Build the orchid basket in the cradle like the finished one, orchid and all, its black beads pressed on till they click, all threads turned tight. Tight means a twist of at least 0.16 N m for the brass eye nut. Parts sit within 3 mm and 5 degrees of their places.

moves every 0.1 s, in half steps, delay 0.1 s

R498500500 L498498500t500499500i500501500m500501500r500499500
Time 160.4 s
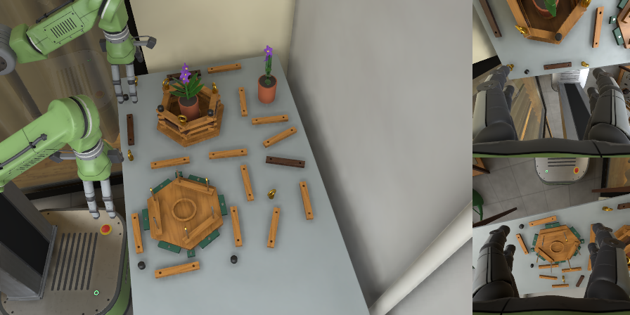C557 R422722376500600500497500600126t518426647i518574647m482574647r482426647e353681350 L424722459500600500503500400126t518574647i518426647m482426647r482574647e352684448

R491502492t500506500i500494500m500494500r500506500 L508504491500480500500t500494500i500506500m500506500r500494500
R482508480t500512500i500489500m500489500r500511500e481514492 L521512480500450500500t500488500i500512500m500512500r500488500e516500499
R480510477t500511500i500489500m500489500r500511500e485512495 L526516467500424500500t500489500i500511500m500511500r500489500e518506500
Rt500509499i500490499m500490499r500510499e491504496 L521518459500410498500t500491500i500511500m500511500r500489500e515508497
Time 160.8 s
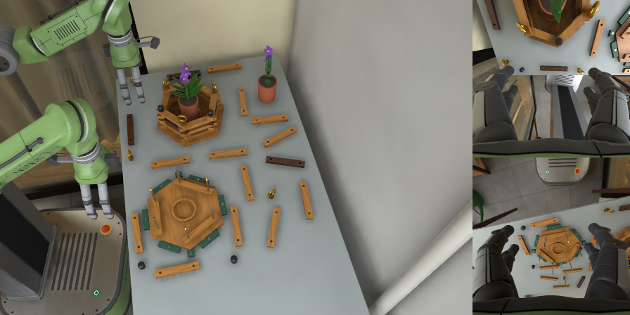C557 R420723373500600500497500600110t518437647i518563647m482563647r482437647e350683349 L427724456499600500532500405110t518563647i518437647m482437647r482563647e354684448

Rt500506500i500489500m500489500r500511500e498496500 L508518455500402498500t500494500i500511500m500511500r500489500e501512496
Rt500505500i500489500m500489500r500511500 L492516451500400498500t500495500i500511500m500511500r500489500e487504495
Rt500505500i500488500m500488500r500512500e500496500 L474516448498400500500t500495500i500511500m500511500r500489500e473510494
Rt500507500i500489500m500489500r500511500 L460514447498400500500t500493500i500511500m500511500r500489500
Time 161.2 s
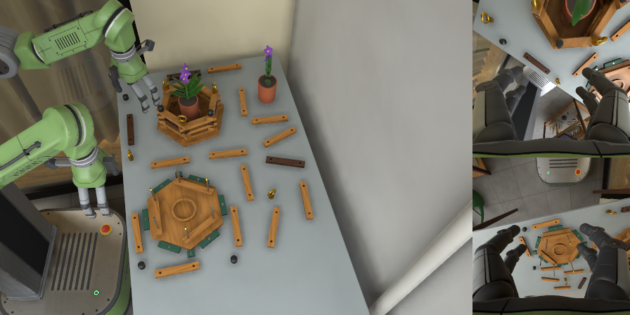C557 R420723372500600500497500600092t518444647i518552647m482552647r482448647e350683348 L428727447500600501580500440091t518556647i518449647m482449647r482551647e354686447

Rt500508500i500489500m500489500r500511500 L459520452500414500500t500492500i500511500m500511500r500489500
R498498500t500508500i500488500m500488500r500512500 L467530464500434500500t500492500i500512500m500512500r500489500
Rt500509500i500488500m500488500r500512500e502508500 L480528479498460500500t500491500i500512500m500512500r500488500e479514502
Rt500509500i500488500m500488500r500512500e502506500 L492516490498482500500t500491500i500512500m500512500r500488500e489502502
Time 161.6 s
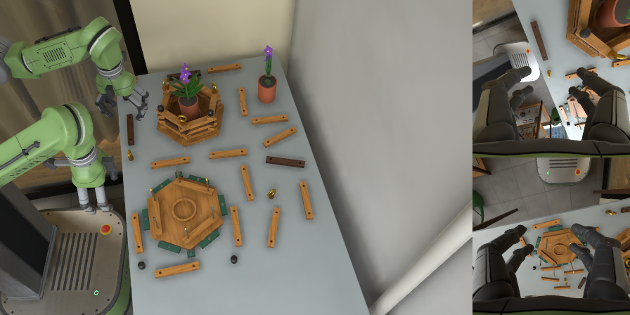C557 R419723372500600500497500600064t518455647i518536647m482536647r482464647e350683348 L420733438500600500600500493065t518545647i518464647m482464647r482536647e347692447

Rt500509500i500489500m500489500r500511500 L498504498t500492500i500511500m500511500r500489500
Rt500511500i500494500m500494500r500506500 Lt500489500i500506500m500506500r500494500
Rt500512500i500496500m500496500r500504500 Lt500488500i500504500m500504500r500496500
Rt500502499i500497499m500497499r500503499 Lt500498499i500503499m500503499r500497499
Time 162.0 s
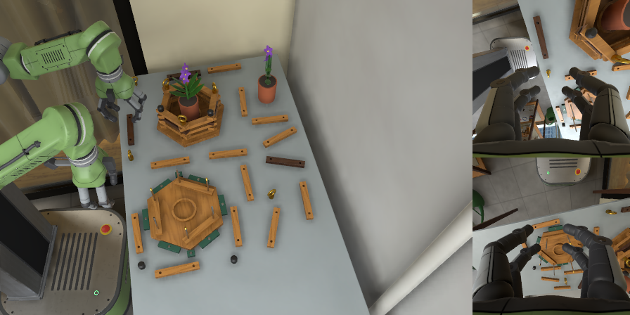C557 R420723372500600500497500600041t518469647i518526647m482526647r482474647e350683348 L420733438500600500600500495042t518531647i518474647m482474647r482526647e346692447

Rt500503499i500491498m500491498r500509498 Lt500496499i500509498m500509498r500491498
R496498499t500503500i500499500m500499500r500501500 L496498499t500496500i500501500m500501500r500499500
Ri500502501m500502501r500498501 Li500498500m500498500
Rt500504501i500504501m500504501r500496501 Lt500499500i500498500m500498500r500501500
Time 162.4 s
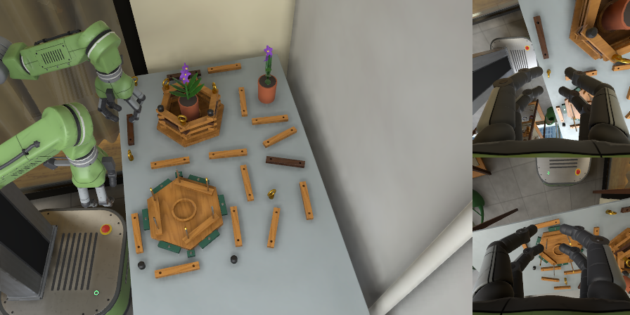C557 R419723372500600500497500600034t518472646i518522646m482522646r482478646e350683348 L420733438500600500600500495033t518527647i518478646m482478646r482522646e346692447

Lt500498500i500498500m500498500r500502500
R498500500
B500499500
B503493503
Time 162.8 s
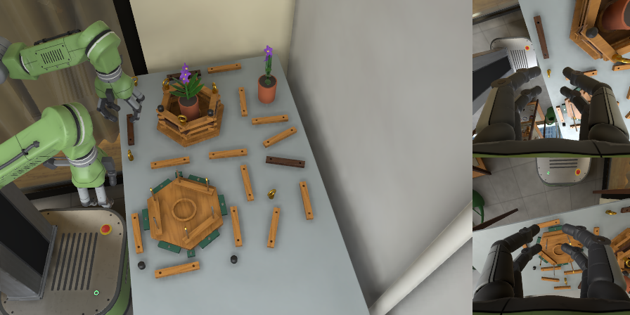C557 R419723372500600500497500600034t518475647i518525647m482525647r482475647e350683348 L420733438500600500600500495033t518525647i518476646m482476646r482524646e346692447

L498498500 B507482508
B513469514
B518457519
B522448523
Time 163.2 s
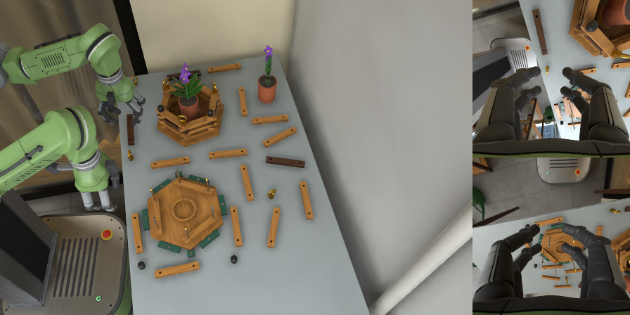C557 R424723366500600499494501600034t518475647i518525647m482525647r482475647e356683338 L422733431501600499600499498033t518525647i518476646m482476646r482525646e349691436

B524442526
B526439527
B526439527
B525441526
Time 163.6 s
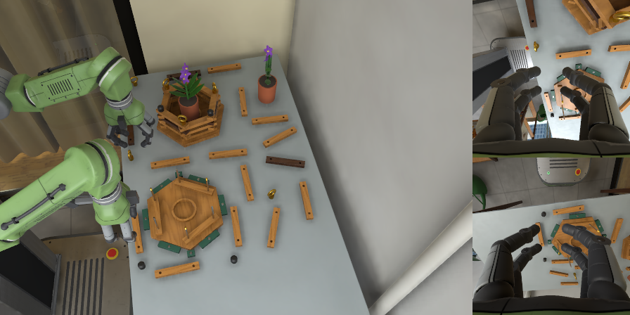C557 R438723347500600500486500599034t518475647i518525647m482525647r482475647e372683317 L432733413500600500600500506033t518525647i518476646m482476646r482525646e358691414

B522447524
B519454521
L497500503500500500500 B515464516
B510475511
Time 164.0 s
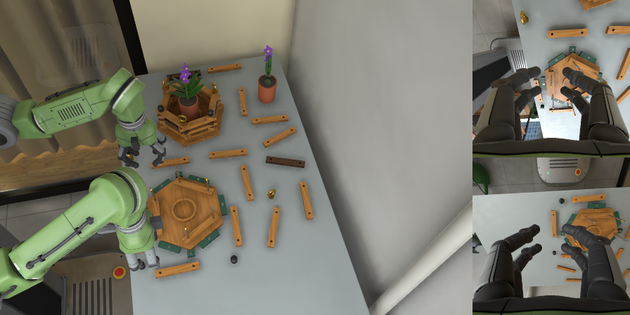C557 R450723335500600500480500598034t518475647i518525647m482525647r482475647e385683300 L440733400500600500599500512033t518525647i518476646m482476646r482525646e365691397

B505488505
hold
L492498508
hold
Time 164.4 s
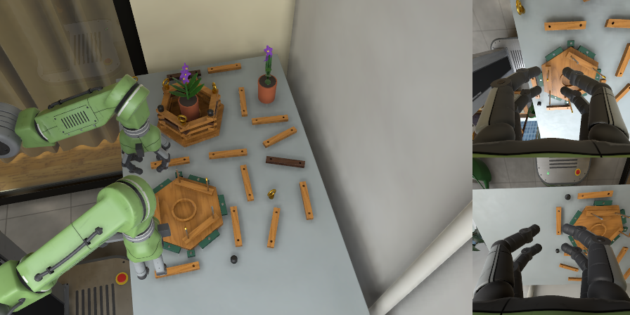C557 R452723334500600500480500598034t518475647i518525647m482525647r482475647e388683298 L441733399500600500599500513033t518525647i518476646m482476646r482525646e366691394

hold
hold
L528504496
L553510502500498500500
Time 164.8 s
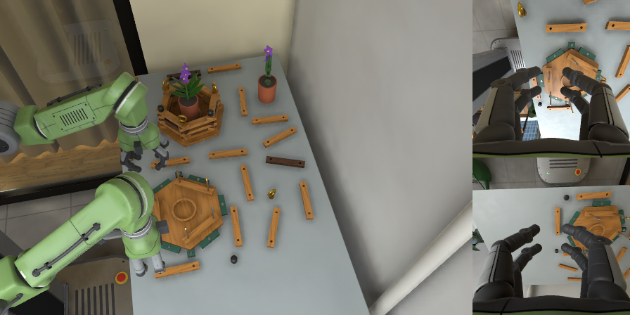C557 R452723334500600500480500598034t518475647i518525647m482525647r482475647e388683298 L442733399500600500599500513033t518525647i518476646m482476646r482525646e368692394

L581518509
L599524512500498500500
L613524514501496498500
L618524512501496498500
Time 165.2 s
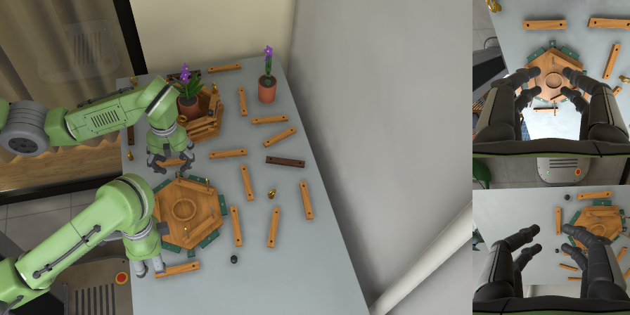C557 R452723334500600500480500598034t518475647i518525647m482525647r482475647e388683298 L461738401499600500599501515033t518525647i518476646m482476646r482525646e387693395

L619524510501496498500
L617526509
L617530511502496496500
L612536511
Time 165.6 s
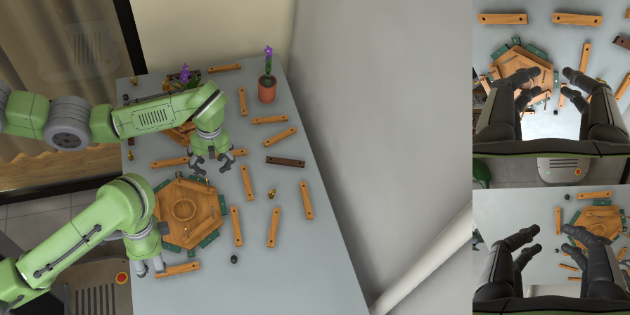C557 R452723334500600500480500598034t518475647i518525647m482525647r482475647e388683298 L483743403498600500599502517033t518525647i518476646m482476646r482525646e405691397

L598550510500498496500
L576562510500498496500
L545564506
L521554502
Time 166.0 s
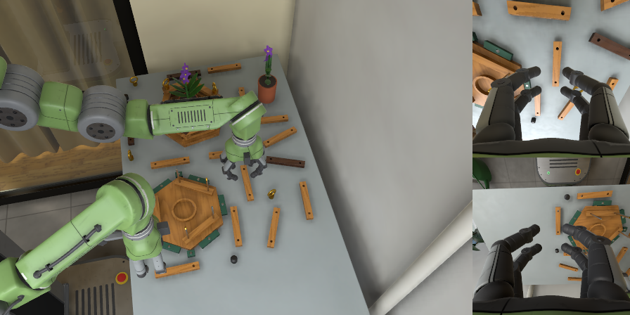C557 R452723334500600500480500598034t518475647i518525647m482525647r482475647e387683298 L502755405498600500598501519033t518525647i518475646m482476646r482525646e427684398

L504532500
hold
L496500500
hold
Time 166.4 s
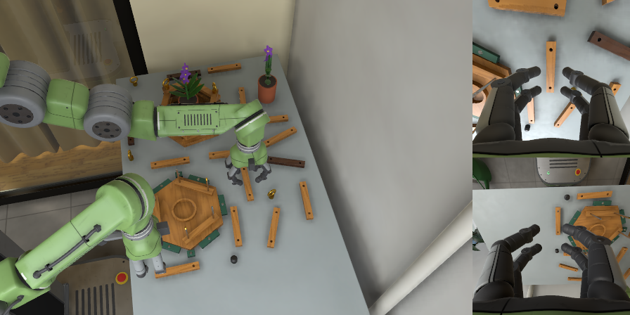C557 R452723334500600500480500598034t518475647i518525647m482525647r482475647e387683298 L503760405500600500598500519033t518525647i518475646m482476646r482525646e427684399

R497502503500496500500t500498500i500502500m500502500r500498500 L497504501
R486516514500476500500t500494500i500506500m500506500r500494500 L497520501
R474534526500450500500 L495540502t500497500i500502500m500502500r500498500
R463552537500428500500 L495548502498500499500t500492500i500507500m500507500r500492500
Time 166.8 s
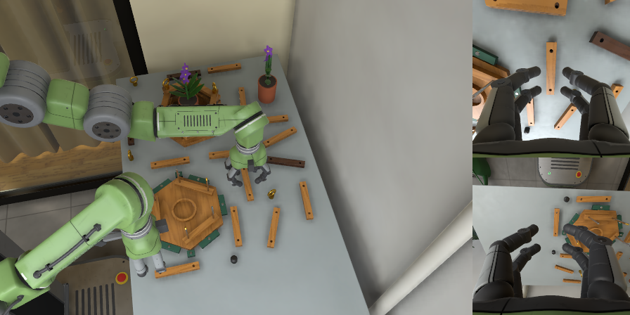C557 R449727336500600500463500593043t518470647i518529647m482529647r482471647e386685297 L503764405500600501598500518032t518524647i518476646m482476646r482524646e428684399

R458560545501414498500 L497544501t500488500i500511500m500511500r500489500
R454564550503408499500 L497528501t500499500i500501500m500501500r500498500
R454564550502406501500 Lt500494498i500508498m500508498r500492498
R454564550502408501500 Lt500501500i500499500m500503500r500496500
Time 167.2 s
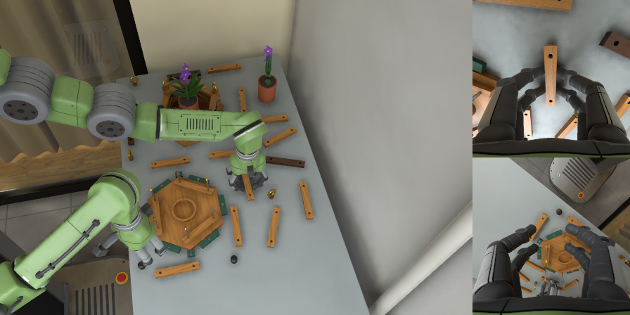C557 R441739346500600500416500554045t518469647i518531647m482531647r482469647e384689295 L503770405500600500598500519017t518516646i518483646m482483646r482517646e429684399

R454564550500408500500 Lt500501501
R454564548503408499500 Lt500498499i500504499m500503499r500497499
R458564545502414501500 Lt500492497i500512496m500511496r500489496
R468558535502436501500 Lt500487495i500519493m500518492r500482492
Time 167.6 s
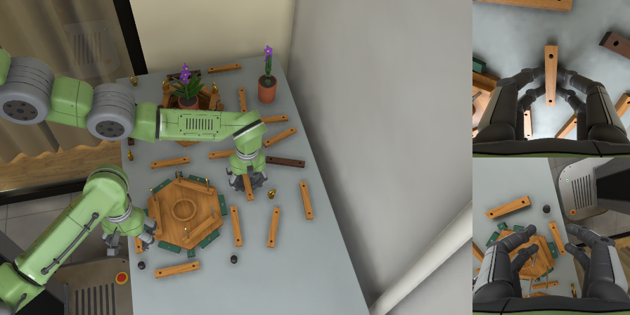C557 R433751355500600500400500499045t518469647i518531647m482531647r482469647e385692295 L503770405501600500598500519015t518515646i518484646m482484646r482515646e429684399

R481550520502462501500 Li500517493r500482492
R491530507503484499500
hold
hold
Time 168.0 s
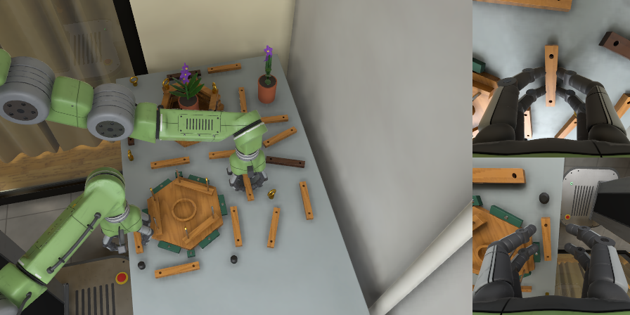C557 R429760359500600500403500475045t518469647i518531647m482531647r482469647e385695295 L503770405501600500598499519013t518514646i518485645m482485645r482514646e429684399

R500498500
R499502502500500500500 L494498500
R498518504 L494476500
R498536506t500503500i500497500m500497500r500503500 L496446498
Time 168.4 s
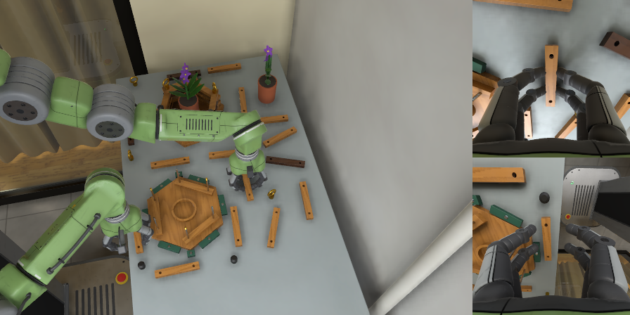C557 R429761359500600500403500475045t518469647i518531647m482531647r482469647e385696296 L503769405500600500598500519013t518514646i518485645m482485645r482514646e428685399

R498546504t500505499i500494499m500494499r500506499 L496410498500502500500
R497544501t500503500i500498500m500498500r500502500 L484390498500506500500
R498528499t500503499i500497499m500497499r500503499 L452392491500524500500
Rt500506498i500492498m500492498r500508498 L417412486501542503500
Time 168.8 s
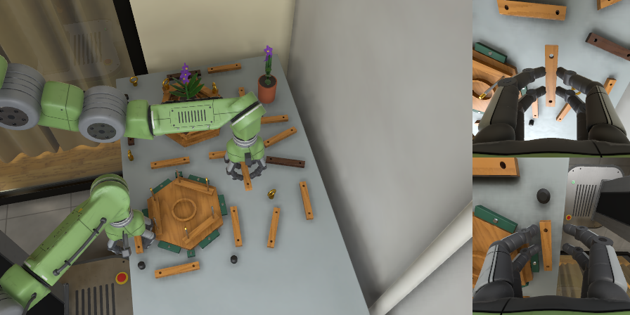C557 R429769360500600500403500475038t518473647i518527646m482527646r482473646e386698296 L501752405501600500599499515013t518514646i518485645m482485645r482514646e424685399

Rt500504500i500496500m500496500r500504500 L387446480501560503500
Rt500504499i500495499m500495499r500505499 L371474477499568502500
Rt500508498i500489497m500489497r500511497 L362494478501572503500
Rt500502501i500498501m500498501r500502501 L364496479501572503500
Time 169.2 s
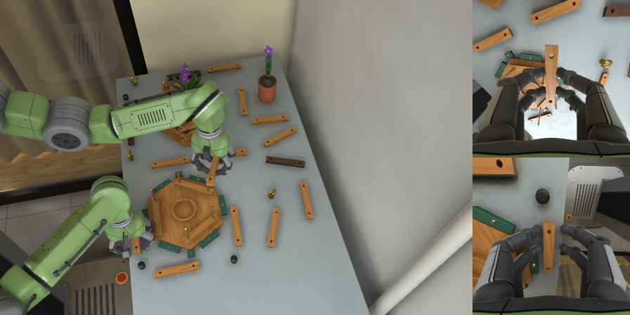C557 R429770360500600500403500475026t518479645i518521645m482521645r482479645e386698296 L478742401502600500597498474013t518514646i518485645m482485645r482514646e404691396

Rt500506502i500495502m500495502r500505502 L368498478500572504500
R498500499t500501502i500500502m500500502r500495502 L379500479500566504500
Rt500504501i500497501m500496501 L407514484501550503500e414496495
Rt500502499i500497499m500497499r500503499 L440524488499532502500e442500498
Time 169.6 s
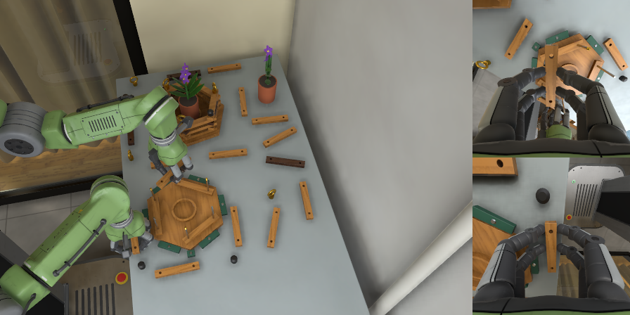C557 R429770360500600500403500475017t518483647i518516647m482516646r482482646e386698297 L453742397501600500574499433013t518514646i518485645m482485645r482514646e379693394

Rt500508497i500490496m500490496r500513496 L472520495499516502500e472502499
Rt500512494i500483492m500484492r500520493 Le494502500
Rt500514494i500481492m500482492r500519493
hold
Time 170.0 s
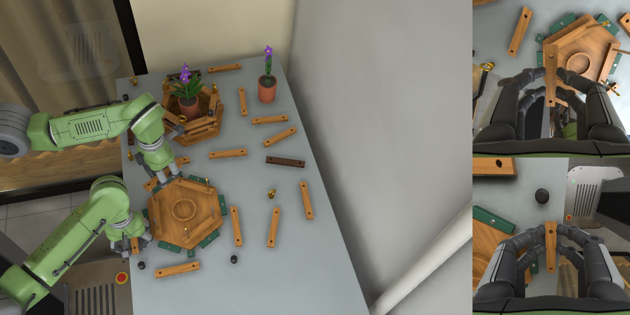C557 R429770360500600500403500475012t518486646i518514646m482514645r482485646e386698296 L448745396500600500567500426013t518514646i518485645m482485645r482514646e371693394

Rt500512495 L498500499
L497502497
L499506497499502502500
L501510498
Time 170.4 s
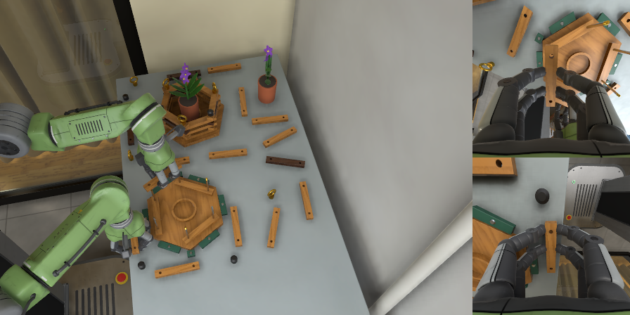C557 R429770360500600500403500475012t518486646i518514646m482513645r482485646e386698296 L448746396500600500567500425013t518514646i518485645m482485645r482514646e372694394

L501512498
L498512499
L496510498
L498506499501500498500
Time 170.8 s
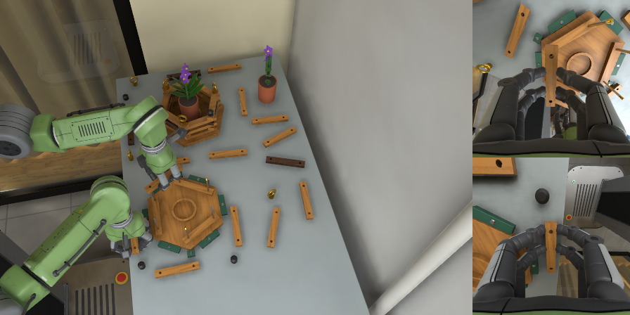C557 R429770360500600500403500475012t518486646i518514646m482513645r482485646e386698296 L448748396499600499566500425013t518514646i518485645m482485645r482514646e372694394

L498502499
hold
hold
hold
R498476499 L498518499
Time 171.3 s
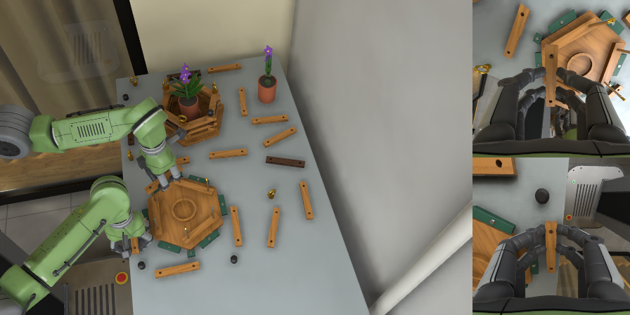C557 R429770360500600500403500475012t518486646i518514646m482513645r482485646e386698296 L448749396500600500566500425013t518514646i518485645m482485645r482514646e372695394

R500450500 L498538499
R502420501500498500500 L498550499
R506402500500494500500 L498552499t500492496i500513495m500512495r500487495
R530396501500472500500 L498552499t500497499i500504499m500504499r500496499
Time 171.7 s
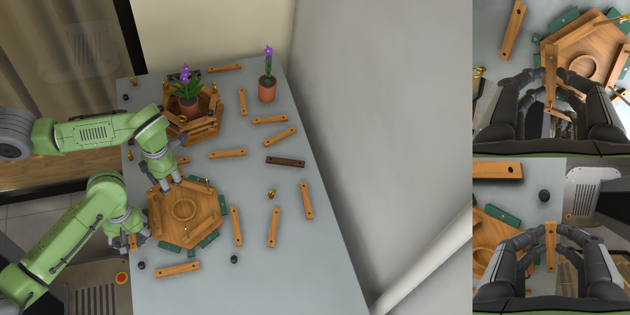C557 R430758360500600501403500474012t518486646i518514646m482513645r482485646e386694296 L448756396500600500566500425013t518514646i518485645m482485645r482514646e371698394

R559408505498448499500 L498546499t500501500i500499500m500499500r500501500
R583436508497426501500 L498528499t500501500i500499500m500499500r500501500
R595466511498414499500 Lt500502500i500498500m500499500r500502500
R598486508500408500500 Lt500502500i500498500m500498500r500502500
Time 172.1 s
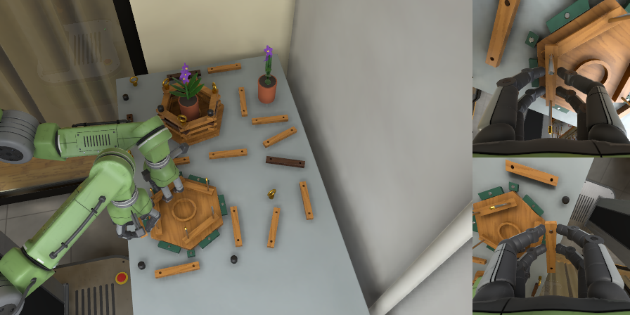C557 R442742361499600500421500439012t518486646i518514646m482513645r482485646e394687305 L448764396500600500566500425017t518516646i518483646m482483646r482516646e371700394

R594496508501412498500e556472542 L498494499e498502499
R571510505501432498500 L498470499t500502500m500498500r500502500
R544522503501456498500 L498444499t500503500i500499500m500498500r500503500
R517520501501478498500 L497416501502494501500i500498500
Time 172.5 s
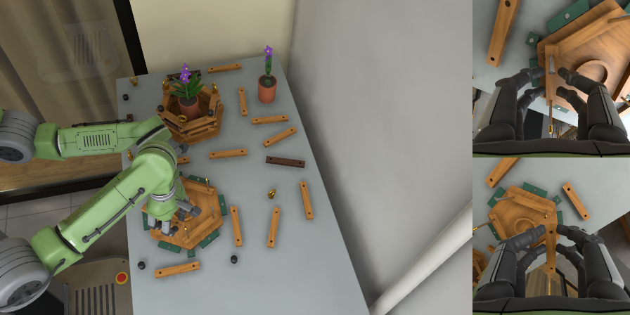C557 R459742363499600500460500408012t518486646i518514646m482513645r482485646e402683311 L448762396500600500566500425020t518518646i518481646m482482646r482518646e371700394

R504506500i500483493m500483493r500518492 L496402505502482501500m500498500r500502500
R498500499 L496414516500452500500t500501501i500498501
L494440526499424502500m500499501
L493466532499406502500
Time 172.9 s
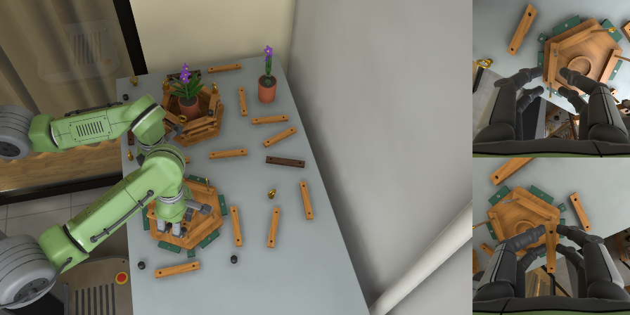C557 R461745363500600500469500405012t518486646i518514646m482514646r482485646e403684312 L447744398501600500581500442025t518521647i518479646m482479646r482520646e372694394

L495484533499402502500
L493498534502400501500
L493504534502400501500
L492510531502400501500
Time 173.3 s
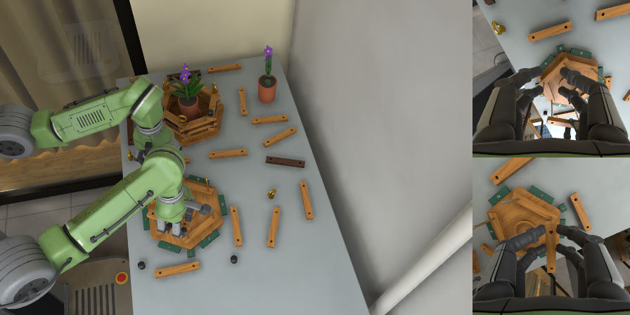C557 R461745363500600500469500405012t518486646i518514646m482514646r482485646e403684312 L447741404500600500600500498026t518521647i518479647m482479647r482520646e372696395

L493512532500400500500
L491514533500400500500
L491518533500400500500
L493522534502400501500
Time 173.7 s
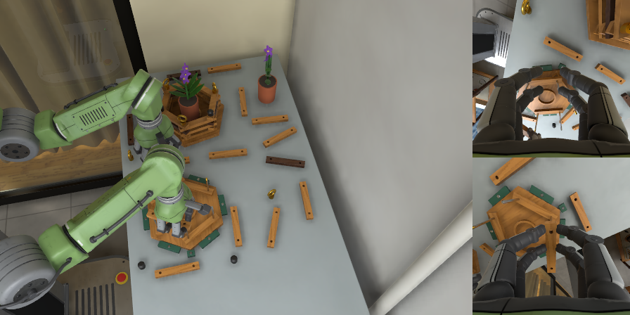C557 R461745363500600500469500405012t518486646i518514646m482514646r482485646e403684312 L445743412500600500571500571026t518521647i518479647m482479647r482520646e372701395

L493528532502400501500
L493540532502402501500
L492552531500406500500
L493556523500430500500
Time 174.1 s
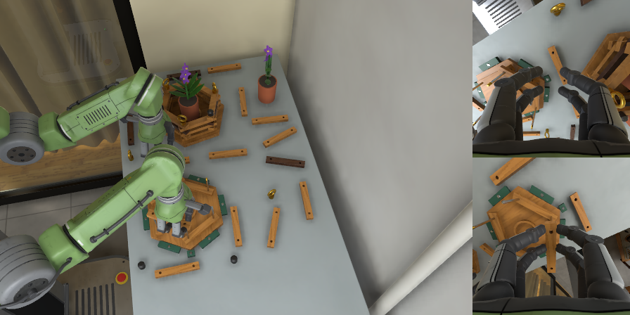C557 R461745363500600500469500405012t518486646i518514646m482514646r482485646e403684312 L444751419499600500509500600026t518521647i518479647m482479647r482520646e373706396

L495554511501458498500
L498534504501482498500
hold
L498498499
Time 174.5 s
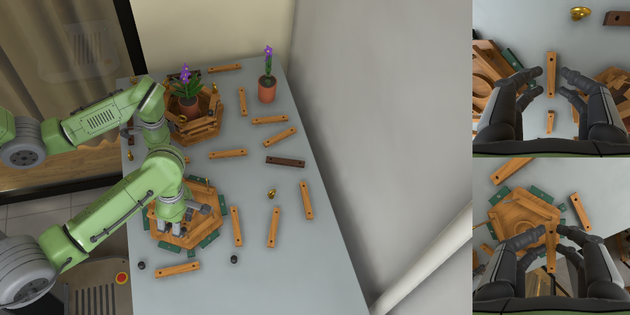C557 R461745363500600500469500405012t518486646i518514646m482514646r482485646e403684312 L443760422500600500481500598026t518521647i518479647m482479647r482520646e372708396

hold
hold
hold
R499502497500498500500 L513508501
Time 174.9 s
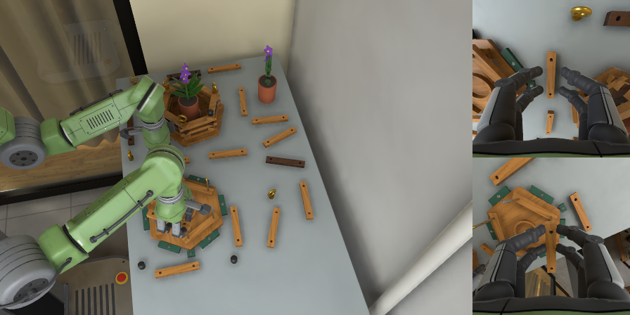C557 R461745363500600500469500405012t518486646i518514646m482514646r482485646e403684312 L443760421500600500482500598026t518521647i518479647m482479647r482520646e371708396

R499504497500496500500 L526518504502500501500t500496500i500503500m500504500r500498501
R499508497 L534528506t500494500i500506500m500506500r500496501
R501510498 L533534503t500494500m500506500r500495500
R499512497 L521536502t500495500i500506500m500506500r500494500
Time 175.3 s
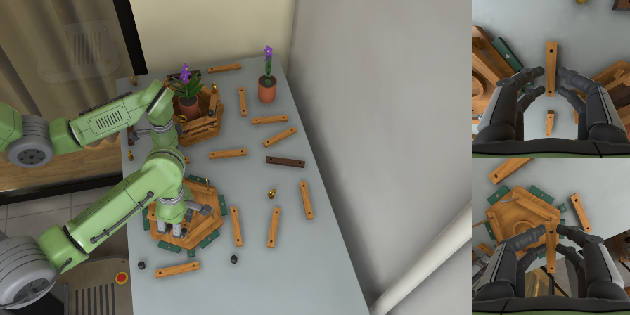C557 R461746363500600500471500404012t518486646i518514646m482514646r482485646e403684312 L450765422499600500482500598016t518515647i518483647m482484647r482517647e377709398

R496512498 L508532501t500497499i500504499m500505499r500495499
L500520500t500493497i500510496m500510496r500490496
L496512498t500498499i500503499m500503499r500497499
Lt500495498i500507498m500507497r500494498
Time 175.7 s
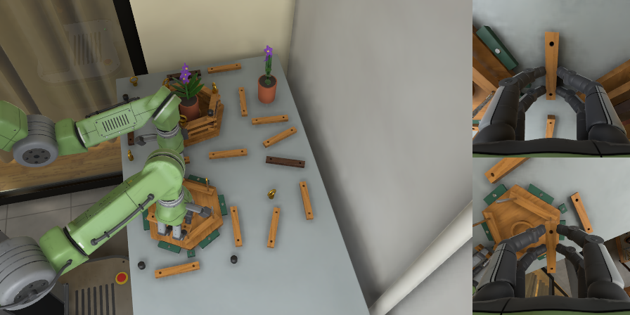C557 R461748362500600500470500404012t518486646i518514646m482514646r482485645e403685312 L451769423500600500482499598014t518515647i518485647m482485647r482515647e378709398

Lt500490496i500514495m500514494r500486495
Lt500485494i500521491m500521491r500479491
Lt500484494m500521491r500479491
R498502499 Lm500521491
R500518500
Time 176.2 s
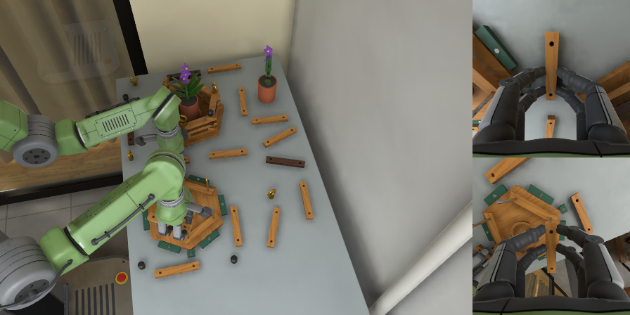C557 R461748363500600500471500404012t518486646i518514646m482514646r482485645e403685312 L451770423500600500482499598012t518514647i518485646m482486646r482514646e378709398

R500536500t500511496r500519492
R499550497
R499554497t500508497i500487495m500487495r500514494
R498552499t500503499i500495499m500495499r500505499
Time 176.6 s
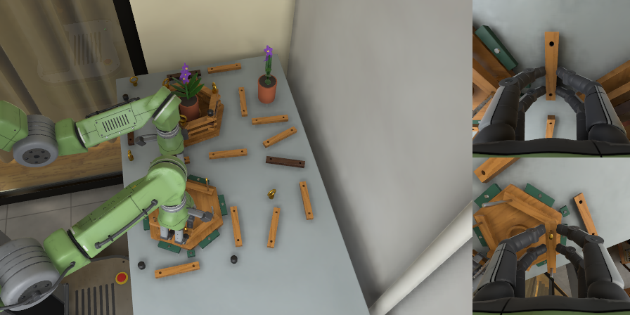C557 R461756362499600500471500404012t518486646i518514646m482514646r482485645e404687312 L451770423500600501482499598012t518514647i518485646m482486646r482514646e378709398

R498546499t500499500i500501500m500501500r500499500 L496498498
R498526499i500501500m500501500r500499500 L496476498
Rt500498499i500502499m500502499r500499499 L499446497
Rt500498500i500502500m500502500r500498500 L502410496500504500500
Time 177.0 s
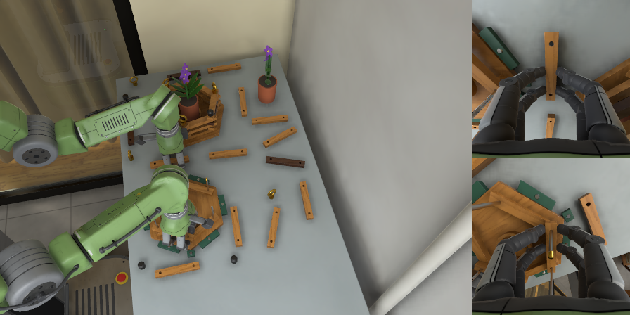C557 R461764363499600500470500404017t518483646i518517646m482516646r482483646e404691312 L451765423500600500482500598012t518513647i518485647m482486646r482514646e378709398

R497494497t500494500i500506500m500506500r500494500 L505390487500512500500
R499474497t500493501i500507501m500507501r500493501 L522394462500540500500
R499448497m500506500 L544412434500568500500
R501418498t500497500i500504500m500504500 L558446416499590502500
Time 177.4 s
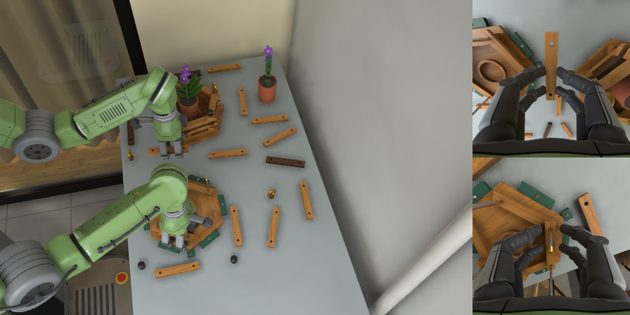C557 R461758362500600500470500404030t518477647i518523647m482523646r482477646e403689312 L456745416500600501507499600012t518513647i518485647m482486646r482514646e383703398

R507402492500508500500r500498500 L562476411499598502500
R536414471500532500500 L563492409499600502500
R561446447499558502500 L563494409498600499500
R581492434499574502500 L564496407498602499500
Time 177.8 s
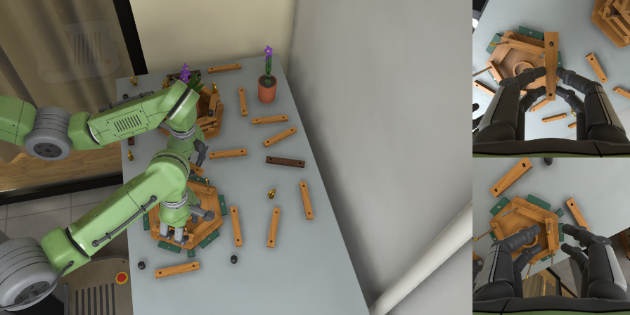C557 R468742357500600501451501413033t518475646i518525646m482525646r482475646e406684311 L469742398499600501570500572012t518513647i518485647m482486646r482514646e395698395

R586532427497580501500 L560500412498596499500
R586550427498580499500 L546512430498576499500e541478478
R582550432499576497500 L530522454499550497500
R566540445499562497500 L513518479499526497500t500486493m500520492r500481491
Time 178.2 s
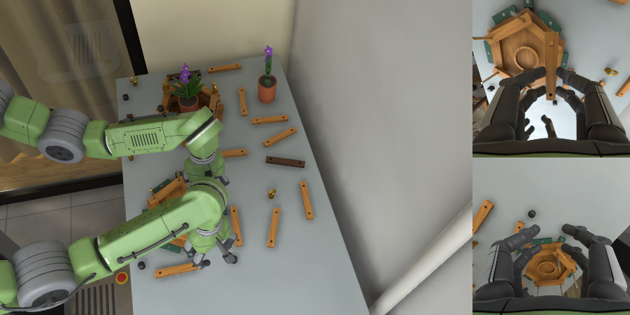C557 R486751343499600500413499451033t518475646i518525646m482525646r482475646e416687311 L479744383499600501597501525012t518513647i518485647m482486646r482514646e403694390

R547530459499548497500 L502508494
R524516478501526498500
R507504492501510498500
hold
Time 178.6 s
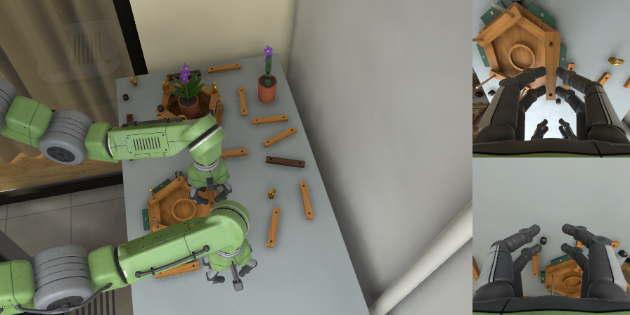C557 R493755337499600500404500472033t518475646i518525646m482525646r482475646e420688310 L480745383500600500598500521012t518513646i518485647m482486647r482514646e404694390

hold
R498500499
hold
hold
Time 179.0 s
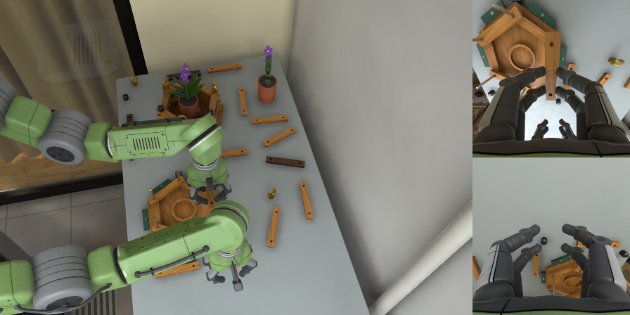C557 R493755337500600500404500472033t518475646i518525646m482525646r482475646e420688310 L480745383500600500598500521012t518513646i518485647m482486647r482514646e404694390

L497498501
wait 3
L496502498
L496504498500502500500
L496508498t500485494i500521491m500521491r500480492
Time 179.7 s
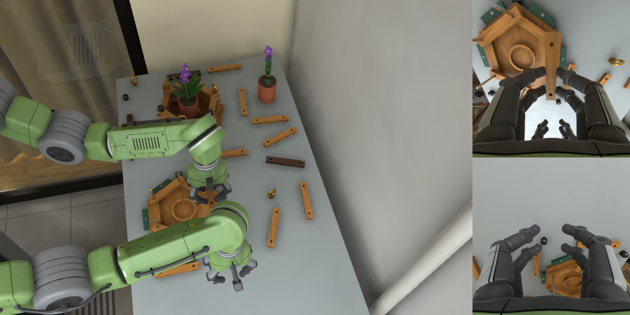C557 R493755337500600500404500472033t518475646i518525646m482525646r482475646e420688310 L479746383500600500598500521012t518513646i518485647m482486647r482514646e403694390

L498510499
L498510499
L498510499
hold
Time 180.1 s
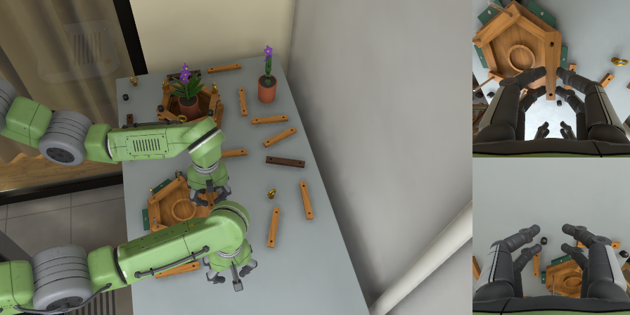C557 R493755337500600500404500472033t518475646i518525646m482525646r482475646e420688310 L479747382500600500598500520012t518514647i518485647m482486647r482514647e403695390

L497502501
hold
hold
L498518499
L498538499
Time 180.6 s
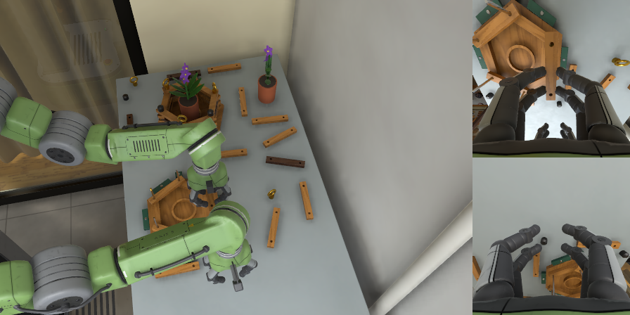C557 R493755337500600500404500472033t518475646i518525646m482525646r482475646e420688310 L479748382500600500598500520012t518514647i518485647m482486647r482514647e403696390

L497550501
L497552501t500489496i500516494m500516494r500485494
L497550501t500496498i500506498m500506498r500495498
L498544499t500501500i500499500m500499500r500501500
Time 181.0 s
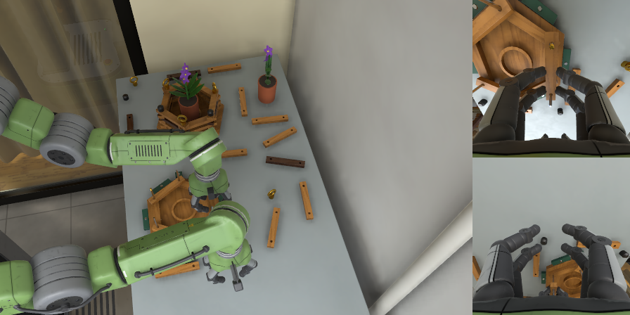C557 R493755337500600500404500472033t518475646i518525646m482525646r482475646e420688310 L479759382499600500598501520013t518514647i518485647m482485647r482514647e403698390

L498526499499500497500t500501500i500499500m500499500r500501500
Lt500501500i500498500m500498500r500501500
Lt500502500i500498500m500498500r500502500
R498498504 L497494501t500506500i500495500m500495500r500506500
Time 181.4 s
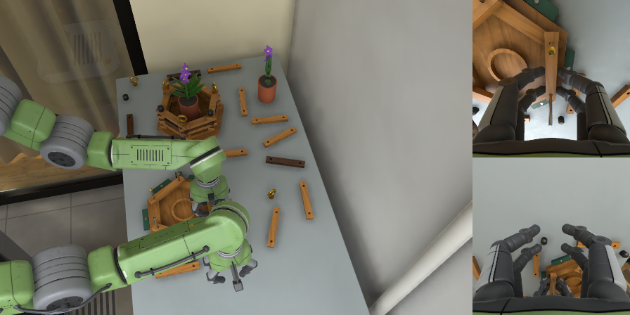C557 R493755337500600500404500472033t518475646i518525646m482525646r482475646e420688310 L479764382500600500598500520017t518516647i518483647m482483647r482516647e402699390

R501502520500502500500 L498470499t500509500i500492500m500492500r500509500
R502506542500506500500 L499442502
R505510567500510500500 L500410504i500496500
R509512584498512499500 L499394517
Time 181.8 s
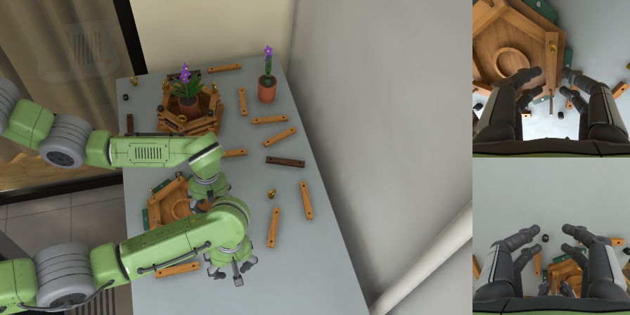C557 R493756343500600500403500474033t518475646i518525646m482525646r482475646e423688313 L479756383500600500598500520033t518525647i518475647m482476647r482525647e402697390

R511514593498512499500 L504408554499494502500
R510514593500512500500 L504442595499488502500
R507512577503512499500 L508486622501486503500
R504508558503508499500 L510516629502486501500
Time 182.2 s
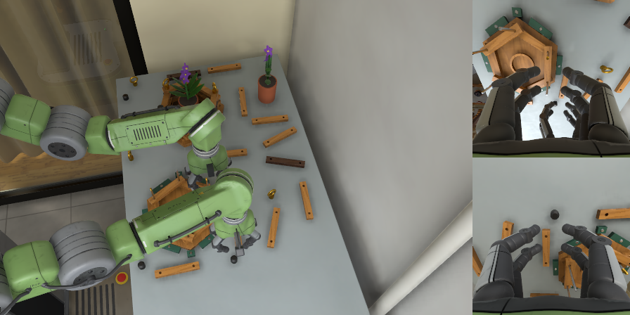C557 R495759361499600499402499483033t518475646i518525646m482525646r482475646e430685324 L480740396500600499597500525034t518525647i518475647m482475647r482526647e404693396

R502502531501504498500 L509530631502484501500
L508532629500484500500
L507532626501484498500
L507534615503486499500
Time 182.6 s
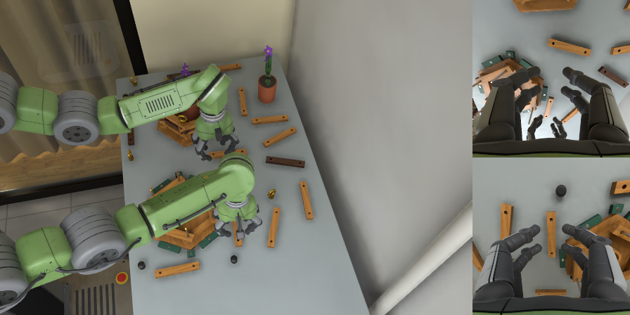C557 R496760367500600499401500485033t518475646i518525646m482525646r482475646e432684326 L482746419499600499594501534034t518525647i518475647m482475647r482526647e407692403

L506536587503490499500
L502538553503494499500
L500526522
hold
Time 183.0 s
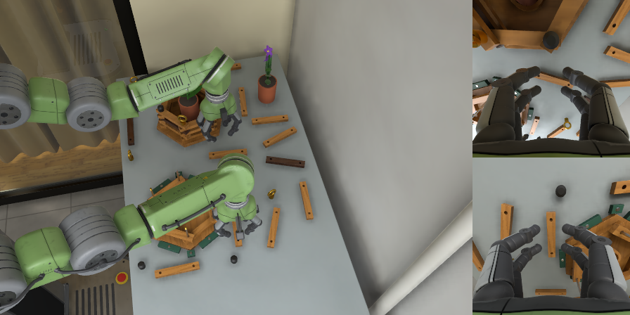C557 R496760367500600499401500485033t518475646i518525646m482525646r482475646e432684326 L484754438500600499591501541035t518525647i518475647m482475647r482526647e411692411

R497498497
hold
hold
hold
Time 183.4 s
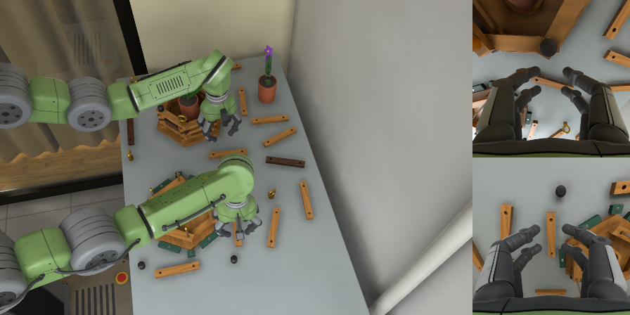C557 R496760367500600499401500485033t518475646i518525646m482525646r482475646e432684326 L484755439500600500591500542035t518525647i518475647m482475647r482526647e411692411

L499498497
hold
hold
L499498497
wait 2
R499520497 L503502488500464500500
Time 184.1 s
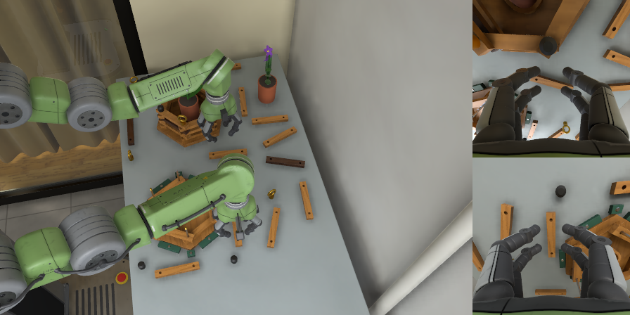C557 R496760367500600499401500485033t518475646i518525646m482525646r482475646e432684326 L484755439500600500591500542035t518525647i518475647m482475647r482526647e411692411

R498540495502502501500t500502500i500498500m500498500r500502500 L508506480500430500500
R498550495t500508500i500492500m500492500r500508500 L512510475500412500500
R500544496t500511500i500489500m500489500r500511500 L512510477500412500500
R499526497t500502500i500498500m500498500r500502500 L510510476500410500500
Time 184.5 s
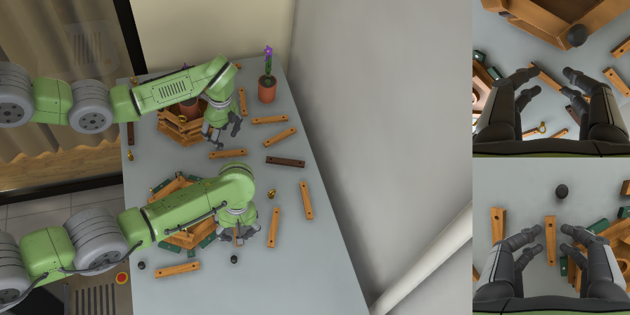C557 R496767367499600500401499486024t518481646i518521646m482520646r482479646e433686326 L486757435500600500562500578035t518525647i518475647m482475647r482526647e412693410

Rt500504499i500493498m500493498r500507498 L510510476500410500500
Rt500509497i500486495m500486495r500514495 L510510476500410500500
Rt500514495i500480492m500480492r500520492 L510508476500416500500
L506504485499446497500
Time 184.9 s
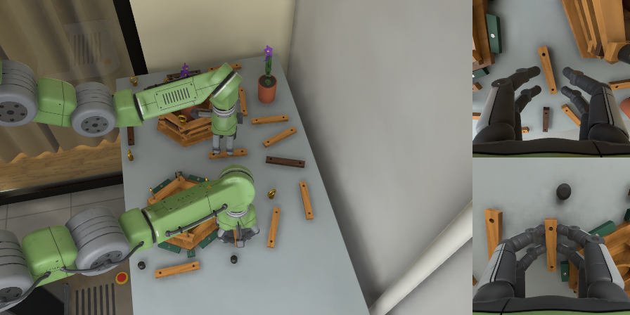C557 R496770366500600500401500486013t518485646i518514645m482514645r482485645e433686327 L489759430499600500497500600035t518525647i518475647m482475647r482526647e415693408

L501502492499478497500
L498498499500496500500
L498498499
hold
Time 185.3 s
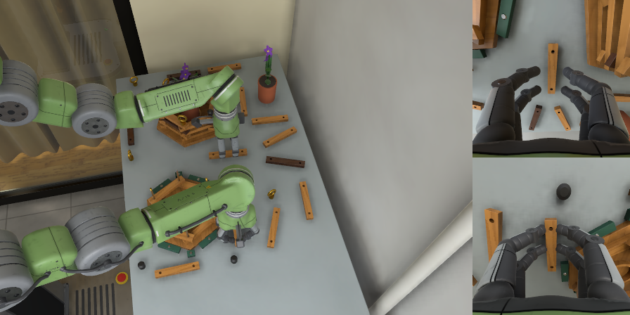C557 R496770366500600500401500486012t518486646i518514645m482514645r482485645e433686327 L489760429500600500487500599035t518525647i518475647m482475647r482526647e415694408

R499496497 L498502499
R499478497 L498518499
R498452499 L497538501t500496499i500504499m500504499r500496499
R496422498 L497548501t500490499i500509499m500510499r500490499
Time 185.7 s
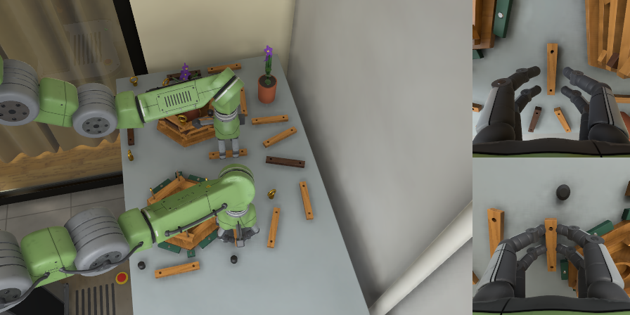C557 R497767366500600500401500486012t518486646i518514645m482514645r482485645e433686326 L489763429499600500488500599034t518525647i518475647m482475647r482525647e415694408

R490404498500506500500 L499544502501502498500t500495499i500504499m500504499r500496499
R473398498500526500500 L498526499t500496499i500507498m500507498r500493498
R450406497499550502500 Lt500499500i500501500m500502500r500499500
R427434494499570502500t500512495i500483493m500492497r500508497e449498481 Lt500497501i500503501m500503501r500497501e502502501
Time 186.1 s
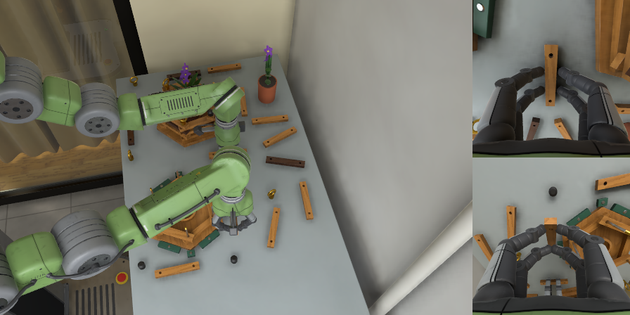C557 R492746366501600501400501504012t518486646i518514645m482506642r482494642e426684323 L489770430500600500488500599019t518518646i518483645m482483645r482517645e416694408

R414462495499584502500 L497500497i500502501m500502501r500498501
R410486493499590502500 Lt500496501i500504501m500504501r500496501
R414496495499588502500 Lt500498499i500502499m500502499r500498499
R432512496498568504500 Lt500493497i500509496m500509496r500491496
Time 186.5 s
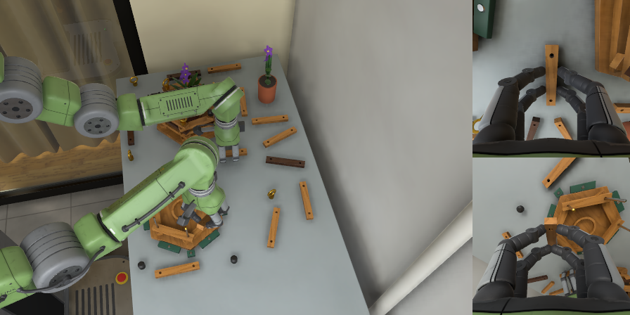C557 R474741365501600500419501559012t519486646i518514645m482506643r482494643e413688318 L489769430500600500489500599016t518516647i518484647m482485647r482516647e416694408

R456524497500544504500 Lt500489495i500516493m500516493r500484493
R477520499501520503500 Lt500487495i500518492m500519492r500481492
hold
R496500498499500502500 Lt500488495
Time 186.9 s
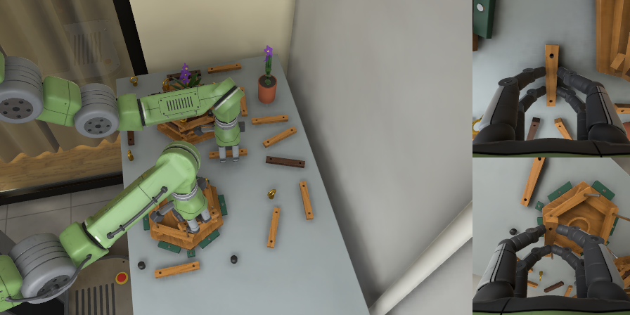C557 R469744365500600501433500574012t519486646i518514645m482506643r482494643e409691316 L489770430500600500488500599013t519514646i518486646m482486646r482515646e416694408

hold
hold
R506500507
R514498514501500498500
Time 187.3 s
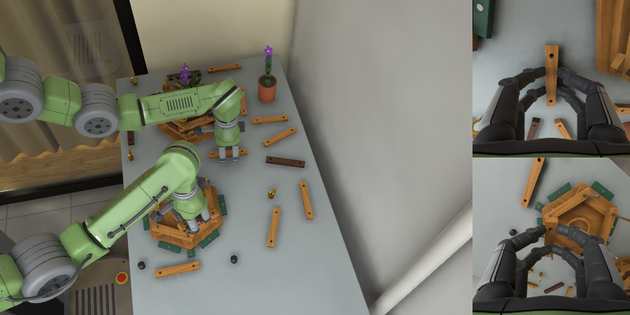C557 R469745365499600500433500574012t519486646i518514645m482506643r482494643e410691316 L489770430500600500489500599013t519514646i518486646m482486646r482515646e416694408

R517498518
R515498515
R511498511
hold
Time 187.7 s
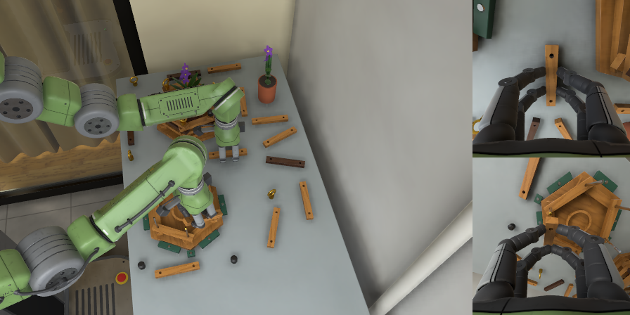C557 R472744368500600500433500574013t519486646i518515646m482506643r482494643e413690319 L489770430500600500489500599013t519514646i518486646m482486646r482515646e416694408

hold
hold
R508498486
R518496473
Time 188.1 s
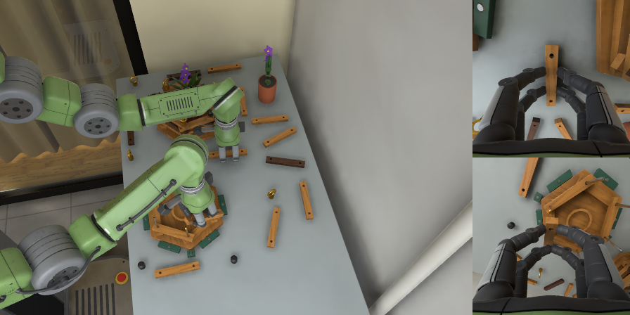C557 R473744368500600500433500574012t519486646i518514645m482506643r482494643e413690319 L489770430500600500489500599013t519514646i518486646m482486646r482515646e416694408

R523498460503502497500
R522502451505504493500
R516508435510506487500
R510514424514506482500
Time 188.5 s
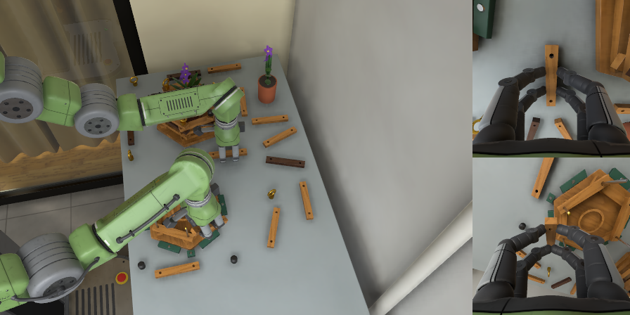C557 R478745358505600504435500576012t519486646i518514645m482506643r482494643e411692313 L489770430500600500488500599013t519514646i518486646m482486646r482515646e416694408

R504518417517508479500
R504518415517510479500
R504518415515510478500
R506518418516508476500
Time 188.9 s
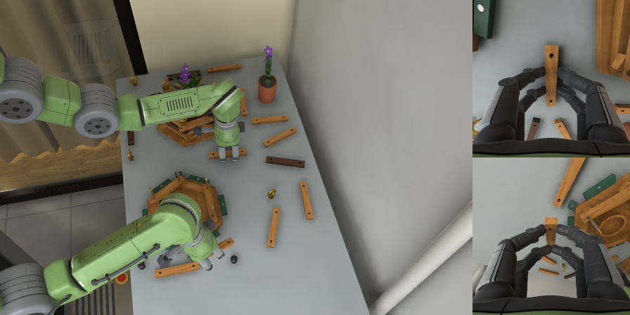C557 R480749342520597515440500580012t519486646i518514645m482506643r482494643e397699302 L489770430500600500489500599013t518514646i518486646m482486646r482515646e416694408

R503522424515508478500
R503528430513508479500
R502538449509506484500
R501546470506504492500
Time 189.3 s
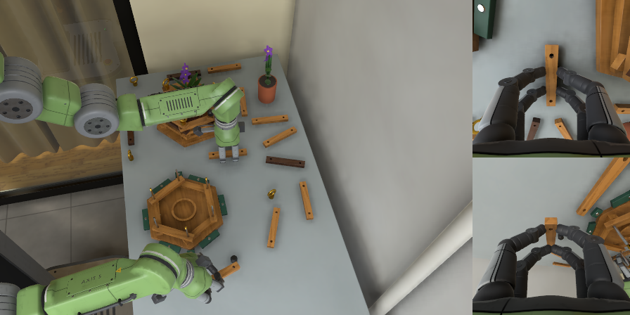C557 R481754328533591523444500583012t519486646i518514645m482506643r482494643e385702297 L489770430500600500489500599013t518514646i518486646m482486646r482515646e416694408

R501550487502502496500e490520498
R500548496e496534498 Le502500501
R498538499e498538499 Le502494501
R500524500501500498500e500530500 Le504488502
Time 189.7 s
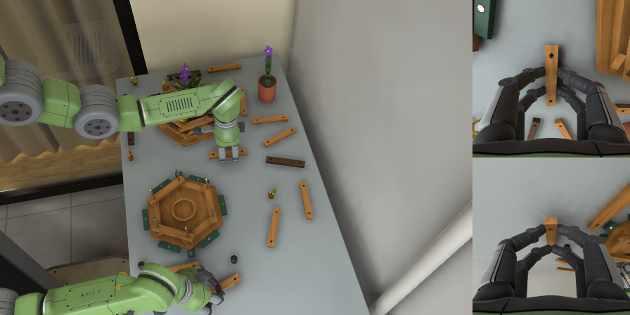C557 R481763326535591524444500583012t519486646i518514645m482506643r482494643e383706297 L489770430500600500489500599013t519514646i518486646m482486646r482515646e416695408

R497524501
R498520499
R498512499
hold
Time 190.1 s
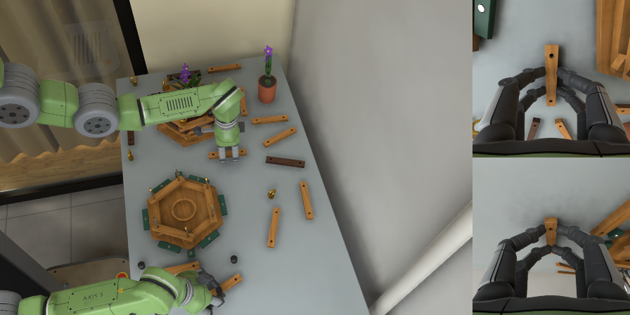C557 R481768326536590524444500583012t518486646i518514645m482506643r482494643e383710297 L489770430500600500488500599013t518514646i518486646m482486646r482515646e416694408

hold
Rt500506498i501491497m500496498r500504498e502516501 L496474498e502498501
Rt501500500i500499500m500499500r500501500 L492448493500502500500
Rt500499500i500501500m500501500r500499500 L480418475500510500500
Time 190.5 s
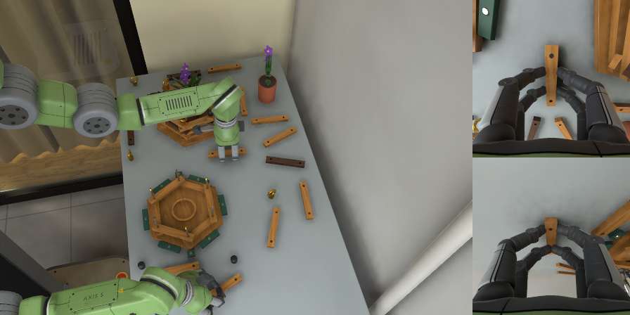C557 R481768326536590524444500583014t519485646i518515646m482506643r482493643e383712297 L489765429500600500489500599013t518514646i518486646m482486646r482515646e415694408

R499498502499500502500t500498500i500501500m500502500r500498500 L463406453500520500500
R505488504493500512500t500498500i500502500m500502500r500498500 L443412427500530500500
R513476510484500524500t500497500i500503500m500503500r500497500 L429430408500538500500
R531472519468500545500t500492500i500508500m500512502r500488502 L424446402499542502500
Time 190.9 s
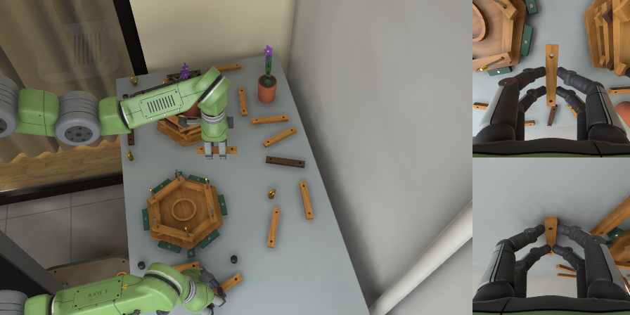C557 R482766327528594519444500583019t519483646i518518646m482509643r482491643e390712298 L478749416501600500508499600013t518514646i518486646m482486646r482515646e403695401

R540478525460500559500m500514502r500487502 L428456406499540502500
R532482522471502544500m500512502r500488502 L443480427499530502500
R513490512i500502501m500507502r500493502 L463504453499520502500
R499496502496500505500m500504501r500496501 L478508476499510502500
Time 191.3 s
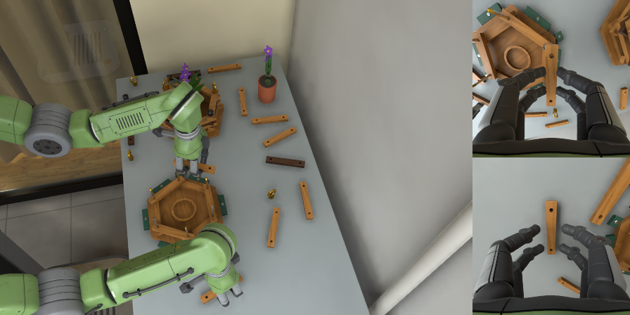C557 R487763330500600500445500583033t519475646i518524646m482523646r482477646e414705306 L467744401501600500529499596013t518514646i518486646m482486646r482515646e391697396

Rt500500501r500498501 L487500490499504502500
hold
hold
hold
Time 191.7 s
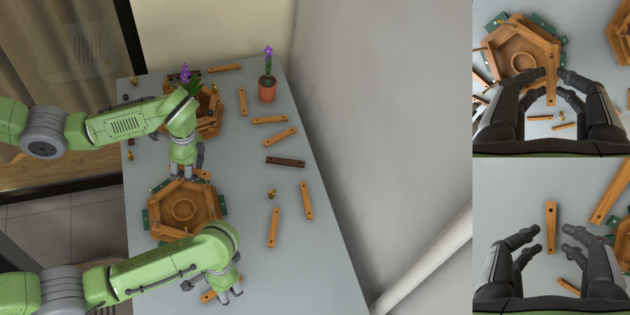C557 R487763330500600500445500583033t519475647i518525647m482524646r482475647e414705306 L466745400500600500531500595013t518514646i518486646m482486646r482515646e390697395

hold
R497500501 L500500500
R497498501
R497498501
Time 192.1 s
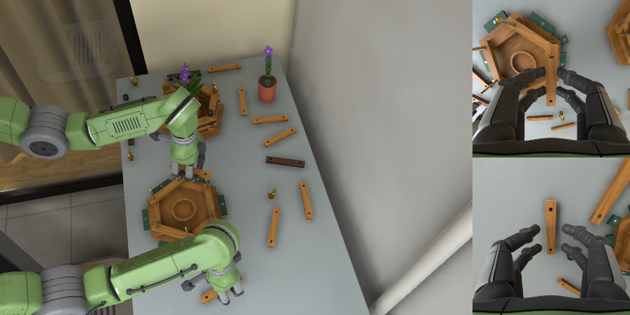C557 R487763331500600500445500583033t519475647i518525647m482524646r482475647e414705306 L466745400500600500531500595013t518514646i518486646m482486646r482515646e390697395

hold
hold
R499512497501502498500 L500502500500502500500
R499526497501504498500t500504500i500497500m500498501r500503500 L500506500
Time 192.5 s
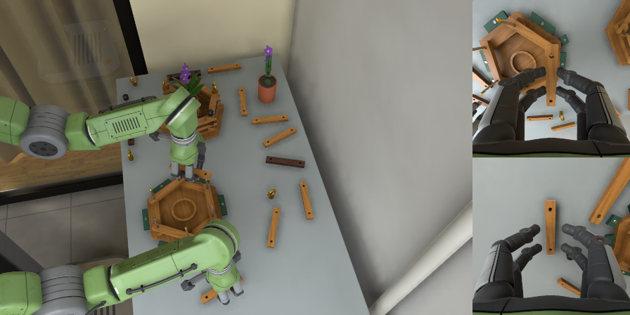C557 R487764331500600500445500583033t519475647i518525647m482524646r482475647e414705306 L466745400500600500531500595013t518514646i518486646m482486646r482515646e390697395

R497534497t500509500i500491500m500493501r500509500 L500510500
R498532499500502500500t500511500i500488500m500488500r500512500 L498510499
R498520499t500506500i500494500m500494500r500505500 L498512499
Rt500504500i500495500m500494500r500505500 L498510499
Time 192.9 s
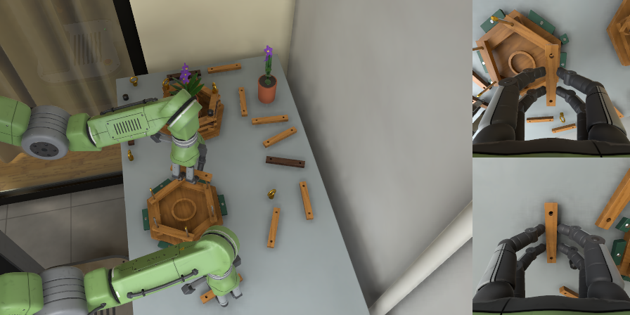C557 R487769330500600500446500584015t519485647i518516647m482516647r482484647e414706306 L466747400500600500532500595013t518514646i518486646m482486646r482515646e390698395

Rt500506497i500492497m500493497r500507497 L498508499
Rt500511495i500485494m500486494r500515494
Rt500514493i500479490m500481491r500519491
hold
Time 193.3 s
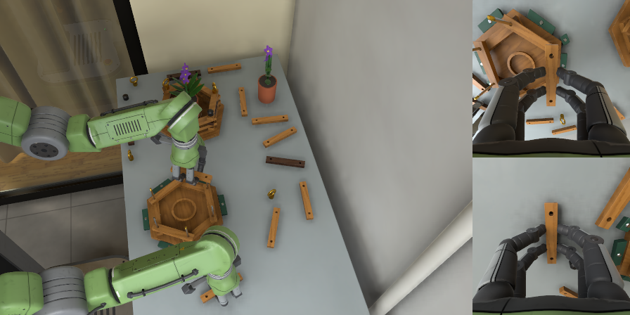C557 R487770331500600500447500584012t519487646i518515646m482515646r482486646e414706306 L466749400500600500532500595013t518514646i518486646m482486646r482515646e390698395

Ri500481491
hold
Ri500481492 L498498499
L496496498
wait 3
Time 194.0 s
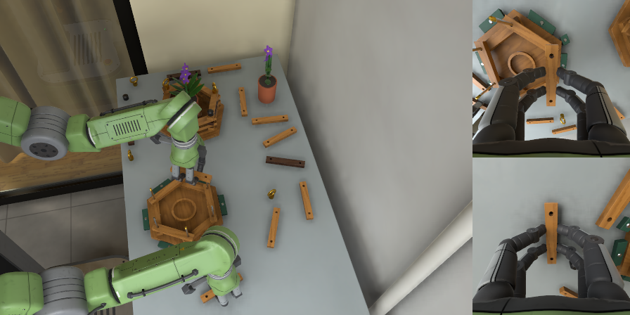C557 R487770331500600500446500584012t519487646i518515646m482515646r482486646e414706306 L466748400500600500532500595013t518514646i518486646m482486646r482515646e390698395

L498514499
L498530499
L498542499
R498498499 L500544500t500491497i500513495m500514494r500486494
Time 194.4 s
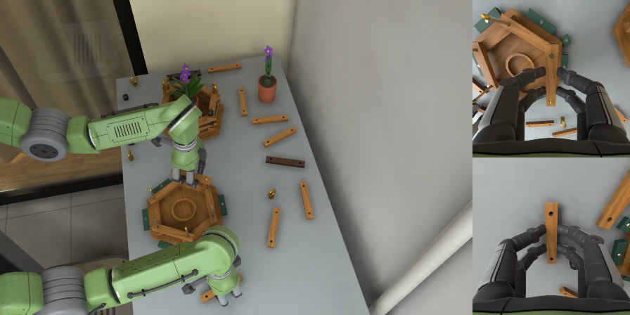C557 R487770331500600500447500584012t519487646i518515646m482515646r482486646e414706306 L466753400500600500532500595013t518514646i518486646m482486646r482515646e390700395

R498480499 L500542500t500497499i500505498m500505498r500495498
R496458505 L498536499t500501500i500499500m500499500r500501500
R491432518501498498500 L496520498i500499500m500499500r500501500
R482420538500494500500 Lt500502500i500498500m500498500r500501500
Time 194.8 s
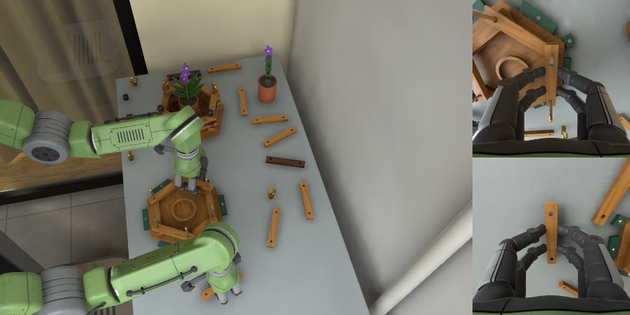C557 R487762332500600500446500584012t519487646i518515646m482515646r482486646e413705307 L466761400499600500532500595016t518516646i518484646m482484646r482516646e389702395

R473420565500492500500 Lt500502500i500498500m500498500r500502500
R465434585499488502500 L497494501t500506500i500494500m500494500r500506500
R462448599499486502500 L500474500t500507500i500493500m500492500r500508500
R462456603500486500500 L499450502t500506500r500506500
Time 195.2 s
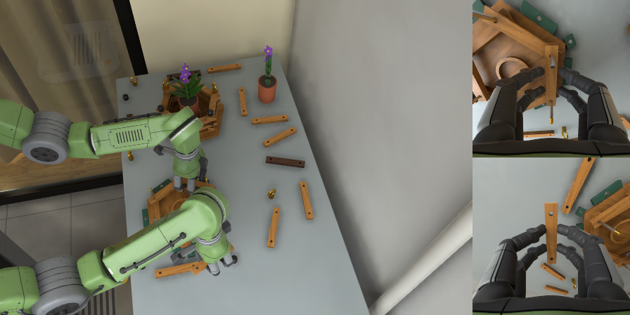C557 R480749348501600500440501580012t519487646i518515646m482515646r482486646e414702312 L466759400500600500532500595027t518522646i518479646m482479646r482522646e389702395

R461462601502488501500 L490424509500490500500
R463468591502490501500 L474412522500476500500
R470488568502492501500 L451428545500450500500
R481508542500494500500 L431462569500424500500i500499500
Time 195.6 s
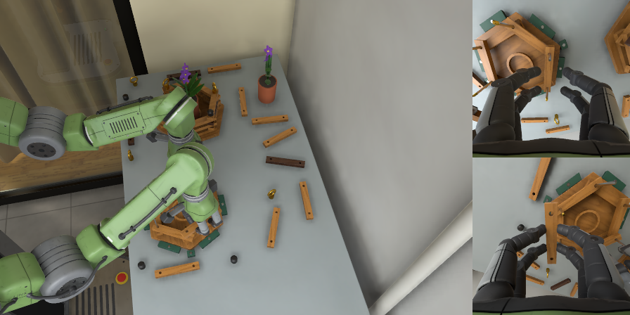C557 R474743365501600500434501576012t519487646i518515646m482515646r482486646e414699318 L463745403501600500521500598033t518525646i518476646m482475646r482525646e388699396

R490512520 L419494581499410502500
L416512584499406502500
L414520584499404502500
R502500496502500501500 L414522584501404503500
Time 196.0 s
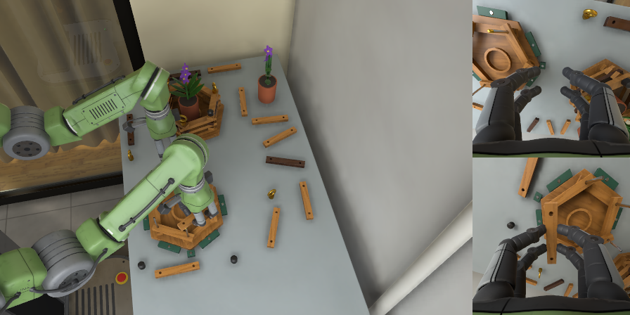C557 R473745369500600500433501574012t519487646i518515646m482515646r482486646e415699321 L445744421501600499453501588034t518525646i518475646m482475646r482525646e374701397

R499500497 L414522584501406503500
L416522584501406503500
L415520586502404501500
L416522584502406501500
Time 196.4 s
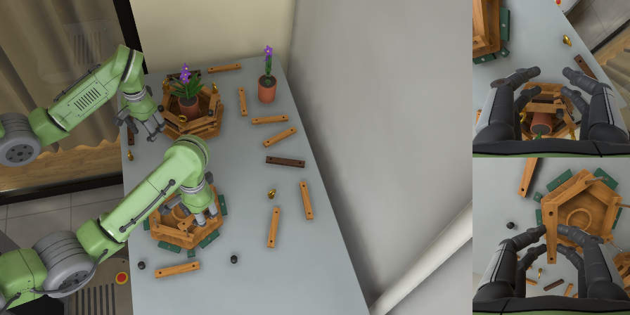C557 R473745369500600500433500574012t519487646i518515646m482515646r482486646e415699321 L428748439501600499408501540034t518525646i518475646m482475646r482525646e368705395

L420530580501412503500
L428538570501420503500
L450544549502444501500
L472546525502470501500
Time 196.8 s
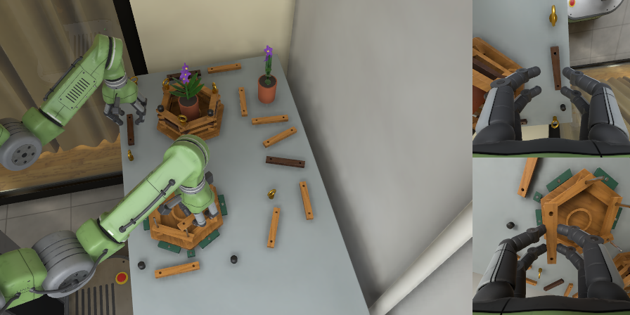C557 R473745369500600500433500574012t519487646i518515646m482515646r482486646e415699321 L415756453501600499401501488034t518525646i518475646m482475646r482525646e367708394

R499498497 L488530508502488501500
hold
hold
hold
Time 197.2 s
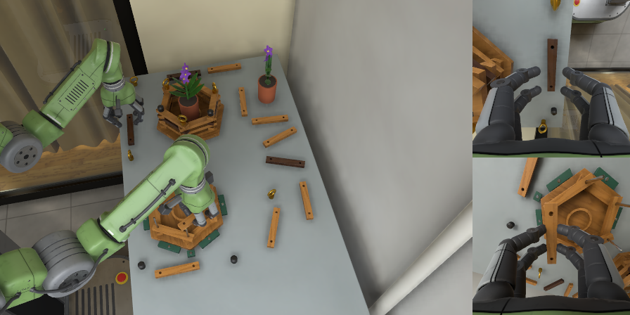C557 R473745369500600500433500574012t519487646i518515646m482515646r482486646e415699321 L413760454500600500402500483034t518525646i518475646m482475646r482525646e366710394

hold
hold
R497498497
hold
hold
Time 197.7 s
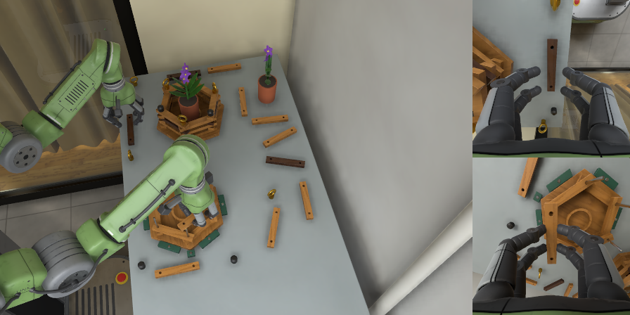C557 R472745369500600500433500574012t519487646i518515646m482515646r482486646e414699320 L413760454500600500401500483034t518525646i518475646m482475646r482525646e366710394

R499498497
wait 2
R501502498500498500500
R501506498500496500500
R501508498
R500510500
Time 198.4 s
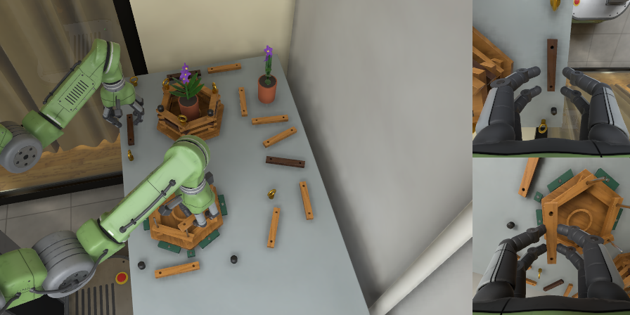C557 R473746369500600500432500573012t519487646i518515646m482515646r482486646e415699320 L413760454500600500401500483034t518525646i518475646m482475646r482525646e366710394

R498512499
R496512498
R499506497
hold
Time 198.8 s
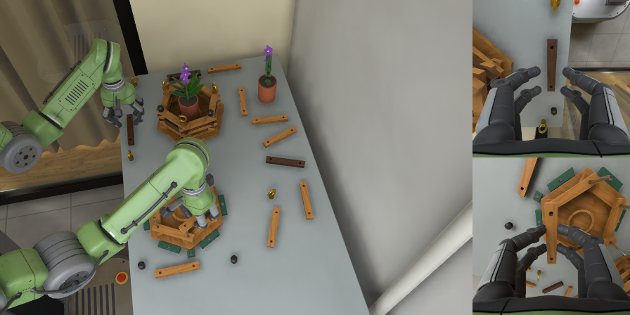C557 R473748369500600500432500573012t519487646i518515646m482515646r482486646e415700320 L414760454500600500401500483034t518525646i518475646m482475646r482525646e366710394

hold
hold
R497514497
R497530497
R499542497
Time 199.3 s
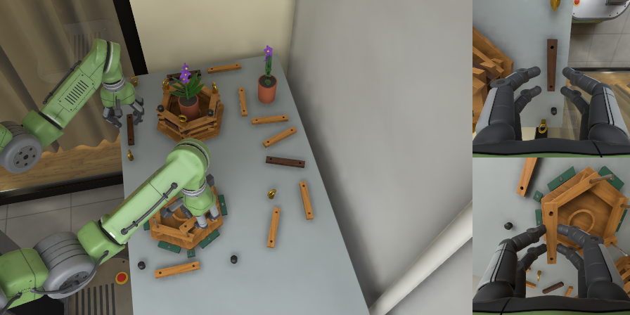C557 R473750369500600500432500573012t519487646i518515646m482515646r482486646e414701320 L413760454500600500401500483034t518525646i518475646m482475646r482525646e366710394

R498542499t500509496i500485494m500486494r500514494
R499540497t500503499i500495498m500495498r500505498
R499536497t500499500i500501500m500501500r500499500
R499522497t500499500i500501500m500501500r500499500
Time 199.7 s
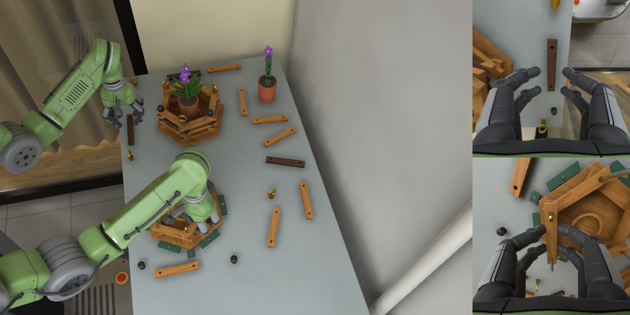C557 R473758369500600500432500573013t519486646i518515646m482515646r482486646e414703320 L414760454500600500401500483034t518525646i518475646m482475646r482525646e366710394

Rt500499500i500502500m500501500r500499500
Rt500498500i500502500m500502500r500498500
R498494499
R498474499t500497500i500502500m500503500r500497500
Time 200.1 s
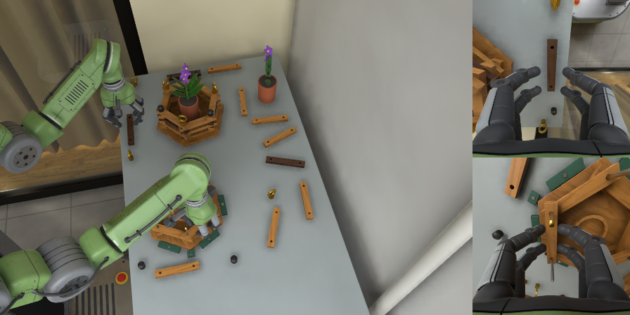C557 R473761369500600500432500573019t519483646i518518646m482518646r482483646e414703320 L413760454500600500401500483034t518525646i518475646m482475646r482525646e366710394

R497452497t500497500i500502500r500497500
R494426489500504500500t500497500i500502500m500502500r500497500
R486412475500512500500
R473420446500530500500m500501500
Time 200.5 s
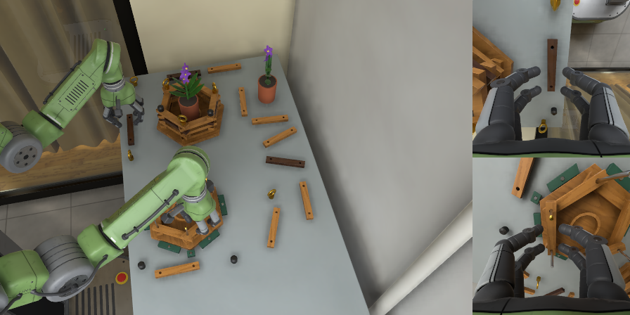C557 R472749368500600500433500574024t519480647i518520646m482520646r482480646e413701319 L414760454500600500401500483034t518525646i518475646m482475646r482525646e366710394

R456448417499546502500
R448490401499556502500
R448526401499556502500
R457562420497544501500
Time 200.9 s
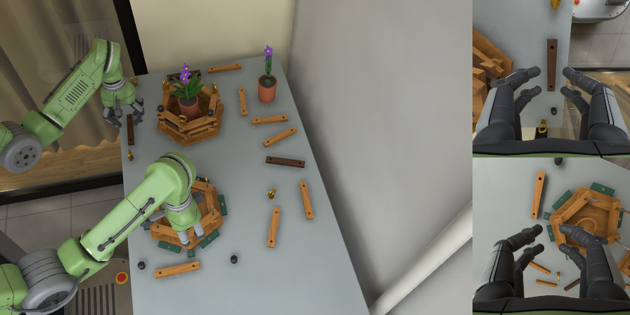C557 R464742351501600501460499592025t519479646i518521646m482521647r482479646e402704307 L413760454500600500401500483034t518525646i518475646m482475646r482525646e366710394

R473582446497530501500
R485580472
R494562489500506500500
R497534497500502500500
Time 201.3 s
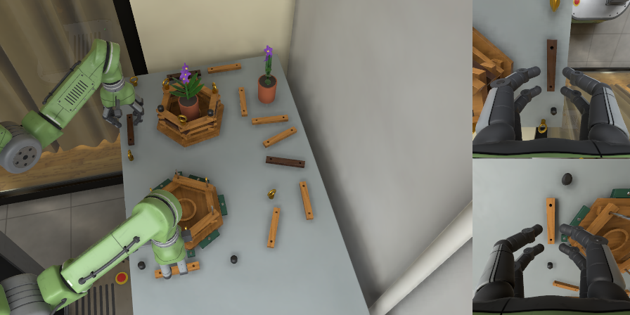C557 R459757342500600500477500597025t519479647i518521646m482521647r482479646e395710302 L414760454500600500401500483034t518525646i518475646m482475646r482525646e366710394

hold
hold
hold
R496518500 L499520493
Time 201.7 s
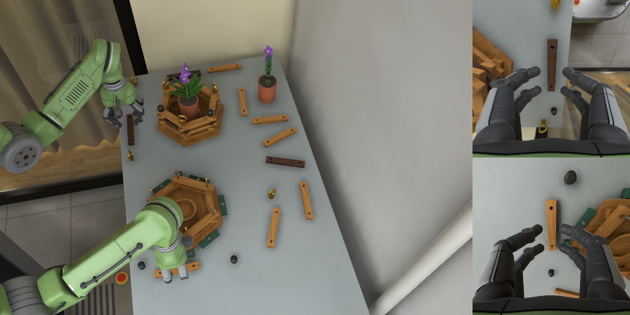C557 R459760342500600500478500598025t519479646i518521646m482521647r482479646e394711302 L413760454500600500401500483034t518525646i518475646m482475646r482525646e366710394

R496538500t500503500i500497500m500497500r500502500 L500540489t500498500i500502500m500502500r500498500
R496550500t500505500i500495500m500495500r500505500 L498550488t500492500i500507500m500507500r500492500
R498544499 L499544493500500500500t500489500i500511500m500511500r500489500
R498528499t500505500i500495500m500495500r500505500 L499528497t500493500i500507500m500507500r500493500
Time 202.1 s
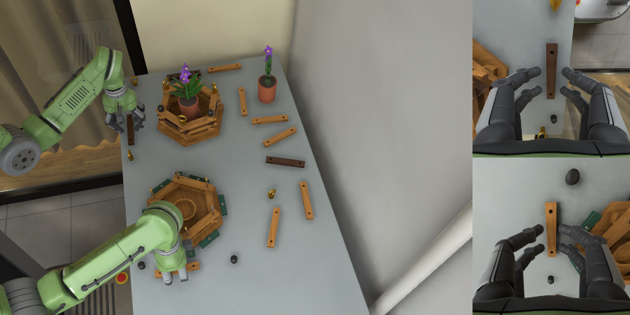C557 R458767342500600500478500597018t519483646i518518647m482518647r482482646e393712301 L414768452500600500401500483025t518520646i518479646m482479646r482520646e365711392

Rt500504500i500496500m500496500r500505500 Lt500496499i500506499m500506499r500494499
Rt500504498i500493497m500493497r500506497 Lt500492497i500512496m500511496r500488496
Rt500509496i500486494m500486494r500514494 Lt500487494i500518492m500518492r500481492
Rt500513494i500480491m500481491r500519491 Li500518492m500518492
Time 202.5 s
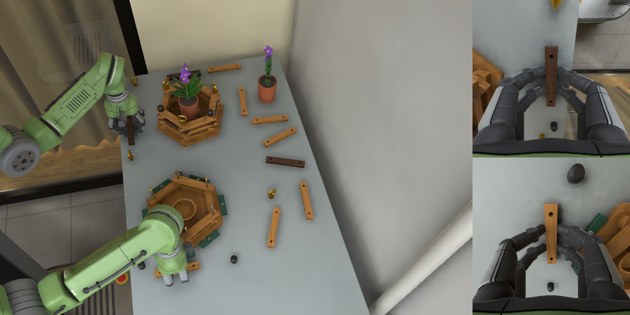C557 R458770342500600500478500598014t519485646i518515646m482515646r482485646e393712301 L414770452500600500401500483014t519514646i518485646m482485646r482515646e365711392

Ri500482492r500518492 L498500499
R499496497 Li500517493m500517493
R499474497m500483493
R498446499
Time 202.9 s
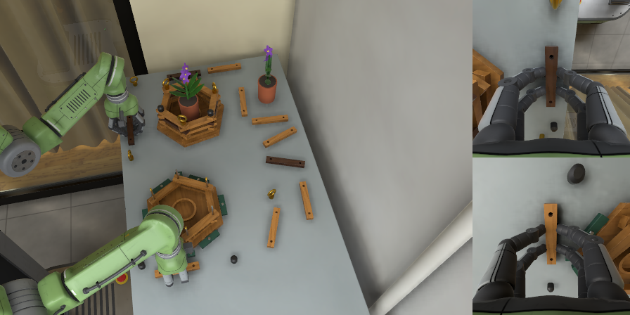C557 R458770342500600500478500597012t519486646i518514646m482514646r482485646e393712301 L414770452500600500401500483013t519514646i518485646m482486645r482514646e365711392

R497412503500496500500
R494392510500486500500
R484396534500458500500
R472416558500430500500
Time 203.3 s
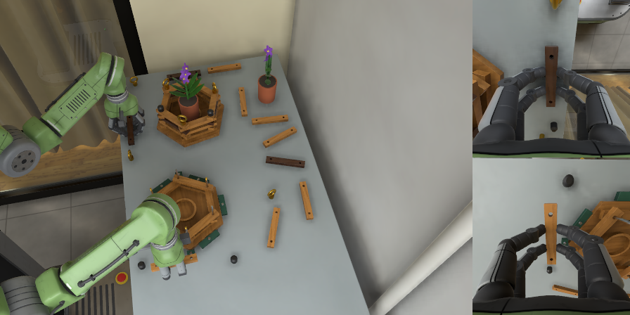C557 R458751343501600500471500596012t519486646i518514646m482514646r482485646e395708303 L414770452500600500401500483013t519514646i518485646m482485646r482514646e365711392

R466448572499410502500e514458525 Le500498500
R464472578499404502500
R463488580500400500500
R461494579500400500500
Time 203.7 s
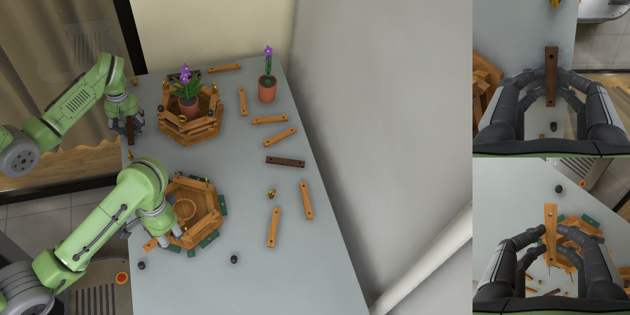C557 R451742358500600500420500561012t519486646i518514646m482514646r482485646e398701308 L414770452500600500402500483013t519514646i518485646m482486646r482514646e365711392

R462496577500402500500
R464498576502404501500
R470512561502422501500
R481522542502446501500
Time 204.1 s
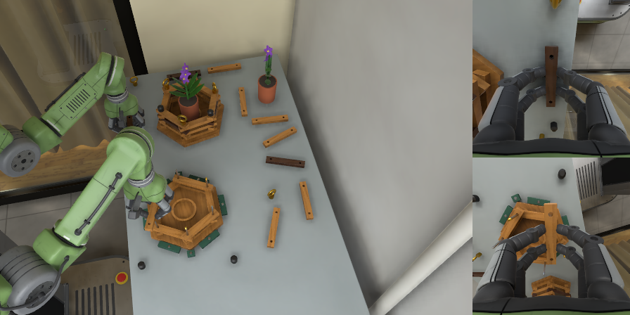C557 R444741374500600499400500496012t519486646i518514646m482514646r482485646e400698315 L414770452500600500401500483013t519514646i518485646m482485646r482514646e365711392

R488518519502472501500
R496506505
hold
hold
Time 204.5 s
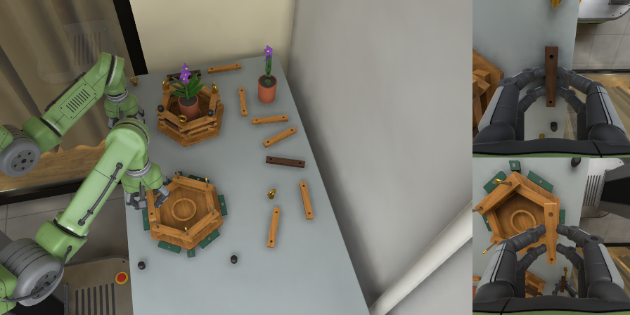C557 R442745378500600500402500478012t519486646i518514646m482514646r482485646e400699316 L414770452500600500401500483013t519514646i518485646m482485646r482514646e365711392

R499502497501500498500
R500506496501498498500
R499510497
R499510497
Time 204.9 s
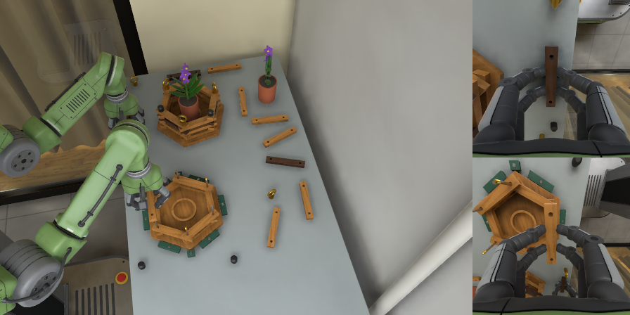C557 R442745378501600500403501478012t519486646i518514646m482514646r482485646e399700316 L414770452500600500401500483013t519514646i518485646m482485646r482514646e365711392

R499512497
R499510497
R498506499
R498502499
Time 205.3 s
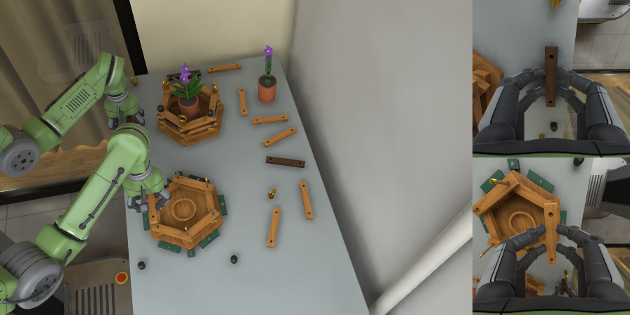C557 R442748378501600500403501478012t519486646i518514646m482514646r482485646e399700316 L414770452500600500401500483013t519514646i518485646m482485646r482514646e365711392

hold
hold
R499514497
R499530497
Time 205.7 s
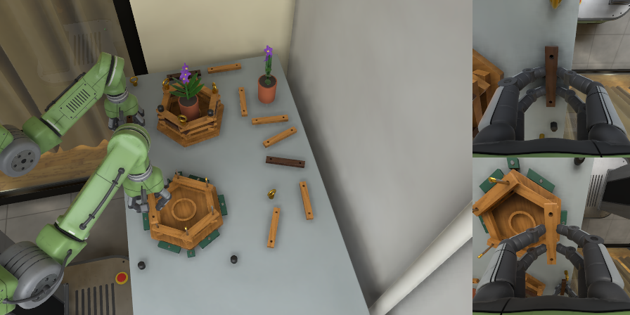C557 R442749378501600500403501478012t519486646i518514646m482514646r482485646e399701316 L414770452500600500401500483013t519514646i518485646m482485646r482514646e365711392

R499540497
R499542497t500509496i500486495m500487495r500513495
R499542497t500503499i500495499m500496499r500505499
R498536499t500499500i500501500m500501500r500499500 L499496497
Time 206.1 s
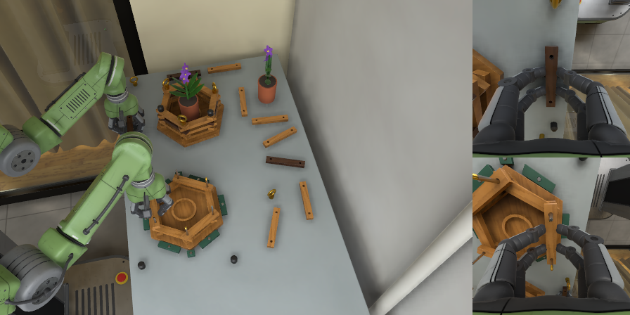C557 R442757378500600500403500478013t519486646i518515646m482514646r482485646e399703315 L414770452500600500401500483013t519514646i518485646m482485646r482514646e365711392

R498522499t500499500i500501500m500501500r500499500 L500474496500502500500
Rt500498500i500502500m500501500r500498500 L504450491500504500500
Rt500498500i500502500m500502500r500498500 L517424470500514500500
R497492497t500494500i500505500m500506500r500494500 L532416444500528500500
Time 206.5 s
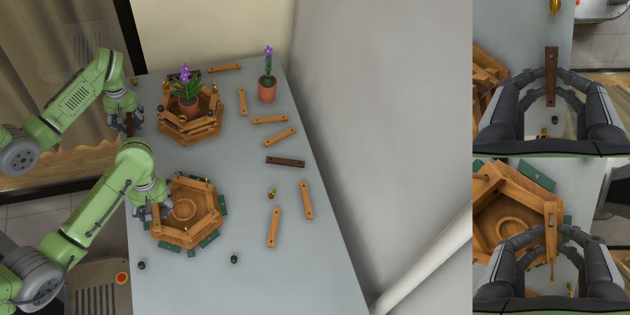C557 R442761378501600500403500478018t519483646i518517647m482516646r482483646e399704315 L414763451500600500401500485013t519514646i518485646m482485646r482514646e365710392

R499474497t500493500i500507500m500508500r500493500 L549428416500542500500
R500452496t500494500i500506500e501496503 L560448397500552500500e490478498
R508426490i500504500 L566464387500558500500
R518410482r500498500 L569468385498558499500
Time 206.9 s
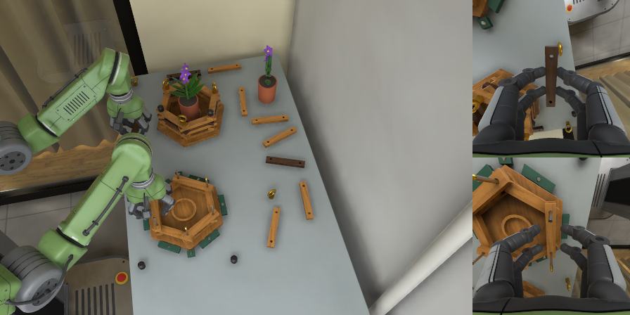C557 R442754378501600500403501478031t519476646i518523647m482524646r482476646e399704315 L425750434500600501401500515013t519514646i518485646m482485646r482514646e363707392

R544418462 L569472384498558499500
R569438442 L568472383498558499500
R586464427 L566472387498558499500
R593484421 L563476394498554499500
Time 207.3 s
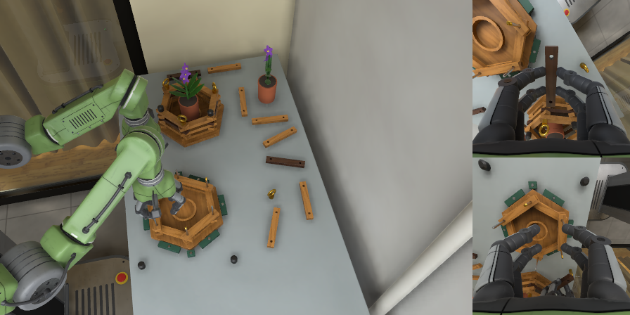C557 R453739369501600501403501478033t519475646i518525647m482525646r482475646e402699315 L438745411500600501415499553013t519514646i518485646m482485646r482514646e366704394

R596494418 L549494418498542499500
R595496420 L531510446498528499500
R593494421 L513512473498514499500
R593496421
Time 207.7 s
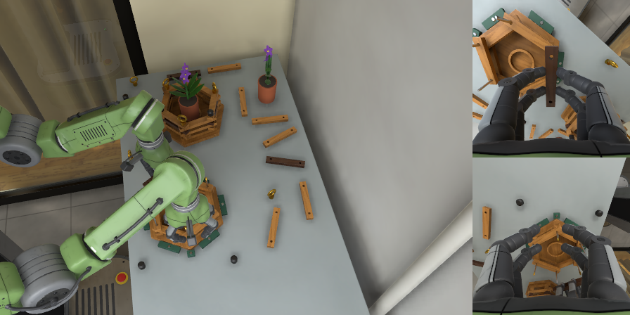C557 R475738351500600501403500478033t519475646i518525647m482525646r482475646e412695312 L448744396500600501432499574013t519514646i518485646m482485646r482514646e374704394

R587504425e549476490 Le500504500
R577516434 L498500499498500499500
R553530455
R528538475
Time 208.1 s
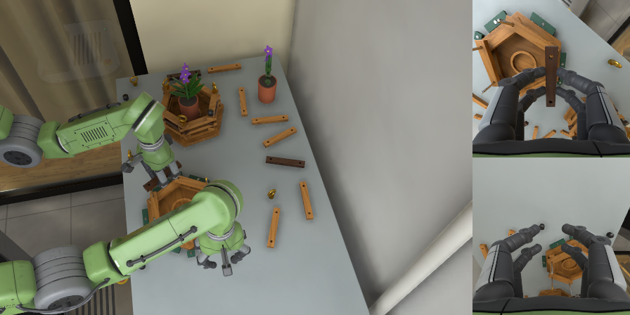C557 R491741338500600501403500478033t519475646i518525647m482525646r482475646e420692310 L448745396500600500432500574013t519514646i518485646m482485646r482514646e374704394

R507528492
R500510500
hold
hold
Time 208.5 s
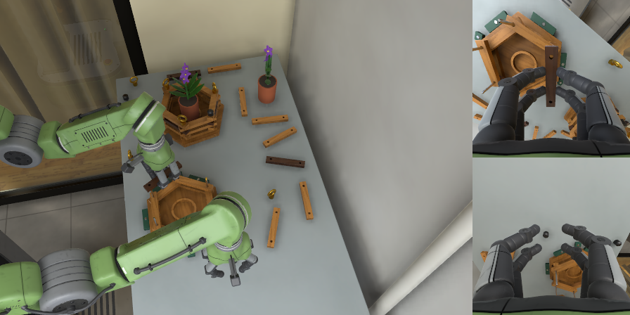C557 R493745337500600500403500478033t519475646i518525647m482525646r482475646e421693310 L448745396500600500432500574013t519514646i518485646m482486646r482514646e374704394

hold
hold
L498498499
hold
R497498501
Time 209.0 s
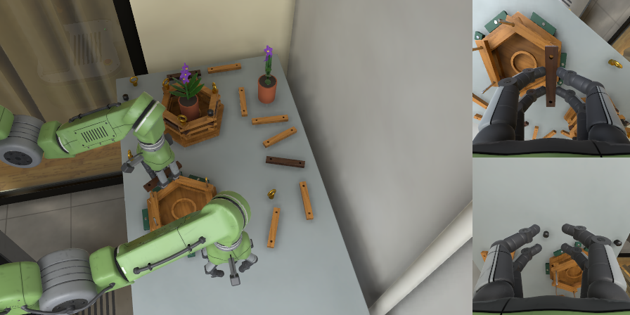C557 R493745337501600500403501478033t519475646i518525647m482525646r482475646e421693310 L448745396500600500432500574013t519514646i518485646m482486646r482514646e374704394

hold
hold
hold
L497504501500502500500
L497508501
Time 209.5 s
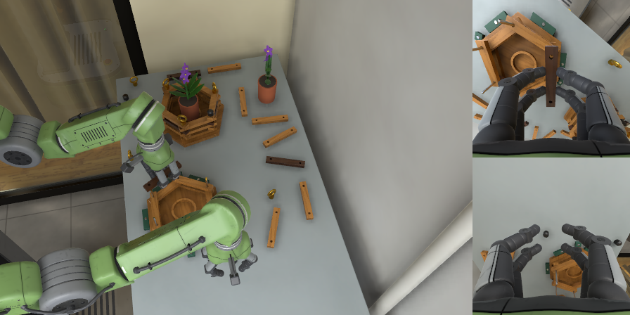C557 R493745337501600500403501478033t519475646i518525647m482525646r482475646e421693310 L448745396500600500433500574013t519514646i518485646m482485646r482514646e374704394

L497510501
L498510499
L498512499
L498512499t500489496i500518492
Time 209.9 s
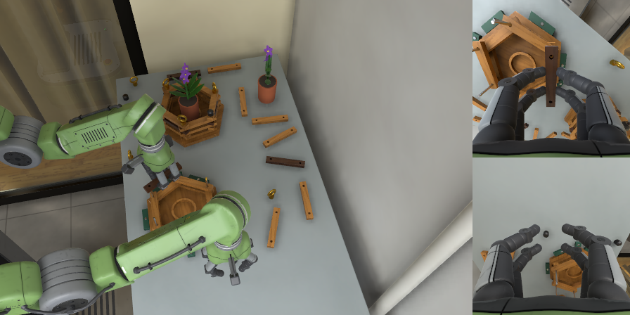C557 R493745337501600500403501478033t519475646i518525647m482525646r482475646e421693310 L448747396500600500433500574013t519514646i518485646m482485646r482514646e373705394

L498508499
hold
hold
hold
L498518499
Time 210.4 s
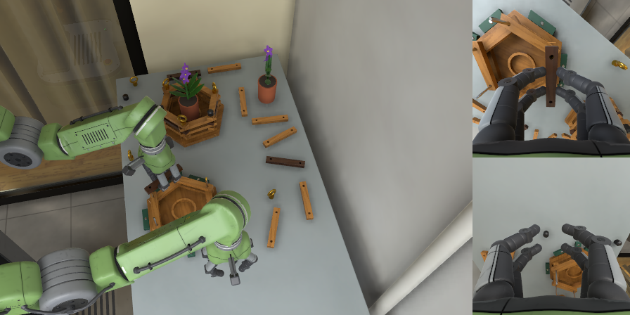C557 R493745337501600500403501478033t519475646i518525647m482525646r482475646e421693310 L448748396500600500433500574013t519514646i518485645m482486645r482514646e373706394

L498536499t500492497i500513495m500513495r500487495
L498546499t500497499i500505499m500504499r500496499
L497542501t500501500i500499500m500499500r500501500
L498526499t500501500i500499500m500499500r500501500
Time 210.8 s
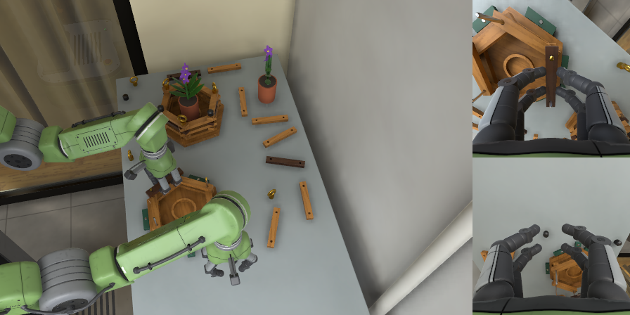C557 R493745337501600500403501478033t519475646i518525647m482525646r482475646e421693310 L448756396500600500433500574014t519515646i518485646m482485646r482515646e372708394

L498508499t500502500i500498500m500498500r500501500
Lt500502500i500498500m500498500r500502500
L497494501t500506500i500495500m500494500r500506500
L498472499t500507500i500494500m500493500r500507500
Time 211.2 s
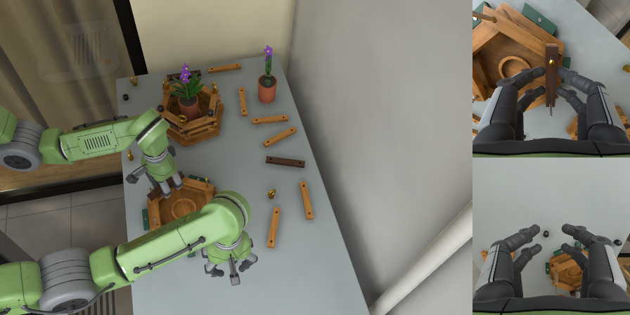C557 R492745337501600500403501478033t519475646i518525647m482525646r482475646e421693310 L448758396500600500433500574019t519518646i518482646m482482646r482517646e372708394

L502444501502502501500t500506500i500494500r500506500
L519416501502506501500r500504500
L542406504500510500500
L581430509500520500500
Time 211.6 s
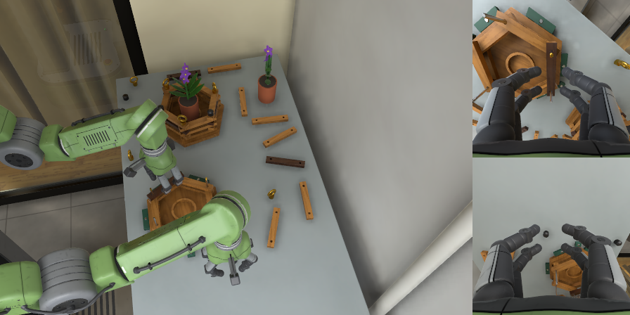C557 R492745337501600500403501478033t519475646i518525647m482525646r482475646e421693310 L450745396500600500435500576032t519524646i518476646m482476646r482524646e378704394

L612470516500528500500
L631500519500532500500m500499500
L632518520500532500500
L621540517501530498500
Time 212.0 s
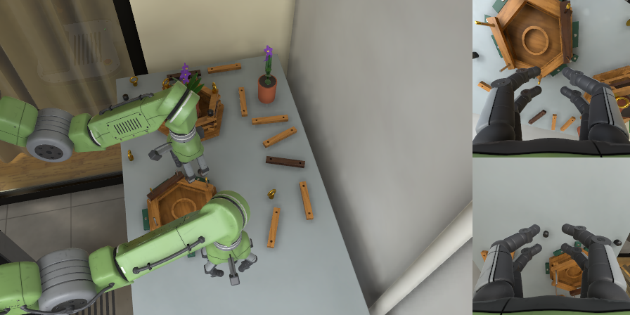C557 R492745337501600500403501478033t519475646i518525647m482525646r482475646e421693310 L470740399499600500448499586033t519525646i518475646m482476646r482525646e396699395

L601558513500524496500
L562564506500516496500
L530556501500508496500
L506536500
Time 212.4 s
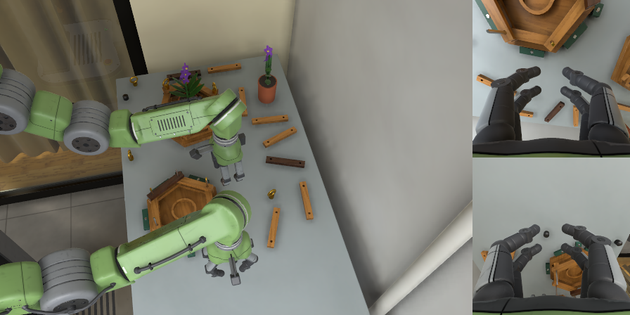C557 R493745337501600500403501478033t519475646i518525647m482525646r482475646e420693310 L491751402498600500465499594033t518525646i518475646m482475646r482525646e415695397

L500516500
hold
L498500499
hold
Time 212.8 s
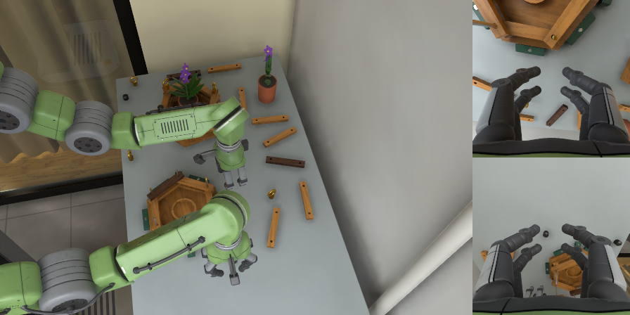C557 R492745337501600500403501478033t519475646i518525647m482525646r482475646e420693310 L492755402500600500465500594033t519525646i518475646m482475646r482525646e415696397

B505502500
B515503500
B527505500
B537506500
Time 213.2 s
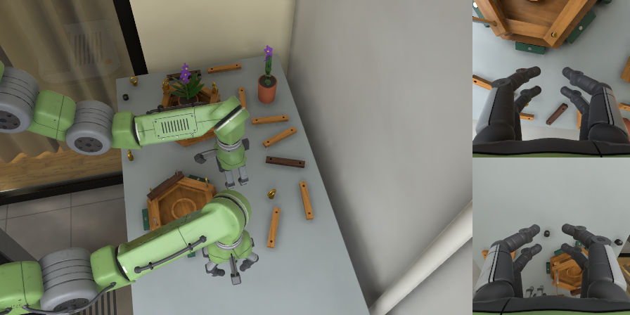C557 R494744338501600500403501478033t519475646i518525647m482525646r482475646e423693311 L493754403501600500465500594033t519525646i518475646m482475646r482525646e417696398

B545507500
B550508500
B551508500
B549508500
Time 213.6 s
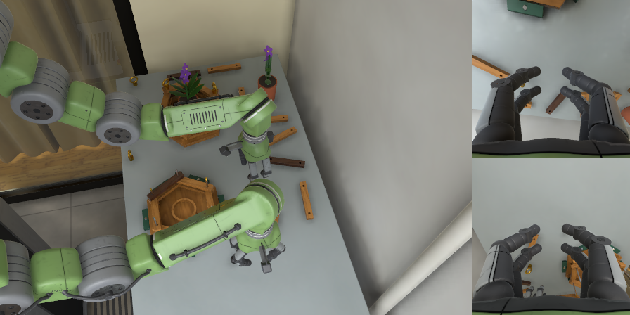C557 R514745346500600500403500478033t519475646i518525647m482525646r482475646e444693319 L513755410500600500465500594033t519525646i518475646m482475646r482525646e438695406

B545507500
B538507500
B529505500
R494498498 B519503500
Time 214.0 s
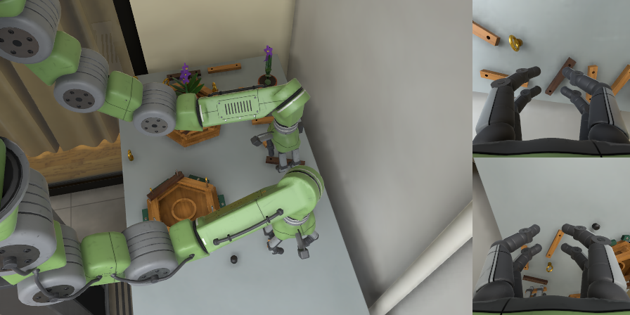C557 R529745352500600500403500478033t519475646i518525647m482525646r482475646e456693324 L528755416500600500465500594033t519525646i518475646m482475646r482525646e450696411

hold
hold
hold
hold
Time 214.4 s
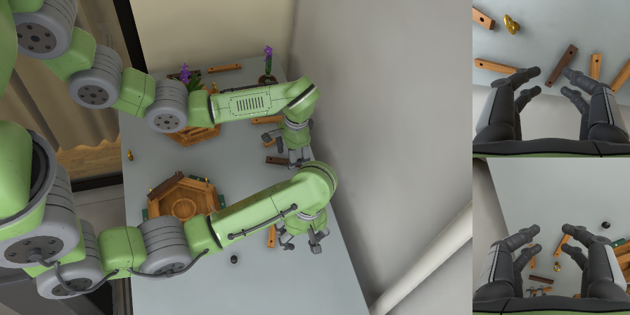C557 R533745353500600500403501478033t519475646i518525647m482525646r482475646e460694326 L532755418500600500465500594033t519525646i518475646m482475646r482525646e454696413

hold
hold
hold
hold
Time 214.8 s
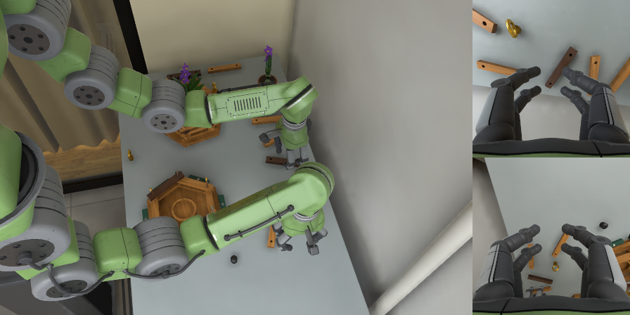C557 R533745353500600500403500478033t519475646i518525647m482525646r482475646e461693326 L532755418500600500465500594033t519525646i518475646m482475646r482525646e455696413

hold
hold
L496498500500504500500
L496508509500528500500
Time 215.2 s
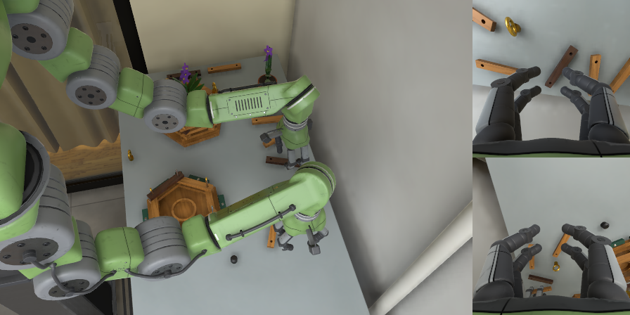C557 R533745353501600500403501478033t519475646i518525647m482525646r482475646e461693326 L532755418500600500465500594033t519525646i518475646m482475646r482525646e455696413

L497518518500556500500
L494522521500570500500
L492520520500568500500
L493512512500544500500
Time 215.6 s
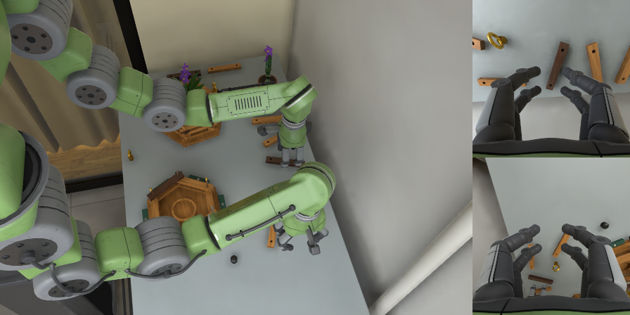C557 R533745353500600500403500478033t519475646i518525647m482525646r482475646e461693326 L532758421500600500502500600033t519525646i518475646m482475646r482525646e454696414

hold
hold
L500498500501500498500
L500498500
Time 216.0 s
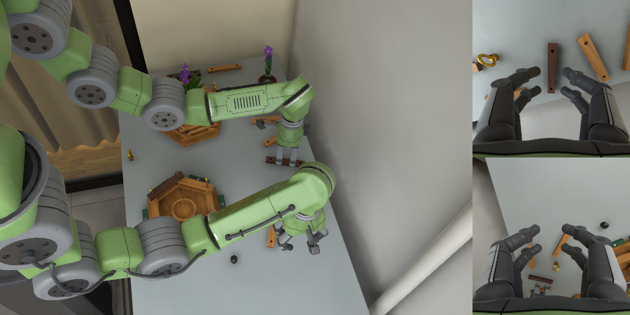C557 R533745353501600500403501478033t519475646i518525647m482525646r482475646e461693326 L531759422500600500516500599033t519525646i518475646m482475646r482525646e454696414

L498498499500500500500
hold
L498502499
L496518500
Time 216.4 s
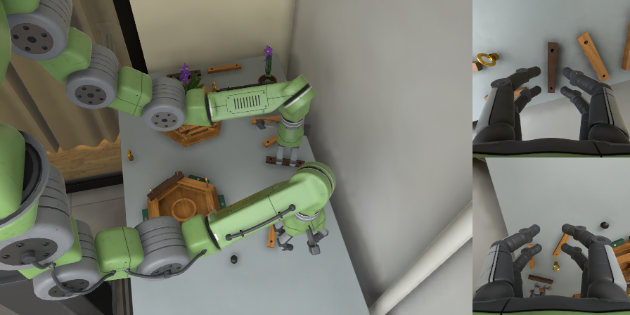C557 R533745353501600500403501478033t519475646i518525647m482525646r482475646e461693326 L531760422500600500516500599033t519525646i518475646m482475646r482525646e454696414

L496538500t500498500i500502500m500502500r500498500
L496548500t500492500i500507500m500507500r500492500
L497544501t500489500i500511500m500511500r500489500
L497528501t500495500i500504500m500505500r500495500
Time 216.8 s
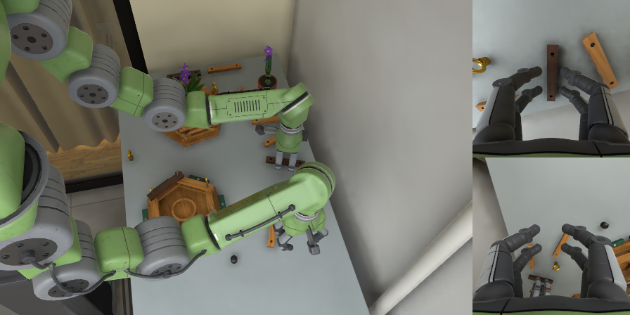C557 R533745353501600500403501478033t519475646i518525647m482525646r482475646e461693326 L531768422500600500516500599020t519517646i518481646m482481646r482519646e455697415

Lt500496498i500506498m500506498r500494498
L496500498500500500500t500492496i500513495m500512495r500488495
Lt500487495i500520492m500519492r500481492
L498498499i500518493
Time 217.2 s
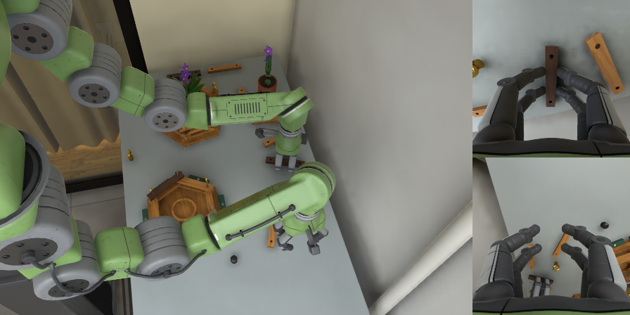C557 R533745353501600500403501478033t519475646i518525647m482525646r482475646e461693326 L531770422500600500516500599013t518514645i518485645m482485645r482514645e455697415

Lr500483493
Lm500516494
hold
L496486498
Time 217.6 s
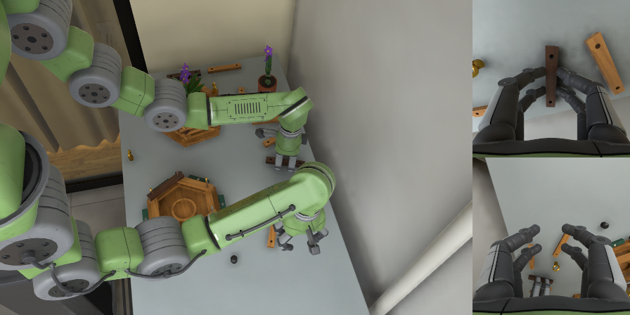C557 R533745353501600500403501478033t519475646i518525647m482525646r482475646e461693326 L531770422500600500516500599013t519514646i518485645m482485645r482514645e455697415

L493466497500502500500
L478446485500514500500
L453432468500530500500
L425436450500546500500
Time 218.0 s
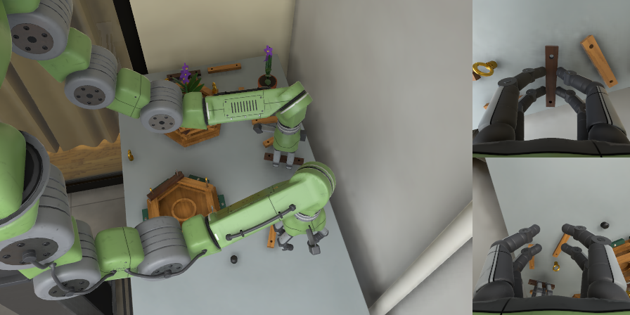C557 R533745353500600500403500478033t519475646i518525647m482525646r482475646e461693326 L527760420500600500525500597013t519514646i518485645m482485645r482514645e449699413

L407448436500558500500
L397458430499566502500
L394462426499570502500
L396464427499570502500
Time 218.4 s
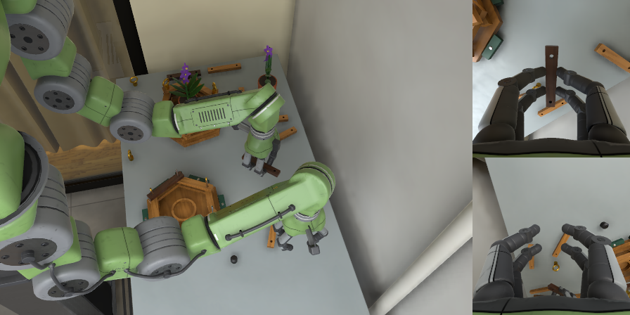C557 R533745353500600500403501478033t519475646i518525647m482525646r482475646e461693326 L507751406501600500564499577013t519514646i518485645m482485645r482514645e431703409

L395464429501568503500
L397464430501566503500
L401466431499564502500
L416478442498556504500
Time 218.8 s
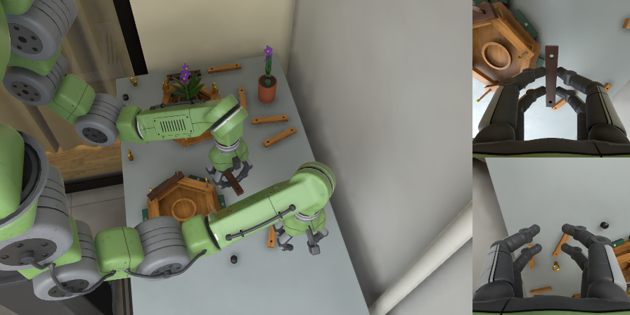C557 R533745353500600500403500478033t519475646i518525647m482525646r482475646e461693326 L487743392501600500592499540013t519514646i518485645m482485645r482514645e414701408

L439500460498540504500
L464514477499524502500
L485512489
hold
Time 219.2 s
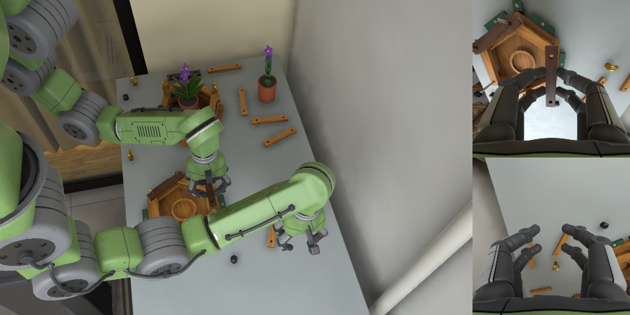C557 R533745353501600500403501478033t519475646i518525647m482525646r482475646e461693326 L478744386500600500598500521013t519514646i518485645m482485645r482514645e407701410

hold
hold
L497504501
L497508501499500502500
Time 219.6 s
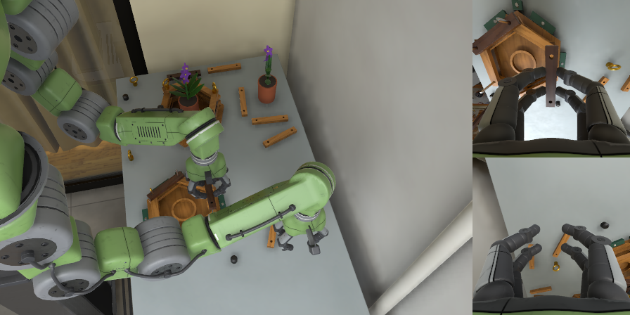C557 R533745353501600500403501478033t519475646i518525647m482525646r482475646e461693326 L478745386500600500598500521013t519514646i518485645m482485645r482514645e407701410

L497510501
L498512499
L498512499
L498512499
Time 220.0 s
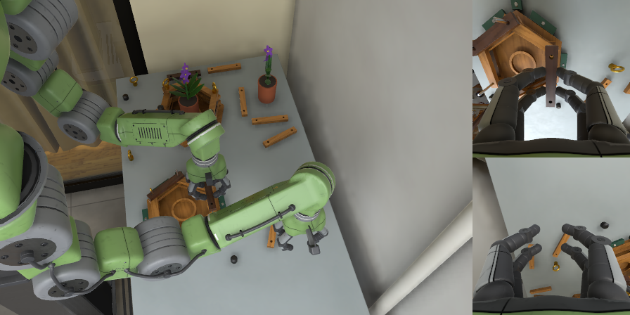C557 R533745353501600500403501478033t519475646i518525647m482525646r482475646e461693326 L478747386499600500598501521013t519514646i518485645m482485645r482514645e407702410

hold
hold
hold
L498518499
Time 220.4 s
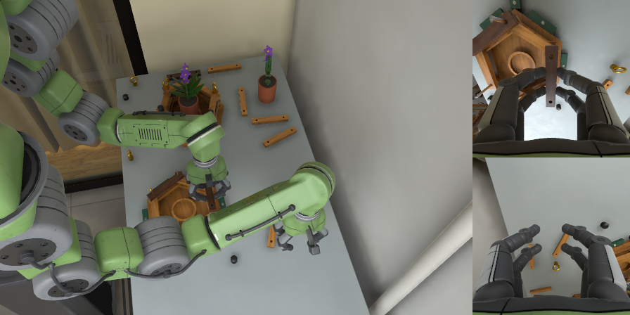C557 R533745353501600500403501478033t519475646i518525647m482525646r482475646e461693326 L478748386499600500598501521013t519514646i518485645m482485645r482514645e407702410

L498536499t500491496i500513495m500513495r500488495
L498546499t500497499i500505499m500504499r500496499
L498542499t500501500i500499500m500499500r500501500
L498528499t500501500i500499500m500499500r500501500
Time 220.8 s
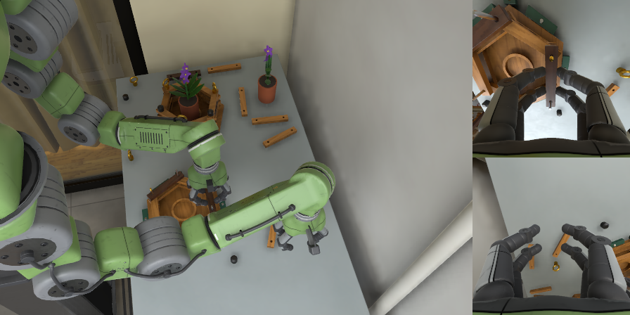C557 R533745353501600500403501478033t519475646i518525647m482525646r482475646e461693326 L478756386499600500598501521015t519515646i518484646m482484646r482515646e407705410

Lt500502500i500498500m500498500r500501500
L498498499t500502500i500498500m500498500r500502500
L497492501t500506500i500494500m500494500r500506500
L502472505501504498500t500507500i500494500m500494500r500507500
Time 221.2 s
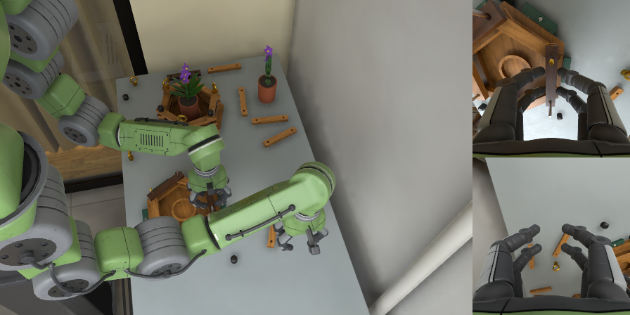C557 R533745353501600500403501478033t519475646i518525647m482525646r482475646e461693326 L478757386499600500598501521021t519518646i518481646m482481646r482518646e406705410

L508448512i500495501m500495501r500506501
L513422527500500500500t500503501m500497501r500504501
L516408545500492500500i500498501
L517412574500474500500t500501500i500499500m500499500
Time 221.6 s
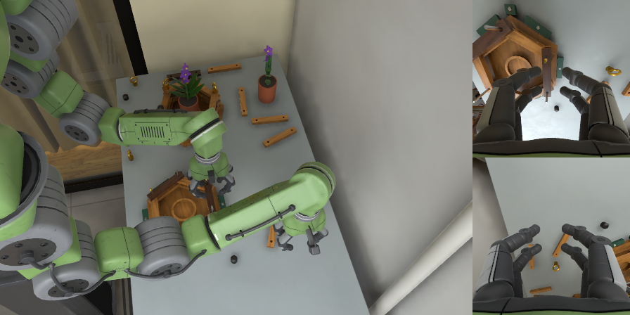C557 R533745353501600500403501478033t519475646i518525647m482525646r482475646e461693326 L481743392500600499598500522032t519524647i518476647m482476647r482524647e409701409

L517430600502454501500t500501500m500499500
L513454620501436503500
L510474629502426501500
L506486634502422501500
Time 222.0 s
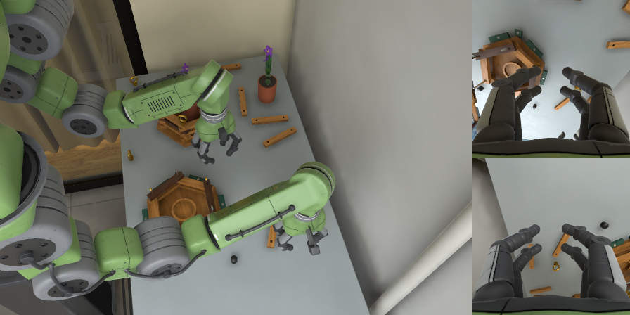C557 R533745353501600500403501478033t519475646i518525647m482525646r482475646e461693326 L484733414500600499581501558033t519525647i518476647m482475647r482524647e412695410

L505490636502420501500
L506490634502420501500
L506492634504420502500
L506490634504418502500
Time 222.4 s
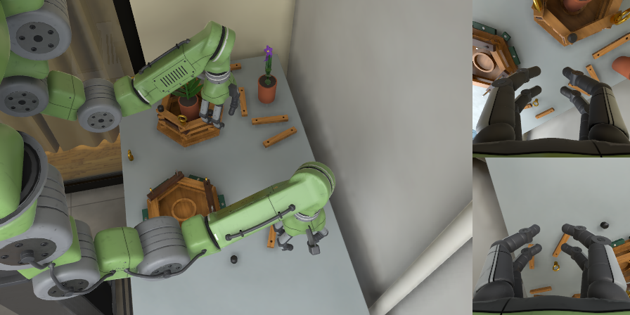C557 R533745353501600500403501478033t519475646i518525647m482525646r482475646e461693326 L486731441500600499539501592034t519525647i518475647m482475647r482524647e419695415

L504490633502420501500
L495490634502424501500
L485492632502432501500
L465492628504446500500
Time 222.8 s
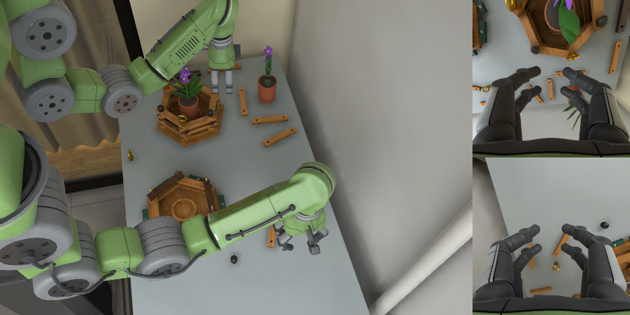C557 R533745353501600500403501478033t519475646i518525647m482525646r482475646e461693326 L485729468499600498487502599034t519525647i518475647m482475647r482524647e428694426

L444494622504458500500
L424496612502474501500
L411498600502488501500
L404504592
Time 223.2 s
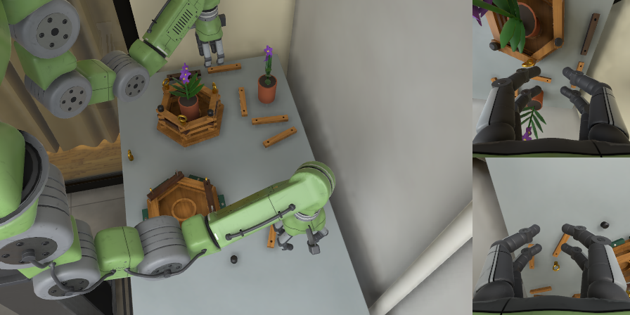C557 R533745353501600500403501478033t519475646i518525647m482525646r482475646e461693326 L472729491500600499467501594034t519525647i518475647m482475647r482524647e427692435

L404518586
L414548573502506501500
L428582555502510501500
L449606529502512501500
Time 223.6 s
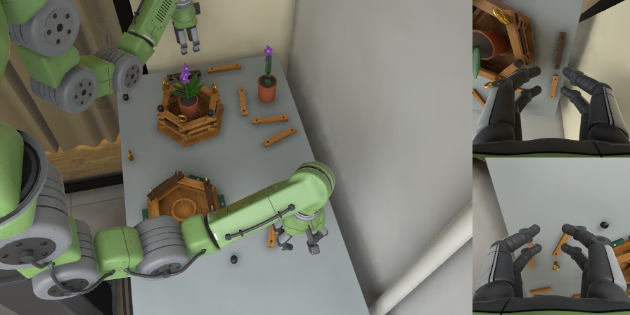C557 R533745353501600500403501478033t519475646i518525647m482525646r482475646e461693326 L455738507500600499470501595034t519525647i518475647m482475647r482524647e422697441

L471612508502514501500
L484596496503512499500
L490572492503508499500
L496540494
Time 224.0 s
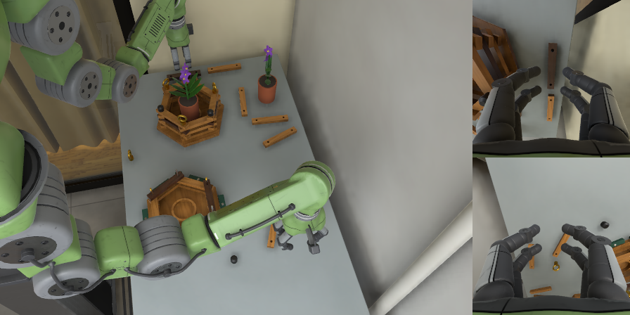C557 R533745353501600500403501478033t519475646i518525647m482525646r482475646e461693326 L450758508500600499478501598034t519525647i518475647m482475647r482524647e419703438

L498514495502502501500
L499500497
hold
hold
hold
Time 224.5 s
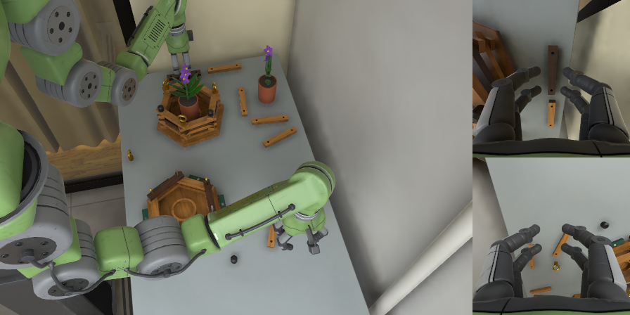C557 R533745353501600500403501478033t519475646i518525647m482525646r482475646e461693326 L450760508499600500479500598034t519525647i518475647m482475647r482524647e419704437

hold
L502498496
hold
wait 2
R487514516500512500500 L500516500501500498500
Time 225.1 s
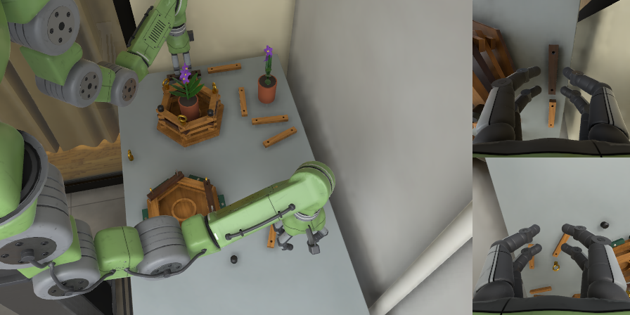C557 R533745353501600500403501478033t519475646i518525647m482525646r482475646e461693326 L451760507499600500479500598034t519525647i518475647m482475647r482524647e419704437

R472532536500526500500 L501536503t500497500i500503500m500503500r500497500
R455550557500542500500 L502548501t500492500i500509500m500509500r500492500
R449556568500550500500 L500544500t500490500m500509500r500491500
R453554563500546500500 L499528497t500496499i500507498m500507498r500493498
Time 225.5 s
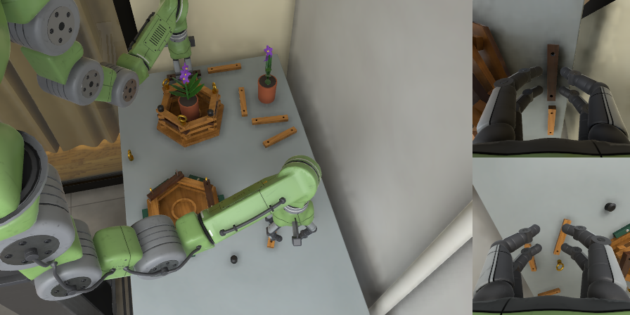C557 R525754364500600499400500503033t519475646i518525647m482525646r482475646e457698328 L451768508500600500479500598020t519518647i518482647m482482647r482518647e419705438

R463542548502536501500 Lt500499500i500502500m500502500r500498500
R479524526502520501500 Lt500498500m500501500
L499498497t500494499i500507498m500507498r500493498
Lt500489496i500515494m500515494r500485494
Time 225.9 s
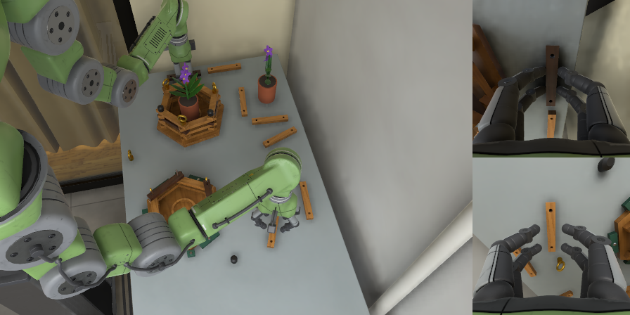C557 R521760371500600499402500520033t519475646i518525647m482525646r482475646e455700330 L451770508500600500479500598016t519516647i518484647m482484646r482517647e419705437

Lt500487494i500520491m500519491r500480491
Lm500518492r500482492
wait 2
R500496496
hold
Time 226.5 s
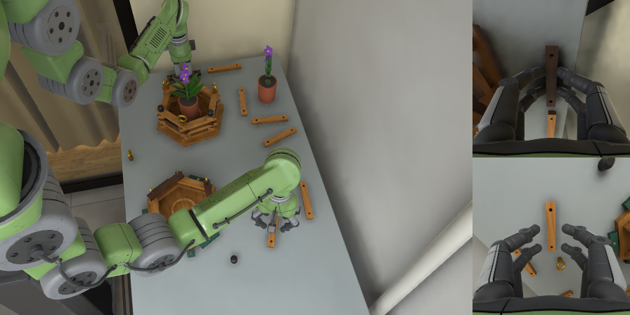C557 R521759370500600500402500520033t519475646i518525647m482525646r482475646e455700330 L451770508500600500479500598013t519514646i518486646m482486645r482515646e419705437

hold
hold
R498522499 L506474490
R499542502t500502500i500497500m500498500r500502500 L517446481500502500500
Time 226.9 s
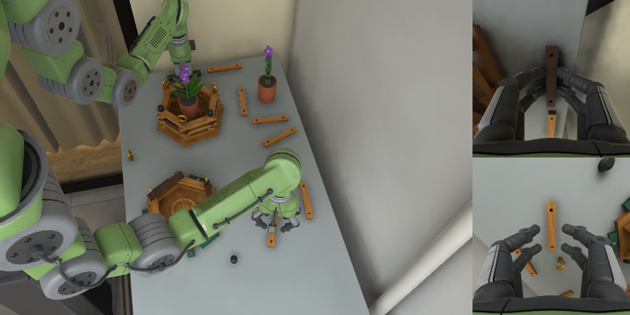C557 R521761371500600500402500520033t519475646i518525647m482525646r482475646e455700330 L452768507500600500479500598013t519514646i518486646m482486645r482515646e419705437

R499552502t500508500i500492500m500492500r500508500 L527414470
R500546500503500499500t500511500i500488500m500489500r500511500 L535394462
R499530497t500501500i500498500m500498500r500502500 L541382458500502500500
Rt500505498i500491497m500491497r500509497 L546382456498504499500
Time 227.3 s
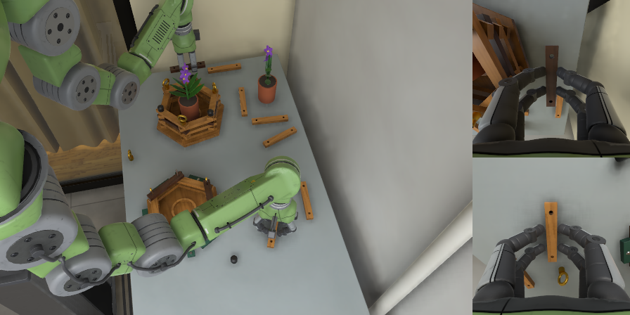C557 R521770371500600500402500520017t519483647i518516647m482517647r482483646e455702330 L458749501500600501480499598013t519514646i518486646m482486645r482515646e421703435

Rt499500500i500499500m500496500r500504500e498504499 L557392450498512499500e524450499
Rt500504499i500495499m500495499r500505499 L573406443498520499500
Rt500508497i500489496m500489496r500511496 L591438436497534501500
Rt500513495i500481492m500482492r500518492 L601470427499546502500
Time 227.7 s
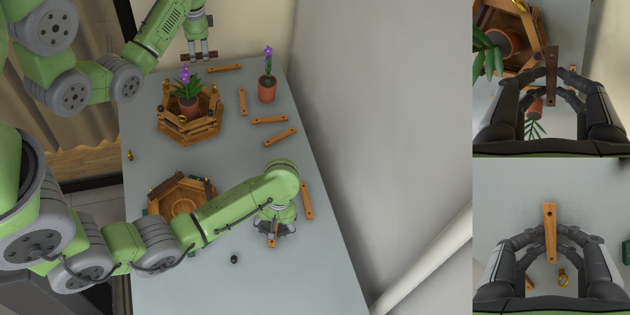C557 R521770371500600500402500520014t518484646i518514646m482515646r482485646e455702330 L473730490500600500494500600013t519514646i518486646m482486645r482515646e426694433

Rr500518492 L597490412500558500500
L581496397498560499500
L555498382498550499500
L530498374499534497500
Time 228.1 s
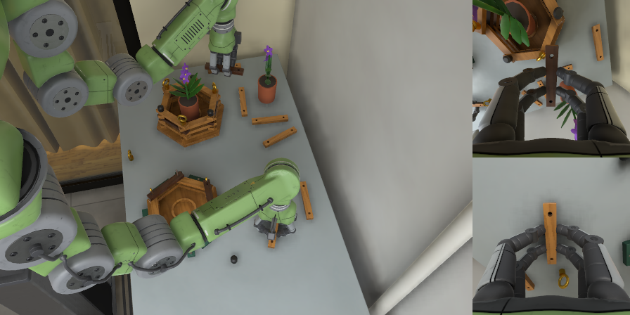C557 R521770371500600500402500520012t518485646i518514646m482514646r482485645e455703330 L489729473499600500529500596013t519514646i518486646m482486645r482515646e431692429

L499506370499516497500
L473512370
L457516372498498499500
L452518374498496499500
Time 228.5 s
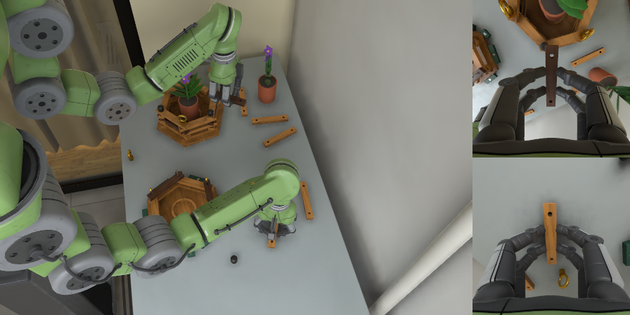C557 R521770371500600500402500520012t518485646i518514646m482514646r482485645e455703330 L487731444501600501539499592013t519514646i518486646m482486645r482515646e420696415

L449520376497494501500
L447520377
R498500499 L449520377497496501500
L449522376497494501500
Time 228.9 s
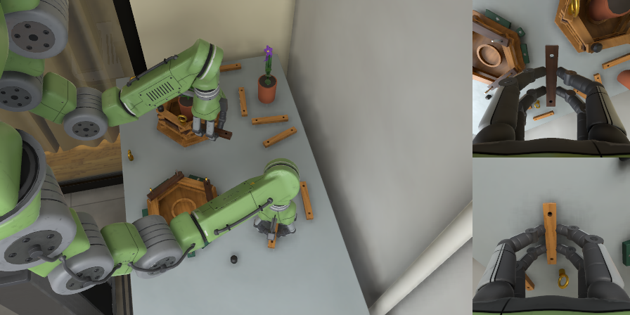C557 R521770371500600500402500520012t518485646i518514646m482514646r482485645e455703330 L477735419501600501537499593013t519514646i518486646m482486645r482515646e405700409

L448522375
L448520375497496501500
L449520377498496499500
L449520377498494499500
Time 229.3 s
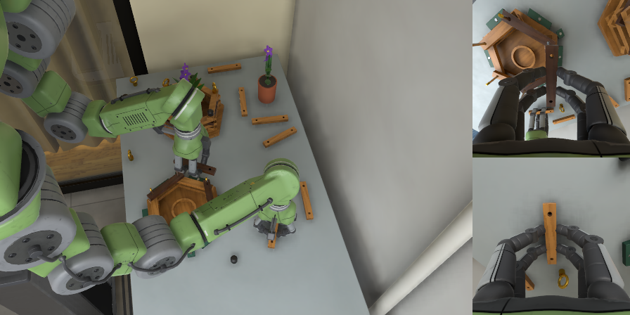C557 R521770371500600500402500520012t518485646i518514646m482514646r482485645e455703330 L467739394501600501534499594013t519514646i518486646m482486645r482515646e397705412

L449520377497494501500
L450518380
L456516396497496501500
L466512419497496501500
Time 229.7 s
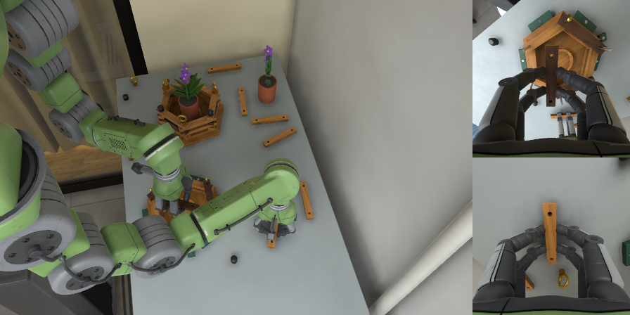C557 R521770371500600500402500520012t518485646i518514646m482514646r482485645e455703330 L457743371501600501532499595013t519514646i518486646m482486645r482515646e401709415

L480506453
L491502481
L497500497
hold
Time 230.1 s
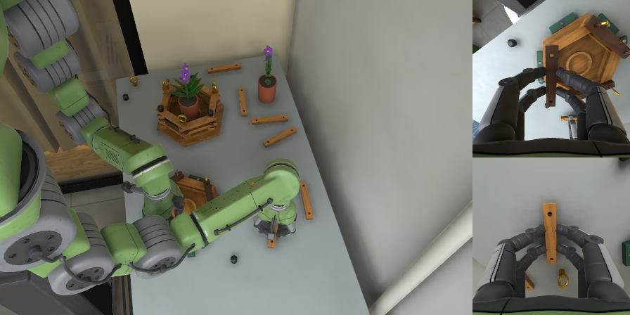C557 R521770371500600500402500520012t518485646i518514646m482514646r482485645e455703330 L455744364500600500531499595013t519514646i518486646m482486645r482515646e403710414

hold
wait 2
L500500500
hold
hold
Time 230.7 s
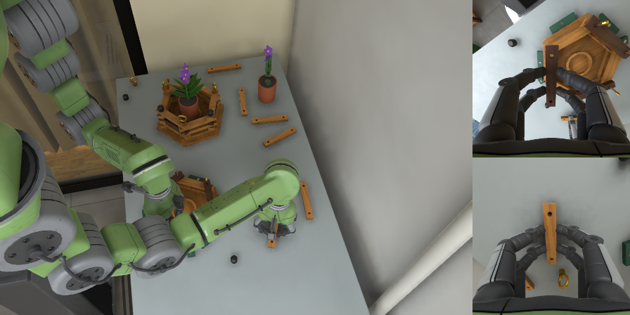C557 R521770371500600500402500520012t518485646i518514646m482514646r482485645e455703330 L455744365500600500530500595013t519514646i518486646m482486645r482515646e403710414

L497500501
hold
L497502501
L497506501
L497510501500502500500
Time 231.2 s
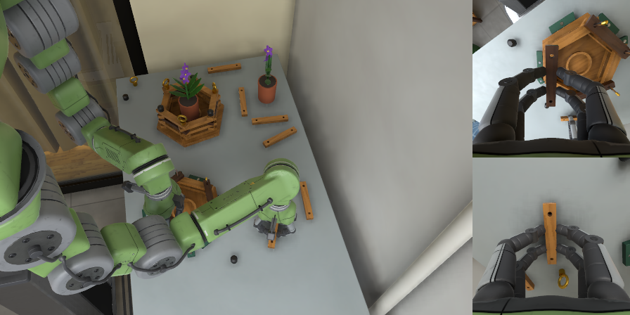C557 R521770371500600500402500520012t518485646i518514646m482514646r482485645e455703330 L455745365500600500530500595013t519514646i518486646m482486645r482515646e402710414

L498510499
L498510499
L498512499
L498510499
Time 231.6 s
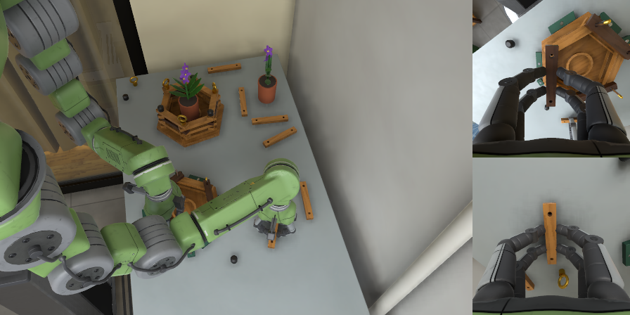C557 R521770371500600500402500520012t518485646i518514646m482514646r482485645e455703330 L455747365500600500531500595013t519514646i518486646m482486645r482515646e402711414

hold
hold
hold
L498518499
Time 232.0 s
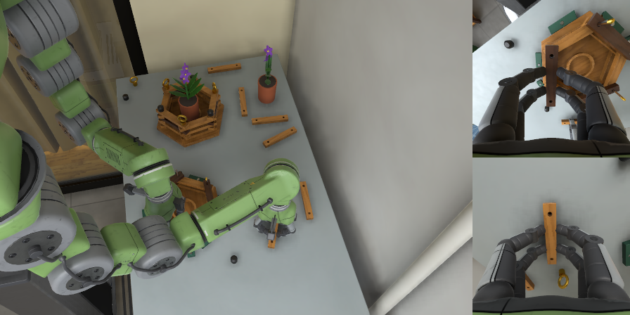C557 R521770371500600500402500520012t518485646i518514646m482514646r482485645e455703330 L455748365500600500531500595013t519514646i518486646m482486645r482515646e402711415

L498538499t500491496i500514494m500513495r500487495
L498546499t500497499i500505499m500504499r500495499
L498542499t500501500i500499500m500499500r500501500
L498526499t500501500i500499500m500499500r500501500
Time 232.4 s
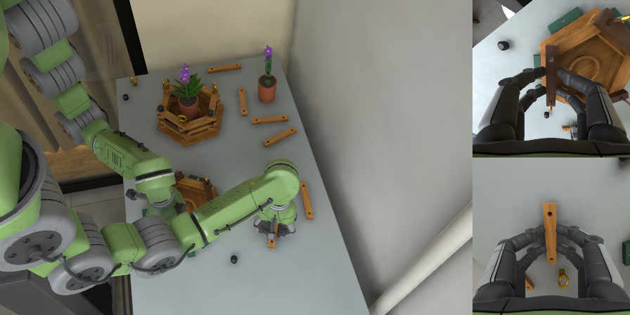C557 R521770371500600500402500520012t518485646i518514646m482514646r482485645e455703330 L455757365500600500531500595015t519515646i518485646m482485646r482516646e400712416

L498510499t500501500i500498500m500499500r500502500
Lt500502500i500498500m500498500r500502500
L497494501t500506500i500494500m500494500r500506500
Ri499483493m499483492r499517493 L500474500t500507500i500493500m500493500r500507500
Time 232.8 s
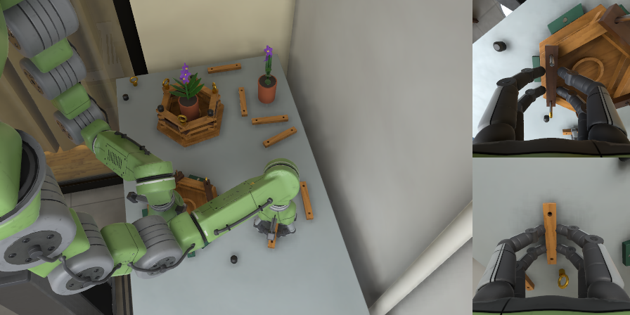C557 R521770371500600500402500520012t518485646i518514646m482514646r482485645e455703330 L455758365500600500531500595021t519519646i518481646m482482646r482519646e400712416

L500452500t500506500i500494500m500494500
L504440506500498500500
L508440512500496500500m500498500
L514440514500494500500i500499500r500501500
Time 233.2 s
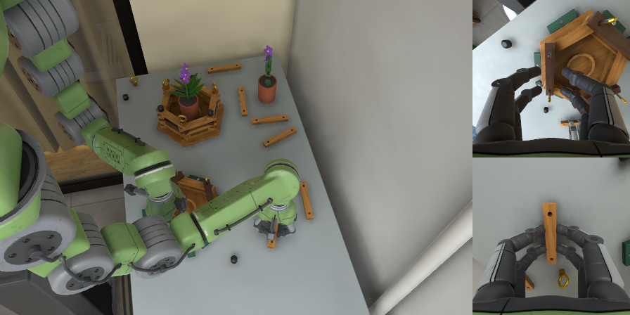C557 R521770371500600500402500520012t518485646i518514646m482514645r482485646e455703330 L456747366500600500530500595033t519525646i518476646m482476646r482524646e402711414

L530450532502490501500
Re500502500 L555466561502480501500e500450489
L576488583500474500500
L584508591501472498500
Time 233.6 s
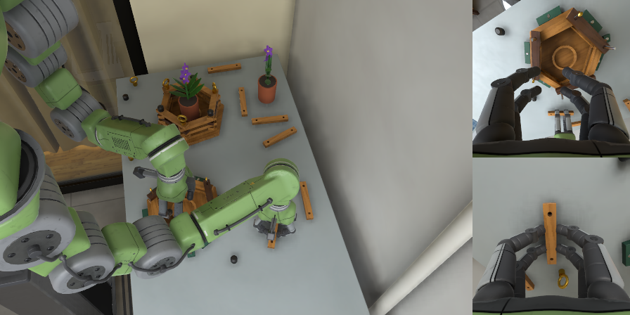C557 R521770371500600500402500520012t518485646i518514646m482514645r482485646e455703330 L466740377499600500518500598033t519525646i518475646m482476646r482525646e403703412

R496486498i499483493m499483493r499517493 L586520591501472498500
R492464499500502500500i499483493m499483493r499517493 L586520591501470498500
R473440498500510500500i499483493m499483493r499517493 L585520593501470498500
R443424496500522500500i499483493m499483493r499517493 L585520593502472496500
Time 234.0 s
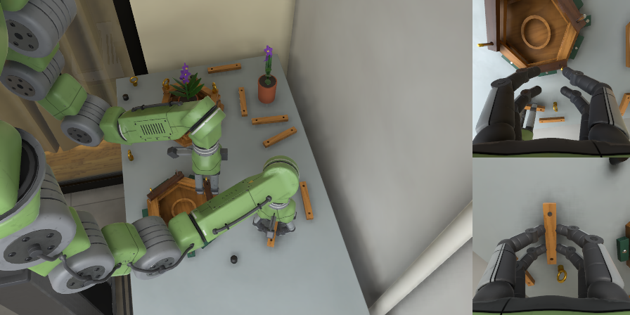C557 R519763371500600501402500522012t518485646i518514646m482514645r482485646e453703329 L483744396499600499498501600033t519525646i518475646m482476646r482525646e411705409

R411424496500532500500i499483493m499483493r499517493 L585520593503472497500
R389432496499540502500i499483493m499483493r499517493 L586518591503470497500
R379442494499544502500i499483493m499483493r499517493 L586518591503470497500
R379444494499546502500i499483493m499483493r499517493 L588520592502472496500
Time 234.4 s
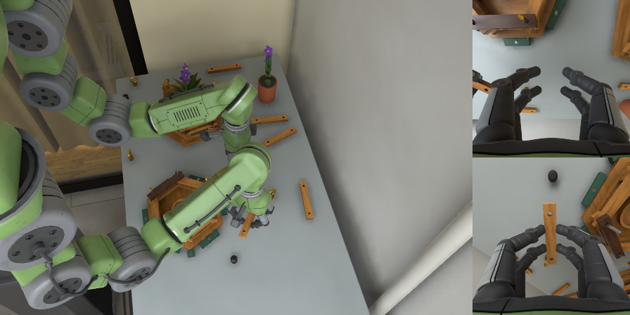C557 R499749370501600501411501546012t518485646i518514646m482514645r482485646e439704323 L500749415499600499478500598033t519525646i518475646m482476646r482525646e426705411

R379450494499546502500i499483493m499483493r499517493 L587520594502472496500
R383456495498546504500i499483493m499483493r499517493 L588520592502470496500
R405482495500536504500i499483493m499483493r499517493 L587520590502472496500
R439514497501524503500i499483493m499483493r499517493e470494468 L583518588502472496500e551482523
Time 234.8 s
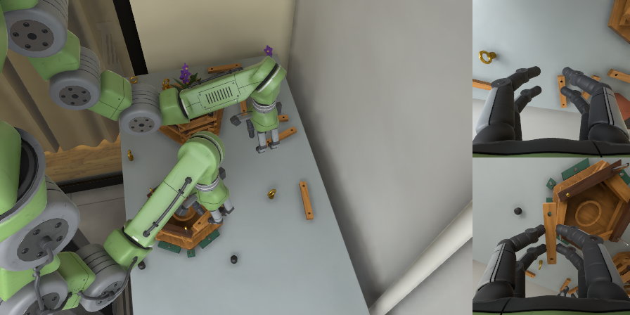C557 R477741369501600501429501571012t518485646i518514646m482514645r482485646e428704314 L517754434499600499459500591033t519525646i518475646m482476646r482525646e443701418

R468528498499512502500i499483493m499483493r499517493 L568522571502478496500
Ri499483493m499483493r499517493 L546530545501484498500
R496502498i499483493m499483493r499517493 L526524521
Ri498483493m498483493r498517493 L510512506
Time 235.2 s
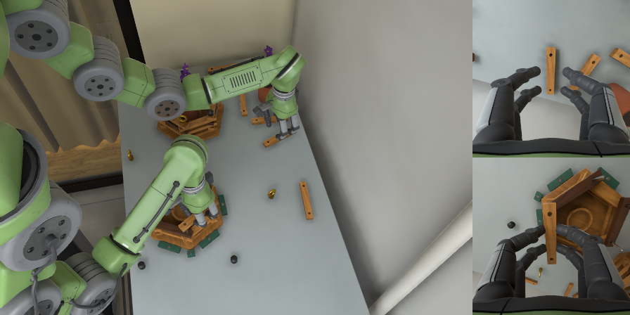C557 R473745369501600500433500574012t518485646i518514646m482514645r482485646e425703311 L527760445499600499449500586033t519525646i518475646m482476646r482525646e454697423

Ri498483493m498483493r498517493
Ri498483493m498483493r498517493
Ri498483493m498483493r498517493
Rt501512496i498483493m498483493r498517493
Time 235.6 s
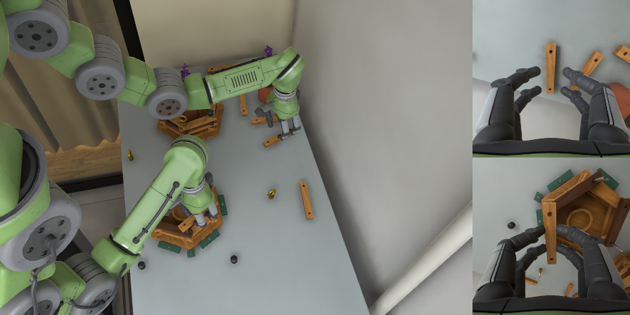C557 R473745368500600500433500574012t518485646i518514646m482514645r482485646e425703311 L528760445500600500449500586033t519525646i518475646m482476646r482525646e454697423

R500500500i498483493m498483493r498517493
R499502502i498483492m498483492r498517492
Rt500511495i498483493m498483493r498517493
Ri498483493m498483493r498517493
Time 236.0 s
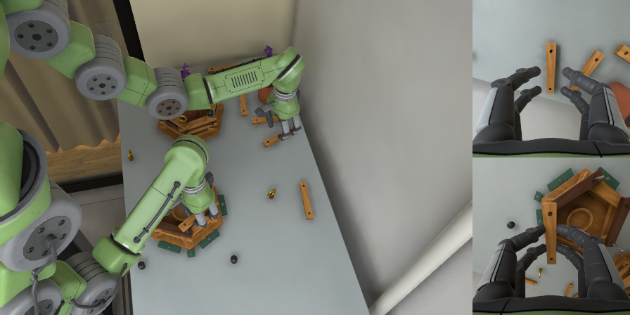C557 R473745369500600500433500574012t519485646i518514646m482514645r482485645e426703311 L528760445500600500449500586033t519525646i518475646m482476646r482525646e454697423

Ri498483493m498483493r498517493
Ri498483492m498483492r498517492
Ri498483492m498483492r498517492 L498504499
R498502499i498483492m498483492r498517492 L499520497
R498504499499500502500i498483493m498483493r498517493 L499538497502498501500t500498500i500503500m500502500r500497500
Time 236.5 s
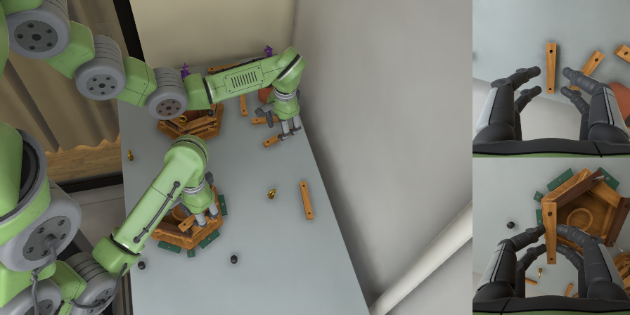C557 R473745369500600500433500574012t519485646i518514646m482514645r482485645e426704311 L528761445500600500449500586033t519525646i518475646m482476646r482525646e454697423

R498506499i498483493m499483493r499517493 L499546497t500492500i500508500m500508500r500492500
R498508499i499483493m499483493r499517493 L499542497500500500500t500489500i500511500m500511500r500489500
R498512499i499483493m499483493r499517493 L499526497t500499500i500502500m500501500r500498500
R498510499i499483493m499483493r499517493 Lt500496499i500508498m500507498r500492498
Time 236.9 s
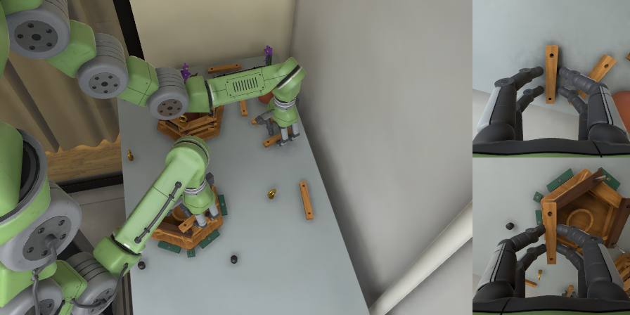C557 R473747369499600500433500574012t519485646i518514646m482514645r482485645e426704311 L528770445499600500448500586017t519516646i518483646m482483646r482517646e455697424

R498506499i499483493m499483493r499517493 Lt500491497i500514495m500514495r500486495
R498502499i499483493m499483493r499517493 Lt500486495i500520492m500520492r500480492
Ri499483492m499483493r499517493
Ri499483492m499483493r499517493 Li500517493m500517493
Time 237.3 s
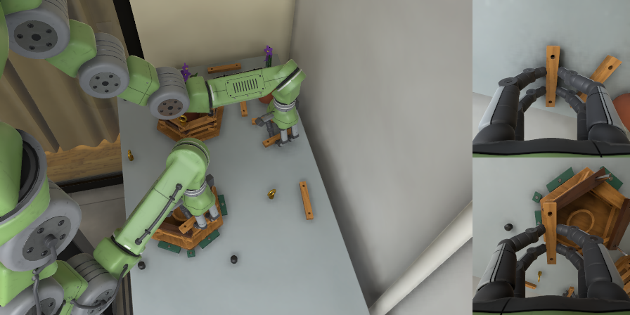C557 R473748369500600500433500574012t519485646i518514646m482514645r482485645e426705311 L528770445500600500448500586013t519515646i518486645m482486645r482514645e455697423

R499502497i499483493m499483493r499517493
R499512497i499483493m499483493r499517493
R498524499t500508496i499488495m499488495r499512495 L496494498
R498530499t500502499i500496499m500496499r500504499 L495474496
R498528499t500499500i500501500m500501500r500499500 L487454490500504500500
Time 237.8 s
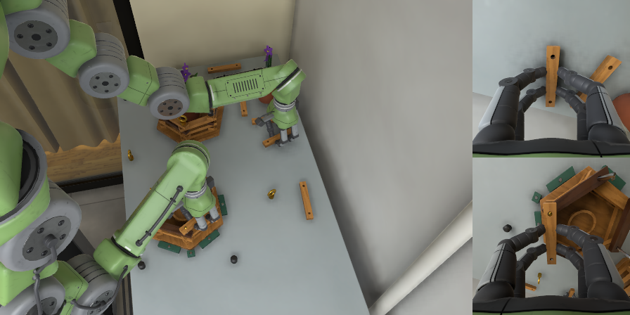C557 R473752369499600500433500574013t519485646i518514646m482514645r482485645e425706311 L528769445500600500448500586013t519515646i518486645m482486645r482514645e454697423

R498516499t500499500i500501500m500501500r500499500 L464438472500514500500
Rt500498500i500502500m500502500r500498500 L437438455500524500500
Rt500498500i500502500m500502500r500498500 L415448439500532500500
R497492497t500494500i500507500m500506500r500494500 L401460429499538502500
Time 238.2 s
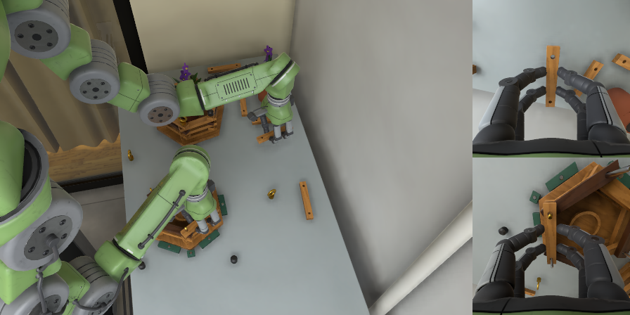C557 R473755369499600500433500574018t519482646i518516646m482516646r482483646e425706310 L520758439501600500458500591013t519515646i518486645m482486645r482514645e442703418

R499472497t500494500i500508500m500507500r500494500 L397468423499540502500
R503446499500498500500m500506500r500495500 L397468423499540502500
R517422507500492500500t500498501r500497501 L397470425501540503500
R540416514500484500500m500502501e531452536 L397470425500542504500e448504485
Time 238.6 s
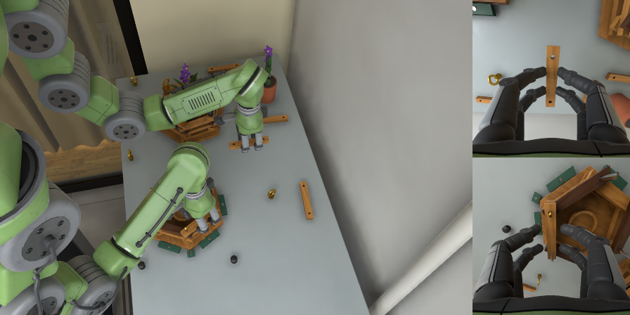C557 R473747369500600500432500573031t519476646i518524646m482523646r482477646e427703312 L499750424501600501485500599013t519515646i518486645m482486645r482514645e422707412

R574450524500472500500t500499500 L397470425498542504500
R604494532500460500500r500499500 L399472426497540501500
R617526537501456498500 L400474429499538502500
R619536538501454498500e577486560 L410478435499536502500
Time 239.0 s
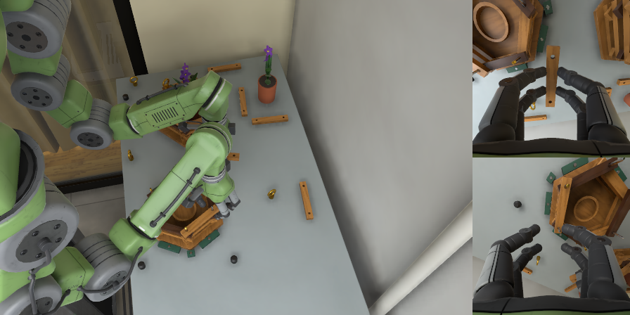C557 R490740374499600500418499557033t519475646i518524646m482525647r482475647e439698324 L478744409501600501513499599013t519515646i518486645m482486645r482514645e404708410

R617542537501454498500 L432498450499528502500
R617542537501456498500 L455514468499518502500
R617544537503456497500 L478516485
R619544538503456497500 L492506494
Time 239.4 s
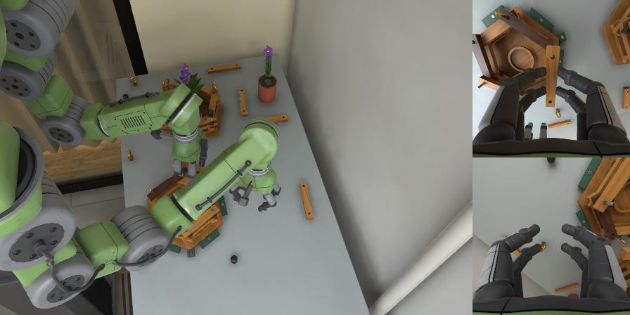C557 R510747381498600499405499532033t519475646i518524646m482525647r482475647e452695333 L467744400501600501529499596013t519515646i518486645m482486645r482514645e395707412

R617544537503456497500
R609540536502458496500
R592532529502464494500
R569524522504472495500
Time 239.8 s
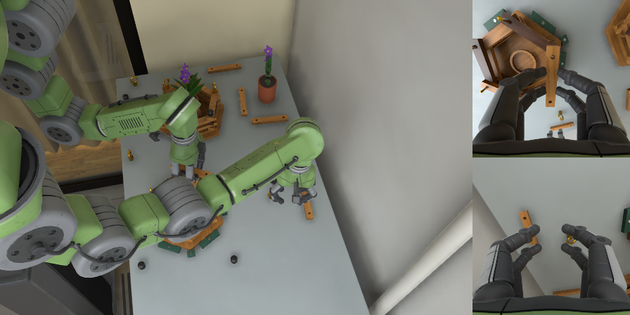C557 R537757389498600499400498499033t519475646i518524646m482525647r482475647e476683347 L466744400500600501530499596013t519515646i518486645m482486645r482514645e394707412

R538512513503486497500e537474520
R511504505e512494507
hold
R498498499501500498500
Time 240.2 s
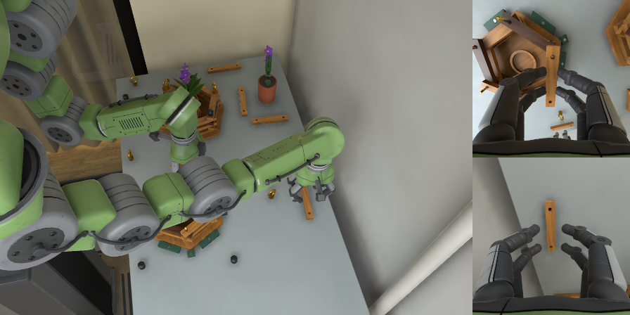C557 R544760391499600500401499490033t519475646i518524646m482525647r482475647e481679349 L466744400500600501530500595013t519515646i518486645m482486645r482514645e394707412

hold
hold
R498520499 L498504499
R500540500501498498500t500502501i500498501m500496500r500503500 L498510499498498499500
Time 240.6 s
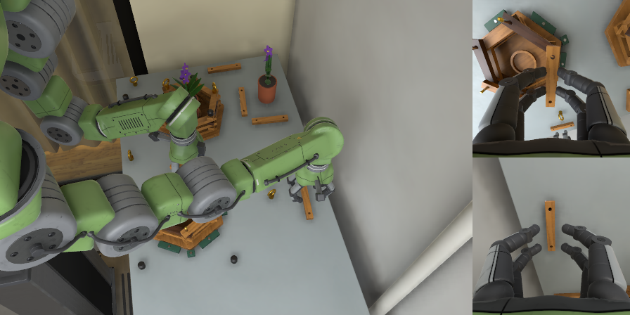C557 R544760391500600500401500489033t519475646i518524646m482525647r482475647e482679350 L466744400500600500530500596013t519515646i518486645m482486645r482514645e394708412

R500550500t500508501i500493501m500491500r500509500 L496512498
R500542500t500512500i500488500m500489500r500512500 L498510499
R498526499t500504499i500495499m500494499r500505499 L498510499500500500500
Rt500508497i500488496m500487496r500512496 L498512499
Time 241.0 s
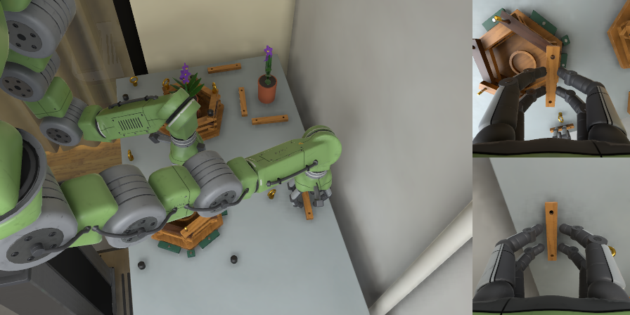C557 R544769391500600500401500488016t519484647i518517647m482516647r482483647e485676352 L466747400500600500529500596013t519515646i518486645m482486645r482514645e393708412

Rt500504499i500496499m500495499r500504499
Rt500509497i500489496m500489496r500512496
Rt500513495i500482493m500482492r500519492
Rt500514494i500480491m500480491r500520491
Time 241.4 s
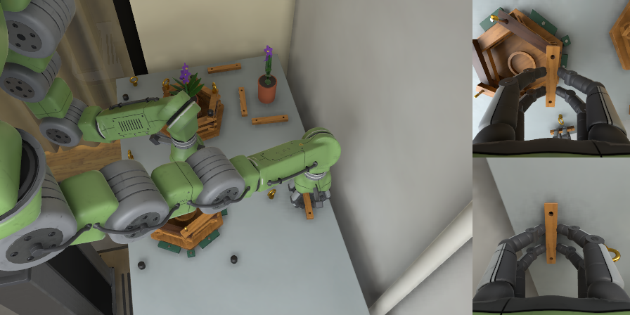C557 R544770392500600500401500489013t519486646i518515646m482514646r482485646e485675352 L466748400500600500529500596013t519515646i518486645m482486645r482514645e393709412

L498502499
L499512497
L499524497t500491496i500512495m500513495r500487495
L499530497t500497499i500504499m500504499r500495499
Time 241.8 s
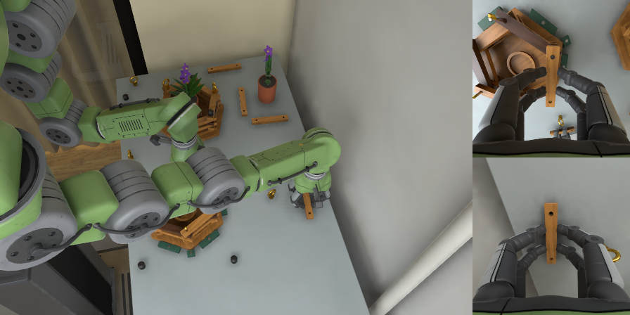C557 R544770392500600500401500488012t519486646i518515646m482514646r482485646e485676352 L466751400500600500529500596013t519515646i518486645m482486645r482514646e393709412

L498528499t500501500i500499500m500499500r500501500
L498518499t500501500i500499500m500499500r500501500
Lt500502500i500499500m500499500r500502500
Lt500502500i500498500m500498500r500502500
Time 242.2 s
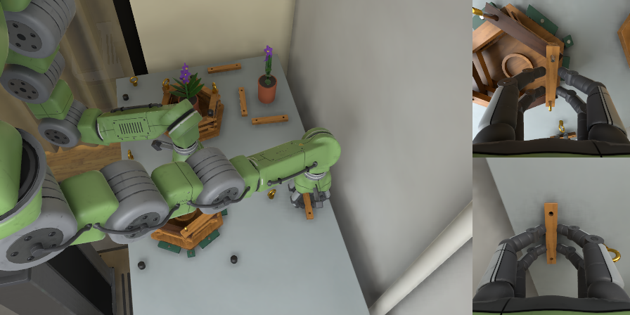C557 R544770392500600500401500488012t519486646i518515646m482514646r482485646e485676352 L466755400500600500529500596017t519517646i518484646m482483646r482516646e392710412

R497496497 L498494499
R497474497 L498474499t500501500i500497500r500502500
R494444498 L500450500t500502500i500497500m500498500r500502500
R482412497 L508424506500498500500m500498500r500502500
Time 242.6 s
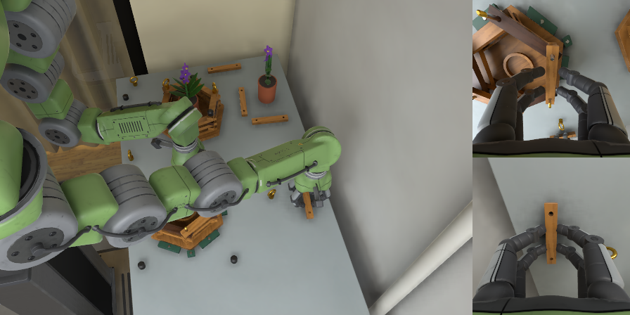C557 R544765391500600500401500489012t519486646i518515646m482514646r482485646e482679350 L466750400500600500529500596022t519519646i518481646m482482646r482519646e393709412

R459398494 L524412516500496500500i500498500r500502500
R423412488500498500500 L554430537500492500500m500498500
R389438485499496502500 L580460557502488501500m500499501
R369464483497496501500 L597490570502484501500i500499501
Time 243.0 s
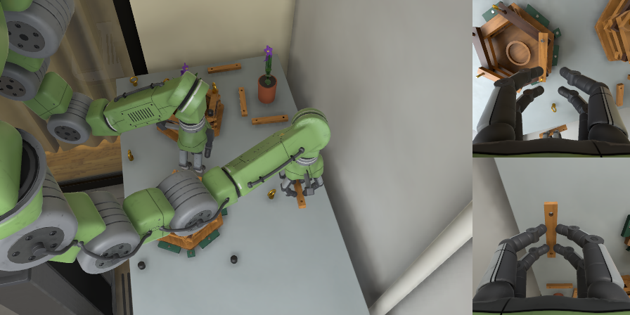C557 R530748389501600501401501487012t519486646i518515646m482511645r482489645e467688343 L476737407499600499524501597025t519520646i518480646m482479646r482520646e404702410

R366478484497496501500 L602508572501484498500
R363486481499496502500 L603518575501484498500
R362486482498494504500 L603518575501484498500
R361484482 L601518574503484499500
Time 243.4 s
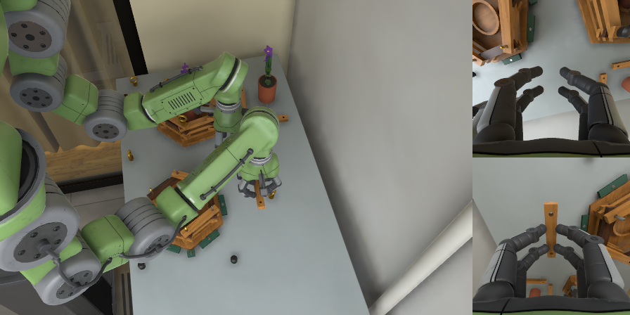C557 R503744386502600501401502484012t519486646i518515646m482511645r482489645e447695333 L497740422498600499513502599026t519520646i518479647m482479647r482521646e425703412

R361484482499496502500 L599518575503484497500
R361486482499496502500 L598520577502484496500
R361486482499496502500 L594524582502482496500
R362486482498496504500 L587532588502482496500
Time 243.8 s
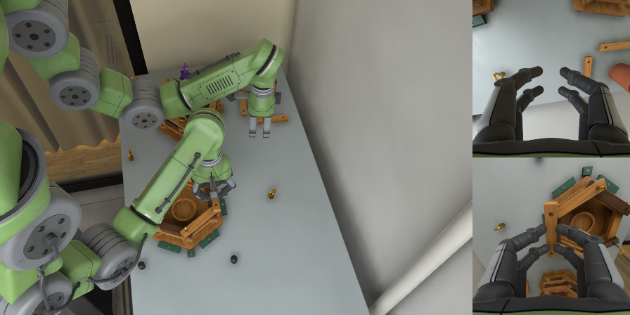C557 R475741382502600501402502482012t519486646i518515646m482511645r482489645e432697320 L516745438498600499501501600026t519520646i518479647m482479647r482521646e445700420

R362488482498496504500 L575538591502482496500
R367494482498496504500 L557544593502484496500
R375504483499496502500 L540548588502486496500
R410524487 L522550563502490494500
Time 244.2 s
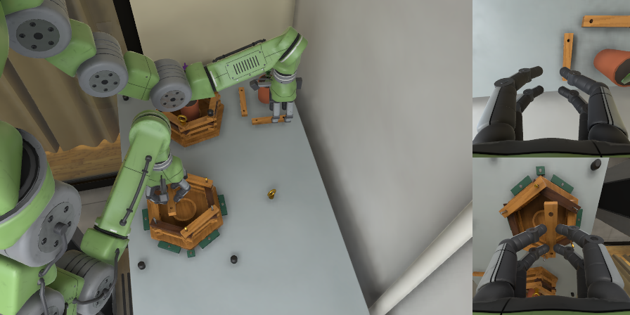C557 R449739379501600500402501479012t519486646i518515646m482511645r482489645e426697308 L528754457498600499490501600026t519520646i518479647m482479647r482521646e458692430

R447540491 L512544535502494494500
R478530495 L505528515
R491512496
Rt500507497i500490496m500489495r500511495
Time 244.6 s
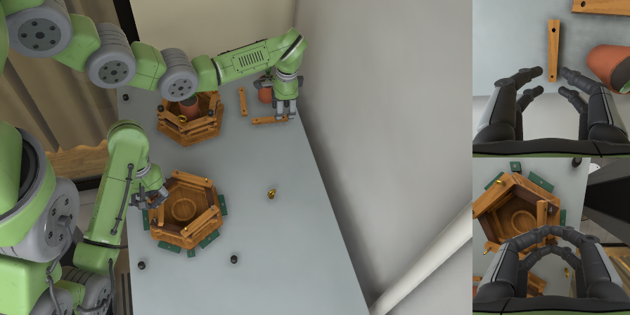C557 R442745378501600500402501479000t519493643i518505642m482505643r482494643e425700305 L530760462499600499488501599026t519520646i518479647m482479647r482521646e460690432

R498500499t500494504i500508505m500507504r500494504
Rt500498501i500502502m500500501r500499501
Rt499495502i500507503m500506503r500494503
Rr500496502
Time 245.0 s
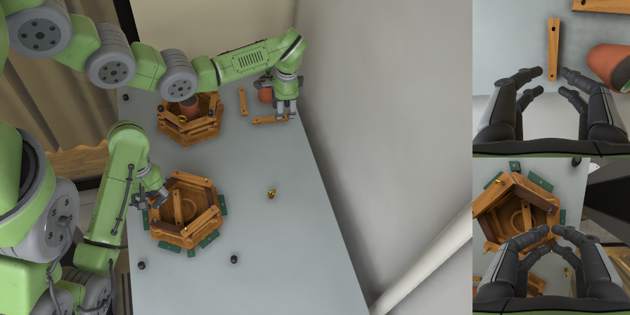C557 R442745378500600500402500479002t519490645i518509645m482508645r482491645e425700305 L530760462500600499488501599026t519520646i518479647m482479647r482521646e459691432

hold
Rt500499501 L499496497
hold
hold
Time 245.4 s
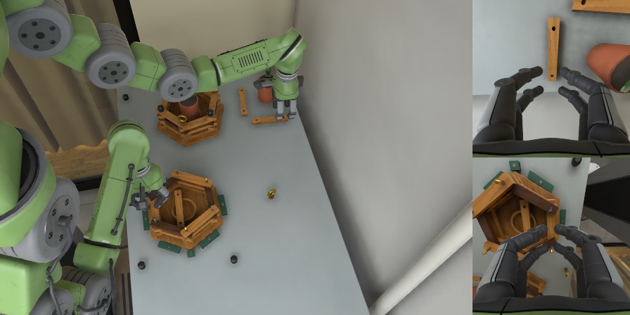C557 R442745378500600500402500479009t518487647i518512646m482512647r482488646e425700305 L530760462500600500488500599026t519520646i518479647m482479647r482521646e459691432

hold
R521500502500502500500t500495500i500505500m500505500r500495500 L496518500
R546506508500504500500t500490500i500511500m500511500r500489500 L496538500t500498501i500504500m500503500r500498501
R566524514500506500500t500490500m500511500 L496548500t500496501i500506500m500506500r500496501
R569544515500508500500m500507500r500493500 L497542501t500495500i500506500r500495500
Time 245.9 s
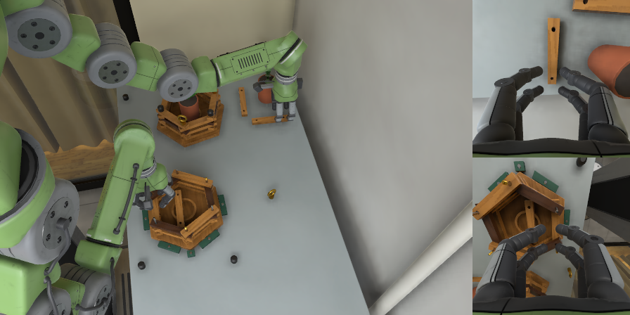C557 R448746379500600500402500481023t518480647i518519646m482519647r482481646e426701309 L530765462500600500488500599023t519519647i518481647m482481647r482520647e460690432

R552554510 L498526499t500494500i500506500m500506500r500494500
R526552504 Lt500497499i500504499m500504499r500496499
R504532500 L497500497t500493497i500511496m500511496r500490496
Lt500488495i500518492m500518492r500483493
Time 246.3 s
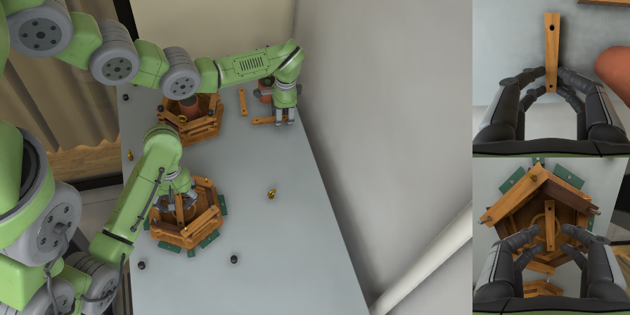C557 R458756382500600499401500483031t518476647i518523646m482523647r482477647e427704312 L530769462500600499488501599015t519515647i518485647m482485647r482516647e460690433

R499500497 Lt500486494i500520491m500520491r500480491
R499500497 Lm500519491
R499502497
R498514499
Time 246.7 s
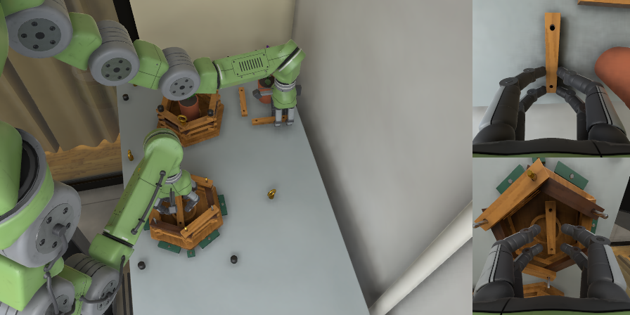C557 R458757382500600500401500483031t518476647i518523646m482523647r482477647e426704312 L530770462500600499488501599013t519514646i518486646m482486646r482515646e460690433

R499528497t500504500i500498500m500497500r500503500 Lr500481492
R501534498t500509500i500492500m500491500r500508500
R499532497t500504500i500497500m500498500r500502500
R498520499t500505498i500492498m500492498r500508498
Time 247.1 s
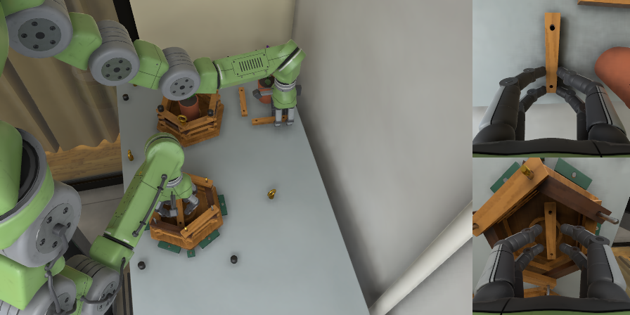C557 R458762381500600500401500483021t518482647i518519646m482518647r482481647e426705311 L530770462500600500488500599013t519514646i518486646m482486646r482515646e460690433

Rt500503500i500498500m500497500r500502500
Rt500505500i500497500m500496500r500504500
R499500497t500501500m500498500r500502500
Rt500505497i500490496m500490496r500510496
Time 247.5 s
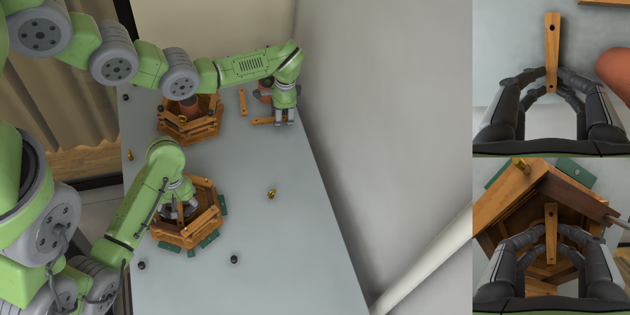C557 R458764381500600500401500483016t518485647i518517646m482516646r482483646e426705311 L530770462500600500488500599013t519514646i518486646m482486646r482515646e460690433

Rt500510495i500483493m500483493r500517493
R500500500t500512495i500482492m500482492r500518492
R506492502
R512482503i500484493
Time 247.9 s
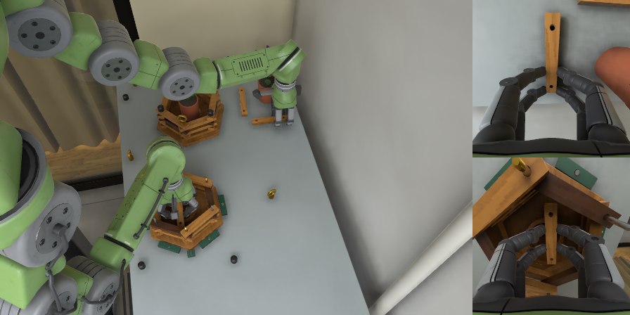C557 R458764381500600500401500483013t518486646i518515645m482514646r482485646e426705311 L530770462500600499488500599013t519514646i518486646m482486646r482515646e460690433

R510464502
R506448502
R500436500
R496430498
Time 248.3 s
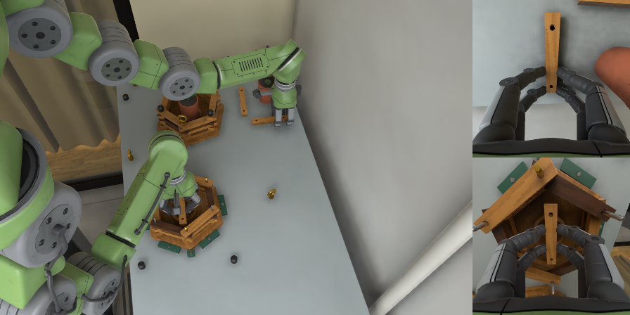C557 R460756382500600500401500483012t518486646i518515645m482514646r482485646e427703313 L530770462500600499488501599013t519514646i518486646m482486646r482515646e460690433

R483436495
R464448492500498500500
R445474486500494500500
R433492483499494502500
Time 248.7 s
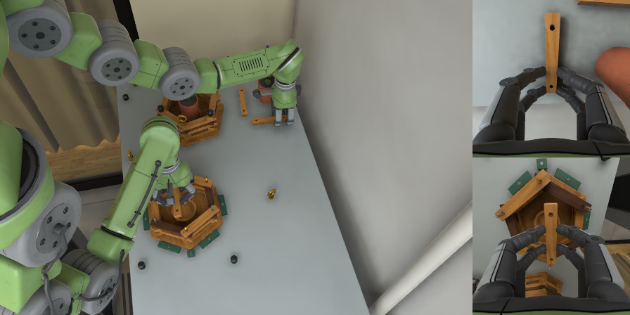C557 R455744381500600501402501483012t518486646i518515645m482514646r482485646e426700311 L530770462500600499488501599013t519514646i518486646m482486646r482515646e460690433

R433504483499494502500
R443504487
R465502490500496500500
hold
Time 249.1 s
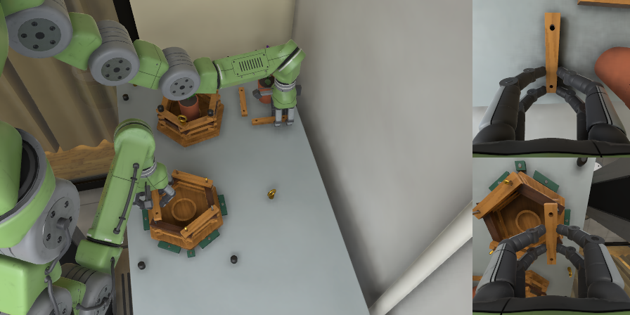C557 R443745378500600500402500479012t518486646i518515645m482514646r482485646e425701305 L530770462500600500488500599012t519514646i518486646m482486646r482515646e460690433

R496500498
R498500499
hold
R498504499499500502500
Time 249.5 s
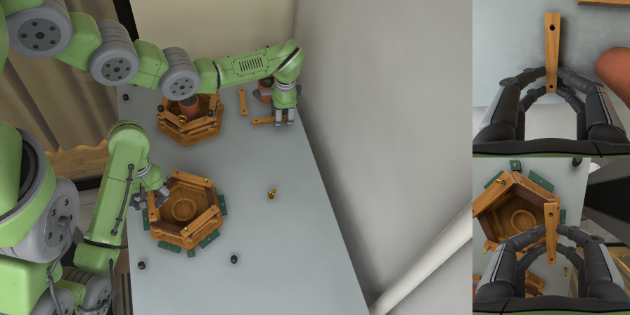C557 R442745378500600500402500478012t518486646i518515645m482514646r482485646e425701305 L530770462500600499488501599012t519514646i518486646m482486646r482515646e460690433

R498506499
R498510499
R498510499500498500500
R498512499
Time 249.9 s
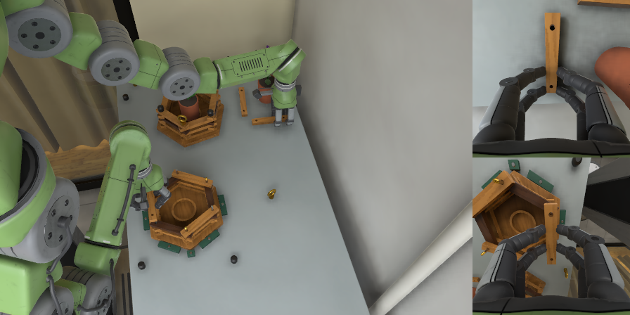C557 R442746378499600500402499478012t518486646i518515645m482514646r482485646e425701305 L530770462500600499488500599012t519514646i518486646m482486646r482515646e460690433

R498510499
R498508499
hold
hold
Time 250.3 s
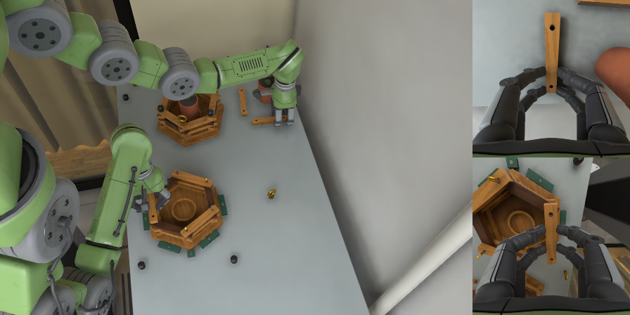C557 R442748378499600500403499477012t518486646i518515645m482514646r482485646e425702305 L530770462500600500488500599012t519514646i518486646m482486646r482515646e460690433

R499498497
R499500497 L498496499
R498512499 L498476495502498501500
R498524499t500508497i500488496m500487495r500513495 L497454486
R497530497t500503499i500496499m500496499r500505499 L495436459500494500500
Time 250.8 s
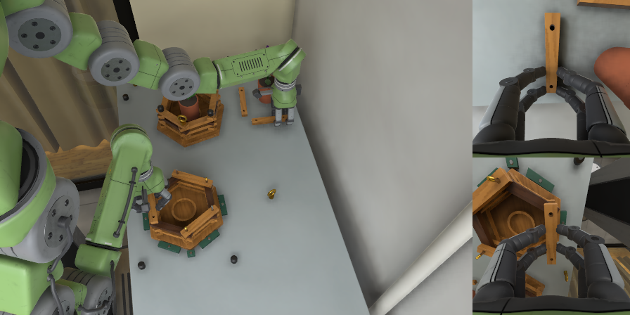C557 R442750378499600500403499477012t518486646i518515645m482514646r482485646e425703305 L530767462500600500487500599013t519514646i518486646m482486646r482515646e459691431

R499528497t500499500i500501500m500501500r500499500 L489430431500488500500
R498518499t500499500i500501500m500501500r500499500 L479438403500482500500
Rt500498500i500501500m500501500r500498500 L468452388500478500500
Rt500498500i500502500m500502500r500498500 L443464390499476502500
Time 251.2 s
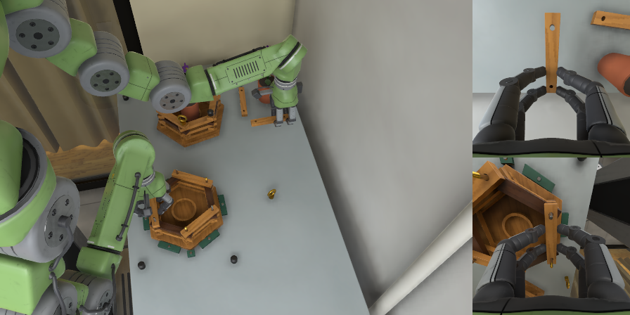C557 R442755378499600500403499477016t518484646i518517646m482516646r482483646e425704304 L527754447501600501478499598013t519514646i518486646m482486646r482515646e452698422

R499494497 L421470403497476501500
R498472499t500495500i500504500m500505500r500496500 L402476417497478501500
R501446498i500504500m500505500r500496500 L391478427499478502500
R512420486t500496500r500496500 L383482437499478502500
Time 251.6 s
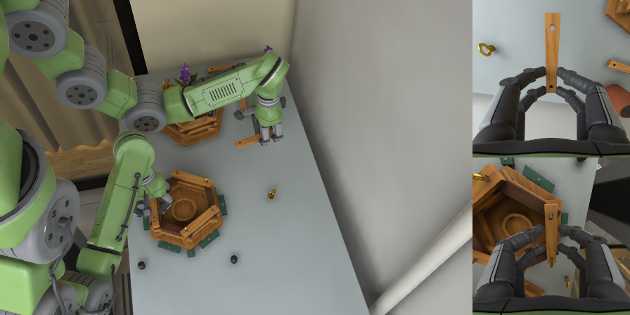C557 R442751378499600500403499477023t518480646i518520646m482519646r482480646e425702305 L511748428501600501462500593013t519514646i518486646m482486646r482515646e434705414

R530412469i500502500 L381484443499478502500
R556444443m500501500 L380486444498478504500
R580488420 L380486444498478504500
R592522408 L380488444499478502500
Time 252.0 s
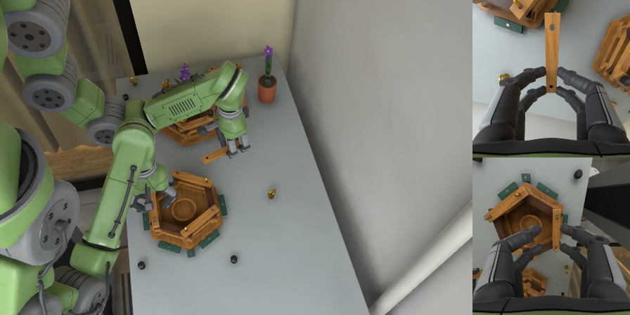C557 R451738370499600500403499477028t518477646i518522646m482522646r482478646e421697301 L487745417501600501449500586013t519514646i518486646m482486646r482515646e411708410

R593534406 L381488447499480502500
R593538406i500501500 L382488450498480504500
R592540408 L392492453498482504500
R590540412 L417508466499486502500
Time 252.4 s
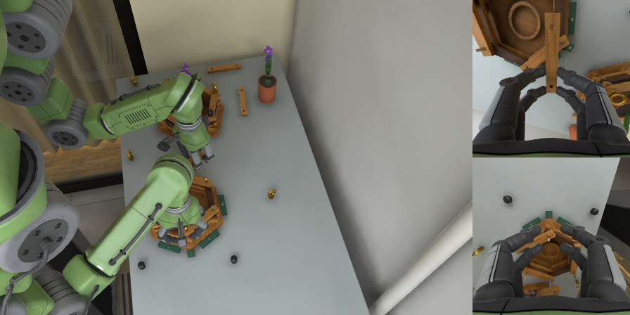C557 R470744351498600501403499477029t518477646i518522646m482522646r482477646e413697302 L464741406501600501437500577012t519514646i518486646m482486646r482515646e389707411

R584540418 L446522478499490502500
R563540437 L475520488
R540542460
R518528482
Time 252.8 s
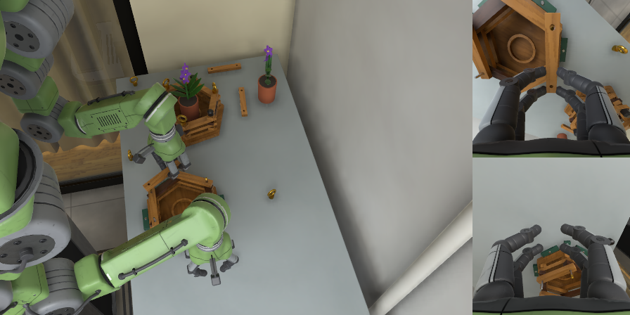C557 R484752337498600500403499477029t518477646i518523646m482522646r482477646e415699308 L454744402501600501432500574012t519514646i518486646m482486646r482515646e382707414

R505512493
L497500501
hold
hold
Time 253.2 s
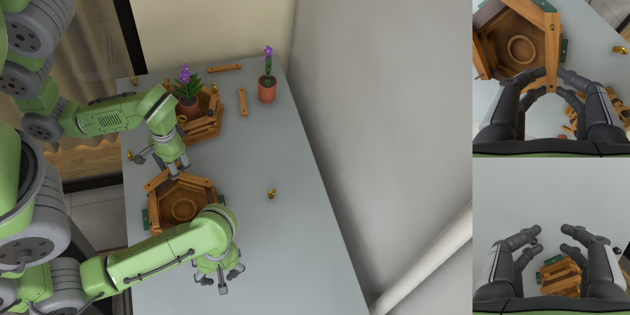C557 R486755335499600500403499477029t518477646i518523646m482522646r482477646e415700308 L454744402500600500432500574012t519514646i518486646m482486646r482515646e383707414

hold
L500502500
hold
hold
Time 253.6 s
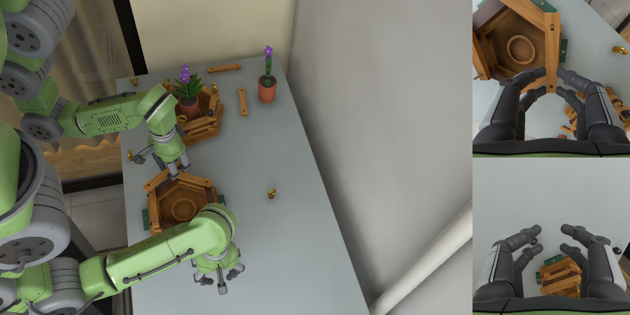C557 R486755336499600500403499477029t518477646i518523646m482522646r482477646e415700308 L454745402500600500432500574012t519514646i518486646m482486646r482515646e382707414

hold
L500504500
L502508501498502499500
L502510501
L500510500
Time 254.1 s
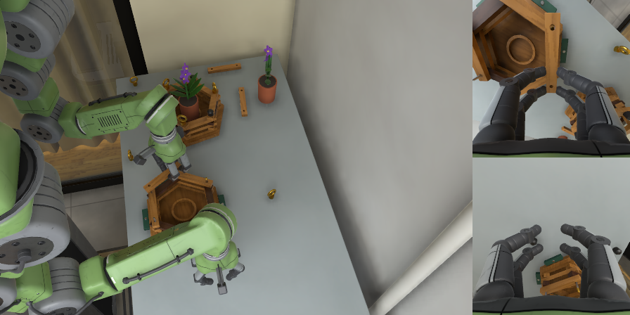C557 R486755336499600500403499477029t518477646i518523646m482522646r482477646e415700308 L454746402500600499433501574012t519514646i518486646m482486646r482515646e382708414

L500512500
L500512500
hold
L498502499
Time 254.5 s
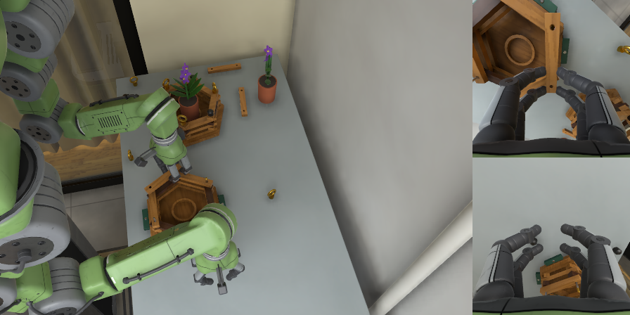C557 R486755336499600500403499477029t518477646i518523646m482522646r482477646e415700308 L454748402500600500433501574012t519514646i518486646m482486646r482515646e382708414

hold
hold
L500514500t500490496i500515494m500514494r500486494
L500524500t500497498i500505498m500505498r500495498
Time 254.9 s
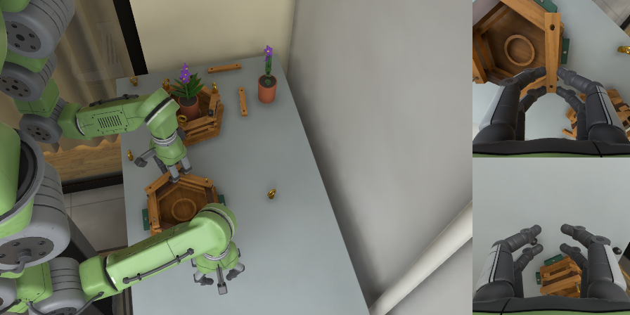C557 R486755336499600500403499477029t518477646i518523646m482522646r482477646e415700308 L454749402500600500433501574013t519514646i518486646m482486646r482515646e381708414

L500520500t500501500i500499500m500499500r500501500
Lt500501500i500499500m500499500r500501500
Lt500501500i500498500m500498500r500501500
L498496499t500502500i500498500m500498500r500502500
L501482503500502500500t500506500i500494500m500493500r500505500
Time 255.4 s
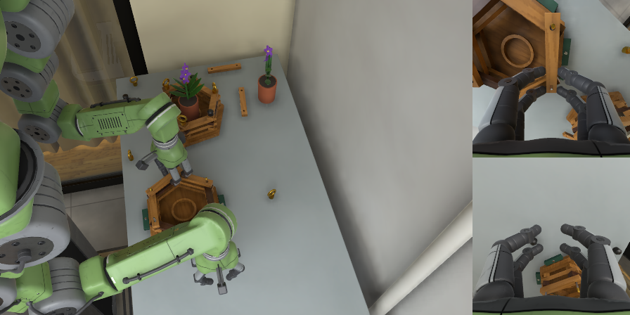C557 R485755336499600500403499477029t518477646i518523646m482522646r482477646e415700308 L454752402500600500433501574017t519517646i518483647m482484646r482517647e381708414

L508466506500506500500t500508500i500492500m500491500r500508500
L525454519500518500500r500506500
L540446534500530500500
L553444544500538500500
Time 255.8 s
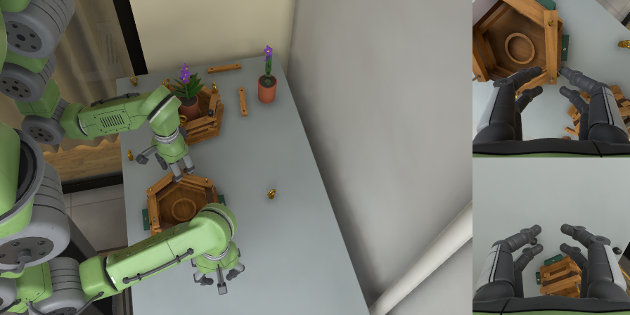C557 R485755336499600500403499477029t518477646i518523646m482522646r482477646e415700308 L458744404500600499440501580033t519525646i518476647m482476646r482524647e387708411

L557448545502538501500
L547456539502534501500
L535466530501526498500
L519480517501514498500
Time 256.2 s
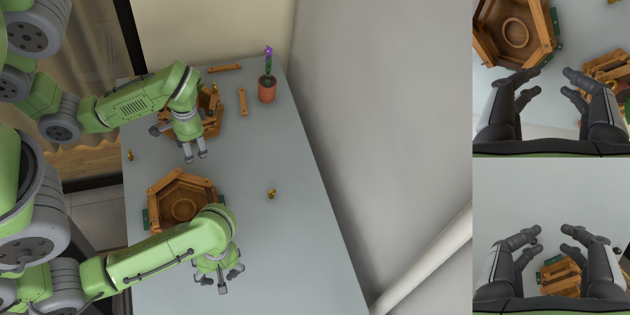C557 R486755336499600500403499477029t518477646i518523646m482522646r482477646e415700308 L468735413499600499461500592034t519525646i518475647m482475646r482525647e397699409

Re500502500 L507492505501506498500e500478500
L500498500
L500498500
hold
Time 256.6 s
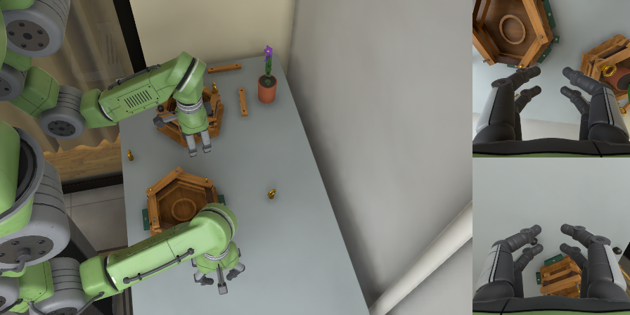C557 R486755336499600500403499477029t518477646i518523646m482522646r482477646e415700308 L469733414500600499465501594034t519525646i518475647m482475646r482525647e397696409

B499501501
B495504511
B489510527
B483516541
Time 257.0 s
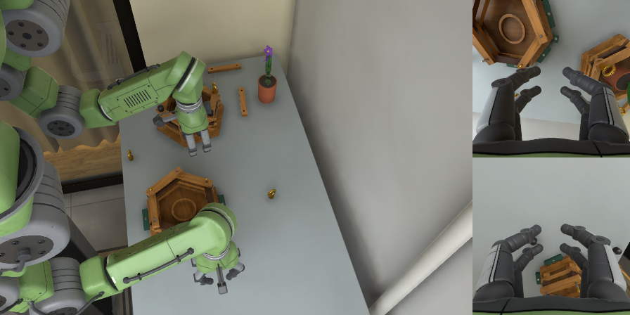C557 R485755337499600500403499475029t518477646i518523646m482522646r482477646e414700310 L468734416500600500463500593034t519525646i518475647m482475646r482525647e394697410

B483517542
B488512529
hold
L508500493
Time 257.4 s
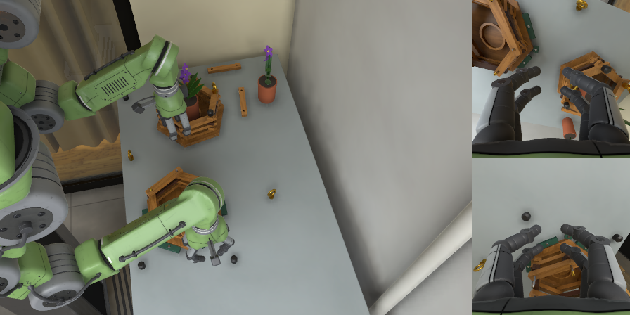C557 R478754351500600499406500466029t518477646i518523646m482522646r482477646e412700315 L453733428500600499454501589034t519525646i518475647m482475646r482525647e383697413

hold
hold
hold
hold
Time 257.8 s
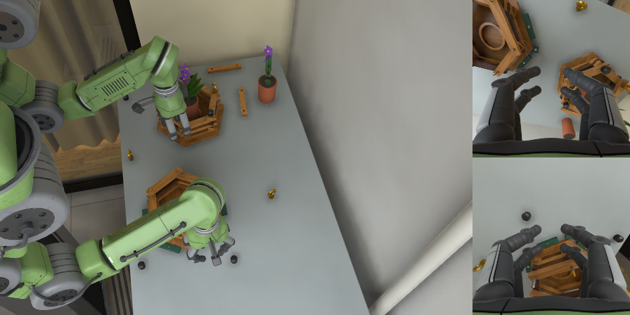C557 R480755350499600500406499466029t518477646i518523646m482522646r482477646e412700315 L456733426500600500454500589034t519525646i518475647m482475646r482525647e384697413

hold
hold
R501500498
hold
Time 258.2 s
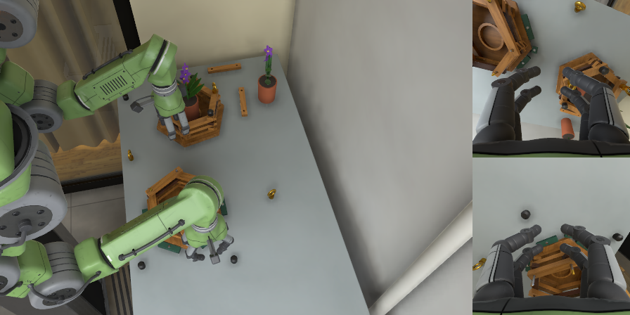C557 R479755351500600500406499466029t518477646i518523646m482522646r482477646e412700315 L454733427500600499454501589034t519525646i518475647m482475646r482525647e383697413

L503500499500504500500t500502500i500497500m500498500r500503500
L511494509500532500500t500508500i500492500m500492500r500508500
L521488521500568500500t500513500i500487500m500487500r500513500
L531484531500590500500t500515500i500485500m500485500r500515500
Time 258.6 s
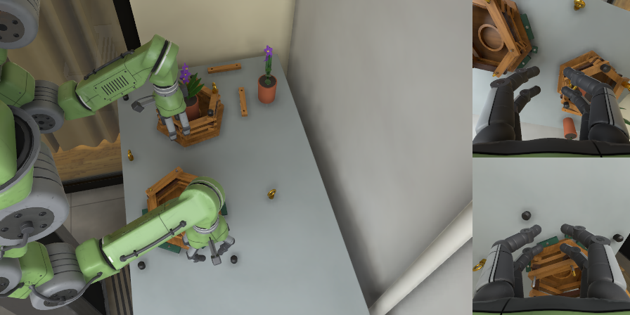C557 R480755350499600500406499466029t518477646i518523646m482522646r482477646e412700315 L456733428500600499468501595044t519530647i518470647m482470646r482530647e386695414

L539484537501594498500m500489500
L551484549501596498500
L560484561501592498500
L569488577503576499500
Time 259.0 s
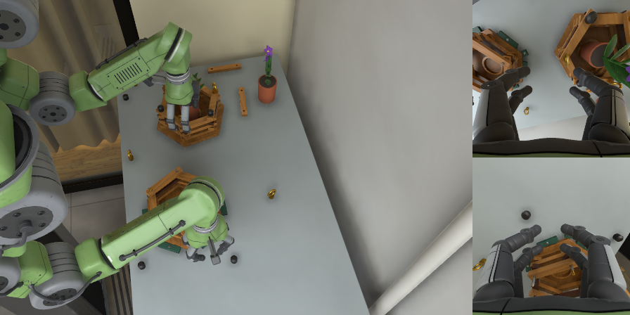C557 R479755350499600500406499466029t518477646i518523646m482522646r482477646e412700315 L465730437499600499533501594069t519543647i518458647m482458646r482542647e397689416

Re500502500 L579490589501554498500e584458537
L583494598501530498500
L582496600501512498500
L577498604
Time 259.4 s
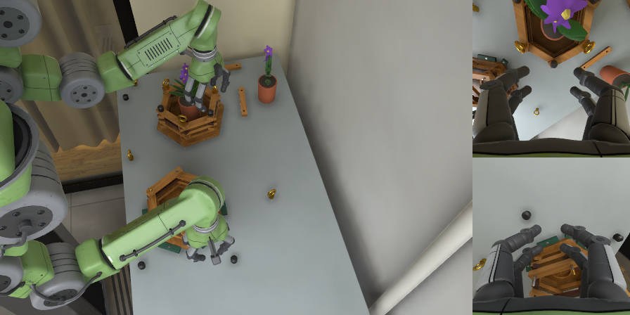C557 R480755350499600500406499466029t518477646i518523646m482522646r482477646e412700315 L481729455499600499563502578069t519543647i518458647m482457646r482542647e416682426

L569496607504500497500
L544498602502512496500
L517498594502528496500
L494498572502556496500
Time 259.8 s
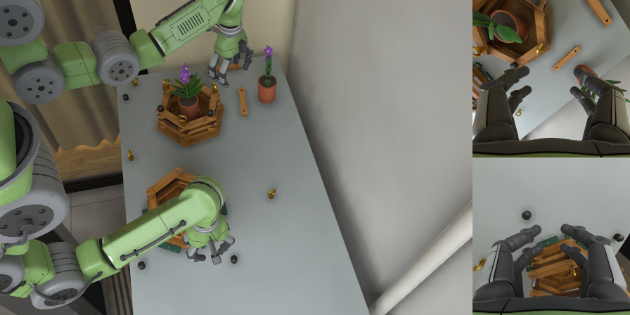C557 R480755351499600500406499466029t518477646i518523646m482522646r482477646e412700315 L493729476499600499568502573069t519543647i518458647m482457646r482542647e429677438

L486498550502580496500
L486512533503590499500
L490528526503586499500
L497562519500568500500
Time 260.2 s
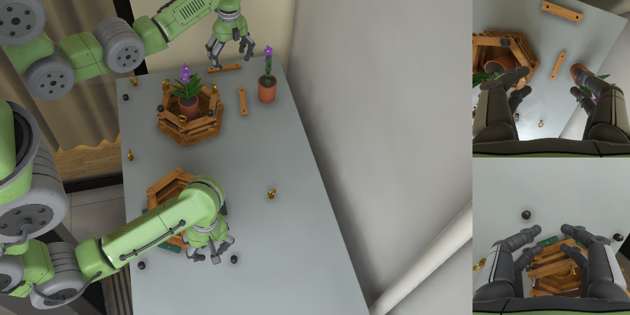C557 R479755351499600500406499466029t518477646i518523646m482522646r482477646e412700315 L491730486500600500596500528069t519543647i518458647m482457646r482542647e429675442

R500500500 L502588513500546500500
L510608503
L514608496501502498500
L516588488502490496500
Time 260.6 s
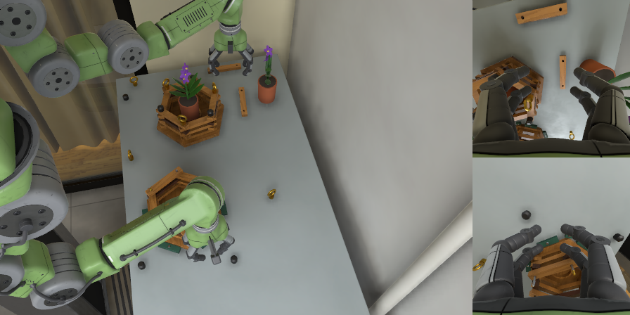C557 R480755351499600500406499466029t518477646i518523646m482522646r482477646e412700315 L492749489499600499600501500069t519543647i518458647m482457646r482542647e431681443

L516560484502482496500
L510530485503484499500
hold
hold
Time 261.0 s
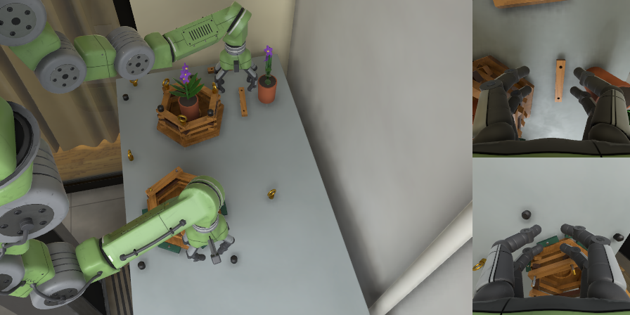C557 R479755351499600500406499466029t518477646i518523646m482522646r482477646e412700315 L495760486499600500600501509069t519543647i518458647m482457646r482542647e433684443

L498498499
hold
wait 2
L498496499
hold
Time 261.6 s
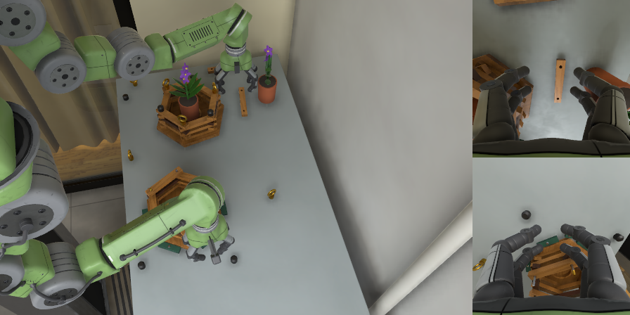C557 R479755351499600500406499466029t518477646i518523646m482522646r482477646e412700315 L495760486499600500600501509069t519543647i518458647m482457646r482542647e433684443

hold
hold
L495518497498500499500
L493540496t500497500i500502500m500502500r500498500
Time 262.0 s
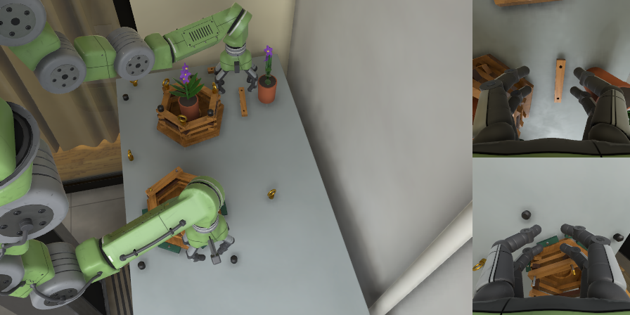C557 R479755351499600500406499466029t518477646i518523646m482522646r482477646e412700315 L495761486500600500600500509069t519543647i518458647m482457646r482542647e433684443

L493550496t500496500i500505500m500506500r500494500
L497544496501500498500t500498500i500502500m500502500r500498500
L498526499
hold
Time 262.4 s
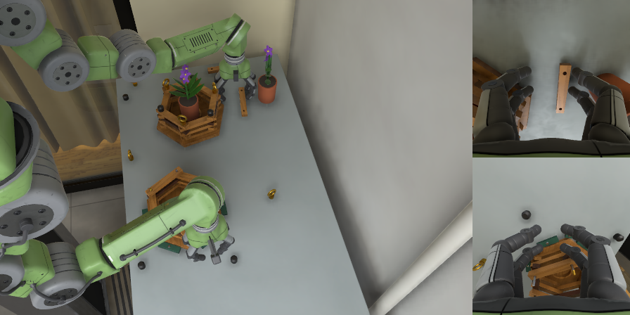C557 R480755351499600500406499466029t518477646i518523646m482522646r482477646e412700315 L494769486500600500600500509064t519540647i518460647m482461646r482539647e433686443

L498500499
Lt500497500i500502500m500503500r500498500
Lt500496500i500506500m500506500r500494500
Lt500491499i500513498m500513498r500487498
Lt500486497i500522496m500520496r500479496
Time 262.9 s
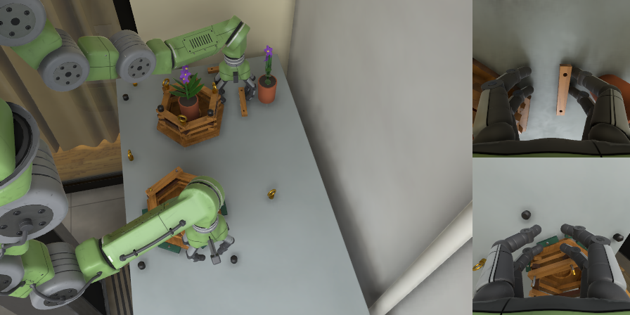C557 R479755351499600500406499466029t518477646i518523646m482522646r482477646e412700315 L494770486500600500600500509058t519537647i518463647m482464646r482536647e433687443

Lt500499500i500500501m500499500r500501500
Li500493502m500493502
Lr500510502
L496498498i500493501m500496501
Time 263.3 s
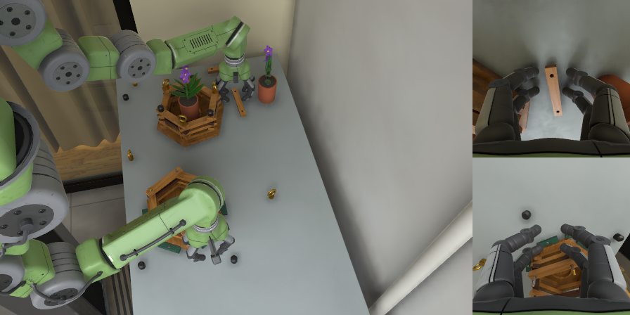C557 R480755351499600500406499466029t518477646i518523646m482522646r482477646e412700315 L494770486500600500600500509048t519533646i518470646m482468646r482532646e433687443

Lt500498500i500499500m500501500r500498500
Lt500496500i500507499m500506499r500494499
Lt500491498i500515497m500514497r500487497
Lt500487497i500520495m500520495r500480495
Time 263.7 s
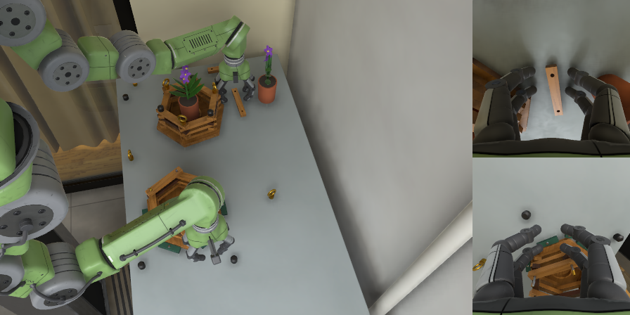C557 R479755351499600500406499466029t518477646i518523646m482522646r482477646e412700315 L494770486500600500600500509044t519531646i518471646m482470646r482530646e433687443

Lt500500501i500497501m500498501r500501501
Lm500492503
hold
Li500496501
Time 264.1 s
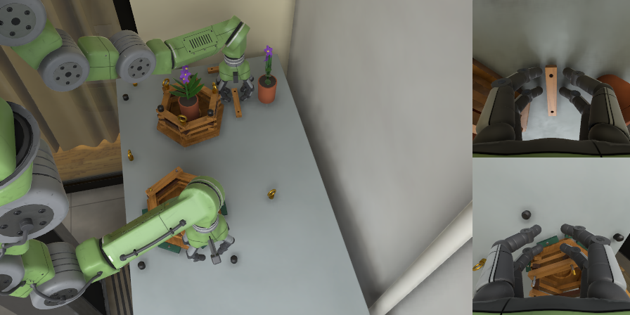C557 R480755351499600500406499466029t518477646i518523646m482522646r482477646e412700315 L494770486500600500600500509039t519528647i518473646m482474646r482526646e433687443

Lt500498500i500502500m500501500r500499500
Lt500496499i500506499m500506499r500494499
Lt500491498i500513497m500513497r500487497
Lt500486496i500519494m500520494r500481494
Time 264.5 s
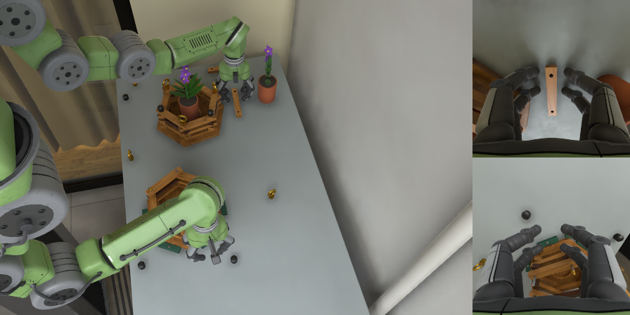C557 R479755351499600500406499466029t518477646i518523646m482522646r482477646e412700315 L494770486500600500600500509031t519524646i518478645m482478646r482522645e433687443

Lt500500501i500499501m500498501r500501501
Lt500504502r500507503
Lt500503501i500496502m500497502r500503502
Lt500494498i500509498m500510498r500492498
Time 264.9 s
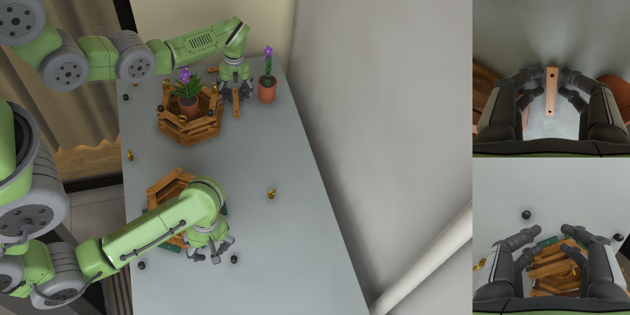C557 R479755351499600500406499466029t518477646i518523646m482522646r482477646e412700315 L494770486500600500600500509027t519522646i518479646m482479646r482521646e433687443

Lt500499501i500501501m500501501r500499501
Lt500498500i500503500m500503499r500497500
Lt500494498i500508497m500509497r500491497
Lt500486495i500518493m500519493r500481493
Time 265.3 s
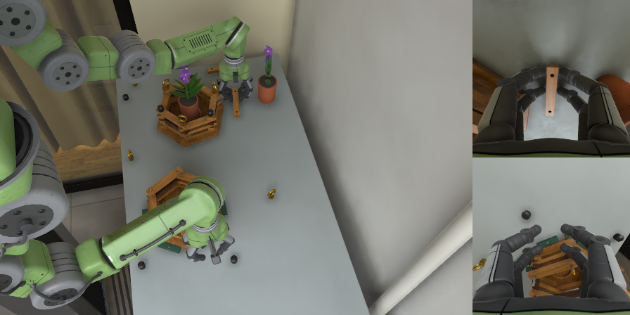C557 R479755351499600500406499466029t518477646i518523646m482522646r482477646e412700315 L494770486500600500600500509016t519518645i518485645m482485645r482516645e433687443

hold
Lm500515494
hold
hold
L498500499
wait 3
L498470499
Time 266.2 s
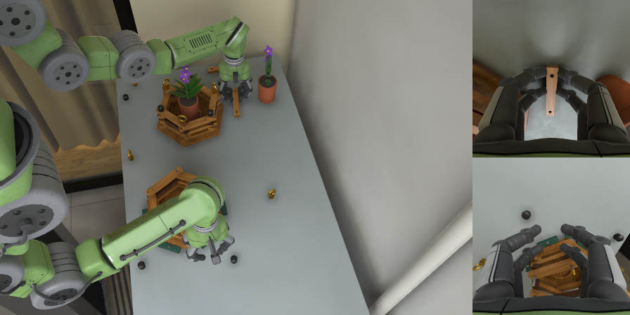C557 R479755351499600500406499466029t518477646i518523646m482522646r482477646e412700315 L494770486500600500600500509013t519516645i518487645m482486645r482515645e433687443

L498440499
L499404497
L497386494
L497376473
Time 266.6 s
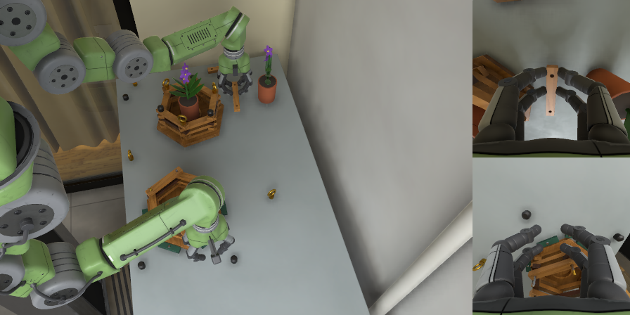C557 R480755351499600500406499466029t518477646i518523646m482522646r482477646e412700315 L494756486501600500600499509013t519516645i518487645m482486645r482515645e430684441

L496388445
L495426406499498502500
L494466378499496502500
L491494363499494502500
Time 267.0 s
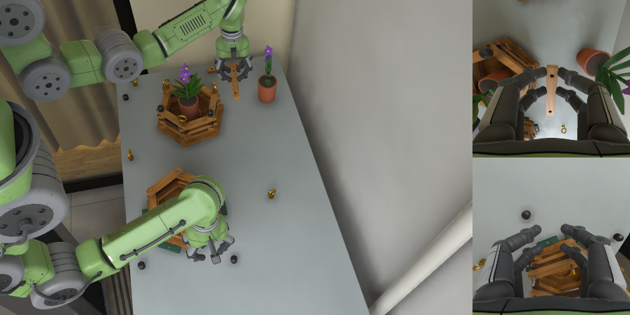C557 R479755351499600500406499466029t518477646i518523646m482522646r482477646e412700315 L493738473501600500599499510013t519516645i518487645m482486645r482515645e425682432

L490502360497494501500
L490508360497494501500
L490510360
L488510361499496502500
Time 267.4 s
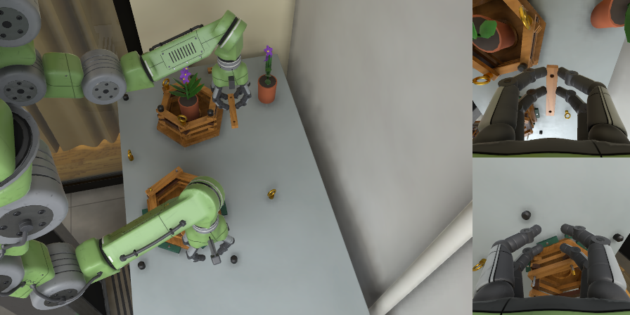C557 R479755350499600500406499466029t518477646i518523646m482522646r482477646e412700315 L492738445501600501599499514013t519516645i518487645m482486645r482515645e417686422

L481510361497494501500
L473512362497494501500
L464514366497496501500
L456518373497496501500
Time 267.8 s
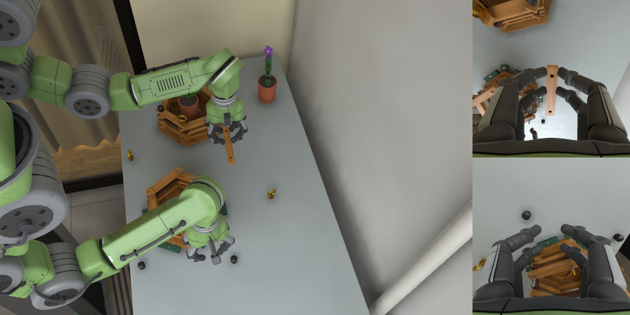C557 R480755350499600500406499466029t518477646i518523646m482522646r482477646e412700315 L488740417500600501598499518013t519516645i518487645m482486645r482515645e410689415

L447520384497494501500
L450518408m500516493r500484493
L458514436
L474508465498498499500
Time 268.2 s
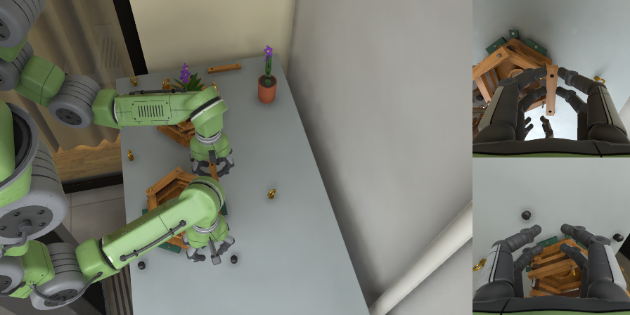C557 R479755350499600500406499466029t518477646i518523646m482522646r482477646e412700315 L478743396500600500598500521013t519516645i518487645m482486645r482515645e403692413

hold
hold
L499500502499500502500
hold
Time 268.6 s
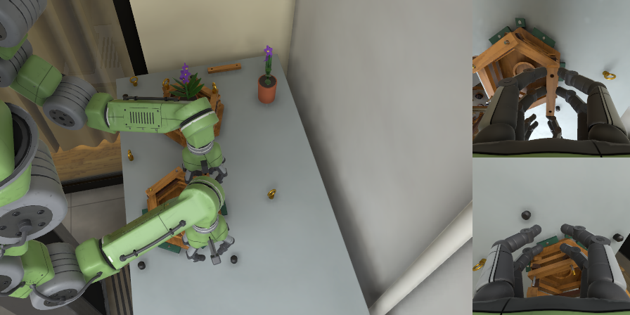C557 R479755350499600500406499466029t518477646i518523646m482522646r482477646e412700315 L476744393501600500598499521013t519516645i518487645m482486645r482515645e402692413

L498500499
hold
L497504501
L498508504500498500500
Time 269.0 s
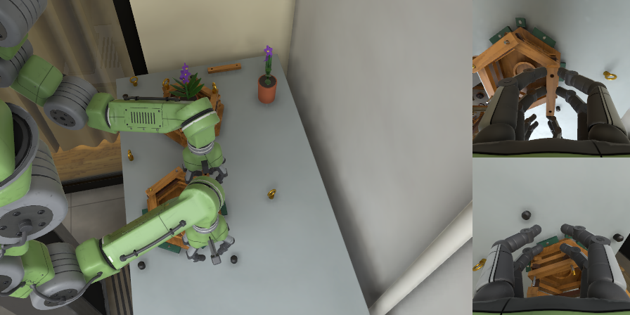C557 R479755350499600500406499466029t518477646i518523646m482522646r482477646e412700315 L476745393500600500598500521013t519516645i518487645m482486645r482515645e402692413

L499510502
L497510501
L498512499
L498512499
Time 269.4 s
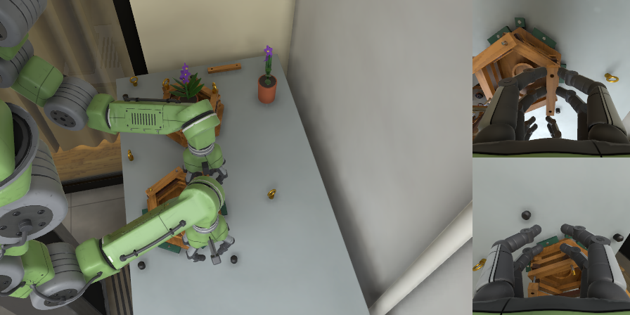C557 R480755350499600500406499466029t518477646i518523646m482522646r482477646e412700315 L476747394500600500597500522013t519516645i518487645m482486645r482515645e402693413

hold
hold
hold
L497512501t500495499i500507498m500508497r500492497
L497524501t500499500i500501500m500501500r500499500
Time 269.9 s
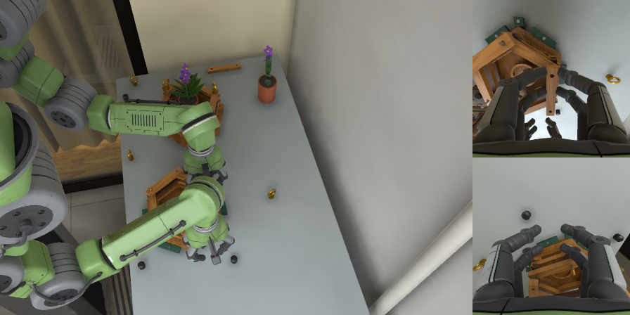C557 R480755350499600500406499466029t518477646i518523646m482522646r482477646e412700315 L476748393500600500597500522013t519516645i518487645m482486645r482515645e402694413

L499520502t500501500i500499500m500499500r500501500
Lt500501500i500499500m500499500r500501500
Lt500502500i500498500m500498500r500502500
L497494501t500503500i500498500m500498500r500502500
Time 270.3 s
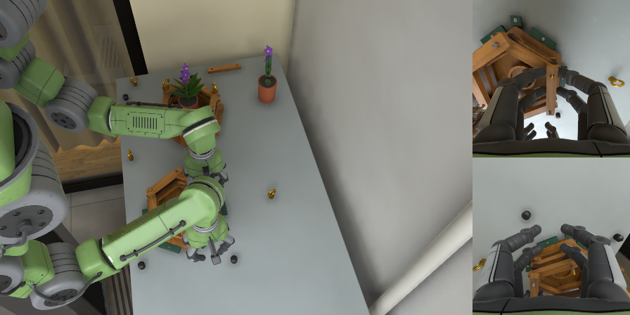C557 R480755350499600500406499466029t518477646i518523646m482522646r482477646e412700315 L476751394500600500597500522017t519518646i518485645m482484646r482517646e402695413

L498474504500498500500t500506500i500493500m500493500r500506500
L501450510500496500500i500493501m500493501
L507430538500486500500t500504501i500494501m500494501r500505501
L514426570500474500500i500496501
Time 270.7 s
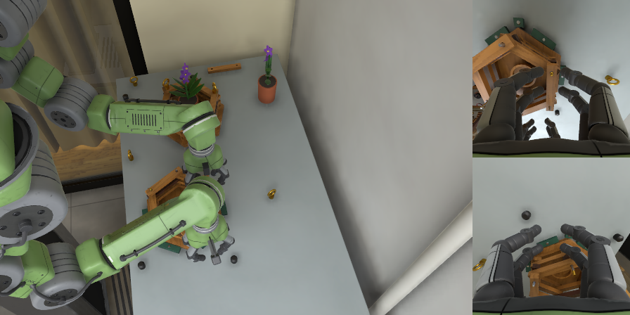C557 R480755350499600500406499466029t518477646i518523646m482522646r482477646e412700315 L477745395500600500597500524029t519523646i518478646m482478646r482522646e402692413

L522448601502462501500m500498500
L529474621502456501500r500501500
L530492633502452501500m500499500
L530496636500452500500
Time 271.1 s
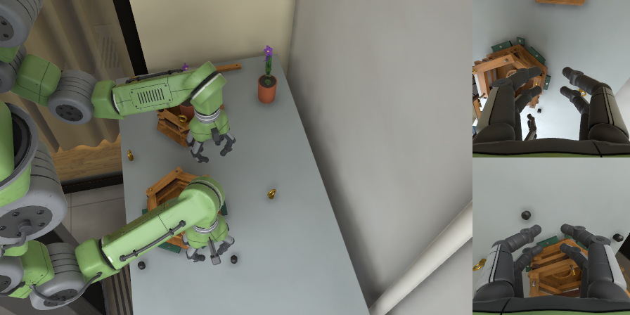C557 R479755350499600500406499466029t518477646i518523646m482522646r482477646e412700315 L482736416500600499587500549033t519525647i518476646m482475646r482524647e407689416

L526498635502450501500
L521496635502450501500
L516496637503450499500
L511494637503450499500
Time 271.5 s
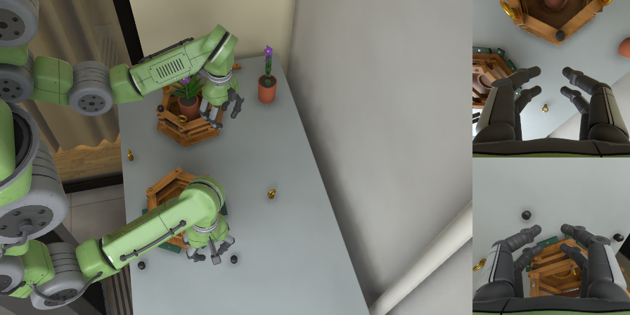C557 R480755351499600500406499466029t518477646i518523646m482522646r482477646e412700315 L487735444499600499565501576033t519525647i518476646m482475646r482525646e416688423

L506496638503450499500
L502496638503450499500
L497496638503450499500
L493496638503450499500
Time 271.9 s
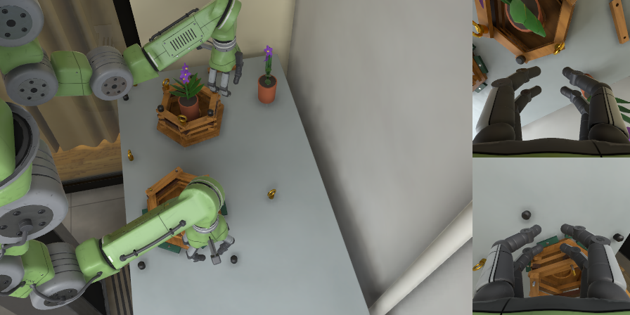C557 R480755351499600500406499466029t518477646i518523646m482522646r482477646e412700315 L488734472500600499535501594033t519525647i518476646m482475646r482525646e424686435

L488498637503452499500
L485504635502452501500
Re502502501 L487524627502454501500e525470575
L488550617503456499500
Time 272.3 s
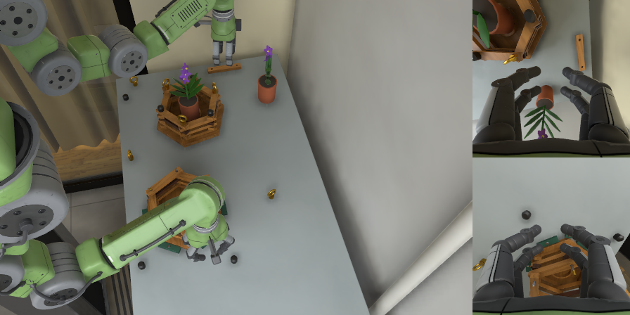C557 R480755351499600500406499466029t518477646i518523646m482522646r482477646e412700315 L487735496500600499506501600033t519525647i518476646m482475646r482525646e429683447

L491582586503468499500
L494600556503480499500
L496596523504490497500
L499572506
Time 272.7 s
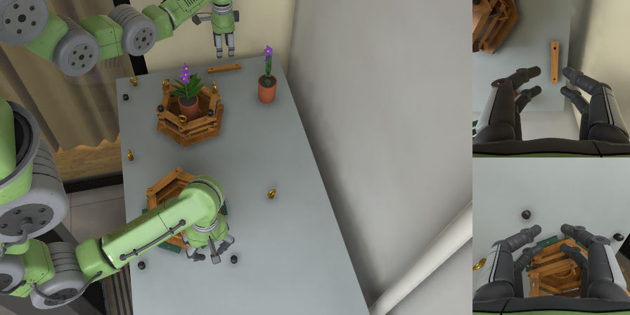C557 R479755351499600500406499466029t518477646i518523646m482522646r482477646e412700315 L485750515499600499483501598033t519525647i518476646m482475646r482525646e433680459

L499540497
L500514496501500498500
hold
hold
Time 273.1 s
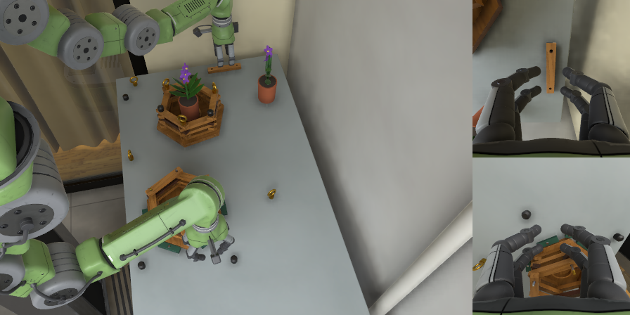C557 R479755351499600500406499466029t518477646i518523646m482522646r482477646e412700315 L485760516500600500481500598033t519525647i518476646m482475646r482525646e434681460

hold
hold
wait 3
R475500491500502500500 L497518496
R449500485500506500500 L497538496t500497500i500503500m500502500r500498500
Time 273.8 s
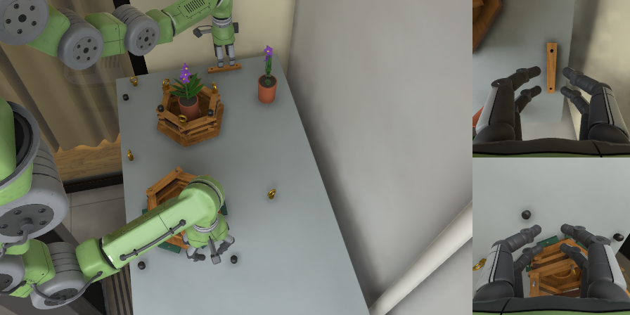C557 R479755351499600500406499466029t518477646i518523646m482522646r482477646e411700314 L485760516500600500481500598033t519525647i518476646m482475646r482525646e434681460

R419502478500510500500 L497546496t500491500i500508500m500508500r500492500
R400502474500514500500 L499540497503498499500t500488500i500512500m500512500r500488500
R388504470500516500500 L497524496t500498499i500503499m500503499r500497499
R385504468502516501500e431478409 L497508496t500493498i500510497m500510497r500490497e499502497
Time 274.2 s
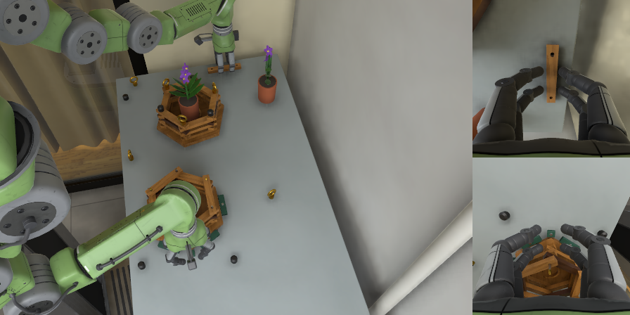C557 R465755347500600499404500472029t518477646i518523646m482522646r482477646e400698306 L485768516500600500480500598018t519517647i518482647m482482647r482518647e435681462

R387506469502514501500e451482395 Lt500489495i500516493m500515494r500485494e501504503
R396508473502512501500e483478386 Lt500486494i500519492m500518492r500481492e500500500
R427516480500510500500e509474409 Lt500488495m500517493r500483493
R455526487e518486443 Le500498500
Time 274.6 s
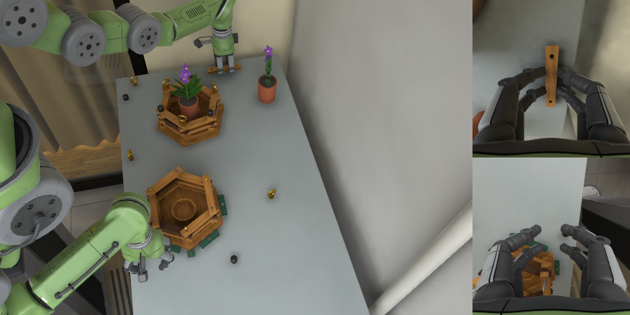C557 R441756341500600500401500483029t518477646i518523646m482522646r482477646e391691280 L484770516500600501480499598013t519514646i518485645m482486645r482514645e435681462

R481520494
hold
R497500501502502501500
hold
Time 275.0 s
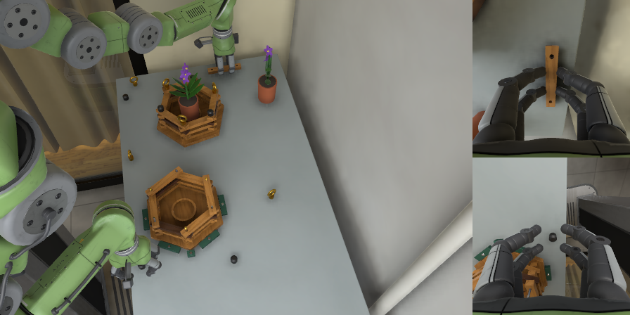C557 R437760340500600500401500485029t518477646i518523646m482522646r482477646e393691277 L485770516500600501480499598013t519514646i518485645m482486645r482514645e435681462

R498500499500500500500
hold
hold
L504478480500510500500e492514482
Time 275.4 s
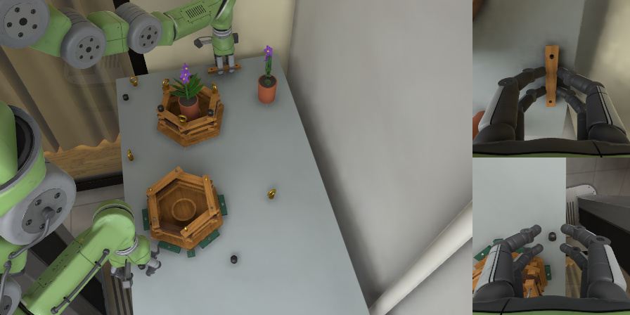C557 R437760340500600500401500485029t518477646i518523646m482522646r482477646e393691277 L484770516500600501480499598013t519514646i518485645m482486645r482514645e435681462

L509456459500520500500e483528461
L512434436500528500500
L514418421500534500500
L516406408499540502500
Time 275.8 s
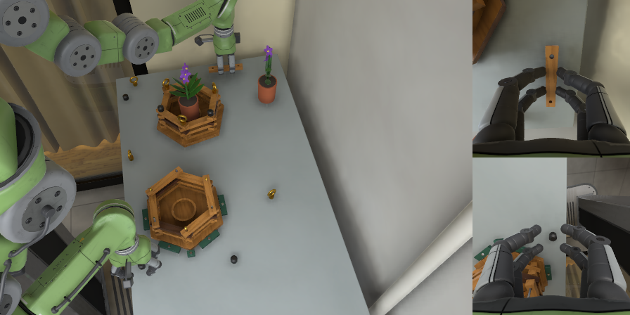C557 R437760340500600500401500485029t518477646i518523646m482522646r482477646e393690277 L487760507500600501494499600013t519514646i518486645m482486645r482514645e431686451

L517404407499542502500
L520406406497540501500
L519410403497540501500
L518418398499536502500
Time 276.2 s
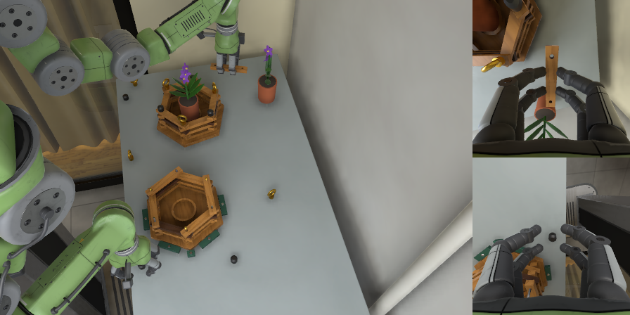C557 R437760340500600500401500485029t518477646i518523646m482522646r482477646e393690277 L491741488500600501522499598013t519514646i518486645m482486645r482514645e428685441

L513432389499530502500
L503458378497518501500
L492484370497508501500
L477504368
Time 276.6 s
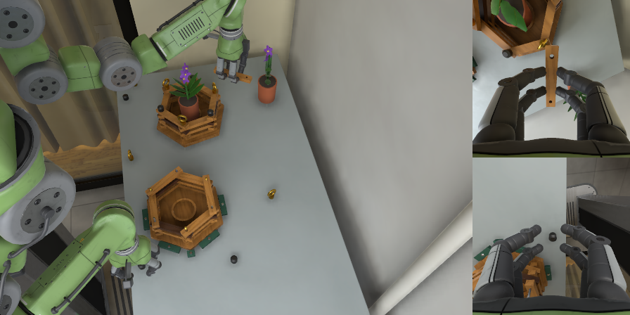C557 R437760340500600500401500485029t518477646i518523646m482522646r482477646e393690277 L493730465500600501539499592013t519514646i518486645m482486645r482514645e424685430

L466512371499498502500
L455518375497496501500
L451520377497496501500
L449520378
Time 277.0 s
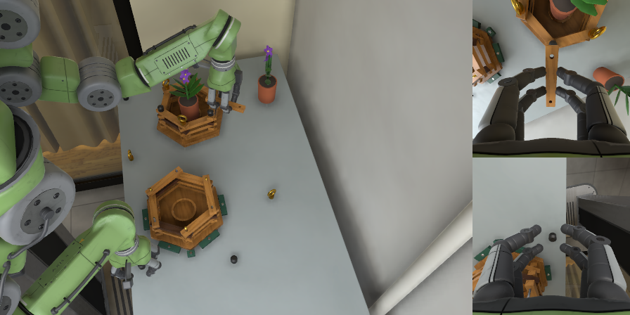C557 R437760340500600500401500485029t518477646i518523646m482522646r482477646e393690277 L487732443500600501538499592013t519514646i518486645m482486645r482514645e415688422

L449520378499496502500
L449520378
L449520378497496501500
L448522380497496501500
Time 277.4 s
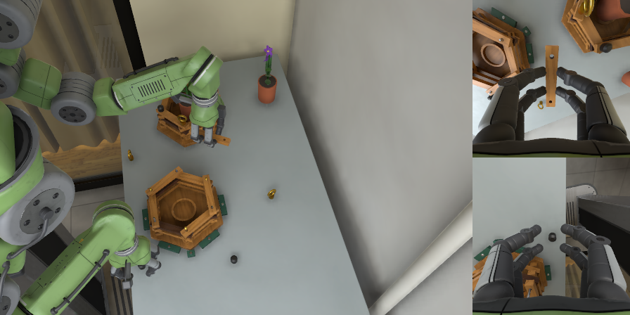C557 R437760340500600500401500485029t518477646i518523646m482522646r482477646e393690277 L476736415500600502536499593013t519514646i518486645m482486645r482514645e400694415

L448522380497496501500e465512497
L449520378497496501500
L449520378497496501500
L450520379
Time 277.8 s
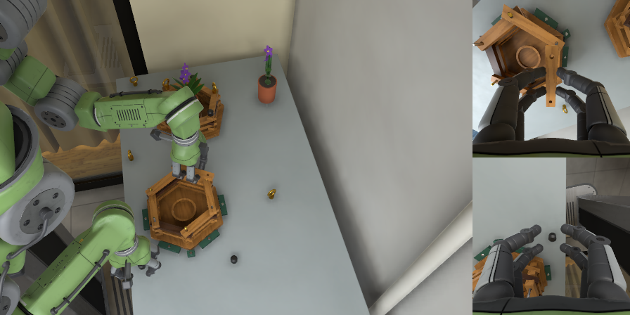C557 R437760340500600500401500485029t518477646i518523646m482522646r482477646e393690277 L465740390500600501533499594013t519514646i518486645m482486645r482514645e395697414

L450520383497496501500
L458516399
L466514422
L479508454497498501500
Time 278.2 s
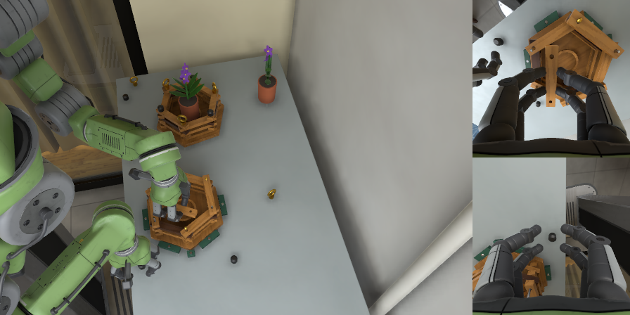C557 R437760340500600500401500485029t518477646i518523646m482522646r482477646e393690277 L457744370500600501531499595013t519514646i518486645m482486645r482514645e396699413

hold
hold
hold
L499500502
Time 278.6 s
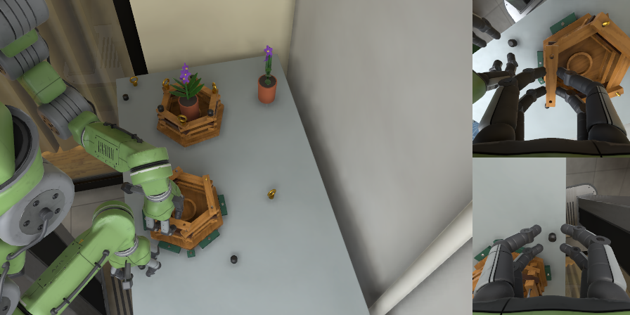C557 R437760340500600500401500485029t518477646i518523646m482522646r482477646e393690277 L455745364500600500530500595013t519514646i518486645m482486645r482514645e397700412

hold
L501500503
hold
hold
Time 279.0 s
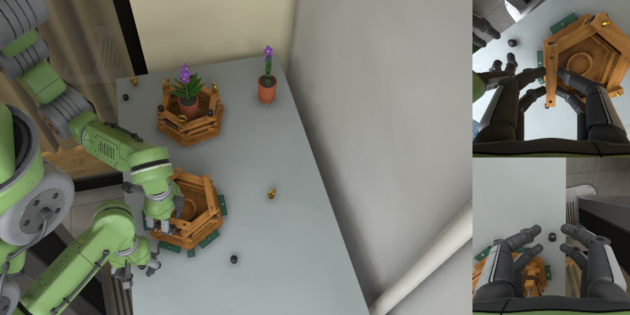C557 R437760340500600500401500485029t518477646i518523646m482522646r482477646e393690277 L455745365500600500530500595013t519514646i518486645m482486645r482514645e397700412

L499500502
hold
R497502501 L499502502t500489496i500517493m500515494r500484494
R497520501 L499504502t500490497i500515495m500513495r500486495
R495538502t500502500i500498500m500498500r500502500 L499506502t500491497i500513495m500512496r500488495
R496548503t500508500i500493500m500492500r500508500 L499508502t500492496i500512495m500511496r500488495
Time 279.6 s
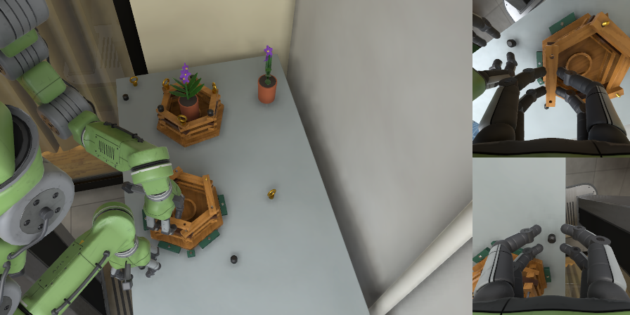C557 R436764340500600500401500485029t518478646i518523646m482522646r482478646e394690277 L455746365500600500530500595013t519514646i518485646m482485645r482514646e397700412

R497544501t500503500i500498500m500498500r500502500 L499512502t500492497r500489496
R499528502t500504499i500494499m500494498r500506498 L499514502t500493497i500511496m500510496r500490496
Rt500501500i500499500m500498500r500501500 L499512502
Rt500504501i500497501m500497501r500503501 L499506502
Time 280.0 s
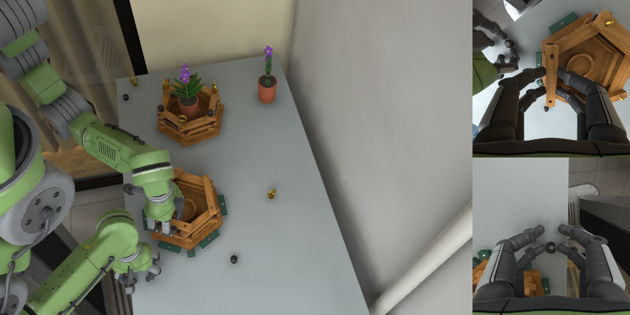C557 R436770340500600500401500485018t518483646i518517646m482516646r482483645e395691277 L455748365500600500530500595013t519515646i518485646m482485645r482515646e396701412

Ri500497501m500497501 Lm500509497r500491497
Rt500504500i500496500m500496500r500504500 Li500510496
Rt500502499i500498499m500498499r500503499
R500502500t500504498i500494498m500493497r500508497
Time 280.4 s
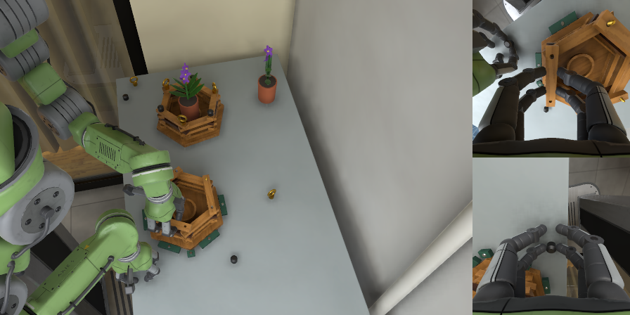C557 R436770340500600500401500485011t518487646i518514646m482515647r482484647e395691277 L455748365500600500530500595013t519515646i518485646m482485646r482515646e396701412

Rt500506497i500491496m500488495r500512495
hold
Rm500489496r500511496 L500502500t500495498i500508497m500507497r500493497
L500514500t500498499i500503499m500502499r500498499
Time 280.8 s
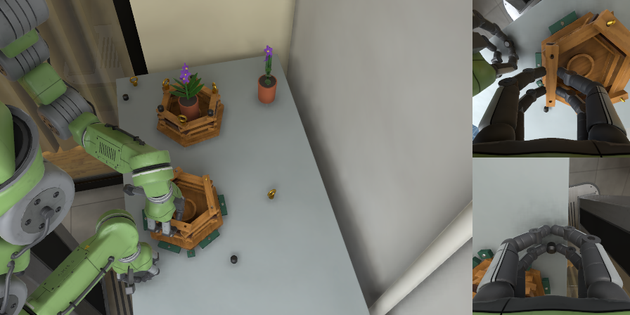C557 R436770340500600500401500485000t518492644i518507643m482514646r482485646e395691277 L455749365500600500530500595014t519515646i518485646m482485646r482515646e396701412

L499524502t500501500i500499500m500499500r500501500
L499518502t500501500i500499500m500499500r500501500
Lt500502500i500498500m500498500r500502500
Lt500502500i500498500m500498500r500502500
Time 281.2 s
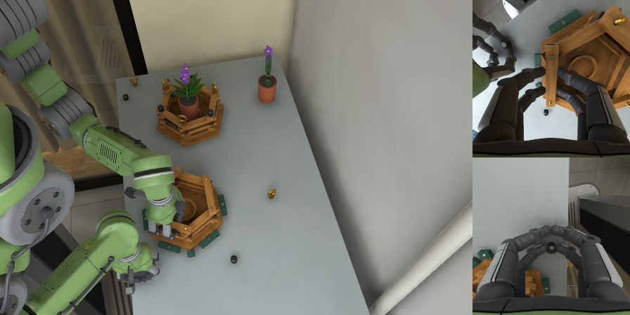C557 R436770340500600500401500485000t518492644i518507643m482514646r482485646e395691277 L455752365500600500530500595017t519517646i518483646m482483646r482517646e396702413

L501496503t500502500i500498500m500498500r500502500
L503476504500502500500t500505500i500495500m500496500r500504500
L509456512m500496500r500504500
L530442533500506500500r500504500
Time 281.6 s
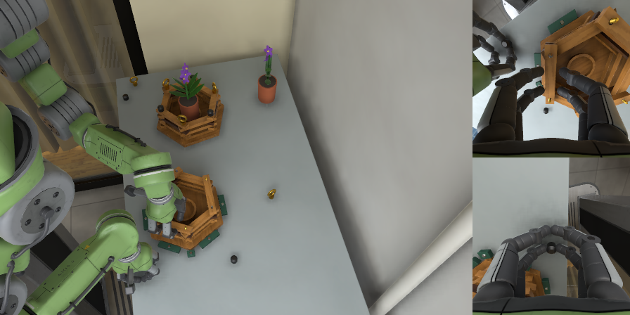C557 R436770340500600500401500485000t518492644i518507643m482514646r482485646e395691277 L456747366500600500531500595026t519521646i518479646m482480646r482520646e396701412

L551438556500510500500m500498501r500502501
L562444582500510500500
L561456600500506500500i500499500
L551470615502500501500
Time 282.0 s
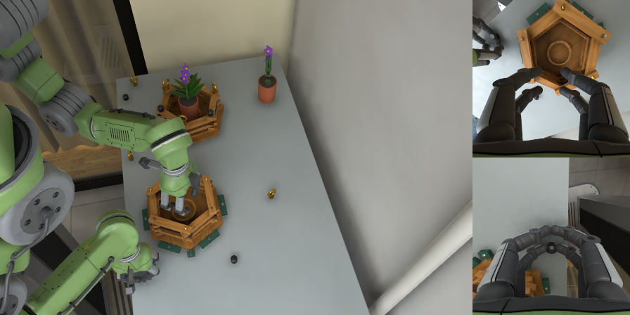C557 R436770340500600500401500485000t518492644i518507643m482514646r482485646e395691277 L465737378500600499536501593029t519522646i518478646m482477647r482523647e399697412

R499496502 L542478623502494501500
R501482503 L532484628503490499500
R502462508 L527488629503488499500
R507440520 L524492630503488499500
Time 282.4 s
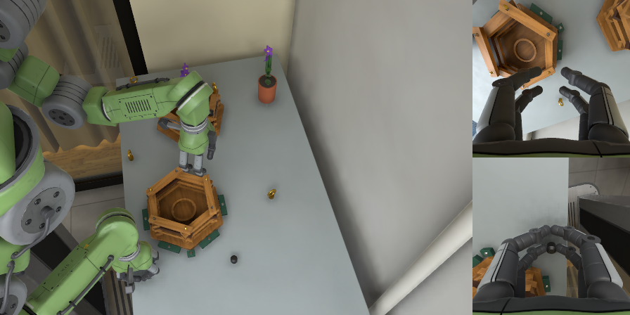C557 R436767340500600500401500485000t518492644i518507643m482514646r482485646e395691277 L474733403500600499532501595029t519522646i518477646m482477647r482522647e401693414

R513426535 L524492630503488499500
R521422557 L524492630503488499500r500501500
R527426575e559548562 L526492631503486499500e535480524
R529434580e559548579 L526492631503486499500
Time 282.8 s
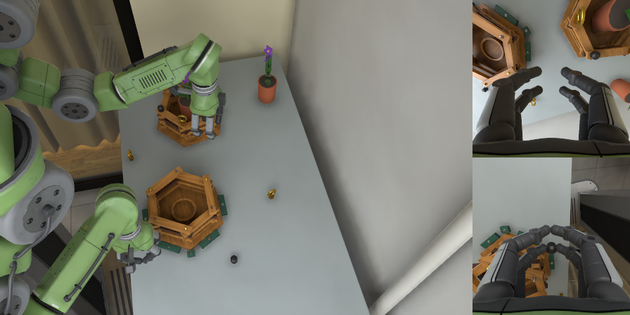C557 R440751350500600500401500485000t518492644i518507643m482514646r482485646e403696284 L479731432500600499523501597029t519522646i518477646m482477647r482523647e407689418

R527444575 L523490632502484501500
R519470556 L522490631503478499500
R512496536 L518492629503466499500
R505506516i500499500 L509492619503444499500
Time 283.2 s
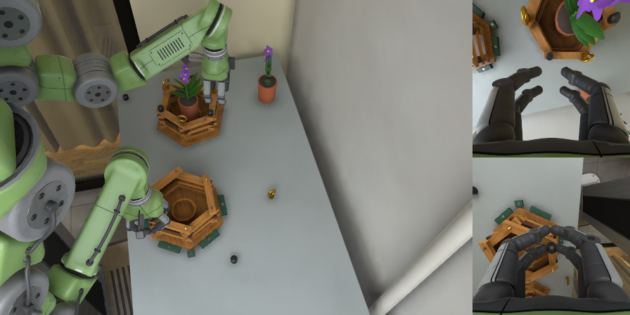C557 R445744362500600500401500485000t518492644i518507643m482514646r482485646e410701295 L484729455500600499511501599029t519522646i518477646m482477647r482523647e414686424

L499494605503424499500
R498500499 L487496586503410499500
L474498572503408499500
L451498571501422498500
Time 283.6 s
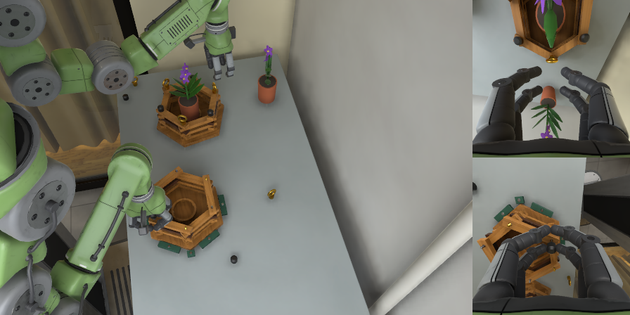C557 R445745363500600500401500485000t518492644i518507643m482514646r482485646e412702297 L482729478500600500451500587029t519522646i518477646m482477647r482523647e421686435

L427498574500442500500
L400498561502466501500
L382498540
L370500515
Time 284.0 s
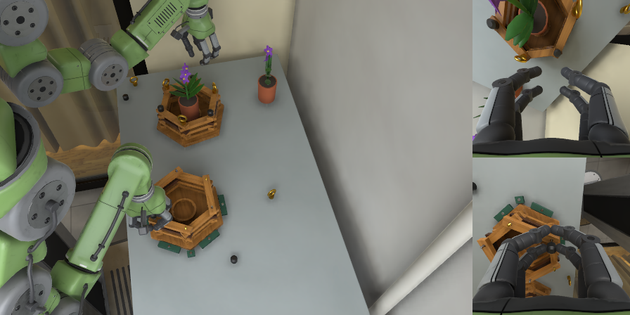C557 R445745364500600500401500485000t518492644i518507643m482514646r482485646e412702297 L467728489500600500429500570029t519522646i518477646m482477647r482523647e416687438

L368500498
L368504487
L372510484499502502500
L378532485
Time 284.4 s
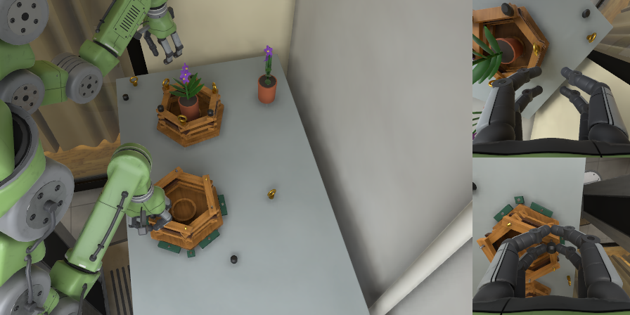C557 R445745363500600500401500485000t518492644i518507643m482514646r482485646e412702297 L440729489501600501428500570029t519522646i518477646m482477647r482523647e402689429

L389556487
L407584487
L421598486
L425598479
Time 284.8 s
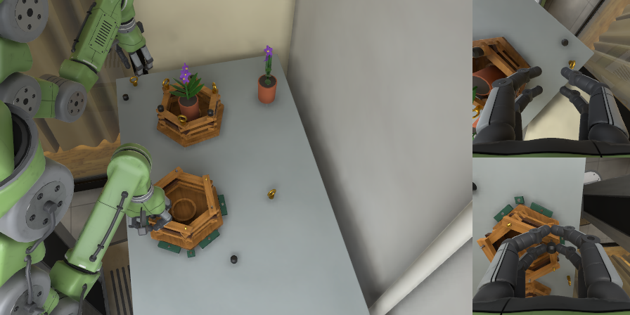C557 R445745363500600500401500485000t518492644i518507643m482514646r482485646e412702297 L417744487501600500429501570029t519522646i518477646m482477647r482523647e393696415

L426586473
L435564473
L452544480
L473522487
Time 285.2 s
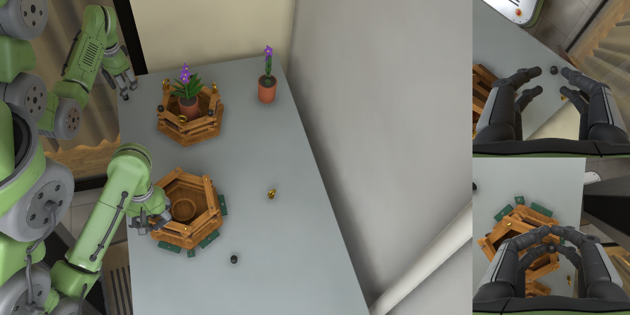C557 R445745363500600500401500485000t518492644i518507643m482514646r482485646e412702297 L404759482500600500429501570029t519522646i518477646m482477647r482523647e391700406

hold
L498500499
hold
L500502500
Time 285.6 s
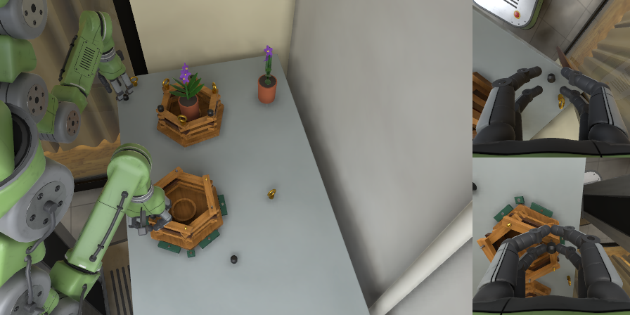C557 R445745363500600500401500485000t518492644i518507643m482514646r482485646e412702297 L403760481500600500429500570029t519522646i518477646m482477647r482523647e391700405

R499504497 L498520499
R500508496 L496538498t500498501i500502501m500503500r500496500
R500510496 L496548498t500493501i500507501m500505500r500491500
R500510500 L498546499t500493500i500510500m500505500r500494500
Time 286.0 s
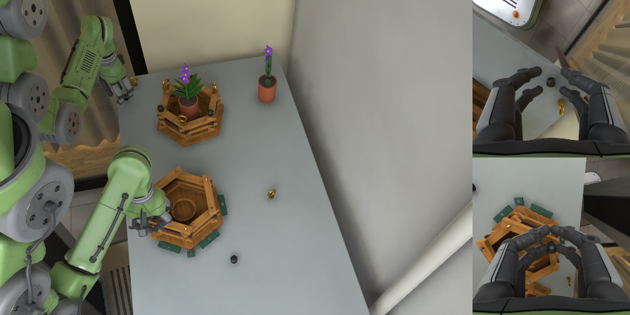C557 R445746363500600500401500485000t518492644i518507643m482514646r482485646e411702297 L402766481500600500429500570025t519520647i518479647m482480647r482520647e391701405

R500512500 L500530500t500494500i500506500m500505500r500494500
R500512500 Lt500496500i500505500m500505500r500495500
Lt500498499i500502499m500502499r500498499
Lt500496498i500507497m500507497r500493497
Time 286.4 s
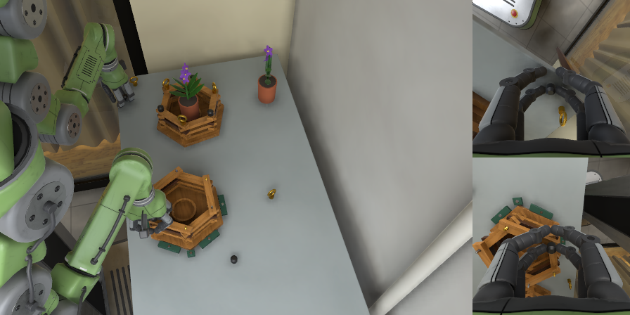C557 R445748363500600500401500485000t518492644i518507643m482514646r482485646e411702296 L402769481500600500429500570011t519513647i518486647m482484647r482515647e391702405

R500500500 Lt500499500i500501500m500504500r500497500
Lm500505500r500497500
Lt500501501
Lm500505499r500496499
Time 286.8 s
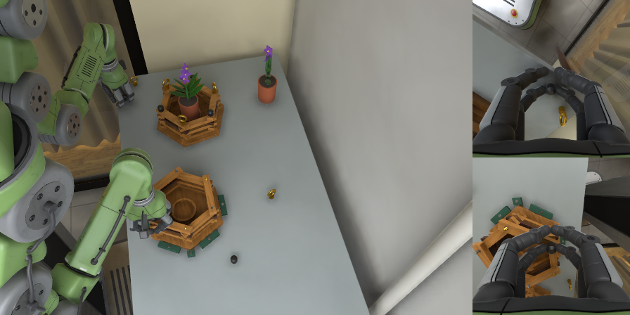C557 R445748363500600500401500485000t518492644i518507643m482514646r482485646e411703296 L402769481500600500429500570009t519512647i518488647m482485647r482515647e391702405

Lm500506499
Rt500497501i500502501m500494498r500507498 Lr500495499
Rt500491502i500509502m500501499r500499499 Lm500507499
Rt500488502i500514503m500506500r500495500 Lr500494499
Rt500490502m500506501r500494501 Lm500507499
Rm500505501r500495501 Lm500508498r500493498
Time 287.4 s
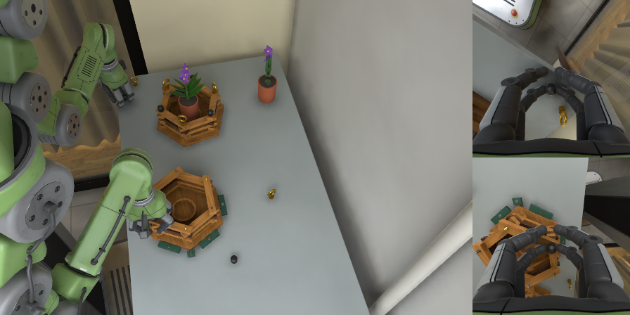C557 R445748363500600500401500485018t518482646i518516645m482518646r482482646e411703296 L402769481500600500429500570009t519512647i518488647m482485648r482515647e391702405

Ri500503501
Rm500501500r500499500 Lr500492498
R500496500 Lm500509498
R500488500 Lm500509497r500491497
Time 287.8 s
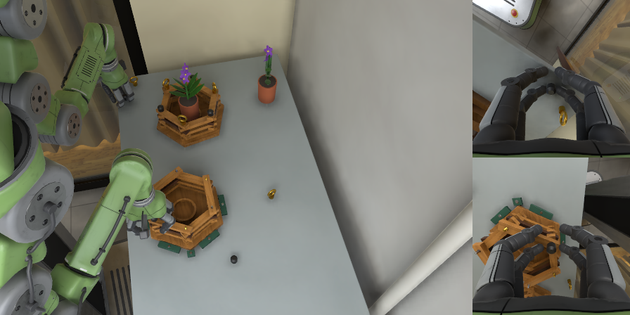C557 R445748363500600500401500485026t518479647i518521647m482521647r482479647e411702296 L402769481500600500429500570009t519512647i518488647m482485648r482515648e391702405

R499480502t500503500i500497500m500497500r500503500 Lm500510497
R500476504t500505500i500495500m500495500r500505500 Lr500490497
R500476504t500505500i500495500r500505500 Lm500510496r500490496
R500480504t500505500i500495500m500495500r500505500 Lm500511496r500489496
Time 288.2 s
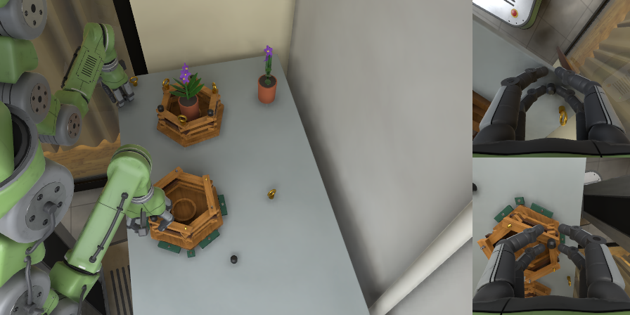C557 R445744363500600500401500485019t518483647i518518647m482518647r482482647e411702297 L402769481500600500429500570009t519512647i518488647m482485648r482515648e391702405

R499486502t500505500i500495500m500495500r500505500
Rt500505500i500495500m500495500r500505500 Lm500511496r500489496
R500496500t500505500i500495500m500495500r500505500 Lm500512496r500488496
R500500500t500505500i500494500m500495500r500505500 Lm500512495
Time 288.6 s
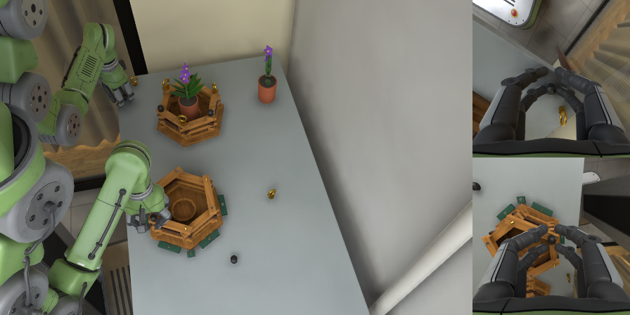C557 R445742363500600500401500485006t518490647i518511647m482512647r482488647e412701298 L402769481500600500429500570009t519512647i518488647m482485647r482515647e391702405

Rt500505500i500494500m500495500r500505500 Lr500488495
R500504500t500505500i500494500m500495500r500505500 Lm500513495r500487495
R500504500t500501499i500498499m500498499r500502499 Lm500513495
R500506500t500513494i500481490m500482491r500518491 Lr500487495
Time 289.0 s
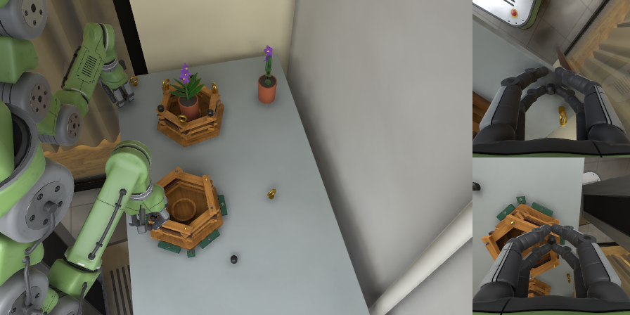C557 R445742363500600500401500485000t518494647i518507647m482507647r482493647e412701298 L402769481500600500429500570009t519512647i518488647m482485647r482514647e391702405

R499506502t500509496i500487494m500488495r500512495 Lm500514495r500486495
R499506502t500504499i500494498m500495499r500505499
R500506500m500496499 Lm500515494
R500508500t500503498i500494498m500496498r500504498 Lr500485494
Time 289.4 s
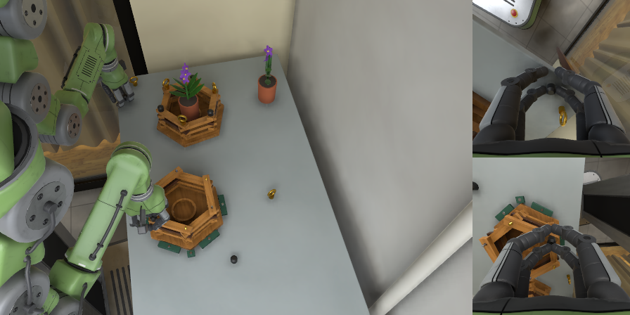C557 R445744363500600500401500485000t518494647i518506647m482506647r482494647e412702298 L402769481500600500429500570009t519512647i518488647m482486647r482514647e391702405

R500510500
R500512500i500494497
R500518500 Lm500516494
R500524500i500495498m500497499 Lr500484494
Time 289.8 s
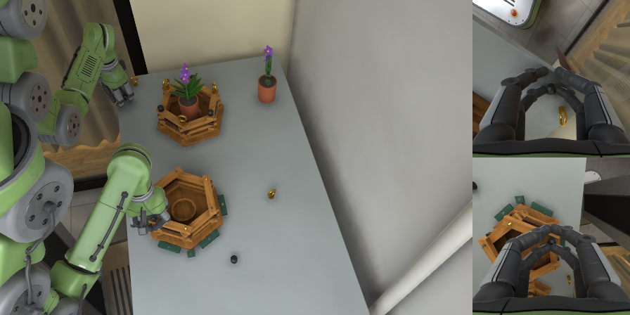C557 R445745364500600501401501485000t518494646i518506647m482505645r482492646e411702297 L402769481500600500429500570009t519512647i518488647m482486647r482514647e391702405

R498528499
R499530497t500503498 Lm500517493r500484493
R499530497 Lr500483493
R499530497i500495498
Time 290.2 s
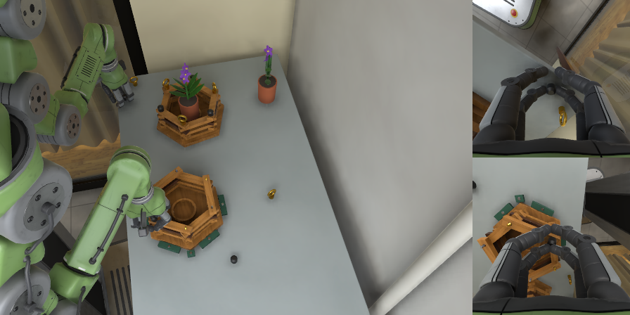C557 R446745364501600503401501485000t518494646i518506647m482504643r482491645e411702297 L402770481500600500429500570009t519512647i518488647m482486647r482514647e391702405

Rt500503499i500496498
Rm500499502 Lm500518493
Lr500482493
R497526496r500506499 L504498500
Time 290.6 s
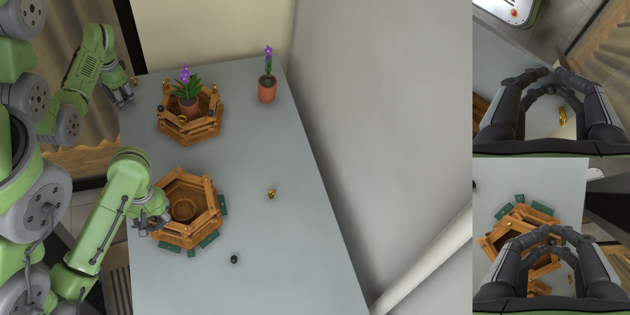C557 R446746364501600503401502485000t518493646i518506647m482504642r482491645e411702296 L402770481500600500429500570009t519512647i518488647m482486647r482514647e391702405

R497516496 L520482504499502502500m500519492
R497502496 L539458512r500481492
R499486497m500500502 L560430519500504500500
R502472496m500501501r500506498 L574410523500506500500
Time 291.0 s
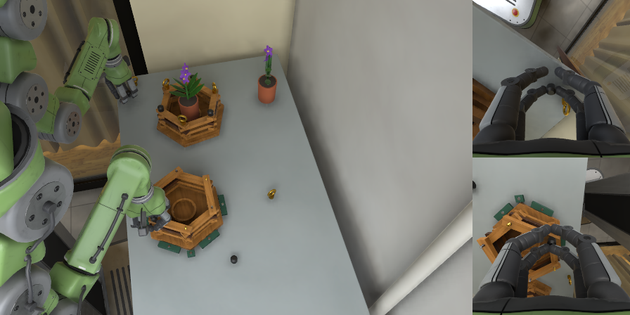C557 R445744364500600501401500485000t518493646i518506647m482504645r482492646e411702297 L409762483499600500430500572009t519512647i518488647m482486647r482514647e391701408

R510462494497504501500t500497499i500502499m500504501r500500499 L582400525500508500500m500520492
R525464488499512502500t500488500i500512500m500513501r500490500 L585400524500508500500r500480492
R556484476500528500500t500483500i500518500m500518501r500484500 L590406522498508499500m500520491r500480491
R588508464500542500500t500486501i500516501r500485501 L599412520498506499500
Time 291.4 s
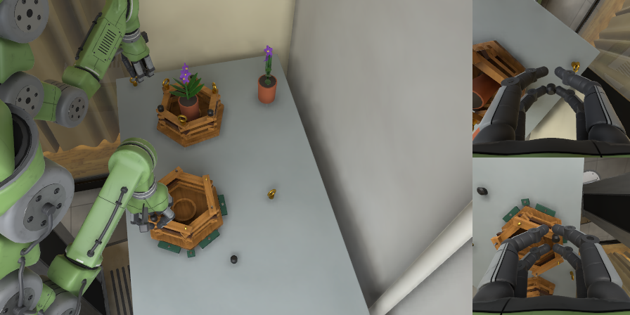C557 R451738361500600501400500494017t518482646i518516646m482516646r482485646e410700301 L426742488499600501434499575009t519512647i518488647m482486647r482514647e395696420

R611522456498550499500i500509500 L610428515498504499500m500521491r500479491
R617526453498554499500t500498500i500503500m500503500r500497500 L621446508499504497500
R620530452498554499500 L628468500e558472548
R616538452499552497500t500501500e546512553 L631484490m500521490r500479490
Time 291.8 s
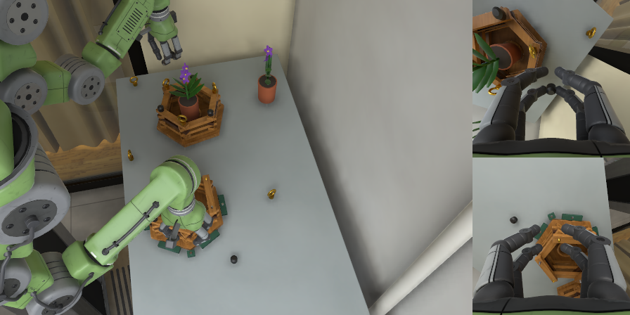C557 R474743352499600500405499530032t518476646i518524647m482524646r482476646e412703314 L451730490499600500436500577009t519512647i518488647m482486647r482514647e406690432

R601552458499548497500 L632494477r500478490
R581566465499540497500i500499500 L626498462501500498500m500522490
R553566479499524497500t500501500m500499500r500501500 L613500439
R525556488499512497500 L600500418
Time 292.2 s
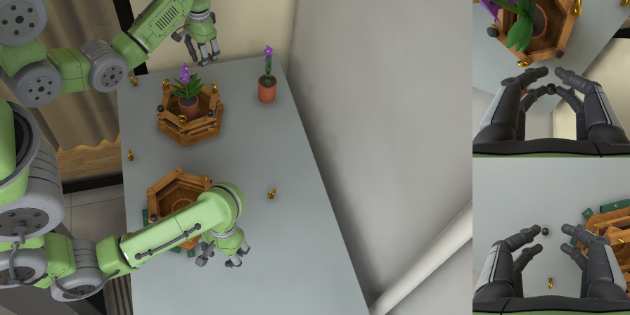C557 R491755346499600500416499555031t518477647i518524646m482524646r482477646e420706320 L477730483499600500436499577009t519512647i518488647m482486647r482514647e419687436

R506534494 L578500397r500477490
R499512497 L553502383
L514508375m500523489r500477489
L480512375498498499500
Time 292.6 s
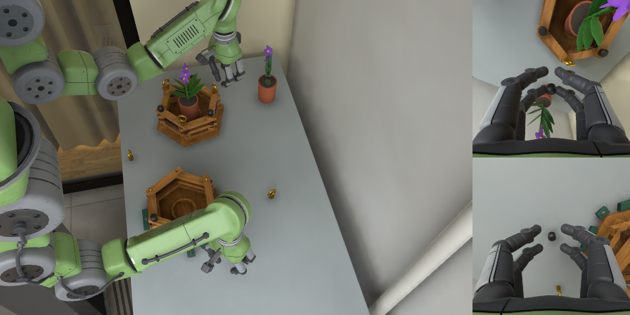C557 R492760345499600500417500556030t518477647i518523646m482523646r482477646e420707320 L489730461499600501436499577009t519512647i518488647m482486647r482514647e422690429

Re502502501 L450520379498496499500r500476489e430522445
L434526384498494499500e418522450
L427530389e410524457
L424532389497496501500e409524466
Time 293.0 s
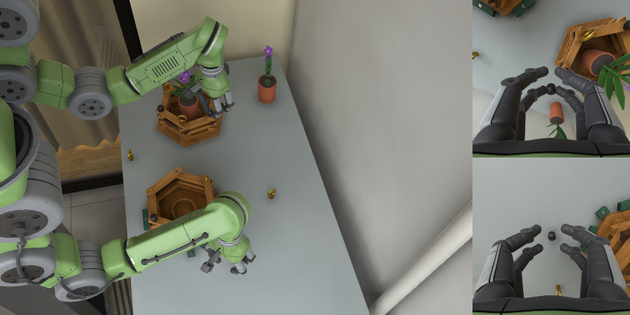C557 R492760345500600500417500556030t518477647i518523646m482523646r482477646e420708320 L478735437500600501434499575009t519512647i518488647m482486647r482514647e406694418

L421532390499494502500m500524489r500475488
L422532393499494502500m500524488
L424530394497494501500
L426530398497494501500
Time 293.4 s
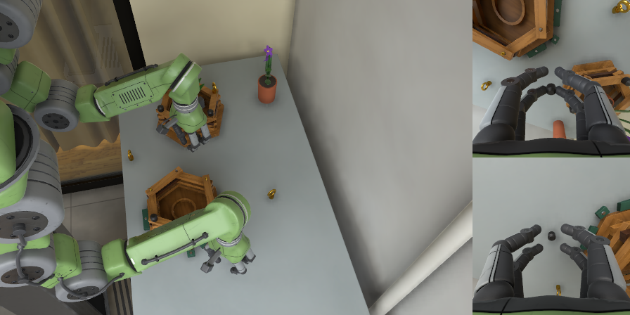C557 R492760345500600500417500556030t518477647i518523646m482523646r482477646e421708320 L465740417500600501431499573009t519512647i518488647m482486647r482514647e393698415

L435526414
L450520434497496501500m500525488r500474487
L470512463
L487504486
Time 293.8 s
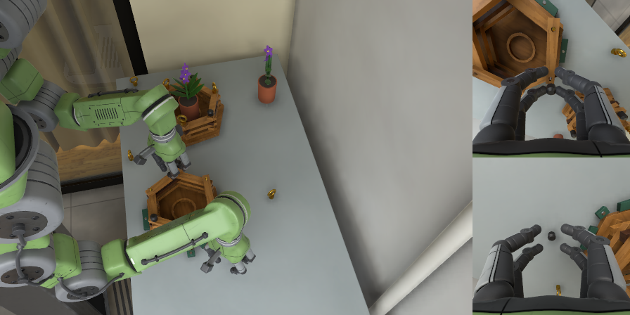C557 R492760345500600500417500556030t518477647i518523646m482523646r482477646e421708320 L453745400500600501429500570009t519512647i518488647m482486647r482514647e381701418

hold
Lr500473487
R498504499
R498520499 L498504499m500526487
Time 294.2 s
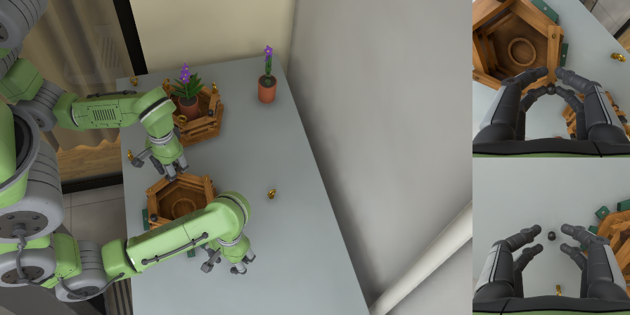C557 R492760345500600500417500556030t518477647i518523646m482523646r482477646e420708320 L453745400500600500429500570009t519512647i518488647m482486647r482514647e380701418

R497538501t500503500i500497500m500498500r500502500 L499506497r500473486
R497548501t500508500i500492500m500492500r500508500 L499508497
R497546501501500498500t500501500i500498500m500498500r500501500 L498510499r500472486
R500528500t500505498i500493498m500493498r500507498 L497514501
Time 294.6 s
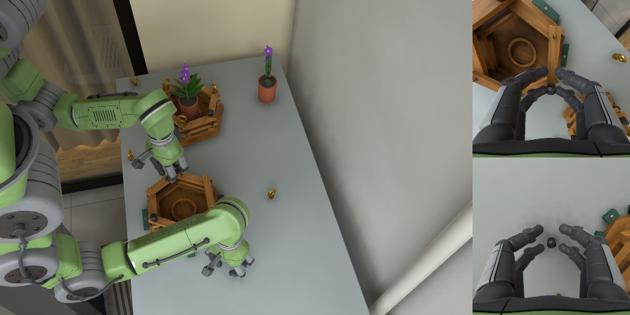C557 R492769345500600500417500556020t518482647i518518647m482518646r482482646e420709320 L453747400500600500429500570009t519512647i518488647m482486647r482514647e380702418

R498510499t500504500i500496500m500497500r500503500 L497512501
Rt500504501m500497501r500503501
Rt500503501i500497501m500502501r500498501 L498502499m500527486r500472485
Rt500500499i500499499m500498499r500502499
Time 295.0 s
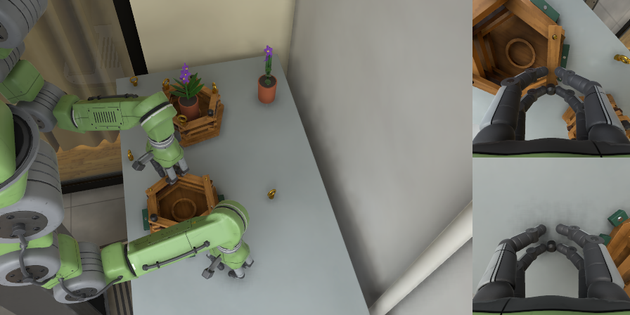C557 R492770345500600500417500556013t518486647i518515646m482516647r482484647e419709320 L452748400500600500429500570009t519512647i518488647m482486647r482514647e380702418

Rt500503498i500494497m500493497r500507497 Lr500471485
Rt500508497i500489496m500487496r500513496
Lm500528486
hold
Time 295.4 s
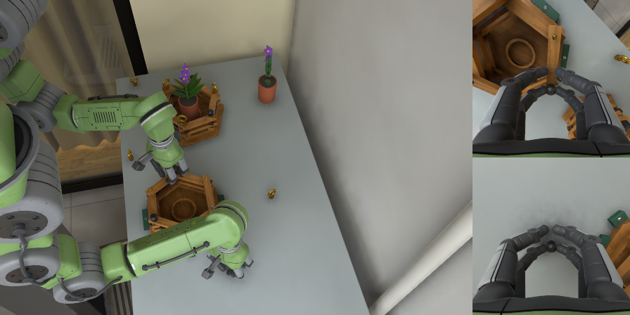C557 R492770345500600500417500556000t518492644i518506643m482514646r482485646e419709320 L452748400500600500429500570009t519512647i518488647m482486647r482514647e380702418

hold
Lt500505500i500495500m500523487r500476487
Lt500509500i500491500m500519488r500480488
Lm500517488r500482488
Lm500517489r500483489
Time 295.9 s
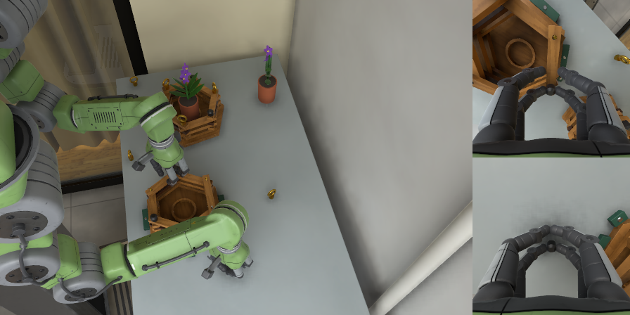C557 R492770345500600500417500556000t518492644i518506643m482514646r482485646e419709320 L452748400500600500429500570021t519519647i518482647m482485645r482513645e380702418

Rt500497502i500504502m500496499r500505499 Lm500516491r500485491
Rt500497502 Lm500515493r500486493
Rt500498501 Lm500513494r500487494
R498500499t500497501i500504502m500497500r500503500 Lm500512495r500488495
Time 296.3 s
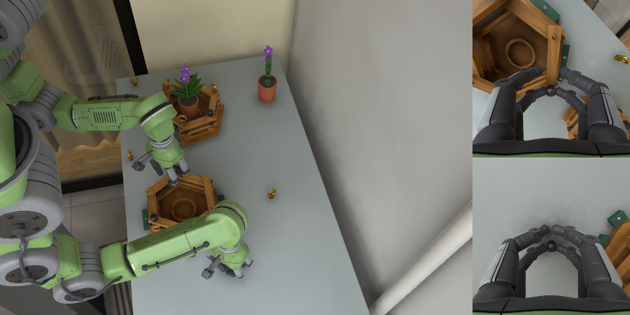C557 R492770345500600500417500556003t518490646i518509645m482515646r482485646e419709320 L452748400500600500429500570026t519521647i518479647m482486643r482514643e380702418

L498498499m500511496r500489496
Ri500503501m500496500r500504500 L496496498m500510497r500490496
Rm500495500 L496494498m500509498r500491497
Rr500505499 L498488499m500508498r500493498
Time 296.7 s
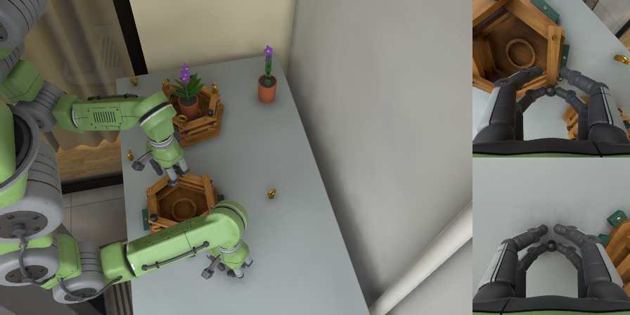C557 R492769345500600500417500556008t518487647i518512646m482515647r482485647e419709320 L452748400500600500429500570026t519521647i518479647m482485644r482514644e380702419

Rm500494499 L498480499t500496500i500504500m500501501r500499501
Rr500506498 L498476499t500495500i500505500m500496502r500504502
Rm500494498r500507498 L498476499t500495500i500505500m500495502r500504502
L500482500t500495500i500505500r500504501
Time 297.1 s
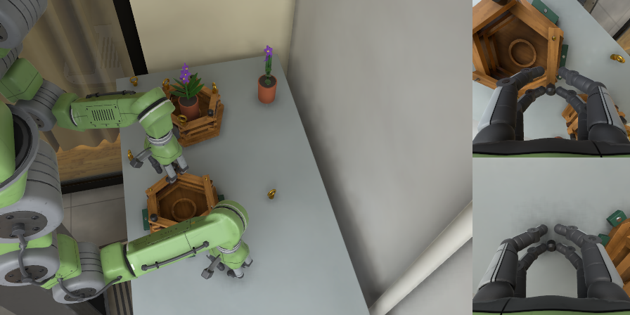C557 R492769345500600501417500556009t518487647i518513646m482515648r482485648e419709320 L452743400500600500429500570018t519517647i518483647m482482646r482517646e380701418

Rm500493498r500508498 L500488500t500495500i500505500
L498492499t500495500i500505500
Rm500492497r500509497 Lt500495500i500505500
Lt500495500i500505500
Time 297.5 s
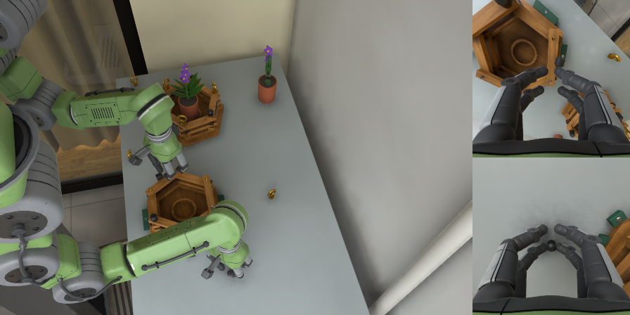C557 R492769345500600501417500556009t518487647i518513646m482515648r482485648e419709320 L452742400500600500429500570006t519510647i518489647m482480647r482520646e381700418

Rm500491497r500509497 L500502500t500495500i500506500
Rm500491497r500510497 L500504500t500495500i500506500
Rm500491496r500510496 L500504500t500494497i500509496m500511497r500491497
Rm500490496 L500504500t500479487i500530480m500533484r500468485
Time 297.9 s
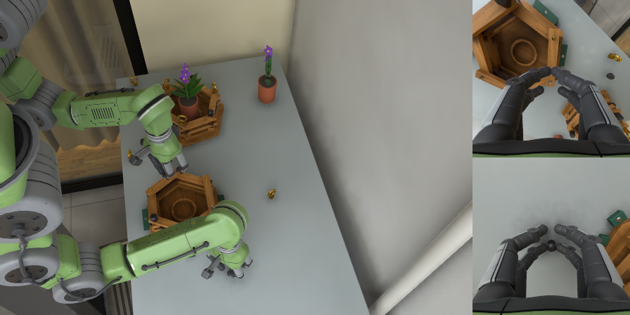C557 R492769345500600500417500556009t518487647i518513646m482515647r482485648e419709320 L452742400500600500429500570000t519506647i518493648m482480647r482519646e381700418

Rr500511496 L500506500t500498500i500503499m500504500r500497501
L498506499t500500501i500501500m500497504r500504504
Rm500489496r500511496 L498506499m500496504r500504504
L498508499t500499499m500501502r500499502
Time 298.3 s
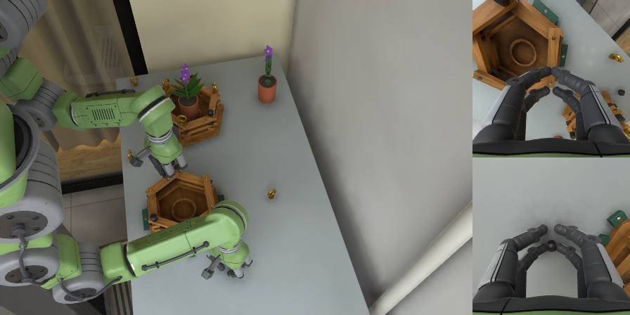C557 R492769345500600500417500556009t518487647i518513646m482515647r482486647e419709320 L452744400500600500429500570000t519506647i518493647m482490646r482511646e380701418

Rm500488496r500512496 L500510500m500504501r500497501
L500512500m500504500r500495500
Rr500512495 L498514499m500505500r500494500
Rm500487495r500513495 L497518501t500497498i500504498m500504498r500496498
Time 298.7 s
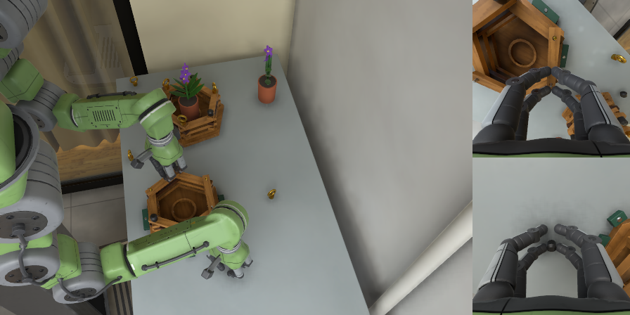C557 R492769345500600500417500556009t518487647i518513646m482515647r482486647e419709320 L452746400500600500429500570000t519506647i518493647m482493647r482507647e380702418

L498516499t500495498i500507497m500505497r500495497
L500512500m500505497
Rm500486495r500514495 L497510501r500497499
Lm500503499r500497499
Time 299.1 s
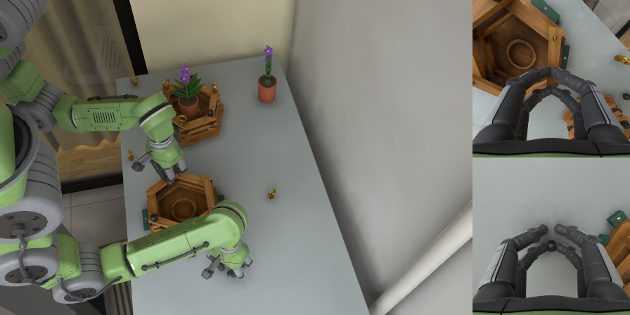C557 R492769345500600500417500556009t518487647i518513646m482514647r482486647e419709320 L452748400500600500429500570000t519506647i518493647m482495645r482506646e380703419

L497508501500500500500t500496498m500502499r500498499
Rm500485494 Lt500497498i500506498
Rr500515494 L499506502
R499496502 L499502502m500502500
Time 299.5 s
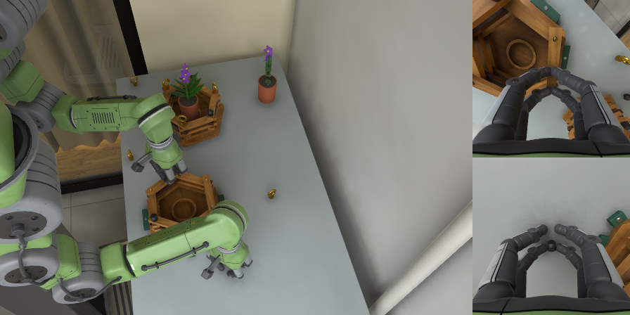C557 R492769345500600500417500556009t518487647i518513646m482514647r482486647e419709320 L452748399501600500429500570000t519506646i518494647m482495645r482507645e379703419

R499476502m500484494 L499490502
R498452508r500516494 L497478501i500505498
R490426522 L497466501m500502499r500499499
R478412540m500483494 L499462506t500497499i500504498m500500499r500500499
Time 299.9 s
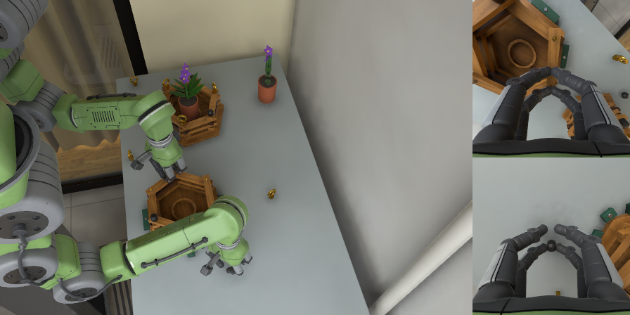C557 R491761347500600500417500556009t518487647i518513646m482514647r482486647e419709320 L452745400500600500429500570000t519506646i518494647m482495645r482506645e380702418

R464416565 L499462527500504500500t500503499i500498499m500495500r500505500
R454428584m500483493r500517493 L499464552500508500500t500513500i500488500m500486501r500513501
R451440594 L498456581500510500500t500517500i500482500m500481501r500517501
R453456589 L499448602502512501500m500485501r500514501
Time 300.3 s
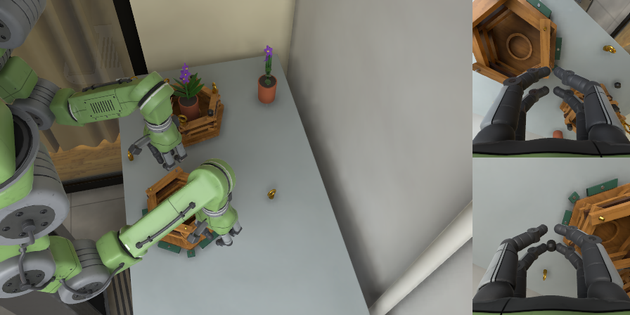C557 R484747360501600500417501556009t518487647i518513646m482514647r482486647e421707320 L452738407500600499432501573011t519514646i518488646m482486646r482515646e379699417

R465482568m500482492r500518492 L501442610502514501500i500492500m500492501r500507501
R476504544e508496507 L500444607502516501500m500498500e511472488
R489508519 L501452590502512501500
R497504505r500519492 L501464564503510499500
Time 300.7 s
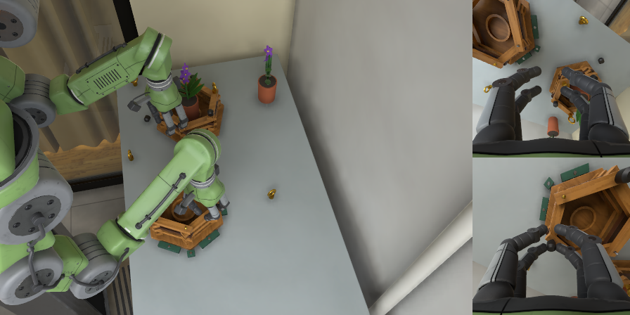C557 R478744372500600500417501556009t518487647i518513646m482514647r482486647e424705322 L452726430500600499440501580031t519524646i518476647m482476646r482525647e383690412

Re500504500 L499482536r500499500e506466497
Lm500501500
Rm500481491r500520491 Lt500499500i500501500r500499500
Lr500499500
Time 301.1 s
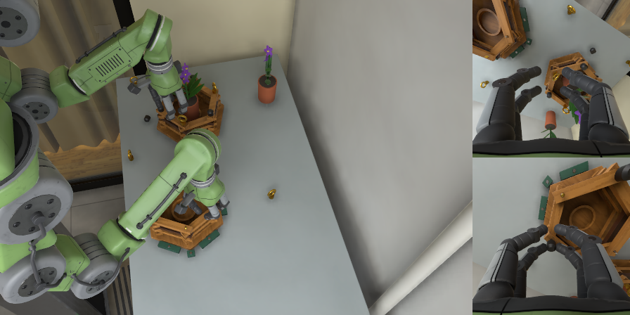C557 R478744372500600500417500556009t518487647i518513646m482514647r482486647e424705322 L452723435500600500442500581031t519524646i518476647m482476646r482524647e383686412

hold
hold
Rm500481491r500521491 L499498497
hold
Rr500521490 L499498497
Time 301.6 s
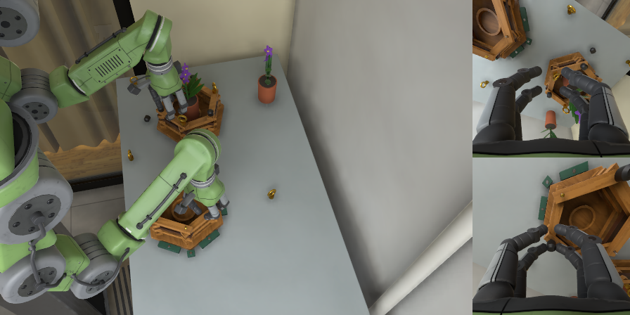C557 R478744372500600500417500556009t518487647i518513646m482514647r482486647e424705322 L452723435500600500442500581030t519523646i518477647m482477646r482523647e383686412

Rm500480491
Rr500522490
Rm500480490
R500500500
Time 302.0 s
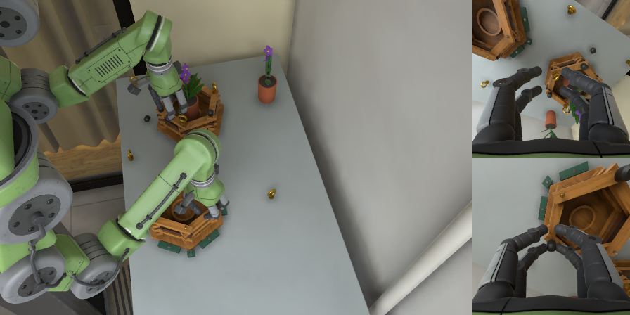C557 R478744372500600500417500556009t518487647i518513646m482514647r482486647e424705322 L452723435500600500442500581030t519523646i518477647m482477646r482523647e383686412

R501500503m500479490r500522490
R501502503
R499504502
R500508500r500523489
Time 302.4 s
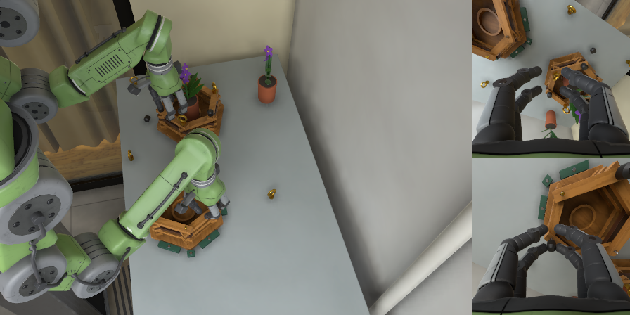C557 R478745373500600500417500556009t518487647i518513646m482514647r482486647e425706322 L452723435500600500442500581030t519523646i518477647m482477646r482523647e383686412

R500510500
R498512499m500478490
R498512499
R498508499r500524489
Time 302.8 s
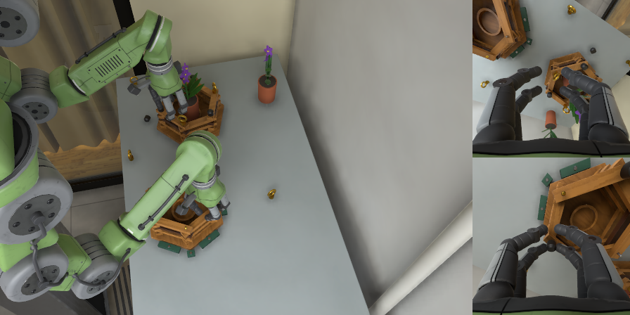C557 R478748373500600500417500556009t518487647i518513646m482514647r482486647e425706322 L452723435500600500442500581030t519523646i518477647m482477646r482523647e383686412

hold
hold
Rm500477490
hold
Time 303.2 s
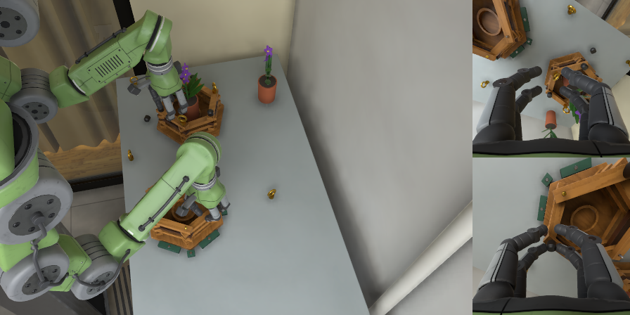C557 R478748373500600500417500556009t518487647i518513646m482514647r482486647e424706322 L452723435500600500442500581030t519523646i518477647m482477646r482523647e383686412

Rr500525488
hold
Rm500476489
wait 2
Rt500496500i500504500m500480490r500522489
Rt500492500i500508500m500485491r500516490
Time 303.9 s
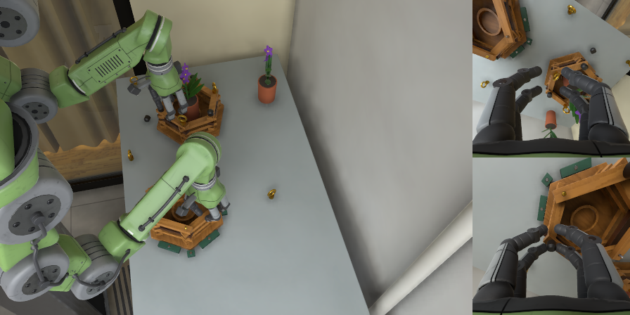C557 R478748373500600500417500556009t518487647i518513646m482514647r482486647e424706322 L452723435500600500442500581030t519523646i518477647m482477646r482523647e383686412

Rm500487491r500515490
Ri500505500m500488492r500514491
Rm500489493r500512493
Rm500490495r500511495
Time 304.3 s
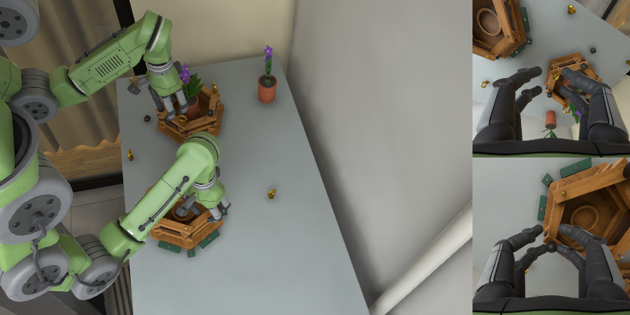C557 R478748373500600500417500556024t518480647i518520646m482515644r482486644e424706322 L452723435500600500442500581030t519523646i518477647m482477646r482523647e383686412

Rm500491496r500509496
R498498499m500492497r500508497
R498494499m500493498r500507497
R498486499m500494499r500506498
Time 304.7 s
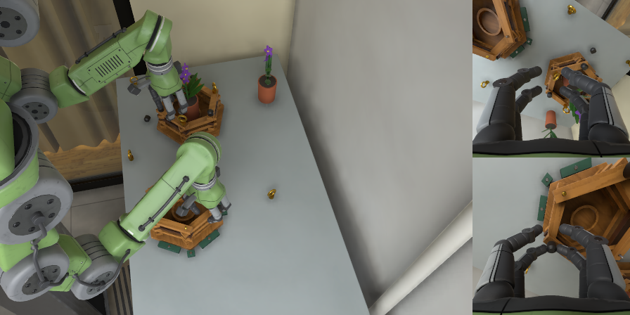C557 R478748373500600500417500556025t518479647i518521647m482515644r482486644e424706322 L452723435500600500442500581030t519523646i518477647m482477646r482523647e383686412

R498480499t500503500i500497500m500500501r500500501
R496476498t500505500i500495500m500504502r500496502
R496476495t500505500m500505502r500495502
R497480496t500505500i500495500r500496502
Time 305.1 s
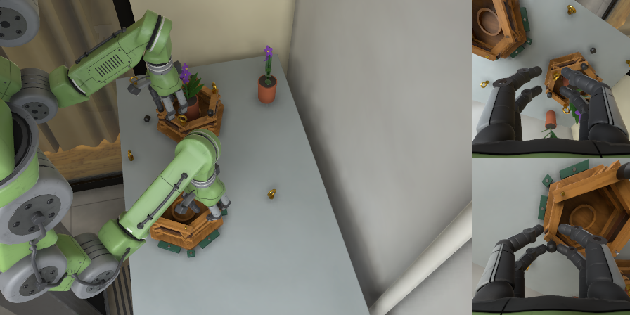C557 R478744373500600500417500556018t518483647i518518647m482518646r482483645e425705322 L452723435500600500442500581030t519523646i518477647m482477646r482523647e383686412

R498488499t500505500i500495500
R498494499t500505500i500495500
R498498499t500505500i500495500
Rt500505500i500495500
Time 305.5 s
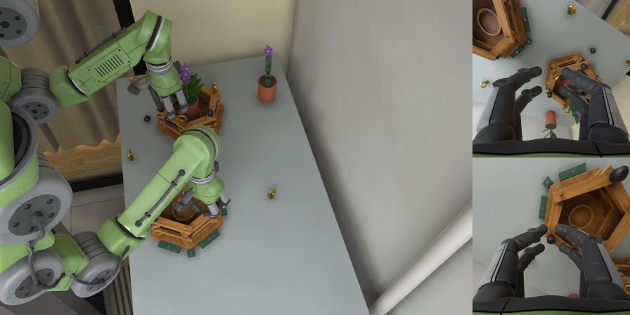C557 R478742372500600500417500556006t518489647i518512647m482520647r482480647e425704322 L452723435500600500442500581030t519523646i518477647m482477646r482523647e383686412

Rt500505500i500495500
Rt500504500i500495500
Rt500501499i500497499m500497499r500504499
Rt500505497i500492496m500491497r500510497
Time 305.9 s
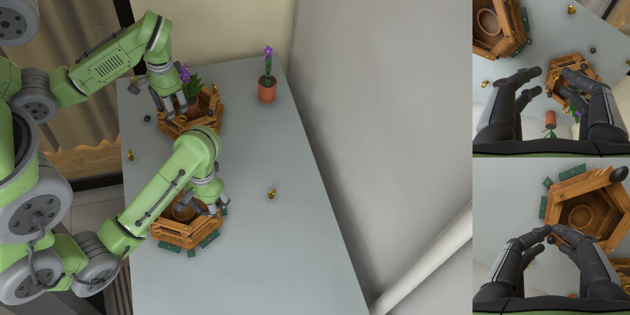C557 R478742372500600500417500556000t518494647i518508647m482520646r482481647e425704322 L452723435500600500442500581030t519523646i518477647m482477646r482523647e383686412

Rt500502500i500496499m500495500r500505500
Ri500497500r500503501
R501500498m500498501r500502501
R501500498499500502500m500496500r500504500
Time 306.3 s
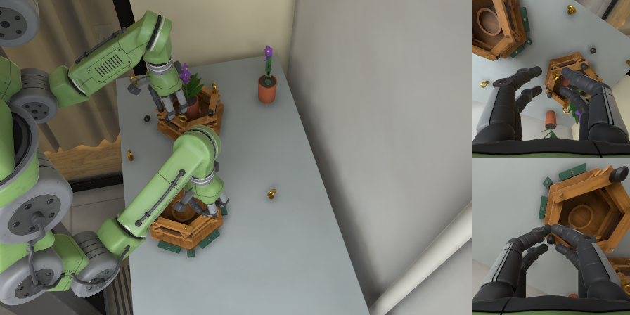C557 R478742372500600500417500556000t518494648i518507648m482515646r482487647e425704322 L452723435500600500442500581030t519523646i518477647m482477646r482523647e383686412

Rm500496500r500505500e502492501
R498500499500500500500m500496500r500505500
R498502499m500496500r500505500
Rm500496500r500505500
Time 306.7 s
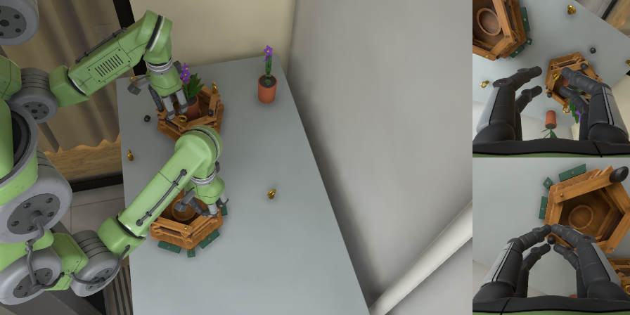C557 R478742372500600500417500556000t518494648i518507648m482510646r482493647e425703322 L452723435500600500442500581030t519523646i518477647m482477646r482523647e383685412

R498502499m500496500
R498504499m500496500
R498506499t500505498i500494498m500497499r500504498
R500506500i500492497m500496498r500505498
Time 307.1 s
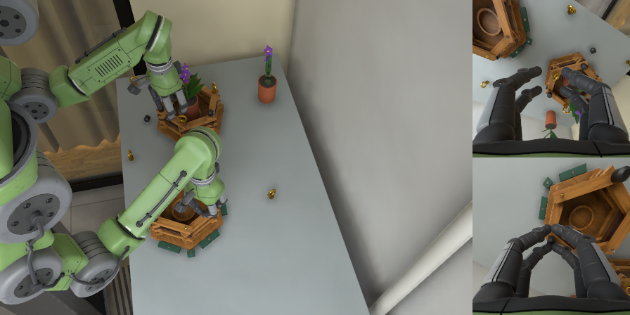C557 R478743372500600500417500556000t518494647i518507648m482508647r482494647e425704322 L452723435500600500442500581030t519523646i518477647m482477646r482523647e383685412

R500506500i500493497
R498508499i500493497r500505498
R498510499
R498516499t500504498m500496498
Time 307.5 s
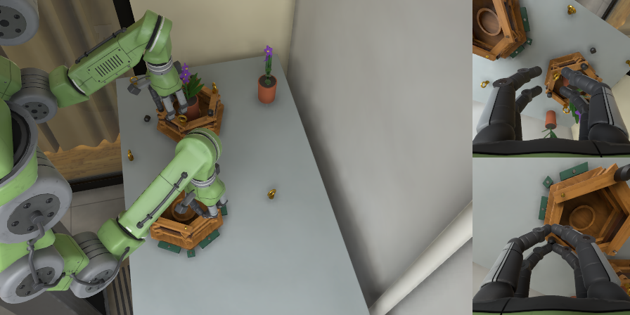C557 R478744372500600500417500556000t518494647i518507647m482508647r482495646e425704322 L452723435500600500442500581030t519523646i518477647m482477646r482523647e383685412

R497522501t500505497m500495498r500505498
R496526498
R496530500t500505498
R496532498
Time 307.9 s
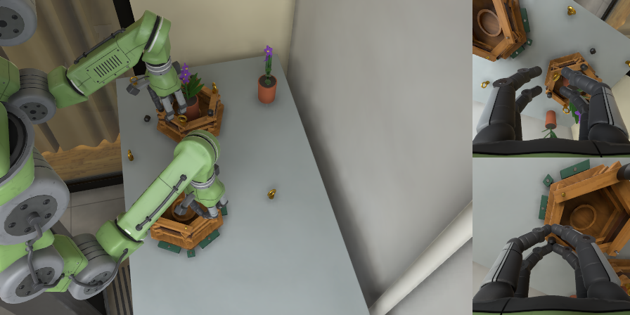C557 R478745372502600502417500556000t518495647i518507647m482508645r482495645e424705322 L452723434501600500442500581030t519523646i518477647m482477646r482523647e383685412

R498532499t500504498i500494497r500505500
R498532499
hold
hold
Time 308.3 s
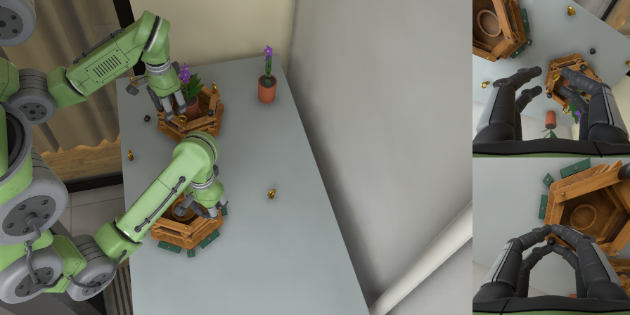C557 R478745372502600502417501556000t518494647i518506647m482508645r482495644e424705321 L452723434501600500442500581030t519523646i518477647m482477646r482523647e383686412

R498518499t500504498 L505502503499500502500
R498504499i500495497
R498490499
R500476500t500503498i500495498
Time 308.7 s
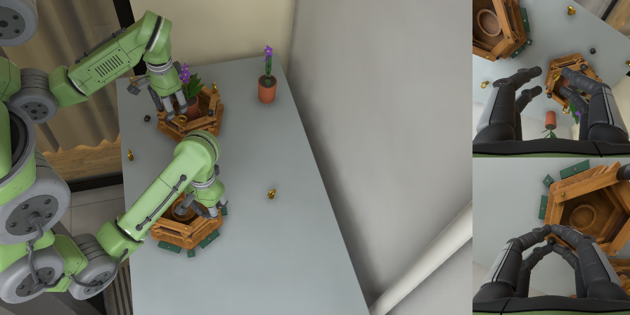C557 R478744372500600501417500556000t518495647i518507647m482508646r482495646e424705322 L452723435500600500442500581030t519523646i518477647m482477646r482523647e383685412

R516470500t500498499i500500499m500499499r500500499
R533472498t500491500i500508500m500505500r500492500
R556470499t500486500i500513500m500509500r500487500
R569466499m500509501r500488501
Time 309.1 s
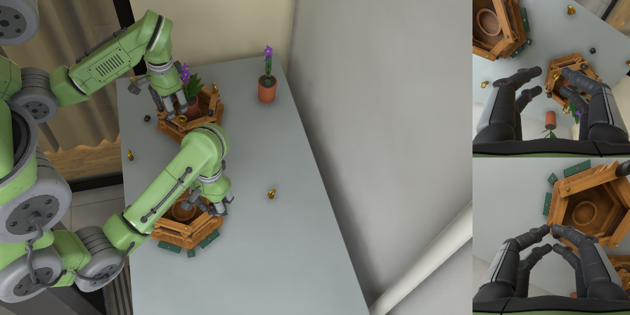C557 R485738372500600500417500556011t518486646i518513646m482512646r482489646e429701326 L452723435500600500442500581030t519523646i518477647m482477646r482523647e383685412

R566468500t500494500
R551476499t500499500m500503500
R528486499r500499500
R507492499t500501500i500499500
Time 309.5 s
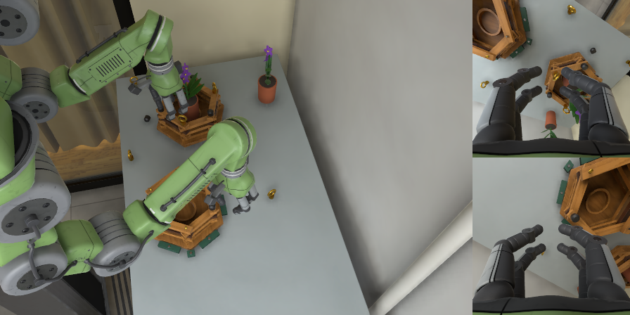C557 R495734372499600500417499556023t518480646i518520647m482518647r482482647e436698330 L453723435500600500442500581030t519523646i518477647m482477646r482523647e383685412

R496498498i500499500
hold
Rt500501500i500499500 B499499501
B491495510
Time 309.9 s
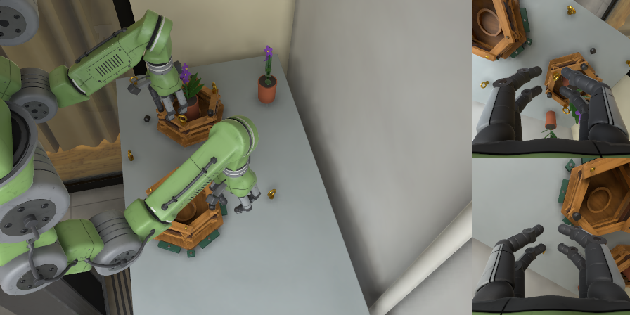C557 R496733372500600500417500556021t518481646i518519647m482518647r482482647e437697331 L452723435500600500442500581030t519523646i518477647m482477646r482523647e383685412

B478488526
B467480541
B463477545
B468481538
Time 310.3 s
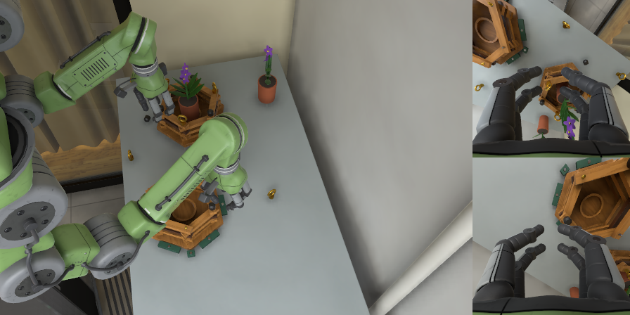C557 R486733373500600500412500548020t518482646i518518647m482518647r482482647e431697325 L437723431500600500434500575030t519523646i518477647m482477646r482523647e369685401

B481489522
hold
hold
hold
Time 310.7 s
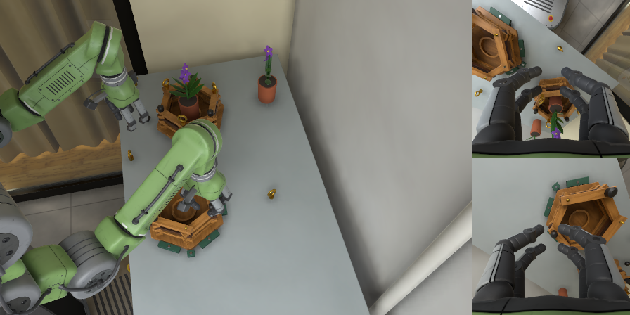C557 R480733370500600501410500544020t518482646i518518647m482518647r482482647e429698323 L429722426501600501431500572030t519523646i518477647m482477646r482523647e365685396

hold
hold
hold
hold
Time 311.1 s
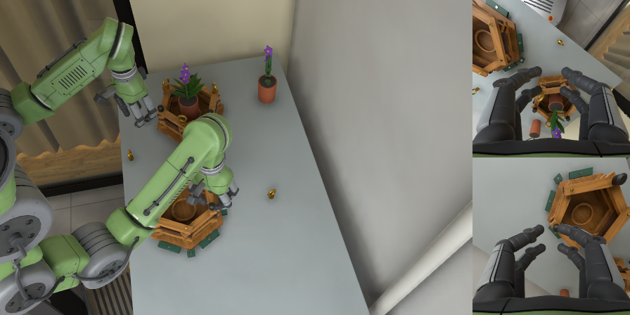C557 R482733372500600500410500545020t518482646i518518647m482518647r482482647e429697323 L430723429500600500431500573030t519523646i518477647m482477646r482523647e365685396

hold
hold
hold
L518510516500512500500
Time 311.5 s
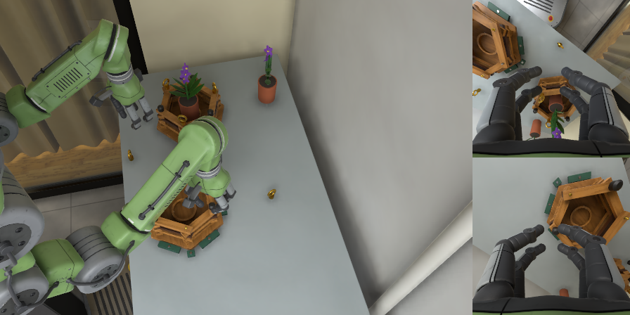C557 R482733372500600500410500545020t518482646i518518647m482518647r482482647e429698323 L431723428500600500431500573030t519523646i518477647m482477646r482523647e365685396

L534520528500528500500
L546536552500552500500
L544548575500570500500
L512552594501580498500
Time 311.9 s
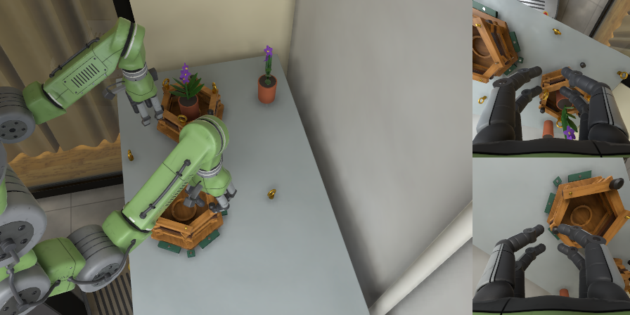C557 R482733372500600500410500544020t518482646i518518647m482518647r482482647e429698323 L439730438499600499458500591030t519523646i518477647m482477646r482523647e375687401

L472550601501582498500
L435552594501574498500
L419560582501564498500
Re500498500 L427578561501548498500e488530493
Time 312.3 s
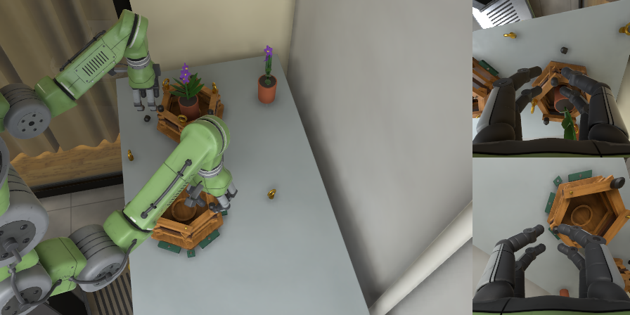C557 R482733372500600500410500545020t518482646i518518647m482518647r482482647e429698323 L430742457499600499508501600030t519523646i518477647m482477646r482523647e376689403

L446590542503534500500
L470586523503520500500
L487568510
L496538502
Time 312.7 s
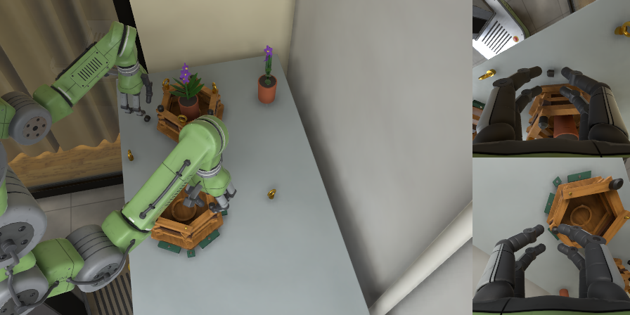C557 R482733372500600500410500545020t518482646i518518647m482518647r482482647e429697323 L423757463500600499525501597030t519523646i518477647m482477646r482523647e376694403

L497512498
hold
hold
hold
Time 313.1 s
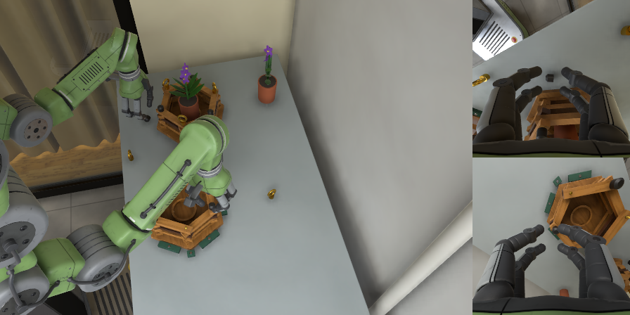C557 R482733372500600500410500545020t518482646i518518647m482518647r482482647e429697323 L422760463500600500525500597030t519523646i518477647m482477646r482523647e375696402

hold
L496520499500504500500
L491540498500508500500
L491548496
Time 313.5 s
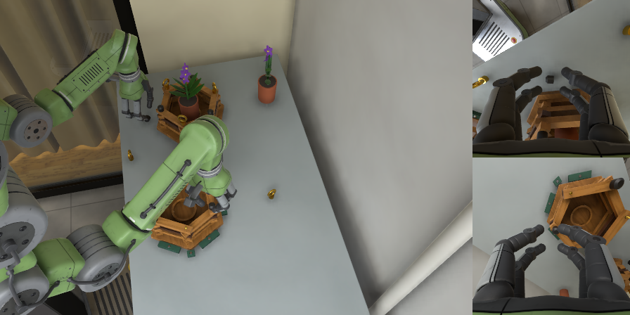C557 R482733372500600500410500545020t518482646i518518647m482518647r482482647e429697323 L422764463500600499527501596030t519523646i518477647m482477646r482523647e375697402

L494542498501502498500
L497526498
hold
Lt500498500i500503500m500502500r500498500
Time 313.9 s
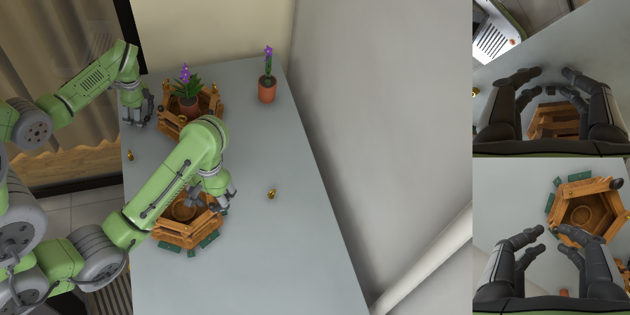C557 R482733372500600500410500545020t518482646i518518647m482518647r482482647e429697323 L421770463500600500528500596030t519523646i518477646m482477646r482523646e375698402

Lt500493500i500508500m500508500r500492500
Lt500497500i500502500m500502500r500498500
Lt500496499i500507498m500506498r500493498
Lt500493497i500512496m500511496r500488496
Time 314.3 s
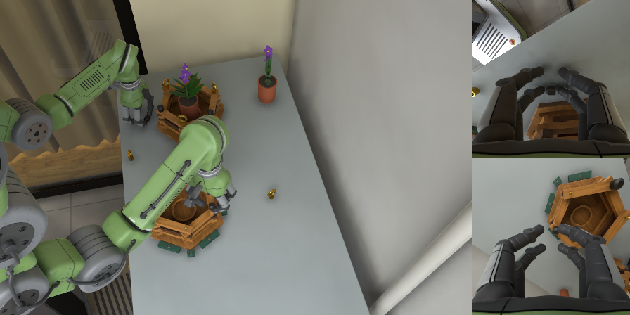C557 R482733372500600500410500545020t518482646i518518647m482518647r482482647e429697323 L421770463500600500528500596021t519518646i518481646m482482646r482518646e375698402

Lt500493498
Li500508498m500508498
Lt500498500
hold
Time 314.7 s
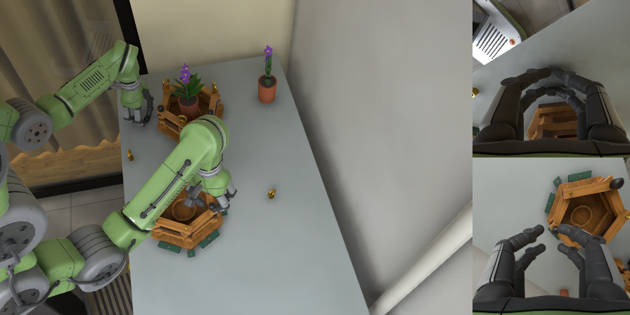C557 R482733372500600500410500545020t518482646i518518647m482518647r482482647e429697323 L421770463500600500528500596003t519511644i518493643m482485645r482514645e375698402

hold
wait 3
L487498498
L474498498
L467500498
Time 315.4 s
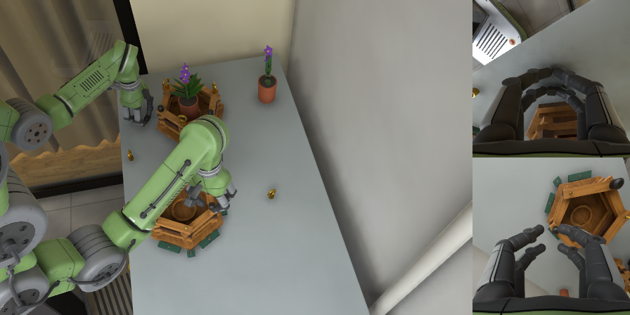C557 R482733372500600500410500545020t518482646i518518647m482518647r482482647e429697323 L420770463500600500528500596001t519511644i518494643m482485645r482514645e374698401

L470500497
L481500498t500503501i500496501m500504499r500496499
Lt500508502i500489503m500497501r500503501
Lt500511502i500485503m500492501r500508501
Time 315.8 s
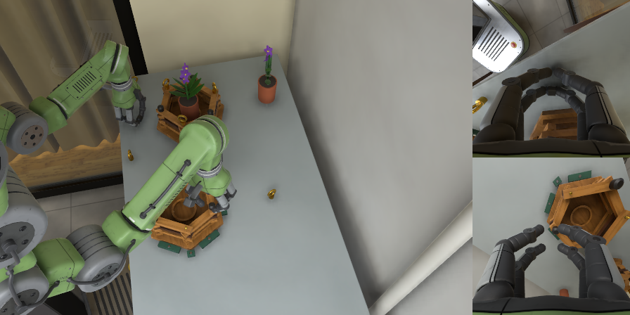C557 R482733372500600500410500545020t518482646i518518647m482518647r482482647e429697323 L415770463500600500528500596005t519512645i518492643m482485645r482514645e373698399

Lt500509502i500487503m500492502r500509502
L500500497t500507501m500492501r500508501
Lt500505501m500494501r500506501
Lm500495501r500505501
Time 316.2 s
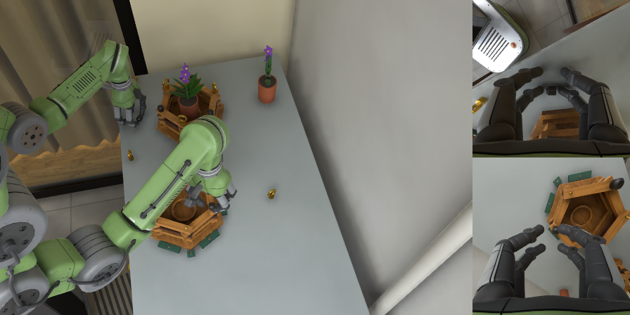C557 R482733372500600500410500545020t518482646i518518647m482518647r482482647e429697323 L415770463500600500528500596027t519522646i518479646m482479646r482521646e373698399

Li500498501m500496501
Lt499500500i500498501
Lt500499500
Li500498500
Lt500499500m500498500r500501500
Lt500499500i500497500m500499500
L497500498
L497488498r500500501
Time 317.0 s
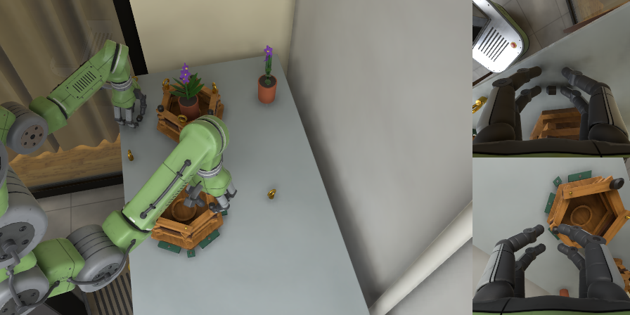C557 R482733372500600500410500545020t518482646i518518647m482518647r482482647e429697323 L415770463500600500528500596031t518523647i518476646m482475647r482525647e373698399

L498472499i500500501m500501501
L498452499i500501500m500502500r500498500
L498444499i500502500
L498460499
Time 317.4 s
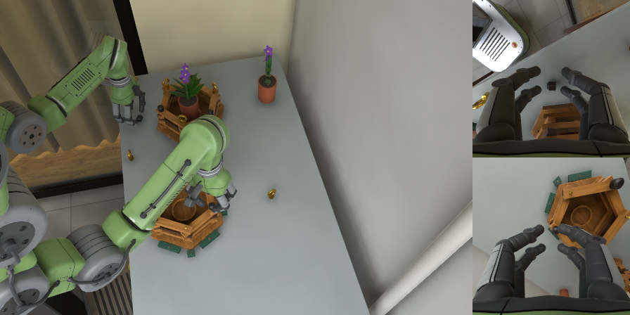C557 R482733372500600500410500545020t518482646i518518647m482518647r482482647e429697323 L415765463500600500528500596031t518523647i518476647m482476647r482525647e373697399

hold
hold
hold
L502500494500466500500
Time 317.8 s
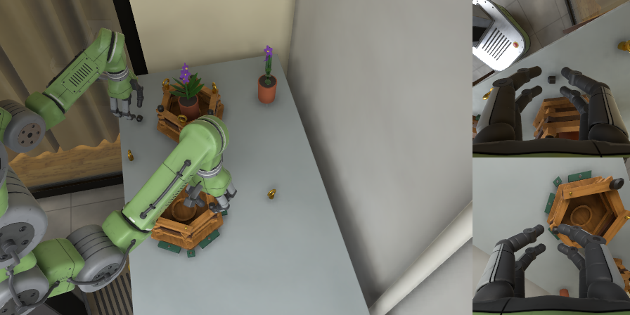C557 R482733372500600500410500545020t518482646i518518647m482518647r482482647e429697323 L415760463500600500528500596030t518523647i518477647m482477647r482524647e373695399

L504500488500432500500
L505498486500414500500
L504498488500412500500
L504500488500410500500
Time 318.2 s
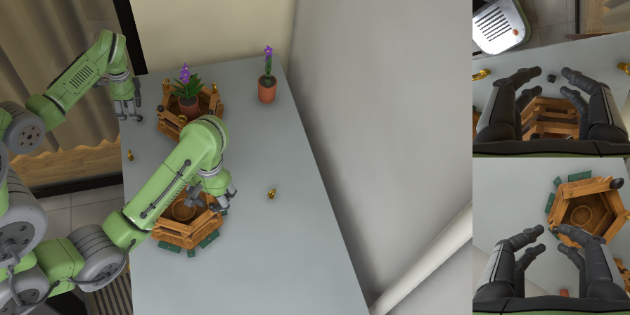C557 R482733372500600500410500545020t518482646i518518647m482518647r482482647e429697323 L416760461500600500483500599030t518523647i518477647m482477647r482524647e372697398

L505500486500410500500
L507498488500412500500
L505498486500412500500e497500498
L504500488500412500500
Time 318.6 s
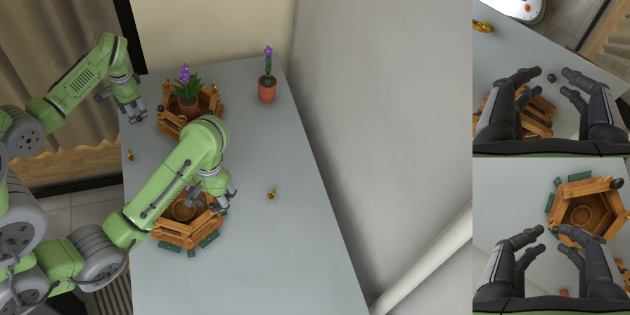C557 R482733372500600500410500545020t518482646i518518647m482518647r482482647e429697323 L417760459500600500434500575030t518523647i518477647m482477647r482524647e371699397

L504500488500416500500
L502500491500446500500
L500498497500478500500
hold
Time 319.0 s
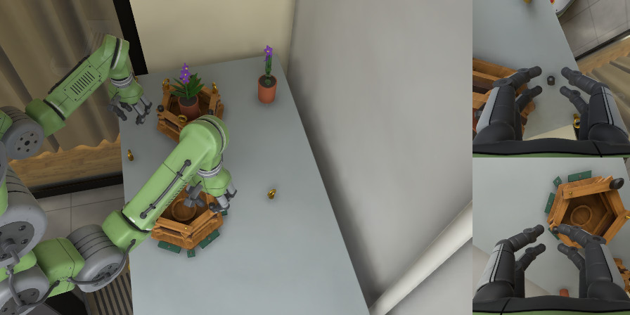C557 R482733372500600500410500545020t518482646i518518647m482518647r482482647e429697323 L418760457499600500405499530030t518523647i518477647m482477647r482524647e371699396

hold
hold
hold
L498498496
hold
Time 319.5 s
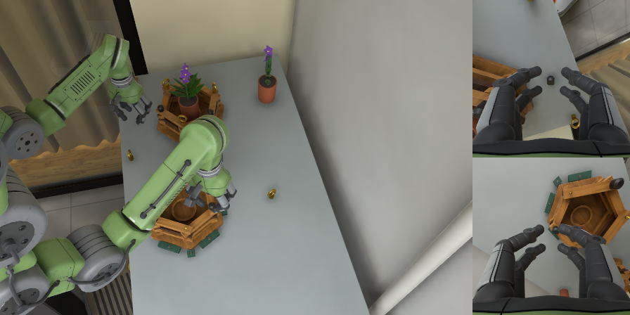C557 R482733372500600500410500545020t518482646i518518647m482518647r482482647e429697323 L418760457499600500404499529030t518523647i518477647m482477647r482524647e371699397

hold
hold
L499520502
L499540502501502498500
L499550502
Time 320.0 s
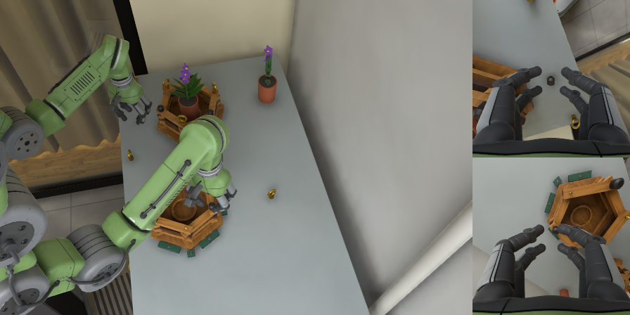C557 R482733372500600500410500545020t518482646i518518647m482518647r482482647e429697323 L418762458499600500404499529030t518523647i518477647m482477647r482524647e371700397

L500544500t500497500i500503500m500503500r500496500
L498526499t500491500i500509500m500509500r500491500
Lt500495500i500505500m500510500r500494500
Lt500495500i500505500m500505500r500494500
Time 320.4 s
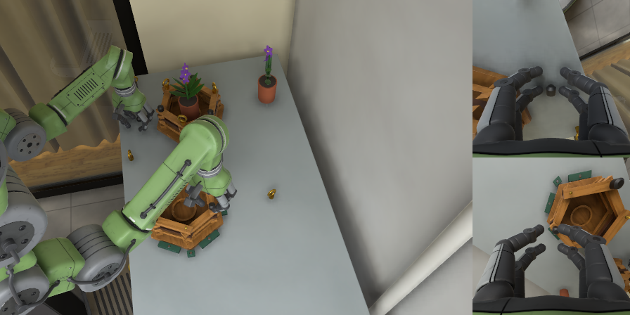C557 R482733372500600500410500545020t518482646i518518647m482518647r482482647e429697323 L418769458500600500405500530020t518517647i518482647m482482647r482519647e371701397

L500502497t500499499i500502499r500498499
Lt500495499i500506498m500505498r500493498
Lt500493497i500510496m500510496r500488496
Lt500493497i500510496m500511495r500488495
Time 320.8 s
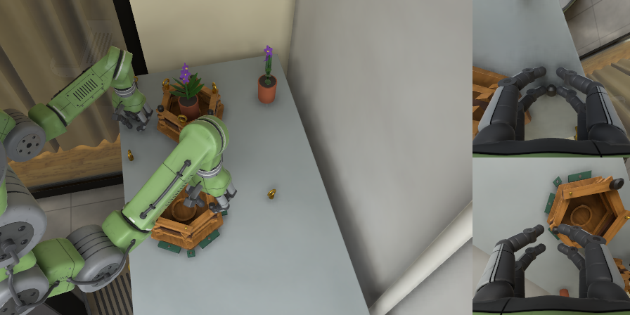C557 R482733372500600500410500544020t518482646i518518647m482518647r482482647e429697323 L418770458500600501404500530013t518514646i518485646m482485647r482516647e371702397

Lt500496498r500489496
Li500503499m500510496
hold
Li500501500
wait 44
L498498499
L498490499
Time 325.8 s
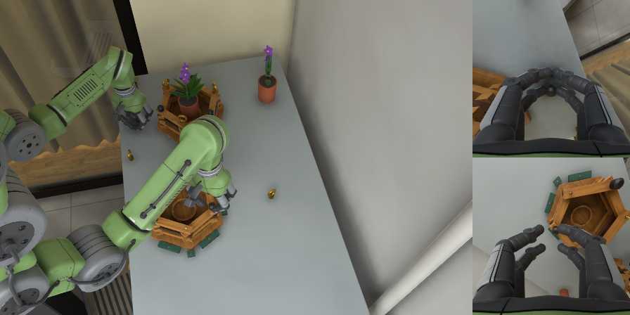C557 R482733372500600500410500545020t518482646i518518647m482518647r482482647e429697323 L418770458500600500404500530000t518508644i518494643m482486646r482515646e371702397

L498480499
L498470499
L498464499
L498456499
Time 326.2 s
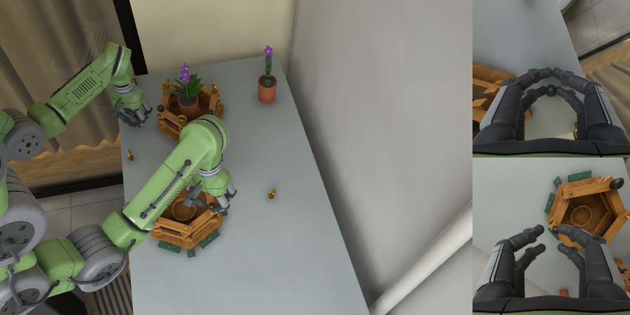C557 R482733372500600500410500545020t518482646i518518647m482518647r482482647e429697323 L418765458500600501404500530000t518508644i518494643m482486646r482515646e371701396

L499450492498494499500
L503446472500476500500
L508452449500456500500
L511488428500438500500
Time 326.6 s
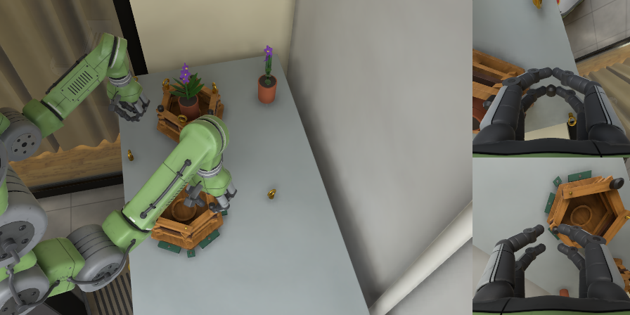C557 R482733372500600500410500545020t518482646i518518647m482518647r482482647e429697323 L419754453500600501401500514000t518508644i518494643m482486646r482515646e368698394

L511526421498430499500
L508546439497446500500
L503542465491468498500
L498520493460486493500
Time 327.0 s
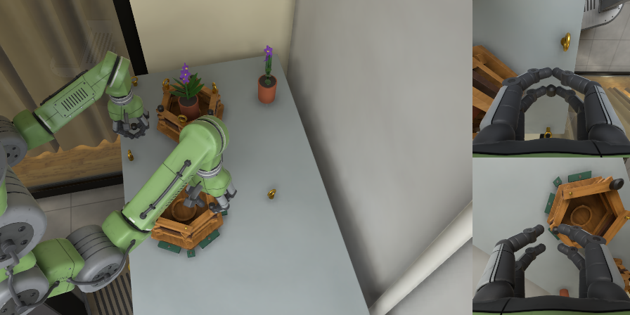C557 R482733372500600500410500545020t518482646i518518647m482518647r482482647e429697323 L421761441500600499403500477000t518508644i518494643m482486646r482515646e363701391

L496498509428496483500
L497492518415500477500
L497502518418500476500
L495512516426500480500
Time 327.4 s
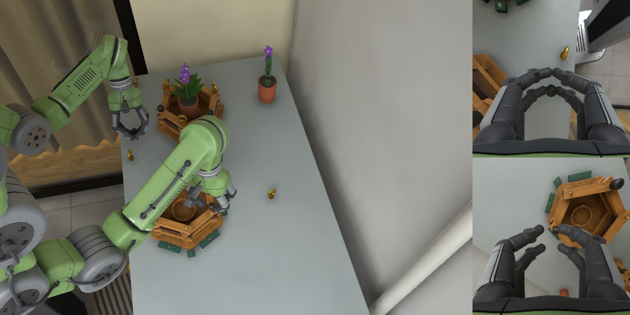C557 R482733372500600500410500545020t518482646i518518647m482518647r482482647e429697323 L421761441511588455403500476000t518508644i518494643m482486646r482515646e374700400

L495516516432500481500
L493522512435500484500
L494522508450500487500
L496520502470500493500
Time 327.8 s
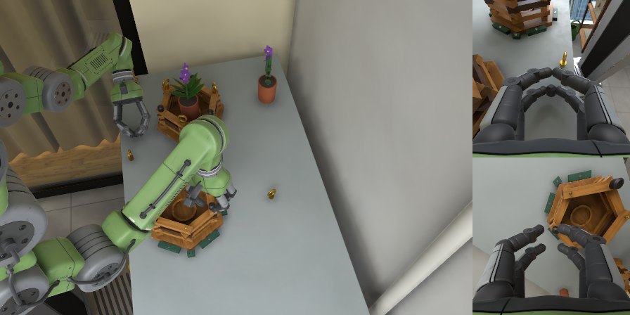C557 R482733372500600500410500545020t518482646i518518647m482518647r482482647e429697323 L420764444521552417403500475000t518508644i518494643m482486646r482515646e385695432

L498512499490500497500t500501500i500499500m500508497r500492497
L498504496498500499500t500508502i500491502m500500499r500500499
L498500496t500515503i500484504m500492501r500508501
Lt500514503i500483504m500490501r500510501
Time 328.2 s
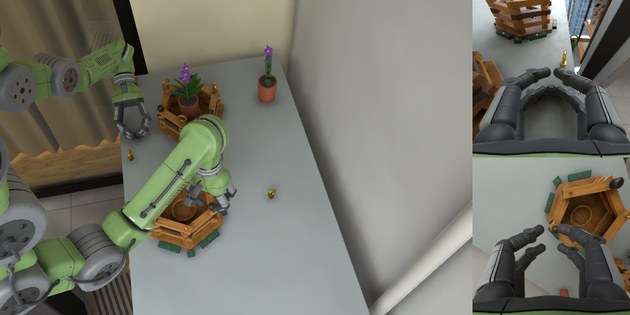C557 R482733372500600500410500544020t518482646i518518647m482518647r482482647e429697323 L420766444522547414403500475014t518516646i518486645m482484646r482517646e386695436

Lt500509501i500489502m500490501r500509501
Lm500495500r500505500
Lr500502500
hold
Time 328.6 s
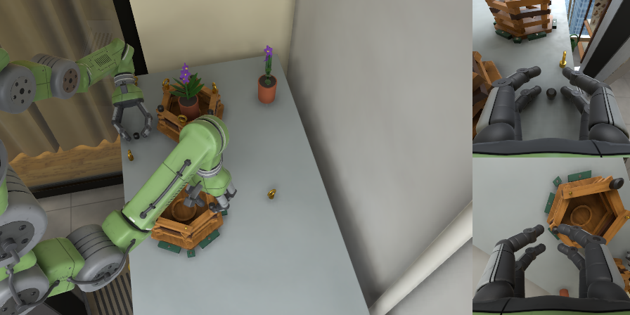C557 R482733372500600500410500545020t518482646i518518647m482518647r482482647e429697323 L420766444522547415403500475034t518525647i518475647m482475647r482525647e386695436

hold
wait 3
L497492508e504486515
Re500500500 L493480522e505470531
L491466528510500503500
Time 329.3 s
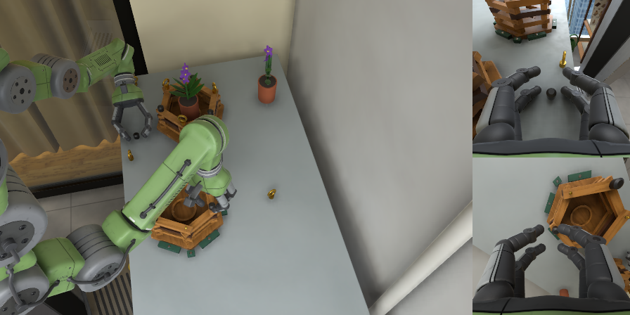C557 R482733372500600500410500545020t518482646i518518647m482518647r482482647e429697323 L420766444522547414403500475034t518525647i518475647m482475646r482525647e386694436

L492454524528500509500
L495448506546500512500
L499448492559500514500
L502454481561500515500
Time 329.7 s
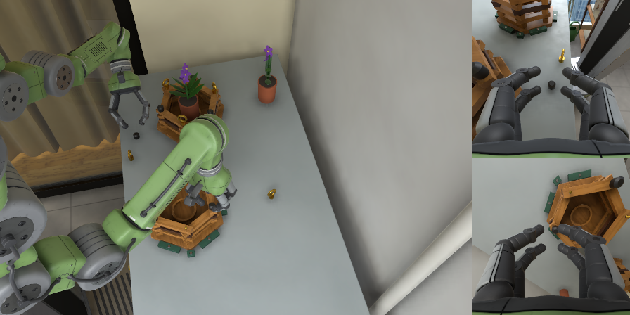C557 R482733373500600500410500544020t518482646i518518647m482518647r482482647e429697323 L418757450519567428403500475034t518525647i518475647m482475646r482525647e382690422

L502468487543500512500
L502486494
hold
Le500514500
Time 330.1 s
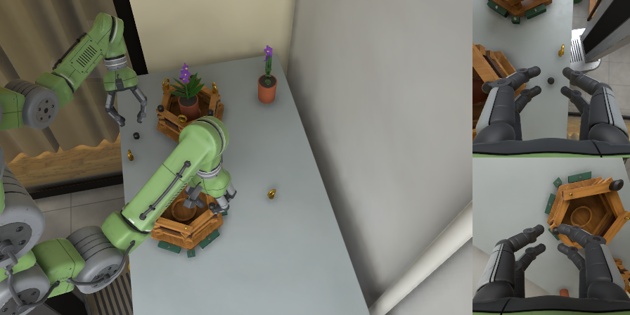C557 R482733372500600500410500544020t518482646i518518647m482518647r482482647e429697323 L419752448514584447403500475034t518525647i518475647m482475646r482525647e379692412

L500502497504500501500t500502500i500498500m500498500r500502500
L502504481528502506500
L503506465552502514500e460526413
L508514456565500516500
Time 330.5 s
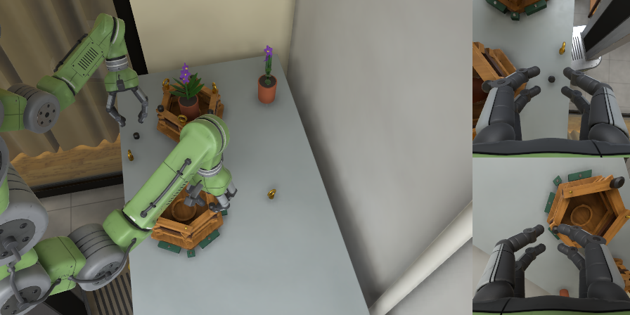C557 R482733373500600500410500544020t518482646i518518647m482518647r482482647e429697323 L419754447511590457403500476037t518527647i518474647m482473646r482527647e375697402

L511524456568498516500
L510526463558498513500
L507516480532500507500
L502506497510500500500
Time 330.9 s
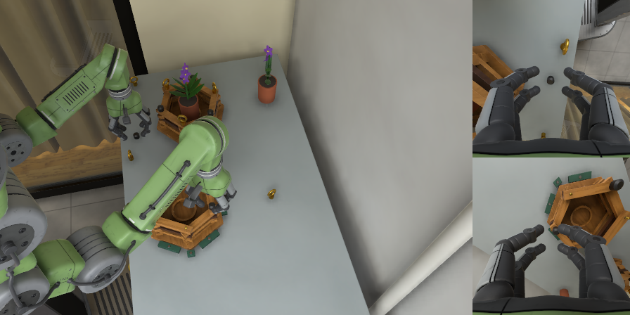C557 R482733372500600500410500545020t518482646i518518647m482518647r482482647e429698323 L421758440500600499403499475038t518527647i518473647m482473646r482527647e362700391

hold
hold
R517510508500508500500 L496520505
R536522519500516500500e528504523 L494542508t500497500i500504500m500503500r500497500e503504500
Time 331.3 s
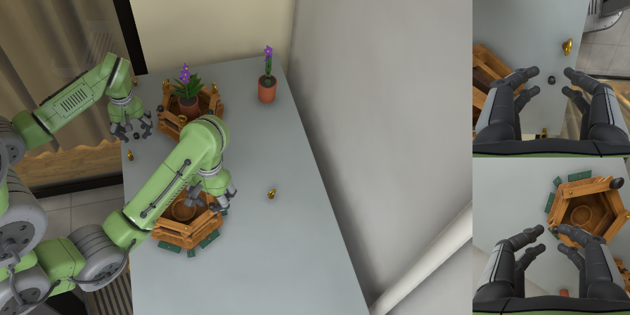C557 R482733372500600500410500544020t518482646i518518647m482518647r482482647e429698323 L421759440500600500403500475038t518527647i518473647m482473646r482527647e362700390

R559538534500524500500e520498517 L496554509t500492500i500509500m500508500r500491500e504512501
R572548544501532498500 L498550506t500488500i500513500m500512500r500488500
R585554550500536500500 L499530502t500489500i500508500m500512500r500489500
R589552551501538498500 L498510499t500496499i500506498m500506498r500494498
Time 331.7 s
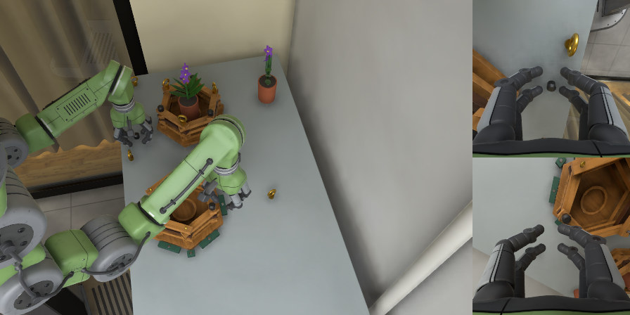C557 R494742380499600499421500561020t518482646i518518647m482518647r482482647e441697332 L420769442500600500403500475018t518517647i518483647m482482647r482518647e363703391

R587554550501538498500 Lt500493497i500512496m500510496r500489496
R580550547502536497500 Lt500493497i500513495m500511495r500488495
R566540539502530497500
R549530529502522497500 Lt500498499i500504498
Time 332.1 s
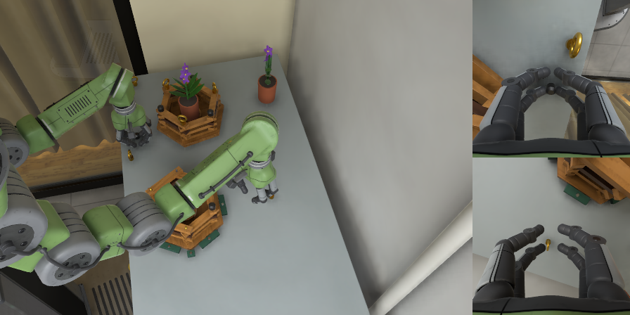C557 R510752389498600499436500577020t518482646i518518647m482518647r482482647e452694340 L420770442500600500403500475000t518510644i518493644m482485646r482514646e363703390

R526516515501512498500 Lt500502501i500498501m500506498r500493498
Lt500504501i500495502m500503499r500496499
Lt500502501i500498502m500506499r500494499
Lt500497499i500504498m500511496r500489496
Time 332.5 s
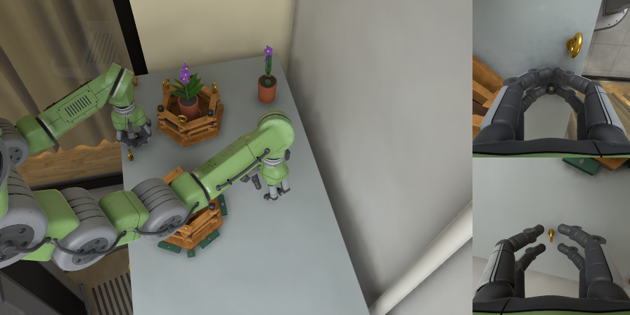C557 R517756393499600499444500583020t518482646i518518647m482518647r482482647e457691344 L420770442500600500403500475003t518511645i518492644m482485646r482515646e363703390

R498498499501500498500 Lm500511496
Li500504498
R498500499 L502498501500502500500
R498516499501506498500 L509482504500524500500
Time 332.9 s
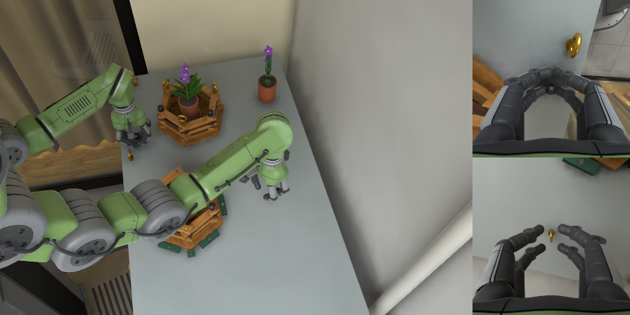C557 R517756393500600500444500583020t518482646i518518647m482518647r482482647e457691344 L420770442500600500403500475000t518509644i518495643m482485646r482514646e363703390

R494534498501512498500t500501500i500498500m500498500r500502500 L520464507500550500500t500503501i500495502m500504499r500497499
R494546498t500504500i500495500m500495500r500505500 L545454486500568500500
R497546498500504500500r500505500 L571458461500574500500t501500500i500500501m500508497r500492497
R500530497t500504500i500495500m500495500r500505500 L589466434500562500500t500497499i500505498m500511496r500489496
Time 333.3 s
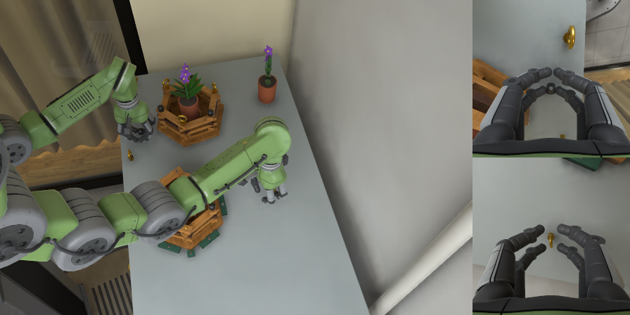C557 R516762393500600500449500586017t518483646i518516647m482517647r482484647e457693344 L425764442500600500400500504003t518511645i518492644m482485646r482515646e365702393

Rt500504500i500495500m500495500r500505500 L592474419500546500500
Rt500504500i500495500m500495500r500505500 L589460414498530499500
Rt500504500i500495500m500495500r500505500 L580438420498518499500
Rt500504501i500495500m500495500r500506500 L569418424498500499500
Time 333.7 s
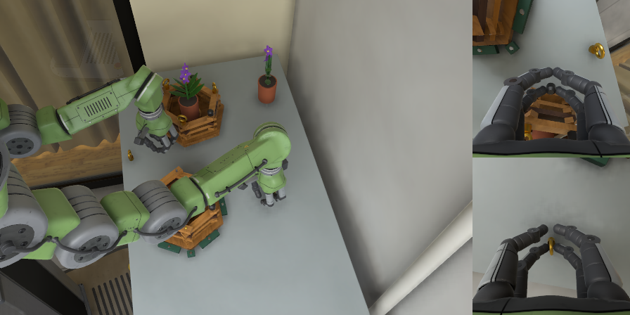C557 R516766393500600500449500586004t518489646i518510647m482510647r482491647e457693344 L445756425500600500409500541000t518509644i518495643m482485646r482514646e374700401

Rt500504501i500495500m500495500 L556412425498480499500
Rt500505500 L541438421498448499500
Rt500504498i500494497m500494497r500507497 L526476417498422499500
Rt500505498i500492497m500492497r500508497 L514506424498414499500
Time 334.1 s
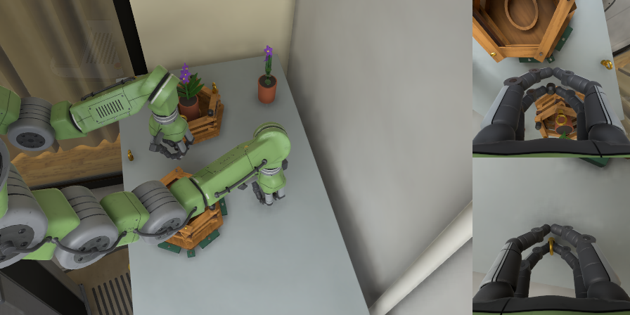C557 R516766393500600500449500586000t518493647i518506647m482507648r482493648e457693344 L455742412500600500404500527000t518509644i518495643m482485646r482514646e381698401

L507516438498424499500
L500514463497452500500
Rr500507497 L498506486
Ri500494497
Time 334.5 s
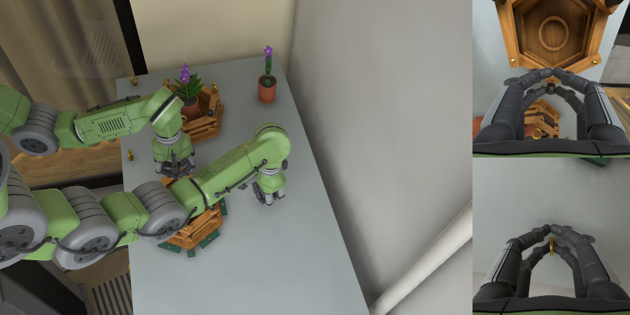C557 R516766392500600500449500586000t518493647i518505647m482506647r482494647e457693344 L458744399500600500403500477000t518509644i518495643m482485646r482514646e383702400

hold
Rt500504498m500494497r500506497
hold
hold
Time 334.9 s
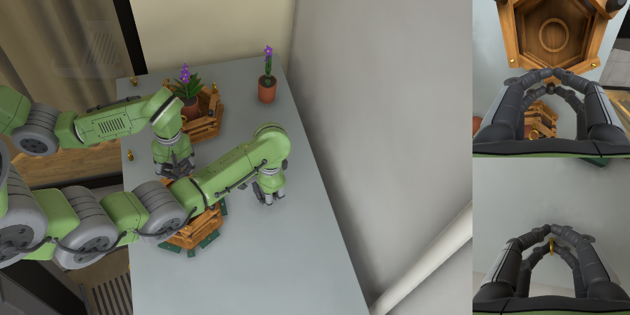C557 R516766393500600500449500586000t518493647i518505647m482506647r482494647e457693344 L457744399500600499403500475000t518509644i518495643m482485646r482514646e383702400

Rt500503498 L496500499503500500500
L494502501
Ri500495497 L494504501
Ri500495498 L497506500
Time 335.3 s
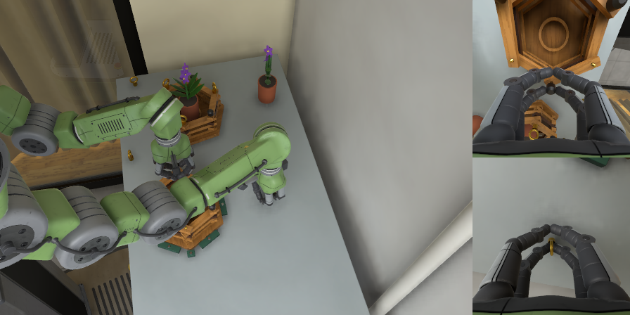C557 R516766392500600500449500586000t518493647i518505647m482506647r482494647e457693344 L457745399500600501403500475000t518509644i518495643m482485646r482514646e382702400

Rr500505497 L498508499
Rm500495497 L498510499
Ri500495498 L498512499
L498512499
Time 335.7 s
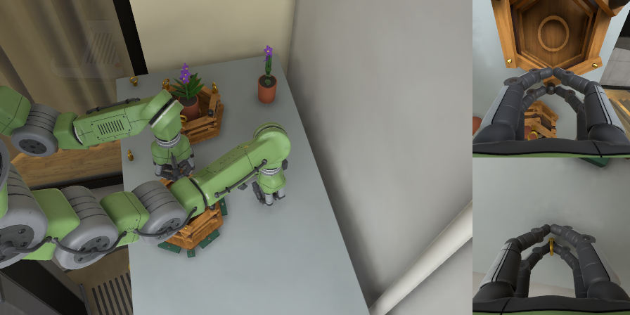C557 R516766392500600500449500586000t518493647i518505647m482506646r482494647e457693344 L457747399500600501403500476000t518509644i518495643m482485646r482514646e382703400

Rt500503498
Ri500496498r500505498
hold
hold
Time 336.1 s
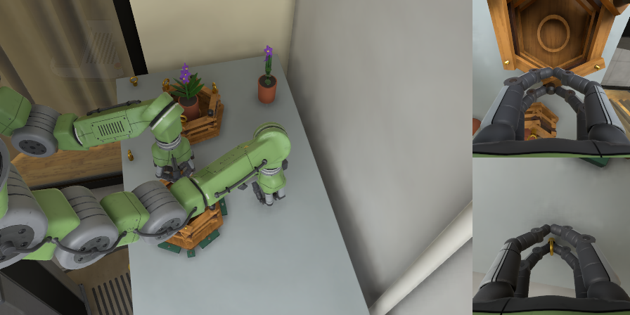C557 R516766392500600500449500586000t518493646i518505646m482506646r482494646e457693344 L457748399500600500403500475000t518509644i518495643m482485646r482514646e382703400

Rt500503499m500496498 Lt500500499i500500499m500509497r500491497
Rr500504498 Lt500505501i500494502m500503499r500497499
Lt500510502i500487503m500496500r500504500
Lt500511502i500485503m500494500r500506500
Lm500494501r500506501
Lt500503501
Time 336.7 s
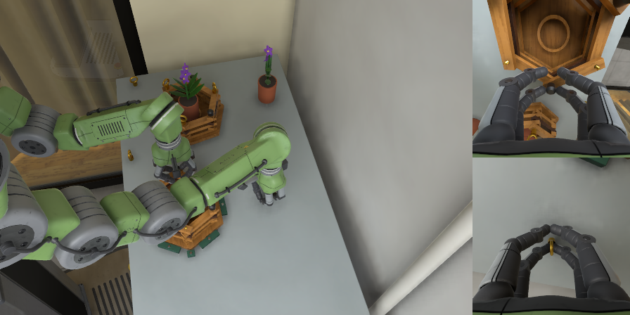C557 R516766392500600500449500586000t518493646i518505646m482506646r482494646e457693344 L457748399500600500403500475018t518518646i518484646m482482646r482517646e382703400

Lm500499500r500502500
Rt500502498 L498498499
L498492499
L498484499
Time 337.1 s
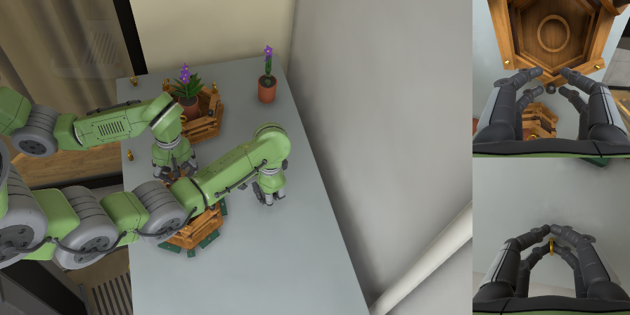C557 R516766392500600500449500586000t518492646i518505646m482506646r482494646e457693344 L457748399500600500403500475026t518521647i518479646m482479646r482521646e382703400

Rt500503499 L498478499t500495500i500504500m500504500r500495500
Rm500496498 L500474497
L500476497t500495500i500504500m500504500
L500484497t500495500i500504500m500504500r500495500
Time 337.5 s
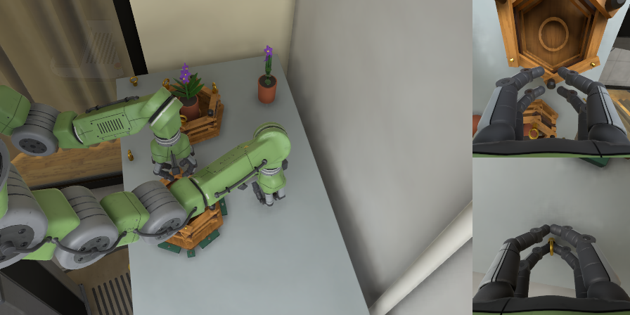C557 R516766392500600500449500586000t518492646i518505646m482507646r482494646e457693344 L457743399500600500403501475018t518516647i518482646m482483646r482517646e383701400

L497492498t500495500i500504500m500504500r500495500
Rr500503498 L498494499t500495500i500504500m500504500r500495500
Lt500495500i500504500m500504500r500495500
Rm500497498 Lt500495500i500504500m500504500r500495500
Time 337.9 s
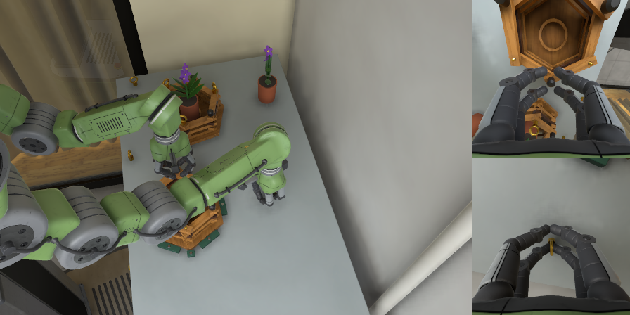C557 R516766392500600500449500586000t518492646i518505646m482506646r482494646e457693344 L457742399500600500403500476008t518510647i518486646m482487646r482512647e383701400

Lt500495500i500505500m500504500r500495500
Lt500496500i500505500m500505500r500495500
Li500505500m500505500r500495500
Li500505500m500505500r500497500
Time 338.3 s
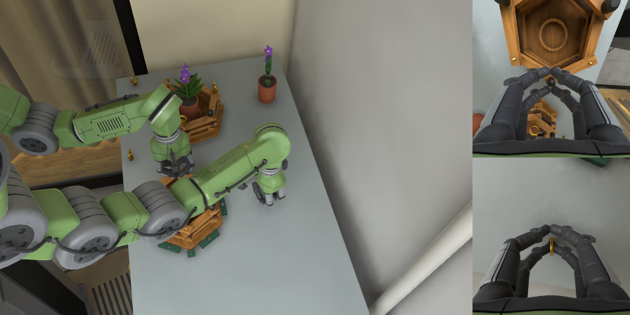C557 R516766392500600500449500586000t518492646i518505646m482507645r482494646e457693344 L457742399500600500403500476000t518505647i518491647m482492647r482506647e383701400

Rt500502499i500497499 L497500500t500493497i500509496m500508496r500491496
Lt500488494i500515492m500515492r500484492
L498502499t500496498i500505498m500504498r500494498
Ri500497498 Lt500496498i500505498m500504498r500494498
L498502499t500497498i500505498r500495497
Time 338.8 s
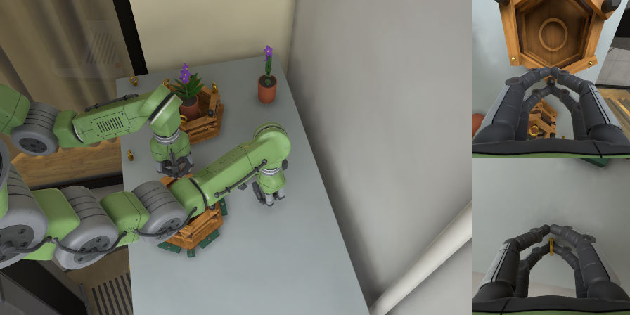C557 R516766392500600500449500586000t518492646i518505646m482507645r482494646e457693344 L457742399500600500403500475000t518505647i518492647m482493646r482505647e383701400

Li500505498r500495497
Ri500497499 L498504499
L498504499m500504498
Rt500500501i500502501m500502501r500498501 L498506499i500504498
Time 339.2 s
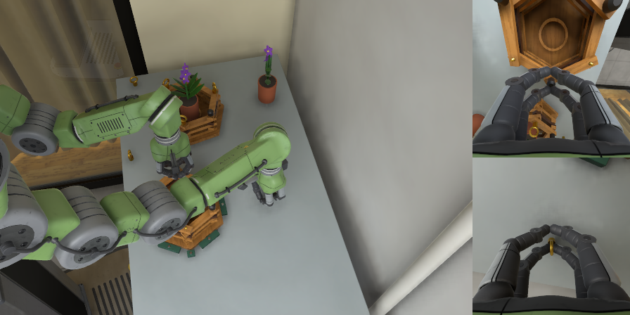C557 R516766392500600500449500586000t518492646i518505646m482507645r482494646e457693344 L457743399500600500403500475000t518505646i518493647m482493646r482505646e383701400

L498506499t500497498
Rt500501500r500499501 L497510500
Rt500502499i500499500m500499500r500501500 L497512500r500496498
Rt500502500 L498514499
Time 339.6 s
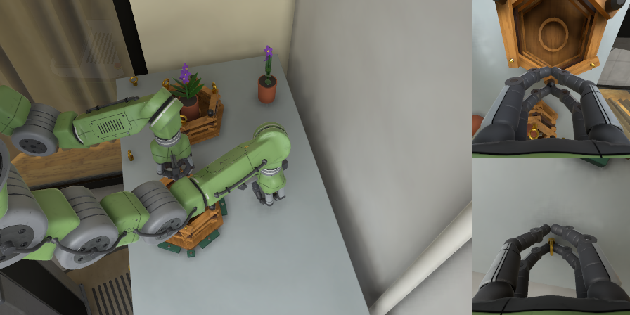C557 R516766392500600500449500586000t518492647i518507647m482508646r482492647e457693344 L457744399500600500403500475000t518505646i518493646m482493646r482505646e382702400

Rt500502500m500498500r500502500 L498520499t500496499
Rt500501499i500496498m500498499r500503498 L497526500497500500500
Rt500505497i500490495m500492496r500509496 L497530500m500504499
Rt500507496i500488494m500490495r500511495 L497532500
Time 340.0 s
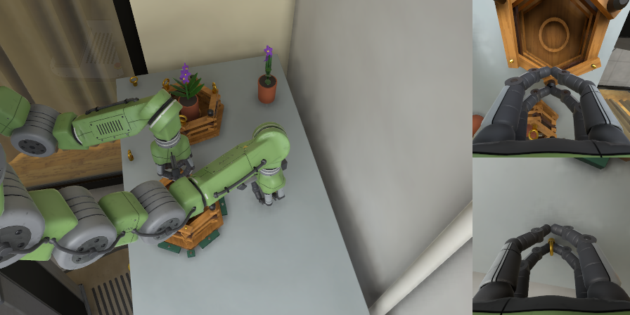C557 R516766392500600500449500586000t518493646i518506646m482506645r482495645e457692344 L457745399501600501403502475000t518505647i518492646m482493645r482506644e383702400

Rt500502499i500496498m500498499r500503499 Li500504498
Rm500499499r500501499 L494532501
Ri500497499m500500499
Rr500500499 Lt500497498i500504498
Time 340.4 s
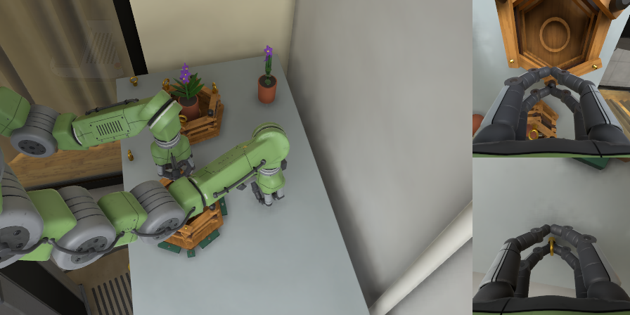C557 R516766392500600500449500586000t518493646i518505646m482506645r482495645e457692344 L457745399502600502403502475000t518505646i518492646m482493645r482506643e383703400

hold
hold
Rm500499500
R502496501500498500500 L494528501i500503499
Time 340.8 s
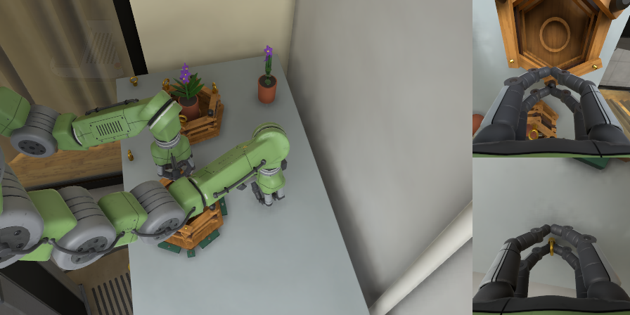C557 R516766392500600500449500586000t518493646i518506646m482507645r482494645e457693344 L457745399502600502403502475000t518505646i518492646m482492645r482505643e383703400

R498480493500486500500r500501500 L494516501
R493464482500468500500m500499499 L494502501
R485462464500440500500 L496488502
R476466452500416500500r500501499 L494474501t500498499
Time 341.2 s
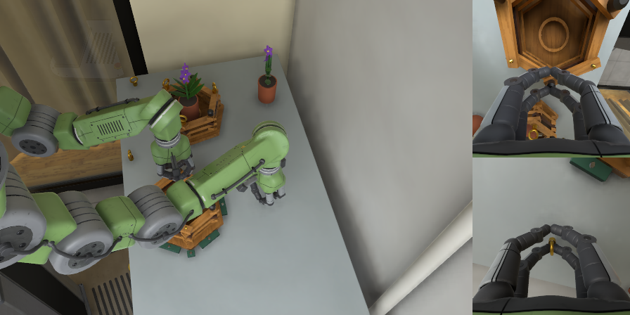C557 R515760389500600501432500573000t518493646i518506646m482507645r482494645e454695341 L457744399500600501403500475000t518505646i518492646m482492646r482505645e383702400

R469472445498404499500 L485462506t500503499i500499499m500500499r500502500
R467474443498400499500e466520462 L466468515500504500500t500511500i500492500m500493500r500510501
R467478443497400500500r500502500e468518466 L439498532500508500500t500515500i500488501m500489500r500514501
R469480447499400502500 L417530548500510500500t500511501
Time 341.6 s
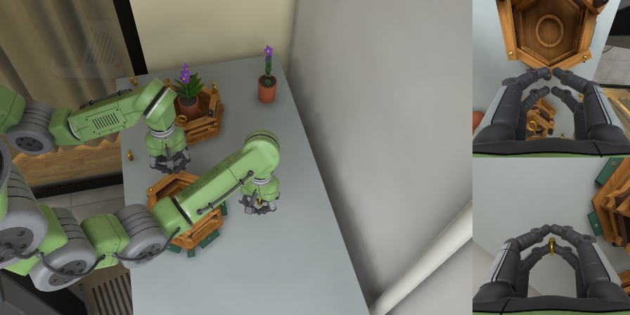C557 R509755378501600501401501513000t518493646i518506646m482507645r482494645e446699332 L451739402500600500402500478013t518515646i518486646m482486646r482513646e377700401

R469480452499402502500m500498500 L401548559500512500500e401506489
R465480457498402499500r500502499 L397550561502512501500i500499500e400498478
R463478463498402499500e465504474 L396550560502514501500
R458480466497400500500 L401548556502512501500t500499500m500501500
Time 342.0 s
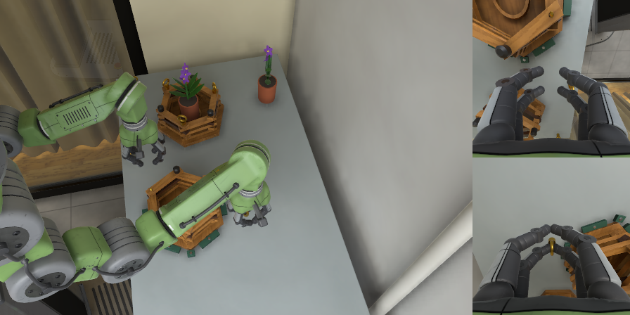C557 R502751369501600501415501447000t518493646i518506646m482507645r482494645e438700326 L431749415500600499401500486023t518520646i518481647m482481646r482519647e357700396

R456478472499400502500 L419540545502510501500m500501500r500499500
R454478478499400502500 L442528534502508501500i500501500
R452480484500402500500 L468516519t500499500
R447480491500402500500
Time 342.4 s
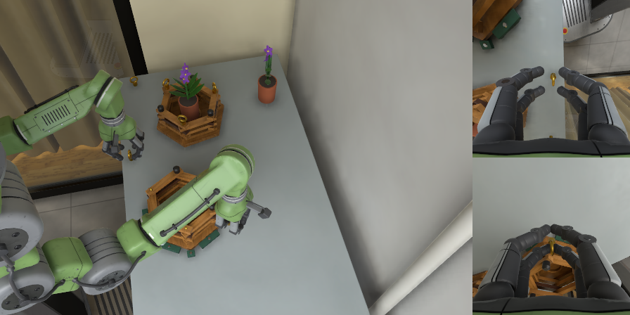C557 R493746364501600501469501405000t518493646i518506646m482507645r482494645e431699321 L418756422500600499400500492021t518519646i518481647m482482646r482518647e349699388

R442480497498402499500 L498500499
R442478501497400500500
R439478505499400502500
R438478506499402502500m500499499r500501499
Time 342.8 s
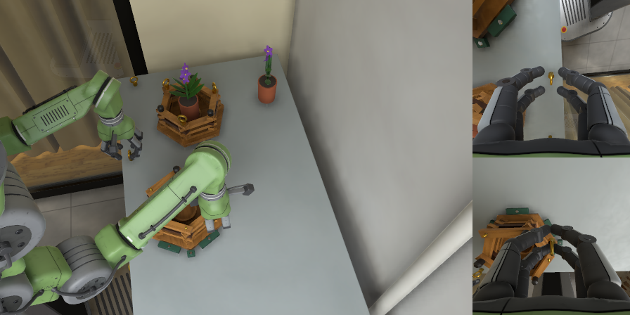C557 R481742364501600500538500407000t518493646i518506646m482507645r482494645e423696316 L418756422500600500400500492021t518518646i518481647m482482646r482518647e349699388

R438480506500402500500
R440484507500406500500
R449500505499420502500e477480478
R462514504499440502500e483486482 Le500494500
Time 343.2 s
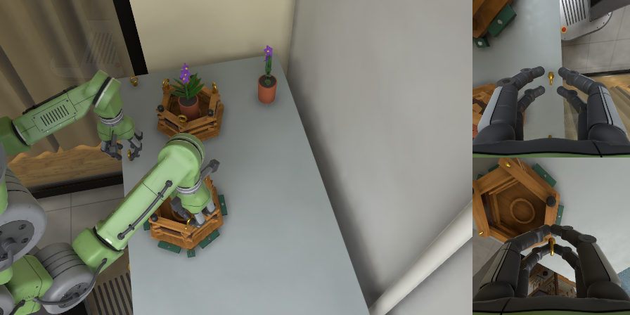C557 R469739365501600500586499449000t518493646i518506646m482507645r482494645e417692311 L418756422500600500400500492021t518518646i518481647m482482646r482518647e349699388

R479514502500466503500
hold
hold
hold
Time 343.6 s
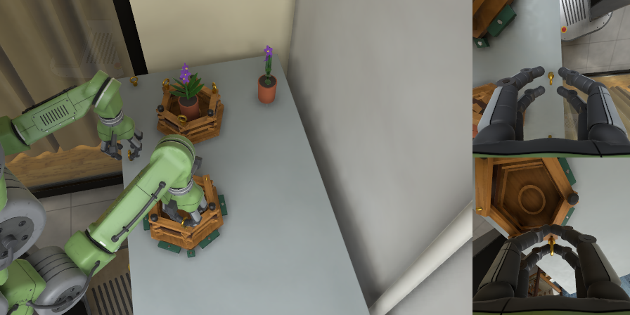C557 R467741366500600500593500463000t518493646i518506646m482507645r482494645e416691310 L418756422500600500400500492021t518518646i518481647m482482646r482518647e349699388

R500498500
hold
L499500502
hold
hold
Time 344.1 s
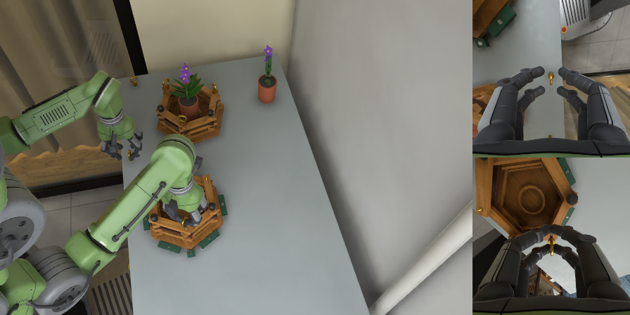C557 R467741366500600500593500462000t518493646i518506646m482507645r482494645e416691310 L418756422500600500400500492021t518518646i518481647m482482646r482518647e349699388

L501502498
R498504499 L501520498500496500500
R498508499 L501538498501494498500t500498500i500503500m500502500r500497500
R498510499 L501548498t500496500i500505500m500504500r500495500
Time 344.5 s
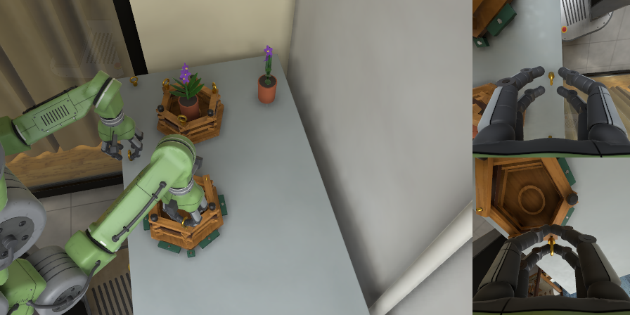C557 R467741366500600500593500462000t518493646i518506646m482507645r482494645e416692310 L418758422500600500400500490020t518518646i518482647m482482646r482518647e349699388

R500512500m500498500 L500546497t500496500i500506500r500495500
R500512500 L498528499t500496500i500506500m500504500r500495500
R501512498 Lt500496500i500506500m500504500r500495500
L500500500t500496500i500506500m500504500r500495500
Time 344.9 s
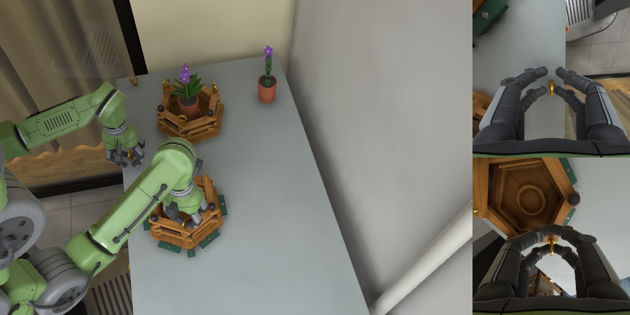C557 R467744366500600500593500462000t518493646i518506646m482507645r482494645e415692310 L418766422500600500401500489009t518513646i518488647m482486646r482512647e349700388

R498502499 Lt500496500i500506500m500504500r500495500
Lt500496500i500505500m500504500r500495500
Rm500498499 Lt500496500m500504500r500495500
Rr500503499 Lt500495500m500504500r500497500
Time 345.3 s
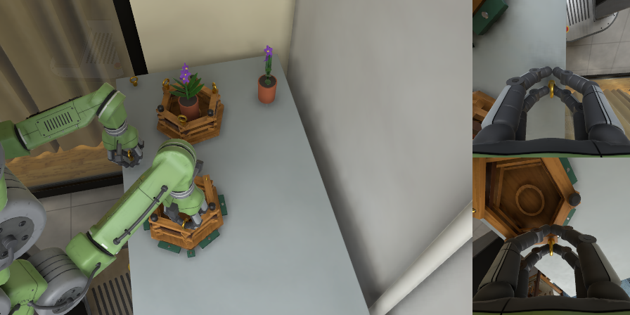C557 R467744366500600500593500462000t518493646i518506646m482507645r482494645e415693310 L418766422500600500401501489000t518508647i518494647m482491646r482506647e349700388

Lt500496500i500502499m500505500
L498496499t500496498i500507497m500505498r500494497
L503478492500502500500t500496498m500506498r500493497
L510456480500508500500
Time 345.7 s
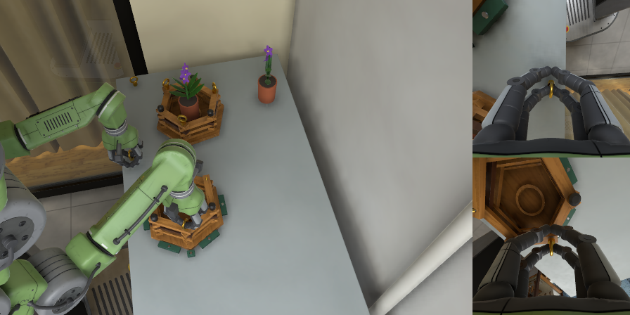C557 R467744366500600500593500462000t518493646i518506646m482507645r482494645e415693310 L418765422500600500401500489000t518506647i518494648m482493647r482505647e349700389

L527440450500524500500i500508497m500505498
Rm500497499 L542434419500538500500i500510497m500504498
L552432399499546502500t500496498i500509497m500503498r500496498
L556430395499548502500m500502498r500497498
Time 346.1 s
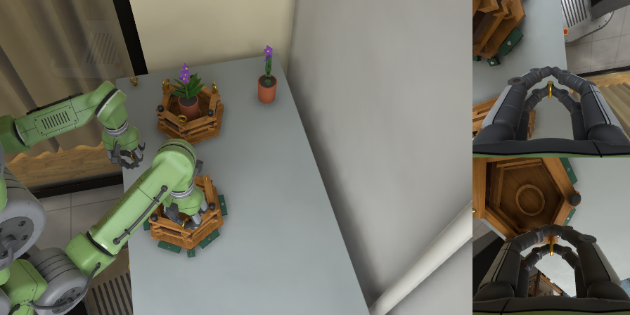C557 R467744366500600500593500462000t518493646i518506646m482507645r482494645e415693310 L425753410501600501400500508000t518507647i518495648m482494647r482503646e350699398

L558432396499548502500
L554438401497546500500t500496498m500501498r500498498
L542464419497536500500r500499499
L529490444498526499500i500505497m500500499r500500499
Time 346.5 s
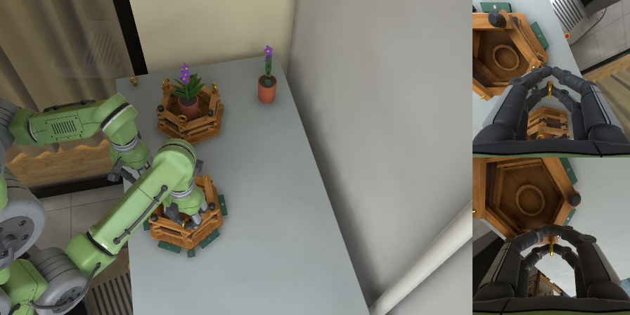C557 R467744366500600500593500462000t518493646i518506646m482507645r482494645e415693310 L436740390500600501408500540000t518507647i518495648m482493645r482503645e364698403

L514502471498514499500r500501499
Rr500504499 Lt500496498
Rm500497499 Li500505497m500501499
Lt500497498i500505497
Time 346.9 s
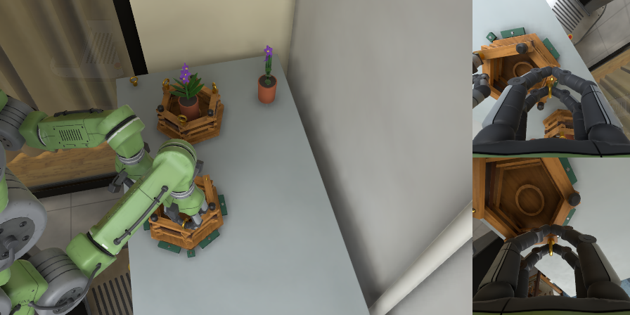C557 R467744366500600500593500462000t518493646i518506646m482507645r482494645e415693310 L439740385500600500412500547000t518507647i518495647m482492645r482505645e367699402

Rr500503499
hold
hold
Li500504498
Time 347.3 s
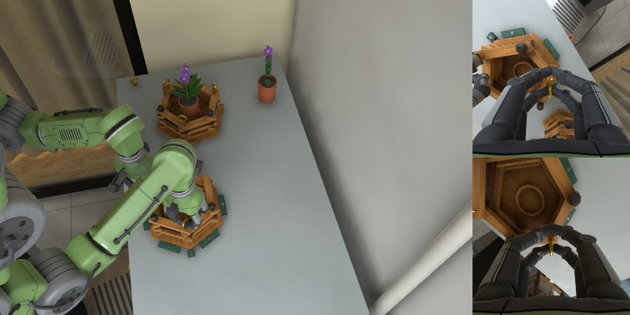C557 R467744366500600500593500462000t518493646i518506646m482507646r482494645e415693310 L439740385500600500412500547000t518507646i518495647m482492645r482505645e366699402

hold
L501500498
L502502497
L502504497499500502500t500498499m500502500r500498500
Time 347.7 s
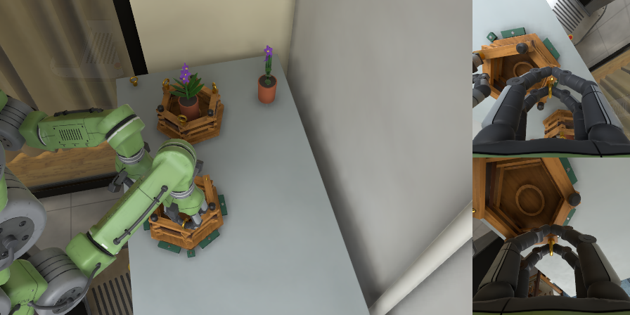C557 R467744366500600500593500462000t518493646i518506646m482507646r482494645e415693310 L439741385500600500412500547000t518507646i518494647m482492645r482505645e367699402

L501506498
L498508499
Rm500496499 L497510500r500498499
L498512499m500502499
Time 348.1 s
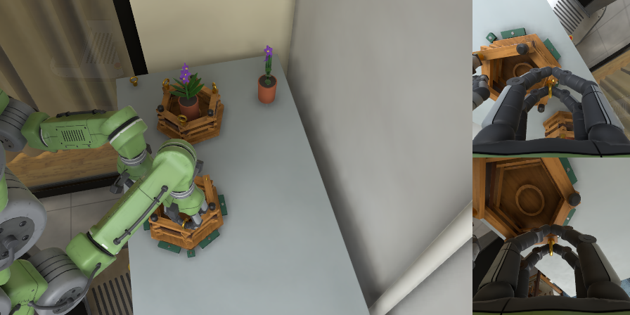C557 R467744366500600500593500462000t518493646i518506646m482507646r482494645e415693310 L439742384500600500412500547000t518507646i518494647m482492645r482505645e367699402

L500512500
Rr500504499 L498508499
L497504500i500506498r500497499
hold
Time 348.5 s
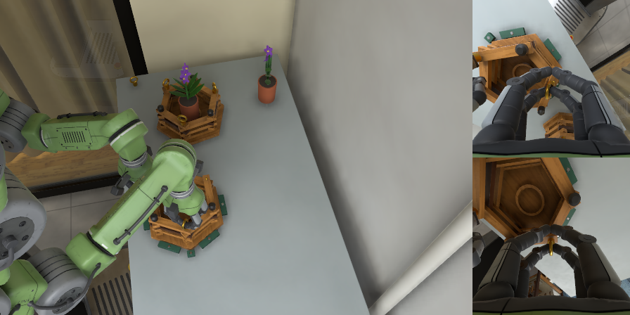C557 R467744366500600500593500462000t518493646i518506646m482507646r482494646e415693310 L439744384500600500412500547000t518507646i518495647m482492645r482505645e367700402

hold
L497488500r500497499
L497478500m500503500
L498480499i500503498r500498499
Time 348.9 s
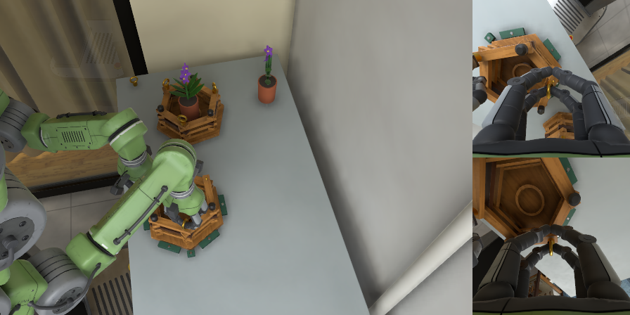C557 R467744366500600500593500462000t518493646i518506646m482507646r482494646e415693310 L439742384500600500412500547000t518508646i518495647m482492645r482504645e367699402

L498490499m500503499
hold
Lm500502499
hold
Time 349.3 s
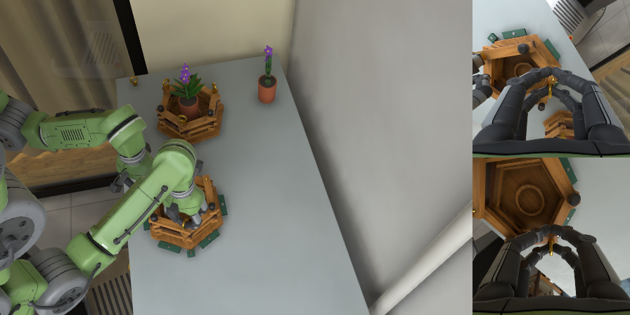C557 R467744366500600500593500462000t518493646i518506646m482507646r482494646e415693310 L439741384500600499412500547000t518507646i518494646m482493645r482505645e367699402

Lm500501499
L496500502r500499499
L492502504501500498500
Ri500496498 L491502506
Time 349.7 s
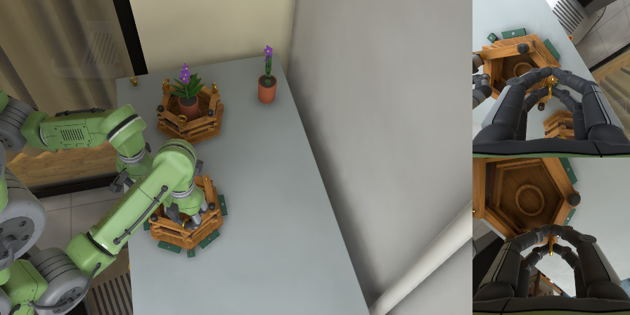C557 R467744366500600500593500462000t518493646i518506646m482507646r482494646e415693310 L439741385500600500412500547000t518507646i518494646m482492645r482505645e367699402

L493504502
L497506500
Rr500503499 L498510499
L498512499m500501500
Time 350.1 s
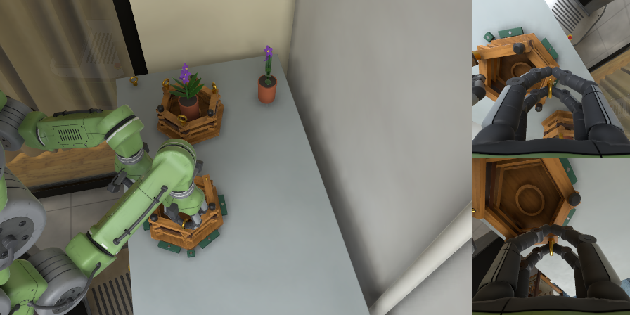C557 R467744366500600500593500462000t518493646i518506646m482507646r482494646e415693310 L438742385500600500412500547000t518507646i518494646m482492645r482505645e366699403

L498512499
L498510499
hold
Li500506498r500498499
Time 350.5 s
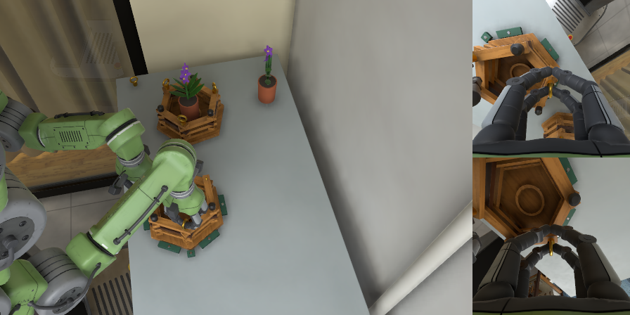C557 R467744366500600500593500462000t518493646i518506646m482507646r482494646e415693310 L438744385500600500412500547000t518507646i518494646m482492645r482505645e365700403

Li500503498r500499499
hold
R502500497500522500500 L496500502502522501500r500498499
R508500493500568500500 L492500507502568501500m500502499
R511498488500606500500 L489500512500606500500t500498499
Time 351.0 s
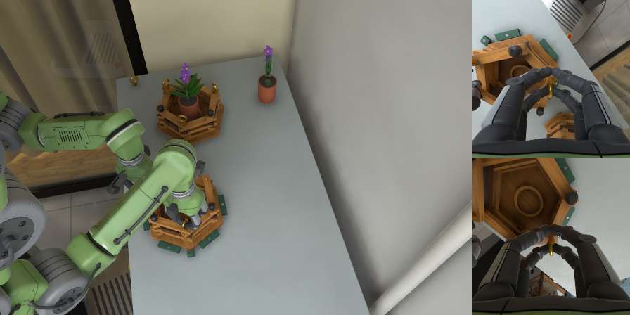C557 R468744365500600500583500445000t518493646i518506646m482507646r482494646e416693310 L437744386500600501423499564000t518507646i518494646m482492645r482506645e365700403

R511500486500622500500r500504498 L489498514500622500500
R508500483500624500500 L492498517500624500500i500506498r500495499
R504500481498624499500t500502499 L497500518500624500500i500506499m500503499
R500500480498624499500t500501499i500498499m500497498r500504498 L500500517500624500500t500499499i500505499m500502499r500496499
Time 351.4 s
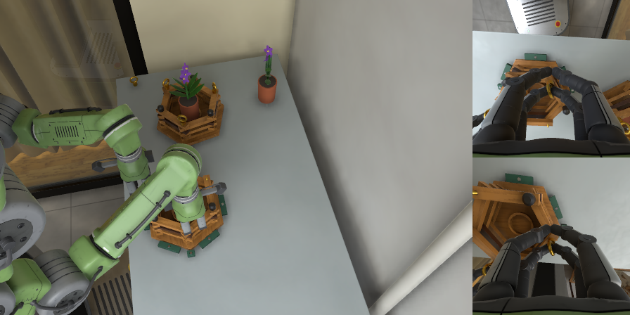C557 R469744362500600500512500401000t518493646i518506646m482507646r482493646e415696310 L436744389500600500498500600000t518507646i518495646m482492645r482506646e362696403

R497500480500622500500t500498500i500502500m500501500r500500499 L504500515502624501500t500503500i500498500m500498500r500502500
R493500482500624500500t500494500i500508500m500505500r500495500 L508500513502624501500t500508500i500491500m500493501r500508501
R489500484500624500500t500493501i500509501m500506501r500493501 L510498513500624500500t500509501i500488501m500492502r500510501
R485498486500624500500m500506501r500493501 L514498511500624500500t500506500r500509501
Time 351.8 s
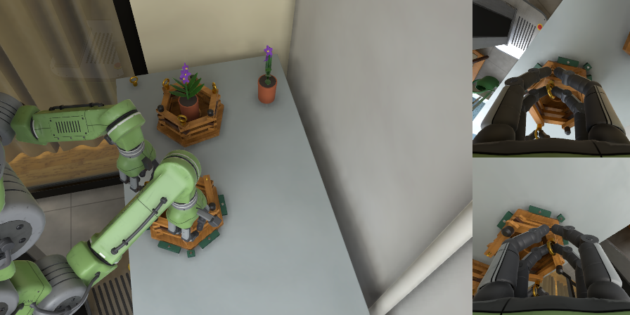C557 R468744359500600500432500427008t518487646i518511646m482511646r482490646e413699308 L437744393499600500575500566011t518515646i518488647m482486646r482512646e362693402

R483498490500624500500m500504501r500494501 L517496508501624498500t500501500i500496500
R482496494500624500500m500502500 L518496503501624498500
R481498498500624500500 L517498500500624500500m500501500r500499500
R480498503500624500500 L516498495500624500500i500501500m500502500r500497500
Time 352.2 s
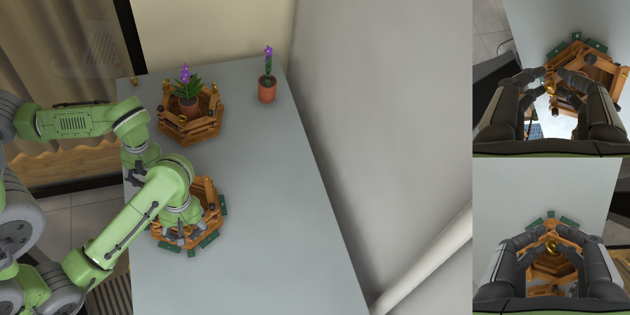C557 R465744357501600500400501505014t518485647i518515647m482517647r482484647e411702306 L441744393500600500599500485016t518516646i518484647m482483647r482518647e365690402

R481500506502624501500t500501500i500499500r500501499 L516498492500624500500t500499500m500503499
R483500510502624501500m500498499r500502499 L514500488500624500500m500503499r500496499
R485500514502624501500m500497499 L511500486500624500500m500503499r500495499e510474500
R490500513500602500500m500497499r500503500 L505500486500602500500t500499501i500501500m500504499r500495499
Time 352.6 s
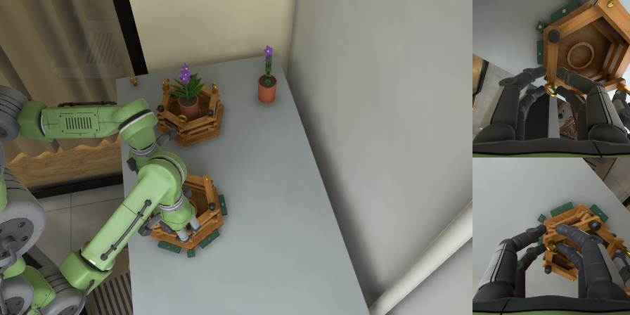C557 R461744359501600500440500580012t518486647i518514647m482516647r482484647e411705305 L444744391500600501552501414014t518515646i518485647m482484647r482516647e368686401

R495500506500556500500m500496499 L502498491500556500500r500495499
Lt500499500m500504499r500495498
Lm500503499
Rm500496499r500502499
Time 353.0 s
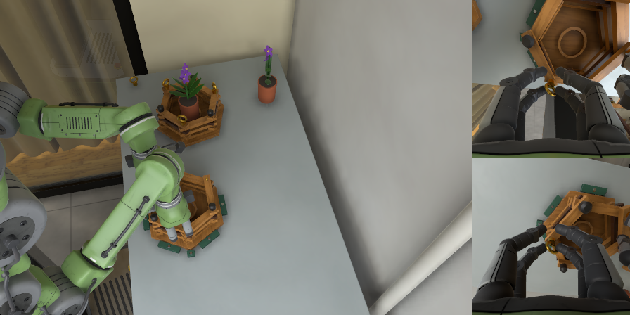C557 R461744360501600500461500592012t518486647i518514647m482516647r482486647e412705305 L444744390500600501529501404012t518514647i518486647m482487647r482514647e369685401

Lr500496499
R500498500500494500500m500495498 L499498502500496500500m500502499
R502492494500456500500 L495492506500456500500r500496499
R507484488500410500500 L492484511498410499500
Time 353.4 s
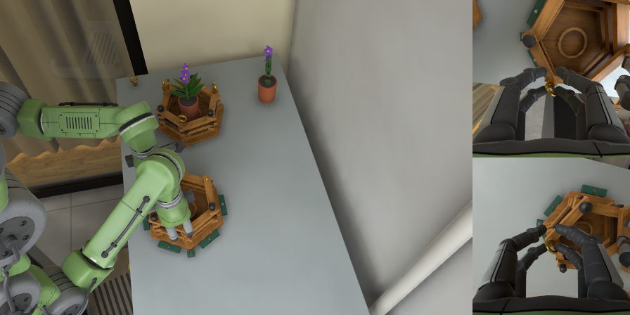C557 R461744360501600500451500587012t518486647i518514647m482514646r482486646e412705305 L444743391500600501539501408012t518514646i518486647m482487646r482514647e368685401

R512480487500382500500m500496499 L488480513500382497500m500500499
R514480488500376500500r500499500 L483482512500376500500m500498500
R516484492498374499500m500499500 L481486508500374500500m500498501r500502500
R518488496498374499500m500501501 L482490504500374500500
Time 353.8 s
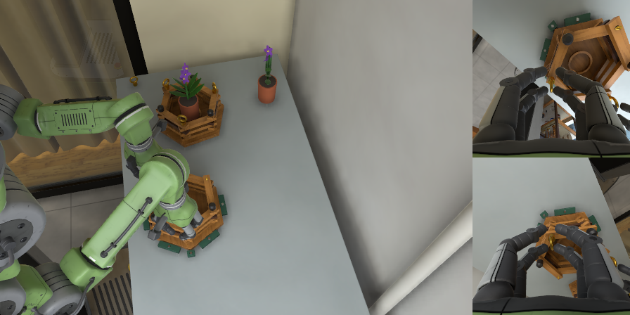C557 R464740357500600500402500521012t518486647i518514647m482511645r482486646e411701306 L441740393501600500595499469012t518514646i518486647m482487646r482511646e365687402

R519494502498374499500m500503501 L480494500500374500500r500503501
R516498505500374500500 L481498496500374500500
R516500509500374500500 L482500491499374502500
R512500511500374500500 L484500488499376502500
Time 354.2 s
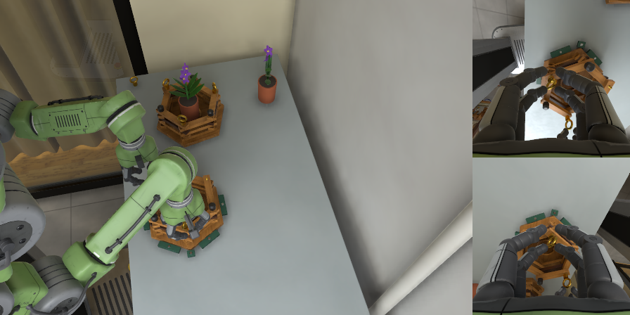C557 R468739358500600500416500446012t518486647i518514647m482513646r482486646e413698307 L438739393501600501589499545012t518514646i518486647m482486647r482514647e363690402

R509498514501374498500 L486500485500376500500
R505498516501374498500 L490500483500374500500
R501500518501376498500 L493500482500374500500
R498502519500376500500 L497502480500374500500
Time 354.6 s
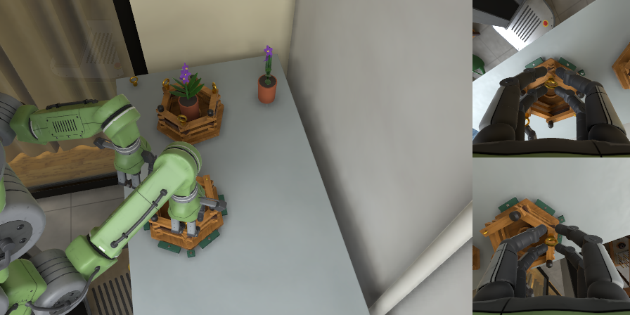C557 R469739362500600500499500400012t518486647i518514647m482514646r482486646e415693310 L436739390500600501511499599012t518514646i518486647m482486647r482514647e362696403

R494510518500374500500e502480501 L502512481500374500500
R492520514501384498500e500482497 L505522484498386499500
R495522504501464498500 L502522494498464499500e500512500
R503516492501556498500 L497516508500556500500e489492502
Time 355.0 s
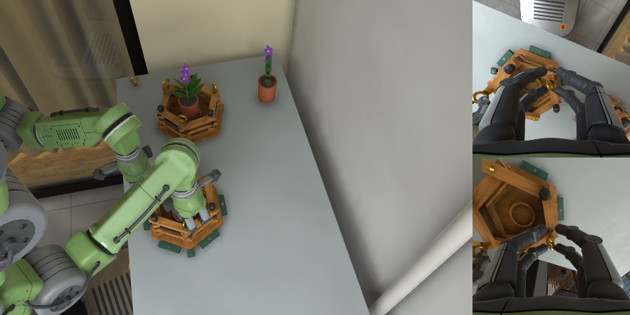C557 R468743364500600500561500421012t518486647i518514647m482514646r482486646e415690310 L437743387501600501447500585012t518514646i518486647m482486647r482514647e364701403

R506508485501612498500 L492508517499612502500e486480499
R503506480500626500500 L496506519500624500500e488484499
R498500479500626500500e492526494 L501500518500626500500e494482498
R494500481500626500500r500501500e490526493 L504500518502626501500r500499499e497482498
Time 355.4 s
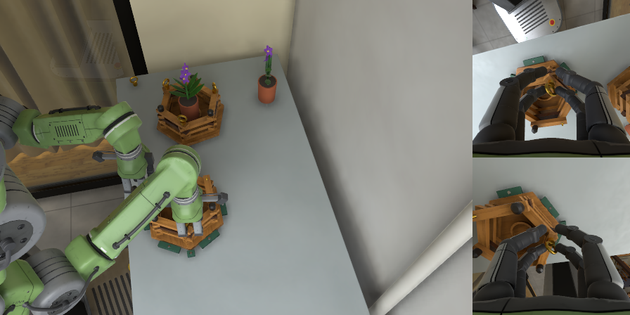C557 R469744361500600500484500401012t518486647i518514647m482515647r482485646e414694309 L436744390500600500526500596012t518514646i518486647m482485647r482515647e362697403

R490500483500626500500e490522490 L508500516502626501500e502482497
R488500483500626500500r500502500e490516490 L512500514500626500500r500498499e505482496
R484500488500626500500e490516490 L516500509500626500500e510482497
R483500492500626500500e490516490 L515498506501626498500e511482498
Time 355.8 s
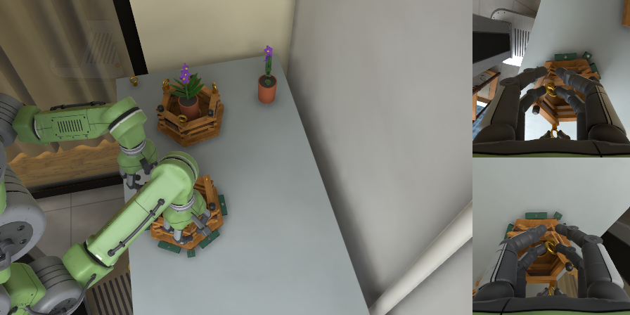C557 R467744358501600500413501450012t518486647i518514647m482515647r482485647e412698307 L439744393500600500592500540012t518514646i518486647m482485647r482515647e363693402

R481500496500626500500e492514491 L517498500501626498500e513484500
R481500498500626500500m500498500r500502500 L517500498500626500500r500497500e514482498
R480500503502626501500 L518500493500626500500
R482500507502626501500 L514498491500626500500m500501499
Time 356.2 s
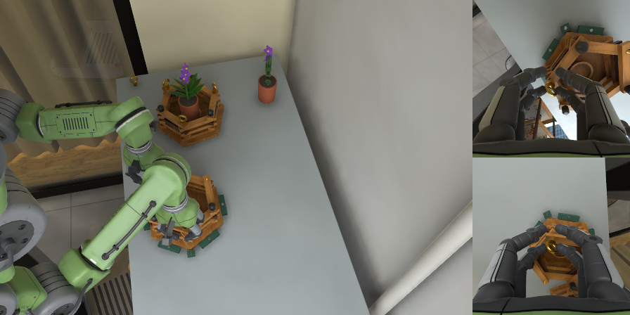C557 R463744357501600500407501536012t518486647i518514647m482515647r482486647e410701305 L442744393500600500589500455012t518514646i518486647m482485647r482515647e366690401

R484500511502626501500 L511500486500626500500r500497499
R486500515500620500500m500497499 L509500484500620500500
R492500511500582500500r500501499 L506500489500582500500m500501500
Rm500496499 Lr500497499
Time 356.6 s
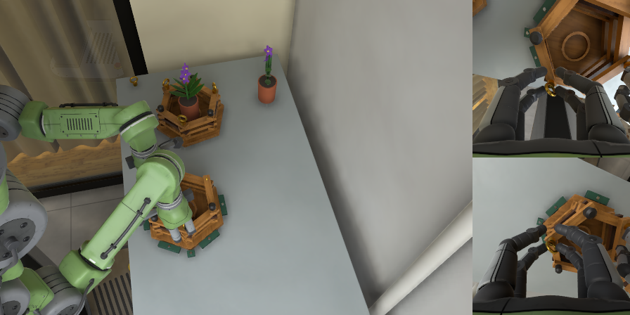C557 R461744360501600500459500591012t518486647i518514647m482515647r482486647e411704305 L445744390500600501532501405012t518514646i518486647m482486646r482514647e369687401

hold
Rm500497499
R500500497500496500500 L497498500500494500500m500501500
R503494492500456500500 L495492506500456500500
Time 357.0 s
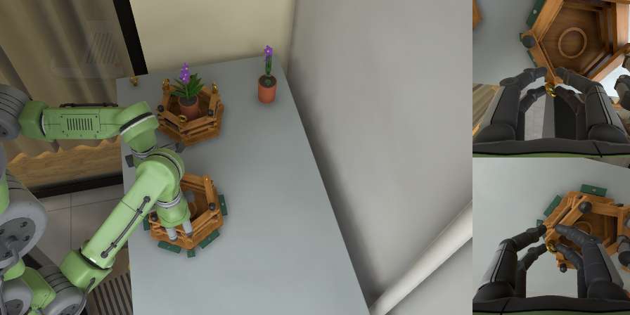C557 R461744360501600500460500592012t518486647i518514647m482514647r482486646e411704305 L445744390500600500530500405012t518514646i518486647m482486646r482514647e369687401

R508486489500410500500 L490486513500410500500
R512480487500382500500r500499500 L488480513501382498500
R513478490498376499500m500498499r500499500 L484480511501376498500m500499500r500498499
R515482494498374499500m500500499 L482484507500374500500r500501500
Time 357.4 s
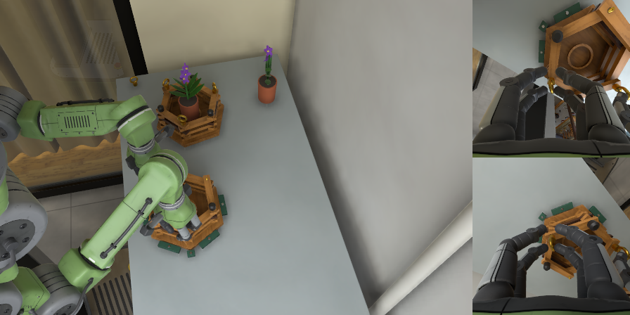C557 R463741358500600500409500542012t518486647i518514647m482512646r482486646e411700305 L442740393500600501586500449012t518514646i518486647m482487646r482512646e367689401

R517488498498374499500m500501500 L481490506500374500500
R519496502500374500500m500502501 L480494500500376500500r500502501
R516498505500374500500 L481498496500376500500
R515500506498374499500 L483500492500374500500
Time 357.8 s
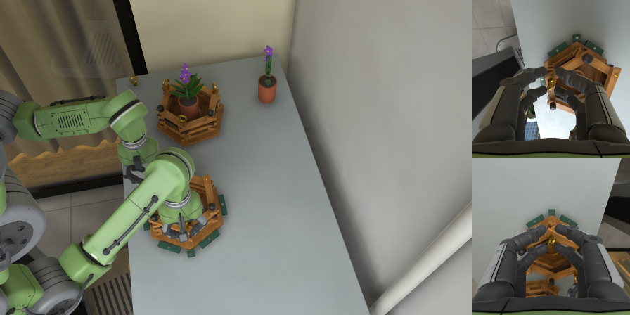C557 R467739358500600500410500456012t518486647i518514647m482513646r482486646e412695307 L439739393500600500594499534012t518514646i518486647m482486646r482514647e364692402

R513498512500374497500 L484500488500374500500
R509498514500374500500 L486500485500374500500
R507498518500374500500 L490500483500374500500
R501500518500374500500 L494502481500374500500
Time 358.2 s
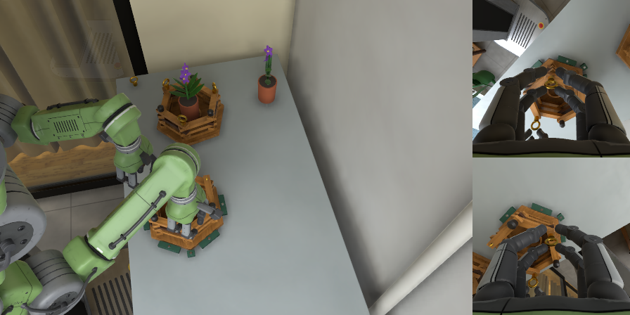C557 R469739361500600500478500403012t518486647i518514647m482514647r482486646e415692309 L436739391500600501532499595012t518514646i518486647m482486646r482514647e363697403

R498502519501374498500 L497504480498376499500e506516502
R494512518501374498500 L502512481498376499500
R492520514500386500500 L505520484498386499500
R496522502500464500500 L502522494500462500500
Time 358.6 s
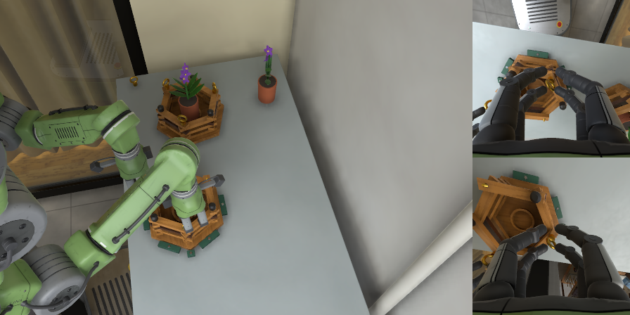C557 R469742364500600500559500420012t518486647i518514647m482514647r482486646e415689310 L436742387500600501450500586012t518514646i518486647m482486646r482514647e364701403

R503518492500556500500 L497516508499554502500
R505510484501612498500 L492510517499612502500
R503502480501626498500 L496504519500626500500
R498500479500626500500 L500500517500626500500m500501500
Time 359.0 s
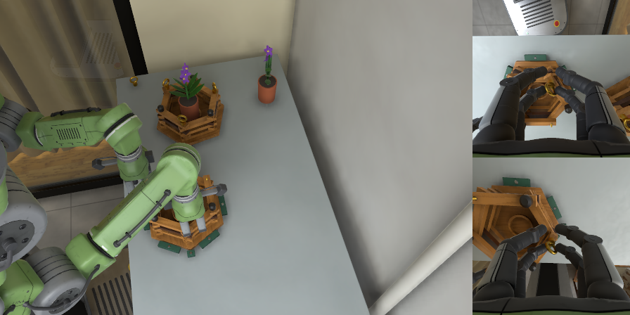C557 R469744362501600500506500400012t518486647i518514647m482514647r482485646e414692309 L436744389500600500505500600012t518514646i518486647m482485647r482515647e362700403

R496500482502626501500r500501500 L505500516500626500500r500499499
R492500484500626500500 L509500514500626500500
R486500485500626500500 L512500514501626498500
R484500488500626500500 L514498511501626498500
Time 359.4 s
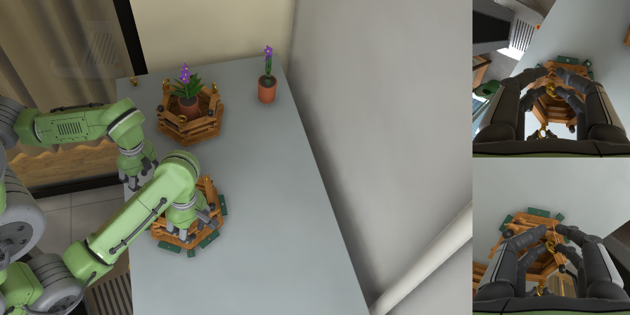C557 R468744359500600500434500425012t518486647i518514647m482515647r482485647e413695308 L437744392500600500573500568012t518514646i518486647m482485647r482515647e362697402

R482500491500626500500m500498499r500502500e488510489 L515498506502626501500r500498499
R481500496500626500500 L517500500502626501500m500502500r500497499
R481500498500626500500 L517500498500626500500
R482500504502624501500 L518500493500626500500
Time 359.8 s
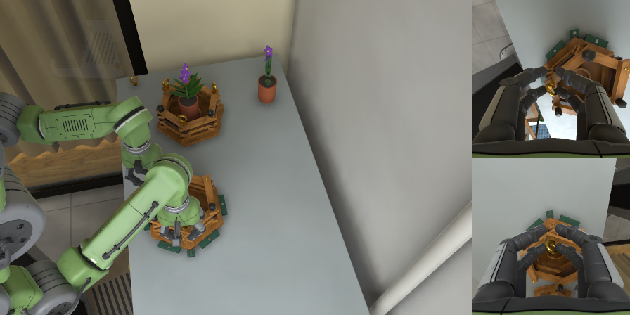C557 R464744357501600500401501515012t518486647i518514647m482515647r482486647e410698305 L441744393499600500597501475012t518514646i518486647m482486647r482515647e366693401

R482500507502624501500 L516498489500624500500
R484500511500626500500m500497499 L512498487500626500500
R488500513500622500500 L508500486498620499500m500501499r500497500
R492500511502582501500 L504500488498582499500
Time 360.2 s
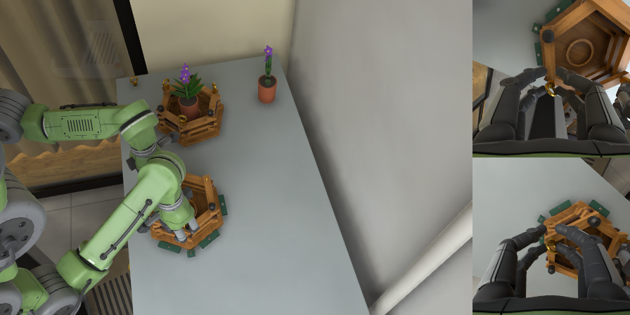C557 R462744359501600500439501579012t518486647i518514647m482515647r482486647e410701304 L444744391499600501552501415012t518514646i518486647m482486647r482515647e368690401

R496500505502536501500m500496499 Lr500496499
L498498499500508500500
hold
hold
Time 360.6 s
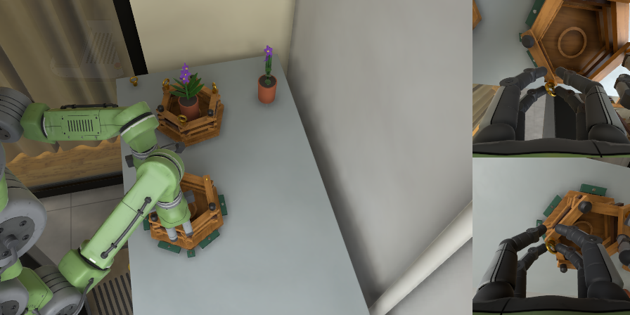C557 R461744360501600500462500592012t518486647i518514647m482514647r482486647e411702305 L444744390500600500528500404012t518514646i518486647m482486646r482514647e369689401

R503492492500450500500 L495492506501450498500
R508484486498402499500r500500499 L490484513501400498500
R512478487498376499500m500497499 L486480515500376500500m500499500
R514480488498374499500r500499500 L483480512498374499500m500499500r500499500
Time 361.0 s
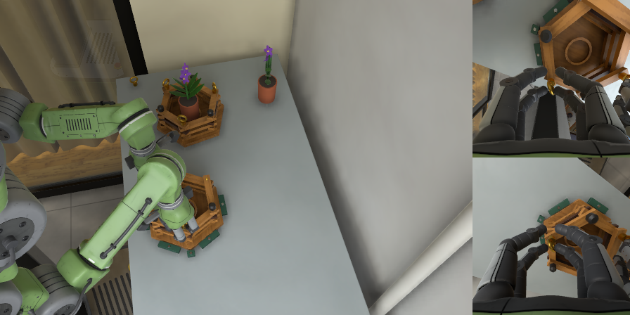C557 R462742358501600500426500568012t518486647i518514647m482513646r482487646e411701304 L443742392500600501567500426012t518514646i518486647m482487646r482512646e368690401

R516484492500374500500m500501501 L481484508500374500500r500502500
R517490498500374500500m500502501 L480490503500374500500r500502501
R518494503498374499500 L481496498500376500500
R518498506498374499500 L481500496500376500500
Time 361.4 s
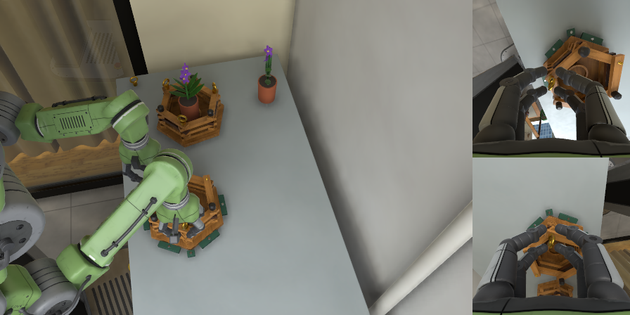C557 R466739357500600500403500475012t518486647i518514647m482513647r482486646e411695306 L439739393501600500599499515012t518514646i518486647m482486646r482514647e364694402

R516500509498374499500 L483500492500374500500
R513500512500374500500 L484500488500374500500
R508498516501374498500 L486500485500374500500
R505498516501374498500 L490500483499374502500
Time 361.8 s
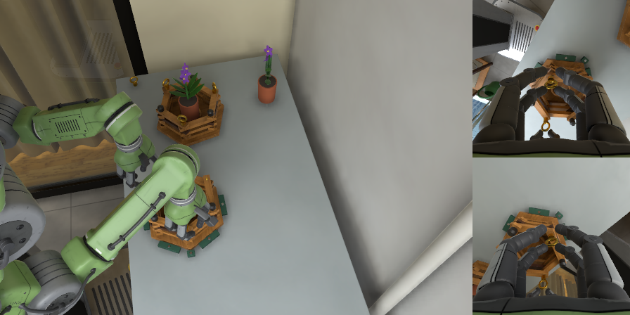C557 R469739360500600500459500409012t518486647i518514647m482513647r482486646e414691308 L436739391501600501551499586012t518514646i518486647m482486646r482514647e363697402

R500500517500374500500e506474505 L496500482498374499500
R498502519500376500500e505482504 L500502480498376499500e506512502
R492512517500376500500e503484502 L503512480500374500500e509514502
R492520514501390498500e500488500 L505522484500390500500e510516500
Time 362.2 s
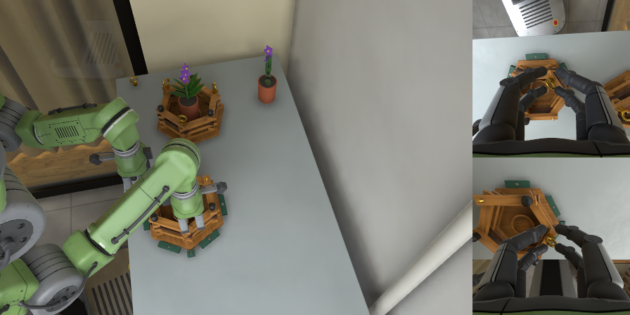C557 R469740364500600500544500410012t518486647i518514647m482513647r482486646e415687310 L436740387500600501465499594012t518514646i518486647m482486646r482514647e364701403

R496522502500472500500 L500522497500472500500
R504516491501564498500 L496516509499564502500
R506508485501616498500 L492508517499614502500
R502502481500626500500 L497504518500624500500
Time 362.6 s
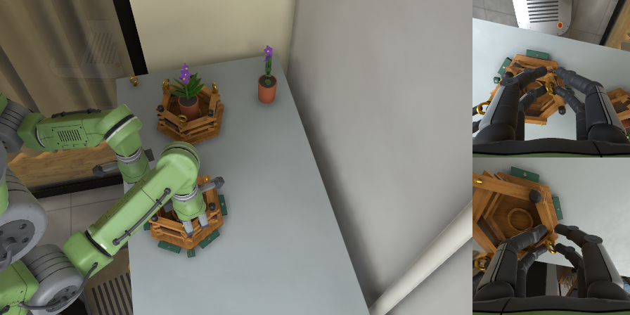C557 R469744363501600500525500403012t518486647i518514647m482514647r482485647e415689309 L436744388500600501485499599012t518514646i518486647m482485646r482514647e363701403

R498500479502626501500 L501500518500626500500m500501500
R494500481502626501500r500501500 L505500516500626500500r500499499
R490500483500626500500m500499499 L509500514500626500500
R486500485500626500500 L512500511500626500500
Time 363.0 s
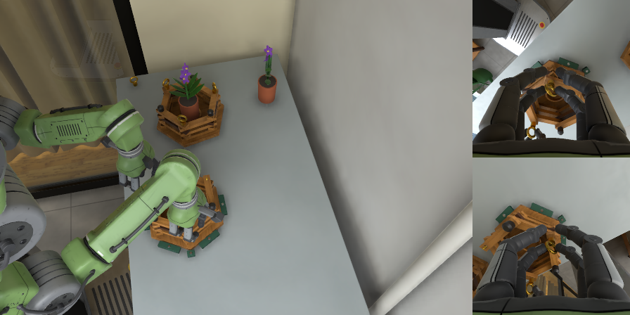C557 R469744359500600500441500419012t518486647i518514647m482515647r482485647e412692307 L437744392500600500567500574012t518514646i518486647m482485646r482515647e363698402

R484500488500624500500 L514498511500626500500m500501500
R482500491500626500500 L515498506500626500500
R481500496500626500500r500502500 L519500502501626498500r500498499
R480500500500626500500 L518500496501626498500r500497499
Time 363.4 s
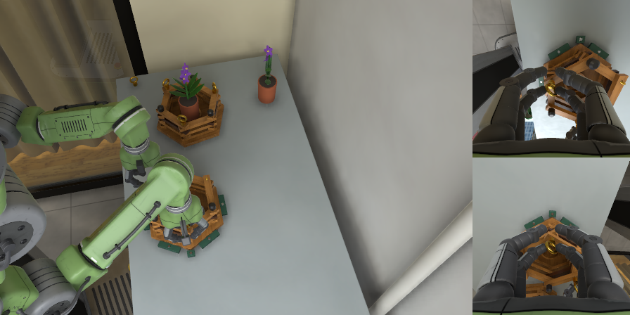C557 R465744357501600500400501495012t518486647i518514647m482515647r482485647e410696305 L440744394500600500600500495012t518514646i518486647m482485647r482515647e365694402

R481500506500626503500m500498500 L516498492500626500500m500502500
R482500507500626503500 L514498491500626500500
R484500511502626501500r500502499 L512500487500626500500m500501500
R488500513500618500500m500497499 L509500484500618500500
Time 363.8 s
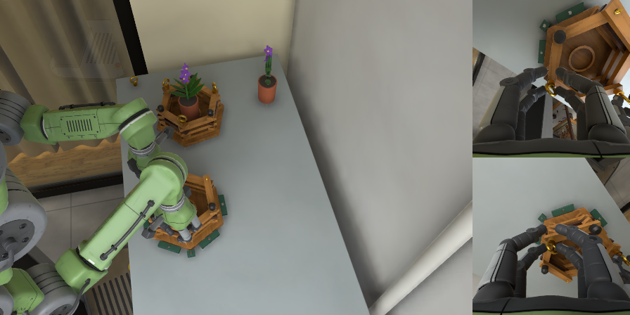C557 R462744358500600500433500574012t518486647i518514647m482515647r482486647e410700304 L444744392500600501560501420012t518514646i518486647m482486647r482515647e368691401

R493500510500576500500r500501499 L504500488500578500500r500497499
R498500503500532500500
hold
Rm500497499
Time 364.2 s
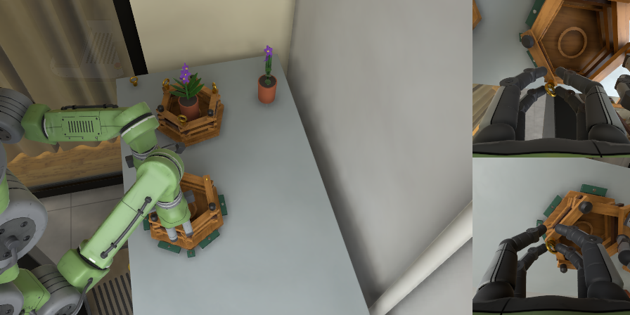C557 R461744360501600500462500592012t518486647i518514647m482515647r482487646e411701304 L445744390500600501529501404012t518514646i518486647m482486647r482514646e369690401

R501498498500490500500 L499498502500492500500r500497500
R503492492500450500500 L495490506500452500500
R507484488500406500500 L490484513500406500500m500501499
R511480488500380500500m500497499r500499500 L486480515501380498500m500500499
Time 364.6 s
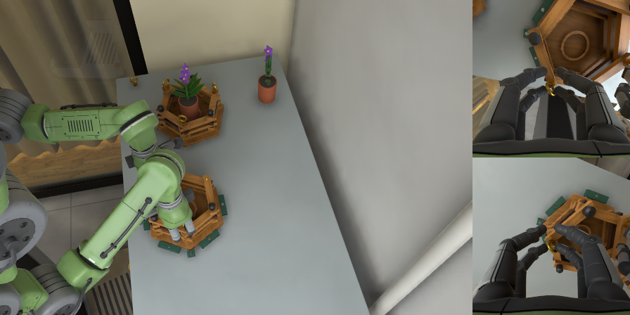C557 R462743359500600500434500575012t518486647i518514647m482513646r482487646e410699304 L444743392500600500558500419012t518514646i518486647m482487647r482513647e368691401

R514480491498374499500m500499500 L483480512501374498500m500499500
R518484493498374499500m500501501 L482484507500374500500r500501500
R518490496498374499500m500502501 L480490503500374500500r500502500
R517496500500374500500 L480496500500376500500
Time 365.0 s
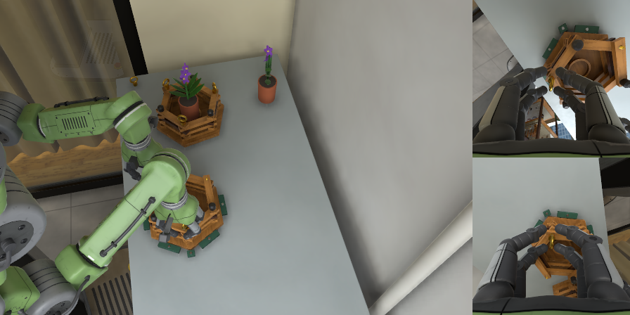C557 R465740357500600500400500508012t518486647i518514647m482513647r482486646e411696305 L441739393500600500598500483012t518514646i518486647m482486646r482512646e366693401

R515498506500374500500m500501500e507474508 L481500496500376500500
R516498509500374500500e508474509 L482500491500374500500
R513498512500374497500e508478509 L484500488500374500500
R509500514501374498500e510480507 L486500485500374500500
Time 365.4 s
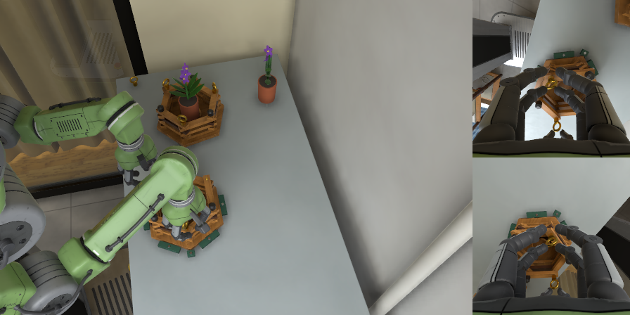C557 R469739359500600500440500420012t518486647i518514647m482514647r482486646e413690308 L437739392500600501568499573012t518514646i518486647m482486647r482514647e363697402

R505500516500374500500 L490500483498374499500
R501500518500376500500 L494500481498376499500e503512502
R498502519501376498500 L500504480500376500500e509506502
R494512518501374498500 L504512481500374500500e510508500
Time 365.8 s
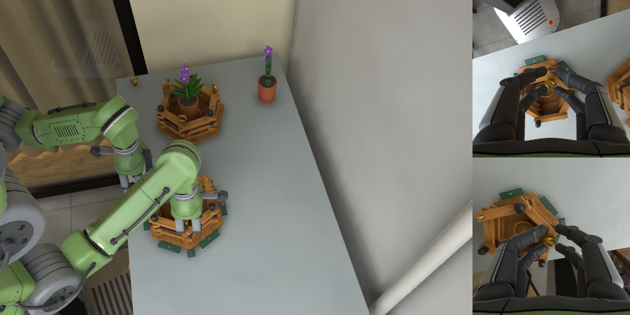C557 R469740363500600500523500403012t518486647i518514647m482514647r482486646e415685309 L436740388500600501487499599012t518514646i518486647m482486647r482514647e364700403

R490522513500390500500 L505522484500390500500
R496522502500472500500 L500522497498472499500
R504514491501564498500 L496516509497562500500
R508508483501616498500 L492510517499614502500
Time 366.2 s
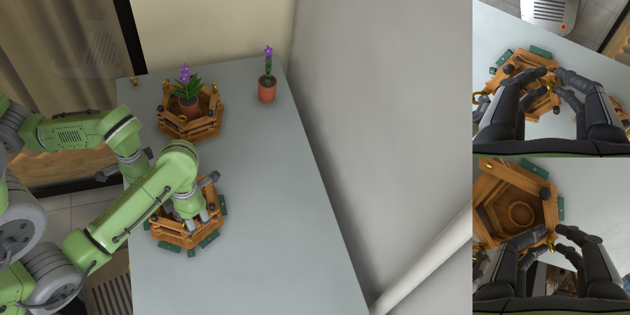C557 R469744364500600500546500411012t518486647i518514647m482514647r482486646e415686309 L436744387500600500464500593012t518514646i518486647m482486647r482514647e364702403

R502502481500626500500 L496502519500626500500
R497500480500626500500 L501500518500626500500
R494500481500626500500 L505500516500626500500m500501500
R490500483500626500500r500501501 L509500514501626498500
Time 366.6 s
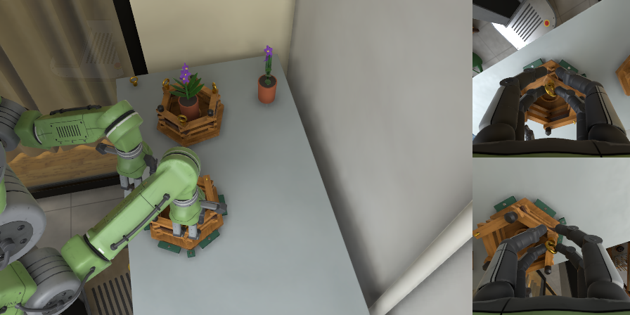C557 R469744360500600500460500408012t518486647i518514647m482515647r482485646e413690308 L436744391500600500549500587012t518514646i518486647m482485647r482515647e362699402

R486500485500626500500 L512500511501626498500
R484500488500626500500m500498499r500502500 L516500509502626501500
R483500492500626500500 L515498506502626501500m500502500r500498500
R481500496500626500500 L516498502500626500500
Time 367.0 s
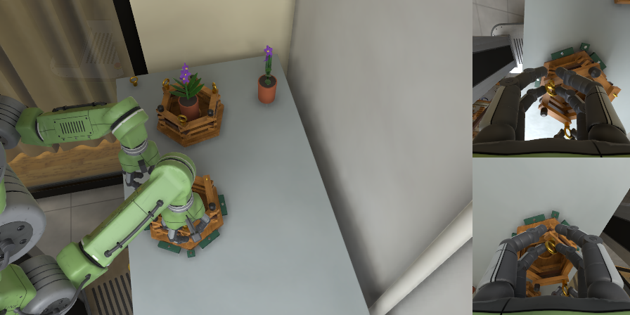C557 R467744357500600500407500462012t518486647i518514647m482515647r482485647e411693306 L439744393500600500596500528012t518514646i518486647m482485647r482515647e364696402

R481500498500626500500 L517500498500626500500m500502499r500497499
R482500504502624501500 L518500493500626500500
R481500508502626501500r500502499 L516500489500626500500m500501499
R484500511500626500500m500497499 L511500486500626500500r500497499
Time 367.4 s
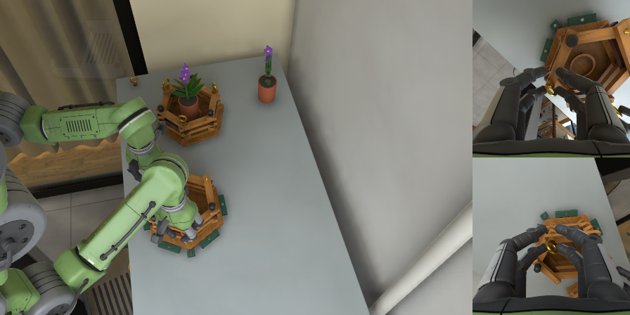C557 R462744358500600500418500557012t518486647i518514647m482515647r482486647e410698304 L443744392499600500576501434012t518514646i518486647m482486647r482515647e368692401

R488500513500618500500 L508500486500618500500
R493500510500576500500 L504500491498576499500r500497499
R496500505500532500500m500496499 L501498496498532499500
Lr500497499
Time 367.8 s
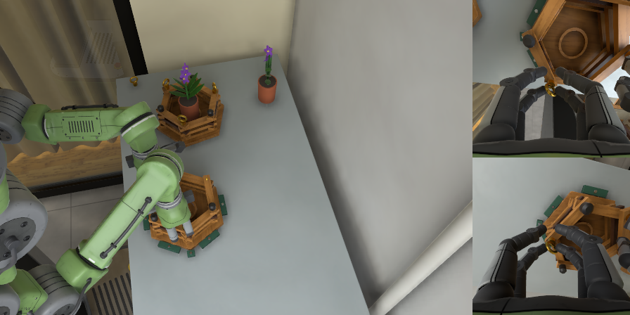C557 R461744360501600500461500592012t518486647i518514647m482515647r482486646e411700304 L445744390500600500529500404012t518514646i518486647m482486646r482515647e369690401

hold
hold
R503492492500450500500 L495492506500450500500r500496499
R508484486500402500500r500501500 L490484513500400500500
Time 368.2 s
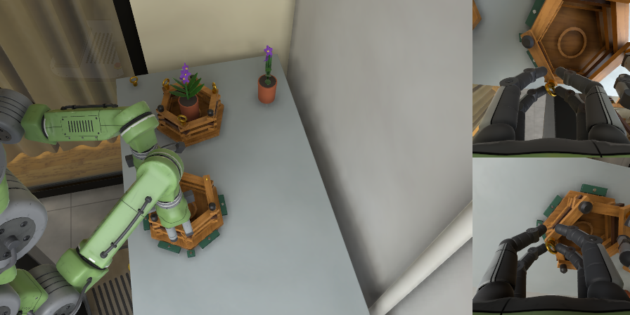C557 R461744359501600500451500587012t518486647i518514647m482514646r482487646e410699304 L444744391500600500539500408012t518514646i518486647m482486646r482514647e369691401

R514478485500376500500 L486480515501376498500m500500501
R516480489500374500500r500499500 L483480510500376500500m500499500r500499500
R515484494498374499500m500500501 L482484507500374500500r500502500
R517490498498374499500m500501500 L481490506500374500500
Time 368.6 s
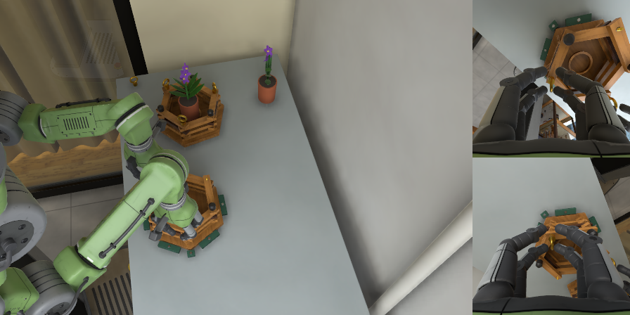C557 R464740357500600501402500519012t518486647i518514647m482512646r482487646e410695305 L441740393501600500596500472012t518514646i518486647m482486646r482512646e366693401

R518496503498374499500m500502500 L480496500500374500500
R518498506500374500500 L481498496500374500500
R514498508500374500500 L483500490500374500500
R512498511500374500500 L484500488500376500500
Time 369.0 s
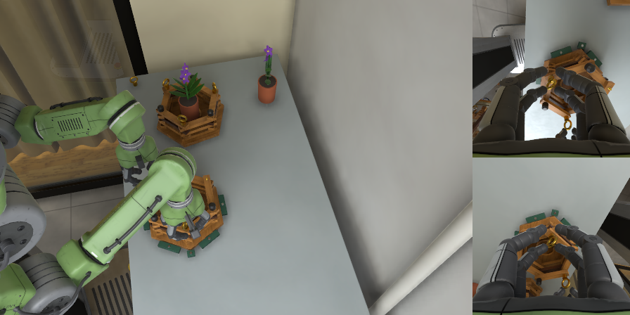C557 R468740358500600500424500435012t518486647i518514647m482514646r482486646e412691307 L438739393501600501582499557012t518514646i518486647m482486646r482513646e364697402

R509500514498374499500e510470507 L486500485499376502500
R507500518500374497500e508470506 L490500483499374502500
R501500518501376498500e506476505 L494502481500374500500e503514502
R497502518500376500500e506484505 L497504480500374500500e503508502
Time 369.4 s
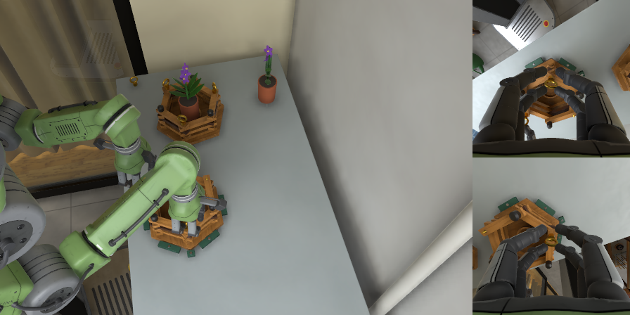C557 R470740362500600500502500400012t518486647i518514647m482514646r482486646e414685309 L436740389500600501509499600012t518514646i518486647m482486646r482514646e364700403

R494510518500374500500e505484504 L503512482498374499500e506510502
R492522514500390500500 L506522485498392499500
R496524502502472501500 L501524496500472500500
R504514491503564500500 L494514508500562500500
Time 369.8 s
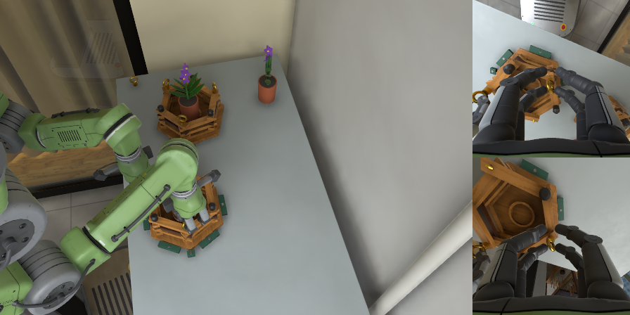C557 R468743364500600499564499423012t518486647i518514647m482514646r482486646e415683309 L437743387500600501445500583012t518514646i518486647m482486646r482514646e365702403

R505508484501616498500 L492508517500614500500
R502502481500626500500 L496502519500626500500
R497500480500626500500 L501500518500626500500
R494500481500626500500m500499500r500501500 L507500518500626500500m500501500r500500501
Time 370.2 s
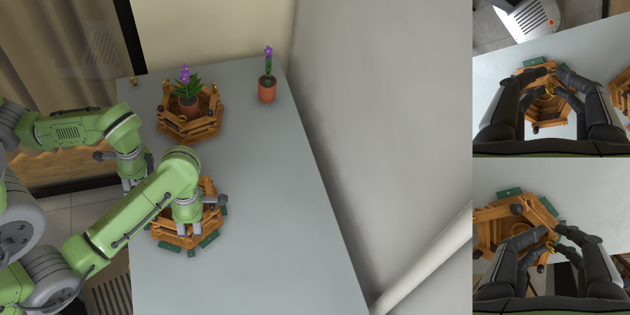C557 R469744361500600500481500402012t518486647i518514647m482515646r482485646e413688308 L436744390500600500528500596012t518514646i518486647m482485646r482514646e362700403

R490500483500626500500 L509500514502626501500
R488500486500626500500 L512500511502626501500r500499500
R484500488500626500500 L516500509500626500500m500502500
R482500491500626500500m500498500 L518500506500626500500r500497499
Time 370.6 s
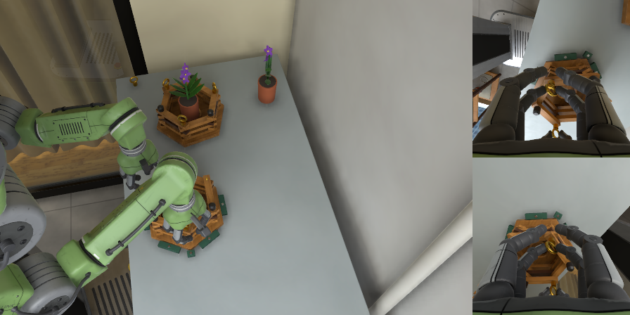C557 R467744358501600500412501452012t518486647i518514647m482515647r482486647e411691306 L439744393500600500592500539012t518514646i518486647m482485647r482516647e364697402

R481500496500626500500 L516500502500626500500
R480500500500626500500 L517498498501626498500
R482500504502624501500r500502500 L518498493500626500500
R482500507502624501500 L516500489500626500500r500497499
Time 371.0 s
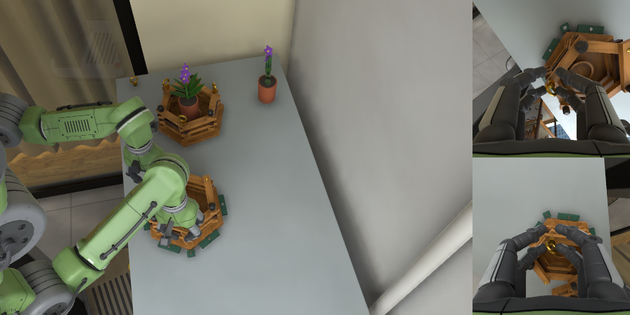C557 R463744357501600500407501538012t518486647i518514647m482515647r482485647e409695304 L442744393500600501588501453012t518514646i518486647m482486647r482515647e367693401

R486500512502626501500m500497500e504514501 L511500486500626500500
R488502513499618502500m500497499e508512503 L508500486500618500500r500497499
R493500510499578502500e505508504 L504500491500578500500
R498500503500532500500e502504501 Lr500496499
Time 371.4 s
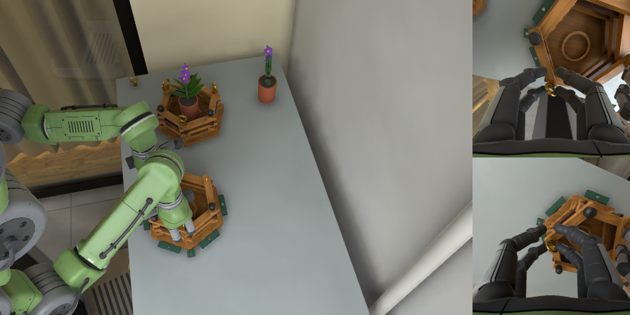C557 R461744360501600500459500591012t518486647i518514647m482515647r482486647e410698304 L445744390500600501531501405012t518514646i518486647m482486647r482515647e369690401

Rm500497499
hold
R500498497500492500500 L497498500500492500500
R503492492500452500500r500500499 L495492506500452500500
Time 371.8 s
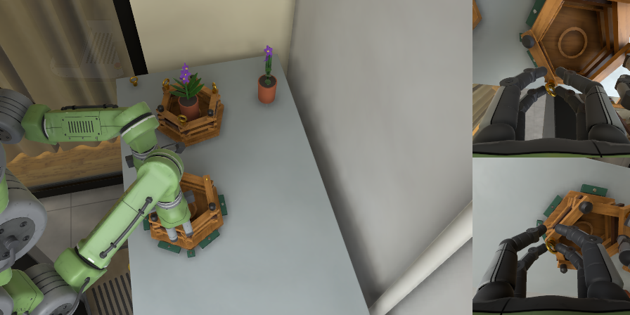C557 R461744360501600500460500591012t518486647i518514647m482515647r482487647e410698304 L444744390500600501531501405012t518514646i518486647m482486647r482515647e369690401

R508484489500406500500 L490484513498406499500
R511480488500380500500r500499500 L488478513500380497500m500499500
R513480490498374499500m500498499 L484480511500374500500m500499500r500499500
R516486492498374499500m500501500 L482486507500374500500r500502500
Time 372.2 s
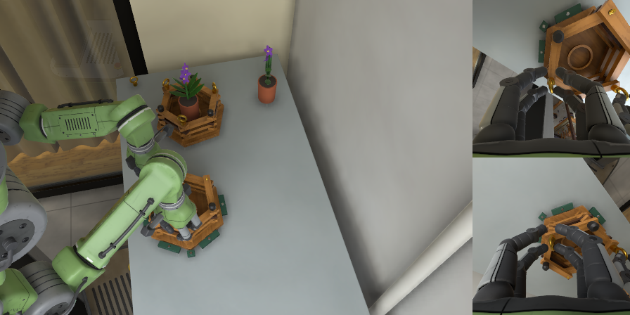C557 R463741358500600500408500540012t518486647i518514647m482512646r482486646e410694304 L442741393500600500587500451012t518514646i518486647m482486647r482512646e367692401

R518490496498374499500 L479490504500374500500
R519494502500374500500e507474510 L480494500500376500500
R518498506500374500500e508476509 L481498496500376500500
R516500509498374499500m500501500e510478510 L483500490500374500500
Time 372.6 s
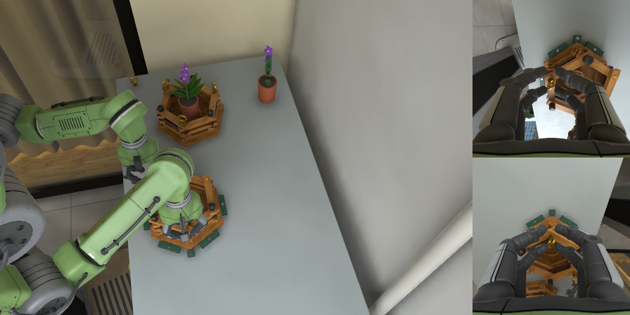C557 R467740358500600500411500454012t518486647i518514647m482513646r482486646e411688306 L438739393501600500593499536012t518514646i518486647m482486647r482514646e364695402

R512500511498374499500e510480510 L484500488500374500500
R508498516500374500500 L488500486499374502500
R505498516500376500500 L490500483499374502500
R503500520501374498500 L494502481500374500500e503512502
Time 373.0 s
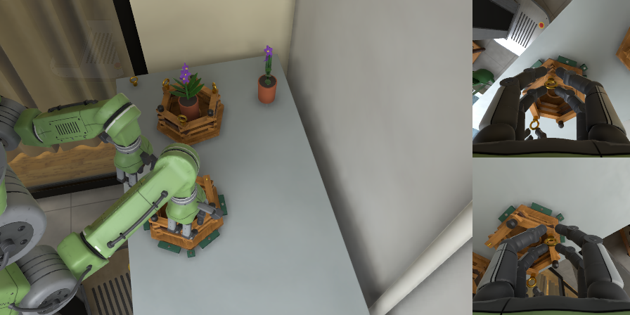C557 R469740361500600499480499402012t518486647i518514647m482514646r482486646e414685308 L436739390500600501530499595012t518514646i518486647m482486647r482514646e363700402

R498504519501374498500e506496505 L498504479500376500500e503504502
R492512517500374500500 L503512482498376499500e507508500
R490520513500392500500 L504522485498390499500
R496522502500474500500 L500522497500472500500
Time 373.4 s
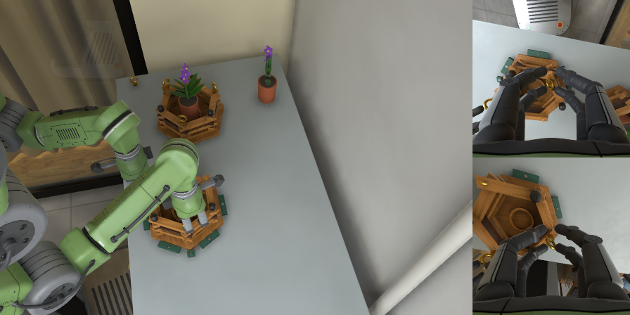C557 R469742364500600500560500420012t518486647i518514647m482514646r482486646e415684309 L436742387500600501449500586012t518514646i518486647m482486647r482514646e364702403

R504516491500562500500 L497516508500562500500
R506508485503614500500 L495508516500614500500
R502502481503626500500 L496504519500626500500
R498500479500626500500 L501500518500626500500r500499500
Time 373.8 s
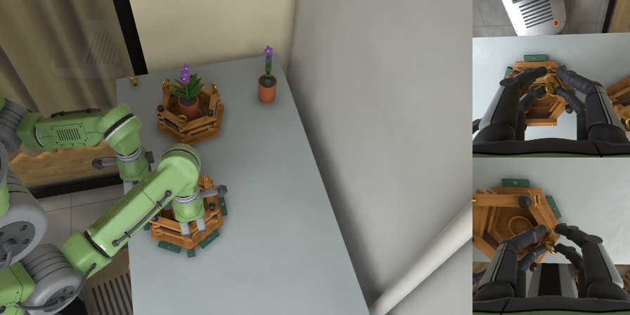C557 R469744362500600500515500401012t518486647i518514647m482515646r482486647e414686309 L436744389500600500496500600012t518514646i518486647m482485647r482515646e363701403

R494500481500626500500m500499500 L505500516502626501500m500501500
R492500484500626500500 L509500514502626501500
R488500486500626500500r500501500 L510500513500626500500
R484500488500626500500e490512490 L514500511500626500500r500498500
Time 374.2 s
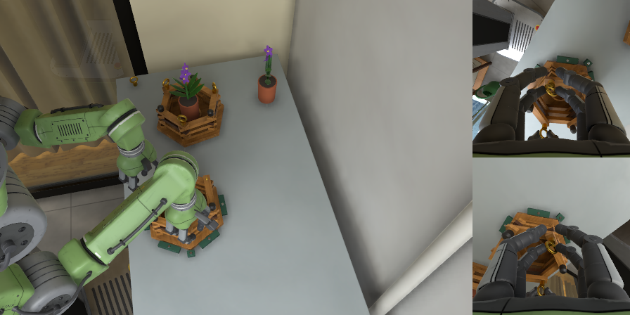C557 R468744358501600500425501434012t518486647i518514647m482515647r482485647e411691306 L438744393500600500582500558012t518514646i518486647m482485647r482515647e363697402

R482500491500626500500m500498500r500502500e490512490 L516500505500626500500m500502499
R481500496500626500500e492514491 L517498500500626500500
R480502500502626501500r500502499e494512491 L517500498500626500500r500497499
R482500504502626501500m500497500e498510493 L518500493501626498500m500501500
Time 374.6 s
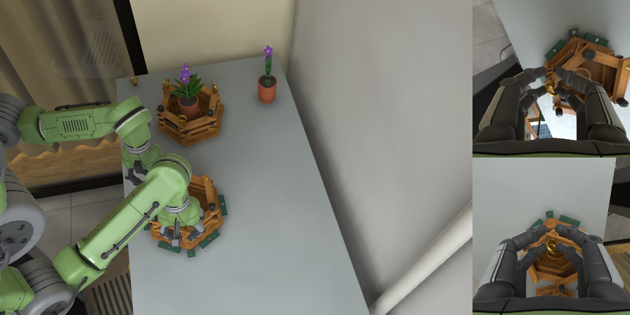C557 R464744357501600500401501517012t518486647i518514647m482515647r482486647e409694304 L441744393500600500596500473012t518514646i518486647m482486646r482515647e366693401

R482500507502626501500m500497499e501514496 L516500489501626498500
R484500511500626500500e504516501 L512498487500626500500r500497499e513496500
R488500513499616502500 L508498486500618500500r500497499
R493500510499576502500m500497499 L506500489500576500500
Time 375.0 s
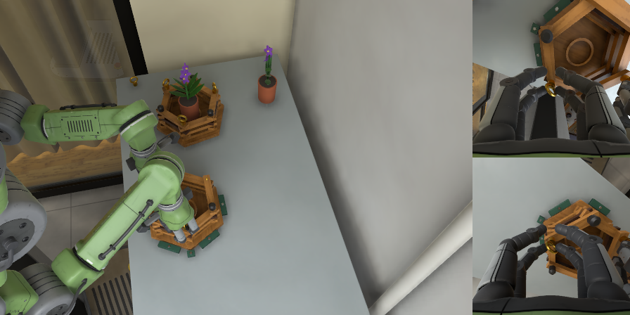C557 R461744359501600500449501586012t518486647i518514647m482515647r482486646e410697304 L444744391500600501542500409012t518514646i518486647m482486647r482515647e369691401

R496500505502532501500m500496499 L501500496500532500500
hold
Lr500497499
Rm500497499
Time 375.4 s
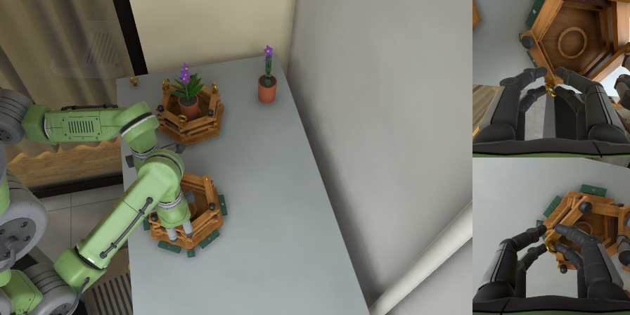C557 R461745360500600500461500592012t518486647i518514647m482514647r482486646e410697304 L445744390500600500528500404012t518514646i518486647m482486647r482514647e369691401

R502496497500478500500 L498496503500476500500
R507488490498432499500 L493488510500430500500
R510482487498392499500 L488482513500392500500
R512480487500376500500r500500501 L485480514500378500500m500499500
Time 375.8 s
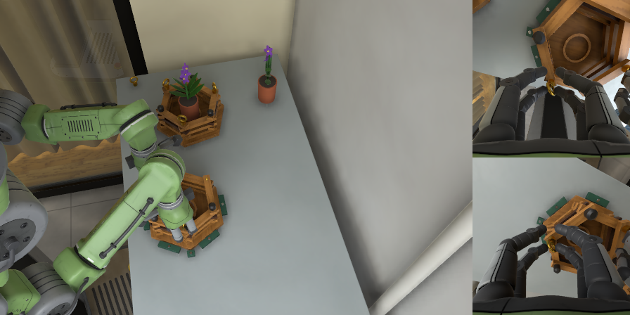C557 R462743358500600500427500569012t518486647i518514647m482513647r482487646e410695304 L444742392500600500565500424012t518514646i518486647m482487647r482512646e368692401

R514482491500376500500r500499500 L483482510500376500500m500499500r500501500
R516486495498374499500m500501500 L481486506501374498500
R518492499498374499500m500502501 L482492501500374500500r500502501
R518496503500374500500 L481498498500374500500
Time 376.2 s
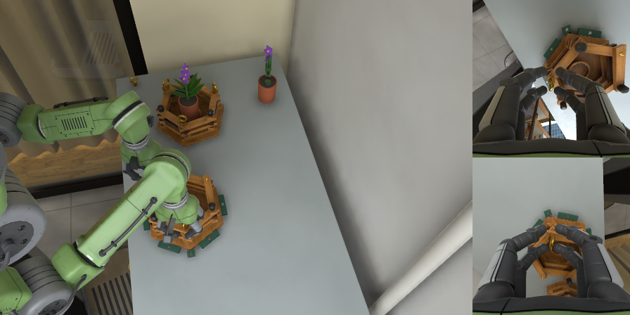C557 R466740357500600500401500488012t518486647i518514647m482513646r482486646e411690305 L440740393501600500600499502012t518514646i518486647m482486647r482513646e365695402

R517498508500374500500 L482500494500374500500
R514498511500374500500m500501500 L483500490500376500500
R510500513501374498500e510476507 L485500486500376500500
R506500515501374498500 L489500484500376500500
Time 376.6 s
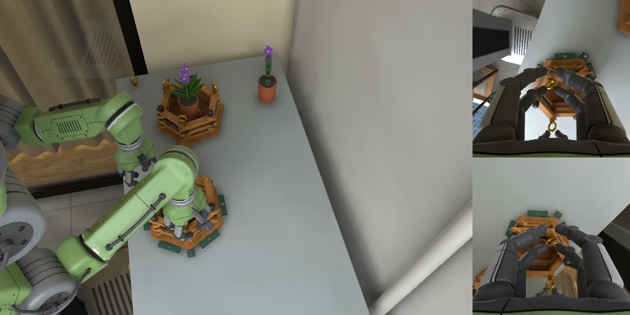C557 R469740359500600500447500415012t518486647i518514647m482514647r482486646e413686308 L437740392501600501562499579012t518514646i518486647m482486647r482514647e363698402

R502500517501374498500 L493500482500374500500e503512502
R501500518498374499500e510494507 L497500480498374499500e503506502
R496506519500376500500e508498506 L500506480498374499500e506504502
R492516517500376500500 L503518482497374500500
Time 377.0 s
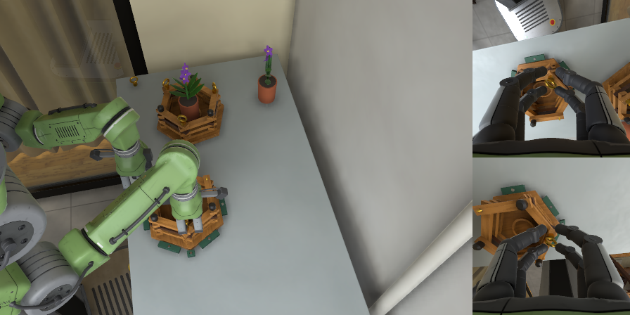C557 R469740363500600500532500405012t518486647i518514647m482514647r482486646e415684309 L436740388501600501478499598012t518514646i518486647m482486647r482514647e364700403

R493522510500420500500 L503522490499418502500
R500520497501510498500 L499520502500512500500
R506512489503588500500 L494514511500590500500
R506506482503622500500 L492506517500622500500
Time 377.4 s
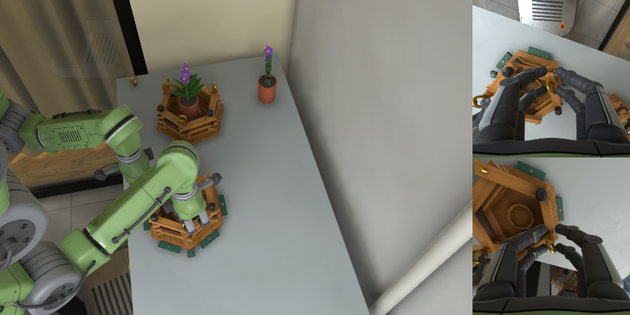C557 R469744363500600500538500408012t518486647i518514647m482514647r482486646e414685309 L436744388500600501472499596012t518514646i518486647m482486647r482515647e363702403

R500502480500628500500 L498500519500626500500
R497500480500626500500 L504500518500626500500m500501500r500499499
R493500482500626500500 L508500516500626500500r500498499
R490500483500626500500m500498499r500501500 L509500514500626500500
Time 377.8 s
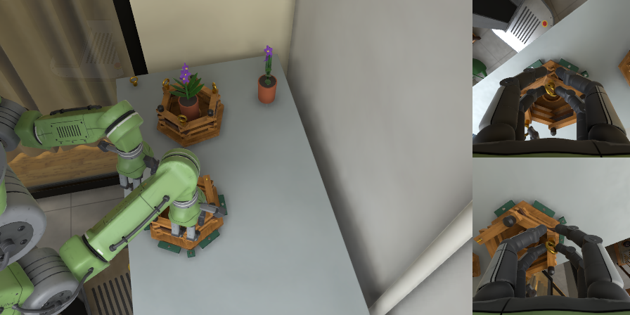C557 R469744360501600500452501412012t518486647i518514647m482515647r482485646e412689307 L437744392500600500557500582012t518514646i518486647m482485647r482515647e362699402

R485500486500626500500r500502500 L513500512500626500500
R483500490500626500500 L517500508501626498500
R480500493502626501500r500502500 L516498505501626498500m500502499
R482500497502626501500 L517498500502626501500r500497499
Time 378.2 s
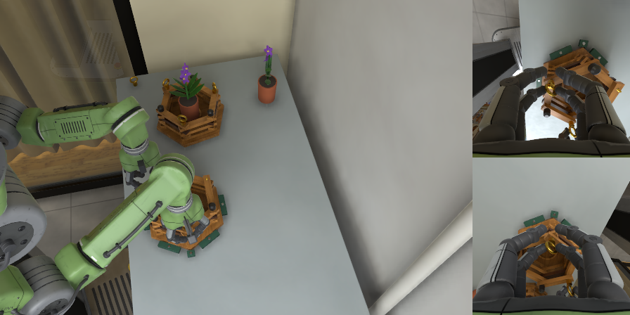C557 R466745357501600500402501482012t518486647i518514647m482515647r482486647e410693305 L440744394500600500600500508012t518514646i518486647m482485647r482515647e365696402

R482500501499626502500e496508492 L516500495502626501500
R481500506499626502500m500497499e499506494 L516500492500626500500
R483500510500626500500e502510497 L514500488498626499500
R485500514502626501500e504518501 L511500486500626500500
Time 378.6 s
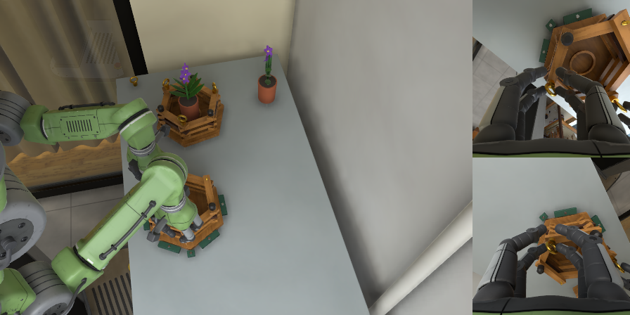C557 R463745358501600500417501556012t518486647i518514647m482515647r482486647e409694304 L443745393499600500577501436012t518514646i518486647m482486646r482515647e367692401

R489498512502604501500m500496499e506516502 L506498485500604500500r500496499
R495500506500558500500e503508502 L502498491500556500500
R499500502 L498500499498518499500m500502500
Rm500496499 Lm500502500
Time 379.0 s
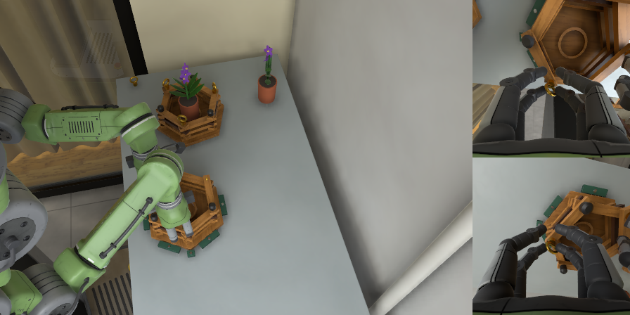C557 R461745360501600500461500592012t518486647i518514647m482515647r482486647e410697304 L445744390500600501529501404012t518514646i518486647m482486646r482514647e369690401

hold
R500498500500496500500 L498498499500496500500r500496499
R504492495500460500500m500495499 L496494505500460500500
R508486489500414500500 L492486511500414500500
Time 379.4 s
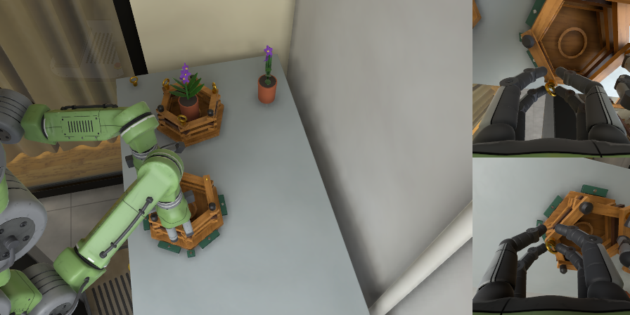C557 R461744360501600500458500591012t518486647i518514647m482515647r482486647e410697304 L444744390500600500532500405012t518514646i518486647m482486647r482514647e369690401

R511482486500384500500 L488480516501384498500
R514480488500376500500r500499500 L483480512500376500500m500499500
R516482492500374500500m500498499 L482484507500374500500r500501500
R518488496498374499500m500499499 L482488504500374500500
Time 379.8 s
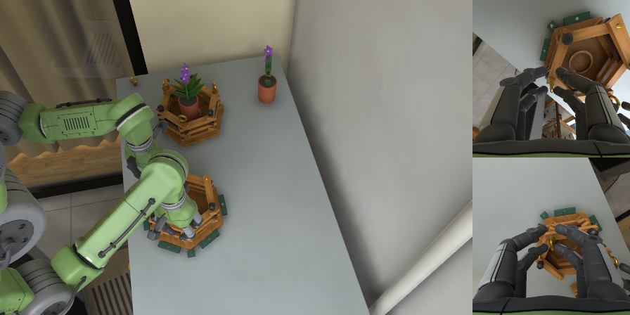C557 R464741357500600500406500534012t518486647i518514647m482511646r482486647e410693304 L442741393500600500590500457012t518514646i518486647m482487647r482512646e367692401

R517494500498374499500m500501500 L482494501500374500500r500502500
R516498505500374500500m500503501e508476509 L482498497500374500500
R516500509500374500500m500503501e508476509 L482500491500374500500
R513500512501374498500e510478510 L483500490500374500500
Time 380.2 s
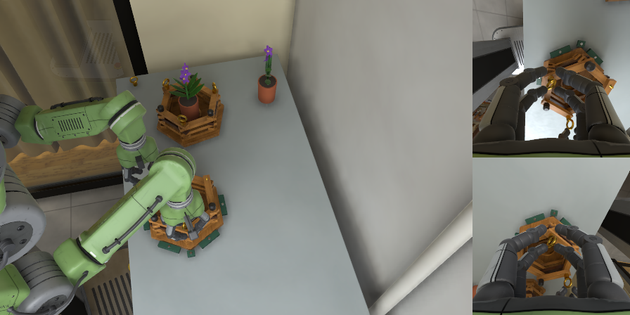C557 R468740358500600500421500439012t518486647i518514647m482513646r482486647e412687307 L438740393501600501585499553012t518514646i518486647m482486647r482513646e364696402

R509498514501374498500 L485500486499374502500
R505498516501374498500m500501500 L490500483499374502500
R502500517498374499500 L494500481500376500500
R498502519498374499500e510496507 L497502480500376500500e503508502
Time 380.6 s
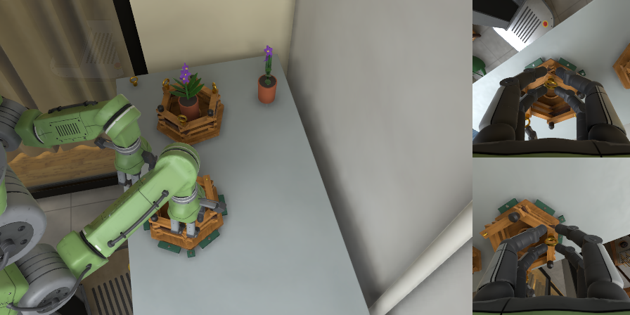C557 R469740361500600500486500401012t518486647i518514647m482514647r482486647e413684308 L436740390500600501524499597012t518514646i518486647m482486647r482514646e363699402

R496510519500374500500 L502510481498374499500e506506502
R491520516502382501500e503510502 L506520482498380499500e502502501
R494522505500452500500e498516499 L502524494500452500500
R502516494501542498500 L496518505500542500500
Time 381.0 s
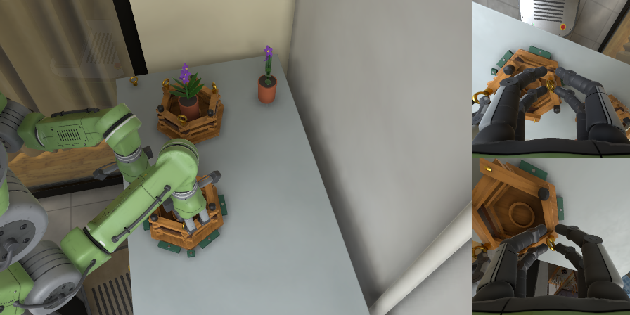C557 R468743364500600500562500422012t518486647i518514647m482514647r482486647e415685309 L437743387500600501446499584012t518514646i518486647m482486647r482514646e364701403

R506510485501600498500 L492510514500600500500
R506504482503616500500 L495502516500616500500
R500500483500618500500 L500500517500616500500
R496500482500618500500m500499500r500501500 L502500517500616500500r500499500
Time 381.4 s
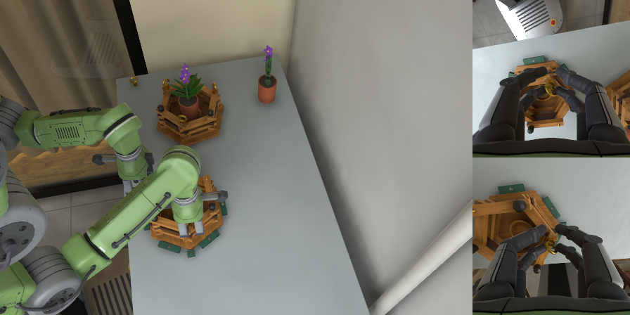C557 R470745362501600501503501400012t518486647i518514647m482515647r482485647e414688309 L436744389500600500508500600012t518514646i518486647m482485647r482515646e362699403

R493500482500616500500 L506500515500616500500
R492500484500616500500m500498500r500502500 L509500514502618501500
R487500488500616500500r500502499 L512500511502618501500r500498500
R486500489500618500500m500497499r500503499 L514500508500618500500m500502499
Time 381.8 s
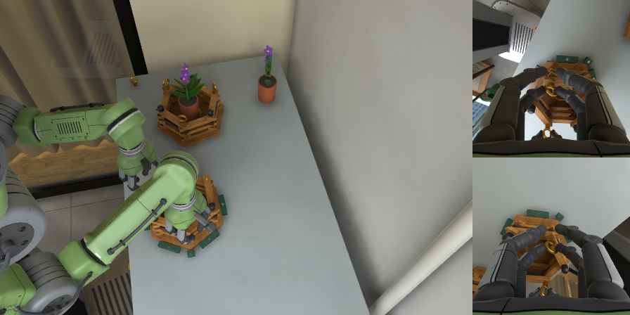C557 R468744358501600500422501437012t518486647i518514647m482516647r482485647e411692306 L438744393500600500584500554012t518514646i518486647m482485647r482515647e363695402

R483502492502618501500e490508490 L515500504500616500500
R482500497502616501500m500496499e492502491 L516500502500616500500r500497499e514498498
R480500500500616500500r500503499 L517500498500618500500r500496499e516500499
R482500504500618500500e498506496 L515500494500618500500m500503499e516498499
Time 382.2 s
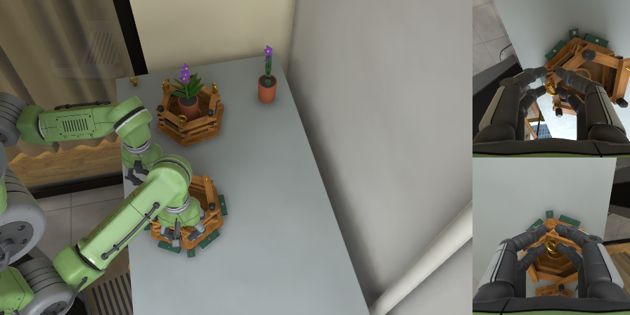C557 R464745357501600500401501514012t518486647i518514647m482516647r482485647e409694304 L441745394500600500597500475012t518514646i518486647m482485647r482516647e366694401

R484500508500618500500m500495499 L513500490500618500500r500495499
R486500509502618501500m500495498r500504498 L512502487500618500500
R488500513502618501500m500494498 L509500484500618500500m500504499
R492500514502614501500m500494498 L505500484500614500500r500494498
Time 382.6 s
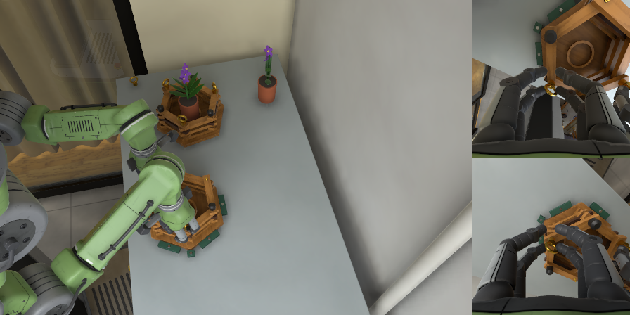C557 R461745359501600500443500582012t518486647i518514647m482516647r482485647e410696303 L444744391500600501548501412012t518514646i518486647m482484647r482516647e369691401

R494500511500580500500m500493498r500505499 L501500488500580500500m500505499
R499500504500538500500 L501502496501538498500m500507498r500491497
Rm500492497r500506498 Lm500507498r500489497
Rm500491497r500507498 Lm500508498
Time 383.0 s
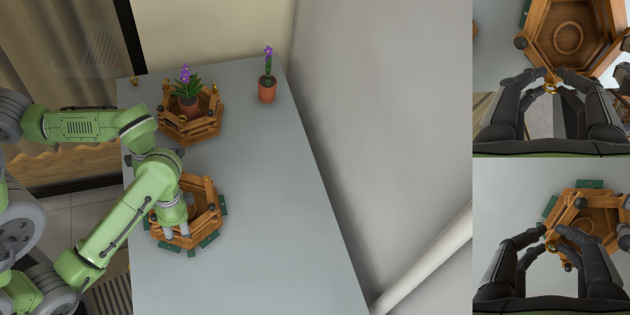C557 R460745360501600500476500597012t518486647i518514647m482517647r482484647e411698304 L444745389500600501514501401012t518514646i518486647m482483647r482518648e369690401

Lr500488496
Lm500509498r500487496
R502500501500506500500m500490497r500508498 L504500505500482500500t500505500i500495500m500504498r500492496
R502500504500520500500m500490496r500508497 L502500511500440500500t500509500i500491500m500498498r500497496
R502500504500528500500m500489496 L498496516501402498500m500497498r500498496
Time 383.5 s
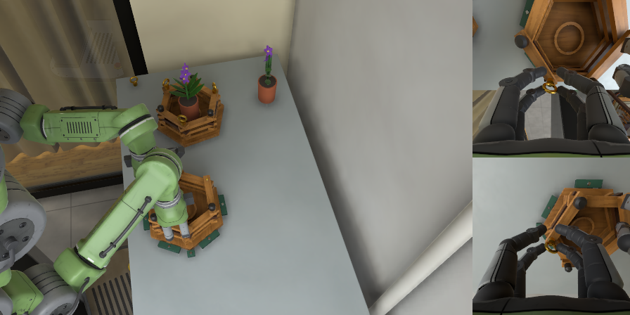C557 R460745361501600500480500598012t518486647i518514647m482516647r482484647e411698304 L444745390499600500530501405021t518519646i518482647m482485646r482518647e369691401

L496488519501388498500m500494499r500499497
R502500501500508500500m500488496r500509497 L492478514498400499500m500494501
Rm500488495 L492466507500432500500r500503501
Rm500488495 L502462511500462500500t500496500i500505500m500502501r500500502
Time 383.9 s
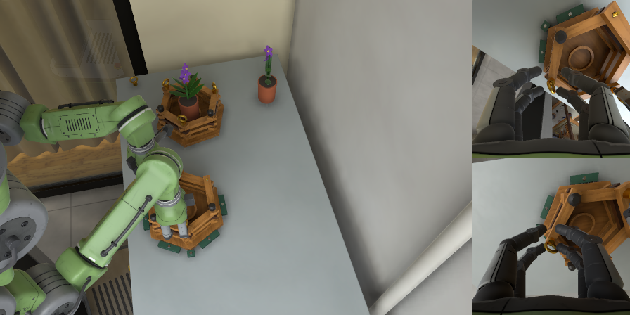C557 R460745361500600500487500599012t518486647i518514647m482516647r482484647e411699304 L443741393500600500582500443030t518523646i518477647m482478646r482518644e367692401

Rm500487495r500510497 L521472533t500497499i500505498m500503499r500500501
Rr500511497 L541484558500498500500t500499500i500501500m500501500r500502501
Rr500511496 L561488583502504501500t500499500i500502500m500501500r500500501
Rm500486495 L572488598502506501500t500494499i500509498m500509498r500492498
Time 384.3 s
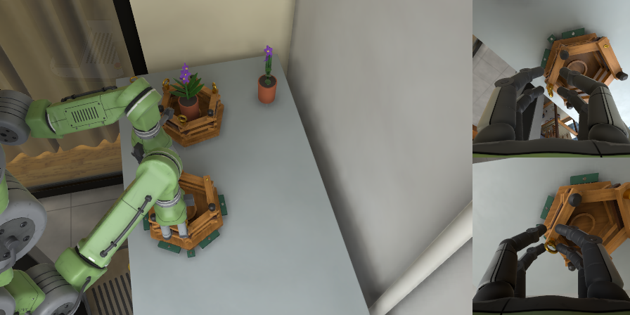C557 R460745361501600500487500599012t518486647i518514647m482516647r482484647e411699304 L448736401500600500586500448024t518520646i518480646m482480646r482519646e371691401

Rr500512496 L576486606t500498500i500502500m500502500r500499500
L579486608501506498500t500496499i500506498m500506498r500494498
Rr500512496 L579486608t500502501i500496501m500497501r500503501
Rm500485495 L576486609501506498500i500497501
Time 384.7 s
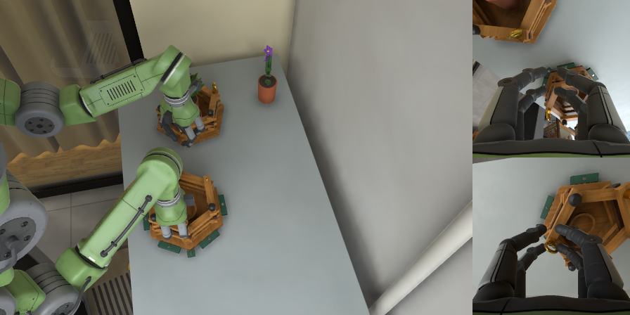C557 R460745361500600500487500599012t518486647i518514647m482516647r482484647e411699304 L464734423499600500584500445014t518516646i518486645m482486645r482514645e388687404

L576484609501506498500t500502501r500504502
Rr500513496 L578484610504506498500
Rm500484494r500513495 L576484609504504498500
L569486611501504498500
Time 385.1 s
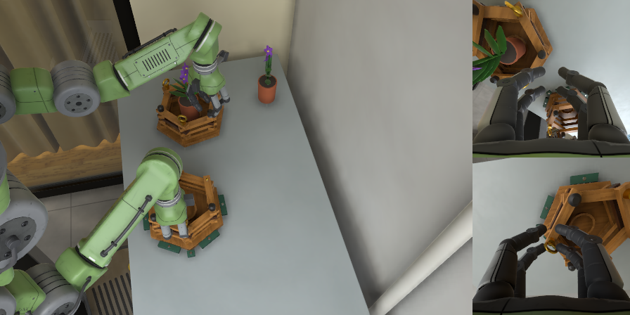C557 R460745361500600500487500599012t518486647i518514647m482515647r482484647e411699304 L481731448499600500582501443019t518518647i518483646m482482646r482518647e412680417

Rr500514495 L556488616501504498500
L529490621502498497500
Rm500484494r500514495 L487494618502484497500
L442498604502468497500
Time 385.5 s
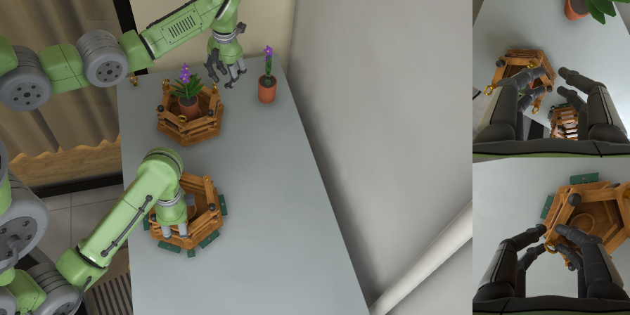C557 R460745361500600500487500599012t518486647i518514647m482515647r482484647e411699304 L488729469499600500582500443019t518518647i518483646m482482646r482518647e422673428

Rr500515495 L406500580501454498500
Rm500484494 L383498553503448500500
Rr500516494 L373498527503450500500
Rm500484493 L368502507502456501500
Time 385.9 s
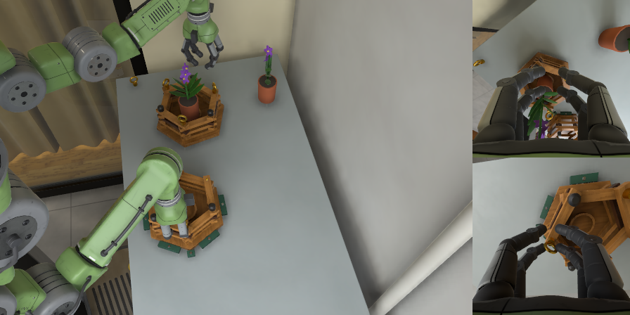C557 R460745361500600500487500599012t518486647i518514647m482515647r482484647e411699304 L465729485501600501597499476020t518518647i518483646m482482646r482518647e409678433

Rm500483493 L368506494499466502500
L367512488499474502500
Rr500517493 L369518485500484503500
L373526483500482503500
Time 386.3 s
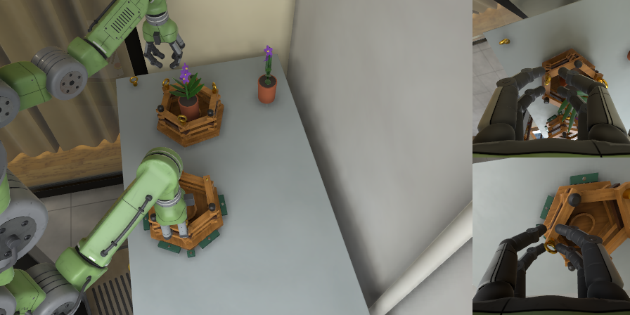C557 R460745361500600500487500599012t518486647i518514647m482515647r482484647e411699304 L438731484501600501600499496020t518518647i518483646m482482646r482518647e391684423

L380538483499464502500
Rr500517493 L396548485499440502500
Rr500518493 L423556490499420502500
L448558493499408502500
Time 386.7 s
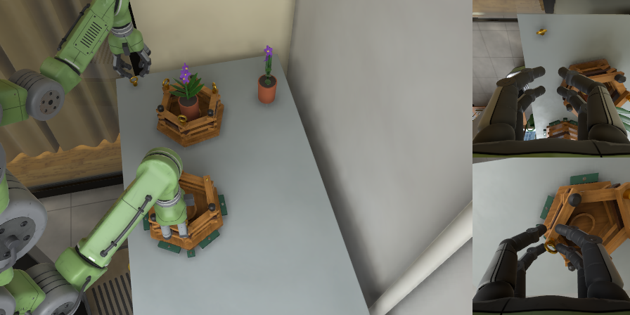C557 R460745361500600500487500599012t518486647i518514647m482515647r482485647e411699304 L417740481501600501594499533020t518518647i518483646m482482646r482518647e381690414

L464556495499402502500
L475552497499402502500
Rr500518493 L481550498500404500500
Rm500482493 L487542498502420501500
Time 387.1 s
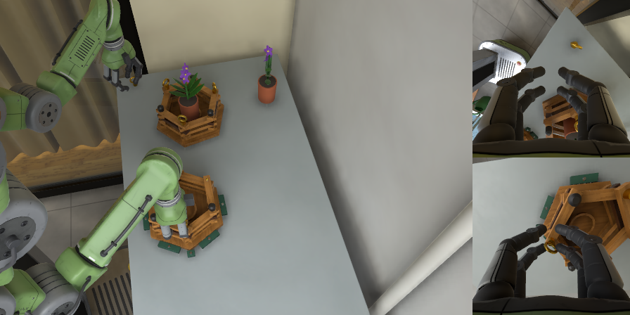C557 R460745361500600500487500599012t518486647i518514647m482515647r482485647e411699304 L411751481501600500552500585020t518518647i518483646m482482646r482518647e379697411

Rm500482492r500519493 L494522498502454501500
hold
Rr500519492
hold
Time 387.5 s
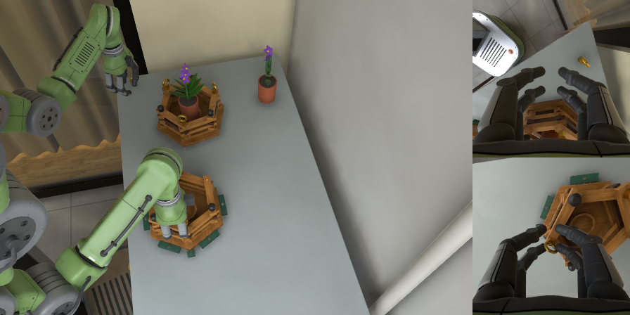C557 R460745361500600500487500599012t518486647i518514647m482515647r482485647e411699304 L410754481500600501534499594020t518518647i518483646m482482646r482518647e379698411

Rr500519492
hold
Rm500481492
hold
Rr500520492
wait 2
R505500494500456500500t500496500i500504500m500485492r500515492
R508498486500410500500t500491500i500509500m500491493r500510493
R510490483500390500500m500494494r500506494
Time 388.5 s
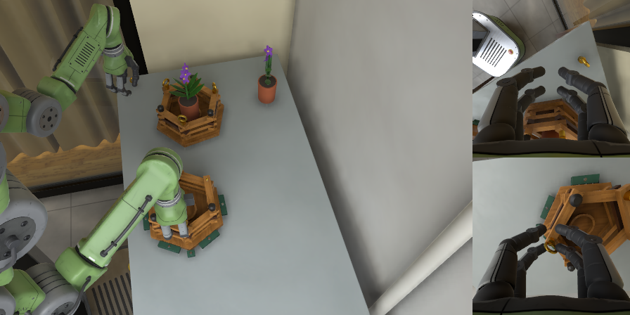C557 R461745360500600500468500595016t518484647i518516647m482513645r482489645e410698304 L410754481500600501534499594020t518518647i518483646m482482646r482518647e379698411

R509480484500398500500m500497496r500500498
R506466489501424498500m500500499r500497500 L500498497
R503458492501454498500t500499500i500502500m500503500r500494501
R501456496498480499500t500494500i500507500m500513503r500485503
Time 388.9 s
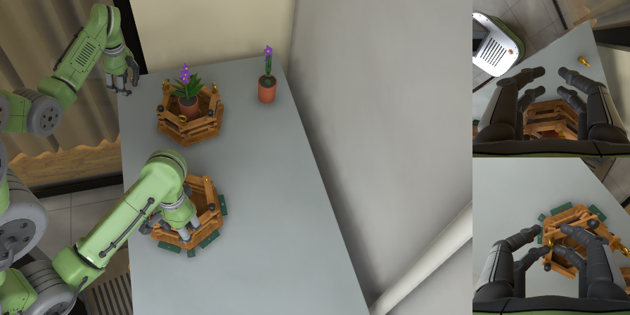C557 R462741358500600500420500560029t518477647i518522647m482511642r482490642e410694304 L410754481500600501534499594020t518518647i518483646m482482646r482518647e379698411

R500456497t500488500i500512500m500522504r500478504
R500448493t500487500i500513500m500522504r500478504
R503442490500500500500m500515502r500485502
R504448485i500505500m500508501
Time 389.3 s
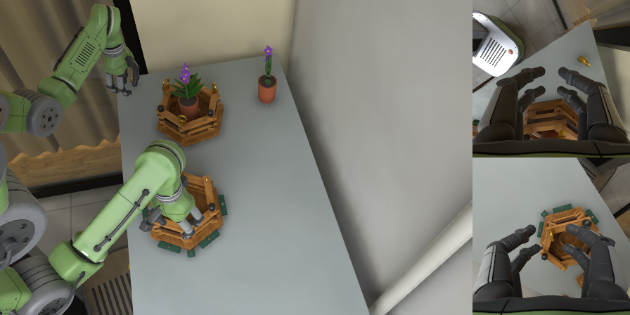C557 R463730357501600500415501553054t518464647i518534647m482533646r482467647e410688305 L410754481500600501534499594020t518518647i518483646m482482646r482518647e379698411

R503460482
R501478488
hold
hold
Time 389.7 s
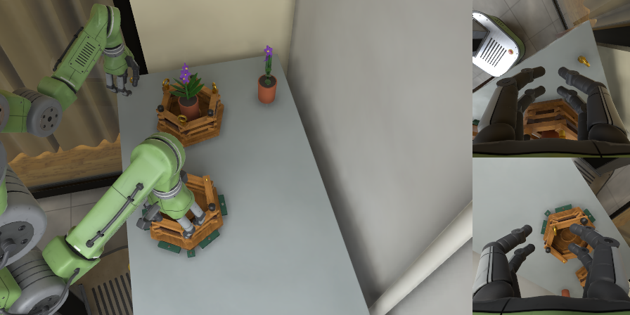C557 R464723355501600500415501553059t518462647i518537647m482538647r482462647e410684305 L410754481500600501534499594020t518518647i518483646m482482646r482518647e379698411

hold
B500501499
B501508492
B503520478
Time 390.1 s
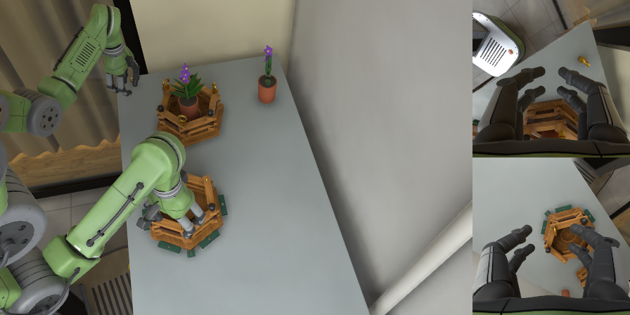C557 R464723355501600500416500553059t518462647i518537647m482538647r482462647e409684305 L411754481500600501534499594020t518518647i518483646m482482646r482518647e379698411

B505535463
B508546452
B509553446
B510553446
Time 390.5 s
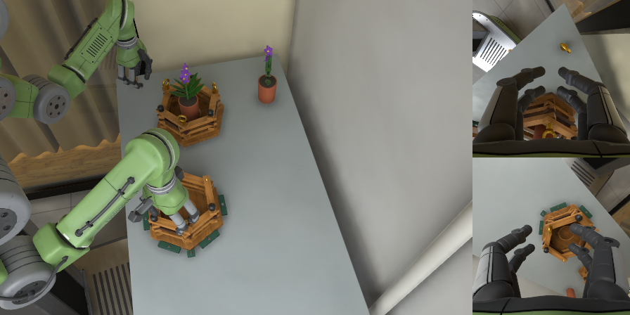C557 R459723361501600500423501564059t518462647i518537647m482538647r482462647e400684318 L422754493500600501546499589020t518518647i518483646m482482646r482518647e382698427

R502500501 B508547451
L502496492500500500500 B507536462
B504521476
hold
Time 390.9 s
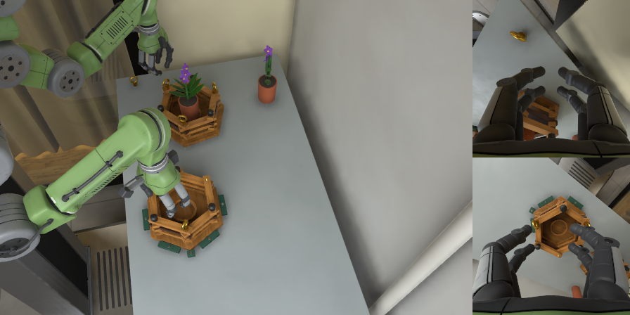C557 R456723369501600499430501572059t518462647i518537647m482538647r482462647e392684332 L435755503500600500556500583020t518518647i518483646m482482646r482518647e387698441

R499500487
hold
hold
hold
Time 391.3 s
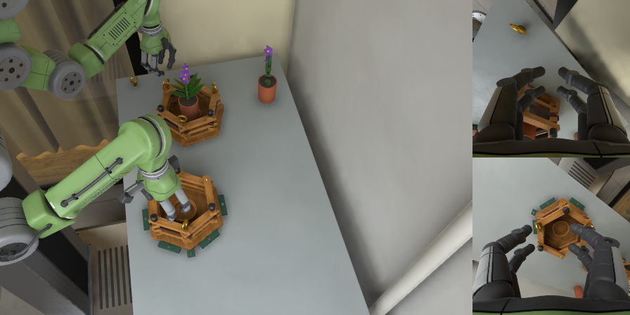C557 R456723365501600500431500572059t518462647i518537647m482538647r482462647e392684331 L435753501500600501556499583020t518518647i518483646m482482646r482518647e387698441

L499504508
hold
hold
hold
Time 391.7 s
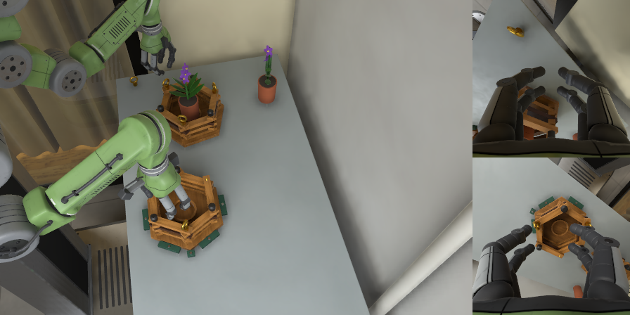C557 R456723367501600499431501572059t518462647i518537647m482538647r482462647e392684331 L435754502500600500556500583020t518518647i518483646m482482646r482518647e387698442

hold
L477498493500476500500
L454502490500448500500
L434504488500426500500
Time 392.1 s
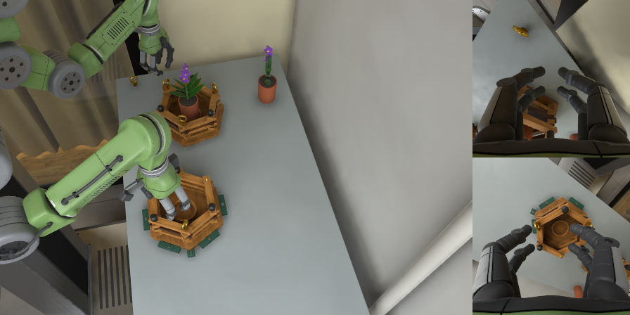C557 R456723367500600500431501572059t518462647i518537647m482538647r482462647e392684331 L431754501500600501541499591020t518518647i518483646m482482646r482518647e385699439

L424504484500416500500
L419502481500412500500
L421502482500412500500
L431502484499420502500
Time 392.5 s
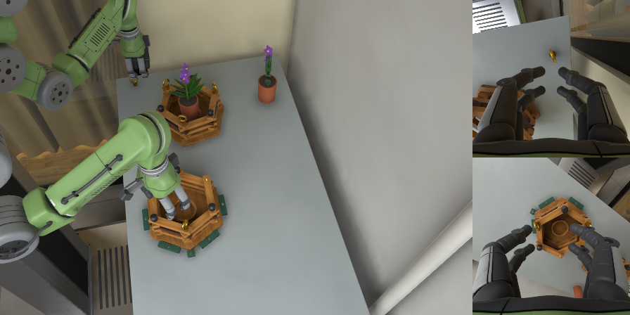C557 R456723367501600500431501572059t518462647i518537647m482538647r482462647e392684331 L415755498501600501482499598020t518518647i518483646m482482646r482518647e379701430

L444502488499434502500
L466502492499462502500
L487502499500486500500
L498500499
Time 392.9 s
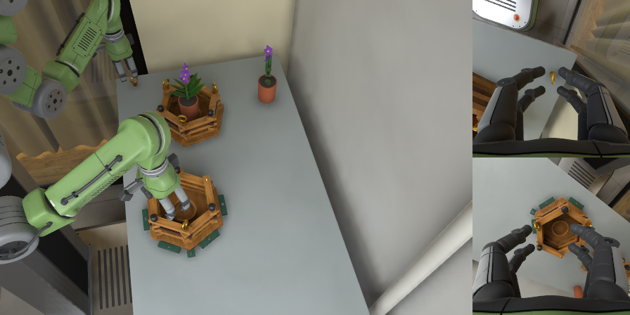C557 R456723367501600500431501572059t518462647i518537647m482538647r482462647e392684331 L408755496500600501453500588020t518518647i518483646m482482646r482518647e377701426

hold
L500502500500500500500
L497520501499494502500
L497538503499490502500t500497500i500502500m500502500r500497500
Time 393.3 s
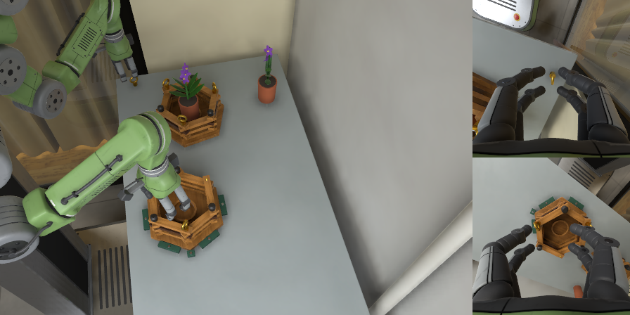C557 R456723367501600500431501572059t518462647i518537647m482538647r482462647e392684331 L407757496500600500451500587020t518518647i518483646m482482646r482518647e377701426

L497548501t500495500i500504500m500504500r500494500
L498546499500496500500t500495500i500504500
L498530499t500495500i500504500m500504500r500494500
Lt500495500i500504500m500504500r500494500
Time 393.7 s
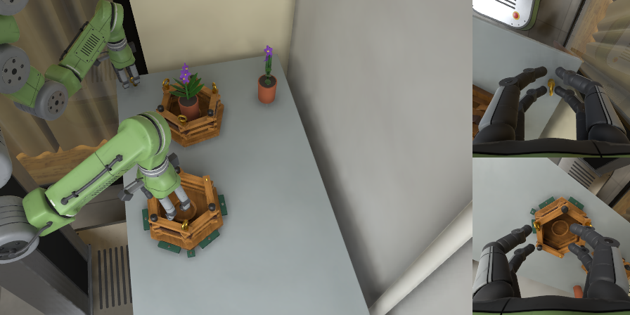C557 R456723367501600500431501572059t518462647i518537647m482538647r482462647e392684331 L407766497499600500448500585010t518512647i518486646m482486646r482512647e377703426

Lt500495500i500504500m500504500r500494500
Lt500495500i500505500m500504500r500494499
Lt500495500i500505500m500504500
Li500505500m500504500r500497500
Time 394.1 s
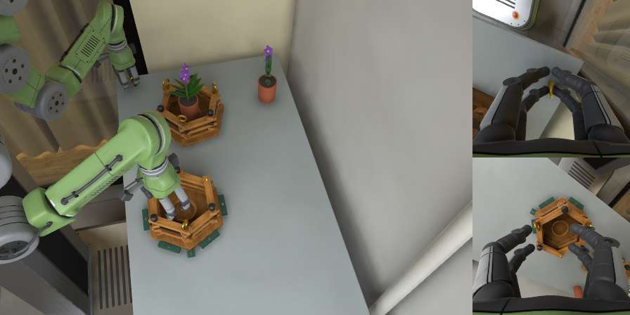C557 R456723367501600500431501572059t518462647i518537647m482538647r482462647e392684331 L407766497499600500448500585000t518506647i518491647m482491646r482506647e377703426

Li500505500m500504500
Li500502499m500501499
Lt500495498i500507497m500505498r500494497
hold
L501498498m500506498r500494497
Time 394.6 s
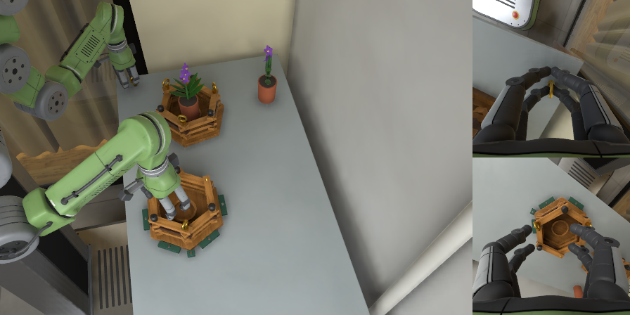C557 R456723367501600500431501572059t518462647i518537647m482538647r482462647e392684331 L407766497499600500448500585000t518505647i518493647m482492646r482505647e377703426

L519486497500502500500
L545468495m500505498
L574446494500504500500r500496498
L595432490498506499500t500495498m500503499r500497499
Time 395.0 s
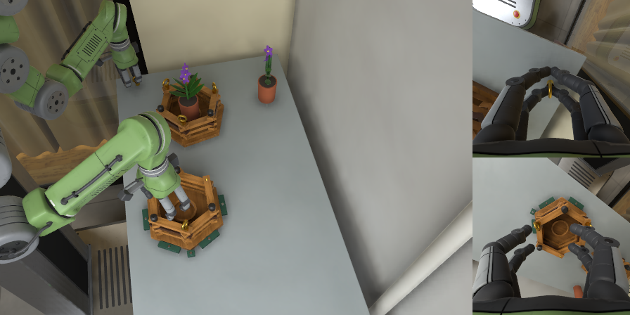C557 R456723367501600500431501572059t518462647i518537647m482538647r482462647e392684331 L413762496499600500448499586000t518505647i518493647m482494646r482503646e378703429

L607422488499506497500i500506498m500502499
L611420488499506497500t500496498r500498499
L613420488500506500500m500501498r500499498
L614422487500508500500i500506497m500500498r500500498
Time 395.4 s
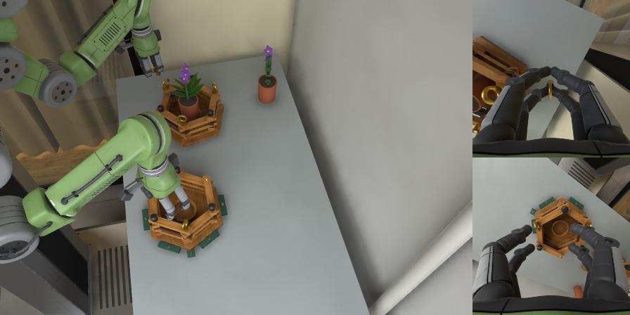C557 R456723367501600500431501572059t518462647i518537647m482538647r482462647e392684331 L435746494499600500452500588000t518505647i518493647m482494646r482503646e386699439

L615426483t500497498i500505497
L619434480499506497500m500500499r500500499
Re500502500 L624452473e581456534
L625470465
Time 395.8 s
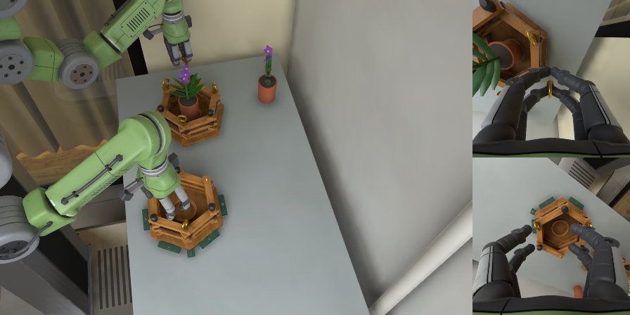C557 R456723367501600500431501572059t518462647i518537647m482538647r482462647e392685331 L459732491499600500456499590000t518505647i518493646m482492645r482505645e402691448

L618486445
L604496422
L576502395499494497500
L545504376499486497500t500497498i500504498m500501500
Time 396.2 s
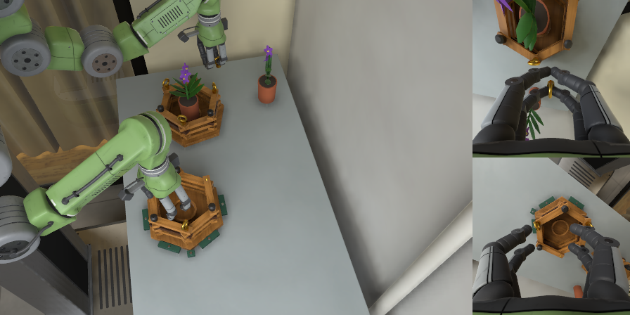C557 R456723367501600500431501572059t518462647i518537647m482538647r482462647e392685331 L483730478499600500456499590000t518505647i518493646m482492645r482505645e416688447

L517512364499476497500
L498516363501464498500
L485522364500456500500
L481524364498450499500
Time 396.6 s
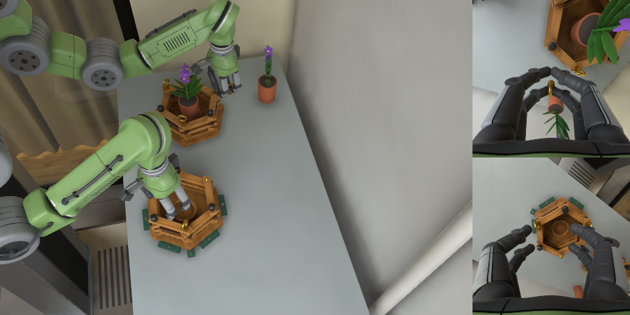C557 R456723367501600500431501572059t518462647i518537647m482538647r482462647e392685331 L487732454500600501443499582000t518505646i518493646m482492645r482505645e415692440

L480526366498448499500t500498499
L478526365498448499500r500498500
L477524367498448499500
L475522366498450499500m500502500
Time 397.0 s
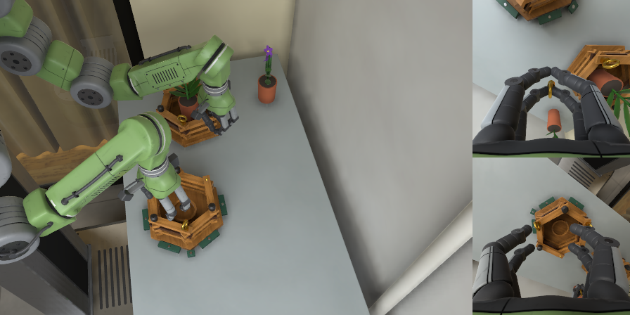C557 R456723367500600500431501572059t518462647i518537647m482538647r482462647e392685331 L483738423500600501415499553000t518506646i518493646m482492645r482505645e409699429

L473520372497454501500r500498499
L469518381497462501500m500502499
L469508409498498499500m500502499
L469494439498542499500
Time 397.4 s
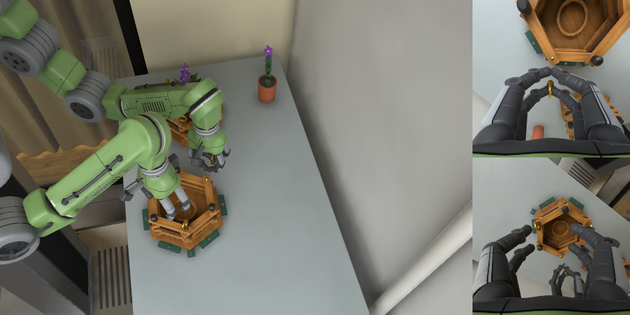C557 R456723366501600500431501572059t518462647i518537647m482538647r482462647e392685331 L477742398499600501404499526000t518506646i518493646m482492645r482505645e408701422

L479488472498548499500
L489494491497526501500
hold
hold
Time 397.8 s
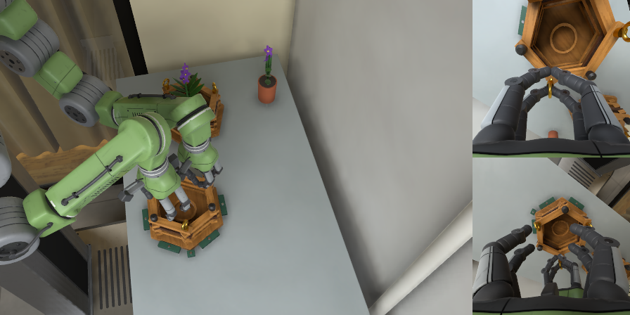C557 R456723366501600500431501572059t518462647i518537647m482538647r482462647e392685331 L474740392499600500413500549000t518506646i518493646m482492645r482505645e407700421

hold
hold
L497498501i500503499
L497498503
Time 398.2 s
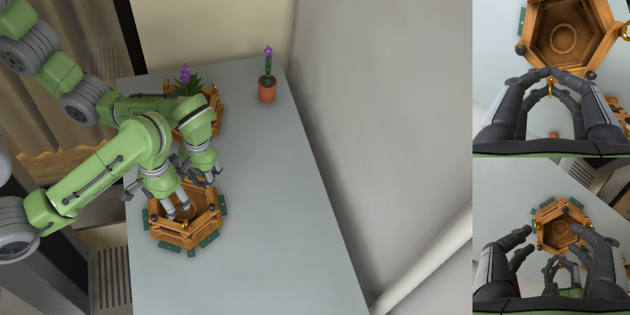C557 R456723366500600500431500572059t518462647i518537647m482538647r482462647e392685331 L474740392499600500413499549000t518506646i518493646m482492645r482505645e407700421

hold
Lm500501499r500499499
hold
hold
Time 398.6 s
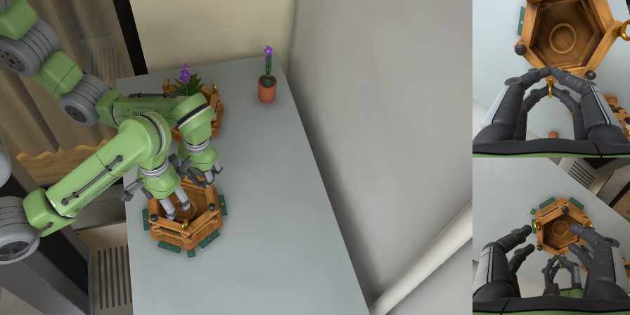C557 R456723366500600500431501572059t518462647i518537647m482538647r482462647e392685331 L474740392499600500413500549000t518506646i518493646m482492645r482505645e407700422

L497500503501500498500m500501500
L496502505r500499500
L496506505501500498500
L497506503
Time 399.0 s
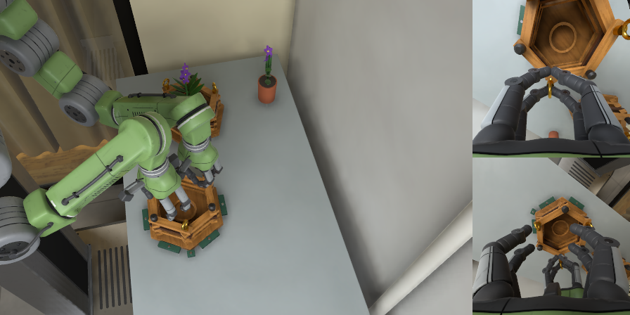C557 R456723366501600500431500572059t518462647i518537647m482538647r482462647e392685331 L474741393500600500413500549000t518506646i518493646m482492645r482505645e406701422

L497508501
L498510499
L497512501
L498510499r500498499
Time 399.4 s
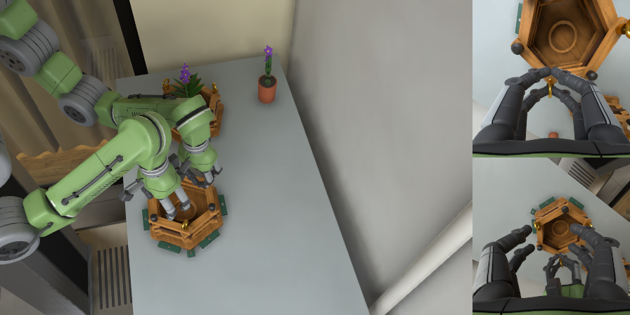C557 R456723366500600500431501572059t518462647i518537647m482538647r482462647e392685331 L474743393500600500413500549000t518506646i518493646m482492645r482505645e406702422

L497506501m500502499
hold
hold
hold
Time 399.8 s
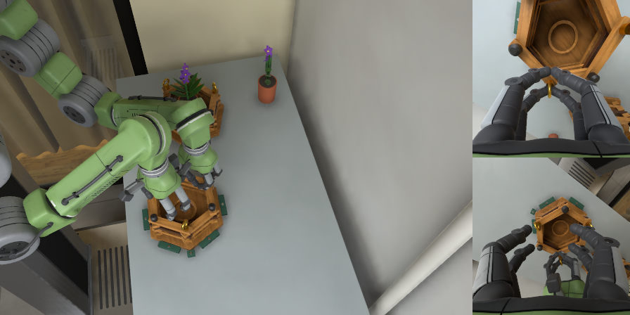C557 R456723366500600500431501572059t518462647i518537647m482538647r482462647e392685331 L474744393500600500413500549000t518506646i518493646m482492645r482505645e405702422

R480498485500510500500
R468498467502520501500
R483500437 L498498499m500503499r500498499
R514500419500498500500 Lr500497499
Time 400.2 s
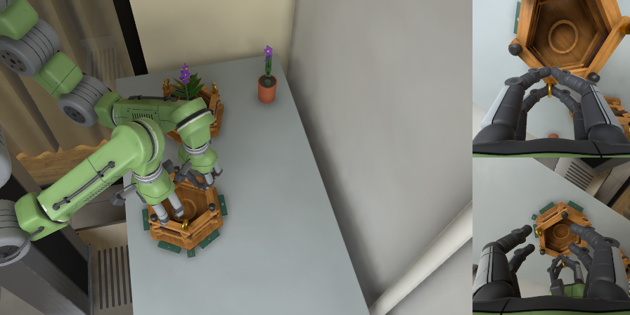C557 R453723360500600501437499578059t518462647i518538647m482538647r482462647e386685330 L474744393500600500413500549000t518506646i518493646m482492645r482505645e405702422

R553500429498466499500
R583500457498434499500
R599498491498418499500
R602498514498424499500
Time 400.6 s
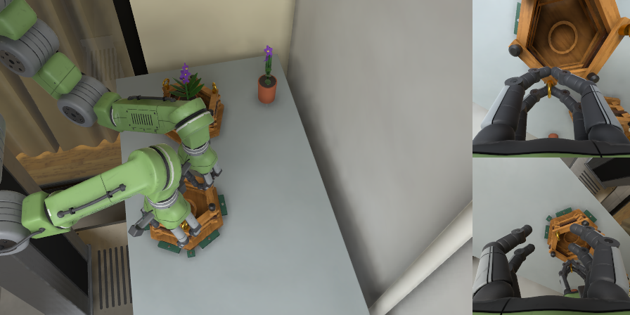C557 R467724350499600501413499550059t518462647i518538647m482538647r482462647e395682335 L474744393500600500413500549000t518506646i518493646m482492645r482505645e405702422

R613498521499450497500
R620496509499482497500
R603494467499518497500
R571496423499544497500
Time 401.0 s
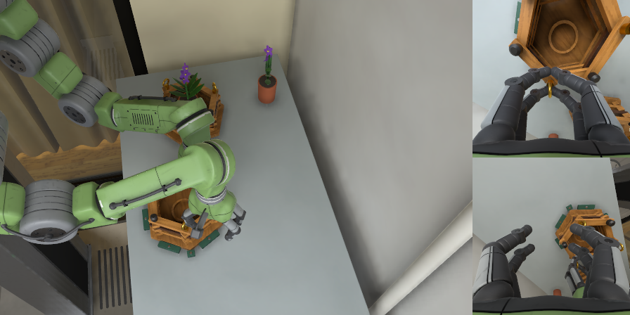C557 R487724352499600500405499532059t518462647i518538647m482538647r482462647e412680338 L474744393500600500413500549000t518506646i518493646m482492645r482505645e405702422

R531498394499566497500
R500496392499572497500 Li500504498
R472496421499550497500
R458498461500522500500 Lr500497499
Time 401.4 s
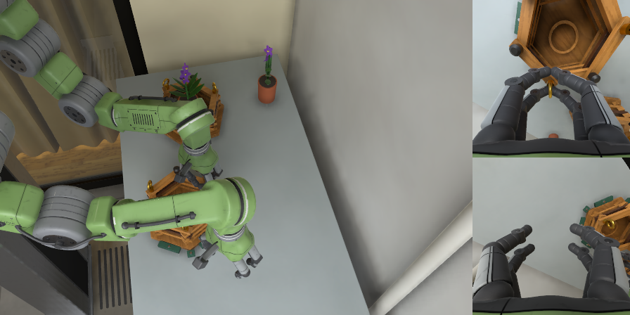C557 R492723330500600501429500571059t518462647i518538647m482538647r482462647e418681335 L474744393500600500413500549000t518506646i518493646m482492645r482505645e405702422

R468498489
R486498498498500499500
hold
Lm500503499
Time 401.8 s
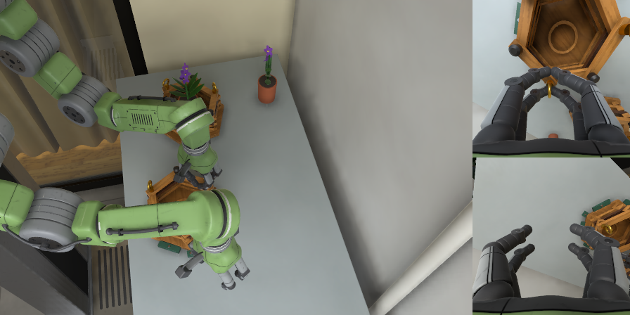C557 R488723328500600500431500572059t518462647i518538647m482538647r482462647e414682335 L474744393500600500413500549000t518506646i518493646m482492645r482505645e405702422

hold
hold
R497498503 Li500503499
hold
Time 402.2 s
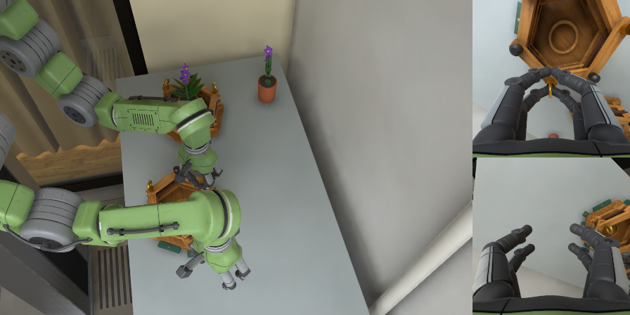C557 R488723328500600500431500572059t518462647i518538647m482538647r482462647e414682335 L474744393500600500413500549000t518506646i518493646m482492645r482505645e405702422

hold
R497498501
hold
hold
L493498506500548500500m500504499
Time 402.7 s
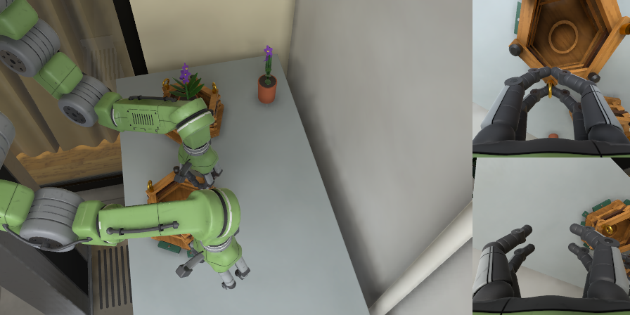C557 R488723328500600500431500572059t518462647i518538647m482538647r482462647e414682335 L474744393500600500413500549000t518506646i518493646m482492645r482505645e405702422

L489498511500598500500r500496499
L488500514500622500500r500496499
L492500518500624500500
L496500520500624500500
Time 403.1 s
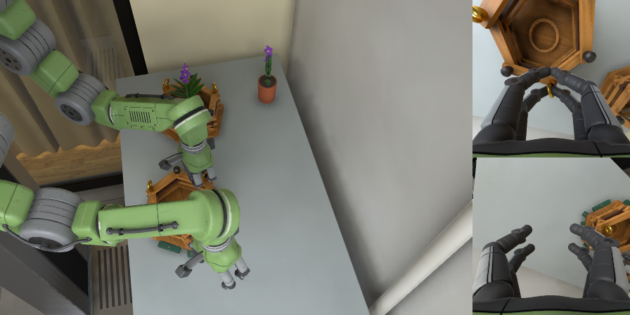C557 R488723328500600500431500572059t518462647i518538647m482538647r482462647e414682335 L472744395500600500460500592000t518506646i518493646m482493645r482506646e403701423

L499500519500624500500
L503500519501624498500t500501499i500500499m500501499r500499499
L506500518503624499500t500507500i500495500m500496500r500505500
L509500515503624499500t500510500i500491501m500493501r500509500
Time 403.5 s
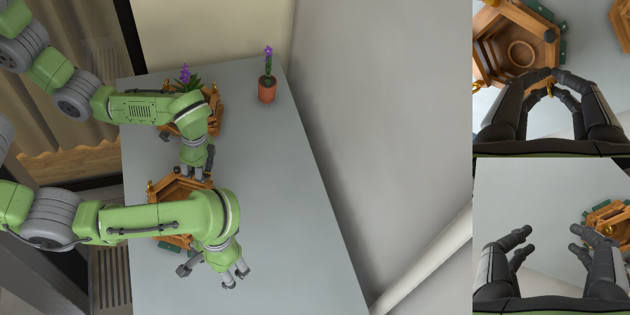C557 R488723329500600500431500572059t518462647i518538647m482538647r482462647e414682335 L473744399501600500554500584000t518508646i518492646m482491646r482507646e402699425

L512498512500624500500t500508501m500493501r500509501
L513496510500624500500i500496501r500507501
L515496506500624500500t500501500i500499500
L516496502503624499500
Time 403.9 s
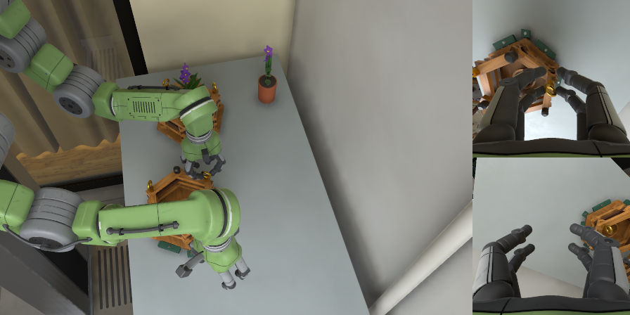C557 R488723328500600500431500572059t518462647i518538647m482538647r482462647e414682335 L476744401500600500599500513015t518516646i518484647m482484647r482516647e404696425

L516498498501624498500t500499500i500501500
L515498495500624500500m500501500r500499500
L514498493500624500500m500502500r500498500
L512498488500624500500t500499500i500501500m500503500r500497499
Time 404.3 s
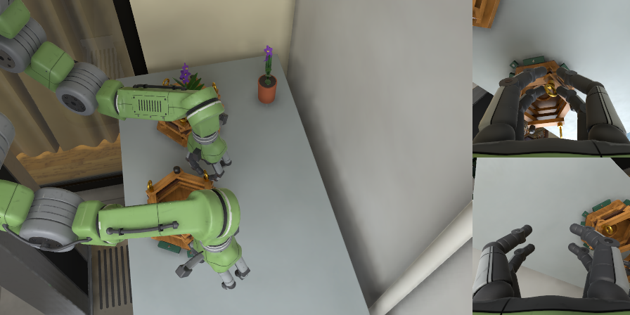C557 R488723328500600500431500572059t518462647i518538647m482538647r482462647e414682335 L479744400500600500573500432014t518515646i518485647m482483647r482517647e407692424

L508498486501616498500r500496499
L504498491501576498500m500504500
Lm500504499r500496499
hold
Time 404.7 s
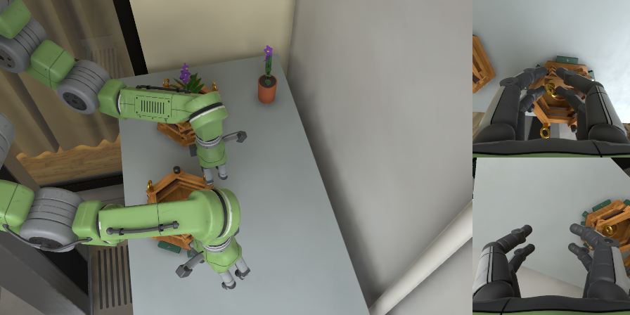C557 R488723328500600500431500572059t518462647i518538647m482538647r482462647e414682335 L481744398500600501527501404012t518514646i518486647m482485648r482515647e408690423

L497500501498500499500
hold
L497498501m500503499
L497496503500492500500
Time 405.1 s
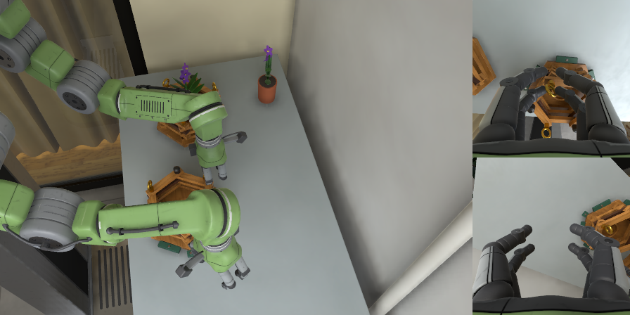C557 R488723328500600500431500572059t518462647i518538647m482538647r482462647e414682335 L481744398501600500527500404012t518514646i518486647m482486647r482515647e408691423

L494490508500450500500r500497499
L490484513500406500500m500503498
L485480515500380500500
L483482515500374500500m500499500r500501500
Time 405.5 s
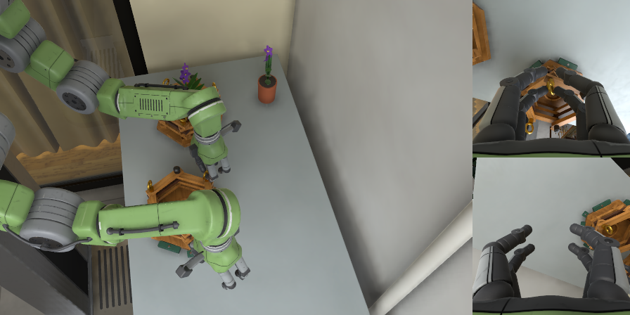C557 R488723328500600500431500572059t518462647i518538647m482538647r482462647e414682335 L480742399501600500565500424012t518514646i518486647m482488646r482512646e407691424

L481486509500374500500r500502501
L481490505500374500500
L478494500497376501500
L480498496497374501500
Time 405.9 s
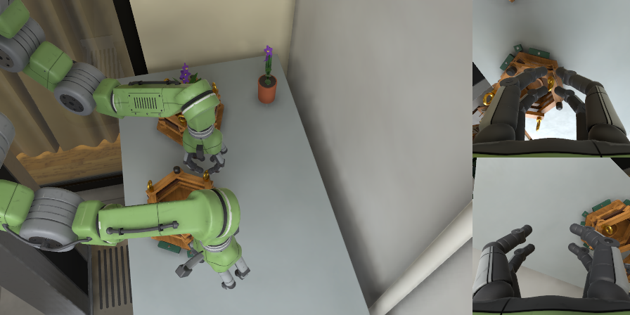C557 R488723328500600500431500572059t518462647i518538647m482538647r482462647e414682335 L476739401501600500600499502012t518514646i518486647m482487646r482514647e405694425

L482500492500374500500
L483498489500374500500
L486498488500374500500
L489500485499376502500
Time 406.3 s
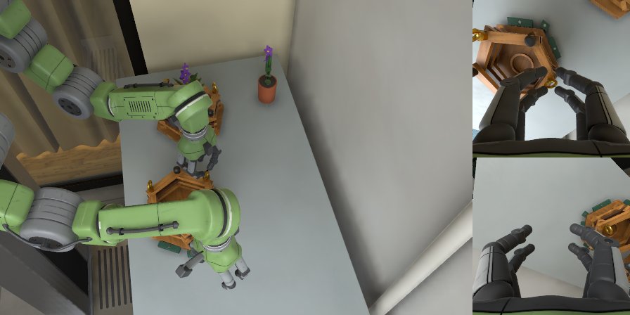C557 R488723328500600500431500572059t518462647i518538647m482538647r482462647e414682335 L473739399501600500552499585012t518514646i518486647m482487646r482514647e403698425

L494500482499376502500
L497502481498374499500
L501512483498374499500
L502522486498390499500
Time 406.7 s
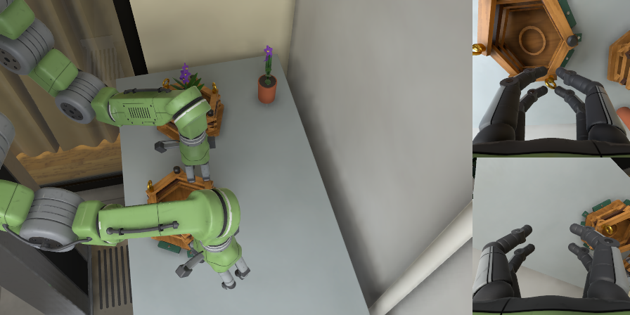C557 R488723328500600500431500572059t518462647i518538647m482538647r482462647e414682335 L472740395501600500478500598012t518514646i518486647m482487646r482514647e404700423

L499522497500472500500
L495516511500564500500
L492508518500614500500
L496502520500624500500
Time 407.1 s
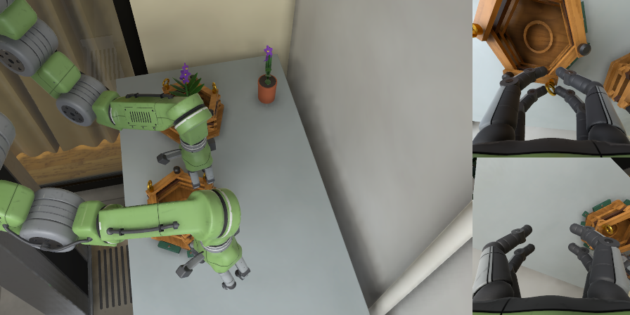C557 R488723328500600500431500572059t518462647i518538647m482538647r482462647e414682335 L472744396500600500487500599012t518514646i518486647m482486646r482515647e403702424

L500500520500626500500
L505500519500626500500
L510500517500626500500r500498499
L512500514503626499500
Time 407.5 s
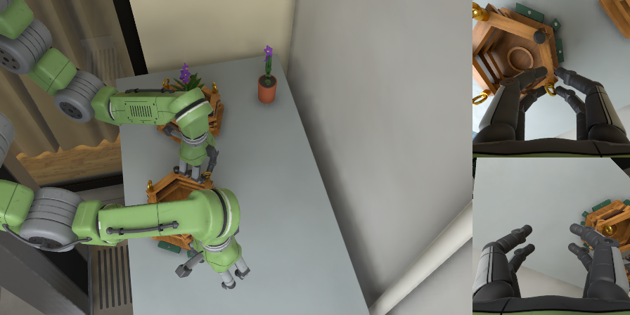C557 R488723328500600500431500572059t518462647i518538647m482538647r482462647e414682335 L473744400500600500568500573012t518514646i518486647m482485647r482515647e403700425

L513498510501626498500
L514498508501626498500m500501500
L516498502500626500500
L518498499502626501500r500498499
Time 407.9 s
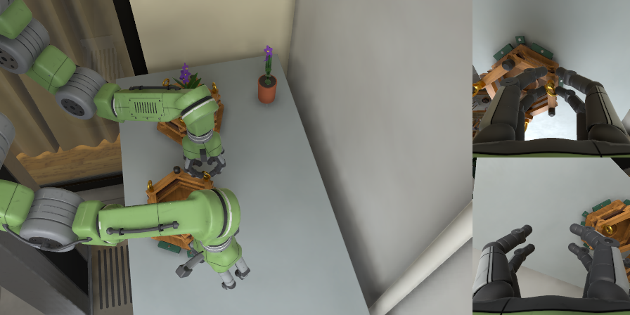C557 R488723328500600500431500572059t518462647i518538647m482538647r482462647e414682335 L477744401500600500600500493012t518514646i518486647m482485647r482515647e405697425

L516498494501626498500
L515498491501626498500
L511500489500626500500m500502500r500498500
L507498488500618500500
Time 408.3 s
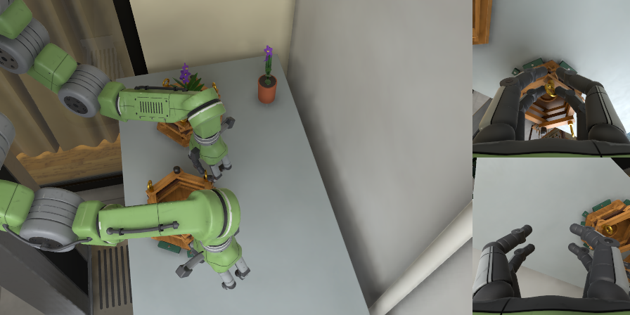C557 R488723328500600500431500572059t518462647i518538647m482538647r482462647e414682335 L480744399500600501558501418012t518514646i518486647m482485647r482515647e408694423

L504498491498576499500
L500498496498532499500r500497499
Lm500502499
L497500501501500498500
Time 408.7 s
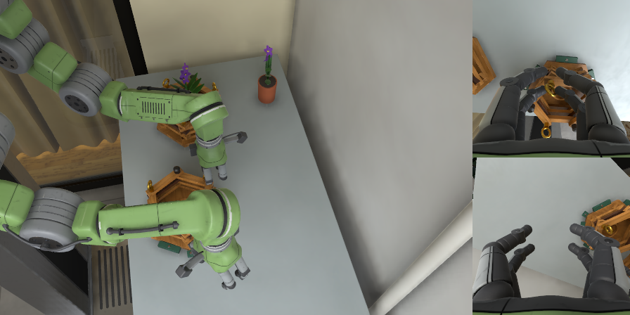C557 R488723328500600500431500572059t518462647i518538647m482538647r482462647e414682335 L481744398500600500526500403012t518514646i518486647m482485647r482514647e409692423

Lr500497499
Lm500502499
L497498503500492500500
L494490508500450500500
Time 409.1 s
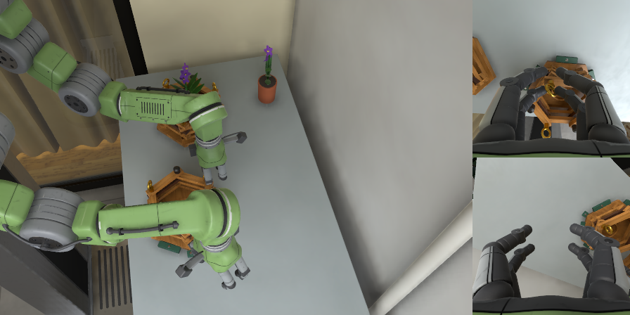C557 R488723328500600500431500572059t518462647i518538647m482538647r482462647e414682335 L481744398501600500528500404012t518514646i518486647m482486647r482514647e408693423

L489484515500406500500m500502499
L487480516498380499500m500501500
L483480515498376499500m500499500r500501500
L481484509500374500500
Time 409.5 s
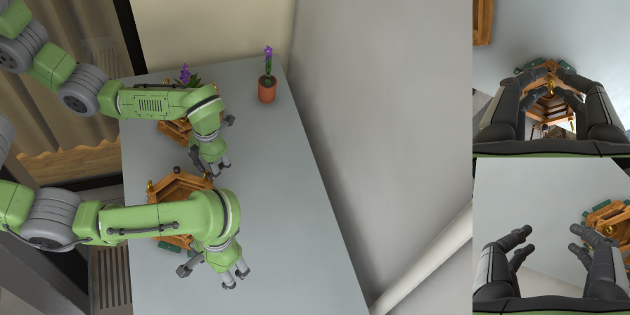C557 R488723328500600500431500572059t518462647i518538647m482538647r482462647e414682335 L479740400501600500586499449012t518514646i518486647m482487646r482512646e406695424

L479490504499374502500
L478496500499374502500r500501500
L480498496500374500500
L482500492500374500500
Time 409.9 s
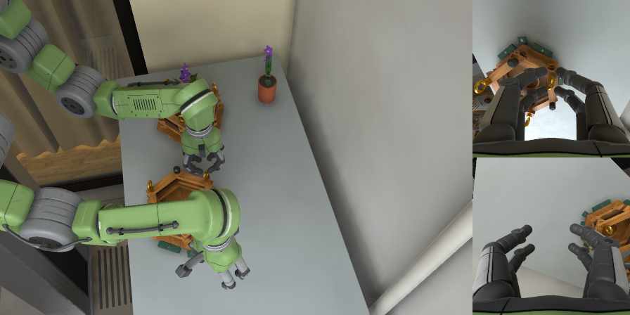C557 R488723328500600500431500572059t518462647i518538647m482538647r482462647e414682335 L475739401501600500594499535012t518514646i518486647m482486646r482513646e404698425

L484500491500376500500
L486498488499376502500
L489498485497374501500
L494500482498374499500
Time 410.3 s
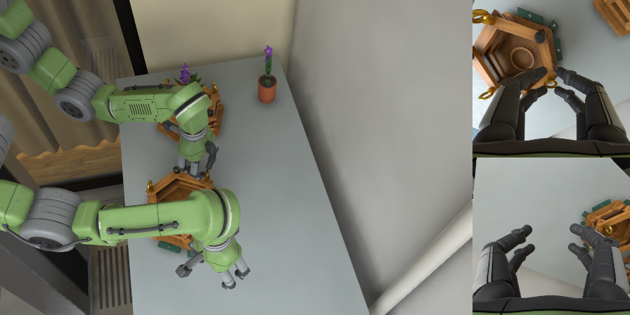C557 R488723328500600500431500572059t518462647i518538647m482538647r482462647e414682335 L472739398500600500543500590012t518514646i518486647m482486646r482514646e403700424

L497504481500374500500
L501512481500374500500
L504520484500392500500
L501520498500474500500
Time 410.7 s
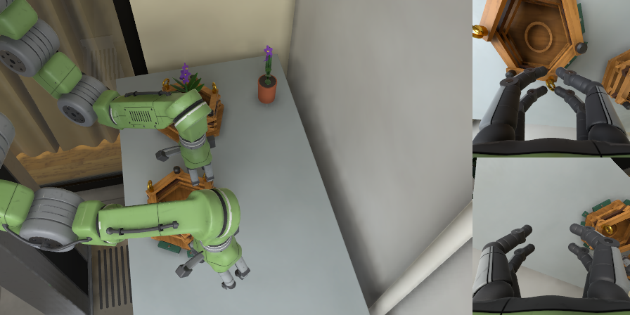C557 R488723328500600500431500572059t518462647i518538647m482538647r482462647e414682335 L473742394500600501451500587012t518514646i518486647m482486646r482514646e405703422

L494516510498562499500
L492508520498614499500
L495502522500626500500r500499500
L502500520502626501500
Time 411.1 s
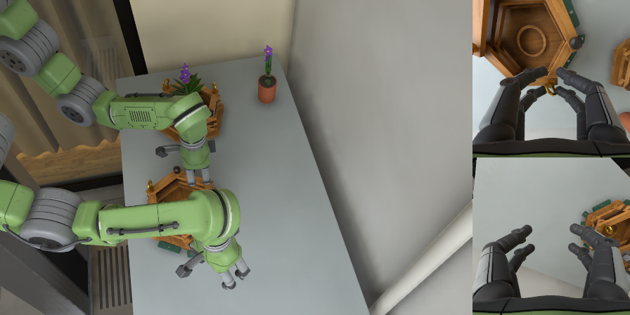C557 R488723328500600500431500572059t518462647i518538647m482538647r482462647e414682335 L472744397500600500509500600012t518514646i518486647m482485646r482515646e403703424

L506500518500626500500m500501500
L508500516500626500500
L512500514500626500500
L513500510501626498500m500502500r500498500
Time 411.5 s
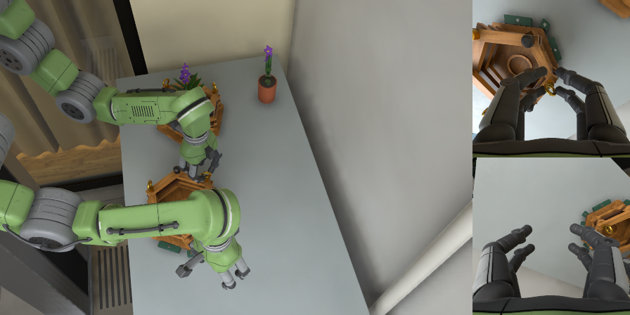C557 R488723328500600500431500572059t518462647i518538647m482538647r482462647e414682335 L474744400500600500583500556012t518514646i518486647m482485647r482515647e404701425

L515498506501626498500
L516498502501626498500
L515500500502626501500m500502500
L515500495500626500500
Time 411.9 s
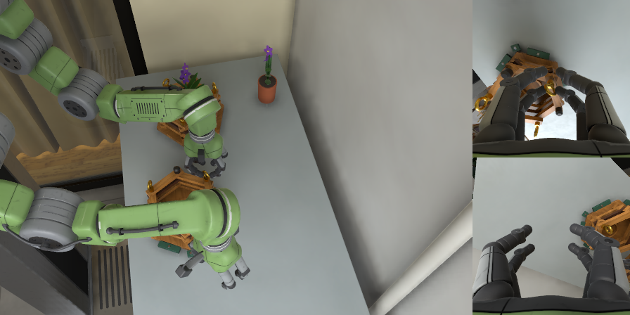C557 R488723328500600500431500572059t518462647i518538647m482538647r482462647e414682335 L478744401500600500596500471012t518514646i518486647m482485647r482515647e406698424

L515498491501626498500
L512498488501626498500m500502499r500497499
L508498486501618498500
L504500491500576500500
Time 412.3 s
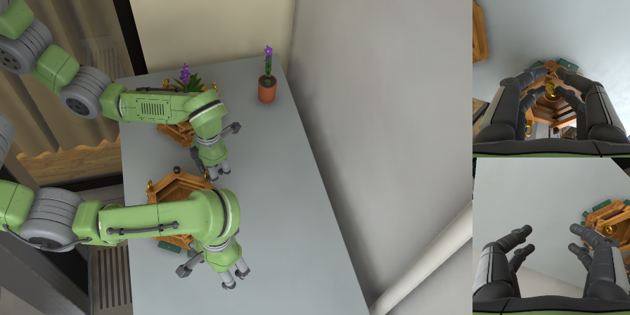C557 R488723328500600500431500572059t518462647i518538647m482538647r482462647e414682335 L481744398500600501539500408012t518514646i518486647m482486647r482514647e409695423

L499500497498530499500
hold
L497498501500500500500
hold
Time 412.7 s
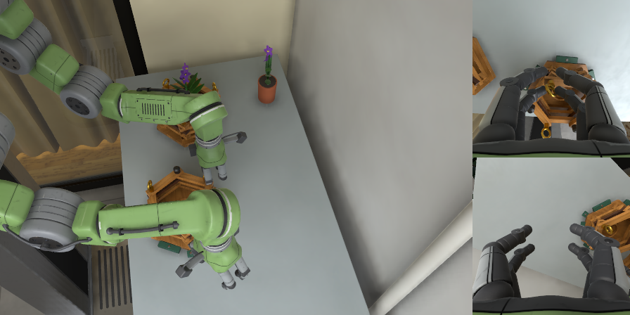C557 R488723328500600500431500572059t518462647i518538647m482538647r482462647e414682335 L481744398500600500527500404012t518514646i518486647m482486647r482514647e409694423

hold
L494490508500450500500
L489482515500402500500
L487480516498376499500
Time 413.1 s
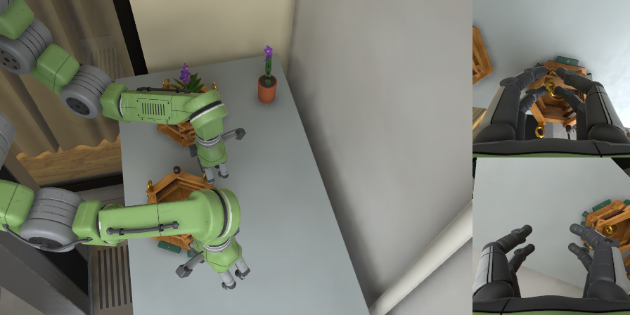C557 R488723328500600500431500572059t518462647i518538647m482538647r482462647e414682335 L480743399500600500547500412012t518514646i518486647m482487646r482513646e409695423

L483482515500376500500m500499500r500501500
L481484509500374500500
L481488505500374500500
L478496500500374500500
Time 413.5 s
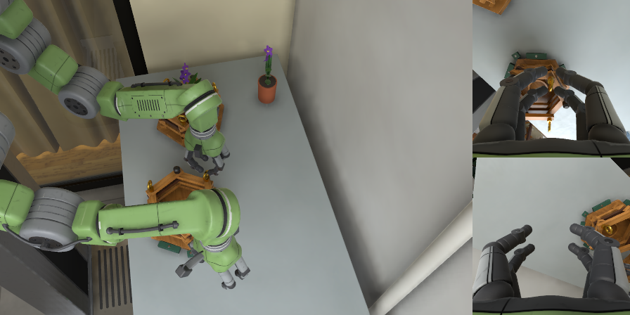C557 R488723328500600500431500572059t518462647i518538647m482538647r482462647e414682335 L477739401501600500600499491012t518514646i518486647m482486646r482513646e406697424

L480498496500376500500
L482500492500374500500
L484498491500374500500
L486500488497374501500
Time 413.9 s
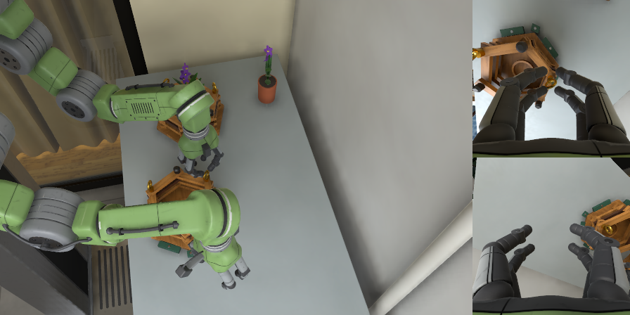C557 R488723328500600500431500572059t518462647i518538647m482538647r482462647e414682335 L474739400501600500577499564012t518514646i518486647m482486646r482514646e404700424

L489500485497376501500
L492500482500376500500
L497502481500374500500
L501512483498374499500
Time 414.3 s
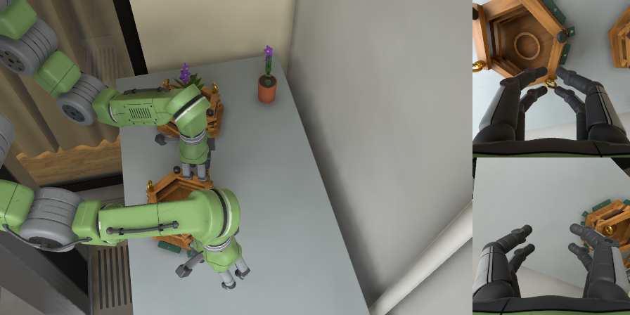C557 R488723328500600500431500572059t518462647i518538647m482538647r482462647e414682335 L472740396501600501489500599012t518514646i518486647m482486646r482514646e404703423

L504520486498390499500
L499522497500472500500
L494516510500562500500
L492510518500614500500
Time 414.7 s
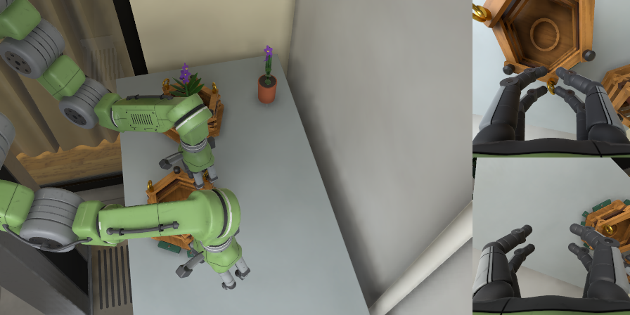C557 R488723328500600500431500572059t518462647i518538647m482538647r482462647e414682335 L473743395500600501457500590012t518514646i518486647m482486646r482514646e405704423

L496502520500626500500
L500500520500626500500
L505500519500626500500r500499500
L510500517502626501500
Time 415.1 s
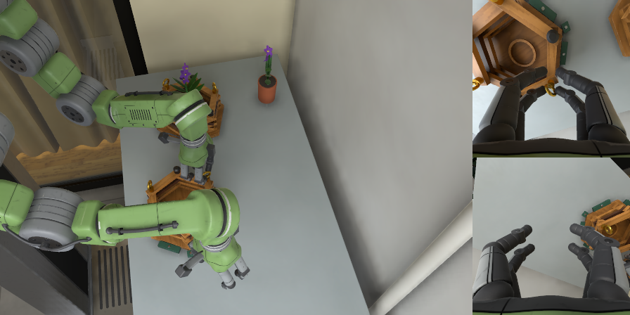C557 R488723329500600500431500572059t518462647i518538647m482538647r482462647e414682335 L472744398500600500541500591012t518514646i518486647m482485646r482515647e403704424

L512498514502626501500m500501500
L513498510500626500500
L515498506500626500500
L516500502501626498500m500502500r500498500
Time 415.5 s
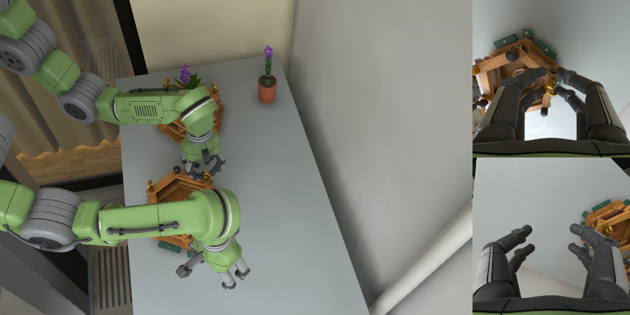C557 R488723328500600500431500572059t518462647i518538647m482538647r482462647e414682335 L476744401500600500599500515012t518514646i518486647m482485647r482515647e405701425

L518498499501626498500
L515498495500626500500
L515498491500626500500r500498499
L512500488501626498500m500502499
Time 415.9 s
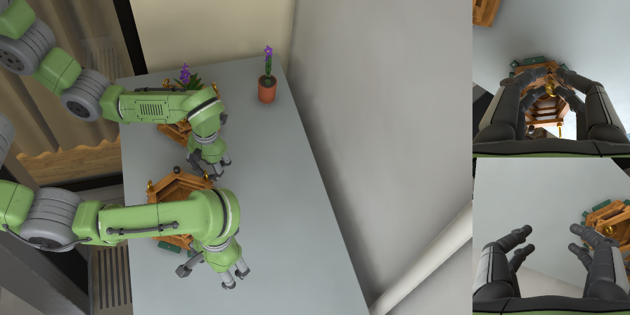C557 R488723328500600500431500572059t518462647i518538647m482538647r482462647e414682335 L479744400500600500574501433012t518514646i518486647m482486647r482515647e408698424

L508498486499618497500r500497499
L503498493498578499500r500498499
L499498497500532500500m500502499
hold
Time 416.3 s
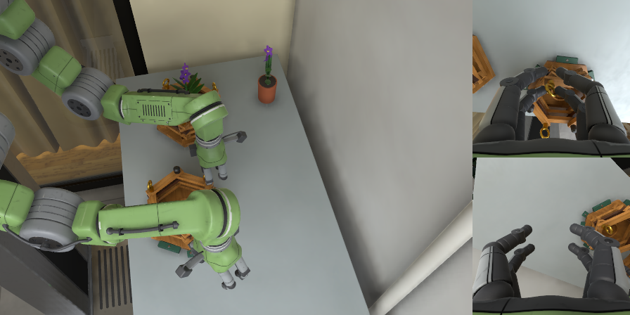C557 R488723328500600500431500572059t518462647i518538647m482538647r482462647e414682335 L481744398500600500527500404012t518514646i518486647m482486647r482514647e409696423

hold
L494492508498450499500
L489484515498402499500r500497499
L487478516500376500500r500498499
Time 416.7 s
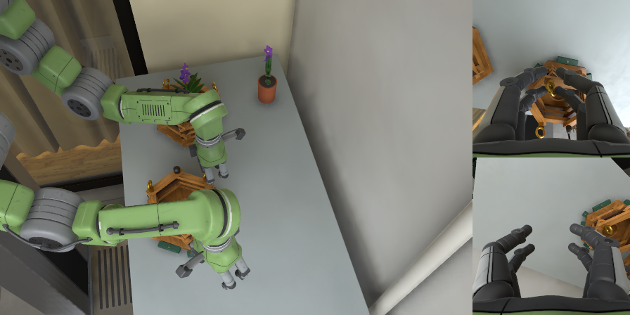C557 R488723328500600500431500572059t518462647i518538647m482538647r482462647e414682335 L480743399501600500556499417012t518514646i518486647m482487646r482513646e408697423

L484480513500374500500m500500501r500501500
L481484509500374500500m500499501
L478490506500374500500r500502501
L480494500499374502500
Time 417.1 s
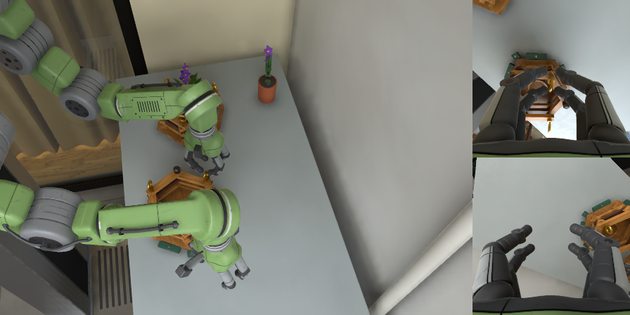C557 R488723328500600500431500572059t518462647i518538647m482538647r482462647e414682335 L477739401501600500600499491012t518514646i518486647m482486647r482513646e406699424

L480498496499374502500
L482500492500374500500
L482500490500376500500
L486500488500376500500
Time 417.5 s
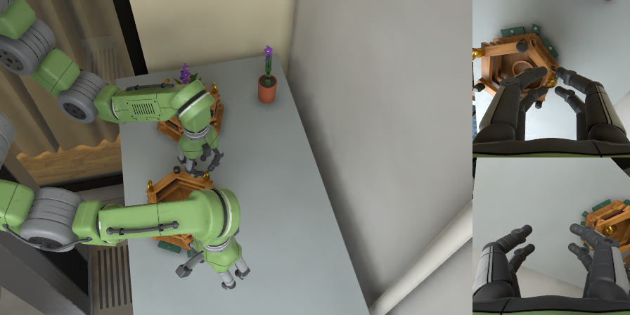C557 R488723328500600500431500572059t518462647i518538647m482538647r482462647e414682335 L474739400501600500577499563012t518514646i518486647m482486647r482514647e405701424

L489498485498374499500
L492500482498374499500
L497502481498374499500
L501512481499374502500
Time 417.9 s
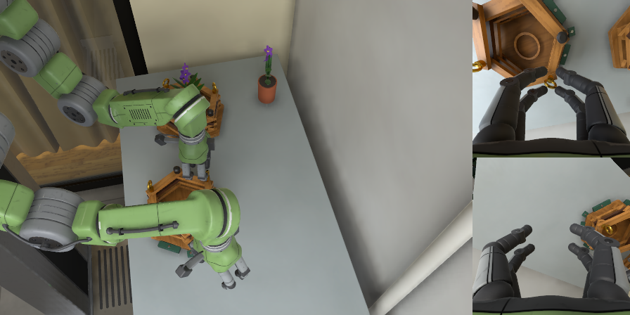C557 R488723328500600500431500572059t518462647i518538647m482538647r482462647e414682335 L472740396501600500489500599012t518514646i518486647m482486647r482514647e404704423

L504522486499390502500
L501522498500472500500
L495516511498564499500
L492508518498616499500
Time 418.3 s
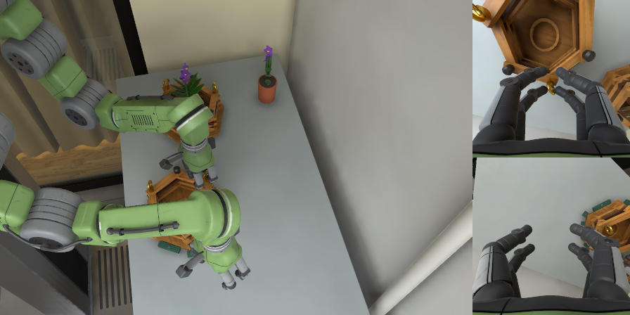C557 R488723328500600500431500572059t518462647i518538647m482538647r482462647e414682335 L473743394500600501456499590012t518514646i518486647m482486647r482514647e405705422

L495502522500626500500
L500498520501626498500
L505500519501626498500m500500499r500498499
L508500516500626500500
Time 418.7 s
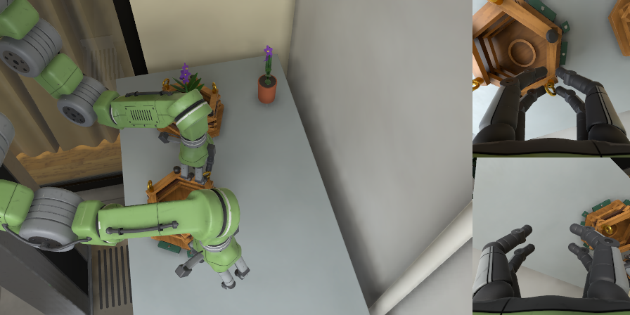C557 R488723328500600500431500572059t518462647i518538647m482538647r482462647e414682335 L473744399501600500551500586012t518514646i518486647m482485647r482515647e403704424

L512500514502626501500m500501499r500498499
L513498510503626499500
L515498506501626498500r500498500
L516498502500626500500m500502500
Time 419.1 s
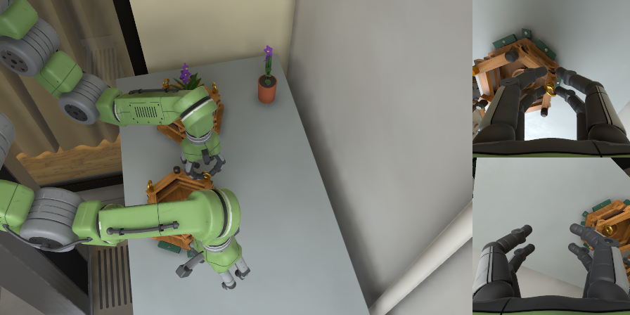C557 R488723328500600500431500572059t518462647i518538647m482538647r482462647e414682335 L476744401500600500599500515012t518514646i518486647m482485646r482515647e405702425

L515498500500624500500
L515498495500626500500r500497499
L515500491501626498500
L512498488501626498500
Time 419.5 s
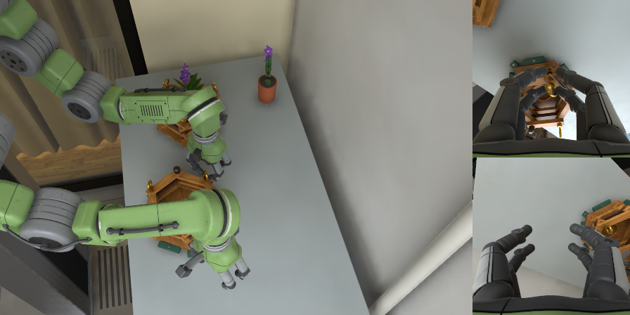C557 R488723328500600500431500572059t518462647i518538647m482538647r482462647e414682335 L479744400500600500574500433012t518514646i518486647m482486647r482514647e408699424

L508498486500618500500r500497499
L504498491500576500500
L499498497498532499500m500502499
L497498501
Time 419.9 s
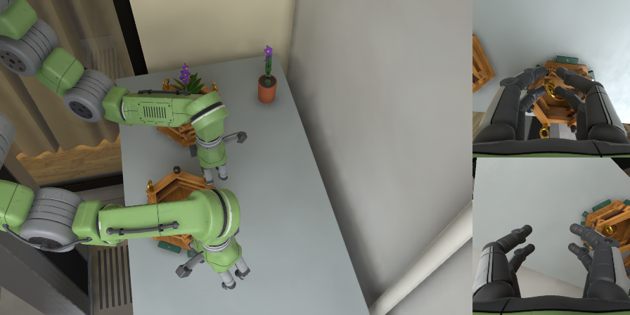C557 R488723328500600500431500572059t518462647i518538647m482538647r482462647e414682335 L481744398500600501527501404012t518514646i518486647m482486647r482514647e410698423

hold
L497498503500490500500
L494490508500450500500
L490484513500406500500
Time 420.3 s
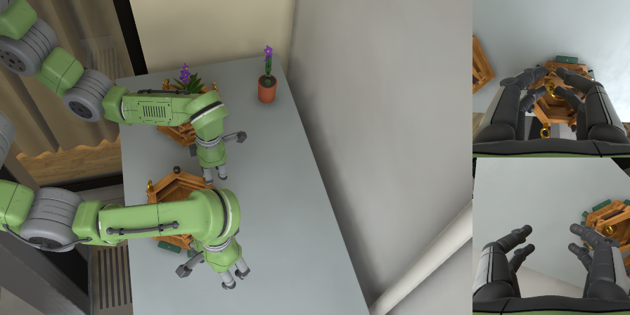C557 R488723328500600500431500572059t518462647i518538647m482538647r482462647e414682335 L480744398500600500539500408012t518514646i518486647m482487646r482513646e409698423

L487480516500380500500
L483480515500374500500m500499500r500501500
L481484509500374500500m500499501
L479490504500376500500r500502501
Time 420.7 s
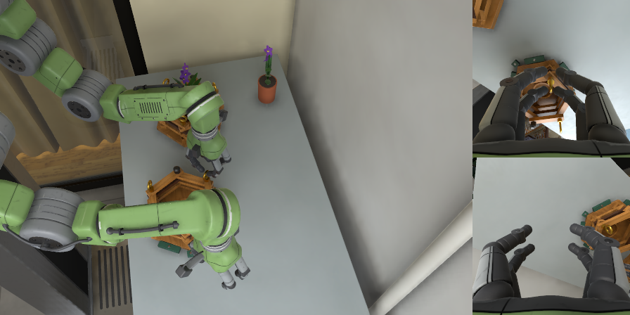C557 R488723328500600500431500572059t518462647i518538647m482538647r482462647e414682335 L478740401501600500591499459012t518514646i518486647m482487646r482512646e408699424

L478496500500374500500
L479498498499374502500
L482500492499374502500
L485500489500374500500
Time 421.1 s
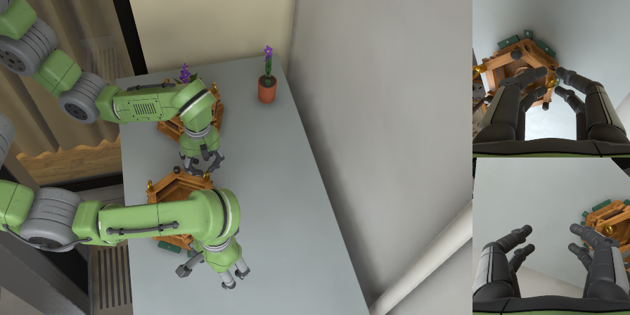C557 R488723328500600500431500572059t518462647i518538647m482538647r482462647e414682335 L474739400500600500584500555012t518514646i518486647m482486647r482514647e405702424

L486500486500376500500
L489498485500376500500
L492500484498374499500e503500497
L496502483498374499500
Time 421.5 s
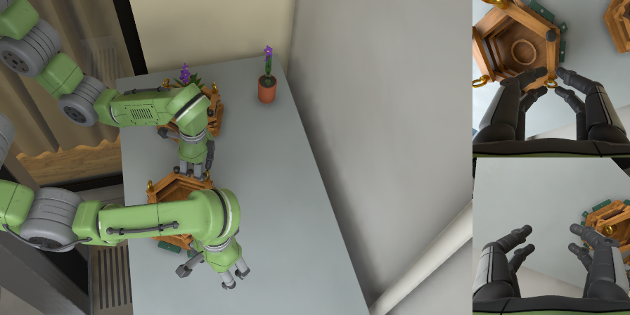C557 R488723328500600500431500572059t518462647i518538647m482538647r482462647e414682335 L472739397501600501522499597012t518514646i518486647m482486647r482514647e404703424

L501512483498374499500
L504520484500390500500
L501522498500472500500
L495516511500562500500
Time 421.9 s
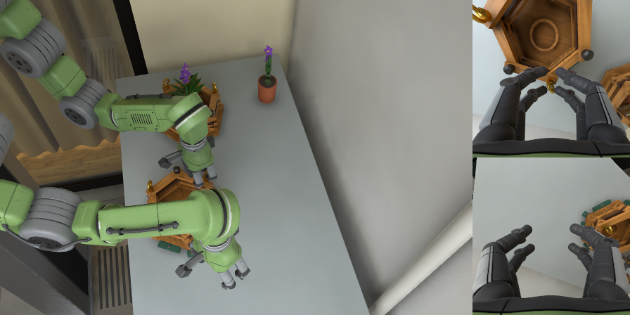C557 R488723328500600500431500572059t518462647i518538647m482538647r482462647e414682335 L473743394500600501450499587012t518514646i518486647m482486647r482514647e405704422

L492508518500614500500
L496502520500624500500
L500500520500626500500
L505500519500626500500r500498499
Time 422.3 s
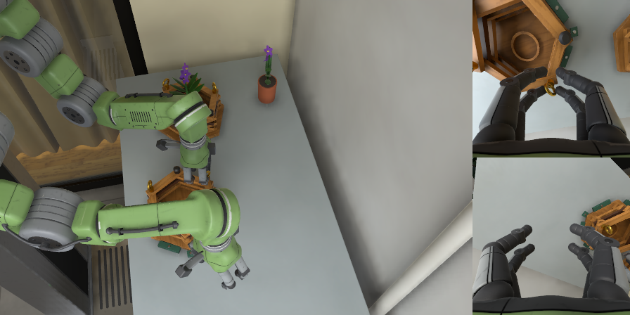C557 R488723329500600500431500572059t518462647i518538647m482538647r482462647e414681335 L472744398501600500531500595012t518514646i518486647m482486647r482515647e403704424

L508500516500626500500
L512498514502626501500m500501499
L513498510502626501500
L515498506500626500500r500498499
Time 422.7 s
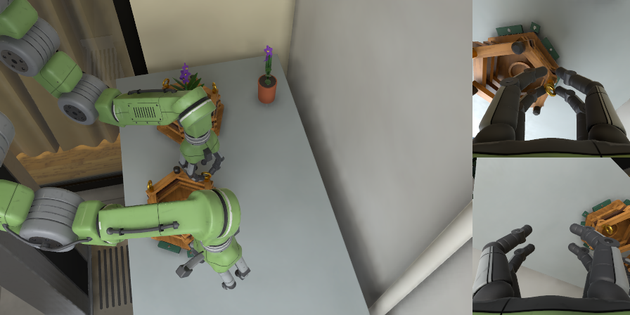C557 R488723328500600500431500572059t518462647i518538647m482538647r482462647e414682335 L475744401500600500593500536012t518514646i518486647m482485647r482515647e405702425

L516498502500626500500
L515498500501626498500
L515498495501626498500
L514500493500626500500m500502499
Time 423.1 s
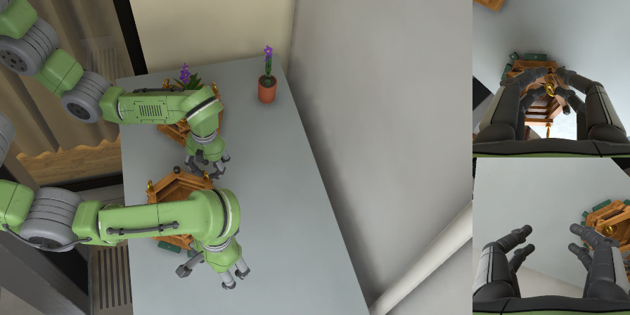C557 R488723328500600500431500572059t518462647i518538647m482538647r482462647e414681335 L478744401500600500592500461012t518514646i518486647m482485647r482515646e407701424

L512500488500626500500r500497499
L508498486500618500500
L504498491498576499500
L499498497498532499500
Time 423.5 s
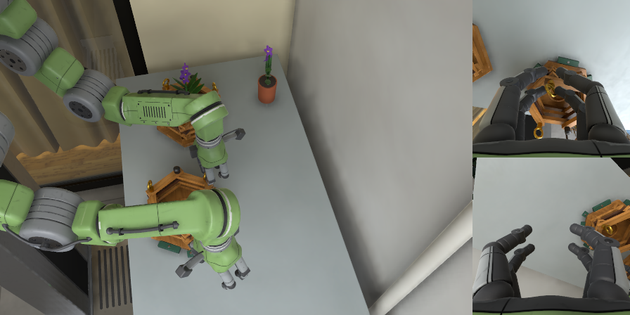C557 R488723328500600500431500572059t518462647i518538647m482538647r482462647e414682335 L481744398500600501532501405012t518514646i518486647m482486646r482514646e409698423

Lr500498500
Lm500502500
L497498503501490498500
L494490508500450500500
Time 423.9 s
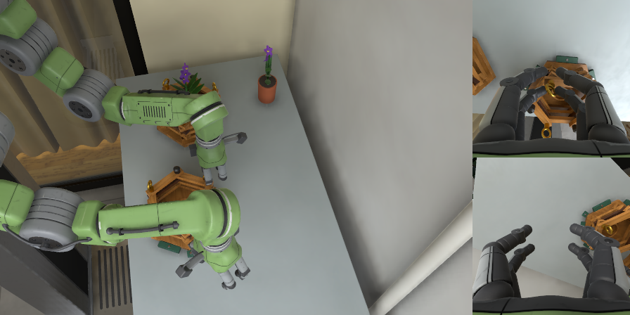C557 R488723328500600500431500572059t518462647i518538647m482538647r482462647e414681335 L481744398500600500528500404012t518514646i518486647m482486646r482514647e409698423

L490484513500406500500
L487480516500380500500m500501500
L483482515500374500500m500499500r500501500
L481484509500374500500
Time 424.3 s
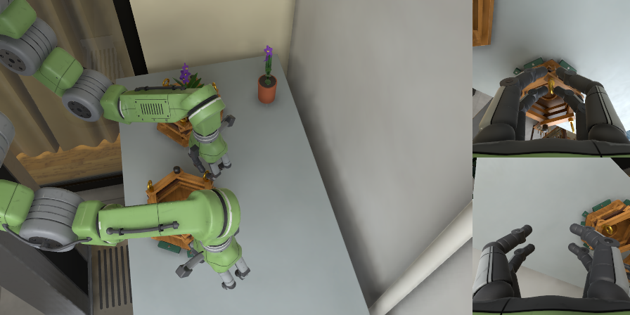C557 R488723328500600500431500572059t518462647i518538647m482538647r482462647e414681335 L479741400500600500586500449012t518514646i518486647m482487646r482513646e408699424

L479490504500374500500
L478496500500376500500
L480498496500376500500
L481498494500374500500
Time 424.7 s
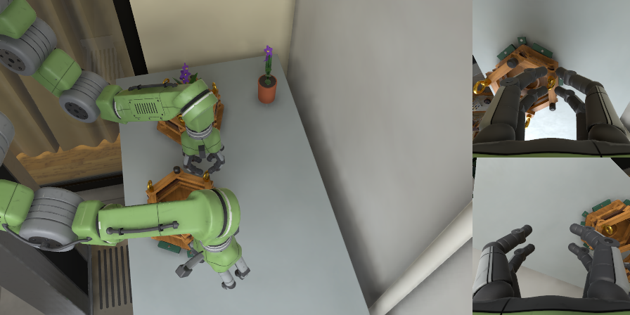C557 R488723328500600500431500572059t518462647i518538647m482538647r482462647e414681335 L475740401501600501597499524012t518514646i518486647m482486646r482514647e406701424

L484498491498374499500
L486500486498374499500
L490500483497376501500
L494500482499376502500
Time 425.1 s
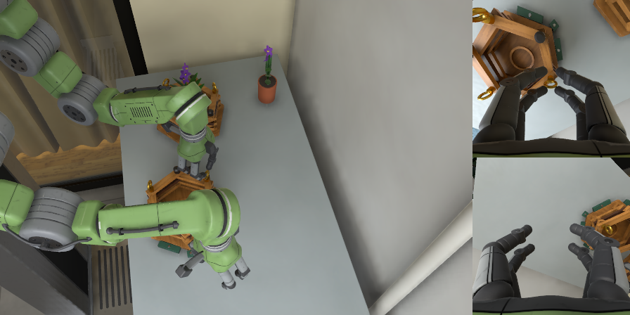C557 R488723328500600500431500572059t518462647i518538647m482538647r482462647e414681335 L472740398501600500543499590012t518514646i518486647m482486646r482514647e404703424

L496502483500374500500
L501512483500374500500
L504520486498390499500
L501522498498472499500
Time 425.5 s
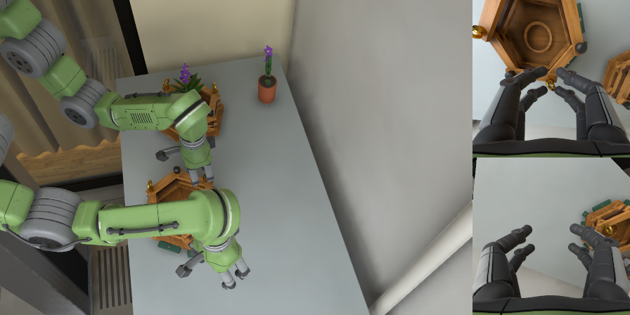C557 R488723328500600500431500572059t518462647i518538647m482538647r482462647e414682335 L473742394500600501451500587012t518514646i518486647m482486646r482514647e405705422

L494516510500562500500
L492508518500614500500
L496502520500626500500
L500500520500626500500
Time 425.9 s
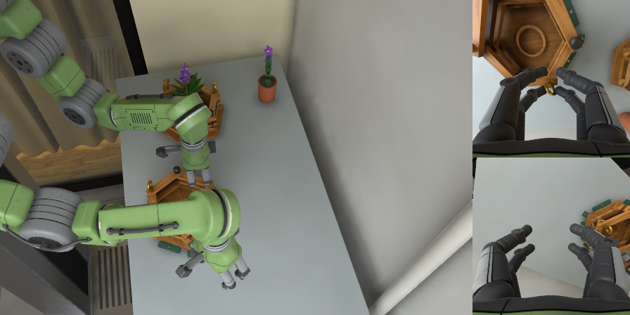C557 R488723328500600500431500572059t518462647i518538647m482538647r482462647e414681335 L472744397500600500509500600012t518514646i518486647m482486646r482515647e403705424

L505500519500626500500
L508500516500626500500
L512500514500626500500r500499500
L513498510501626498500m500501500
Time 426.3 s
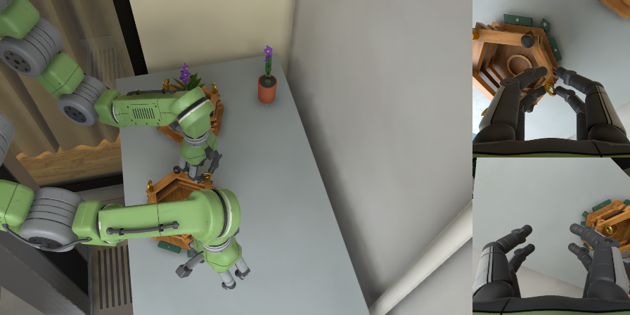C557 R488723328500600500431500572059t518462647i518538647m482538647r482462647e414682335 L474744400500600500583500556012t518514646i518486647m482485647r482515647e404704425

L515498506501626498500r500498500
L516498502501626498500
L517500501503626499500
L515500495500626500500m500502500r500497499
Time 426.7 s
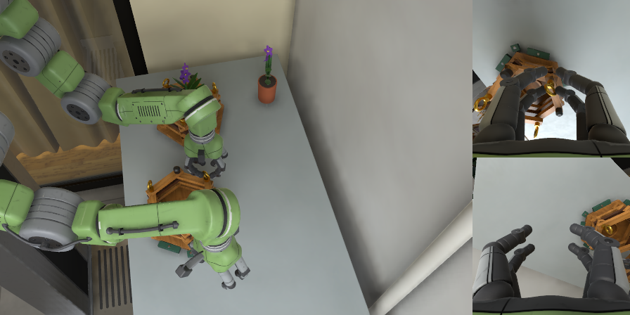C557 R488723328500600500431500572059t518462647i518538647m482538647r482462647e414682335 L477744401500600500598500482012t518514646i518486647m482485647r482515647e406702424

L513498490500626500500
L512498488501626498500
L508498486501618498500
L503498493500576500500m500502499r500498499
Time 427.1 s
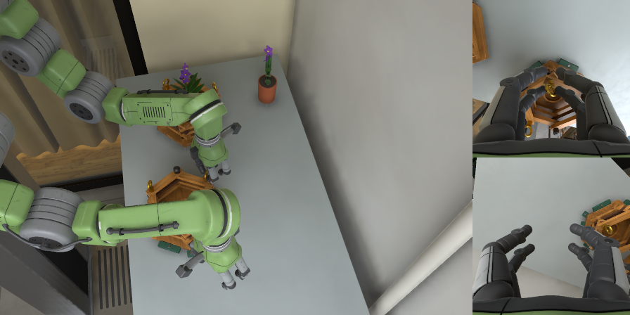C557 R488723328500600500431500572059t518462647i518538647m482538647r482462647e414682335 L481744398500600501540500408012t518514646i518486647m482485647r482514647e409699423

L499498497
hold
L497498501499500497500
Lr500497498
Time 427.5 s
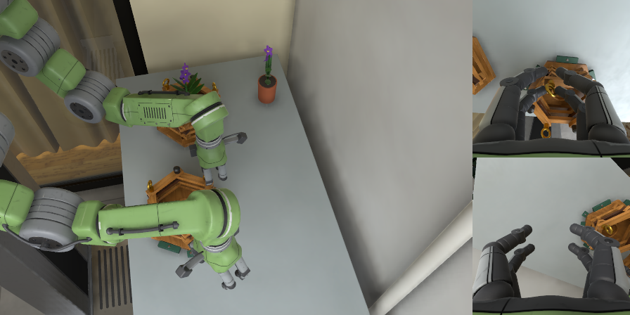C557 R488723328500600500431500572059t518462647i518538647m482538647r482462647e414681335 L481744398500600500527500404012t518514646i518486647m482486647r482514647e409699423

L497498501500500500500
hold
hold
L494492508500452500500
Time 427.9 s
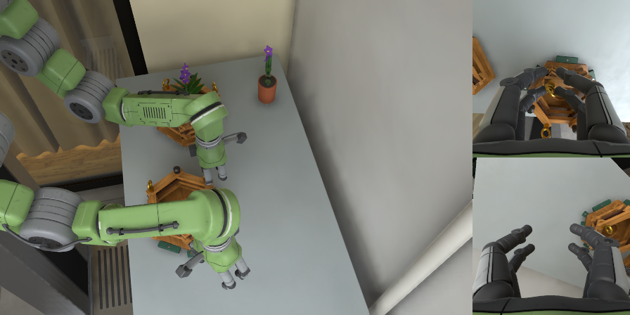C557 R488723328500600500431500572059t518462647i518538647m482538647r482462647e414681335 L481744398500600500527500404012t518514646i518486647m482486647r482514646e410699423

L489484515500402500500r500498500
L487478516498376499500
L484480513498374499500m500499500r500501501
L481484509500374500500m500499500
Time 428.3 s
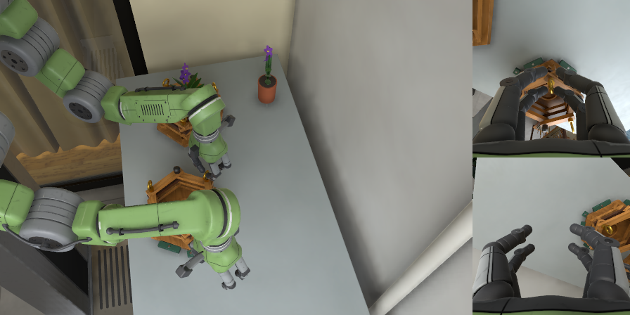C557 R488723328500600500431500572059t518462647i518538647m482538647r482462647e414681335 L479741400501600500586499449012t518514646i518486647m482487646r482513646e408700424

L478490506500376500500
L480494500500376500500
L479498498499374502500
L482500492499374502500
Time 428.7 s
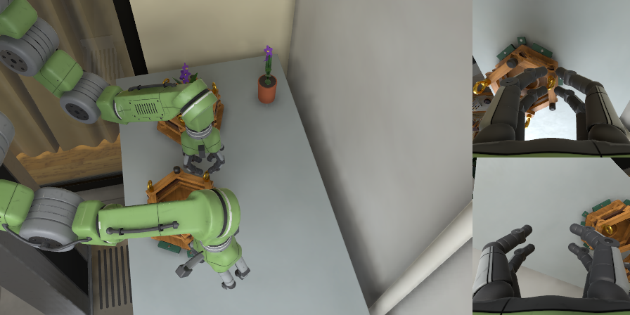C557 R488723328500600500431500572059t518462647i518538647m482538647r482462647e414681335 L475740401501600500594499535012t518514646i518486647m482486646r482513646e405702424

L483500489500374500500
L486500486500374500500
L489500485498374499500
L494500484498376499500
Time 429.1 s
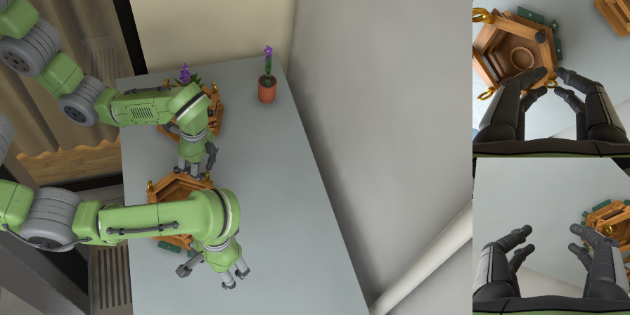C557 R488723328500600500431500572059t518462647i518538647m482538647r482462647e414681335 L472740398501600500543499590012t518514646i518486647m482486646r482513646e404704424

L496502483499376502500
L501512481499374502500
L504520484498390499500
L501522498498472499500
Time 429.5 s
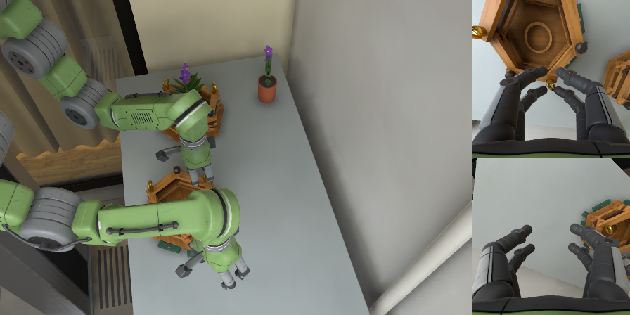C557 R488723328500600500431500572059t518462647i518538647m482538647r482462647e414681335 L472742395500600500458500591012t518514646i518486647m482486646r482513646e405704423

L495514511500564500500
L492508518500614500500
L495502522501624498500
L500500520500626500500
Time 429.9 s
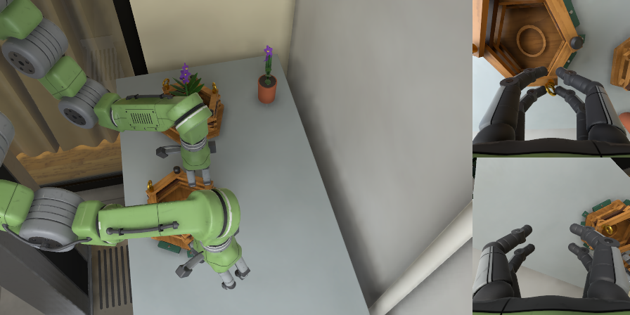C557 R488723328500600500431500572059t518462647i518538647m482538647r482462647e414681335 L472744397500600500509500600012t518514646i518486647m482485647r482515647e403705424

L506500518500626500500
L508500516500626500500m500501500
L512500514501626498500
L513498510503626499500
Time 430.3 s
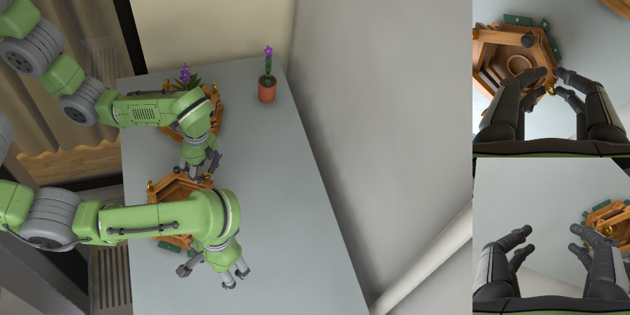C557 R488723328500600500431500572059t518462647i518538647m482538647r482462647e414682335 L474744400500600500576500565012t518514646i518486647m482485647r482515647e404705425

L515498506502626501500m500502500
L516498502500626500500r500498500
L518500499500626500500
L515500495501626498500
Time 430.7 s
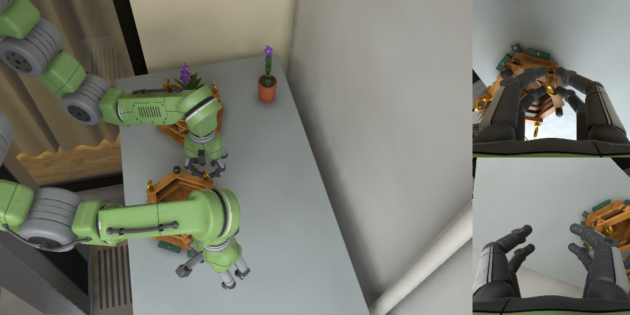C557 R488723328500600500431500572059t518462647i518538647m482538647r482462647e414682335 L477744401500600500598500482012t518514646i518486647m482485647r482515647e406703424

L513498490501626498500m500502499r500498499
L512498488500626500500r500498499
L507498488500618500500
L503498493500576500500
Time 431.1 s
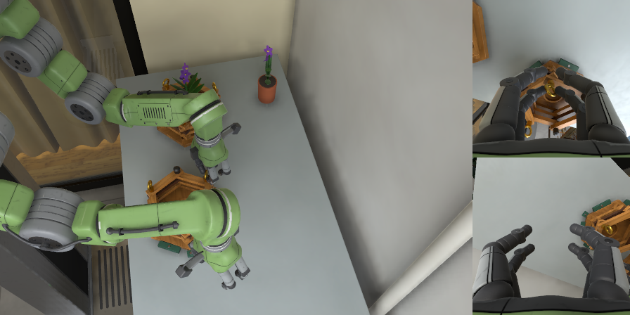C557 R488723328500600500431500572059t518462647i518538647m482538647r482462647e414682335 L481745398500600500540500408012t518514646i518486647m482485647r482515647e410700423

L499498497498532499500
Lm500502499r500497499
hold
hold
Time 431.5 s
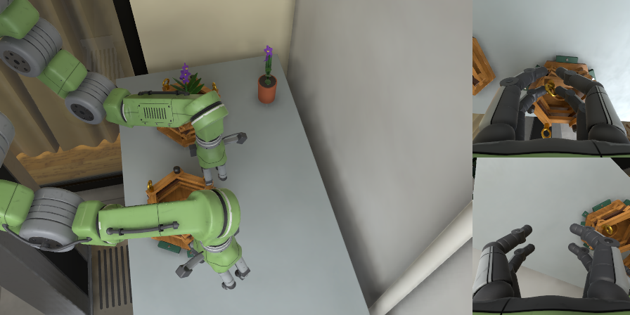C557 R488723328500600500431500572059t518462647i518538647m482538647r482462647e414681335 L481744398500600500526500404012t518514646i518486647m482486647r482515647e410700423

Lr500496498
L496494505501474498500
L493488512500426500500
L489482515500390500500m500502500
L485480515500376500500m500501500
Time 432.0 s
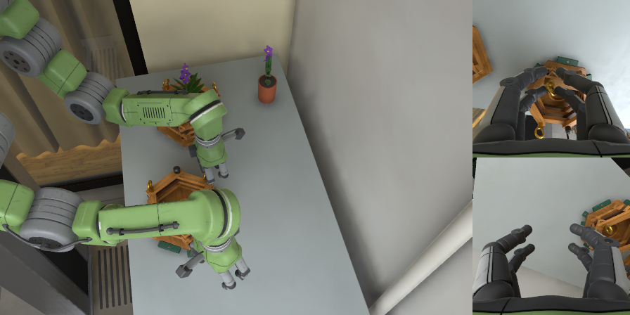C557 R488723328500600500431500572059t518462647i518538647m482538647r482462647e414681335 L480743399500600500556500417012t518514646i518486647m482487646r482512646e409700423

L482482512500374500500m500499501r500501501
L479486509500374500500r500502501
L480492502500374500500m500499500r500502501
L479496498499376502500
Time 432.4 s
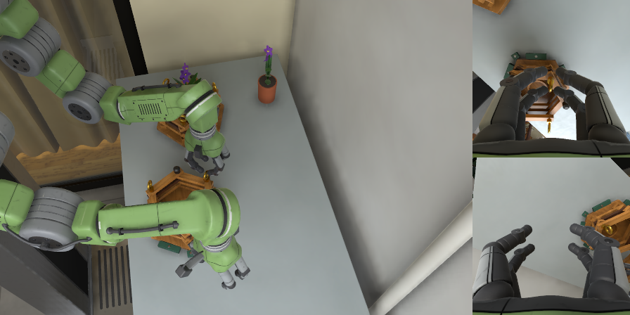C557 R488723328500600500431500572059t518462647i518538647m482538647r482462647e414681335 L477740401501600500600499491012t518514646i518486647m482487647r482513646e406702424

L481500494499374502500
L482500492500374500500
L485500489500376500500
L486500486498376499500
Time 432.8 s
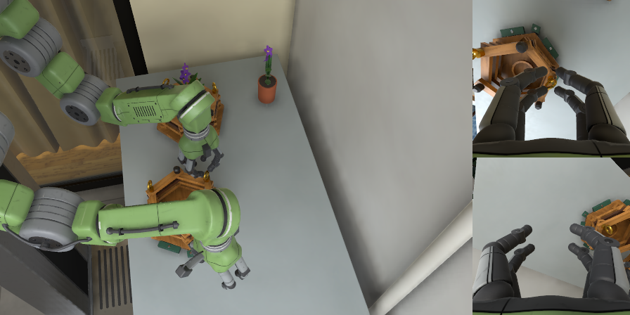C557 R488723328500600500431500572059t518462647i518538647m482538647r482462647e414681335 L473740400501600500570499572012t518514646i518486647m482486646r482513646e405704424

L490500483498374499500
L495500481500374500500
L499506482499374502500
L503516482498374499500
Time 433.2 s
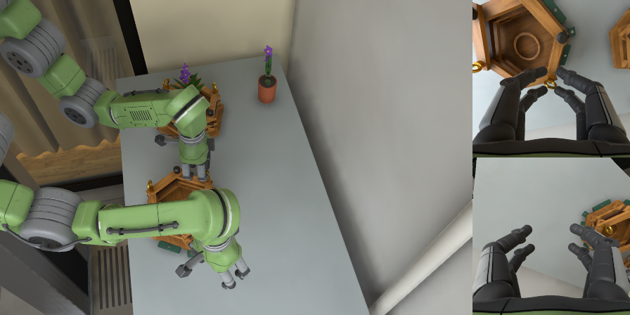C557 R488723328500600500431500572059t518462647i518538647m482538647r482462647e414681335 L472740397501600500500500600012t518514646i518486647m482486646r482513646e405705423

L504522491
L498520504500516500500
L494512515500586500500
L494504519500614500500
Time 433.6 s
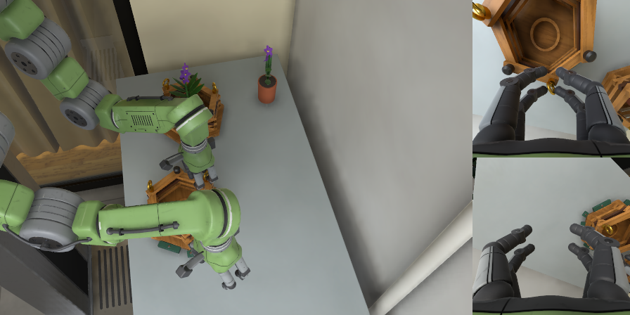C557 R488723328500600500431500572059t518462647i518538647m482538647r482462647e414681335 L472744395500600501464500593012t518514646i518486647m482486646r482515647e404705423

L496500520500618500500
L501500518500618500500
L506500518500616500500
L508500516500616500500m500501500r500498500
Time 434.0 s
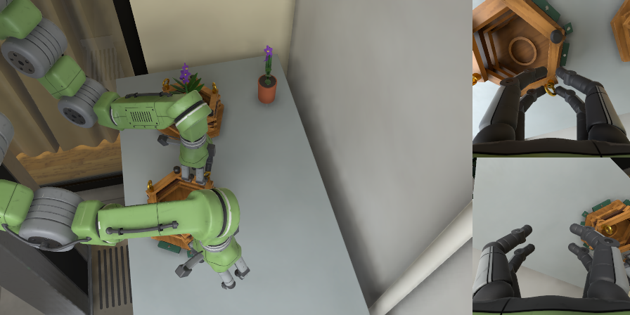C557 R488723328500600500431500572059t518462647i518538647m482538647r482462647e414681335 L472745398500600500543500590012t518514646i518486647m482485647r482515647e404705424

L510500513500618500500
L511500509503618499500
L515500506503616499500m500502500r500497499
L516500504500616500500m500503499
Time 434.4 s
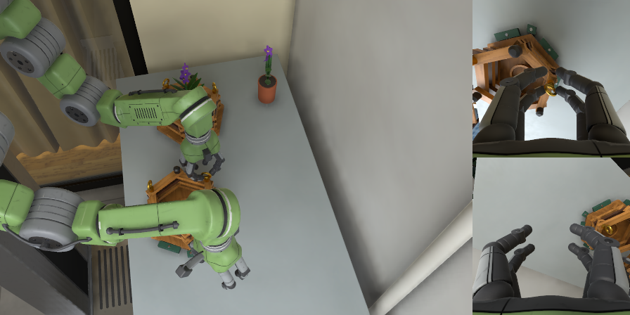C557 R488723328500600500431500572059t518462647i518538647m482538647r482462647e414682335 L475745401500600500595500530012t518514646i518486647m482485647r482516647e405704424

L515498500500618500500
L514498497500618500500r500496499
L514500493501618498500m500504499e512496492
L511500489501618498500e511498494
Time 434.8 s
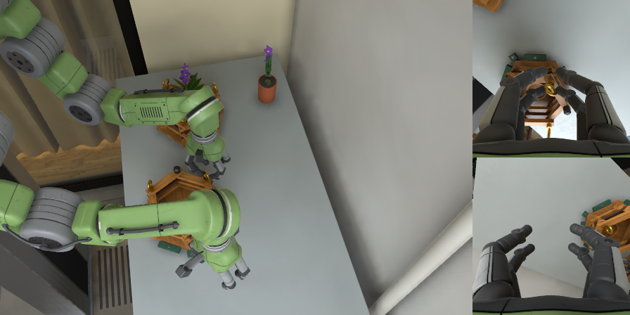C557 R488723328500600500431500572059t518462647i518538647m482538647r482462647e414682335 L479745400500600500587500450012t518514646i518486647m482484647r482516647e408702424

L507498488501618498500m500505499e511498494
L505498487500618500500r500495498
L503500488500594500500r500493498
L500500496500550500500m500506498
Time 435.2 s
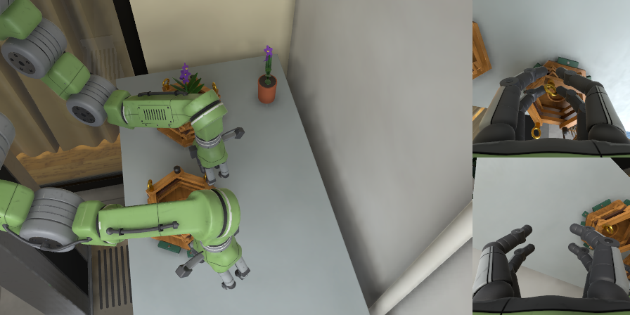C557 R488723328500600500431500572059t518462647i518538647m482538647r482462647e414682335 L481744397500600500524500403012t518514646i518486647m482484647r482517647e410701422

Lr500492497
Lr500491497
Lm500507497r500489497
L497500507500476500500t500506500i500494500m500501497r500495497
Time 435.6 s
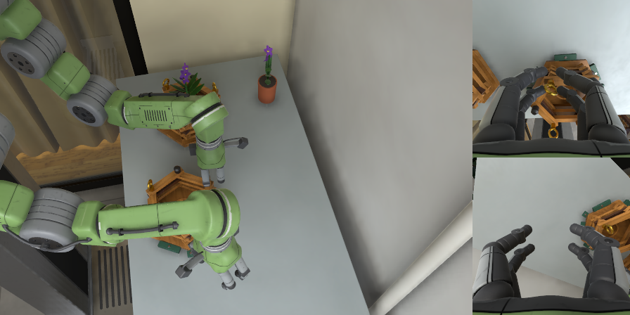C557 R488723328500600500431500572059t518462647i518538647m482538647r482462647e414682335 L481744397500600500512500401012t518514646i518486647m482484647r482518648e411701422

L495500513500432500500t500509500i500491500m500496497r500499497
L491496516500400500500m500495498r500501497
L487486516501390498500m500494500r500503498
L488474512501408498500m500495502r500505501
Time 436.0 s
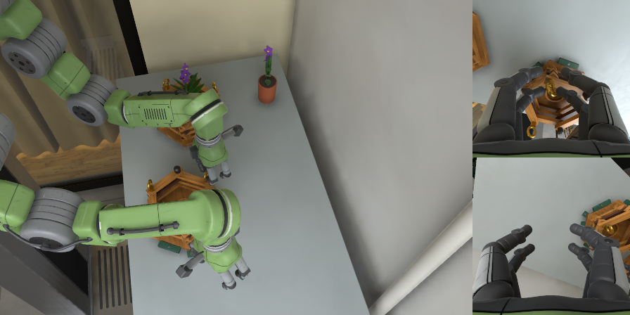C557 R488723328500600500431500572059t518462647i518538647m482538647r482462647e414682335 L480744399500600500558500419028t518523646i518478647m482481645r482517645e410702423

L492462508498438499500r500505502
L494454508497466501500t500506500i500494500m500493501r500509502
L493454517499480502500t500511500i500489500m500488500r500513501
L489464543497472503500t500515500i500484499m500484500r500517500
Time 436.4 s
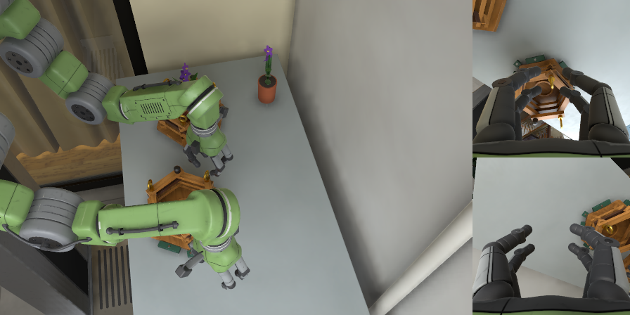C557 R488723328500600500431500572059t518462647i518538647m482538647r482462647e414682335 L478735402500600499586499450041t518529646i518472647m482472646r482527646e410700424

L482484579494452504500t500515500i500484500m500484500r500517500
L486498611490436504500e472490540
L502504626488426504500i500494500r500506500
L520502630487422501500
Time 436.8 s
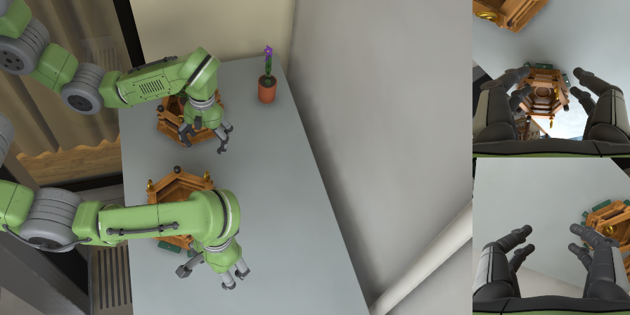C557 R488723328500600500431500572059t518462647i518538647m482538647r482462647e414681335 L477733421500600492599500489070t518543646i518457647m482457647r482543646e405698431

L532504626487422499500
L542502623490422498500
L544500622491424496500
L544500622490424494500
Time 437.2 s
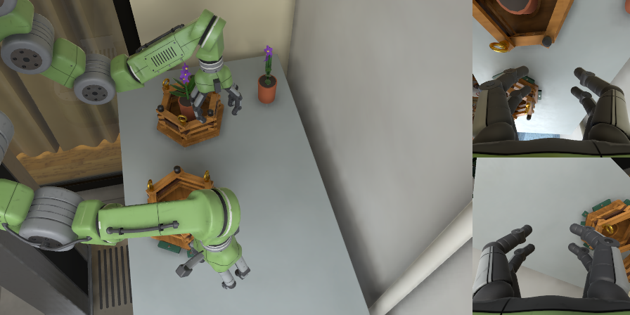C557 R488723329500600500431500572059t518462647i518538647m482538647r482462647e414681335 L485734447507599485590500543071t518544646i518456647m482456646r482544646e411700440

L545500621490424492500
L546500619493424491500
L548502619494422489500
L545518610496428488500
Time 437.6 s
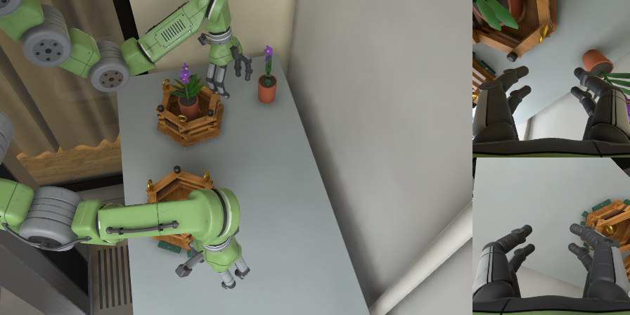C557 R488723329500600500431500572059t518462647i518538647m482538647r482462647e414681335 L495735472521597485555501583071t518544646i518456647m482456646r482544646e416698450

L542538597498436488500
L529554571499452491500
L516556539500472494500
L505544513502488496500
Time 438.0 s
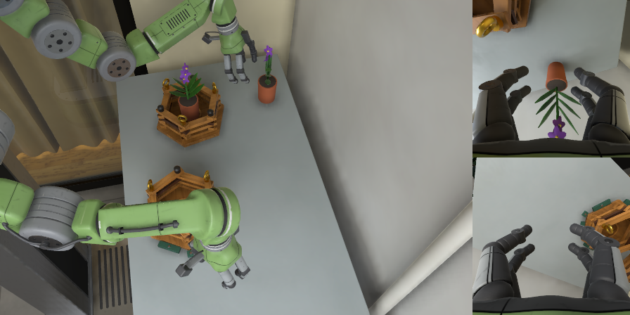C557 R488723329500600500431500572059t518462647i518538647m482538647r482462647e414681335 L502744488530595492523501597071t518544646i518456647m482456646r482544646e417697454

L502520501
L499504497
hold
hold
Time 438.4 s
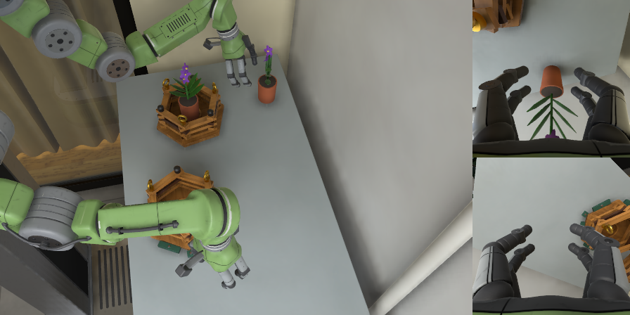C557 R488723329500600500431500572059t518462647i518538647m482538647r482462647e414681335 L502747488530595493521500598071t518544646i518456647m482456646r482544646e417698454

hold
L516510494500492500500
L531520489500484500500
L538526487500482500500
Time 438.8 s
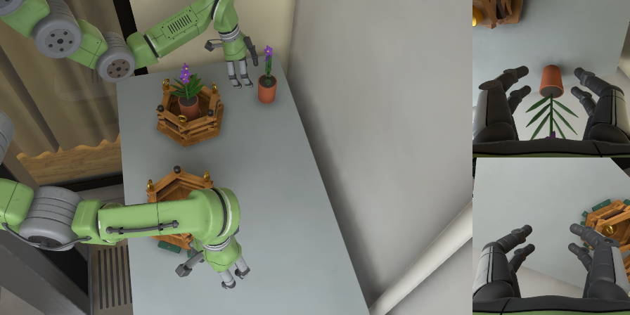C557 R488723329500600500431500572059t518462647i518538647m482538647r482462647e414681335 L506749487531595495516500599071t518544646i518456647m482456646r482544646e419697454

L537526489500484500500t500497500i500503500m500503500r500497500
L534522492500490500500t500491500i500508500m500509500r500491500
L526518494t500488500i500512500m500512500r500488500
L512510496501498498500t500499500i500502500m500502500r500498500
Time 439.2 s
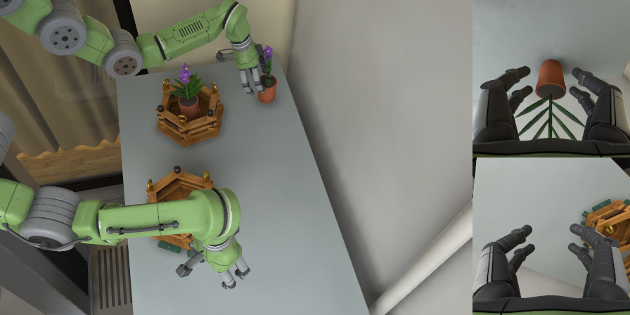C557 R488723329500600500431500572059t518462647i518538647m482538647r482462647e414681335 L513754485530595497509500600057t518535647i518463647m482464647r482537646e424694454

Lt500495499i500509499m500509499r500491499
Lt500490498i500515497m500516497r500484497
L498498499t500485497i500520495m500521495r500479495
Lt500490498
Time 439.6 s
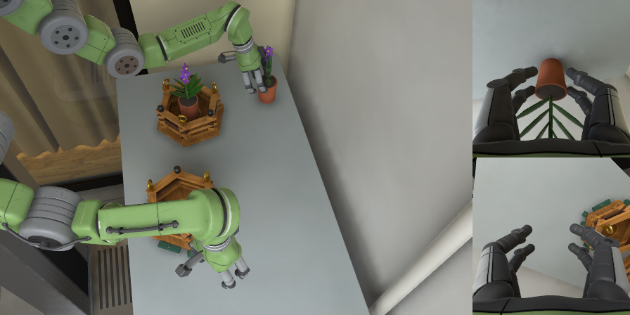C557 R488723329500600500431500572059t518462647i518538647m482538647r482462647e414681335 L513755485531595497508500600031t518525645i518478644m482466646r482534646e424694454

Lt500505502i500492502m500504500r500496500
Li500487504r500495500
Lm500505500
L497496497m500507500r500493500
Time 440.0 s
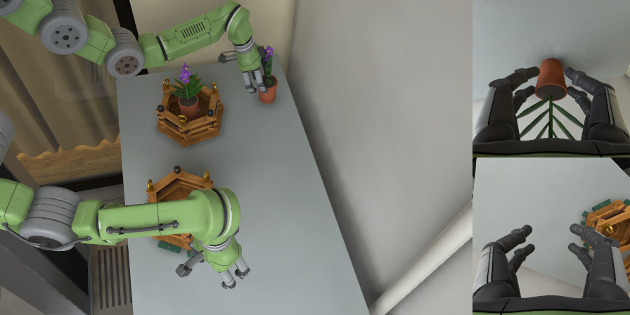C557 R488723329500600500431500572059t518462647i518538647m482538647r482462647e414681335 L513755485531595497508500600041t518529646i518472646m482465647r482535647e424694454

L489480480500502500500t500501500m500508500r500492500
L480458459r500491499
L470434436500504500500m500509499r500490499
L462418419500506500500m500510498r500489498
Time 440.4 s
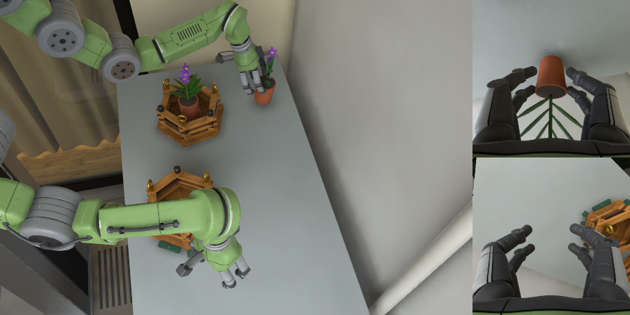C557 R488723329500600500431500572059t518462647i518538647m482538647r482462647e414681335 L511750480531595497509500600045t518530647i518470646m482465648r482535647e422696452

L458408409500508500500m500511498r500489498
L457406406499508502500r500488498
L456410404499508502500m500512497r500487498
L454418401499508502500m500513497
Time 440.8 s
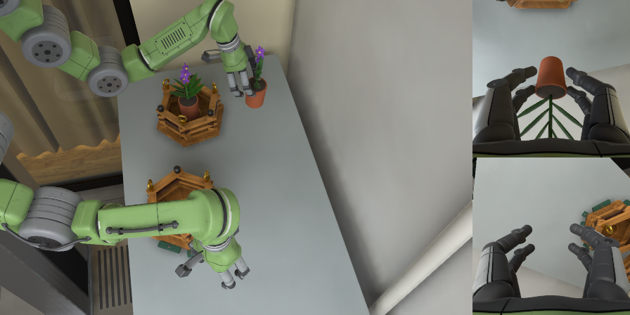C557 R488723329500600500431500572059t518462647i518538647m482538647r482462647e414681335 L502730460531595496515499599045t518530647i518470646m482466647r482534647e414700443

L448432396r500486497
L439444390497504501500m500514497r500485497
L433462385r500484497
L430478382m500515496
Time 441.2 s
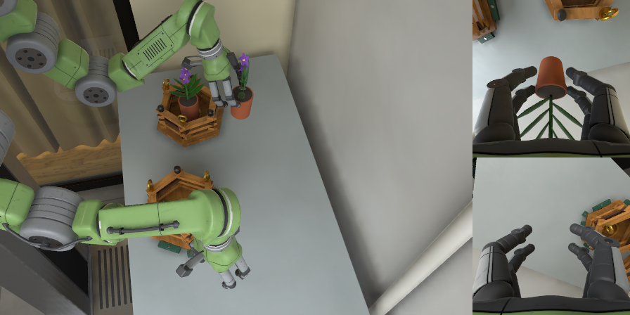C557 R488723329500600500431500572059t518462647i518538647m482538647r482462647e414681335 L492719441531595495517499599045t518530647i518470646m482466647r482534647e409701437

L428490381500502500500m500516496r500483496
L427496383r500482496
L427498383m500517496
L427500383m500518496r500481495
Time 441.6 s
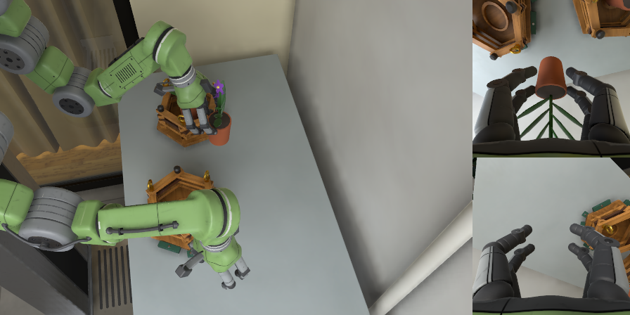C557 R488723328500600500431500572059t518462647i518538647m482538647r482462647e414681335 L478717417531595496518499598045t518530647i518470646m482466647r482534647e398704431

Re500502500 L427504383497500501500e460496488
L426512385497496501500m500519496r500480495
L431536395497486501500
L439564407497476501500m500520495r500479494
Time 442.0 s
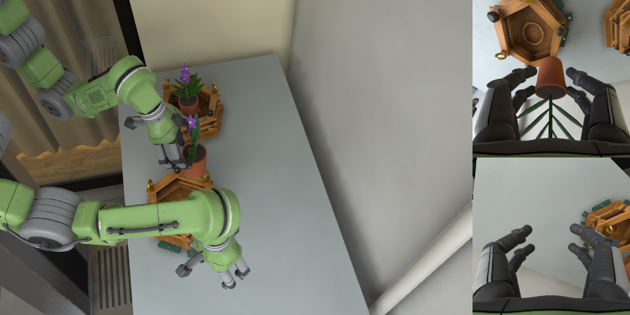C557 R488723328500600500431500572059t518462647i518538647m482538647r482462647e414681335 L462721391531595497513499599045t518530647i518470646m482466647r482534647e389704428

L456592434497466501500m500521495
L472606458498462499500r500478494
L484598480498464499500m500522494
L490574492498472499500m500523494r500477494
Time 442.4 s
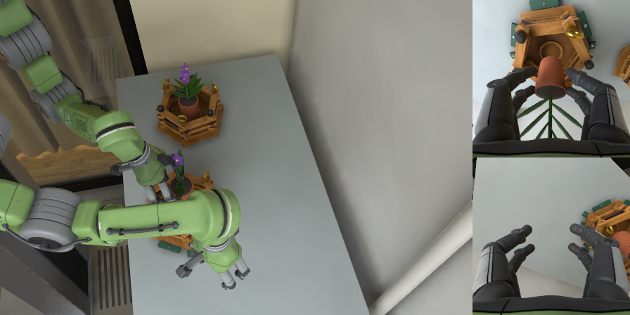C557 R488723328500600500431500572059t518462647i518538647m482538647r482462647e414681335 L455740381531595505489499599045t518530647i518470646m482466647r482534647e384707429

L494540498498484499500m500524494
L496514500r500476493
L497500501498500499500m500525493
Lr500475493
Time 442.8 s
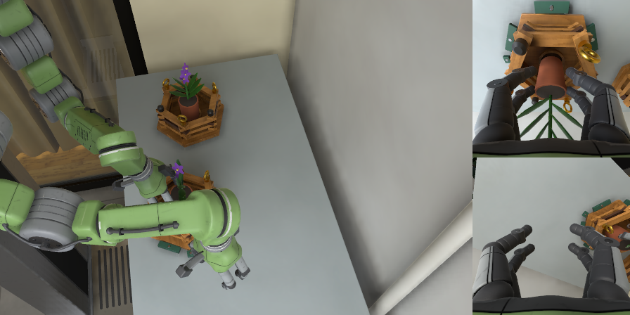C557 R488723328500600500431500572059t518462647i518538647m482538647r482462647e414681335 L455746381530595506482500598045t518530647i518470646m482466647r482533647e384708430

Lm500526493
L497500501m500527493r500474493
L501508503
L505518504m500528492r500473492
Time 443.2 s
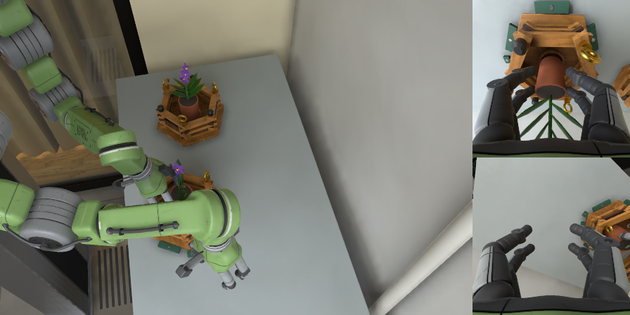C557 R488723328500600500431500572059t518462647i518538647m482538647r482462647e414681335 L455747381530595506482500598045t518530647i518470646m482466647r482533647e383708430

L505522504
L501522503m500529492r500472492
L494516500
L489508500m500530491r500471491
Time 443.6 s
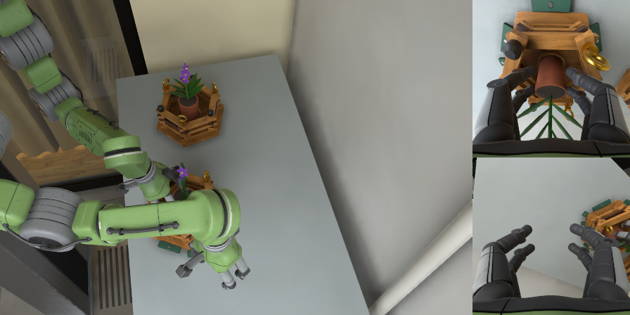C557 R488723328500600500431500572059t518462647i518538647m482538647r482462647e414681335 L456751381530595506482500598045t518530647i518470646m482466647r482533647e383708430

L489504500
Lm500531491r500470491
Lm500532490
Lr500469490
Lt500504500i500496500m500529491r500472491
Lt500509500i500489500m500523493r500478493
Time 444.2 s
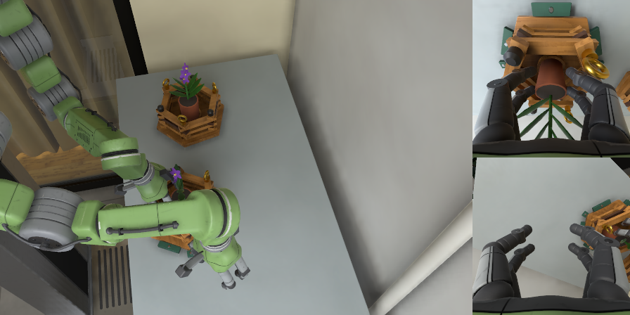C557 R488723328500600500431500572059t518462647i518538647m482538647r482462647e414681335 L455752381531595506482500598045t518531647i518470646m482466647r482533647e382708431

Lt500510500i500485500m500520494r500481494
Li500484500m500519494r500482495
Lt500504500i500484500m500518495r500484496
Lt500505500i500484500m500516496r500485496
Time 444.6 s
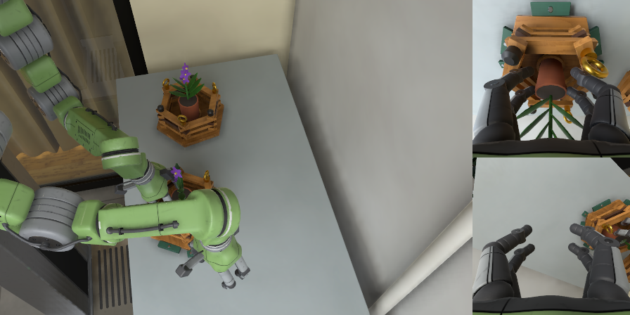C557 R488723329500600500431500572059t518462647i518538647m482538647r482462647e414681335 L455752382530595505482500598057t518538646i518465646m482466646r482534646e382708431

Li500483499m500514496r500486496
Lt500506500i500483499m500513497r500487497
Li500482499m500512497r500488497
Lt500507500i500482499m500510498r500490498
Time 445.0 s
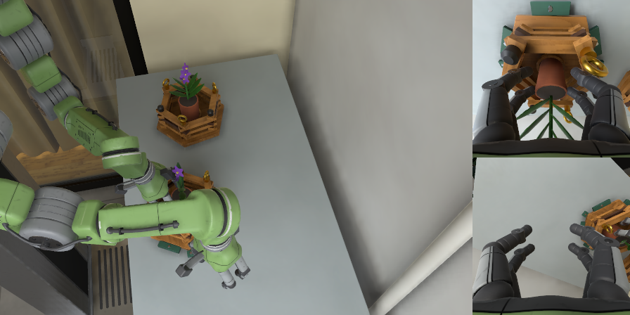C557 R488723329500600500431500572059t518462647i518538647m482538647r482462647e414681335 L455751382530595505482500598059t518538646i518463646m482466646r482535646e382708431

Lt500508501i500481500m500509499r500491499
Li500480500m500508499r500492499
Lt500509500m500506499r500493499
Li500479499m500505499r500495499
Lt501510500m500504500r500496500
Li500478499m500503500r500497500
Lt501511500i500478498m500501500r500498500
Li500477498m500501500r500499500
Lm500499500r500500501
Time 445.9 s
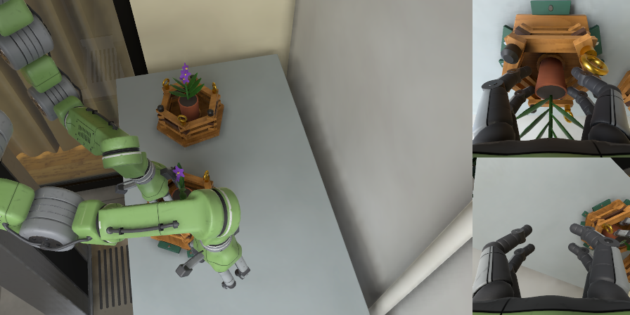C557 R488723329500600500431500572059t518462647i518538647m482538647r482462647e414681335 L455751382531595505482500598062t519539647i518461647m482465646r482536646e382708431

Lt500512500i500477498m500498500r500501500
Li500476497m500497500r500502500
Lm500497501r500504500
Lt500512499i500476497m500497500r500504500
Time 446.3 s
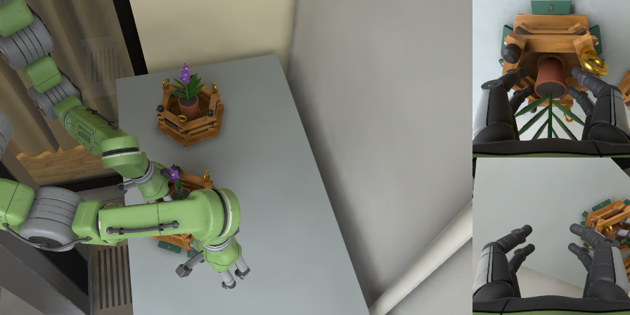C557 R488723329500600500431500572059t518462647i518538647m482538647r482462647e414681335 L455751382531595505482500598064t519540647i518460647m482462646r482537647e382708431

Lt500512499i500476498m500497500
Lr500502500
Lt500512500i500475498
Lt500513500
hold
Li500475497
L492506499
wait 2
L486490498500506500500t501513500i500474497
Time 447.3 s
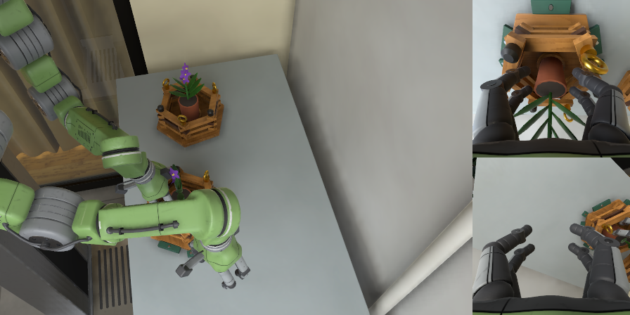C557 R488723329500600500431500572059t518462647i518538647m482538647r482462647e414681335 L455751382531595505482500598065t518541646i518460647m482459646r482541647e382708431

L481476499500514500500
L473460497502518501500
L468448498502520501500i500479497
L462442497499520502500t501507499i500488498
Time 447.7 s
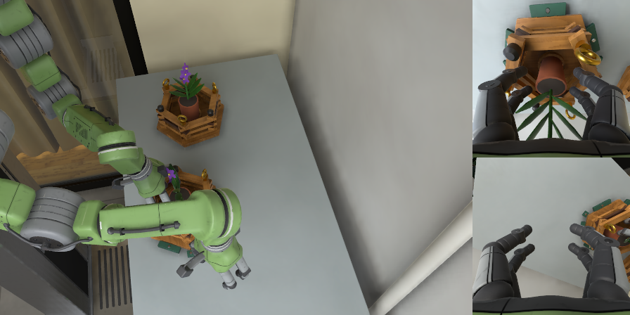C557 R488724328500600500431500572059t518462647i518538647m482538647r482462647e414681335 L454747382531595503489500599079t518545647i518450647m482459646r482541647e381708432

L462442497500518500500t500493500i500514501
L464448498500514500500t499490500i500520502
L470456498502510501500t499491500i500517501
L483456504i500509501
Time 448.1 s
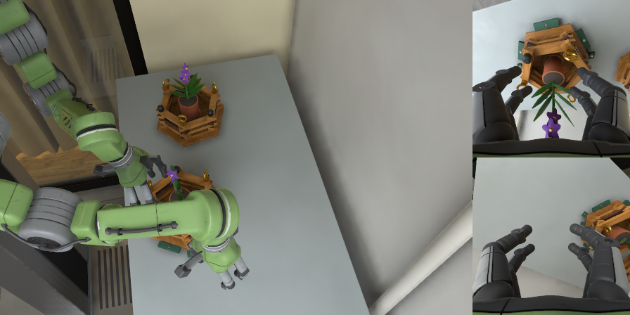C557 R488723328500600500431500572059t518462647i518538647m482538647r482462647e414681335 L445734381532595499502500600077t519545646i518452646m482459646r482541647e379707434

L492452514500502504500
L497452544499500508500i500502500
L497458579501500513500
L498474610502500516500i500501500
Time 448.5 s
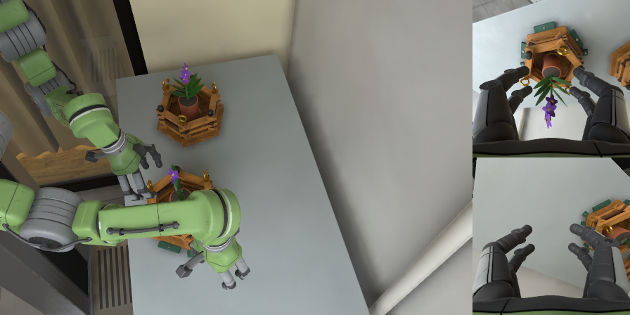C557 R488723328500600500431500572059t518462647i518538647m482538647r482462647e414681335 L444725386528596498504501600068t518542646i518458647m482459646r482541647e379705434

L498490625503500519500
L498502631502498520500
L498502631502498520500
L497502627502500520500
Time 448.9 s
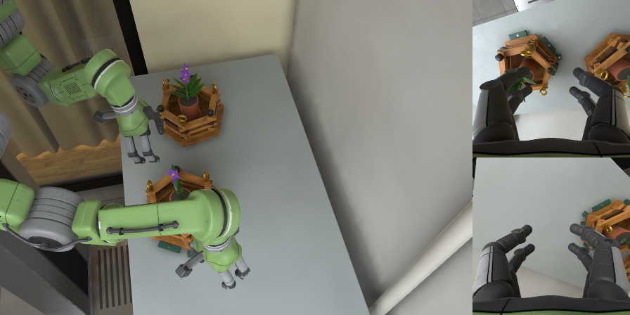C557 R488723329500600500431500572059t518462647i518538647m482538647r482462647e414681335 L444723408516599498504501600067t518542646i518458647m482459646r482541647e373700436

L498502620503500519500
L497502601504500517500
L498502577504500512500
L497502544
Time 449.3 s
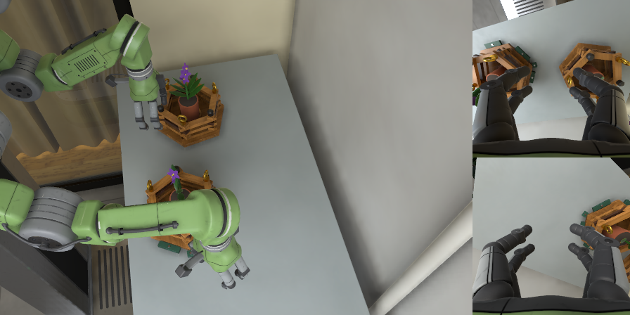C557 R488723328500600500431500572059t518462647i518538647m482538647r482462647e414681335 L443723433502600499504501600067t518542646i518459647m482459646r482541647e371689433

L497502518
hold
hold
hold
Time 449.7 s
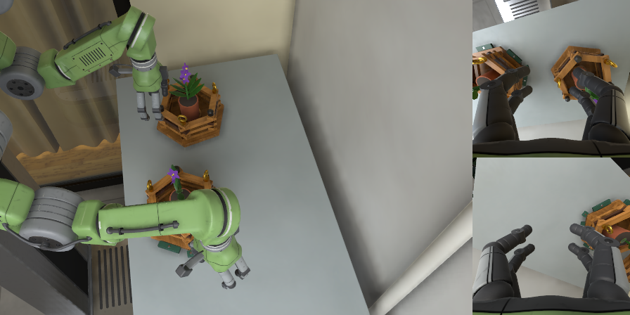C557 R488723329500600500431500572059t518462647i518538647m482538647r482462647e414681335 L443723437500600499504500600067t518542646i518459647m482459646r482541647e371689432

hold
hold
hold
hold
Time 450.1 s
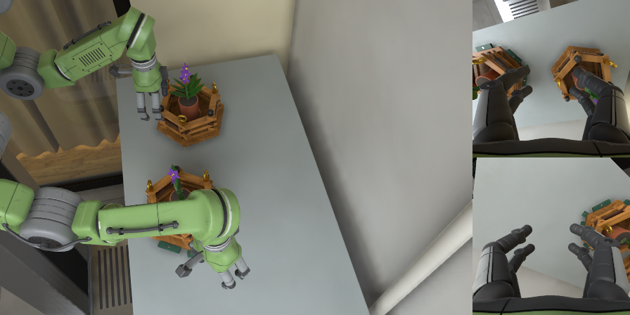C557 R488723329500600500431500572059t518462647i518538647m482538647r482462647e414681335 L443723437500600500504500600067t518542646i518459647m482459646r482541647e371689432

hold
hold
hold
hold
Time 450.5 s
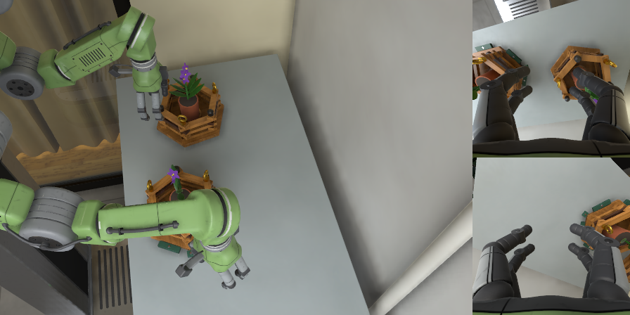C557 R488723329500600500431500572059t518462647i518538647m482538647r482462647e414681335 L443723437500600500504500600067t518542646i518459647m482459646r482541647e371689432

done
